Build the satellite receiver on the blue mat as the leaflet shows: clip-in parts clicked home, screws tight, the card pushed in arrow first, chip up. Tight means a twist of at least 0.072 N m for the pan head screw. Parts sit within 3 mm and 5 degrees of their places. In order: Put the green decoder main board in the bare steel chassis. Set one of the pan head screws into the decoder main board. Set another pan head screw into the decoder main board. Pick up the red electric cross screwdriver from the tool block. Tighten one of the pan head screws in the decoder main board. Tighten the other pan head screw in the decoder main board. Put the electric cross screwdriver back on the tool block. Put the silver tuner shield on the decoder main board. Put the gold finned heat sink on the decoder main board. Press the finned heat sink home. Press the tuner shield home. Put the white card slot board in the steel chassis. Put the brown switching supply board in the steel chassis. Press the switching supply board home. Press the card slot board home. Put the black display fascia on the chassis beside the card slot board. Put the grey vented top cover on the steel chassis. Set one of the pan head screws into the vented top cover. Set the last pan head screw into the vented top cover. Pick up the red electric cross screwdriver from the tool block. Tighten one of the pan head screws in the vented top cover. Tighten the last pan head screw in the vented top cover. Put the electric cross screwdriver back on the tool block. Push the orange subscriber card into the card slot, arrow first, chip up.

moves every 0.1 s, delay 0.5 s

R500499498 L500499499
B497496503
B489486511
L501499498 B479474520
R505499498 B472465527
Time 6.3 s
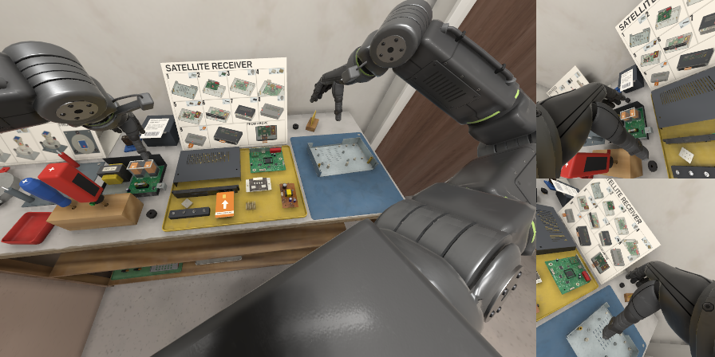C554 R538568358500600500451500587081t513490603i518589604m503590605r489590602l476588586e608553301 L426572328500600500549500413081t513510603i518411604m503410605r489410602l476412586e393516246 E471554

B469461529
B470463528
B476471523
B486483514
hold
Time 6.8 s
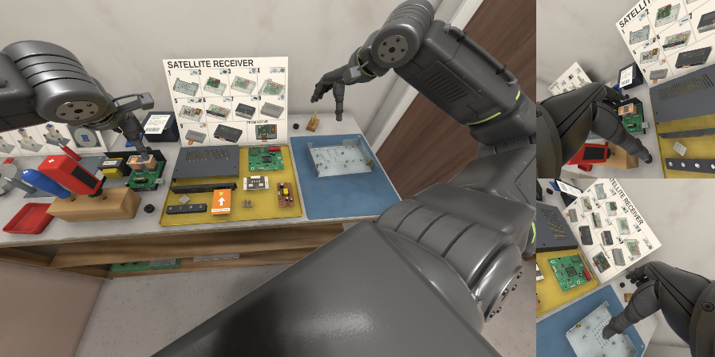C554 R538568357500600500451500587081t513490603i518589604m503590605r489590602l476588586e610554300 L426572328500600500549500413081t513510603i518411604m503410605r489410602l476412586e394516245 E471554

hold
hold
hold
hold
hold
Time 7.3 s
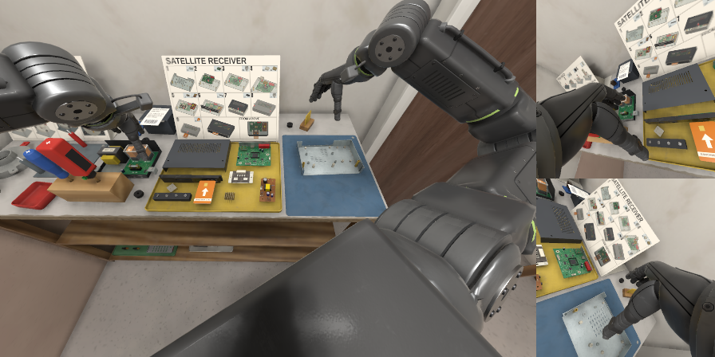C554 R537568358500600500451500587081t513490603i518589604m503590605r489590602l476588586e607553302 L425572328500600500549500413081t513510603i518411604m503410605r489410602l476412586e391517246 E470554

hold
hold
hold
hold
hold
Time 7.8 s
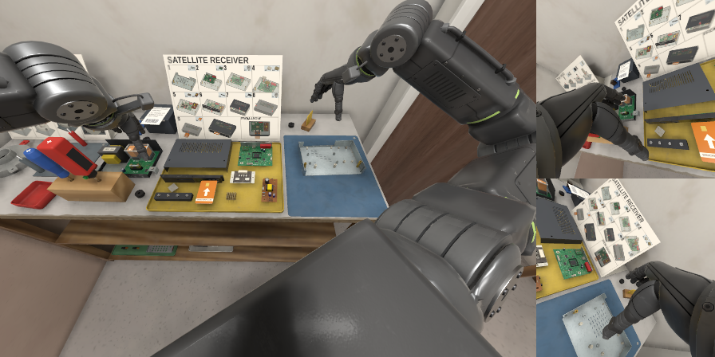C554 R538568358500600500451500587081t513490603i518589604m503590605r489590602l476588586e608553301 L426572328500600500549500413081t513510603i518411604m503410605r489410602l476412586e393516246 E471554

hold
Rr500495501l500499500
Ri501500500m501500500r500472498l501485506
Ri502500500m502500500r501448478l504459500
Rr502453460l506447479
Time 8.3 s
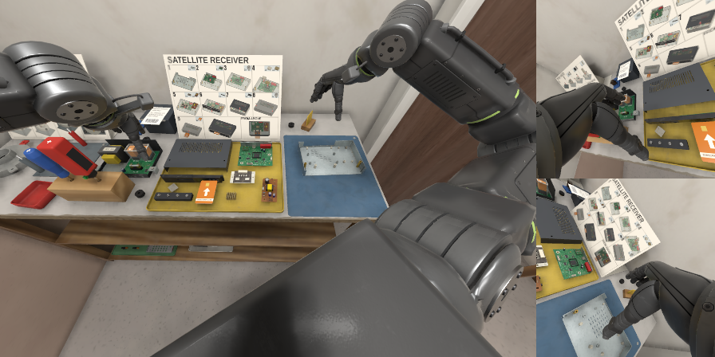C554 R538568358500600500451500587081t513490603i518589604m503590605r489590602l476588586e608553301 L426572328500600500549500413081t513510603i518411604m503410605r489410602l476412586e393516246 E471554

Rr501473458l504462462
Rr501493476l501485465
Rl500500483
Rr500500496l501501494
R497499500500501500500t500505501i500492501m500495500l501500497
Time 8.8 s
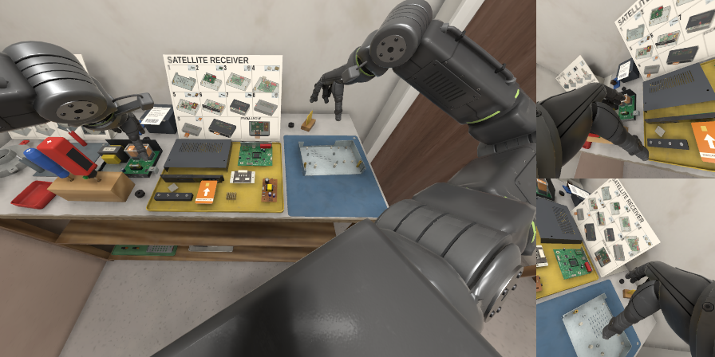C554 R538568358500600500451500587081t513490603i519589604m505590605r491540583l480547586e608553301 L426572328500600500549500413081t513510603i518411604m503410605r489410602l476412586e393516246 E471554

R492498502500502500500t500510501i500487501m500489500
R482504506500505500500t500511501i500486501m500488500
R469519512500509500500t500513500i500489500m500488500r500500499
R459533517500513500500t500512500i500489500m500488500
R453540520501515500500t500512500i500489500m500488500
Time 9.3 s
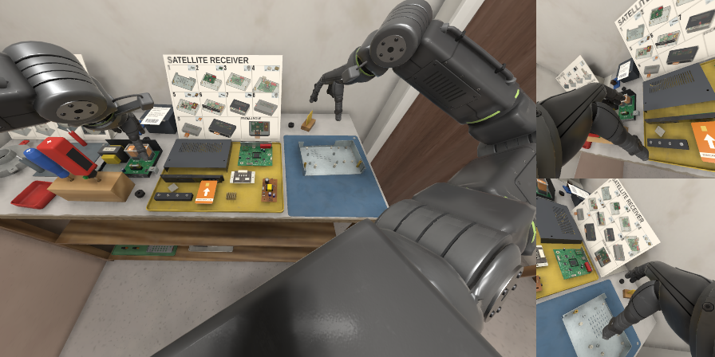C554 R538568358500600500451500587081t513489603i520589604m505590605r492534558l482533552e608553301 L426572328500600500549500413081t513510603i518411604m503410605r489410602l476412586e393516246 E471554

R451543520501515500500t500513500i500489500m500488500
R451544520501515501500t500511500i500490500m500488500
R451544520501515501500t500510500i500494500m500495500
R451544520501515501500t500503500i500496500m500495500e429470538
R451544520501515501500t500503500m500497500e423479535
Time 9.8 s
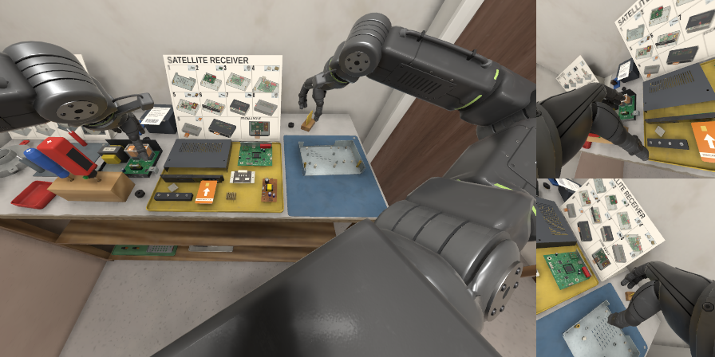C554 R525577364501600499464501593047t513509605i520567606m505569605r492534556l482533550e601540310 L426572328500600500549500413081t513510603i518411604m503410605r489410602l476412586e393516246 E471554

R451543520502515501500t500505499i500496499m500495499
R454540518502514501500t500501500i500500499m500499500
R461533515501511501500i500501500
R472524510501508501500t500499500
R484513505
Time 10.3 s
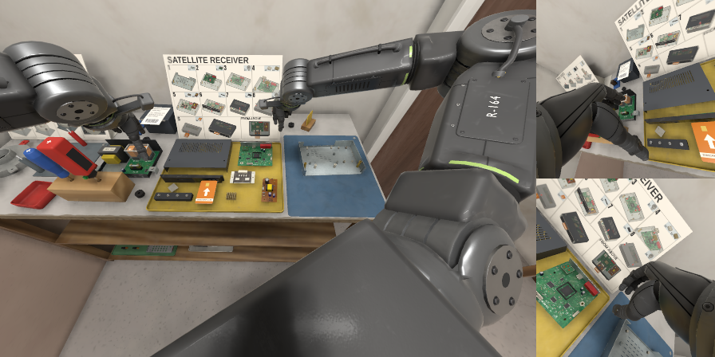C554 R504596373501600499485501599025t513520605i520557606m505558605r492534555l482533550e575526326 L426572328500600500549500413081t513510603i518411604m503410605r489410602l476412586e393516246 E471554

hold
hold
hold
hold
hold
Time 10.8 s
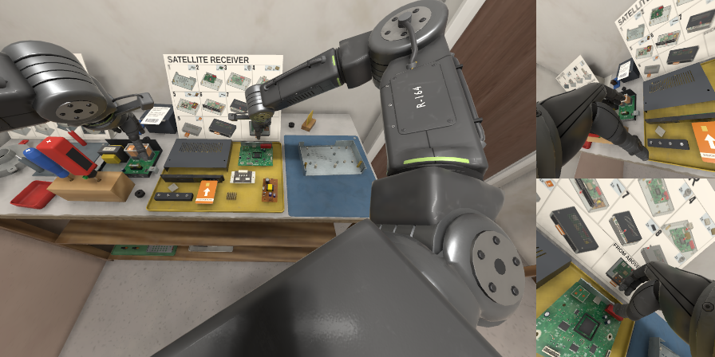C554 R490609379501600499500501600023t513522604i520557605m505557605r492534555l482533550e555528333 L426572328500600500549500413081t513510603i518411604m503410605r489410602l476412586e394516245 E471554

hold
hold
R501498498
hold
hold
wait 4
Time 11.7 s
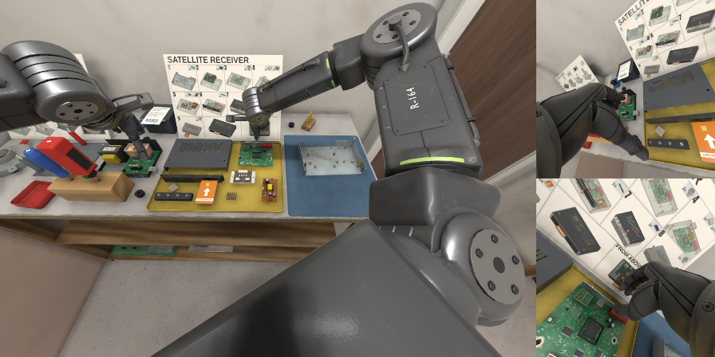C554 R489609380500600500501500600022t513522604i520557605m505557605r492534555l482533550e552529334 L426572328500600500549500413081t513510603i518411604m503410605r489410602l476412586e393516246 E471554

R502506500500500507500
R504513501500500513500e514511501
R504519501500500515500e512510501
R503522501500500514500e504505501
R500522499e492502502
R498519499e485499502
R498512499e486500502
Re491499501
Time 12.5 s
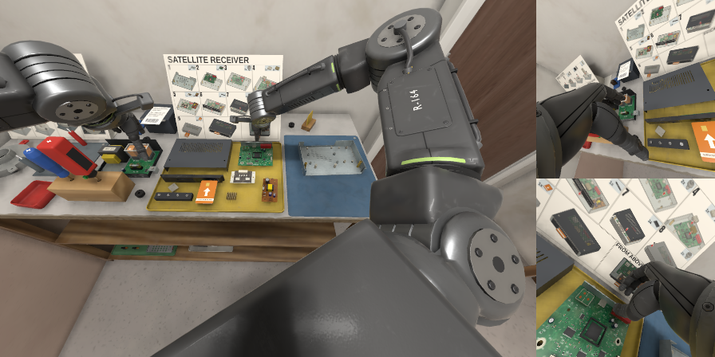C554 R490612380491600500501500600022t513522604i520557605m505557605r492534555l482533550e555530334 L426572328500600500549500413081t513510603i518411604m503410605r489410602l476412586e394516246 E471554

hold
hold
hold
hold
Rt500504500i500495500m500495500
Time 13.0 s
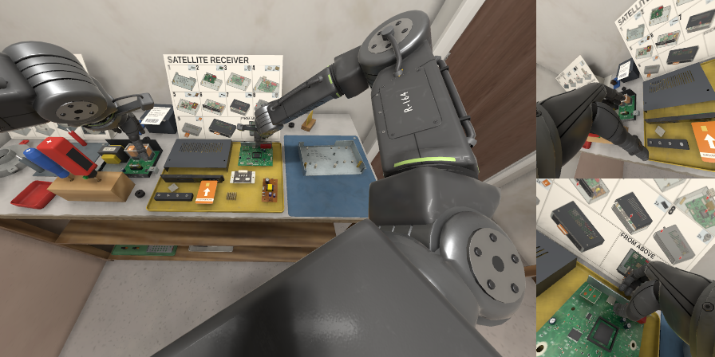C554 R489620380481598500501500600022t513522604i520557605m505557605r492534555l482533550e553531334 L426572328500600500549500413081t513510603i518411604m503410605r489410602l476412586e394516246 E471554

hold
Rt500504500i500494500m500495500
Rt500504500i500494500m500494500
Ri500494500m500495500
Rt500503501i500494500m500494500
Rt500504501i500494500m500494500
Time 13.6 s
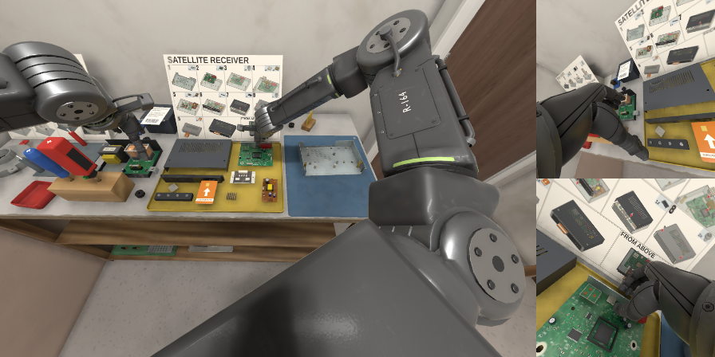C554 R489620380482598500501500600017t513525604i520554606m505554606r492534555l482533550e553531334 L426572328500600500549500413081t513510603i518411604m503410605r489410602l476412586e393516246 E471554

Rt500504500i500495500m500494500
Rt500506499i500496499
Rt500505498i499496498m500498498
Rt502520492i497490496m499491495r500500498l500500499
Rt504533482i495483492m498485490l500500498
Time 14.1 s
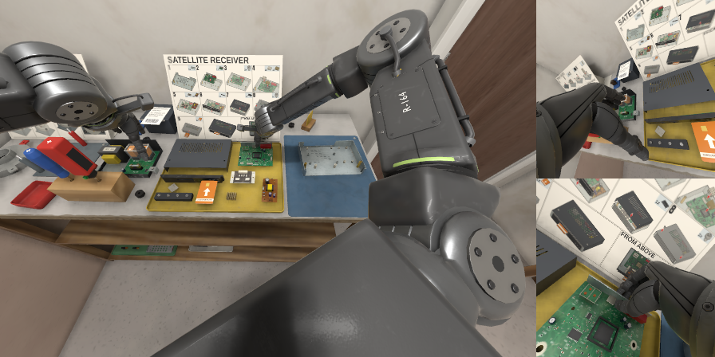C554 R489620380482598500501500600004t513529605i520546606m505546606r492534555l482533550e553531334 L426572328500600500549500413081t513510603i518411604m503410605r489410602l476412586e393516246 E471554

Rt506539475i494480489m498482487r500500497l501500498
Rm498482487l501500498
Ri494480488r500500498l501501498
Ri494481489r500500498
R500497498r500500498l500500498
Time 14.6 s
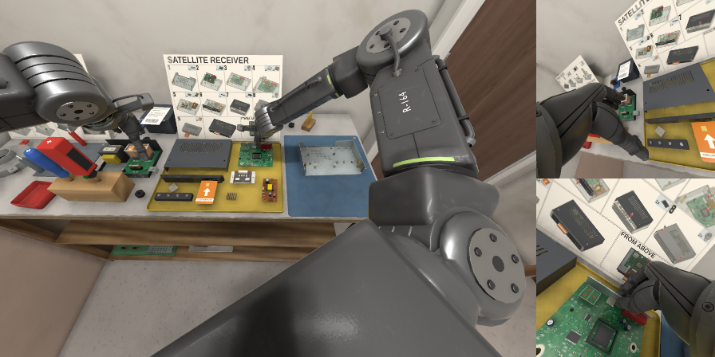C554 R489620380482598500501500600000t513533604i519542605m505542605r492533555l482533549e553531334 L426572328500600500549500413081t513510603i518411604m503410605r489410602l476412586e393516246 E471554

R502487498
R508476499r500500498l500500498
R526472500
R546476501500499500500
R561485502m498482488r500501498l500501499
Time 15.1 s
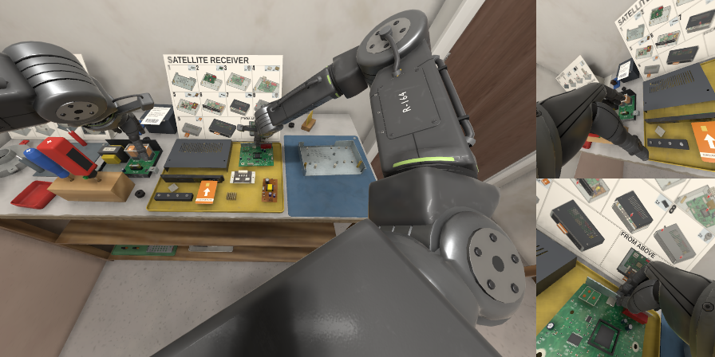C554 R489620380482598500501500600000t513534604i520541605m505542605r492533551l483534546e553531334 L426572328500600500549500413081t513510603i518411604m503410605r489410602l476412586e393516246 E471554

R568493502500498500500
R570498502
R570499501500498500500
R570499501e554513468
R570498501e549514466
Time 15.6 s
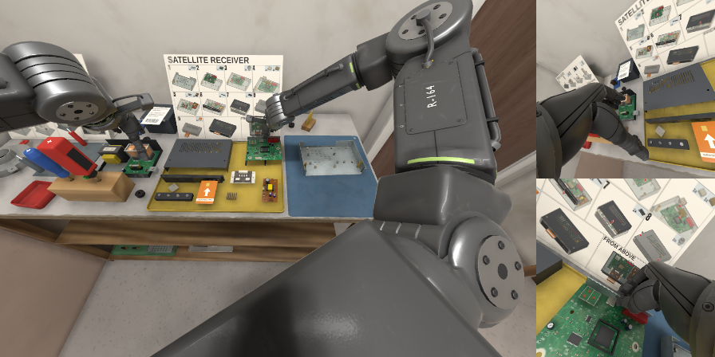C554 R499612381481598500500500600000t513534604i520541605m505542605r492533549l482534544e562526331 L426572328500600500549500413081t513510603i518411604m503410605r489410602l476412586e394516246 E471554

R569497501500499499500
R564498501500498500500
R548503500
R531508499
R516508499
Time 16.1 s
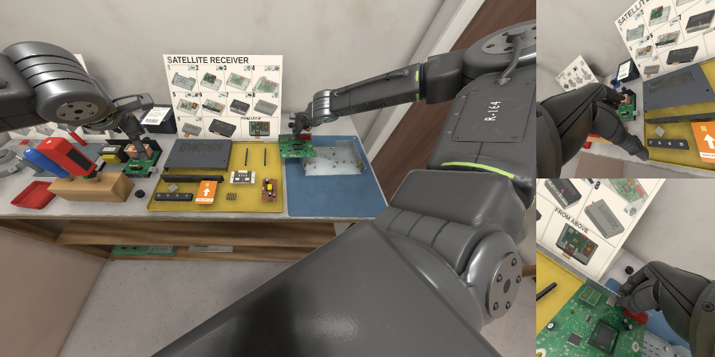C554 R532611382481598500498500600000t512534604i520541605m505542605r492534548l482534543e592531316 L426572328500600500549500413081t513510603i518411604m503410605r489410602l476412586e393516246 E471554

hold
hold
R501499498500500499500
R500498498
hold
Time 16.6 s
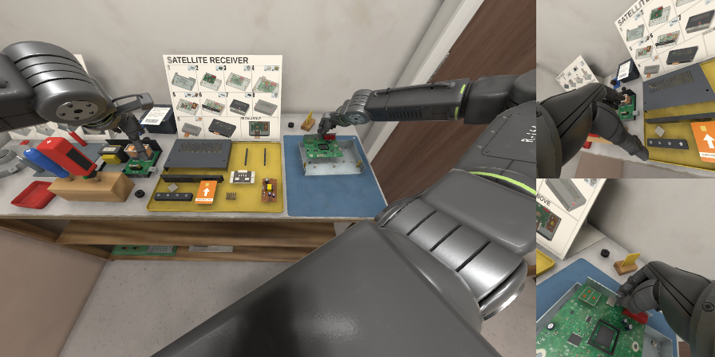C554 R551612383480598499496500600000t512534604i520541605m505542605r492534548l482534543e602536307 L426572328500600500549500413081t513510603i518411604m503410605r489410602l476412586e393516246 E471554

hold
hold
hold
hold
hold
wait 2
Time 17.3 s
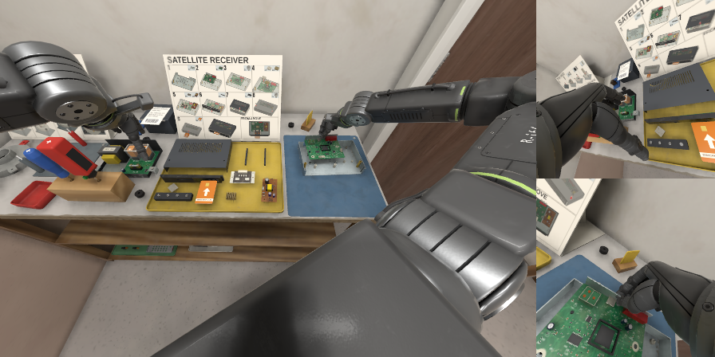C554 R551613383481598499496500600000t512534604i520541605m505542605r492534548l482534543e603536307 L426572328500600500549500413081t513510603i518411604m503410605r489410602l476412586e393516246 E471554

hold
R501499496500502501500
R501500494501503502500
R500500495501503502500
R500501496
R500507497
R500513498
R500514499
R500511500
R500507500
R500505500e502513499
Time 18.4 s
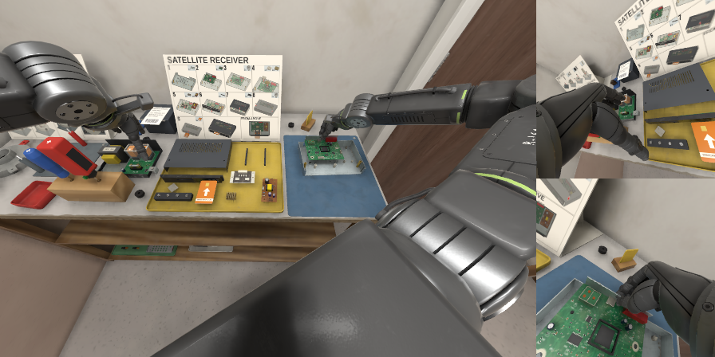C554 R551613382479598501499499600000t512534604i520541605m505542605r492534548l482534543e603537306 L426572328500600500549500413081t513510603i518411604m503410605r489410602l476412586e393516246 E471554

R500505500e501508500
R500506499e500505501
Re498502503
hold
hold
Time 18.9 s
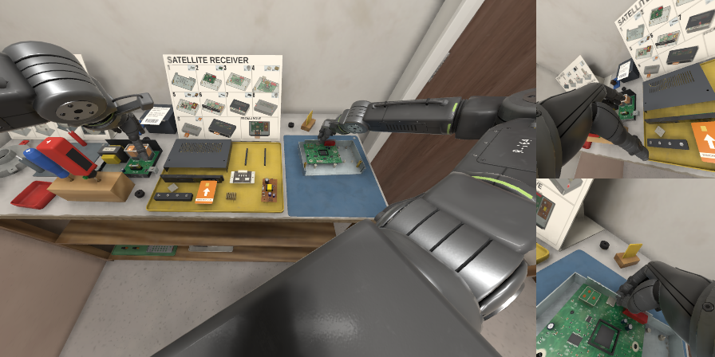C554 R551619383479598500499499600000t512534604i520541605m505542605r492534548l482534543e605545306 L426572328500600500549500413081t513510603i518411604m503410605r489410602l476412586e393516246 E471554

hold
hold
Rt503521490i497490495m499490494r500501500
Rt500501500i500499500m500499500r500500499
R500498498t500499500i500501500m500501500r500499500
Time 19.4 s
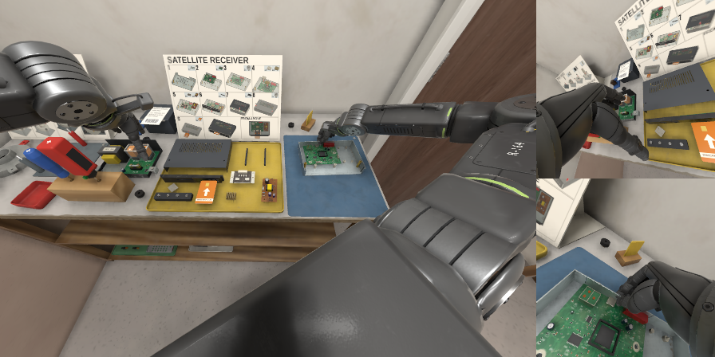C554 R551621383479598501499499600000t512534604i520541605m505542605r492534548l482534543e604546307 L426572328500600500549500413081t513510603i518411604m503410605r489410602l476412586e393516246 E471554

R500497498t500499500i500501500m500501500r500499500
R500493498t500499499i500502499m500502499
R500488497t500498500i501506501m500503500
R500484497t500495499i501512500m500507500r500500502l500499502
R500483497t500495499i501513499m500507500r500501504l501498503
R501488498t500498500i500508498m500505500r500500504l500499504
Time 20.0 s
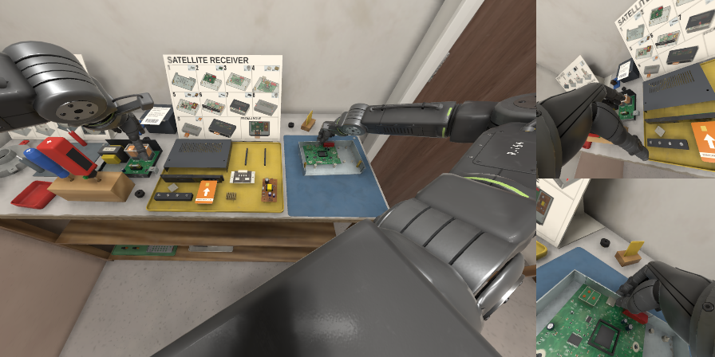C554 R551621383479598501499499600000t512531605i520542606m505543605r492534548l482534543e604546307 L426572328500600500549500413081t513510603i518411604m503410605r489410602l476412586e393516246 E471554

Ri500502499
Rr500500502l500500502
hold
Rr500500502l500500501
Rl500500501
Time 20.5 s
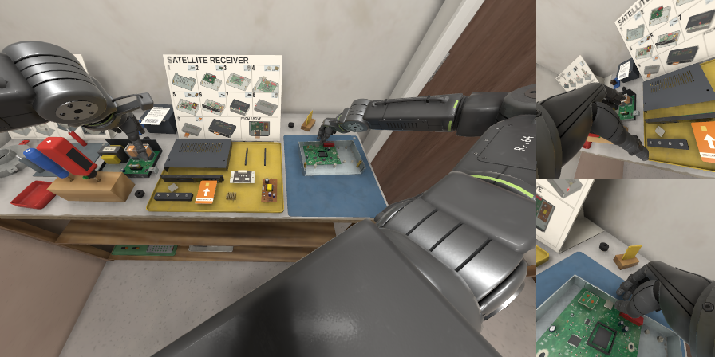C554 R551616383479598501499499600010t512527604i520550606m505549605r492534550l482533545e604541306 L426572328500600500549500413081t513510603i518411604m503410605r489410602l476412586e393516246 E471554

Rr500500502l500500502
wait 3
Rt500499500i500502501
Rt500492502i499511503m499495497
Rt500478502i497524502m499485480
Rt500469500i494531499m500485467
Rt501471497i495526496m501491467
Ri495515496m501500478
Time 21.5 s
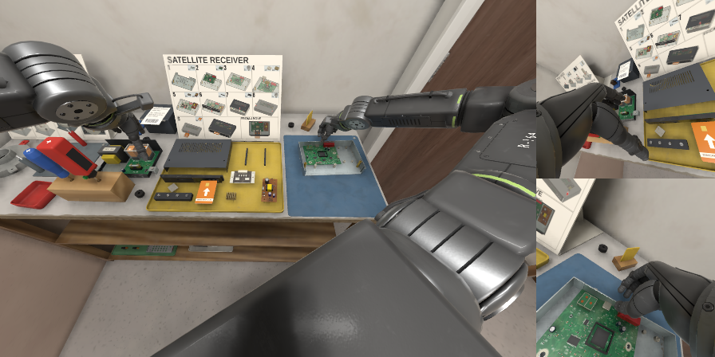C554 R551615383479598501499499600013t512527604i520552605m505551605r492534555l482533550e604539306 L426572328500600500549500413081t513510603i518411604m503410605r489410602l476412586e393516246 E471554

Rm500501489
hold
Ri500502499m500500498
hold
hold
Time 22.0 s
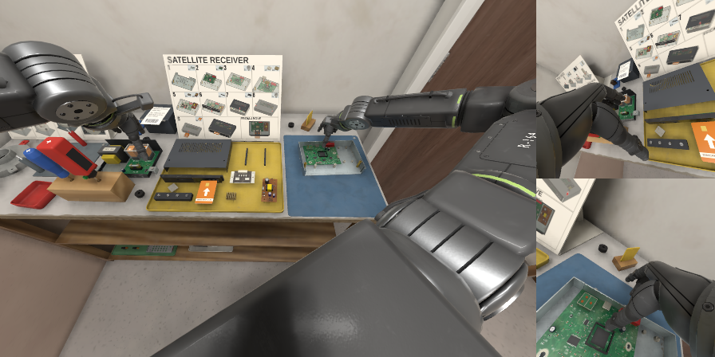C554 R551615383479598501499499600055t513493604i514586605m505536568r492534555l482533550e604539306 L426572328500600500549500413081t513510603i518411604m503410605r489410602l476412586e393516246 E471554

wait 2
Re506515495
Re509525492
Re509529492
hold
Re504517497
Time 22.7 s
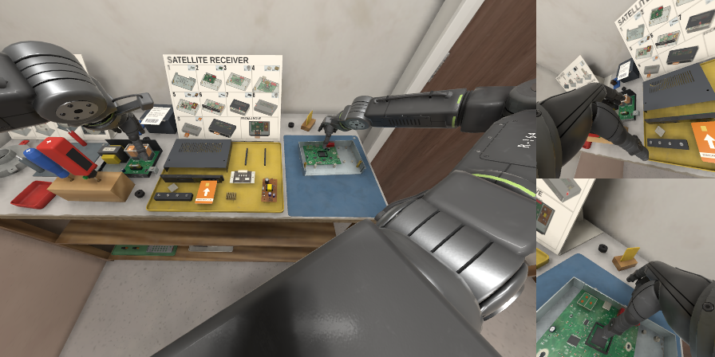C554 R551615383479598501499499600059t513490603i513585605m505537563r492534555l482533550e604539306 L426572328500600500549500413081t513510603i518411604m503410605r489410602l476412586e393516246 E471554

hold
Re502511499
hold
hold
Re501507499 Le499501501
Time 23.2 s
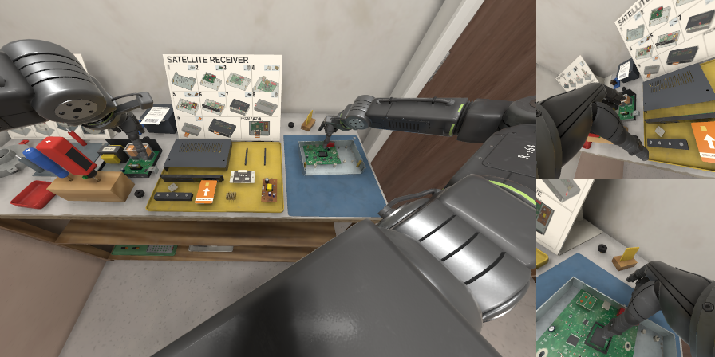C554 R551615383479598501499499600059t513490603i513585605m505537563r492534555l482533550e606546304 L426572328500600500549500413081t513510603i518411604m503410605r489410602l476412586e393516246 E471554

hold
R496496498t500508501i500496500 L499498498
R491492495500497499500t500511497i500491494 L496494495500501500500
R481487491501494499500t500514492i500489491 L489493490500502500500
R464488483501488498500t500513487i500492488 L478503479500504500500e483505475
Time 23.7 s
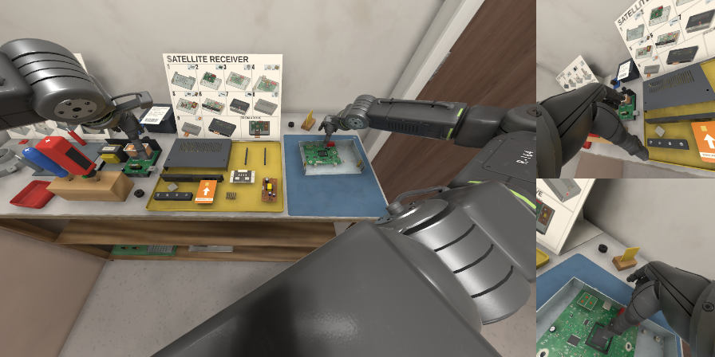C554 R551614383479598500499499600059t513490603i513585605m505537563r492534555l482533550e607549303 L426571328500600500549500413081t513510603i518411604m503410605r489410602l476412586e393516246 E471554

R450491477501484498500t500511489i500492489 L467516470500507500500e475513464
R441494473500481497500t500511493i500490494e488517515 L460525464500508500500e471520455
R438496472500479497500t500510497i501490497 L457529462500509500500e472525451
R437497472501479498500t501512499i501490499 L458529462500509500500e475527449
R438499471501479498500t501509500i501489500 L458529462500509500500e479529447
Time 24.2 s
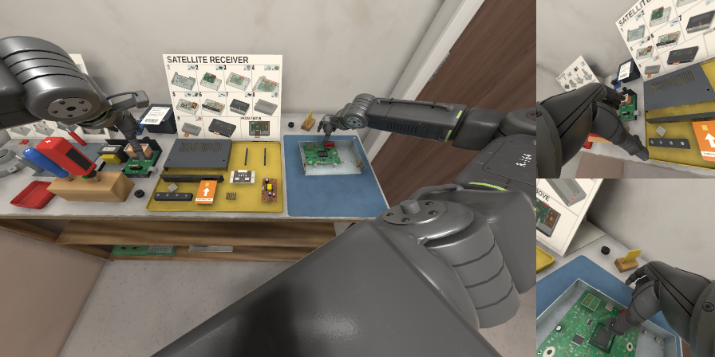C554 R549613381480598500496499600042t513501601i513575602m505537563r492534555l482533550e607550303 L424570327500600500548500413081t513510603i518411604m503410605r489410602l476412586e392516244 E471554

R438499471501479498500i501495500 L458529461500509500500e484529447
R438499471501479498500i501495500 L458529461500508500500
R438499471501479498500i500499499 L458529462500508500500
R438499471502479498500t500501498i501491497m500500498r500500499l500500499 L458529462500508500500
R438499471502479498500t500499500i500498500m500500499r499500500l501500500 L459529463500509500500
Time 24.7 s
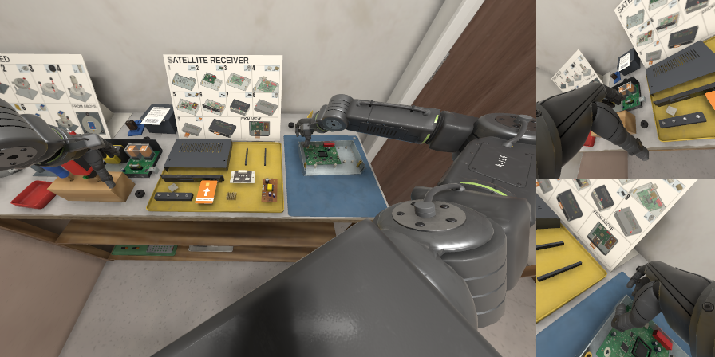C554 R523611370485599496467499594016t514520590i514559591m505537563r492534555l482533550e601559311 L407581312500600500537500407081t513510603i518411604m503410605r489410602l476412586e379527221 E471554

R439499471502479498500t500501500i500499500 L461527465500508500500
R439499471502479498500t501510497i501493497m500500499r500500499l500500499 L468523470500507500500
R439499471502479498500t500502501i500501501m500500501r500500501l500500501e448514521 L476517477500505500500
R439499472502479499500t500499501l500500501 L486509486
R439499472502479499500t500496502r500500501l500500501
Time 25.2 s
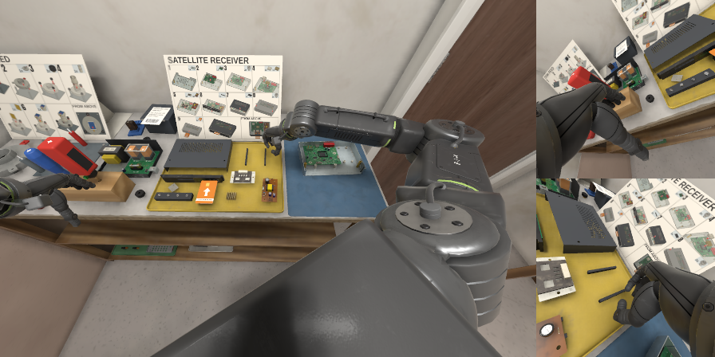C554 R496611358490599494439499580007t514525590i515551590m505537562r492534555l482533550e586570322 L389594296500600501525501403081t513510603i518411604m503410605r489410602l476412586e376540198 E471554

R439499472502479499500 L499500498
R439499471502479499500
R439499471503480500500
R439500471503480500500
R440503471503480500500e440500498
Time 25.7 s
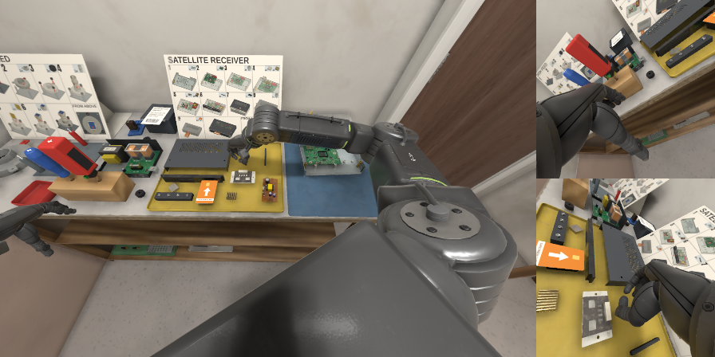C554 R473611348495600494420499560003t515528590i515550591m505536562r492534555l482533550e569575329 L378602286500600501516501401081t513510603i518411604m503410605r489410602l476412586e378546189 E471554

R441507472503480500500e441499494
R442511473503480500500e442500490
R447515475503482501500e447501487
R461517481502486501500e461504487
R476516488501492501500
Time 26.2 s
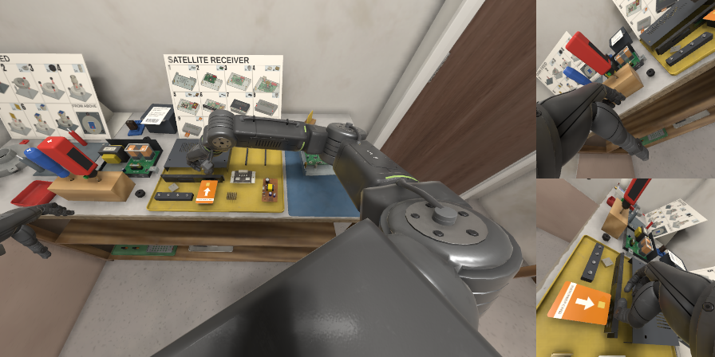C554 R444611334499600497404500529006t515526591i515552592m505537562r492534556l482533551e538578332 L378602286500600501516501401081t513510603i518411604m503410605r489410602l476412586e378546188 E471554

R490511494501496501500
R497506498
hold
hold
hold
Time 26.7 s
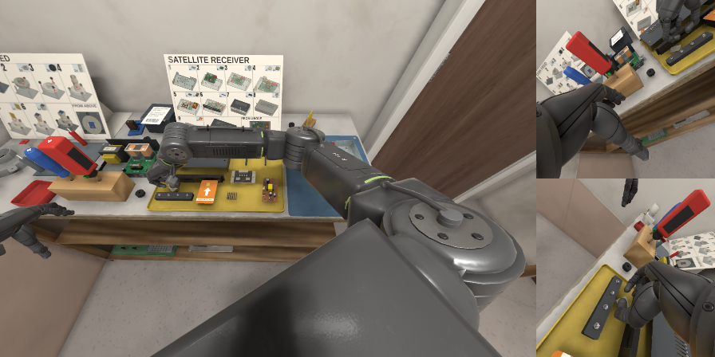C554 R422617324500600500400500503006t515526591i515552592m505537562r492534556l482533551e519579328 L378602286500600501516501401081t513510603i518411604m503410605r489410602l476412586e378546188 E471554

hold
hold
R502499500
R503500501 L503498500
hold
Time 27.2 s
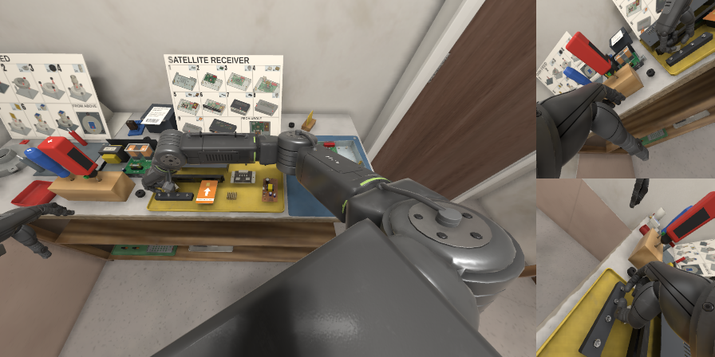C554 R420619323500600501400500501006t515526591i515552592m505537562r492534556l482533551e517579327 L378602286500600501516501401081t513510603i518411604m503410605r489410602l476412586e378546188 E471554

hold
hold
L501499499
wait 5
R502502500499500500500
R502505500
R502510500
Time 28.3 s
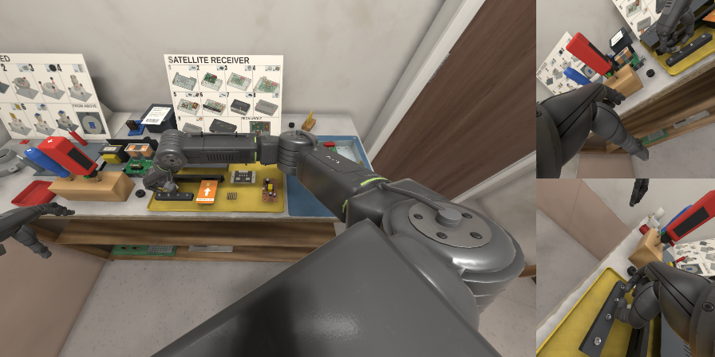C554 R420619324500600501400500501006t515526591i515552592m505537562r492534556l482533551e518580327 L378602286500600501516501401081t513510603i518411604m503410605r489410602l476412586e378546188 E471554

R502513500
R501512499
R501509499
R501505499
hold
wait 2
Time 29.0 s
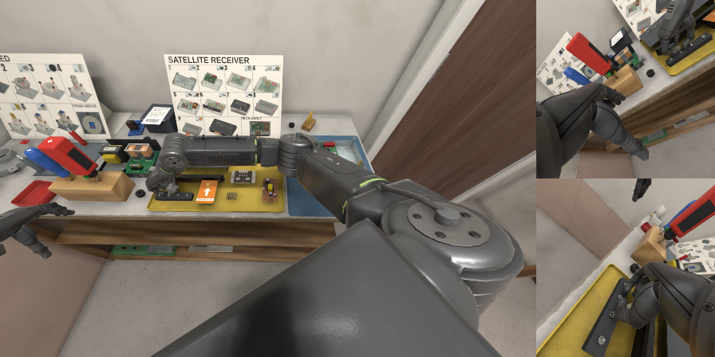C554 R420623324500600500400500501006t515526591i515552592m505537562r492534556l482533551e518581327 L378602286500600501516501401081t513510603i518411604m503410605r489410602l476412586e378546188 E471554

Rt499506500i500495500
hold
Rt500505500
Rt501503500i501495500
Rt501500499i501498499l500500499
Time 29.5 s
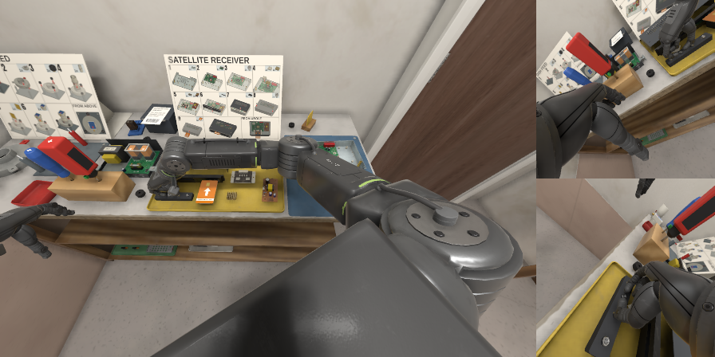C554 R420625324500600500400500501006t515526591i515552592m505537562r492534556l482533551e518582326 L378602286500600501516501401081t513510603i518411604m503410605r489410602l476412586e378546188 E471554

Rt501501498i501497498m500500497r500500498l501500498
hold
Rt500504498i500496498r500500497l501500498
Rm500500497l500500498
hold
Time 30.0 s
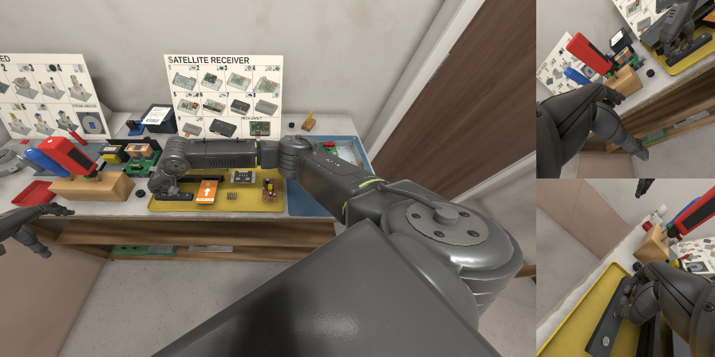C554 R420625324500600500400500501000t514531591i515548593m505537562r492534556l482533550e518582326 L378602286500600501516501401081t513510603i518411604m503410605r489410602l476412586e378546188 E471554

Rm500500497r500500498l500500498
hold
hold
hold
Rr500501499l500501499
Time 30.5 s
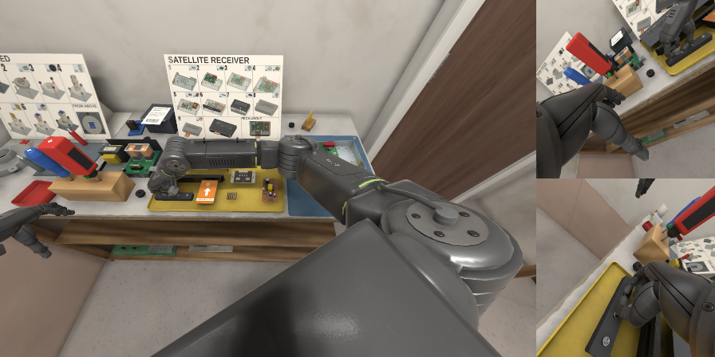C554 R420625324500600500400500501000t514530590i515547592m505537558r492534553l482533547e518582326 L378602286500600501516501401081t513510603i518411604m503410605r489410602l476412586e378546188 E471554

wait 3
R501497500
R501494500
R501492500
R502492500
hold
hold
R501498499
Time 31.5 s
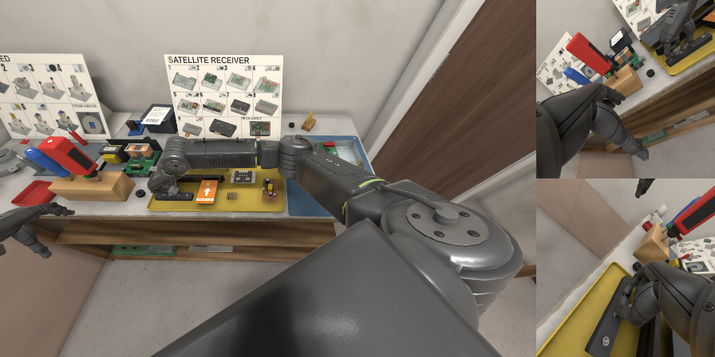C554 R420625324500600500400500501000t514530590i515547592m505537556r492534550l482534545e518582326 L378602286500600501516501401081t513510603i518411604m503410605r489410602l476412586e378546188 E471554

hold
R501499499
hold
R501497500
R502492500
R506488501500501500500
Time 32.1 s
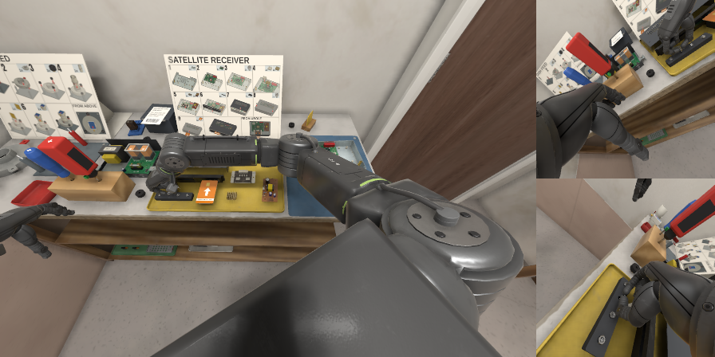C554 R420622324500600500400500501000t514530590i515547592m505537556r492534550l482534545e518581327 L378602286500600501516501401081t513510603i518411604m503410605r489410602l476412586e378546188 E471554

R512487503500504500500
R518486505500507500500
R523485506500508500500
R526485507500509500500
R527486507500510500500
R528488507500510500500
R528489507500510500500
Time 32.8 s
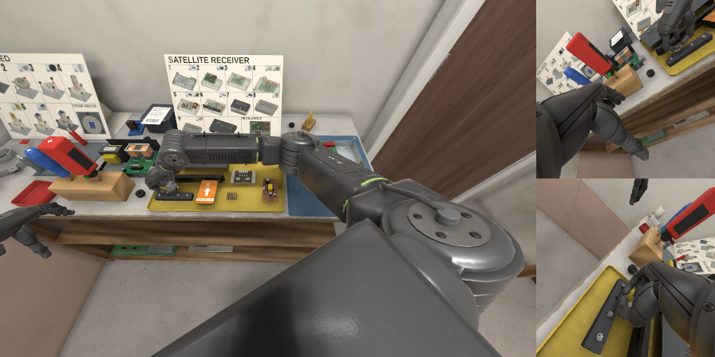C554 R422619324500600500400500503000t514530590i515547592m505537556r492534550l482534545e520580328 L378602286501600501516501401081t513510603i518411604m503410605r489410602l476412586e378546188 E471554

R528492508500510500500
R527494508499510500500
R527496508499510499500e523496504
R527497508500510499500
R528498508500510499500
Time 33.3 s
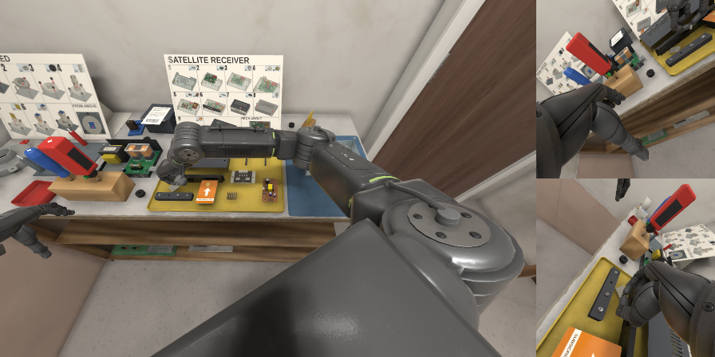C554 R432613327499600500401499516000t514530590i515547592m505537556r492534550l482534545e529579331 L378602286501600501516501401081t513510603i518411604m503410605r489410602l476412586e378546188 E471554

R528499507500509500500
R528499507500509500500
R527499507500510500500
R527499508500510500500e523496500
R527500508500510500500e523490501
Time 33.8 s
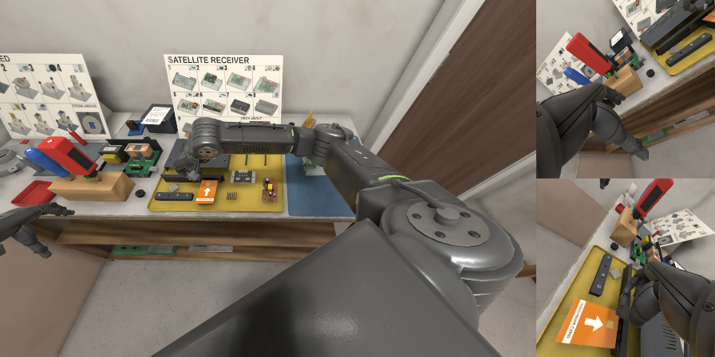C554 R443611331499600500405500531000t514530590i515547592m505537556r492534550l482534545e540578333 L378602286501600501516501401081t513510603i518411604m503410605r489410602l476412586e378546188 E471554

R528500508500510500500e524487501
R528500507500510500500
R528499507500510500500
R527499507499510499500
R527499508499510499500
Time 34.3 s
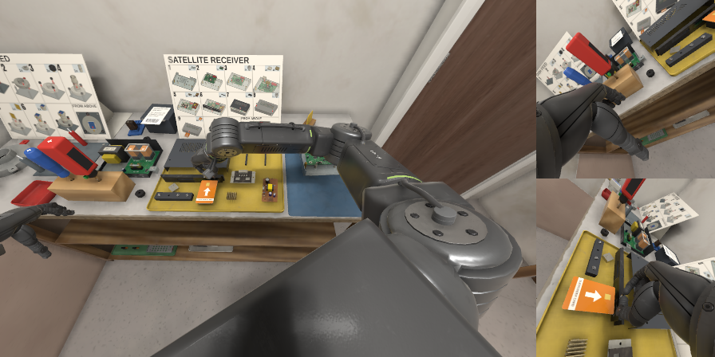C554 R455611335499600500411499546000t514530590i515547592m505537556r492534550l482534545e552577333 L378602286501600501516501401081t513510603i518411604m503410605r489410602l476412586e378546188 E471554

R527500508500510499500
R528500508500510500500
R528499507500510500500
R528499507500510500500
R527500507500510500500
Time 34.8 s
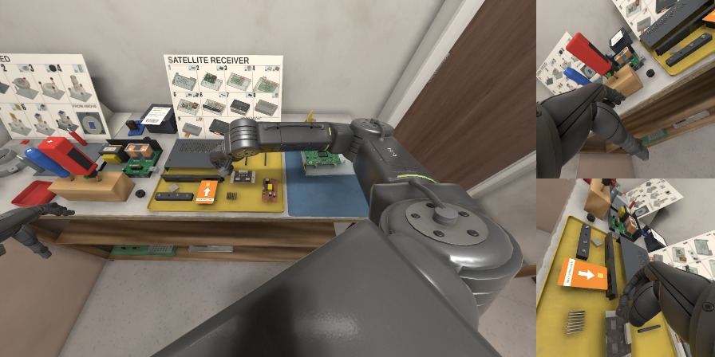C554 R466611337499600500418499557000t514530590i515547592m505537556r492534550l482534545e561575332 L378602286500600501516501401081t513510603i518411604m503410605r489410602l476412586e378546188 E471554

R527500508500510500500
R527499508500510500500
R527499507500510499500
R527500507500510499500
R527500507500510500500
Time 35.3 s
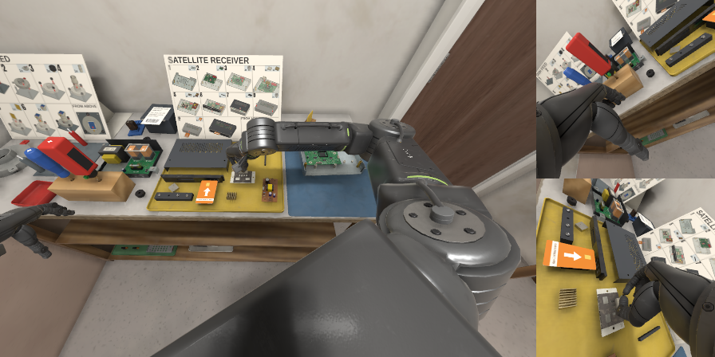C554 R477611341499600500427500569000t514530590i515547592m505537556r492534550l482534545e570573329 L378602286500600501516501401081t513510603i518411604m503410605r489410602l476412586e378546188 E471554

R527500508500510500500
R527499507500510500500
R527499507500510500500
R527500507500510500500
R527500508500510500500
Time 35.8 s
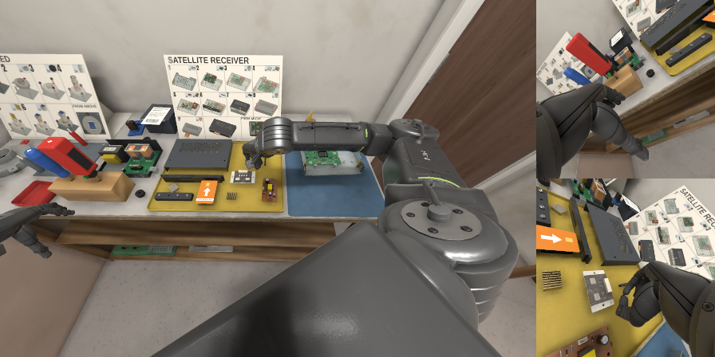C554 R488611344500600500439500579000t514530590i515547592m505537556r492534550l482534545e579571326 L378602286500600501516501401081t513510603i518411604m503410605r489410602l476412586e378546188 E471554

R527500508500509499500
R527499507500510499500
R527499507500510500500
R527500507500510500500
R527500507500510500500
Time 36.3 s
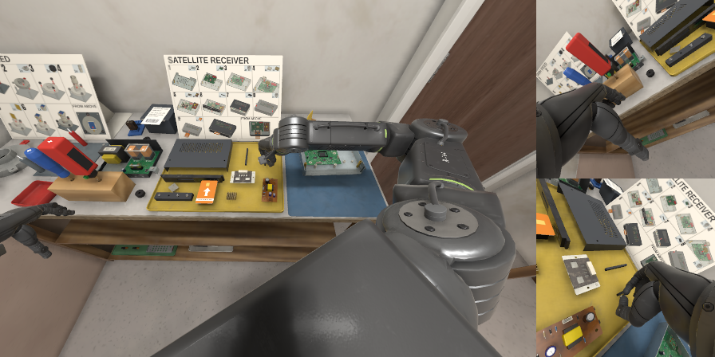C554 R500611348499600500451500587000t514530590i515547592m505537556r492534550l482534545e588568321 L378602286500600501516501401081t513510603i518411604m503410605r489410602l476412586e378546188 E471554

R527500507500510499500t501503499r500501499
R527500508501510499500
R527501508501510500500
R527503507500510500500
R527504507500510500500
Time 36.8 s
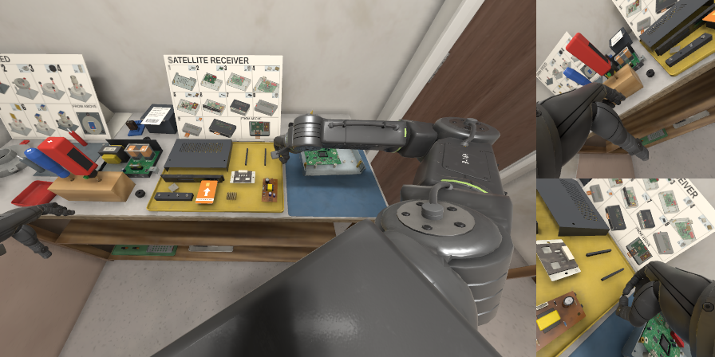C554 R511611351499600500464500593000t514530590i515547592m505537556r492534550l482534545e595563316 L378602286500600501516501401081t513510603i518411604m503410605r489410602l476412586e378546188 E471554

R527506507500510500500
R527508507500510500500
R527509507500510500500
R527510507500510499500
R525510507500509499500
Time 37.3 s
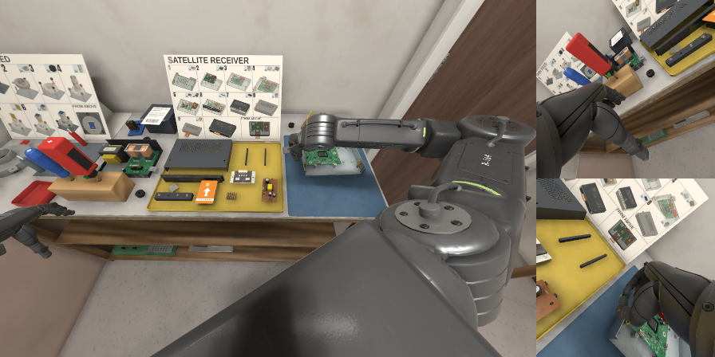C554 R522612355499600500478500598000t515530591i516547592m505537556r492535549l482534545e601559311 L378602286500600501516501401081t513510603i518411604m503410605r489410602l476412586e378546188 E471554

R521510506500508500500
R515511503500506500500
R509512501
R505510500
R502506500
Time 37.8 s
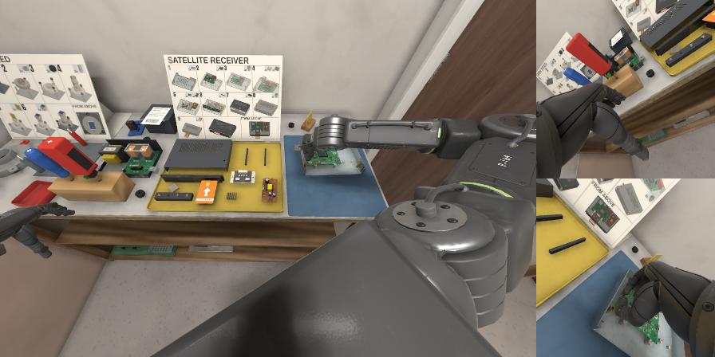C554 R535616359500600500494500600000t515530591i516547592m505537556r492535549l482534545e605554306 L378602286500600501516501401081t513510603i518411604m503410605r489410602l476412586e377546188 E471554

hold
hold
R500500499
hold
hold
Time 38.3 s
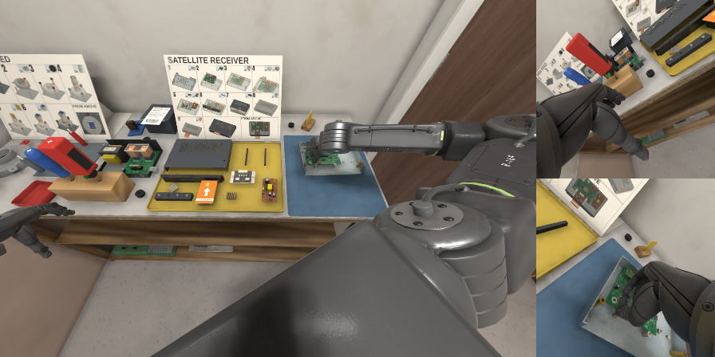C554 R540620360500600500501500600000t515530591i516547592m505537556r492535549l482534545e606554305 L378602286500600501516501401081t513510603i518411604m503410605r489410602l476412586e377546188 E471554

hold
R500499499
R499499499
hold
hold
R500500499
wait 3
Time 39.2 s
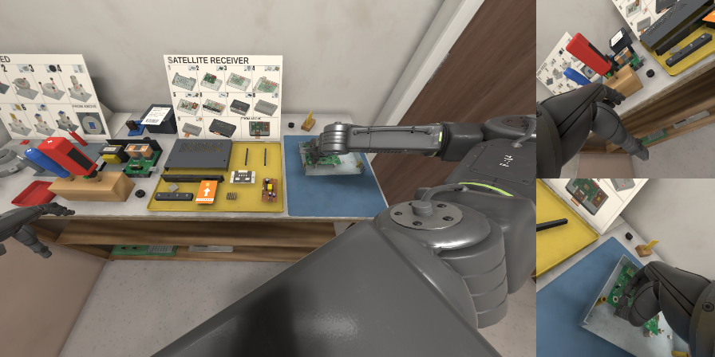C554 R540621360500600500501500600000t515530591i516547592m505537556r492535549l482534545e606554306 L378602286500600501516501401081t513510603i518411604m503410605r489410602l476412586e377546188 E471554

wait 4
Rt500504498
hold
hold
R501501499
R500503499
R500505499
R500505500
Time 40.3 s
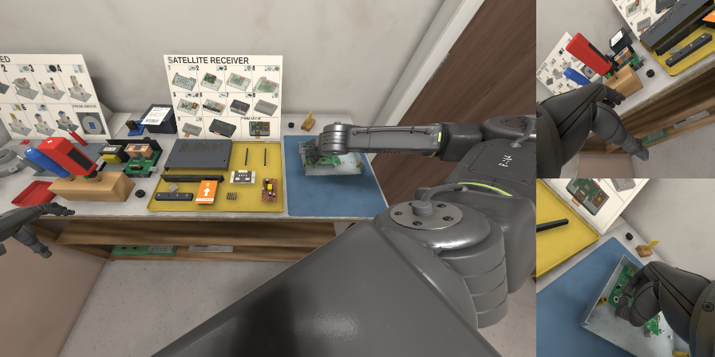C554 R539621360500600500501500600000t515530591i516547592m505537556r492535549l482534545e606555306 L378602286500600501516501401081t513510603i518411604m503410605r489410602l476412586e377546188 E471554

hold
hold
hold
hold
R500501499
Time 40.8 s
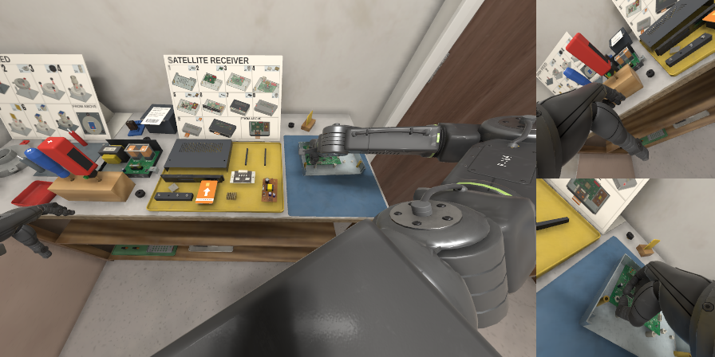C554 R539622360500600500501500600000t515530591i516547592m505537556r492535549l482534545e605555306 L378602286500600501516501401081t513510603i518411604m503410605r489410602l476412586e377546188 E471554

R500503499
hold
hold
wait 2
R501500499
R501501499
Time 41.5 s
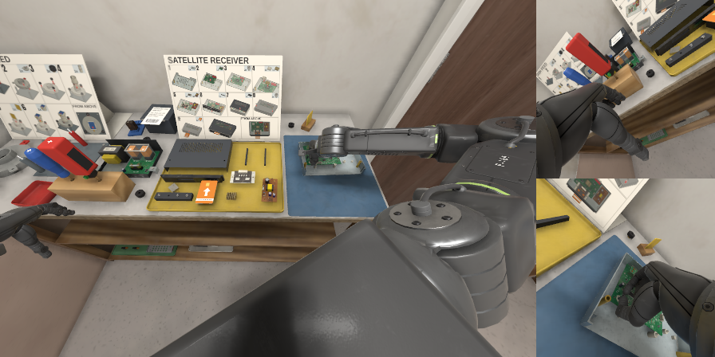C554 R539623360500600500501500600000t515530591i516547592m505537556r492535549l482534545e605556306 L378602286500600501516501401081t513510603i518411604m503410605r489410602l476412586e377546188 E471554

hold
hold
hold
R500501499
hold
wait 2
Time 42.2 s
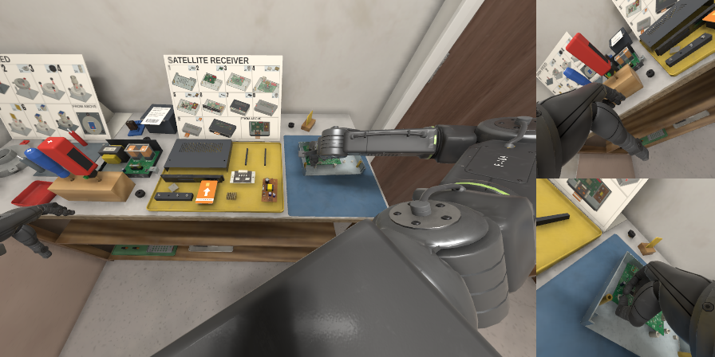C554 R539624360500600500501500600000t515530591i516547592m505537556r492535549l482534545e605556306 L378602286500600501516501401081t513510603i518411604m503410605r489410602l476412586e377546188 E471554

R501501499
hold
hold
R501500500
hold
hold
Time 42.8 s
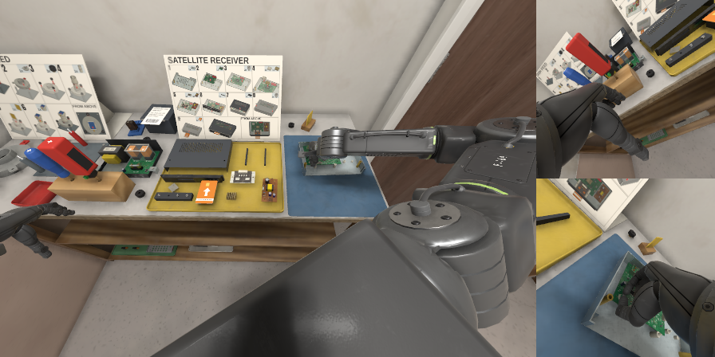C554 R539624360500600500501500600000t515530591i516547592m505537556r492535549l482534545e605556306 L378602286500600501516501401081t513510603i518411604m503410605r489410602l476412586e378546188 E471554

R500500500
R499500500
R499500499
R500500498
hold
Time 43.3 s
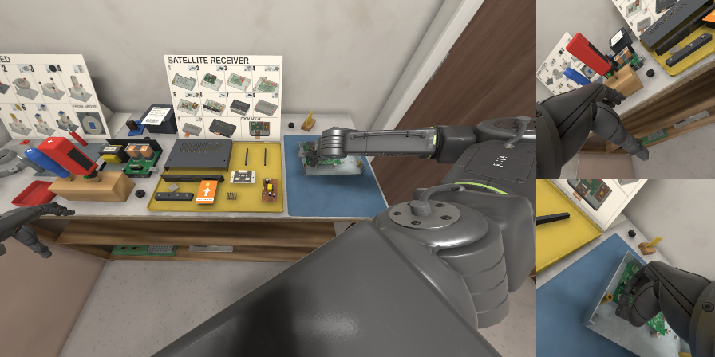C554 R540625360500600500501500600000t515530590i515547592m505537556r492535549l482534545e605556306 L378602286500600501516501401081t513510603i518411604m503410605r489410602l476412586e378546189 E471554

R501499497
hold
R502499498
R502500500
hold
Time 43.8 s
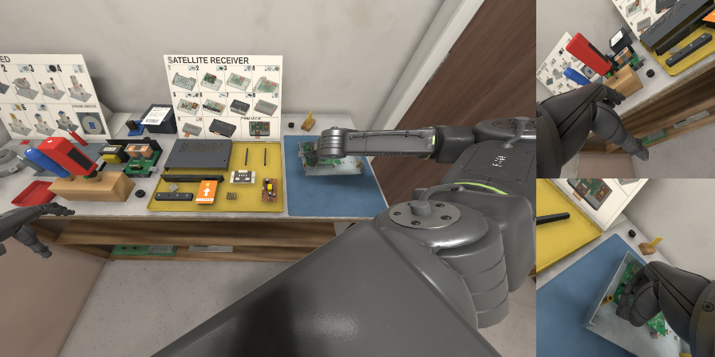C554 R539625360500600500501500600000t514530590i515547592m505537556r492535549l482534545e605556306 L378602286500600501516501401081t513510603i518411604m503410605r489410602l476412586e377546188 E471554

R501500501
R500500500
hold
Rt499502499r500500501
hold
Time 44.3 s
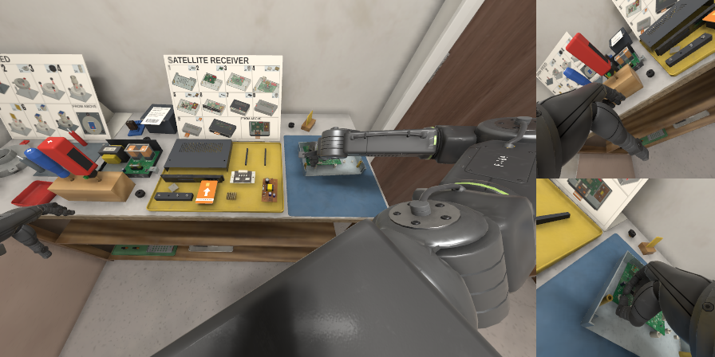C554 R540625360500600500501500600000t515530590i515547592m505537556r492535549l482534545e605556306 L378602286500600501516501401081t513510603i518411604m503410605r489410602l476412586e378546188 E471554

R500500499t500503499m500500501l500500501
Rt500503499
R500500499
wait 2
Rt500502499i500499499
Rt501500500i500499500
R500499499t500499500i500501500
Rt500498500i500502500
Rt500497500i500503500
Rt500497500i499505500m500500502r500500501l500500501
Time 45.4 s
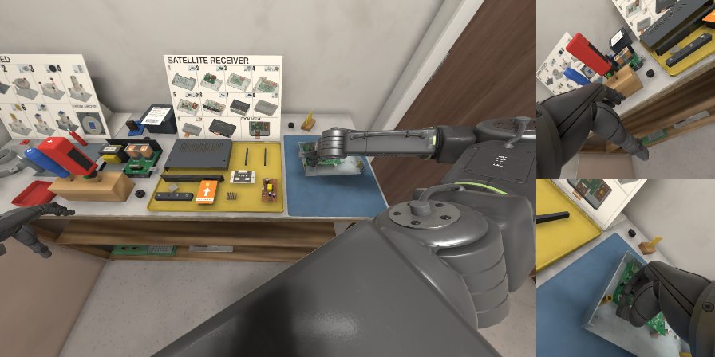C554 R540625360500600500501500600000t514530590i516547592m505536557r492535550l482534546e605556306 L378602286500600501516501401081t513510603i518411604m503410605r489410602l476412586e377546188 E471554

Rm500500504r500498503l500499502
Rm500500504r500499504l500499503
Rr500499503l501499502
Rm500500502
Rr500500501l501500501
Rr500500501l500500501
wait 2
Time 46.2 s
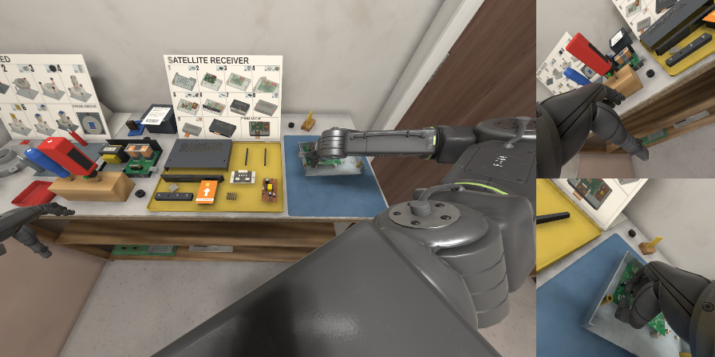C554 R540625360500600500501500600006t514526590i515552592m505536561r492534553l482533548e605556306 L378602286500600501516501401081t513510603i518411604m503410605r489410602l476412586e377546188 E471554

R500498499
R500496499
R500493499
R500489499
R500485500
R500481500
R501483499
R501489499
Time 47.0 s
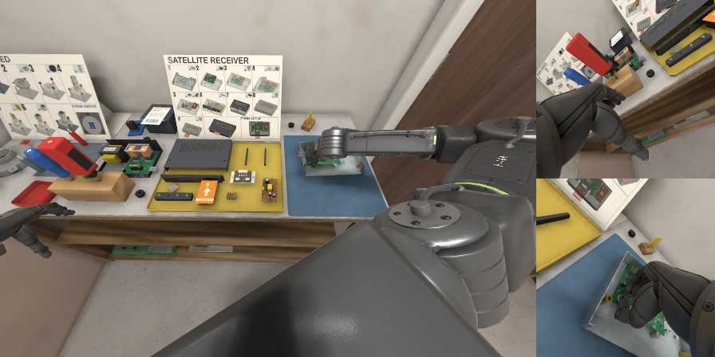C554 R539624360500600500501500600006t514526590i515552592m505536562r492534555l482533550e605556306 L378602286500600501516501401081t513510603i518411604m503410605r489410602l476412586e377546188 E471554

hold
hold
hold
hold
hold
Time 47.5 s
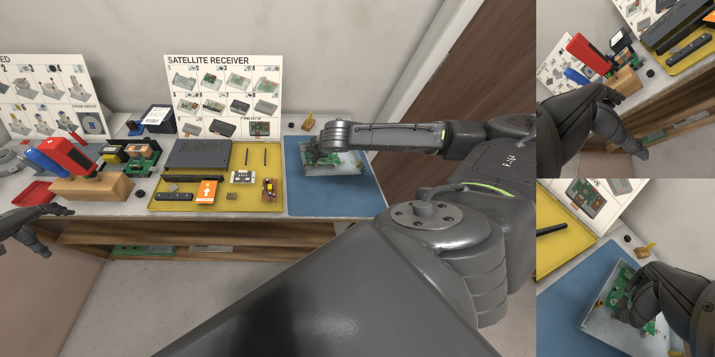C554 R539618360500600500501500600006t514526590i515552592m505536562r492534555l482533550e606554305 L378602286500600501516501401081t513510603i518411604m503410605r489410602l476412586e378546188 E471554

hold
R494494497500497500500
R486489495500494500500
R470490490500488500500
R457494485500483500500
R448499482500479500500
R445500481500478501500e477521523
R444501481500477501500
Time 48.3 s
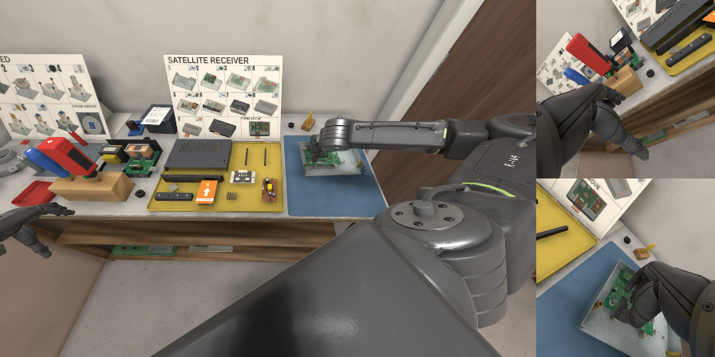C554 R538616360500600500499500600006t514526590i515552592m505536562r492534555l482533550e606553305 L378602286500600501516501401081t513510603i518411604m503410605r489410602l476412586e377546188 E471554

R443500481500477501500
R443501481500477500500
R444501480500477500500
R444501480500477501500
R444500481500477501500
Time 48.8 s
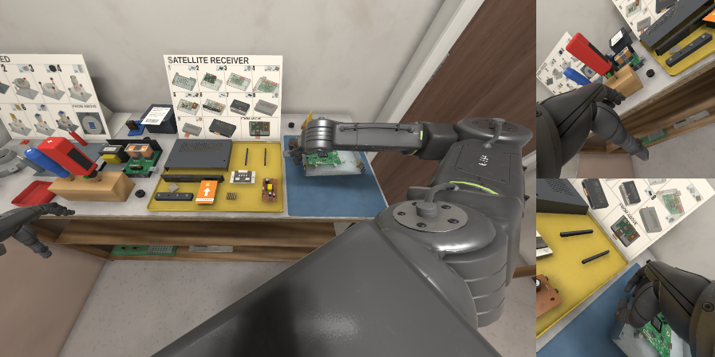C554 R517615353500600500470500595006t514526590i515552592m505536562r492534555l482533550e598562314 L378602286500600501516501401081t513510603i518411604m503410605r489410602l476412586e378546188 E471554

R444500481500477501500
R444500481501477501500
R444501481500477501500e455510517
R444501481500477501500e453509515
R444500481500478501500e452507513
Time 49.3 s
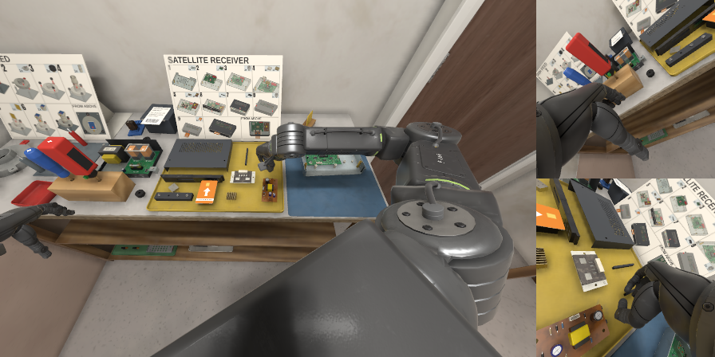C554 R495615346500600500442501582006t514526590i515552592m505536562r492534555l482533550e586570322 L378602286500600501516501401081t513510603i518411604m503410605r489410602l476412586e378546188 E471554

R445500481500478501500
R445500481500478501500
R445501481500477501500
R444500481501477501500
R444500481501477501500
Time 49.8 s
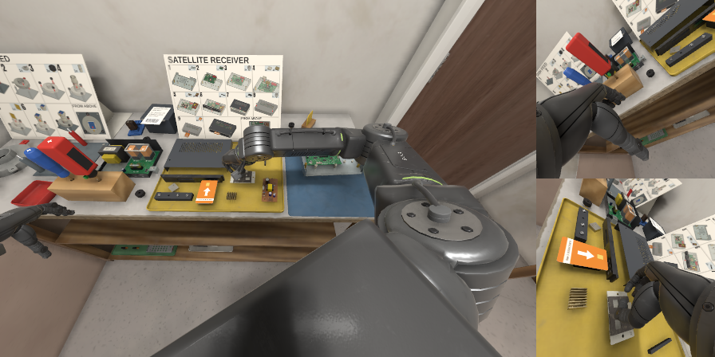C554 R470616338500600500418500558006t514526590i515552592m505536562r492534555l482533550e567576329 L378602286500600501516501401081t513510603i518411604m503410605r489410602l476412586e378546188 E471554

R445500481500478501500
R448501483500479501500
R460505487500484501500
R474509491500489501500
R488508495
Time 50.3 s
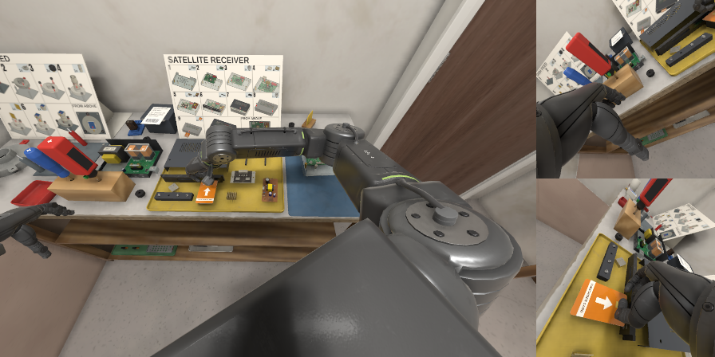C554 R446616330500600500404500527006t514526590i515552592m505536562r492534555l482533550e546578333 L378602286500600501516501401081t513510603i518411604m503410605r489410602l476412586e378546188 E471554

hold
hold
hold
hold
hold
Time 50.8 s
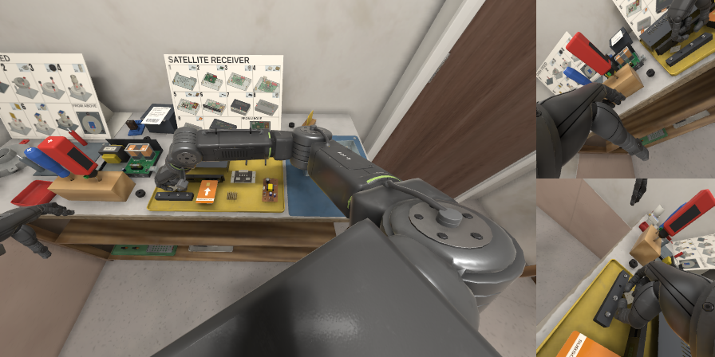C554 R428618324501600500400501502006t514526590i515552592m505536562r492534555l482533550e526578331 L378602286500600501516501401081t513510603i518411604m503410605r489410602l476412586e378546188 E471554

hold
R502499501
hold
hold
hold
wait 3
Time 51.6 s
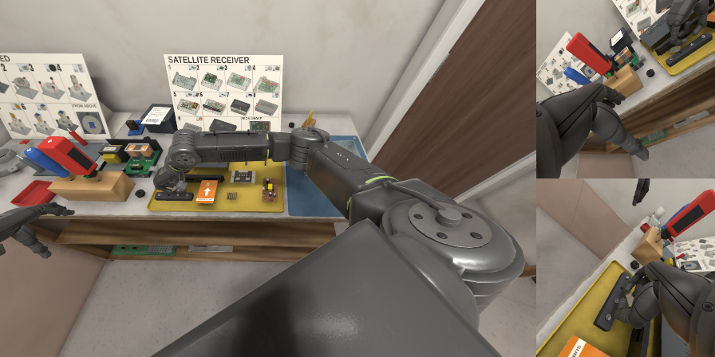C554 R427619324500600500400500501006t514526590i515552592m505536562r492534555l482533550e525579330 L378602286500600501516501401081t513510603i518411604m503410605r489410602l476412586e378546188 E471554

hold
R502503499501499500500
R502506498
R501511498
R501513499e499503498
R501512500
R501510500
hold
R501502499
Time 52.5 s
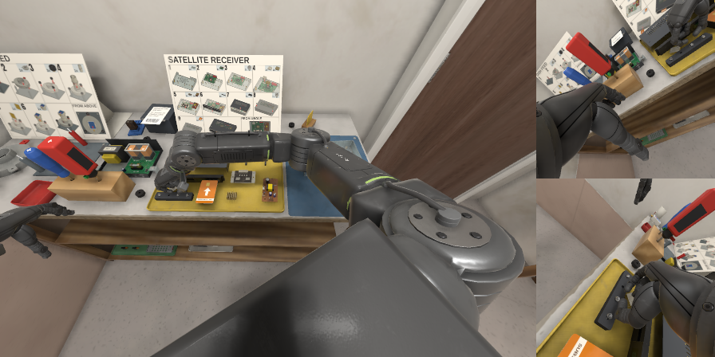C554 R428621324500600500400500501006t514526590i515552592m505536562r492534555l482533550e525580330 L378602286500600501516501401081t513510603i518411604m503410605r489410602l476412586e378546188 E471554

hold
Rt501501500
hold
hold
hold
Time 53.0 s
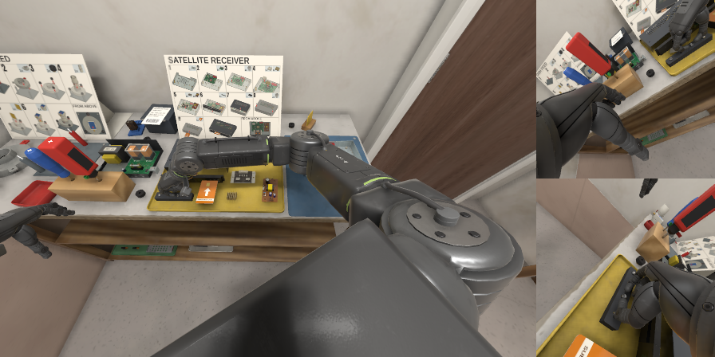C554 R427625324500600500400500500006t514526590i515552591m505536562r492534555l482533550e525581329 L378602286500600501516501401081t513510603i518411604m503410605r489410602l476412586e378546188 E471554

R501501500
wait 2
Rt500499500i500501501
Rt500504500i501496501
R502500500
Ri500495500
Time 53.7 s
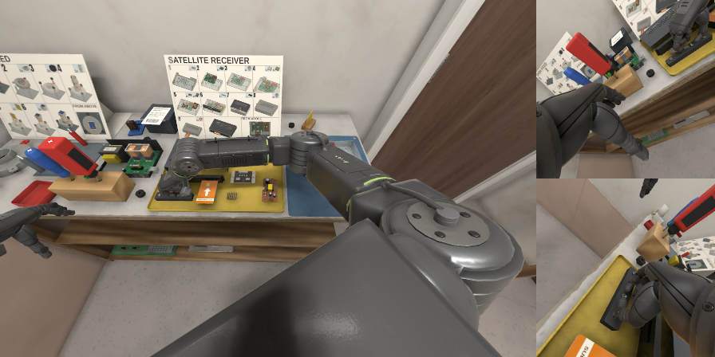C554 R427625324500600500400500500005t515527590i515552591m505536562r492534555l482533550e525581329 L378602286500600501516501401081t513510603i518411604m503410605r489410602l476412586e378546188 E471554

Rt500503500i500495500
Rt500499500i500499500
Rt500502498i500498498m500500499r500500499l500500499
Rm500500497r500500497l501500498
Rt500504498i500497499
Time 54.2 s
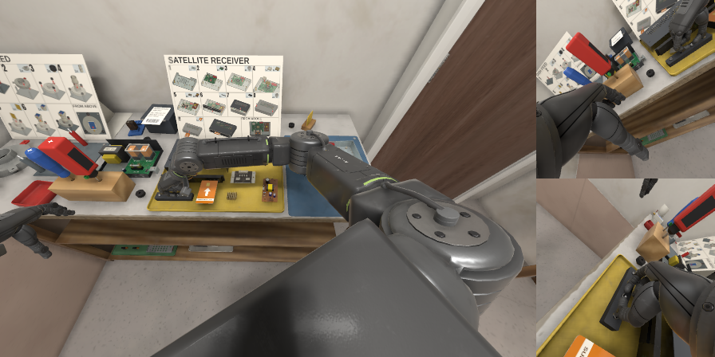C554 R427625324500600500400500500000t515530590i516549591m505536562r492534555l482533550e525581329 L378602286500600501516501401081t513510603i518411604m503410605r489410602l476412586e378546188 E471554

Rt500503499m500500497l501500498
Rm500500497r500500498l500500498
Rr500500498
hold
hold
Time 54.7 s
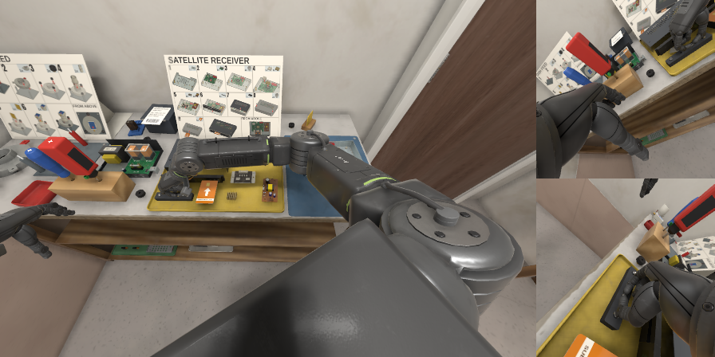C554 R428625324500600500400500500000t515530590i515548591m506536561r492534554l482533549e525581329 L378602286500600501516501401081t513510603i518411604m503410605r489410602l476412586e378546188 E471554

hold
Rm500501499r499501499l500501499
hold
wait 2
R501498499
R501495499
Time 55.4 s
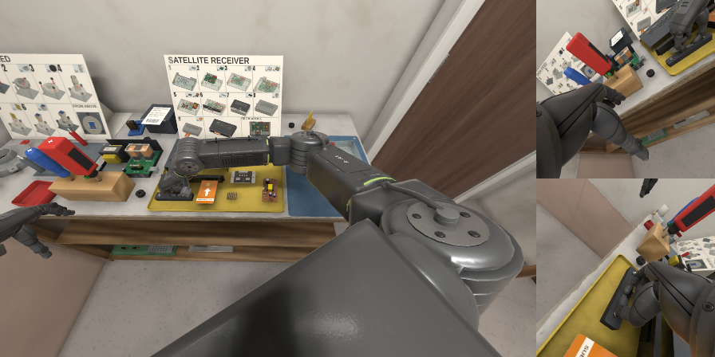C554 R428625324500600500400500500000t515530590i515547591m506537556r491535550l482534545e525581329 L378602286500600501516501401081t513510603i518411604m503410605r489410602l476412586e378546188 E471554

R501493499
R501492500
hold
hold
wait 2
R502494499
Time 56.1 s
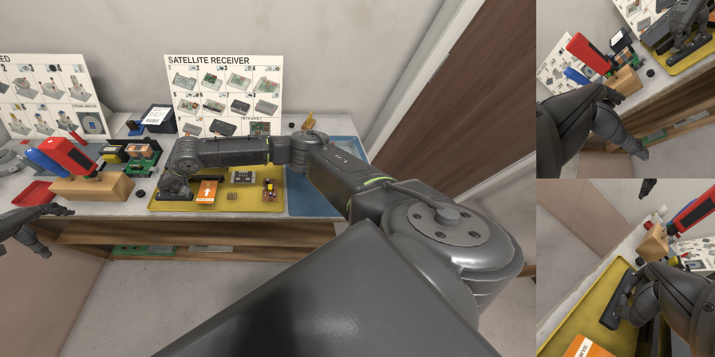C554 R428624324500600500400500500000t515530590i515547592m506537556r491535550l482534545e525580329 L378602286500600501516501401081t513510603i518411604m503410605r489410602l476412586e378546188 E471554

R504490500
R510488503
R518489506
R525490508
R530490510
R532490510
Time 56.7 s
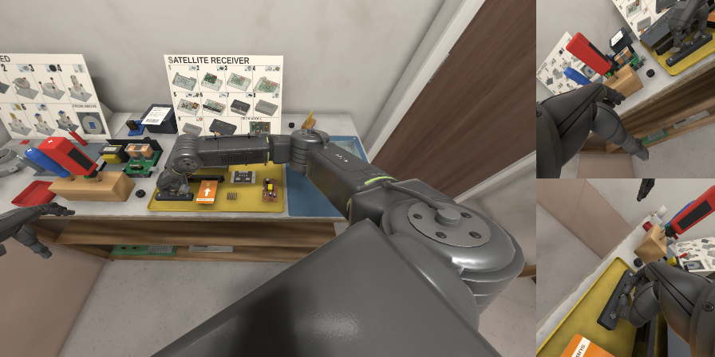C554 R428622324500600500400500500000t515530590i515547592m506537556r491535550l482534545e526580330 L378602286500600501516501401081t513510603i518411604m503410605r489410602l476412586e378546188 E471554

R532491511
R533493511
R533494511
R534496511
R534497511e531493501
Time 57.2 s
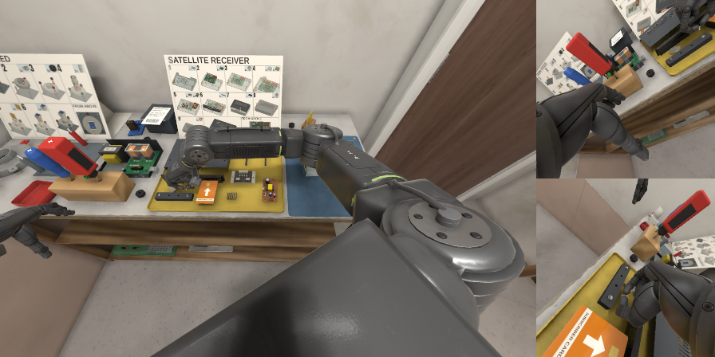C554 R437617327500600501400500501000t515530590i515547592m506537556r491535550l482534545e535578332 L378602286501600501516501401081t513510603i518411604m503410605r489410602l476412586e378546188 E471554

R534498511
R534499511
R533499511
R533500511
R533499512
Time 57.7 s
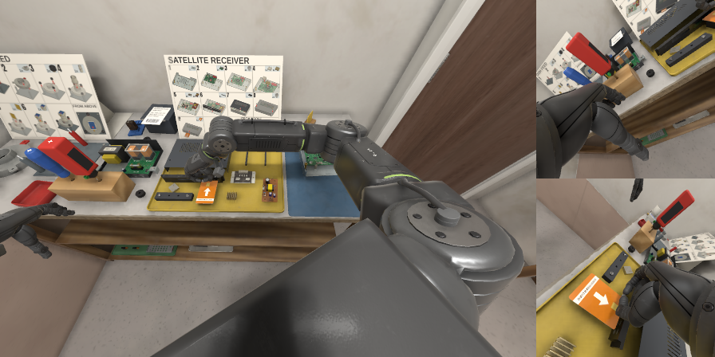C554 R450615332500600501400500501000t515530590i515547592m506537556r491535550l482534545e546577333 L378602286501600501516501401081t513510603i518411604m503410605r489410602l476412586e378546188 E471554

R534499512
R534499511i501496498
R534500511
R533500511
R534500511
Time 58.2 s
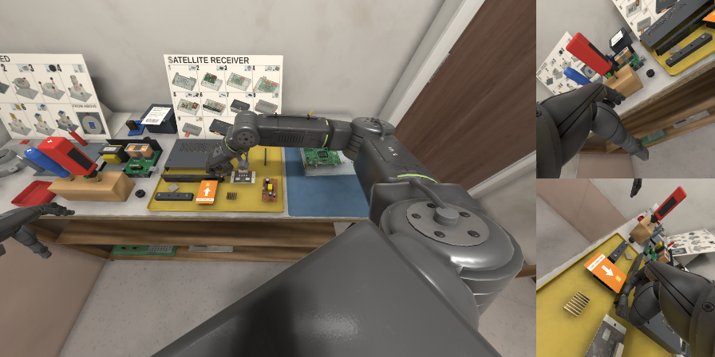C554 R464615336500600501400500501000t515530590i515547592m506537556r491535550l482534545e560574332 L378602286501600501516501401081t513510603i518411604m503410605r489410602l476412586e378546188 E471554

R534500511
R534500511
R533499511
R533499511
R533499511
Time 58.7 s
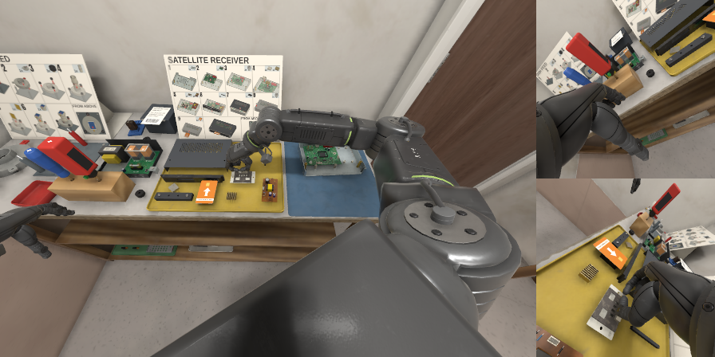C554 R478615342500600501400500500000t515530590i516547592m506537556r491535550l482534545e573571329 L378602286500600501516501401081t513510603i518411604m503410605r489410602l476412586e378546188 E471554

R533500511
R533499512
R534500512
R534500511
R534500511
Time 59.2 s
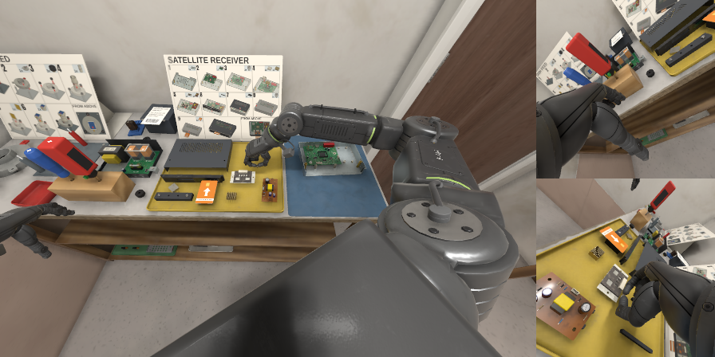C554 R492615347500600500400500500000t515530590i516547592m506537556r491535550l482534545e584568324 L378602286500600501516501401081t513510603i518411604m503410605r489410602l476412586e378546188 E471554

R533499511
R533499511
R533499511
R533500511
R533500511
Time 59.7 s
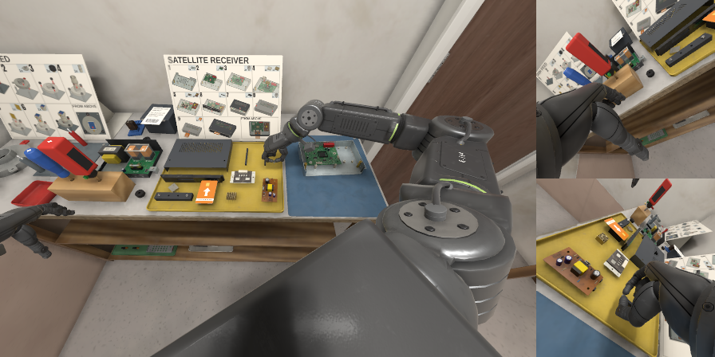C554 R506615352500600500400500500000t515530590i516547592m506537556r491535550l482534545e593564318 L378602286500600501516501401081t513510603i518411604m503410605r489410602l476412586e378546188 E471554

R533499511
R533499511
R534500511
R533500510
R533500511
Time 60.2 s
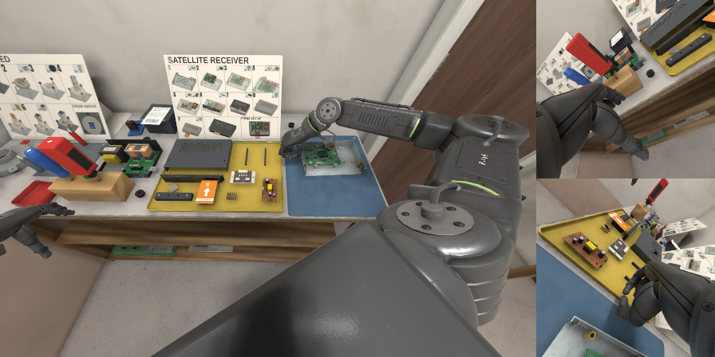C554 R521615357500600500400500500000t515530590i516547592m506537556r491535550l482534545e600559312 L378602286500600501516501401081t513510603i518411604m503410605r489410602l476412586e378546188 E471554

R533500511
R533500511
R533501511
R533501511
R533503510
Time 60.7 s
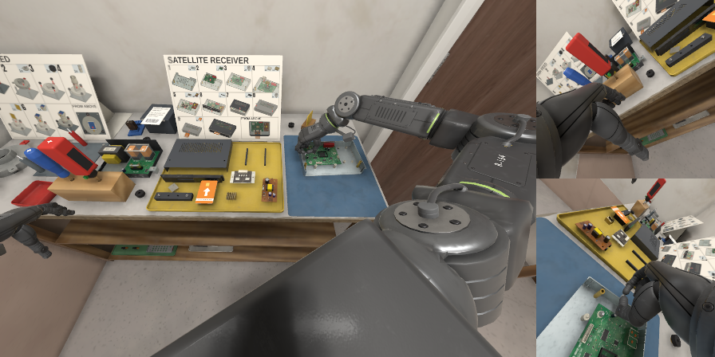C554 R534615362500600500400500500000t515530590i516547592m506537556r491535550l482534545e603556309 L378602286500600501516501401081t513510603i518411604m503410605r489410602l476412586e377546188 E471554

R533504510
R532504510
R531504510
R527505509
R522507507
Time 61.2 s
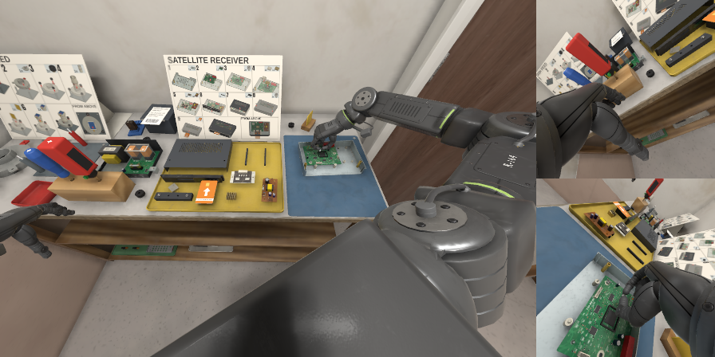C554 R548616367500600500400500500000t515530590i516547592m506537556r491535550l482534545e605554306 L378602286500600501516501401081t513510603i518411604m503410605r489410602l476412586e377546188 E471554

R514509504
R508510502
R503508500
hold
hold
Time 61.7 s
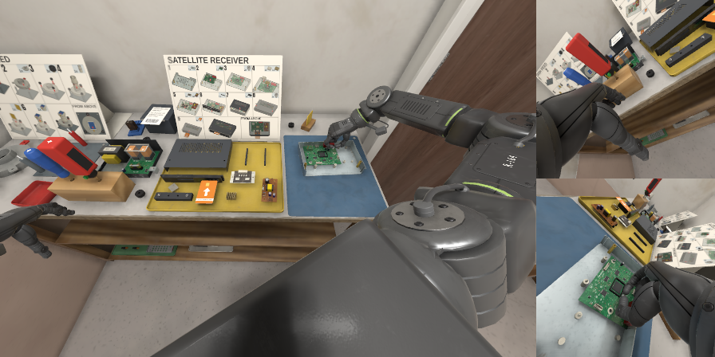C554 R561618371499600500400499500000t515530590i516547592m506537556r491535550l482534545e605554306 L378602286500600501516501401081t513510603i518411604m503410605r489410602l476412586e377546188 E471554

hold
hold
hold
hold
R499499498
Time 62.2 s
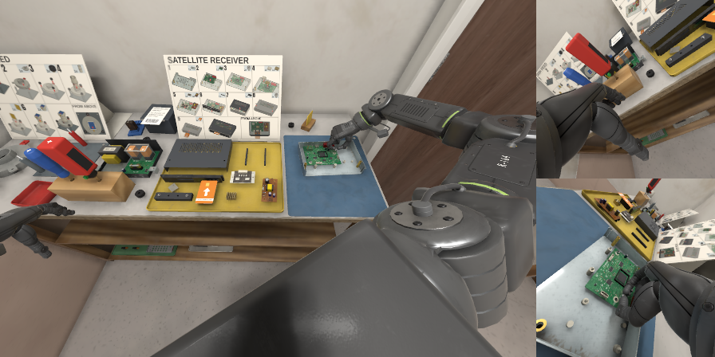C554 R564621372500600500400500500000t515530590i516547592m506537556r491535550l482534545e605555307 L378602286500600501516501401081t513510603i518411604m503410605r489410602l476412586e377546188 E471554

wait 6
R501501499
R501503499
R501504499
R500504499
R500503499
hold
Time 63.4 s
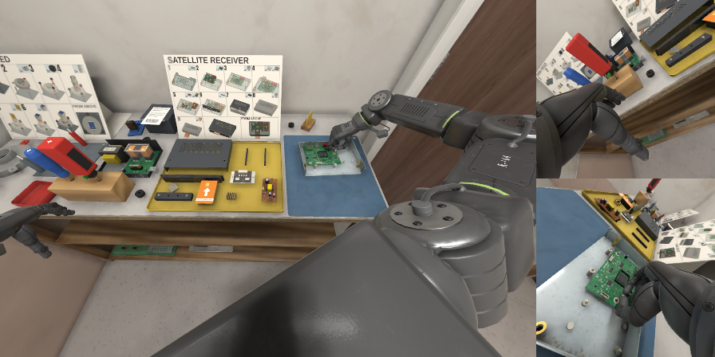C554 R563621372500600500400500500000t515530590i516547592m506537556r491535550l482534545e605555307 L378602286500600501516501401081t513510603i518411604m503410605r489410602l476412586e377546188 E471554

hold
hold
R500500498
R500501498
hold
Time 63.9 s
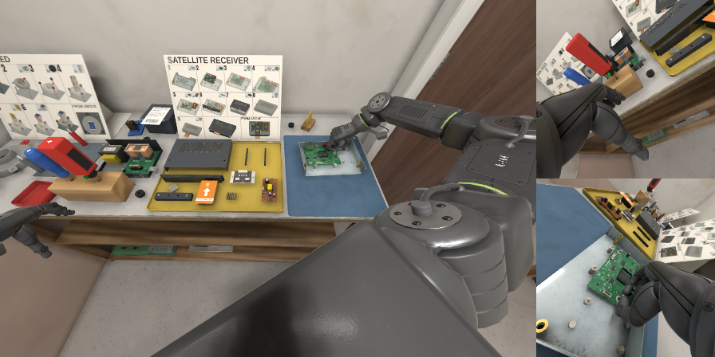C554 R564623372500600500400500501000t515530590i516547592m506537556r491535550l482534545e604556307 L378602286500600501516501401081t513510603i518411604m503410605r489410602l476412586e377546188 E471554

hold
R500500499
hold
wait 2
R500500499
R500501499
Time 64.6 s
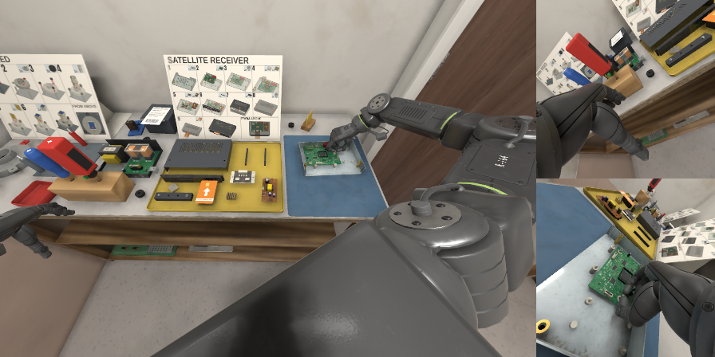C554 R564624372500600500400500500000t515530590i516547592m506537556r491535550l482534545e604556307 L378602286500600501516501401081t513510603i518411604m503410605r489410602l476412586e377546188 E471554

hold
R500501499
hold
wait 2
R500500499t501503499
hold
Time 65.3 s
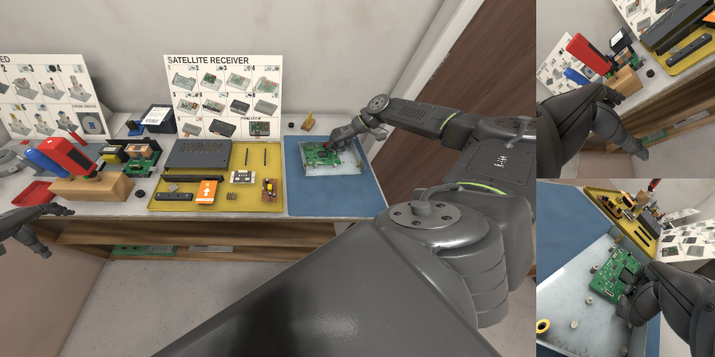C554 R564624372500600500400500500000t515530590i516547592m506537556r491535550l482534545e604556307 L378602286500600501516501401081t513510603i518411604m503410605r489410602l476412586e377546188 E471554

hold
R500500499
hold
hold
R500500499
R500501499
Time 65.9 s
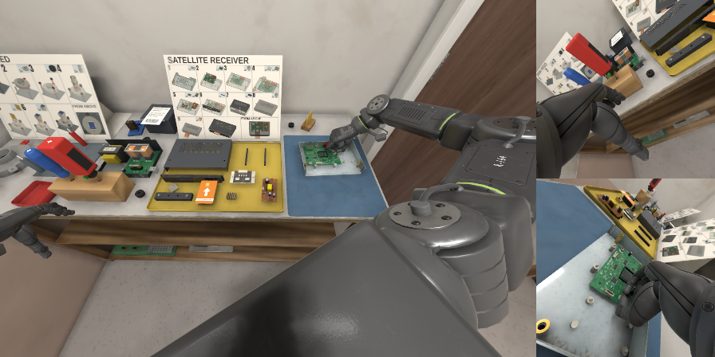C554 R564624372500600500400500500000t515530590i516547591m506537556r491535550l482534545e604556307 L378602286500600501516501401081t513510603i518411604m503410605r489410602l476412586e377546188 E471554

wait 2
R500500500
R499499500
R499499499
hold
R500500498
Rt500504498i500499500
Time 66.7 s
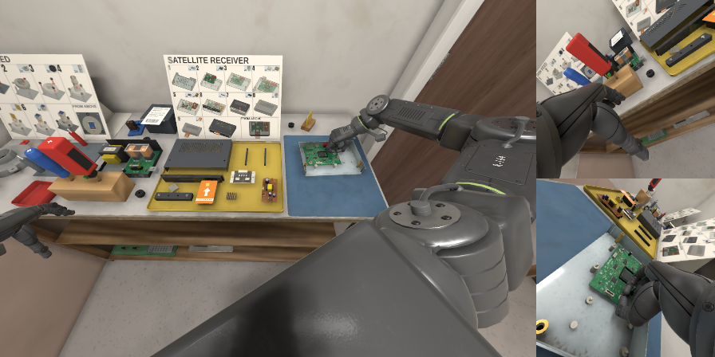C554 R564625372500600500400500501000t515530590i516546591m506537556r491535550l482534545e604556307 L378602286500600501516501401081t513510603i518411604m503410605r489410602l476412586e377546188 E471554

R501499498
hold
R501499499
R501499500t500504499
R500499501
R499500501i500499500
R498500500
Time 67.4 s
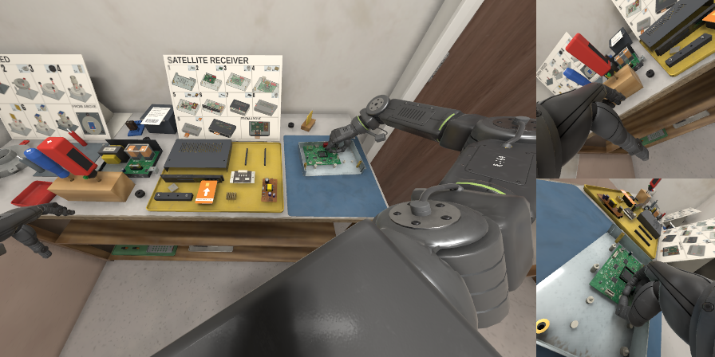C554 R564625372500600500400500500000t515530590i516543590m506537556r491535550l482534545e604556307 L378602286500600501516501401081t513510603i518411604m503410605r489410602l476412586e377546188 E471554

R497500499
R498500499
R499500498
hold
Rt501504498
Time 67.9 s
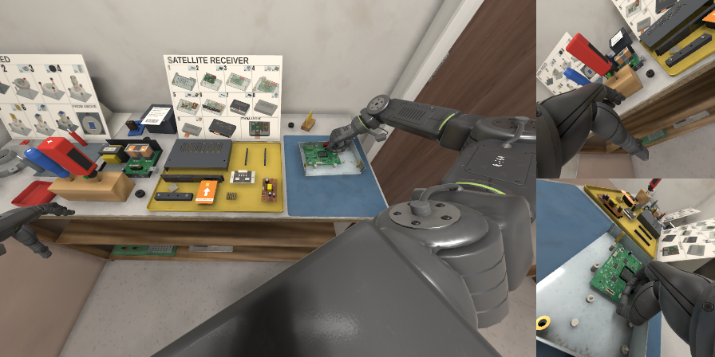C554 R564625372500600500400500500000t515532590i516543590m506537556r491535550l482534545e604557307 L378602286500600501516501401081t513510603i518411604m503410605r489410602l476412586e377546188 E471554

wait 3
Rt501503498
R499499499t500500499i499504501m500499503r500500502l500500501
Rt501496500i499508502m500499504r500499504l500499503
Rt500495500i498510502m500500503r500500503
Ri499509501m500500502r500500502
R501499499i499504500m500500502r500500502l501500501
R501497499i500501500m500500503l501500501
R501495498l501500501
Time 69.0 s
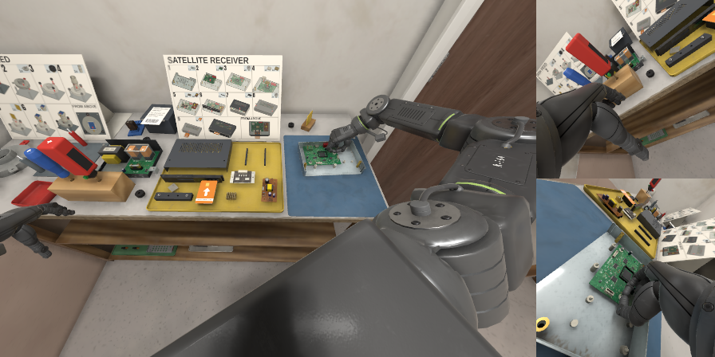C554 R564625372500600500400500500000t514531590i516543590m506537556r491534550l482534545e604557307 L378602286500600501516501401081t513510603i518411604m503410605r489410602l476412586e377546188 E471554

R500490499r500500501l500500501
R500486499l500500501
R500482499
R500481499
R500486499
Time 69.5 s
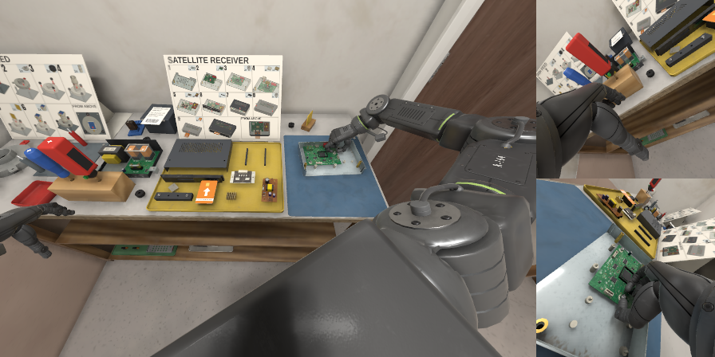C554 R564624372500600500400500500006t514526590i515553591m506536562r491534555l482533549e604556307 L378602286500600501516501401081t513510603i518411604m503410605r489410602l476412586e377546188 E471554

hold
R500497499
hold
hold
hold
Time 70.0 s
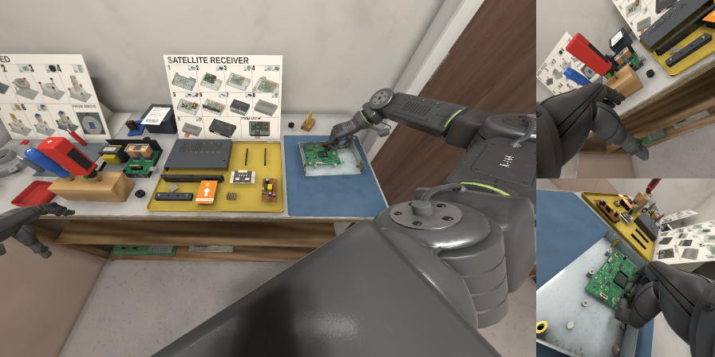C554 R564619372500600500400500501006t514526590i515553592m506537562r491534555l482533550e605554306 L378602286500600501516501401081t513510603i518411604m503410605r489410602l476412586e377546188 E471554

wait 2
E509499
E533494
E564489
E590485
E597484
E583486
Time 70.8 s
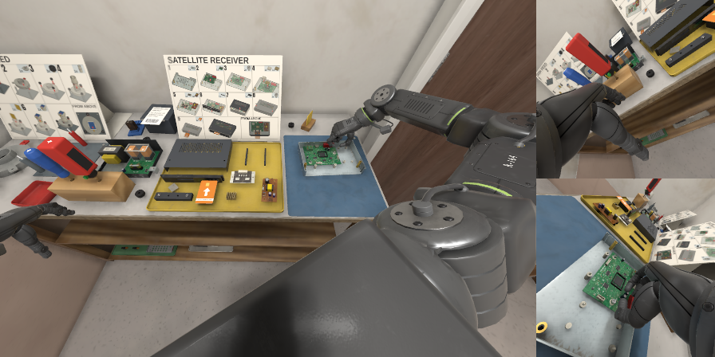C554 R564617372500600500400500500006t514526590i515553592m506537562r491534555l482533550e605554306 L378602286500600501516501401081t513510603i518411604m503410605r489410602l476412586e377546188 E471554

E552491
hold
hold
hold
hold
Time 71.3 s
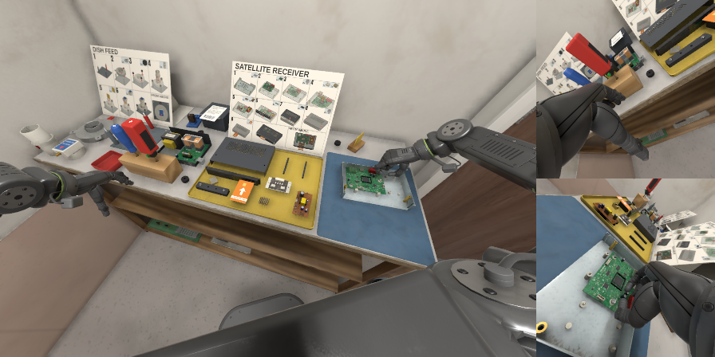C551 R606618343500600500406500533006t514526590i515553592m506537562r491534555l482533550e624555267 L402603322501600500483501401081t513510603i518411604m503410605r489410602l476412586e370547230 E490551

hold
hold
hold
Rt501497505i499504506m499500505r500500501
Rt500487512i499516513m499503519r500499513l501498505
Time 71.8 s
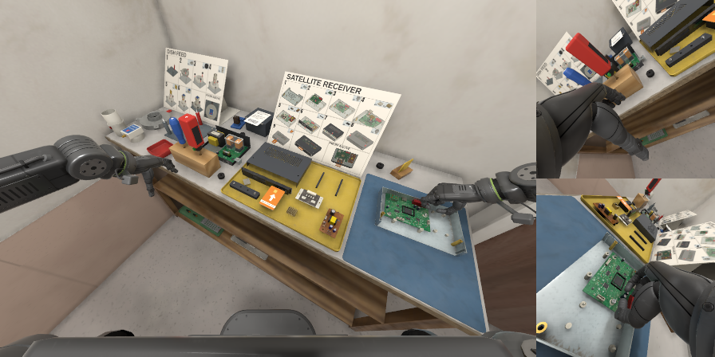C549 R624619321500600500413500549006t514526590i515553592m506537562r491534555l482533550e628556243 L420604337501600500466501406081t513510603i518411604m503410605r489410602l476412586e372548253 E500549

Rt500475514i500528513m498522537r499510534l500502524
Rt499472509i504530506m498542536r497540545l497523539
Rt499475502m499549523r498552534l494549533
Rt499486498i503509498m500530507r499546513l495550514
Rm500517500r501520500
Rr500510498l499514494
R499497499t499504501i500497501m500496500r500500499l500501500
R495488500499501501500t499508501i500495501m500495500r500497499
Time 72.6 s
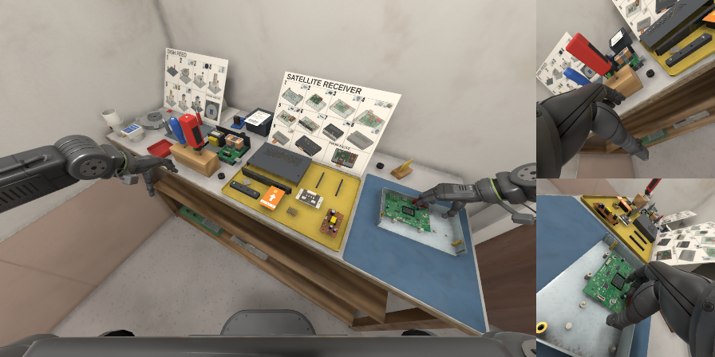C549 R624619321500600500413500549062t514499605i516584606m503564603r490554598l482541583e628556243 L420604337501600500466501406081t513510603i518411604m503410605r489410602l476412586e372548253 E500549

R487479503498503502500m500495500
R469478509496508504500i500495500m500497500r500495500
R451482514494512507500t500505501i500497501
R439486518492514509500t501514501i500493501m500495500r500498500
R435487519492515510500t500503500i500499500m500499500
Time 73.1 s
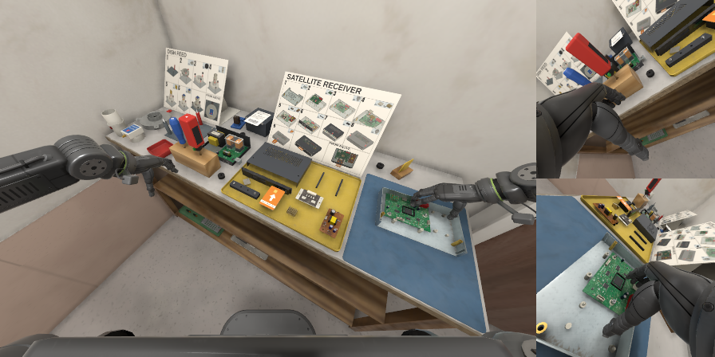C549 R624618321500600500413500550081t513492604i517588605m503586605r489587602l477583588e628556243 L420604337501600500466501406081t513510603i518411604m503410605r489410602l476412586e372548253 E500549

R434488519492516510500t500496499i500500499e498508517
R434488519492516511500e496509520
R434488519493516511500e495509522
R434488519493516512500e494510523
R434488518493516512500
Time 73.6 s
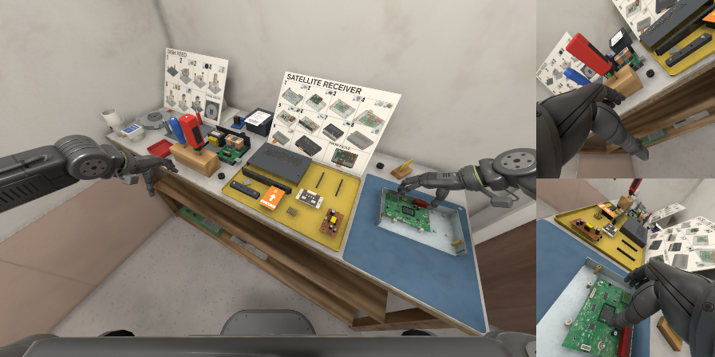C549 R607611326491599493421498561062t513505605i517579606m503580605r490581602l477582589e628555244 L420604337501600500466501406081t513510603i518411604m503410605r489410602l476412586e372548253 E500549

R434488518494516512500
R434488518494516512500
R434489518495516512500
R434489518495516513500
R434489517496516513500
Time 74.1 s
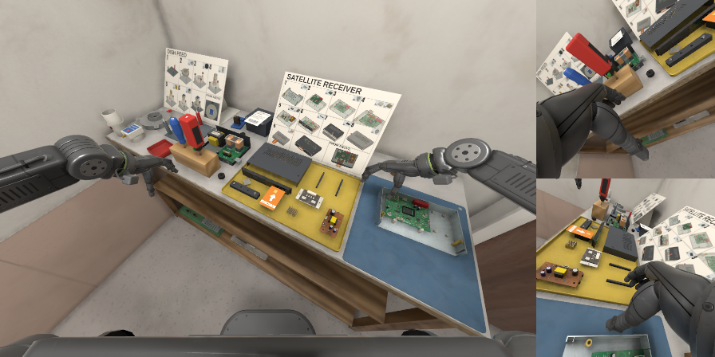C549 R579606335474595485438496579070t512498604i517581605m503580605r490581602l477582589e627559252 L420604337501600500466501406081t513510603i518411604m503410605r489410602l476412586e372548253 E500549

R435489517496516513500e481510534
R435488517497516513500e478508536
R434489517497516513500
R434489517497517513500
R434489518498517513500
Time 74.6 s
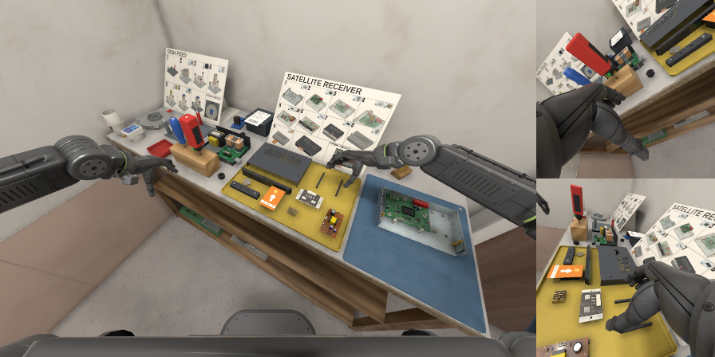C549 R547601343452587485462495592070t512498604i517581605m503581605r490581602l477582589e620566267 L420604337501600500466501406081t513510603i518411604m503410605r489410602l476412586e372548252 E500549

R434489517499517513500
R434489517499516514500
R434489517499517514500
R434490517499517514500
R434490517500517514500e438528525
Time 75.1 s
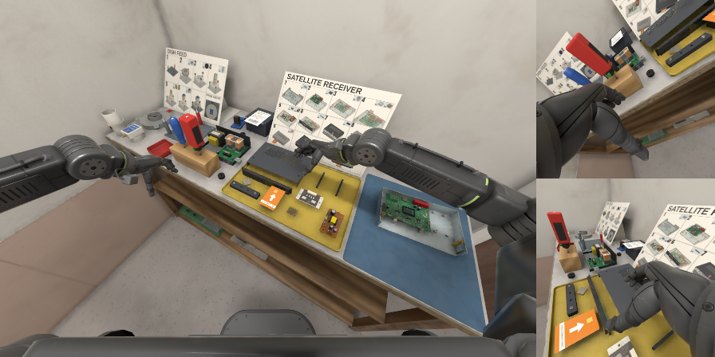C549 R522596351437577493483495598070t512498604i517581605m503581605r490581602l477582589e612569280 L420604337501600500466501406081t513510603i518411604m503410605r489410602l476412586e372548252 E500549

R434490517501517513500e433525521
R434490516501517513500e428522517
R434490516502517513500e425520512
R437490516502516513500e425515507
R446492513502514511500e433510503
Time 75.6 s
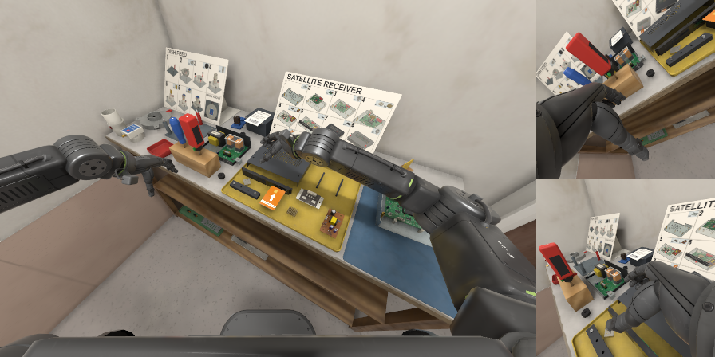C549 R490591360422562510510497599070t512498604i517581605m503581605r490581602l477582589e587582296 L420604337501600500466501406081t513510603i518411604m503410605r489410602l476412586e372548252 E500549

R458494509501511508500e447506500
R476497505501507505500e467503499
R490499502
hold
hold
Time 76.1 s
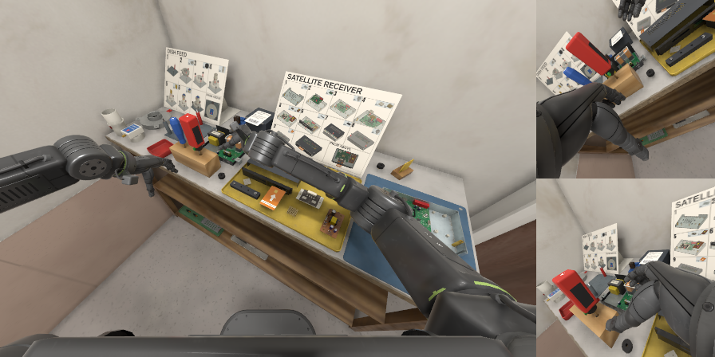C549 R463586368416546529532499595070t512498604i517581605m503581605r490581602l477582589e557589302 L420604337501600500466501406081t513510603i518411604m503410605r489410602l476412586e373548252 E500549

R501500499500501500500
hold
hold
hold
hold
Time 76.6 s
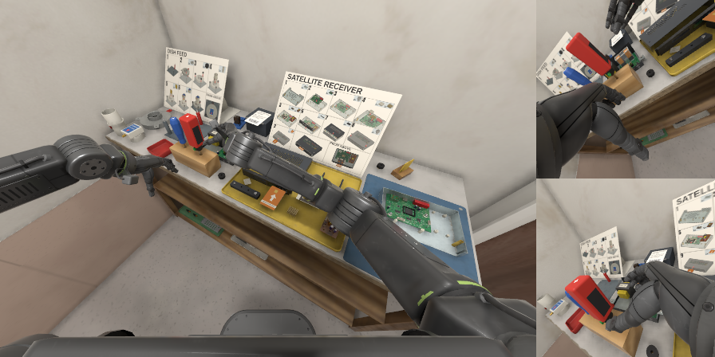C549 R456585369416542534538500593070t512498604i517581605m503581605r490581602l477582589e549590301 L420604337501600500466501406081t513510603i518411604m503410605r489410602l476412586e373548252 E500549

hold
R502499499
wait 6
R492499504500498500500
R482498510500497500500
R474498513500496500500e477481507
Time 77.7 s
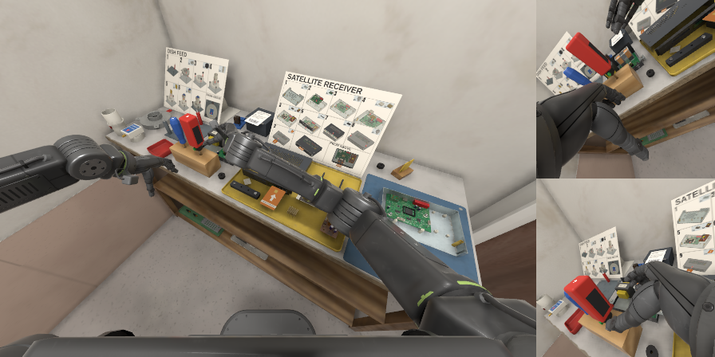C549 R457585369416542535539500592070t512498604i517581605m503581605r490581602l477582589e549590301 L420604337501600500466501406081t513510603i518411604m503410605r489410602l476412586e373548252 E500549

R472498513e476476509
R472499512e475473509
R472498510e473473506
R473498509e472473504
R476498508e472475502
R484498506e479481501
Re489489500
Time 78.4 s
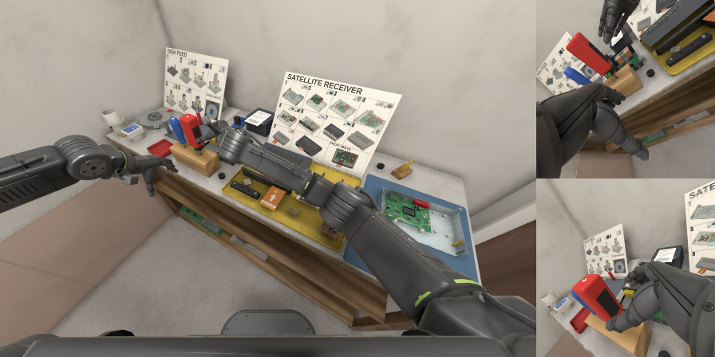C549 R448585374415542531535500594070t512498604i517581605m503581605r490581602l477582589e541583304 L420604337501600500466501406081t513510603i518411604m503410605r489410602l476412586e373548252 E500549

hold
hold
hold
hold
Rt500506500i500494500m500495500r500494500l500498501
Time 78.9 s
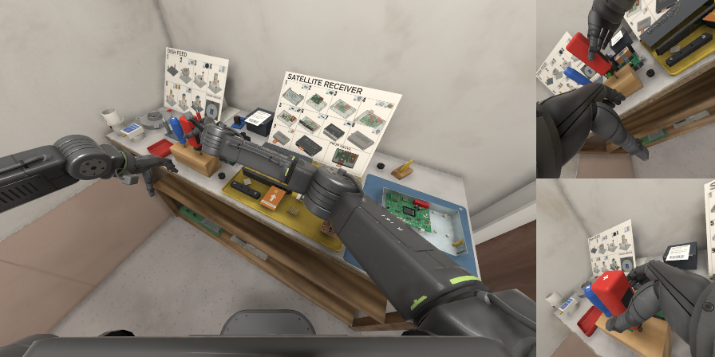C549 R437585378415542531535500594070t512498604i517581605m503581605r490581602l477582589e532574305 L421604337501600500466501406081t513510603i518411604m503410605r489410602l476412586e373548252 E500549

hold
Rt500506500i500494500m500495500r500494500l500497501
Rt500506500i500494500m500495500r500495500l500496502
Rt500506500i500494500m500495500r500495500
Rt500505500i500494500m500495500r500495500l500494501
Rt500505500i500495500m500495500r500495500l500493501
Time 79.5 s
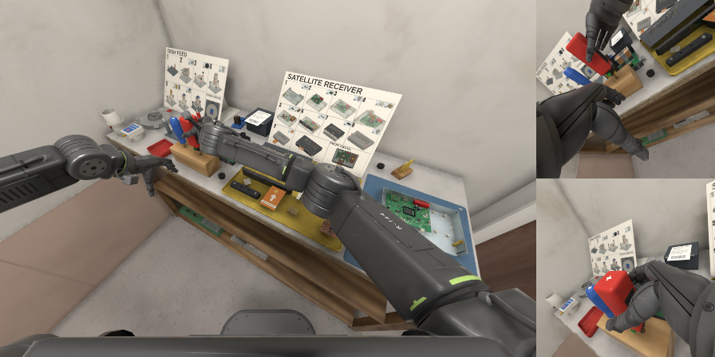C549 R437585378415542531535500594068t512499604i517580605m503580605r490580602l477582589e532574305 L421604337501600500466501406081t513510603i518411604m503410605r489410602l476412586e373548252 E500549

Rt500505500i500495500m500495500r500495500l500494500
Ri500495500m500495500r500495500l500495500
Rt500504500i500495500m500495500r500495500l500495500
Rt500499500i500501500m500495500r500495500l500495500
Ri500501500m500495500r500495500l500495500
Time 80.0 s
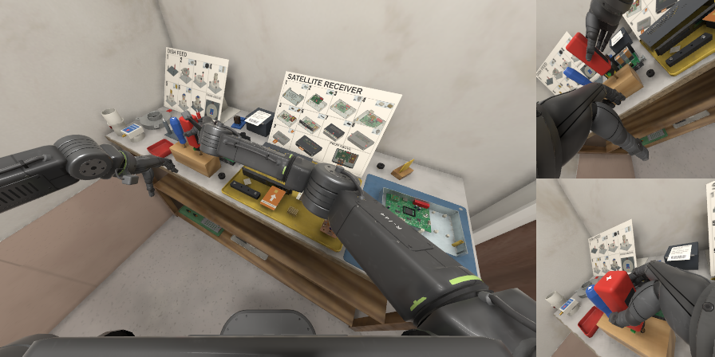C549 R437585378415542531535500594050t512509604i517570605m503571605r490571602l477576591e532574305 L421604337501600500466501406081t513510603i518411604m503410605r489410602l476412586e373548252 E500549

Rt500501500i500499500m500499500r500496500l500495500
Rt501519497i500490499m500497499r500498500
Rt503535490i500482496m500493497r500497499
Rt505543483i500478494m500489496r500495499
Rt504541484r500493498
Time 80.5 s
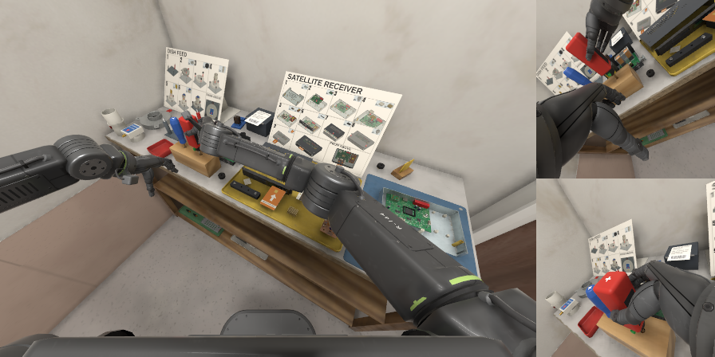C549 R437585378415542531535500594041t512511604i517565605m503564605r490563602l477566592e532574305 L421604337501600500466501406081t513510603i518411604m503410605r489410602l476412586e373548252 E500549

Rt504541483i499476493m501486496l500497500
hold
Rl500498500
hold
hold
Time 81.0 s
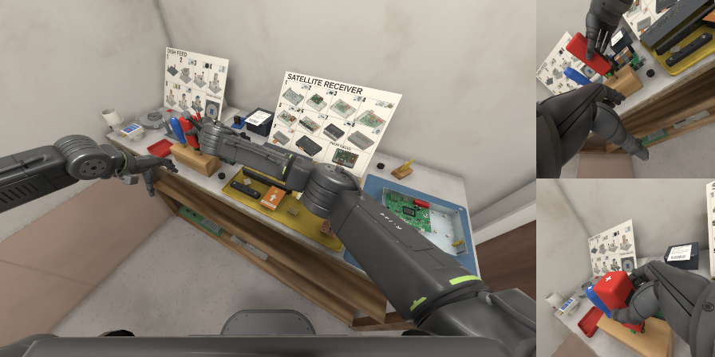C549 R437585378415542532535500594037t513515604i518564605m503563605r489562602l477561592e532574305 L421604337501600500466501406081t513510603i518411604m503410605r489410602l476412586e373548252 E500549

R501497498 L501497499
R501492498e498493499 L501491499e500493502
R501483498e498484499 L501483499e500484502
R501473498e498475499 L501474498e500476502
R502465498e499470500 L501468498e500472502
R502464498e499469501 L501466498e500471502
R502468499e499471501 L501469499e501473502
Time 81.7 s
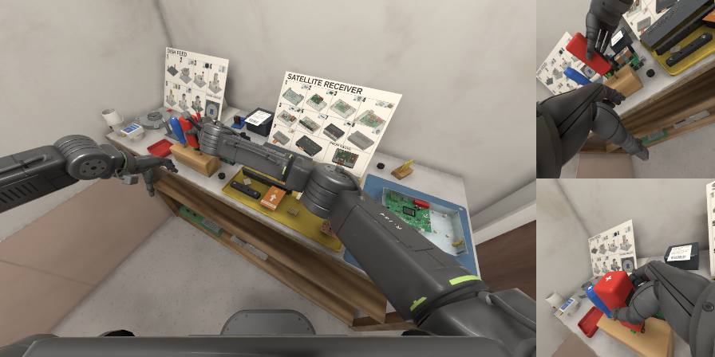C549 R437585378415542532535500594037t512515604i517564605m504563605r489562602l477559592e532574305 L421604337501600500466501406081t513510603i518411604m503410605r489410602l476412586e373548252 E500549

R502472499e498475500 L501473499e501476502
R502474499e498476499 L501475499e501476502
R501473498e498474499 L501474499e501474502
R501474498e498474499 L502475498e501473502
R501479498e498476499 L502479498e501474503
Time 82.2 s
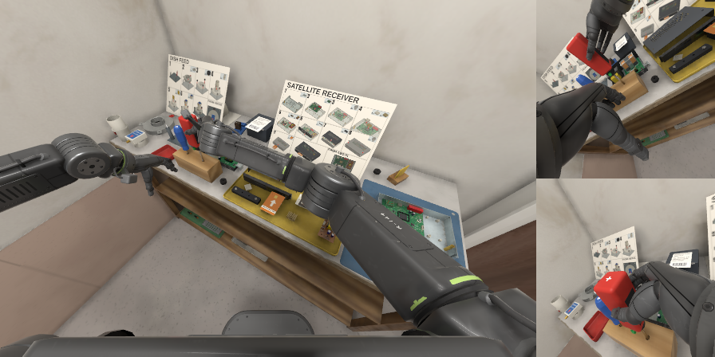C549 R437584378415542532535500594037t512515604i517564605m503563605r489562602l477559592e532573305 L420602337501600500466501406081t513510603i518411604m503410605r489410602l476412586e373548252 E500549

R502487498e498484499
L501494499
hold
hold
hold
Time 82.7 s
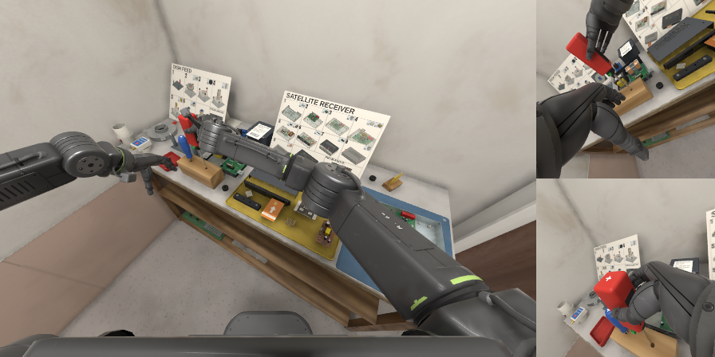C549 R437583378415542531535500594037t512515604i517564605m503563605r489562602l477559592e532572305 L421602337501600500466501406081t513510603i518411604m503410605r489410602l476412586e373547252 E500549

hold
B500500498
B500500492
B500500483
R502498499 B500500474
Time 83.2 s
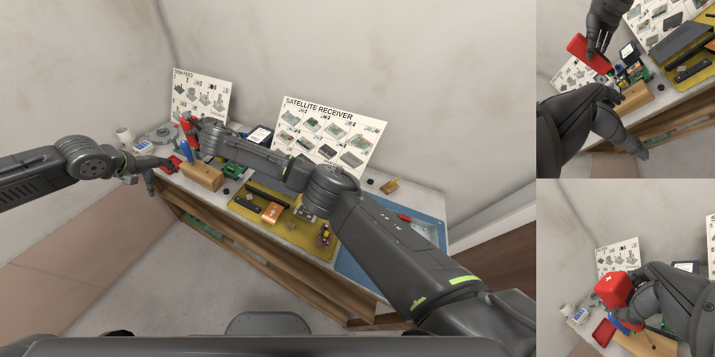C549 R437585378415542531535500594037t512515604i517564605m503563605r489562602l477559592e532574305 L421604337501600500466501406081t513510603i518411604m503410605r489410602l476412586e373548252 E500549

B499500465
B499500456
B500500448
B500500441
B499500435
B499499430
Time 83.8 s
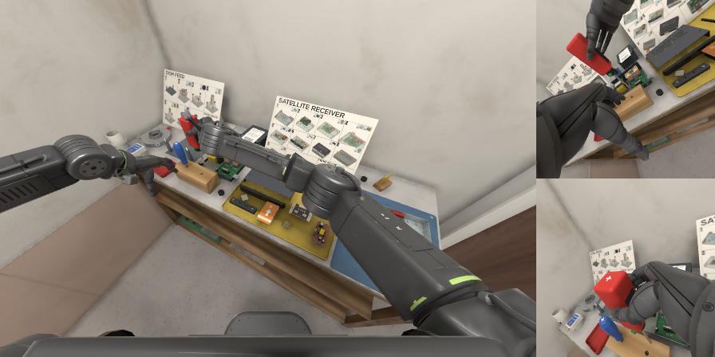C549 R437585378415542532535500594037t512515604i517564605m503563605r489562602l477559592e532574305 L421604337501600500466501406081t513510603i518411604m503410605r489410602l476412586e373548252 E500549

L501499498500500501500 B499499425
L502498498 B499500422
B499500421
B499500420
B499500420
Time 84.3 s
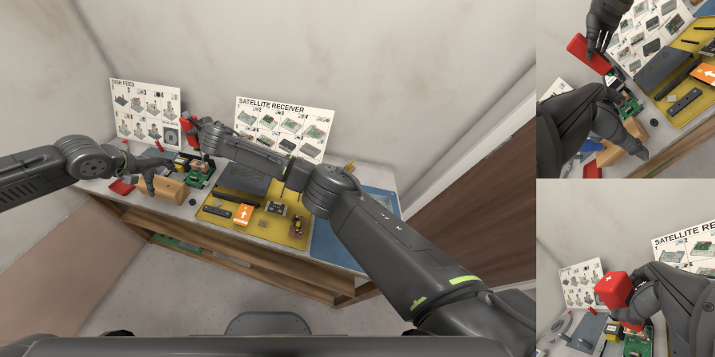C549 R437585378415542531535500594037t512515604i517564605m503563605r489562602l477559592e532574305 L421604337501600500466501406081t513510603i518411604m503410605r489410602l476412586e373548252 E500549

B500500421
B500500424
B499500428
B499499433
B499499439
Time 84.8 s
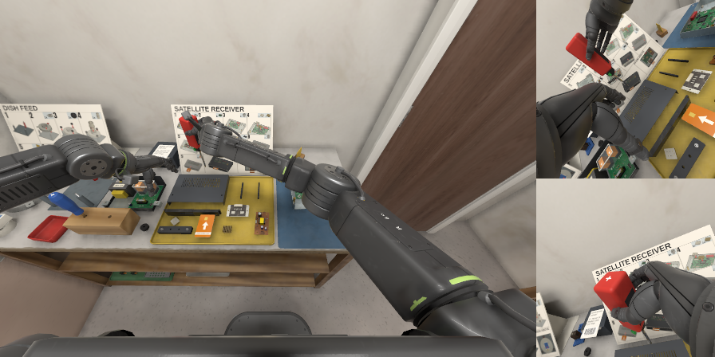C549 R437585378415542531535500594037t512515604i517564605m503563605r489562602l477559592e535574304 L421604337500600500466500406081t513510603i518411604m503410605r489410602l476412586e374548256 E500549

B499500445
B500500452
B500500461
B500500470
B500500479
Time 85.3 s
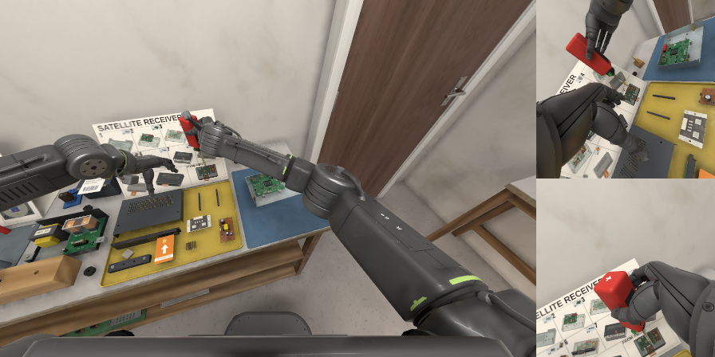C549 R437585378415542531535500594037t512515604i517564605m503563605r489562602l477559592e532574304 L421604337500600500466500406081t513510603i518411604m503410605r489410602l476412586e373548252 E500549

L501499498 B500500488
hold
hold
hold
hold
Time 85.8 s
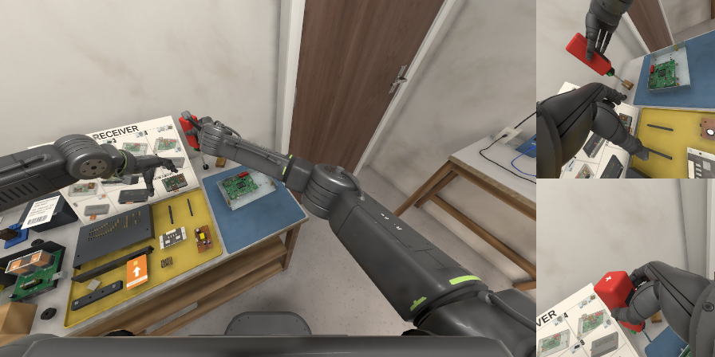C549 R437585378415542531535500594037t512515604i517564605m503563605r489562602l477559592e532574304 L420604337500600500466500406081t513510603i518411604m503410605r489410602l476412586e373548252 E500549

hold
hold
Lt512493502i500495498m500498500
Lt538470498i502485492m500489498r499495498l499499499
Lt550444484i503478487m500477493r498486494l497495496
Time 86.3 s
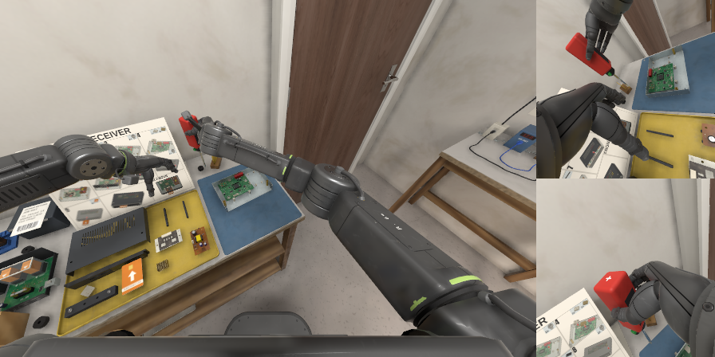C549 R437585378415542531535500594037t512515604i517564605m503563605r489562602l477559592e532574305 L421604337500600500466500406081t513510603i518411604m503410605r489410602l476412586e373548252 E500549

Lt536426467i504475481m500468485r497474485l493489492
Lt503429460i503482485m500477487r497479487l492487489
Lt483452472m500487490r498483487l493488488
Lt483478488m500494494
Lt494497500i498506505m500501501r499496496
Lt496509507i493529519m500529515r500517512l499503502
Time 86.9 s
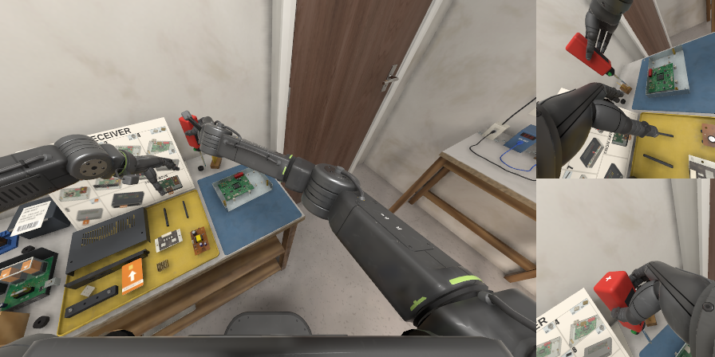C549 R437585378415542531535500594037t512515604i517564605m503563605r489562602l477559592e532574305 L421604337500600500466500406074t548486602i519399599m503399603r489405600l476412586e373548252 E500549

Rt503540483m500487496r502493498 Lt491522511i493557522m500572508r503558516l503530513
Lt481532507i495563512m502581478r506582488l510560500
Lt472538497i499549501m502556461r506566459l513562474
Lt479527494m502522468r504532460l508538463
Lt487516495l504511476
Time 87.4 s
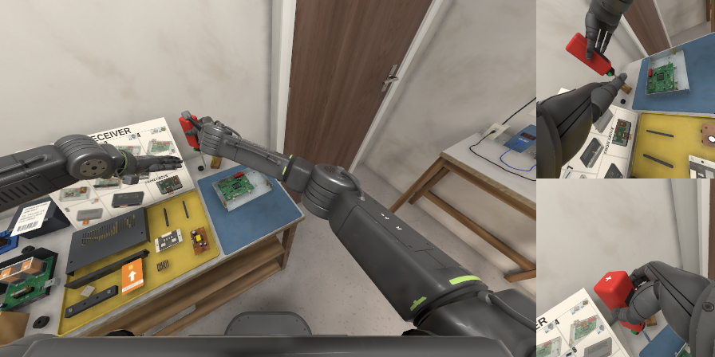C549 R437585378415542531535500594037t512515604i517564605m503563605r489562602l477559592e532574305 L421604337500600500466500406024t551415564i522384587m503374589r486379583l468399575e373548252 E500549

Lm500502494r500501494l503500492
R502499497 Lt497501498m500500496r500499496l501499496
R510503490e512502503 Lt499501499
R519509482e526510503 Lt499501499
R531516472501500501500e539522501
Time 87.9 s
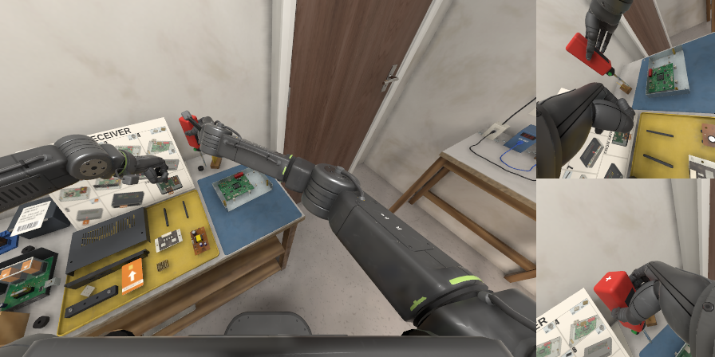C549 R437585378415542531535500594037t512515604i517564605m503563605r490562602l477559592e532574305 L421604337500600500466500406000t525455571i515459605m505462569r492466563l479468561e373548252 E500549

R538521465e546530496
R542524461501500501500e549531492 Lt499500500
R542525460501500501500e548529489
R537523464e542525487 Lt499500500
R531521469e534521487
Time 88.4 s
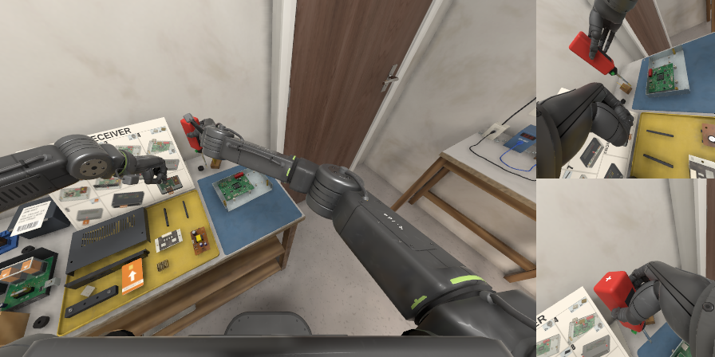C549 R441587374415542532535500594037t512515604i517564605m503563605r490562602l477559592e540577305 L421604337500600500466500406000t519463568i515460604m505463563r492466556l481467550e373548252 E500549

R521519479500500501500e522516489
R512518488e511512492 L501498499
R505512495e504507496 L502491500
L504485502500502500500
R501501498t504541483r500494499 L513496509501508500500
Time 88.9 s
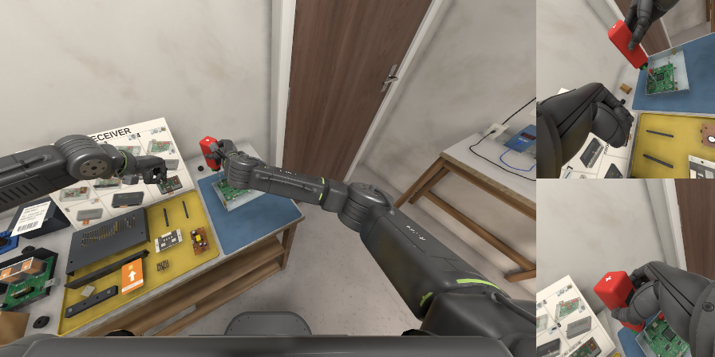C549 R456596361415541533536499593037t512515604i517564605m503563605r490562602l477559592e556588302 L420604337500600500466500406000t518463567i515461604m505463563r492466556l481467550e373548252 E500549

L522514518503514499500
L530531526503519498500
L533539530504521498500
L535541531504522498500
L535542530504522497500
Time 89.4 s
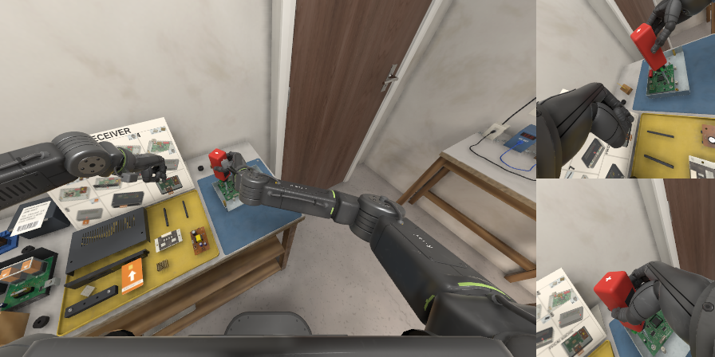C549 R461603356415540533536499593037t512515604i517564605m503563605r490562602l477559592e562592299 L421601337500600500465500406000t518463568i515461604m505463563r492466556l481467550e373547252 E500549

L535542530504523497500
L535542530504522497500
L535542531504522497500
L535542531504522496500
L535542531503522496500
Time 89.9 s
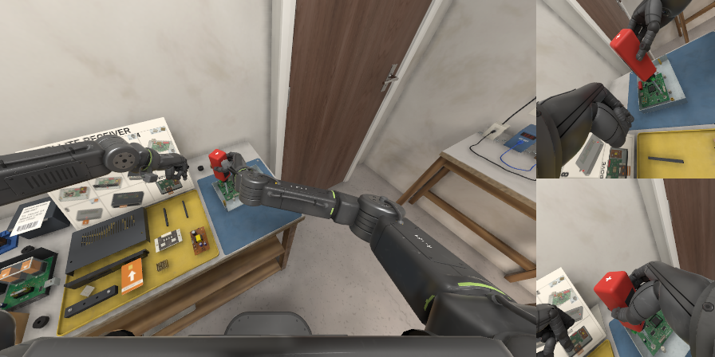C549 R461603355415540533536500593037t512515604i517564605m503563605r490562602l477559592e562593299 L433614349503600503440504420000t518463568i515461604m505463563r492466556l481467550e381547272 E500549

L534542529503521496500
L527538520503516497500e549541525
L518533511502510498500e540530517
L509523504502505499500
R501498498 L504516500
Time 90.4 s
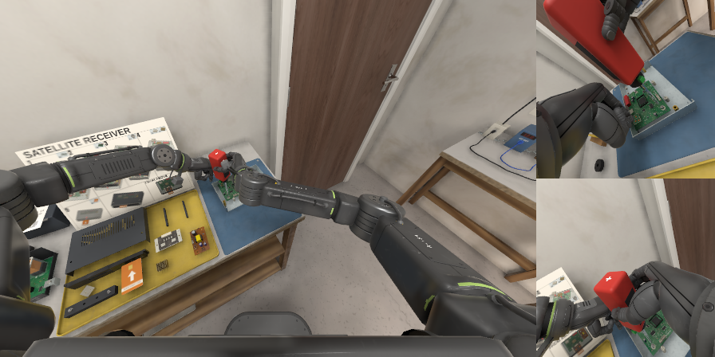C549 R461603355415540533536499593037t512515604i517564605m503563605r490562602l477559592e562593299 L448632363509599505417510445000t518463568i515461604m505463563r492466556l481467550e396565289 E500549

L501511499
L501508499
L501505499
hold
hold
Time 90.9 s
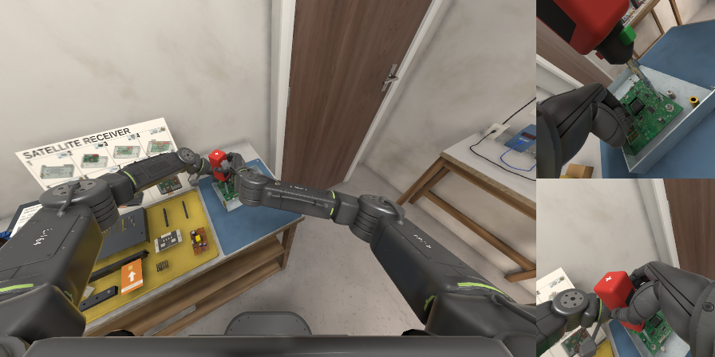C549 R460603355415540533536499593037t512515604i517564605m503563605r490562602l477559592e561593298 L456646370514599505409514461000t518463568i515461604m505463563r492466556l481467550e409577296 E500549

Rt505541483r500493498l499500500 Li499498501
hold
hold
Li499497501
hold
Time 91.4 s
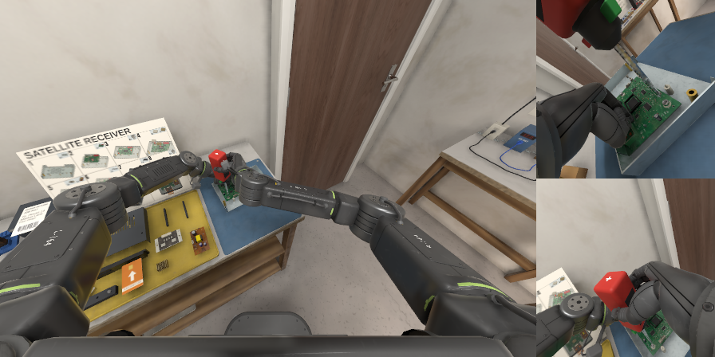C549 R460603355415540533536499593037t512515604i517564605m503563605r490562602l477559592e561593299 L456649371514599506409515462000t518463568i515461604m505463563r492466556l481467550e412579297 E500549

hold
Li499496501
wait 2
R500503500
R499506501
Li499495502
hold
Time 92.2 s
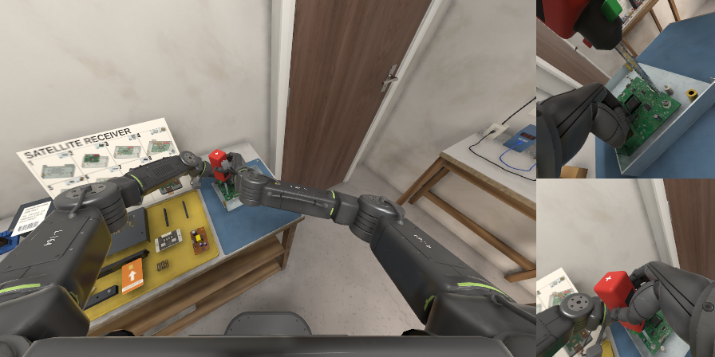C549 R460603356415540533536499593037t512515604i517564605m503563605r489562602l476559592e561593299 L456649371514599506409515462000t518463568i515461604m505463563r492466556l481467550e412579297 E500549

hold
Li499494502
hold
hold
Li499495501
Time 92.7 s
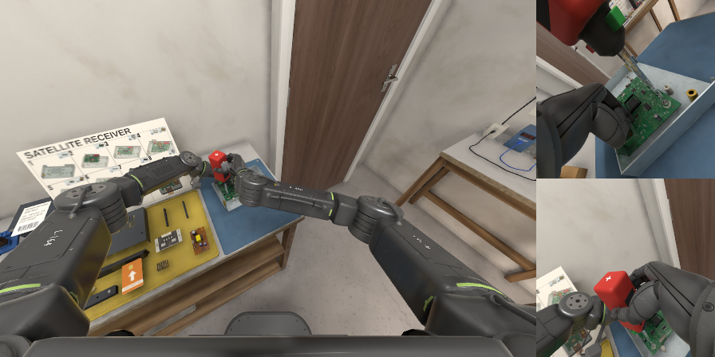C549 R460605356415540533536499593037t512515604i517564605m503563605r489562602l476559592e561594299 L456649371514599506409515462000t518463568i515461604m505463563r492466556l481467550e412579297 E500549

hold
Li499496501
Li498495502
Li498494502
L500503499i499495502
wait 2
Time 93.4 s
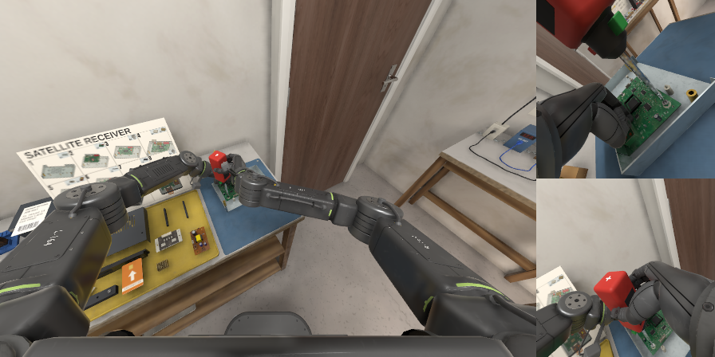C549 R460605356415540533536499593037t512515604i517564605m503563605r489562602l476559592e561594299 L456649371514599506409515462000t518463567i515460604m505463563r492466556l481467550e412579297 E500549

R501501499t503540483r501494499l501500500
R500502499
R500503500 Li498494502
R501503500
hold
hold
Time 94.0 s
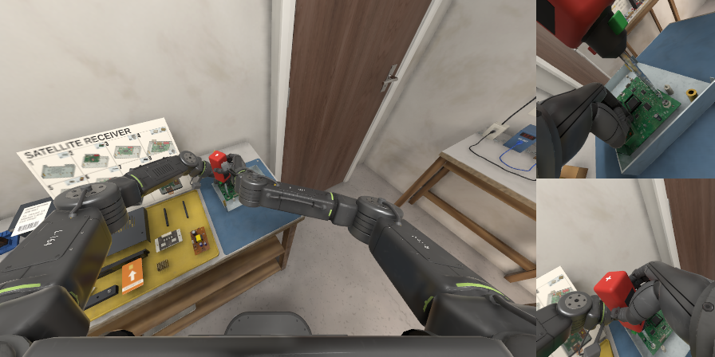C549 R460605356415540533536499593037t512515604i517564605m503563605r489562602l476559592e561594299 L456649371514599506409515462000t518463567i515460604m505463563r492466556l481467550e412579297 E500549

hold
hold
hold
hold
hold
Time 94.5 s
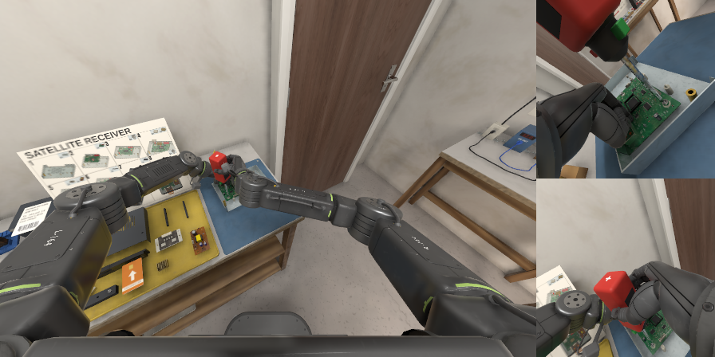C549 R460606356415540533536499593036t512515604i517564605m503563605r490562602l477559592e561594299 L456649371514599506409515462000t518463567i514460605m505463563r492466556l481467550e412579297 E500549

hold
hold
hold
hold
R500499500
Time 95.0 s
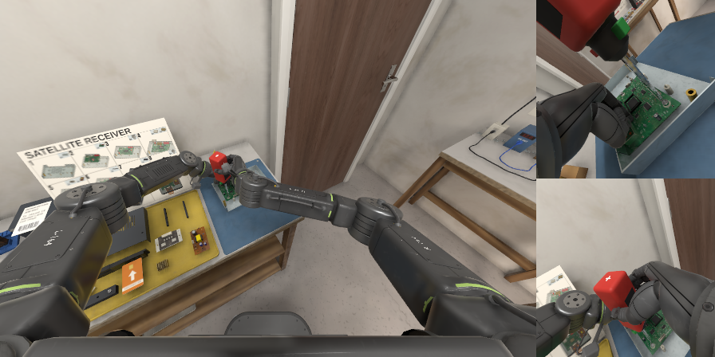C549 R460606356415540533536499593036t512515604i517564605m503563605r490562602l477559592e561594299 L456649372514599506409515462000t518463567i514460605m505463563r492466556l481467550e412579297 E500549

R500498500
R500496500
R501495499
R501495499
hold
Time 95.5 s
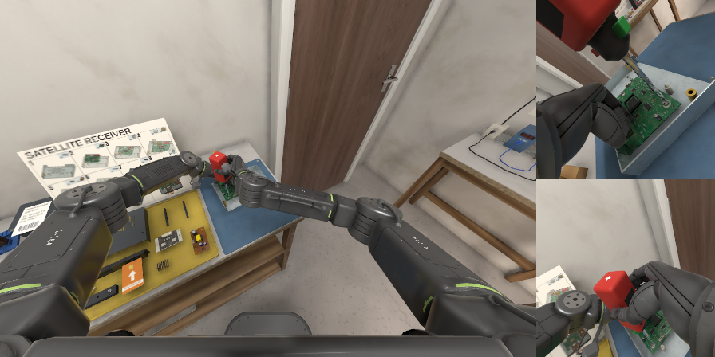C549 R460606356415540533536499593036t512515604i517564605m503563605r490562602l477559592e561594299 L456649372514599506409515462000t518463567i514460605m505463563r492466556l481467550e412579297 E500549

Li498493502
hold
hold
hold
hold
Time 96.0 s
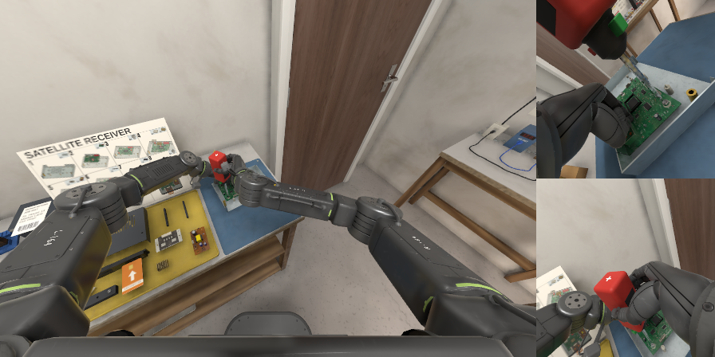C549 R460605356415540533536499593036t512515604i517564605m503563605r490562602l477559592e561594299 L456649371514599506409515462000t518463567i514460605m505463563r492466556l481467550e412579297 E500549

hold
R501500499
R501502498
R501503498
R501504498
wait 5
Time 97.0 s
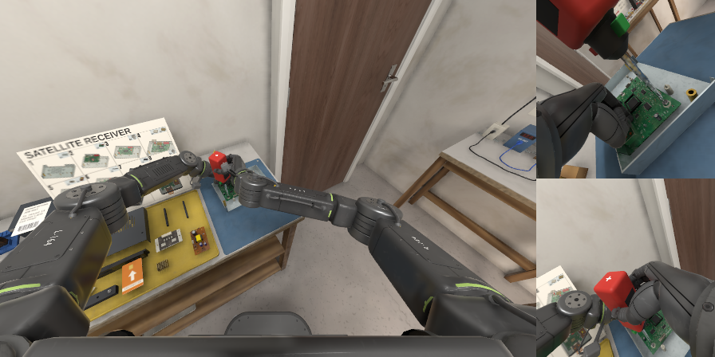C549 R460606356415540533536499593036t512515604i517564605m503563605r490562602l477559592e561595298 L456649371514599506409515462000t518463567i514460605m505463563r492466556l481467550e412579297 E500549

hold
R501501500
R501502500
Li499494501
R501503500
R501503500
Li498491503
Li499496502
hold
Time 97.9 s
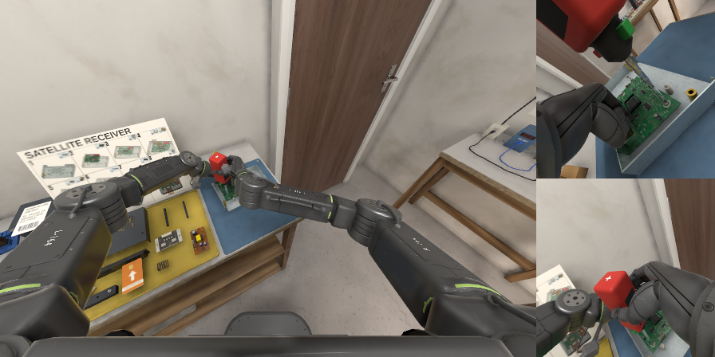C549 R460606356415540533536499593036t512515604i517564605m503563605r490562602l477559592e561595298 L456649371514599506409515462000t518463567i514459605m505463563r492466556l481467550e412579297 E500549

R501503500
Li499497501
Li499496501
R500503499
hold
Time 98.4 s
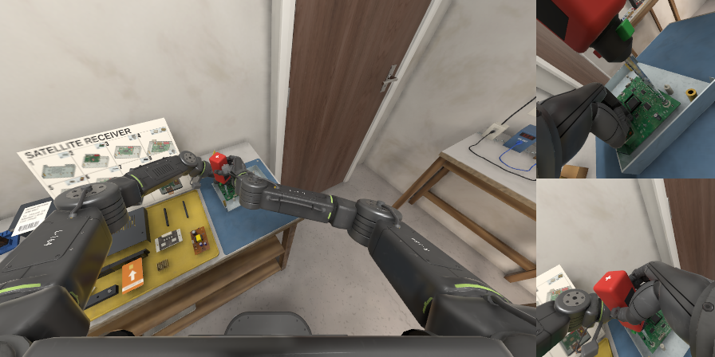C549 R460606356415540533536499593036t513515604i517564605m503563605r490562602l477559592e561595298 L456649372514599506409515462000t518463567i514459605m505463563r492466556l481467550e412579297 E500549

hold
Li499495501
hold
R500503500 Li499494501
hold
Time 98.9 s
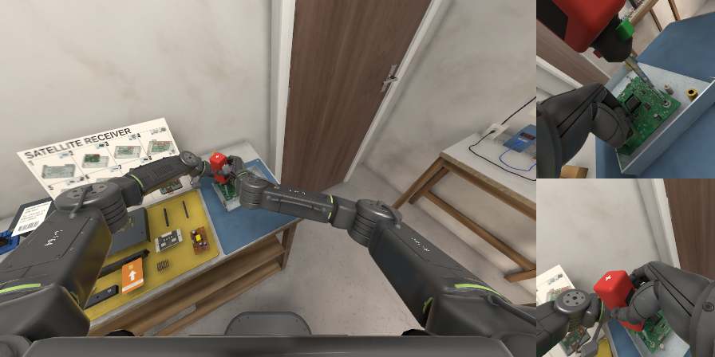C549 R460607356415540533536499593036t513515604i517564605m503563605r490562602l477559592e561595298 L456649372514599506409515462000t518463567i514460604m505463563r492466556l481467550e412579297 E500549

hold
hold
R501503499
hold
hold
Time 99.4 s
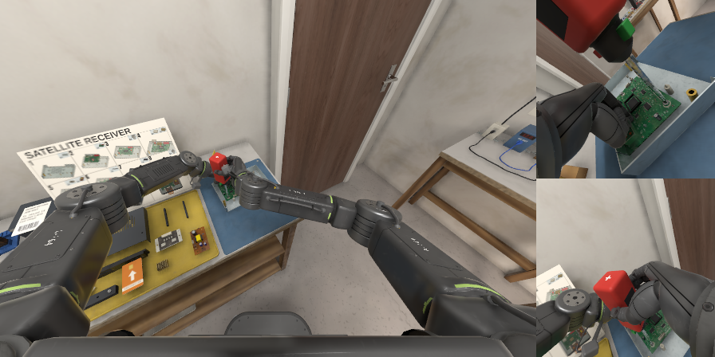C549 R460607356415540533536499593036t513515604i517564605m503563605r490562602l477559592e560595298 L456649372514599506409515462000t518463567i515460604m505463563r492466556l481467550e412579297 E500549

hold
R500503500 Li498493502
hold
R500502500 Li498492502
Li498494502
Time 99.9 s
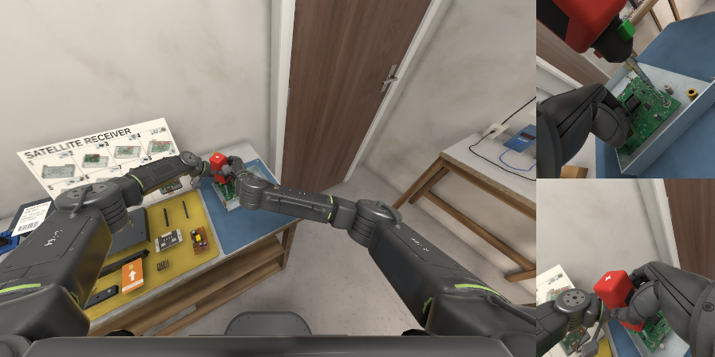C549 R460607356415540533536499593036t513515604i517564605m503563605r490562602l477559592e561595298 L456649372514599506409515462000t518463567i515460604m505463563r492466556l481467550e412579297 E500549

hold
hold
Li499495501
Rt501540484i500475493r500493499
Li499496501
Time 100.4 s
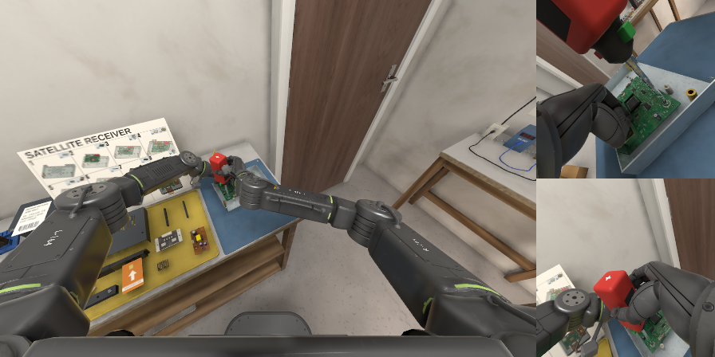C549 R460607356415540533536499593036t513515604i517564605m503563605r490562602l477559592e561595298 L456649372514599506409515462000t518463567i514459605m505463563r492466556l481467550e412579297 E500549

Li499494502
Li499495502
Li499496502
Li499497501
R501503499 Li499496501
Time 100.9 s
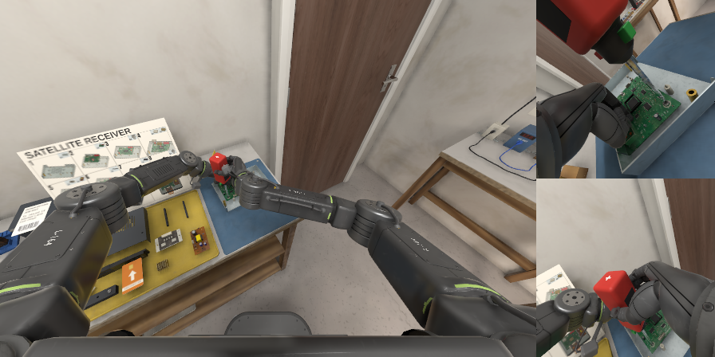C549 R460607356415540533536499593036t513515604i518564605m503563605r490562602l477559592e560595298 L456649372514599506409515462000t518463567i514459604m505463563r492466556l481467550e412579297 E500549

hold
Li499496501
hold
Li499497501
Li499498501
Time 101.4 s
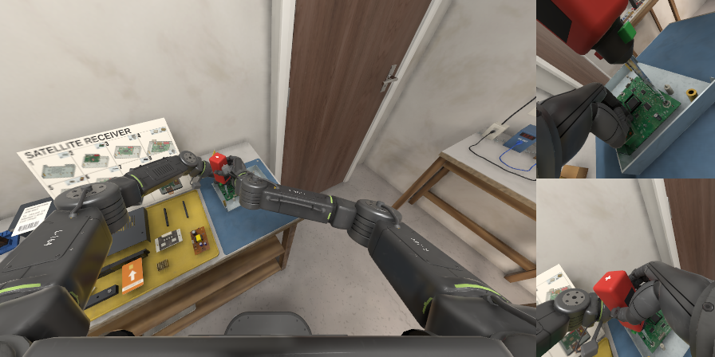C549 R460607356415540533536499593036t513515604i518564605m503563605r490562602l477559592e560595298 L456649372514599506409515462000t518463567i514459605m505463563r492466556l481467550e412579297 E500549

Li499499500
Li500499500
R500503500 Li500500499
Li499500500
Li500501500
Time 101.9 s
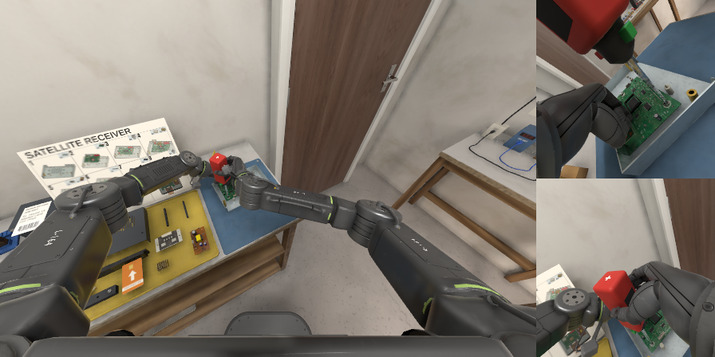C549 R460607356415540533536499593036t513515604i518564605m503563605r490562602l477559592e560596298 L456649372514599506409515462000t518463567i514459605m505463563r492466556l481467550e412579297 E500549

Li500502500
Li500503499
Li501504499
hold
hold
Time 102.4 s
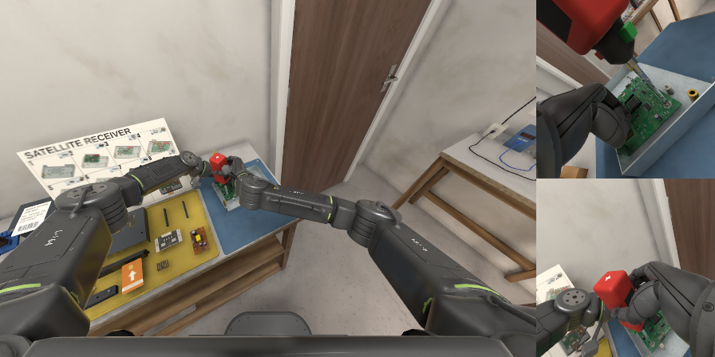C549 R460607356414540533536499593036t513515604i518564605m503563605r490562602l477559592e560596298 L456649372514599506409515462000t518463567i515460604m505463563r492466556l481467550e412579297 E500549

R500503499 Li500502499
hold
Li500501499
Li500499500
hold
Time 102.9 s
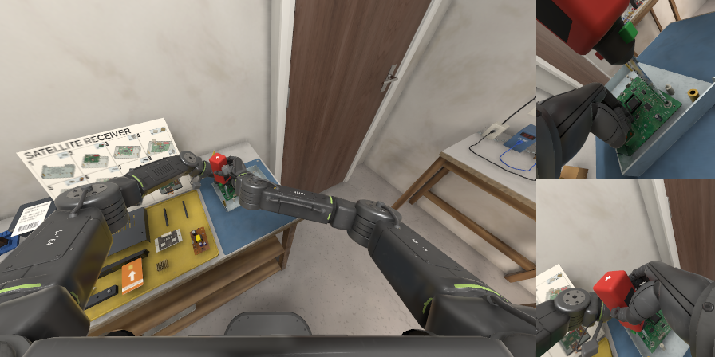C549 R460607356414540533536499593036t513515604i518564605m503563605r490562602l477559592e560596298 L456649372514599506409515462000t518463567i515462604m505463563r492466556l481467550e412579297 E500549

hold
Li499498500
hold
hold
Li499498501
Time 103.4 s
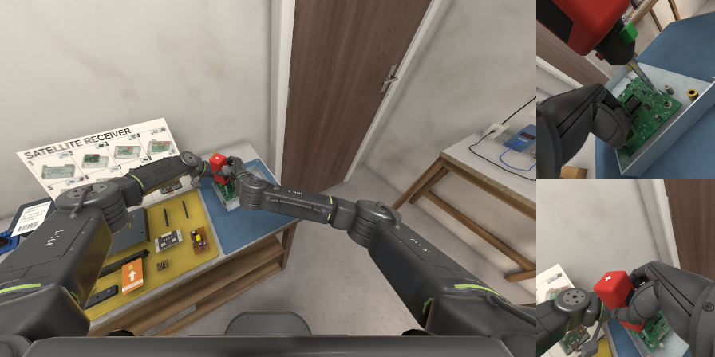C549 R460607356415540533536499593036t513515604i518564605m503563605r490562602l477559592e560596297 L456649371514599506409515462000t518464568i515463604m505463563r492466556l481467550e412579297 E500549

Li499497501
R501502500 Li499499500
Re500498502 Li499498501
hold
hold
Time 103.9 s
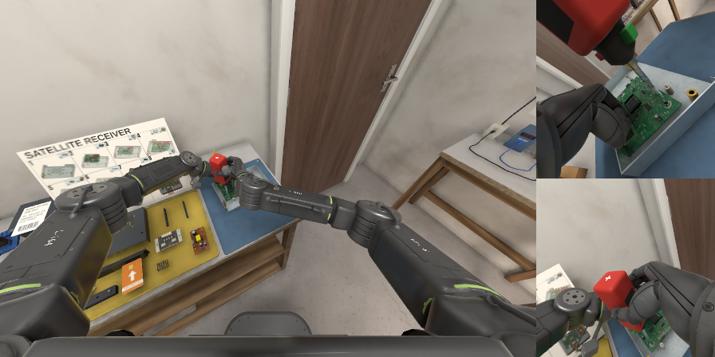C549 R460607356414540533536499593036t512515604i518564605m503563605r490562602l477559592e560596297 L456649371514599506409515462000t518464568i515462604m505463563r492466556l481467550e412579297 E500549

Li499497501
hold
Li499497501
Rm501486496r500491497 Li499496501
hold
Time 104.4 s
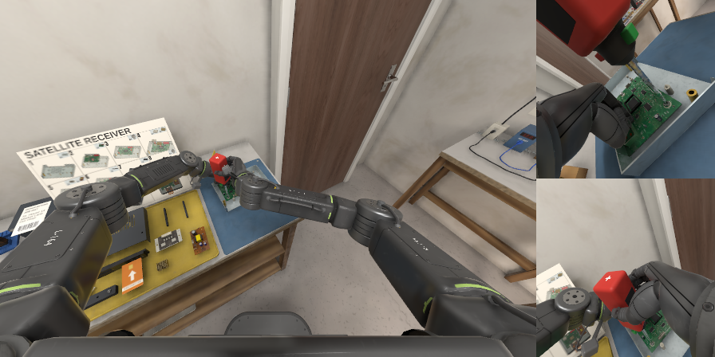C549 R460607356414540532535499594036t512515604i518564606m503564605r490563602l477559592e561595298 L456649372514599506409515462000t518463568i515462604m505463563r492466556l481467550e412579297 E500549

hold
hold
Li499495501
Rt504540484i499476492r500492498
hold
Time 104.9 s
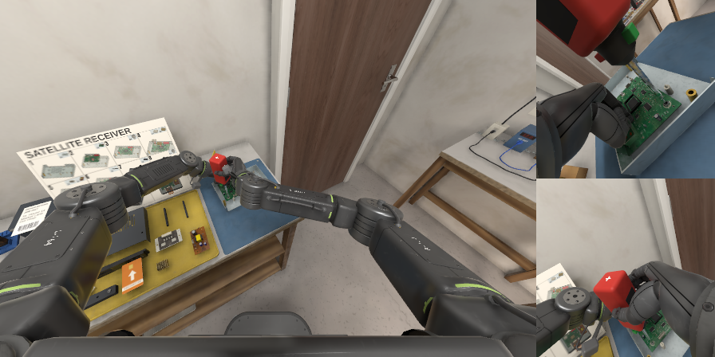C549 R460607356414540532534500594036t511515604i518564606m504564606r489563602l477559592e561595298 L456649372514599506409515462000t518463567i515461604m505463563r492466556l481467550e412579297 E500549

hold
hold
hold
hold
Rt505539484
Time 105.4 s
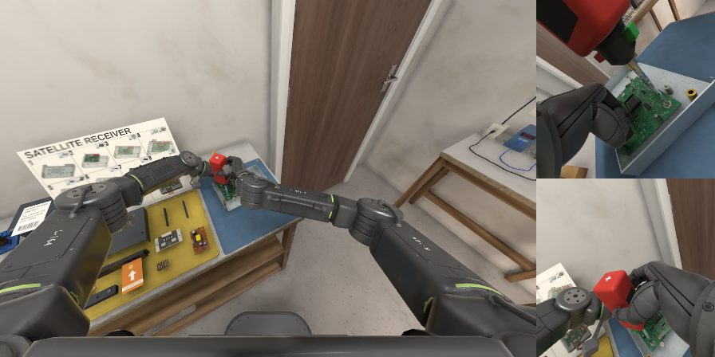C549 R460607356414540531534500594036t511515604i519564606m504564606r489564602l477559592e561595298 L456649372514599506409515462000t518463567i515461604m505463563r492466556l481467550e412579297 E500549

hold
hold
Li498494502
Rt506539485m500485495
Li498493502
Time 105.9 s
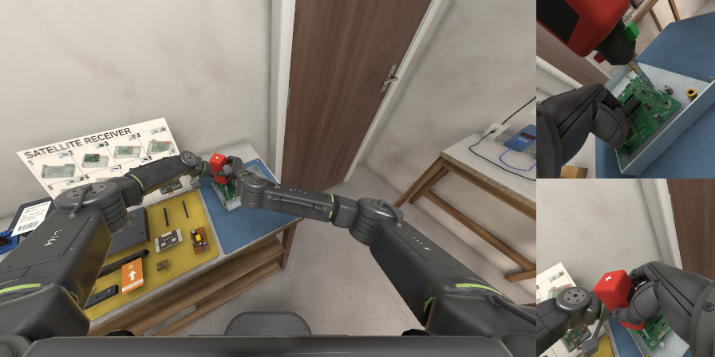C549 R460607356414540531534500594036t511515604i519564606m504564606r489564602l477559592e561594298 L456649372514599506409515462000t518463567i515461604m505463563r492466556l481467550e412579297 E500549

hold
hold
Rt507539485i498475492l501499500
hold
Li498493502
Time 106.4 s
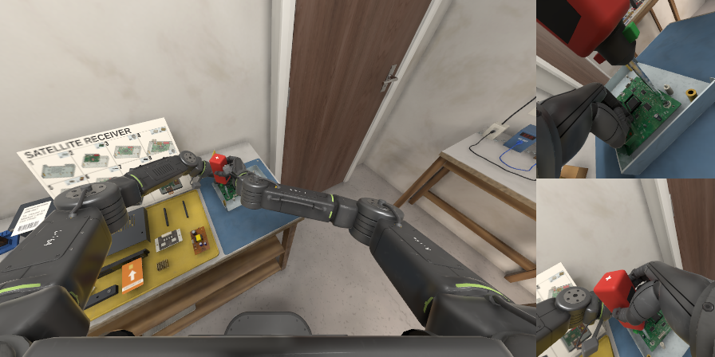C549 R460607356414540531533500594036t511515604i519563606m504564606r489564602l477559592e561594298 L456649372514599506409515462000t518463567i515460604m505463563r492466556l481467550e412579297 E500549

hold
hold
hold
Rt507539484r501491498
hold
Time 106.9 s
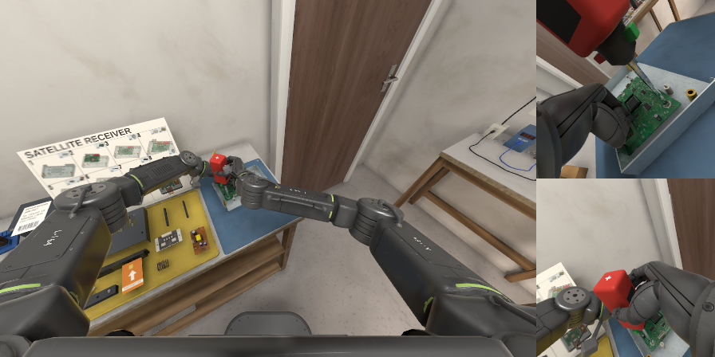C549 R460607356414540531533500594036t511515604i520563606m505564606r489564602l477559592e561594298 L456649372514599506409515462000t518463567i514460604m505463563r492466556l481467550e412579297 E500549

Rl500498500
hold
hold
Ri497475491l500501500
R501502500
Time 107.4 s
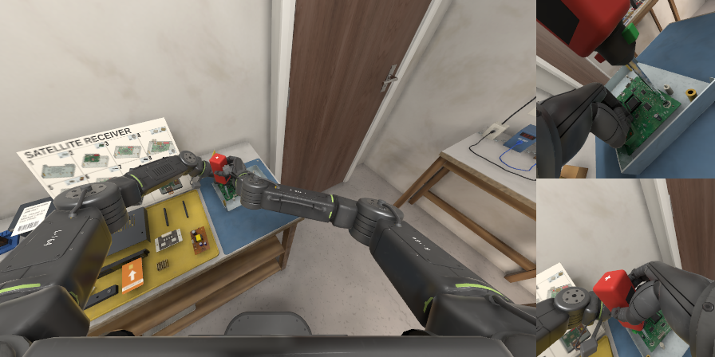C549 R460608356414540532534499594036t513515604i520564606m505564606r490563602l477558592e561595298 L456649372514599506409515462000t518463567i514460605m505463563r492466556l481467550e412579297 E500549

hold
hold
Rt506540484i500475492l501499500 Li498493502
hold
hold
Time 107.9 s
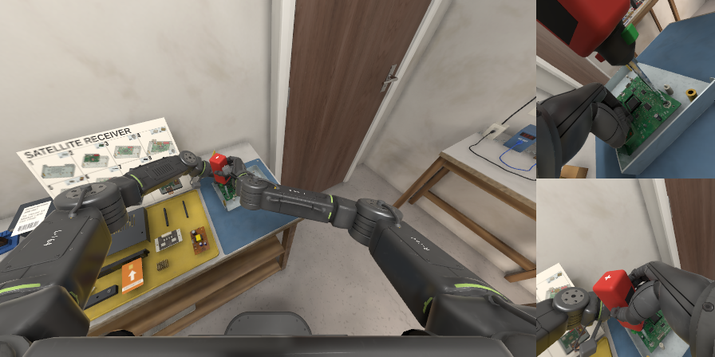C549 R460607356414540533535499594036t513515604i517563605m504563606r490563602l477558592e561595298 L456649372514599506409515462000t518463567i514460605m505463563r492466556l481467550e412579297 E500549

R501502500
hold
hold
hold
hold
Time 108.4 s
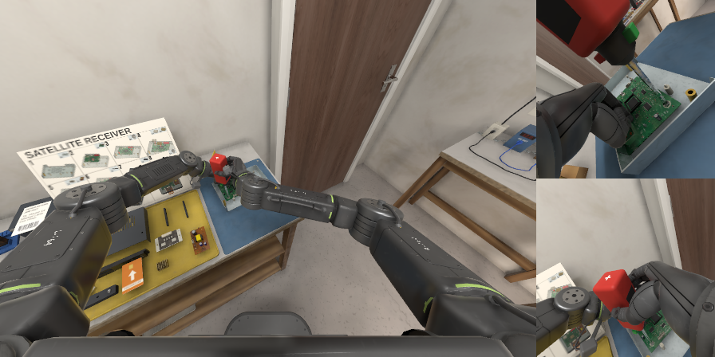C549 R460608356414540531534499594036t512515604i519563606m505564606r490563602l478558592e561595298 L456649372514599506409515462000t518463567i514460605m505463563r492466556l481467550e412579297 E500549

hold
hold
hold
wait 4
Rt507540484m499485494l500499500
hold
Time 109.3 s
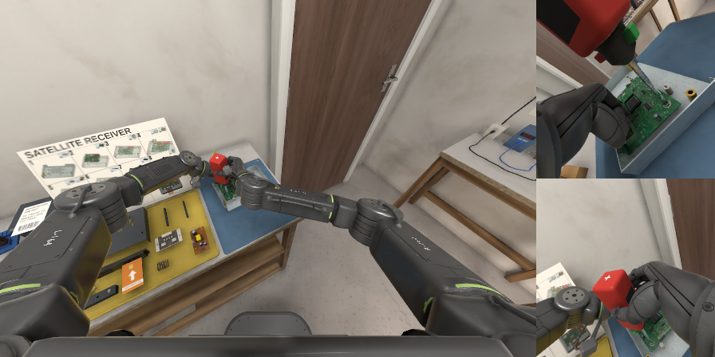C549 R460608356414540532534499594036t513515604i519563606m505564606r490563602l478558592e561595298 L456649372514599506409515462000t518463567i514460605m505463563r492466556l481467550e412579297 E500549

hold
hold
R501503500
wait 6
R501501500 Li499494501
R501500500
R502498500499500500500 Li499493501
R502497500500499500500 Li498491502
R502497500500496500500 Li499497501
R501497500500494500500 Li499498501
R501495500500493500500t508540484i498475491l501500500 Li500500501
R502492500500494501500 Li500501500
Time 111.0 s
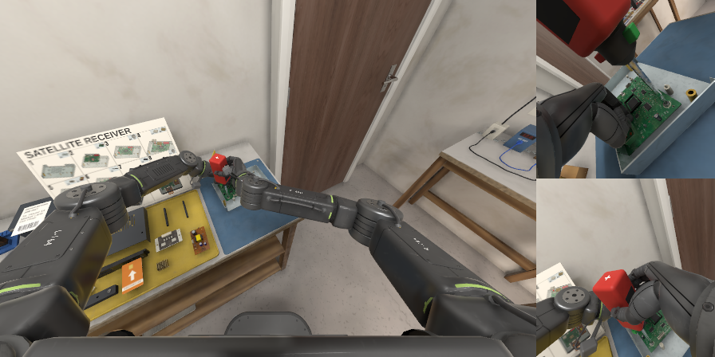C549 R460608356414540532534499594036t513515604i519563606m504563606r490563602l478558592e561595298 L456649372514599506409515462000t518463567i514459604m505463563r492466556l481467550e412579297 E500549

R502488500 Li500501500
R501485499 Li499498501
Rt504541483i500476492m501488495l499499500 Li500502499
R500495499 Li500501500
Rt499541483i500475492m501489496 Li500502499
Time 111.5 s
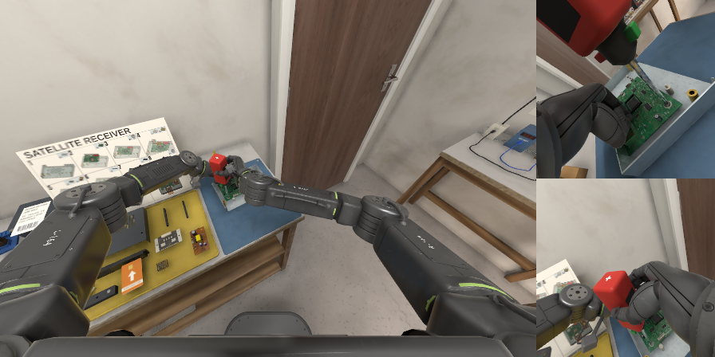C549 R460607355412541524526499597036t513514604i518563605m503563606r490562602l477557592e563593299 L456649371514599506409515462000t518463567i515460604m505463563r492466556l481467550e412579297 E500549

Rl500502500
Li500503499
hold
Rt499541483l500499500 Li501504498
Li501506497
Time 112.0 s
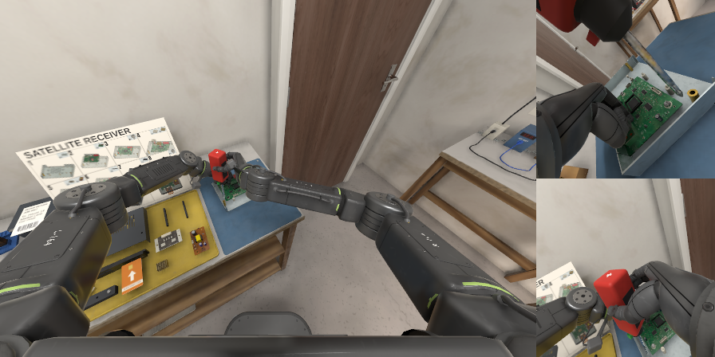C549 R460603355411540523524499597036t519514604i516563605m503561605r490559601l477557592e565591300 L456649371514599506409515462000t518463567i515461604m505463563r492466556l481467550e412579297 E500549

Li501507497
R500499499 Li501505498
Li501505498
Rt501541484l500501500 Li501506497
hold
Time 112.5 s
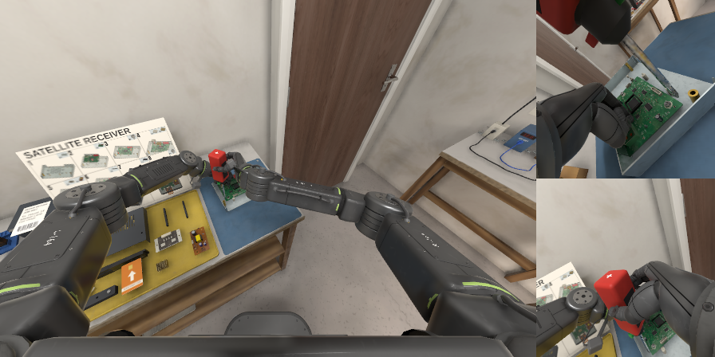C549 R460603355411540523524499597036t516514604i515563605m503562605r490560601l477558592e564591300 L456649371514599506409515462000t518463567i515462604m505463563r492466556l481467550e411579297 E500549

Li501507497
hold
R502496502e501493504
R505490506500501500500
R512488516500503500500 Li501505497
R521490528500505500500 Li501506497
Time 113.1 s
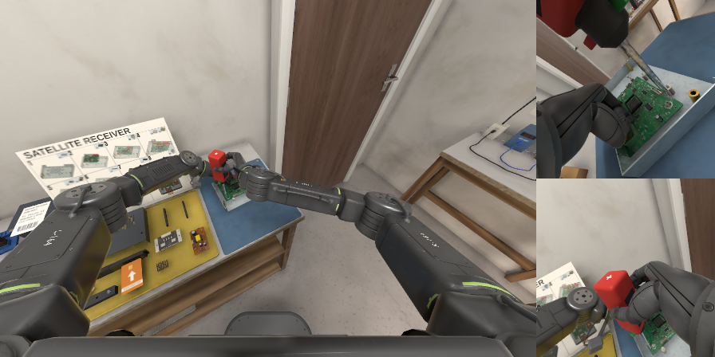C549 R460603355411540523524499597036t514514604i515563605m503562605r490560601l477558592e564591299 L456649371514599506409515462000t518463567i515464603m505463563r492466556l481467550e411579297 E500549

R529494538500506500500t501541483i502476492l500499500 Li501504498
R532497543500507500500e509488504 Li501504498
R530498540500506500500 Li500504498
R525500534501506500500 Li501506497
R518503523 Li500504498
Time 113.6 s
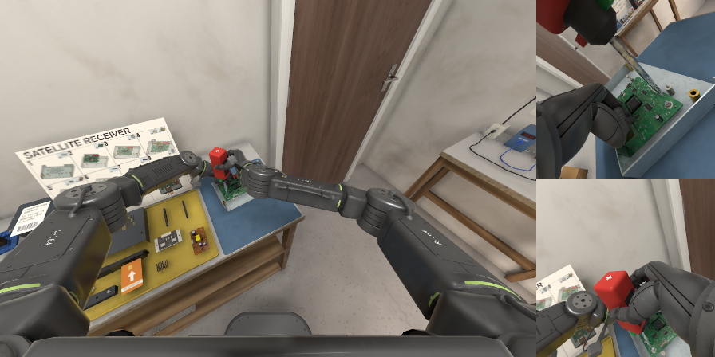C549 R462601359412540524526499597036t513514604i515563605m503562605r490561601l477558592e566588301 L456649371514599506409515462000t518463567i515464603m505463563r492466556l481467550e411579297 E500549

R510509512
R504510504500501500500 L499499498499498500500
L499493497500495500500
L499490497500488500500
Rt505541484i499477493m500487496l501500500 L499489497500480501500i500502499
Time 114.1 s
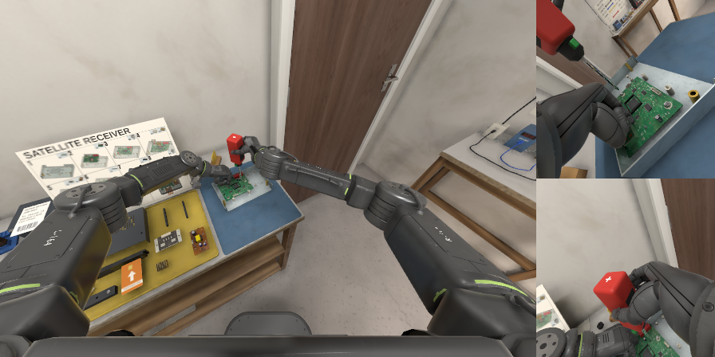C549 R474600376414540532534499594036t511514604i518563605m504563605r490562602l477558592e568585302 L456649371514599506409515462000t518463567i515465602m505463563r492466556l481467550e411579297 E500549

L501492497500473501500i500500499e484474499
L503494496500470500500i499495502e490464504
Rl500498500 L503496496500472499500i499493504
L502496496501479499500i499493504
L503497496500485499500i499496502
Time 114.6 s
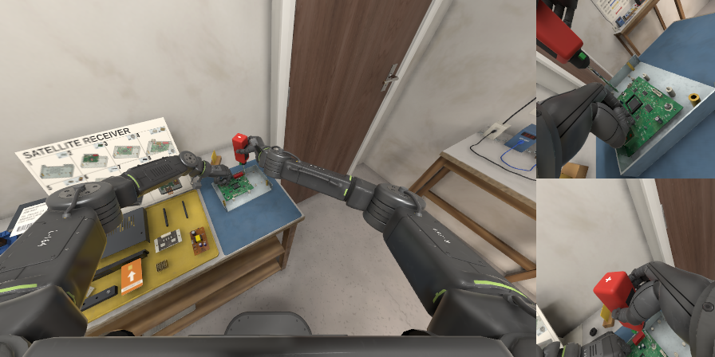C549 R476603378414540533535499594036t511514604i518563605m504563605r490562602l477558592e568586301 L456648371513599506411515456000t518463567i516467601m505463563r492466556l481467550e409577295 E500549

Rl500501500 L502497496500488499500
L501497497500488499500e524471516
L499497498500488501500e516481509
Rt505541484l500498499 L498501498500488501500
L498505498500489501500
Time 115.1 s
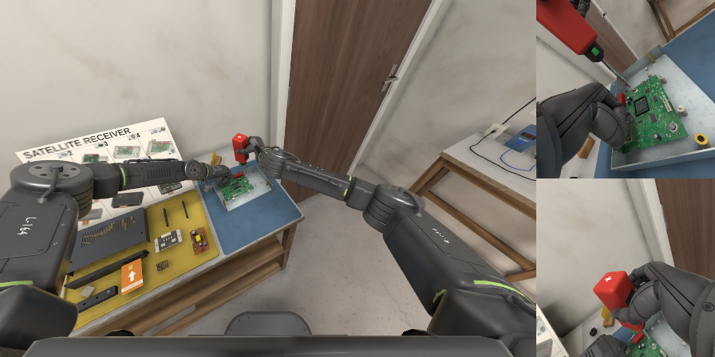C549 R476603378414540533536499593036t512514604i518563605m504563605r490562602l477557592e568586301 L457646370510599511436515425000t518463567i515460604m505463563r492466556l481467550e407559299 E500549

L499508498500492501500
Rt505541483i499476492l500501500 L501508498
L501508498
L501507498
hold
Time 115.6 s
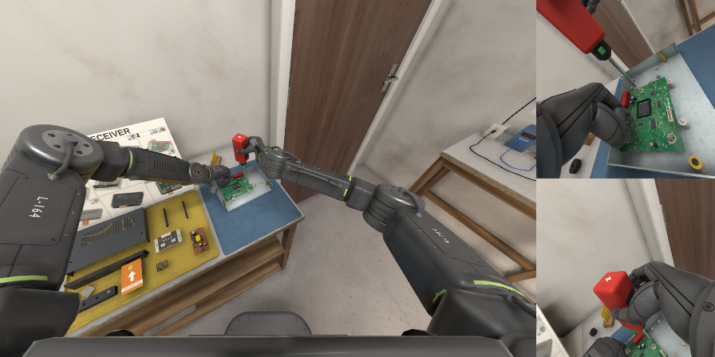C549 R476603378414540533536499593036t512514604i518563605m504563605r490562602l477558592e568586301 L457645370509599513449515416000t518463567i514460605m505463563r492466556l481467550e412551302 E500549

L501502499
hold
Rl500499500
hold
R501499499 L500502498
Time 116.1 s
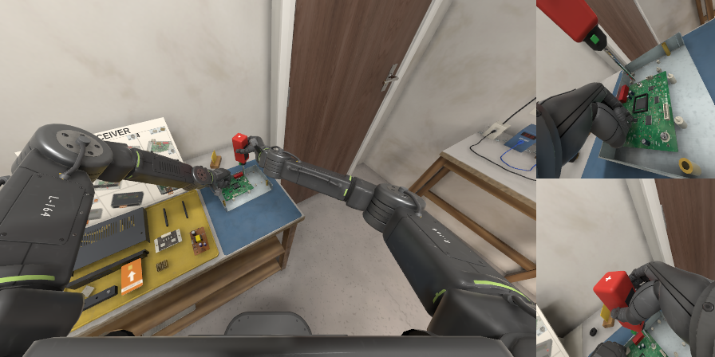C549 R476603378414540533536499593036t512514604i518563605m504563605r490562602l477558591e568586301 L456649370507599513455515412000t518463567i514460605m505463563r492466556l481467550e415552303 E500549

hold
Li500498501
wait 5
R501502499
R502504499 Li499498500
R502504499
hold
Li499497501
hold
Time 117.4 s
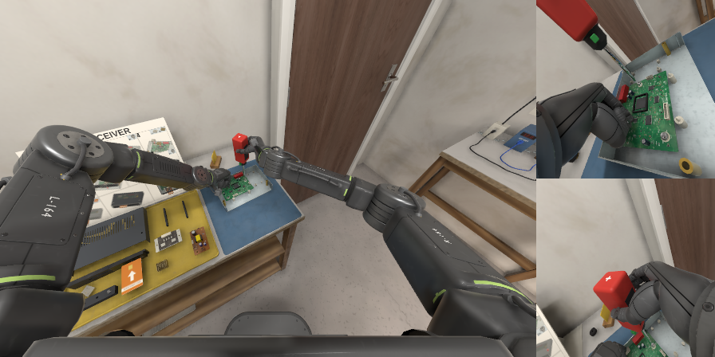C549 R476603378414540533536499593036t512514604i518563605m504563605r490562602l477557591e568586301 L456649370507599513455515412000t518463567i515460605m505463563r492466556l481467550e415552304 E500549

hold
hold
hold
hold
hold
R500500499
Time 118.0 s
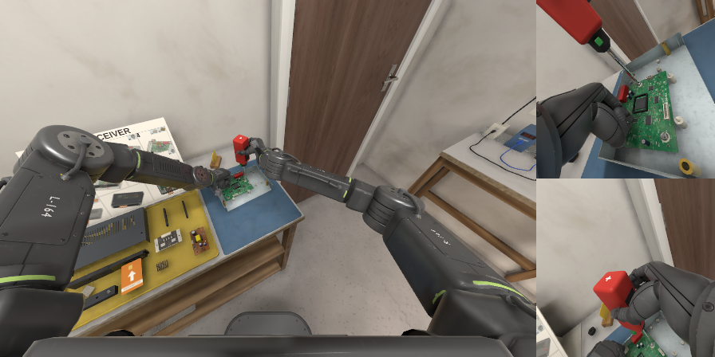C549 R476605378414540533536499593036t512514604i518563605m504563605r490562602l477557591e568587301 L456649370507599513455515412000t518463567i514460605m505463563r492466556l481467550e415552304 E500549

R500502499
R500503499
R501503499
R501502499
hold
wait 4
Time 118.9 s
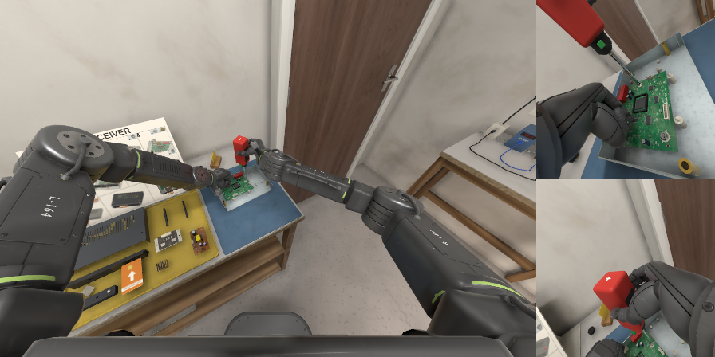C549 R476606378414540533536499593036t512514604i518563605m504563605r490562602l477557591e568588301 L456649370507599513455515412000t518463567i514460605m505463563r492466556l481467550e415552304 E500549

R500501499
R500502499
R500503499
R500504499
hold
L501502499499500500500
R500504500
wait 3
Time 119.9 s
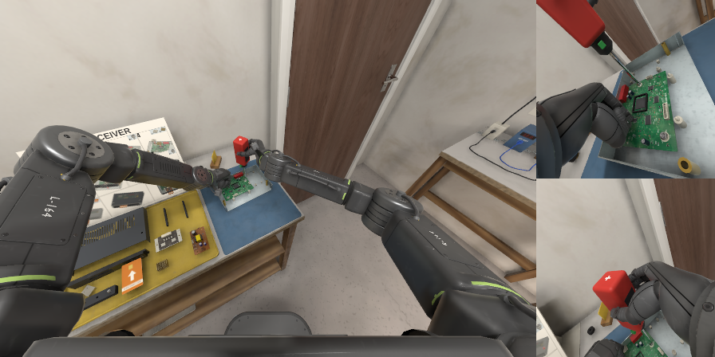C549 R476606378414539533535498593036t513514604i518563605m504563605r490562602l477557591e568588301 L456649370507599513455515412000t518463567i514460605m505463563r492466556l481467550e415553304 E500549

hold
hold
hold
R500504499
hold
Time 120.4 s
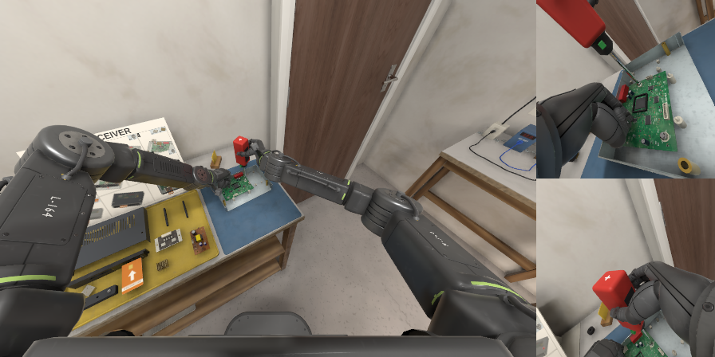C549 R476607378414539533535498593036t514514604i519563605m504563605r490562602l477557591e568589301 L456649370507599513455515412000t518463567i514459605m505463563r492466556l481467550e415553304 E500549

hold
hold
Li500499500
hold
hold
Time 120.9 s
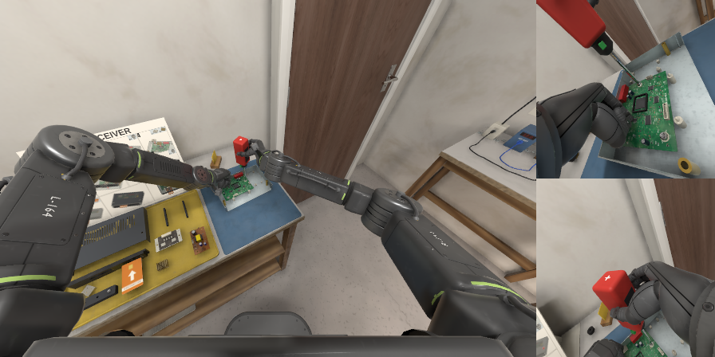C549 R476607378414539533535498593036t514514604i519563605m504563605r490562602l477557591e568589301 L456649370507599513455515412000t518463567i514459605m505463563r492466556l481467550e415553304 E500549

L501502499
hold
hold
hold
hold
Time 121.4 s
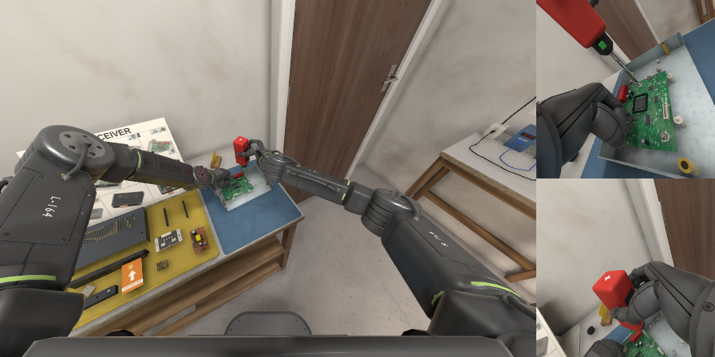C549 R476607378414539533535498593036t514514604i519563605m504563605r490562602l477557591e568589300 L456649370507599513455515412000t518463567i515460604m505463563r492466556l481467550e415553304 E500549

hold
hold
hold
Li499497500
Li499496500
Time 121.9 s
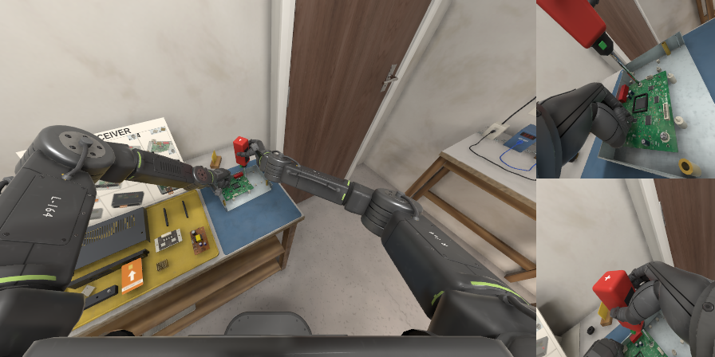C549 R476607378414539533535498593036t514514604i519563605m504563605r490562602l477557591e568589300 L456649370507599513455515412000t518463567i515461604m505463563r492466556l481467550e415553304 E500549

hold
Li499496501
R500503499 Li499495501
Re499498501
Li499494501
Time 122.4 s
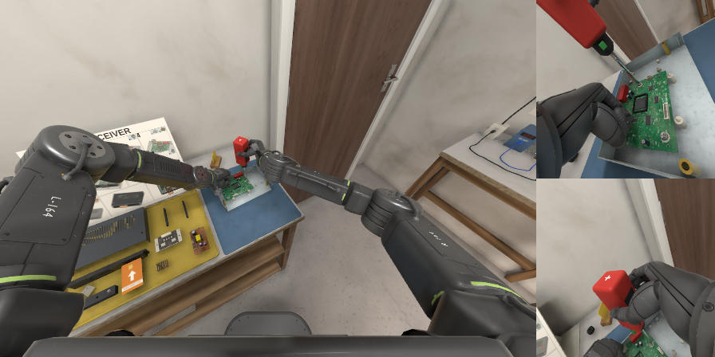C549 R476607378414539533535498593036t514514604i519563605m504563605r490562602l477557591e568589300 L456649370507599513455515412000t518463567i515461604m505463563r492466556l481467550e415553304 E500549

Li499494501
Li499493501
R500503500 Li499493501
Li499492501
Li498492501
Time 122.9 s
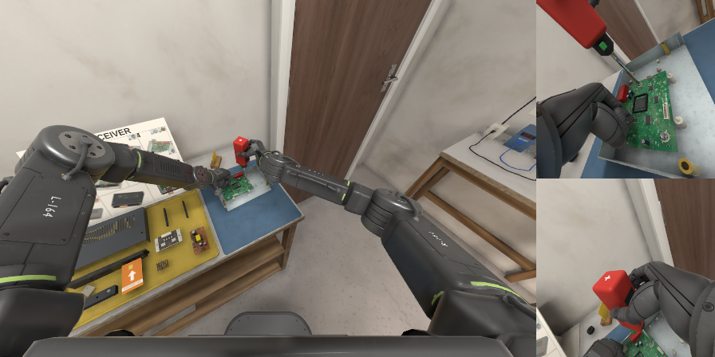C549 R476607378414539533535498593036t514514604i519563605m504563605r490562602l477557591e568588301 L456649370507599513455515412000t518463567i515460604m505463563r492466556l481467550e415553304 E500549

Li498491502
hold
Li498491502
Li498490502
R501503499 Li498489502
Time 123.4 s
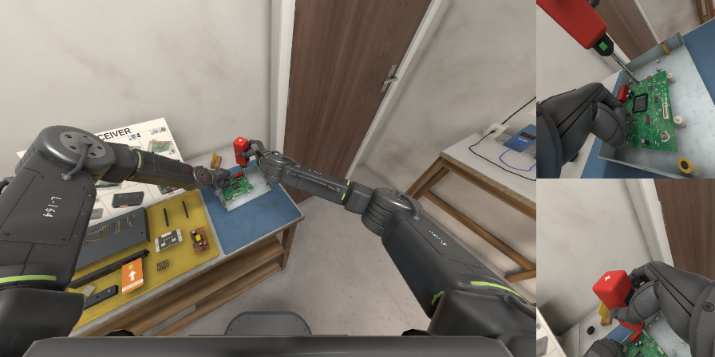C549 R476607378414539533536498593036t514514604i519563605m504563605r490562602l477557591e568588301 L456649370507599513455515412000t518463567i514460605m505463563r492466556l481467550e415553304 E500549

Li498489502
hold
hold
hold
R501503501
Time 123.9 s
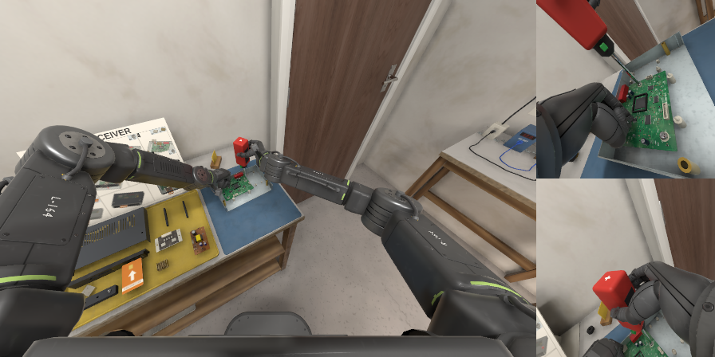C549 R476608378414539533535498594036t513514604i518563605m504563605r490562602l477557591e568588301 L456649370507599513455515412000t518463567i514459605m505463563r492466556l481467550e415553304 E500549

hold
hold
hold
Li499492501
hold
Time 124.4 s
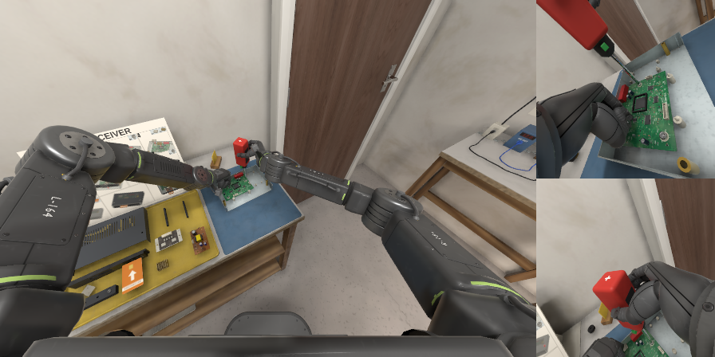C549 R476608378414539532534498594036t512514604i519563605m504563605r490562602l477557591e568588301 L457649370507599513455515412000t518463567i514457605m505463563r492466556l481467550e415553305 E500549

Li499493501
hold
Rt505540484i498475492r500492498l501500500
hold
hold
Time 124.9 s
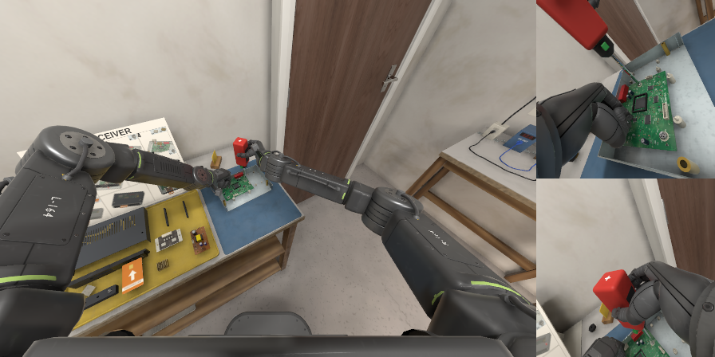C549 R476608378413539531533499594036t512515604i519563605m504564606r491564602l477557591e568588301 L457649370507599513455515412000t518463567i514457605m505463563r492466556l481467550e415553305 E500549

hold
Li499494501
hold
Rt506540484l501499500
hold
hold
Li499494501
hold
Li499494501
Rt507540484i498475491 Li499494501
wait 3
R502502500 Li499495501
R502500500
R502499500499501500500
R502498500500498500500
R502498501500495500500
R502498501500493500500t509540484m500485495l501500500 Li499494501
R502496501500492500500
R502493500500493500500
R502489500
R501485499 Li499493501
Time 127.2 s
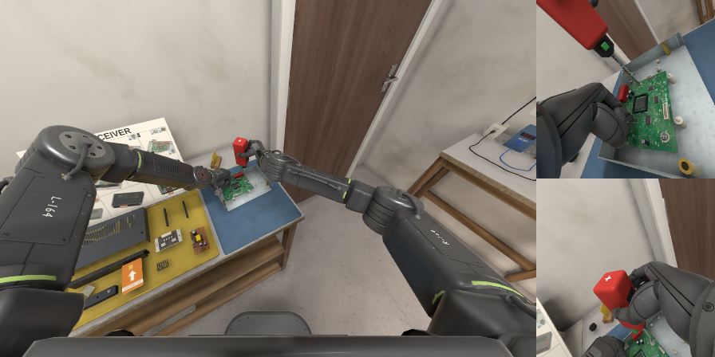C549 R476607378413539529531499595036t511515604i518563605m504564606r491564602l477557591e569587301 L457649370507599513455515412000t518463567i514458605m505463563r492466556l481467550e415553304 E500549

R501489498
Rt502541483i500475492m500488496l500501500
Li499493501
Rt500541483r500496500
hold
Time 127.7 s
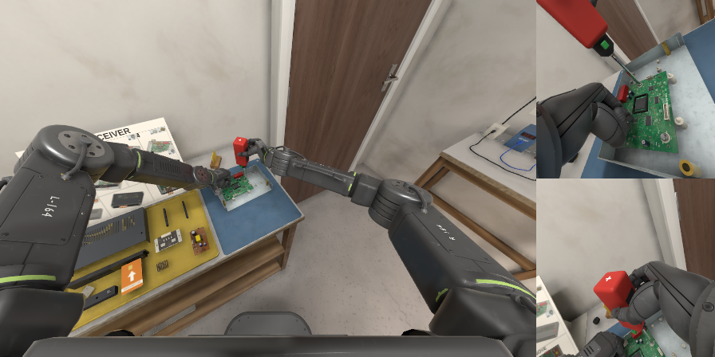C549 R476606378410540520521499598036t514515604i517563605m504563606r490562602l477556591e571583302 L457649370507599513455515412000t518463567i514459605m505463563r492466556l481467550e415552304 E500549

hold
R500487499t500541484r501494499l500499500 L499491498
R496475497e500483507 L495479496500502500500
R483468491500503500500e491485508 L485469487499508501500i500498500
R469468483500506501500e479492508 L475467475498515502500i500503499
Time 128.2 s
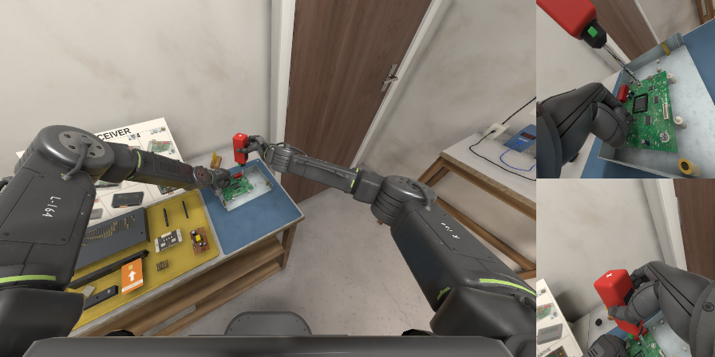C549 R476603378410540520521499598036t517514604i516563605m503562605r490560602l477557591e571581303 L457649370507599513455515412000t518463567i514458605m505463563r492466556l481467550e415553304 E500549

R457471478500508501500t500541483l500501500e466498508 L467467467497520502500i501504499
R453473477500509501500e460499507 L463469464496522502500
R458477480500508501500 L461470464496523502500e448503456
R467481483500506501500 L462471464496523503500e449511450
R481488489500504501500 L461471464497523504500e454520450
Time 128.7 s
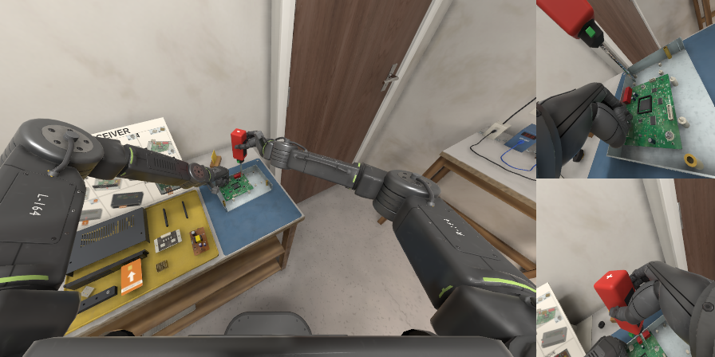C549 R474597377411540521522499598036t515514605i516563605m503562605r490560602l477557591e571577304 L454644368507599512452514413000t518463567i514456606m505463563r492466556l481467550e412548301 E500549

R492493494 L460471464497522504500e461520450
L460471464497522504500e469517454
R502498498500500500500 L461472465497522504500e477512461
L467475469498519504500
L474480475498515503500
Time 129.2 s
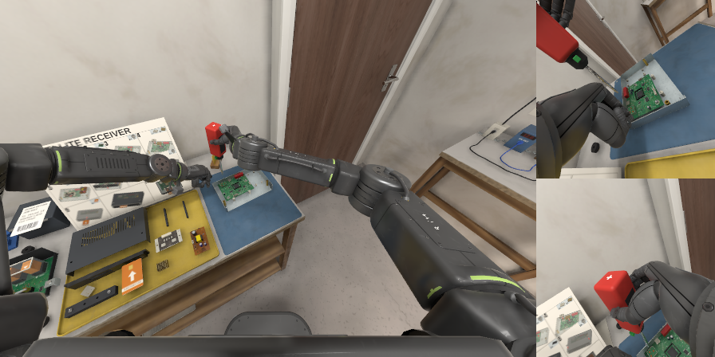C549 R457587369413539531533500594036t513514604i516563605m503562605r490561602l477557591e558576307 L440631354507600506427509432000t518463567i515460605m505463563r492466556l481467550e391544285 E500549

R501499499 L484488484498510502500
hold
hold
hold
Rt501541483i500476492r500493498l500499500
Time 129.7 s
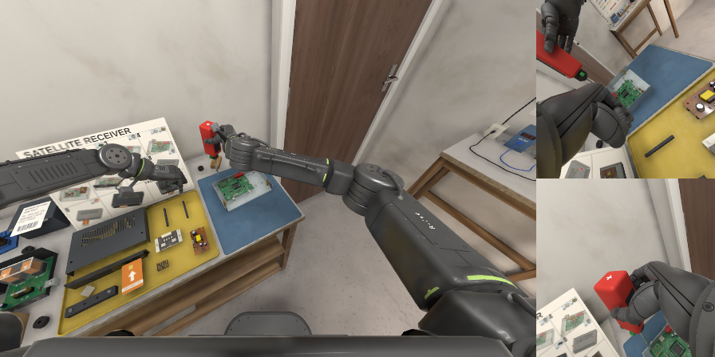C549 R455586368414539532535500594036t513514604i516563605m503562605r490561602l477557591e555576307 L423619339502600501409502459000t518463567i515460605m505463563r492466556l481467550e377550264 E500549

hold
hold
hold
R502498498
hold
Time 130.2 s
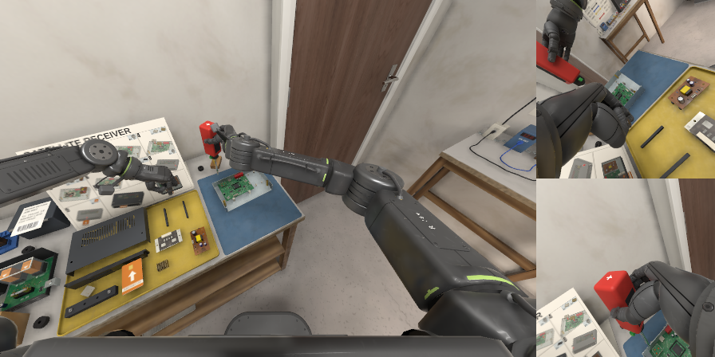C549 R455586368414539532535500594036t513514604i516563605m503562605r490561602l477557591e555576307 L420617336501600500406501466000t518463567i515460605m505463563r492466556l481467550e376550263 E500549

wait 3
B500501505
B500502513
B500503522
L500499498 B500504532
B501505541
B501506549
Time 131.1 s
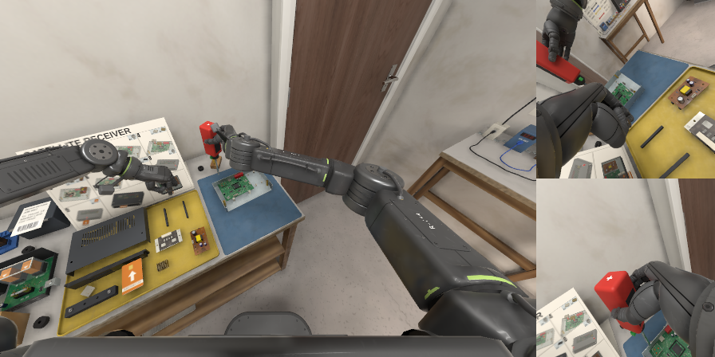C549 R455586368414539532535500594036t512514604i515563605m503562605r489561602l477557591e555576307 L420617336501600500406501466000t518463567i515460605m505463563r492466556l481467550e376550263 E500549

B500507556
B500507562
B501508567
R502498498 B501509572
B500510576
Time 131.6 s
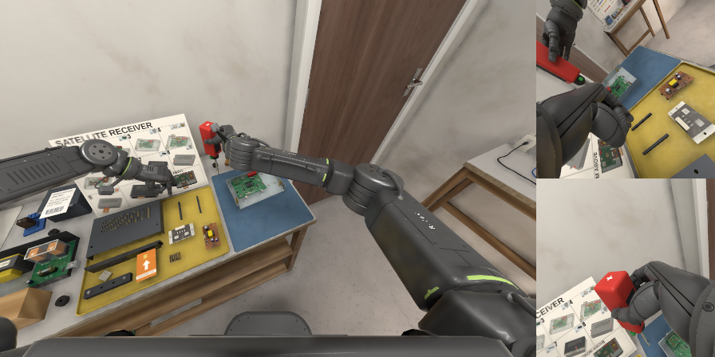C549 R455586368414539532535500594036t512514604i515563605m503562605r489561602l477557591e555576307 L419617336501600500406500465000t518463567i515460605m505463563r492466556l481467550e376550263 E500549

Rt501541484l499501500 B500510579
B500510581
B500510581
B501510579
B501509577
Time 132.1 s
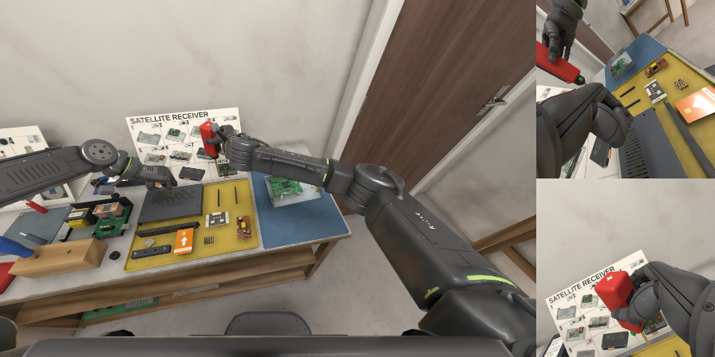C549 R455586368414539532535500594036t512514604i515563605m503562605r489561602l477557591e555576307 L419617336501600500406500465000t518463567i515460605m505463563r492466556l481467550e376550263 E500549

B500509574
Rt505541484l501499500 B500509570
B501508565
B501507559
B500506552
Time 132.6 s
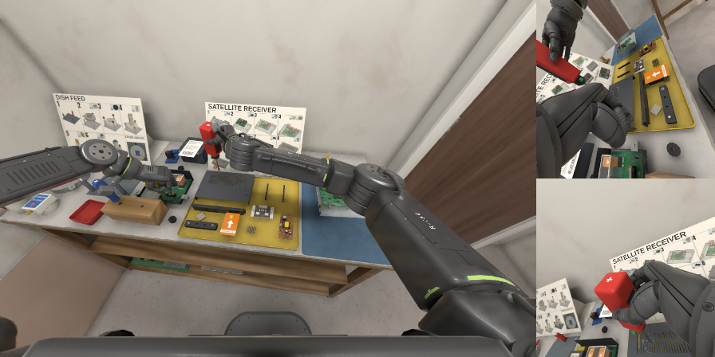C549 R455586368414539532535500594036t510514604i515563605m503563605r489562602l476558592e555576307 L420617336501600500406501465000t518463567i515460605m505463563r492466556l481467550e377550263 E500549

B500506544
B500505535
Ri502477493l499500500 B500503526
B500502517
B501501508
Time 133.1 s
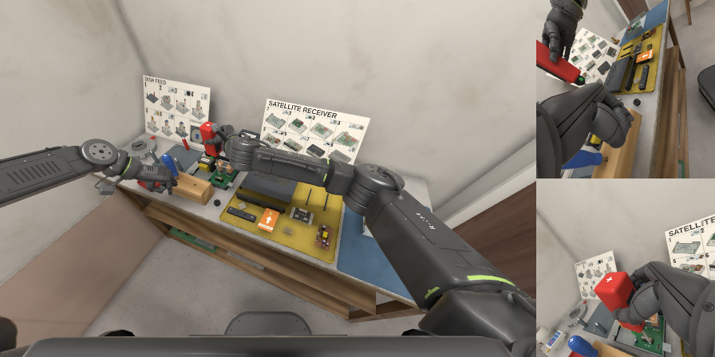C549 R455586368414539532535500594036t510514604i515563605m503562605r489562602l477557592e554576308 L420617336501600500406501465000t518463567i515460605m505463563r492466556l481467550e376550261 E500549

hold
Rt505542483r500493498l501500500
hold
hold
R498498499499503499500
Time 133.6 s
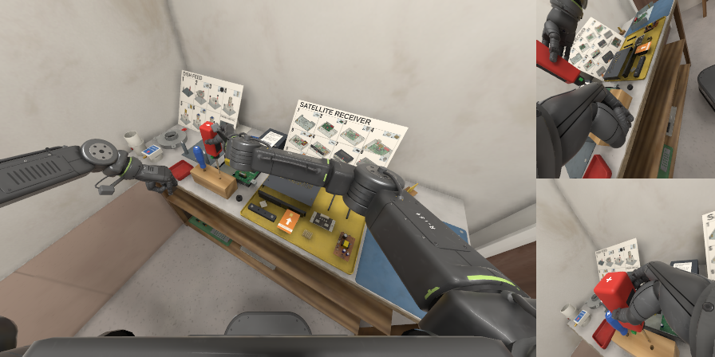C549 R455586368414539532535500594036t510514604i518562605m503562605r490562602l476558592e556576307 L420617336501600500406501465000t518463567i515460605m505463563r492466556l481467550e377550263 E500549

R496499500499506499500
R495500500498508499500t506542483l500499500
R495503500498507499500
R497507499499505499500
R499510498
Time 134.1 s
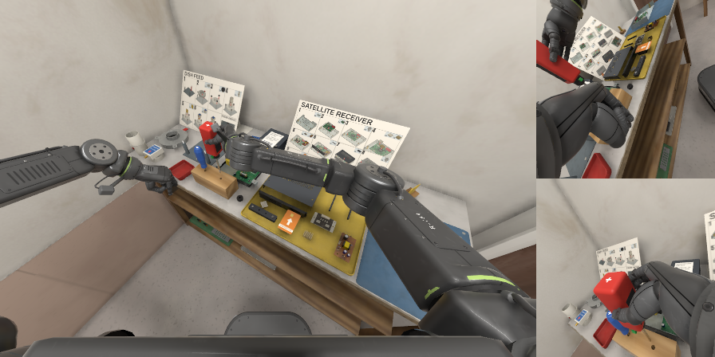C549 R455586368414539532535500594036t510514604i518562605m503563605r490562602l477558592e555576307 L420617336501600500406501465000t518463567i515460605m505463563r492466556l481467550e376550263 E500549

R501509498
Rt506542483l499501500
hold
Rl501500500
hold
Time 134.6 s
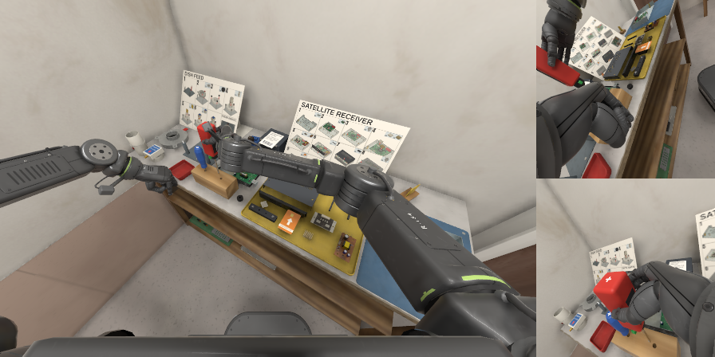C549 R453587369417541538543502590036t511514604i518562605m503562605r490562602l477557592e550577307 L420617336501600500406501465000t518463567i515460605m505463563r492466556l481467550e377550263 E500549

hold
hold
hold
hold
R502502498501500500500
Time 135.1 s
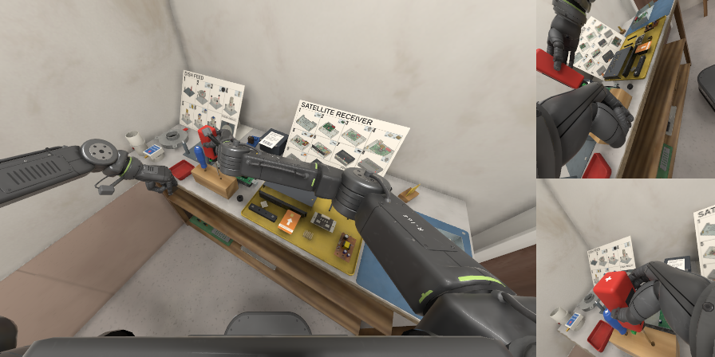C549 R453590369418541539543501590036t512514605i518563605m503562605r490562602l477558592e549578306 L420617336501600500406501465000t518463567i515460605m505463563r492466556l481467550e377550263 E500549

R502505498502500499500
R502508498
R502508499
R502507499e499502499
R502506499e499501500
Re499500500
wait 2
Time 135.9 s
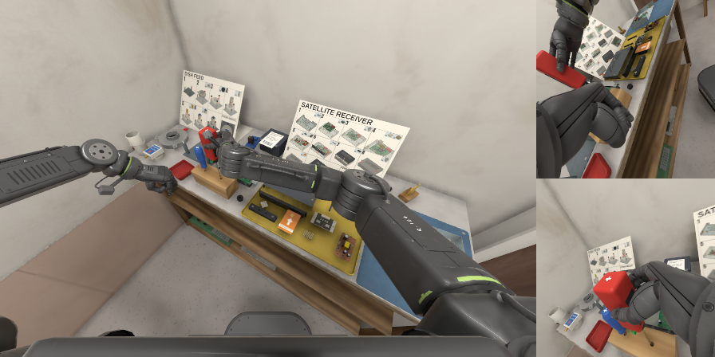C549 R453592369418542540543500590036t512514605i518563605m503562605r490562602l477558592e550579306 L420617336501600500406501465000t518463567i515460605m505463563r492466556l481467550e376550263 E500549

R501499498t506542483i498477493
hold
hold
R501507499
R501516499
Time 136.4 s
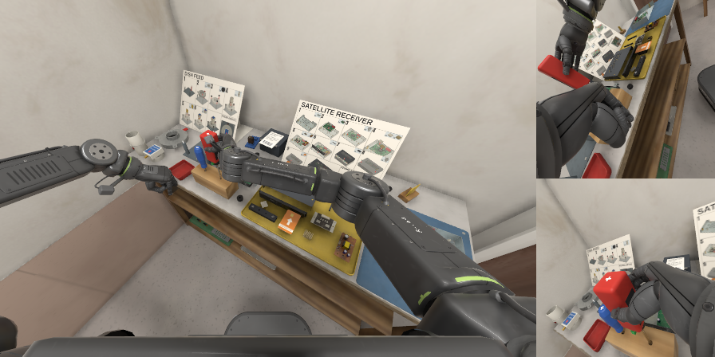C549 R453594369418542540543499590036t512514605i518563605m503562605r490562602l477558592e550580305 L420617336501600500406501465000t518463567i515460605m505463563r492466556l481467550e376550263 E500549

R501524498
R502530498e496513494
R501535499t502542482i500477493r500495499e496514494
R500535501e495513494
R500518500e497508496
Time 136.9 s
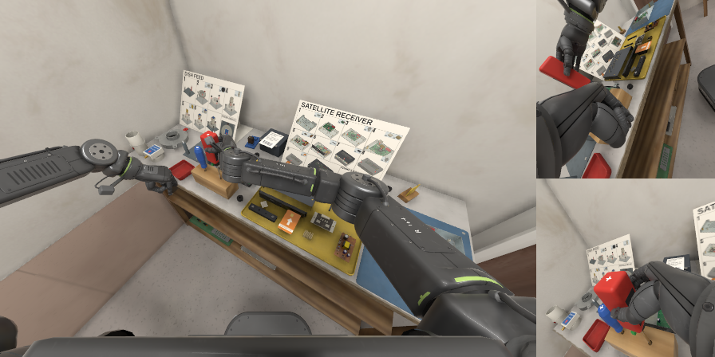C549 R453596369418542540543499590036t513514605i516563605m503562605r489561602l477557592e549581305 L420617336501600500406501465000t518463567i515460605m505463563r492466556l481467550e376550263 E500549

R502509497t502541482e498505497
R503504496e498503498
Re498501499
hold
hold
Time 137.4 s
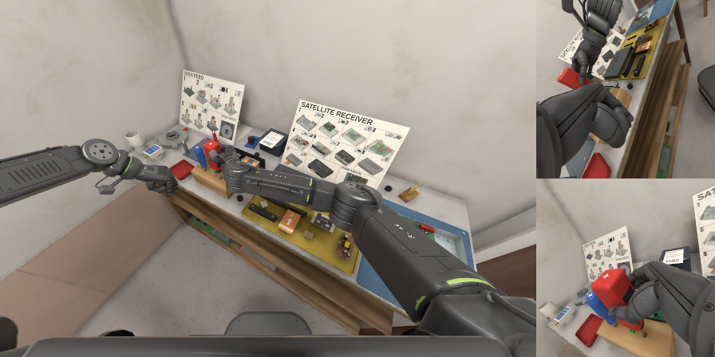C549 R453607369418542540543499590036t517515605i517563605m503563605r489562602l477557592e548586302 L420617336501600499406501466000t518463567i515460605m505463563r492466556l481467550e377550263 E500549

hold
hold
Rt503541482
Rt502532489i499482495m501490497r501496499
Rt501512498i500494499m500497499r500499500
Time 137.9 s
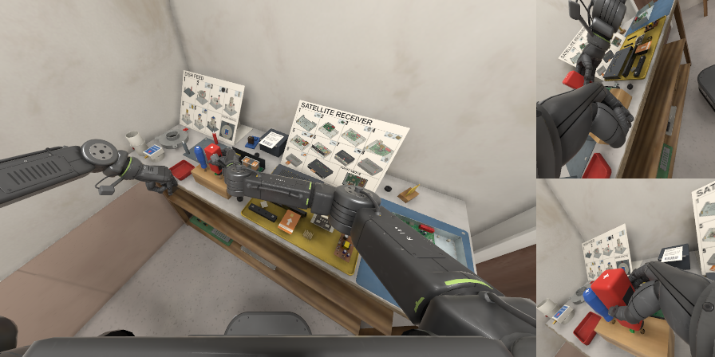C549 R453609369418542540543499590036t517515604i518563605m503563605r489562602l477557592e548588302 L420617336501600500406501465000t518463567i515460605m505463563r492466556l481467550e376550263 E500549

Rt500499500i500501500m500501500r500501500l500501500
Rt500499500m500501500r500501500l500502500
Rt500499500i500502500m500502500r500502500l500503500
Rt500499500i500502500m500502500r500503500l500503500
Rt500495499i500506500m500505500r500506500l500507500
Rt498491499i500510500m500510500r500510500l500515500
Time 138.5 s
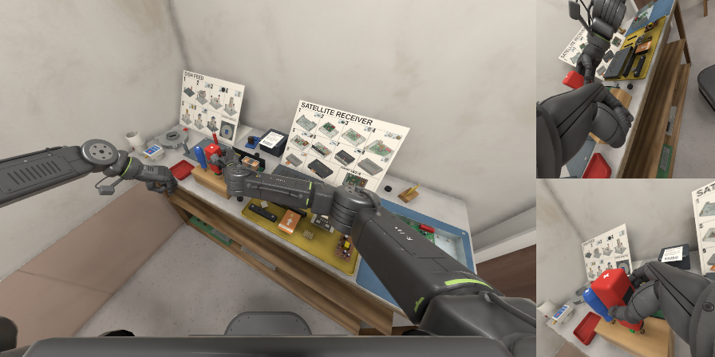C549 R453609369418542540543499590038t517514605i517564605m503564605r489562602l477557592e548588302 L420617336501600500406501465000t518463567i515460605m505463563r492466556l481467550e376550263 E500549

Rt497488500i500515500m500514500r500514500l500517498
Rt497491500i500510500m500510500r500510500l500513498
Ri500504500m501504500
Rt499499500i500498500
hold
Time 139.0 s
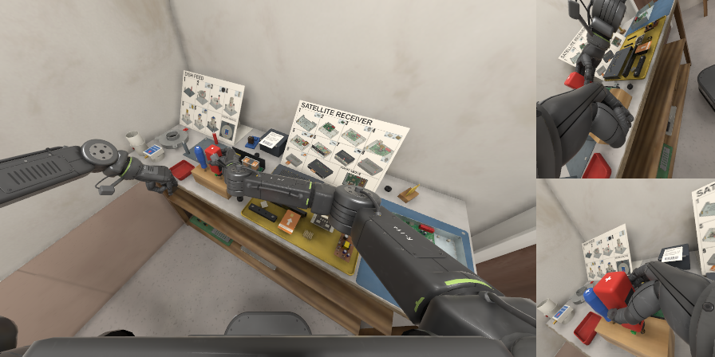C549 R453609369418542540543499590050t516508604i517571605m503570606r489569602l477567592e548588302 L420617336501600500406501465000t518463567i515460605m505463563r492466556l481467550e376550263 E500549

Rt499501500
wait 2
R511498494
R522496489
R533495484e535502499
R537494481
R536495481
R530495484e530511490
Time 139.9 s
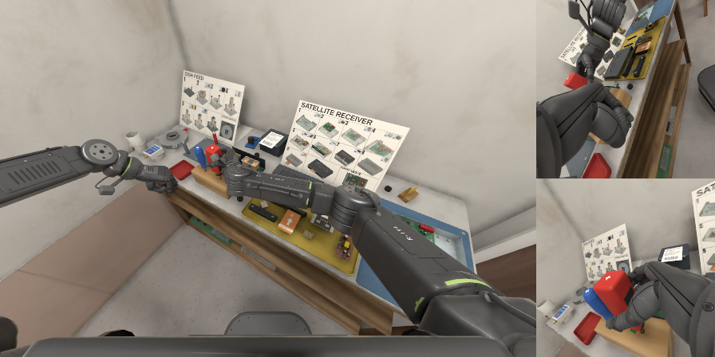C549 R453609369418542540543499590066t513500604i517578605m504579606r489579602l477580590e548588302 L420617336501600500406501465000t518463567i515460605m505463563r492466556l481467550e376550263 E500549

R520496490
hold
hold
hold
hold
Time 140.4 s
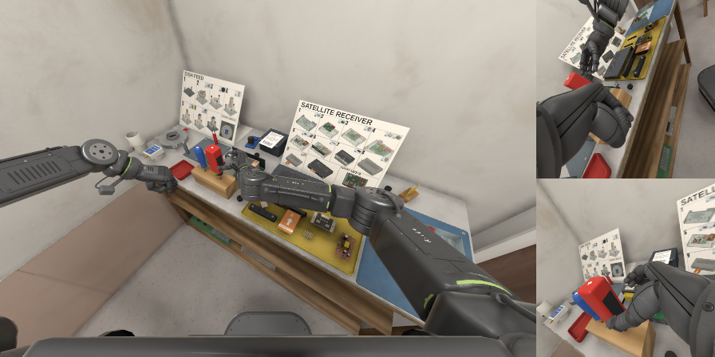C549 R465607363418542540544499590066t513500604i517578605m504579606r489579602l477580590e561589301 L420617336501600500406501465000t518463567i515460605m505463563r492466556l481467550e376550263 E500549

hold
Ri500501500
R501499498t500497500i501503500m500502499r500494500l500499501
Rt500494500i502507500m500505500r501473492l501483503
Rt500491500i502507500m501509500r502457473l505461494
Rt500492499i502507499m502509500r502464459l506455471
Rr502483464l503470459
Rr501496479l500492468
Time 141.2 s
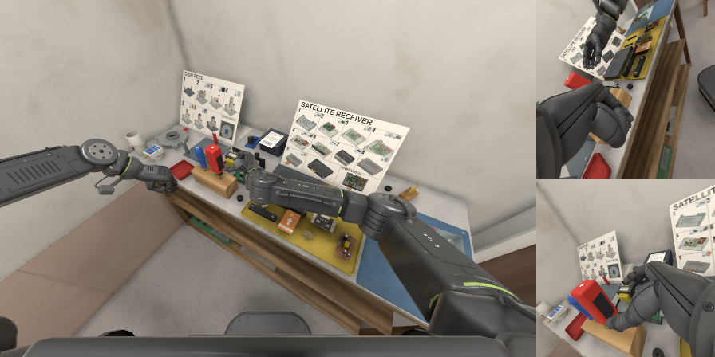C549 R470606361418542540543499590066t513500604i517578605m504579606r489579602l477580590e567591299 L419617336501600500406501465000t518463567i515460605m505463563r492466556l481467550e376550263 E500549

Rm500501500l500501486
Rr500499497
R503498499500499499500t500505501i500495501m500495500l500501497
R505495498499496496500t500511501i500489501m500489500
R509499496498490490500t500511501i500487501m500488500l500501498
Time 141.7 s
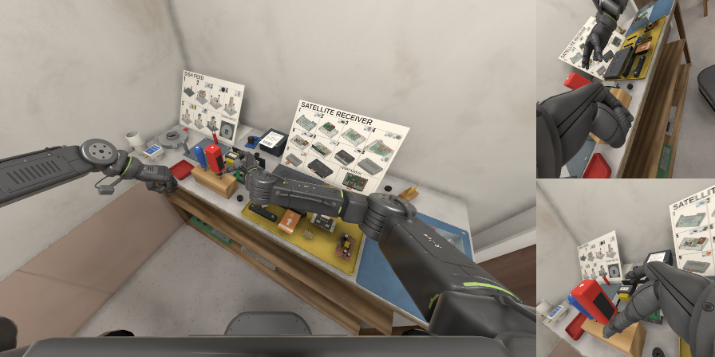C549 R470606361418542540543499590081t513490603i520588605m505589605r491535561l483530560e567591299 L419617336501600500406501465000t518463567i515460605m505463563r492466556l481467550e376550263 E500549

R515509493497483482500t500513500i500489500m500488500
R520520491497477476500t500512500i500490500m500488500
R522525491497474473500t500512500i500490500m500488500e524459510
R522527490498473472500t500506500i500498500m500497500r500500499e517456511
R522528490499473471500t501519497i499491499m500491498r500500498l500500498e509454512
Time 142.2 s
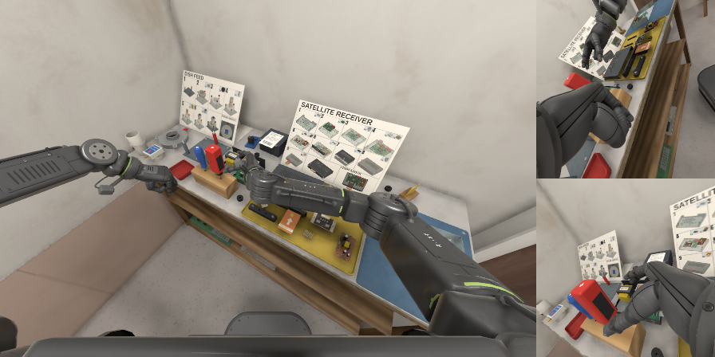C549 R470606361418543538542499591077t513494604i520583606m505585605r492534556l482532551e568590299 L419617336501600500406501465000t518463567i515460605m505463563r492466556l481467550e376550263 E500549

R522528489500473471500t500502500i500497500m500498500r500501500l501500500e503457511
R522528490502474471500t501512498i499491499m500491499r500500499l500500499e498459510
R521528489504473472500t500493501i500501500m500501501r500500501l500500501e491463510
R521529489505473472500e487467509
R521529488507473472500i501504500e482470509
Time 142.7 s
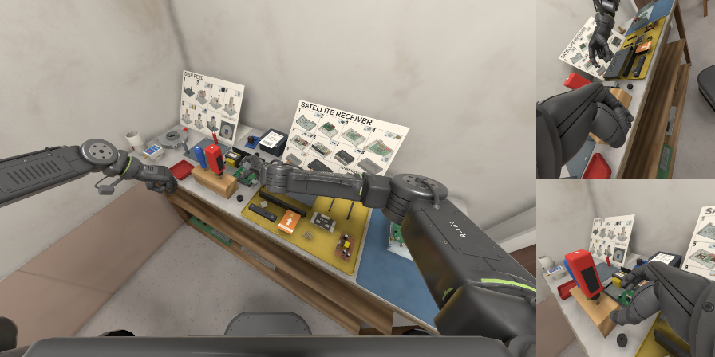C549 R477615357429569512511494599043t513512605i520567606m505567605r492534556l482533550e576577303 L419617336501600500406501465000t518463567i515460605m505463563r492466556l481467550e376550263 E500549

R520529487508474472500
R518526488509476475500
R515522489508480479500
R511515492505486486500
R507508495
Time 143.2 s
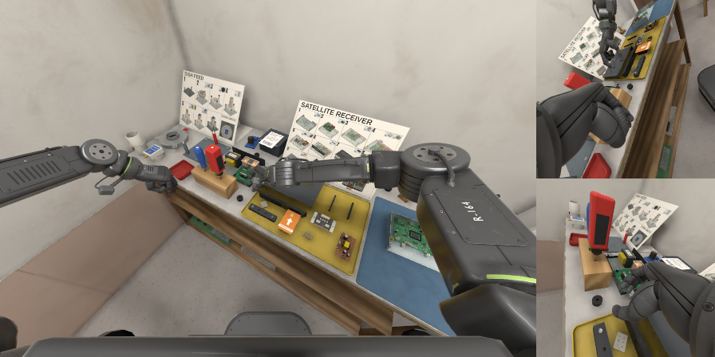C549 R488630351467594493465494594036t513516604i519564605m505564605r492534555l482533550e575559308 L419617336501600500406500465000t518463567i515460605m505463563r492466556l481467550e376550263 E500549

R503503497501497497500
hold
hold
R501499499
hold
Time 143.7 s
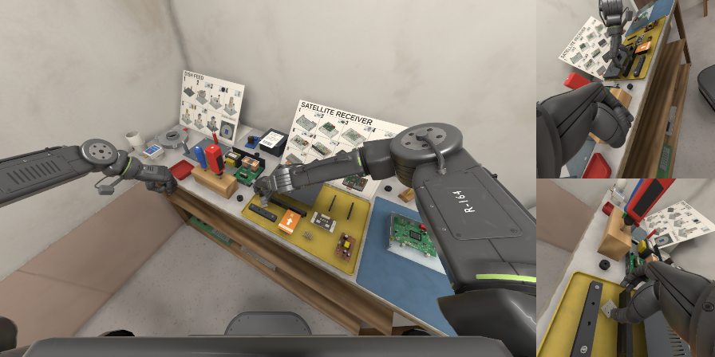C549 R495639348497600499439499579039t513514604i520565605m505565605r492534555l482533550e570554309 L419617336501600500406501465000t518463567i515460605m505463563r492466556l481467550e376550263 E500549

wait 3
R500508498500504500500t500501500i500499500m500499500
R500517496501506500500
R500523496
R501523497501503500500
R501520499
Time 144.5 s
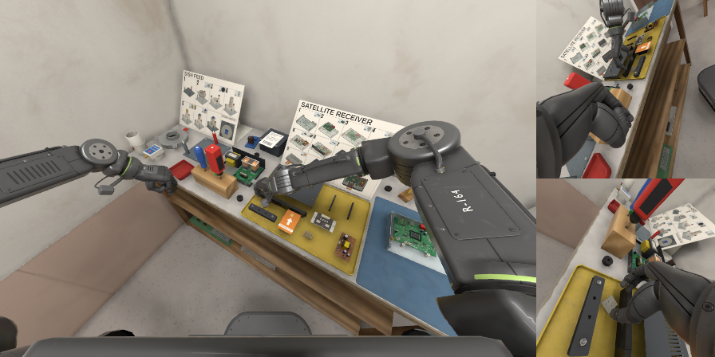C549 R495640347500600500437500578039t513514604i520565605m505565605r492534555l482533550e569554309 L419617336501600500406501465000t518463567i515460605m505463563r492466556l481467550e376550263 E500549

R501515499
R501509499
hold
hold
hold
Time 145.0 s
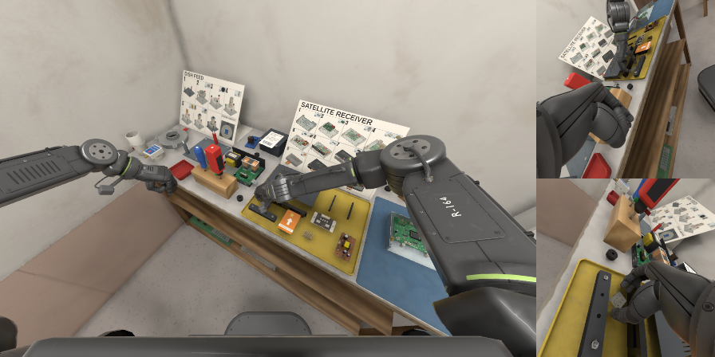C549 R495648347500600500441500581037t513515604i520564605m505564605r492534555l482533550e569560309 L419617336501600500406501465000t518463567i515460605m505463563r492466556l481467550e376550263 E500549

Rt500505500i500495500m500495500
hold
Rm500495500
Rt500505500i500496500m500497500
Rt501515497i499493499m500493498r500500499l500500499
Rt503530489i498486496m499486494r500500497l501500498
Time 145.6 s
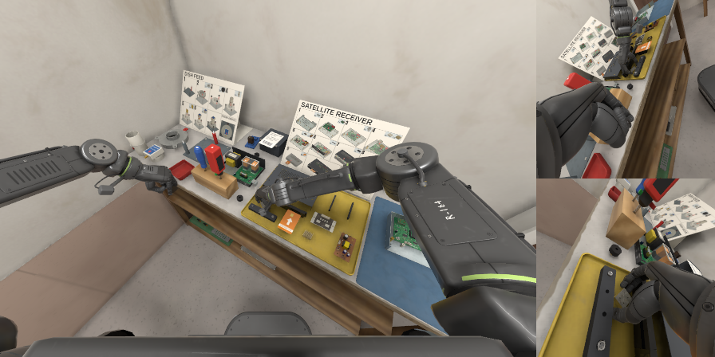C549 R495651347500600500441500581037t513515604i520564605m505563605r492534555l482533550e568564309 L419617336501600500406501465000t518463567i515460605m505463563r492466556l481467550e376550263 E500549

Rt502524491i498489497m499487495
Rt500517494i499493498m500489496l501501498
Rt498506498i500500501m501492498r500500498l501500498
Rt498504499i500501500m501494498r500500498
Rt498502500i500502501m500495499r500500498l500500498
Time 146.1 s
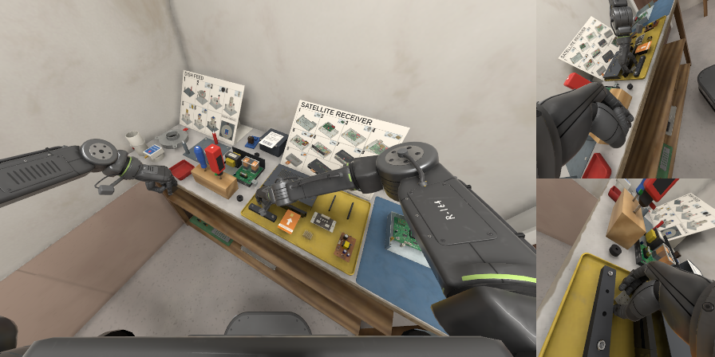C549 R495651347500600500441500581022t513522604i520556605m505558605r492534555l482533550e568564309 L419617336501600500406501465000t518463567i515460605m505463563r492466556l481467550e376550263 E500549

Rt498502500i500503500r500500498
Rm500496499r500501499
Rl500501500
R501498499t500502499r500501501
R502487499l500500501e502487501
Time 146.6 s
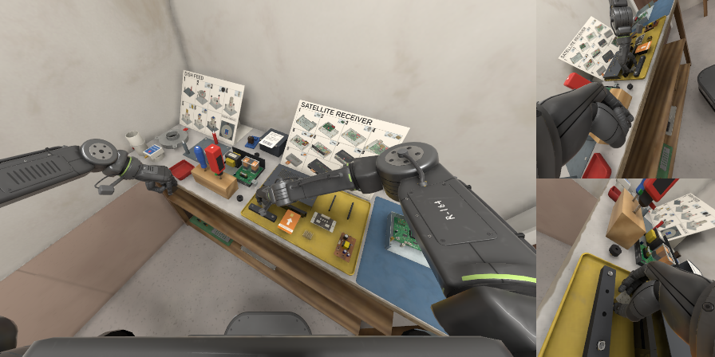C549 R495651347500600500441500581021t513523604i520553605m505558605r492534551l483533547e568564309 L419617336501600500406501465000t518463567i515460605m505463563r492466556l481467550e376550263 E500549

R507476498500499501500t500503500m500495499e507478501
R523469496500496500500t500506499i500498500
R542469492500493500500t501511498i500496500m500493498r499500499l500500499
R556474490500490500500i500496499r500500498l500501498e552474483
R563481489499489500500t500509498m500494498e557481476 Le501499501
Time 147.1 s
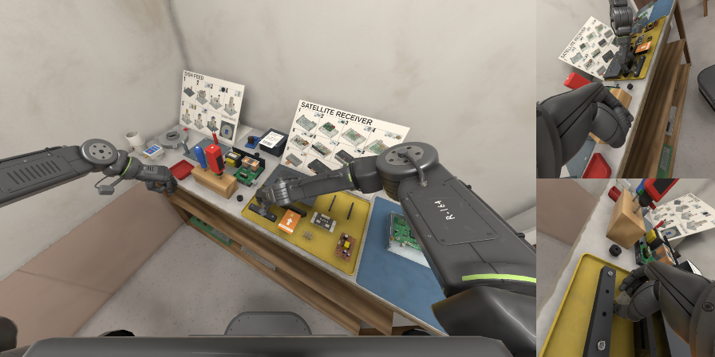C549 R495651347500600500441500581024t512521604i520556605m505558605r492534551l482534546e568564309 L419617336501600500406501465000t518463567i515460605m505463563r492466556l481467550e376550263 E500549

R566489488499488500500t500506499i500499500r500501498l500501498e558489470
R567494488500488500500t499504499i500501500m500495498l500500499e554492467
R568497488500488500500t499503500i500502501m500496499r499500500l500500501e548490466
R568499487500488500500t499503500r500500502e538483469
R566500488500488500500t500502499m500497499r500499503l501499502e529482473
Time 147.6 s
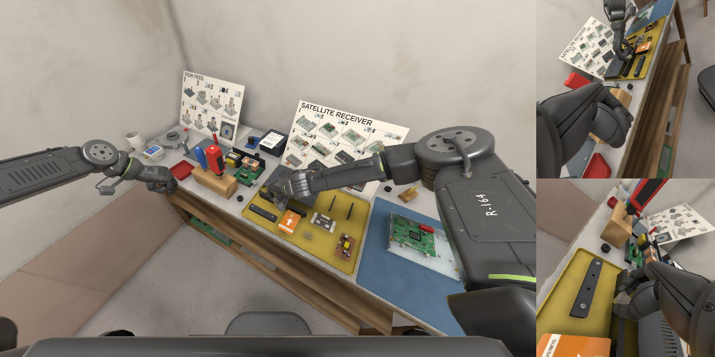C549 R512639344500600501434499575021t513522604i520553604m505557606r492535550l482534545e585553304 L419618336501600500406501465000t518463567i515460605m505463563r492466556l481467550e376550264 E500549

R564500490500489500500t500502499l501499502e535498464
R564500490500489500500r500499502l501499502e541521454
R565500488500488500500t500502500m500498499r500500502l500500502e541533446 Le500502501
R568499487500487500500
R569499487501487500500
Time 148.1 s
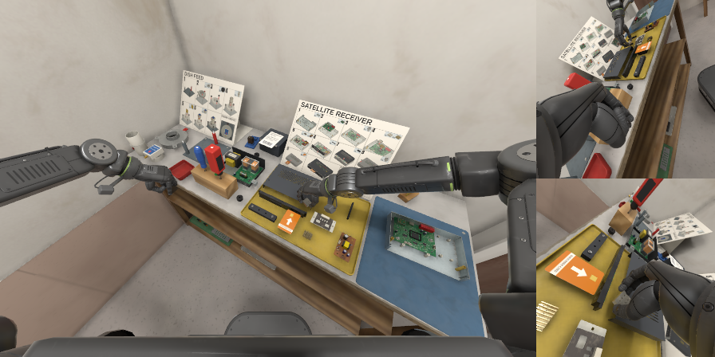C549 R540637339500600501421500561023t512520605i520555605m505557606r492535550l482534545e605547290 L419617336501600500406501465000t518463567i515460605m505463563r492466556l481467550e376550264 E500549

R569499488501487500500r500500501l500500501
R568500488500487500500
R567500489500488500500
R567500488500488500500e505502487
R567501488500488500500i500501500e502502494
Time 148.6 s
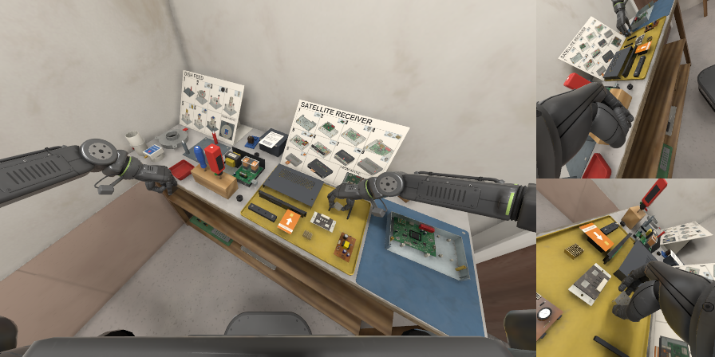C549 R568637335500600501412499547024t513520605i520556605m505557605r492534553l482534548e620556270 L419617336501600500406500465000t518463567i515460605m505463563r492466556l481467550e376550264 E500549

R567503488500487500500r500500501e499504501
R565507489500488499500e496506508
R562511490501488499500e493510515
R549515491500491499500
R532517494500494499500
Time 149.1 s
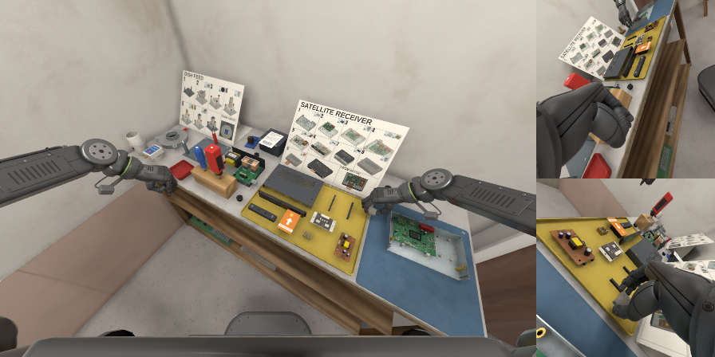C549 R594637331499600501405499532024t513520605i520556605m505557605r492534554l482533549e624559261 L419617336501600500406500465000t518463567i515460605m505463563r492466556l481467550e376550264 E500549

R516514497
hold
R501503499500499498500
hold
hold
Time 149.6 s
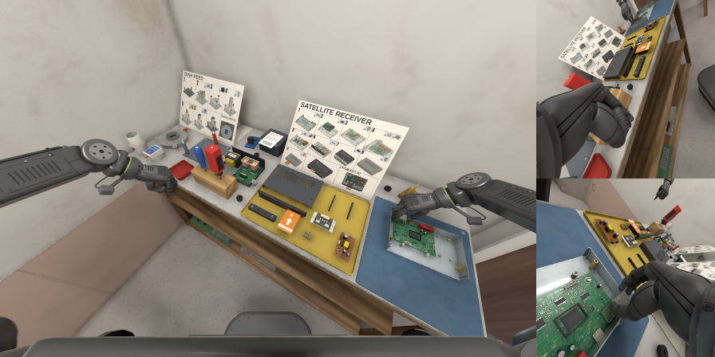C549 R620642326498600502401497516025t513520605i520556605m505557605r492534555l482533549e622563265 L419617336501600500406500465000t518463567i515460605m505463563r492466556l481467550e376550264 E500549

hold
hold
hold
R498500500
hold
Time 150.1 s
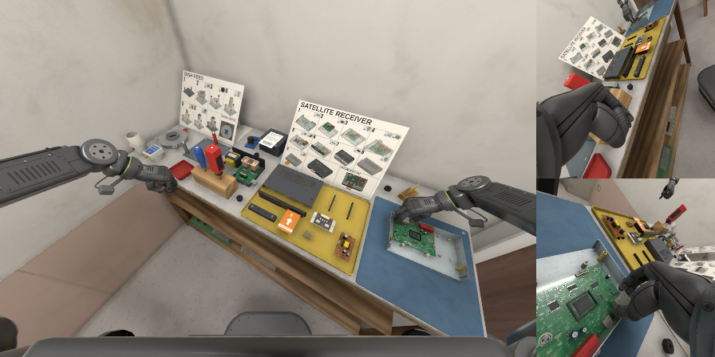C549 R622644326499600502401499515025t513520605i520556605m505557605r492534555l482533549e621564266 L419617336501600500406500465000t518463567i515460605m505463563r492466556l481467550e376550264 E500549

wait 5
R499500498500504499500
R498502498500507498500
hold
R499501498
R499503499
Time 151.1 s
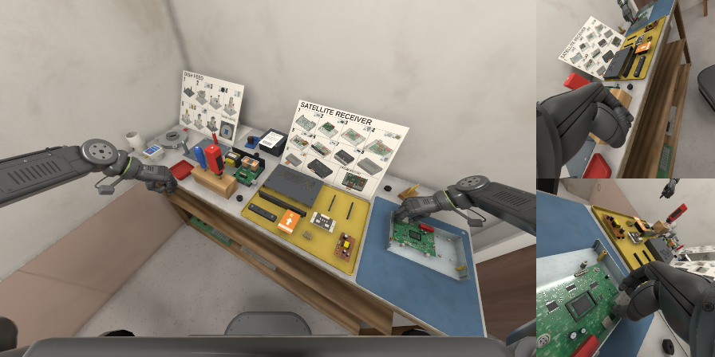C549 R621644327499600502401499515025t513520605i520556605m505557605r492534555l482533549e621564266 L419617336501600500406500465000t518463567i515460605m505463563r492466556l481467550e376550264 E500549

R500505499
R500507499
R499506499
R499504499
hold
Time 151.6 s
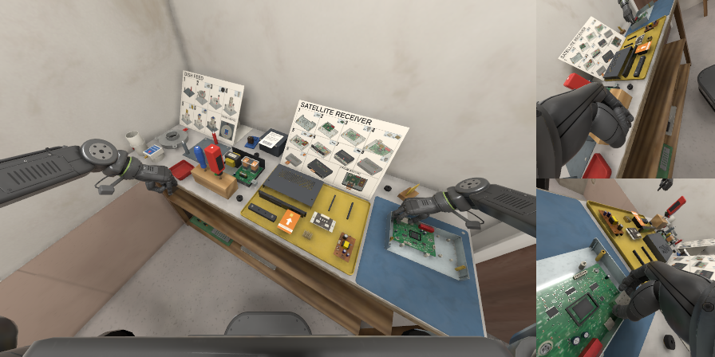C549 R621645326501600502402501521025t513520605i520556605m505557605r492534555l482533549e622564264 L419617337501600500406500465000t518463567i515460605m505463563r492466556l481467550e376550264 E500549

hold
hold
hold
hold
Rt500501500m500499500
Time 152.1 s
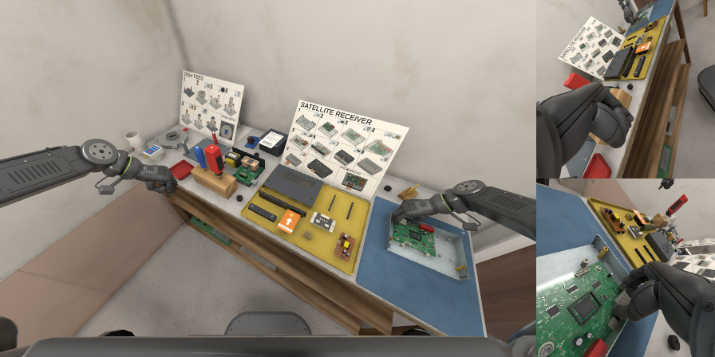C549 R621648326501600502402501521025t513520605i520557605m505557605r492534555l482533549e621565265 L419617337501600500406500465000t518463567i515460605m505463563r492466556l481467550e376550264 E500549

R500499499t499500500m500499500
Rt500499500i500501500m500501500
R500497499t500498500i500502500m500502500
R500491499t500497500i500503500m500503500
R499485499t500497500i500504500m500503500
R499481499i500504500m500504500l500500501
R499481499i500503500r500500501
R500486499
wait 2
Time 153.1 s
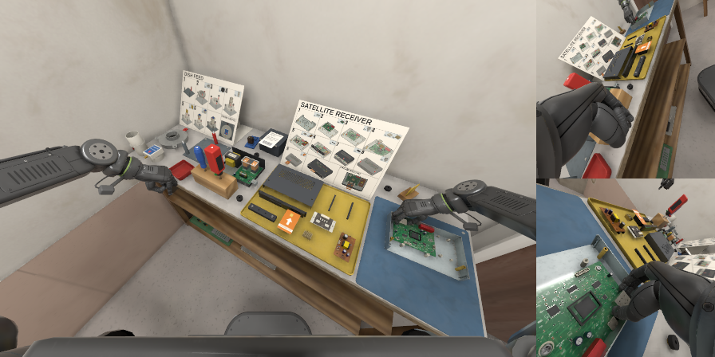C549 R621646326501600502402501521030t512517605i520559605m505559605r492534555l482533549e622564264 L419617336501600500406500465000t518463567i515460605m505463563r492466556l481467550e376550264 E500549

Rl501499500
hold
hold
R499499499t500501500
hold
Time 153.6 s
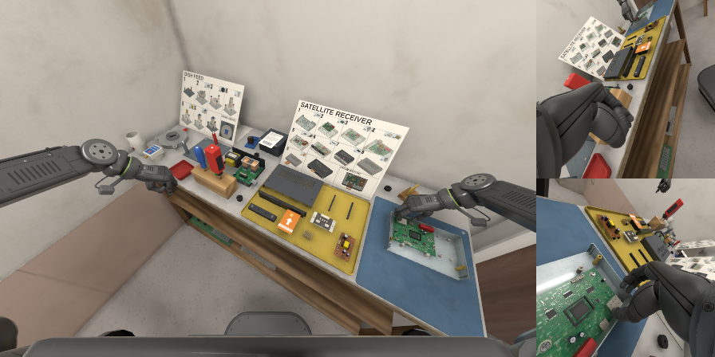C549 R621641326501600502402501521035t512516605i520562605m505563605r492534555l482533550e623562262 L419617337501600500406500465000t518463567i515460605m505463563r492466556l481467550e376550264 E500549

hold
hold
R500492499
R500486499
R500487499
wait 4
B500498497
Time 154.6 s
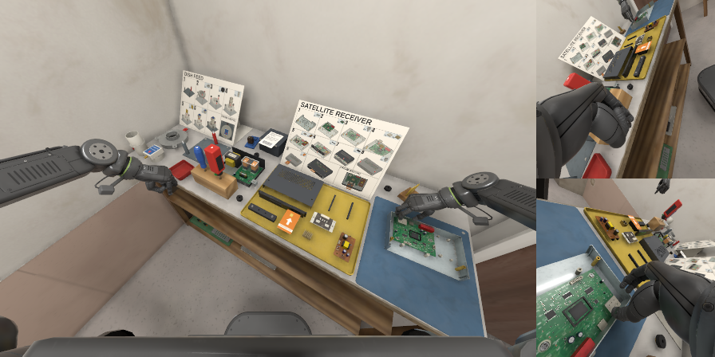C549 R621639326501600502402501521034t512516605i520562605m505563605r492534555l482532550e624561261 L419617336501600500406500465000t518463567i515460605m505463563r492466556l481467550e376550264 E500549

B499492487
R500499499 B498483473
B496474459
B495466447
B494460438
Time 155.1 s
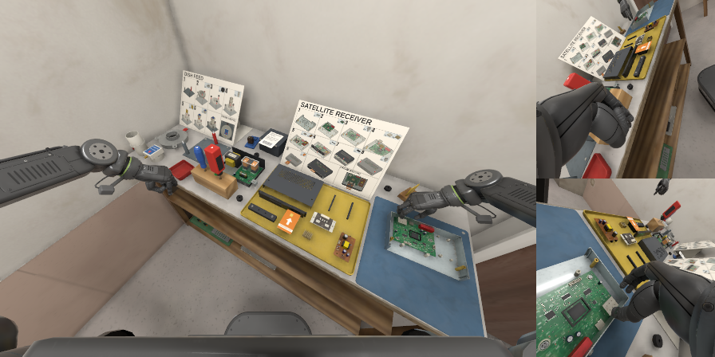C549 R621637326501600502402501521034t512516605i520562605m505563605r492534555l482532550e624560261 L419617336501600500406500465000t518463567i515460605m505463563r492466556l481467550e376550264 E500549

B493457431
B492455428
B492455428
B493456430
B493460436
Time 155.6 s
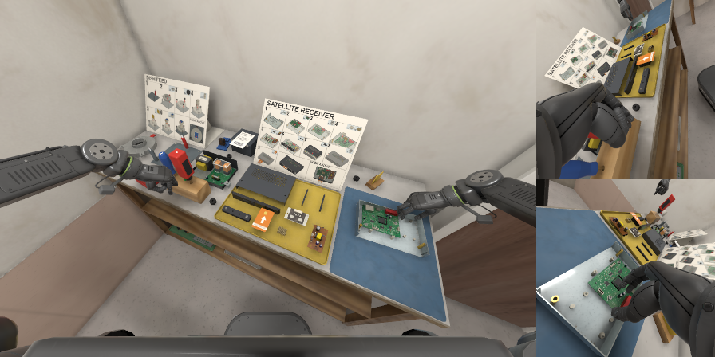C549 R622637326501600502402501521034t512516605i520562605m505563605r492534555l482532550e621560264 L420617336501600500406501466000t518463567i515460605m505463563r492466556l481467550e373550261 E500549

R499499499 B494466445
B496473456
B498480469
B499489483
R498498500500500499500
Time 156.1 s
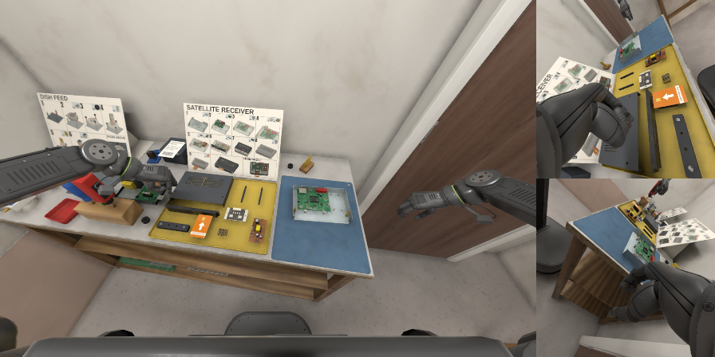C549 R621637326501600502402501521034t512516605i520562605m505563605r492534555l482532550e623560260 L419617336500600500406500466000t518463567i515460605m505463563r492466556l481467550e375550263 E500549

hold
R498498499
hold
hold
hold
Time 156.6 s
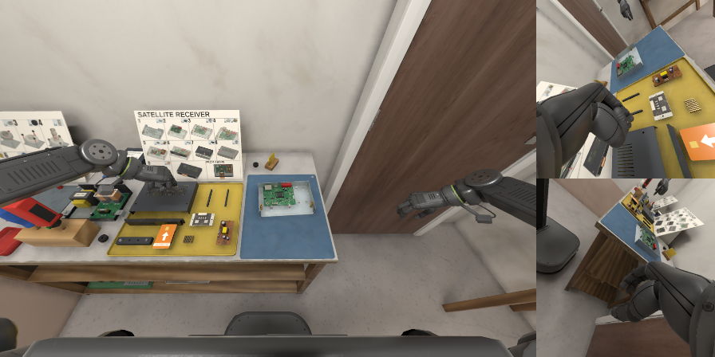C549 R620637326501600502402500521034t512516605i520562605m505563605r492534555l482532550e622560261 L418617337500600500406500465000t518463567i515460605m505463563r492466556l481467550e374550264 E500549

hold
R499499499
hold
hold
hold
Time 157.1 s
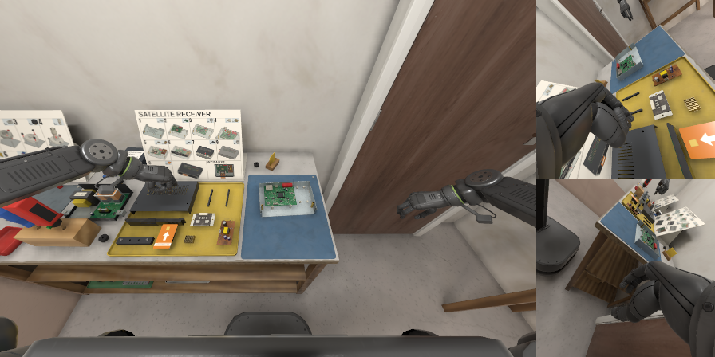C549 R621637326502600502402501521034t512516605i520562605m505563605r492534555l482532550e624560261 L419617336500600500406500465000t518463567i515460605m505463563r492466556l481467550e375550264 E500549

Lt500500502i499498501
Lt499501513i499486503m500499509
Lt497514531i501472504m499488529
Lt495538535i504460501m499469540
Lt496543523i504467498m500452532l501500500
Lt498534506i504480497m501462515
Lt499517497i503488496m501474502
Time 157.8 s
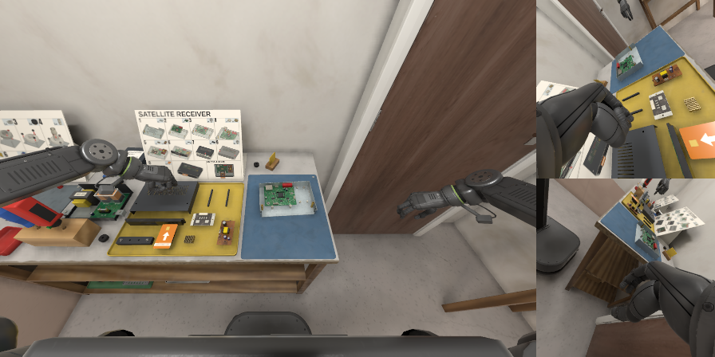C549 R621637326502600502402501521034t512516605i520562605m505563605r492534555l482532550e624560261 L419617336501600500406500465000t518463569i514459605m505463563r492466556l481467550e376550264 E500549

Lm501489499
Lt500504499
hold
L500499498t500491501i500501499m500504500
L502497495500502500500t500485501i500506499m500510500
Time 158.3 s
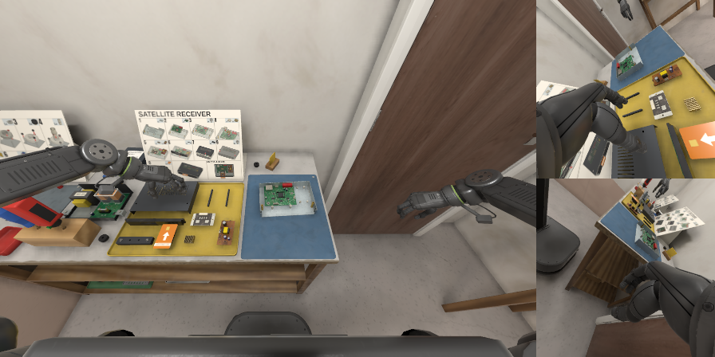C549 R621637326502600502402501521034t512516605i520562605m505563605r492534555l482532550e624560261 L419617336501600500406500465074t513505605i518419607m505418606r492466556l482467550e376550264 E500549

L505499489500505500500t500484501i500509499m500513500
L510510479500511500500t500487500m500512500
L515525469500516500500t500494500i501508499m500512500
L518535462500519500500t500494500m500511500
L519538460500520500500t500495500i500506500m500505500
L519538460500521500500i500506500m500504500
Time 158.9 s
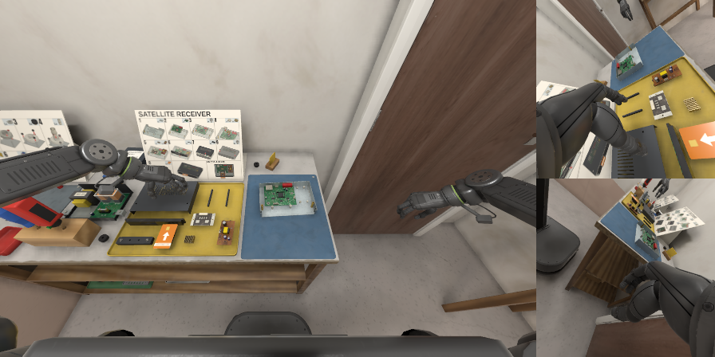C549 R621637326502600502402501521034t512516605i520562605m505563605r492534555l482532550e624560261 L419617336500600500406500466074t513503604i519418606m505415605r492466556l482467550e376550263 E500549

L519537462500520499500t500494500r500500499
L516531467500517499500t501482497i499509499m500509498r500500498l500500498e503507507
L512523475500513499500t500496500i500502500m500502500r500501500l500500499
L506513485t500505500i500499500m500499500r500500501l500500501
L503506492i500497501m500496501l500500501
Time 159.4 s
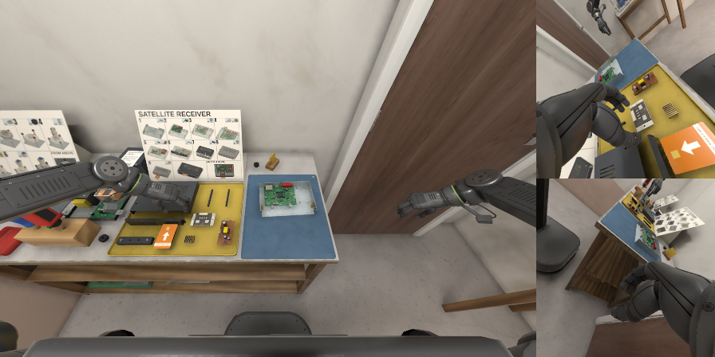C549 R621637326502600502402501521034t512516605i520562605m505563605r492534555l482532550e624560261 L426628322500600500400500490045t513488604i520430605m505432605r492466556l482467550e375554262 E500549

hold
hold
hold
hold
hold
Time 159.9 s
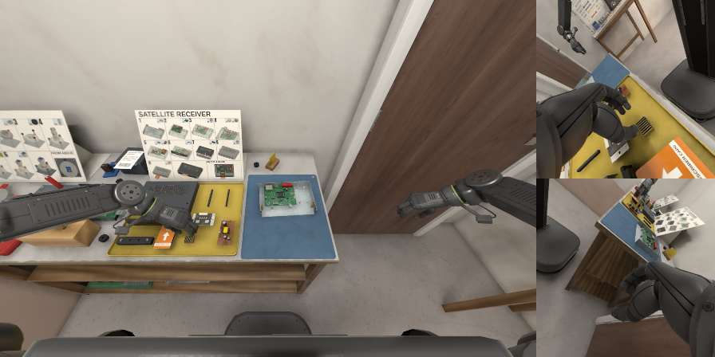C549 R621637326502600502402501521034t512516605i520562605m505563605r492534555l482532550e624560261 L432639311501600500401501511035t513483604i520435605m505436605r492466555l482467550e376557263 E500549

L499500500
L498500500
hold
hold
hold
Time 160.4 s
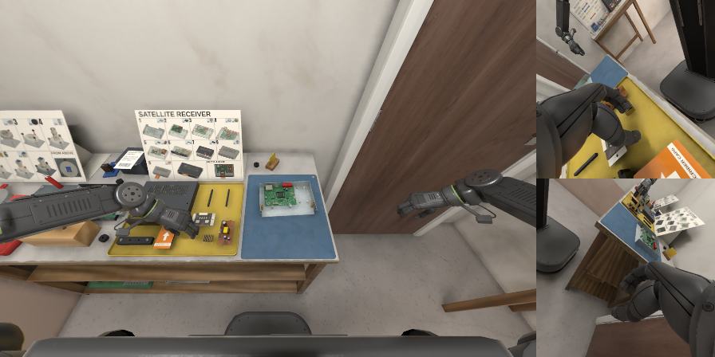C549 R621637326502600502402501521034t512516605i520562605m505563605r492534555l482532550e624560261 L432640311501600500401501511040t513487604i520435605m505434605r492466556l482467550e376557263 E500549

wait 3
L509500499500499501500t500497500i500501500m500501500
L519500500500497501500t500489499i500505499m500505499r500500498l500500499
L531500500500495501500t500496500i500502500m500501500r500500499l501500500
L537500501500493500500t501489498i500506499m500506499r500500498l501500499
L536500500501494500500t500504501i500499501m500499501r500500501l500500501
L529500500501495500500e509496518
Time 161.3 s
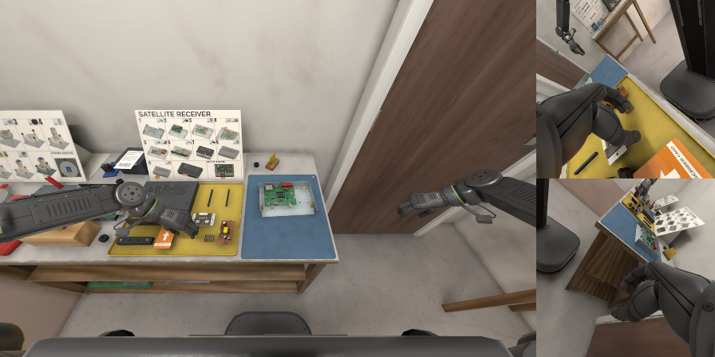C549 R621637326502600502402501521034t512516605i520562605m505563605r492534555l482532550e624560261 L432640311501600500401501511040t513487604i520435605m505434605r492466556l482467550e376557264 E500549

L518499499e506498511
Li500499500e503497506
L502499499500499499500
Lt500501500
hold
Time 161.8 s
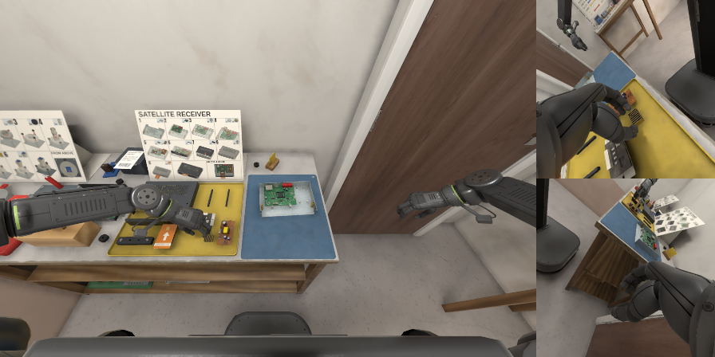C549 R621637326502600502402501521034t512516605i520562605m505563605r492534555l482532550e624560261 L444640312499600499400499504026t513478603i520440605m505439605r492466554l482467549e378557269 E500549

hold
hold
hold
hold
L498509500
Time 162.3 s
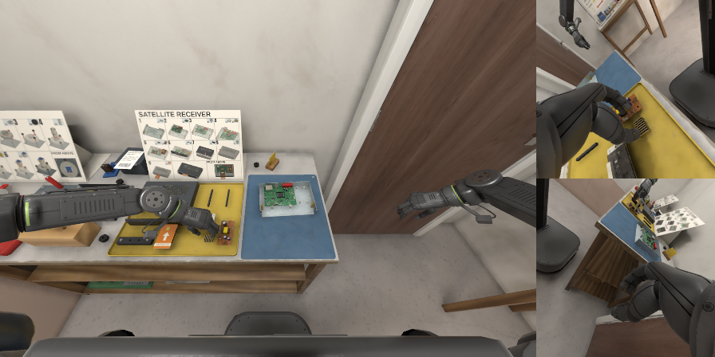C549 R621637326502600502402501521034t512516605i520562605m505563605r492534555l482532550e624560261 L448640312500600500400500501035t513484605i520437606m505437605r492466556l482467550e380556272 E500549

L497518502500499500500
L497524502
L498524501
L499519499
L500513499
L499507499
hold
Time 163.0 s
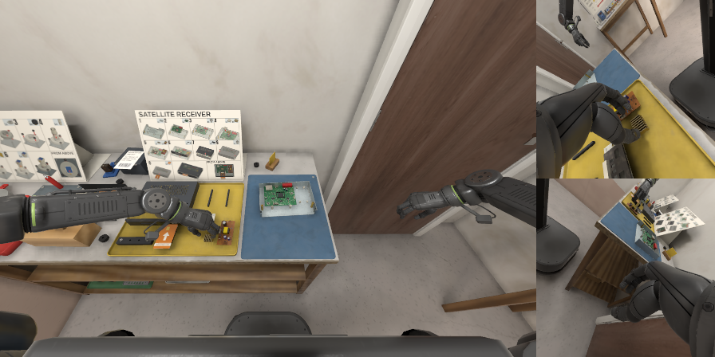C549 R621637326502600502402501521034t512516605i520562605m505563605r492534555l482532550e624560261 L448644313500600500400500500036t513485605i520437606m505437605r492466556l482467550e380557273 E500549

hold
hold
L500500499t500497500i500504500m500503500
Lt500495499i500503499m500503499l500500499
Lt501481496i499509498m500509498r500500498l501500498
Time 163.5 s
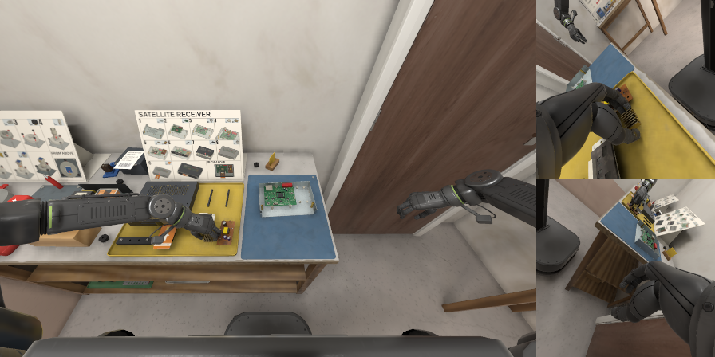C549 R621637326502600502402501521034t512516605i520562605m505563605r492534555l482532550e624560261 L447650313500600500400500500036t513485605i520437606m505437605r492466556l482467550e382561275 E500549

Lt503468488i499516495m500515494
Lt504466485i498518494m499517493r500500497l501500498
Lt503470487i498517495m499516494l501500498
Lt503473489r500500498
Lt502477492i499514497m500512496r500500498l500500498
Lt501482495i500510498m500509497r500500498l500500498
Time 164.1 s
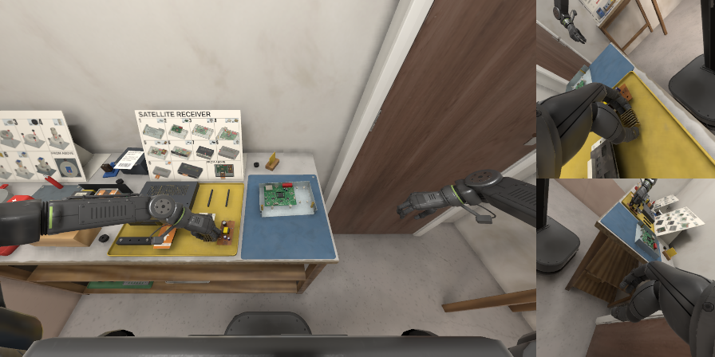C549 R621637326502600502402501521034t512516605i520562605m505563605r492534555l482532550e624560261 L447651313500600500400500500027t513480604i519440605m505440605r492466555l482467550e382562275 E500549

Lt500488497i500507499m500506499r500500498l500500498
Lt500492498i500505499m500505499r499500498l500500498
Lt500494498i500504499m500503499r499500498
Lt500496499i500503499m500502499l500499499
L500493500t500497499r500499499
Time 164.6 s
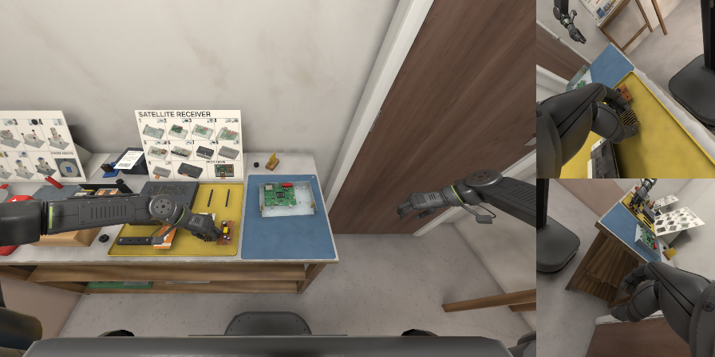C549 R621637326502600502402501521034t512516605i520562605m505563605r492534555l482532550e624560261 L447651313500600500400500500024t513478604i519441605m505441605r492466552l483467547e382562275 E500549

L501482501t500492498i500504499m500504499l500499500
L510471506t501485497i499507499m500507498r500498500e501486504
L523466515500499500500t502479494i499509498m500509497r500499499l500499500e509484516
L537470525i499510498r500499499l500499499e520484531
L546480532500499500500t502481494m500510497
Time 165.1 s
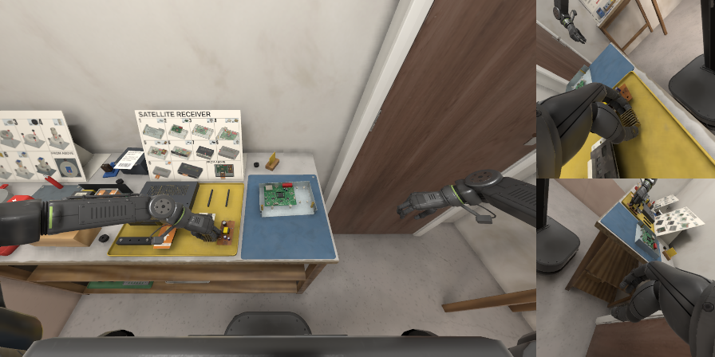C549 R621637326502600502402501521034t512516605i520562605m505563605r492534555l482532550e624560261 L447651313500600500400500500027t513480604i520441605m505441605r491466549l482467544e382561275 E500549

L551489536501499500500t501484496i499509498m499509498r500499499
L553494537501498500500t501486496i499508498m499507498
L554497537t501488497i499506498m499506498
L555499536501498500500t501491498i500505499m500504498e549505537
L555499537t501493499i500504499m500503499e552507534
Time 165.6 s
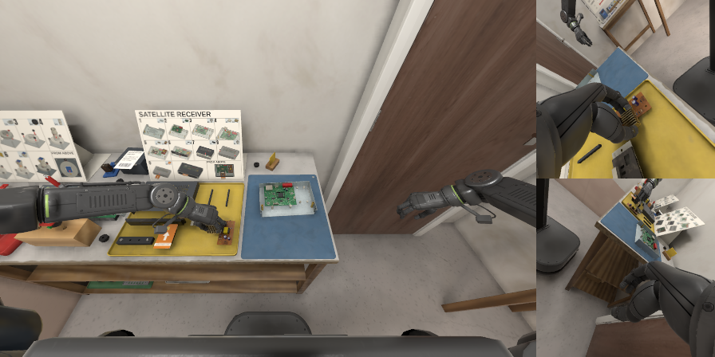C549 R621637326502600502402501521034t512516605i520562605m505563605r492534555l482532550e624560261 L454640318500600500400500499025t513479604i520441605m505441605r492465548l482465544e384556279 E500549

L555499537501498499500e554510530
L555500537501498499500t501491498m500504499e555513525
L554500537e559514522
L553503537501498500500
L551507536t501490498i499505499m500505499
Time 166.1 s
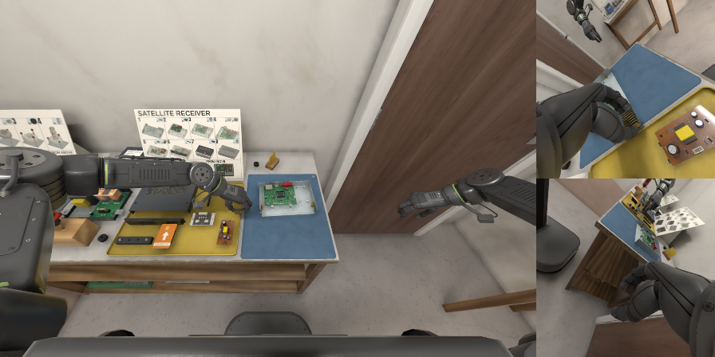C549 R621636326502600502402501521034t512516605i520562605m505563605r492534555l482532550e624560260 L476637333499600500400499498026t512479604i520441605m505441605r492464547l482465543e402556297 E500549

L543511529502498500500
L530516519t501489498i499506499
L516515510t501490498
Li500505499
Lt501492498m500504499
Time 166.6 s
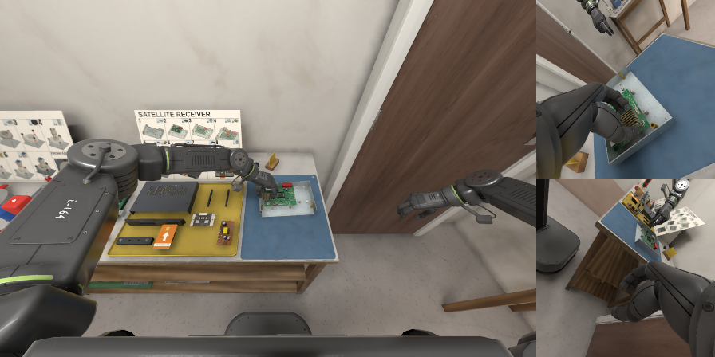C549 R621637326502600502402501521034t512516605i520562605m505563605r492534555l482532550e624560260 L502638351499600499400499495026t513480604i520441605m505441605r492464547l482465543e432563309 E500549

L499501499t501493499i500504500
Lt500494499i500503500m500503499
Lr500501501l500500501
Lt500496499i500502499m500502499r500501502l500501502
Lt500497499r500501503
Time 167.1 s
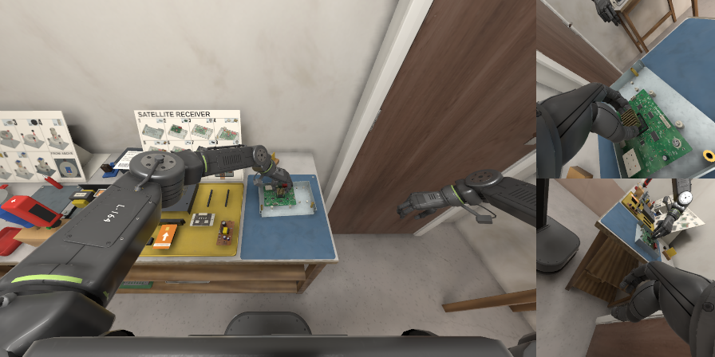C549 R621637326502600502402501521034t512516605i520562605m505563605r492534555l482532550e623560260 L512643358499600500400499494026t513480604i520441605m505441605r492464547l482465543e443570309 E500549

Lm500501500r500501503l501501502
Lt501495499m500502500l501501502
Lt501490498i499504499m499504499
Lt502485497i499507499m499507498r500499499l500500499
Lt501485496r500500498
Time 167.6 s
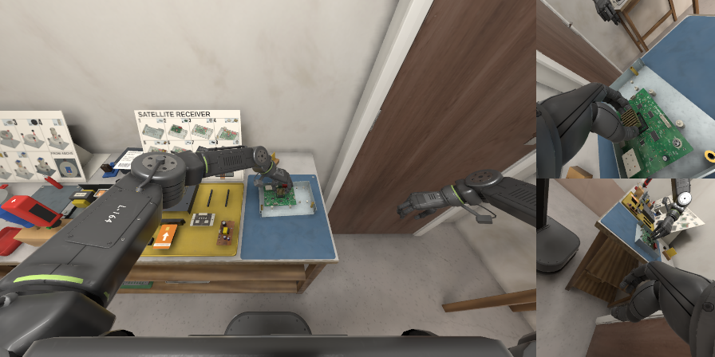C549 R621637326502600502402501521034t512516605i520562605m505563605r492534555l482532550e623560260 L512644358499600501400499494027t513481605i520441605m506441605r492465549l482466544e443570309 E500549

hold
Lt501488497m500506498r500500498l500499498
Lt501491498i499506498m500505498r500499498
Lt500493499i499505499m500504499
Lt500493499i499504499
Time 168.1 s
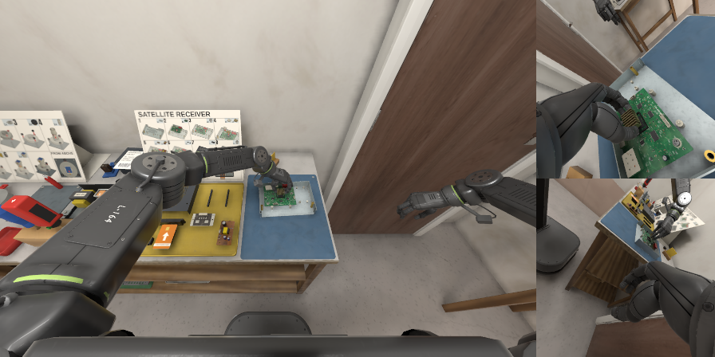C549 R621637326502600502402501521034t512516605i520562605m505563605r492534555l482532550e624560260 L512644358499600501400499494026t513479604i520441605m505441605r492465551l482467546e443570309 E500549

Li500504499m500503499
hold
Lt500493498i500503499
Lt500494499r500500501l500500501
Lt500493499
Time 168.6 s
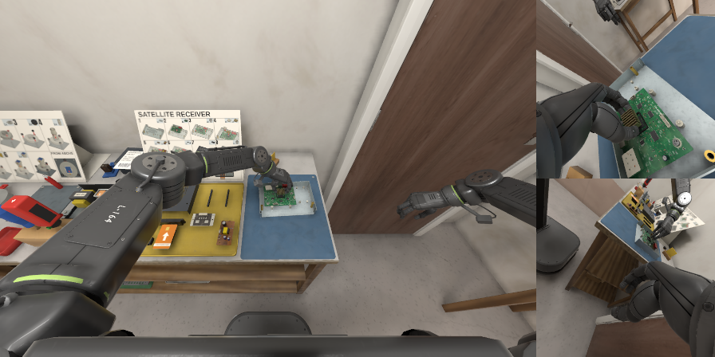C549 R621637326502600502402501521034t512516605i520562605m505563605r492534555l482532550e624560260 L512644358499600501400499494026t513480604i520442605m505441605r492465548l482465543e443570309 E500549

Lt501490498i499505499m500504499
Lt501487497i499506499m500505498r499500499
L499501499t501488497l500500499
Lt501490498m500505499
L499501499i500505499m500504499r500499499
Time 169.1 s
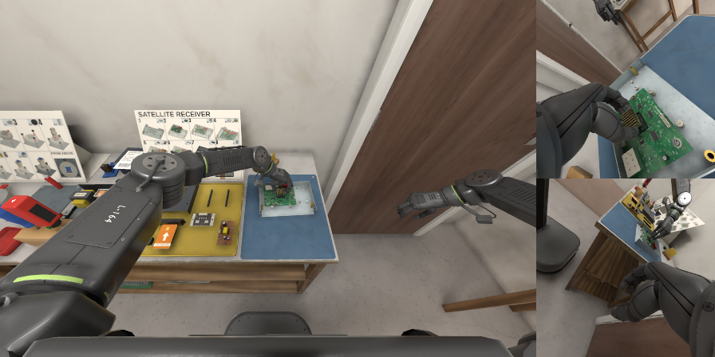C549 R621637326502600502402501521034t512516605i520562605m505563605r492534555l482532550e624560260 L512644358499600501400499494027t513480604i520441605m505441605r492464548l482465544e443570309 E500549

L499502499t500491498
L499505499t500492498i500504499
L499507498
L499508498t500493499m500503499
L499506499500500500500t501492498r500501501
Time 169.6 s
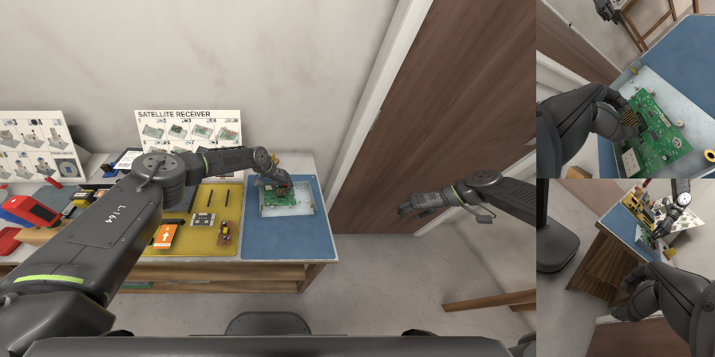C549 R621637326502600502402501521034t512516605i520562605m505563605r492534555l482532550e624560260 L512644359499600501400499494026t513480604i519442605m505441605r491465548l481465543e443570309 E500549

Lt501490498i499505499m500504499
Lr500500499
Lt501489498m500505499r500499499
hold
hold
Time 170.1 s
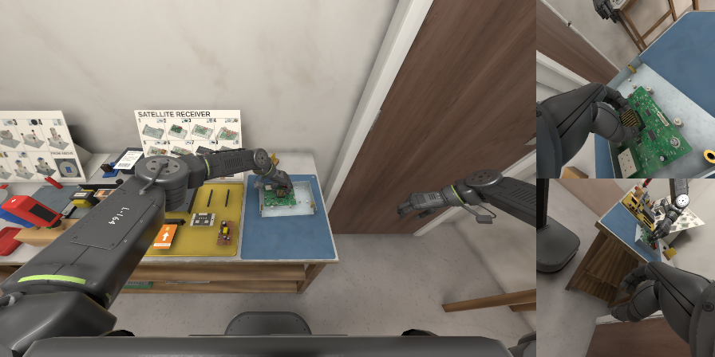C549 R621637326502600502402501521034t512516605i520562605m505563605r492534555l482532550e624560260 L512646358499600501400499494026t513480604i520442605m505441605r491464547l481465543e444572308 E500549

Lt501491498
Lt501492498i500504499m500504498
Lt501493499i500503500m500503499r500500501
Lt500494499r500501501l501500501
Lt500492498i500504499
hold
Lt500493499i500503499
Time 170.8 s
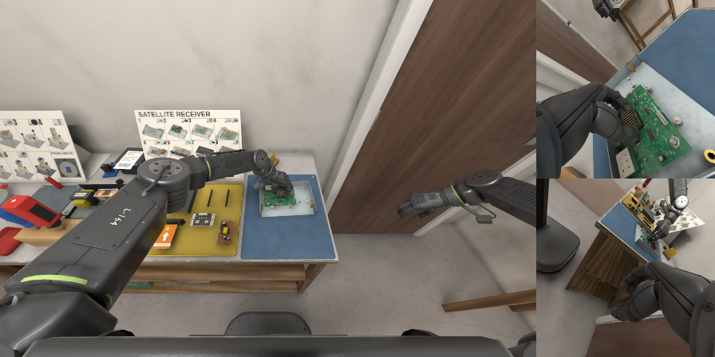C549 R621637326502600502402501521034t512516605i520562605m505563605r492534555l482532550e624560260 L512647359499600501400499494026t513480604i519442605m506441605r492464547l481465543e445573308 E500549

Lt501493499r500500501
Lt501492499
Lt500497500i500501500m500501500r500500499
Lt500501500i500499500m500499500r500500499
L499498498i500499500
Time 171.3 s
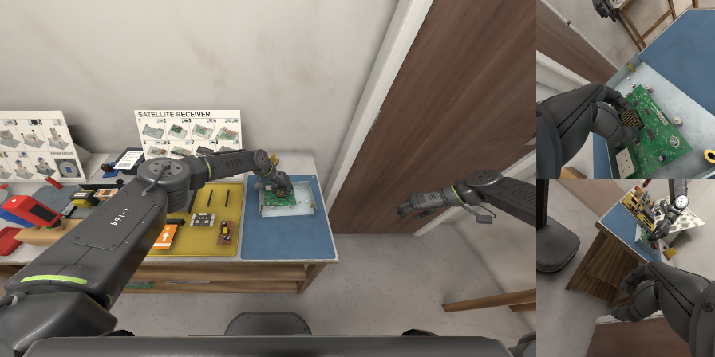C549 R621637326502600502402501521034t512516605i520562605m505563605r492534555l482532550e624560260 L512647359499600501400499494026t513480604i520442605m506441605r492465548l482465544e445573308 E500549

Lt500502500i500498500m500498500
L499492499t500502500i500497500m500497500
L499485499t500503500i500497500m500497500
L498480499r500501502l500501502
L498480499r500501504l500501503
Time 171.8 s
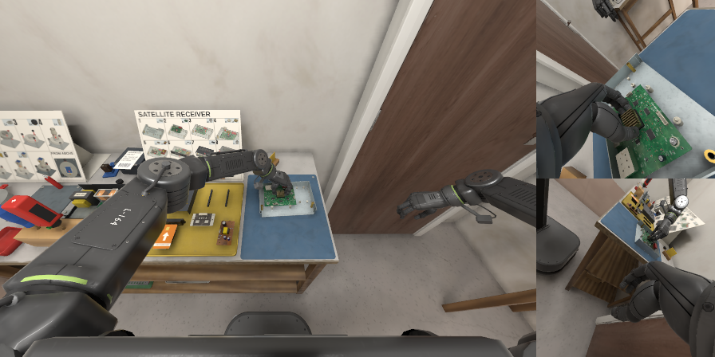C549 R621637326502600502402501521034t512516605i520562605m505563605r492534555l482532550e624560260 L512647359499600501400499494028t513481605i520441605m506441605r492465548l482465544e445573308 E500549

L499486498r500501503e499489503
hold
Li500499500r500500502l500500501
L499498499l500500501
Ll500500501
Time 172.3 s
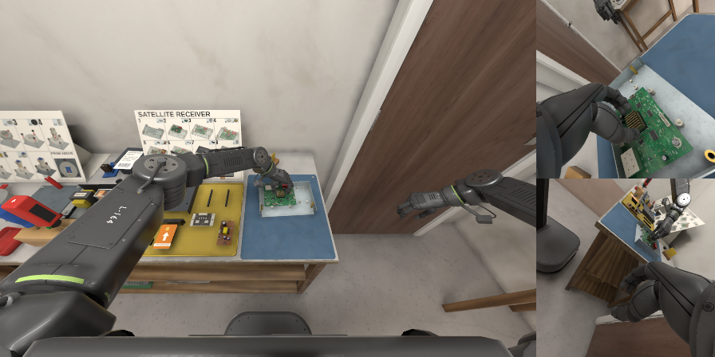C549 R621637326502600502402501521034t512516605i520562605m505563605r492534555l482532550e624560260 L512643359499600501400499494035t513484605i520437605m506437605r492465549l482466545e442569309 E500549

Lr500500502l500500501
Ll500500501
Lr500500502l500500501
hold
Ll501501501
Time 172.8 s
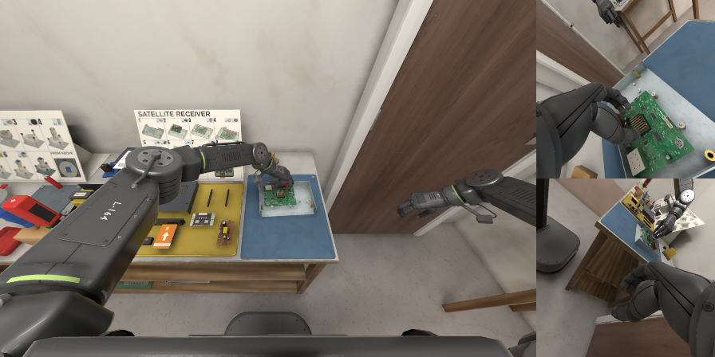C549 R621637326502600502402501521034t512516605i520562605m505563605r492534555l482532550e624560260 L512640358499600501400499494036t513485605i520436605m506437605r492466553l482467548e442567309 E500549

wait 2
Lt503499500i500498500m499499500
Lt521490499i500487500m500491502r500501503l500500501
Lt540471490i501468495m499469501r499496524l500500510
Lt542454475i502455484m499452492r495465545l494485532
Lt522444464i501460480m498452485r491421529l485450533
Lt496451465i501475482m499465480r491418503l484431511
Lt486470478i500488489r499445482l487446493
Lt492491494i499500500m500497497r502488492l497474486
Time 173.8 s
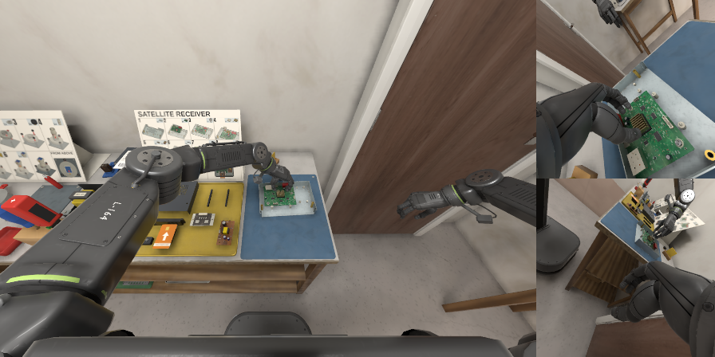C549 R621637326502600502402501521034t512516605i520562605m505563605r492534555l482532550e624560260 L512640359499600500400499494037t518483605i520433605m505435606r492466556l482468550e442567309 E500549

Lt497504504i495517514m499517512r503504503
Lt496517511i492545524m499557516r503536516l502513508
Lt486528511i494565519m500581488r505570499l508546511
Lt476536503i497558508m502568465r506573469l513565488
Lt475531495m500534463r504547456l512552467
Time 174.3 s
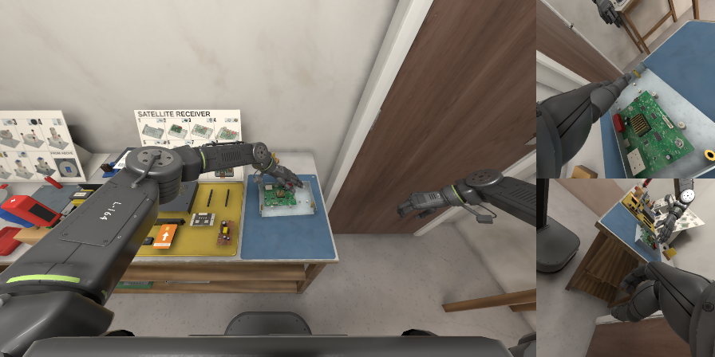C549 R621637326502600502402501521034t512516605i520562605m505563605r492534555l482532550e624560260 L512640359499600501400499494025t551415563i522381583m504374588r484383586l466402577e442567309 E500549

Lt483522494i500512498m500508478
Lt492510496m501502491l504504485
Lt497504497i500501500r500500496l501500495
L499502499t497503498i500506498l500499497
L499506500500500499500m500500499
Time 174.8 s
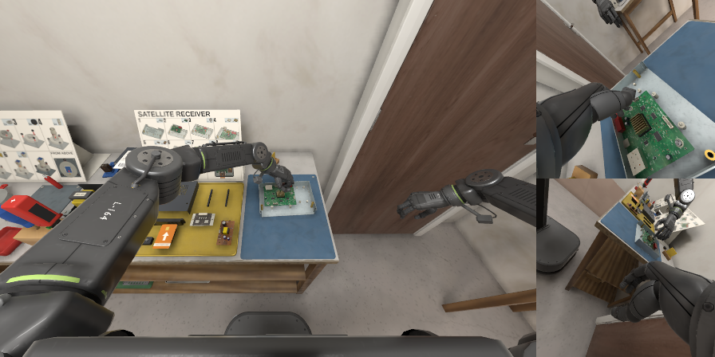C549 R621637326502600502402501521034t512516605i520562605m505563605r492534555l482532550e624560260 L512640359499600501400499494000t537439575i514443608m504455586r490452589l472444585e442567309 E500549

L499511501l500500499
L499513500i500501500
L500513499
L500511499
L499509499
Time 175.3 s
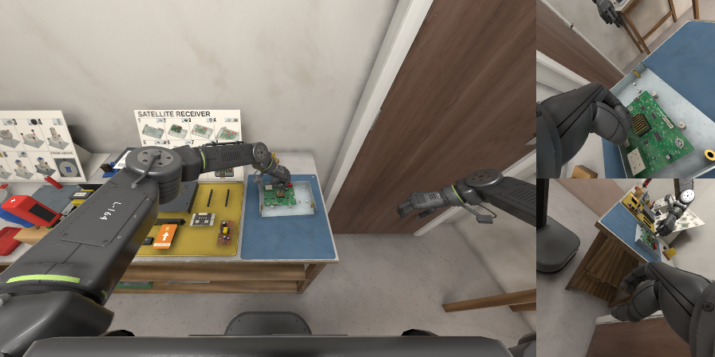C549 R621637326502600502402501521034t512516605i520562605m505563605r492534555l482532550e624560260 L512640359499600501400499494000t520461568i514456606m505464563r492466556l481468551e442567309 E500549

L498511498500500500500
L497512498
Li500497501
hold
hold
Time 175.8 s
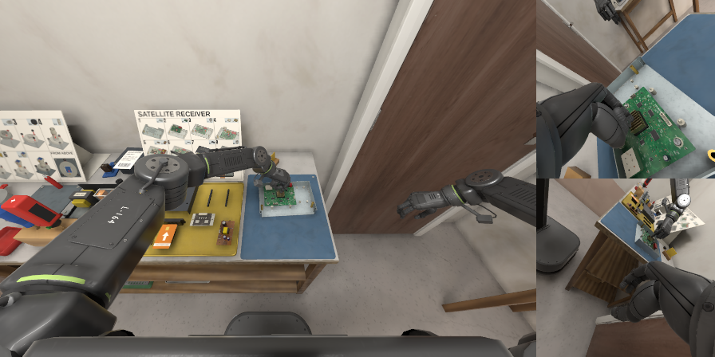C549 R621637326502600502402501521034t512516605i520562605m505563605r492534555l482532550e624560260 L512645359500600500400500494000t518463567i515461604m505464563r492466556l481468550e445572309 E500549

L497498498i499497501
L494487500i499494502
L480485509i499496501
L466487518
L464497518i500501500
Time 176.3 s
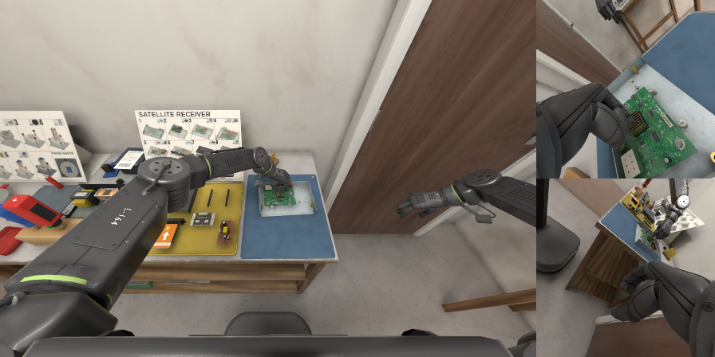C549 R621637327502600502402501521034t512516605i520562605m505563605r492534555l482532550e623560261 L513645360501600501400501493000t518463568i515463604m505464563r492466556l481468550e445573309 E500549

L471505514i500499501
L484510508
L493513503i500499500
L498512500i500499500
L498510499
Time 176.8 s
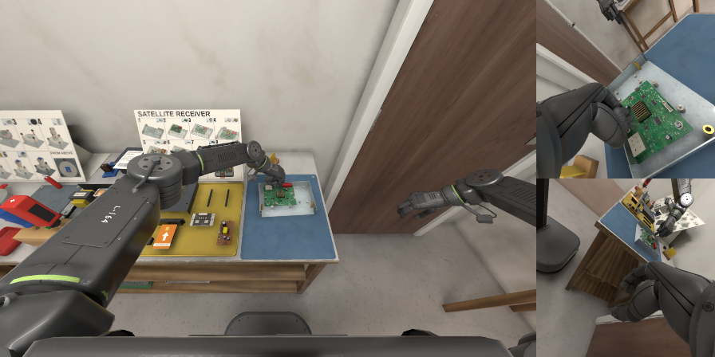C549 R621637326502600502402501521034t512516605i520562605m505563605r492534555l482532550e624560260 L505641363500600500400500494000t518463567i515461604m505464563r492466556l481468550e441571308 E500549

L498508498500500500500i500499501
L498510498
L498511499i499498501
Li499496501
Li499496502
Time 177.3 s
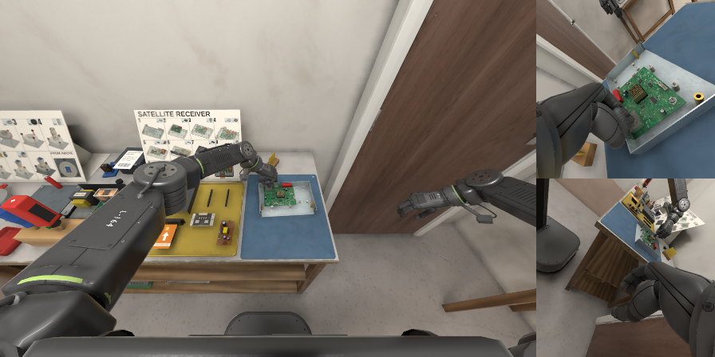C549 R621637326502600502402501521034t512516605i520562605m505563605r492534555l482532550e623560260 L500646367500600500400500494000t518463568i515462604m505464563r492466556l481468550e443575307 E500549

Li499493502
hold
Li499494502
L496503498e498496501
L496491498i498494503
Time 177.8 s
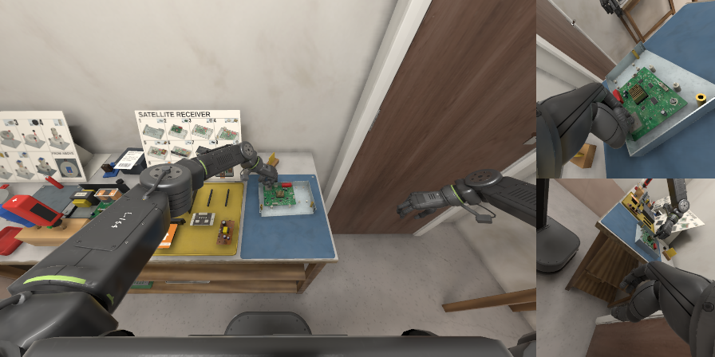C549 R621637327502600502402501521034t512516605i520562605m505563605r492534555l482532550e623560262 L500646368501600500400500494000t518464568i515464603m505464563r492466556l481468550e445576308 E500549

L496480498
L498470499
L499470497i500501500
Li500501500
hold
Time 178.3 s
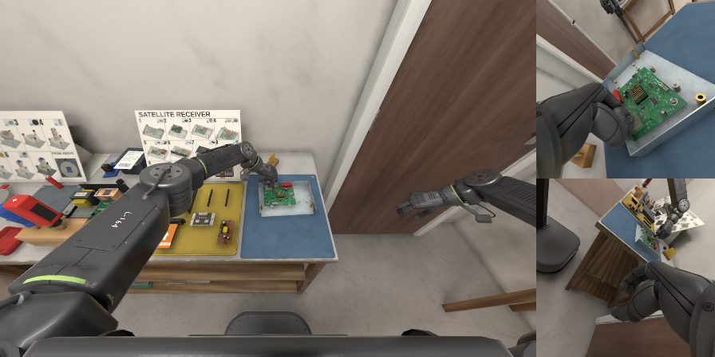C549 R621637327502600502402501521034t512516605i520562605m505563605r492534555l482532550e623560261 L500646367500600500400500494000t518463567i515461604m505464563r492466556l481468550e444575308 E500549

L499497499
hold
hold
hold
hold
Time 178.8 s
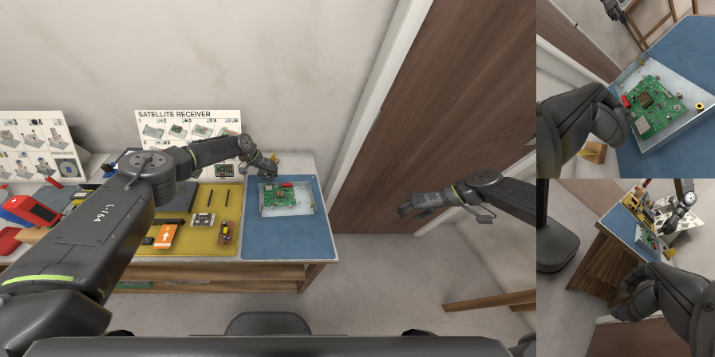C549 R621637326502600502402501521034t512516605i520562605m505563605r492534555l482532550e624560260 L500637366500600500400500494000t518463567i514459605m505464563r492466556l481468550e439569309 E500549

hold
L499500499
Lt500500506i499492502m500500503
Lt498507524i500476504m499497518
Lt496527536i502463503m499477536l501500500
Lt496543530i503459499m500456538
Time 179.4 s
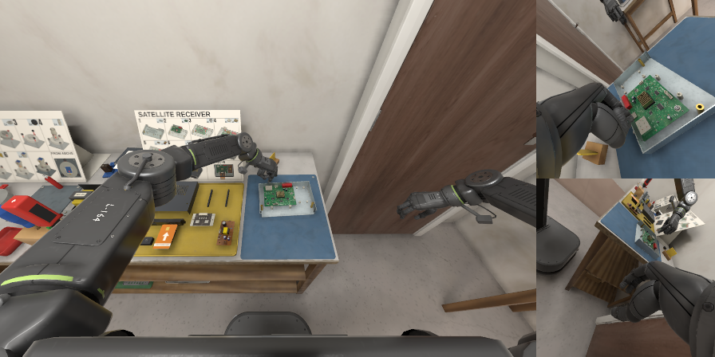C549 R621637326502600502402501521034t512516605i520562605m505563605r492534555l482532550e624560260 L500637366500600500400500494000t518463567i515460604m505464563r492466556l481468550e439569309 E500549

Lt497539514i503474497m501455524
Lt499525501i502483496m501467508
Lt499511498i503491498m501484500
hold
Li502497499
L498497498500499500500t500497501i501505501m500504500
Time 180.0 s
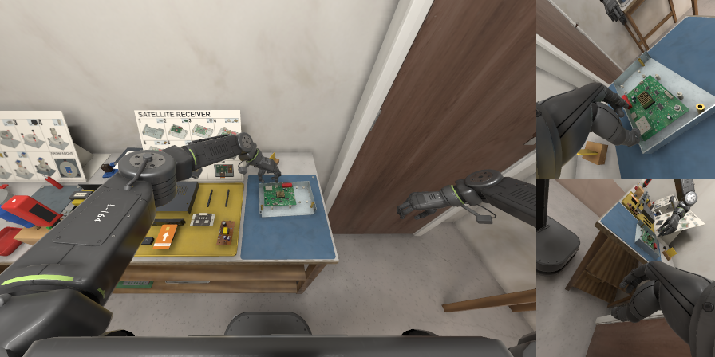C549 R621637326502600502402501521034t512516605i520562605m505563605r492534555l482532550e624560260 L500637366500600500400500494064t513500605i517419607m505427605r492466556l482468550e439569309 E500549

L494493496500496500500t500491501i501511501m500510500
L487490492500491500500t500489501i500512501m500512500
L475492485500484500500t500494500i500504500m500505500e458477496
L466496479500478500500t500496500i500503500m500504500
L460501475500473500500i500501500
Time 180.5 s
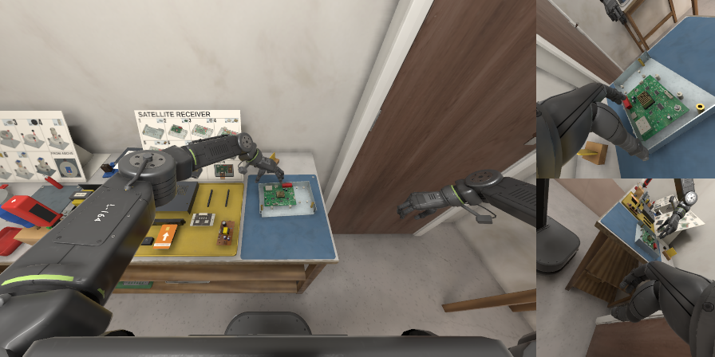C549 R621637326502600502402501521034t512516605i520562605m505563605r492534555l482532550e624560260 L500637366500600500400500494081t513510603i520412605m505412605r492466556l482468550e439569309 E500549

L459502474500472499500t500487500i500507500m500507499r500500498l500499499
L459503474500471499500t500498500i500501500m500501500r500500499l500499500
L461503476500473499500r500500501e491451494
L467502480499478499500r500500501e501457496
L477502481498484499500e489484493
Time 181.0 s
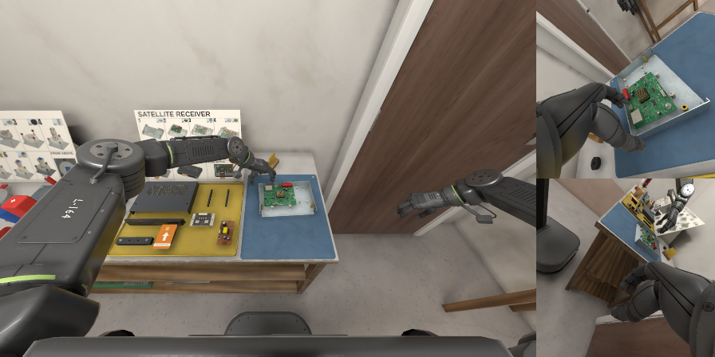C549 R621637326502600502402501521034t512516605i520562605m505563605r492534555l482532550e624560260 L492635362499600500404499474065t513500605i520423606m505422605r492466556l482468550e426561308 E500549

L481501484498487499500e468514486
L481501486499487500500
L475502485500483500500
L468502482500478500500
L463502479501474500500
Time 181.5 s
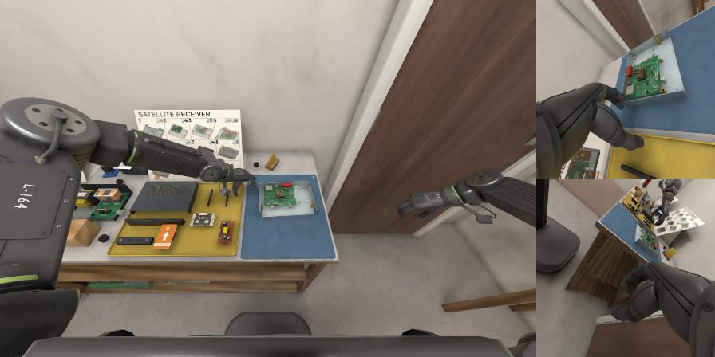C549 R621637326501600502402501521034t512516605i520562605m505563605r492534555l482532550e624560260 L476636353500600501420500440060t513497605i520425606m505424605r492466556l482467550e417542304 E500549

L459502477501472500500
L458503476501471500500
L458503476500471500500
L458503476500471500500e477510470
L459503476500472501500e481506473
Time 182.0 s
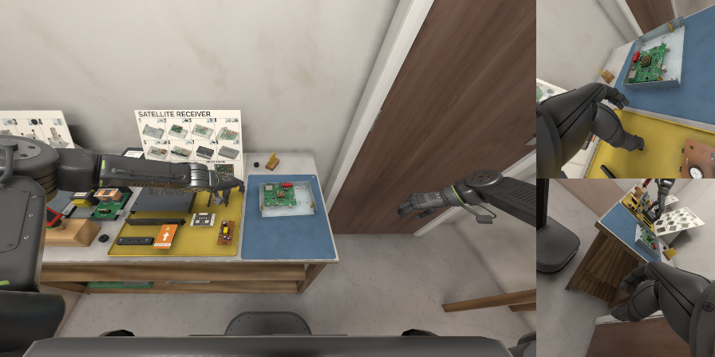C549 R621637326502600502402501521034t512516605i520562605m505563605r492534555l482532550e624560260 L464637345500600499441499419060t513497605i520424606m505424605r492466556l482467550e396553292 E500549

L463503478500475501500
L470503481500479500500
L479502487500486500500
hold
hold
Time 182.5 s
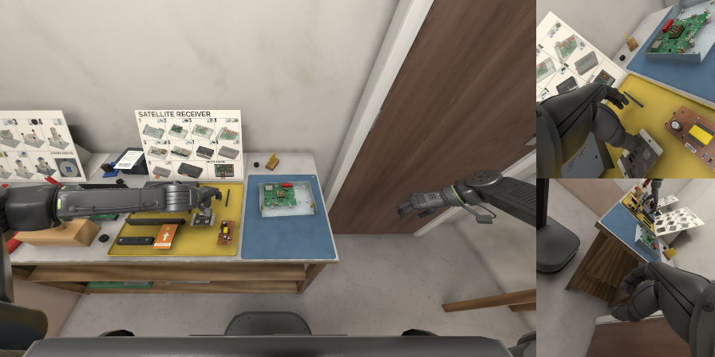C549 R621637326502600502402501521034t512516605i520562605m505563605r492534555l482532550e624560261 L448638336500600500476500403060t513497605i520424606m505424605r492466556l482467550e386559280 E500549

hold
hold
hold
hold
L500500499
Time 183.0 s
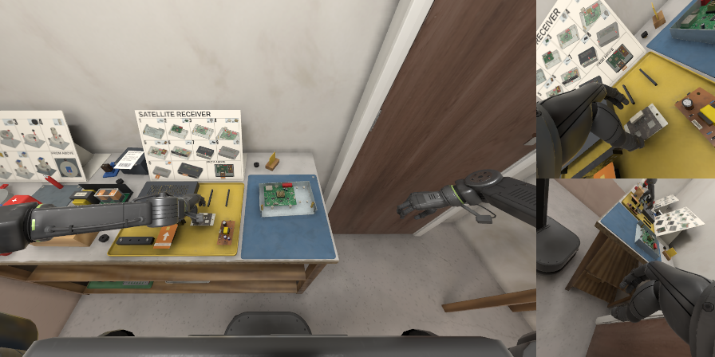C549 R621637326502600502402501521034t512516605i520562605m505563605r492534555l482532550e624560261 L438639331500600500500500400060t513497605i520424606m505424605r492466556l482467550e380561272 E500549

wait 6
L500508499500498500500
L500516499
L499522499500498500500
L499523499
L499520499
L499515499
L499509499
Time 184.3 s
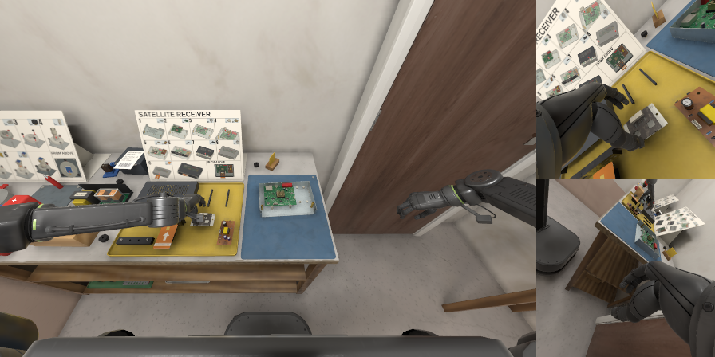C549 R621637326502600502402501521034t512516605i520562605m505563605r492534555l482532550e624560261 L439640330500600500500500400060t513497605i520424606m505424605r492466556l482467550e380561272 E500549

hold
L500501499
hold
hold
Lt500496500i500504500m500505500
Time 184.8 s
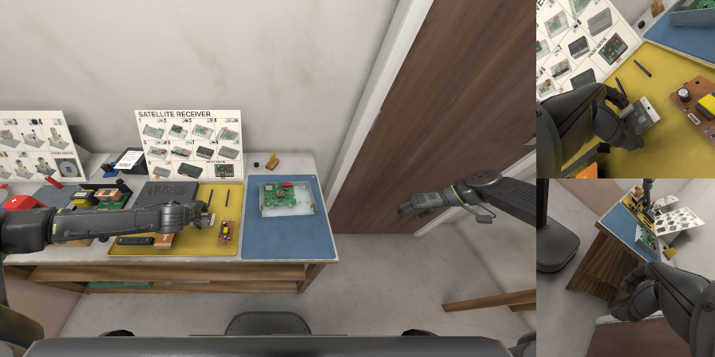C549 R621637326502600502402501521034t512516605i520562605m505563605r492534555l482532550e624560261 L438649330500600500502500400060t513497605i520424606m505424605r492466556l482467550e382565274 E500549

hold
Lt500496500i500504500m500505500
Lt500496500i500504500m500505500
Lt500496500i500504500
Lt500499500i500500499m500501500
Lt501484498i499507499m500508498r500500499l501500499
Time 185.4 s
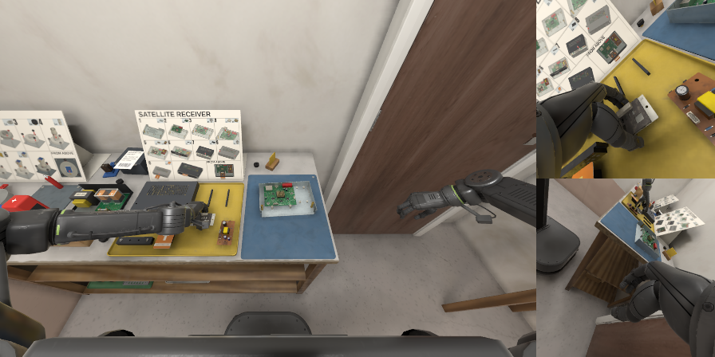C549 R621637326502600502402501521034t512516605i520562605m505563605r492534555l482532550e624560261 L438650330500600500502500400057t513495605i520426606m505426605r492466556l482467550e383566275 E500549

Lt502469493i499514498m500515496r500500497l501500498
Lt503464490i499517498m499518495
Lt502473494i499513499m499513497l500500498
Lt501479496i499511499m499512498r500500498l500500498
Lt500485498i500508500m500509499r500500498
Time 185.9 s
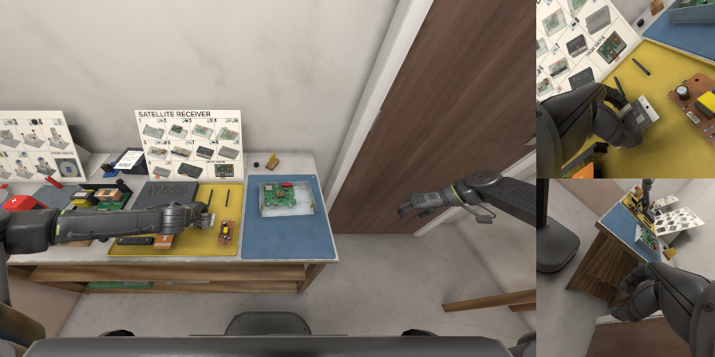C549 R621637326502600502402501521034t512516605i520562605m505563605r492534555l482532550e624560261 L439650330500600500502500400049t513492605i520431605m505431605r492466556l482467550e383566275 E500549

Lt500489498i500506499m500507499r500500498l501500498
Lt500492499i500505499m500506499r500500498
Lt500494500i500503500m500504500l500500499
Lt500498500i500501500m500501500r500499500
Lt500499500i500499500m500499500r500500501l500500501
Lt500501500i500499500m500499500l500500501
Lt500501500i500498500m500498500
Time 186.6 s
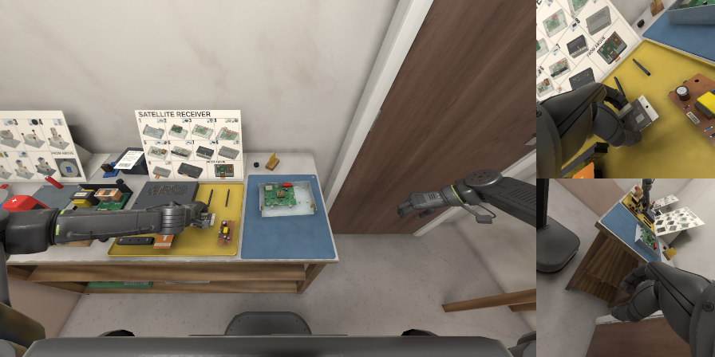C549 R621637326502600502402501521034t512516605i520562605m505563605r492534555l482532550e624560261 L438650331500600500502500400044t513489604i520432605m505432605r492466551l482467546e383566275 E500549

Lt500502500i500498500m500498500
Lt500506500i500494500m500494500r500500501l500500501
Lt500506500i500493500m500493500r500500502
Li500496500m500496500r500499503l500500501
Ll500500501
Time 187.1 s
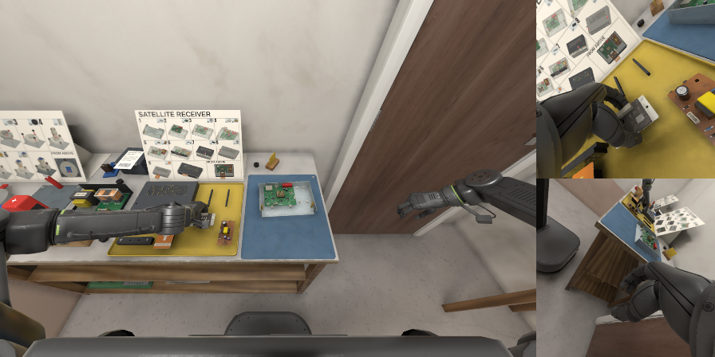C549 R621637326502600502402501521034t512516605i520562605m505563605r492534555l482532550e624560261 L438650330500600500502500400048t513491604i520431605m505431605r492466551l482467546e383566275 E500549

Lt500500499r500500502l500500501
Lt500499500l501501502
hold
Lr500500501l500500501
Ll500500501
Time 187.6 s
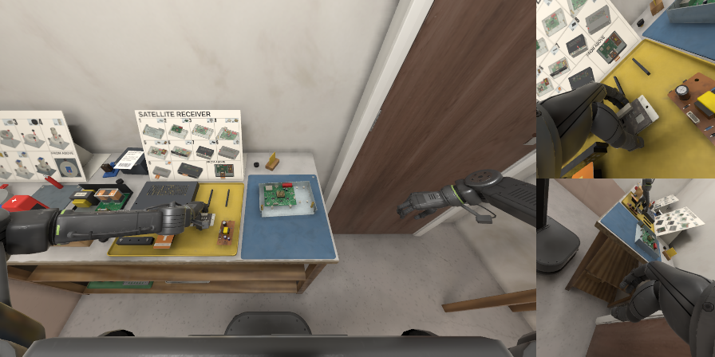C549 R621637326502600502402501521034t512516605i520562605m505563605r492534555l482532550e624560261 L438650330500600500502500400061t513497605i520424605m505424606r492466553l482467547e383566275 E500549

hold
hold
L499489499
L499479499e496489497
L500471499e495483497
L500472499e495485496
L500480499
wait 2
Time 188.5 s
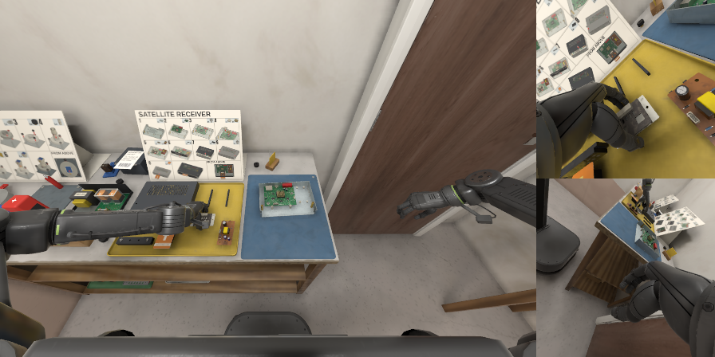C549 R621637326502600502402501521034t512516605i520562605m505563605r492534555l482532550e624560261 L438649330500600500502500400060t513497604i520424605m505424606r492466556l482467550e382566274 E500549

hold
L499499499
hold
L499497499
L499492499
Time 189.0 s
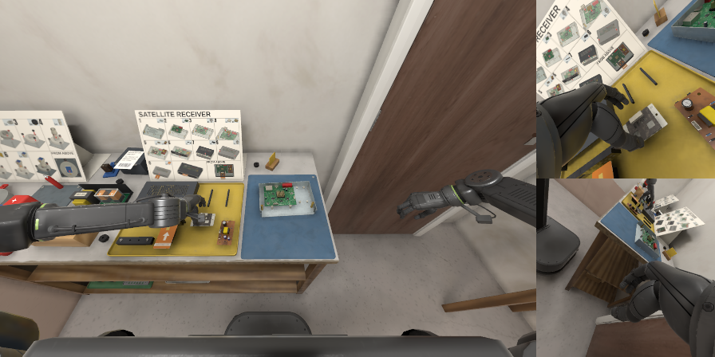C549 R621637326502600502402501521034t512516605i520562605m505563605r492534555l482532550e624560261 L439640330500600500502500400060t513497604i520424605m505424606r492466556l482467550e381561273 E500549

hold
L499500499
L500506499
L500506499
hold
hold
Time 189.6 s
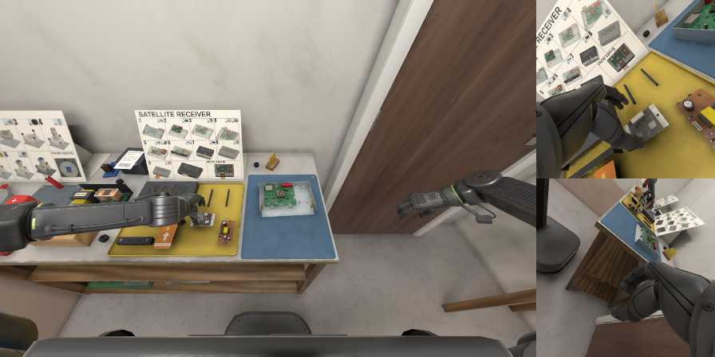C549 R621637326502600502402501521034t512516605i520562605m505563605r492534555l482532550e624560261 L438638330500600500502500400060t513497604i520424605m505424606r492466556l482467550e380560272 E500549

hold
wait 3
L499508499500499500500
L499516499500498500500
L499522498500498500500
L499522499500498500500
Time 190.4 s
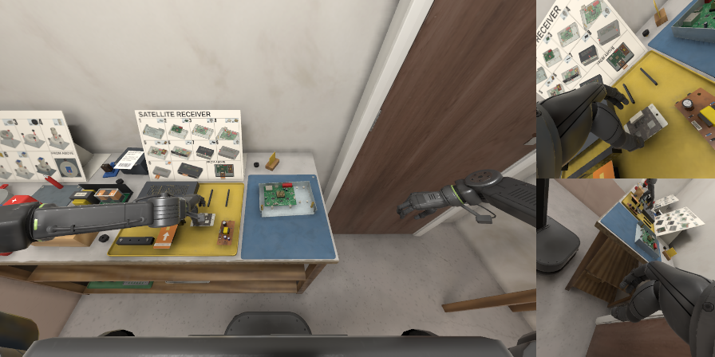C549 R621637326502600502402501521034t512516605i520562605m505563605r492534555l482532550e624560261 L439639330500600500502500400060t513497604i520424605m505424606r492466556l482467550e380561272 E500549

L500519498
L500515499
L500509499
hold
L499501499
hold
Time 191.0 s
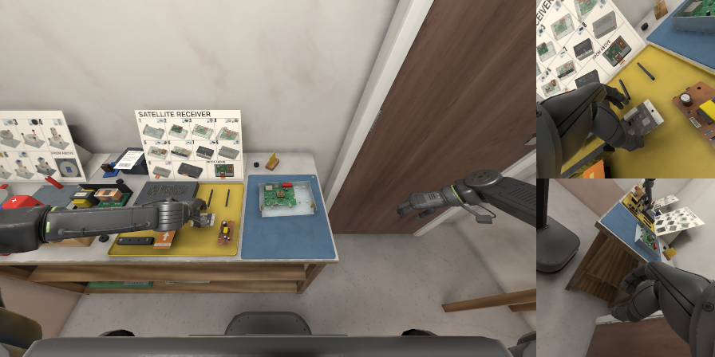C549 R621637326502600502402501521034t512516605i520562605m505563605r492534555l482532550e624560261 L438646330500600500504500400060t513497604i520424605m505424606r492466556l482467550e382564274 E500549

hold
Lt500495500i500505500m500505500
hold
Lt500495500i500505500m500505500
Lt500496500i500505500m500505500
Lt500490500i500505500m500505499r500500499
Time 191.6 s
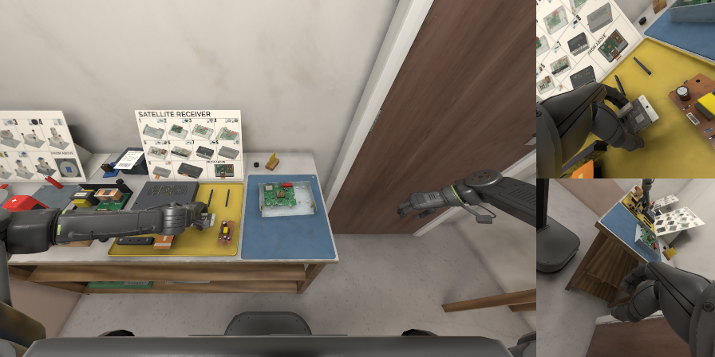C549 R621637326502600502402501521034t512516605i520562605m505563605r492534555l482532550e624560261 L438650330500600500505500400060t513497604i520424605m505424606r492466556l482467550e383566275 E500549

Lt501476496i499512499m500512497r500500498l500500498
Lt503465490i499517497m500516495r500500497l501500498
Lt502470493i499515498m500514497
Lt502476495i499513498m499512497r500500498l501500498
Lt501484497i499510499m499509498r500500498
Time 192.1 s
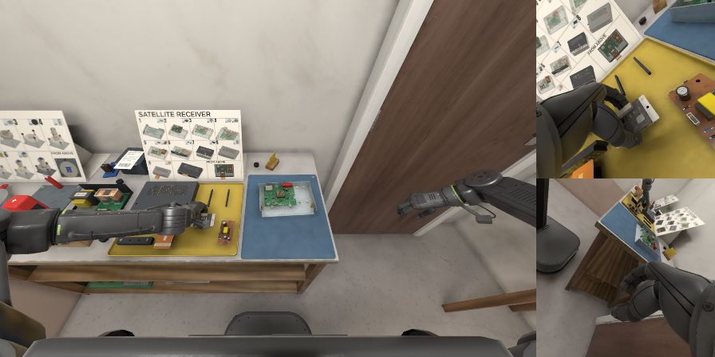C549 R621637326502600502402501521034t512516605i520562605m505563605r492534555l482532550e624560261 L438650330500600500505500400048t513491605i520431605m505431606r492466556l482467550e383566275 E500549

Lt501488498i499507499m499507499r500500498l500500498
Lt501491499i499505500m500505500r500500498l500500498
Lt501493500i500504500m500504500r500500498
Lt501495500i500503500m500503500l500499499
L500499499t500496500i500503500m500502500r499499499
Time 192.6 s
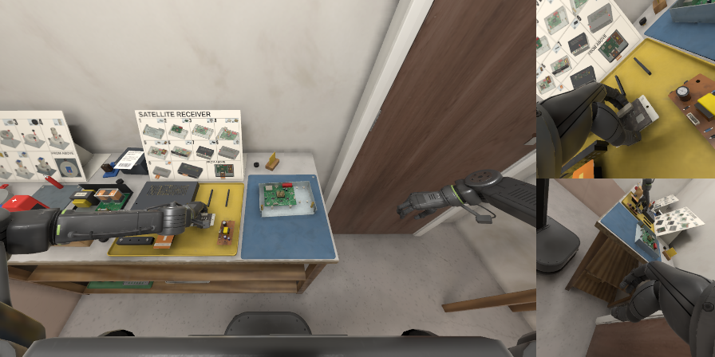C549 R621637326502600502402501521034t512516605i520562605m505563605r492534555l482532550e624560261 L438650330500600500505500400044t513488605i520432605m505432605r492466552l483467547e383566275 E500549

L501489499t500497500i500502500r499499500l500499501e498491501
L504478500t500493500i500504500m500504500
L517469503t500491499i499505500m500505499r500499500
L534468506t500489499r500499499l500499499
L549476509r500499498l500500498
L556485510t501491499m500504499e536503542
L560493510t501492499l500500499e544505545
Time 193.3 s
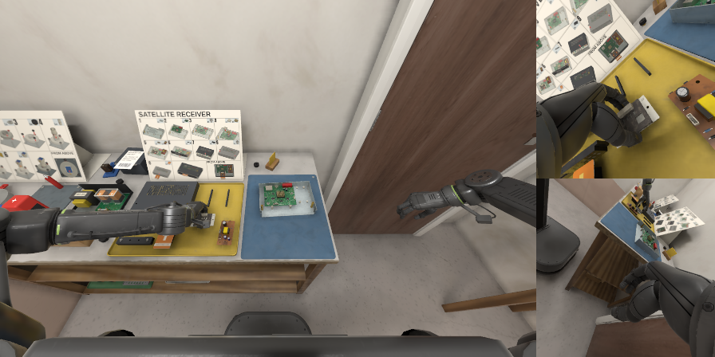C549 R621637326502600502402501521034t512516605i520562605m505563605r492534555l482532550e624560261 L439649330500600500505500400046t513490605i520432605m505432606r492466550l482466545e383566275 E500549

L562496511500499500500t501493499i500504499m500503499e548508543
L563498511t500493499e553510540
L563499510t500494500i500503500r500500501l501500501e555508536
L562499510i500503500e561497535
L562499510501500499500e563488532
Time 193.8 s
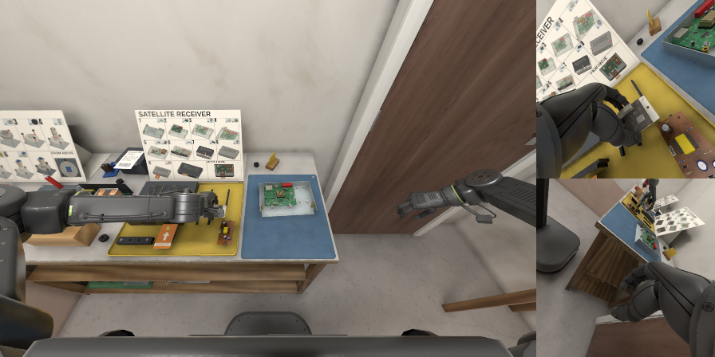C549 R621637326502600502402501521034t512516605i520562605m505563605r492534555l482532550e624560261 L456638334500600500505500400045t513490605i520432606m505432605r492465548l482466544e393563288 E500549

L562499511t500492500i500504500m500503500r500500501e566488527
L561500511t500490499i500505500m500504500r500500499e567489521
L559503511501499500500t500489499l500500499e564497514
L555506510t500490499m500505499r500499498e560504508
L541512506t500491499e546510503
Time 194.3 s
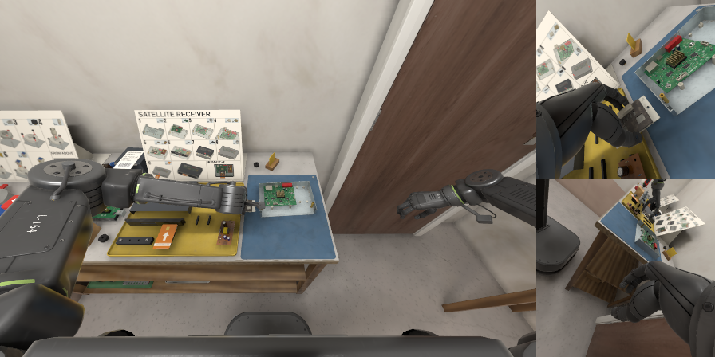C549 R621637326502600502402501521034t512516605i520562605m505563605r492534555l482532550e624560260 L480637338499600499506499400046t513490605i520432605m505432605r492465549l482466544e411565301 E500549

L525515503t501493499i499504499m500504499e530512500
L510512501e515509499
Lt501494500i500503500m500503500r500501501l500500501e506506499
Lt500494500m500502500r500501502
Lt500495500i500503500l500500502
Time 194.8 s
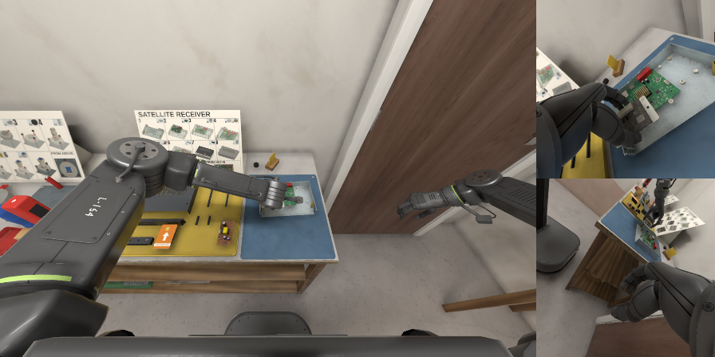C549 R621637326502600502402501521034t512516605i520562605m505563605r492534555l482532550e623560260 L506639343499600500507500400045t513489605i520432606m505432606r492465548l482466544e439562310 E500549

Lt500493499m500503499
Lt500492499i499504499
Ll500500499
Lr500500499
Li500504500
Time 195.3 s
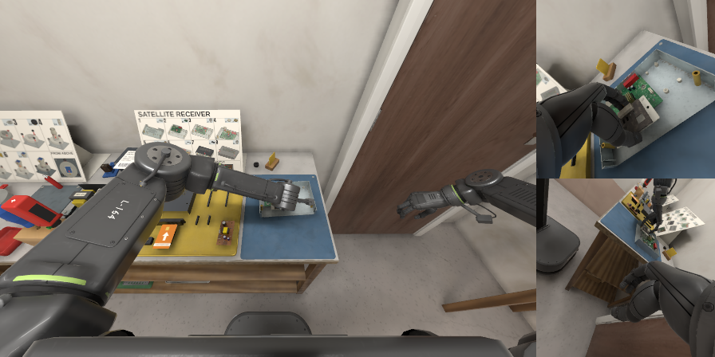C549 R621637326502600502402501521034t512516605i520562605m505563605r492534555l482532550e624560260 L512643344499600500507500400046t513490605i520432606m506432606r492465549l482466544e446565310 E500549

Lt501493500
Lt501494500
Lr500500501
Lt500493500l501500501
Lt500491499m499504500l501500500
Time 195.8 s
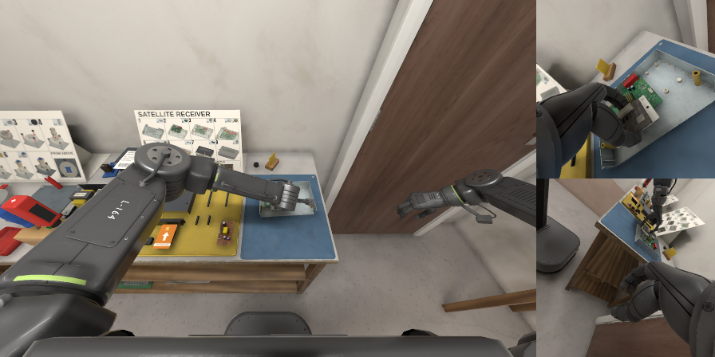C549 R621637326502600502402501521034t512516605i520562605m505563605r492534555l482532550e623560260 L512643344500600500507500400045t513490604i520432605m506432605r492465549l482466545e446565310 E500549

Lr500500499
Lt501490499i500505500r500499498l500500499
Lt501492499
Lt500493499i500504499
Lt500494499m500503499r500500501
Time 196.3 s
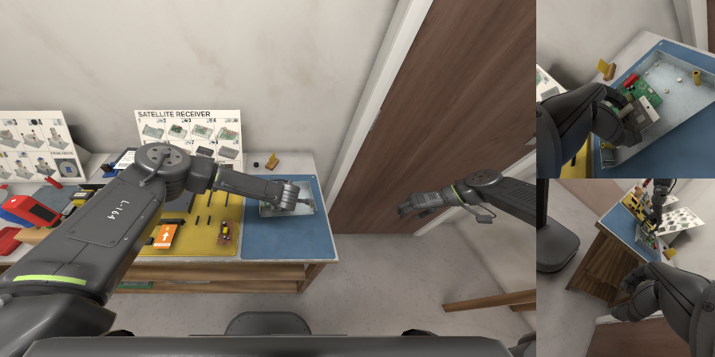C549 R621637326502600502402501521034t512516605i520562605m505563605r492534555l482532550e623560260 L512643344500600500507500400046t513490605i520432605m506432605r492465550l482466545e446565310 E500549

Lt500495500i499503500l500500501
Lt500496500i499502500m500502500r500501502l500500502
Lr500501502
Lt500493500i500503500
L498499499t500491499i500504500m500503499
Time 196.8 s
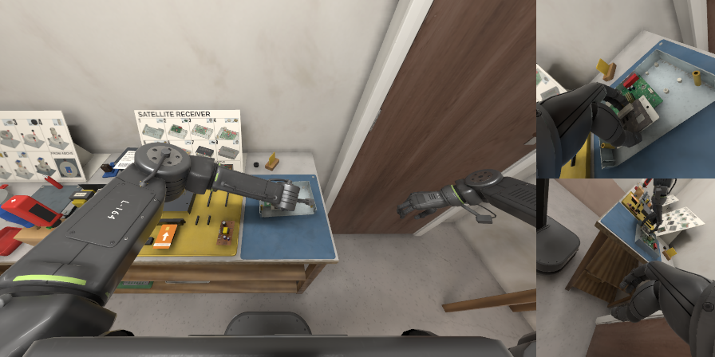C549 R621637326502600502402501521034t512516605i520562605m505563605r492534555l482532550e623560260 L512643344500600500507500400045t513490604i520432605m505432606r492464548l482466544e446565310 E500549

L498500500500500501500r500500499l500500499
L498502500t500493499
L498502500
L498502499501500501500t501494500
L499505499t501494500i500503500
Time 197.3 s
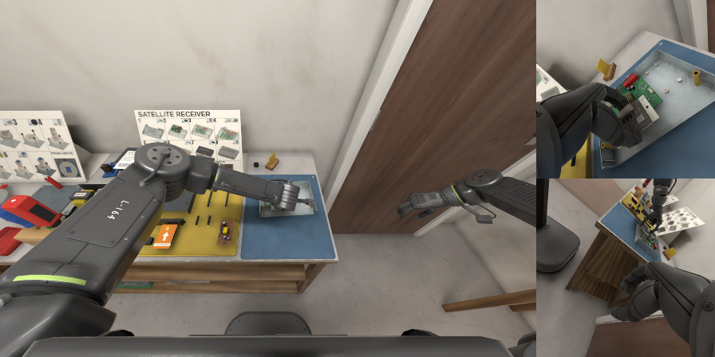C549 R621637326502600502402501521034t512516605i520562605m505563605r492534555l482532550e623560260 L512643344500600500507500400046t513490605i520432605m505432606r492465551l482466546e446565310 E500549

L499509499l501500501
L499510499500500500500t500494500r500500501
L499510499t500492500i500504500
Lr499500500l500500499
L499503499t500490499i499504499r499499498
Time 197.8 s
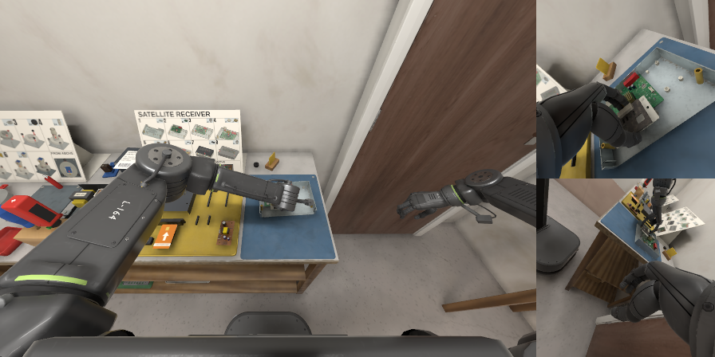C549 R621637326502600502402501521034t512516605i520562605m505563605r492534555l482532550e623560260 L512644345498600501507501400046t513490604i520432605m505432605r492465550l482466545e446566310 E500549

Lt500491499
hold
Li500504500m500503500l500500499
hold
hold
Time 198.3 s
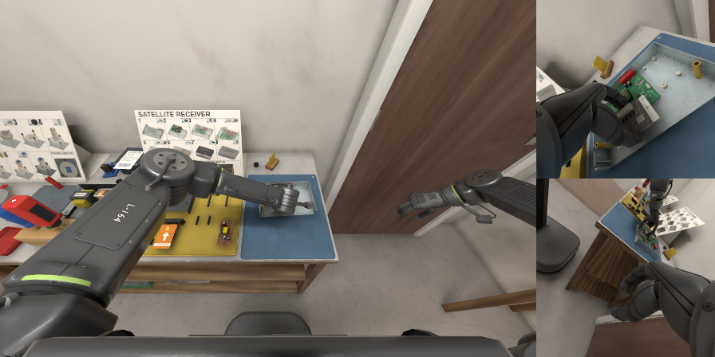C549 R621637326502600502402501521034t512516605i520562605m505563605r492534555l482532550e623560261 L512648345498600501507501400045t513490605i520432605m505432605r491465549l482466545e447568309 E500549

hold
hold
Lt500492500
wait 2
L499500499t500496500i500502500m500501500
L499499499t500500499i500499500m500499500
Lt500501500
L499498499t500501500i500498500m500498500
L499492499t500502500i500498500m500498500
L499485499t500503500i500497500m500497500
L499480499t500503500i500496500m500496500
L499480499t500502500r500500502l500500501
L499486499
L499493499r501502503l501501504
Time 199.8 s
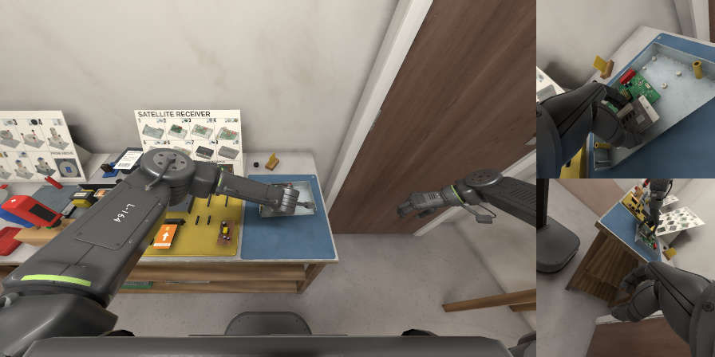C549 R621637326502600502402501521034t512516605i520562605m505563605r492534555l482532550e623560260 L512647345498600501507501400049t513493605i520431605m505431605r491464549l482466544e447568309 E500549

Lr500502503l500500503
Lr500500503l500500503
Lr500499503
Lr500500502l500500501
hold
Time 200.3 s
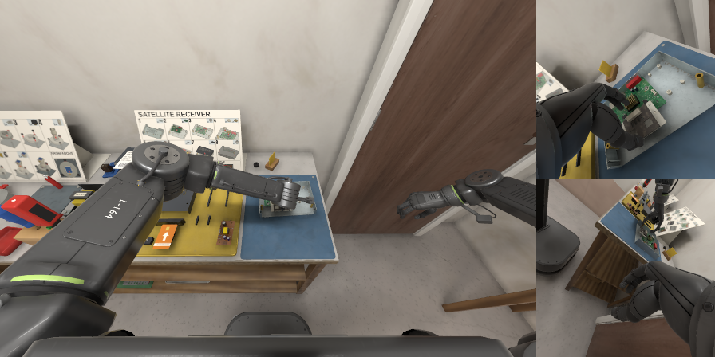C549 R621637326502600502402501521034t512516605i520562605m505563605r492534555l482532550e623560260 L512640345498600501507501400056t512495605i520427605m505426605r491465551l482466545e446565310 E500549

Lr500501501l501500501
hold
Lr500500501
Ll500501501
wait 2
R492493499t500504500i500499500m500499500 L493492498t500494500i500506500m500506500
R482488498t501510498i499495499m500496499r500500499 L485486497t500489500i500512500m500511500e485488501
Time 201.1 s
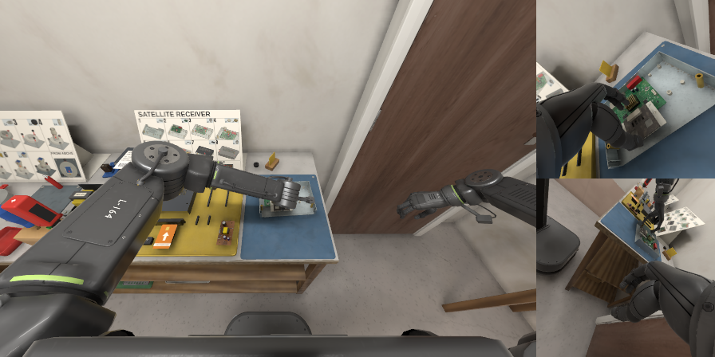C549 R621637326502600502402501521034t512516605i520562605m505563605r492534555l482532550e623560260 L512640345498600501507501400056t512495605i520427605m505426605r492466556l482467550e445564310 E500549

R464489497500499500500t500504499i500498500m500499500r500499500 L467486494t500488500i500512500m500512500e469484500
R447493496500498500500t500499500m500499500 L450492492500501500500t500489500i500511500m500511500e456485497
R437498496500498500500 L439497490t500497500i500505500m500505500e444489492
R432499496500497501500 L434499489499501500500t500497500i500503500m500504500e443489488
R432500496 L433500489499501500500t500500499m500501500e441490483
R432500495500498501500 L433499489t501491498i499505499m500505499r500500499l501500499e440490478
R432500495500498501500 L434500488499501500500t500498500i500501500m501500500r500500499l501500500e442490474
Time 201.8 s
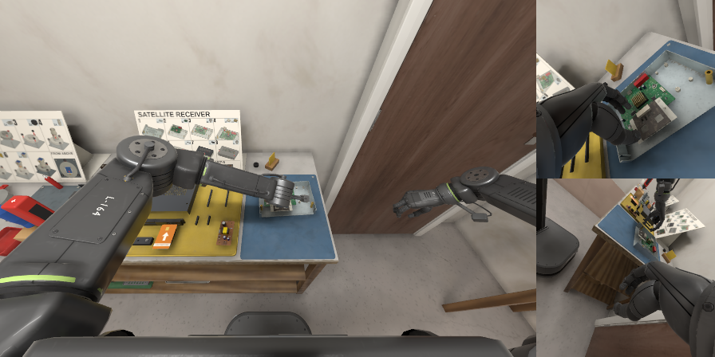C549 R613634326502600502402501520025t513523604i520560605m505560605r492534555l482532550e624559258 L505637344498600501507501400035t513485605i520438605m505437605r492466556l482467550e440561310 E500549

R431500495500497501500 L434499488t500495499i500503499m500503499e443491469
R431500495 L434500488499501500500t500502501i500498500m500498500r500500501e444492464
R431500496500497501500 L434500488e443500456
R432501496 L434500489500501499500t500502501e446504450
R432500496500498501500 L434500489e449508444
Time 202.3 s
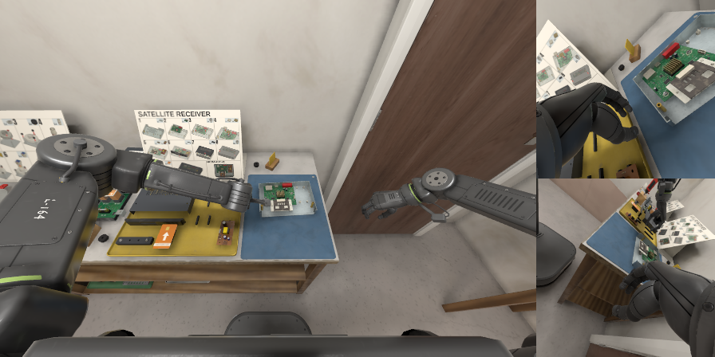C549 R583634324502600501401502517029t513519605i520560605m505561605r492533555l482532550e624558259 L475636339498600501505501400020t513477604i519445605m505444605r492466555l482467550e411556302 E500549

R432500495500498501500 L434500489500501500500
R433500495500497501500 L434500488
R433500495e469500542 L434499488500501500500
R433501495500498501500e464499543 L434499489e474501444
R433501495500498501500e461499542 L435499489500501500500
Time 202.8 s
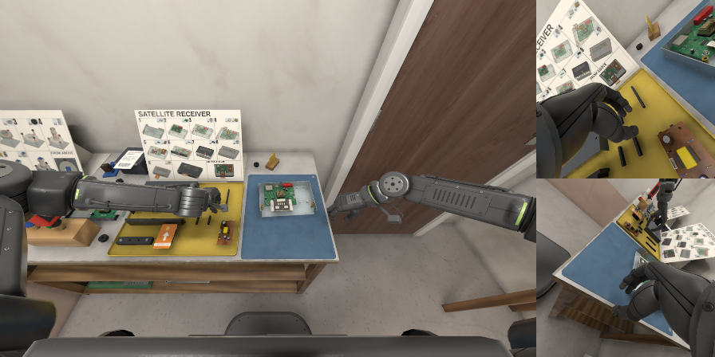C549 R557635323502600501401501513029t513519605i520560605m505560605r492533555l482532550e621558268 L450636335499600500503500400024t513479604i519443605m505442605r492466556l483467550e392555288 E500549

R433501495500497501500e456500541 L437499489500501500500
R433500496 L446499491
R433500496500498501500 L458499492
R434500496500498501500 L475499495
R434501496500498501500 L488499497
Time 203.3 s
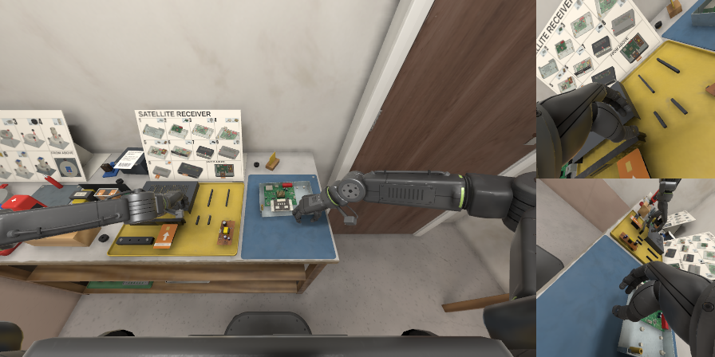C549 R528636322501600501401501510029t513519605i520560605m505560605r492533555l482532550e610558285 L422636331500600500502500400024t513479605i519443605m505442605r492466556l483467550e376556263 E500549

R434501496501498501500e442506524
R434501497501498501500
R434500496501498501500
R436500496500498501500
R445500496500498500500
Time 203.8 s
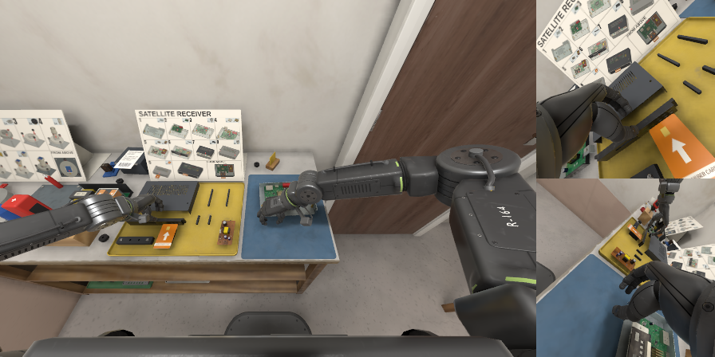C549 R500636320501600500400501506029t513519605i520560605m505560605r492533555l482532550e590559301 L403636328500600500501500400024t513479605i519443605m505442605r492466556l483467550e372556247 E500549

R458500498
R475500498501499501500
R489499499
L502499499
hold
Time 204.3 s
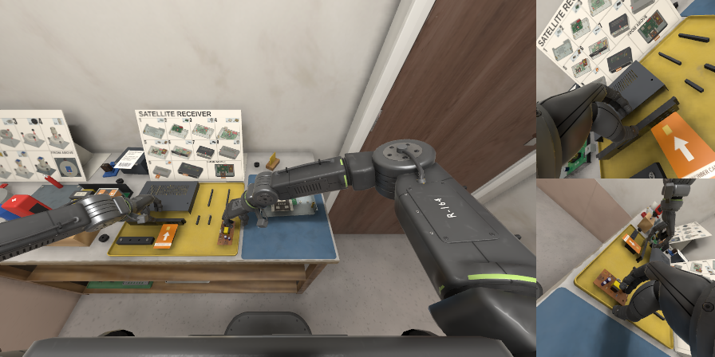C549 R472637319501600499400501503029t513519605i520560605m505560605r492533555l482532550e565563309 L403636328500600500501500400024t513479605i519443605m505442605r492466556l483467550e372556246 E500549

hold
hold
hold
hold
R503500499 L503499499
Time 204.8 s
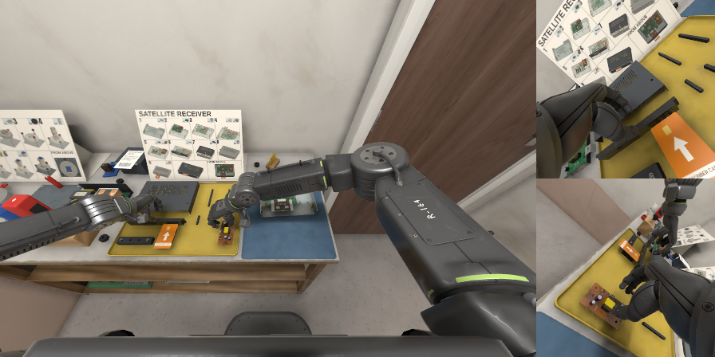C549 R463637318500600500400500502029t513519605i520560605m505560605r492533555l482532550e555565310 L403636328500600500501500400024t513479605i519443605m505442605r492466556l483467550e372556246 E500549

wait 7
R501507499e495501500
R500515499e494506499
R500520499
R501522499
R501519499
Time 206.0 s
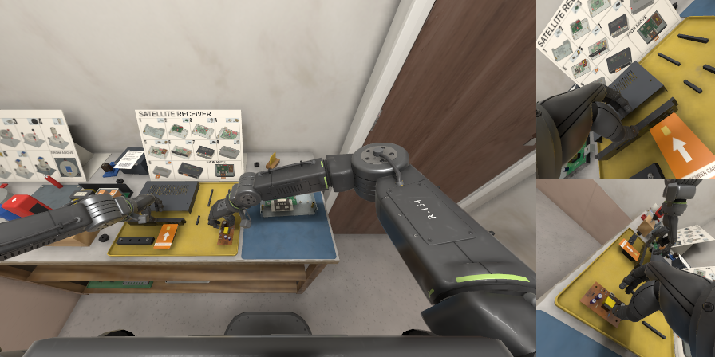C549 R463637318500600500400500502029t513519605i520560605m505560605r492533555l482532550e555565310 L404636328500600500501500400024t513479605i519443605m505442605r492466556l483467550e372556247 E500549

R501515498
R501509498
hold
hold
hold
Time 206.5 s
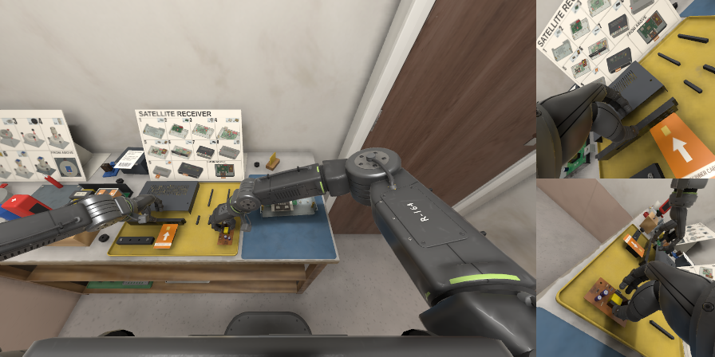C549 R463644319500600500400500502029t513519605i520560605m505560605r492533555l482532550e554568310 L404636328500600500501500400024t513479605i519443605m505442605r492466556l483467550e372556246 E500549

Rt500505500i500495500m500495500
hold
Rt500505500i500495500m500495500
Rt501507498i499496499m500498499
Rt502522492i498489497m500491496r500501498l500501499
Rt504533485i498483494m499485493r500500497l500500498
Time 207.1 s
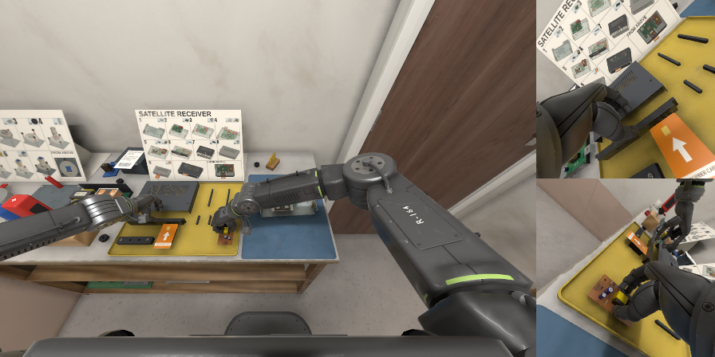C549 R463647318500600500400500502029t513519605i520560605m505560605r492533555l482532550e553571309 L404636328500600500501500400024t513479605i519443605m505442605r492466556l483467550e372556247 E500549

Rt503530487i498485495
Ri498484495r500500498l501500498
Rt503527488i498485495m500486494r500500498l501500498
Rt502524490i499487496m501488495r500500498
Rt502521492i499489496m501490496r500500498l500500498
Rt501518494i499490497m500491497r500500498l500500498
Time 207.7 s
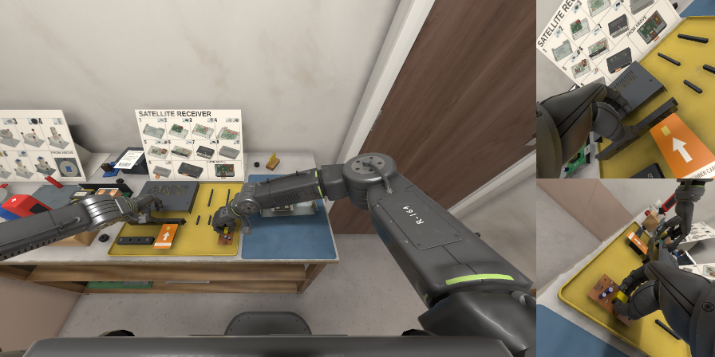C549 R463647318500600500400500502018t513525604i520556605m505556605r492534553l482533548e553571309 L404636328500600500501500400024t513479605i519443605m505442605r492466556l483467550e372556247 E500549

R501498499t501515495i499492498m499493498r500500498
R503487500t501514495i499493498r500501498l500501498
R507476503t501514496
R522472511500499500500
R538475521t502518494i498491497m500490496r499501499l500501499
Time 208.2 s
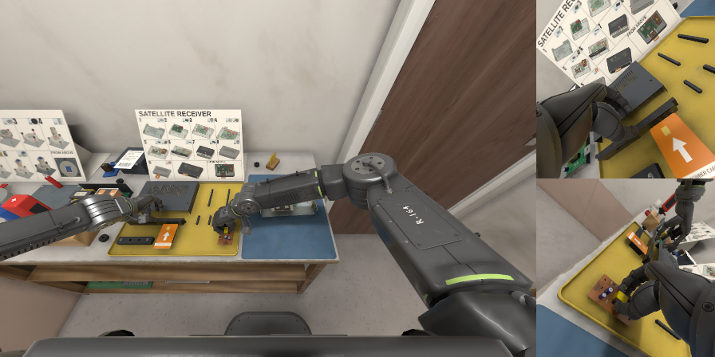C549 R463647318500600500400500502019t513525604i520556605m506556605r492533551l483533546e553571309 L404636328500600500501500400024t513479605i519443605m505442605r492466556l483467550e372556246 E500549

R551483528500498500500t502520493i498490497
R557490532500498500500m500490496e544497493
R560496533t502521492r500501499l500501500
R560498534500498500500t502522492i499489497m499489496
R560499534r500501499
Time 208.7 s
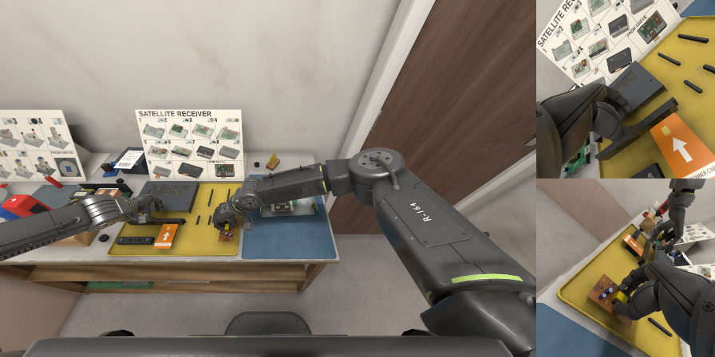C549 R466641320500600500400500502020t512524604i520556605m505556605r492534548l482534543e557568310 L404636328500600500501500400024t513479605i519443605m505442605r492466556l483467550e372556246 E500549

R560499534500498500500
R560500534500498499500t502521493i499490497e523507489
R560500534500498499500t502519493m500490496e519505490
R560500534500498500500t501518494i499491497m500491496e514504492
R560499533500498500500t501517495i499492498m500491497e510504494
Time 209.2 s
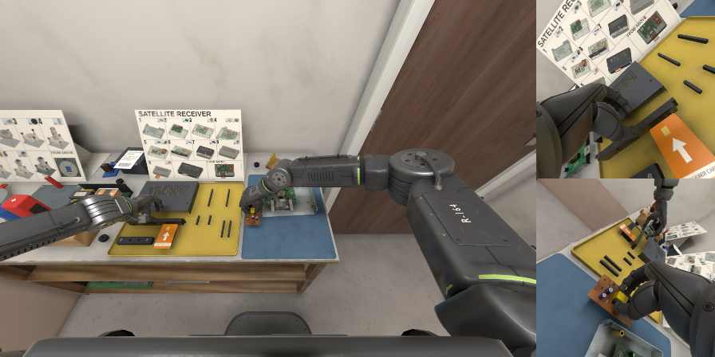C549 R489637333500600500400500499019t513524604i520556605m505556605r491535547l482535543e575567306 L404636328500600500501500400024t513479605i519443605m505442605r492466556l483467550e371556246 E500549

R559500533500498500500m500492497e504504497
R556501531
R542506523t501516495
R527510514501499499500t501515495i499493498
R513510506m500493497
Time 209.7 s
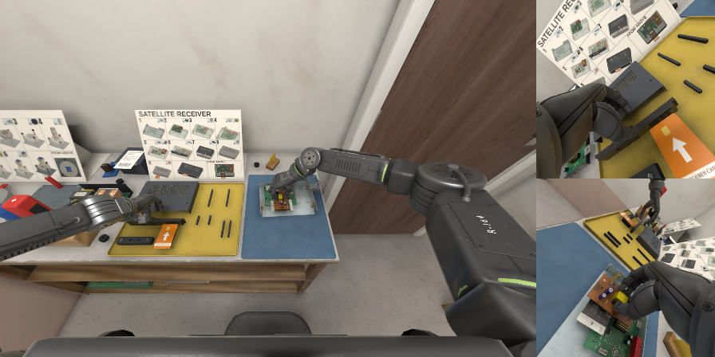C549 R514637349500600500400500496019t513524604i520556605m505555605r491536547l482535543e586570301 L403636328500600500501500400024t513479605i519443605m505442605r492466556l483467550e371556246 E500549

Rt501514496i499494498
Rt501515495i499493498
Rt501517495i499492498m499491497
Rt502519494i499491498
Rt502520493m499490496
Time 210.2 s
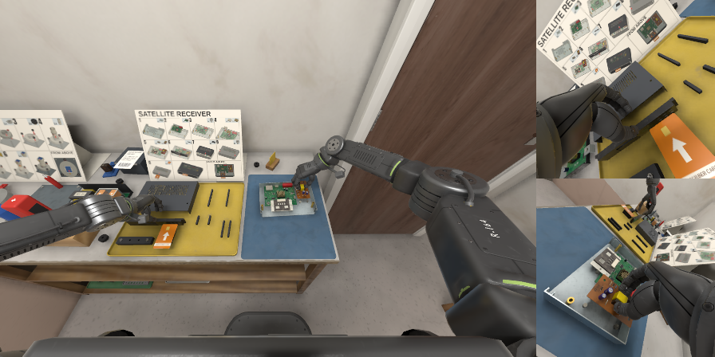C549 R534639360500600500400499494019t512524604i520556605m505556605r491536547l482535543e586572300 L403636328500600500501500400024t513479605i519443605m505442605r492466556l483467550e371556246 E500549

hold
Rt502518494
R500499499t501517495i499492498m500491497
Rt501516495
Rt501515495m500492497
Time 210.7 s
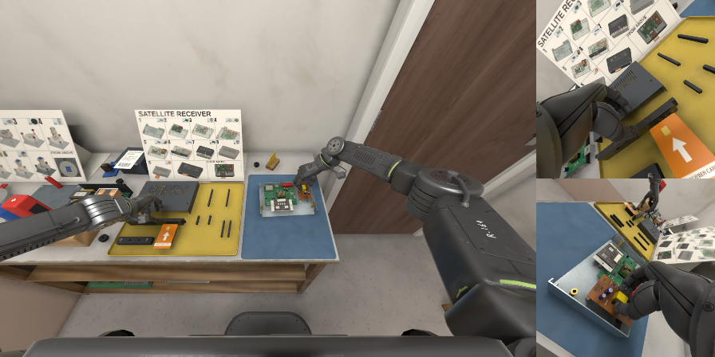C549 R536640361500600500400500493019t512524604i520556605m505556605r491536547l482535543e585573301 L403636328500600500501500400024t513479605i519443605m505442605r492466556l483467550e371556246 E500549

Rt501514496i499493498
Rt501513496m500493497
Ri499494498
hold
hold
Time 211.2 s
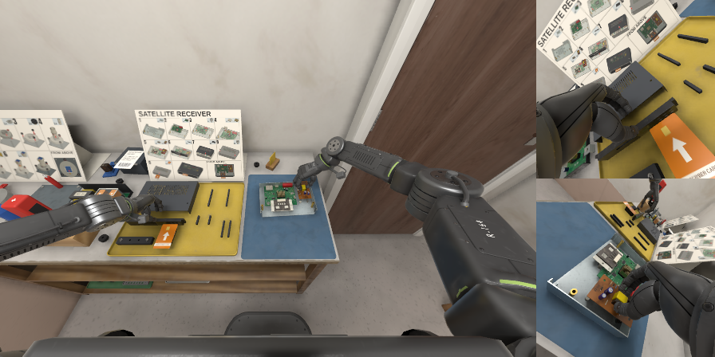C549 R535640361501600500400501493019t512524604i520556605m505556605r491536547l482535543e585573301 L403636328500600500501500400024t513479605i519443605m505442605r492466556l483467550e371556246 E500549

Rt502517495i499492498m499491497
Rt502519494i499491498
Rm499490496
hold
Rt501517494m500491496
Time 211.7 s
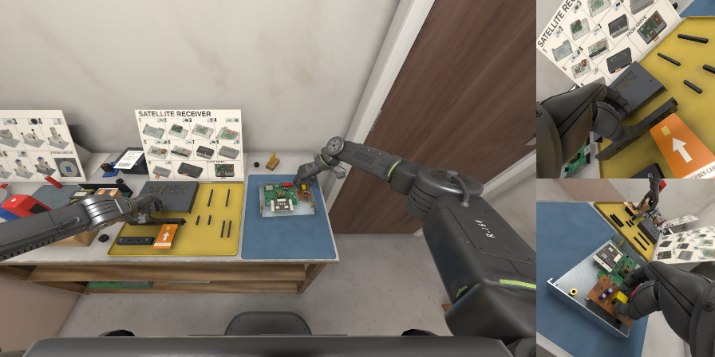C549 R535640361501600500400501493020t512524604i520556605m506556605r491536547l482535543e585573301 L403636328500600500501500400024t513479605i519443605m505442605r492466556l483467550e371556246 E500549

Rt501516495i499492498m500492497
Ri499493498
Rt501515495
R501501498499501500500t501515496
R501503497499502500500
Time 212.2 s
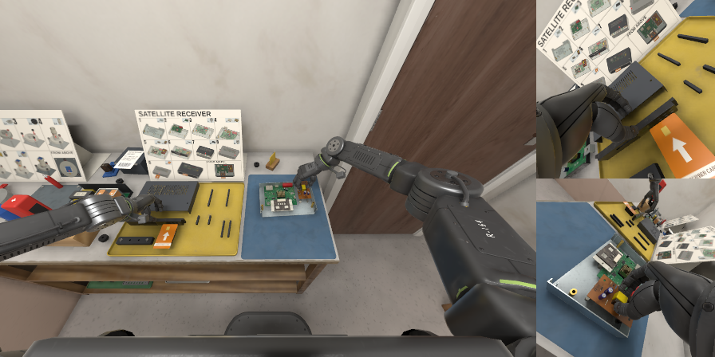C549 R535640361501600500400501493019t513524604i520556605m505555605r491536547l482535543e585573301 L403636328500600500501500400024t513479605i519443605m505442605r492466556l483467550e371556246 E500549

R501509497
R501513498m500493497
R501514499t501514496i499494498
R500512499
R501509499t501513496
R501508498t501514496
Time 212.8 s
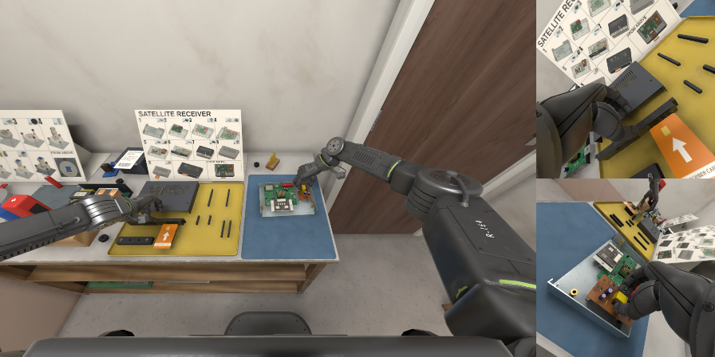C549 R536641361501600499400501495019t512524604i520555605m505555605r491536547l482535543e585574300 L403636328500600500501500400024t513479605i519443605m505442605r492466556l483467550e371556246 E500549

Rt501516495
Rt501517495i500493498m499492497
Rt502518494
Rt502519494i499492498m499491497
Rm500491497
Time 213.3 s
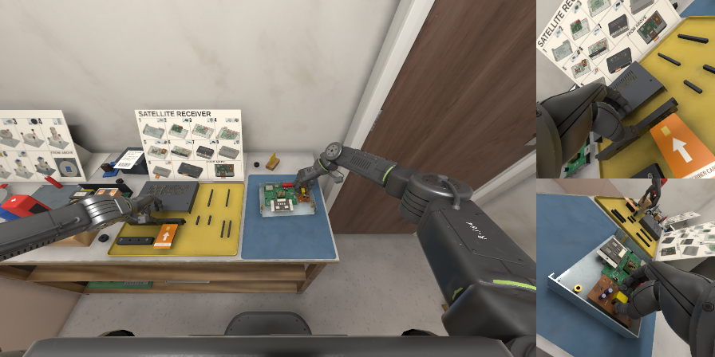C549 R536646361501600499400500495020t512524604i520556605m505555605r491536547l482535543e583576300 L403636328500600500501500400024t513479605i519443605m505442605r492466556l483467550e371556246 E500549

hold
Rt501509498i500496499m500495499
R500499499t500499500i501500500m499500500
R500495499i500501500m500501500
R501488499t500499500i500502500m500502500
R501482499t500499500i500502500m500502500
R501479499t500498500i500503500m500503500
R501483498t500497500i500502500m500502500r500499501l500499501
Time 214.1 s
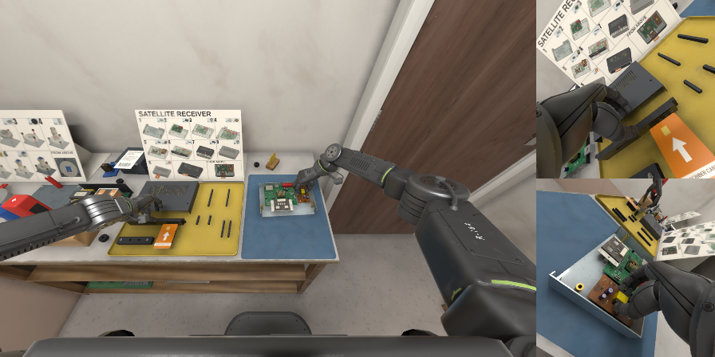C549 R536647361501600499400500495020t512523605i520556605m505556605r491536547l482535543e583577301 L403636328500600500501500400024t513479605i519443605m505442605r492466556l483467550e371556247 E500549

Rr500498503l500500502
Rr500499505l500499503
Rl501498504
R501499499r500500502l501498504
Rr500500502l500500503
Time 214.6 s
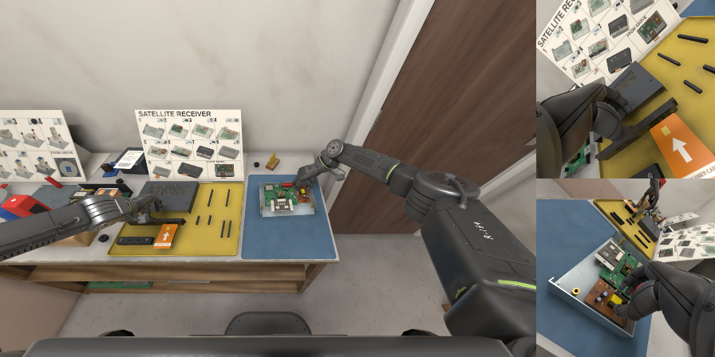C549 R536641361501600499400501495027t512520605i520559605m505560605r491536547l482535543e586574300 L403636328500600500501500400024t513479605i519443605m505442605r492466556l483467550e371556246 E500549

Rl500500502
Rr500500502
Rr500500502
Rl500500501
R500499499
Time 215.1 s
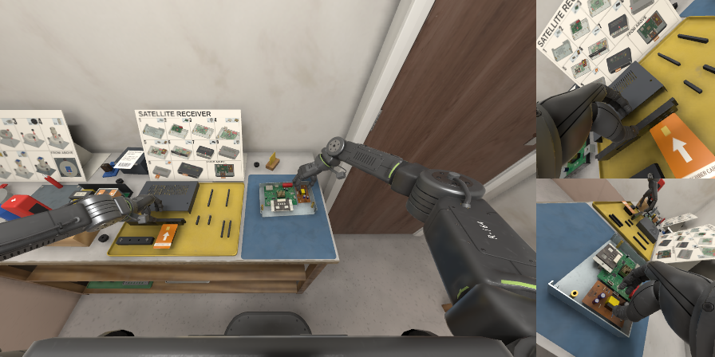C549 R536640361501600499400501495028t512519605i520560605m505560605r492534553l482533549e586573300 L403636328500600500501500400024t513479605i519443605m505442605r492466556l483467550e371556246 E500549

Rr500499501
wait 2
Rt504501500i500504500m501501500
Rt525513498i501519500m501511503r500500504l501500501
Rt541530487i502539493m500535501r499508529l500500514
Rt540546473i501547484m499550493r495543545l494518534
Rt518552463i501538480m498552482r494580527l485553531
Rt494544468i500521485m498532484r495580498l484568507
Rt487527479i500509492r497550481l487550492
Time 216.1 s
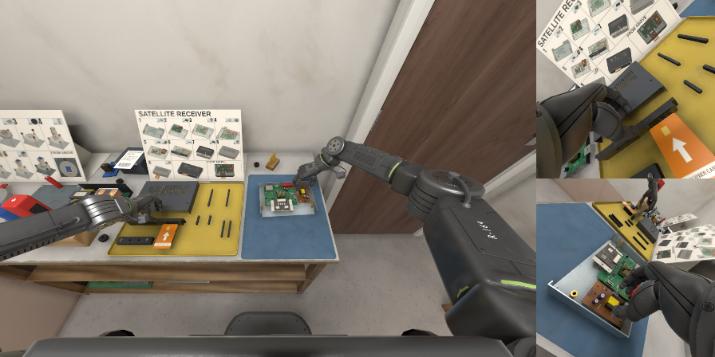C549 R536640361501600499400501495029t514519605i520562605m505560605r492533556l482533550e586573300 L403636328500600500501500400024t513479605i519443605m505442605r492466556l483467550e371556246 E500549

Rt494509493i499500501m500502498l496518491
Rt498496504i494482514m500483510r500497502l499502498
Rt496482510i491454522m500444512r502462518l502483509
Rt486471511i494435517m501420485r505425504l510451505
Rt476463503i499440505m502434462r506425471l515439484
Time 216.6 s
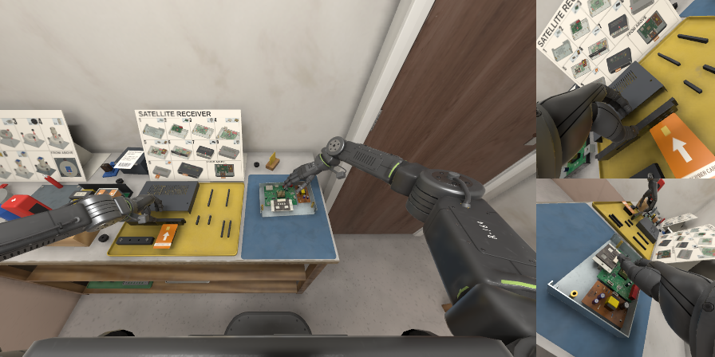C549 R536640361501600499400501495022t551585563i522616586m503623592r485616587l466596579e586573300 L403636328500600500501500400024t513479605i519443605m505442605r492466556l483467550e371556246 E500549

Rt476468496i501464498m502468459r504452457l512453468
Rt484479494m501493478l508482468
Rt491488496i500497499r501498490
Rt494495499i499500500r500500495l501500494
R501502499t497499499i500499500r500500497
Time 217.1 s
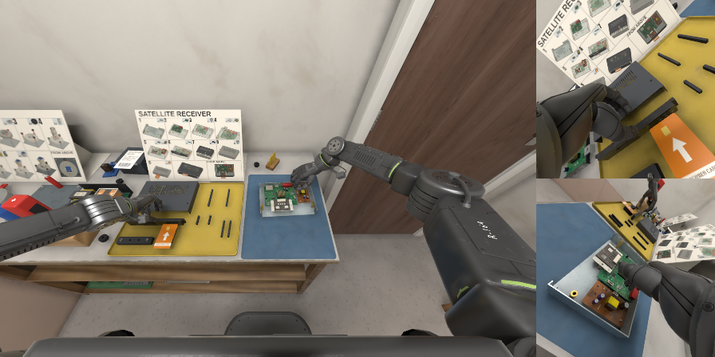C549 R536640361501600499400501495000t540566574i514565608m503553595r488563598l472565587e586573300 L403636328500600500501500400024t513479605i519443605m505442605r492466556l483467550e371556246 E500549

R501506499501500500500t498499499e496501502
R501510499l500500499
R500512499
R500513499
R500511499
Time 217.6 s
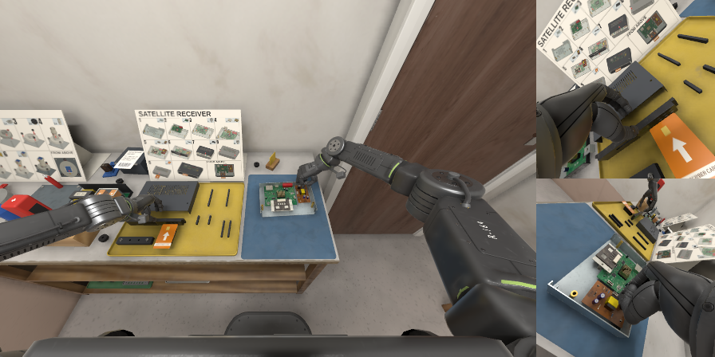C549 R536640361501600499400501495000t519538568i514541605m505537562r491534556l481532551e586574300 L403636328500600500501500400024t513479605i519443605m505442605r492466556l483467550e371556246 E500549

R501509499
R502510499
R503511499
R503511499
Ri499503501
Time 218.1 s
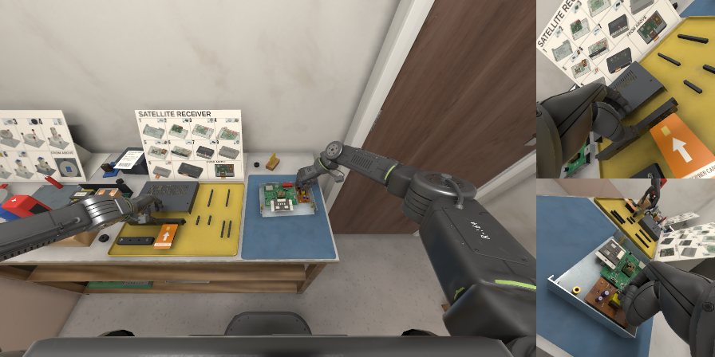C549 R535645361500600500400500495000t518537567i515540605m505537562r491534556l481532550e584575300 L403636328500600500501500400024t513479605i519443605m505442605r492466556l483467550e371556246 E500549

hold
Ri499504501
hold
R504508499
R503497498
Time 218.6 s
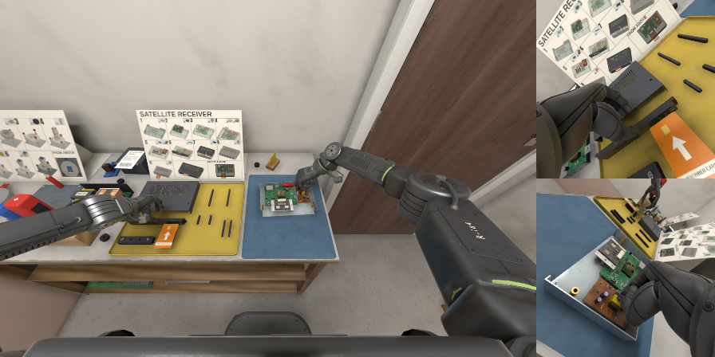C549 R535645362500600500400500495000t518537567i515538604m505536562r491534556l481532550e583577302 L404637328500600500501500400024t513479605i519443605m505442605r492466556l483467550e372556248 E500549

R499486496i499505502
R483484485i499505502
R465486472i499503501e512488498
R452493461i500499500e507492499
R449498459e500494502
R457503467e495498503
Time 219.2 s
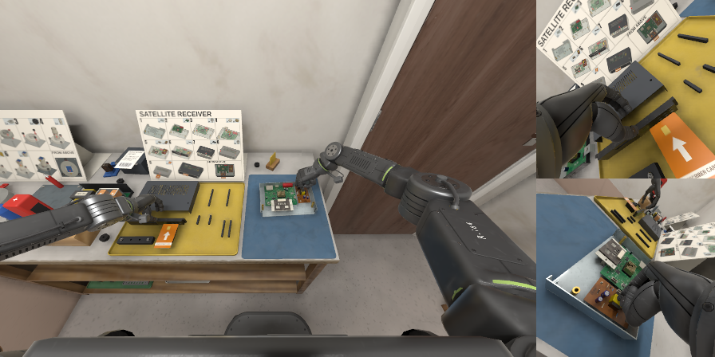C549 R535645361501600500400501495000t518537568i515539604m505536562r491534556l481532550e583576301 L404637328500600500501500400024t513479605i519443605m505442605r492466556l483467550e372556247 E500549

R469508476e493502503
R483511486e493506502
R493513493e494508500
R499512497
R501510499
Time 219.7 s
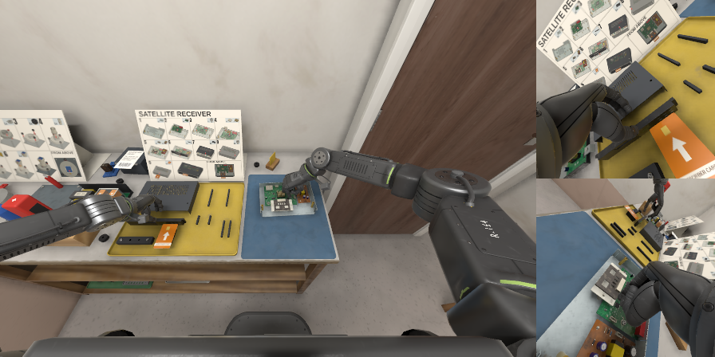C549 R518642348501600500400501495000t518537567i514540605m505536562r491534556l481532550e587572300 L403636328500600500501500400024t513479605i519443605m505442605r492466556l483467550e371556247 E500549

R502510499
R502511499
R503512499i500503501
hold
Ri499506502
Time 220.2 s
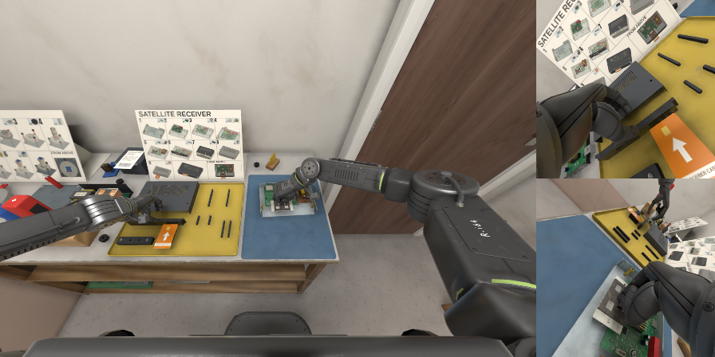C549 R513646345501600500400501495000t518537567i515539604m505536562r491534556l481532550e585574301 L403636328500600500501500400024t513479605i519443605m505442605r492466556l483467550e371556247 E500549

hold
Ri498508503
R505511499
R505504499
R504492499i498509503
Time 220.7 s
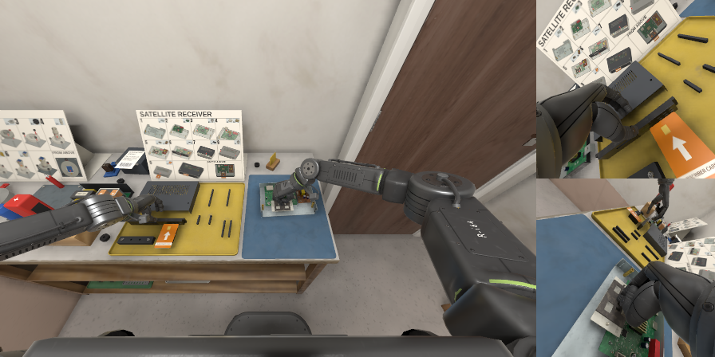C549 R513646346500600500400500495000t518537567i515536603m505536562r491534556l481532550e585575302 L404637328500600500501500400024t513479605i519443605m505442605r492466556l483467550e372556248 E500549

R504481499
R501471499i499507502
R501471498i500498499e506483502
Ri501496499e503488502
R501492499i501496499
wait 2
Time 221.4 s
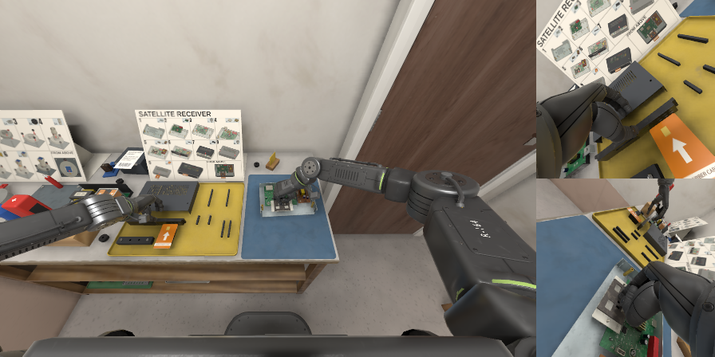C549 R513644345501600500400501495000t518537567i514544606m505536562r491534556l481532550e586573300 L404637328500600500501500400024t513479605i519443605m505442605r492466556l483467550e371556247 E500549

Ri500499500
hold
hold
hold
hold
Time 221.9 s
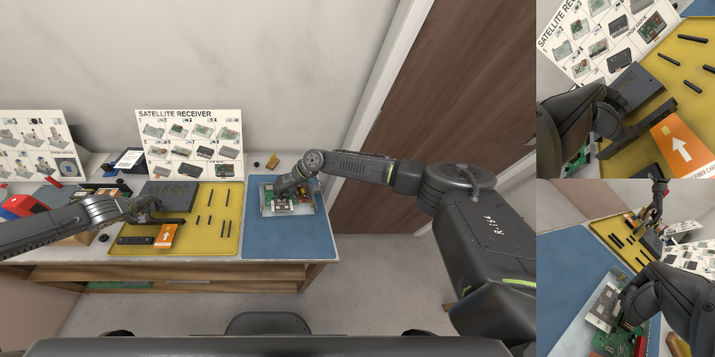C549 R513637345501600500400501495000t518537567i515541605m505536562r491534556l481532550e588568301 L403636328500600500501500400024t513479605i519443605m505442605r492466556l483467550e371556246 E500549

L500508499500501500500
L499516499
L499522498
L500522499
L500519499
L501515499
L501509499500500500500
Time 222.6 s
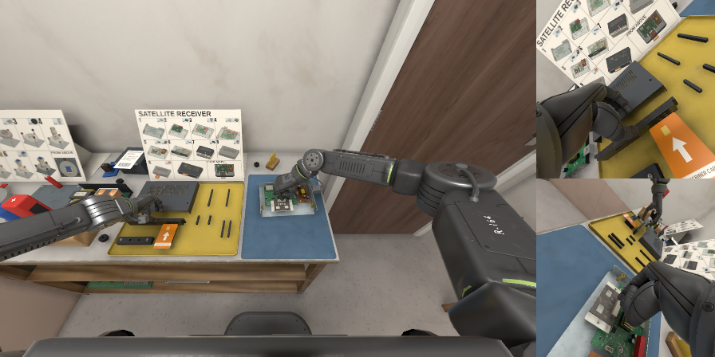C549 R513637345501600500400501495000t518537567i515540605m505536562r491534556l481532550e587568301 L403638328500600500500500400024t513479605i519443605m505442605r492466556l483467550e371556247 E500549

hold
hold
hold
Lt500496500i500501501m500502501
Lt500494500i500506501m500504501
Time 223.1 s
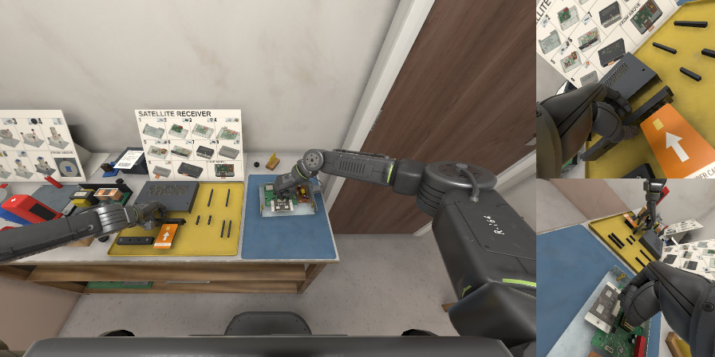C549 R513637345501600500400501495000t518537567i515540605m505536562r491534556l481532550e587568301 L403646327500600500500500400024t513479605i519443605m505442605r492466556l483467550e373558251 E500549

Li500507500m500505500
Lt500495500m500506500
hold
Lt501485495i499508498m500507497r500500498l500500499
Lt503471486i498515494m499513493l500500498
Lt504466481i497518492m499516491r500500497
Lt504470484i497517492m499514492l501500498
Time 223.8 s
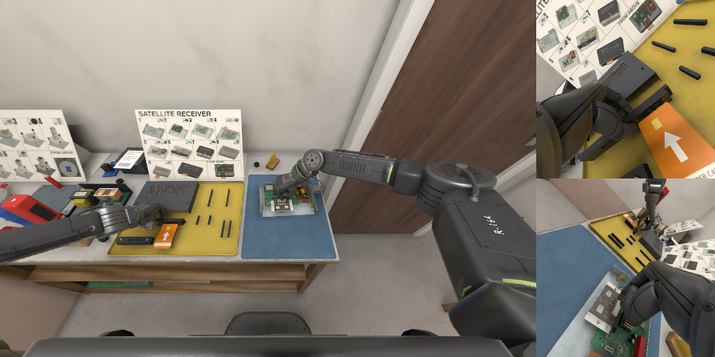C549 R513637345501600500400501495000t518537567i515540605m505536562r491534556l481532550e587568301 L403647328500600500500500400016t513474605i520447606m505446606r492466556l483467550e373558252 E500549

Lt504471485i498518492m500515492r500500498l501500498
Lt503473486r500500498
Lt503474487i499518493m500514493r500500498l500500498
Lt502475488i496515494m499513494r500500498l500500498
Lt503476490i495511496m499511495r500500498
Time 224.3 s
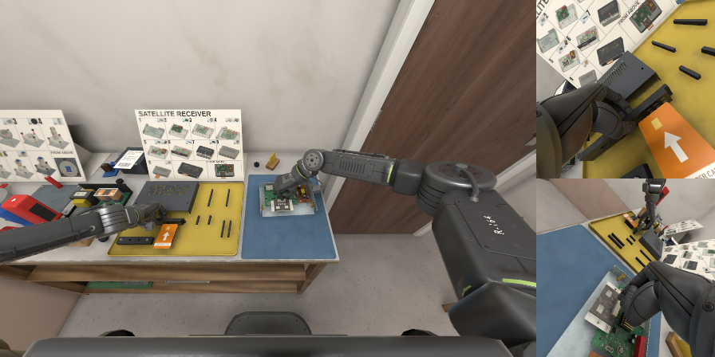C549 R513637345501600500400501495000t518537567i515540605m505536562r491534556l481532550e587568301 L403647327500600500500500400009t513470604i519449605m504449605r492466554l482467548e373558252 E500549

Lt503478491i495510496m499510495r500500498l500500498
R501499498 Lt504481493i496509497m498509496r500499498l500499498
R506492498500501500500 L503489499t504482493
R513485498500503500500 L506478499m500508496r500499499
R530482498500508501500 L523473500i499511496r500499499l500499499
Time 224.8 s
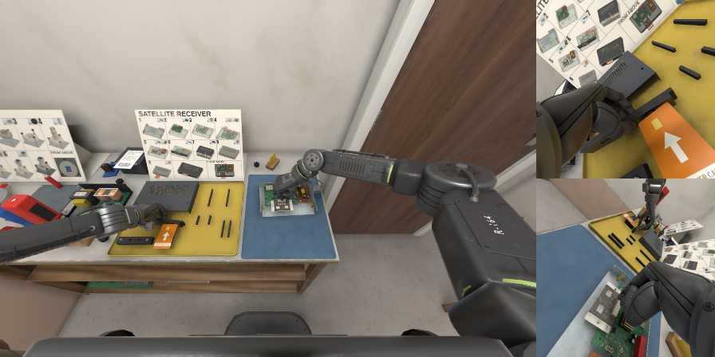C549 R513637345501600500400501495000t518537567i515540605m505536562r491534556l481532550e587568301 L403647327500600500500500400009t512472604i523452605m505449605r492467551l483467546e373558252 E500549

R548484498500513501500 L543476502t502480492i499513495m500509496
R561487498500517501500e544488470 L560483504500499500500t502478491m499510495
R567490497500519500500e543487467 L568489505r499499499
R567491497500519500500e540486465 L570494505500499500500
R567490497500519500500 L571497504500499500500t503479491
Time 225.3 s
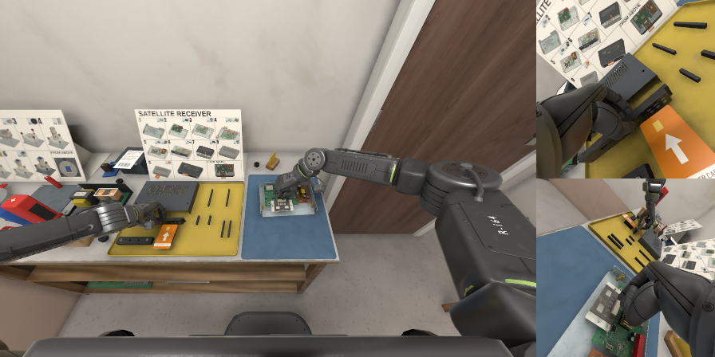C549 R516634344501600500400501497000t518537567i515540605m505536562r491534556l481532550e592566299 L404643327500600500500500400010t513471604i519449606m505449605r492466548l482466543e372557250 E500549

R567489497499519500500 L571498504e532509558
R567489496499519500500 L571499504500499500500e537509558
R567490496500519500500 L571498505e543509557
R566490497500518500500 L571499504e547511553
R558491497500516500500 L570498504500499500500e550513548
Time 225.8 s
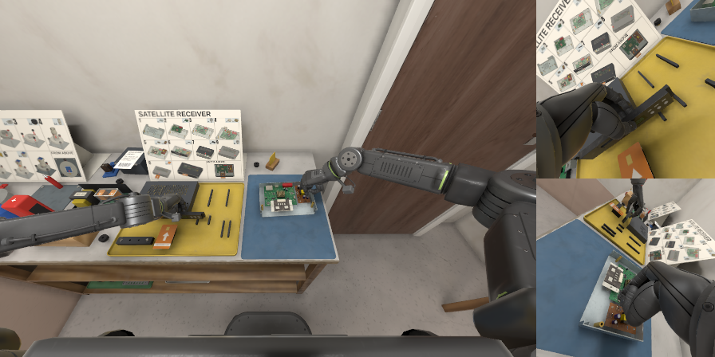C549 R541629344500600501403500523000t518537567i515540605m505536562r491534556l481532550e610561284 L429637330500600500501500400009t513471604i521450605m505449605r491464547l482465543e378559267 E500549

R547492498500513500500 L570497504e555513544
R529495498500509500500 L570496504501499499500e560508541
R514497498 L570496503e567495540
L570496504500499499500e575481538
L569495504e580474532
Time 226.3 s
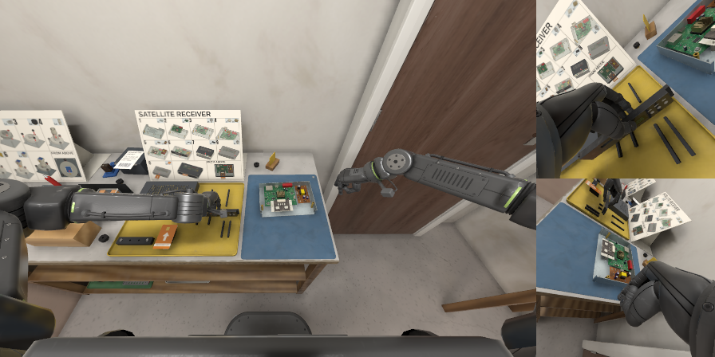C549 R567625343499600500411499546000t518537567i515540605m505536562r491534556l481532550e619558271 L456637332500600499503499400009t513471604i521450605m505449605r491464547l482465543e391562286 E500549

L569495504500499500500i497513495m500510496e579477523
L569494504501499500500e576488514
L568495504e569500506
L566495504e561512500
L552500503t503480492m499509496e546520497
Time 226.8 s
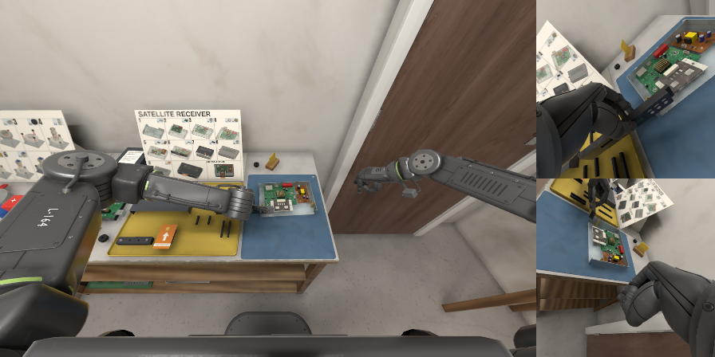C549 R579623342499600500418499557000t518537567i515540605m505536562r491534556l481532550e623557264 L487636334500600499504499400009t513471604i521450605m505449605r491464547l482465543e417562304 E500549

L535507501e529527495
L517508500t503481493e514523496
L505505500501499499500i497512495e505515497
Lm500508496
Lt503481493
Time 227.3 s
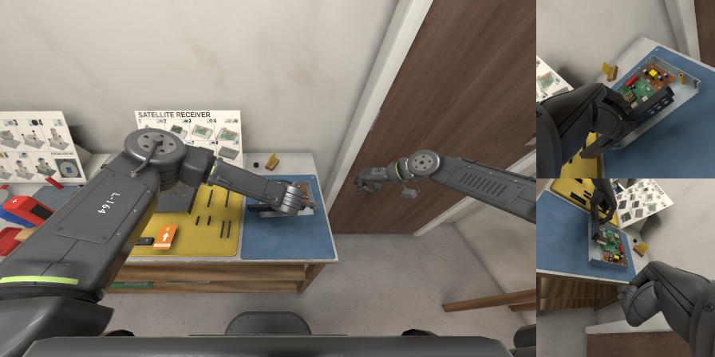C549 R579624342499600500418499557000t518537567i515540605m505536562r491534556l481532550e622557264 L516636336499600499506499400009t513471604i521450605m505449605r491464547l482465543e448559311 E500549

hold
hold
Lt503479492
hold
R498499499 L497499499
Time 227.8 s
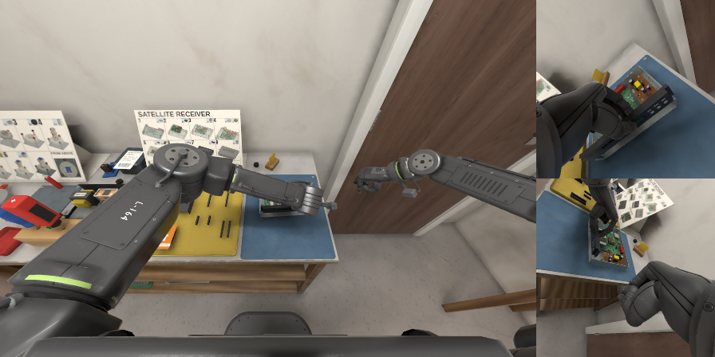C549 R579623342499600500418499557000t518537567i515540605m505536562r491534556l481532550e622557264 L526637337500600500506500400009t513472604i520450605m505450605r491464547l482465543e456566309 E500549

hold
R498499499
R498499499
hold
hold
hold
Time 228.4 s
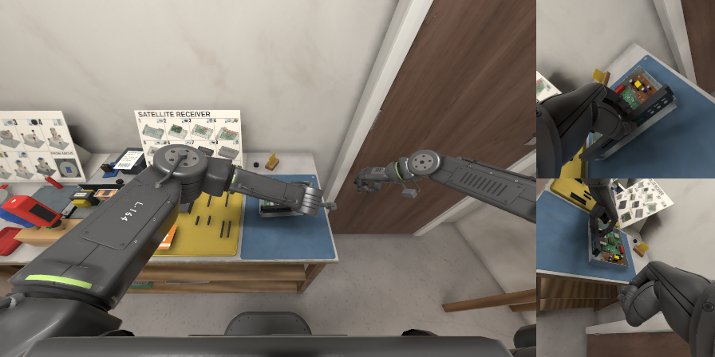C549 R579624342499600500418499557000t518537567i515540605m505536562r491534556l481532550e622557264 L525637337500600500506500400009t513472604i520450605m505450605r491464547l482465543e455566309 E500549

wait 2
L499500500500500499500
L499500502499499497500e500495501
Le500495501
hold
L499501499
L499503499
L499505499
L499504499
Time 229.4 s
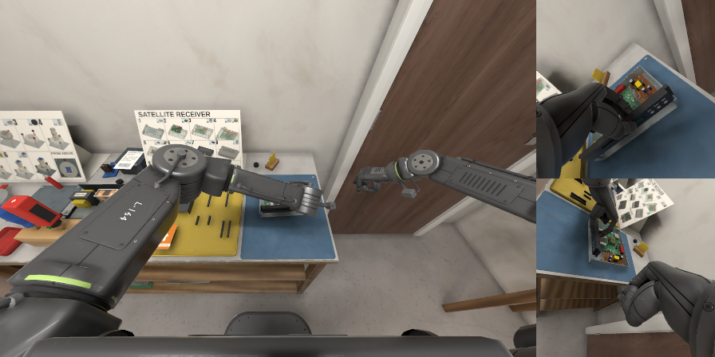C549 R579624342499600500418499557000t518537567i515540605m505536562r491534556l481532550e622557264 L525637337501600500507500400009t513472604i520450605m505450605r491464547l482465543e455566309 E500549

L499503499
hold
hold
hold
hold
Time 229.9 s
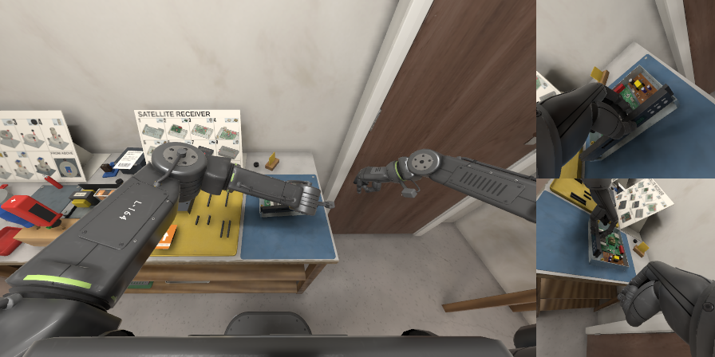C549 R579623342499600500418499557000t518537567i515540605m505536562r491534556l481532550e622557264 L525639338503600499507499400009t513472604i520450605m505450605r491464547l482465543e455565309 E500549

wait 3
L499498498501501499500
L498498498501501498500
L497498498
hold
L496499498501500499500
hold
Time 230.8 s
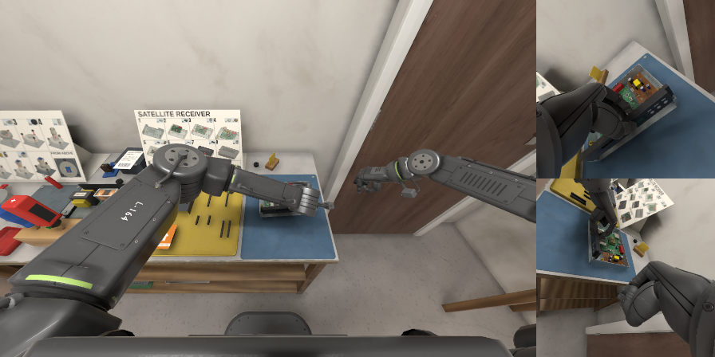C549 R579623342499600500418499557000t518537567i515540605m505536562r491534556l481532550e622557264 L525639338503600499507499400009t513472604i520450605m505450605r491464547l482465543e455566309 E500549

L497500498500500501500
L499502499500500502500
L500503499500500503500
L500503499500500503500
L500502499500500503500
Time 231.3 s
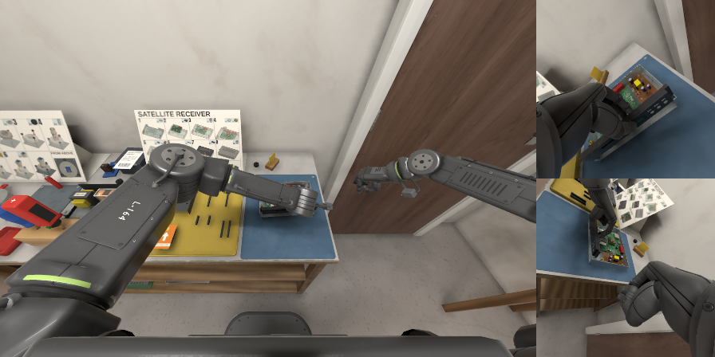C549 R579623342499600500418499557000t518537567i515540605m505536562r491534556l481532550e622557264 L524639337505600500507500400009t513472604i520450605m505450605r491464547l482465543e453566309 E500549

L500502498e504507498
L500501498500500502500e503509498
L500501497e501510498
Le499509498
L500501498
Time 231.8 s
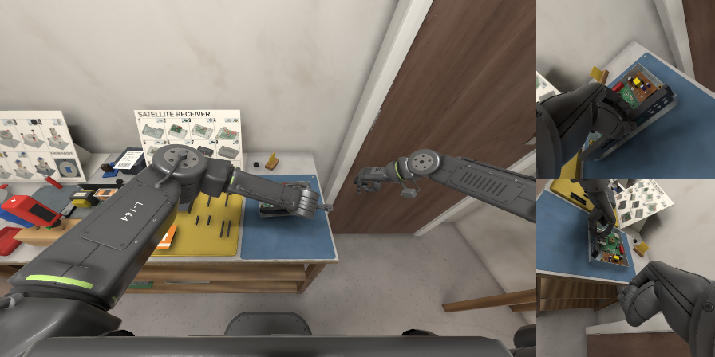C549 R579623342499600500418499557000t518537567i515540605m505536562r491534556l481532550e622557264 L524640337502600500506500400009t513472604i520450605m505450605r491464547l482465543e454566309 E500549

L499503498
L499505499
L499507499
L500509499
L500510499e500514496
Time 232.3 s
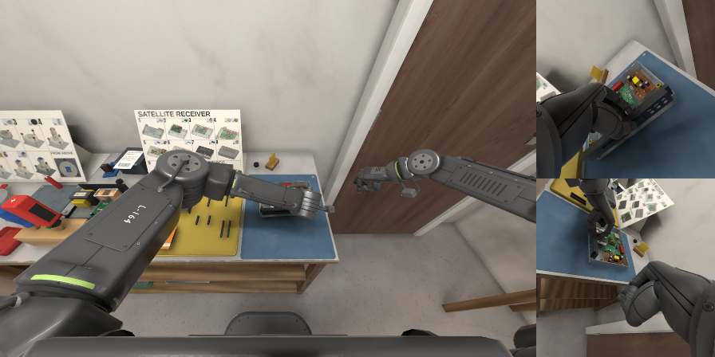C549 R579623342499600500418499557000t518537567i515540605m505536562r491534556l481532550e622557264 L525641337499600500506500400009t513472604i520450605m505450605r491464547l482465543e455569308 E500549

L499510500e500515496
L499509500e499513496
L499507499
L499504499
hold
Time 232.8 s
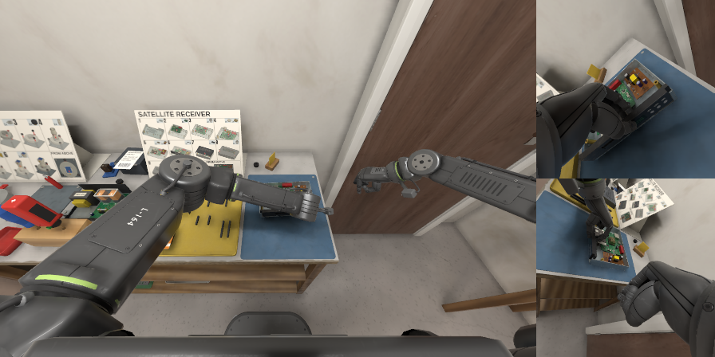C549 R579623342499600500418499557000t518537567i515540605m505536562r491534556l481532550e622557264 L525644337499600500506500400009t513472604i520450605m505450605r491464547l482465543e455571308 E500549

Lt503478491i498514494
Lt503477490
hold
hold
L499500499t501488496i498507498m500504499
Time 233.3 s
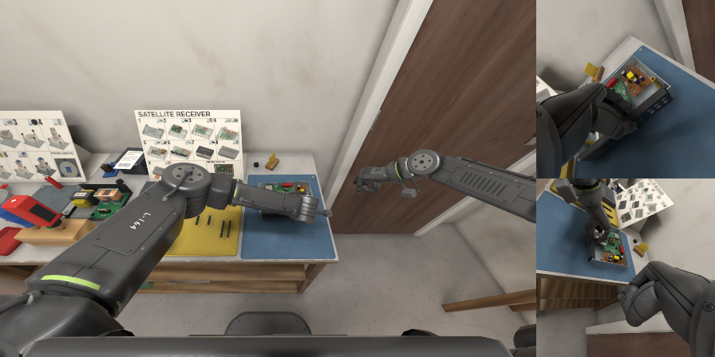C549 R579623343499600500418499557000t518537567i515540605m505536562r491534556l481532550e622557264 L525647337499600500506501400009t513472604i520451605m505450604r491464547l482465543e455576307 E500549

L499499499t500500501i499500500m500501500
Lt500501500i500499500m500499500
L499498499t500501500i500498500m500498500
L499493499t500501499i501498500m500497500
L499488499t500502499i500497500m500497500e500489503
L499484499t500503500i500497500m500497500e502482505
L499485499i500497500m500498500r500500501l500500501e503481505
L499489499i500498500r500500503l500501503
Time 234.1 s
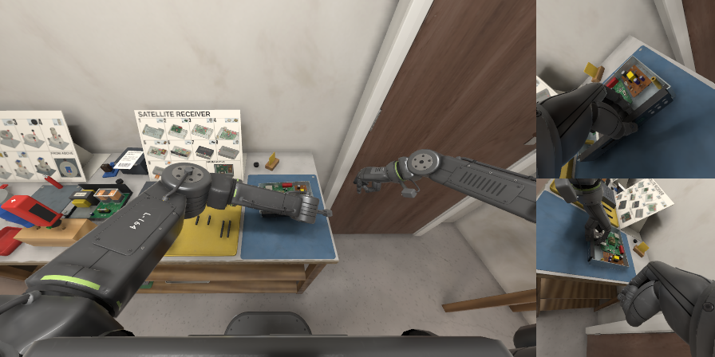C549 R579623342499600500418499557000t518537567i515540605m505536562r491534556l481532550e622557264 L525647337499600500506500400013t513475605i520449605m505449604r491464547l482465543e455576307 E500549

Lm500499501r500501503l500502506
Li499499500r500501505
Lr500500503l500500503
Lm500499500r500499503l501500501
Lr500500502l501500501
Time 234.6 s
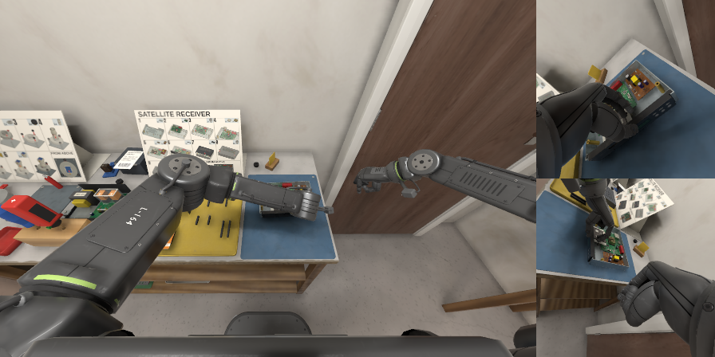C549 R579623342499600500418499557000t518537567i515540605m505536562r491534556l481532550e622557264 L525641337499600500506500400020t513478605i521445605m505445604r491465548l482466544e455570308 E500549

hold
Ll500500501
Lr500501501l500500501
hold
hold
Rt500500502i500503501m500500501 Lr500500501
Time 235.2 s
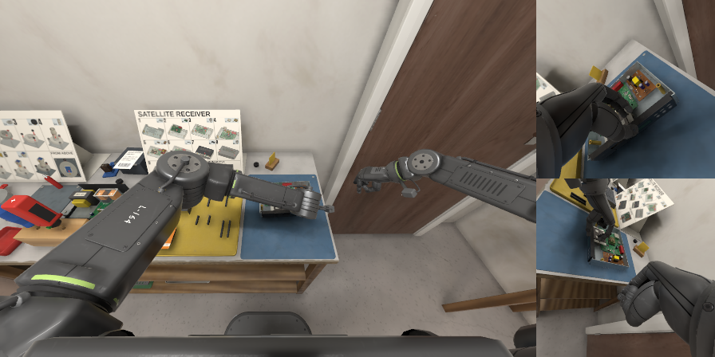C549 R579623342499600500418499557000t518537567i515540605m505536562r491534556l481532550e622557264 L525641337499600500506500400022t513478605i520444605m505444605r491466554l482467550e455569308 E500549

Rt499499515i499515503m500501510
Rt497484532i501529503m499511528
Rt496465534i503537501m499535539l501500500
Rt496456521i505533498m500546532
Ri505525496m501542515
Rt499483499m501524502
Rt499493499m501511500
hold
R498499499t500504501i500498501m500498500 Lt500501500i500498500m500499500
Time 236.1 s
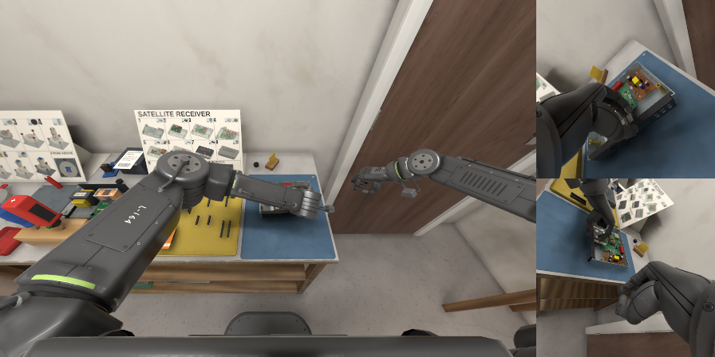C549 R579623342499600500418499557018t515524597i515564609m504546590r491534556l481532550e622557264 L525641337499600500506500400022t513478605i520444605m505444605r491466556l482467550e455569308 E500549

R489500501t500509501i500492501m500491500 L495493500500501500500t500507500i500493500m500493500e497491502
R476502504501500501500i500488501m500488500 L489487501501503499500t500512500i500488500m500488500e492479505
R460504507502500502500t500505500m500490500 L473486506502507499500t500516500i500484500m500484500e473476506
R447505509502500503500t500504500i500497500m500496500 L455491510503512500500t500514500i500487500m500487500e453482504
R438506510503500503500i500501500 L442496513504515500500
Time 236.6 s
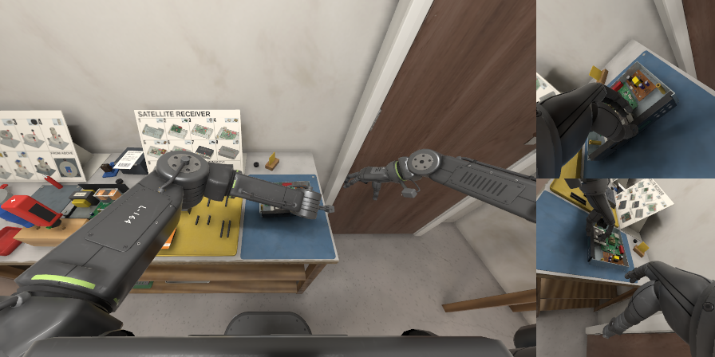C549 R579623342499600500418499557081t512490603i520588605m505590606r491534556l482532550e622557264 L525641337499600500506500400022t513478605i520444605m505444605r491466556l482467550e455569308 E500549

R435506511503500503500t501516500i500495500m500494499r500500498l500501499 L436498514504517500500
R435506511503500504500t500502500i500498500m500498500r501500500l501500500 L435499515504518499500
R435506511503500504500t500512500i500496500m500494499r500500499l500500499 L436499515504518499500e433487484
R435507511503500504500t500494499i500502499m500502500r500500501l500500501 L436499514504518499500e438487480
R435507511503500504500e466505537 L436500514504517499500e441488475
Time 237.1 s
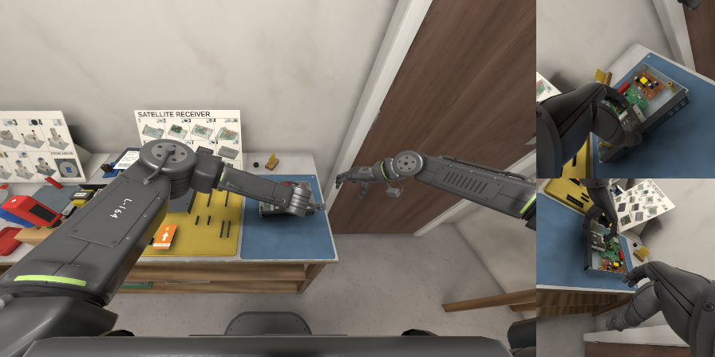C549 R567625345497600502418497557065t513500604i520576606m505577605r491534556l482532550e619558270 L517638339500600502499502400053t513493605i520428606m506428605r491466556l482467550e447563310 E500549

R435507511503500504500t500493500e463506535 L435499515504517498500e445489473
R435506511504500504500i500501500e460509533 L435499515504517498500e450489472
R435507511504500504500e458511531 L435499515504517498500e458489470
R435507511504500504500 L435499514504518498500e464489474
R436507511503500504500 L436499515504518497500e472490477
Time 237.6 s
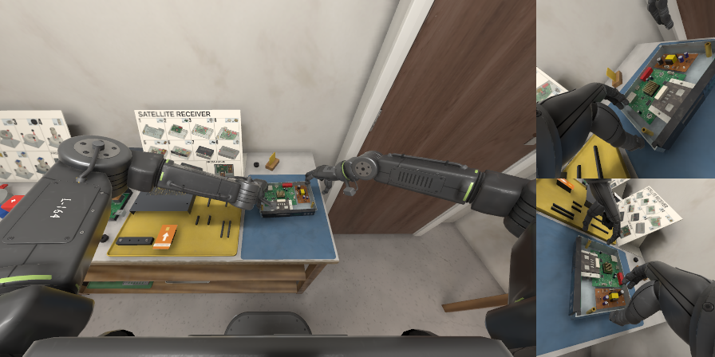C549 R540628350493600505418491557051t513510605i520574606m505573605r492534555l482533549e610560284 L491637346502600509473509404060t513497605i520425605m506425605r491466556l482467550e419558305 E500549

R436507511503500504500 L436499515504518497500
R436507512503501504500 L436499515504517497500
R436507512504501505500 L436499515503517497500
R437507512504501505500 L437498515503517497500
R438507511504500504500 L438498515503517497500
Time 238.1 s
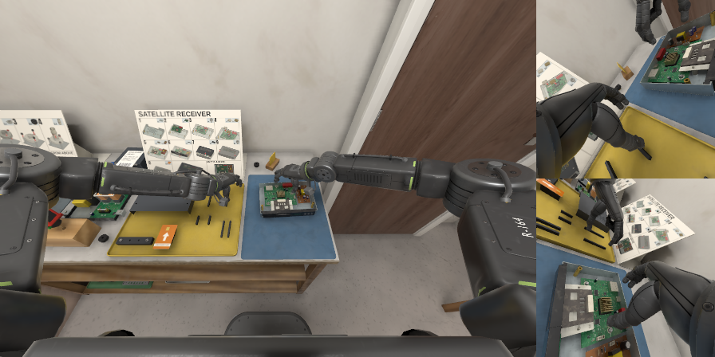C549 R513631356487599509419484556060t513503605i520576605m505576605r492534556l482533550e593564298 L464637353508599513450515415060t513497605i520425605m506425605r491466556l482467550e398553293 E500549

R446506510503500503500 L446499512503515497500
R457504508503500503500 L457499510502512498500e499532497
R473502505 L474499505501508499500
L486500501
hold
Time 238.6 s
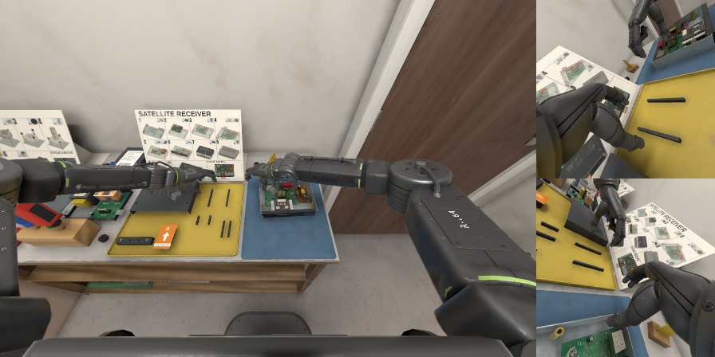C549 R485635361481597512420478556060t513503605i520576605m505576605r492534556l482533550e572572306 L437637360516597516431523432060t513497605i520425605m506425605r491466556l482467550e391551287 E500549

hold
hold
hold
hold
hold
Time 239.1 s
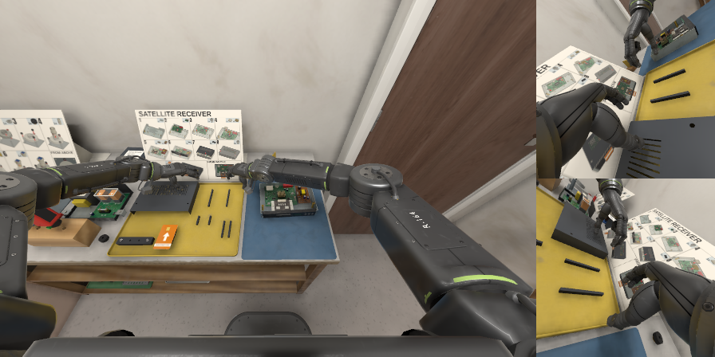C549 R468637364478596515421473555060t513503605i520576605m505576605r492534556l482533550e556576307 L420637364522596515421527445060t513497605i520425605m506425605r491466556l482467550e391560285 E500549

R502500498 L503498498
R503500497
L503498499
R502499498
hold
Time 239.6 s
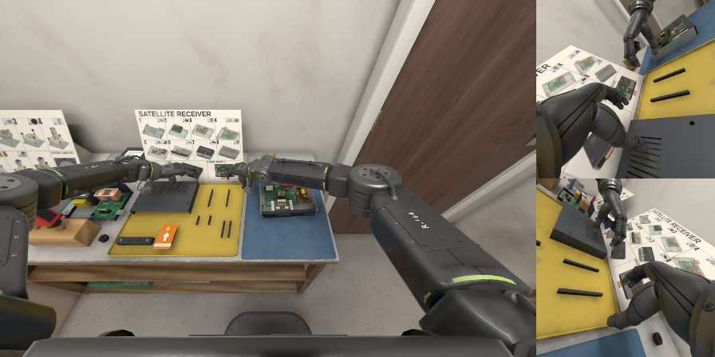C549 R468637365478596515421473555060t513503605i520576605m505576605r492534556l482533550e556577307 L420637364522596515421527445060t513497605i520425605m506425605r491466556l482467550e391560285 E500549

hold
hold
hold
B500507500
B500518501
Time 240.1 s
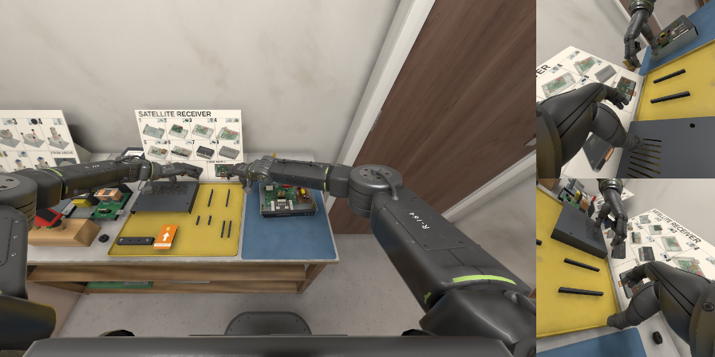C549 R468637364478596515421473555060t513503605i520576605m505576605r492534556l482533550e556577307 L420637364522596515421527445060t513497605i520425605m506425605r491466556l482467550e391560285 E500549

B500530501
B500540502
B500548503
B500552503
B500553502
B500550502
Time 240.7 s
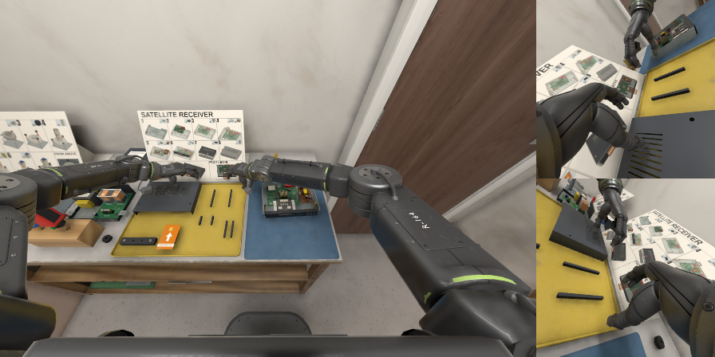C549 R467637365477596515421472555060t513503605i520576605m505576605r492534556l482533550e554577307 L419637364521597515421526445060t513497605i520425605m506425605r491466556l482467550e389560285 E500549

B500545502
L503498498 B500537502
B500526502
B500513501
hold
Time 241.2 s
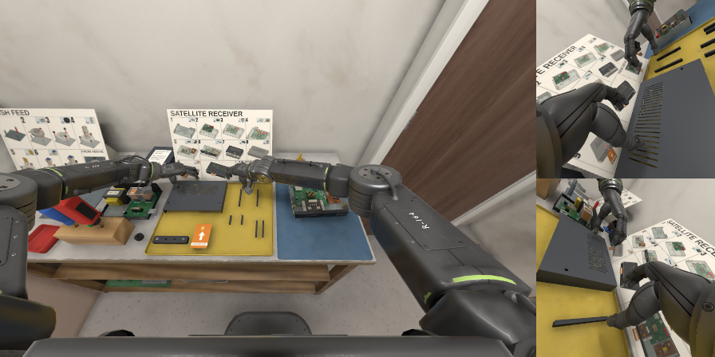C549 R469637364478596515421473555060t513503605i520576605m505576605r492534556l482533550e557577307 L420637365522596515421527445060t513497605i520425605m506425605r491466556l482467550e392560285 E500549

hold
hold
hold
hold
R500499498
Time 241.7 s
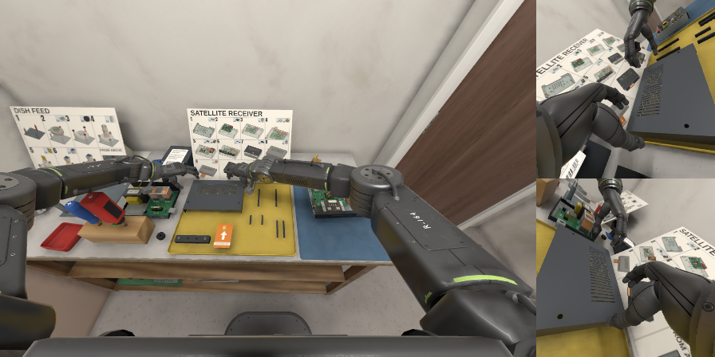C549 R470637365478596516421473555060t513503605i520576605m505576605r492534556l482533550e559577307 L422637364522596515421527445060t513497605i520425605m506425605r491466556l482467550e393559285 E500549

hold
hold
hold
hold
hold
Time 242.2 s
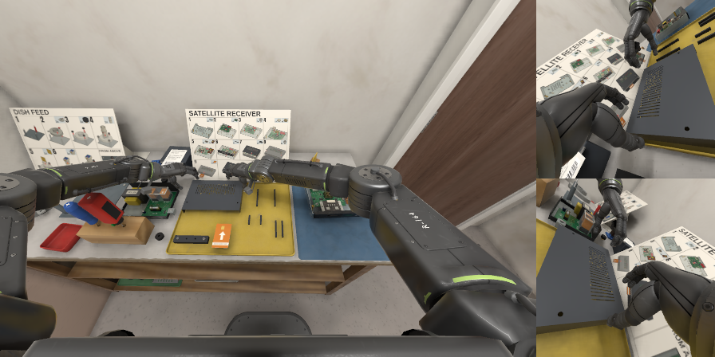C549 R468637364478596515421473555060t513503605i520576605m505576605r492534556l482533550e556577307 L420637364522596515421527445060t513497605i520425605m506425605r491466556l482467550e391560285 E500549

hold
hold
hold
hold
hold
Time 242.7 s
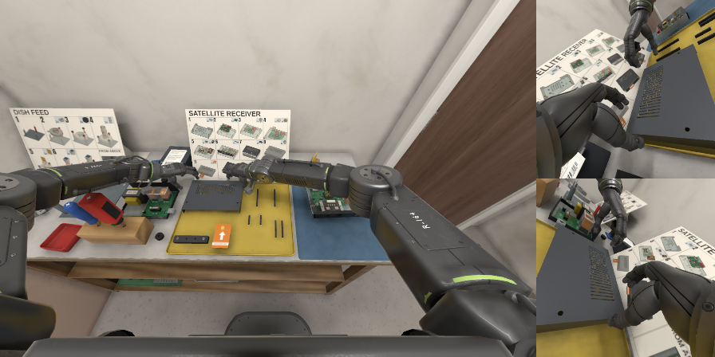C549 R468637364478596515421473555060t513503605i520576605m505576605r492534556l482533550e556577307 L420637364522596515421527445060t513497605i520425605m506425605r491466556l482467550e391560285 E500549

hold
L501499499500494500500
L501499499500489501500
L501499499499484501500
L500499499499482501500
L500498499499481501500
L500499499500481501500
L500499499500482501500
L500499499500484501500
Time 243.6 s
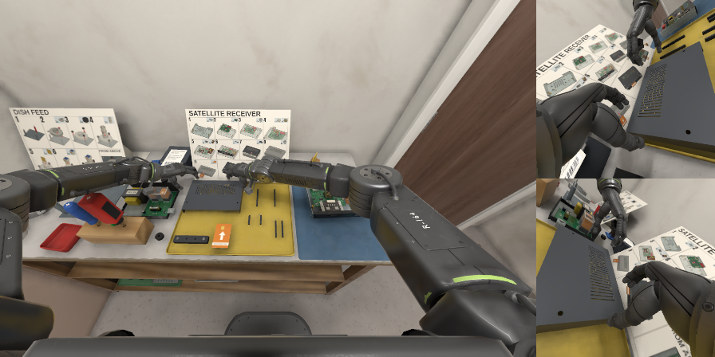C549 R469637364478596515421473555060t513503605i520576605m505576605r492534556l482533550e556577307 L420637364520597517425526439060t513497605i520425605m506425605r491466556l482467550e390559284 E500549

hold
L501498499500495500500
L501499499
hold
hold
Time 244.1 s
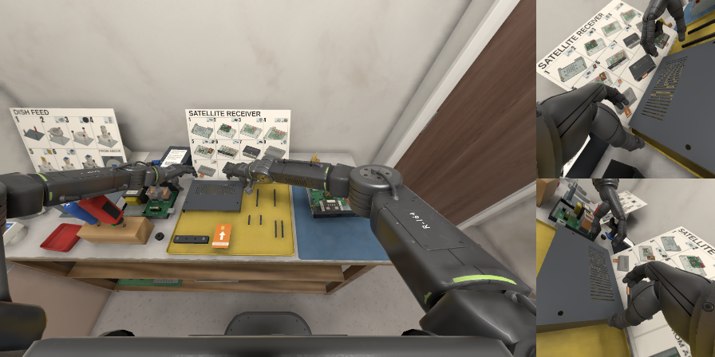C549 R469637365478596515421473555060t513503605i520576605m505576605r492534556l482533550e556577307 L420637365514597520445524420060t513497605i520425605m506425605r491466556l482467550e387556281 E500549

hold
R501499499 L501499500 B500498501
R500499499500501500500 L500499501 B500496503
R500499500 L500499503500501500500 B499494505
R499499501500502500500 L499499504 B499492506
R498499501 L498498505500502501500 B499491507
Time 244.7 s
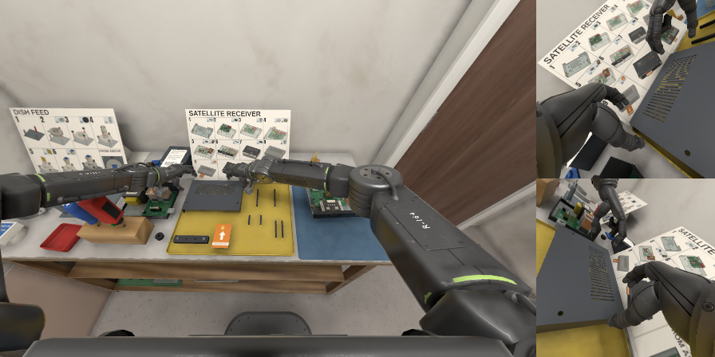C549 R469637365478596515421473555060t513503605i520576605m505576605r492534556l482533550e556577307 L419637365513597521450524417060t513497605i520425605m506425605r491466556l482467550e386555280 E500549

R497499502500502500500 L498498506500502501500 B499489508
R497499502500502500500 L497498508500502500500 B499487509
R497499503500503500500 L497499508500503500500 B499486510
R497499503 L497499509 B498486511
R496499504501503500500 L497499509500503500500 B498485512
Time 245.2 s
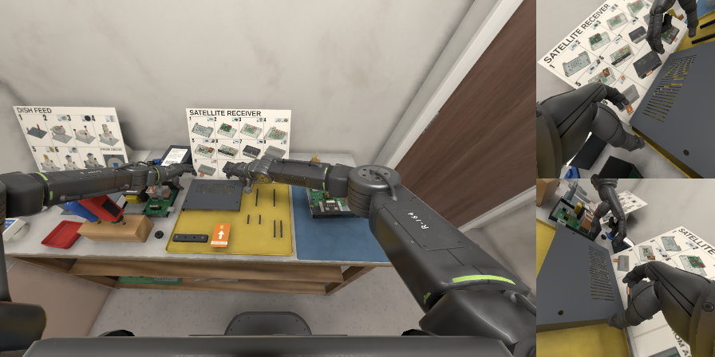C549 R468637365478596516422473556060t513503605i520576605m505576605r492534556l482533550e555577307 L419637366513597520449524417060t513497605i520425605m506425605r491466556l482467550e387556281 E500549

R495498503501503500500 L496499509500503500500 B498484512
R496498504501503500500 L496499510501503500500 B499484512
R497499505500503501500 L497498510501503501500 B499485511
R497499505500503501500 L497499510 B498485511
R496499503500503500500 L497499509500503500500 B498485511
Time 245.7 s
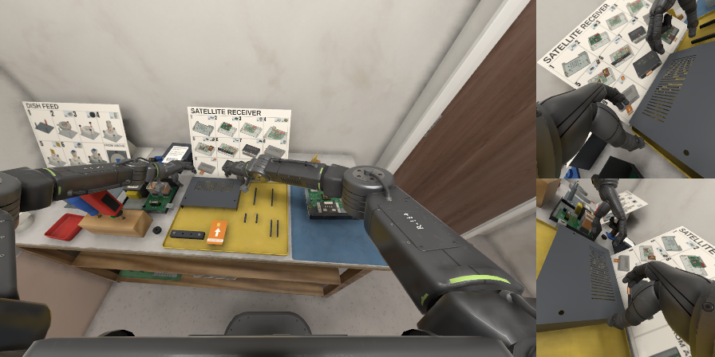C549 R466637367479596516424473559060t513503605i520576605m505576605r492534556l482533550e552577306 L417637370513597520446524419060t513497605i520425605m506425605r491466556l482467550e388556284 E500549

R497499502500503500500 L497498508 B499486511
R497499503500503500500 L498498508500503500500 B499487510
R497499503 L498499508 B499488509
R498499502501502500500 L498499506500502501500 B499490507
R499499502 L499499505 B499492506
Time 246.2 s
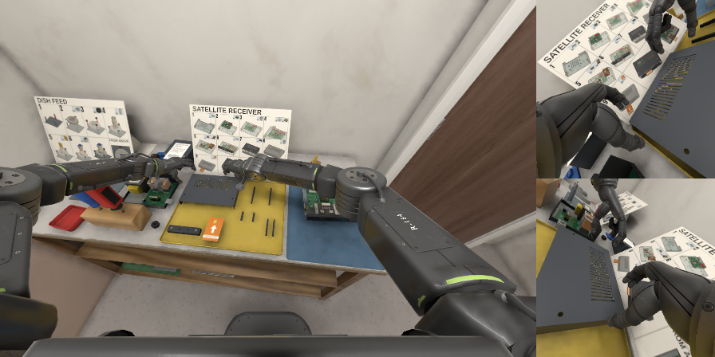C549 R464637370479596517426473562060t513503605i520576605m505576605r492534556l482533550e549578306 L415637375514597519443524422060t513497605i520425605m506425605r491466556l482467550e392559287 E500549

R499499501 L499499503501501500500 B499494505
R499499500500501500500 L500499502 B499495504
L500499501500501500500
hold
R501499498
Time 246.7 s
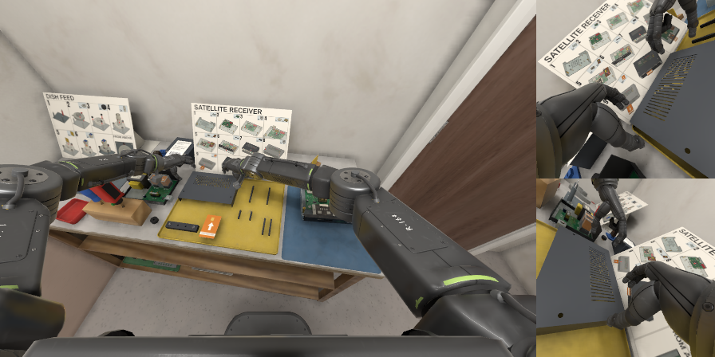C549 R463637372480596518429473565060t513503605i520576605m505576605r492534556l482533550e545578306 L414637379515597519440524424060t513497605i520425605m506425605r491466556l482467550e397561291 E500549

hold
hold
hold
hold
hold
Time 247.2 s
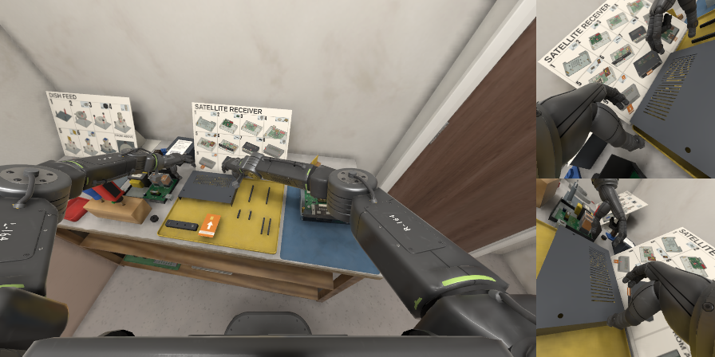C549 R462637372480596518429473565060t513503605i520576605m505576605r492534556l482533550e544578306 L414637380515597519439524424060t513497605i520425605m506425605r491466556l482467550e398562292 E500549

hold
R503507495500501500500 L504507498
R505515493500502500500 L506515498
R505521493 L507520498
R502520495 L506520498
R499516497e488512493 L506516498
R496510498e486510494 L507509498
R494505498 L509504497
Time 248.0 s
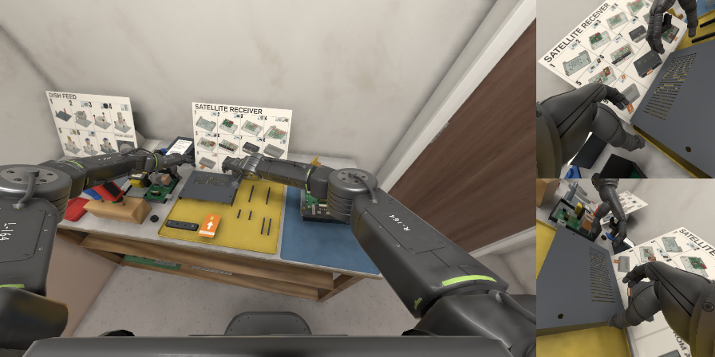C549 R462638372480596518429473565060t513503605i520576605m505576605r492534556l482533550e545579306 L414638380515597518439524424060t513497605i520425605m506425605r491466556l482467550e398563292 E500549

R492501499 L510501497
L508500497t501499500
Lt504498500
Rt503504500 Lt506496500
Rt504506500 Lt508496501
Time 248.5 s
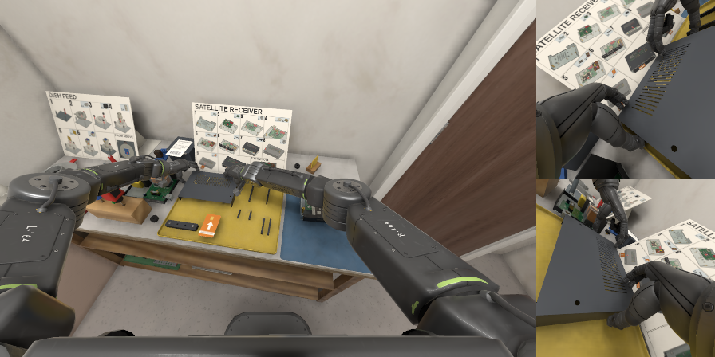C549 R463646371481596518430473566060t513503605i520576605m505576605r492534556l482533550e542584303 L416646379515597518439524424060t513498605i520425605m506425605r491466556l482467550e402569293 E500549

L503499498t509495501
Rt505507501
Rt505507501 Lt510494501
R499496498t506508501 L503496499t511493501
R499491498t506509501 L503492498t512493501
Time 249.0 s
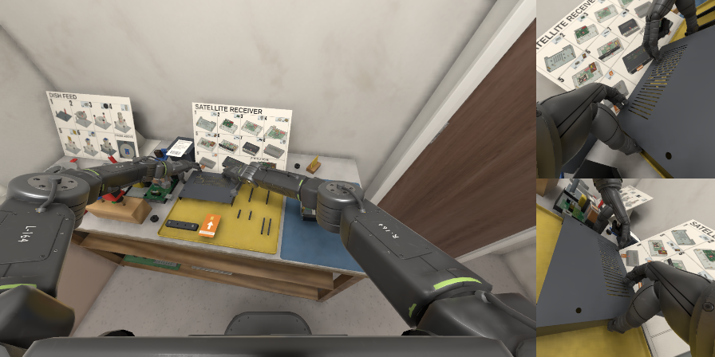C549 R461646371481596518430473566064t510500604i520576605m505576605r492534556l482533550e539585302 L418646379515597519439524425062t508500604i520425605m506425605r491466556l482467550e401568293 E500549

R500483498t506510501 L504483498t512492501
R500473497t507511501 L504473498t512492501
R500465496t507512501 L505465498t512491501
R502461496t508513501 L507462498t512490501
R509466496t508514501 L514467497
R519474495t509515500 L524475495t512489500
R530484493 L535485493500499499500t512489500
R538491492t510516500e541495501 L544491491t512488500
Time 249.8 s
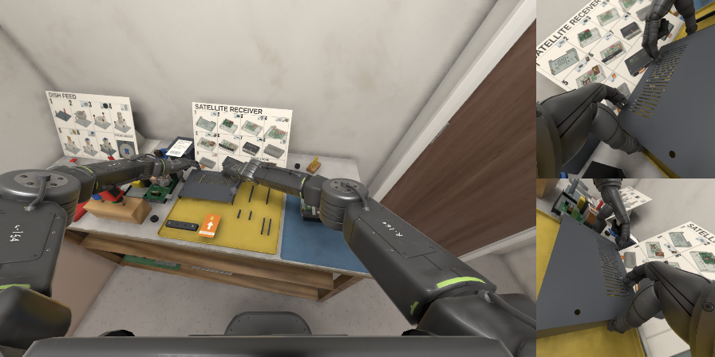C549 R461642371481596518430474566065t510499604i520576605m505576605r492534556l482533550e542583303 L418642379515597519439524425063t511500604i520425605m506425605r491466556l482467550e399565292 E500549

R543495491t510516500 L549496490
R544497491 L551497490t513487500
R544498490499499501500t511516500 L551498490499498499500
R544498490t511517500 L551498489t513487500
R544498491 L551498490t513486500
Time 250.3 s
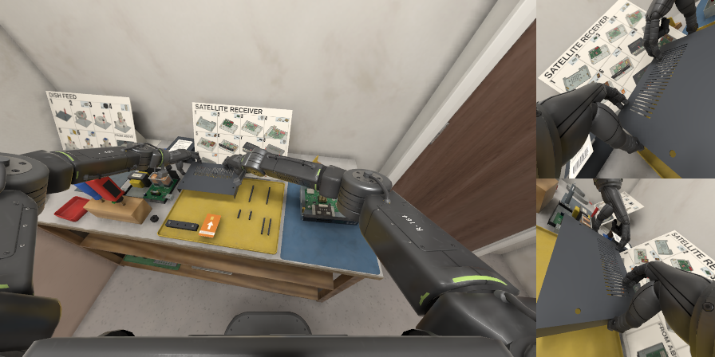C549 R469630370481596519430473566063t510500604i520576605m505576605r492534556l482533550e557579306 L425630378514597519439524425062t511500604i520425605m506425605r491466556l482467550e396553291 E500549

R544498491t511518500 L551498489t514486500
R544498491 L551498489
R544498491500499501500t511519500e534488488 L551498490500499499500t514486500
R544498491t511519500 L551498490t514485500
R543498491t512520500 L551498490500498499500
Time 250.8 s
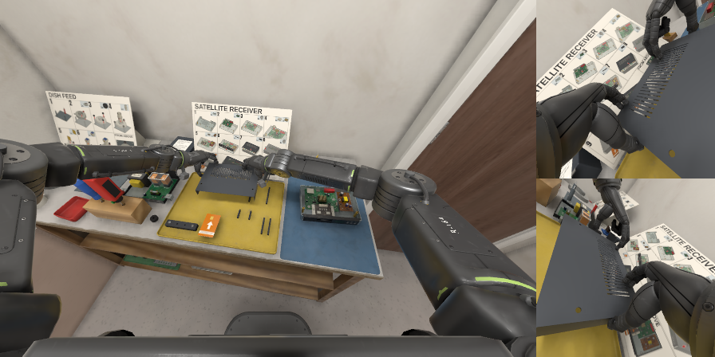C549 R486630367481596519429473566063t511500604i520576605m505576605r492534556l482533550e572577304 L442630375514597519440524424062t511499604i520425605m506425605r491466556l482467550e399550293 E500549

R544498491 L551498489t515485500
R545498491t512521499 L552498489
R548498490499500500500 L556498488e538495518
R554498489499499500500 L562498487500498499500e543495518
R559498489t511522499 L568498487t516486499e549497518
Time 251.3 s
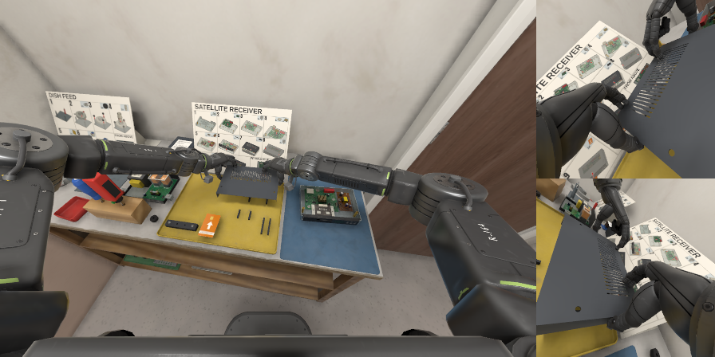C549 R506630364481596518429473565063t512501604i520576605m505576605r492534556l482533550e589574298 L462630371514597519440524424061t511498604i520425605m506425605r491466556l482467550e405547298 E500549

R562497489500499501500 L571498486e546505515
R563497489 L572498485500498499500e546510513
R562497488t512522499 L571499484t516485499e545517511
R562498488 L571498485500498499500e543523509
R562499488500499501500 L571499485t517485499
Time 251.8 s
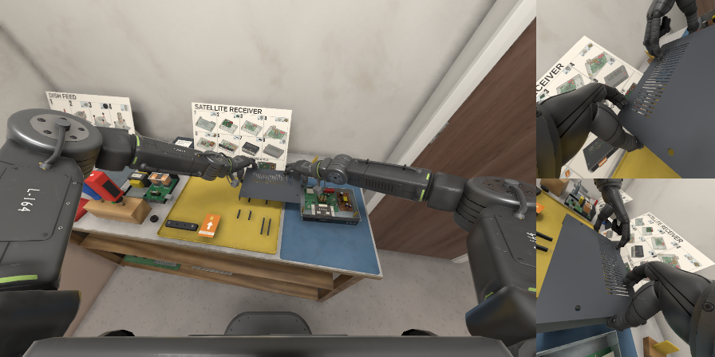C549 R530630360481597518428474564062t512502604i520576605m505576605r492534556l482533550e606566287 L485630367514597519441524423060t511497605i520425605m506425605r491466556l482467550e422545306 E500549

R561499489t512523499 L569499485e542534503
R558500489 L567500485500498498500
R546505491 L555505487t517484499
R527514494t512524498 L536514491
R510516496 L519516494t518484499
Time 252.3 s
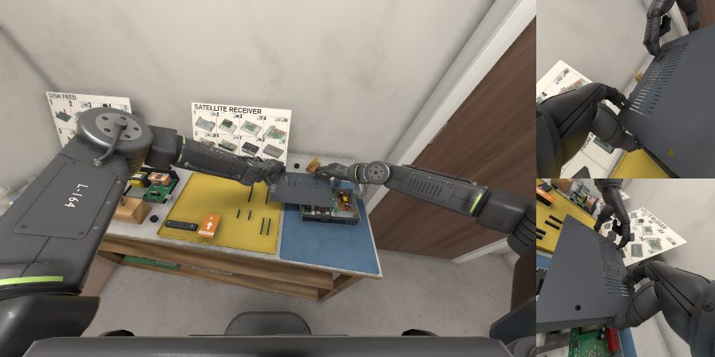C549 R555630356481597518427474563062t512501604i520576605m505576605r492534556l482533550e615567275 L511630363513597520442524422060t511498604i520425605m506425605r491466556l482467550e435549310 E500549

R499511498 L508511496
hold
Lt518484498
hold
hold
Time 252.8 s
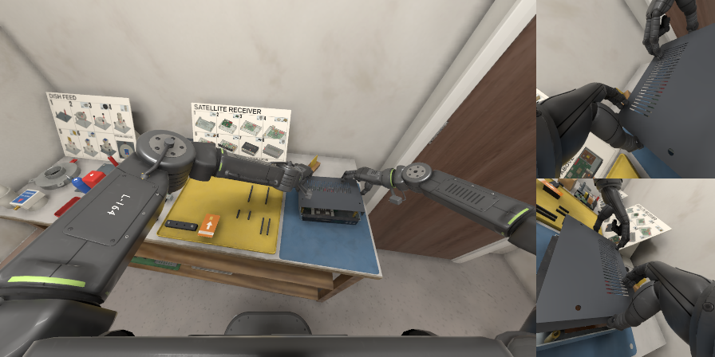C549 R578632353480596518426474562062t512502604i520576605m505576605r492534556l482533550e620569265 L534632359513597520443524422060t511498604i520425605m506425605r491466556l482467550e450560310 E500549

Lt519484499
L504498498
hold
hold
Lt519483498
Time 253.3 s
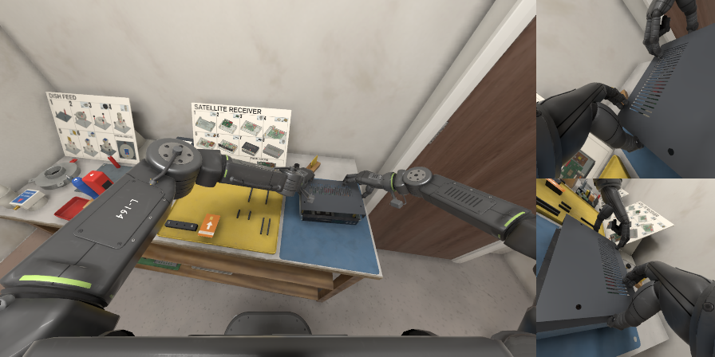C549 R580635353481597518426474562061t512503604i520576605m505576605r492534556l482533550e620571265 L535636358514597520443524422060t512497604i520425605m506425605r491466556l482467550e452563310 E500549

Rt512522498 Lt519482498
L504498497
Rt512522499
Lt519483498
hold
Rt513523499
Rt513523499
hold
Lt518483499
hold
Lt517483499
hold
Lt517484499
R492498500499500500500t513524498 L502499497499498498500
R488498500498499498500 L498502497497498496500
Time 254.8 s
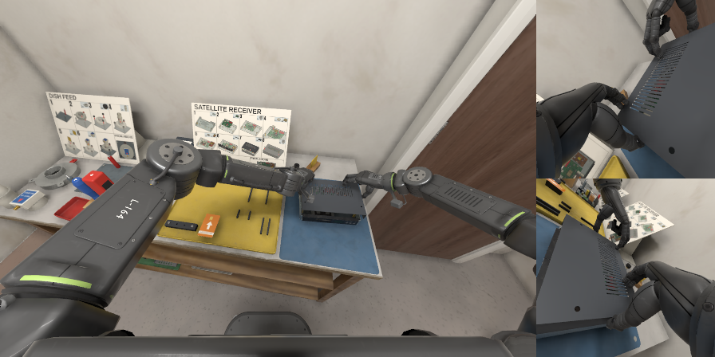C549 R580635353481597518426474562063t512501604i520576605m505576605r492534556l482533550e619571265 L535636358514597520443524422060t513497604i520425605m506425605r491466556l482467550e452563310 E500549

R487500501497499497500t513525498 L496506497497498495500t516484499
R487503501498500497500 L498509498497498495500
R491505500 L502508497t516484499
R495504499 L506505497t516485499
R498503498t513523498 L509501497500499499500
R499503498500500503500 L509499497500499501500
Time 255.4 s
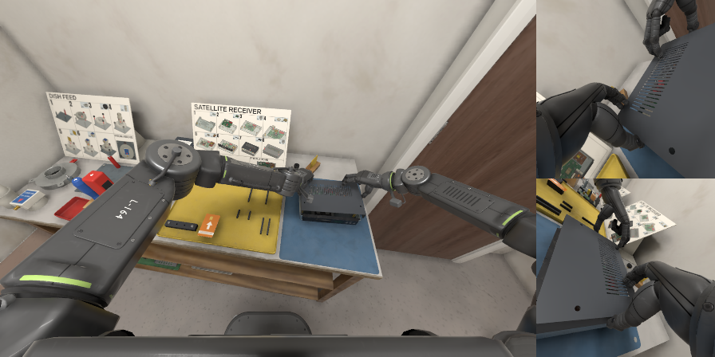C549 R579636353483597516425477562062t512502604i520576605m505576605r492534556l482533550e619570266 L534637358516597518444524421060t513497605i520425605m506425605r491466556l482467550e450564310 E500549

R499505498500500505500 L508499497500499502500
R497508498500501506500 L507501497500499503500
R495511499 L506505497t516485499
R494513499500501503500t511522498 L504509497500499501500e508512497
R493514499 L503512497e505517496
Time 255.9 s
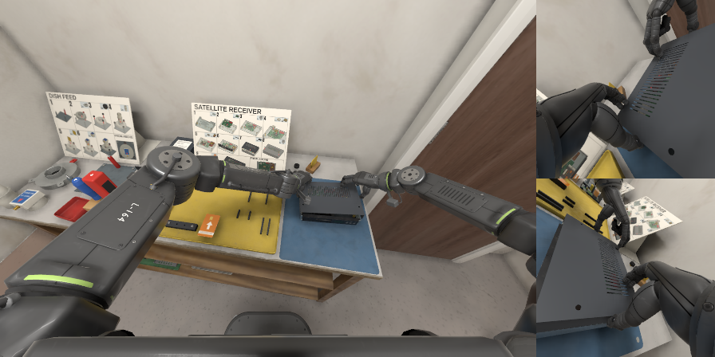C549 R579638353485598515424479562061t512502604i520576605m505576605r492534556l482533550e618571267 L534640358517597517445524420060t512497605i520425605m506425605r491466556l482467550e450567309 E500549

R492512499t511521499e494508507 L502512497
R492509499e495505506 L503509497
L503504497
hold
R494500499t511522499 Lt517485499
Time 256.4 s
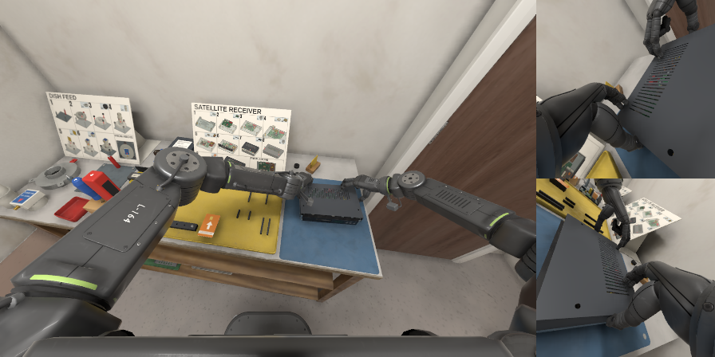C549 R580643353480597515425475562061t513502604i520576605m505576605r492534556l482533550e617575267 L535643358513598517443522420060t511497605i520425605m506425605r491466556l482467550e453569309 E500549

hold
hold
hold
Lt517486499
hold
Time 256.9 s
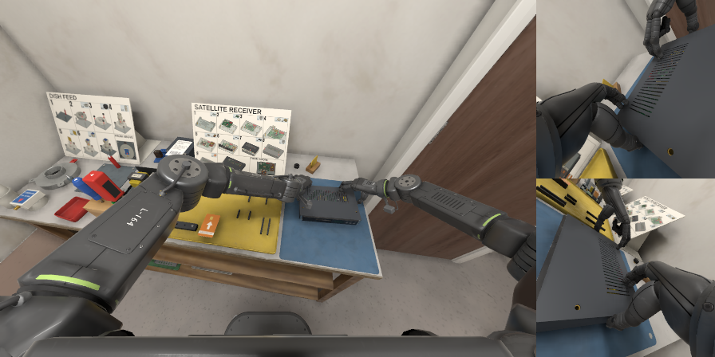C549 R580646353480597515425475562062t513502605i520576605m505576605r492534556l482533550e616576268 L535645358513598518443522421060t511497605i520425605m506424605r491466556l482467550e454572308 E500549

Lm499501501
hold
Rm500500501
hold
Rt511522499
R495500499t511516500i500505500m500506500 L502500498t518492500i500495500m499495501
R497500499t511515501m500507500 L501500498m499494500
R499500499m500507500 L498500498t519493500m499494500
R501499499t510514501i500501500m500501500 L497499498t518493500m500496500
R502498498t509513500 L496498498t516495500i500499500m501500500
R502497498t508511500 L496497498
R502495498t506508500 L496495498t512498499
R502492498t505506500 L496492498t509500499
R502487498t503504500 L495488498t507501499
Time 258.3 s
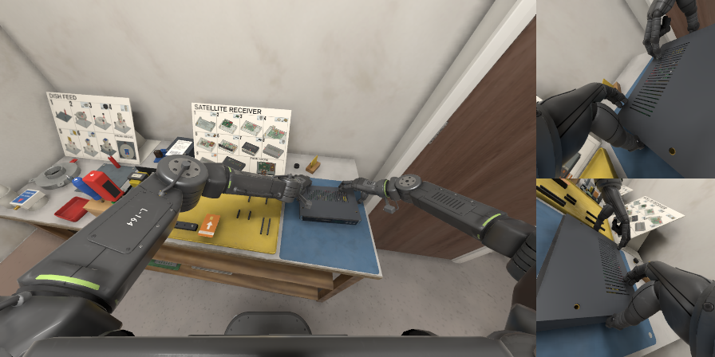C549 R580646353480597515425475562067t515502605i520581605m505583606r492534556l482533550e616576268 L534645358513598518444522420065t515497605i520420606m504418606r491466556l482467550e453572308 E500549

R502483498t501502500 L496483498t505501500
R501481498t499500500 L497481499500499500500t502502500
R500481499t497497500 L498481499t495502500
R500484499t494492499 L498485500t489503500
R500490499t494492499 Lt488503500
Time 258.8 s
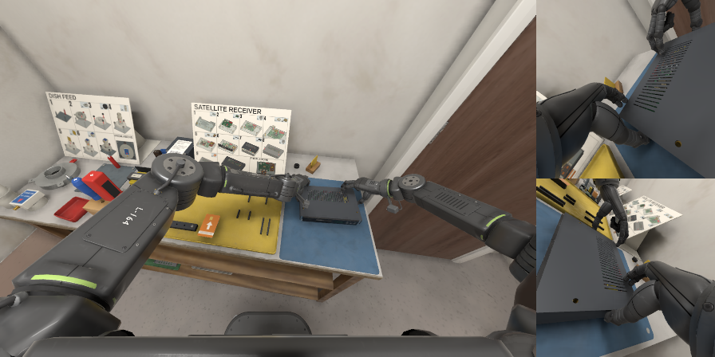C549 R582645353479597515426475562063t519506606i520581605m505581606r492534556l482533550e617576267 L532644358513598517444522420066t522497605i520419606m505419606r491466556l482467550e451571308 E500549

Rt496494499
L499498499
hold
hold
hold
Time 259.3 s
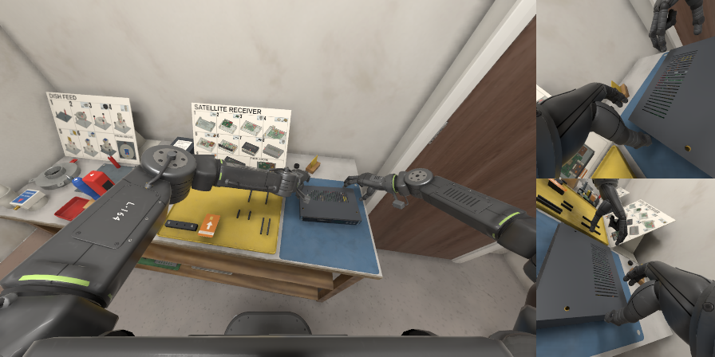C549 R583638353479597515426475562064t517504605i520581605m505581606r492534556l482533550e619573266 L532638358513598518445522420068t521500605i520419606m505419606r491466556l482467550e448566310 E500549

L498499499
R497498499 L497499499
R497498500
hold
hold
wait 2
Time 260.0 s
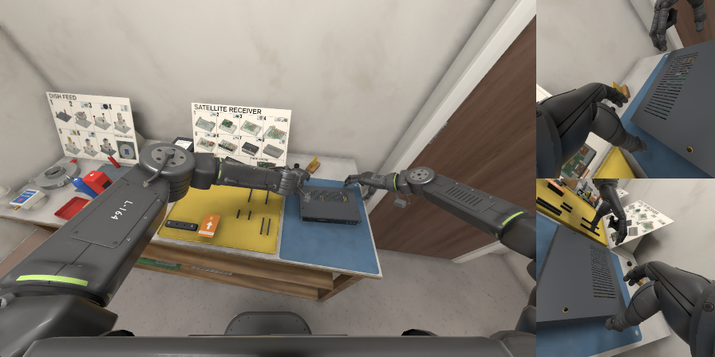C549 R583637353479597515426474562070t513499605i520581605m505581606r492534556l482533550e619572266 L531637358513598517445522420071t513502605i520419606m505419606r491466556l482467550e448566310 E500549

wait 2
Lm500502500
Lt499502500i498498500m499514497
Lt499505499i495494499m499534485
Lt500507499i494493499m499538469
Lt500506499i495494499m501529461
Lt500504499i498497499m500513472
Li499499500m501504487
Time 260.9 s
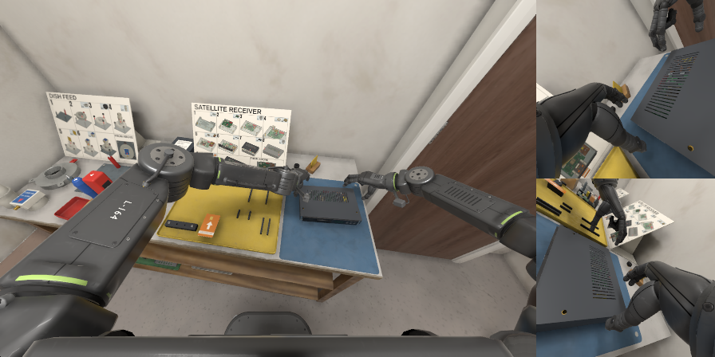C549 R582637353479597515426474562070t513499605i520581605m505581606r492534556l482533550e619572266 L531637358513598517445522420070t513502605i520419606m505420606r491466556l482467550e448566310 E500549

Lm500501496
hold
Lm500500499e499507499
Le492523495
Le489538491
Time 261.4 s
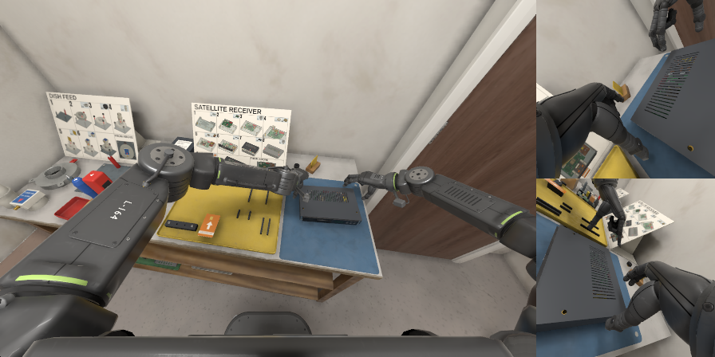C549 R582637353479597515426474562070t513499605i520581605m505581606r492534556l482533550e619572266 L531637358513598517445522420060t513510603i513412604m505463565r491466556l482467550e448566310 E500549

Le488547486
Le492551482
Le497552478
Le502551475
Le508549472
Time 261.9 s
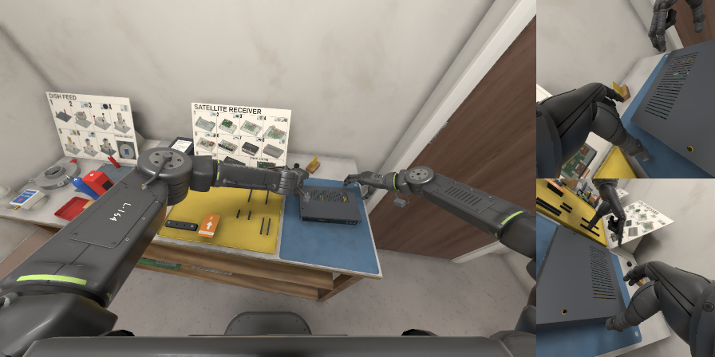C549 R582637353479597515426474562070t513499605i520581605m505581606r492534556l482533550e619572266 L531636358513598517445522420061t513510603i513411604m505464562r491466556l482467550e445571308 E500549

Le514547470
Le520544467
L495498498501500500500t500492501i499509500e516536471
L487493496501501500500t500488497i499515492e503522481
L474491493500503501500t500486491i500516489
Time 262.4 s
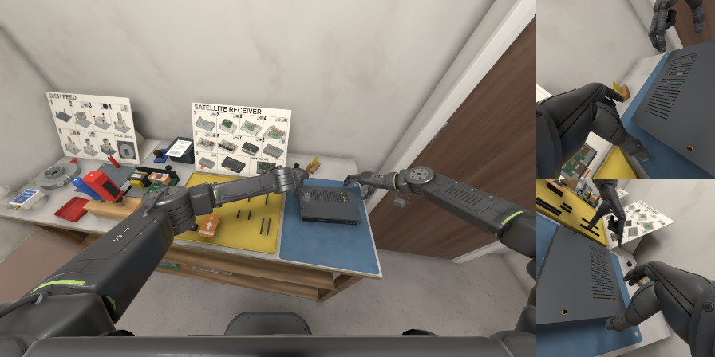C549 R582637353479597515426474562070t513499605i520581605m505581606r492534556l482533550e619572266 L531636358513598517444521420061t513510603i513411604m505464562r491466556l482467550e443588302 E500549

R498499499 L456495490499505501500t500488488i500512488
L442500486498507502500t500490489i501510493
L434503483497508502500t501488494i501510498
L432505482497509502500t501489497i501510499
L432505482497509502500t501491499i501512500
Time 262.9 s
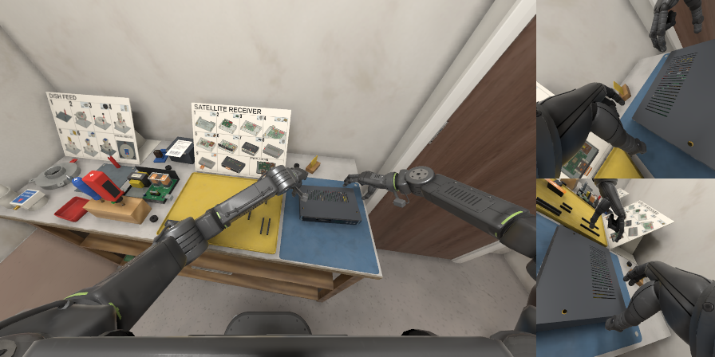C549 R582637353479597515426474562070t513499605i520581605m505581606r492534556l482533550e619572266 L527635357513598517443521420041t513498601i513427598m505464562r491466556l482467550e446605289 E500549

L432505482497509502500t501491500i501505500
L432505482497509503500i501505500
L432504482497509503500t500495500
L432505482497509503500t500501499i500503499
L432505482497508502500t500496497i501510496m500500498r500500498l500500499
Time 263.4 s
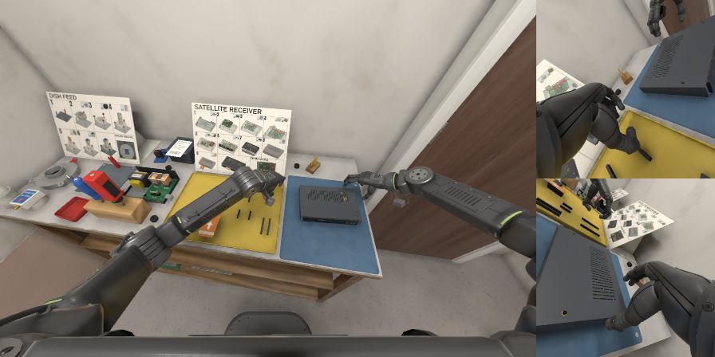C549 R582637353479597515426474562070t513499605i520581605m505581606r492534556l482533550e619572266 L502636351512598513434518427017t514482591i514442591m505464562r491466556l482467550e422606283 E500549

L431505482497508503500t501500500i500501500m500499500r500501500l501500500
L432504482497508503500t500498499i500503499r500501500
L432504482497509503500t500500501i499496502m500500501r500500501
L432505483497509503500
L431505482497509503500
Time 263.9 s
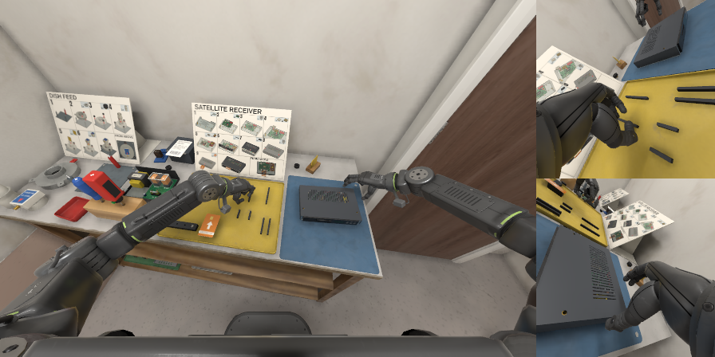C549 R582637353479597515426474562070t513499605i520581605m505581606r492534556l482533550e619572266 L473638344509599508425512436007t514476590i515449591m505464562r491466555l482467550e398598273 E500549

L431505483497508503500
L431505482498508503500
L432505482498508503500
L434504483498508503500
L442506485498507502500
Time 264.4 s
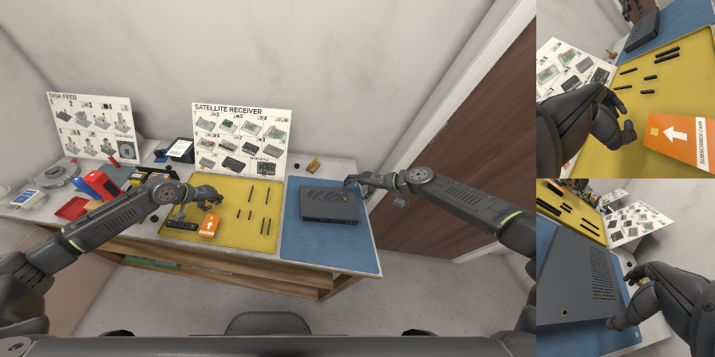C549 R582637353479597515426474562070t513499605i520581605m505581606r492534556l482533550e619572266 L447640337506600504417507445005t515474590i515448591m505463562r492466556l483467550e385588264 E500549

L457509488499506502500
L473510492
L487507496
L495503498
hold
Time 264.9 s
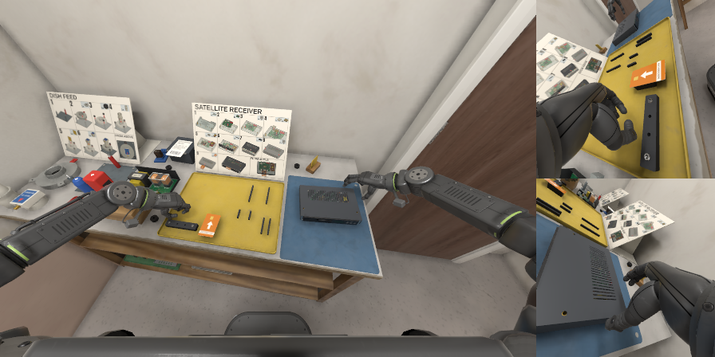C549 R583637353479597515426474562070t513499605i520581605m505581606r492534556l482533550e619572266 L418642330502600501411502455006t515474590i515448592m505464562r492466556l483467550e377579253 E500549

hold
hold
hold
hold
L501500499
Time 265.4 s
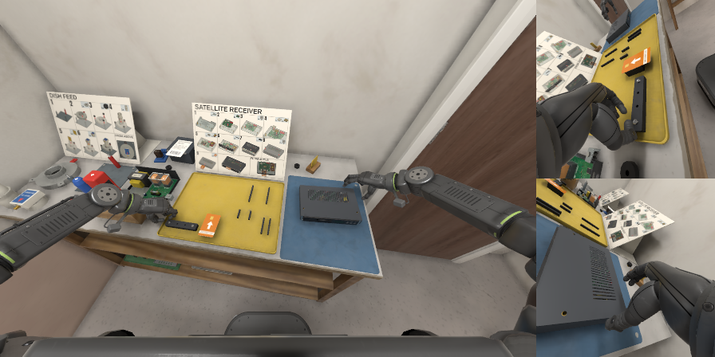C549 R582637353479597515426475562070t513499605i520581605m505581606r492534556l482533550e619572266 L409646327500600500409501458006t515474590i515448592m505464562r492466556l483467550e376577251 E500549

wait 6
L500502500
L499505500499500501500e501500504
L499510500
L500513499
L501512499
L500509499
L500505499
hold
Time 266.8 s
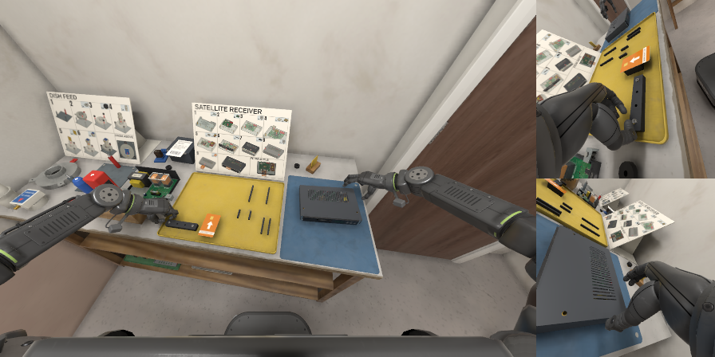C549 R582637353479597515426475562070t513499605i520581605m505581606r492534556l482533550e619572266 L409647328500600500409500458006t515474590i515448592m505464562r492466556l483467550e376577252 E500549

hold
L500500499
hold
hold
hold
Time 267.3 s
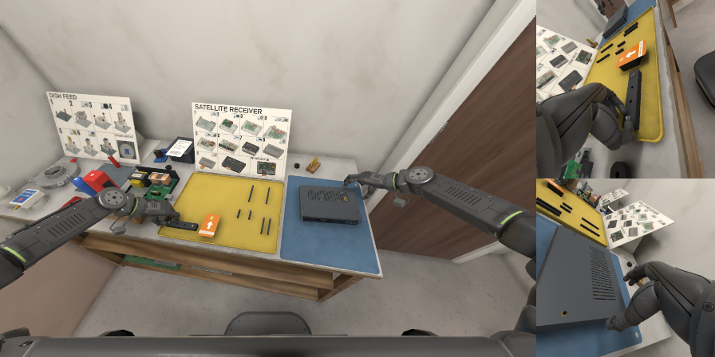C549 R583636353479597515426475562070t513499605i520581605m505581606r492534556l482533550e619572266 L409651328500600499409499458006t515474590i515448592m505464562r492466556l483467550e377579253 E500549

L500500499
hold
Li500499500
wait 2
L500500499i500499501
hold
Lt500495500i500504501
hold
Li500505500
Lt500497500i501505500
Lt500503500i501505500
R500499499 Lt500501499i500501499
Lt500498498i500502498m500500498r500500498l500500498
Lt501496498m500500497
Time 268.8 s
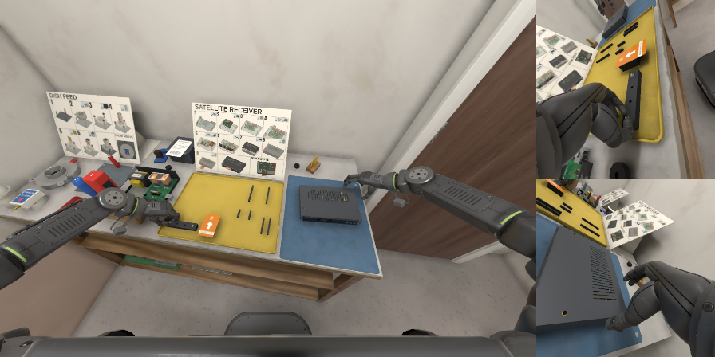C549 R582636353479597515426475562070t513499605i520581605m505581606r492534556l482533550e619572266 L409651328500600499409499458001t514470590i515451592m505464562r492466556l483467550e377579253 E500549

Lt501495499r500500497l500500498
Lt501496499m500500497l500500498
Li500503499m500500497r500500498
Lr500500498l500500498
Ll500499498
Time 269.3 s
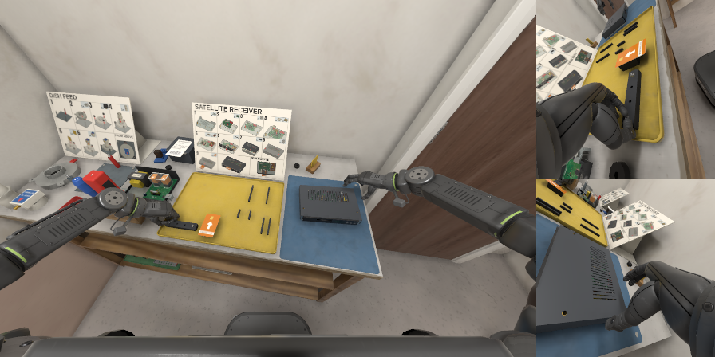C549 R583636353479597515426475562070t513499605i520581605m505581606r492534556l482533550e619572266 L409651328500600499409499458000t514471590i516453591m505464561r492466555l482467549e377579253 E500549

hold
hold
Lt500497499m500499499r500499499
hold
hold
hold
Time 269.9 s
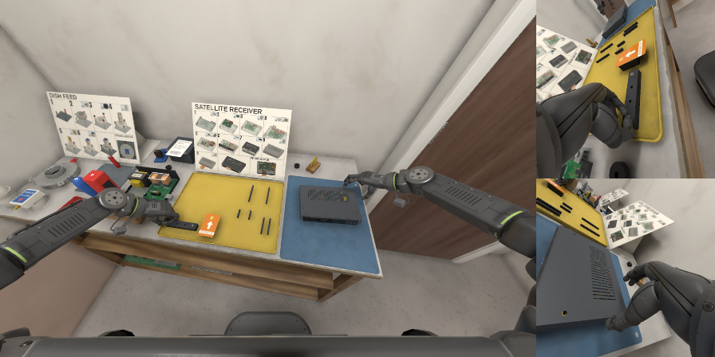C549 R583636353479597515426475562070t513499605i520581605m505581606r492534556l482533550e619572266 L409651328500600499409499458000t515470590i515453591m505464557r492466551l482467546e377579253 E500549

hold
L500497499
L500495499
L500493499
L500492499
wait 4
L501495499
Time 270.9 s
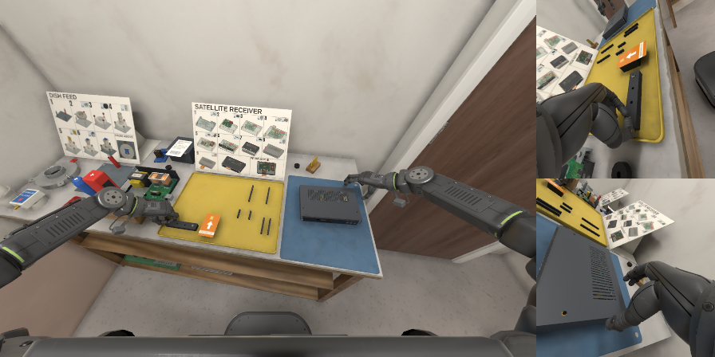C549 R583636353479597515426475562070t513499605i520581605m505581606r492534556l482533550e619572266 L409649327500600499409499459000t515470590i516453591m505463556r492466550l482466545e377578252 E500549

L503490499
L509488500
L516488501
L524489502500501500500
L529489502
L532490502
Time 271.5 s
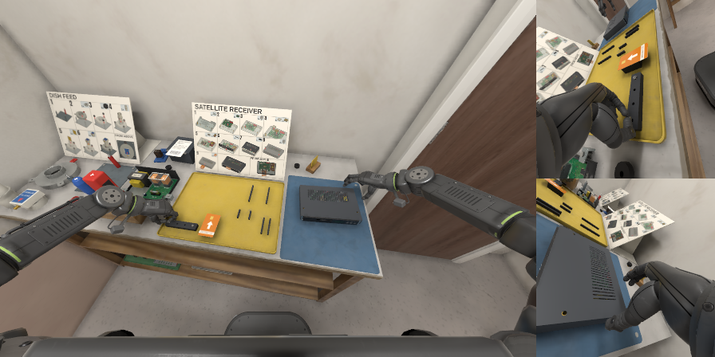C549 R583636353479597515426475562070t513499605i520581605m505581606r492534556l482533550e619572266 L409648327500600499409499458000t515470590i516453591m505463556r492466550l482466545e377578252 E500549

L533491502
L533493502
L533494503
L533496503501501499500
L534498503
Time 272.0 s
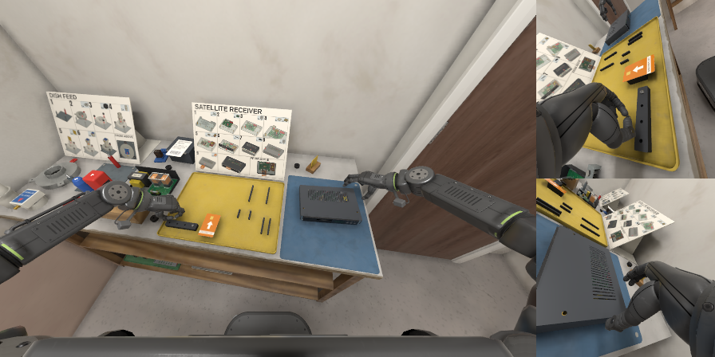C549 R583636353479597515426475562070t513499605i520581605m505581606r492534556l482533550e619572266 L419643329499600499409499459000t515470590i516453591m505463556r492466550l482466545e377578254 E500549

L534499502
L534499502
L534499502
L534499503
L534499503
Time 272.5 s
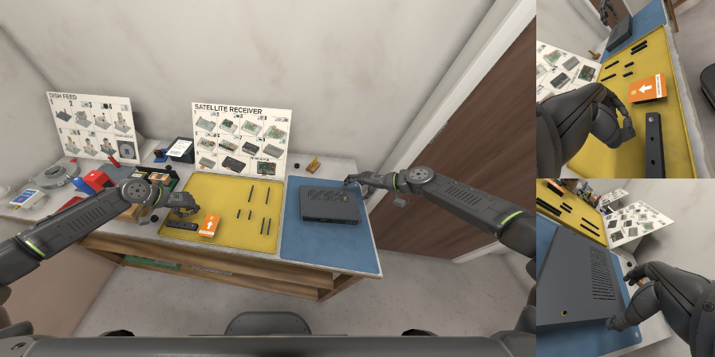C549 R583636353479597515426475562070t513499605i520581605m505581606r492534556l482533550e619572266 L433641330500600500408500460000t515470590i516453591m505463556r492466550l482466545e380581258 E500549

L534500502
L534499502500501500500
L534499502e516509518
L534499502
L534499503
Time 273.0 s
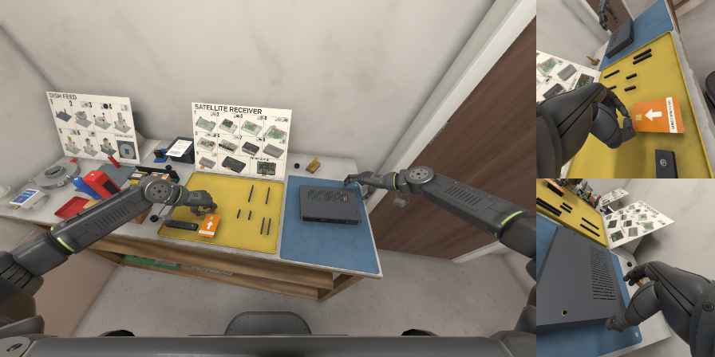C549 R583636353479597515426475562070t513499605i520581605m505581606r492534556l482533550e619572266 L447641331500600500408500460000t515470590i516453591m505463556r492466550l482466545e383585262 E500549

L534500502
L534499503
L533499502
L533499503
L533499503
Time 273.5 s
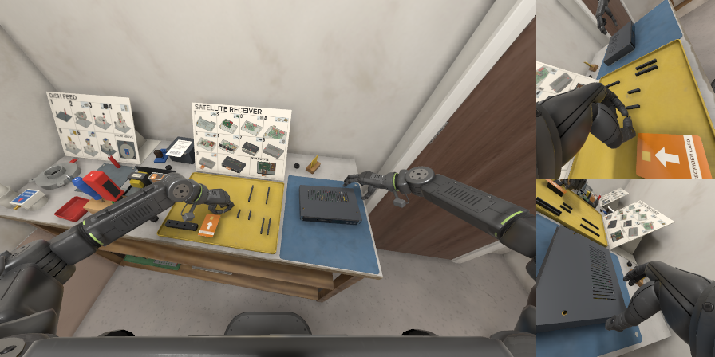C549 R583637353479597515426475562070t513499605i520581605m505581606r492534556l482533550e619572266 L461641333500600500408499461000t515470590i516453591m505463556r492466550l482466545e390590269 E500549

L534499502500501500500
L534499502
L534498502
L533498503
L533498502
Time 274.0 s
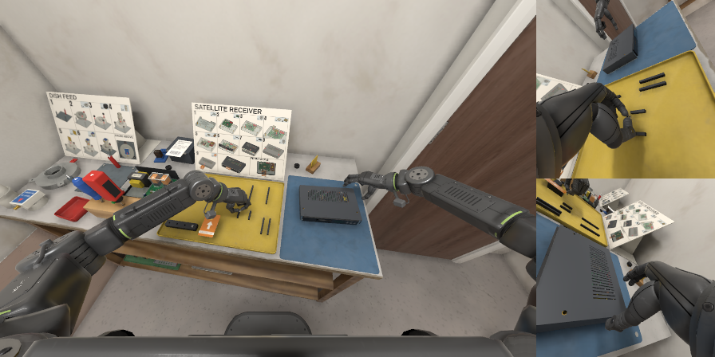C549 R582637353479597515426475562070t513499605i520581605m505581606r492534556l482533550e619572266 L476641334500600500408500461000t515470590i516453591m505463556r492466550l482466545e398595276 E500549

L533498502
L534497502501501499500
L534497503
L533497502
L533497502
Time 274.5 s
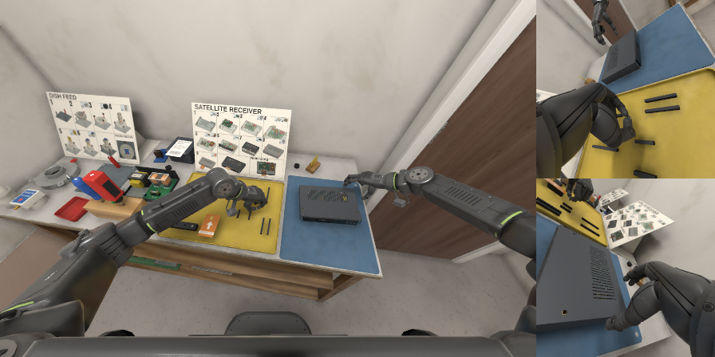C549 R582637353479597515426475562070t513499605i520581605m505581606r492534556l482533550e619572266 L490641336499600499408499462000t515470590i516453591m505463556r492466550l482466545e409598283 E500549

L533497502
L533497503
L533497502
L533497502
L533496502500501500500
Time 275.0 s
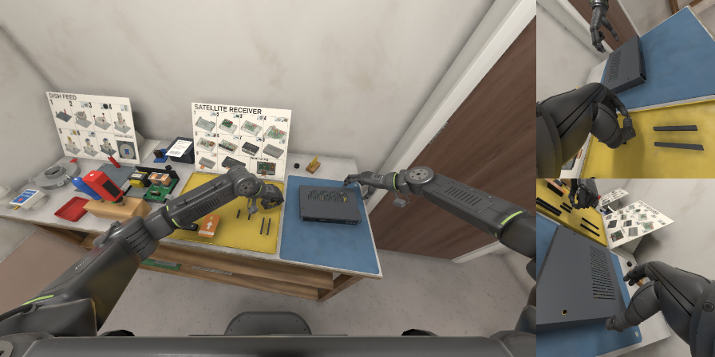C549 R582637353479597515426475562070t513499605i520581605m505581606r492534556l482533550e619572266 L505640337500600499407500463000t515470590i516453591m505463556r492466550l482466545e420600288 E500549

L533496502
L532497502
L528498502
L522500501
L514504500
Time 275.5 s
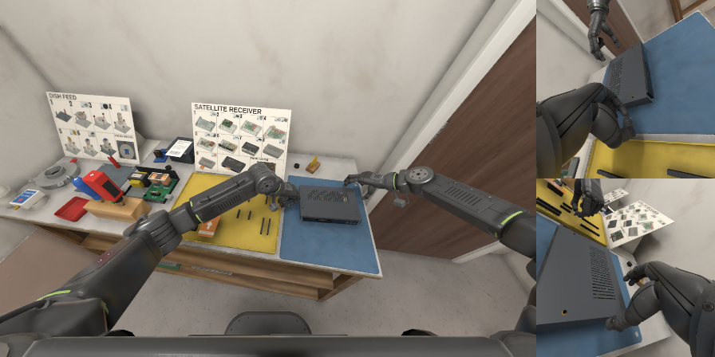C549 R582637353479597515426475562070t513499605i520581605m505581606r492534556l482533550e619572266 L520639339500600499407500463000t515470590i516453591m505463556r492466550l482466545e433600292 E500549

L506508499
L501508499
hold
hold
hold
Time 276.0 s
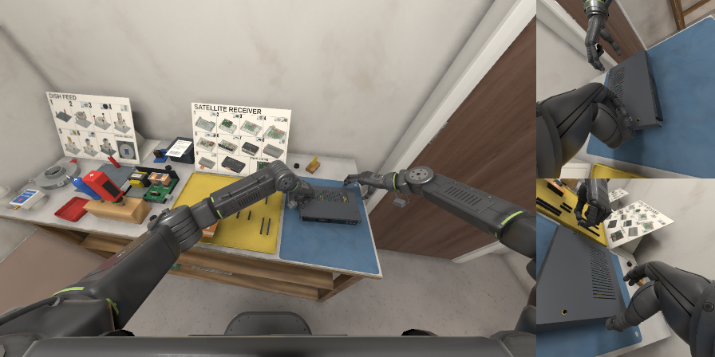C549 R582637353479597515426474562070t513499605i520581605m505581606r492534556l482533550e619572266 L532639340500600499407499464000t515470590i516453591m505463556r492466550l482466545e446599295 E500549

hold
hold
hold
L498499499
hold
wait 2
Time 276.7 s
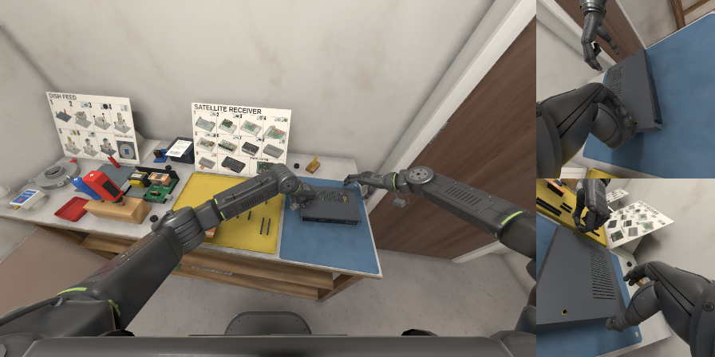C549 R582637353479597515426474562070t513499605i520581605m505581606r492534556l482533550e619572266 L533641340500600499407500464000t515470590i516453591m505463556r492466550l482466545e447599295 E500549

hold
hold
hold
L499501500
L499503500
L499505499
L499506499
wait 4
L499501498
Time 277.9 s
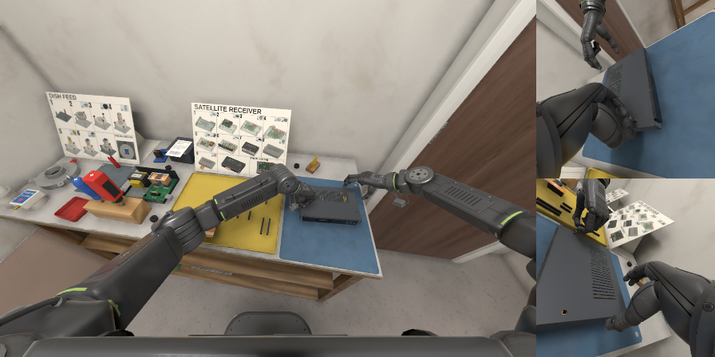C549 R582637353479597515426474562070t513499605i520581605m505581606r492534556l482533550e619572266 L533642340500600499407500463000t515470590i516453591m505463556r492466550l482466545e447600294 E500549

L499502498
L499502498
hold
hold
hold
L499501499
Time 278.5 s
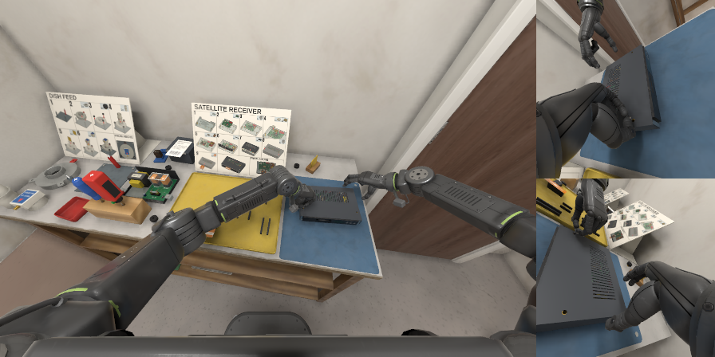C549 R582637353479597515426474562070t513499605i520581605m505581606r492534556l482533550e619572266 L533644340500600499407500464000t515470590i516453591m505463556r492466550l482466545e447600294 E500549

hold
L499501500
hold
hold
hold
L499500499
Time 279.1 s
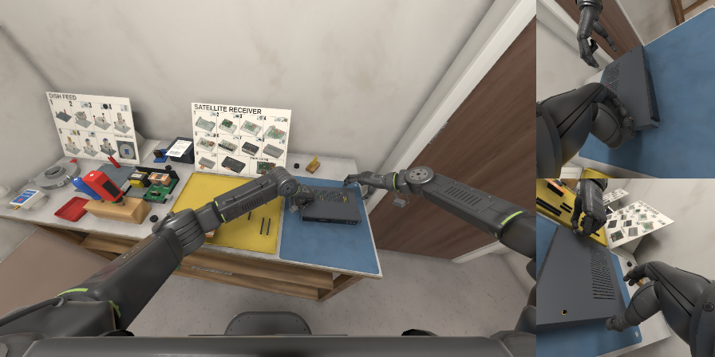C549 R582637353479597515426474562070t513499605i520581605m505581606r492534556l482533550e619572266 L533645340500600499407500464000t515470590i516453591m505463556r492466550l482466545e447601294 E500549

hold
hold
hold
L499501498m500500501
hold
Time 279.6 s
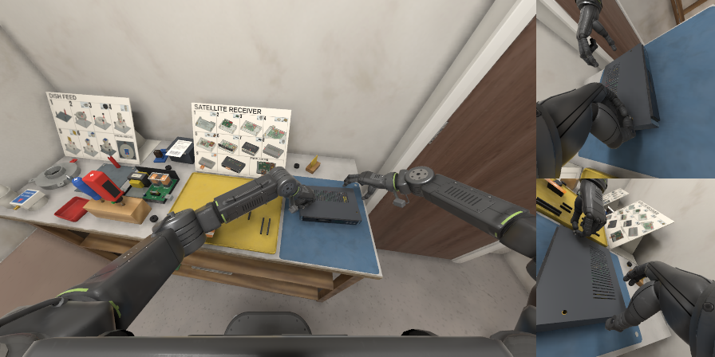C549 R582637353479597515426474562070t513499605i520581605m505581606r492534556l482533550e619572266 L533645340500600499407500464000t515470590i516453591m505463556r492466550l482466545e447601294 E500549

hold
L500500499t501498499
Lt501497499
hold
hold
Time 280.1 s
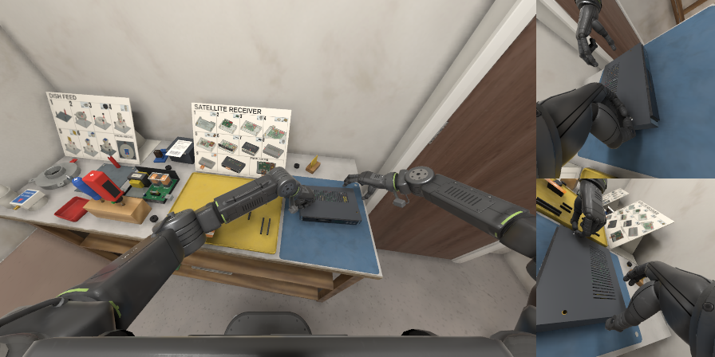C549 R582637353479597515426474562070t513499605i520581605m505581606r492534556l482533550e619572266 L533645340500600499407500463000t514470590i516453591m505463556r492466550l482466545e448601294 E500549

Lt500498499i500501499
L499499499t500500499i500501500
Lt500501500i500499500
Lt500502500i500498500
L499498499t500503500i499497500
Li499495500m500500502r500500502l500500501
L499497499r500501502
L499495499r500501503
L499490499m500500502l500500501
L499486499t500500501r500500502l500500501
L499482499m500500502r500500502l500500501
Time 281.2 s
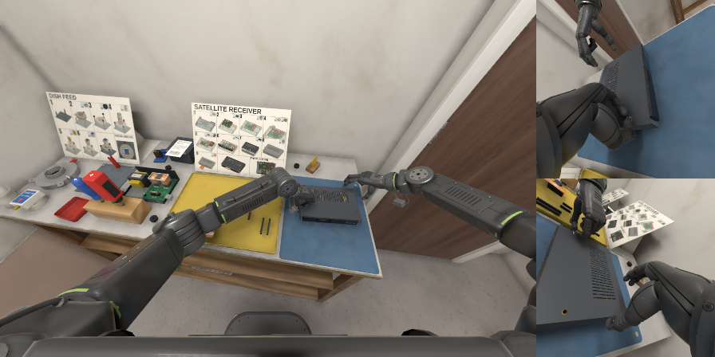C549 R582637353479597515426474562070t513499605i520581605m505581606r492534556l482533550e619572266 L533645340500600499407500464003t514473590i515451591m505463557r492466550l482466545e448601294 E500549

L499481499m500500502l500500501e498491507
L499486499l500500501
Lr500500501l501501503
Lm500500501
Ll500500501
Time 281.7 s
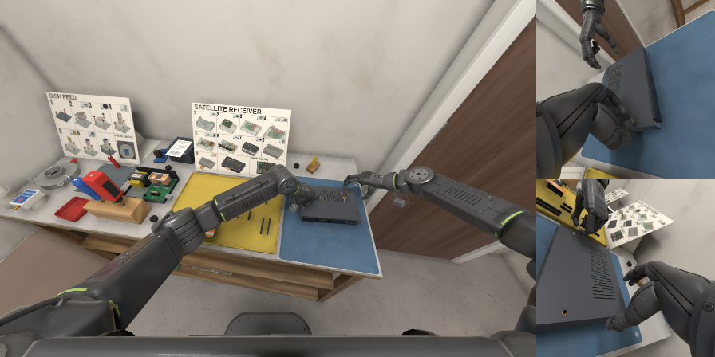C549 R582637353479597515426474562070t513499605i520581605m505581606r492534556l482533550e619572266 L533641340500600499407500463006t514474591i515448591m505463560r492467554l482466547e447600295 E500549

Lm500500501l500500501
hold
hold
L499499499
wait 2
B500496496
B498485483
B497472468
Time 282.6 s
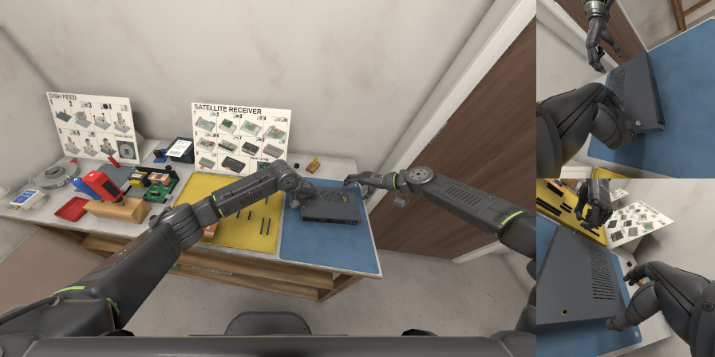C549 R582637353479597515426474562070t513499605i520581605m505581606r492534556l482533550e619572266 L533638340500600499407500463006t514474591i515448591m505463562r492467555l482467550e446598296 E500549

B496464459
B495463458
B496469466
B498483480
hold
hold
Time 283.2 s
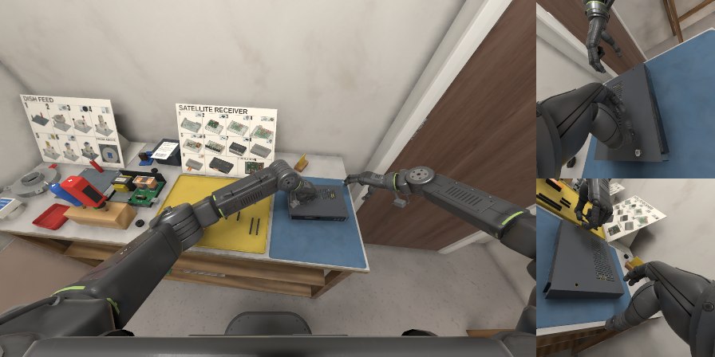C549 R583636353479597515426475562070t513499605i520581605m505581606r492534556l482533550e620572265 L534638340500600499407500464006t514474591i515448591m505463562r492467555l482467550e448598296 E500549

hold
hold
hold
hold
hold
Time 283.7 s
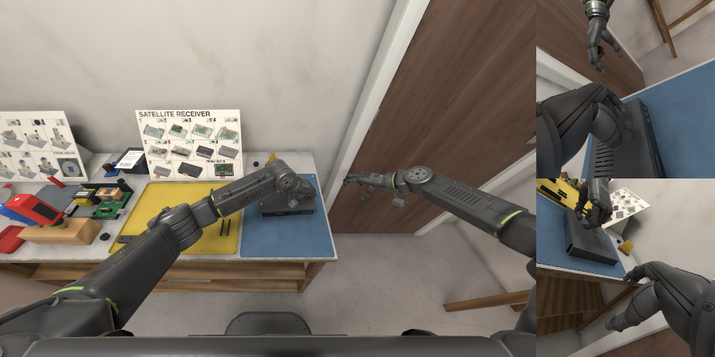C549 R581636353479597515426474562070t513499605i520581605m505581606r492534556l482533550e618572266 L531638340500600499407500463006t514474591i515448591m505463562r492467555l482467550e444598296 E500549

hold
hold
hold
L499498499
L491494497
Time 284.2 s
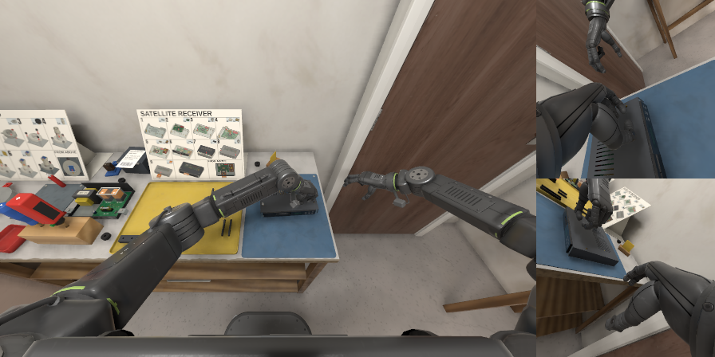C549 R582637353479597515426474562070t513499605i520581605m505581606r492534556l482533550e618572266 L532638340500600499407499464006t514474591i515448591m505463562r492467555l482467550e446598296 E500549

L480490495500499500500
L462492491
L446497489500498500500
L436502486500498500500
L432503485500498500500
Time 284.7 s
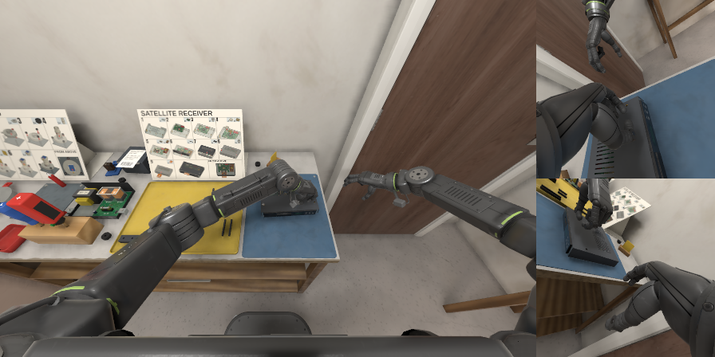C549 R582637353479597515426474562070t513499605i520581605m505581606r492534556l482533550e619572266 L532637340500600499407499463006t514474591i515448591m505463562r492467555l482467550e445598296 E500549

L431504485500498500500
L431504485499498500500
L430504485499498500500
L430504485499497500500
L430504485
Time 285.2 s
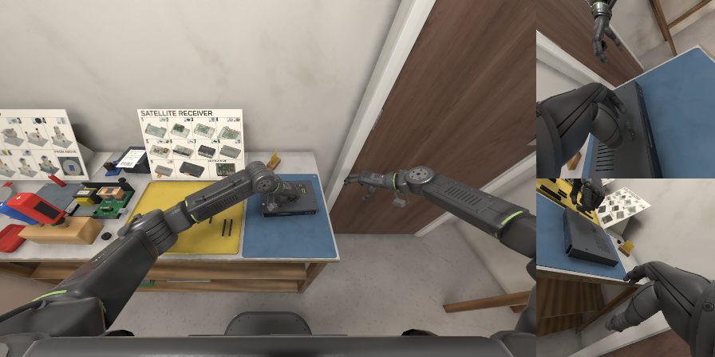C549 R582636353479597515426474562070t513499605i520581605m505581606r492534556l482533550e619572266 L514636336500600500408500461006t514474591i515448591m505463562r492467555l482467550e430599292 E500549

L430504485500498501500
L430504485500498501500
L430504485499497501500
L431504485499497500500
L431504485
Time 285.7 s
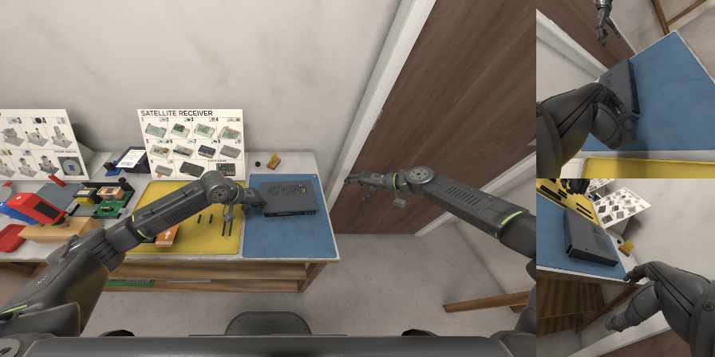C549 R582637353479597515426474562070t513499605i520581605m505581606r492534556l482533550e619572266 L485638331501600500409501458006t514474591i515448591m505463562r492467555l482467550e405598280 E500549

L431504486500498500500
L431504486500497500500
L431504486
L431504485500497501500
L431503485
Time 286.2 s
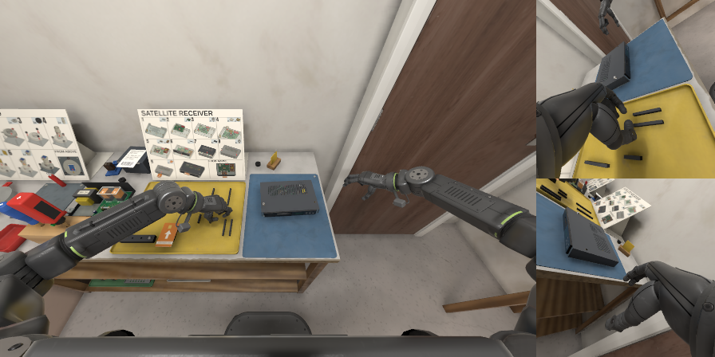C549 R583636353479597515426474562070t513499605i520581605m505581606r492534556l482533550e619572266 L456639325500600500411500455006t514474591i515448591m505463562r492467555l482467550e385588263 E500549

L432503485500497501500
L432503486
L435504487500498500500
L449507489500498500500
L466510492
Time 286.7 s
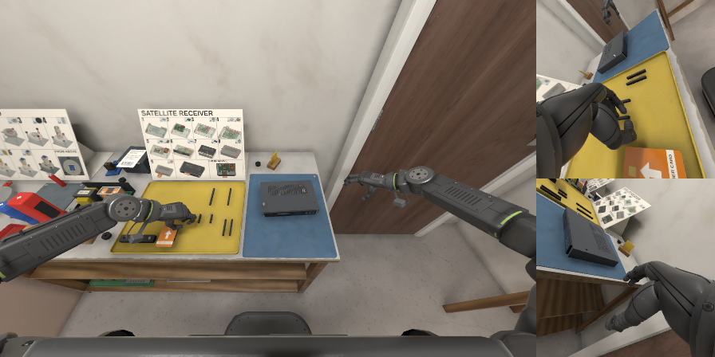C549 R583636353479597515426474562070t513499605i520581605m505581606r492534556l482533550e619572266 L423641318500600500413500451006t514474591i515448591m505463562r492467555l482467550e373570246 E500549

L482509495
hold
hold
hold
hold
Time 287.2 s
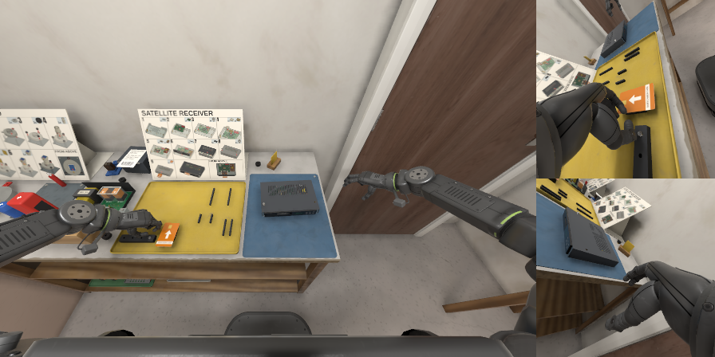C549 R583636353479597515426475562070t513499605i520581605m505581606r492534556l482533550e619572266 L399644313501600500414501448006t514474591i515448591m505463562r492467555l482467550e371561241 E500549

hold
hold
L502499499
hold
hold
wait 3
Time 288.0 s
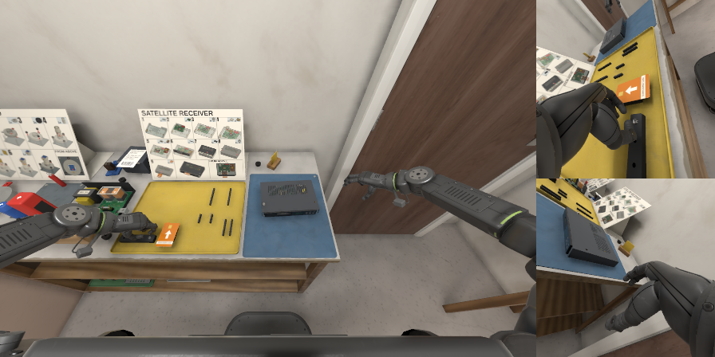C549 R583636353479597515426475562070t513499605i520581605m505581606r492534556l482533550e619572266 L397645313500600500414500448006t514474591i515448591m505463562r492467555l482467550e371561241 E500549

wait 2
L499503500
L499507500
L499511500
L499514499
L500513499
L500510499
hold
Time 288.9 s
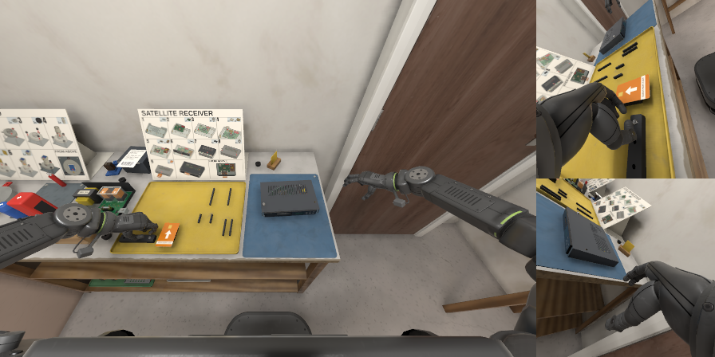C549 R583636353479597515426475562070t513499605i520581605m505581606r492534556l482533550e619572266 L397646313500600500414500448006t514474591i515448591m505463562r492467555l482467550e371562242 E500549

hold
hold
L500501499
hold
Lt501500500
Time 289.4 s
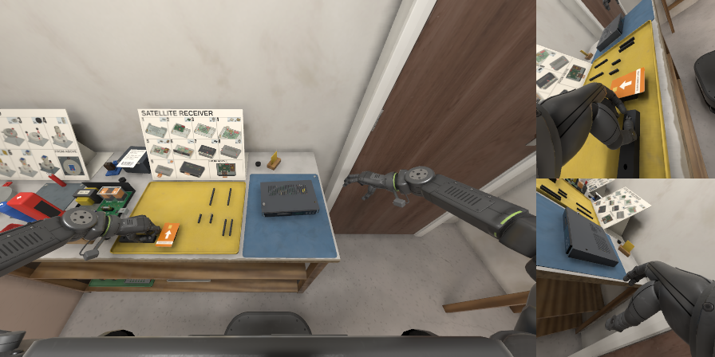C549 R583636353479597515426475562070t513499605i520581605m505581606r492534556l482533550e619572266 L397651313500600500414500448006t514474591i515448591m505463562r492467555l482467550e372566242 E500549

Li500500501
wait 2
Lt500496500i500504501
hold
Li501504500
Lt500497500i501505500
Lt500501500i500500501
Lt500499499i500502499m500500499r500499499l500500499
Lt500498498m500500497r500500498l500500498
Lt500496498i500503499r500500497
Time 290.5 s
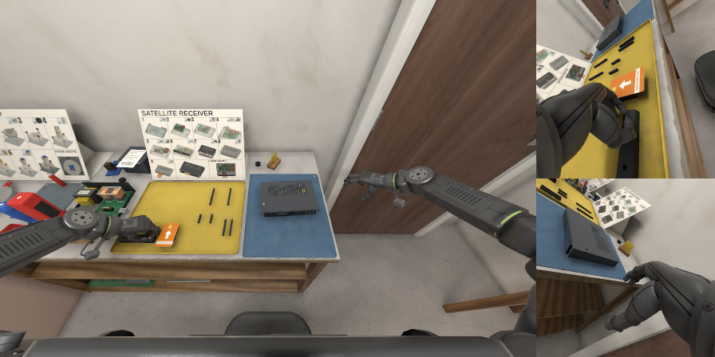C549 R582636353479597515426475562070t513499605i520581605m505581606r492534556l482533550e619572266 L397651313500600500414500448002t515471590i515451591m505463562r492467555l482467550e372566242 E500549

Lm500500497l501500498
L500500499m500500497r500500498l501500498
Lt501497499r500500498
Lm500500498l500500498
hold
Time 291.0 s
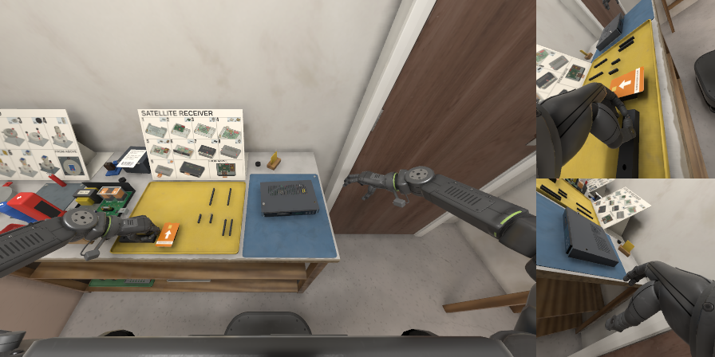C549 R583636353479597515426475562070t513499605i520581605m505581606r492534556l482533550e619572266 L397651313500600500414500448000t515470590i516453591m505463561r492466555l482467550e372566242 E500549

hold
Lm500500499r500499499l500499499
hold
hold
hold
L500498499
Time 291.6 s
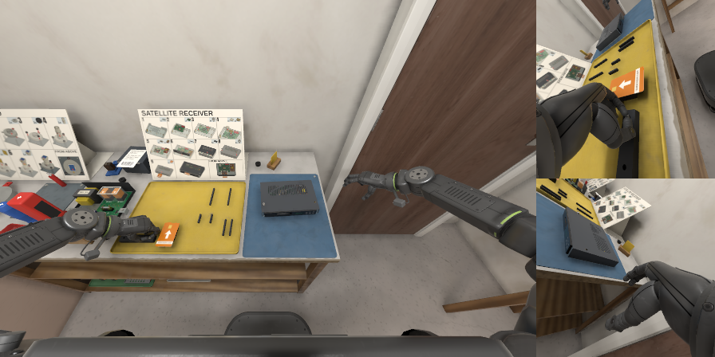C549 R583636353479597515426475562070t513499605i520581605m505581606r492534556l482533550e619572266 L397651313500600500414500448000t515470590i516453591m505463556r492467551l482467546e372566242 E500549

L500496499
L500494499
L500493499
L500494499
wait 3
L501495499
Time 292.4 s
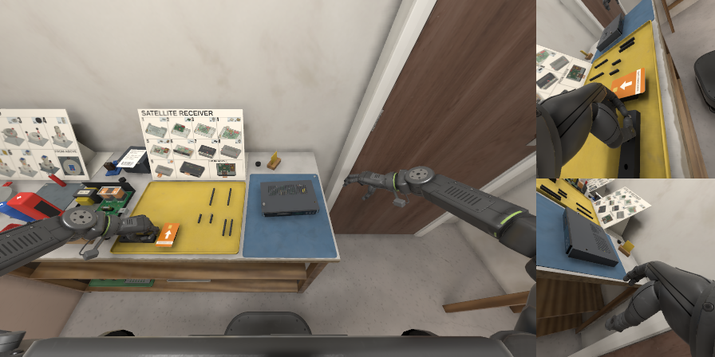C549 R583636353479597515426475562070t513499605i520581605m505581606r492534556l482533550e619572266 L397650313500600500414500448000t515470590i515453592m506463555r492466550l482466545e372565242 E500549

L503490500
L508487501
L515487502
L522487504i501504498r499499499
L527486505
L529486506
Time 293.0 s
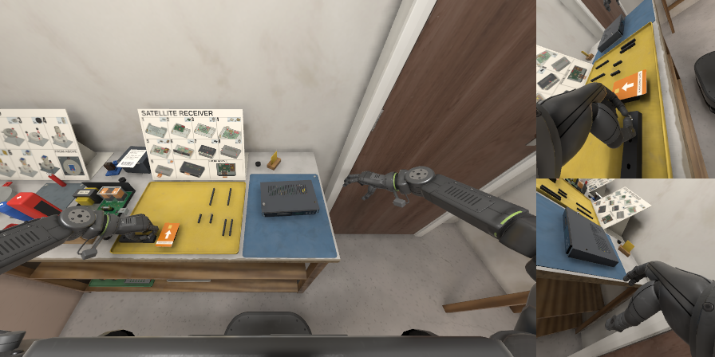C549 R583636353479597515426475562070t513499605i520581605m505581606r492534556l482533550e619572266 L397649313500600500414500448000t515470590i515453592m506463555r492466550l482466545e371564242 E500549

L530486506
L531487506
L531489506
L532491506e503510510
L532493507
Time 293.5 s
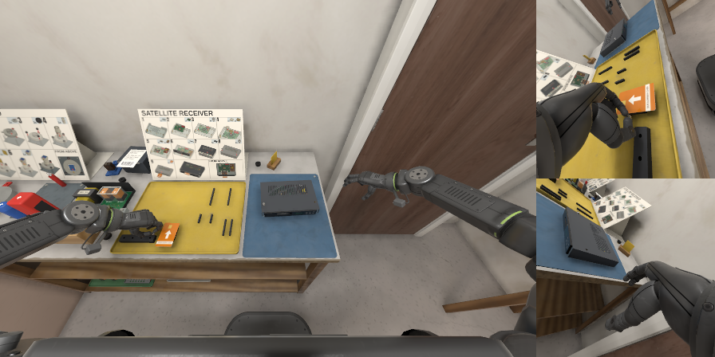C549 R583636353479597515426475562070t513499605i520581605m505581606r492534556l482533550e619572266 L404643315500600500414500448000t515470590i516453592m506463555r491465549l482466545e371562242 E500549

L533495507
L533497507
L533499506
L533499507
L533499507
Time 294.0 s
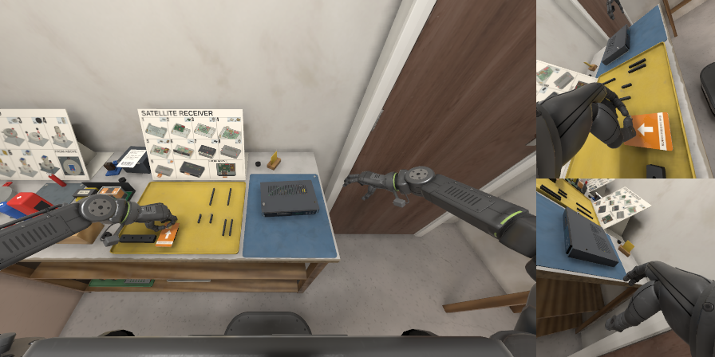C549 R583636353479597515426475562070t513499605i520581605m505581606r492534556l482533550e619572266 L418638318500600500414500448000t515470590i516453591m506463555r491465549l482466545e372566245 E500549

L533499507
L533499507
L533499506
L533499506
L533499506
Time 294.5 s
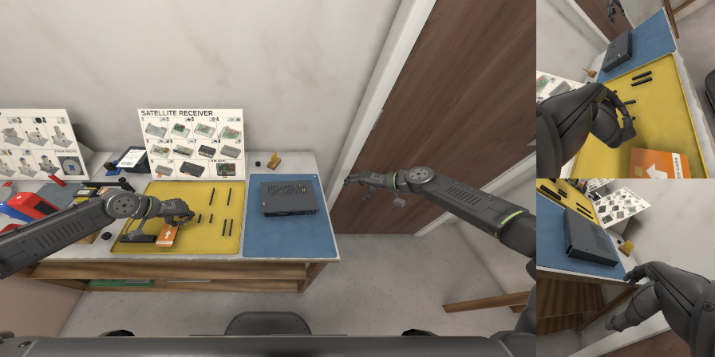C549 R583636353479597515426475562070t513499605i520581605m505581606r492534556l482533550e619572266 L431637321500600500414500448000t515470590i516454591m506463555r491465549l482466545e374572250 E500549

L534499506
L533499507
L533500507500501500500
L533499507
L533500506
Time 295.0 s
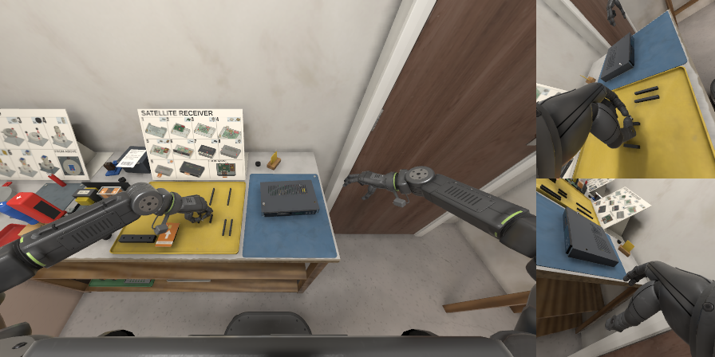C549 R583636353479597515426475562070t513499605i520581605m505581606r492534556l482533550e619572266 L445637324500600500414500448000t515470590i516454591m506463555r491465549l482466545e379580257 E500549

L533499506
L533499506
L533499506
L533499507
L533499507
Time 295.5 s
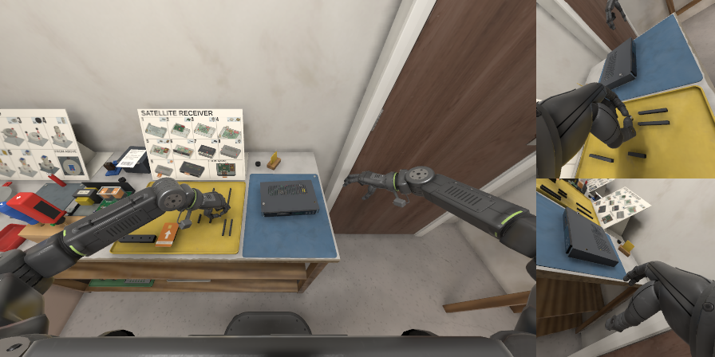C549 R583636353479597515426475562070t513499605i520581605m505581606r492534556l482533550e619572266 L459637328500600500414500449000t515470590i516454591m506463555r491465549l482466545e386588265 E500549

L533499507
L532499506e525507519
L532499506
L532499506
L532499506
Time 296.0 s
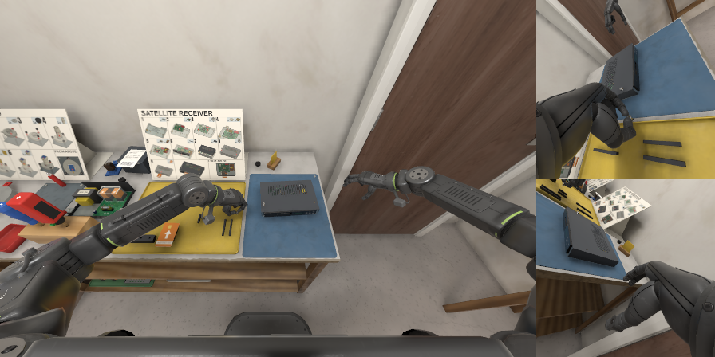C549 R582636353479597515426475562070t513499605i520581605m505581606r492534556l482533550e619572266 L475637331500600500414500449000t515470590i516454591m506463555r491465549l482466545e398596274 E500549

L532499506
L533499507
L533499506
L532500506
L532499507
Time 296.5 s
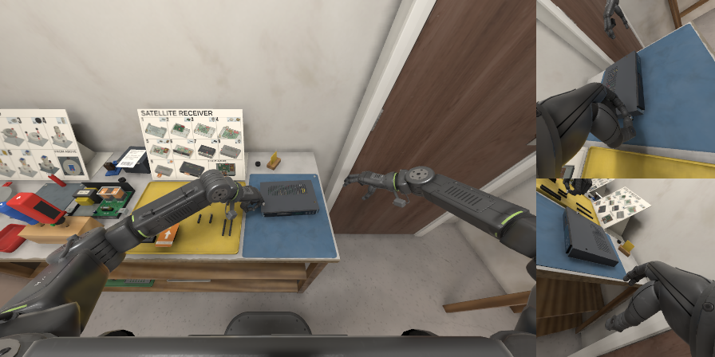C549 R582636353479597515426475562070t513499605i520581605m505581606r492534556l482533550e619572266 L488637334500600500414500449000t515470590i516454591m506463555r491465549l482466545e406598281 E500549

L532499507
L532499506
L532499506
L532499506
L532499506
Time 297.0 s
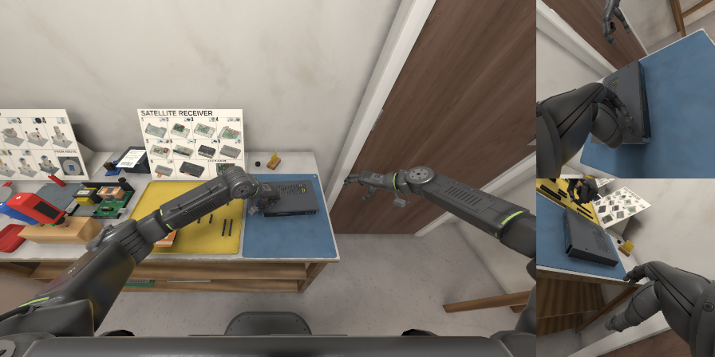C549 R582636353479597515426475562070t513499605i520581605m505581606r492534556l482533550e619572266 L503637337500600499414499449000t515470590i516454591m506463555r491465549l482466545e421601288 E500549

L533499506
L533499507
L532500507
L532500506501501499500
L532500506
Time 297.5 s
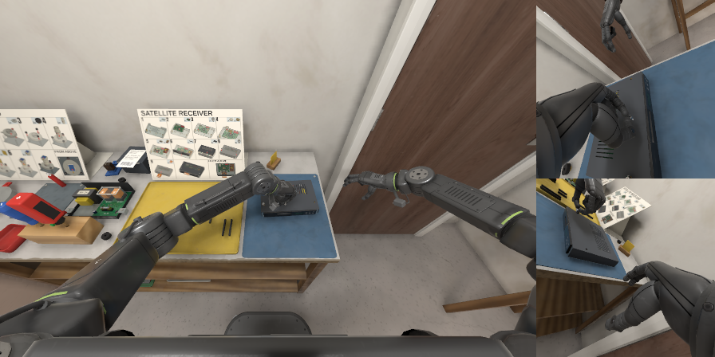C549 R582636353479597515426475562070t513499605i520581605m505581606r492534556l482533550e619572266 L516637340500600499414499449000t515470590i516454591m506463555r491465549l482466545e432601292 E500549

L532500506
L531500506e532485507
L526501505e526481510
L520502504e520481510
L512506502e514487507
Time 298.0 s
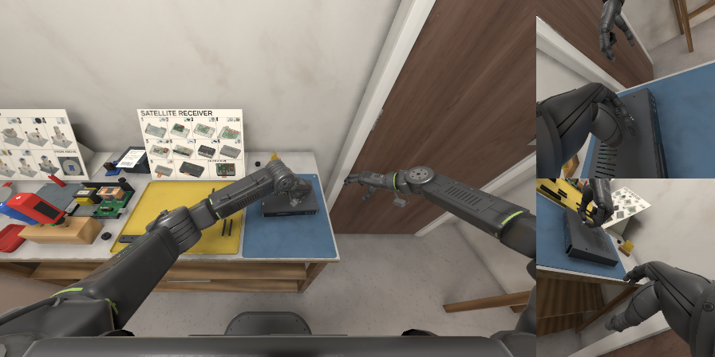C549 R582636353479597515426475562070t513499605i520581605m505581606r492534556l482533550e619572266 L530638344500600499414500449000t515470590i516454591m506463555r491465549l482466545e446599295 E500549

L506509501e509493503
hold
hold
L499500499
hold
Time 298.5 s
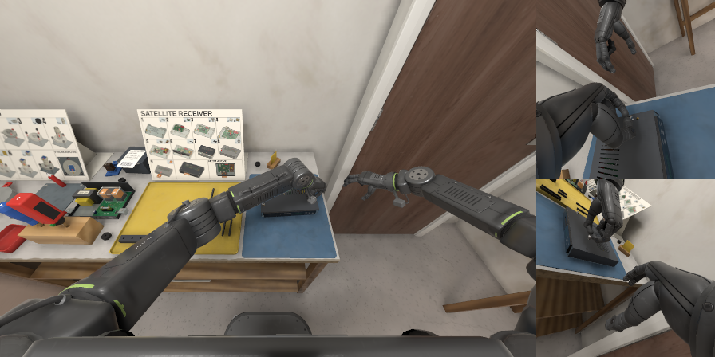C549 R582637353479597515426474562070t513499605i520581605m505581606r492534556l482533550e619572266 L543639347500600500413500450000t515470590i516454591m506463555r491465549l482466545e457593298 E500549

hold
hold
L498499499
L497499499
hold
hold
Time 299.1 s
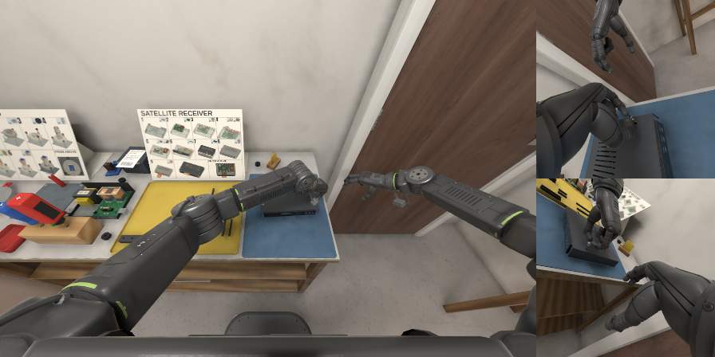C549 R582637353479597515426474562070t513499605i520581605m505581606r492534556l482533550e619572266 L545641347500600500413501450000t515470590i516454591m506463555r491465549l482466545e459592299 E500549

hold
L499499498500500501500
hold
hold
L499499499
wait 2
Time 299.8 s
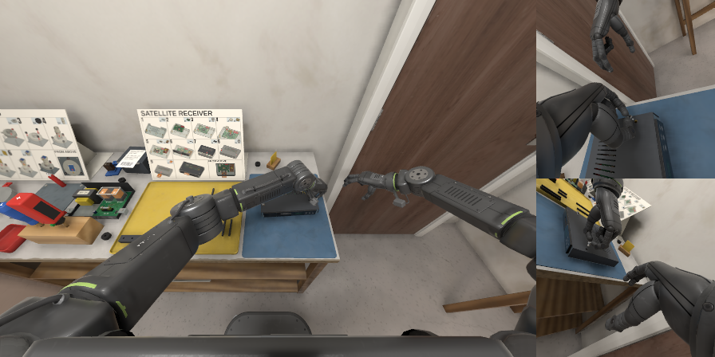C549 R582637353479597515426474562070t513499605i520581605m505581606r492534556l482533550e619572266 L544641347500600500413500450000t515470590i516454591m506463555r491465549l482466545e459592299 E500549

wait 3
L499499499500500499500
L499500499501500498500e499498502
Le498496503
L498501500502500497500
L498501500502500496500e495498502
L498502500502500496500
L498502500502500496500e495497503
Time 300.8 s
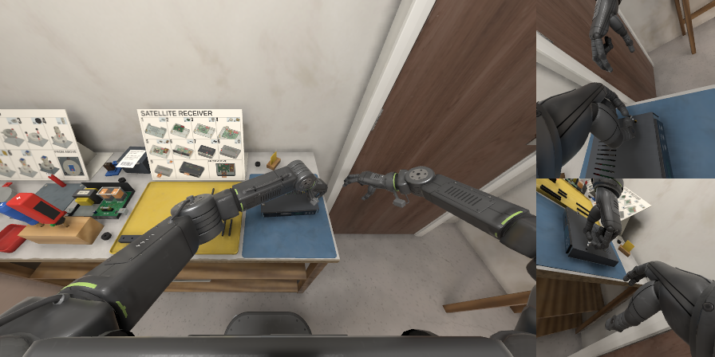C549 R582637353479597515426474562070t513499605i520581605m505581606r492534556l482533550e619572266 L544641347500600500413500450000t515470590i516454591m506463555r491465549l482466545e459592299 E500549

L498502500502500496500
L498501500502500496500
L499501499502500496500
hold
hold
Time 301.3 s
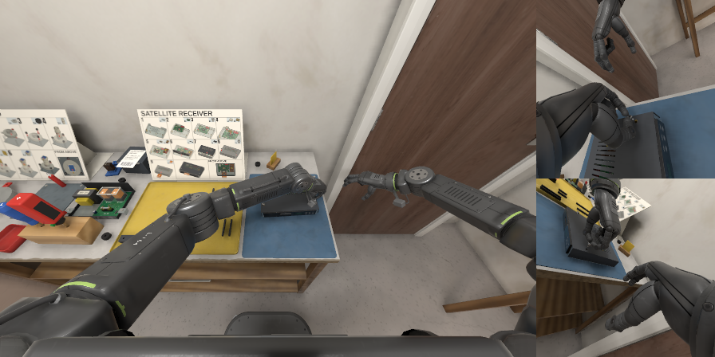C549 R582637353479597515426474562070t513499605i520581605m505581606r492534556l482533550e619572266 L544642347505600503414505450000t515470590i516454591m506463555r491465549l482466545e457591299 E500549

hold
hold
hold
hold
hold
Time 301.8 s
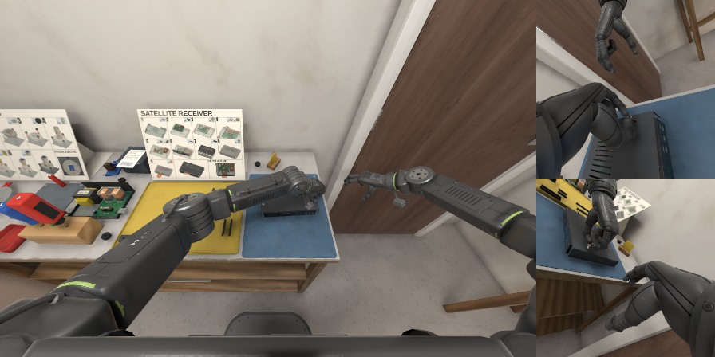C549 R582636353479597515426474562070t513499605i520581605m505581606r492534556l482533550e619572266 L544643348509599505414511450000t515470590i516454591m506463555r491465549l482466545e454592300 E500549

hold
hold
L499500499
hold
L498500498
hold
hold
L499499499
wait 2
L500501499
L500502499
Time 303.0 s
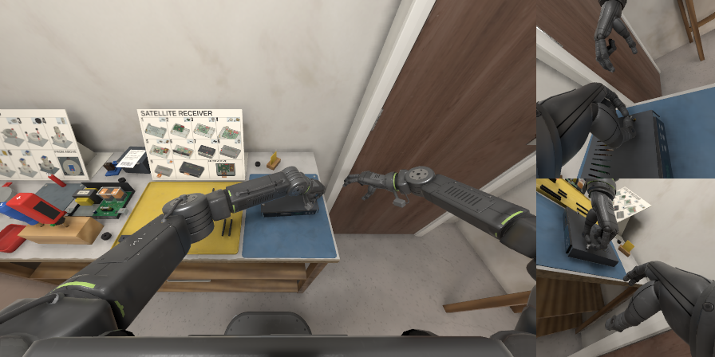C549 R582636353479597515426474562070t513499605i520581605m505581606r492534556l482533550e619572266 L544643348510599505414511450000t515470590i516454591m506463555r491465549l482466545e454592299 E500549

hold
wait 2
L499500499
L498501499
hold
hold
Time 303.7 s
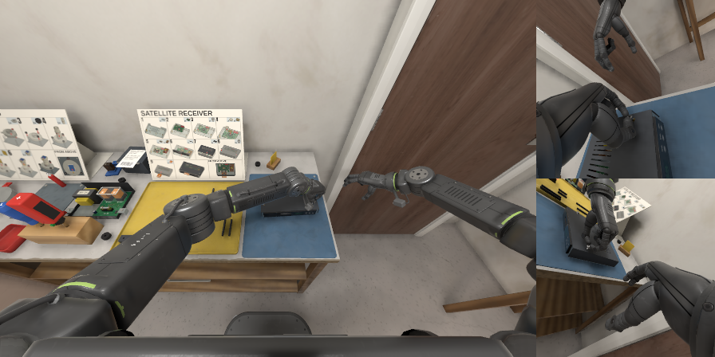C549 R582636353479597515426474562070t513499605i520581605m505581606r492534556l482533550e619572266 L544644348509599505414511450000t515470590i516454591m506463555r491465549l482466545e454592299 E500549

hold
L499500498
hold
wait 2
L499500499
L499501499
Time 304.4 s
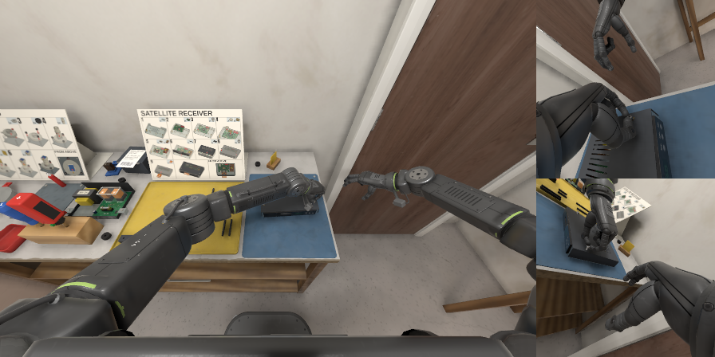C549 R582636353479597515426474562070t513499605i520581605m505581606r492534556l482533550e619572266 L544645348510599505414511450000t515470590i516454591m506463555r491465549l482466545e454592299 E500549

hold
hold
Lt500498500i500502499m500500501
Lr500500501
L499500499
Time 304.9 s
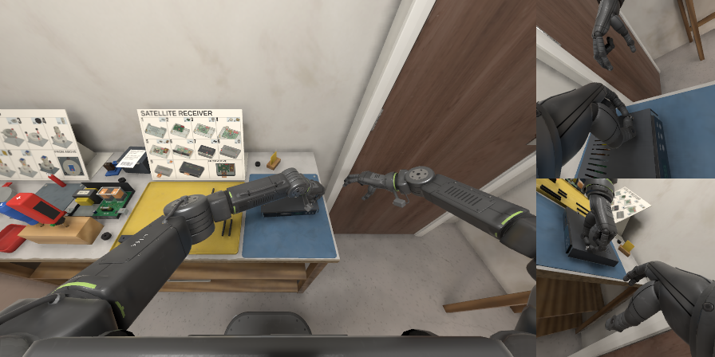C549 R582636353479597515426474562070t513499605i520581605m505581606r492534556l482533550e619572266 L544645348510599505414511450000t515470590i516454591m506463555r491465549l482466545e454593299 E500549

Lm500500501l500500501
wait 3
Li501503498
Lt501497499l501500499
Lm500500499
Lr500500499
hold
hold
Lt500499500i500502499
L499499499t501500500i500501500
Lt500501500i500499500r500500501
Lt500502500i500498500
Lt500503500i500497500
Lt500503500i500495500m500500501r500500501l500500501
L499497499i499496500m500500504r500500502
L499494499m500500505r500500503
L499490499t499500500l500500501
L499486498m500500503l500500501
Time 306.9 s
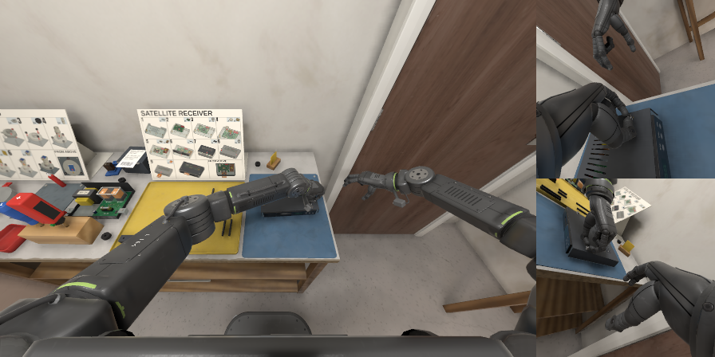C549 R582637353479597515426474562070t513499605i520581605m505581606r492534556l482533550e619572266 L544645348509599505414511450000t515471590i516453591m506463556r492465550l482466545e455593299 E500549

L499482498r500500502l500500501e497491506
L499481499l500500501
L500485499l500500501
Lr500501501l500500501
Ll500500501
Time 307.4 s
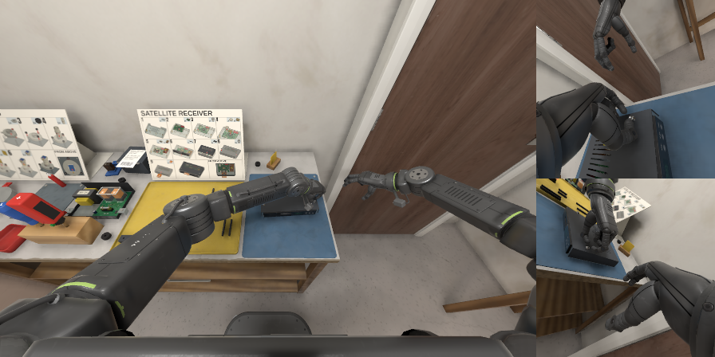C549 R582636353479597515426474562070t513499605i520581605m505581606r492534556l482533550e619572266 L544644348510599505414511450006t515474590i515448591m506463560r492465553l482466546e454592299 E500549

hold
Ll501501502
hold
hold
hold
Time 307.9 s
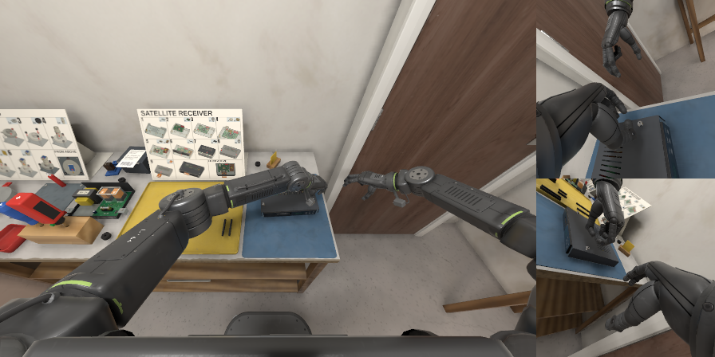C549 R582636353479597515426474562070t513499605i520581605m505581606r492534556l482533550e619572266 L544638348510599505414511450005t514473590i515448591m506463562r492466555l481466548e453589301 E500549

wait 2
Rt500499500
Rt500497500i499503500m500501500r500499504
Rt500494500i499506500m499504500r500500519l502496510
Rt500493499i498506500m499507500r498519541l499509532
Rt500494499i498505499m498507500r497549542l495536540
Rr497551527l493556524
Rr500539506l495547504
Rr501517498
Rr501508498l500508496
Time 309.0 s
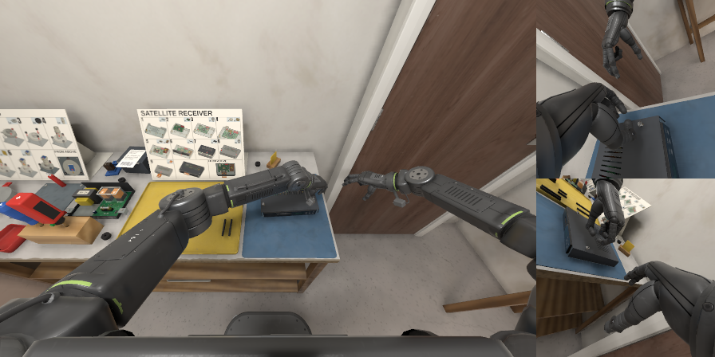C549 R582636353479597515426474562078t513494604i519586605m505584606r492532568l483530556e619572266 L544638348510599505414511450005t514473590i515448591m506463562r492466555l482467550e453589301 E500549

R494495498499501501500t500504501i500495501m500496499r500497499l500500501 L495494499
R486489496498502502500r500495500 L490484499501499499500
R472485492495504504500t500506501i500495501m500496500r500495500 L476476499
R456485488492506507500t500505500i500497500m500499500r500496500l500496502 L459472500502498497500
R443485485490508509500t500512502i500494501m500497501l500498501 L444472501502497497500
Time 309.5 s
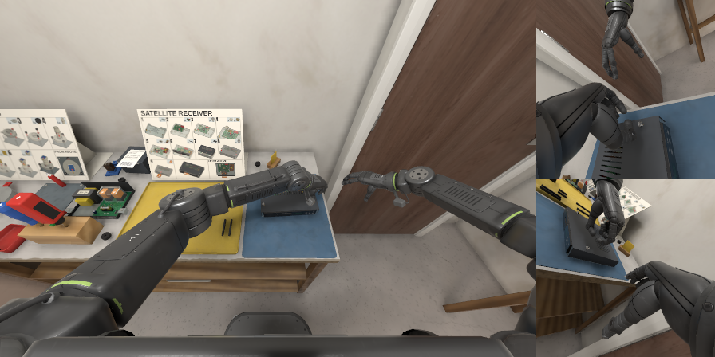C549 R582636353479597515426474562081t513490603i517589604m503589606r489588602l476586587e619572266 L544638348510599505414511450005t514473590i515448591m506463562r492466555l482467550e453589301 E500549

R437486483489510511500t500502500i500499500m500498500e498491509 L437473501502497496500
R435487482489510511500t500508501i500497501m500497500 L435473500502497496500
R435487482489510512500t500519500i500491501m500494500 L435473500502497497500e439487488
R435487482489510512500t499500500i501500500m500499500 L435473500501497497500
R435487482489510512500t500492499i500503499m500499500 L435473501501497497500
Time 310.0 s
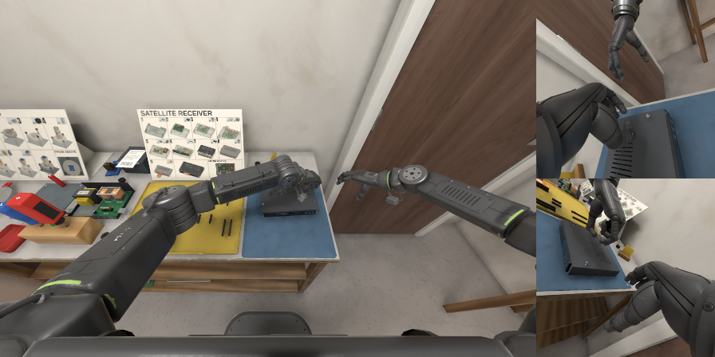C549 R569632350473596508432475569072t513498605i517581606m503584605r490582602l477581589e619569266 L533629348512599508416514448005t514473590i515448591m506463562r492466555l482467550e439588302 E500549

R434487481489510513500m500501500 L434473501501497496500
R433487481490509513500 L434473501502497497500
R433487480490510514500 L434473500502496497500
R434488481490510514500 L435472500502496497500
R436488483491511514500 L435473500502497496500
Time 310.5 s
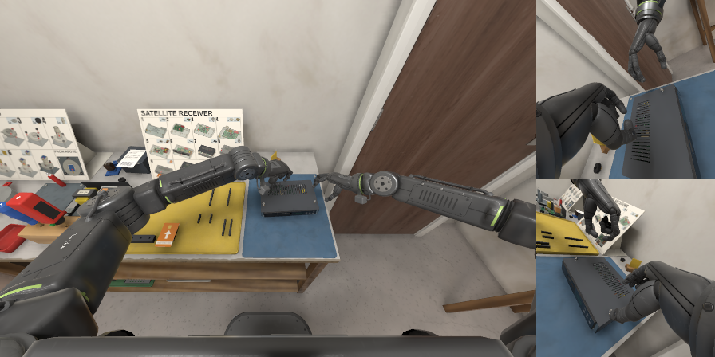C549 R544627343460592499446477581057t513509606i518576607m503580605r490581602l477581589e618565270 L509618349516598511419520445005t514473590i515448591m506463562r492466555l482467550e418584298 E500549

R437488483491511514500 L436473501502497496500e461477466
R437488483492511514500 L435473501503497497500
R437488482492511514500 L435472501503497497500
R437488482492511514500e454549507 L435472501502497497500
R436488482492511514500e449547505 L436472501502496497500
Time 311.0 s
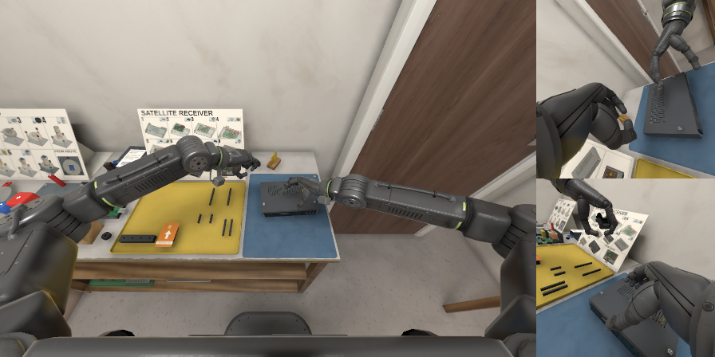C549 R516622335443582492462482591070t513499605i517581606m503580605r490581602l477581589e613571278 L481607350520597516423526442005t514473590i515448591m506463562r492466555l482467550e397577286 E500549

R436488482492511515500e444546501 L436473501502496497500
R436489481493511515500e439545496 L437473501503496497500
R437489481493510515500 L437473500503497497500
R437489481494510515500 L437472500503497497500
R442490482494509513500 L437472500503497497500
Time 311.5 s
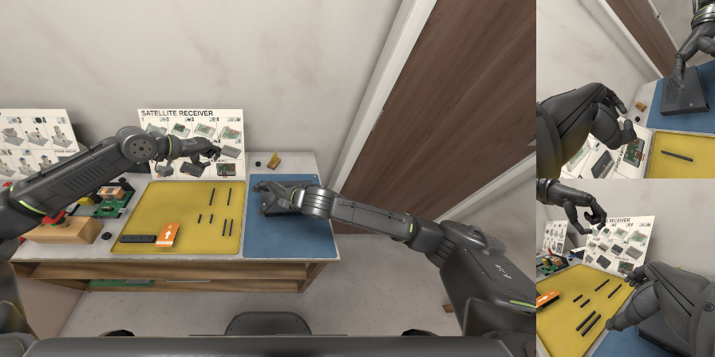C549 R488617328427568493479488597070t513498605i517581606m503580605r490581602l477581589e598592281 L454596351524595520427532440005t514473590i515448591m506463562r492466555l482467550e382568271 E500549

R452492484495508511500e445523484 L438473501503497497500
R467494488497506508500 L444475501503497497500
R482497493 L454479500502497498500
L469485500502498499500
L484491499
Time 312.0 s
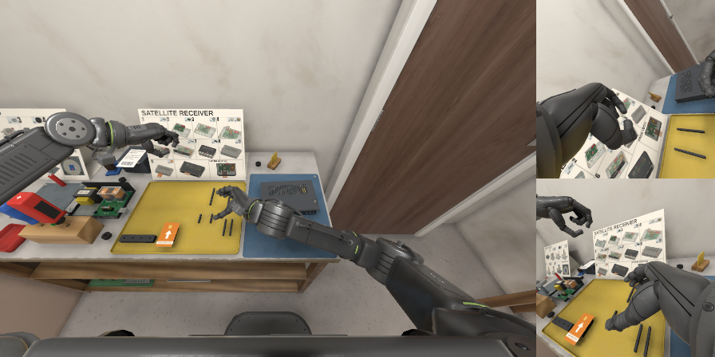C549 R458611320413549499498497600070t513498605i517581606m503580605r490581602l477581589e567614278 L424583352528592526432538437005t514473590i515448591m506463562r492466555l482467550e374561257 E500549

R501499499
hold
hold
hold
hold
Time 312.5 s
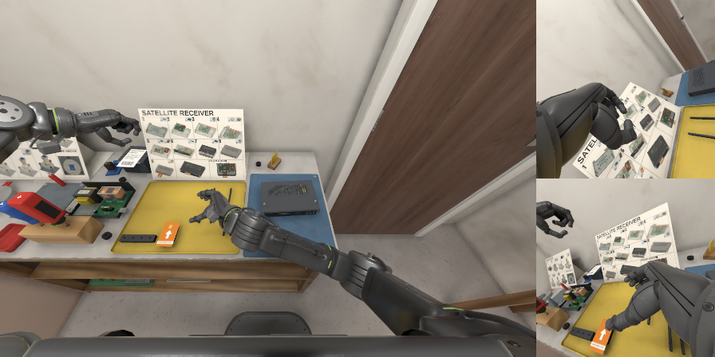C549 R449609318409542503503500600070t513498605i517581606m503580605r490581602l477581589e557617275 L406575352530591530436542436005t514473590i515448591m506463562r492466555l482467550e373559254 E500549

hold
R502500499 L503499499
R503500499 L504499499
R503500499
hold
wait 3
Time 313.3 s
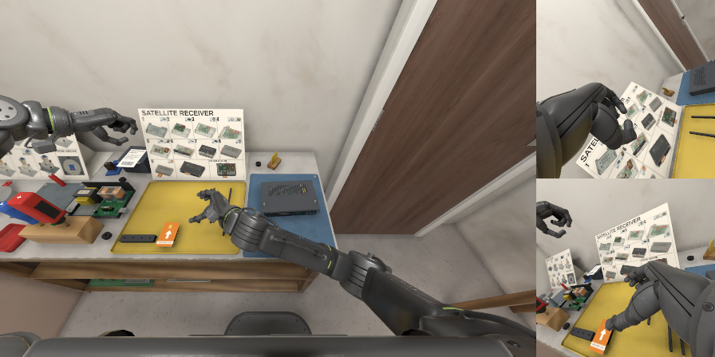C549 R450610318410543503503500600070t513498605i517581606m503580605r490581602l477581589e557617275 L406575352530590530436543436005t514473590i515448591m506463562r492466555l482467550e373558253 E500549

B500505500
B500512500
B500520500
B500528501
B500536501
B500542501
B500547501
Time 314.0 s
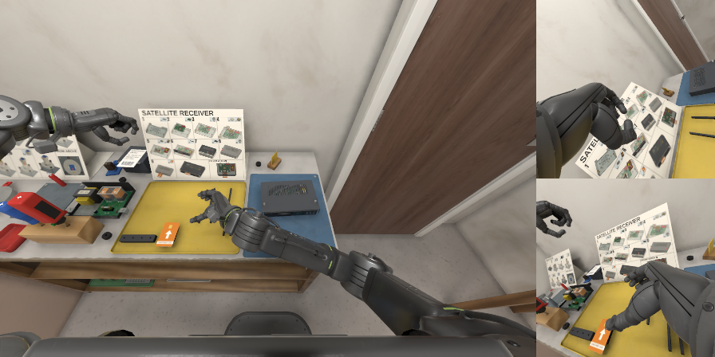C549 R450610318409542503503500600070t513498605i517581606m503580605r490581602l477581589e557617275 L406575352530591530436542436005t514473590i515448591m506463562r492466555l482467550e373558253 E500549

B500552501
B500555501
B500558501
B500559501
B500559501
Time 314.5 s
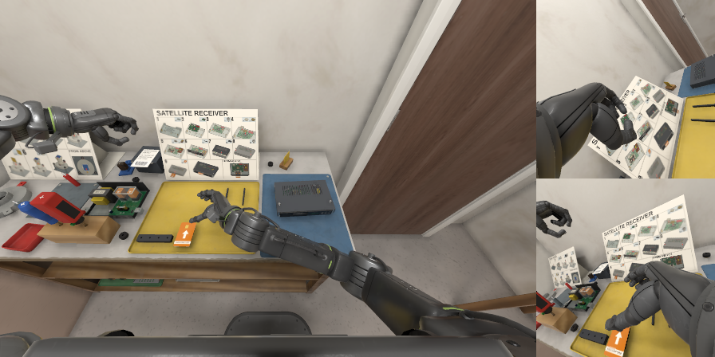C549 R449610318409542503503500600070t513498605i517581606m503580605r490581602l477581589e557617275 L405575352530591530436542436005t514473590i515448591m506463562r492466555l482467550e373558253 E500549

L502499499 B500558501
B500556501
B500553501
B500549501
B500544501
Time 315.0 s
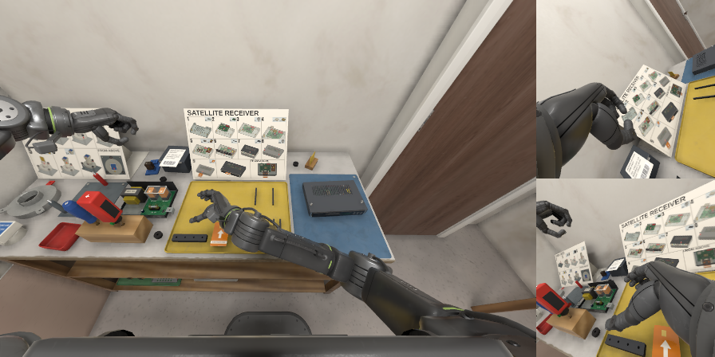C549 R450610318410543503503500600070t513498605i517581606m503580605r490581602l477581589e557617275 L406575352530590530436543436005t514473590i515448591m506463562r492466555l482467550e373558253 E500549

B500537501
B500530501
B500523501
B500515500
hold
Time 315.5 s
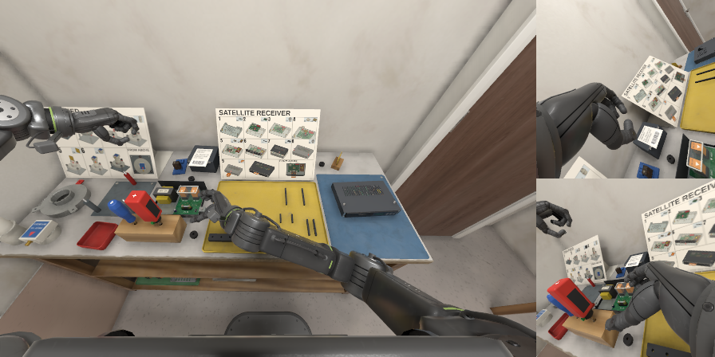C549 R450610318410543503503500600070t513498605i517581606m503580605r490581602l477581589e556617275 L406575352530590530436543436005t514473590i515448591m506463562r492466555l482467550e372558253 E500549

hold
hold
hold
hold
hold
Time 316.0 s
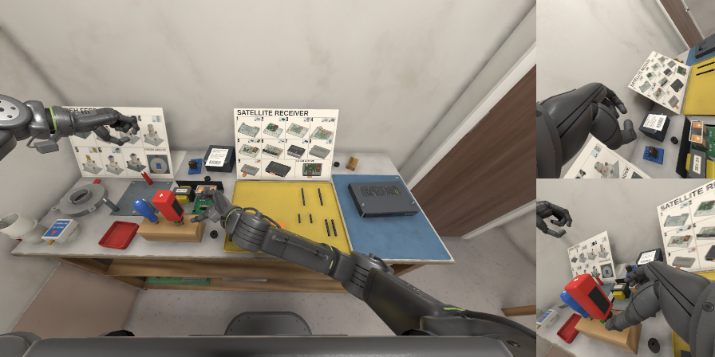C549 R451610318410543503503500600070t513498605i517581606m503580605r490581602l477581589e559618275 L407575353530590530436543436005t514473590i515448591m506463562r492466555l482467550e374558254 E500549

L501499499
hold
hold
hold
hold
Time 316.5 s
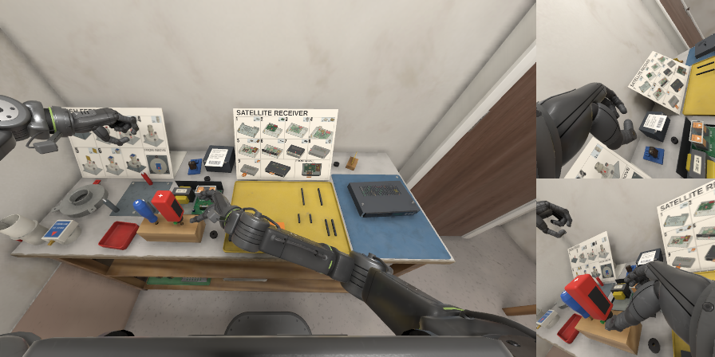C549 R450610318410543503503500600070t513498605i517581606m503580605r490581602l477581589e557617275 L406575353530590530436543436005t514473590i515448591m506463562r492466555l482467550e373558253 E500549

hold
hold
hold
hold
hold
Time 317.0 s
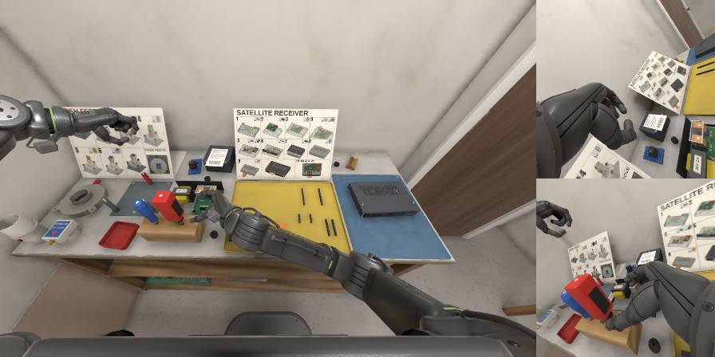C549 R450610318409542503503500600070t513498605i517581606m503580605r490581602l477581589e557617275 L406575353530591530436543436005t514473590i515448591m506463562r492466555l482467550e373558254 E500549

hold
R490499501
R480498502
R472498503
R469498502
R469499501e470495505
R470499500e473491509
R472499500e477487514
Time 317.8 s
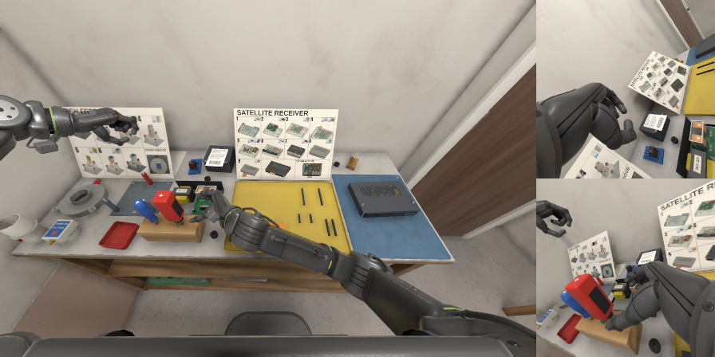C549 R448610318409542503503500600070t513498605i517581606m503580605r490581602l477581589e554617275 L406575353530591530436543436005t514473590i515448591m506463562r492466555l482467550e373558254 E500549

R475499500e480485515
R483499500e486489512
Re493494506
hold
hold
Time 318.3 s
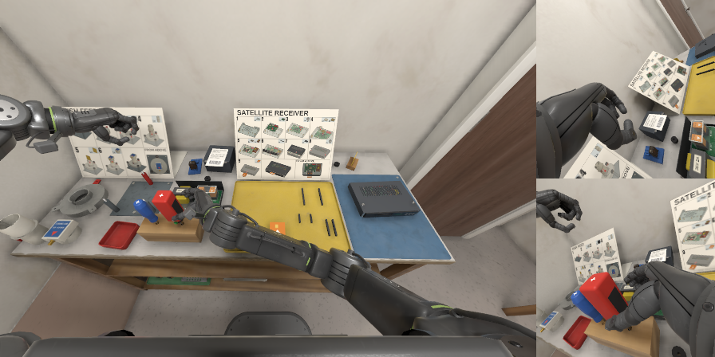C549 R436609319409542502503500600070t513498605i517581606m503580605r490581602l477581589e545616277 L406575353530591530436543436005t514473590i515448591m506463562r492466555l482467550e373558254 E500549

hold
hold
Rt500504500i500496500m500495500r500494500l500496502
hold
Ri500496500m500495500r500495500l500496502
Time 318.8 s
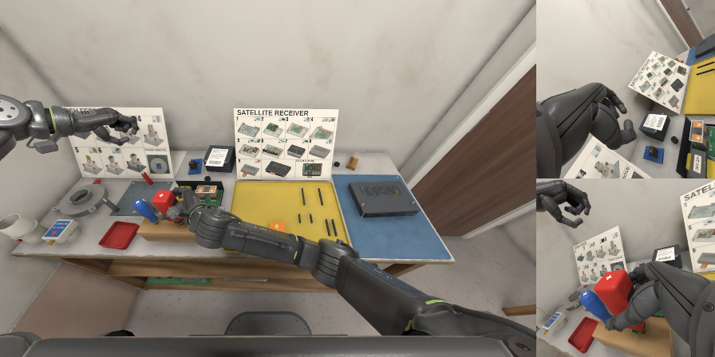C549 R429609320409542503503500600070t513498605i517581606m503580605r490581602l477581589e539612281 L406575353530590530436543436005t514473590i515448591m506463562r492466555l482467550e373558253 E500549

Rt500503500i500496500m500495500r500495500l500496501
Rt500503500i500496500m500495500r500495500l500495501
Rt500504500i500496500m500495500r500495500l500495500
Ri500496500m500495500r500495500l500498499
Rt500504500i500496500m500495500r500495500
Ri500496500m500495500r500495500
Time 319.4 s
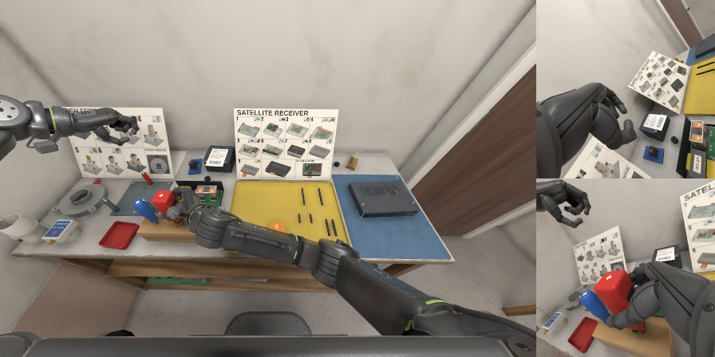C549 R429609320410542503503500600061t513502605i517577605m503575605r490575602l477577591e539612281 L406575353530590530436543436005t514473590i515448591m506463562r492466555l482467550e373558253 E500549

Rt500504500i500495500m500495500r500495500l500498499
Rt500504500i500495500m500495500r500495500l500495500
Rt500504500i500495500m500495500r500495500l500495500
Rt500504500i501495500m500494500r500495500l500495500
Rt499500500i501495500m500499500r500501500l500495500
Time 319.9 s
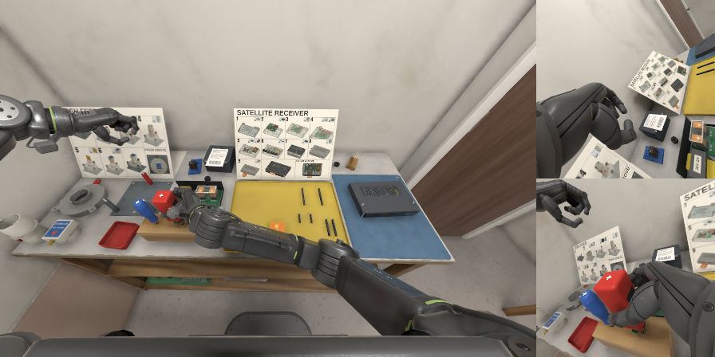C549 R429609320410542503503500600049t513507605i517570605m503567605r490567602l477569592e539612281 L406575353530590530436543436005t514473590i515448591m506463562r492466555l482467550e373558254 E500549

Ri500494500r500501500l500495500
Rt500501500i500499500m500498500r500499500l500495500
Rt501518497i499492498m500493498l500496500
Rt503534491i499485496m500490497r500496499
Rt504544483i499478492m500487495r500494499
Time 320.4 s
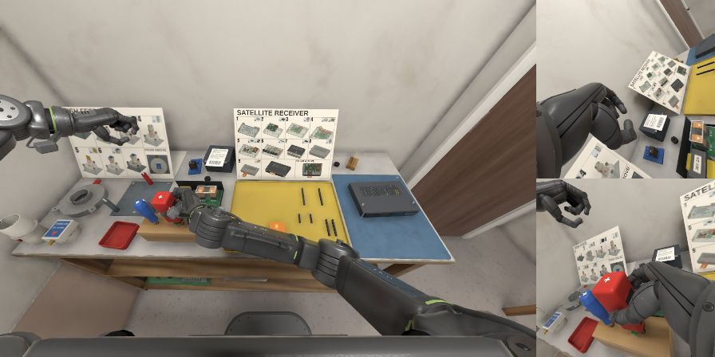C549 R429609320410542503503500600040t513510605i518562606m503562606r490562602l477563592e539612281 L406575353530590530436543436005t514473590i515448591m506463562r492466555l482467550e373558253 E500549

Rt504542484
Rt505543483i500476492m501484495l500497500
Rr501493498
Rl500498500
hold
hold
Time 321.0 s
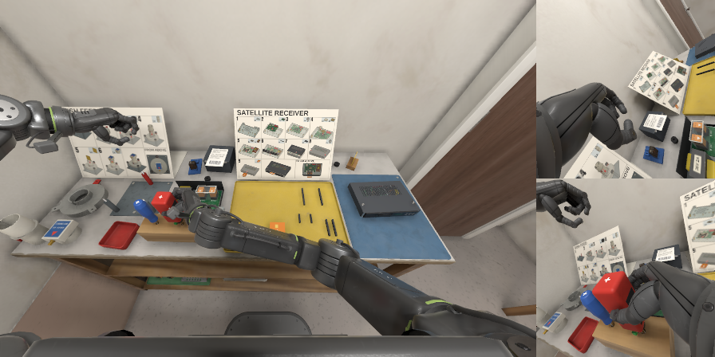C549 R429609320410542503503500600036t513513604i517561605m503561606r489562602l477557592e539612281 L406575353530590530436543436005t514473590i515448591m506463562r492466555l482467550e373558253 E500549

hold
hold
R501498498
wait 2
R501498499
Lt510495502i499492504m499501504r500500501
Lt529482500i499472509m498493525r500500514l500501505
Lt538468491i503446500m496457543r497477541l497494524
Lt531457478i506446489m498419527r494434539l489466537
Lt509455470i507464485m500420502r494417514l483435519
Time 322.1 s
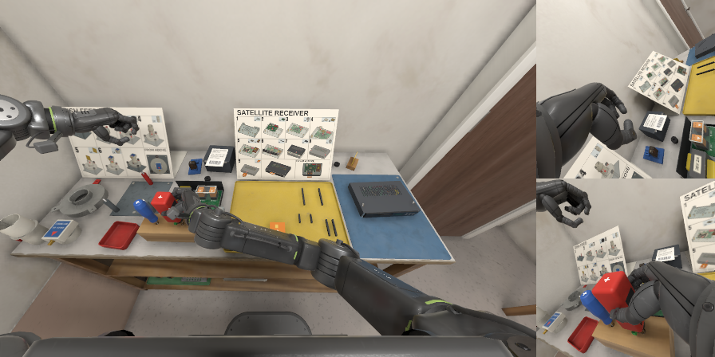C549 R429609319410543503503500600036t513512605i518561605m504561606r490561602l477555592e539612281 L406575352530590530436543436005t514473590i515448591m506463562r492466555l482467550e374558253 E500549

Lt494467476i506486490r497436490l486437499
Lt492483487i503494495l495465489
Lt496497499i499505505m500499499r500492493l500491493
Lt498512508i493531520m499531514r500514509l501503502
Lt491525512i492558522m500571503r503559511l505532511
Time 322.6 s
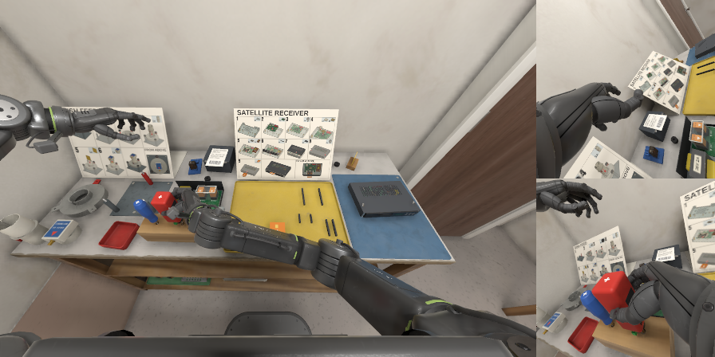C549 R429609320410543503503500600036t513512605i518561605m504561606r490561602l477555592e539612281 L406575352530591530436543436028t558431574i519388589m502393602r486411601l471438588e374558253 E500549

Lt480535508i495567512m502578474r506580483l512560496
Lt473537498i499545502m502553458r506564461l513559473
Lt479526494i501523497m502519467r504528459l505535466
Lt488514496i501506499r501505480l503509477
Lm500501496r500500493l503500493
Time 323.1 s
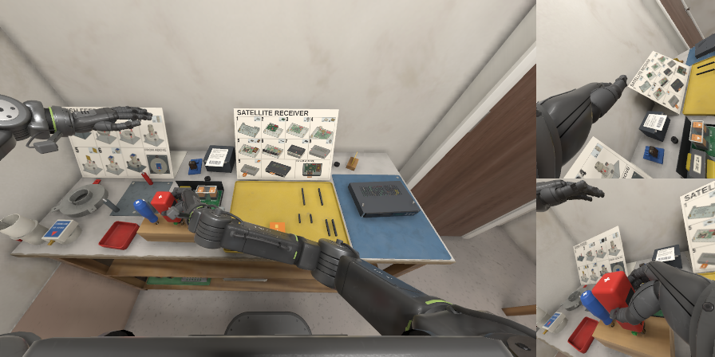C549 R429609320410543503503500600036t513512605i518561605m504561606r490561602l477555592e539612281 L406575352530590530436543436010t548420568i517400599m503394602r486391592l467404578e374558253 E500549

R501497499 Lt497503499i500501500l502500496
R501488498e500492510 Li500502499l502499497
R501477498e501483520 Li500503499
R501467498e501473530
R501462499e501466534 Li500502500
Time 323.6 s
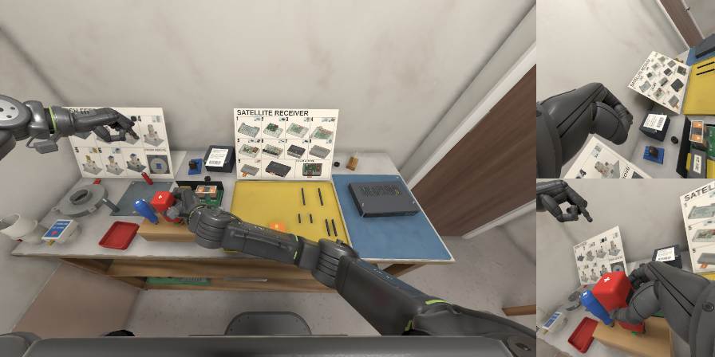C549 R429609320410543503503500600036t513512605i518561605m504561606r490561602l477555592e539612281 L406575352530590530436543436000t520461568i514456606m505463563r492467557l480468554e374558253 E500549

R502458499e501460536 Li500501500
R502458499e500457535
R502461499t504543482m500484494r500495499e500458530
R501468499e500463524
R501478499e499474515
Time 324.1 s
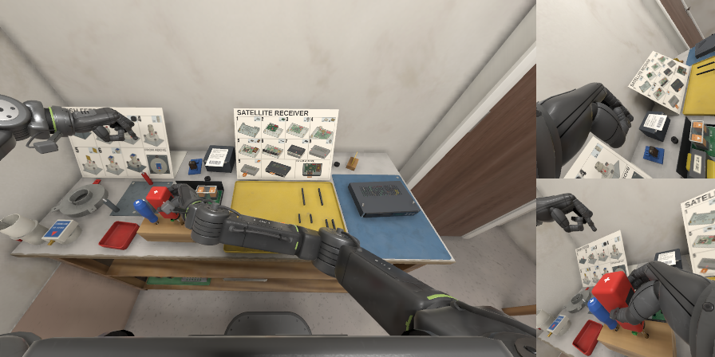C549 R429600319409542503503500600036t513512605i518560605m504561606r490561602l477555592e540605289 L406575352530590530436543436000t518463568i514459605m505463562r492466556l482467550e374558253 E500549

Re501486508
hold
hold
hold
B500499497
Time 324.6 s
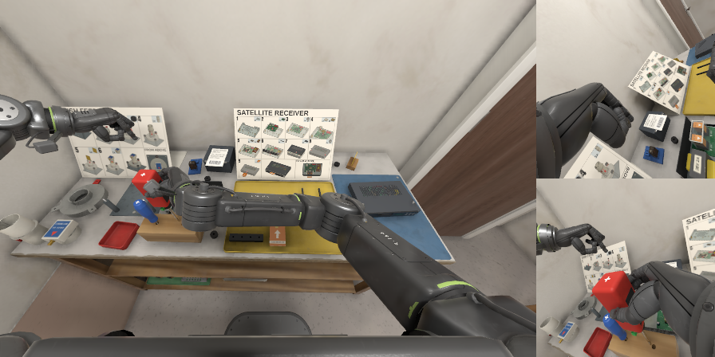C549 R429586319409542503503500600036t514513605i518561605m503561606r490561602l477555592e540589301 L406575352530590530436543436000t518463568i514460605m505463562r492466556l482467550e373558253 E500549

B500494487
B501488473
B501482459
B500477447
B500472438
B500469432
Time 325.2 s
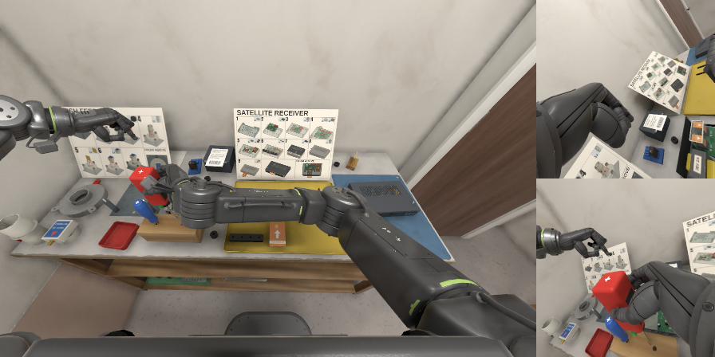C549 R429585319410543503503500600036t514513605i518561605m503561606r490561602l477555592e542588301 L406575352530590530436543436000t518463568i514460605m505463562r492466556l482467550e375558254 E500549

Rt503542483r500494499 B500468428
B500468427
B500469429
B500471434
B500475442
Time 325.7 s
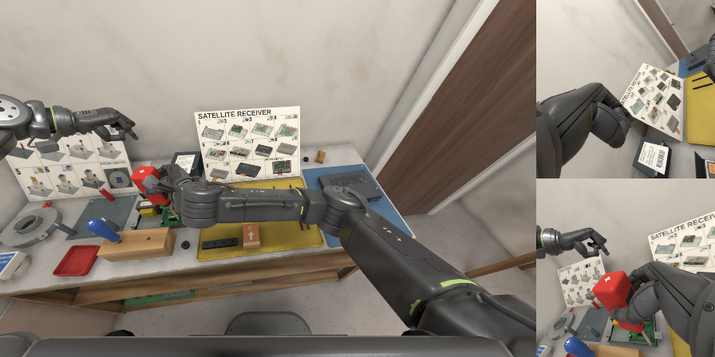C549 R429585319409542503503500600036t514513605i518561605m503561606r490561602l477555592e545588300 L407575352530591530436543436000t518463568i514460605m505463562r492466556l482467550e377558256 E500549

B500479453
B500485465
B500491479
hold
hold
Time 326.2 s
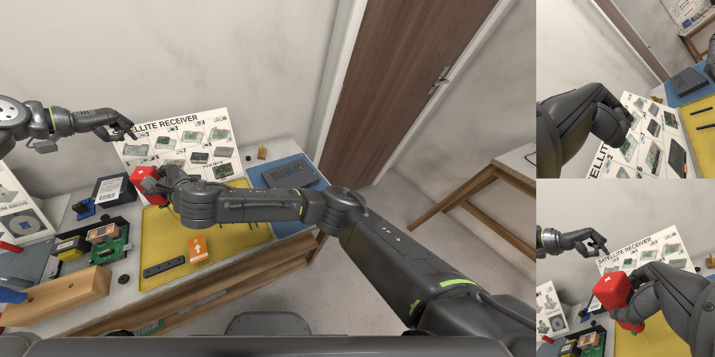C549 R429585319409542502503500600036t513513605i518561605m503561606r489561602l477555592e540588301 L406575352530591530436542436000t518463568i514460605m505463562r492466556l482467550e373558253 E500549

R510501507500502500500e511495504 B500500500
R523503516500504500500e522496506
R538504526500506501500t502542483r501494499e532498505
R545505532500507501500e537502502
R547506535500508501500e539502500
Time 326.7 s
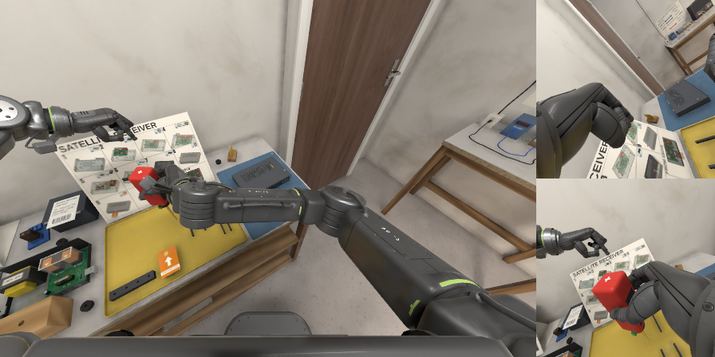C549 R428585319409542502503500600036t513513605i518561605m503561606r489561602l477555592e539588301 L405575352530591530436542436000t518463568i514460605m505463562r492466556l482467550e372558253 E500549

R547508535500508501500e539502498
R547508536501508500500e538501497
R547507536501508500500e537500496
R548507536501508500500e535500494
R548508536500508501500e533500493
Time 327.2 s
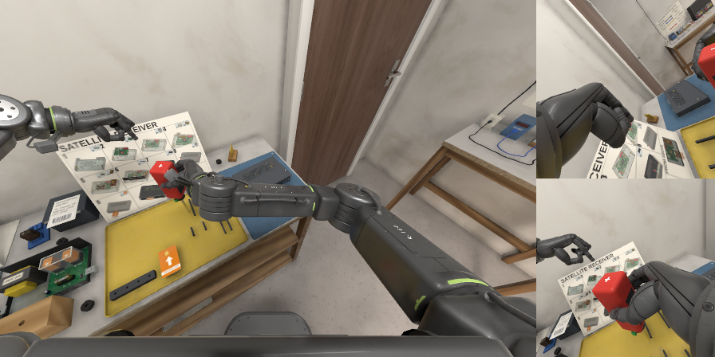C549 R438587327410542508509500600036t513513605i518561605m503561606r490561602l477555592e549587303 L406575352530591530436542436000t518463568i514460605m505463562r492466556l482467550e373558253 E500549

R548508536500508501500e531499493
R547507535500508501500e529498493
R542507531500508500500e524498493
R535507525500507500500e517499494
R522510515e510502495
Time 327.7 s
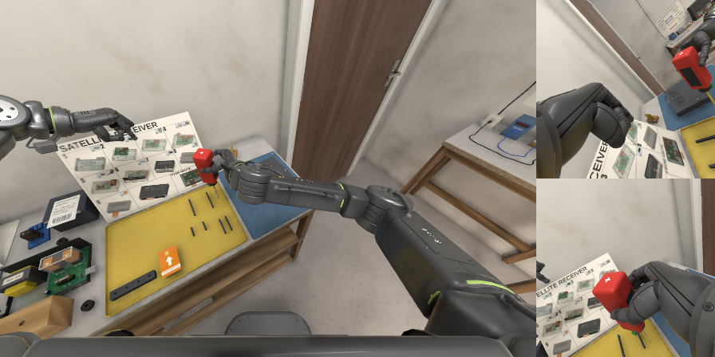C549 R458590344411542518520500598036t512512605i518561605m503561606r490561602l477555592e566588301 L406575352530590530436543436000t518463568i514460605m505463562r492466556l482467550e373558253 E500549

R512512507e504506495
R505510502e501505497
Re500502499
hold
R501499498
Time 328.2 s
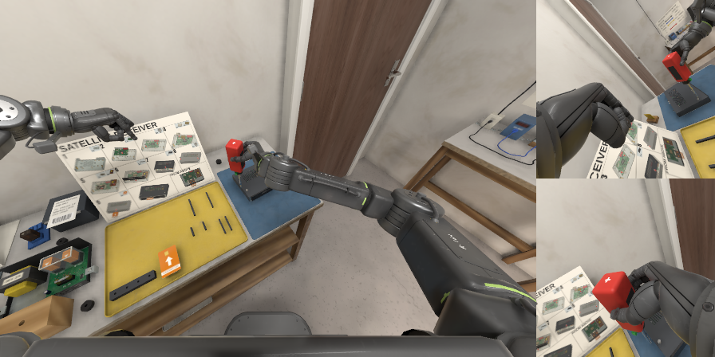C549 R477595359413541529532500595036t512512605i518561605m503561606r490561602l477555592e578587297 L406575352530590530436543436000t518463568i514460605m505463562r492466556l482467550e373558253 E500549

hold
hold
L503491499
L508487501
L520500506499499501500
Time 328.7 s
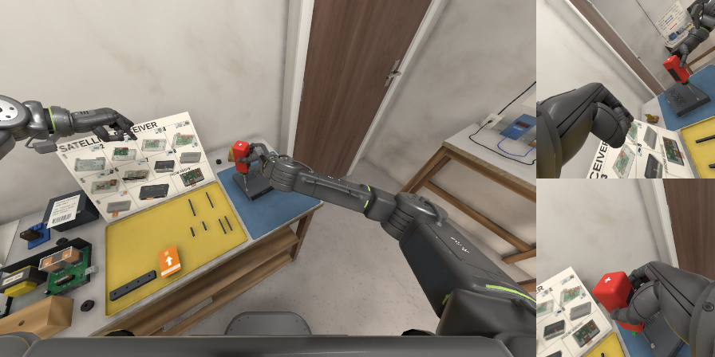C549 R479598361414541530533500595036t512512605i518561605m503561606r490561602l477555592e579588297 L406575352530591530436543436000t518463568i514460605m505463562r492466556l482467550e373558253 E500549

L533521512498499502500
L542538516498498503500
L546545518498498503500
L547547517498498502500
L548547517498498502500
L548547517498498502500
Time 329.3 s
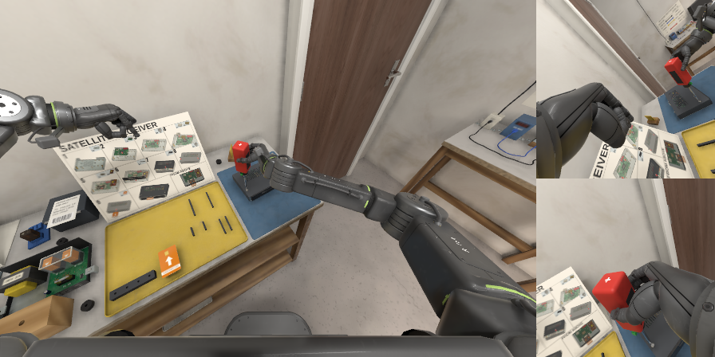C549 R479598361414541530533500595036t512512605i518561605m503561606r490561602l477555592e579588297 L409574354529591530436542436000t518463568i514460605m505463562r492466556l482467550e374558255 E500549

L548547517498499503500e520519530
L547547517498499503500
L547547517498498503500
L547547517
L548547517498498502500
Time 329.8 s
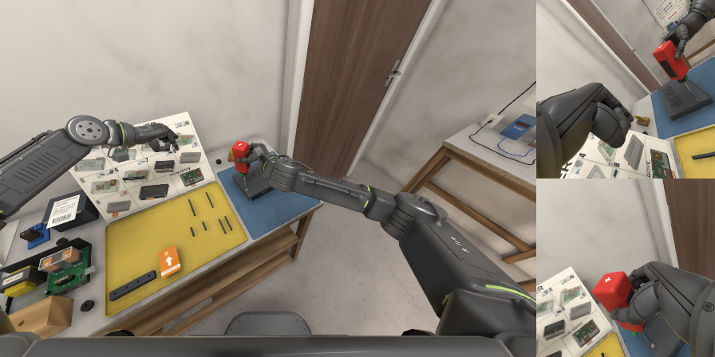C549 R479598361414541530533500595036t512512605i518561605m503561606r490561602l477555592e579588297 L428593362525593527436537432000t518463568i514460605m505463562r492466556l482467550e378566264 E500549

L547547517498498503500
Rt504543483r500493498 L547547518498498503500
L547547518498498503500
L545546517
L535542512499498502500
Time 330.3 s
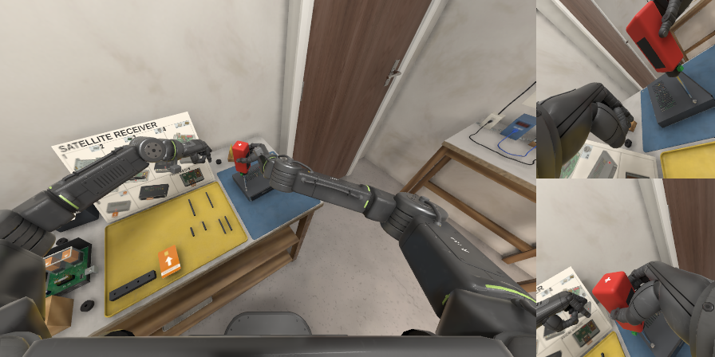C549 R479598360414541530533500595036t512512605i518561605m503561606r490561602l477555592e578588297 L448614370522595524436532430000t518463568i514460605m505463562r492466556l482467550e387575276 E500549

L523535507
L511522502
L504510500
hold
hold
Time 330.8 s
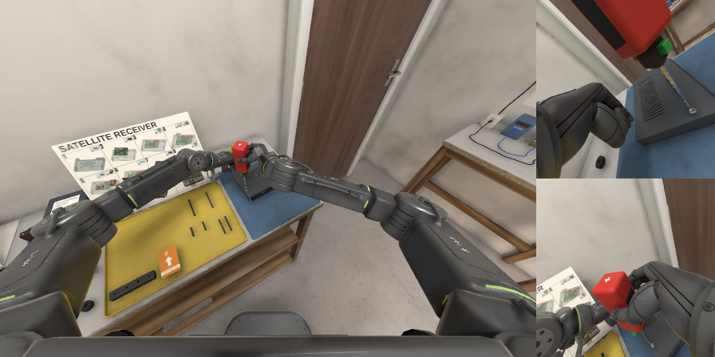C549 R479598360414541530533500595036t513512605i518561605m503561606r489561602l477555592e578588296 L467634378518596520437527427000t518463568i514460605m505463562r492466556l482467550e404585288 E500549

hold
hold
hold
hold
hold
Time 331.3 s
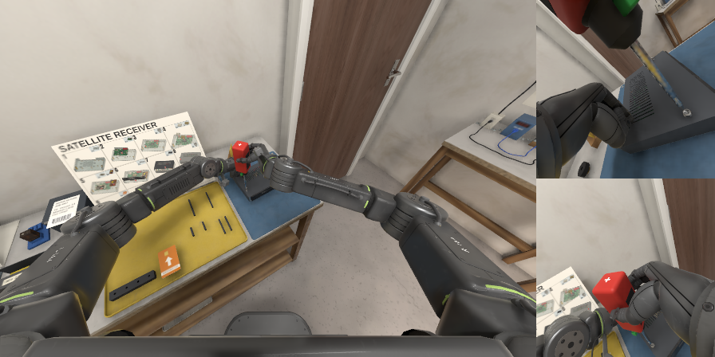C549 R479598360414541530533500595036t513512605i518561605m503561606r489561602l477555592e578588297 L471642379517596520438527427000t518463568i514460605m505463562r492466556l482467550e412589291 E500549

hold
hold
L500499498
L500502498
L500505498
L500507499
L501507499
hold
L500505498
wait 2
Li500499500
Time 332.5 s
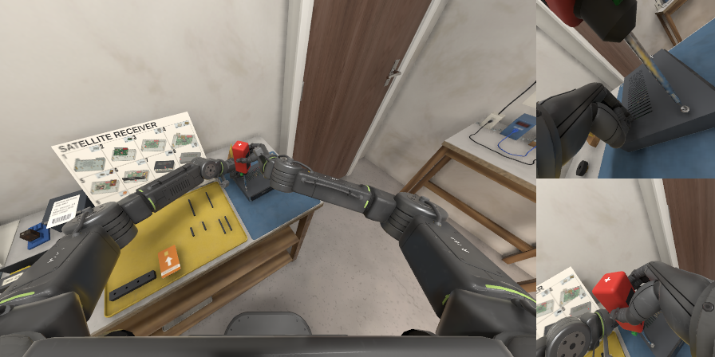C549 R479598360414541530533500595036t513512605i518561605m503561606r489561602l477555592e578588297 L470644379517596520438527427000t518463568i514460605m505463562r492466556l482467550e412590291 E500549

hold
R500499500
R500499501 Li500499500
hold
hold
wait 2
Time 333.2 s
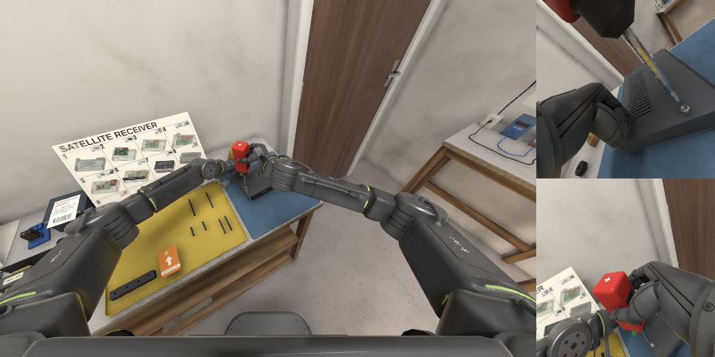C549 R479598361414541530533500595036t513512605i518561605m503561606r489561602l477555592e578589297 L470644380518596521438527427000t518463568i515461604m505463562r492466556l482467550e412590291 E500549

hold
hold
R502501499
R503504498
hold
hold
Li500498500
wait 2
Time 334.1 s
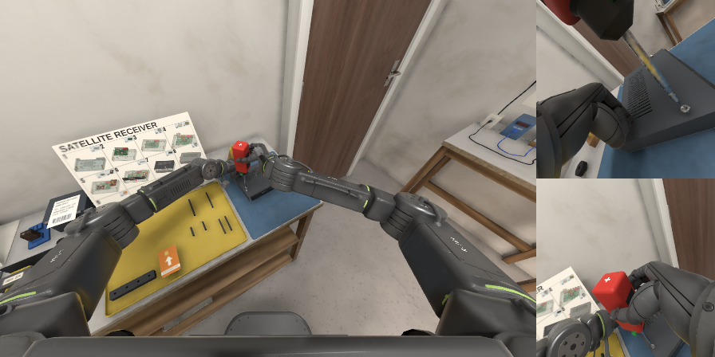C549 R479599361414541530533500595036t513512605i518561605m503561606r489561602l477555592e578589297 L471644380518596521438527427000t518463568i515461604m505463562r492466556l482467550e412590291 E500549

hold
Li499498500
hold
Li499497500
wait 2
R500501500
R500502500 Li499496500
R500504499
R500503499 Li499495501
R500502499 Li499495501
Li499494501
Li499494501
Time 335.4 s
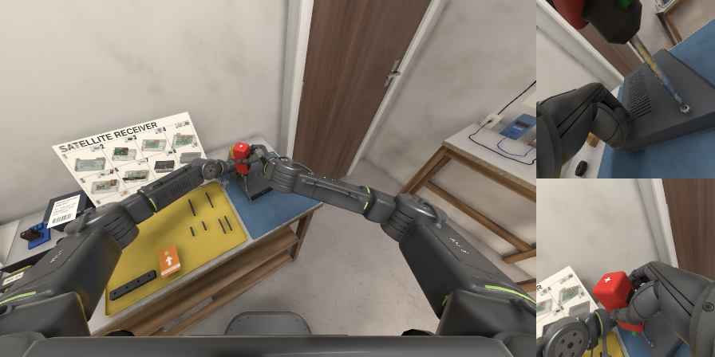C549 R479600361414541530533500595036t513512605i518561605m503561606r489561602l477555592e578590296 L470644380518596521438527427000t518463568i515461604m505463562r492466556l482467550e412590291 E500549

Li499493501
R501500500
Li499492501
hold
Li498491502
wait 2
R500501500 Li498490502
R500502500
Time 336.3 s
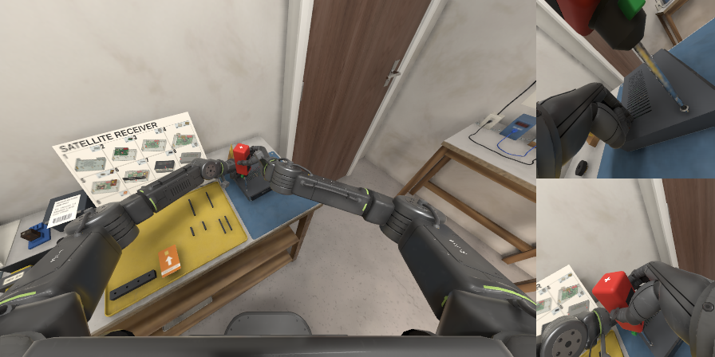C549 R479601361414541530533500595036t513512605i518561605m503561606r489561602l477555592e578590296 L470644380518596521438527427000t518463568i514460605m505463562r492466556l482467550e412590292 E500549

R500503500t504543483m501483493r501493498
R501504500
Li498491501
Li498491501
R500503499 Li498491501
Li498491501
Li498491501
R500503500
hold
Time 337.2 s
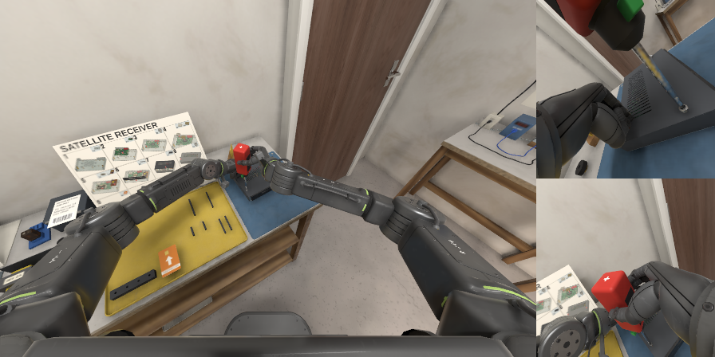C549 R480601361414541530533499595036t515512605i519560605m504560606r490560602l477555592e578591296 L470644380518596521438527427000t518463568i514458605m505463562r492466556l482467550e412590292 E500549

hold
hold
hold
R500504500
hold
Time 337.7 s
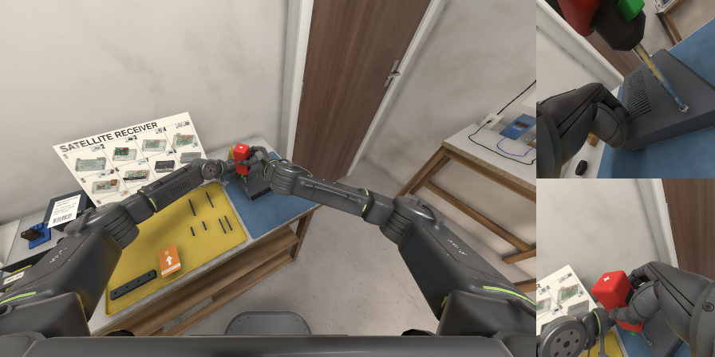C549 R479601361414541530533499595036t515512605i519560605m504560605r490560602l477555592e578591296 L470644380518596521438527427000t518463568i514457605m505463562r492466556l482467550e412590292 E500549

Rt501543483i498476492m500484494r500494499
hold
hold
Li499492501
Li499492501
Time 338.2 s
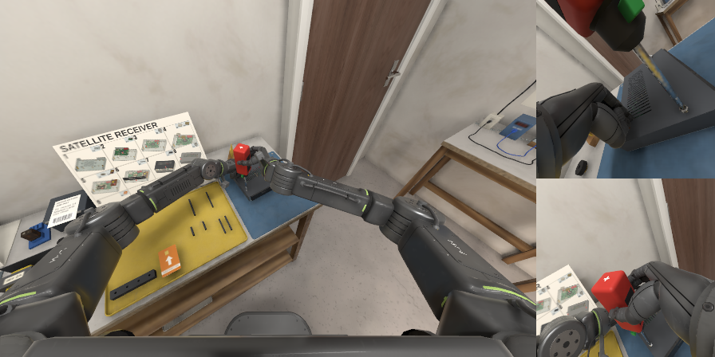C549 R480601361414540530533499595036t515512605i519560605m504560605r490560602l477555592e578591296 L470644380518596521438527427000t518463568i514457605m505463562r492466556l482467550e412590292 E500549

Li499492501
Li499492501
hold
Li499493501
Li499493501
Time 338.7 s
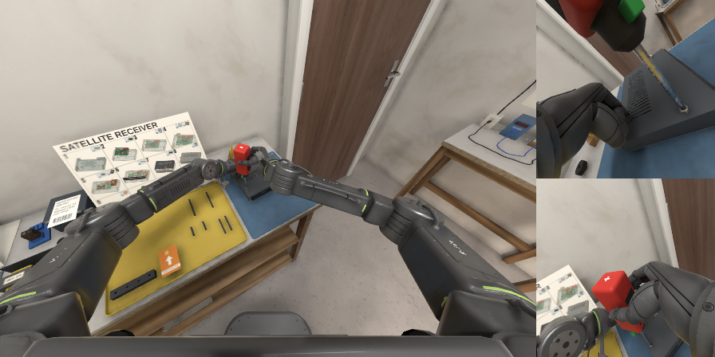C549 R480601362414540530533499595036t514512605i517560605m504560605r490560602l477555592e578591296 L470644380518596521438527427000t518463568i514457605m505463562r492466556l482467550e412590292 E500549

Li499493501
R500503499t500543483 Li499493501
Li499493501
Li499493501
Li499493501
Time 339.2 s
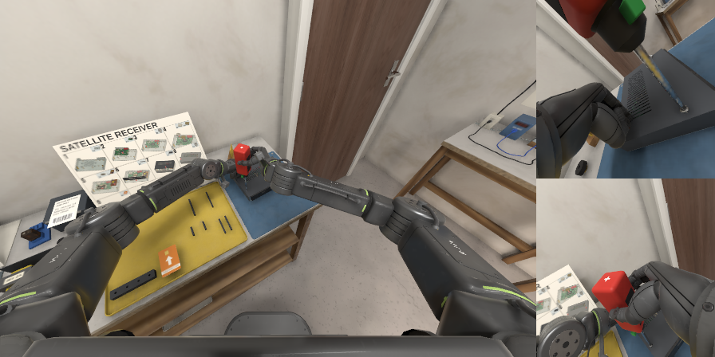C549 R480601362414540530533499595036t514512605i517560605m504560605r490560602l477555592e578591296 L470644380518596521438527427000t518463568i514457605m505463562r492466556l482467550e412590292 E500549

Li499493501
Li499493501
Li499493501
Li499493501
Li499493501
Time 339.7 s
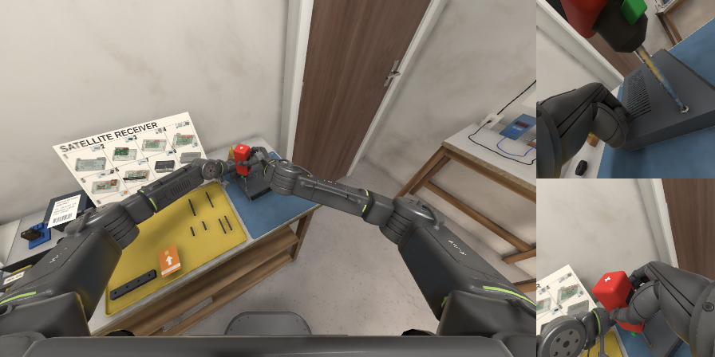C549 R480601361414540530533499595036t513512605i516560605m503560606r490561602l477555592e578591296 L470644380518596521438527427000t518463568i514457605m505463562r492466556l482467550e412590292 E500549

hold
Li499494501
hold
R500503500 Li499494501
hold
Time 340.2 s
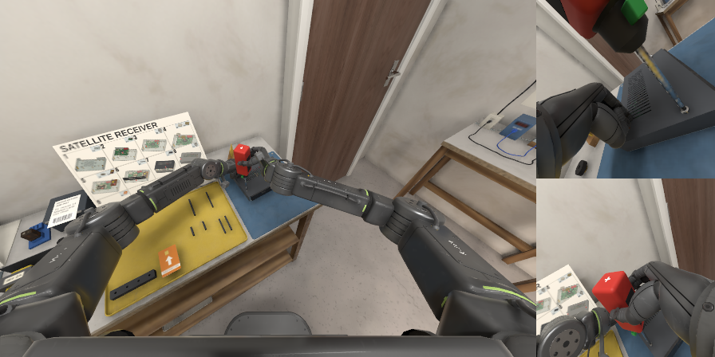C549 R480601361414541530533499595036t513512605i516560605m503560606r490561602l477555592e578591296 L470644380518596521438527427000t518463568i514457605m505463562r492466556l482467550e413590292 E500549

hold
R500503499500500500500
hold
Li499494501
R500503500 Li499494501
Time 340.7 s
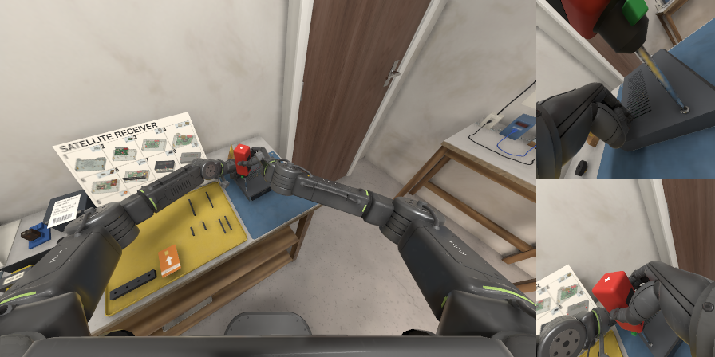C549 R480601361414541530533500595036t513512605i516560605m503560606r490561602l477555592e578591296 L470644380518596521438527427000t518463568i514458605m505463562r492466556l482467550e412590292 E500549

Li499494501
Li499494501
Li499494501
R500503500 Li499494501
Li499494501
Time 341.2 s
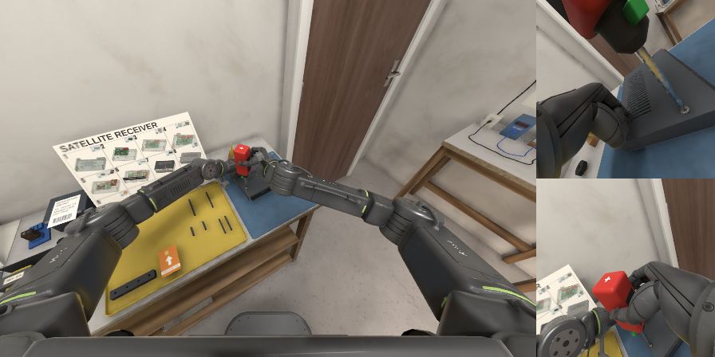C549 R480602361414540530533499595036t513512605i516560605m503560606r490561602l477555592e578591296 L470644380518596521438527427000t518463568i514458605m505463562r492466556l482467550e412590292 E500549

Li499494501
Li499494501
Li499494501
Li499494501
Li499494501
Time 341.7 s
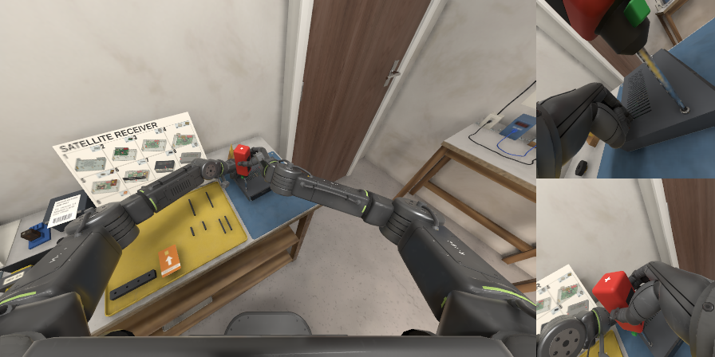C549 R479602361413540530532499595036t513512605i516560605m503561606r490561602l477555592e578591296 L470644380518596521438527427000t518463568i514458605m505463562r492466556l482467550e412590292 E500549

Li499494501
Li499495501
R502504501
hold
hold
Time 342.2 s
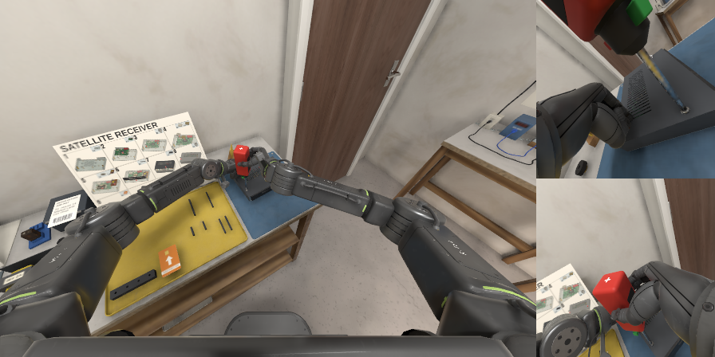C549 R479602361413540528531499595036t511513604i517560606m503561606r490562603l477555592e578591296 L470644380518596521438527427000t518463568i514457605m505463562r492466556l482467550e413591292 E500549

hold
hold
hold
Rt505542484i500477492r500491497
hold
hold
hold
hold
Li499495500
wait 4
R500502500
R499500499
R498498499500500500500t505542484m500483493r500492498
R499498500500498500500
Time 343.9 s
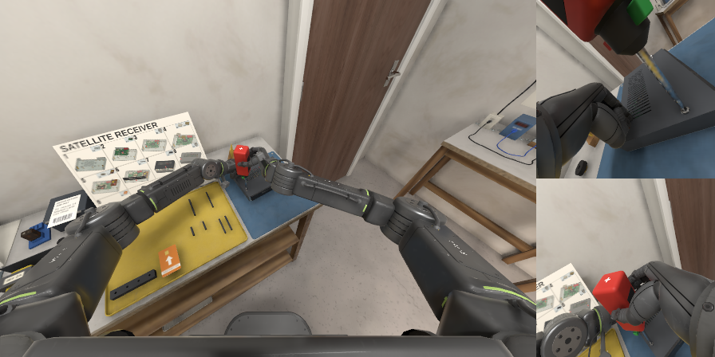C549 R479602361413540528530500595036t511513604i517560606m504561606r489562602l477555592e579591296 L471644380518596521438527427000t518463568i514457605m505463562r492466556l482467550e413591292 E500549

R499498501500495500500 Li499495501
R500497501500493499500
R500496501500492500500e506485506 Li499494501
R501493501500493500500 Li499494501
R501489500 Li499494501
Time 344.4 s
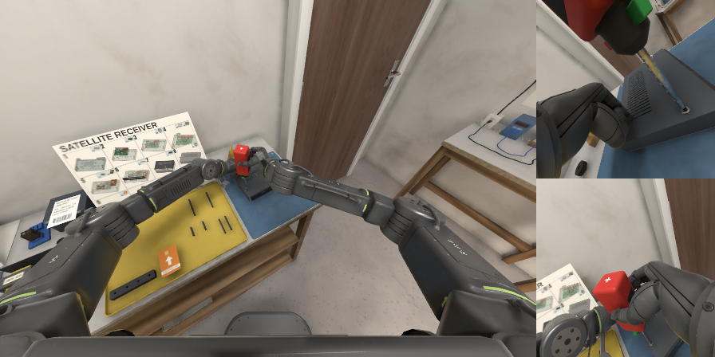C549 R479601361413540528530500595036t511513604i517561606m503561606r489562602l477555592e578591296 L470644380518596521438527427000t518463568i514458605m505463562r492466556l482467550e412590292 E500549

R501487499
R501490499 Li499494501
Li499494501
hold
Li499494501
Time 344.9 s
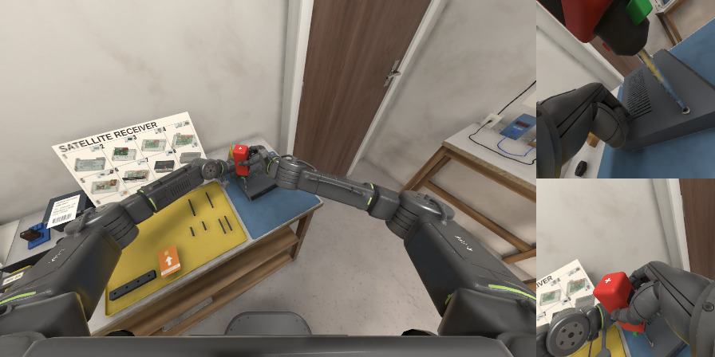C549 R479601361410540519520500598036t512513604i516561606m502561606r488561602l477554592e581586297 L471644380518596521438527427000t518463568i514458605m505463562r492466556l482467550e412590291 E500549

hold
R500499500500499500500 Li499493501
Rt504543483i501476492l499501500 Li499493501
Li499493501
R501500499t503543483l501500500 Li499493501
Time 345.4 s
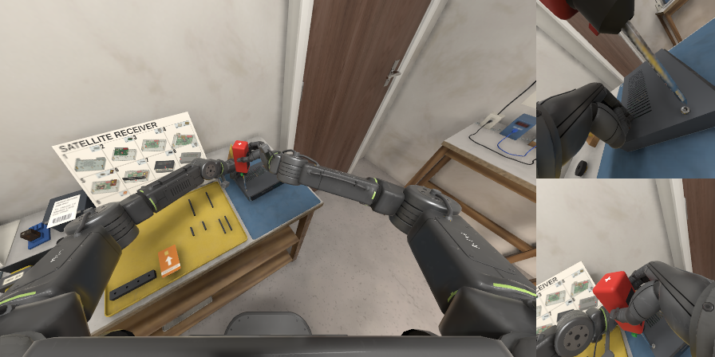C549 R479597361410540517519500598036t513512605i516561606m502560606r489560602l477554592e581584298 L470644380518596521438527427000t518463568i514458605m505463562r492466556l482467550e412590291 E500549

R504497501 L499499497499499501500i499493501e498496501
R509491505500501500500 L497491493499498502500i499493501e491492499
R519488512500502500500 L492484482498496503500i499494501
R532490519500504500500 L485480465496493504500i500499500
R542493525501504500500 L479481451494490504500i501503499
R547496529501505500500e520486495 L475482445492488505500i501504499
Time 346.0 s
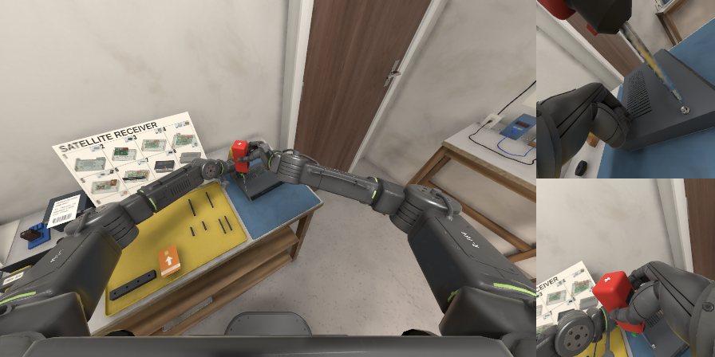C549 R479597361410541517518500598036t513512605i518560606m503560606r489560602l477555592e582583299 L470644380518596521438527427000t518463568i514458605m505463562r492466556l482467550e412590291 E500549

R549497531501505500500e519485495 L474483444492487505500
R549498532500505500500e517484496 L474484444491487505500
R549498532500506500500e514484497 L474484444491487504500
R549498532500506500500e512483498 L474484444491488504500
R545498528500505500500e509485499 L476485449492489504500
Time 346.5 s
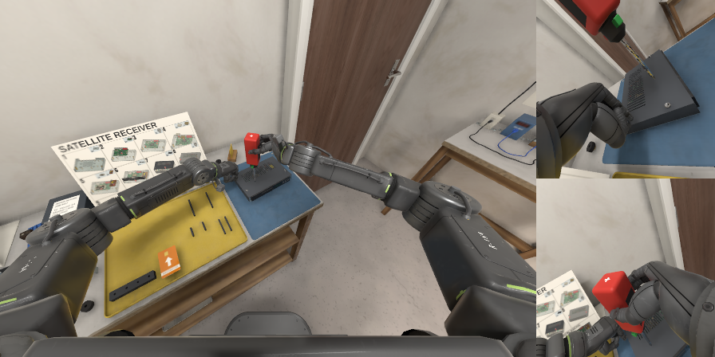C549 R490594368411541520522500598036t513512605i518560606m503560606r489560602l477555592e587580297 L465638367511598517444520420000t518463568i515459605m505463562r492466556l482467550e402588285 E500549

R538499523501504500500e506487500 L480488457493491503500
R528503516 L486492470494493502500
R516509509500502500500
R507509504 L497498493
R502507500
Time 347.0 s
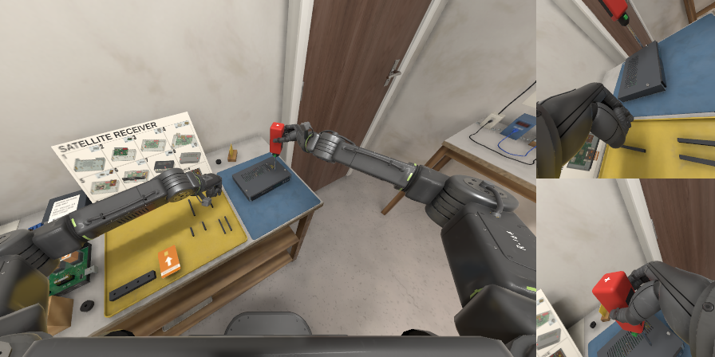C549 R510594383413540527529500596036t513512605i518560606m503560606r489560602l477555592e594573295 L453631344503600507459507409000t518463568i515459605m505463562r492466556l482467550e387583271 E500549

hold
hold
hold
hold
hold
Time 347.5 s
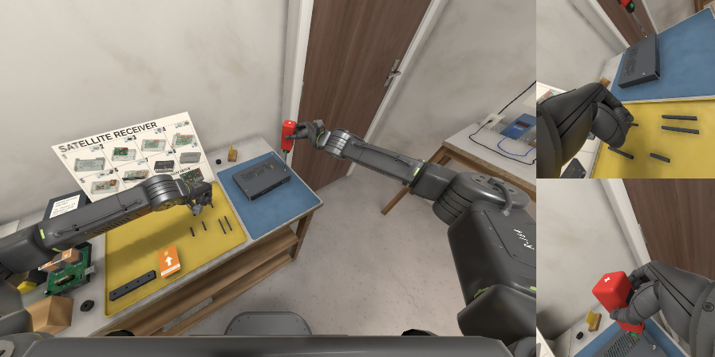C549 R519597389413540530532499595036t513512605i518560606m503560606r489560602l477555592e596570295 L449629334500600501466501406000t518463568i515459605m505463562r492466556l482467550e381578265 E500549

Rt502543483r501494499l499500500
R500498498 L500500499
hold
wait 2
L502490501
L506482506501498500500
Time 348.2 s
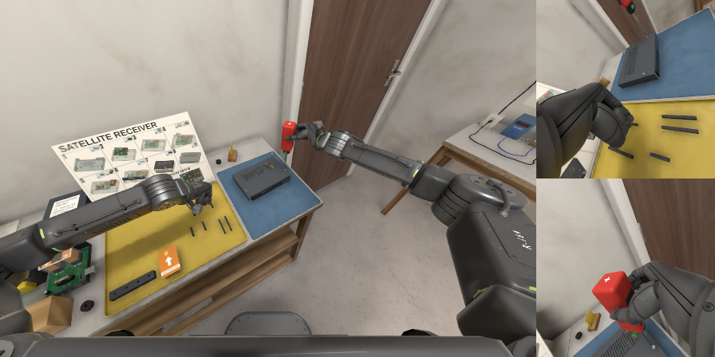C549 R519597389414540530532499595036t512512605i518560606m503561606r489561602l477555592e596571295 L449628334500600501466501406000t518463568i515459605m505463562r492466556l482467550e382578265 E500549

L517487520503494500500
L529498535505489499500
L537508545506486499500
L541511550507484499500
L542512551508484499500e554526540
L542513550509484499500e558522538
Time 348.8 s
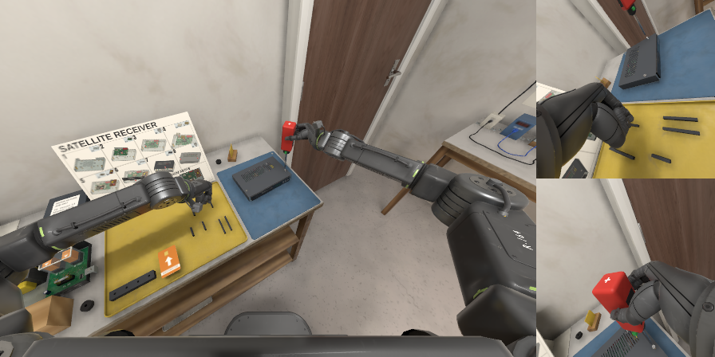C549 R519597389414540530532499595036t512512605i518560606m503561606r489561602l476555592e596571295 L449626335500600501467501406000t518463568i515459605m505463562r492466556l482467550e382578266 E500549

R500498497 L542513550509483500500e562518535
L542513550509483500500
L543513551508484500500
L542513551508484501500
L542512551509484501500
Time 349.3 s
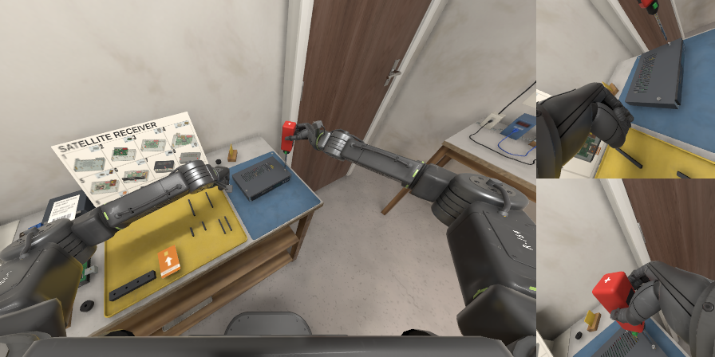C549 R519597389414541530532500595036t512512605i518560606m503561606r489561602l476555592e596571294 L463628354501600508485508401000t518463568i515459605m505463562r492466556l482467550e398589281 E500549

L540513547508484501500
L531515535507488501500
L520517522505492501500
L509513509
hold
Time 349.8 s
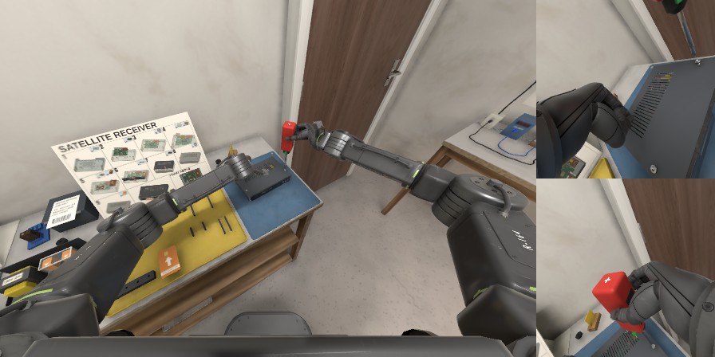C549 R519597388414540530532500595036t512512605i518560606m503561606r489561602l476555592e596571294 L482635379497598519511519402000t518463568i515459605m505463562r492466556l482467550e433594296 E500549

hold
hold
L499499499
hold
hold
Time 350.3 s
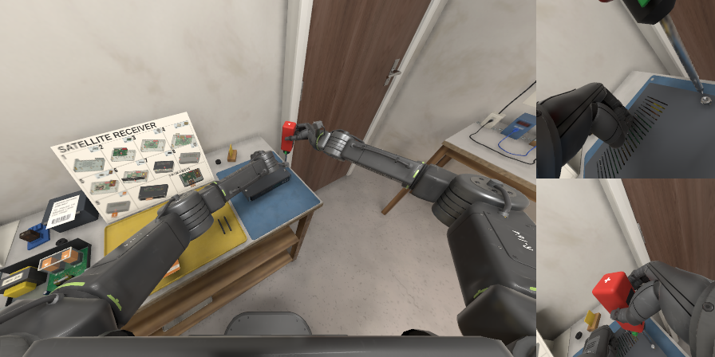C549 R519597388414540530532500595036t512512605i518560606m503561606r489561602l476555592e595571294 L493641391493597524524525406000t518463568i515459605m505463562r492466556l482467550e453591299 E500549

hold
L499499498
L499502498e503496502
L499505498e504495502
L499507498e505495502
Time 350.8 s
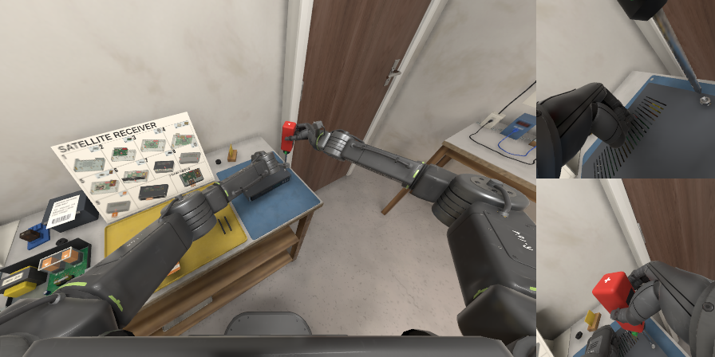C549 R519597388414540530532500595036t512512605i518560606m503561606r489561602l476555592e596571294 L493642392493596525525526407000t518463568i515459605m505463562r492466556l482467550e455591299 E500549

L499507498e506497501
L499504498e506498501
Rt504543483r501493498
L498504499i500501500
hold
hold
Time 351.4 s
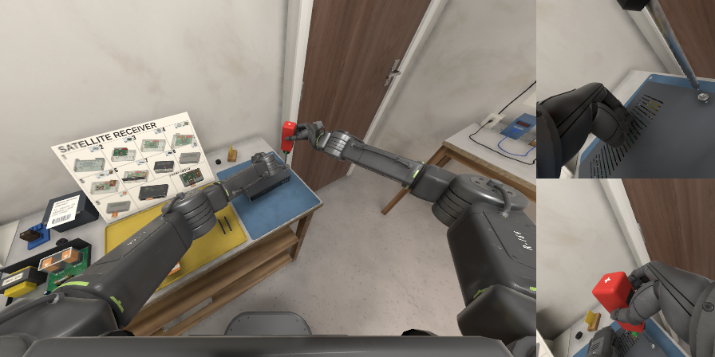C549 R519597388414540530532499595036t512512605i518560606m503561606r489561602l476555592e596571294 L493644392493596526525527407000t518463568i515460605m505463562r492466556l482467550e455590300 E500549

Li500501500
hold
hold
R498499500
hold
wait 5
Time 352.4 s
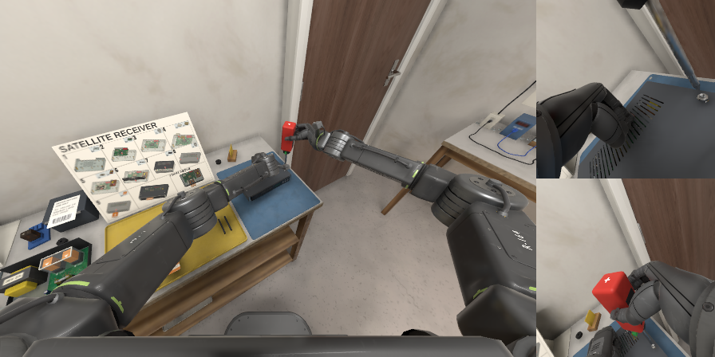C549 R519597389414540530532499595036t512512605i518560606m503561606r490561602l476555592e595571295 L493644392493596526525527407000t518463568i515460605m505463562r492466556l482467550e455590301 E500549

R499501499
R499503499
R499505499 Li499500500
R499505499
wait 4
Rt505543483i499476491m502483493r500494499
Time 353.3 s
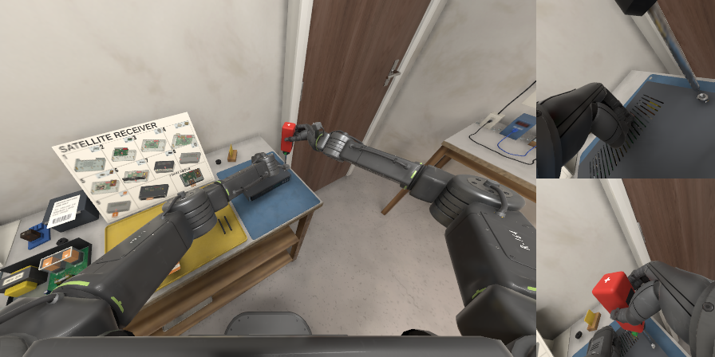C549 R519598389413540530532499595036t512512605i518560606m503561606r490561602l476555592e595572295 L493644392493596526525527407000t518463568i514460605m505463562r492466556l482467550e455590301 E500549

hold
hold
R500501498
R500502498
R500503498 Li500501499
R499503499
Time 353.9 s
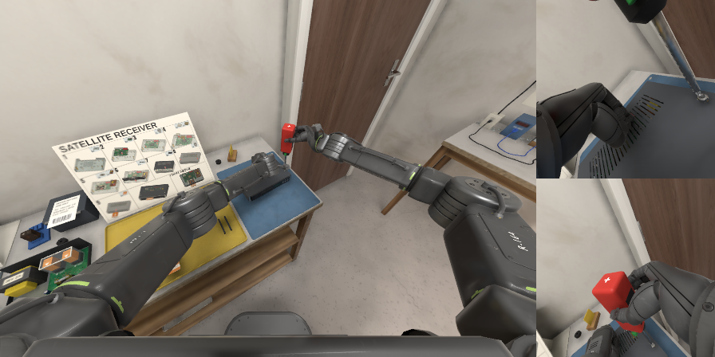C549 R519599389413540530532499595036t513512605i518560606m504560606r489561602l476555592e595573295 L493644392493596526525527407000t518463568i514460605m505463562r492466556l482467550e455590301 E500549

hold
Li499498501
Li499497501
Li500502499
hold
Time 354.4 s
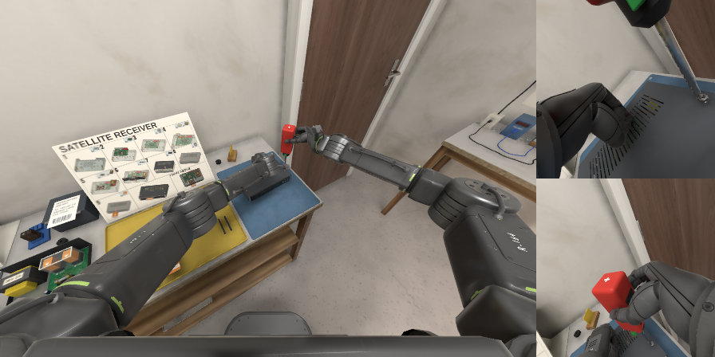C549 R519600388414540530532499595036t513512605i518560606m505560606r489561602l476555592e595574294 L493644392493596526525527407000t518463568i514459605m505463562r492466556l482467550e455590301 E500549

Li500501500
hold
R499501499
Li500501499
hold
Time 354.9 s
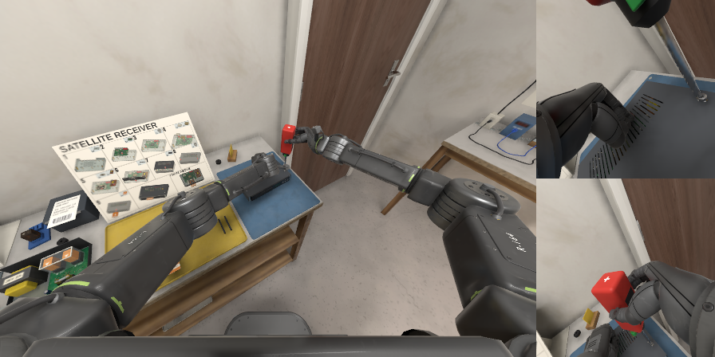C549 R519601389413540530532499595036t514512605i518560605m505560605r489561602l476555592e595574295 L493644392493596526525527407000t518463568i514460605m505463562r492466556l482467550e455590301 E500549

hold
Li499500500
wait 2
Rt502543483m499484494r501494498
Li500501499
Li500501499
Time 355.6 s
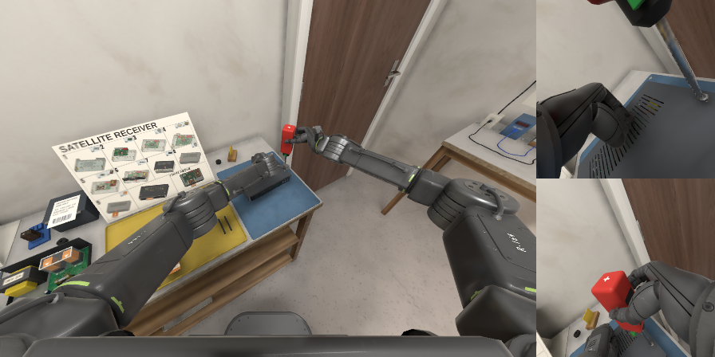C549 R519601388413540530532499595036t514512605i518560605m505560605r489560602l476555592e595574294 L493644393493596526525527407000t518463568i515460604m505463562r492466556l482467550e456590301 E500549

Li500500499
hold
hold
Li500499500
hold
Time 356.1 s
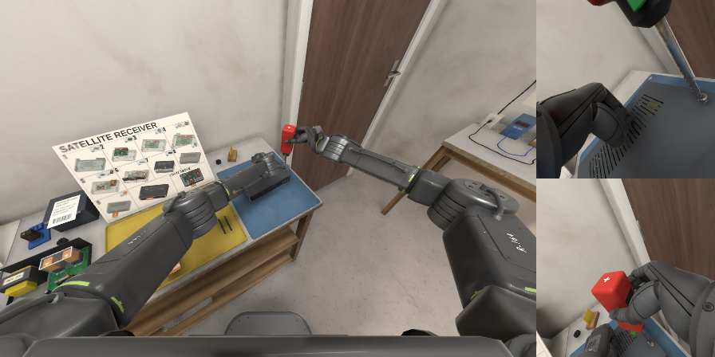C549 R519601389413540530532499595036t514512605i518560605m504560605r490561602l476555592e595574294 L493644392493596526525527407000t518463568i515460604m505463562r492466556l482467550e456590301 E500549

hold
Li499498500
hold
Li499497500
hold
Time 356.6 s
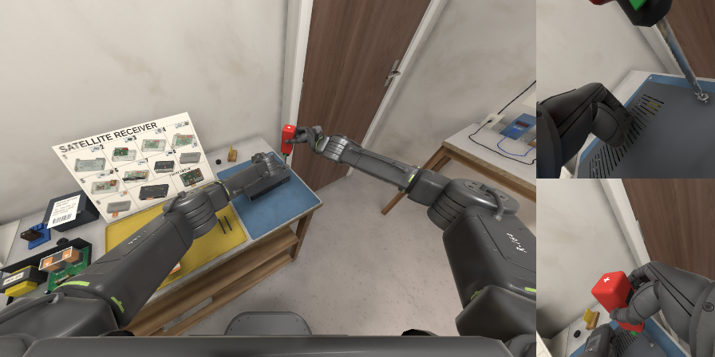C549 R519601388413540530532499595036t513512605i518560605m504560605r490561602l476555592e595574294 L493644392493596526525527407000t518463568i515460604m505463562r492466556l482467550e456590301 E500549

R499499499 Li499496501
R499497499
R499496499 Li499495501
R499495499
Li499494501
hold
R499498499 Li498494501
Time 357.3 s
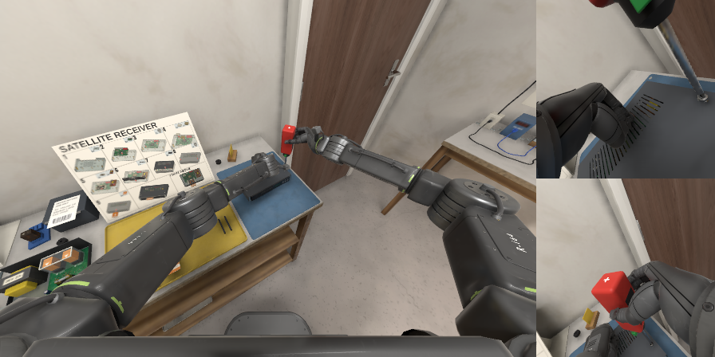C549 R519601388414540530532499595036t513512605i518560605m504560605r490561602l476555592e595574294 L493644392493596526525527407000t518463568i514460604m505463562r492466556l482467550e455590301 E500549

Li498493501
hold
hold
Li498493501
Li498492501
hold
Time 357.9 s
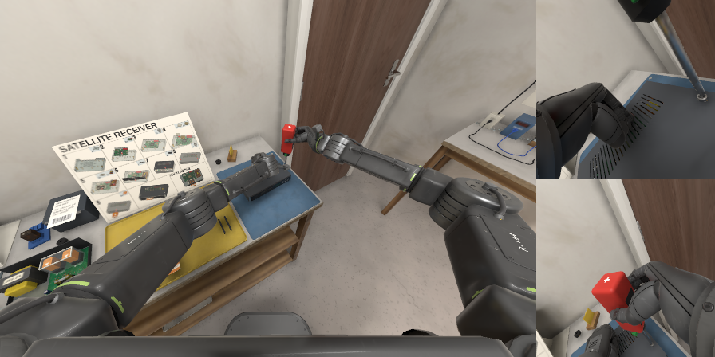C549 R519600388414540530532499595036t513512605i518560605m504560605r490561602l476555592e595573294 L493644392493596526525527407000t518463568i514459605m505463562r492466556l482467550e455590301 E500549

Rr500495499
Li498492501
Li498491502
hold
hold
R498499500 Li498492501
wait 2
R499500500
R499501500
hold
R499501499
R499501499
R499501499
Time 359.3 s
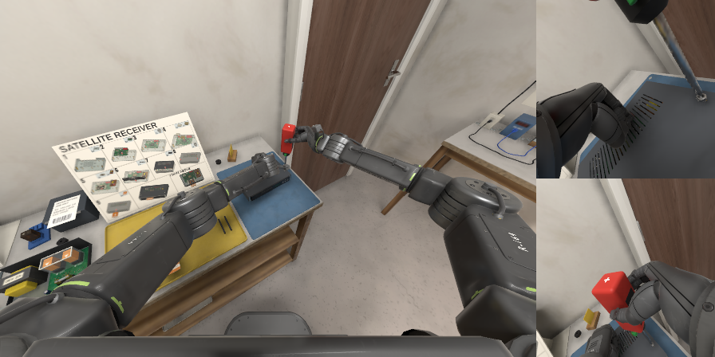C549 R519600388414540530532499595036t513512605i518560605m504560605r490561602l476555592e595573295 L493644392493596526525527407000t518463568i514458605m505463562r492466556l482467550e455590301 E500549

R499501500
hold
hold
hold
R499500499
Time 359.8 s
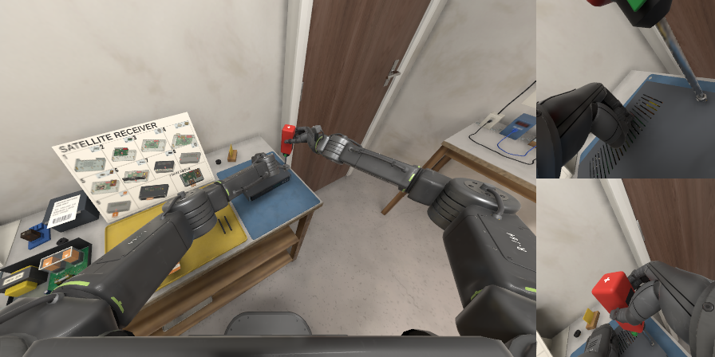C549 R519600388414540530532499595036t513512605i518560605m504560605r490561602l476555592e595574295 L493644392493596526525527407000t518463568i514458605m505463562r492466556l482467550e455590301 E500549

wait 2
R499501499
R499502500
R499503500
R499504500
hold
Li499494501
Li499494501
Li499494501
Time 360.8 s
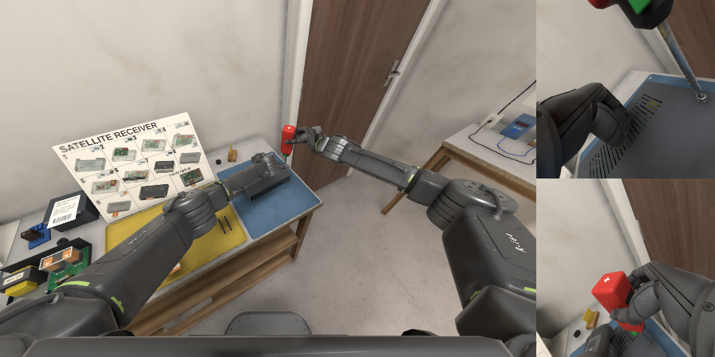C549 R519601389413540530532499595036t513512605i518560605m504560605r490561602l476555592e594574295 L493644392493596526525527407000t518463568i514458605m505463562r492466556l482467550e455590301 E500549

Li499494501
R499504499 Li499494501
Li499494501
Li499494501
Li499494501
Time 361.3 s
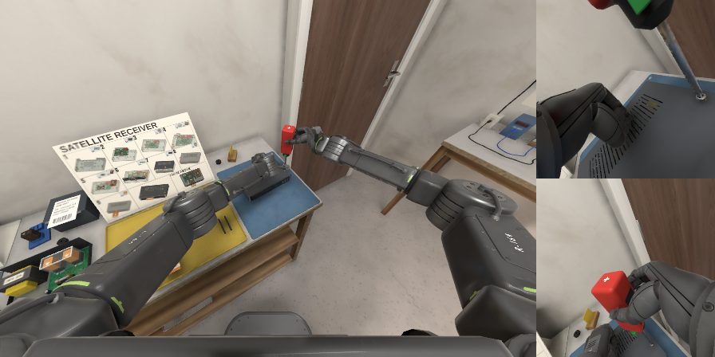C549 R519601389413540530532499595036t514512605i518560605m504560605r490561602l476555592e594575295 L493644393493596526524527407000t518463568i514458605m505463562r492466556l482467550e456590301 E500549

R498504500 Li499494501
Li499494501
Li499494501
Li499494501
Li499494501
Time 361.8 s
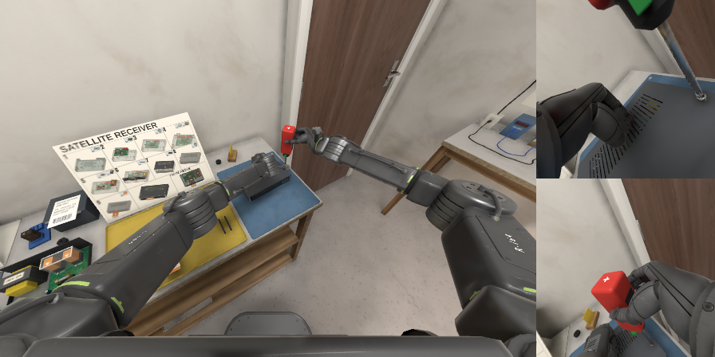C549 R519601389413540530532499595036t514512605i518560605m504560605r490561602l476555592e594575295 L493644393493596526524527407000t518463568i514458605m505463562r492466556l482467550e456590301 E500549

R499504500 Li499494501
Li499494501
Li499494501
Li499494501
Li499494501
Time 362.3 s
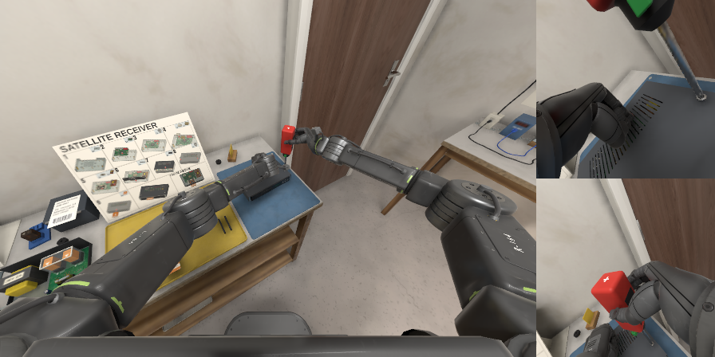C549 R519601389413540530532499595036t514512605i518560605m504560605r490561602l476555592e594575295 L493644393493596526524527407000t518463568i514458605m505463562r492466556l482467550e456590301 E500549

Li499494501
hold
hold
Li499495501
hold
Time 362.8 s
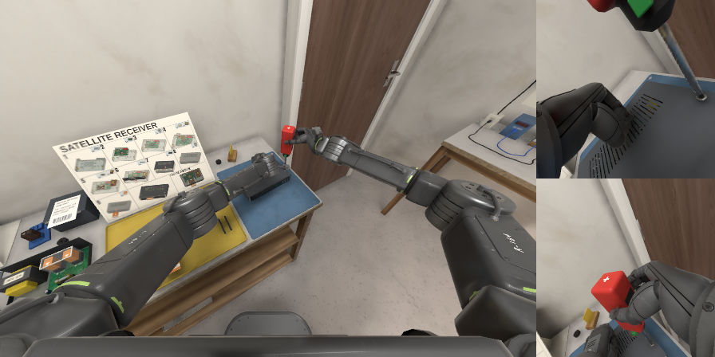C549 R519601389413540530532499595036t514512605i518560605m504560605r490561602l476555592e594575295 L493644393493596526524527407000t518463568i514458605m505463562r492466556l482467550e456590301 E500549

hold
hold
Li499494501
Li499494501
Li499494501
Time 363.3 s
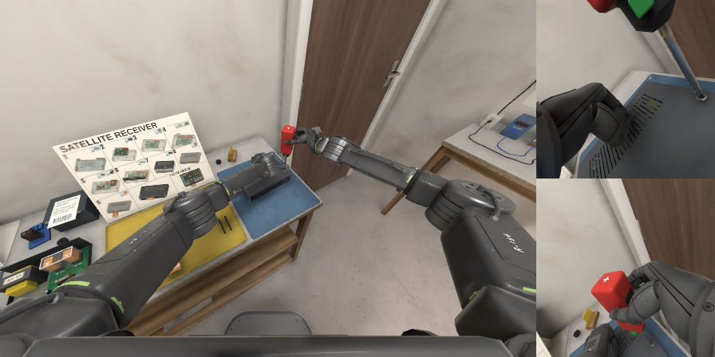C549 R519602389413540530532499595036t514512605i518560605m504560605r490561602l476555592e594575295 L493644393493596526524527407000t518463568i514458605m505463562r492466556l482467550e456590301 E500549

Li499494501
Li499494501
Li499494501
Li499494501
R499503499 Li499494501
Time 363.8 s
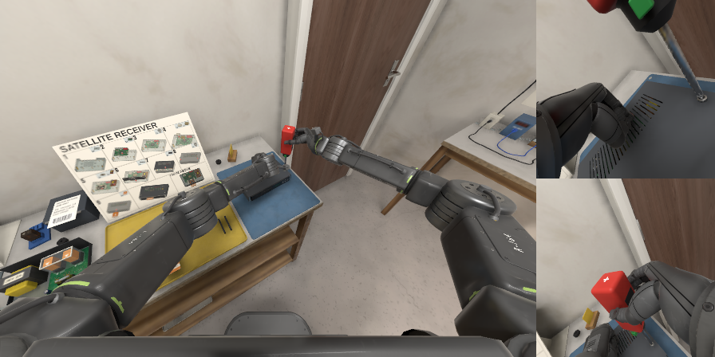C549 R519602389413540530532499595036t514512605i518560605m504560605r490561602l476555592e594575295 L493644393493596526525527407000t518463568i514458605m505463562r492466556l482467550e456590301 E500549

Li499494501
Li499494501
R499503500 Li499494501
Li499494501
Li499494501
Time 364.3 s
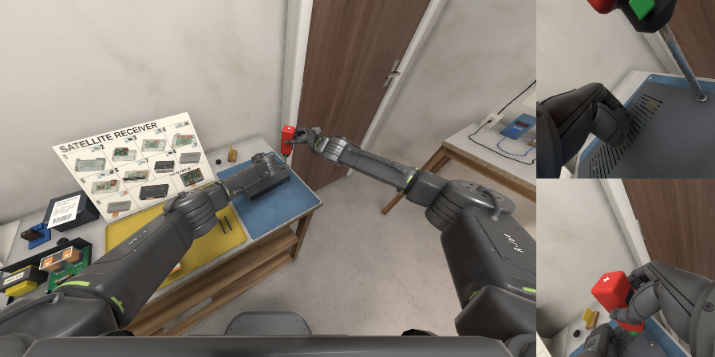C549 R519602389413540530532499595036t514512605i518560605m504560605r490561602l476555592e594575295 L493644392493596526525527407000t518463568i514458605m505463562r492466556l482467550e456590301 E500549

Li499494501
R499504499 Li499494501
Li499494501
Li499494501
Li499494501
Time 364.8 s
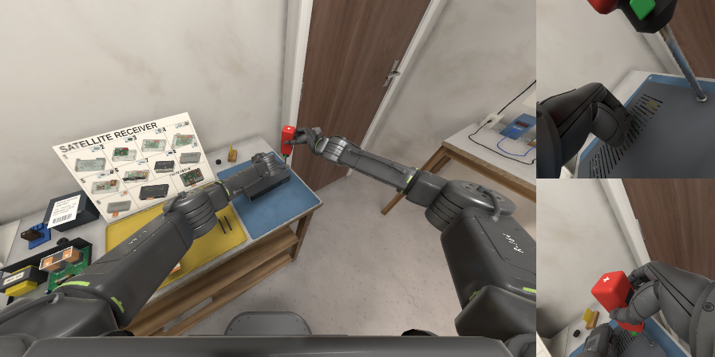C549 R519602389413540530532499595036t514512605i518560605m504560605r490561602l476555592e594575295 L493644393493596526525527407000t518463568i514458605m505463562r492466556l482467550e456590301 E500549

Li499494501
Li499494501
Li499494501
R499503500 Li499494501
Li499494501
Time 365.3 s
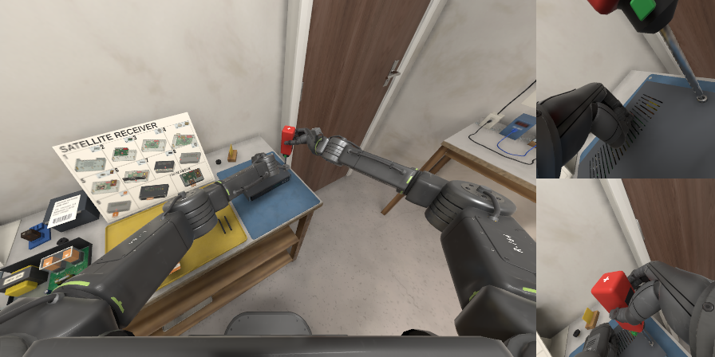C549 R519602389413540530532499595036t514512605i518560605m504560605r490561602l476555592e594575295 L493644393493596526525527407000t518463568i514458605m505463562r492466556l482467550e456590301 E500549

Li499494501
Li499494501
Li499494501
hold
hold
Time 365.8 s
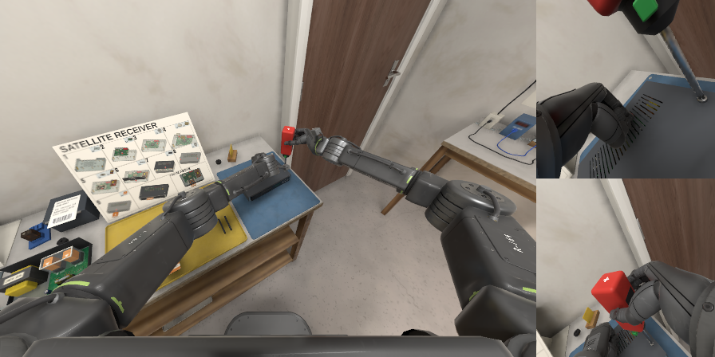C549 R519602389413540529532499595036t513512605i519560605m504561606r490561602l476555592e594575295 L493644393493596526524527407000t518463568i514458605m505463562r492466556l482467550e456590301 E500549

hold
hold
hold
hold
hold
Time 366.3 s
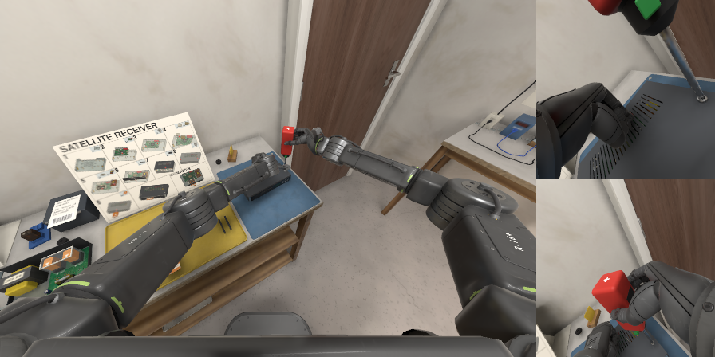C549 R519602389413540528530499595036t512513604i519560606m504561606r490563602l476555592e594574295 L493644392494596526524527407000t518463568i514458605m505463562r492466556l482467550e456590301 E500549

hold
hold
hold
Rt505542484i498475490m500482492r501493499
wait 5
R499502500t506542484r500492498 Li499493501
R499500500 Li499493501
R498499500500501500500 Li499493501
R498498500500498500500 Li499493501
R498499500500495500500 Li499493501
R499498501500493499500t508542484l501500500 Li499493501
R499496501500494499500 Li499493501
R500493501500495500500 Li499493501
R500489501
R500485500
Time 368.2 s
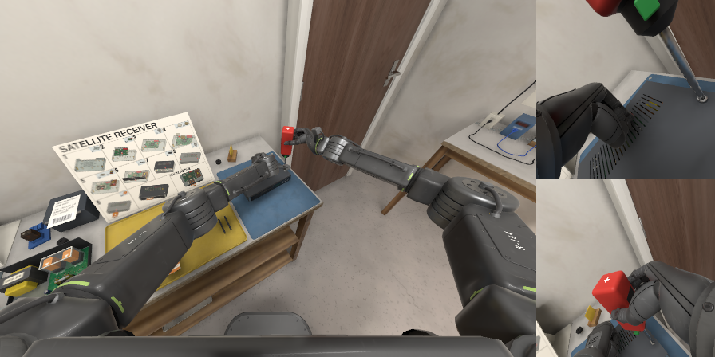C549 R518602388412540527529500596036t512513604i518560606m504561606r491563603l476555592e594573295 L493644392493596526525527407000t518463568i514458605m505463562r492466556l482467550e455590301 E500549

hold
R500494499500500500500t503543483m500484494l501498500 Li499493501
Li499494501
hold
Rt500544483i500476491m501485494r500497500l500501500
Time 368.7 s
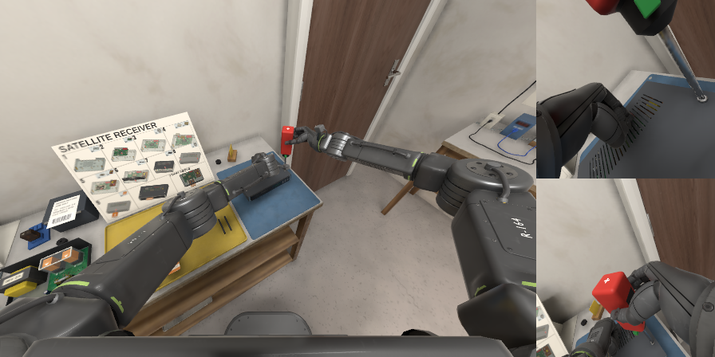C549 R518601388410540518520500598036t512512604i517560605m504561606r490562602l475553591e593563298 L493644392493596526525527407000t518463568i514458605m505463562r492466556l482467550e455590301 E500549

Li499494501
R498493498 L497496498i499494501
R496482496 L495484497500501501500i499495501
R486477489500499500500 L485471493501504501500
R471480477500498500500t500543483r500495499l500499500 L469462485502510500500i500501500
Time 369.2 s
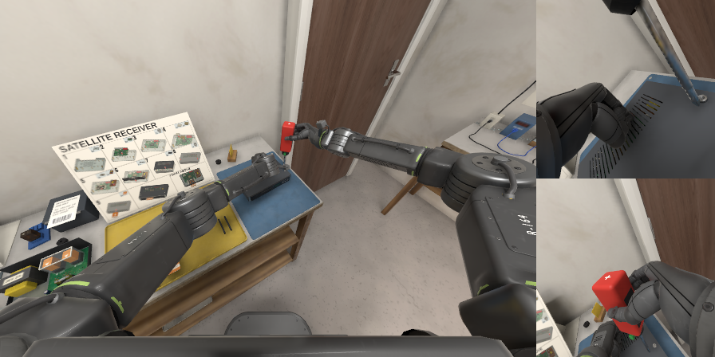C549 R519598388410540518520500598035t517512605i516560605m503559605r490558601l477552592e594561298 L493644392493596526525527407000t518463568i514457605m505463562r492466556l482467550e455590301 E500549

R458487466500497500500 L454460478502515500500i501503499e417498493
R451493461500497500500 L446460474503517500500i501504499e412492486
R450494460500497500500 L443461473503518500500
R451495460500497501500e487524503 L444461473502519500500
R451495460500497501500e484521505 L444461473502519500500
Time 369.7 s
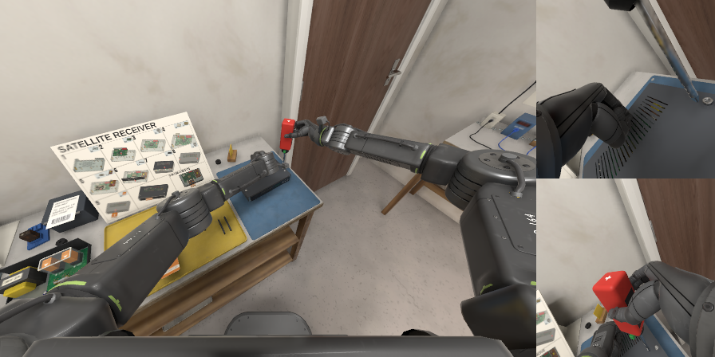C549 R517594387410540518519500598035t516512605i515560605m503559605r490559602l477554592e595559297 L491640391493596526523527406000t518463568i514455606m505463562r492466556l482467550e450590300 E500549

R451496460500497501500t500543483m501485494l500501500e480519507 L445460473502519500500
R451496460500497501500e477518508 L444460473503518499500
R450496460500497501500e474516509 L444460474503518499500
R451495460500497501500e471515509 L444461474503519499500
R451496460500497501500e468514509 L445460474502519499500
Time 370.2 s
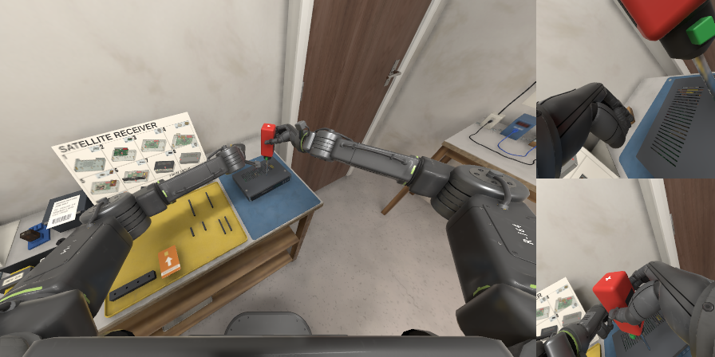C549 R497590371410540514515500599035t515512605i515560605m503559605r490559602l477553592e592570297 L469622381500595532498532405000t518463568i515460605m505463562r492466556l482467550e409585292 E500549

R451495460500497501500t500543483i502476491l500499500e465513509 L445460474502519499500
R451496460500497501500e462513509 L445460474502518498500
R452495460500497500500e460511508 L444459474503518498500
R452496460500497500500e458510507 L444459475503518498500
R452495460500497501500t504544483i499478492l500501500e456509505 L445458475503518498500
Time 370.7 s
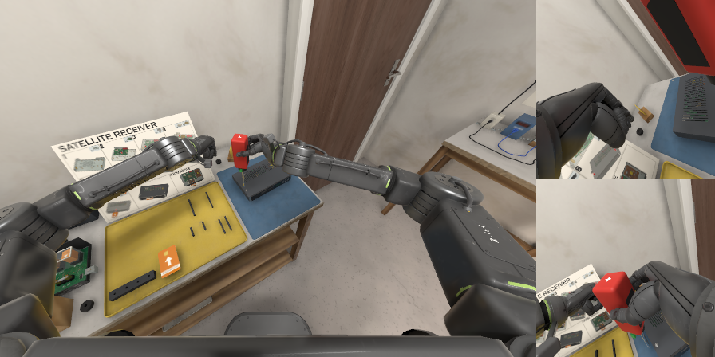C549 R477589356409540511512500599036t513512605i515560605m503559605r490559602l477554592e584576300 L448607371509594534475535410000t518463568i515460605m505463562r492466556l482467550e388574279 E500549

R452496460500497501500e454508503 L446458476503519497500
R452496460500497501500e452507501 L452461477503518497500
R452496460500497500500e451506499 L460466480503515497500
R456495463500497500500e453503497 L472476486502511498500
R463495468500497500500t506544483l500499500e460493500 L485486492
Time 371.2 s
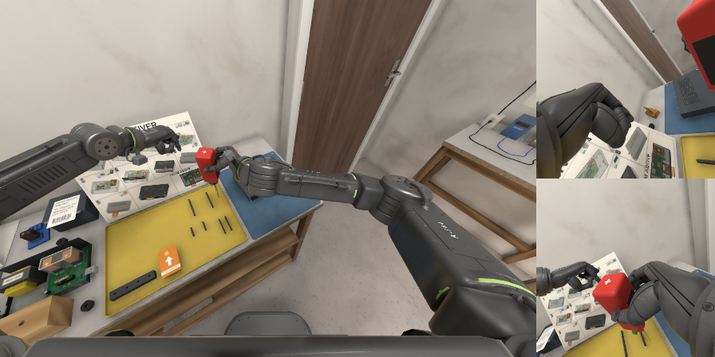C549 R456587339408539507508500600036t510511604i518559605m503560605r490561603l477553592e568581303 L425591361519593533453538420000t518463568i515460605m505463562r492466556l482467550e375559260 E500549

R474496477e472487502
R487497486e484489503
Re493493502
hold
hold
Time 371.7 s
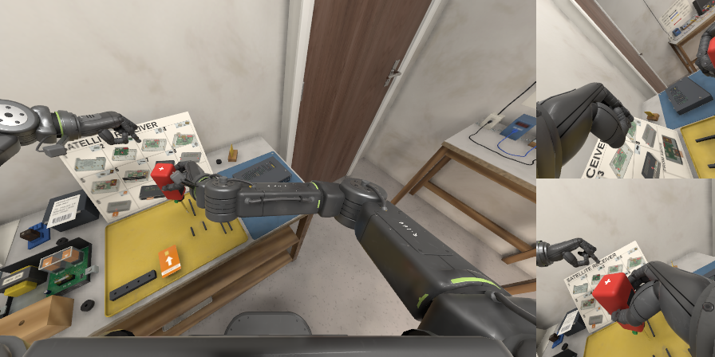C549 R435586323408539503503501600036t510511604i518559605m503560605r490561603l477554592e548584304 L406577352529591531437542435000t518463568i515460605m505463562r492466556l482467550e373555252 E500549

R501499499
B500500501
B500503507
Rt506544483m500485494r500493498l500501500 B500508520
L499499498501500500500 B500514534
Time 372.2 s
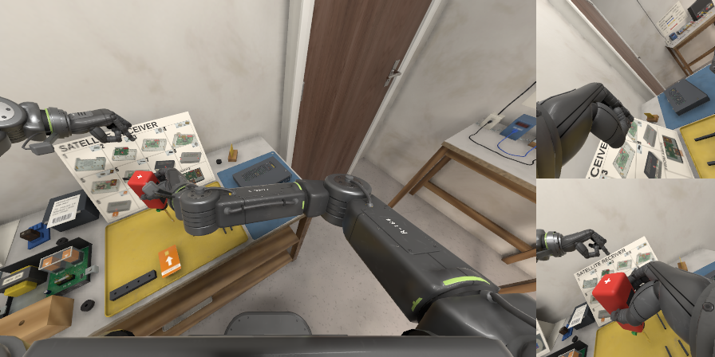C549 R428585317408539502502500600036t511511604i518559605m503560605r490560603l477553592e541581305 L404575352530590530436543436000t518463568i515460605m505463562r492466556l482467550e373555252 E500549

B499520547
B499524558
B499527566
B498529571
B498530572
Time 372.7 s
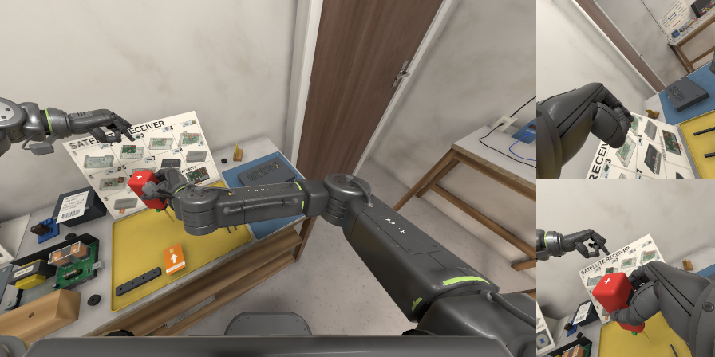C549 R428585317408538501502501600036t512511604i518559605m503560605r490560602l477553592e542581304 L404575352530591530436543436000t518463568i515460605m505463562r492466556l482467550e373555253 E500549

B498530571
B498528568
B498525561
B499521551
B500516539
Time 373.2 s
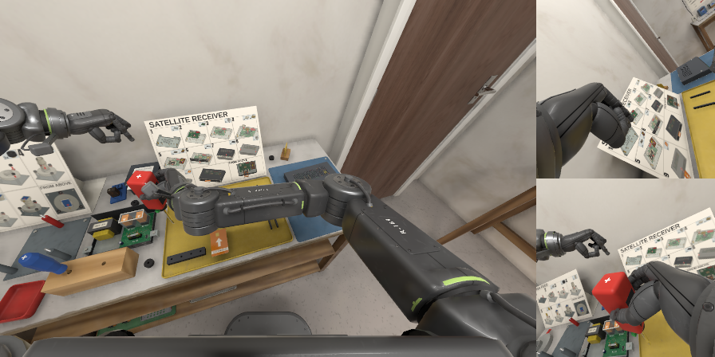C549 R428586317408539501502501600036t513511604i518559605m502559605r490560602l477554592e545581303 L404575351530590531436543436000t518463568i515460605m505463562r492466556l482467550e376555255 E500549

B500510525
B500504511
hold
hold
hold
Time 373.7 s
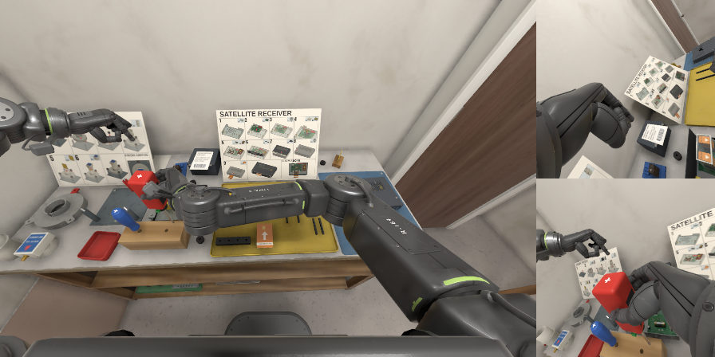C549 R429586317408539501502500600036t513511605i518559605m502559605r490560602l477554592e545581304 L405575352531590531436543436000t518463568i515460605m505463562r492466556l482467550e375555254 E500549

hold
hold
hold
hold
hold
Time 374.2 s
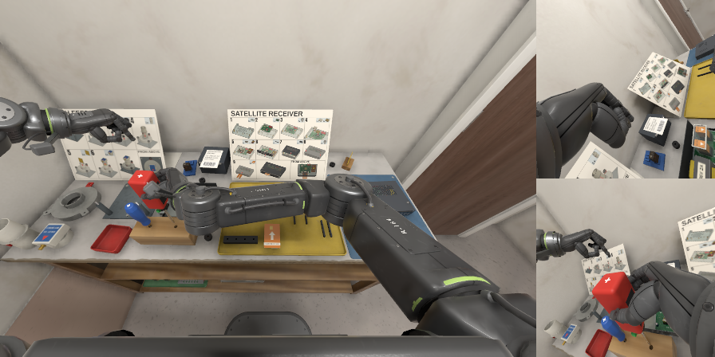C549 R428586317408539501502501600036t513511605i518559605m502559605r490560602l476554592e541581305 L404575352530590531436543436000t518463568i515460605m505463562r492466556l482467550e372555252 E500549

hold
hold
hold
hold
R503498498
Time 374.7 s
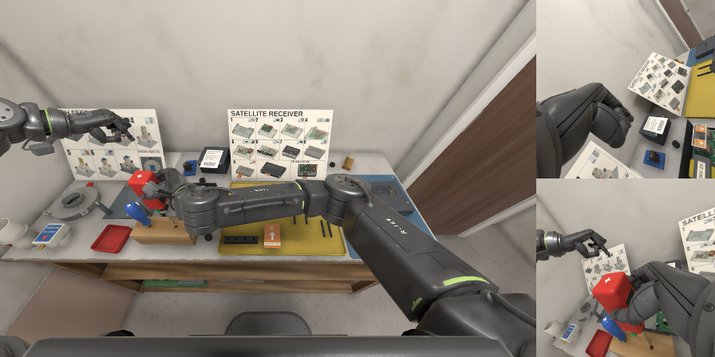C549 R428586317408539501502500600036t513511605i518559605m502559605r490560602l477554592e541581305 L404575352530590531436543436000t518463568i515460605m505463562r492466556l482467550e373555252 E500549

R504498498
hold
hold
hold
hold
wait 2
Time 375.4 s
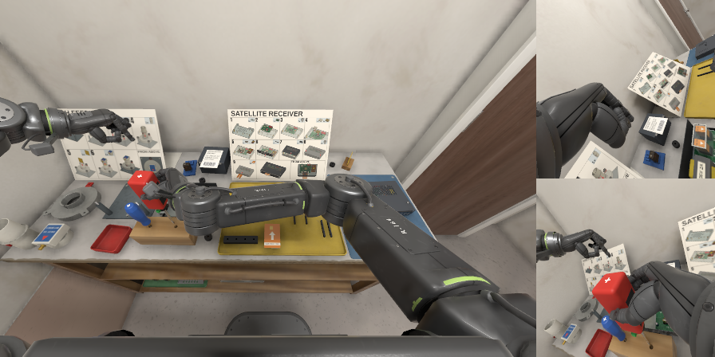C549 R429586317408539501502500600036t513511605i518559605m502559605r490560602l476554592e542581305 L404575352530590531436543436000t518463568i515460605m505463562r492466556l482467550e373555252 E500549

R492499499501500498500
R483501499502499496500
R484507499502499496500
R491512499e490502497
R498511499e497503498
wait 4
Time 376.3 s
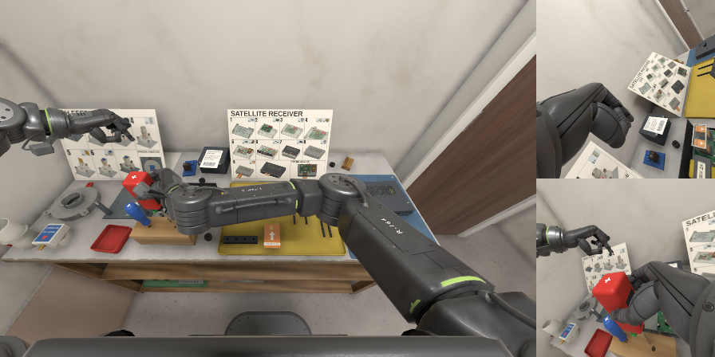C549 R424587317409542501501499600036t513511605i518559605m502559605r490559602l476554592e537580304 L404575352530590531436543436000t518463568i515460605m505463562r492466556l482467550e373555252 E500549

hold
hold
hold
hold
hold
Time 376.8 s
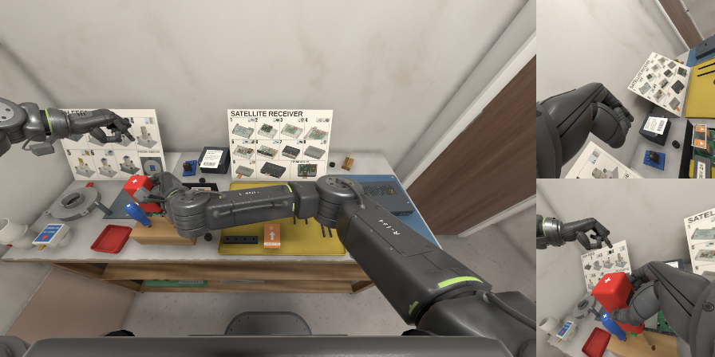C549 R424590317409542501501499600036t513511605i518559605m502559605r490559602l476554592e537581304 L404575352530590531436543436000t518463568i515460605m505463562r492466556l482467550e373555252 E500549

hold
R504502499500500501500
R506505499501500502500
R506507499
R504507499
R502507498
R501507498
hold
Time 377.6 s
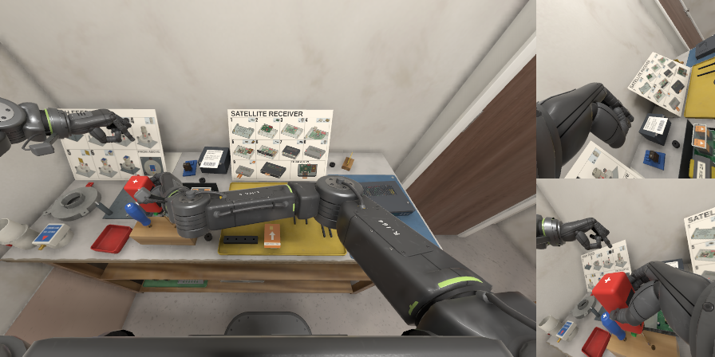C549 R424590317409542501501499600036t513511605i518559605m502559605r490559602l476554592e537581304 L404575352530590531436543436000t518463568i515460605m505463562r492466556l482467550e373555252 E500549

R502501499
Rt503545483m502486495l501499500
hold
hold
R501507499e499502499
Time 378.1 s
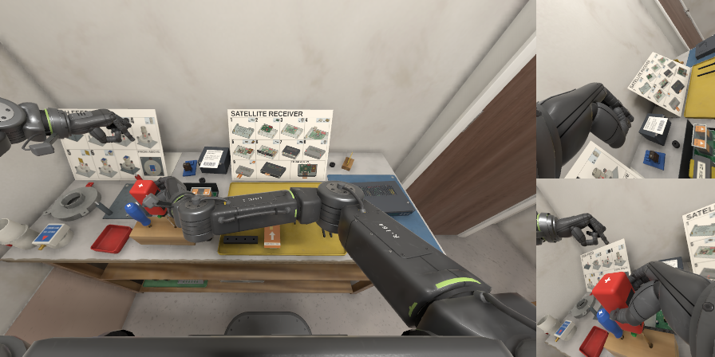C549 R425594317409541502501498600036t513511605i518559605m502559605r490559602l476554592e539585303 L404575352530590531436543436000t518463568i515460605m505463562r492466556l482467550e373555252 E500549

R501516499
R501524499e500518491
R501527499e501525486
R502525499
R502522499
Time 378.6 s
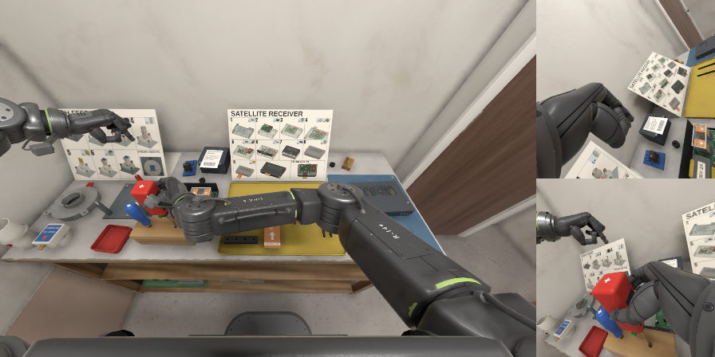C549 R425595317409541502501498600036t513511605i518559605m504560605r490560602l477553592e539585302 L404575352530590531436543436000t518463568i515460605m505463562r492466556l482467550e373555252 E500549

R502516499
R501512499
hold
hold
hold
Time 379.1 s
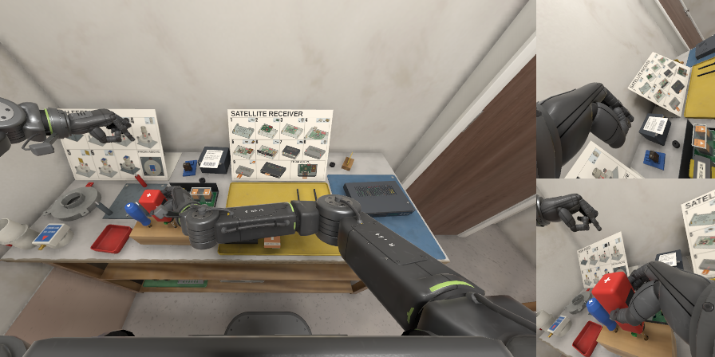C549 R425605317409541502501498600036t513511605i518559605m504559605r490560602l477553592e539592299 L404575352530590531436543436000t518463568i515460605m505463562r492466556l482467550e373555252 E500549

hold
R502499499t501524495i500489497m500493498r500497499
Rt501500500i500499500m500499500r500499500
Rt500499500i500501500m500501500r500501500l500501500
Rt500499500i500502500m500502500r500502500l500502500
Rt500500499i500502500m500503500r500503500l500503500
Rt500499500i500503500m500503500r500503500l500504500
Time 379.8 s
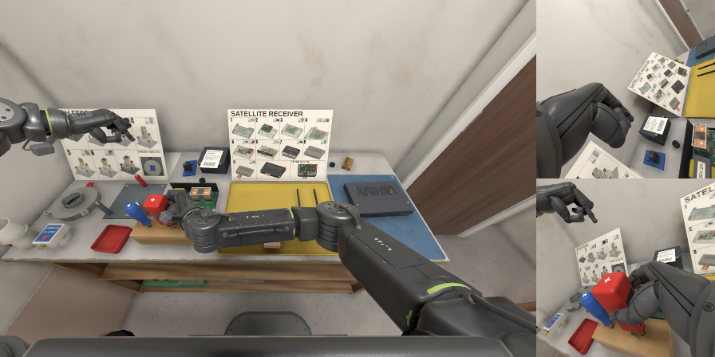C549 R425609317409541502501498600036t513511605i518559605m504559605r490560602l477553592e540595297 L404575352530590531436543436000t518463568i515460605m505463562r492466556l482467550e373555252 E500549

Rt500495499i500508500m500508500r500508500l500511500
Rt500493500i500513500m500512500r500513500l499517500
Rt500491500i500516500m500515500r500515500l499521498
Rt500495500i500510500m500510499l500514498
Rt500498500
Rl501502499
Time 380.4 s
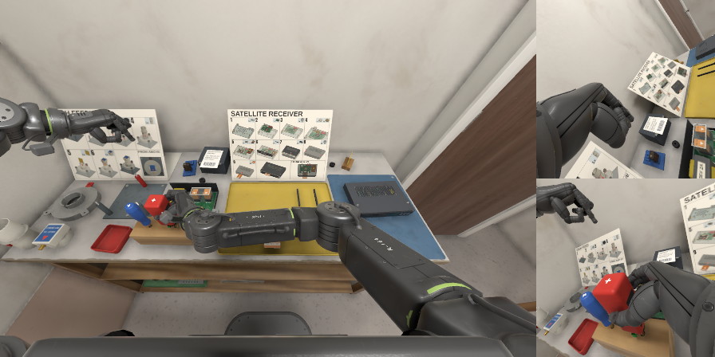C549 R425609318409541502501498600043t513507604i518563605m504563606r490563602l477557592e540595297 L404575352530590531436543436000t518463568i515460605m505463562r492466556l482467550e373555252 E500549

hold
hold
R512498499t500501500
R524496499e521499504
R536495498e533498506
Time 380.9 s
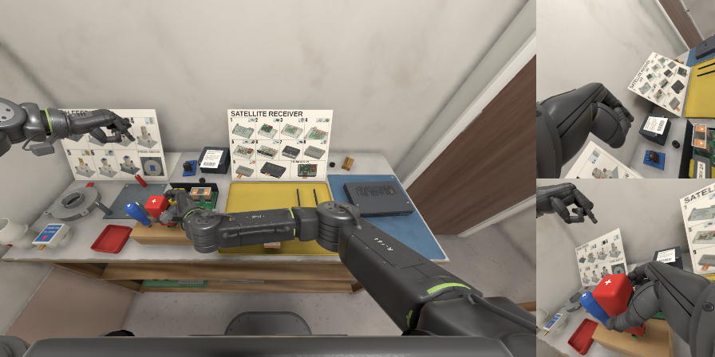C549 R425609318409541502501498600067t513499604i518579605m504578605r489579602l476579590e540595297 L404575352530590531436543436000t518463568i515460605m505463562r492466556l482467550e373555252 E500549

R541494498e538497505
R540494498e537498503
R534495499e532497502
R522497499
R511498499 L501499499
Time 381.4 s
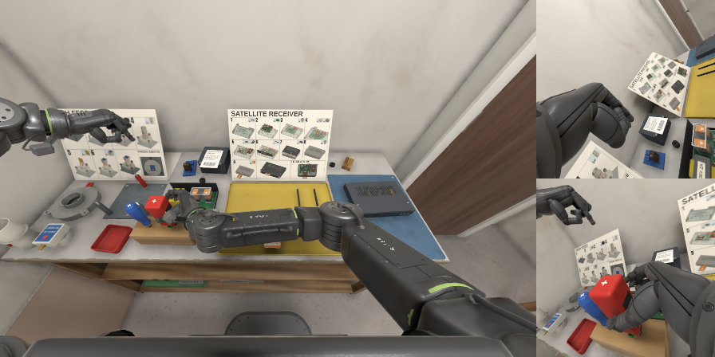C549 R428609318409541502501498600067t513500604i518579605m504579605r489579602l478578591e543596297 L404575352530590531436543436000t518463568i515460605m505463562r492466556l482467550e373555252 E500549

hold
hold
hold
B500496500
B501484500
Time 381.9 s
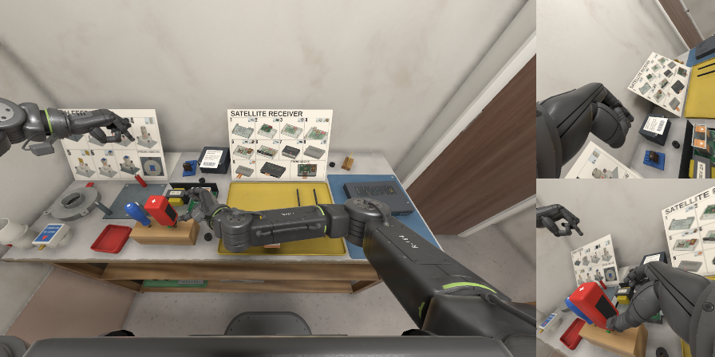C549 R443607317409541502501498600066t513500604i518579605m504579605r489579602l478578591e557594299 L404575352530590531436543436000t518463568i515460605m505463562r492466556l482467550e373555252 E500549

B501468500
B501456500
B502450500
B502451500
B501459500
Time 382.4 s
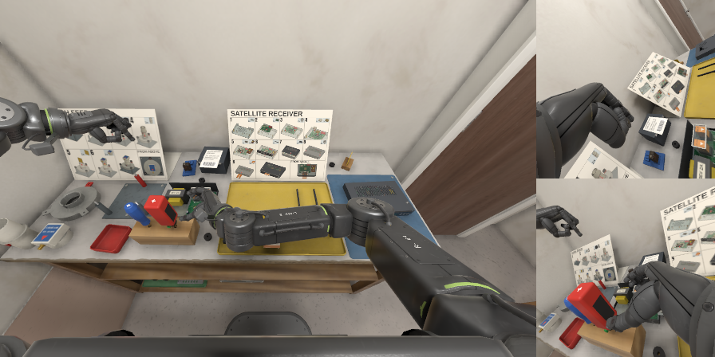C549 R444607317409542502501498600066t513500604i518579605m504579605r489579602l478578591e560594299 L405576352531590531436544436000t518463568i515460605m505463562r492466556l482467550e375555252 E500549

B501473500
hold
hold
hold
hold
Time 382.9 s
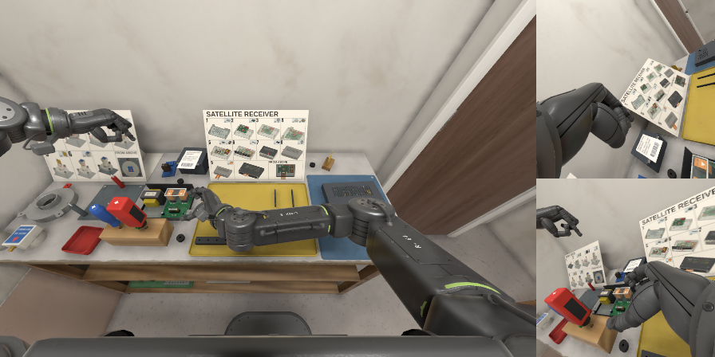C549 R443606317409540502501498600066t513500604i518579605m504579605r489579602l478578591e555594298 L403575352530590531436543436000t518463568i515460605m505463562r492466556l482467550e370555252 E500549

hold
hold
hold
hold
hold
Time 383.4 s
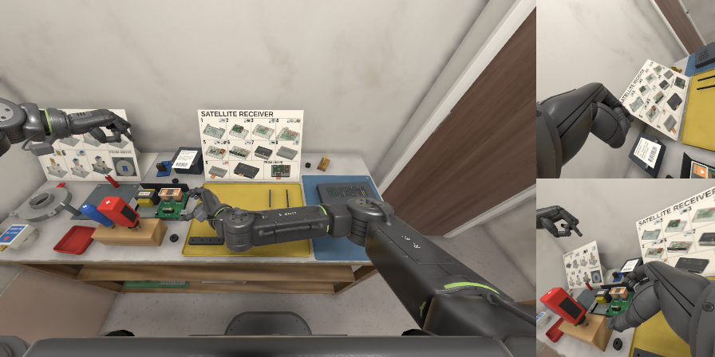C549 R444607317409541502501498600066t513500604i518579605m504579605r489579602l478578591e559594299 L404576352531590531436543436000t518463568i515460605m505463562r492466556l482467550e374555252 E500549

hold
hold
hold
hold
Rt500499500
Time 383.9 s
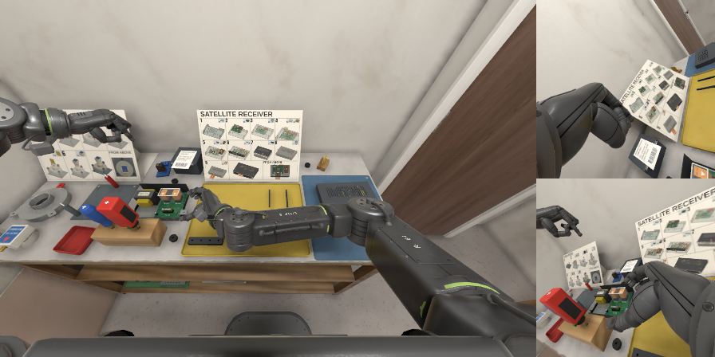C549 R443607317409541502501498600066t513500604i518579605m504579605r489579602l478578591e558594299 L404575352530590531436543436000t518463568i515460605m505463562r492466556l482467550e373555252 E500549

Rt500497500i501503500m500502500r500493500l499500500
Rt500493500i501507500m500506501r500475492l501483502
Rt500491499i502509499m501509500r502456470l505461490
Rt500493499m501509500r502463457l506456468
Rt500496499i501504499r502481466l502474459
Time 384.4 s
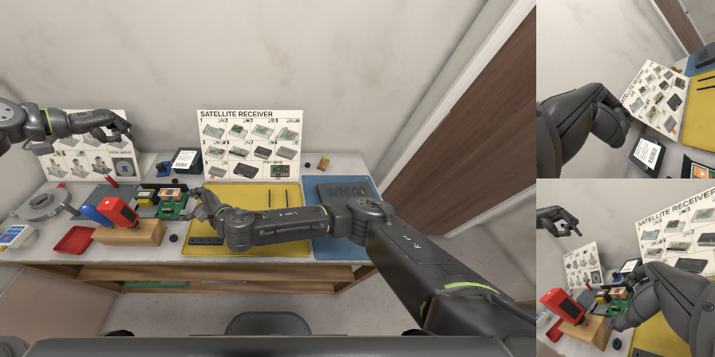C549 R443607317409541502501498600066t513500604i518579605m504579605r489579602l478578591e558594299 L404575352530590531436543436000t518463568i515460605m505463562r492466556l482467550e373555252 E500549

Rl501494472
Rl500501489
Rr500500496l500501496
hold
R502498499500499499500t500508501i500496501m500496500
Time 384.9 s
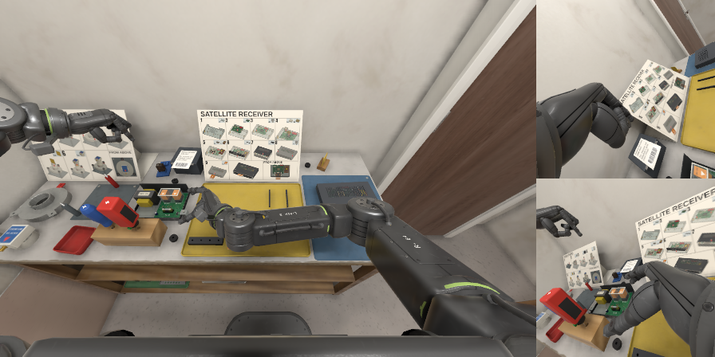C549 R443607317409541502501498600081t512491603i520588605m505588605r491534568l482533572e558594299 L404575352530590531436543436000t518463568i515460605m505463562r492466556l482467550e373555252 E500549

R504496498501496497500t500510501i500491501m500491500
R507496497503491493500t500509501i500493501m500489500
R512503496506483486500t500505500i500495500m500495500
R517512494509476480500i500499500e517450522
R520519493512472476500t500509501i500496501m500497501r500501499l501500499
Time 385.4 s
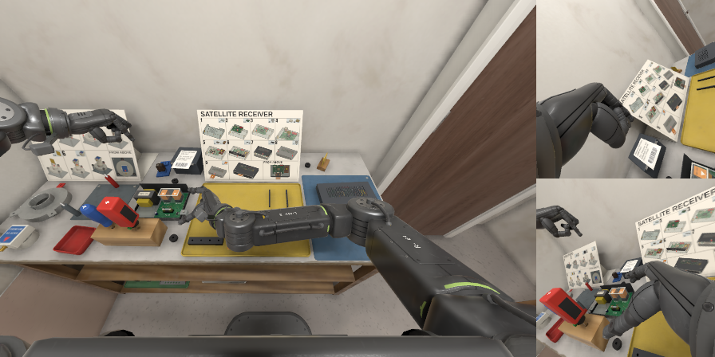C549 R444607317409541502501498600081t512490603i520590604m505590605r492533556l482533551e558594299 L404575352530590531436543436000t518463568i515460605m505463562r492466556l482467550e373555252 E500549

R521522493513470475500t500501500i500497500m501497500
R522523492515470476500t500499500
R522523492516470477500
R522523492518470478500e487441510
R522524491520470479500e480443508
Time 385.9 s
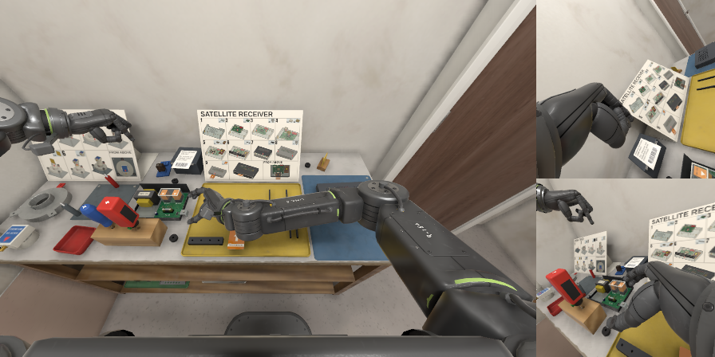C549 R448610315421560485475491596066t512502604i520580606m505580605r492533556l482533550e564580305 L404575352530590531436543436000t518463568i515460605m505463562r492466556l482467550e373555252 E500549

R522524491521470480500e477450504
R522525490522470481500e475460502 Le500502502
R521525489523470483500e475469500
R521524488524470485500e480477500
R522525488525470487500e487490500
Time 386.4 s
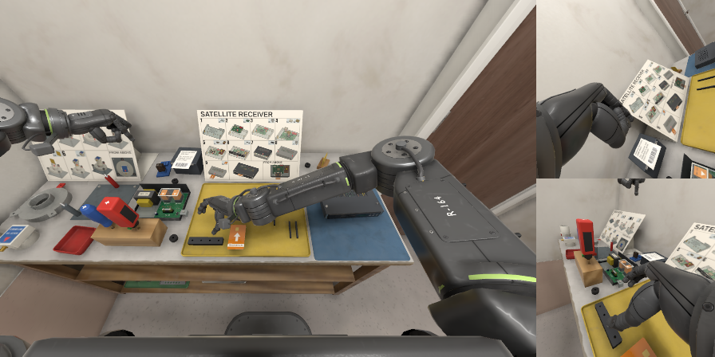C549 R457620312451584476436485576064t512501604i520577605m506577605r492534555l482533550e564562310 L404575352530590531436543436000t518463568i515460605m505463562r492466556l482467550e373555252 E500549

R522524488525471489500e493502500
R519522489522475491500e498509500
R515516492517480494500e500510500
R509509495510488496500e500507500
Re499503500
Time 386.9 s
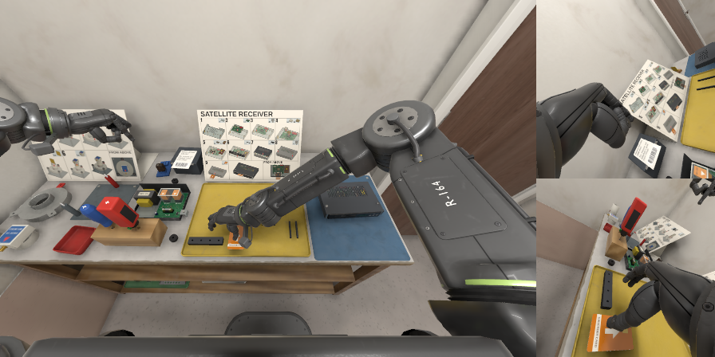C549 R467632308482598493407485535064t512501604i520577605m506577605r492534555l482533550e555546311 L404575352530590531436543436000t518463568i515460605m505463562r492466556l482467550e373555252 E500549

hold
hold
hold
hold
hold
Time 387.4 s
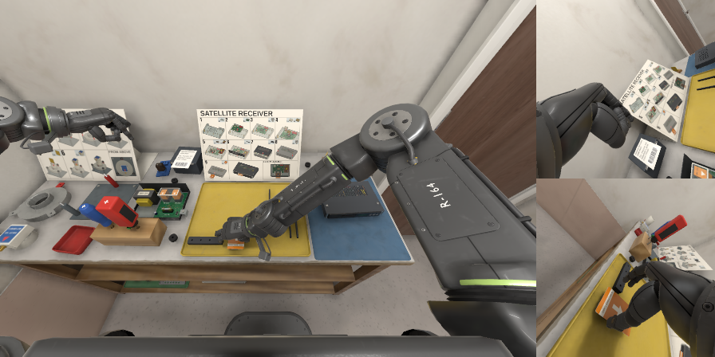C549 R473638306491598515400491502064t512501604i520577605m506577605r492534555l482533550e555547311 L404574352530590531436543436000t518463568i515460605m505463562r492466556l482467550e373555252 E500549

hold
R501508498
R501516497500501501500e505523500 Le501501502
R502520498e509530500
R502520498e509532499 Le501497501
R502519499501500500500e508531497
R501518499e506526497
R501513499e504520497
hold
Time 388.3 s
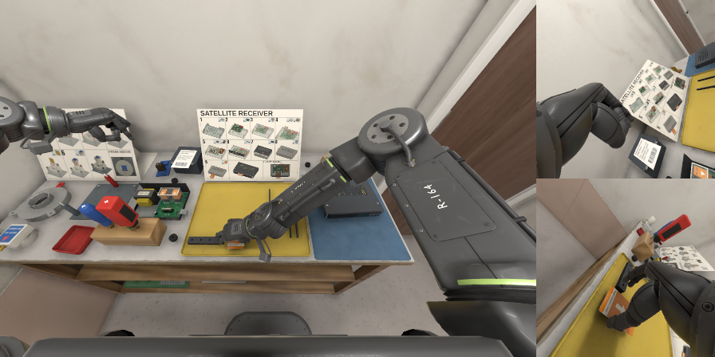C549 R473642305491598515400491502064t512501604i520577605m506577605r492534555l482533550e556553311 L404574352530590531436543436000t518463568i515460605m505463562r492466556l482467550e373555252 E500549

hold
hold
hold
Rt500504500i500497500m500497500
Rt500506500i500492500m500491500
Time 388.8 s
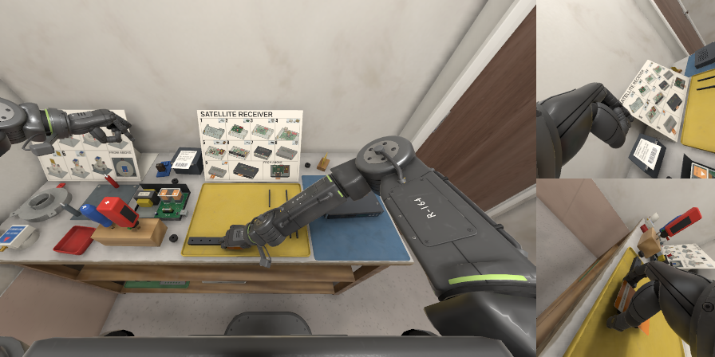C549 R474650305491598516400491502064t512501604i520577605m506577605r492534555l482533550e559563310 L404575352530590531436543436000t518463568i515460605m505463562r492466556l482467550e373555252 E500549

Rt500506500i500490500m500490500
Rt500506500i500495500m500495500
Rt500505500i500496500m500497500
Rt500501500i500499500m499500500
Rt500505500i500497500m500496500r500500499
Rt500502500i500499500m500499500r500500501
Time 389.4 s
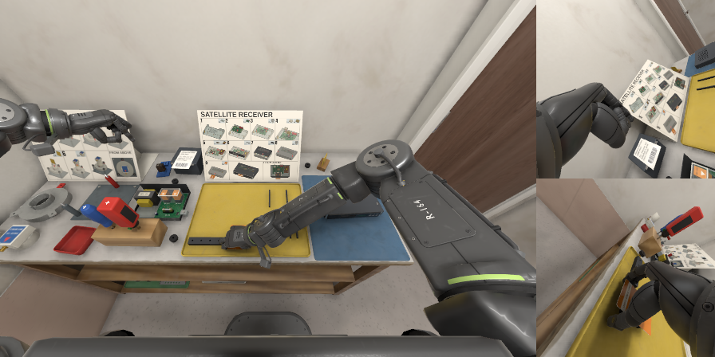C549 R474650305491598516400491502058t512504604i520574605m506574605r492534555l482533550e559564310 L404575352530590531436543436000t518463568i515460605m505463562r492466556l482467550e373555252 E500549

Rt500504500i500498500m500498500r500499500
Rt500501500i501500500m500501500r500500501
hold
hold
hold
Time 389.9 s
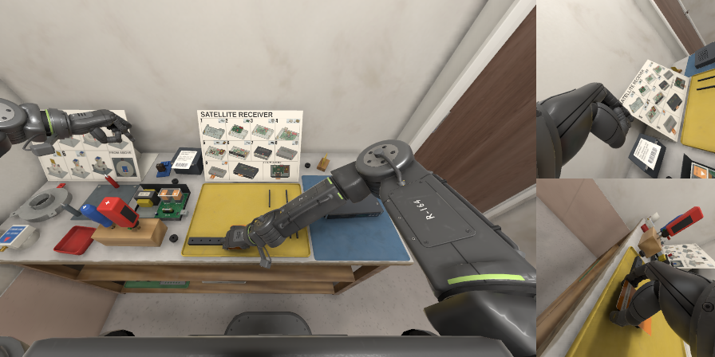C549 R474650305491598516400491502043t513511604i520567605m505567605r492534555l482533550e559564310 L404575352530590531436543436000t518463568i515460605m505463562r492466556l482467550e373555252 E500549

Ri499500500
Rt500499500m500499500
hold
hold
Re504506499
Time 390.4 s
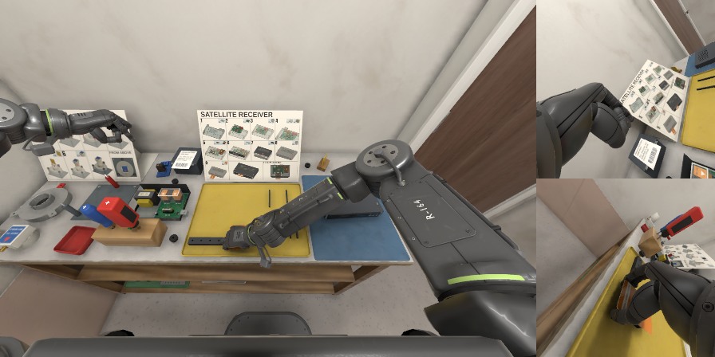C549 R474650305491598516400491502042t513512604i521567605m505567605r492534556l482533550e559564310 L404575352530590531436543436000t518463568i515460605m505463562r492466556l482467550e373555252 E500549

Re512517496
R501499499t500501500e520528492
Re524538487
Re525544482
Re524549477
Re521552472
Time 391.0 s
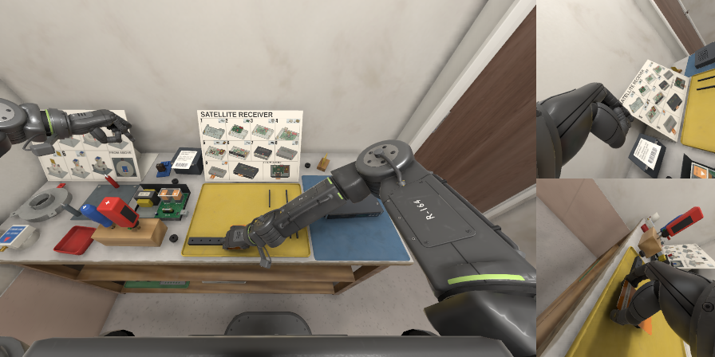C549 R474650305491598516400491502043t512511604i520567605m505566605r492534556l482533550e561566310 L404575352530590531436543436000t518463568i515460605m505463562r492466556l482467550e373555252 E500549

Re517554468
R501500500e512555463
Re506555459
Re500553454
Re493552451
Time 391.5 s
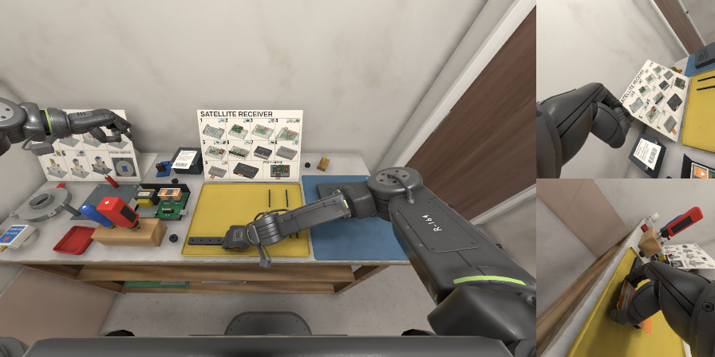C549 R473650305491598516400491502042t513512604i520567605m505566605r492534556l482533550e571584302 L404575352530590531436543436000t518463568i515460605m505463562r492466556l482467550e373555252 E500549

R503497499e489544454 L505501499
R505486499e493526471 L516506498
R511477500 L531511498500501500500
R525476501500499500500 L547518497
R540482502500498500500 L558522497500501500500
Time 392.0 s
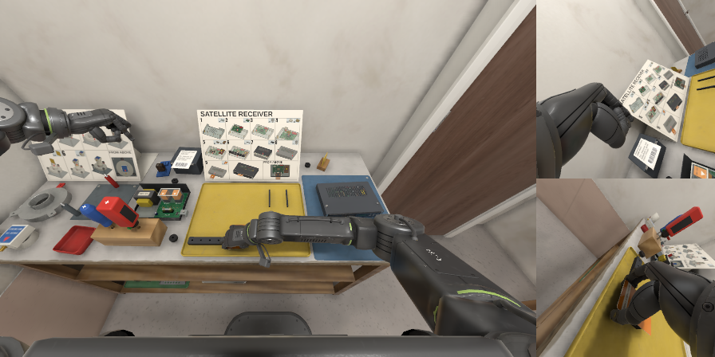C549 R473650305491598515400491502042t512512604i520567605m505566605r492534556l482533550e574602289 L404575352530590531436543436000t518463568i515460605m505463562r492466556l482467550e373555252 E500549

R551488503499497500500 L564525497500501500500
R555493502499497500500 L565525496500502500500
R557496502499497500500 L565525496
R557498502499497500500 L565525496
R558499503499497500500 L565525496
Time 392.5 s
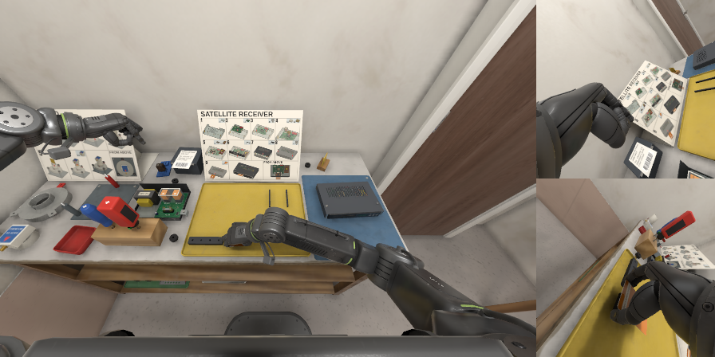C549 R477644306491598516400491502042t513512604i520567605m506566605r492534556l482533550e574612278 L413579352530590531436543437000t518463568i515460605m505463562r492466556l482467550e373556252 E500549

R558500503499497500500 L565525496501502499500
R558500503499497500500 L565525496
R557500503498497500500 L565526496500502500500
R557500503498497500500 L565526496500502500500
R557499503499497500500 L565525496
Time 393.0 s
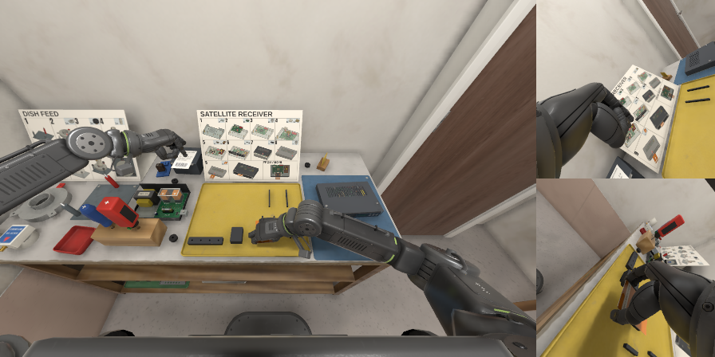C549 R499641307490598514400491497042t512512604i520567605m506566605r492534556l482533550e594604273 L439590351530591530435542437000t518463568i515460605m505463562r492466556l482467550e375560259 E500549

R557499502499497499500 L564526497e534532533
R557500502499497499500 L564525497501501500500e539535531
R557500502499497500500 L564526497
R557500503499497500500 L564526497500501500500
R557500503499497500500 L563526497
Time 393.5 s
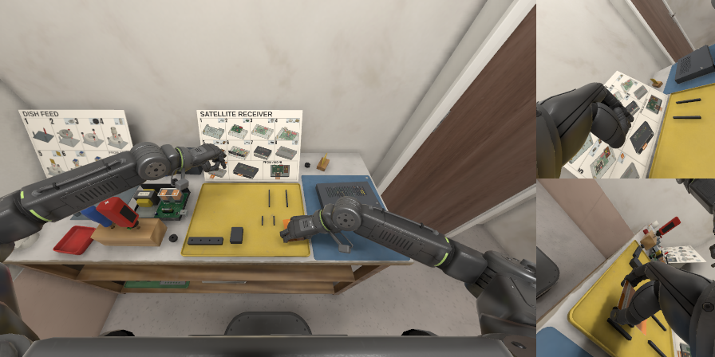C549 R523641308489599512401490493042t513512604i520567605m506566605r492534556l482533550e611592265 L467602350532590529433543439000t518463568i515460605m505463562r492466556l482467550e382568273 E500549

R556501503499497499500 L563526497500501500500
R555505503499497499500 L563526496
R553509502499497499500 L563527496501501500500
R549513502499497500500 L563527497501501500500
R541516501499497500500 L562527497e559520507
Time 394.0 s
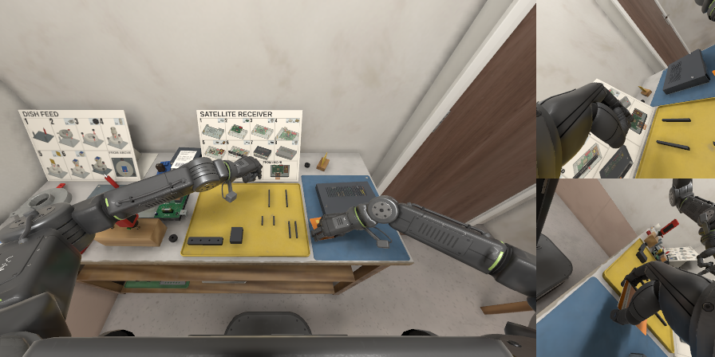C549 R550641310489599510401490488042t513512604i520567605m506566605r492534556l482533550e622578254 L497614349532590528432543441000t518463568i515460605m505463562r492466556l482467550e403586288 E500549

R526517501 L562527497500501500500e560516504
R513516500 L562526497e562513501
R504511499 L562526497500501500500
L556526497501501500500
L542526497
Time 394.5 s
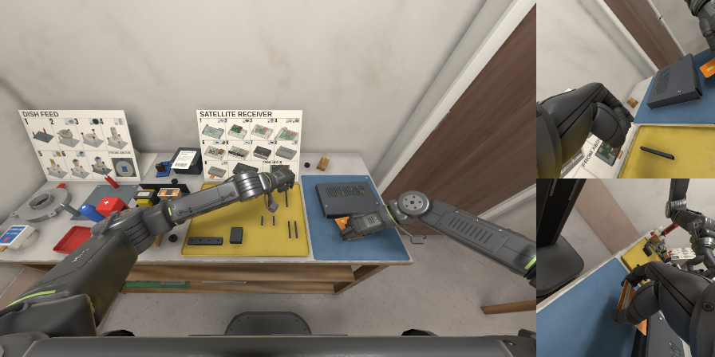C549 R571644311488599509402490484042t513512604i520567605m506566605r492534556l482533550e624575250 L522624348533590527431543442000t518463568i515460605m505463562r492466556l482467550e422597292 E500549

L525525498e532502495
L510520499e517499499
L502515500e508497501
L499510500e504498502
L499508500e503498502
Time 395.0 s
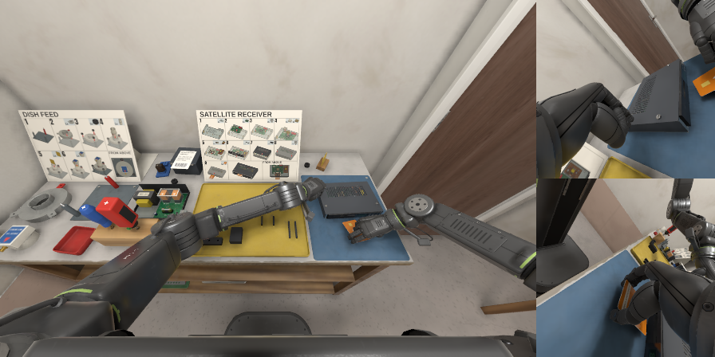C549 R578650311488599508402489483042t513512604i520567605m506566605r492534556l482533550e623577251 L549636347534590526430543443000t518463568i515460605m505463562r492466556l482467550e448602292 E500549

Le502499501
R500499500
L499506500
Li500501500
hold
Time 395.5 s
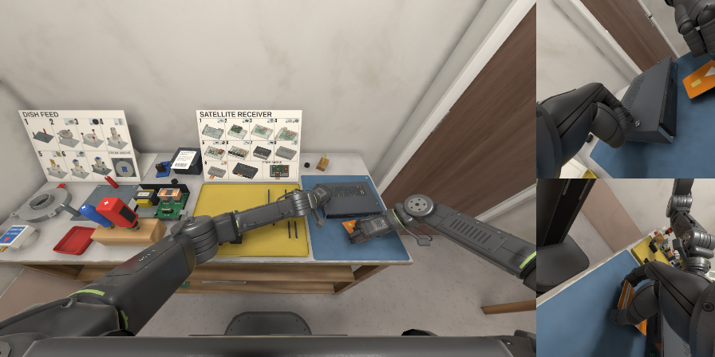C549 R578650311488599508402490483042t512512604i520567605m506566605r492534556l482533550e623577251 L556644347534590527430543444000t518463568i515460605m505463562r492466556l482467550e456603291 E500549

hold
hold
R499500500
R499500501
hold
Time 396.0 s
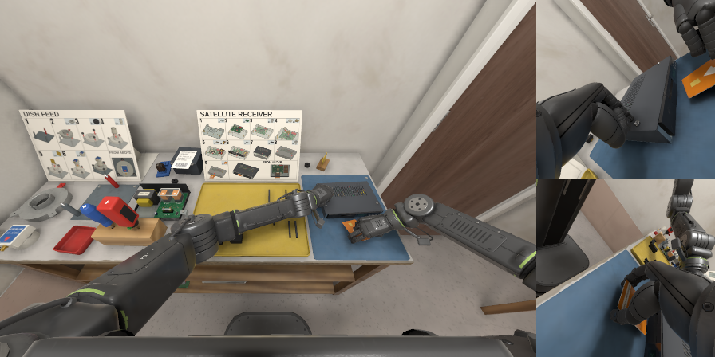C549 R578650312488599508402490483042t513512604i520567605m506566605r492534556l482533550e623577251 L556644347535590527430544444000t518463568i514459605m505463562r492466556l482467550e457602292 E500549

hold
Li500502499
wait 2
Li500501500
Li499500500
Li500501500
Li500502499
hold
Li500503499
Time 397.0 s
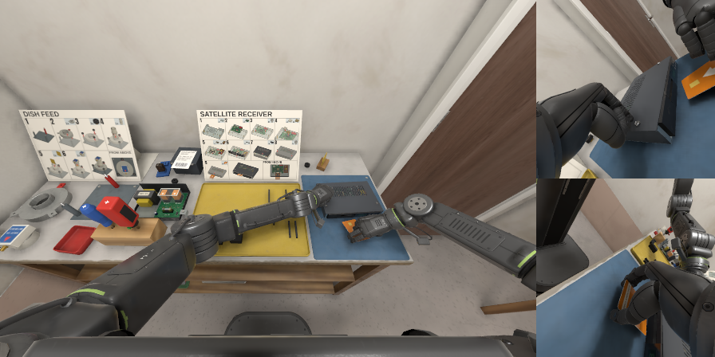C549 R578650312488599508402490483042t512512604i520567605m506566605r492534556l482533550e623577252 L556644347535590527430544444000t518463568i514459605m505463562r492466556l482467550e457602292 E500549

hold
hold
R499499500502501500500
R499499500505501501500
R499499500506501501500
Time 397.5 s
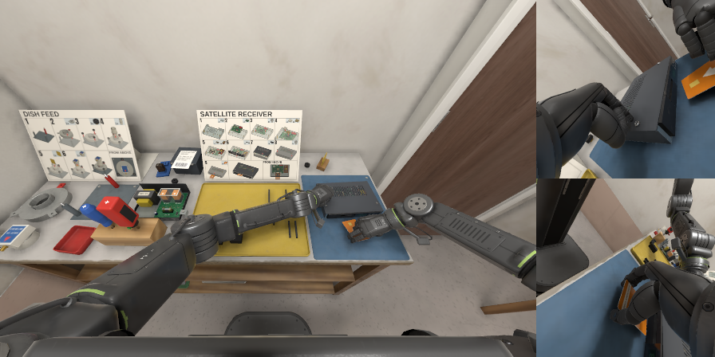C549 R578650312488599508402490483042t513512604i520567605m506566605r492534556l482533550e623577252 L556644347535590527430544444000t518463568i514459605m505463562r492466556l482467550e457602292 E500549

R499499500507501501500
R499500500507501502500
R499500501507501502500
hold
hold
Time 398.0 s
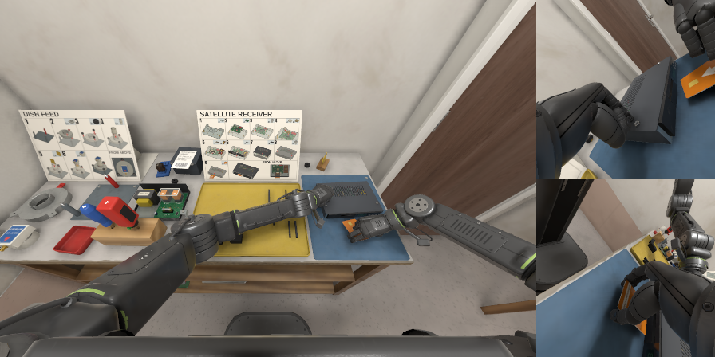C549 R578649312488599512402490483042t513512604i520567605m506566605r492534556l482533550e623576250 L556644347535590527430544444000t518463568i514460605m505463562r492466556l482467550e457602292 E500549

R499499500501501500500
hold
hold
hold
hold
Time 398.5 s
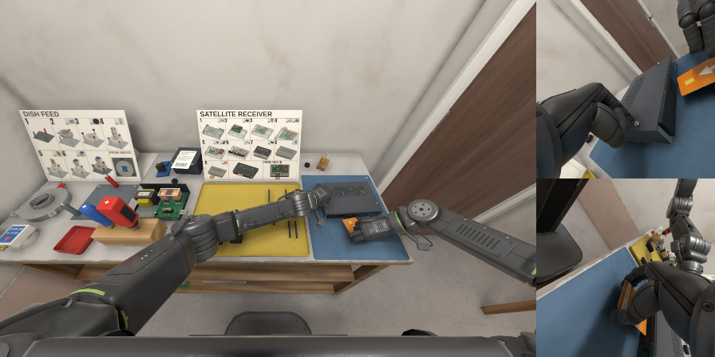C549 R578649313486597520402489483042t513512604i520567605m506566605r492534556l482533550e624575249 L556644347535590527430544444000t518463568i514460605m505463562r492466556l482467550e457602292 E500549

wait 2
R500500500
R500501501
R500501503
R499500505
R499500506
R499500506
R499500506
R500499505
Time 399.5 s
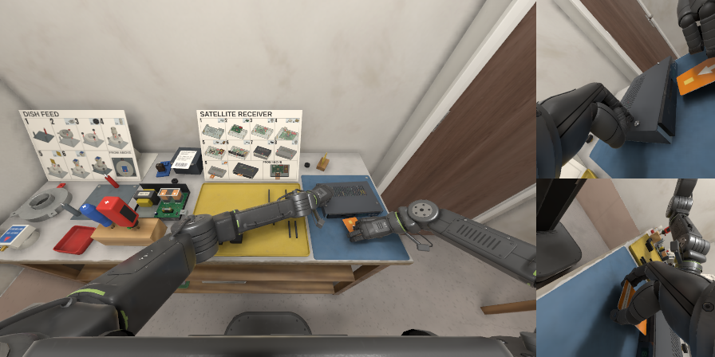C549 R578650313486597520402489484042t513512604i520567605m506566605r492534556l482533550e624575249 L556644347535590527430544444000t518463568i514460605m505463562r492466556l482467550e457602292 E500549

R501499503
R502500502 Li500503499
R502500501500501500500
R501500500500502500500
R498500500500505500500
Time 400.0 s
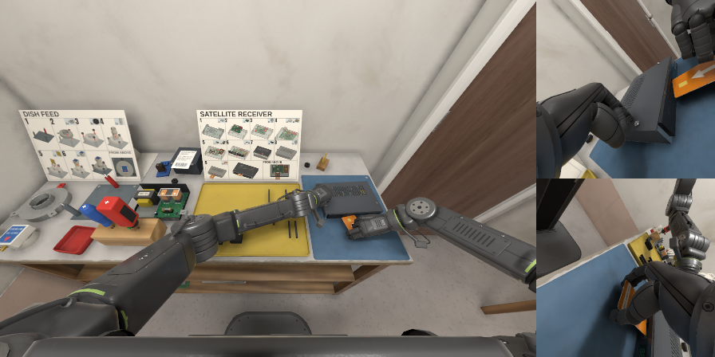C549 R577650316486597520402489484042t513512604i520567605m506566605r492534556l482533550e623577250 L556644347535590527430544444000t518463568i514460605m505463562r492466556l482467550e457602292 E500549

R496499500500507501500
R495500501500508501500
R494500502501507500500
R494500503502506500500
R495501504502506500500
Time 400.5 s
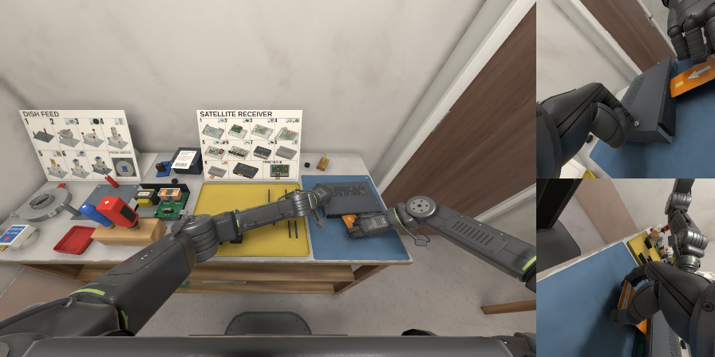C549 R578650317486597521402489486042t512512604i520567605m506566605r492534556l482533550e623577250 L556644347535590527430544444000t518463568i514460605m505463562r492466556l482467550e457602292 E500549

R496501506502505500500
R496501506
R497501507502502500500
R498501507 Li501503498
R499500507
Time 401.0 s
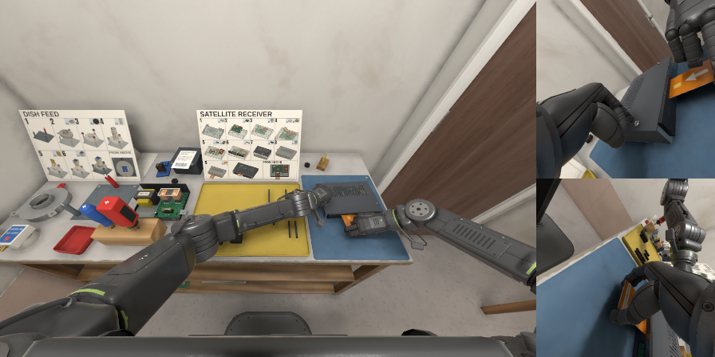C549 R576650317488597522401489495042t512512604i520567605m506566605r492534556l482533550e624576249 L556644347535590527430544444000t518463568i514460605m505463562r492466556l482467550e457602292 E500549

R499500506501500500500
R499500506 Li499500500
R499500505 L498506500i500505499
hold
Li501505498
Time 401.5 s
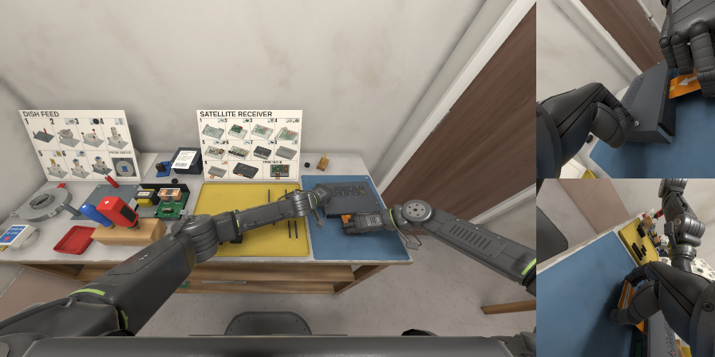C549 R575650320489596525401489500042t512512604i520567605m506566605r492534556l482533550e623577249 L556644347535590527430544444000t518463568i514460605m505463562r492466556l482467550e457602292 E500549

Li501505498
hold
Li501504498
hold
Li501504499
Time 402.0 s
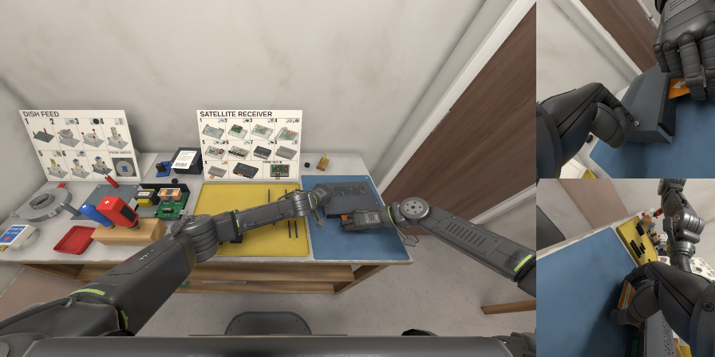C549 R575651323489596526401489500042t513512604i520567605m506566605r492534556l482533550e622579251 L556644347535590527430544444000t518463568i514459605m505463562r492466556l482467550e457602292 E500549

Li500502500
Li500503499
Li501506498
Li501505498
hold
Li500504499
Rt500500501
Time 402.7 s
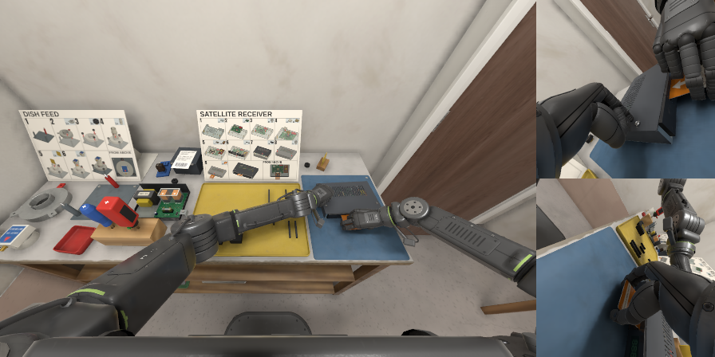C549 R575651323489596526401489500042t512512604i520567605m506566605r492534556l482533550e622579251 L556644347535590527430544444000t518463568i515459605m505463562r492466556l482467550e457602292 E500549

Rt500497501i500502500m500503500
Rt501490500i500508500m500509500
Rt501483499i500512500m500513500
Rt501482499 Li501505498
Rt501485498
Rt501490498
Rt501496499 Li501506498
Rt500499500
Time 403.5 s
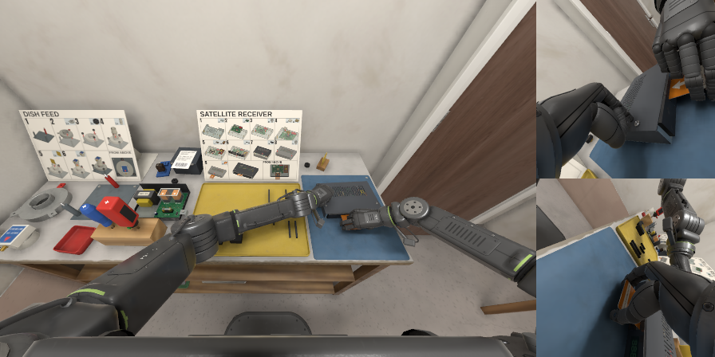C549 R575650323489596526401489500051t512509605i520572606m506572605r492534556l482533550e622579251 L556644347535590527430544444000t518463568i514459605m505463562r492466556l482467550e457602292 E500549

Rt500506501
Rt499507501 Li501505498
Rt500508501
Rt500506501 Li501504499
Rt500506501 Li501505498
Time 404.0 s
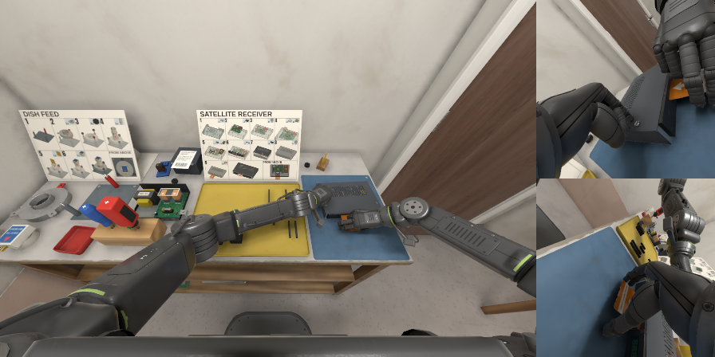C549 R575651323489596526401489500076t513491603i520579605m506580605r492534556l482533550e622579251 L556644347535590527430544444000t518463568i514460605m505463562r492466556l482467550e457602292 E500549

hold
Li500504498
R500499495t501504500 Li501505498
R500498487 Li501506498
R499497481
R496497480t500498500
R489498483t500497500 Li501505498
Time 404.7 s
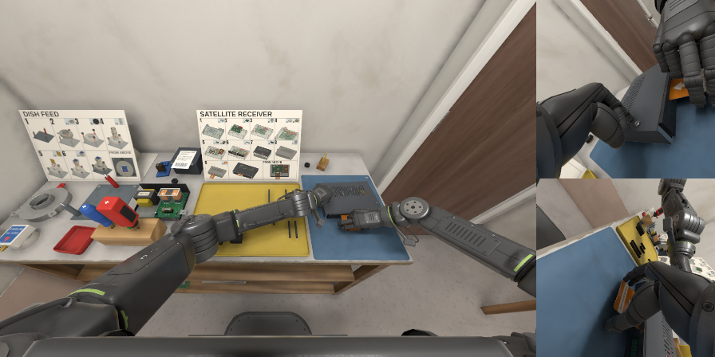C549 R575650323489596526401489500068t512499605i520579605m506580605r492534556l482533550e622579251 L556644347535590527430544444000t518463568i515460605m505463562r492466556l482467550e457602292 E500549

R480499489t500497500
R477499495 Li500504499
R478499500t500499500e497504507
R484499504
R491500507
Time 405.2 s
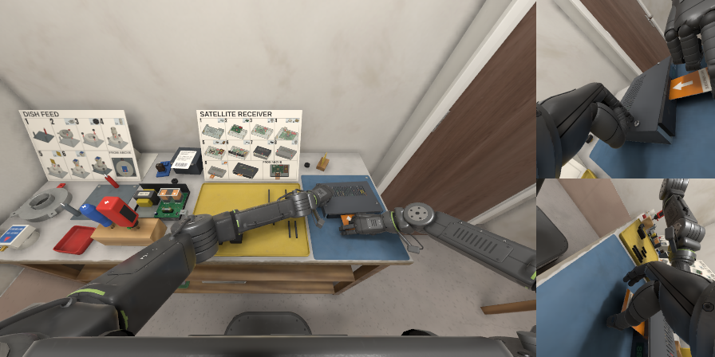C549 R574650316489596526401489500066t513501605i520579605m506580605r492534556l482533550e624575247 L556644347535590527430544444000t518463568i514460604m505463562r492466556l482467550e457602292 E500549

R495500508
R498499509
R499498508
R499498508
R499498509
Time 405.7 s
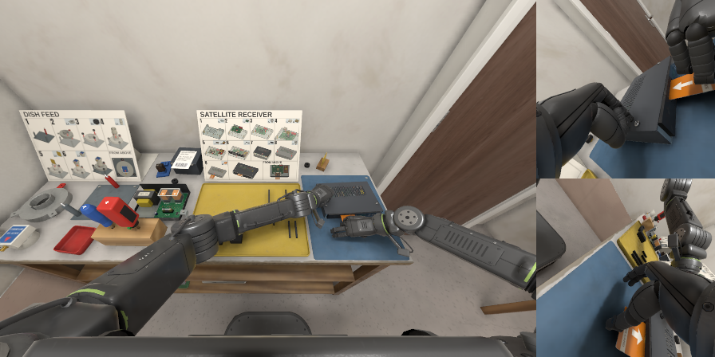C549 R566650316489596526401489500068t512499605i520579605m506580605r492534556l482533550e624577249 L556644347535590527430544444000t518463568i514460605m505463562r492466556l482467550e457602292 E500549

R499498511 Li501505498
R499498512
R499499512
R499499511
R499499509 Li501506498
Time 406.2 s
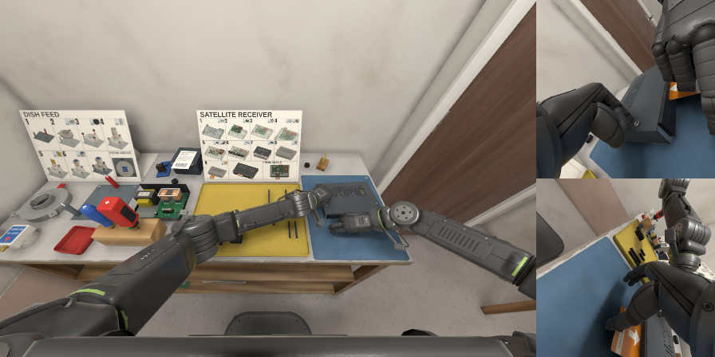C549 R566650320489596526401489500068t512499605i520579605m506580605r492534556l482533550e623578251 L556644347535590527430544444000t518463568i514460605m505463562r492466556l482467550e457602292 E500549

R499499507
R499499506
R499499505 Li501505498
hold
Li500504499
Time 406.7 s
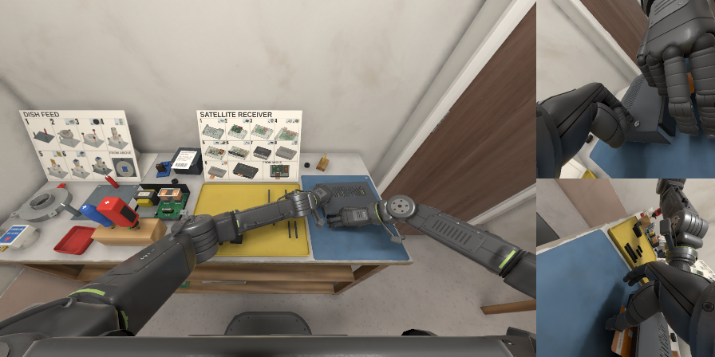C549 R565649325489596526401489499068t512499605i520579605m506580605r492534556l482533550e621581253 L556644347535590527430544444000t518463568i514460605m505463562r492466556l482467550e457602292 E500549

R499500500
hold
hold
Rt499500500 Li501505498
hold
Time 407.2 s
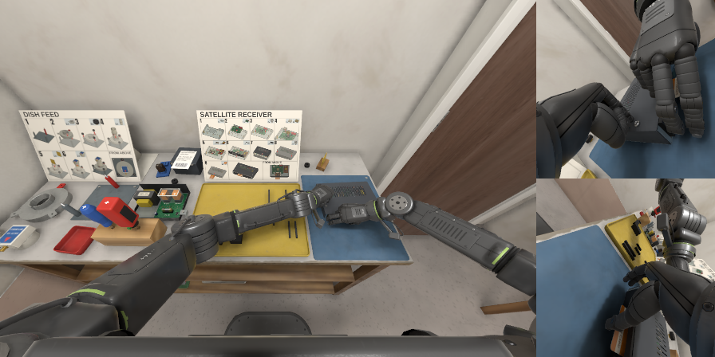C549 R565649327489596526401489500068t513499605i520579605m506580605r492534556l482533550e620582255 L556644347535590527430544444000t518463568i514460604m505463562r492466556l482467550e457602292 E500549

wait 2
Li501506498
hold
Rt498500500
Li501505498
hold
Li501504499
Rt498501500
R499499501
R499499502
Li500505498
R500500501
hold
Rt497501499
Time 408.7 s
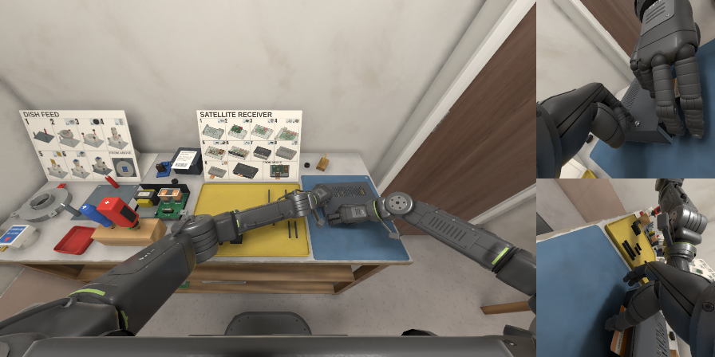C549 R565649327489596526401489500068t513499605i520579605m506580605r492534556l482533550e620582255 L556644347535590527430544444000t518463568i515460605m505463562r492466556l482467550e457602292 E500549

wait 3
Rt496499500
hold
hold
Rt496500500
hold
hold
R500498492t495500500 L498496500
R501495485 L497486500i501506498e494488512
R503488480 L494475499
R506480479t501500500 L489467495i500499500
R510470480t503500500 L483463491
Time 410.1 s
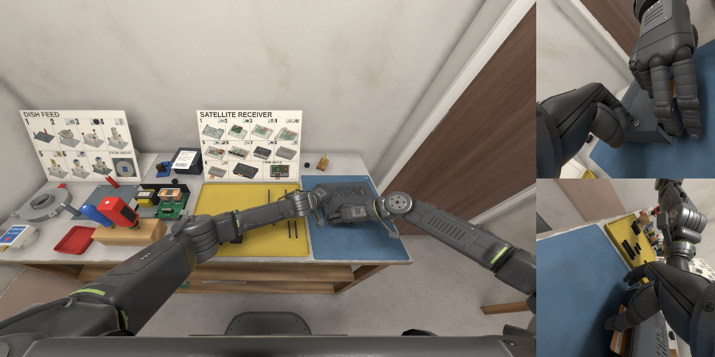C549 R565649327489596526401489500068t513499604i520579605m506580605r492534556l482533550e620582256 L556644347535590527430544444000t518463568i514460605m505463562r492466556l482467550e457602292 E500549

R515461482t504500500 L479463490
R519456482 L480467491
R520454483t501500500 L483473493
R519459485 L489483495
R515466488
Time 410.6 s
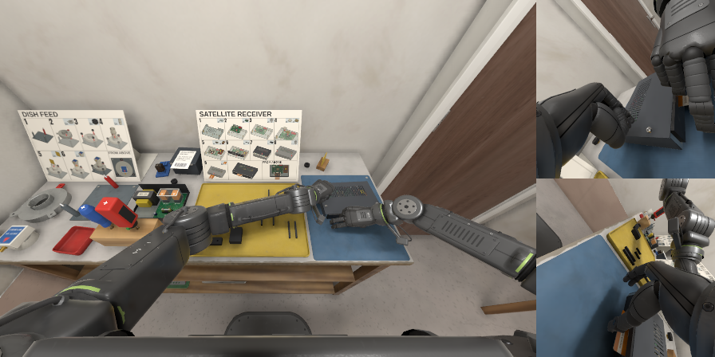C549 R567643320489596527401489500068t510499604i520579605m506580605r492534556l482533550e624574249 L553634345534590527430543443000t518463568i515463603m505463562r492466556l482467550e450597296 E500549

R509479492 L497497498
hold
R501496498
L499500499
hold
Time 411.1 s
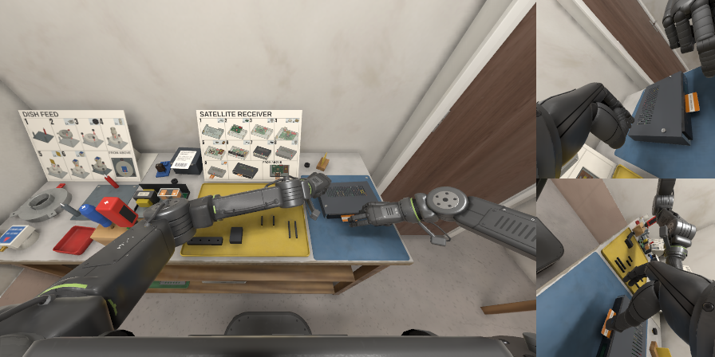C549 R575625314489596526401489500068t513499604i520579605m506580605r492534556l482533550e628556242 L547624343534590527430543443000t518464568i515463603m505463562r492466556l482467550e443595298 E500549

hold
R499500499
hold
L498499499
R499500498
hold
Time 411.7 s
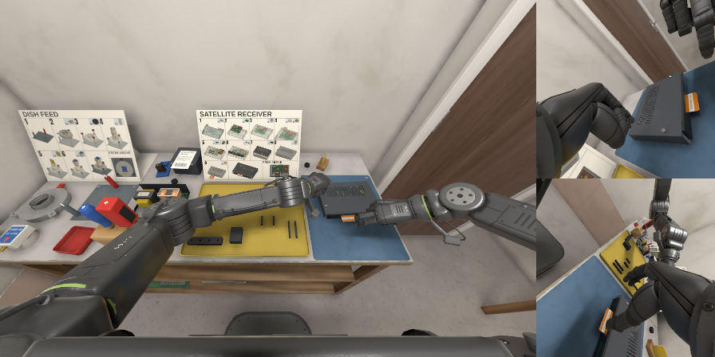C549 R577623313489596526401489500068t513499604i520579605m506580605r492534556l482533550e628553240 L547624343534590527430543443000t518464568i515463603m505463562r492466556l482467550e442594298 E500549

hold
hold
hold
hold
hold
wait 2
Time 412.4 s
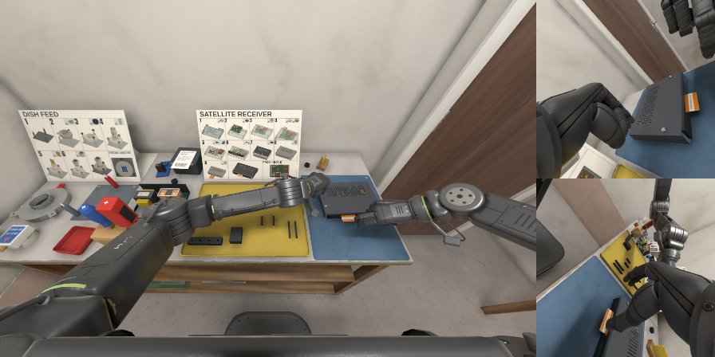C549 R576623312489596526401489500068t513499604i520579605m506580605r492534556l482533550e628553240 L546624343534590527430543443000t518464568i515463603m505463562r492466556l482467550e442594298 E500549

hold
hold
hold
hold
hold
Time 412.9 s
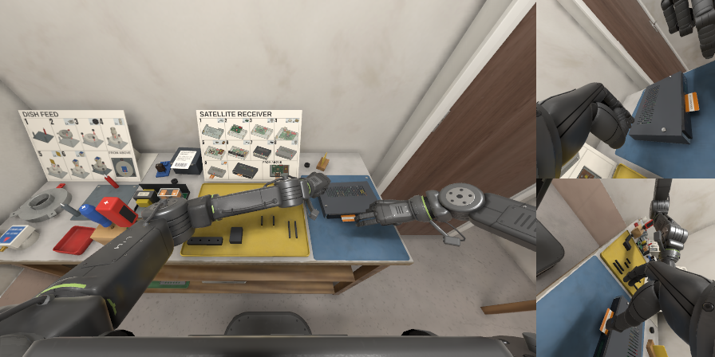C549 R576623312489596526401489500068t513499604i520579605m506580605r492534556l482533550e628553240 L546624343534590527430543443000t518464568i515463603m505463562r492466556l482467550e442594298 E500549

done
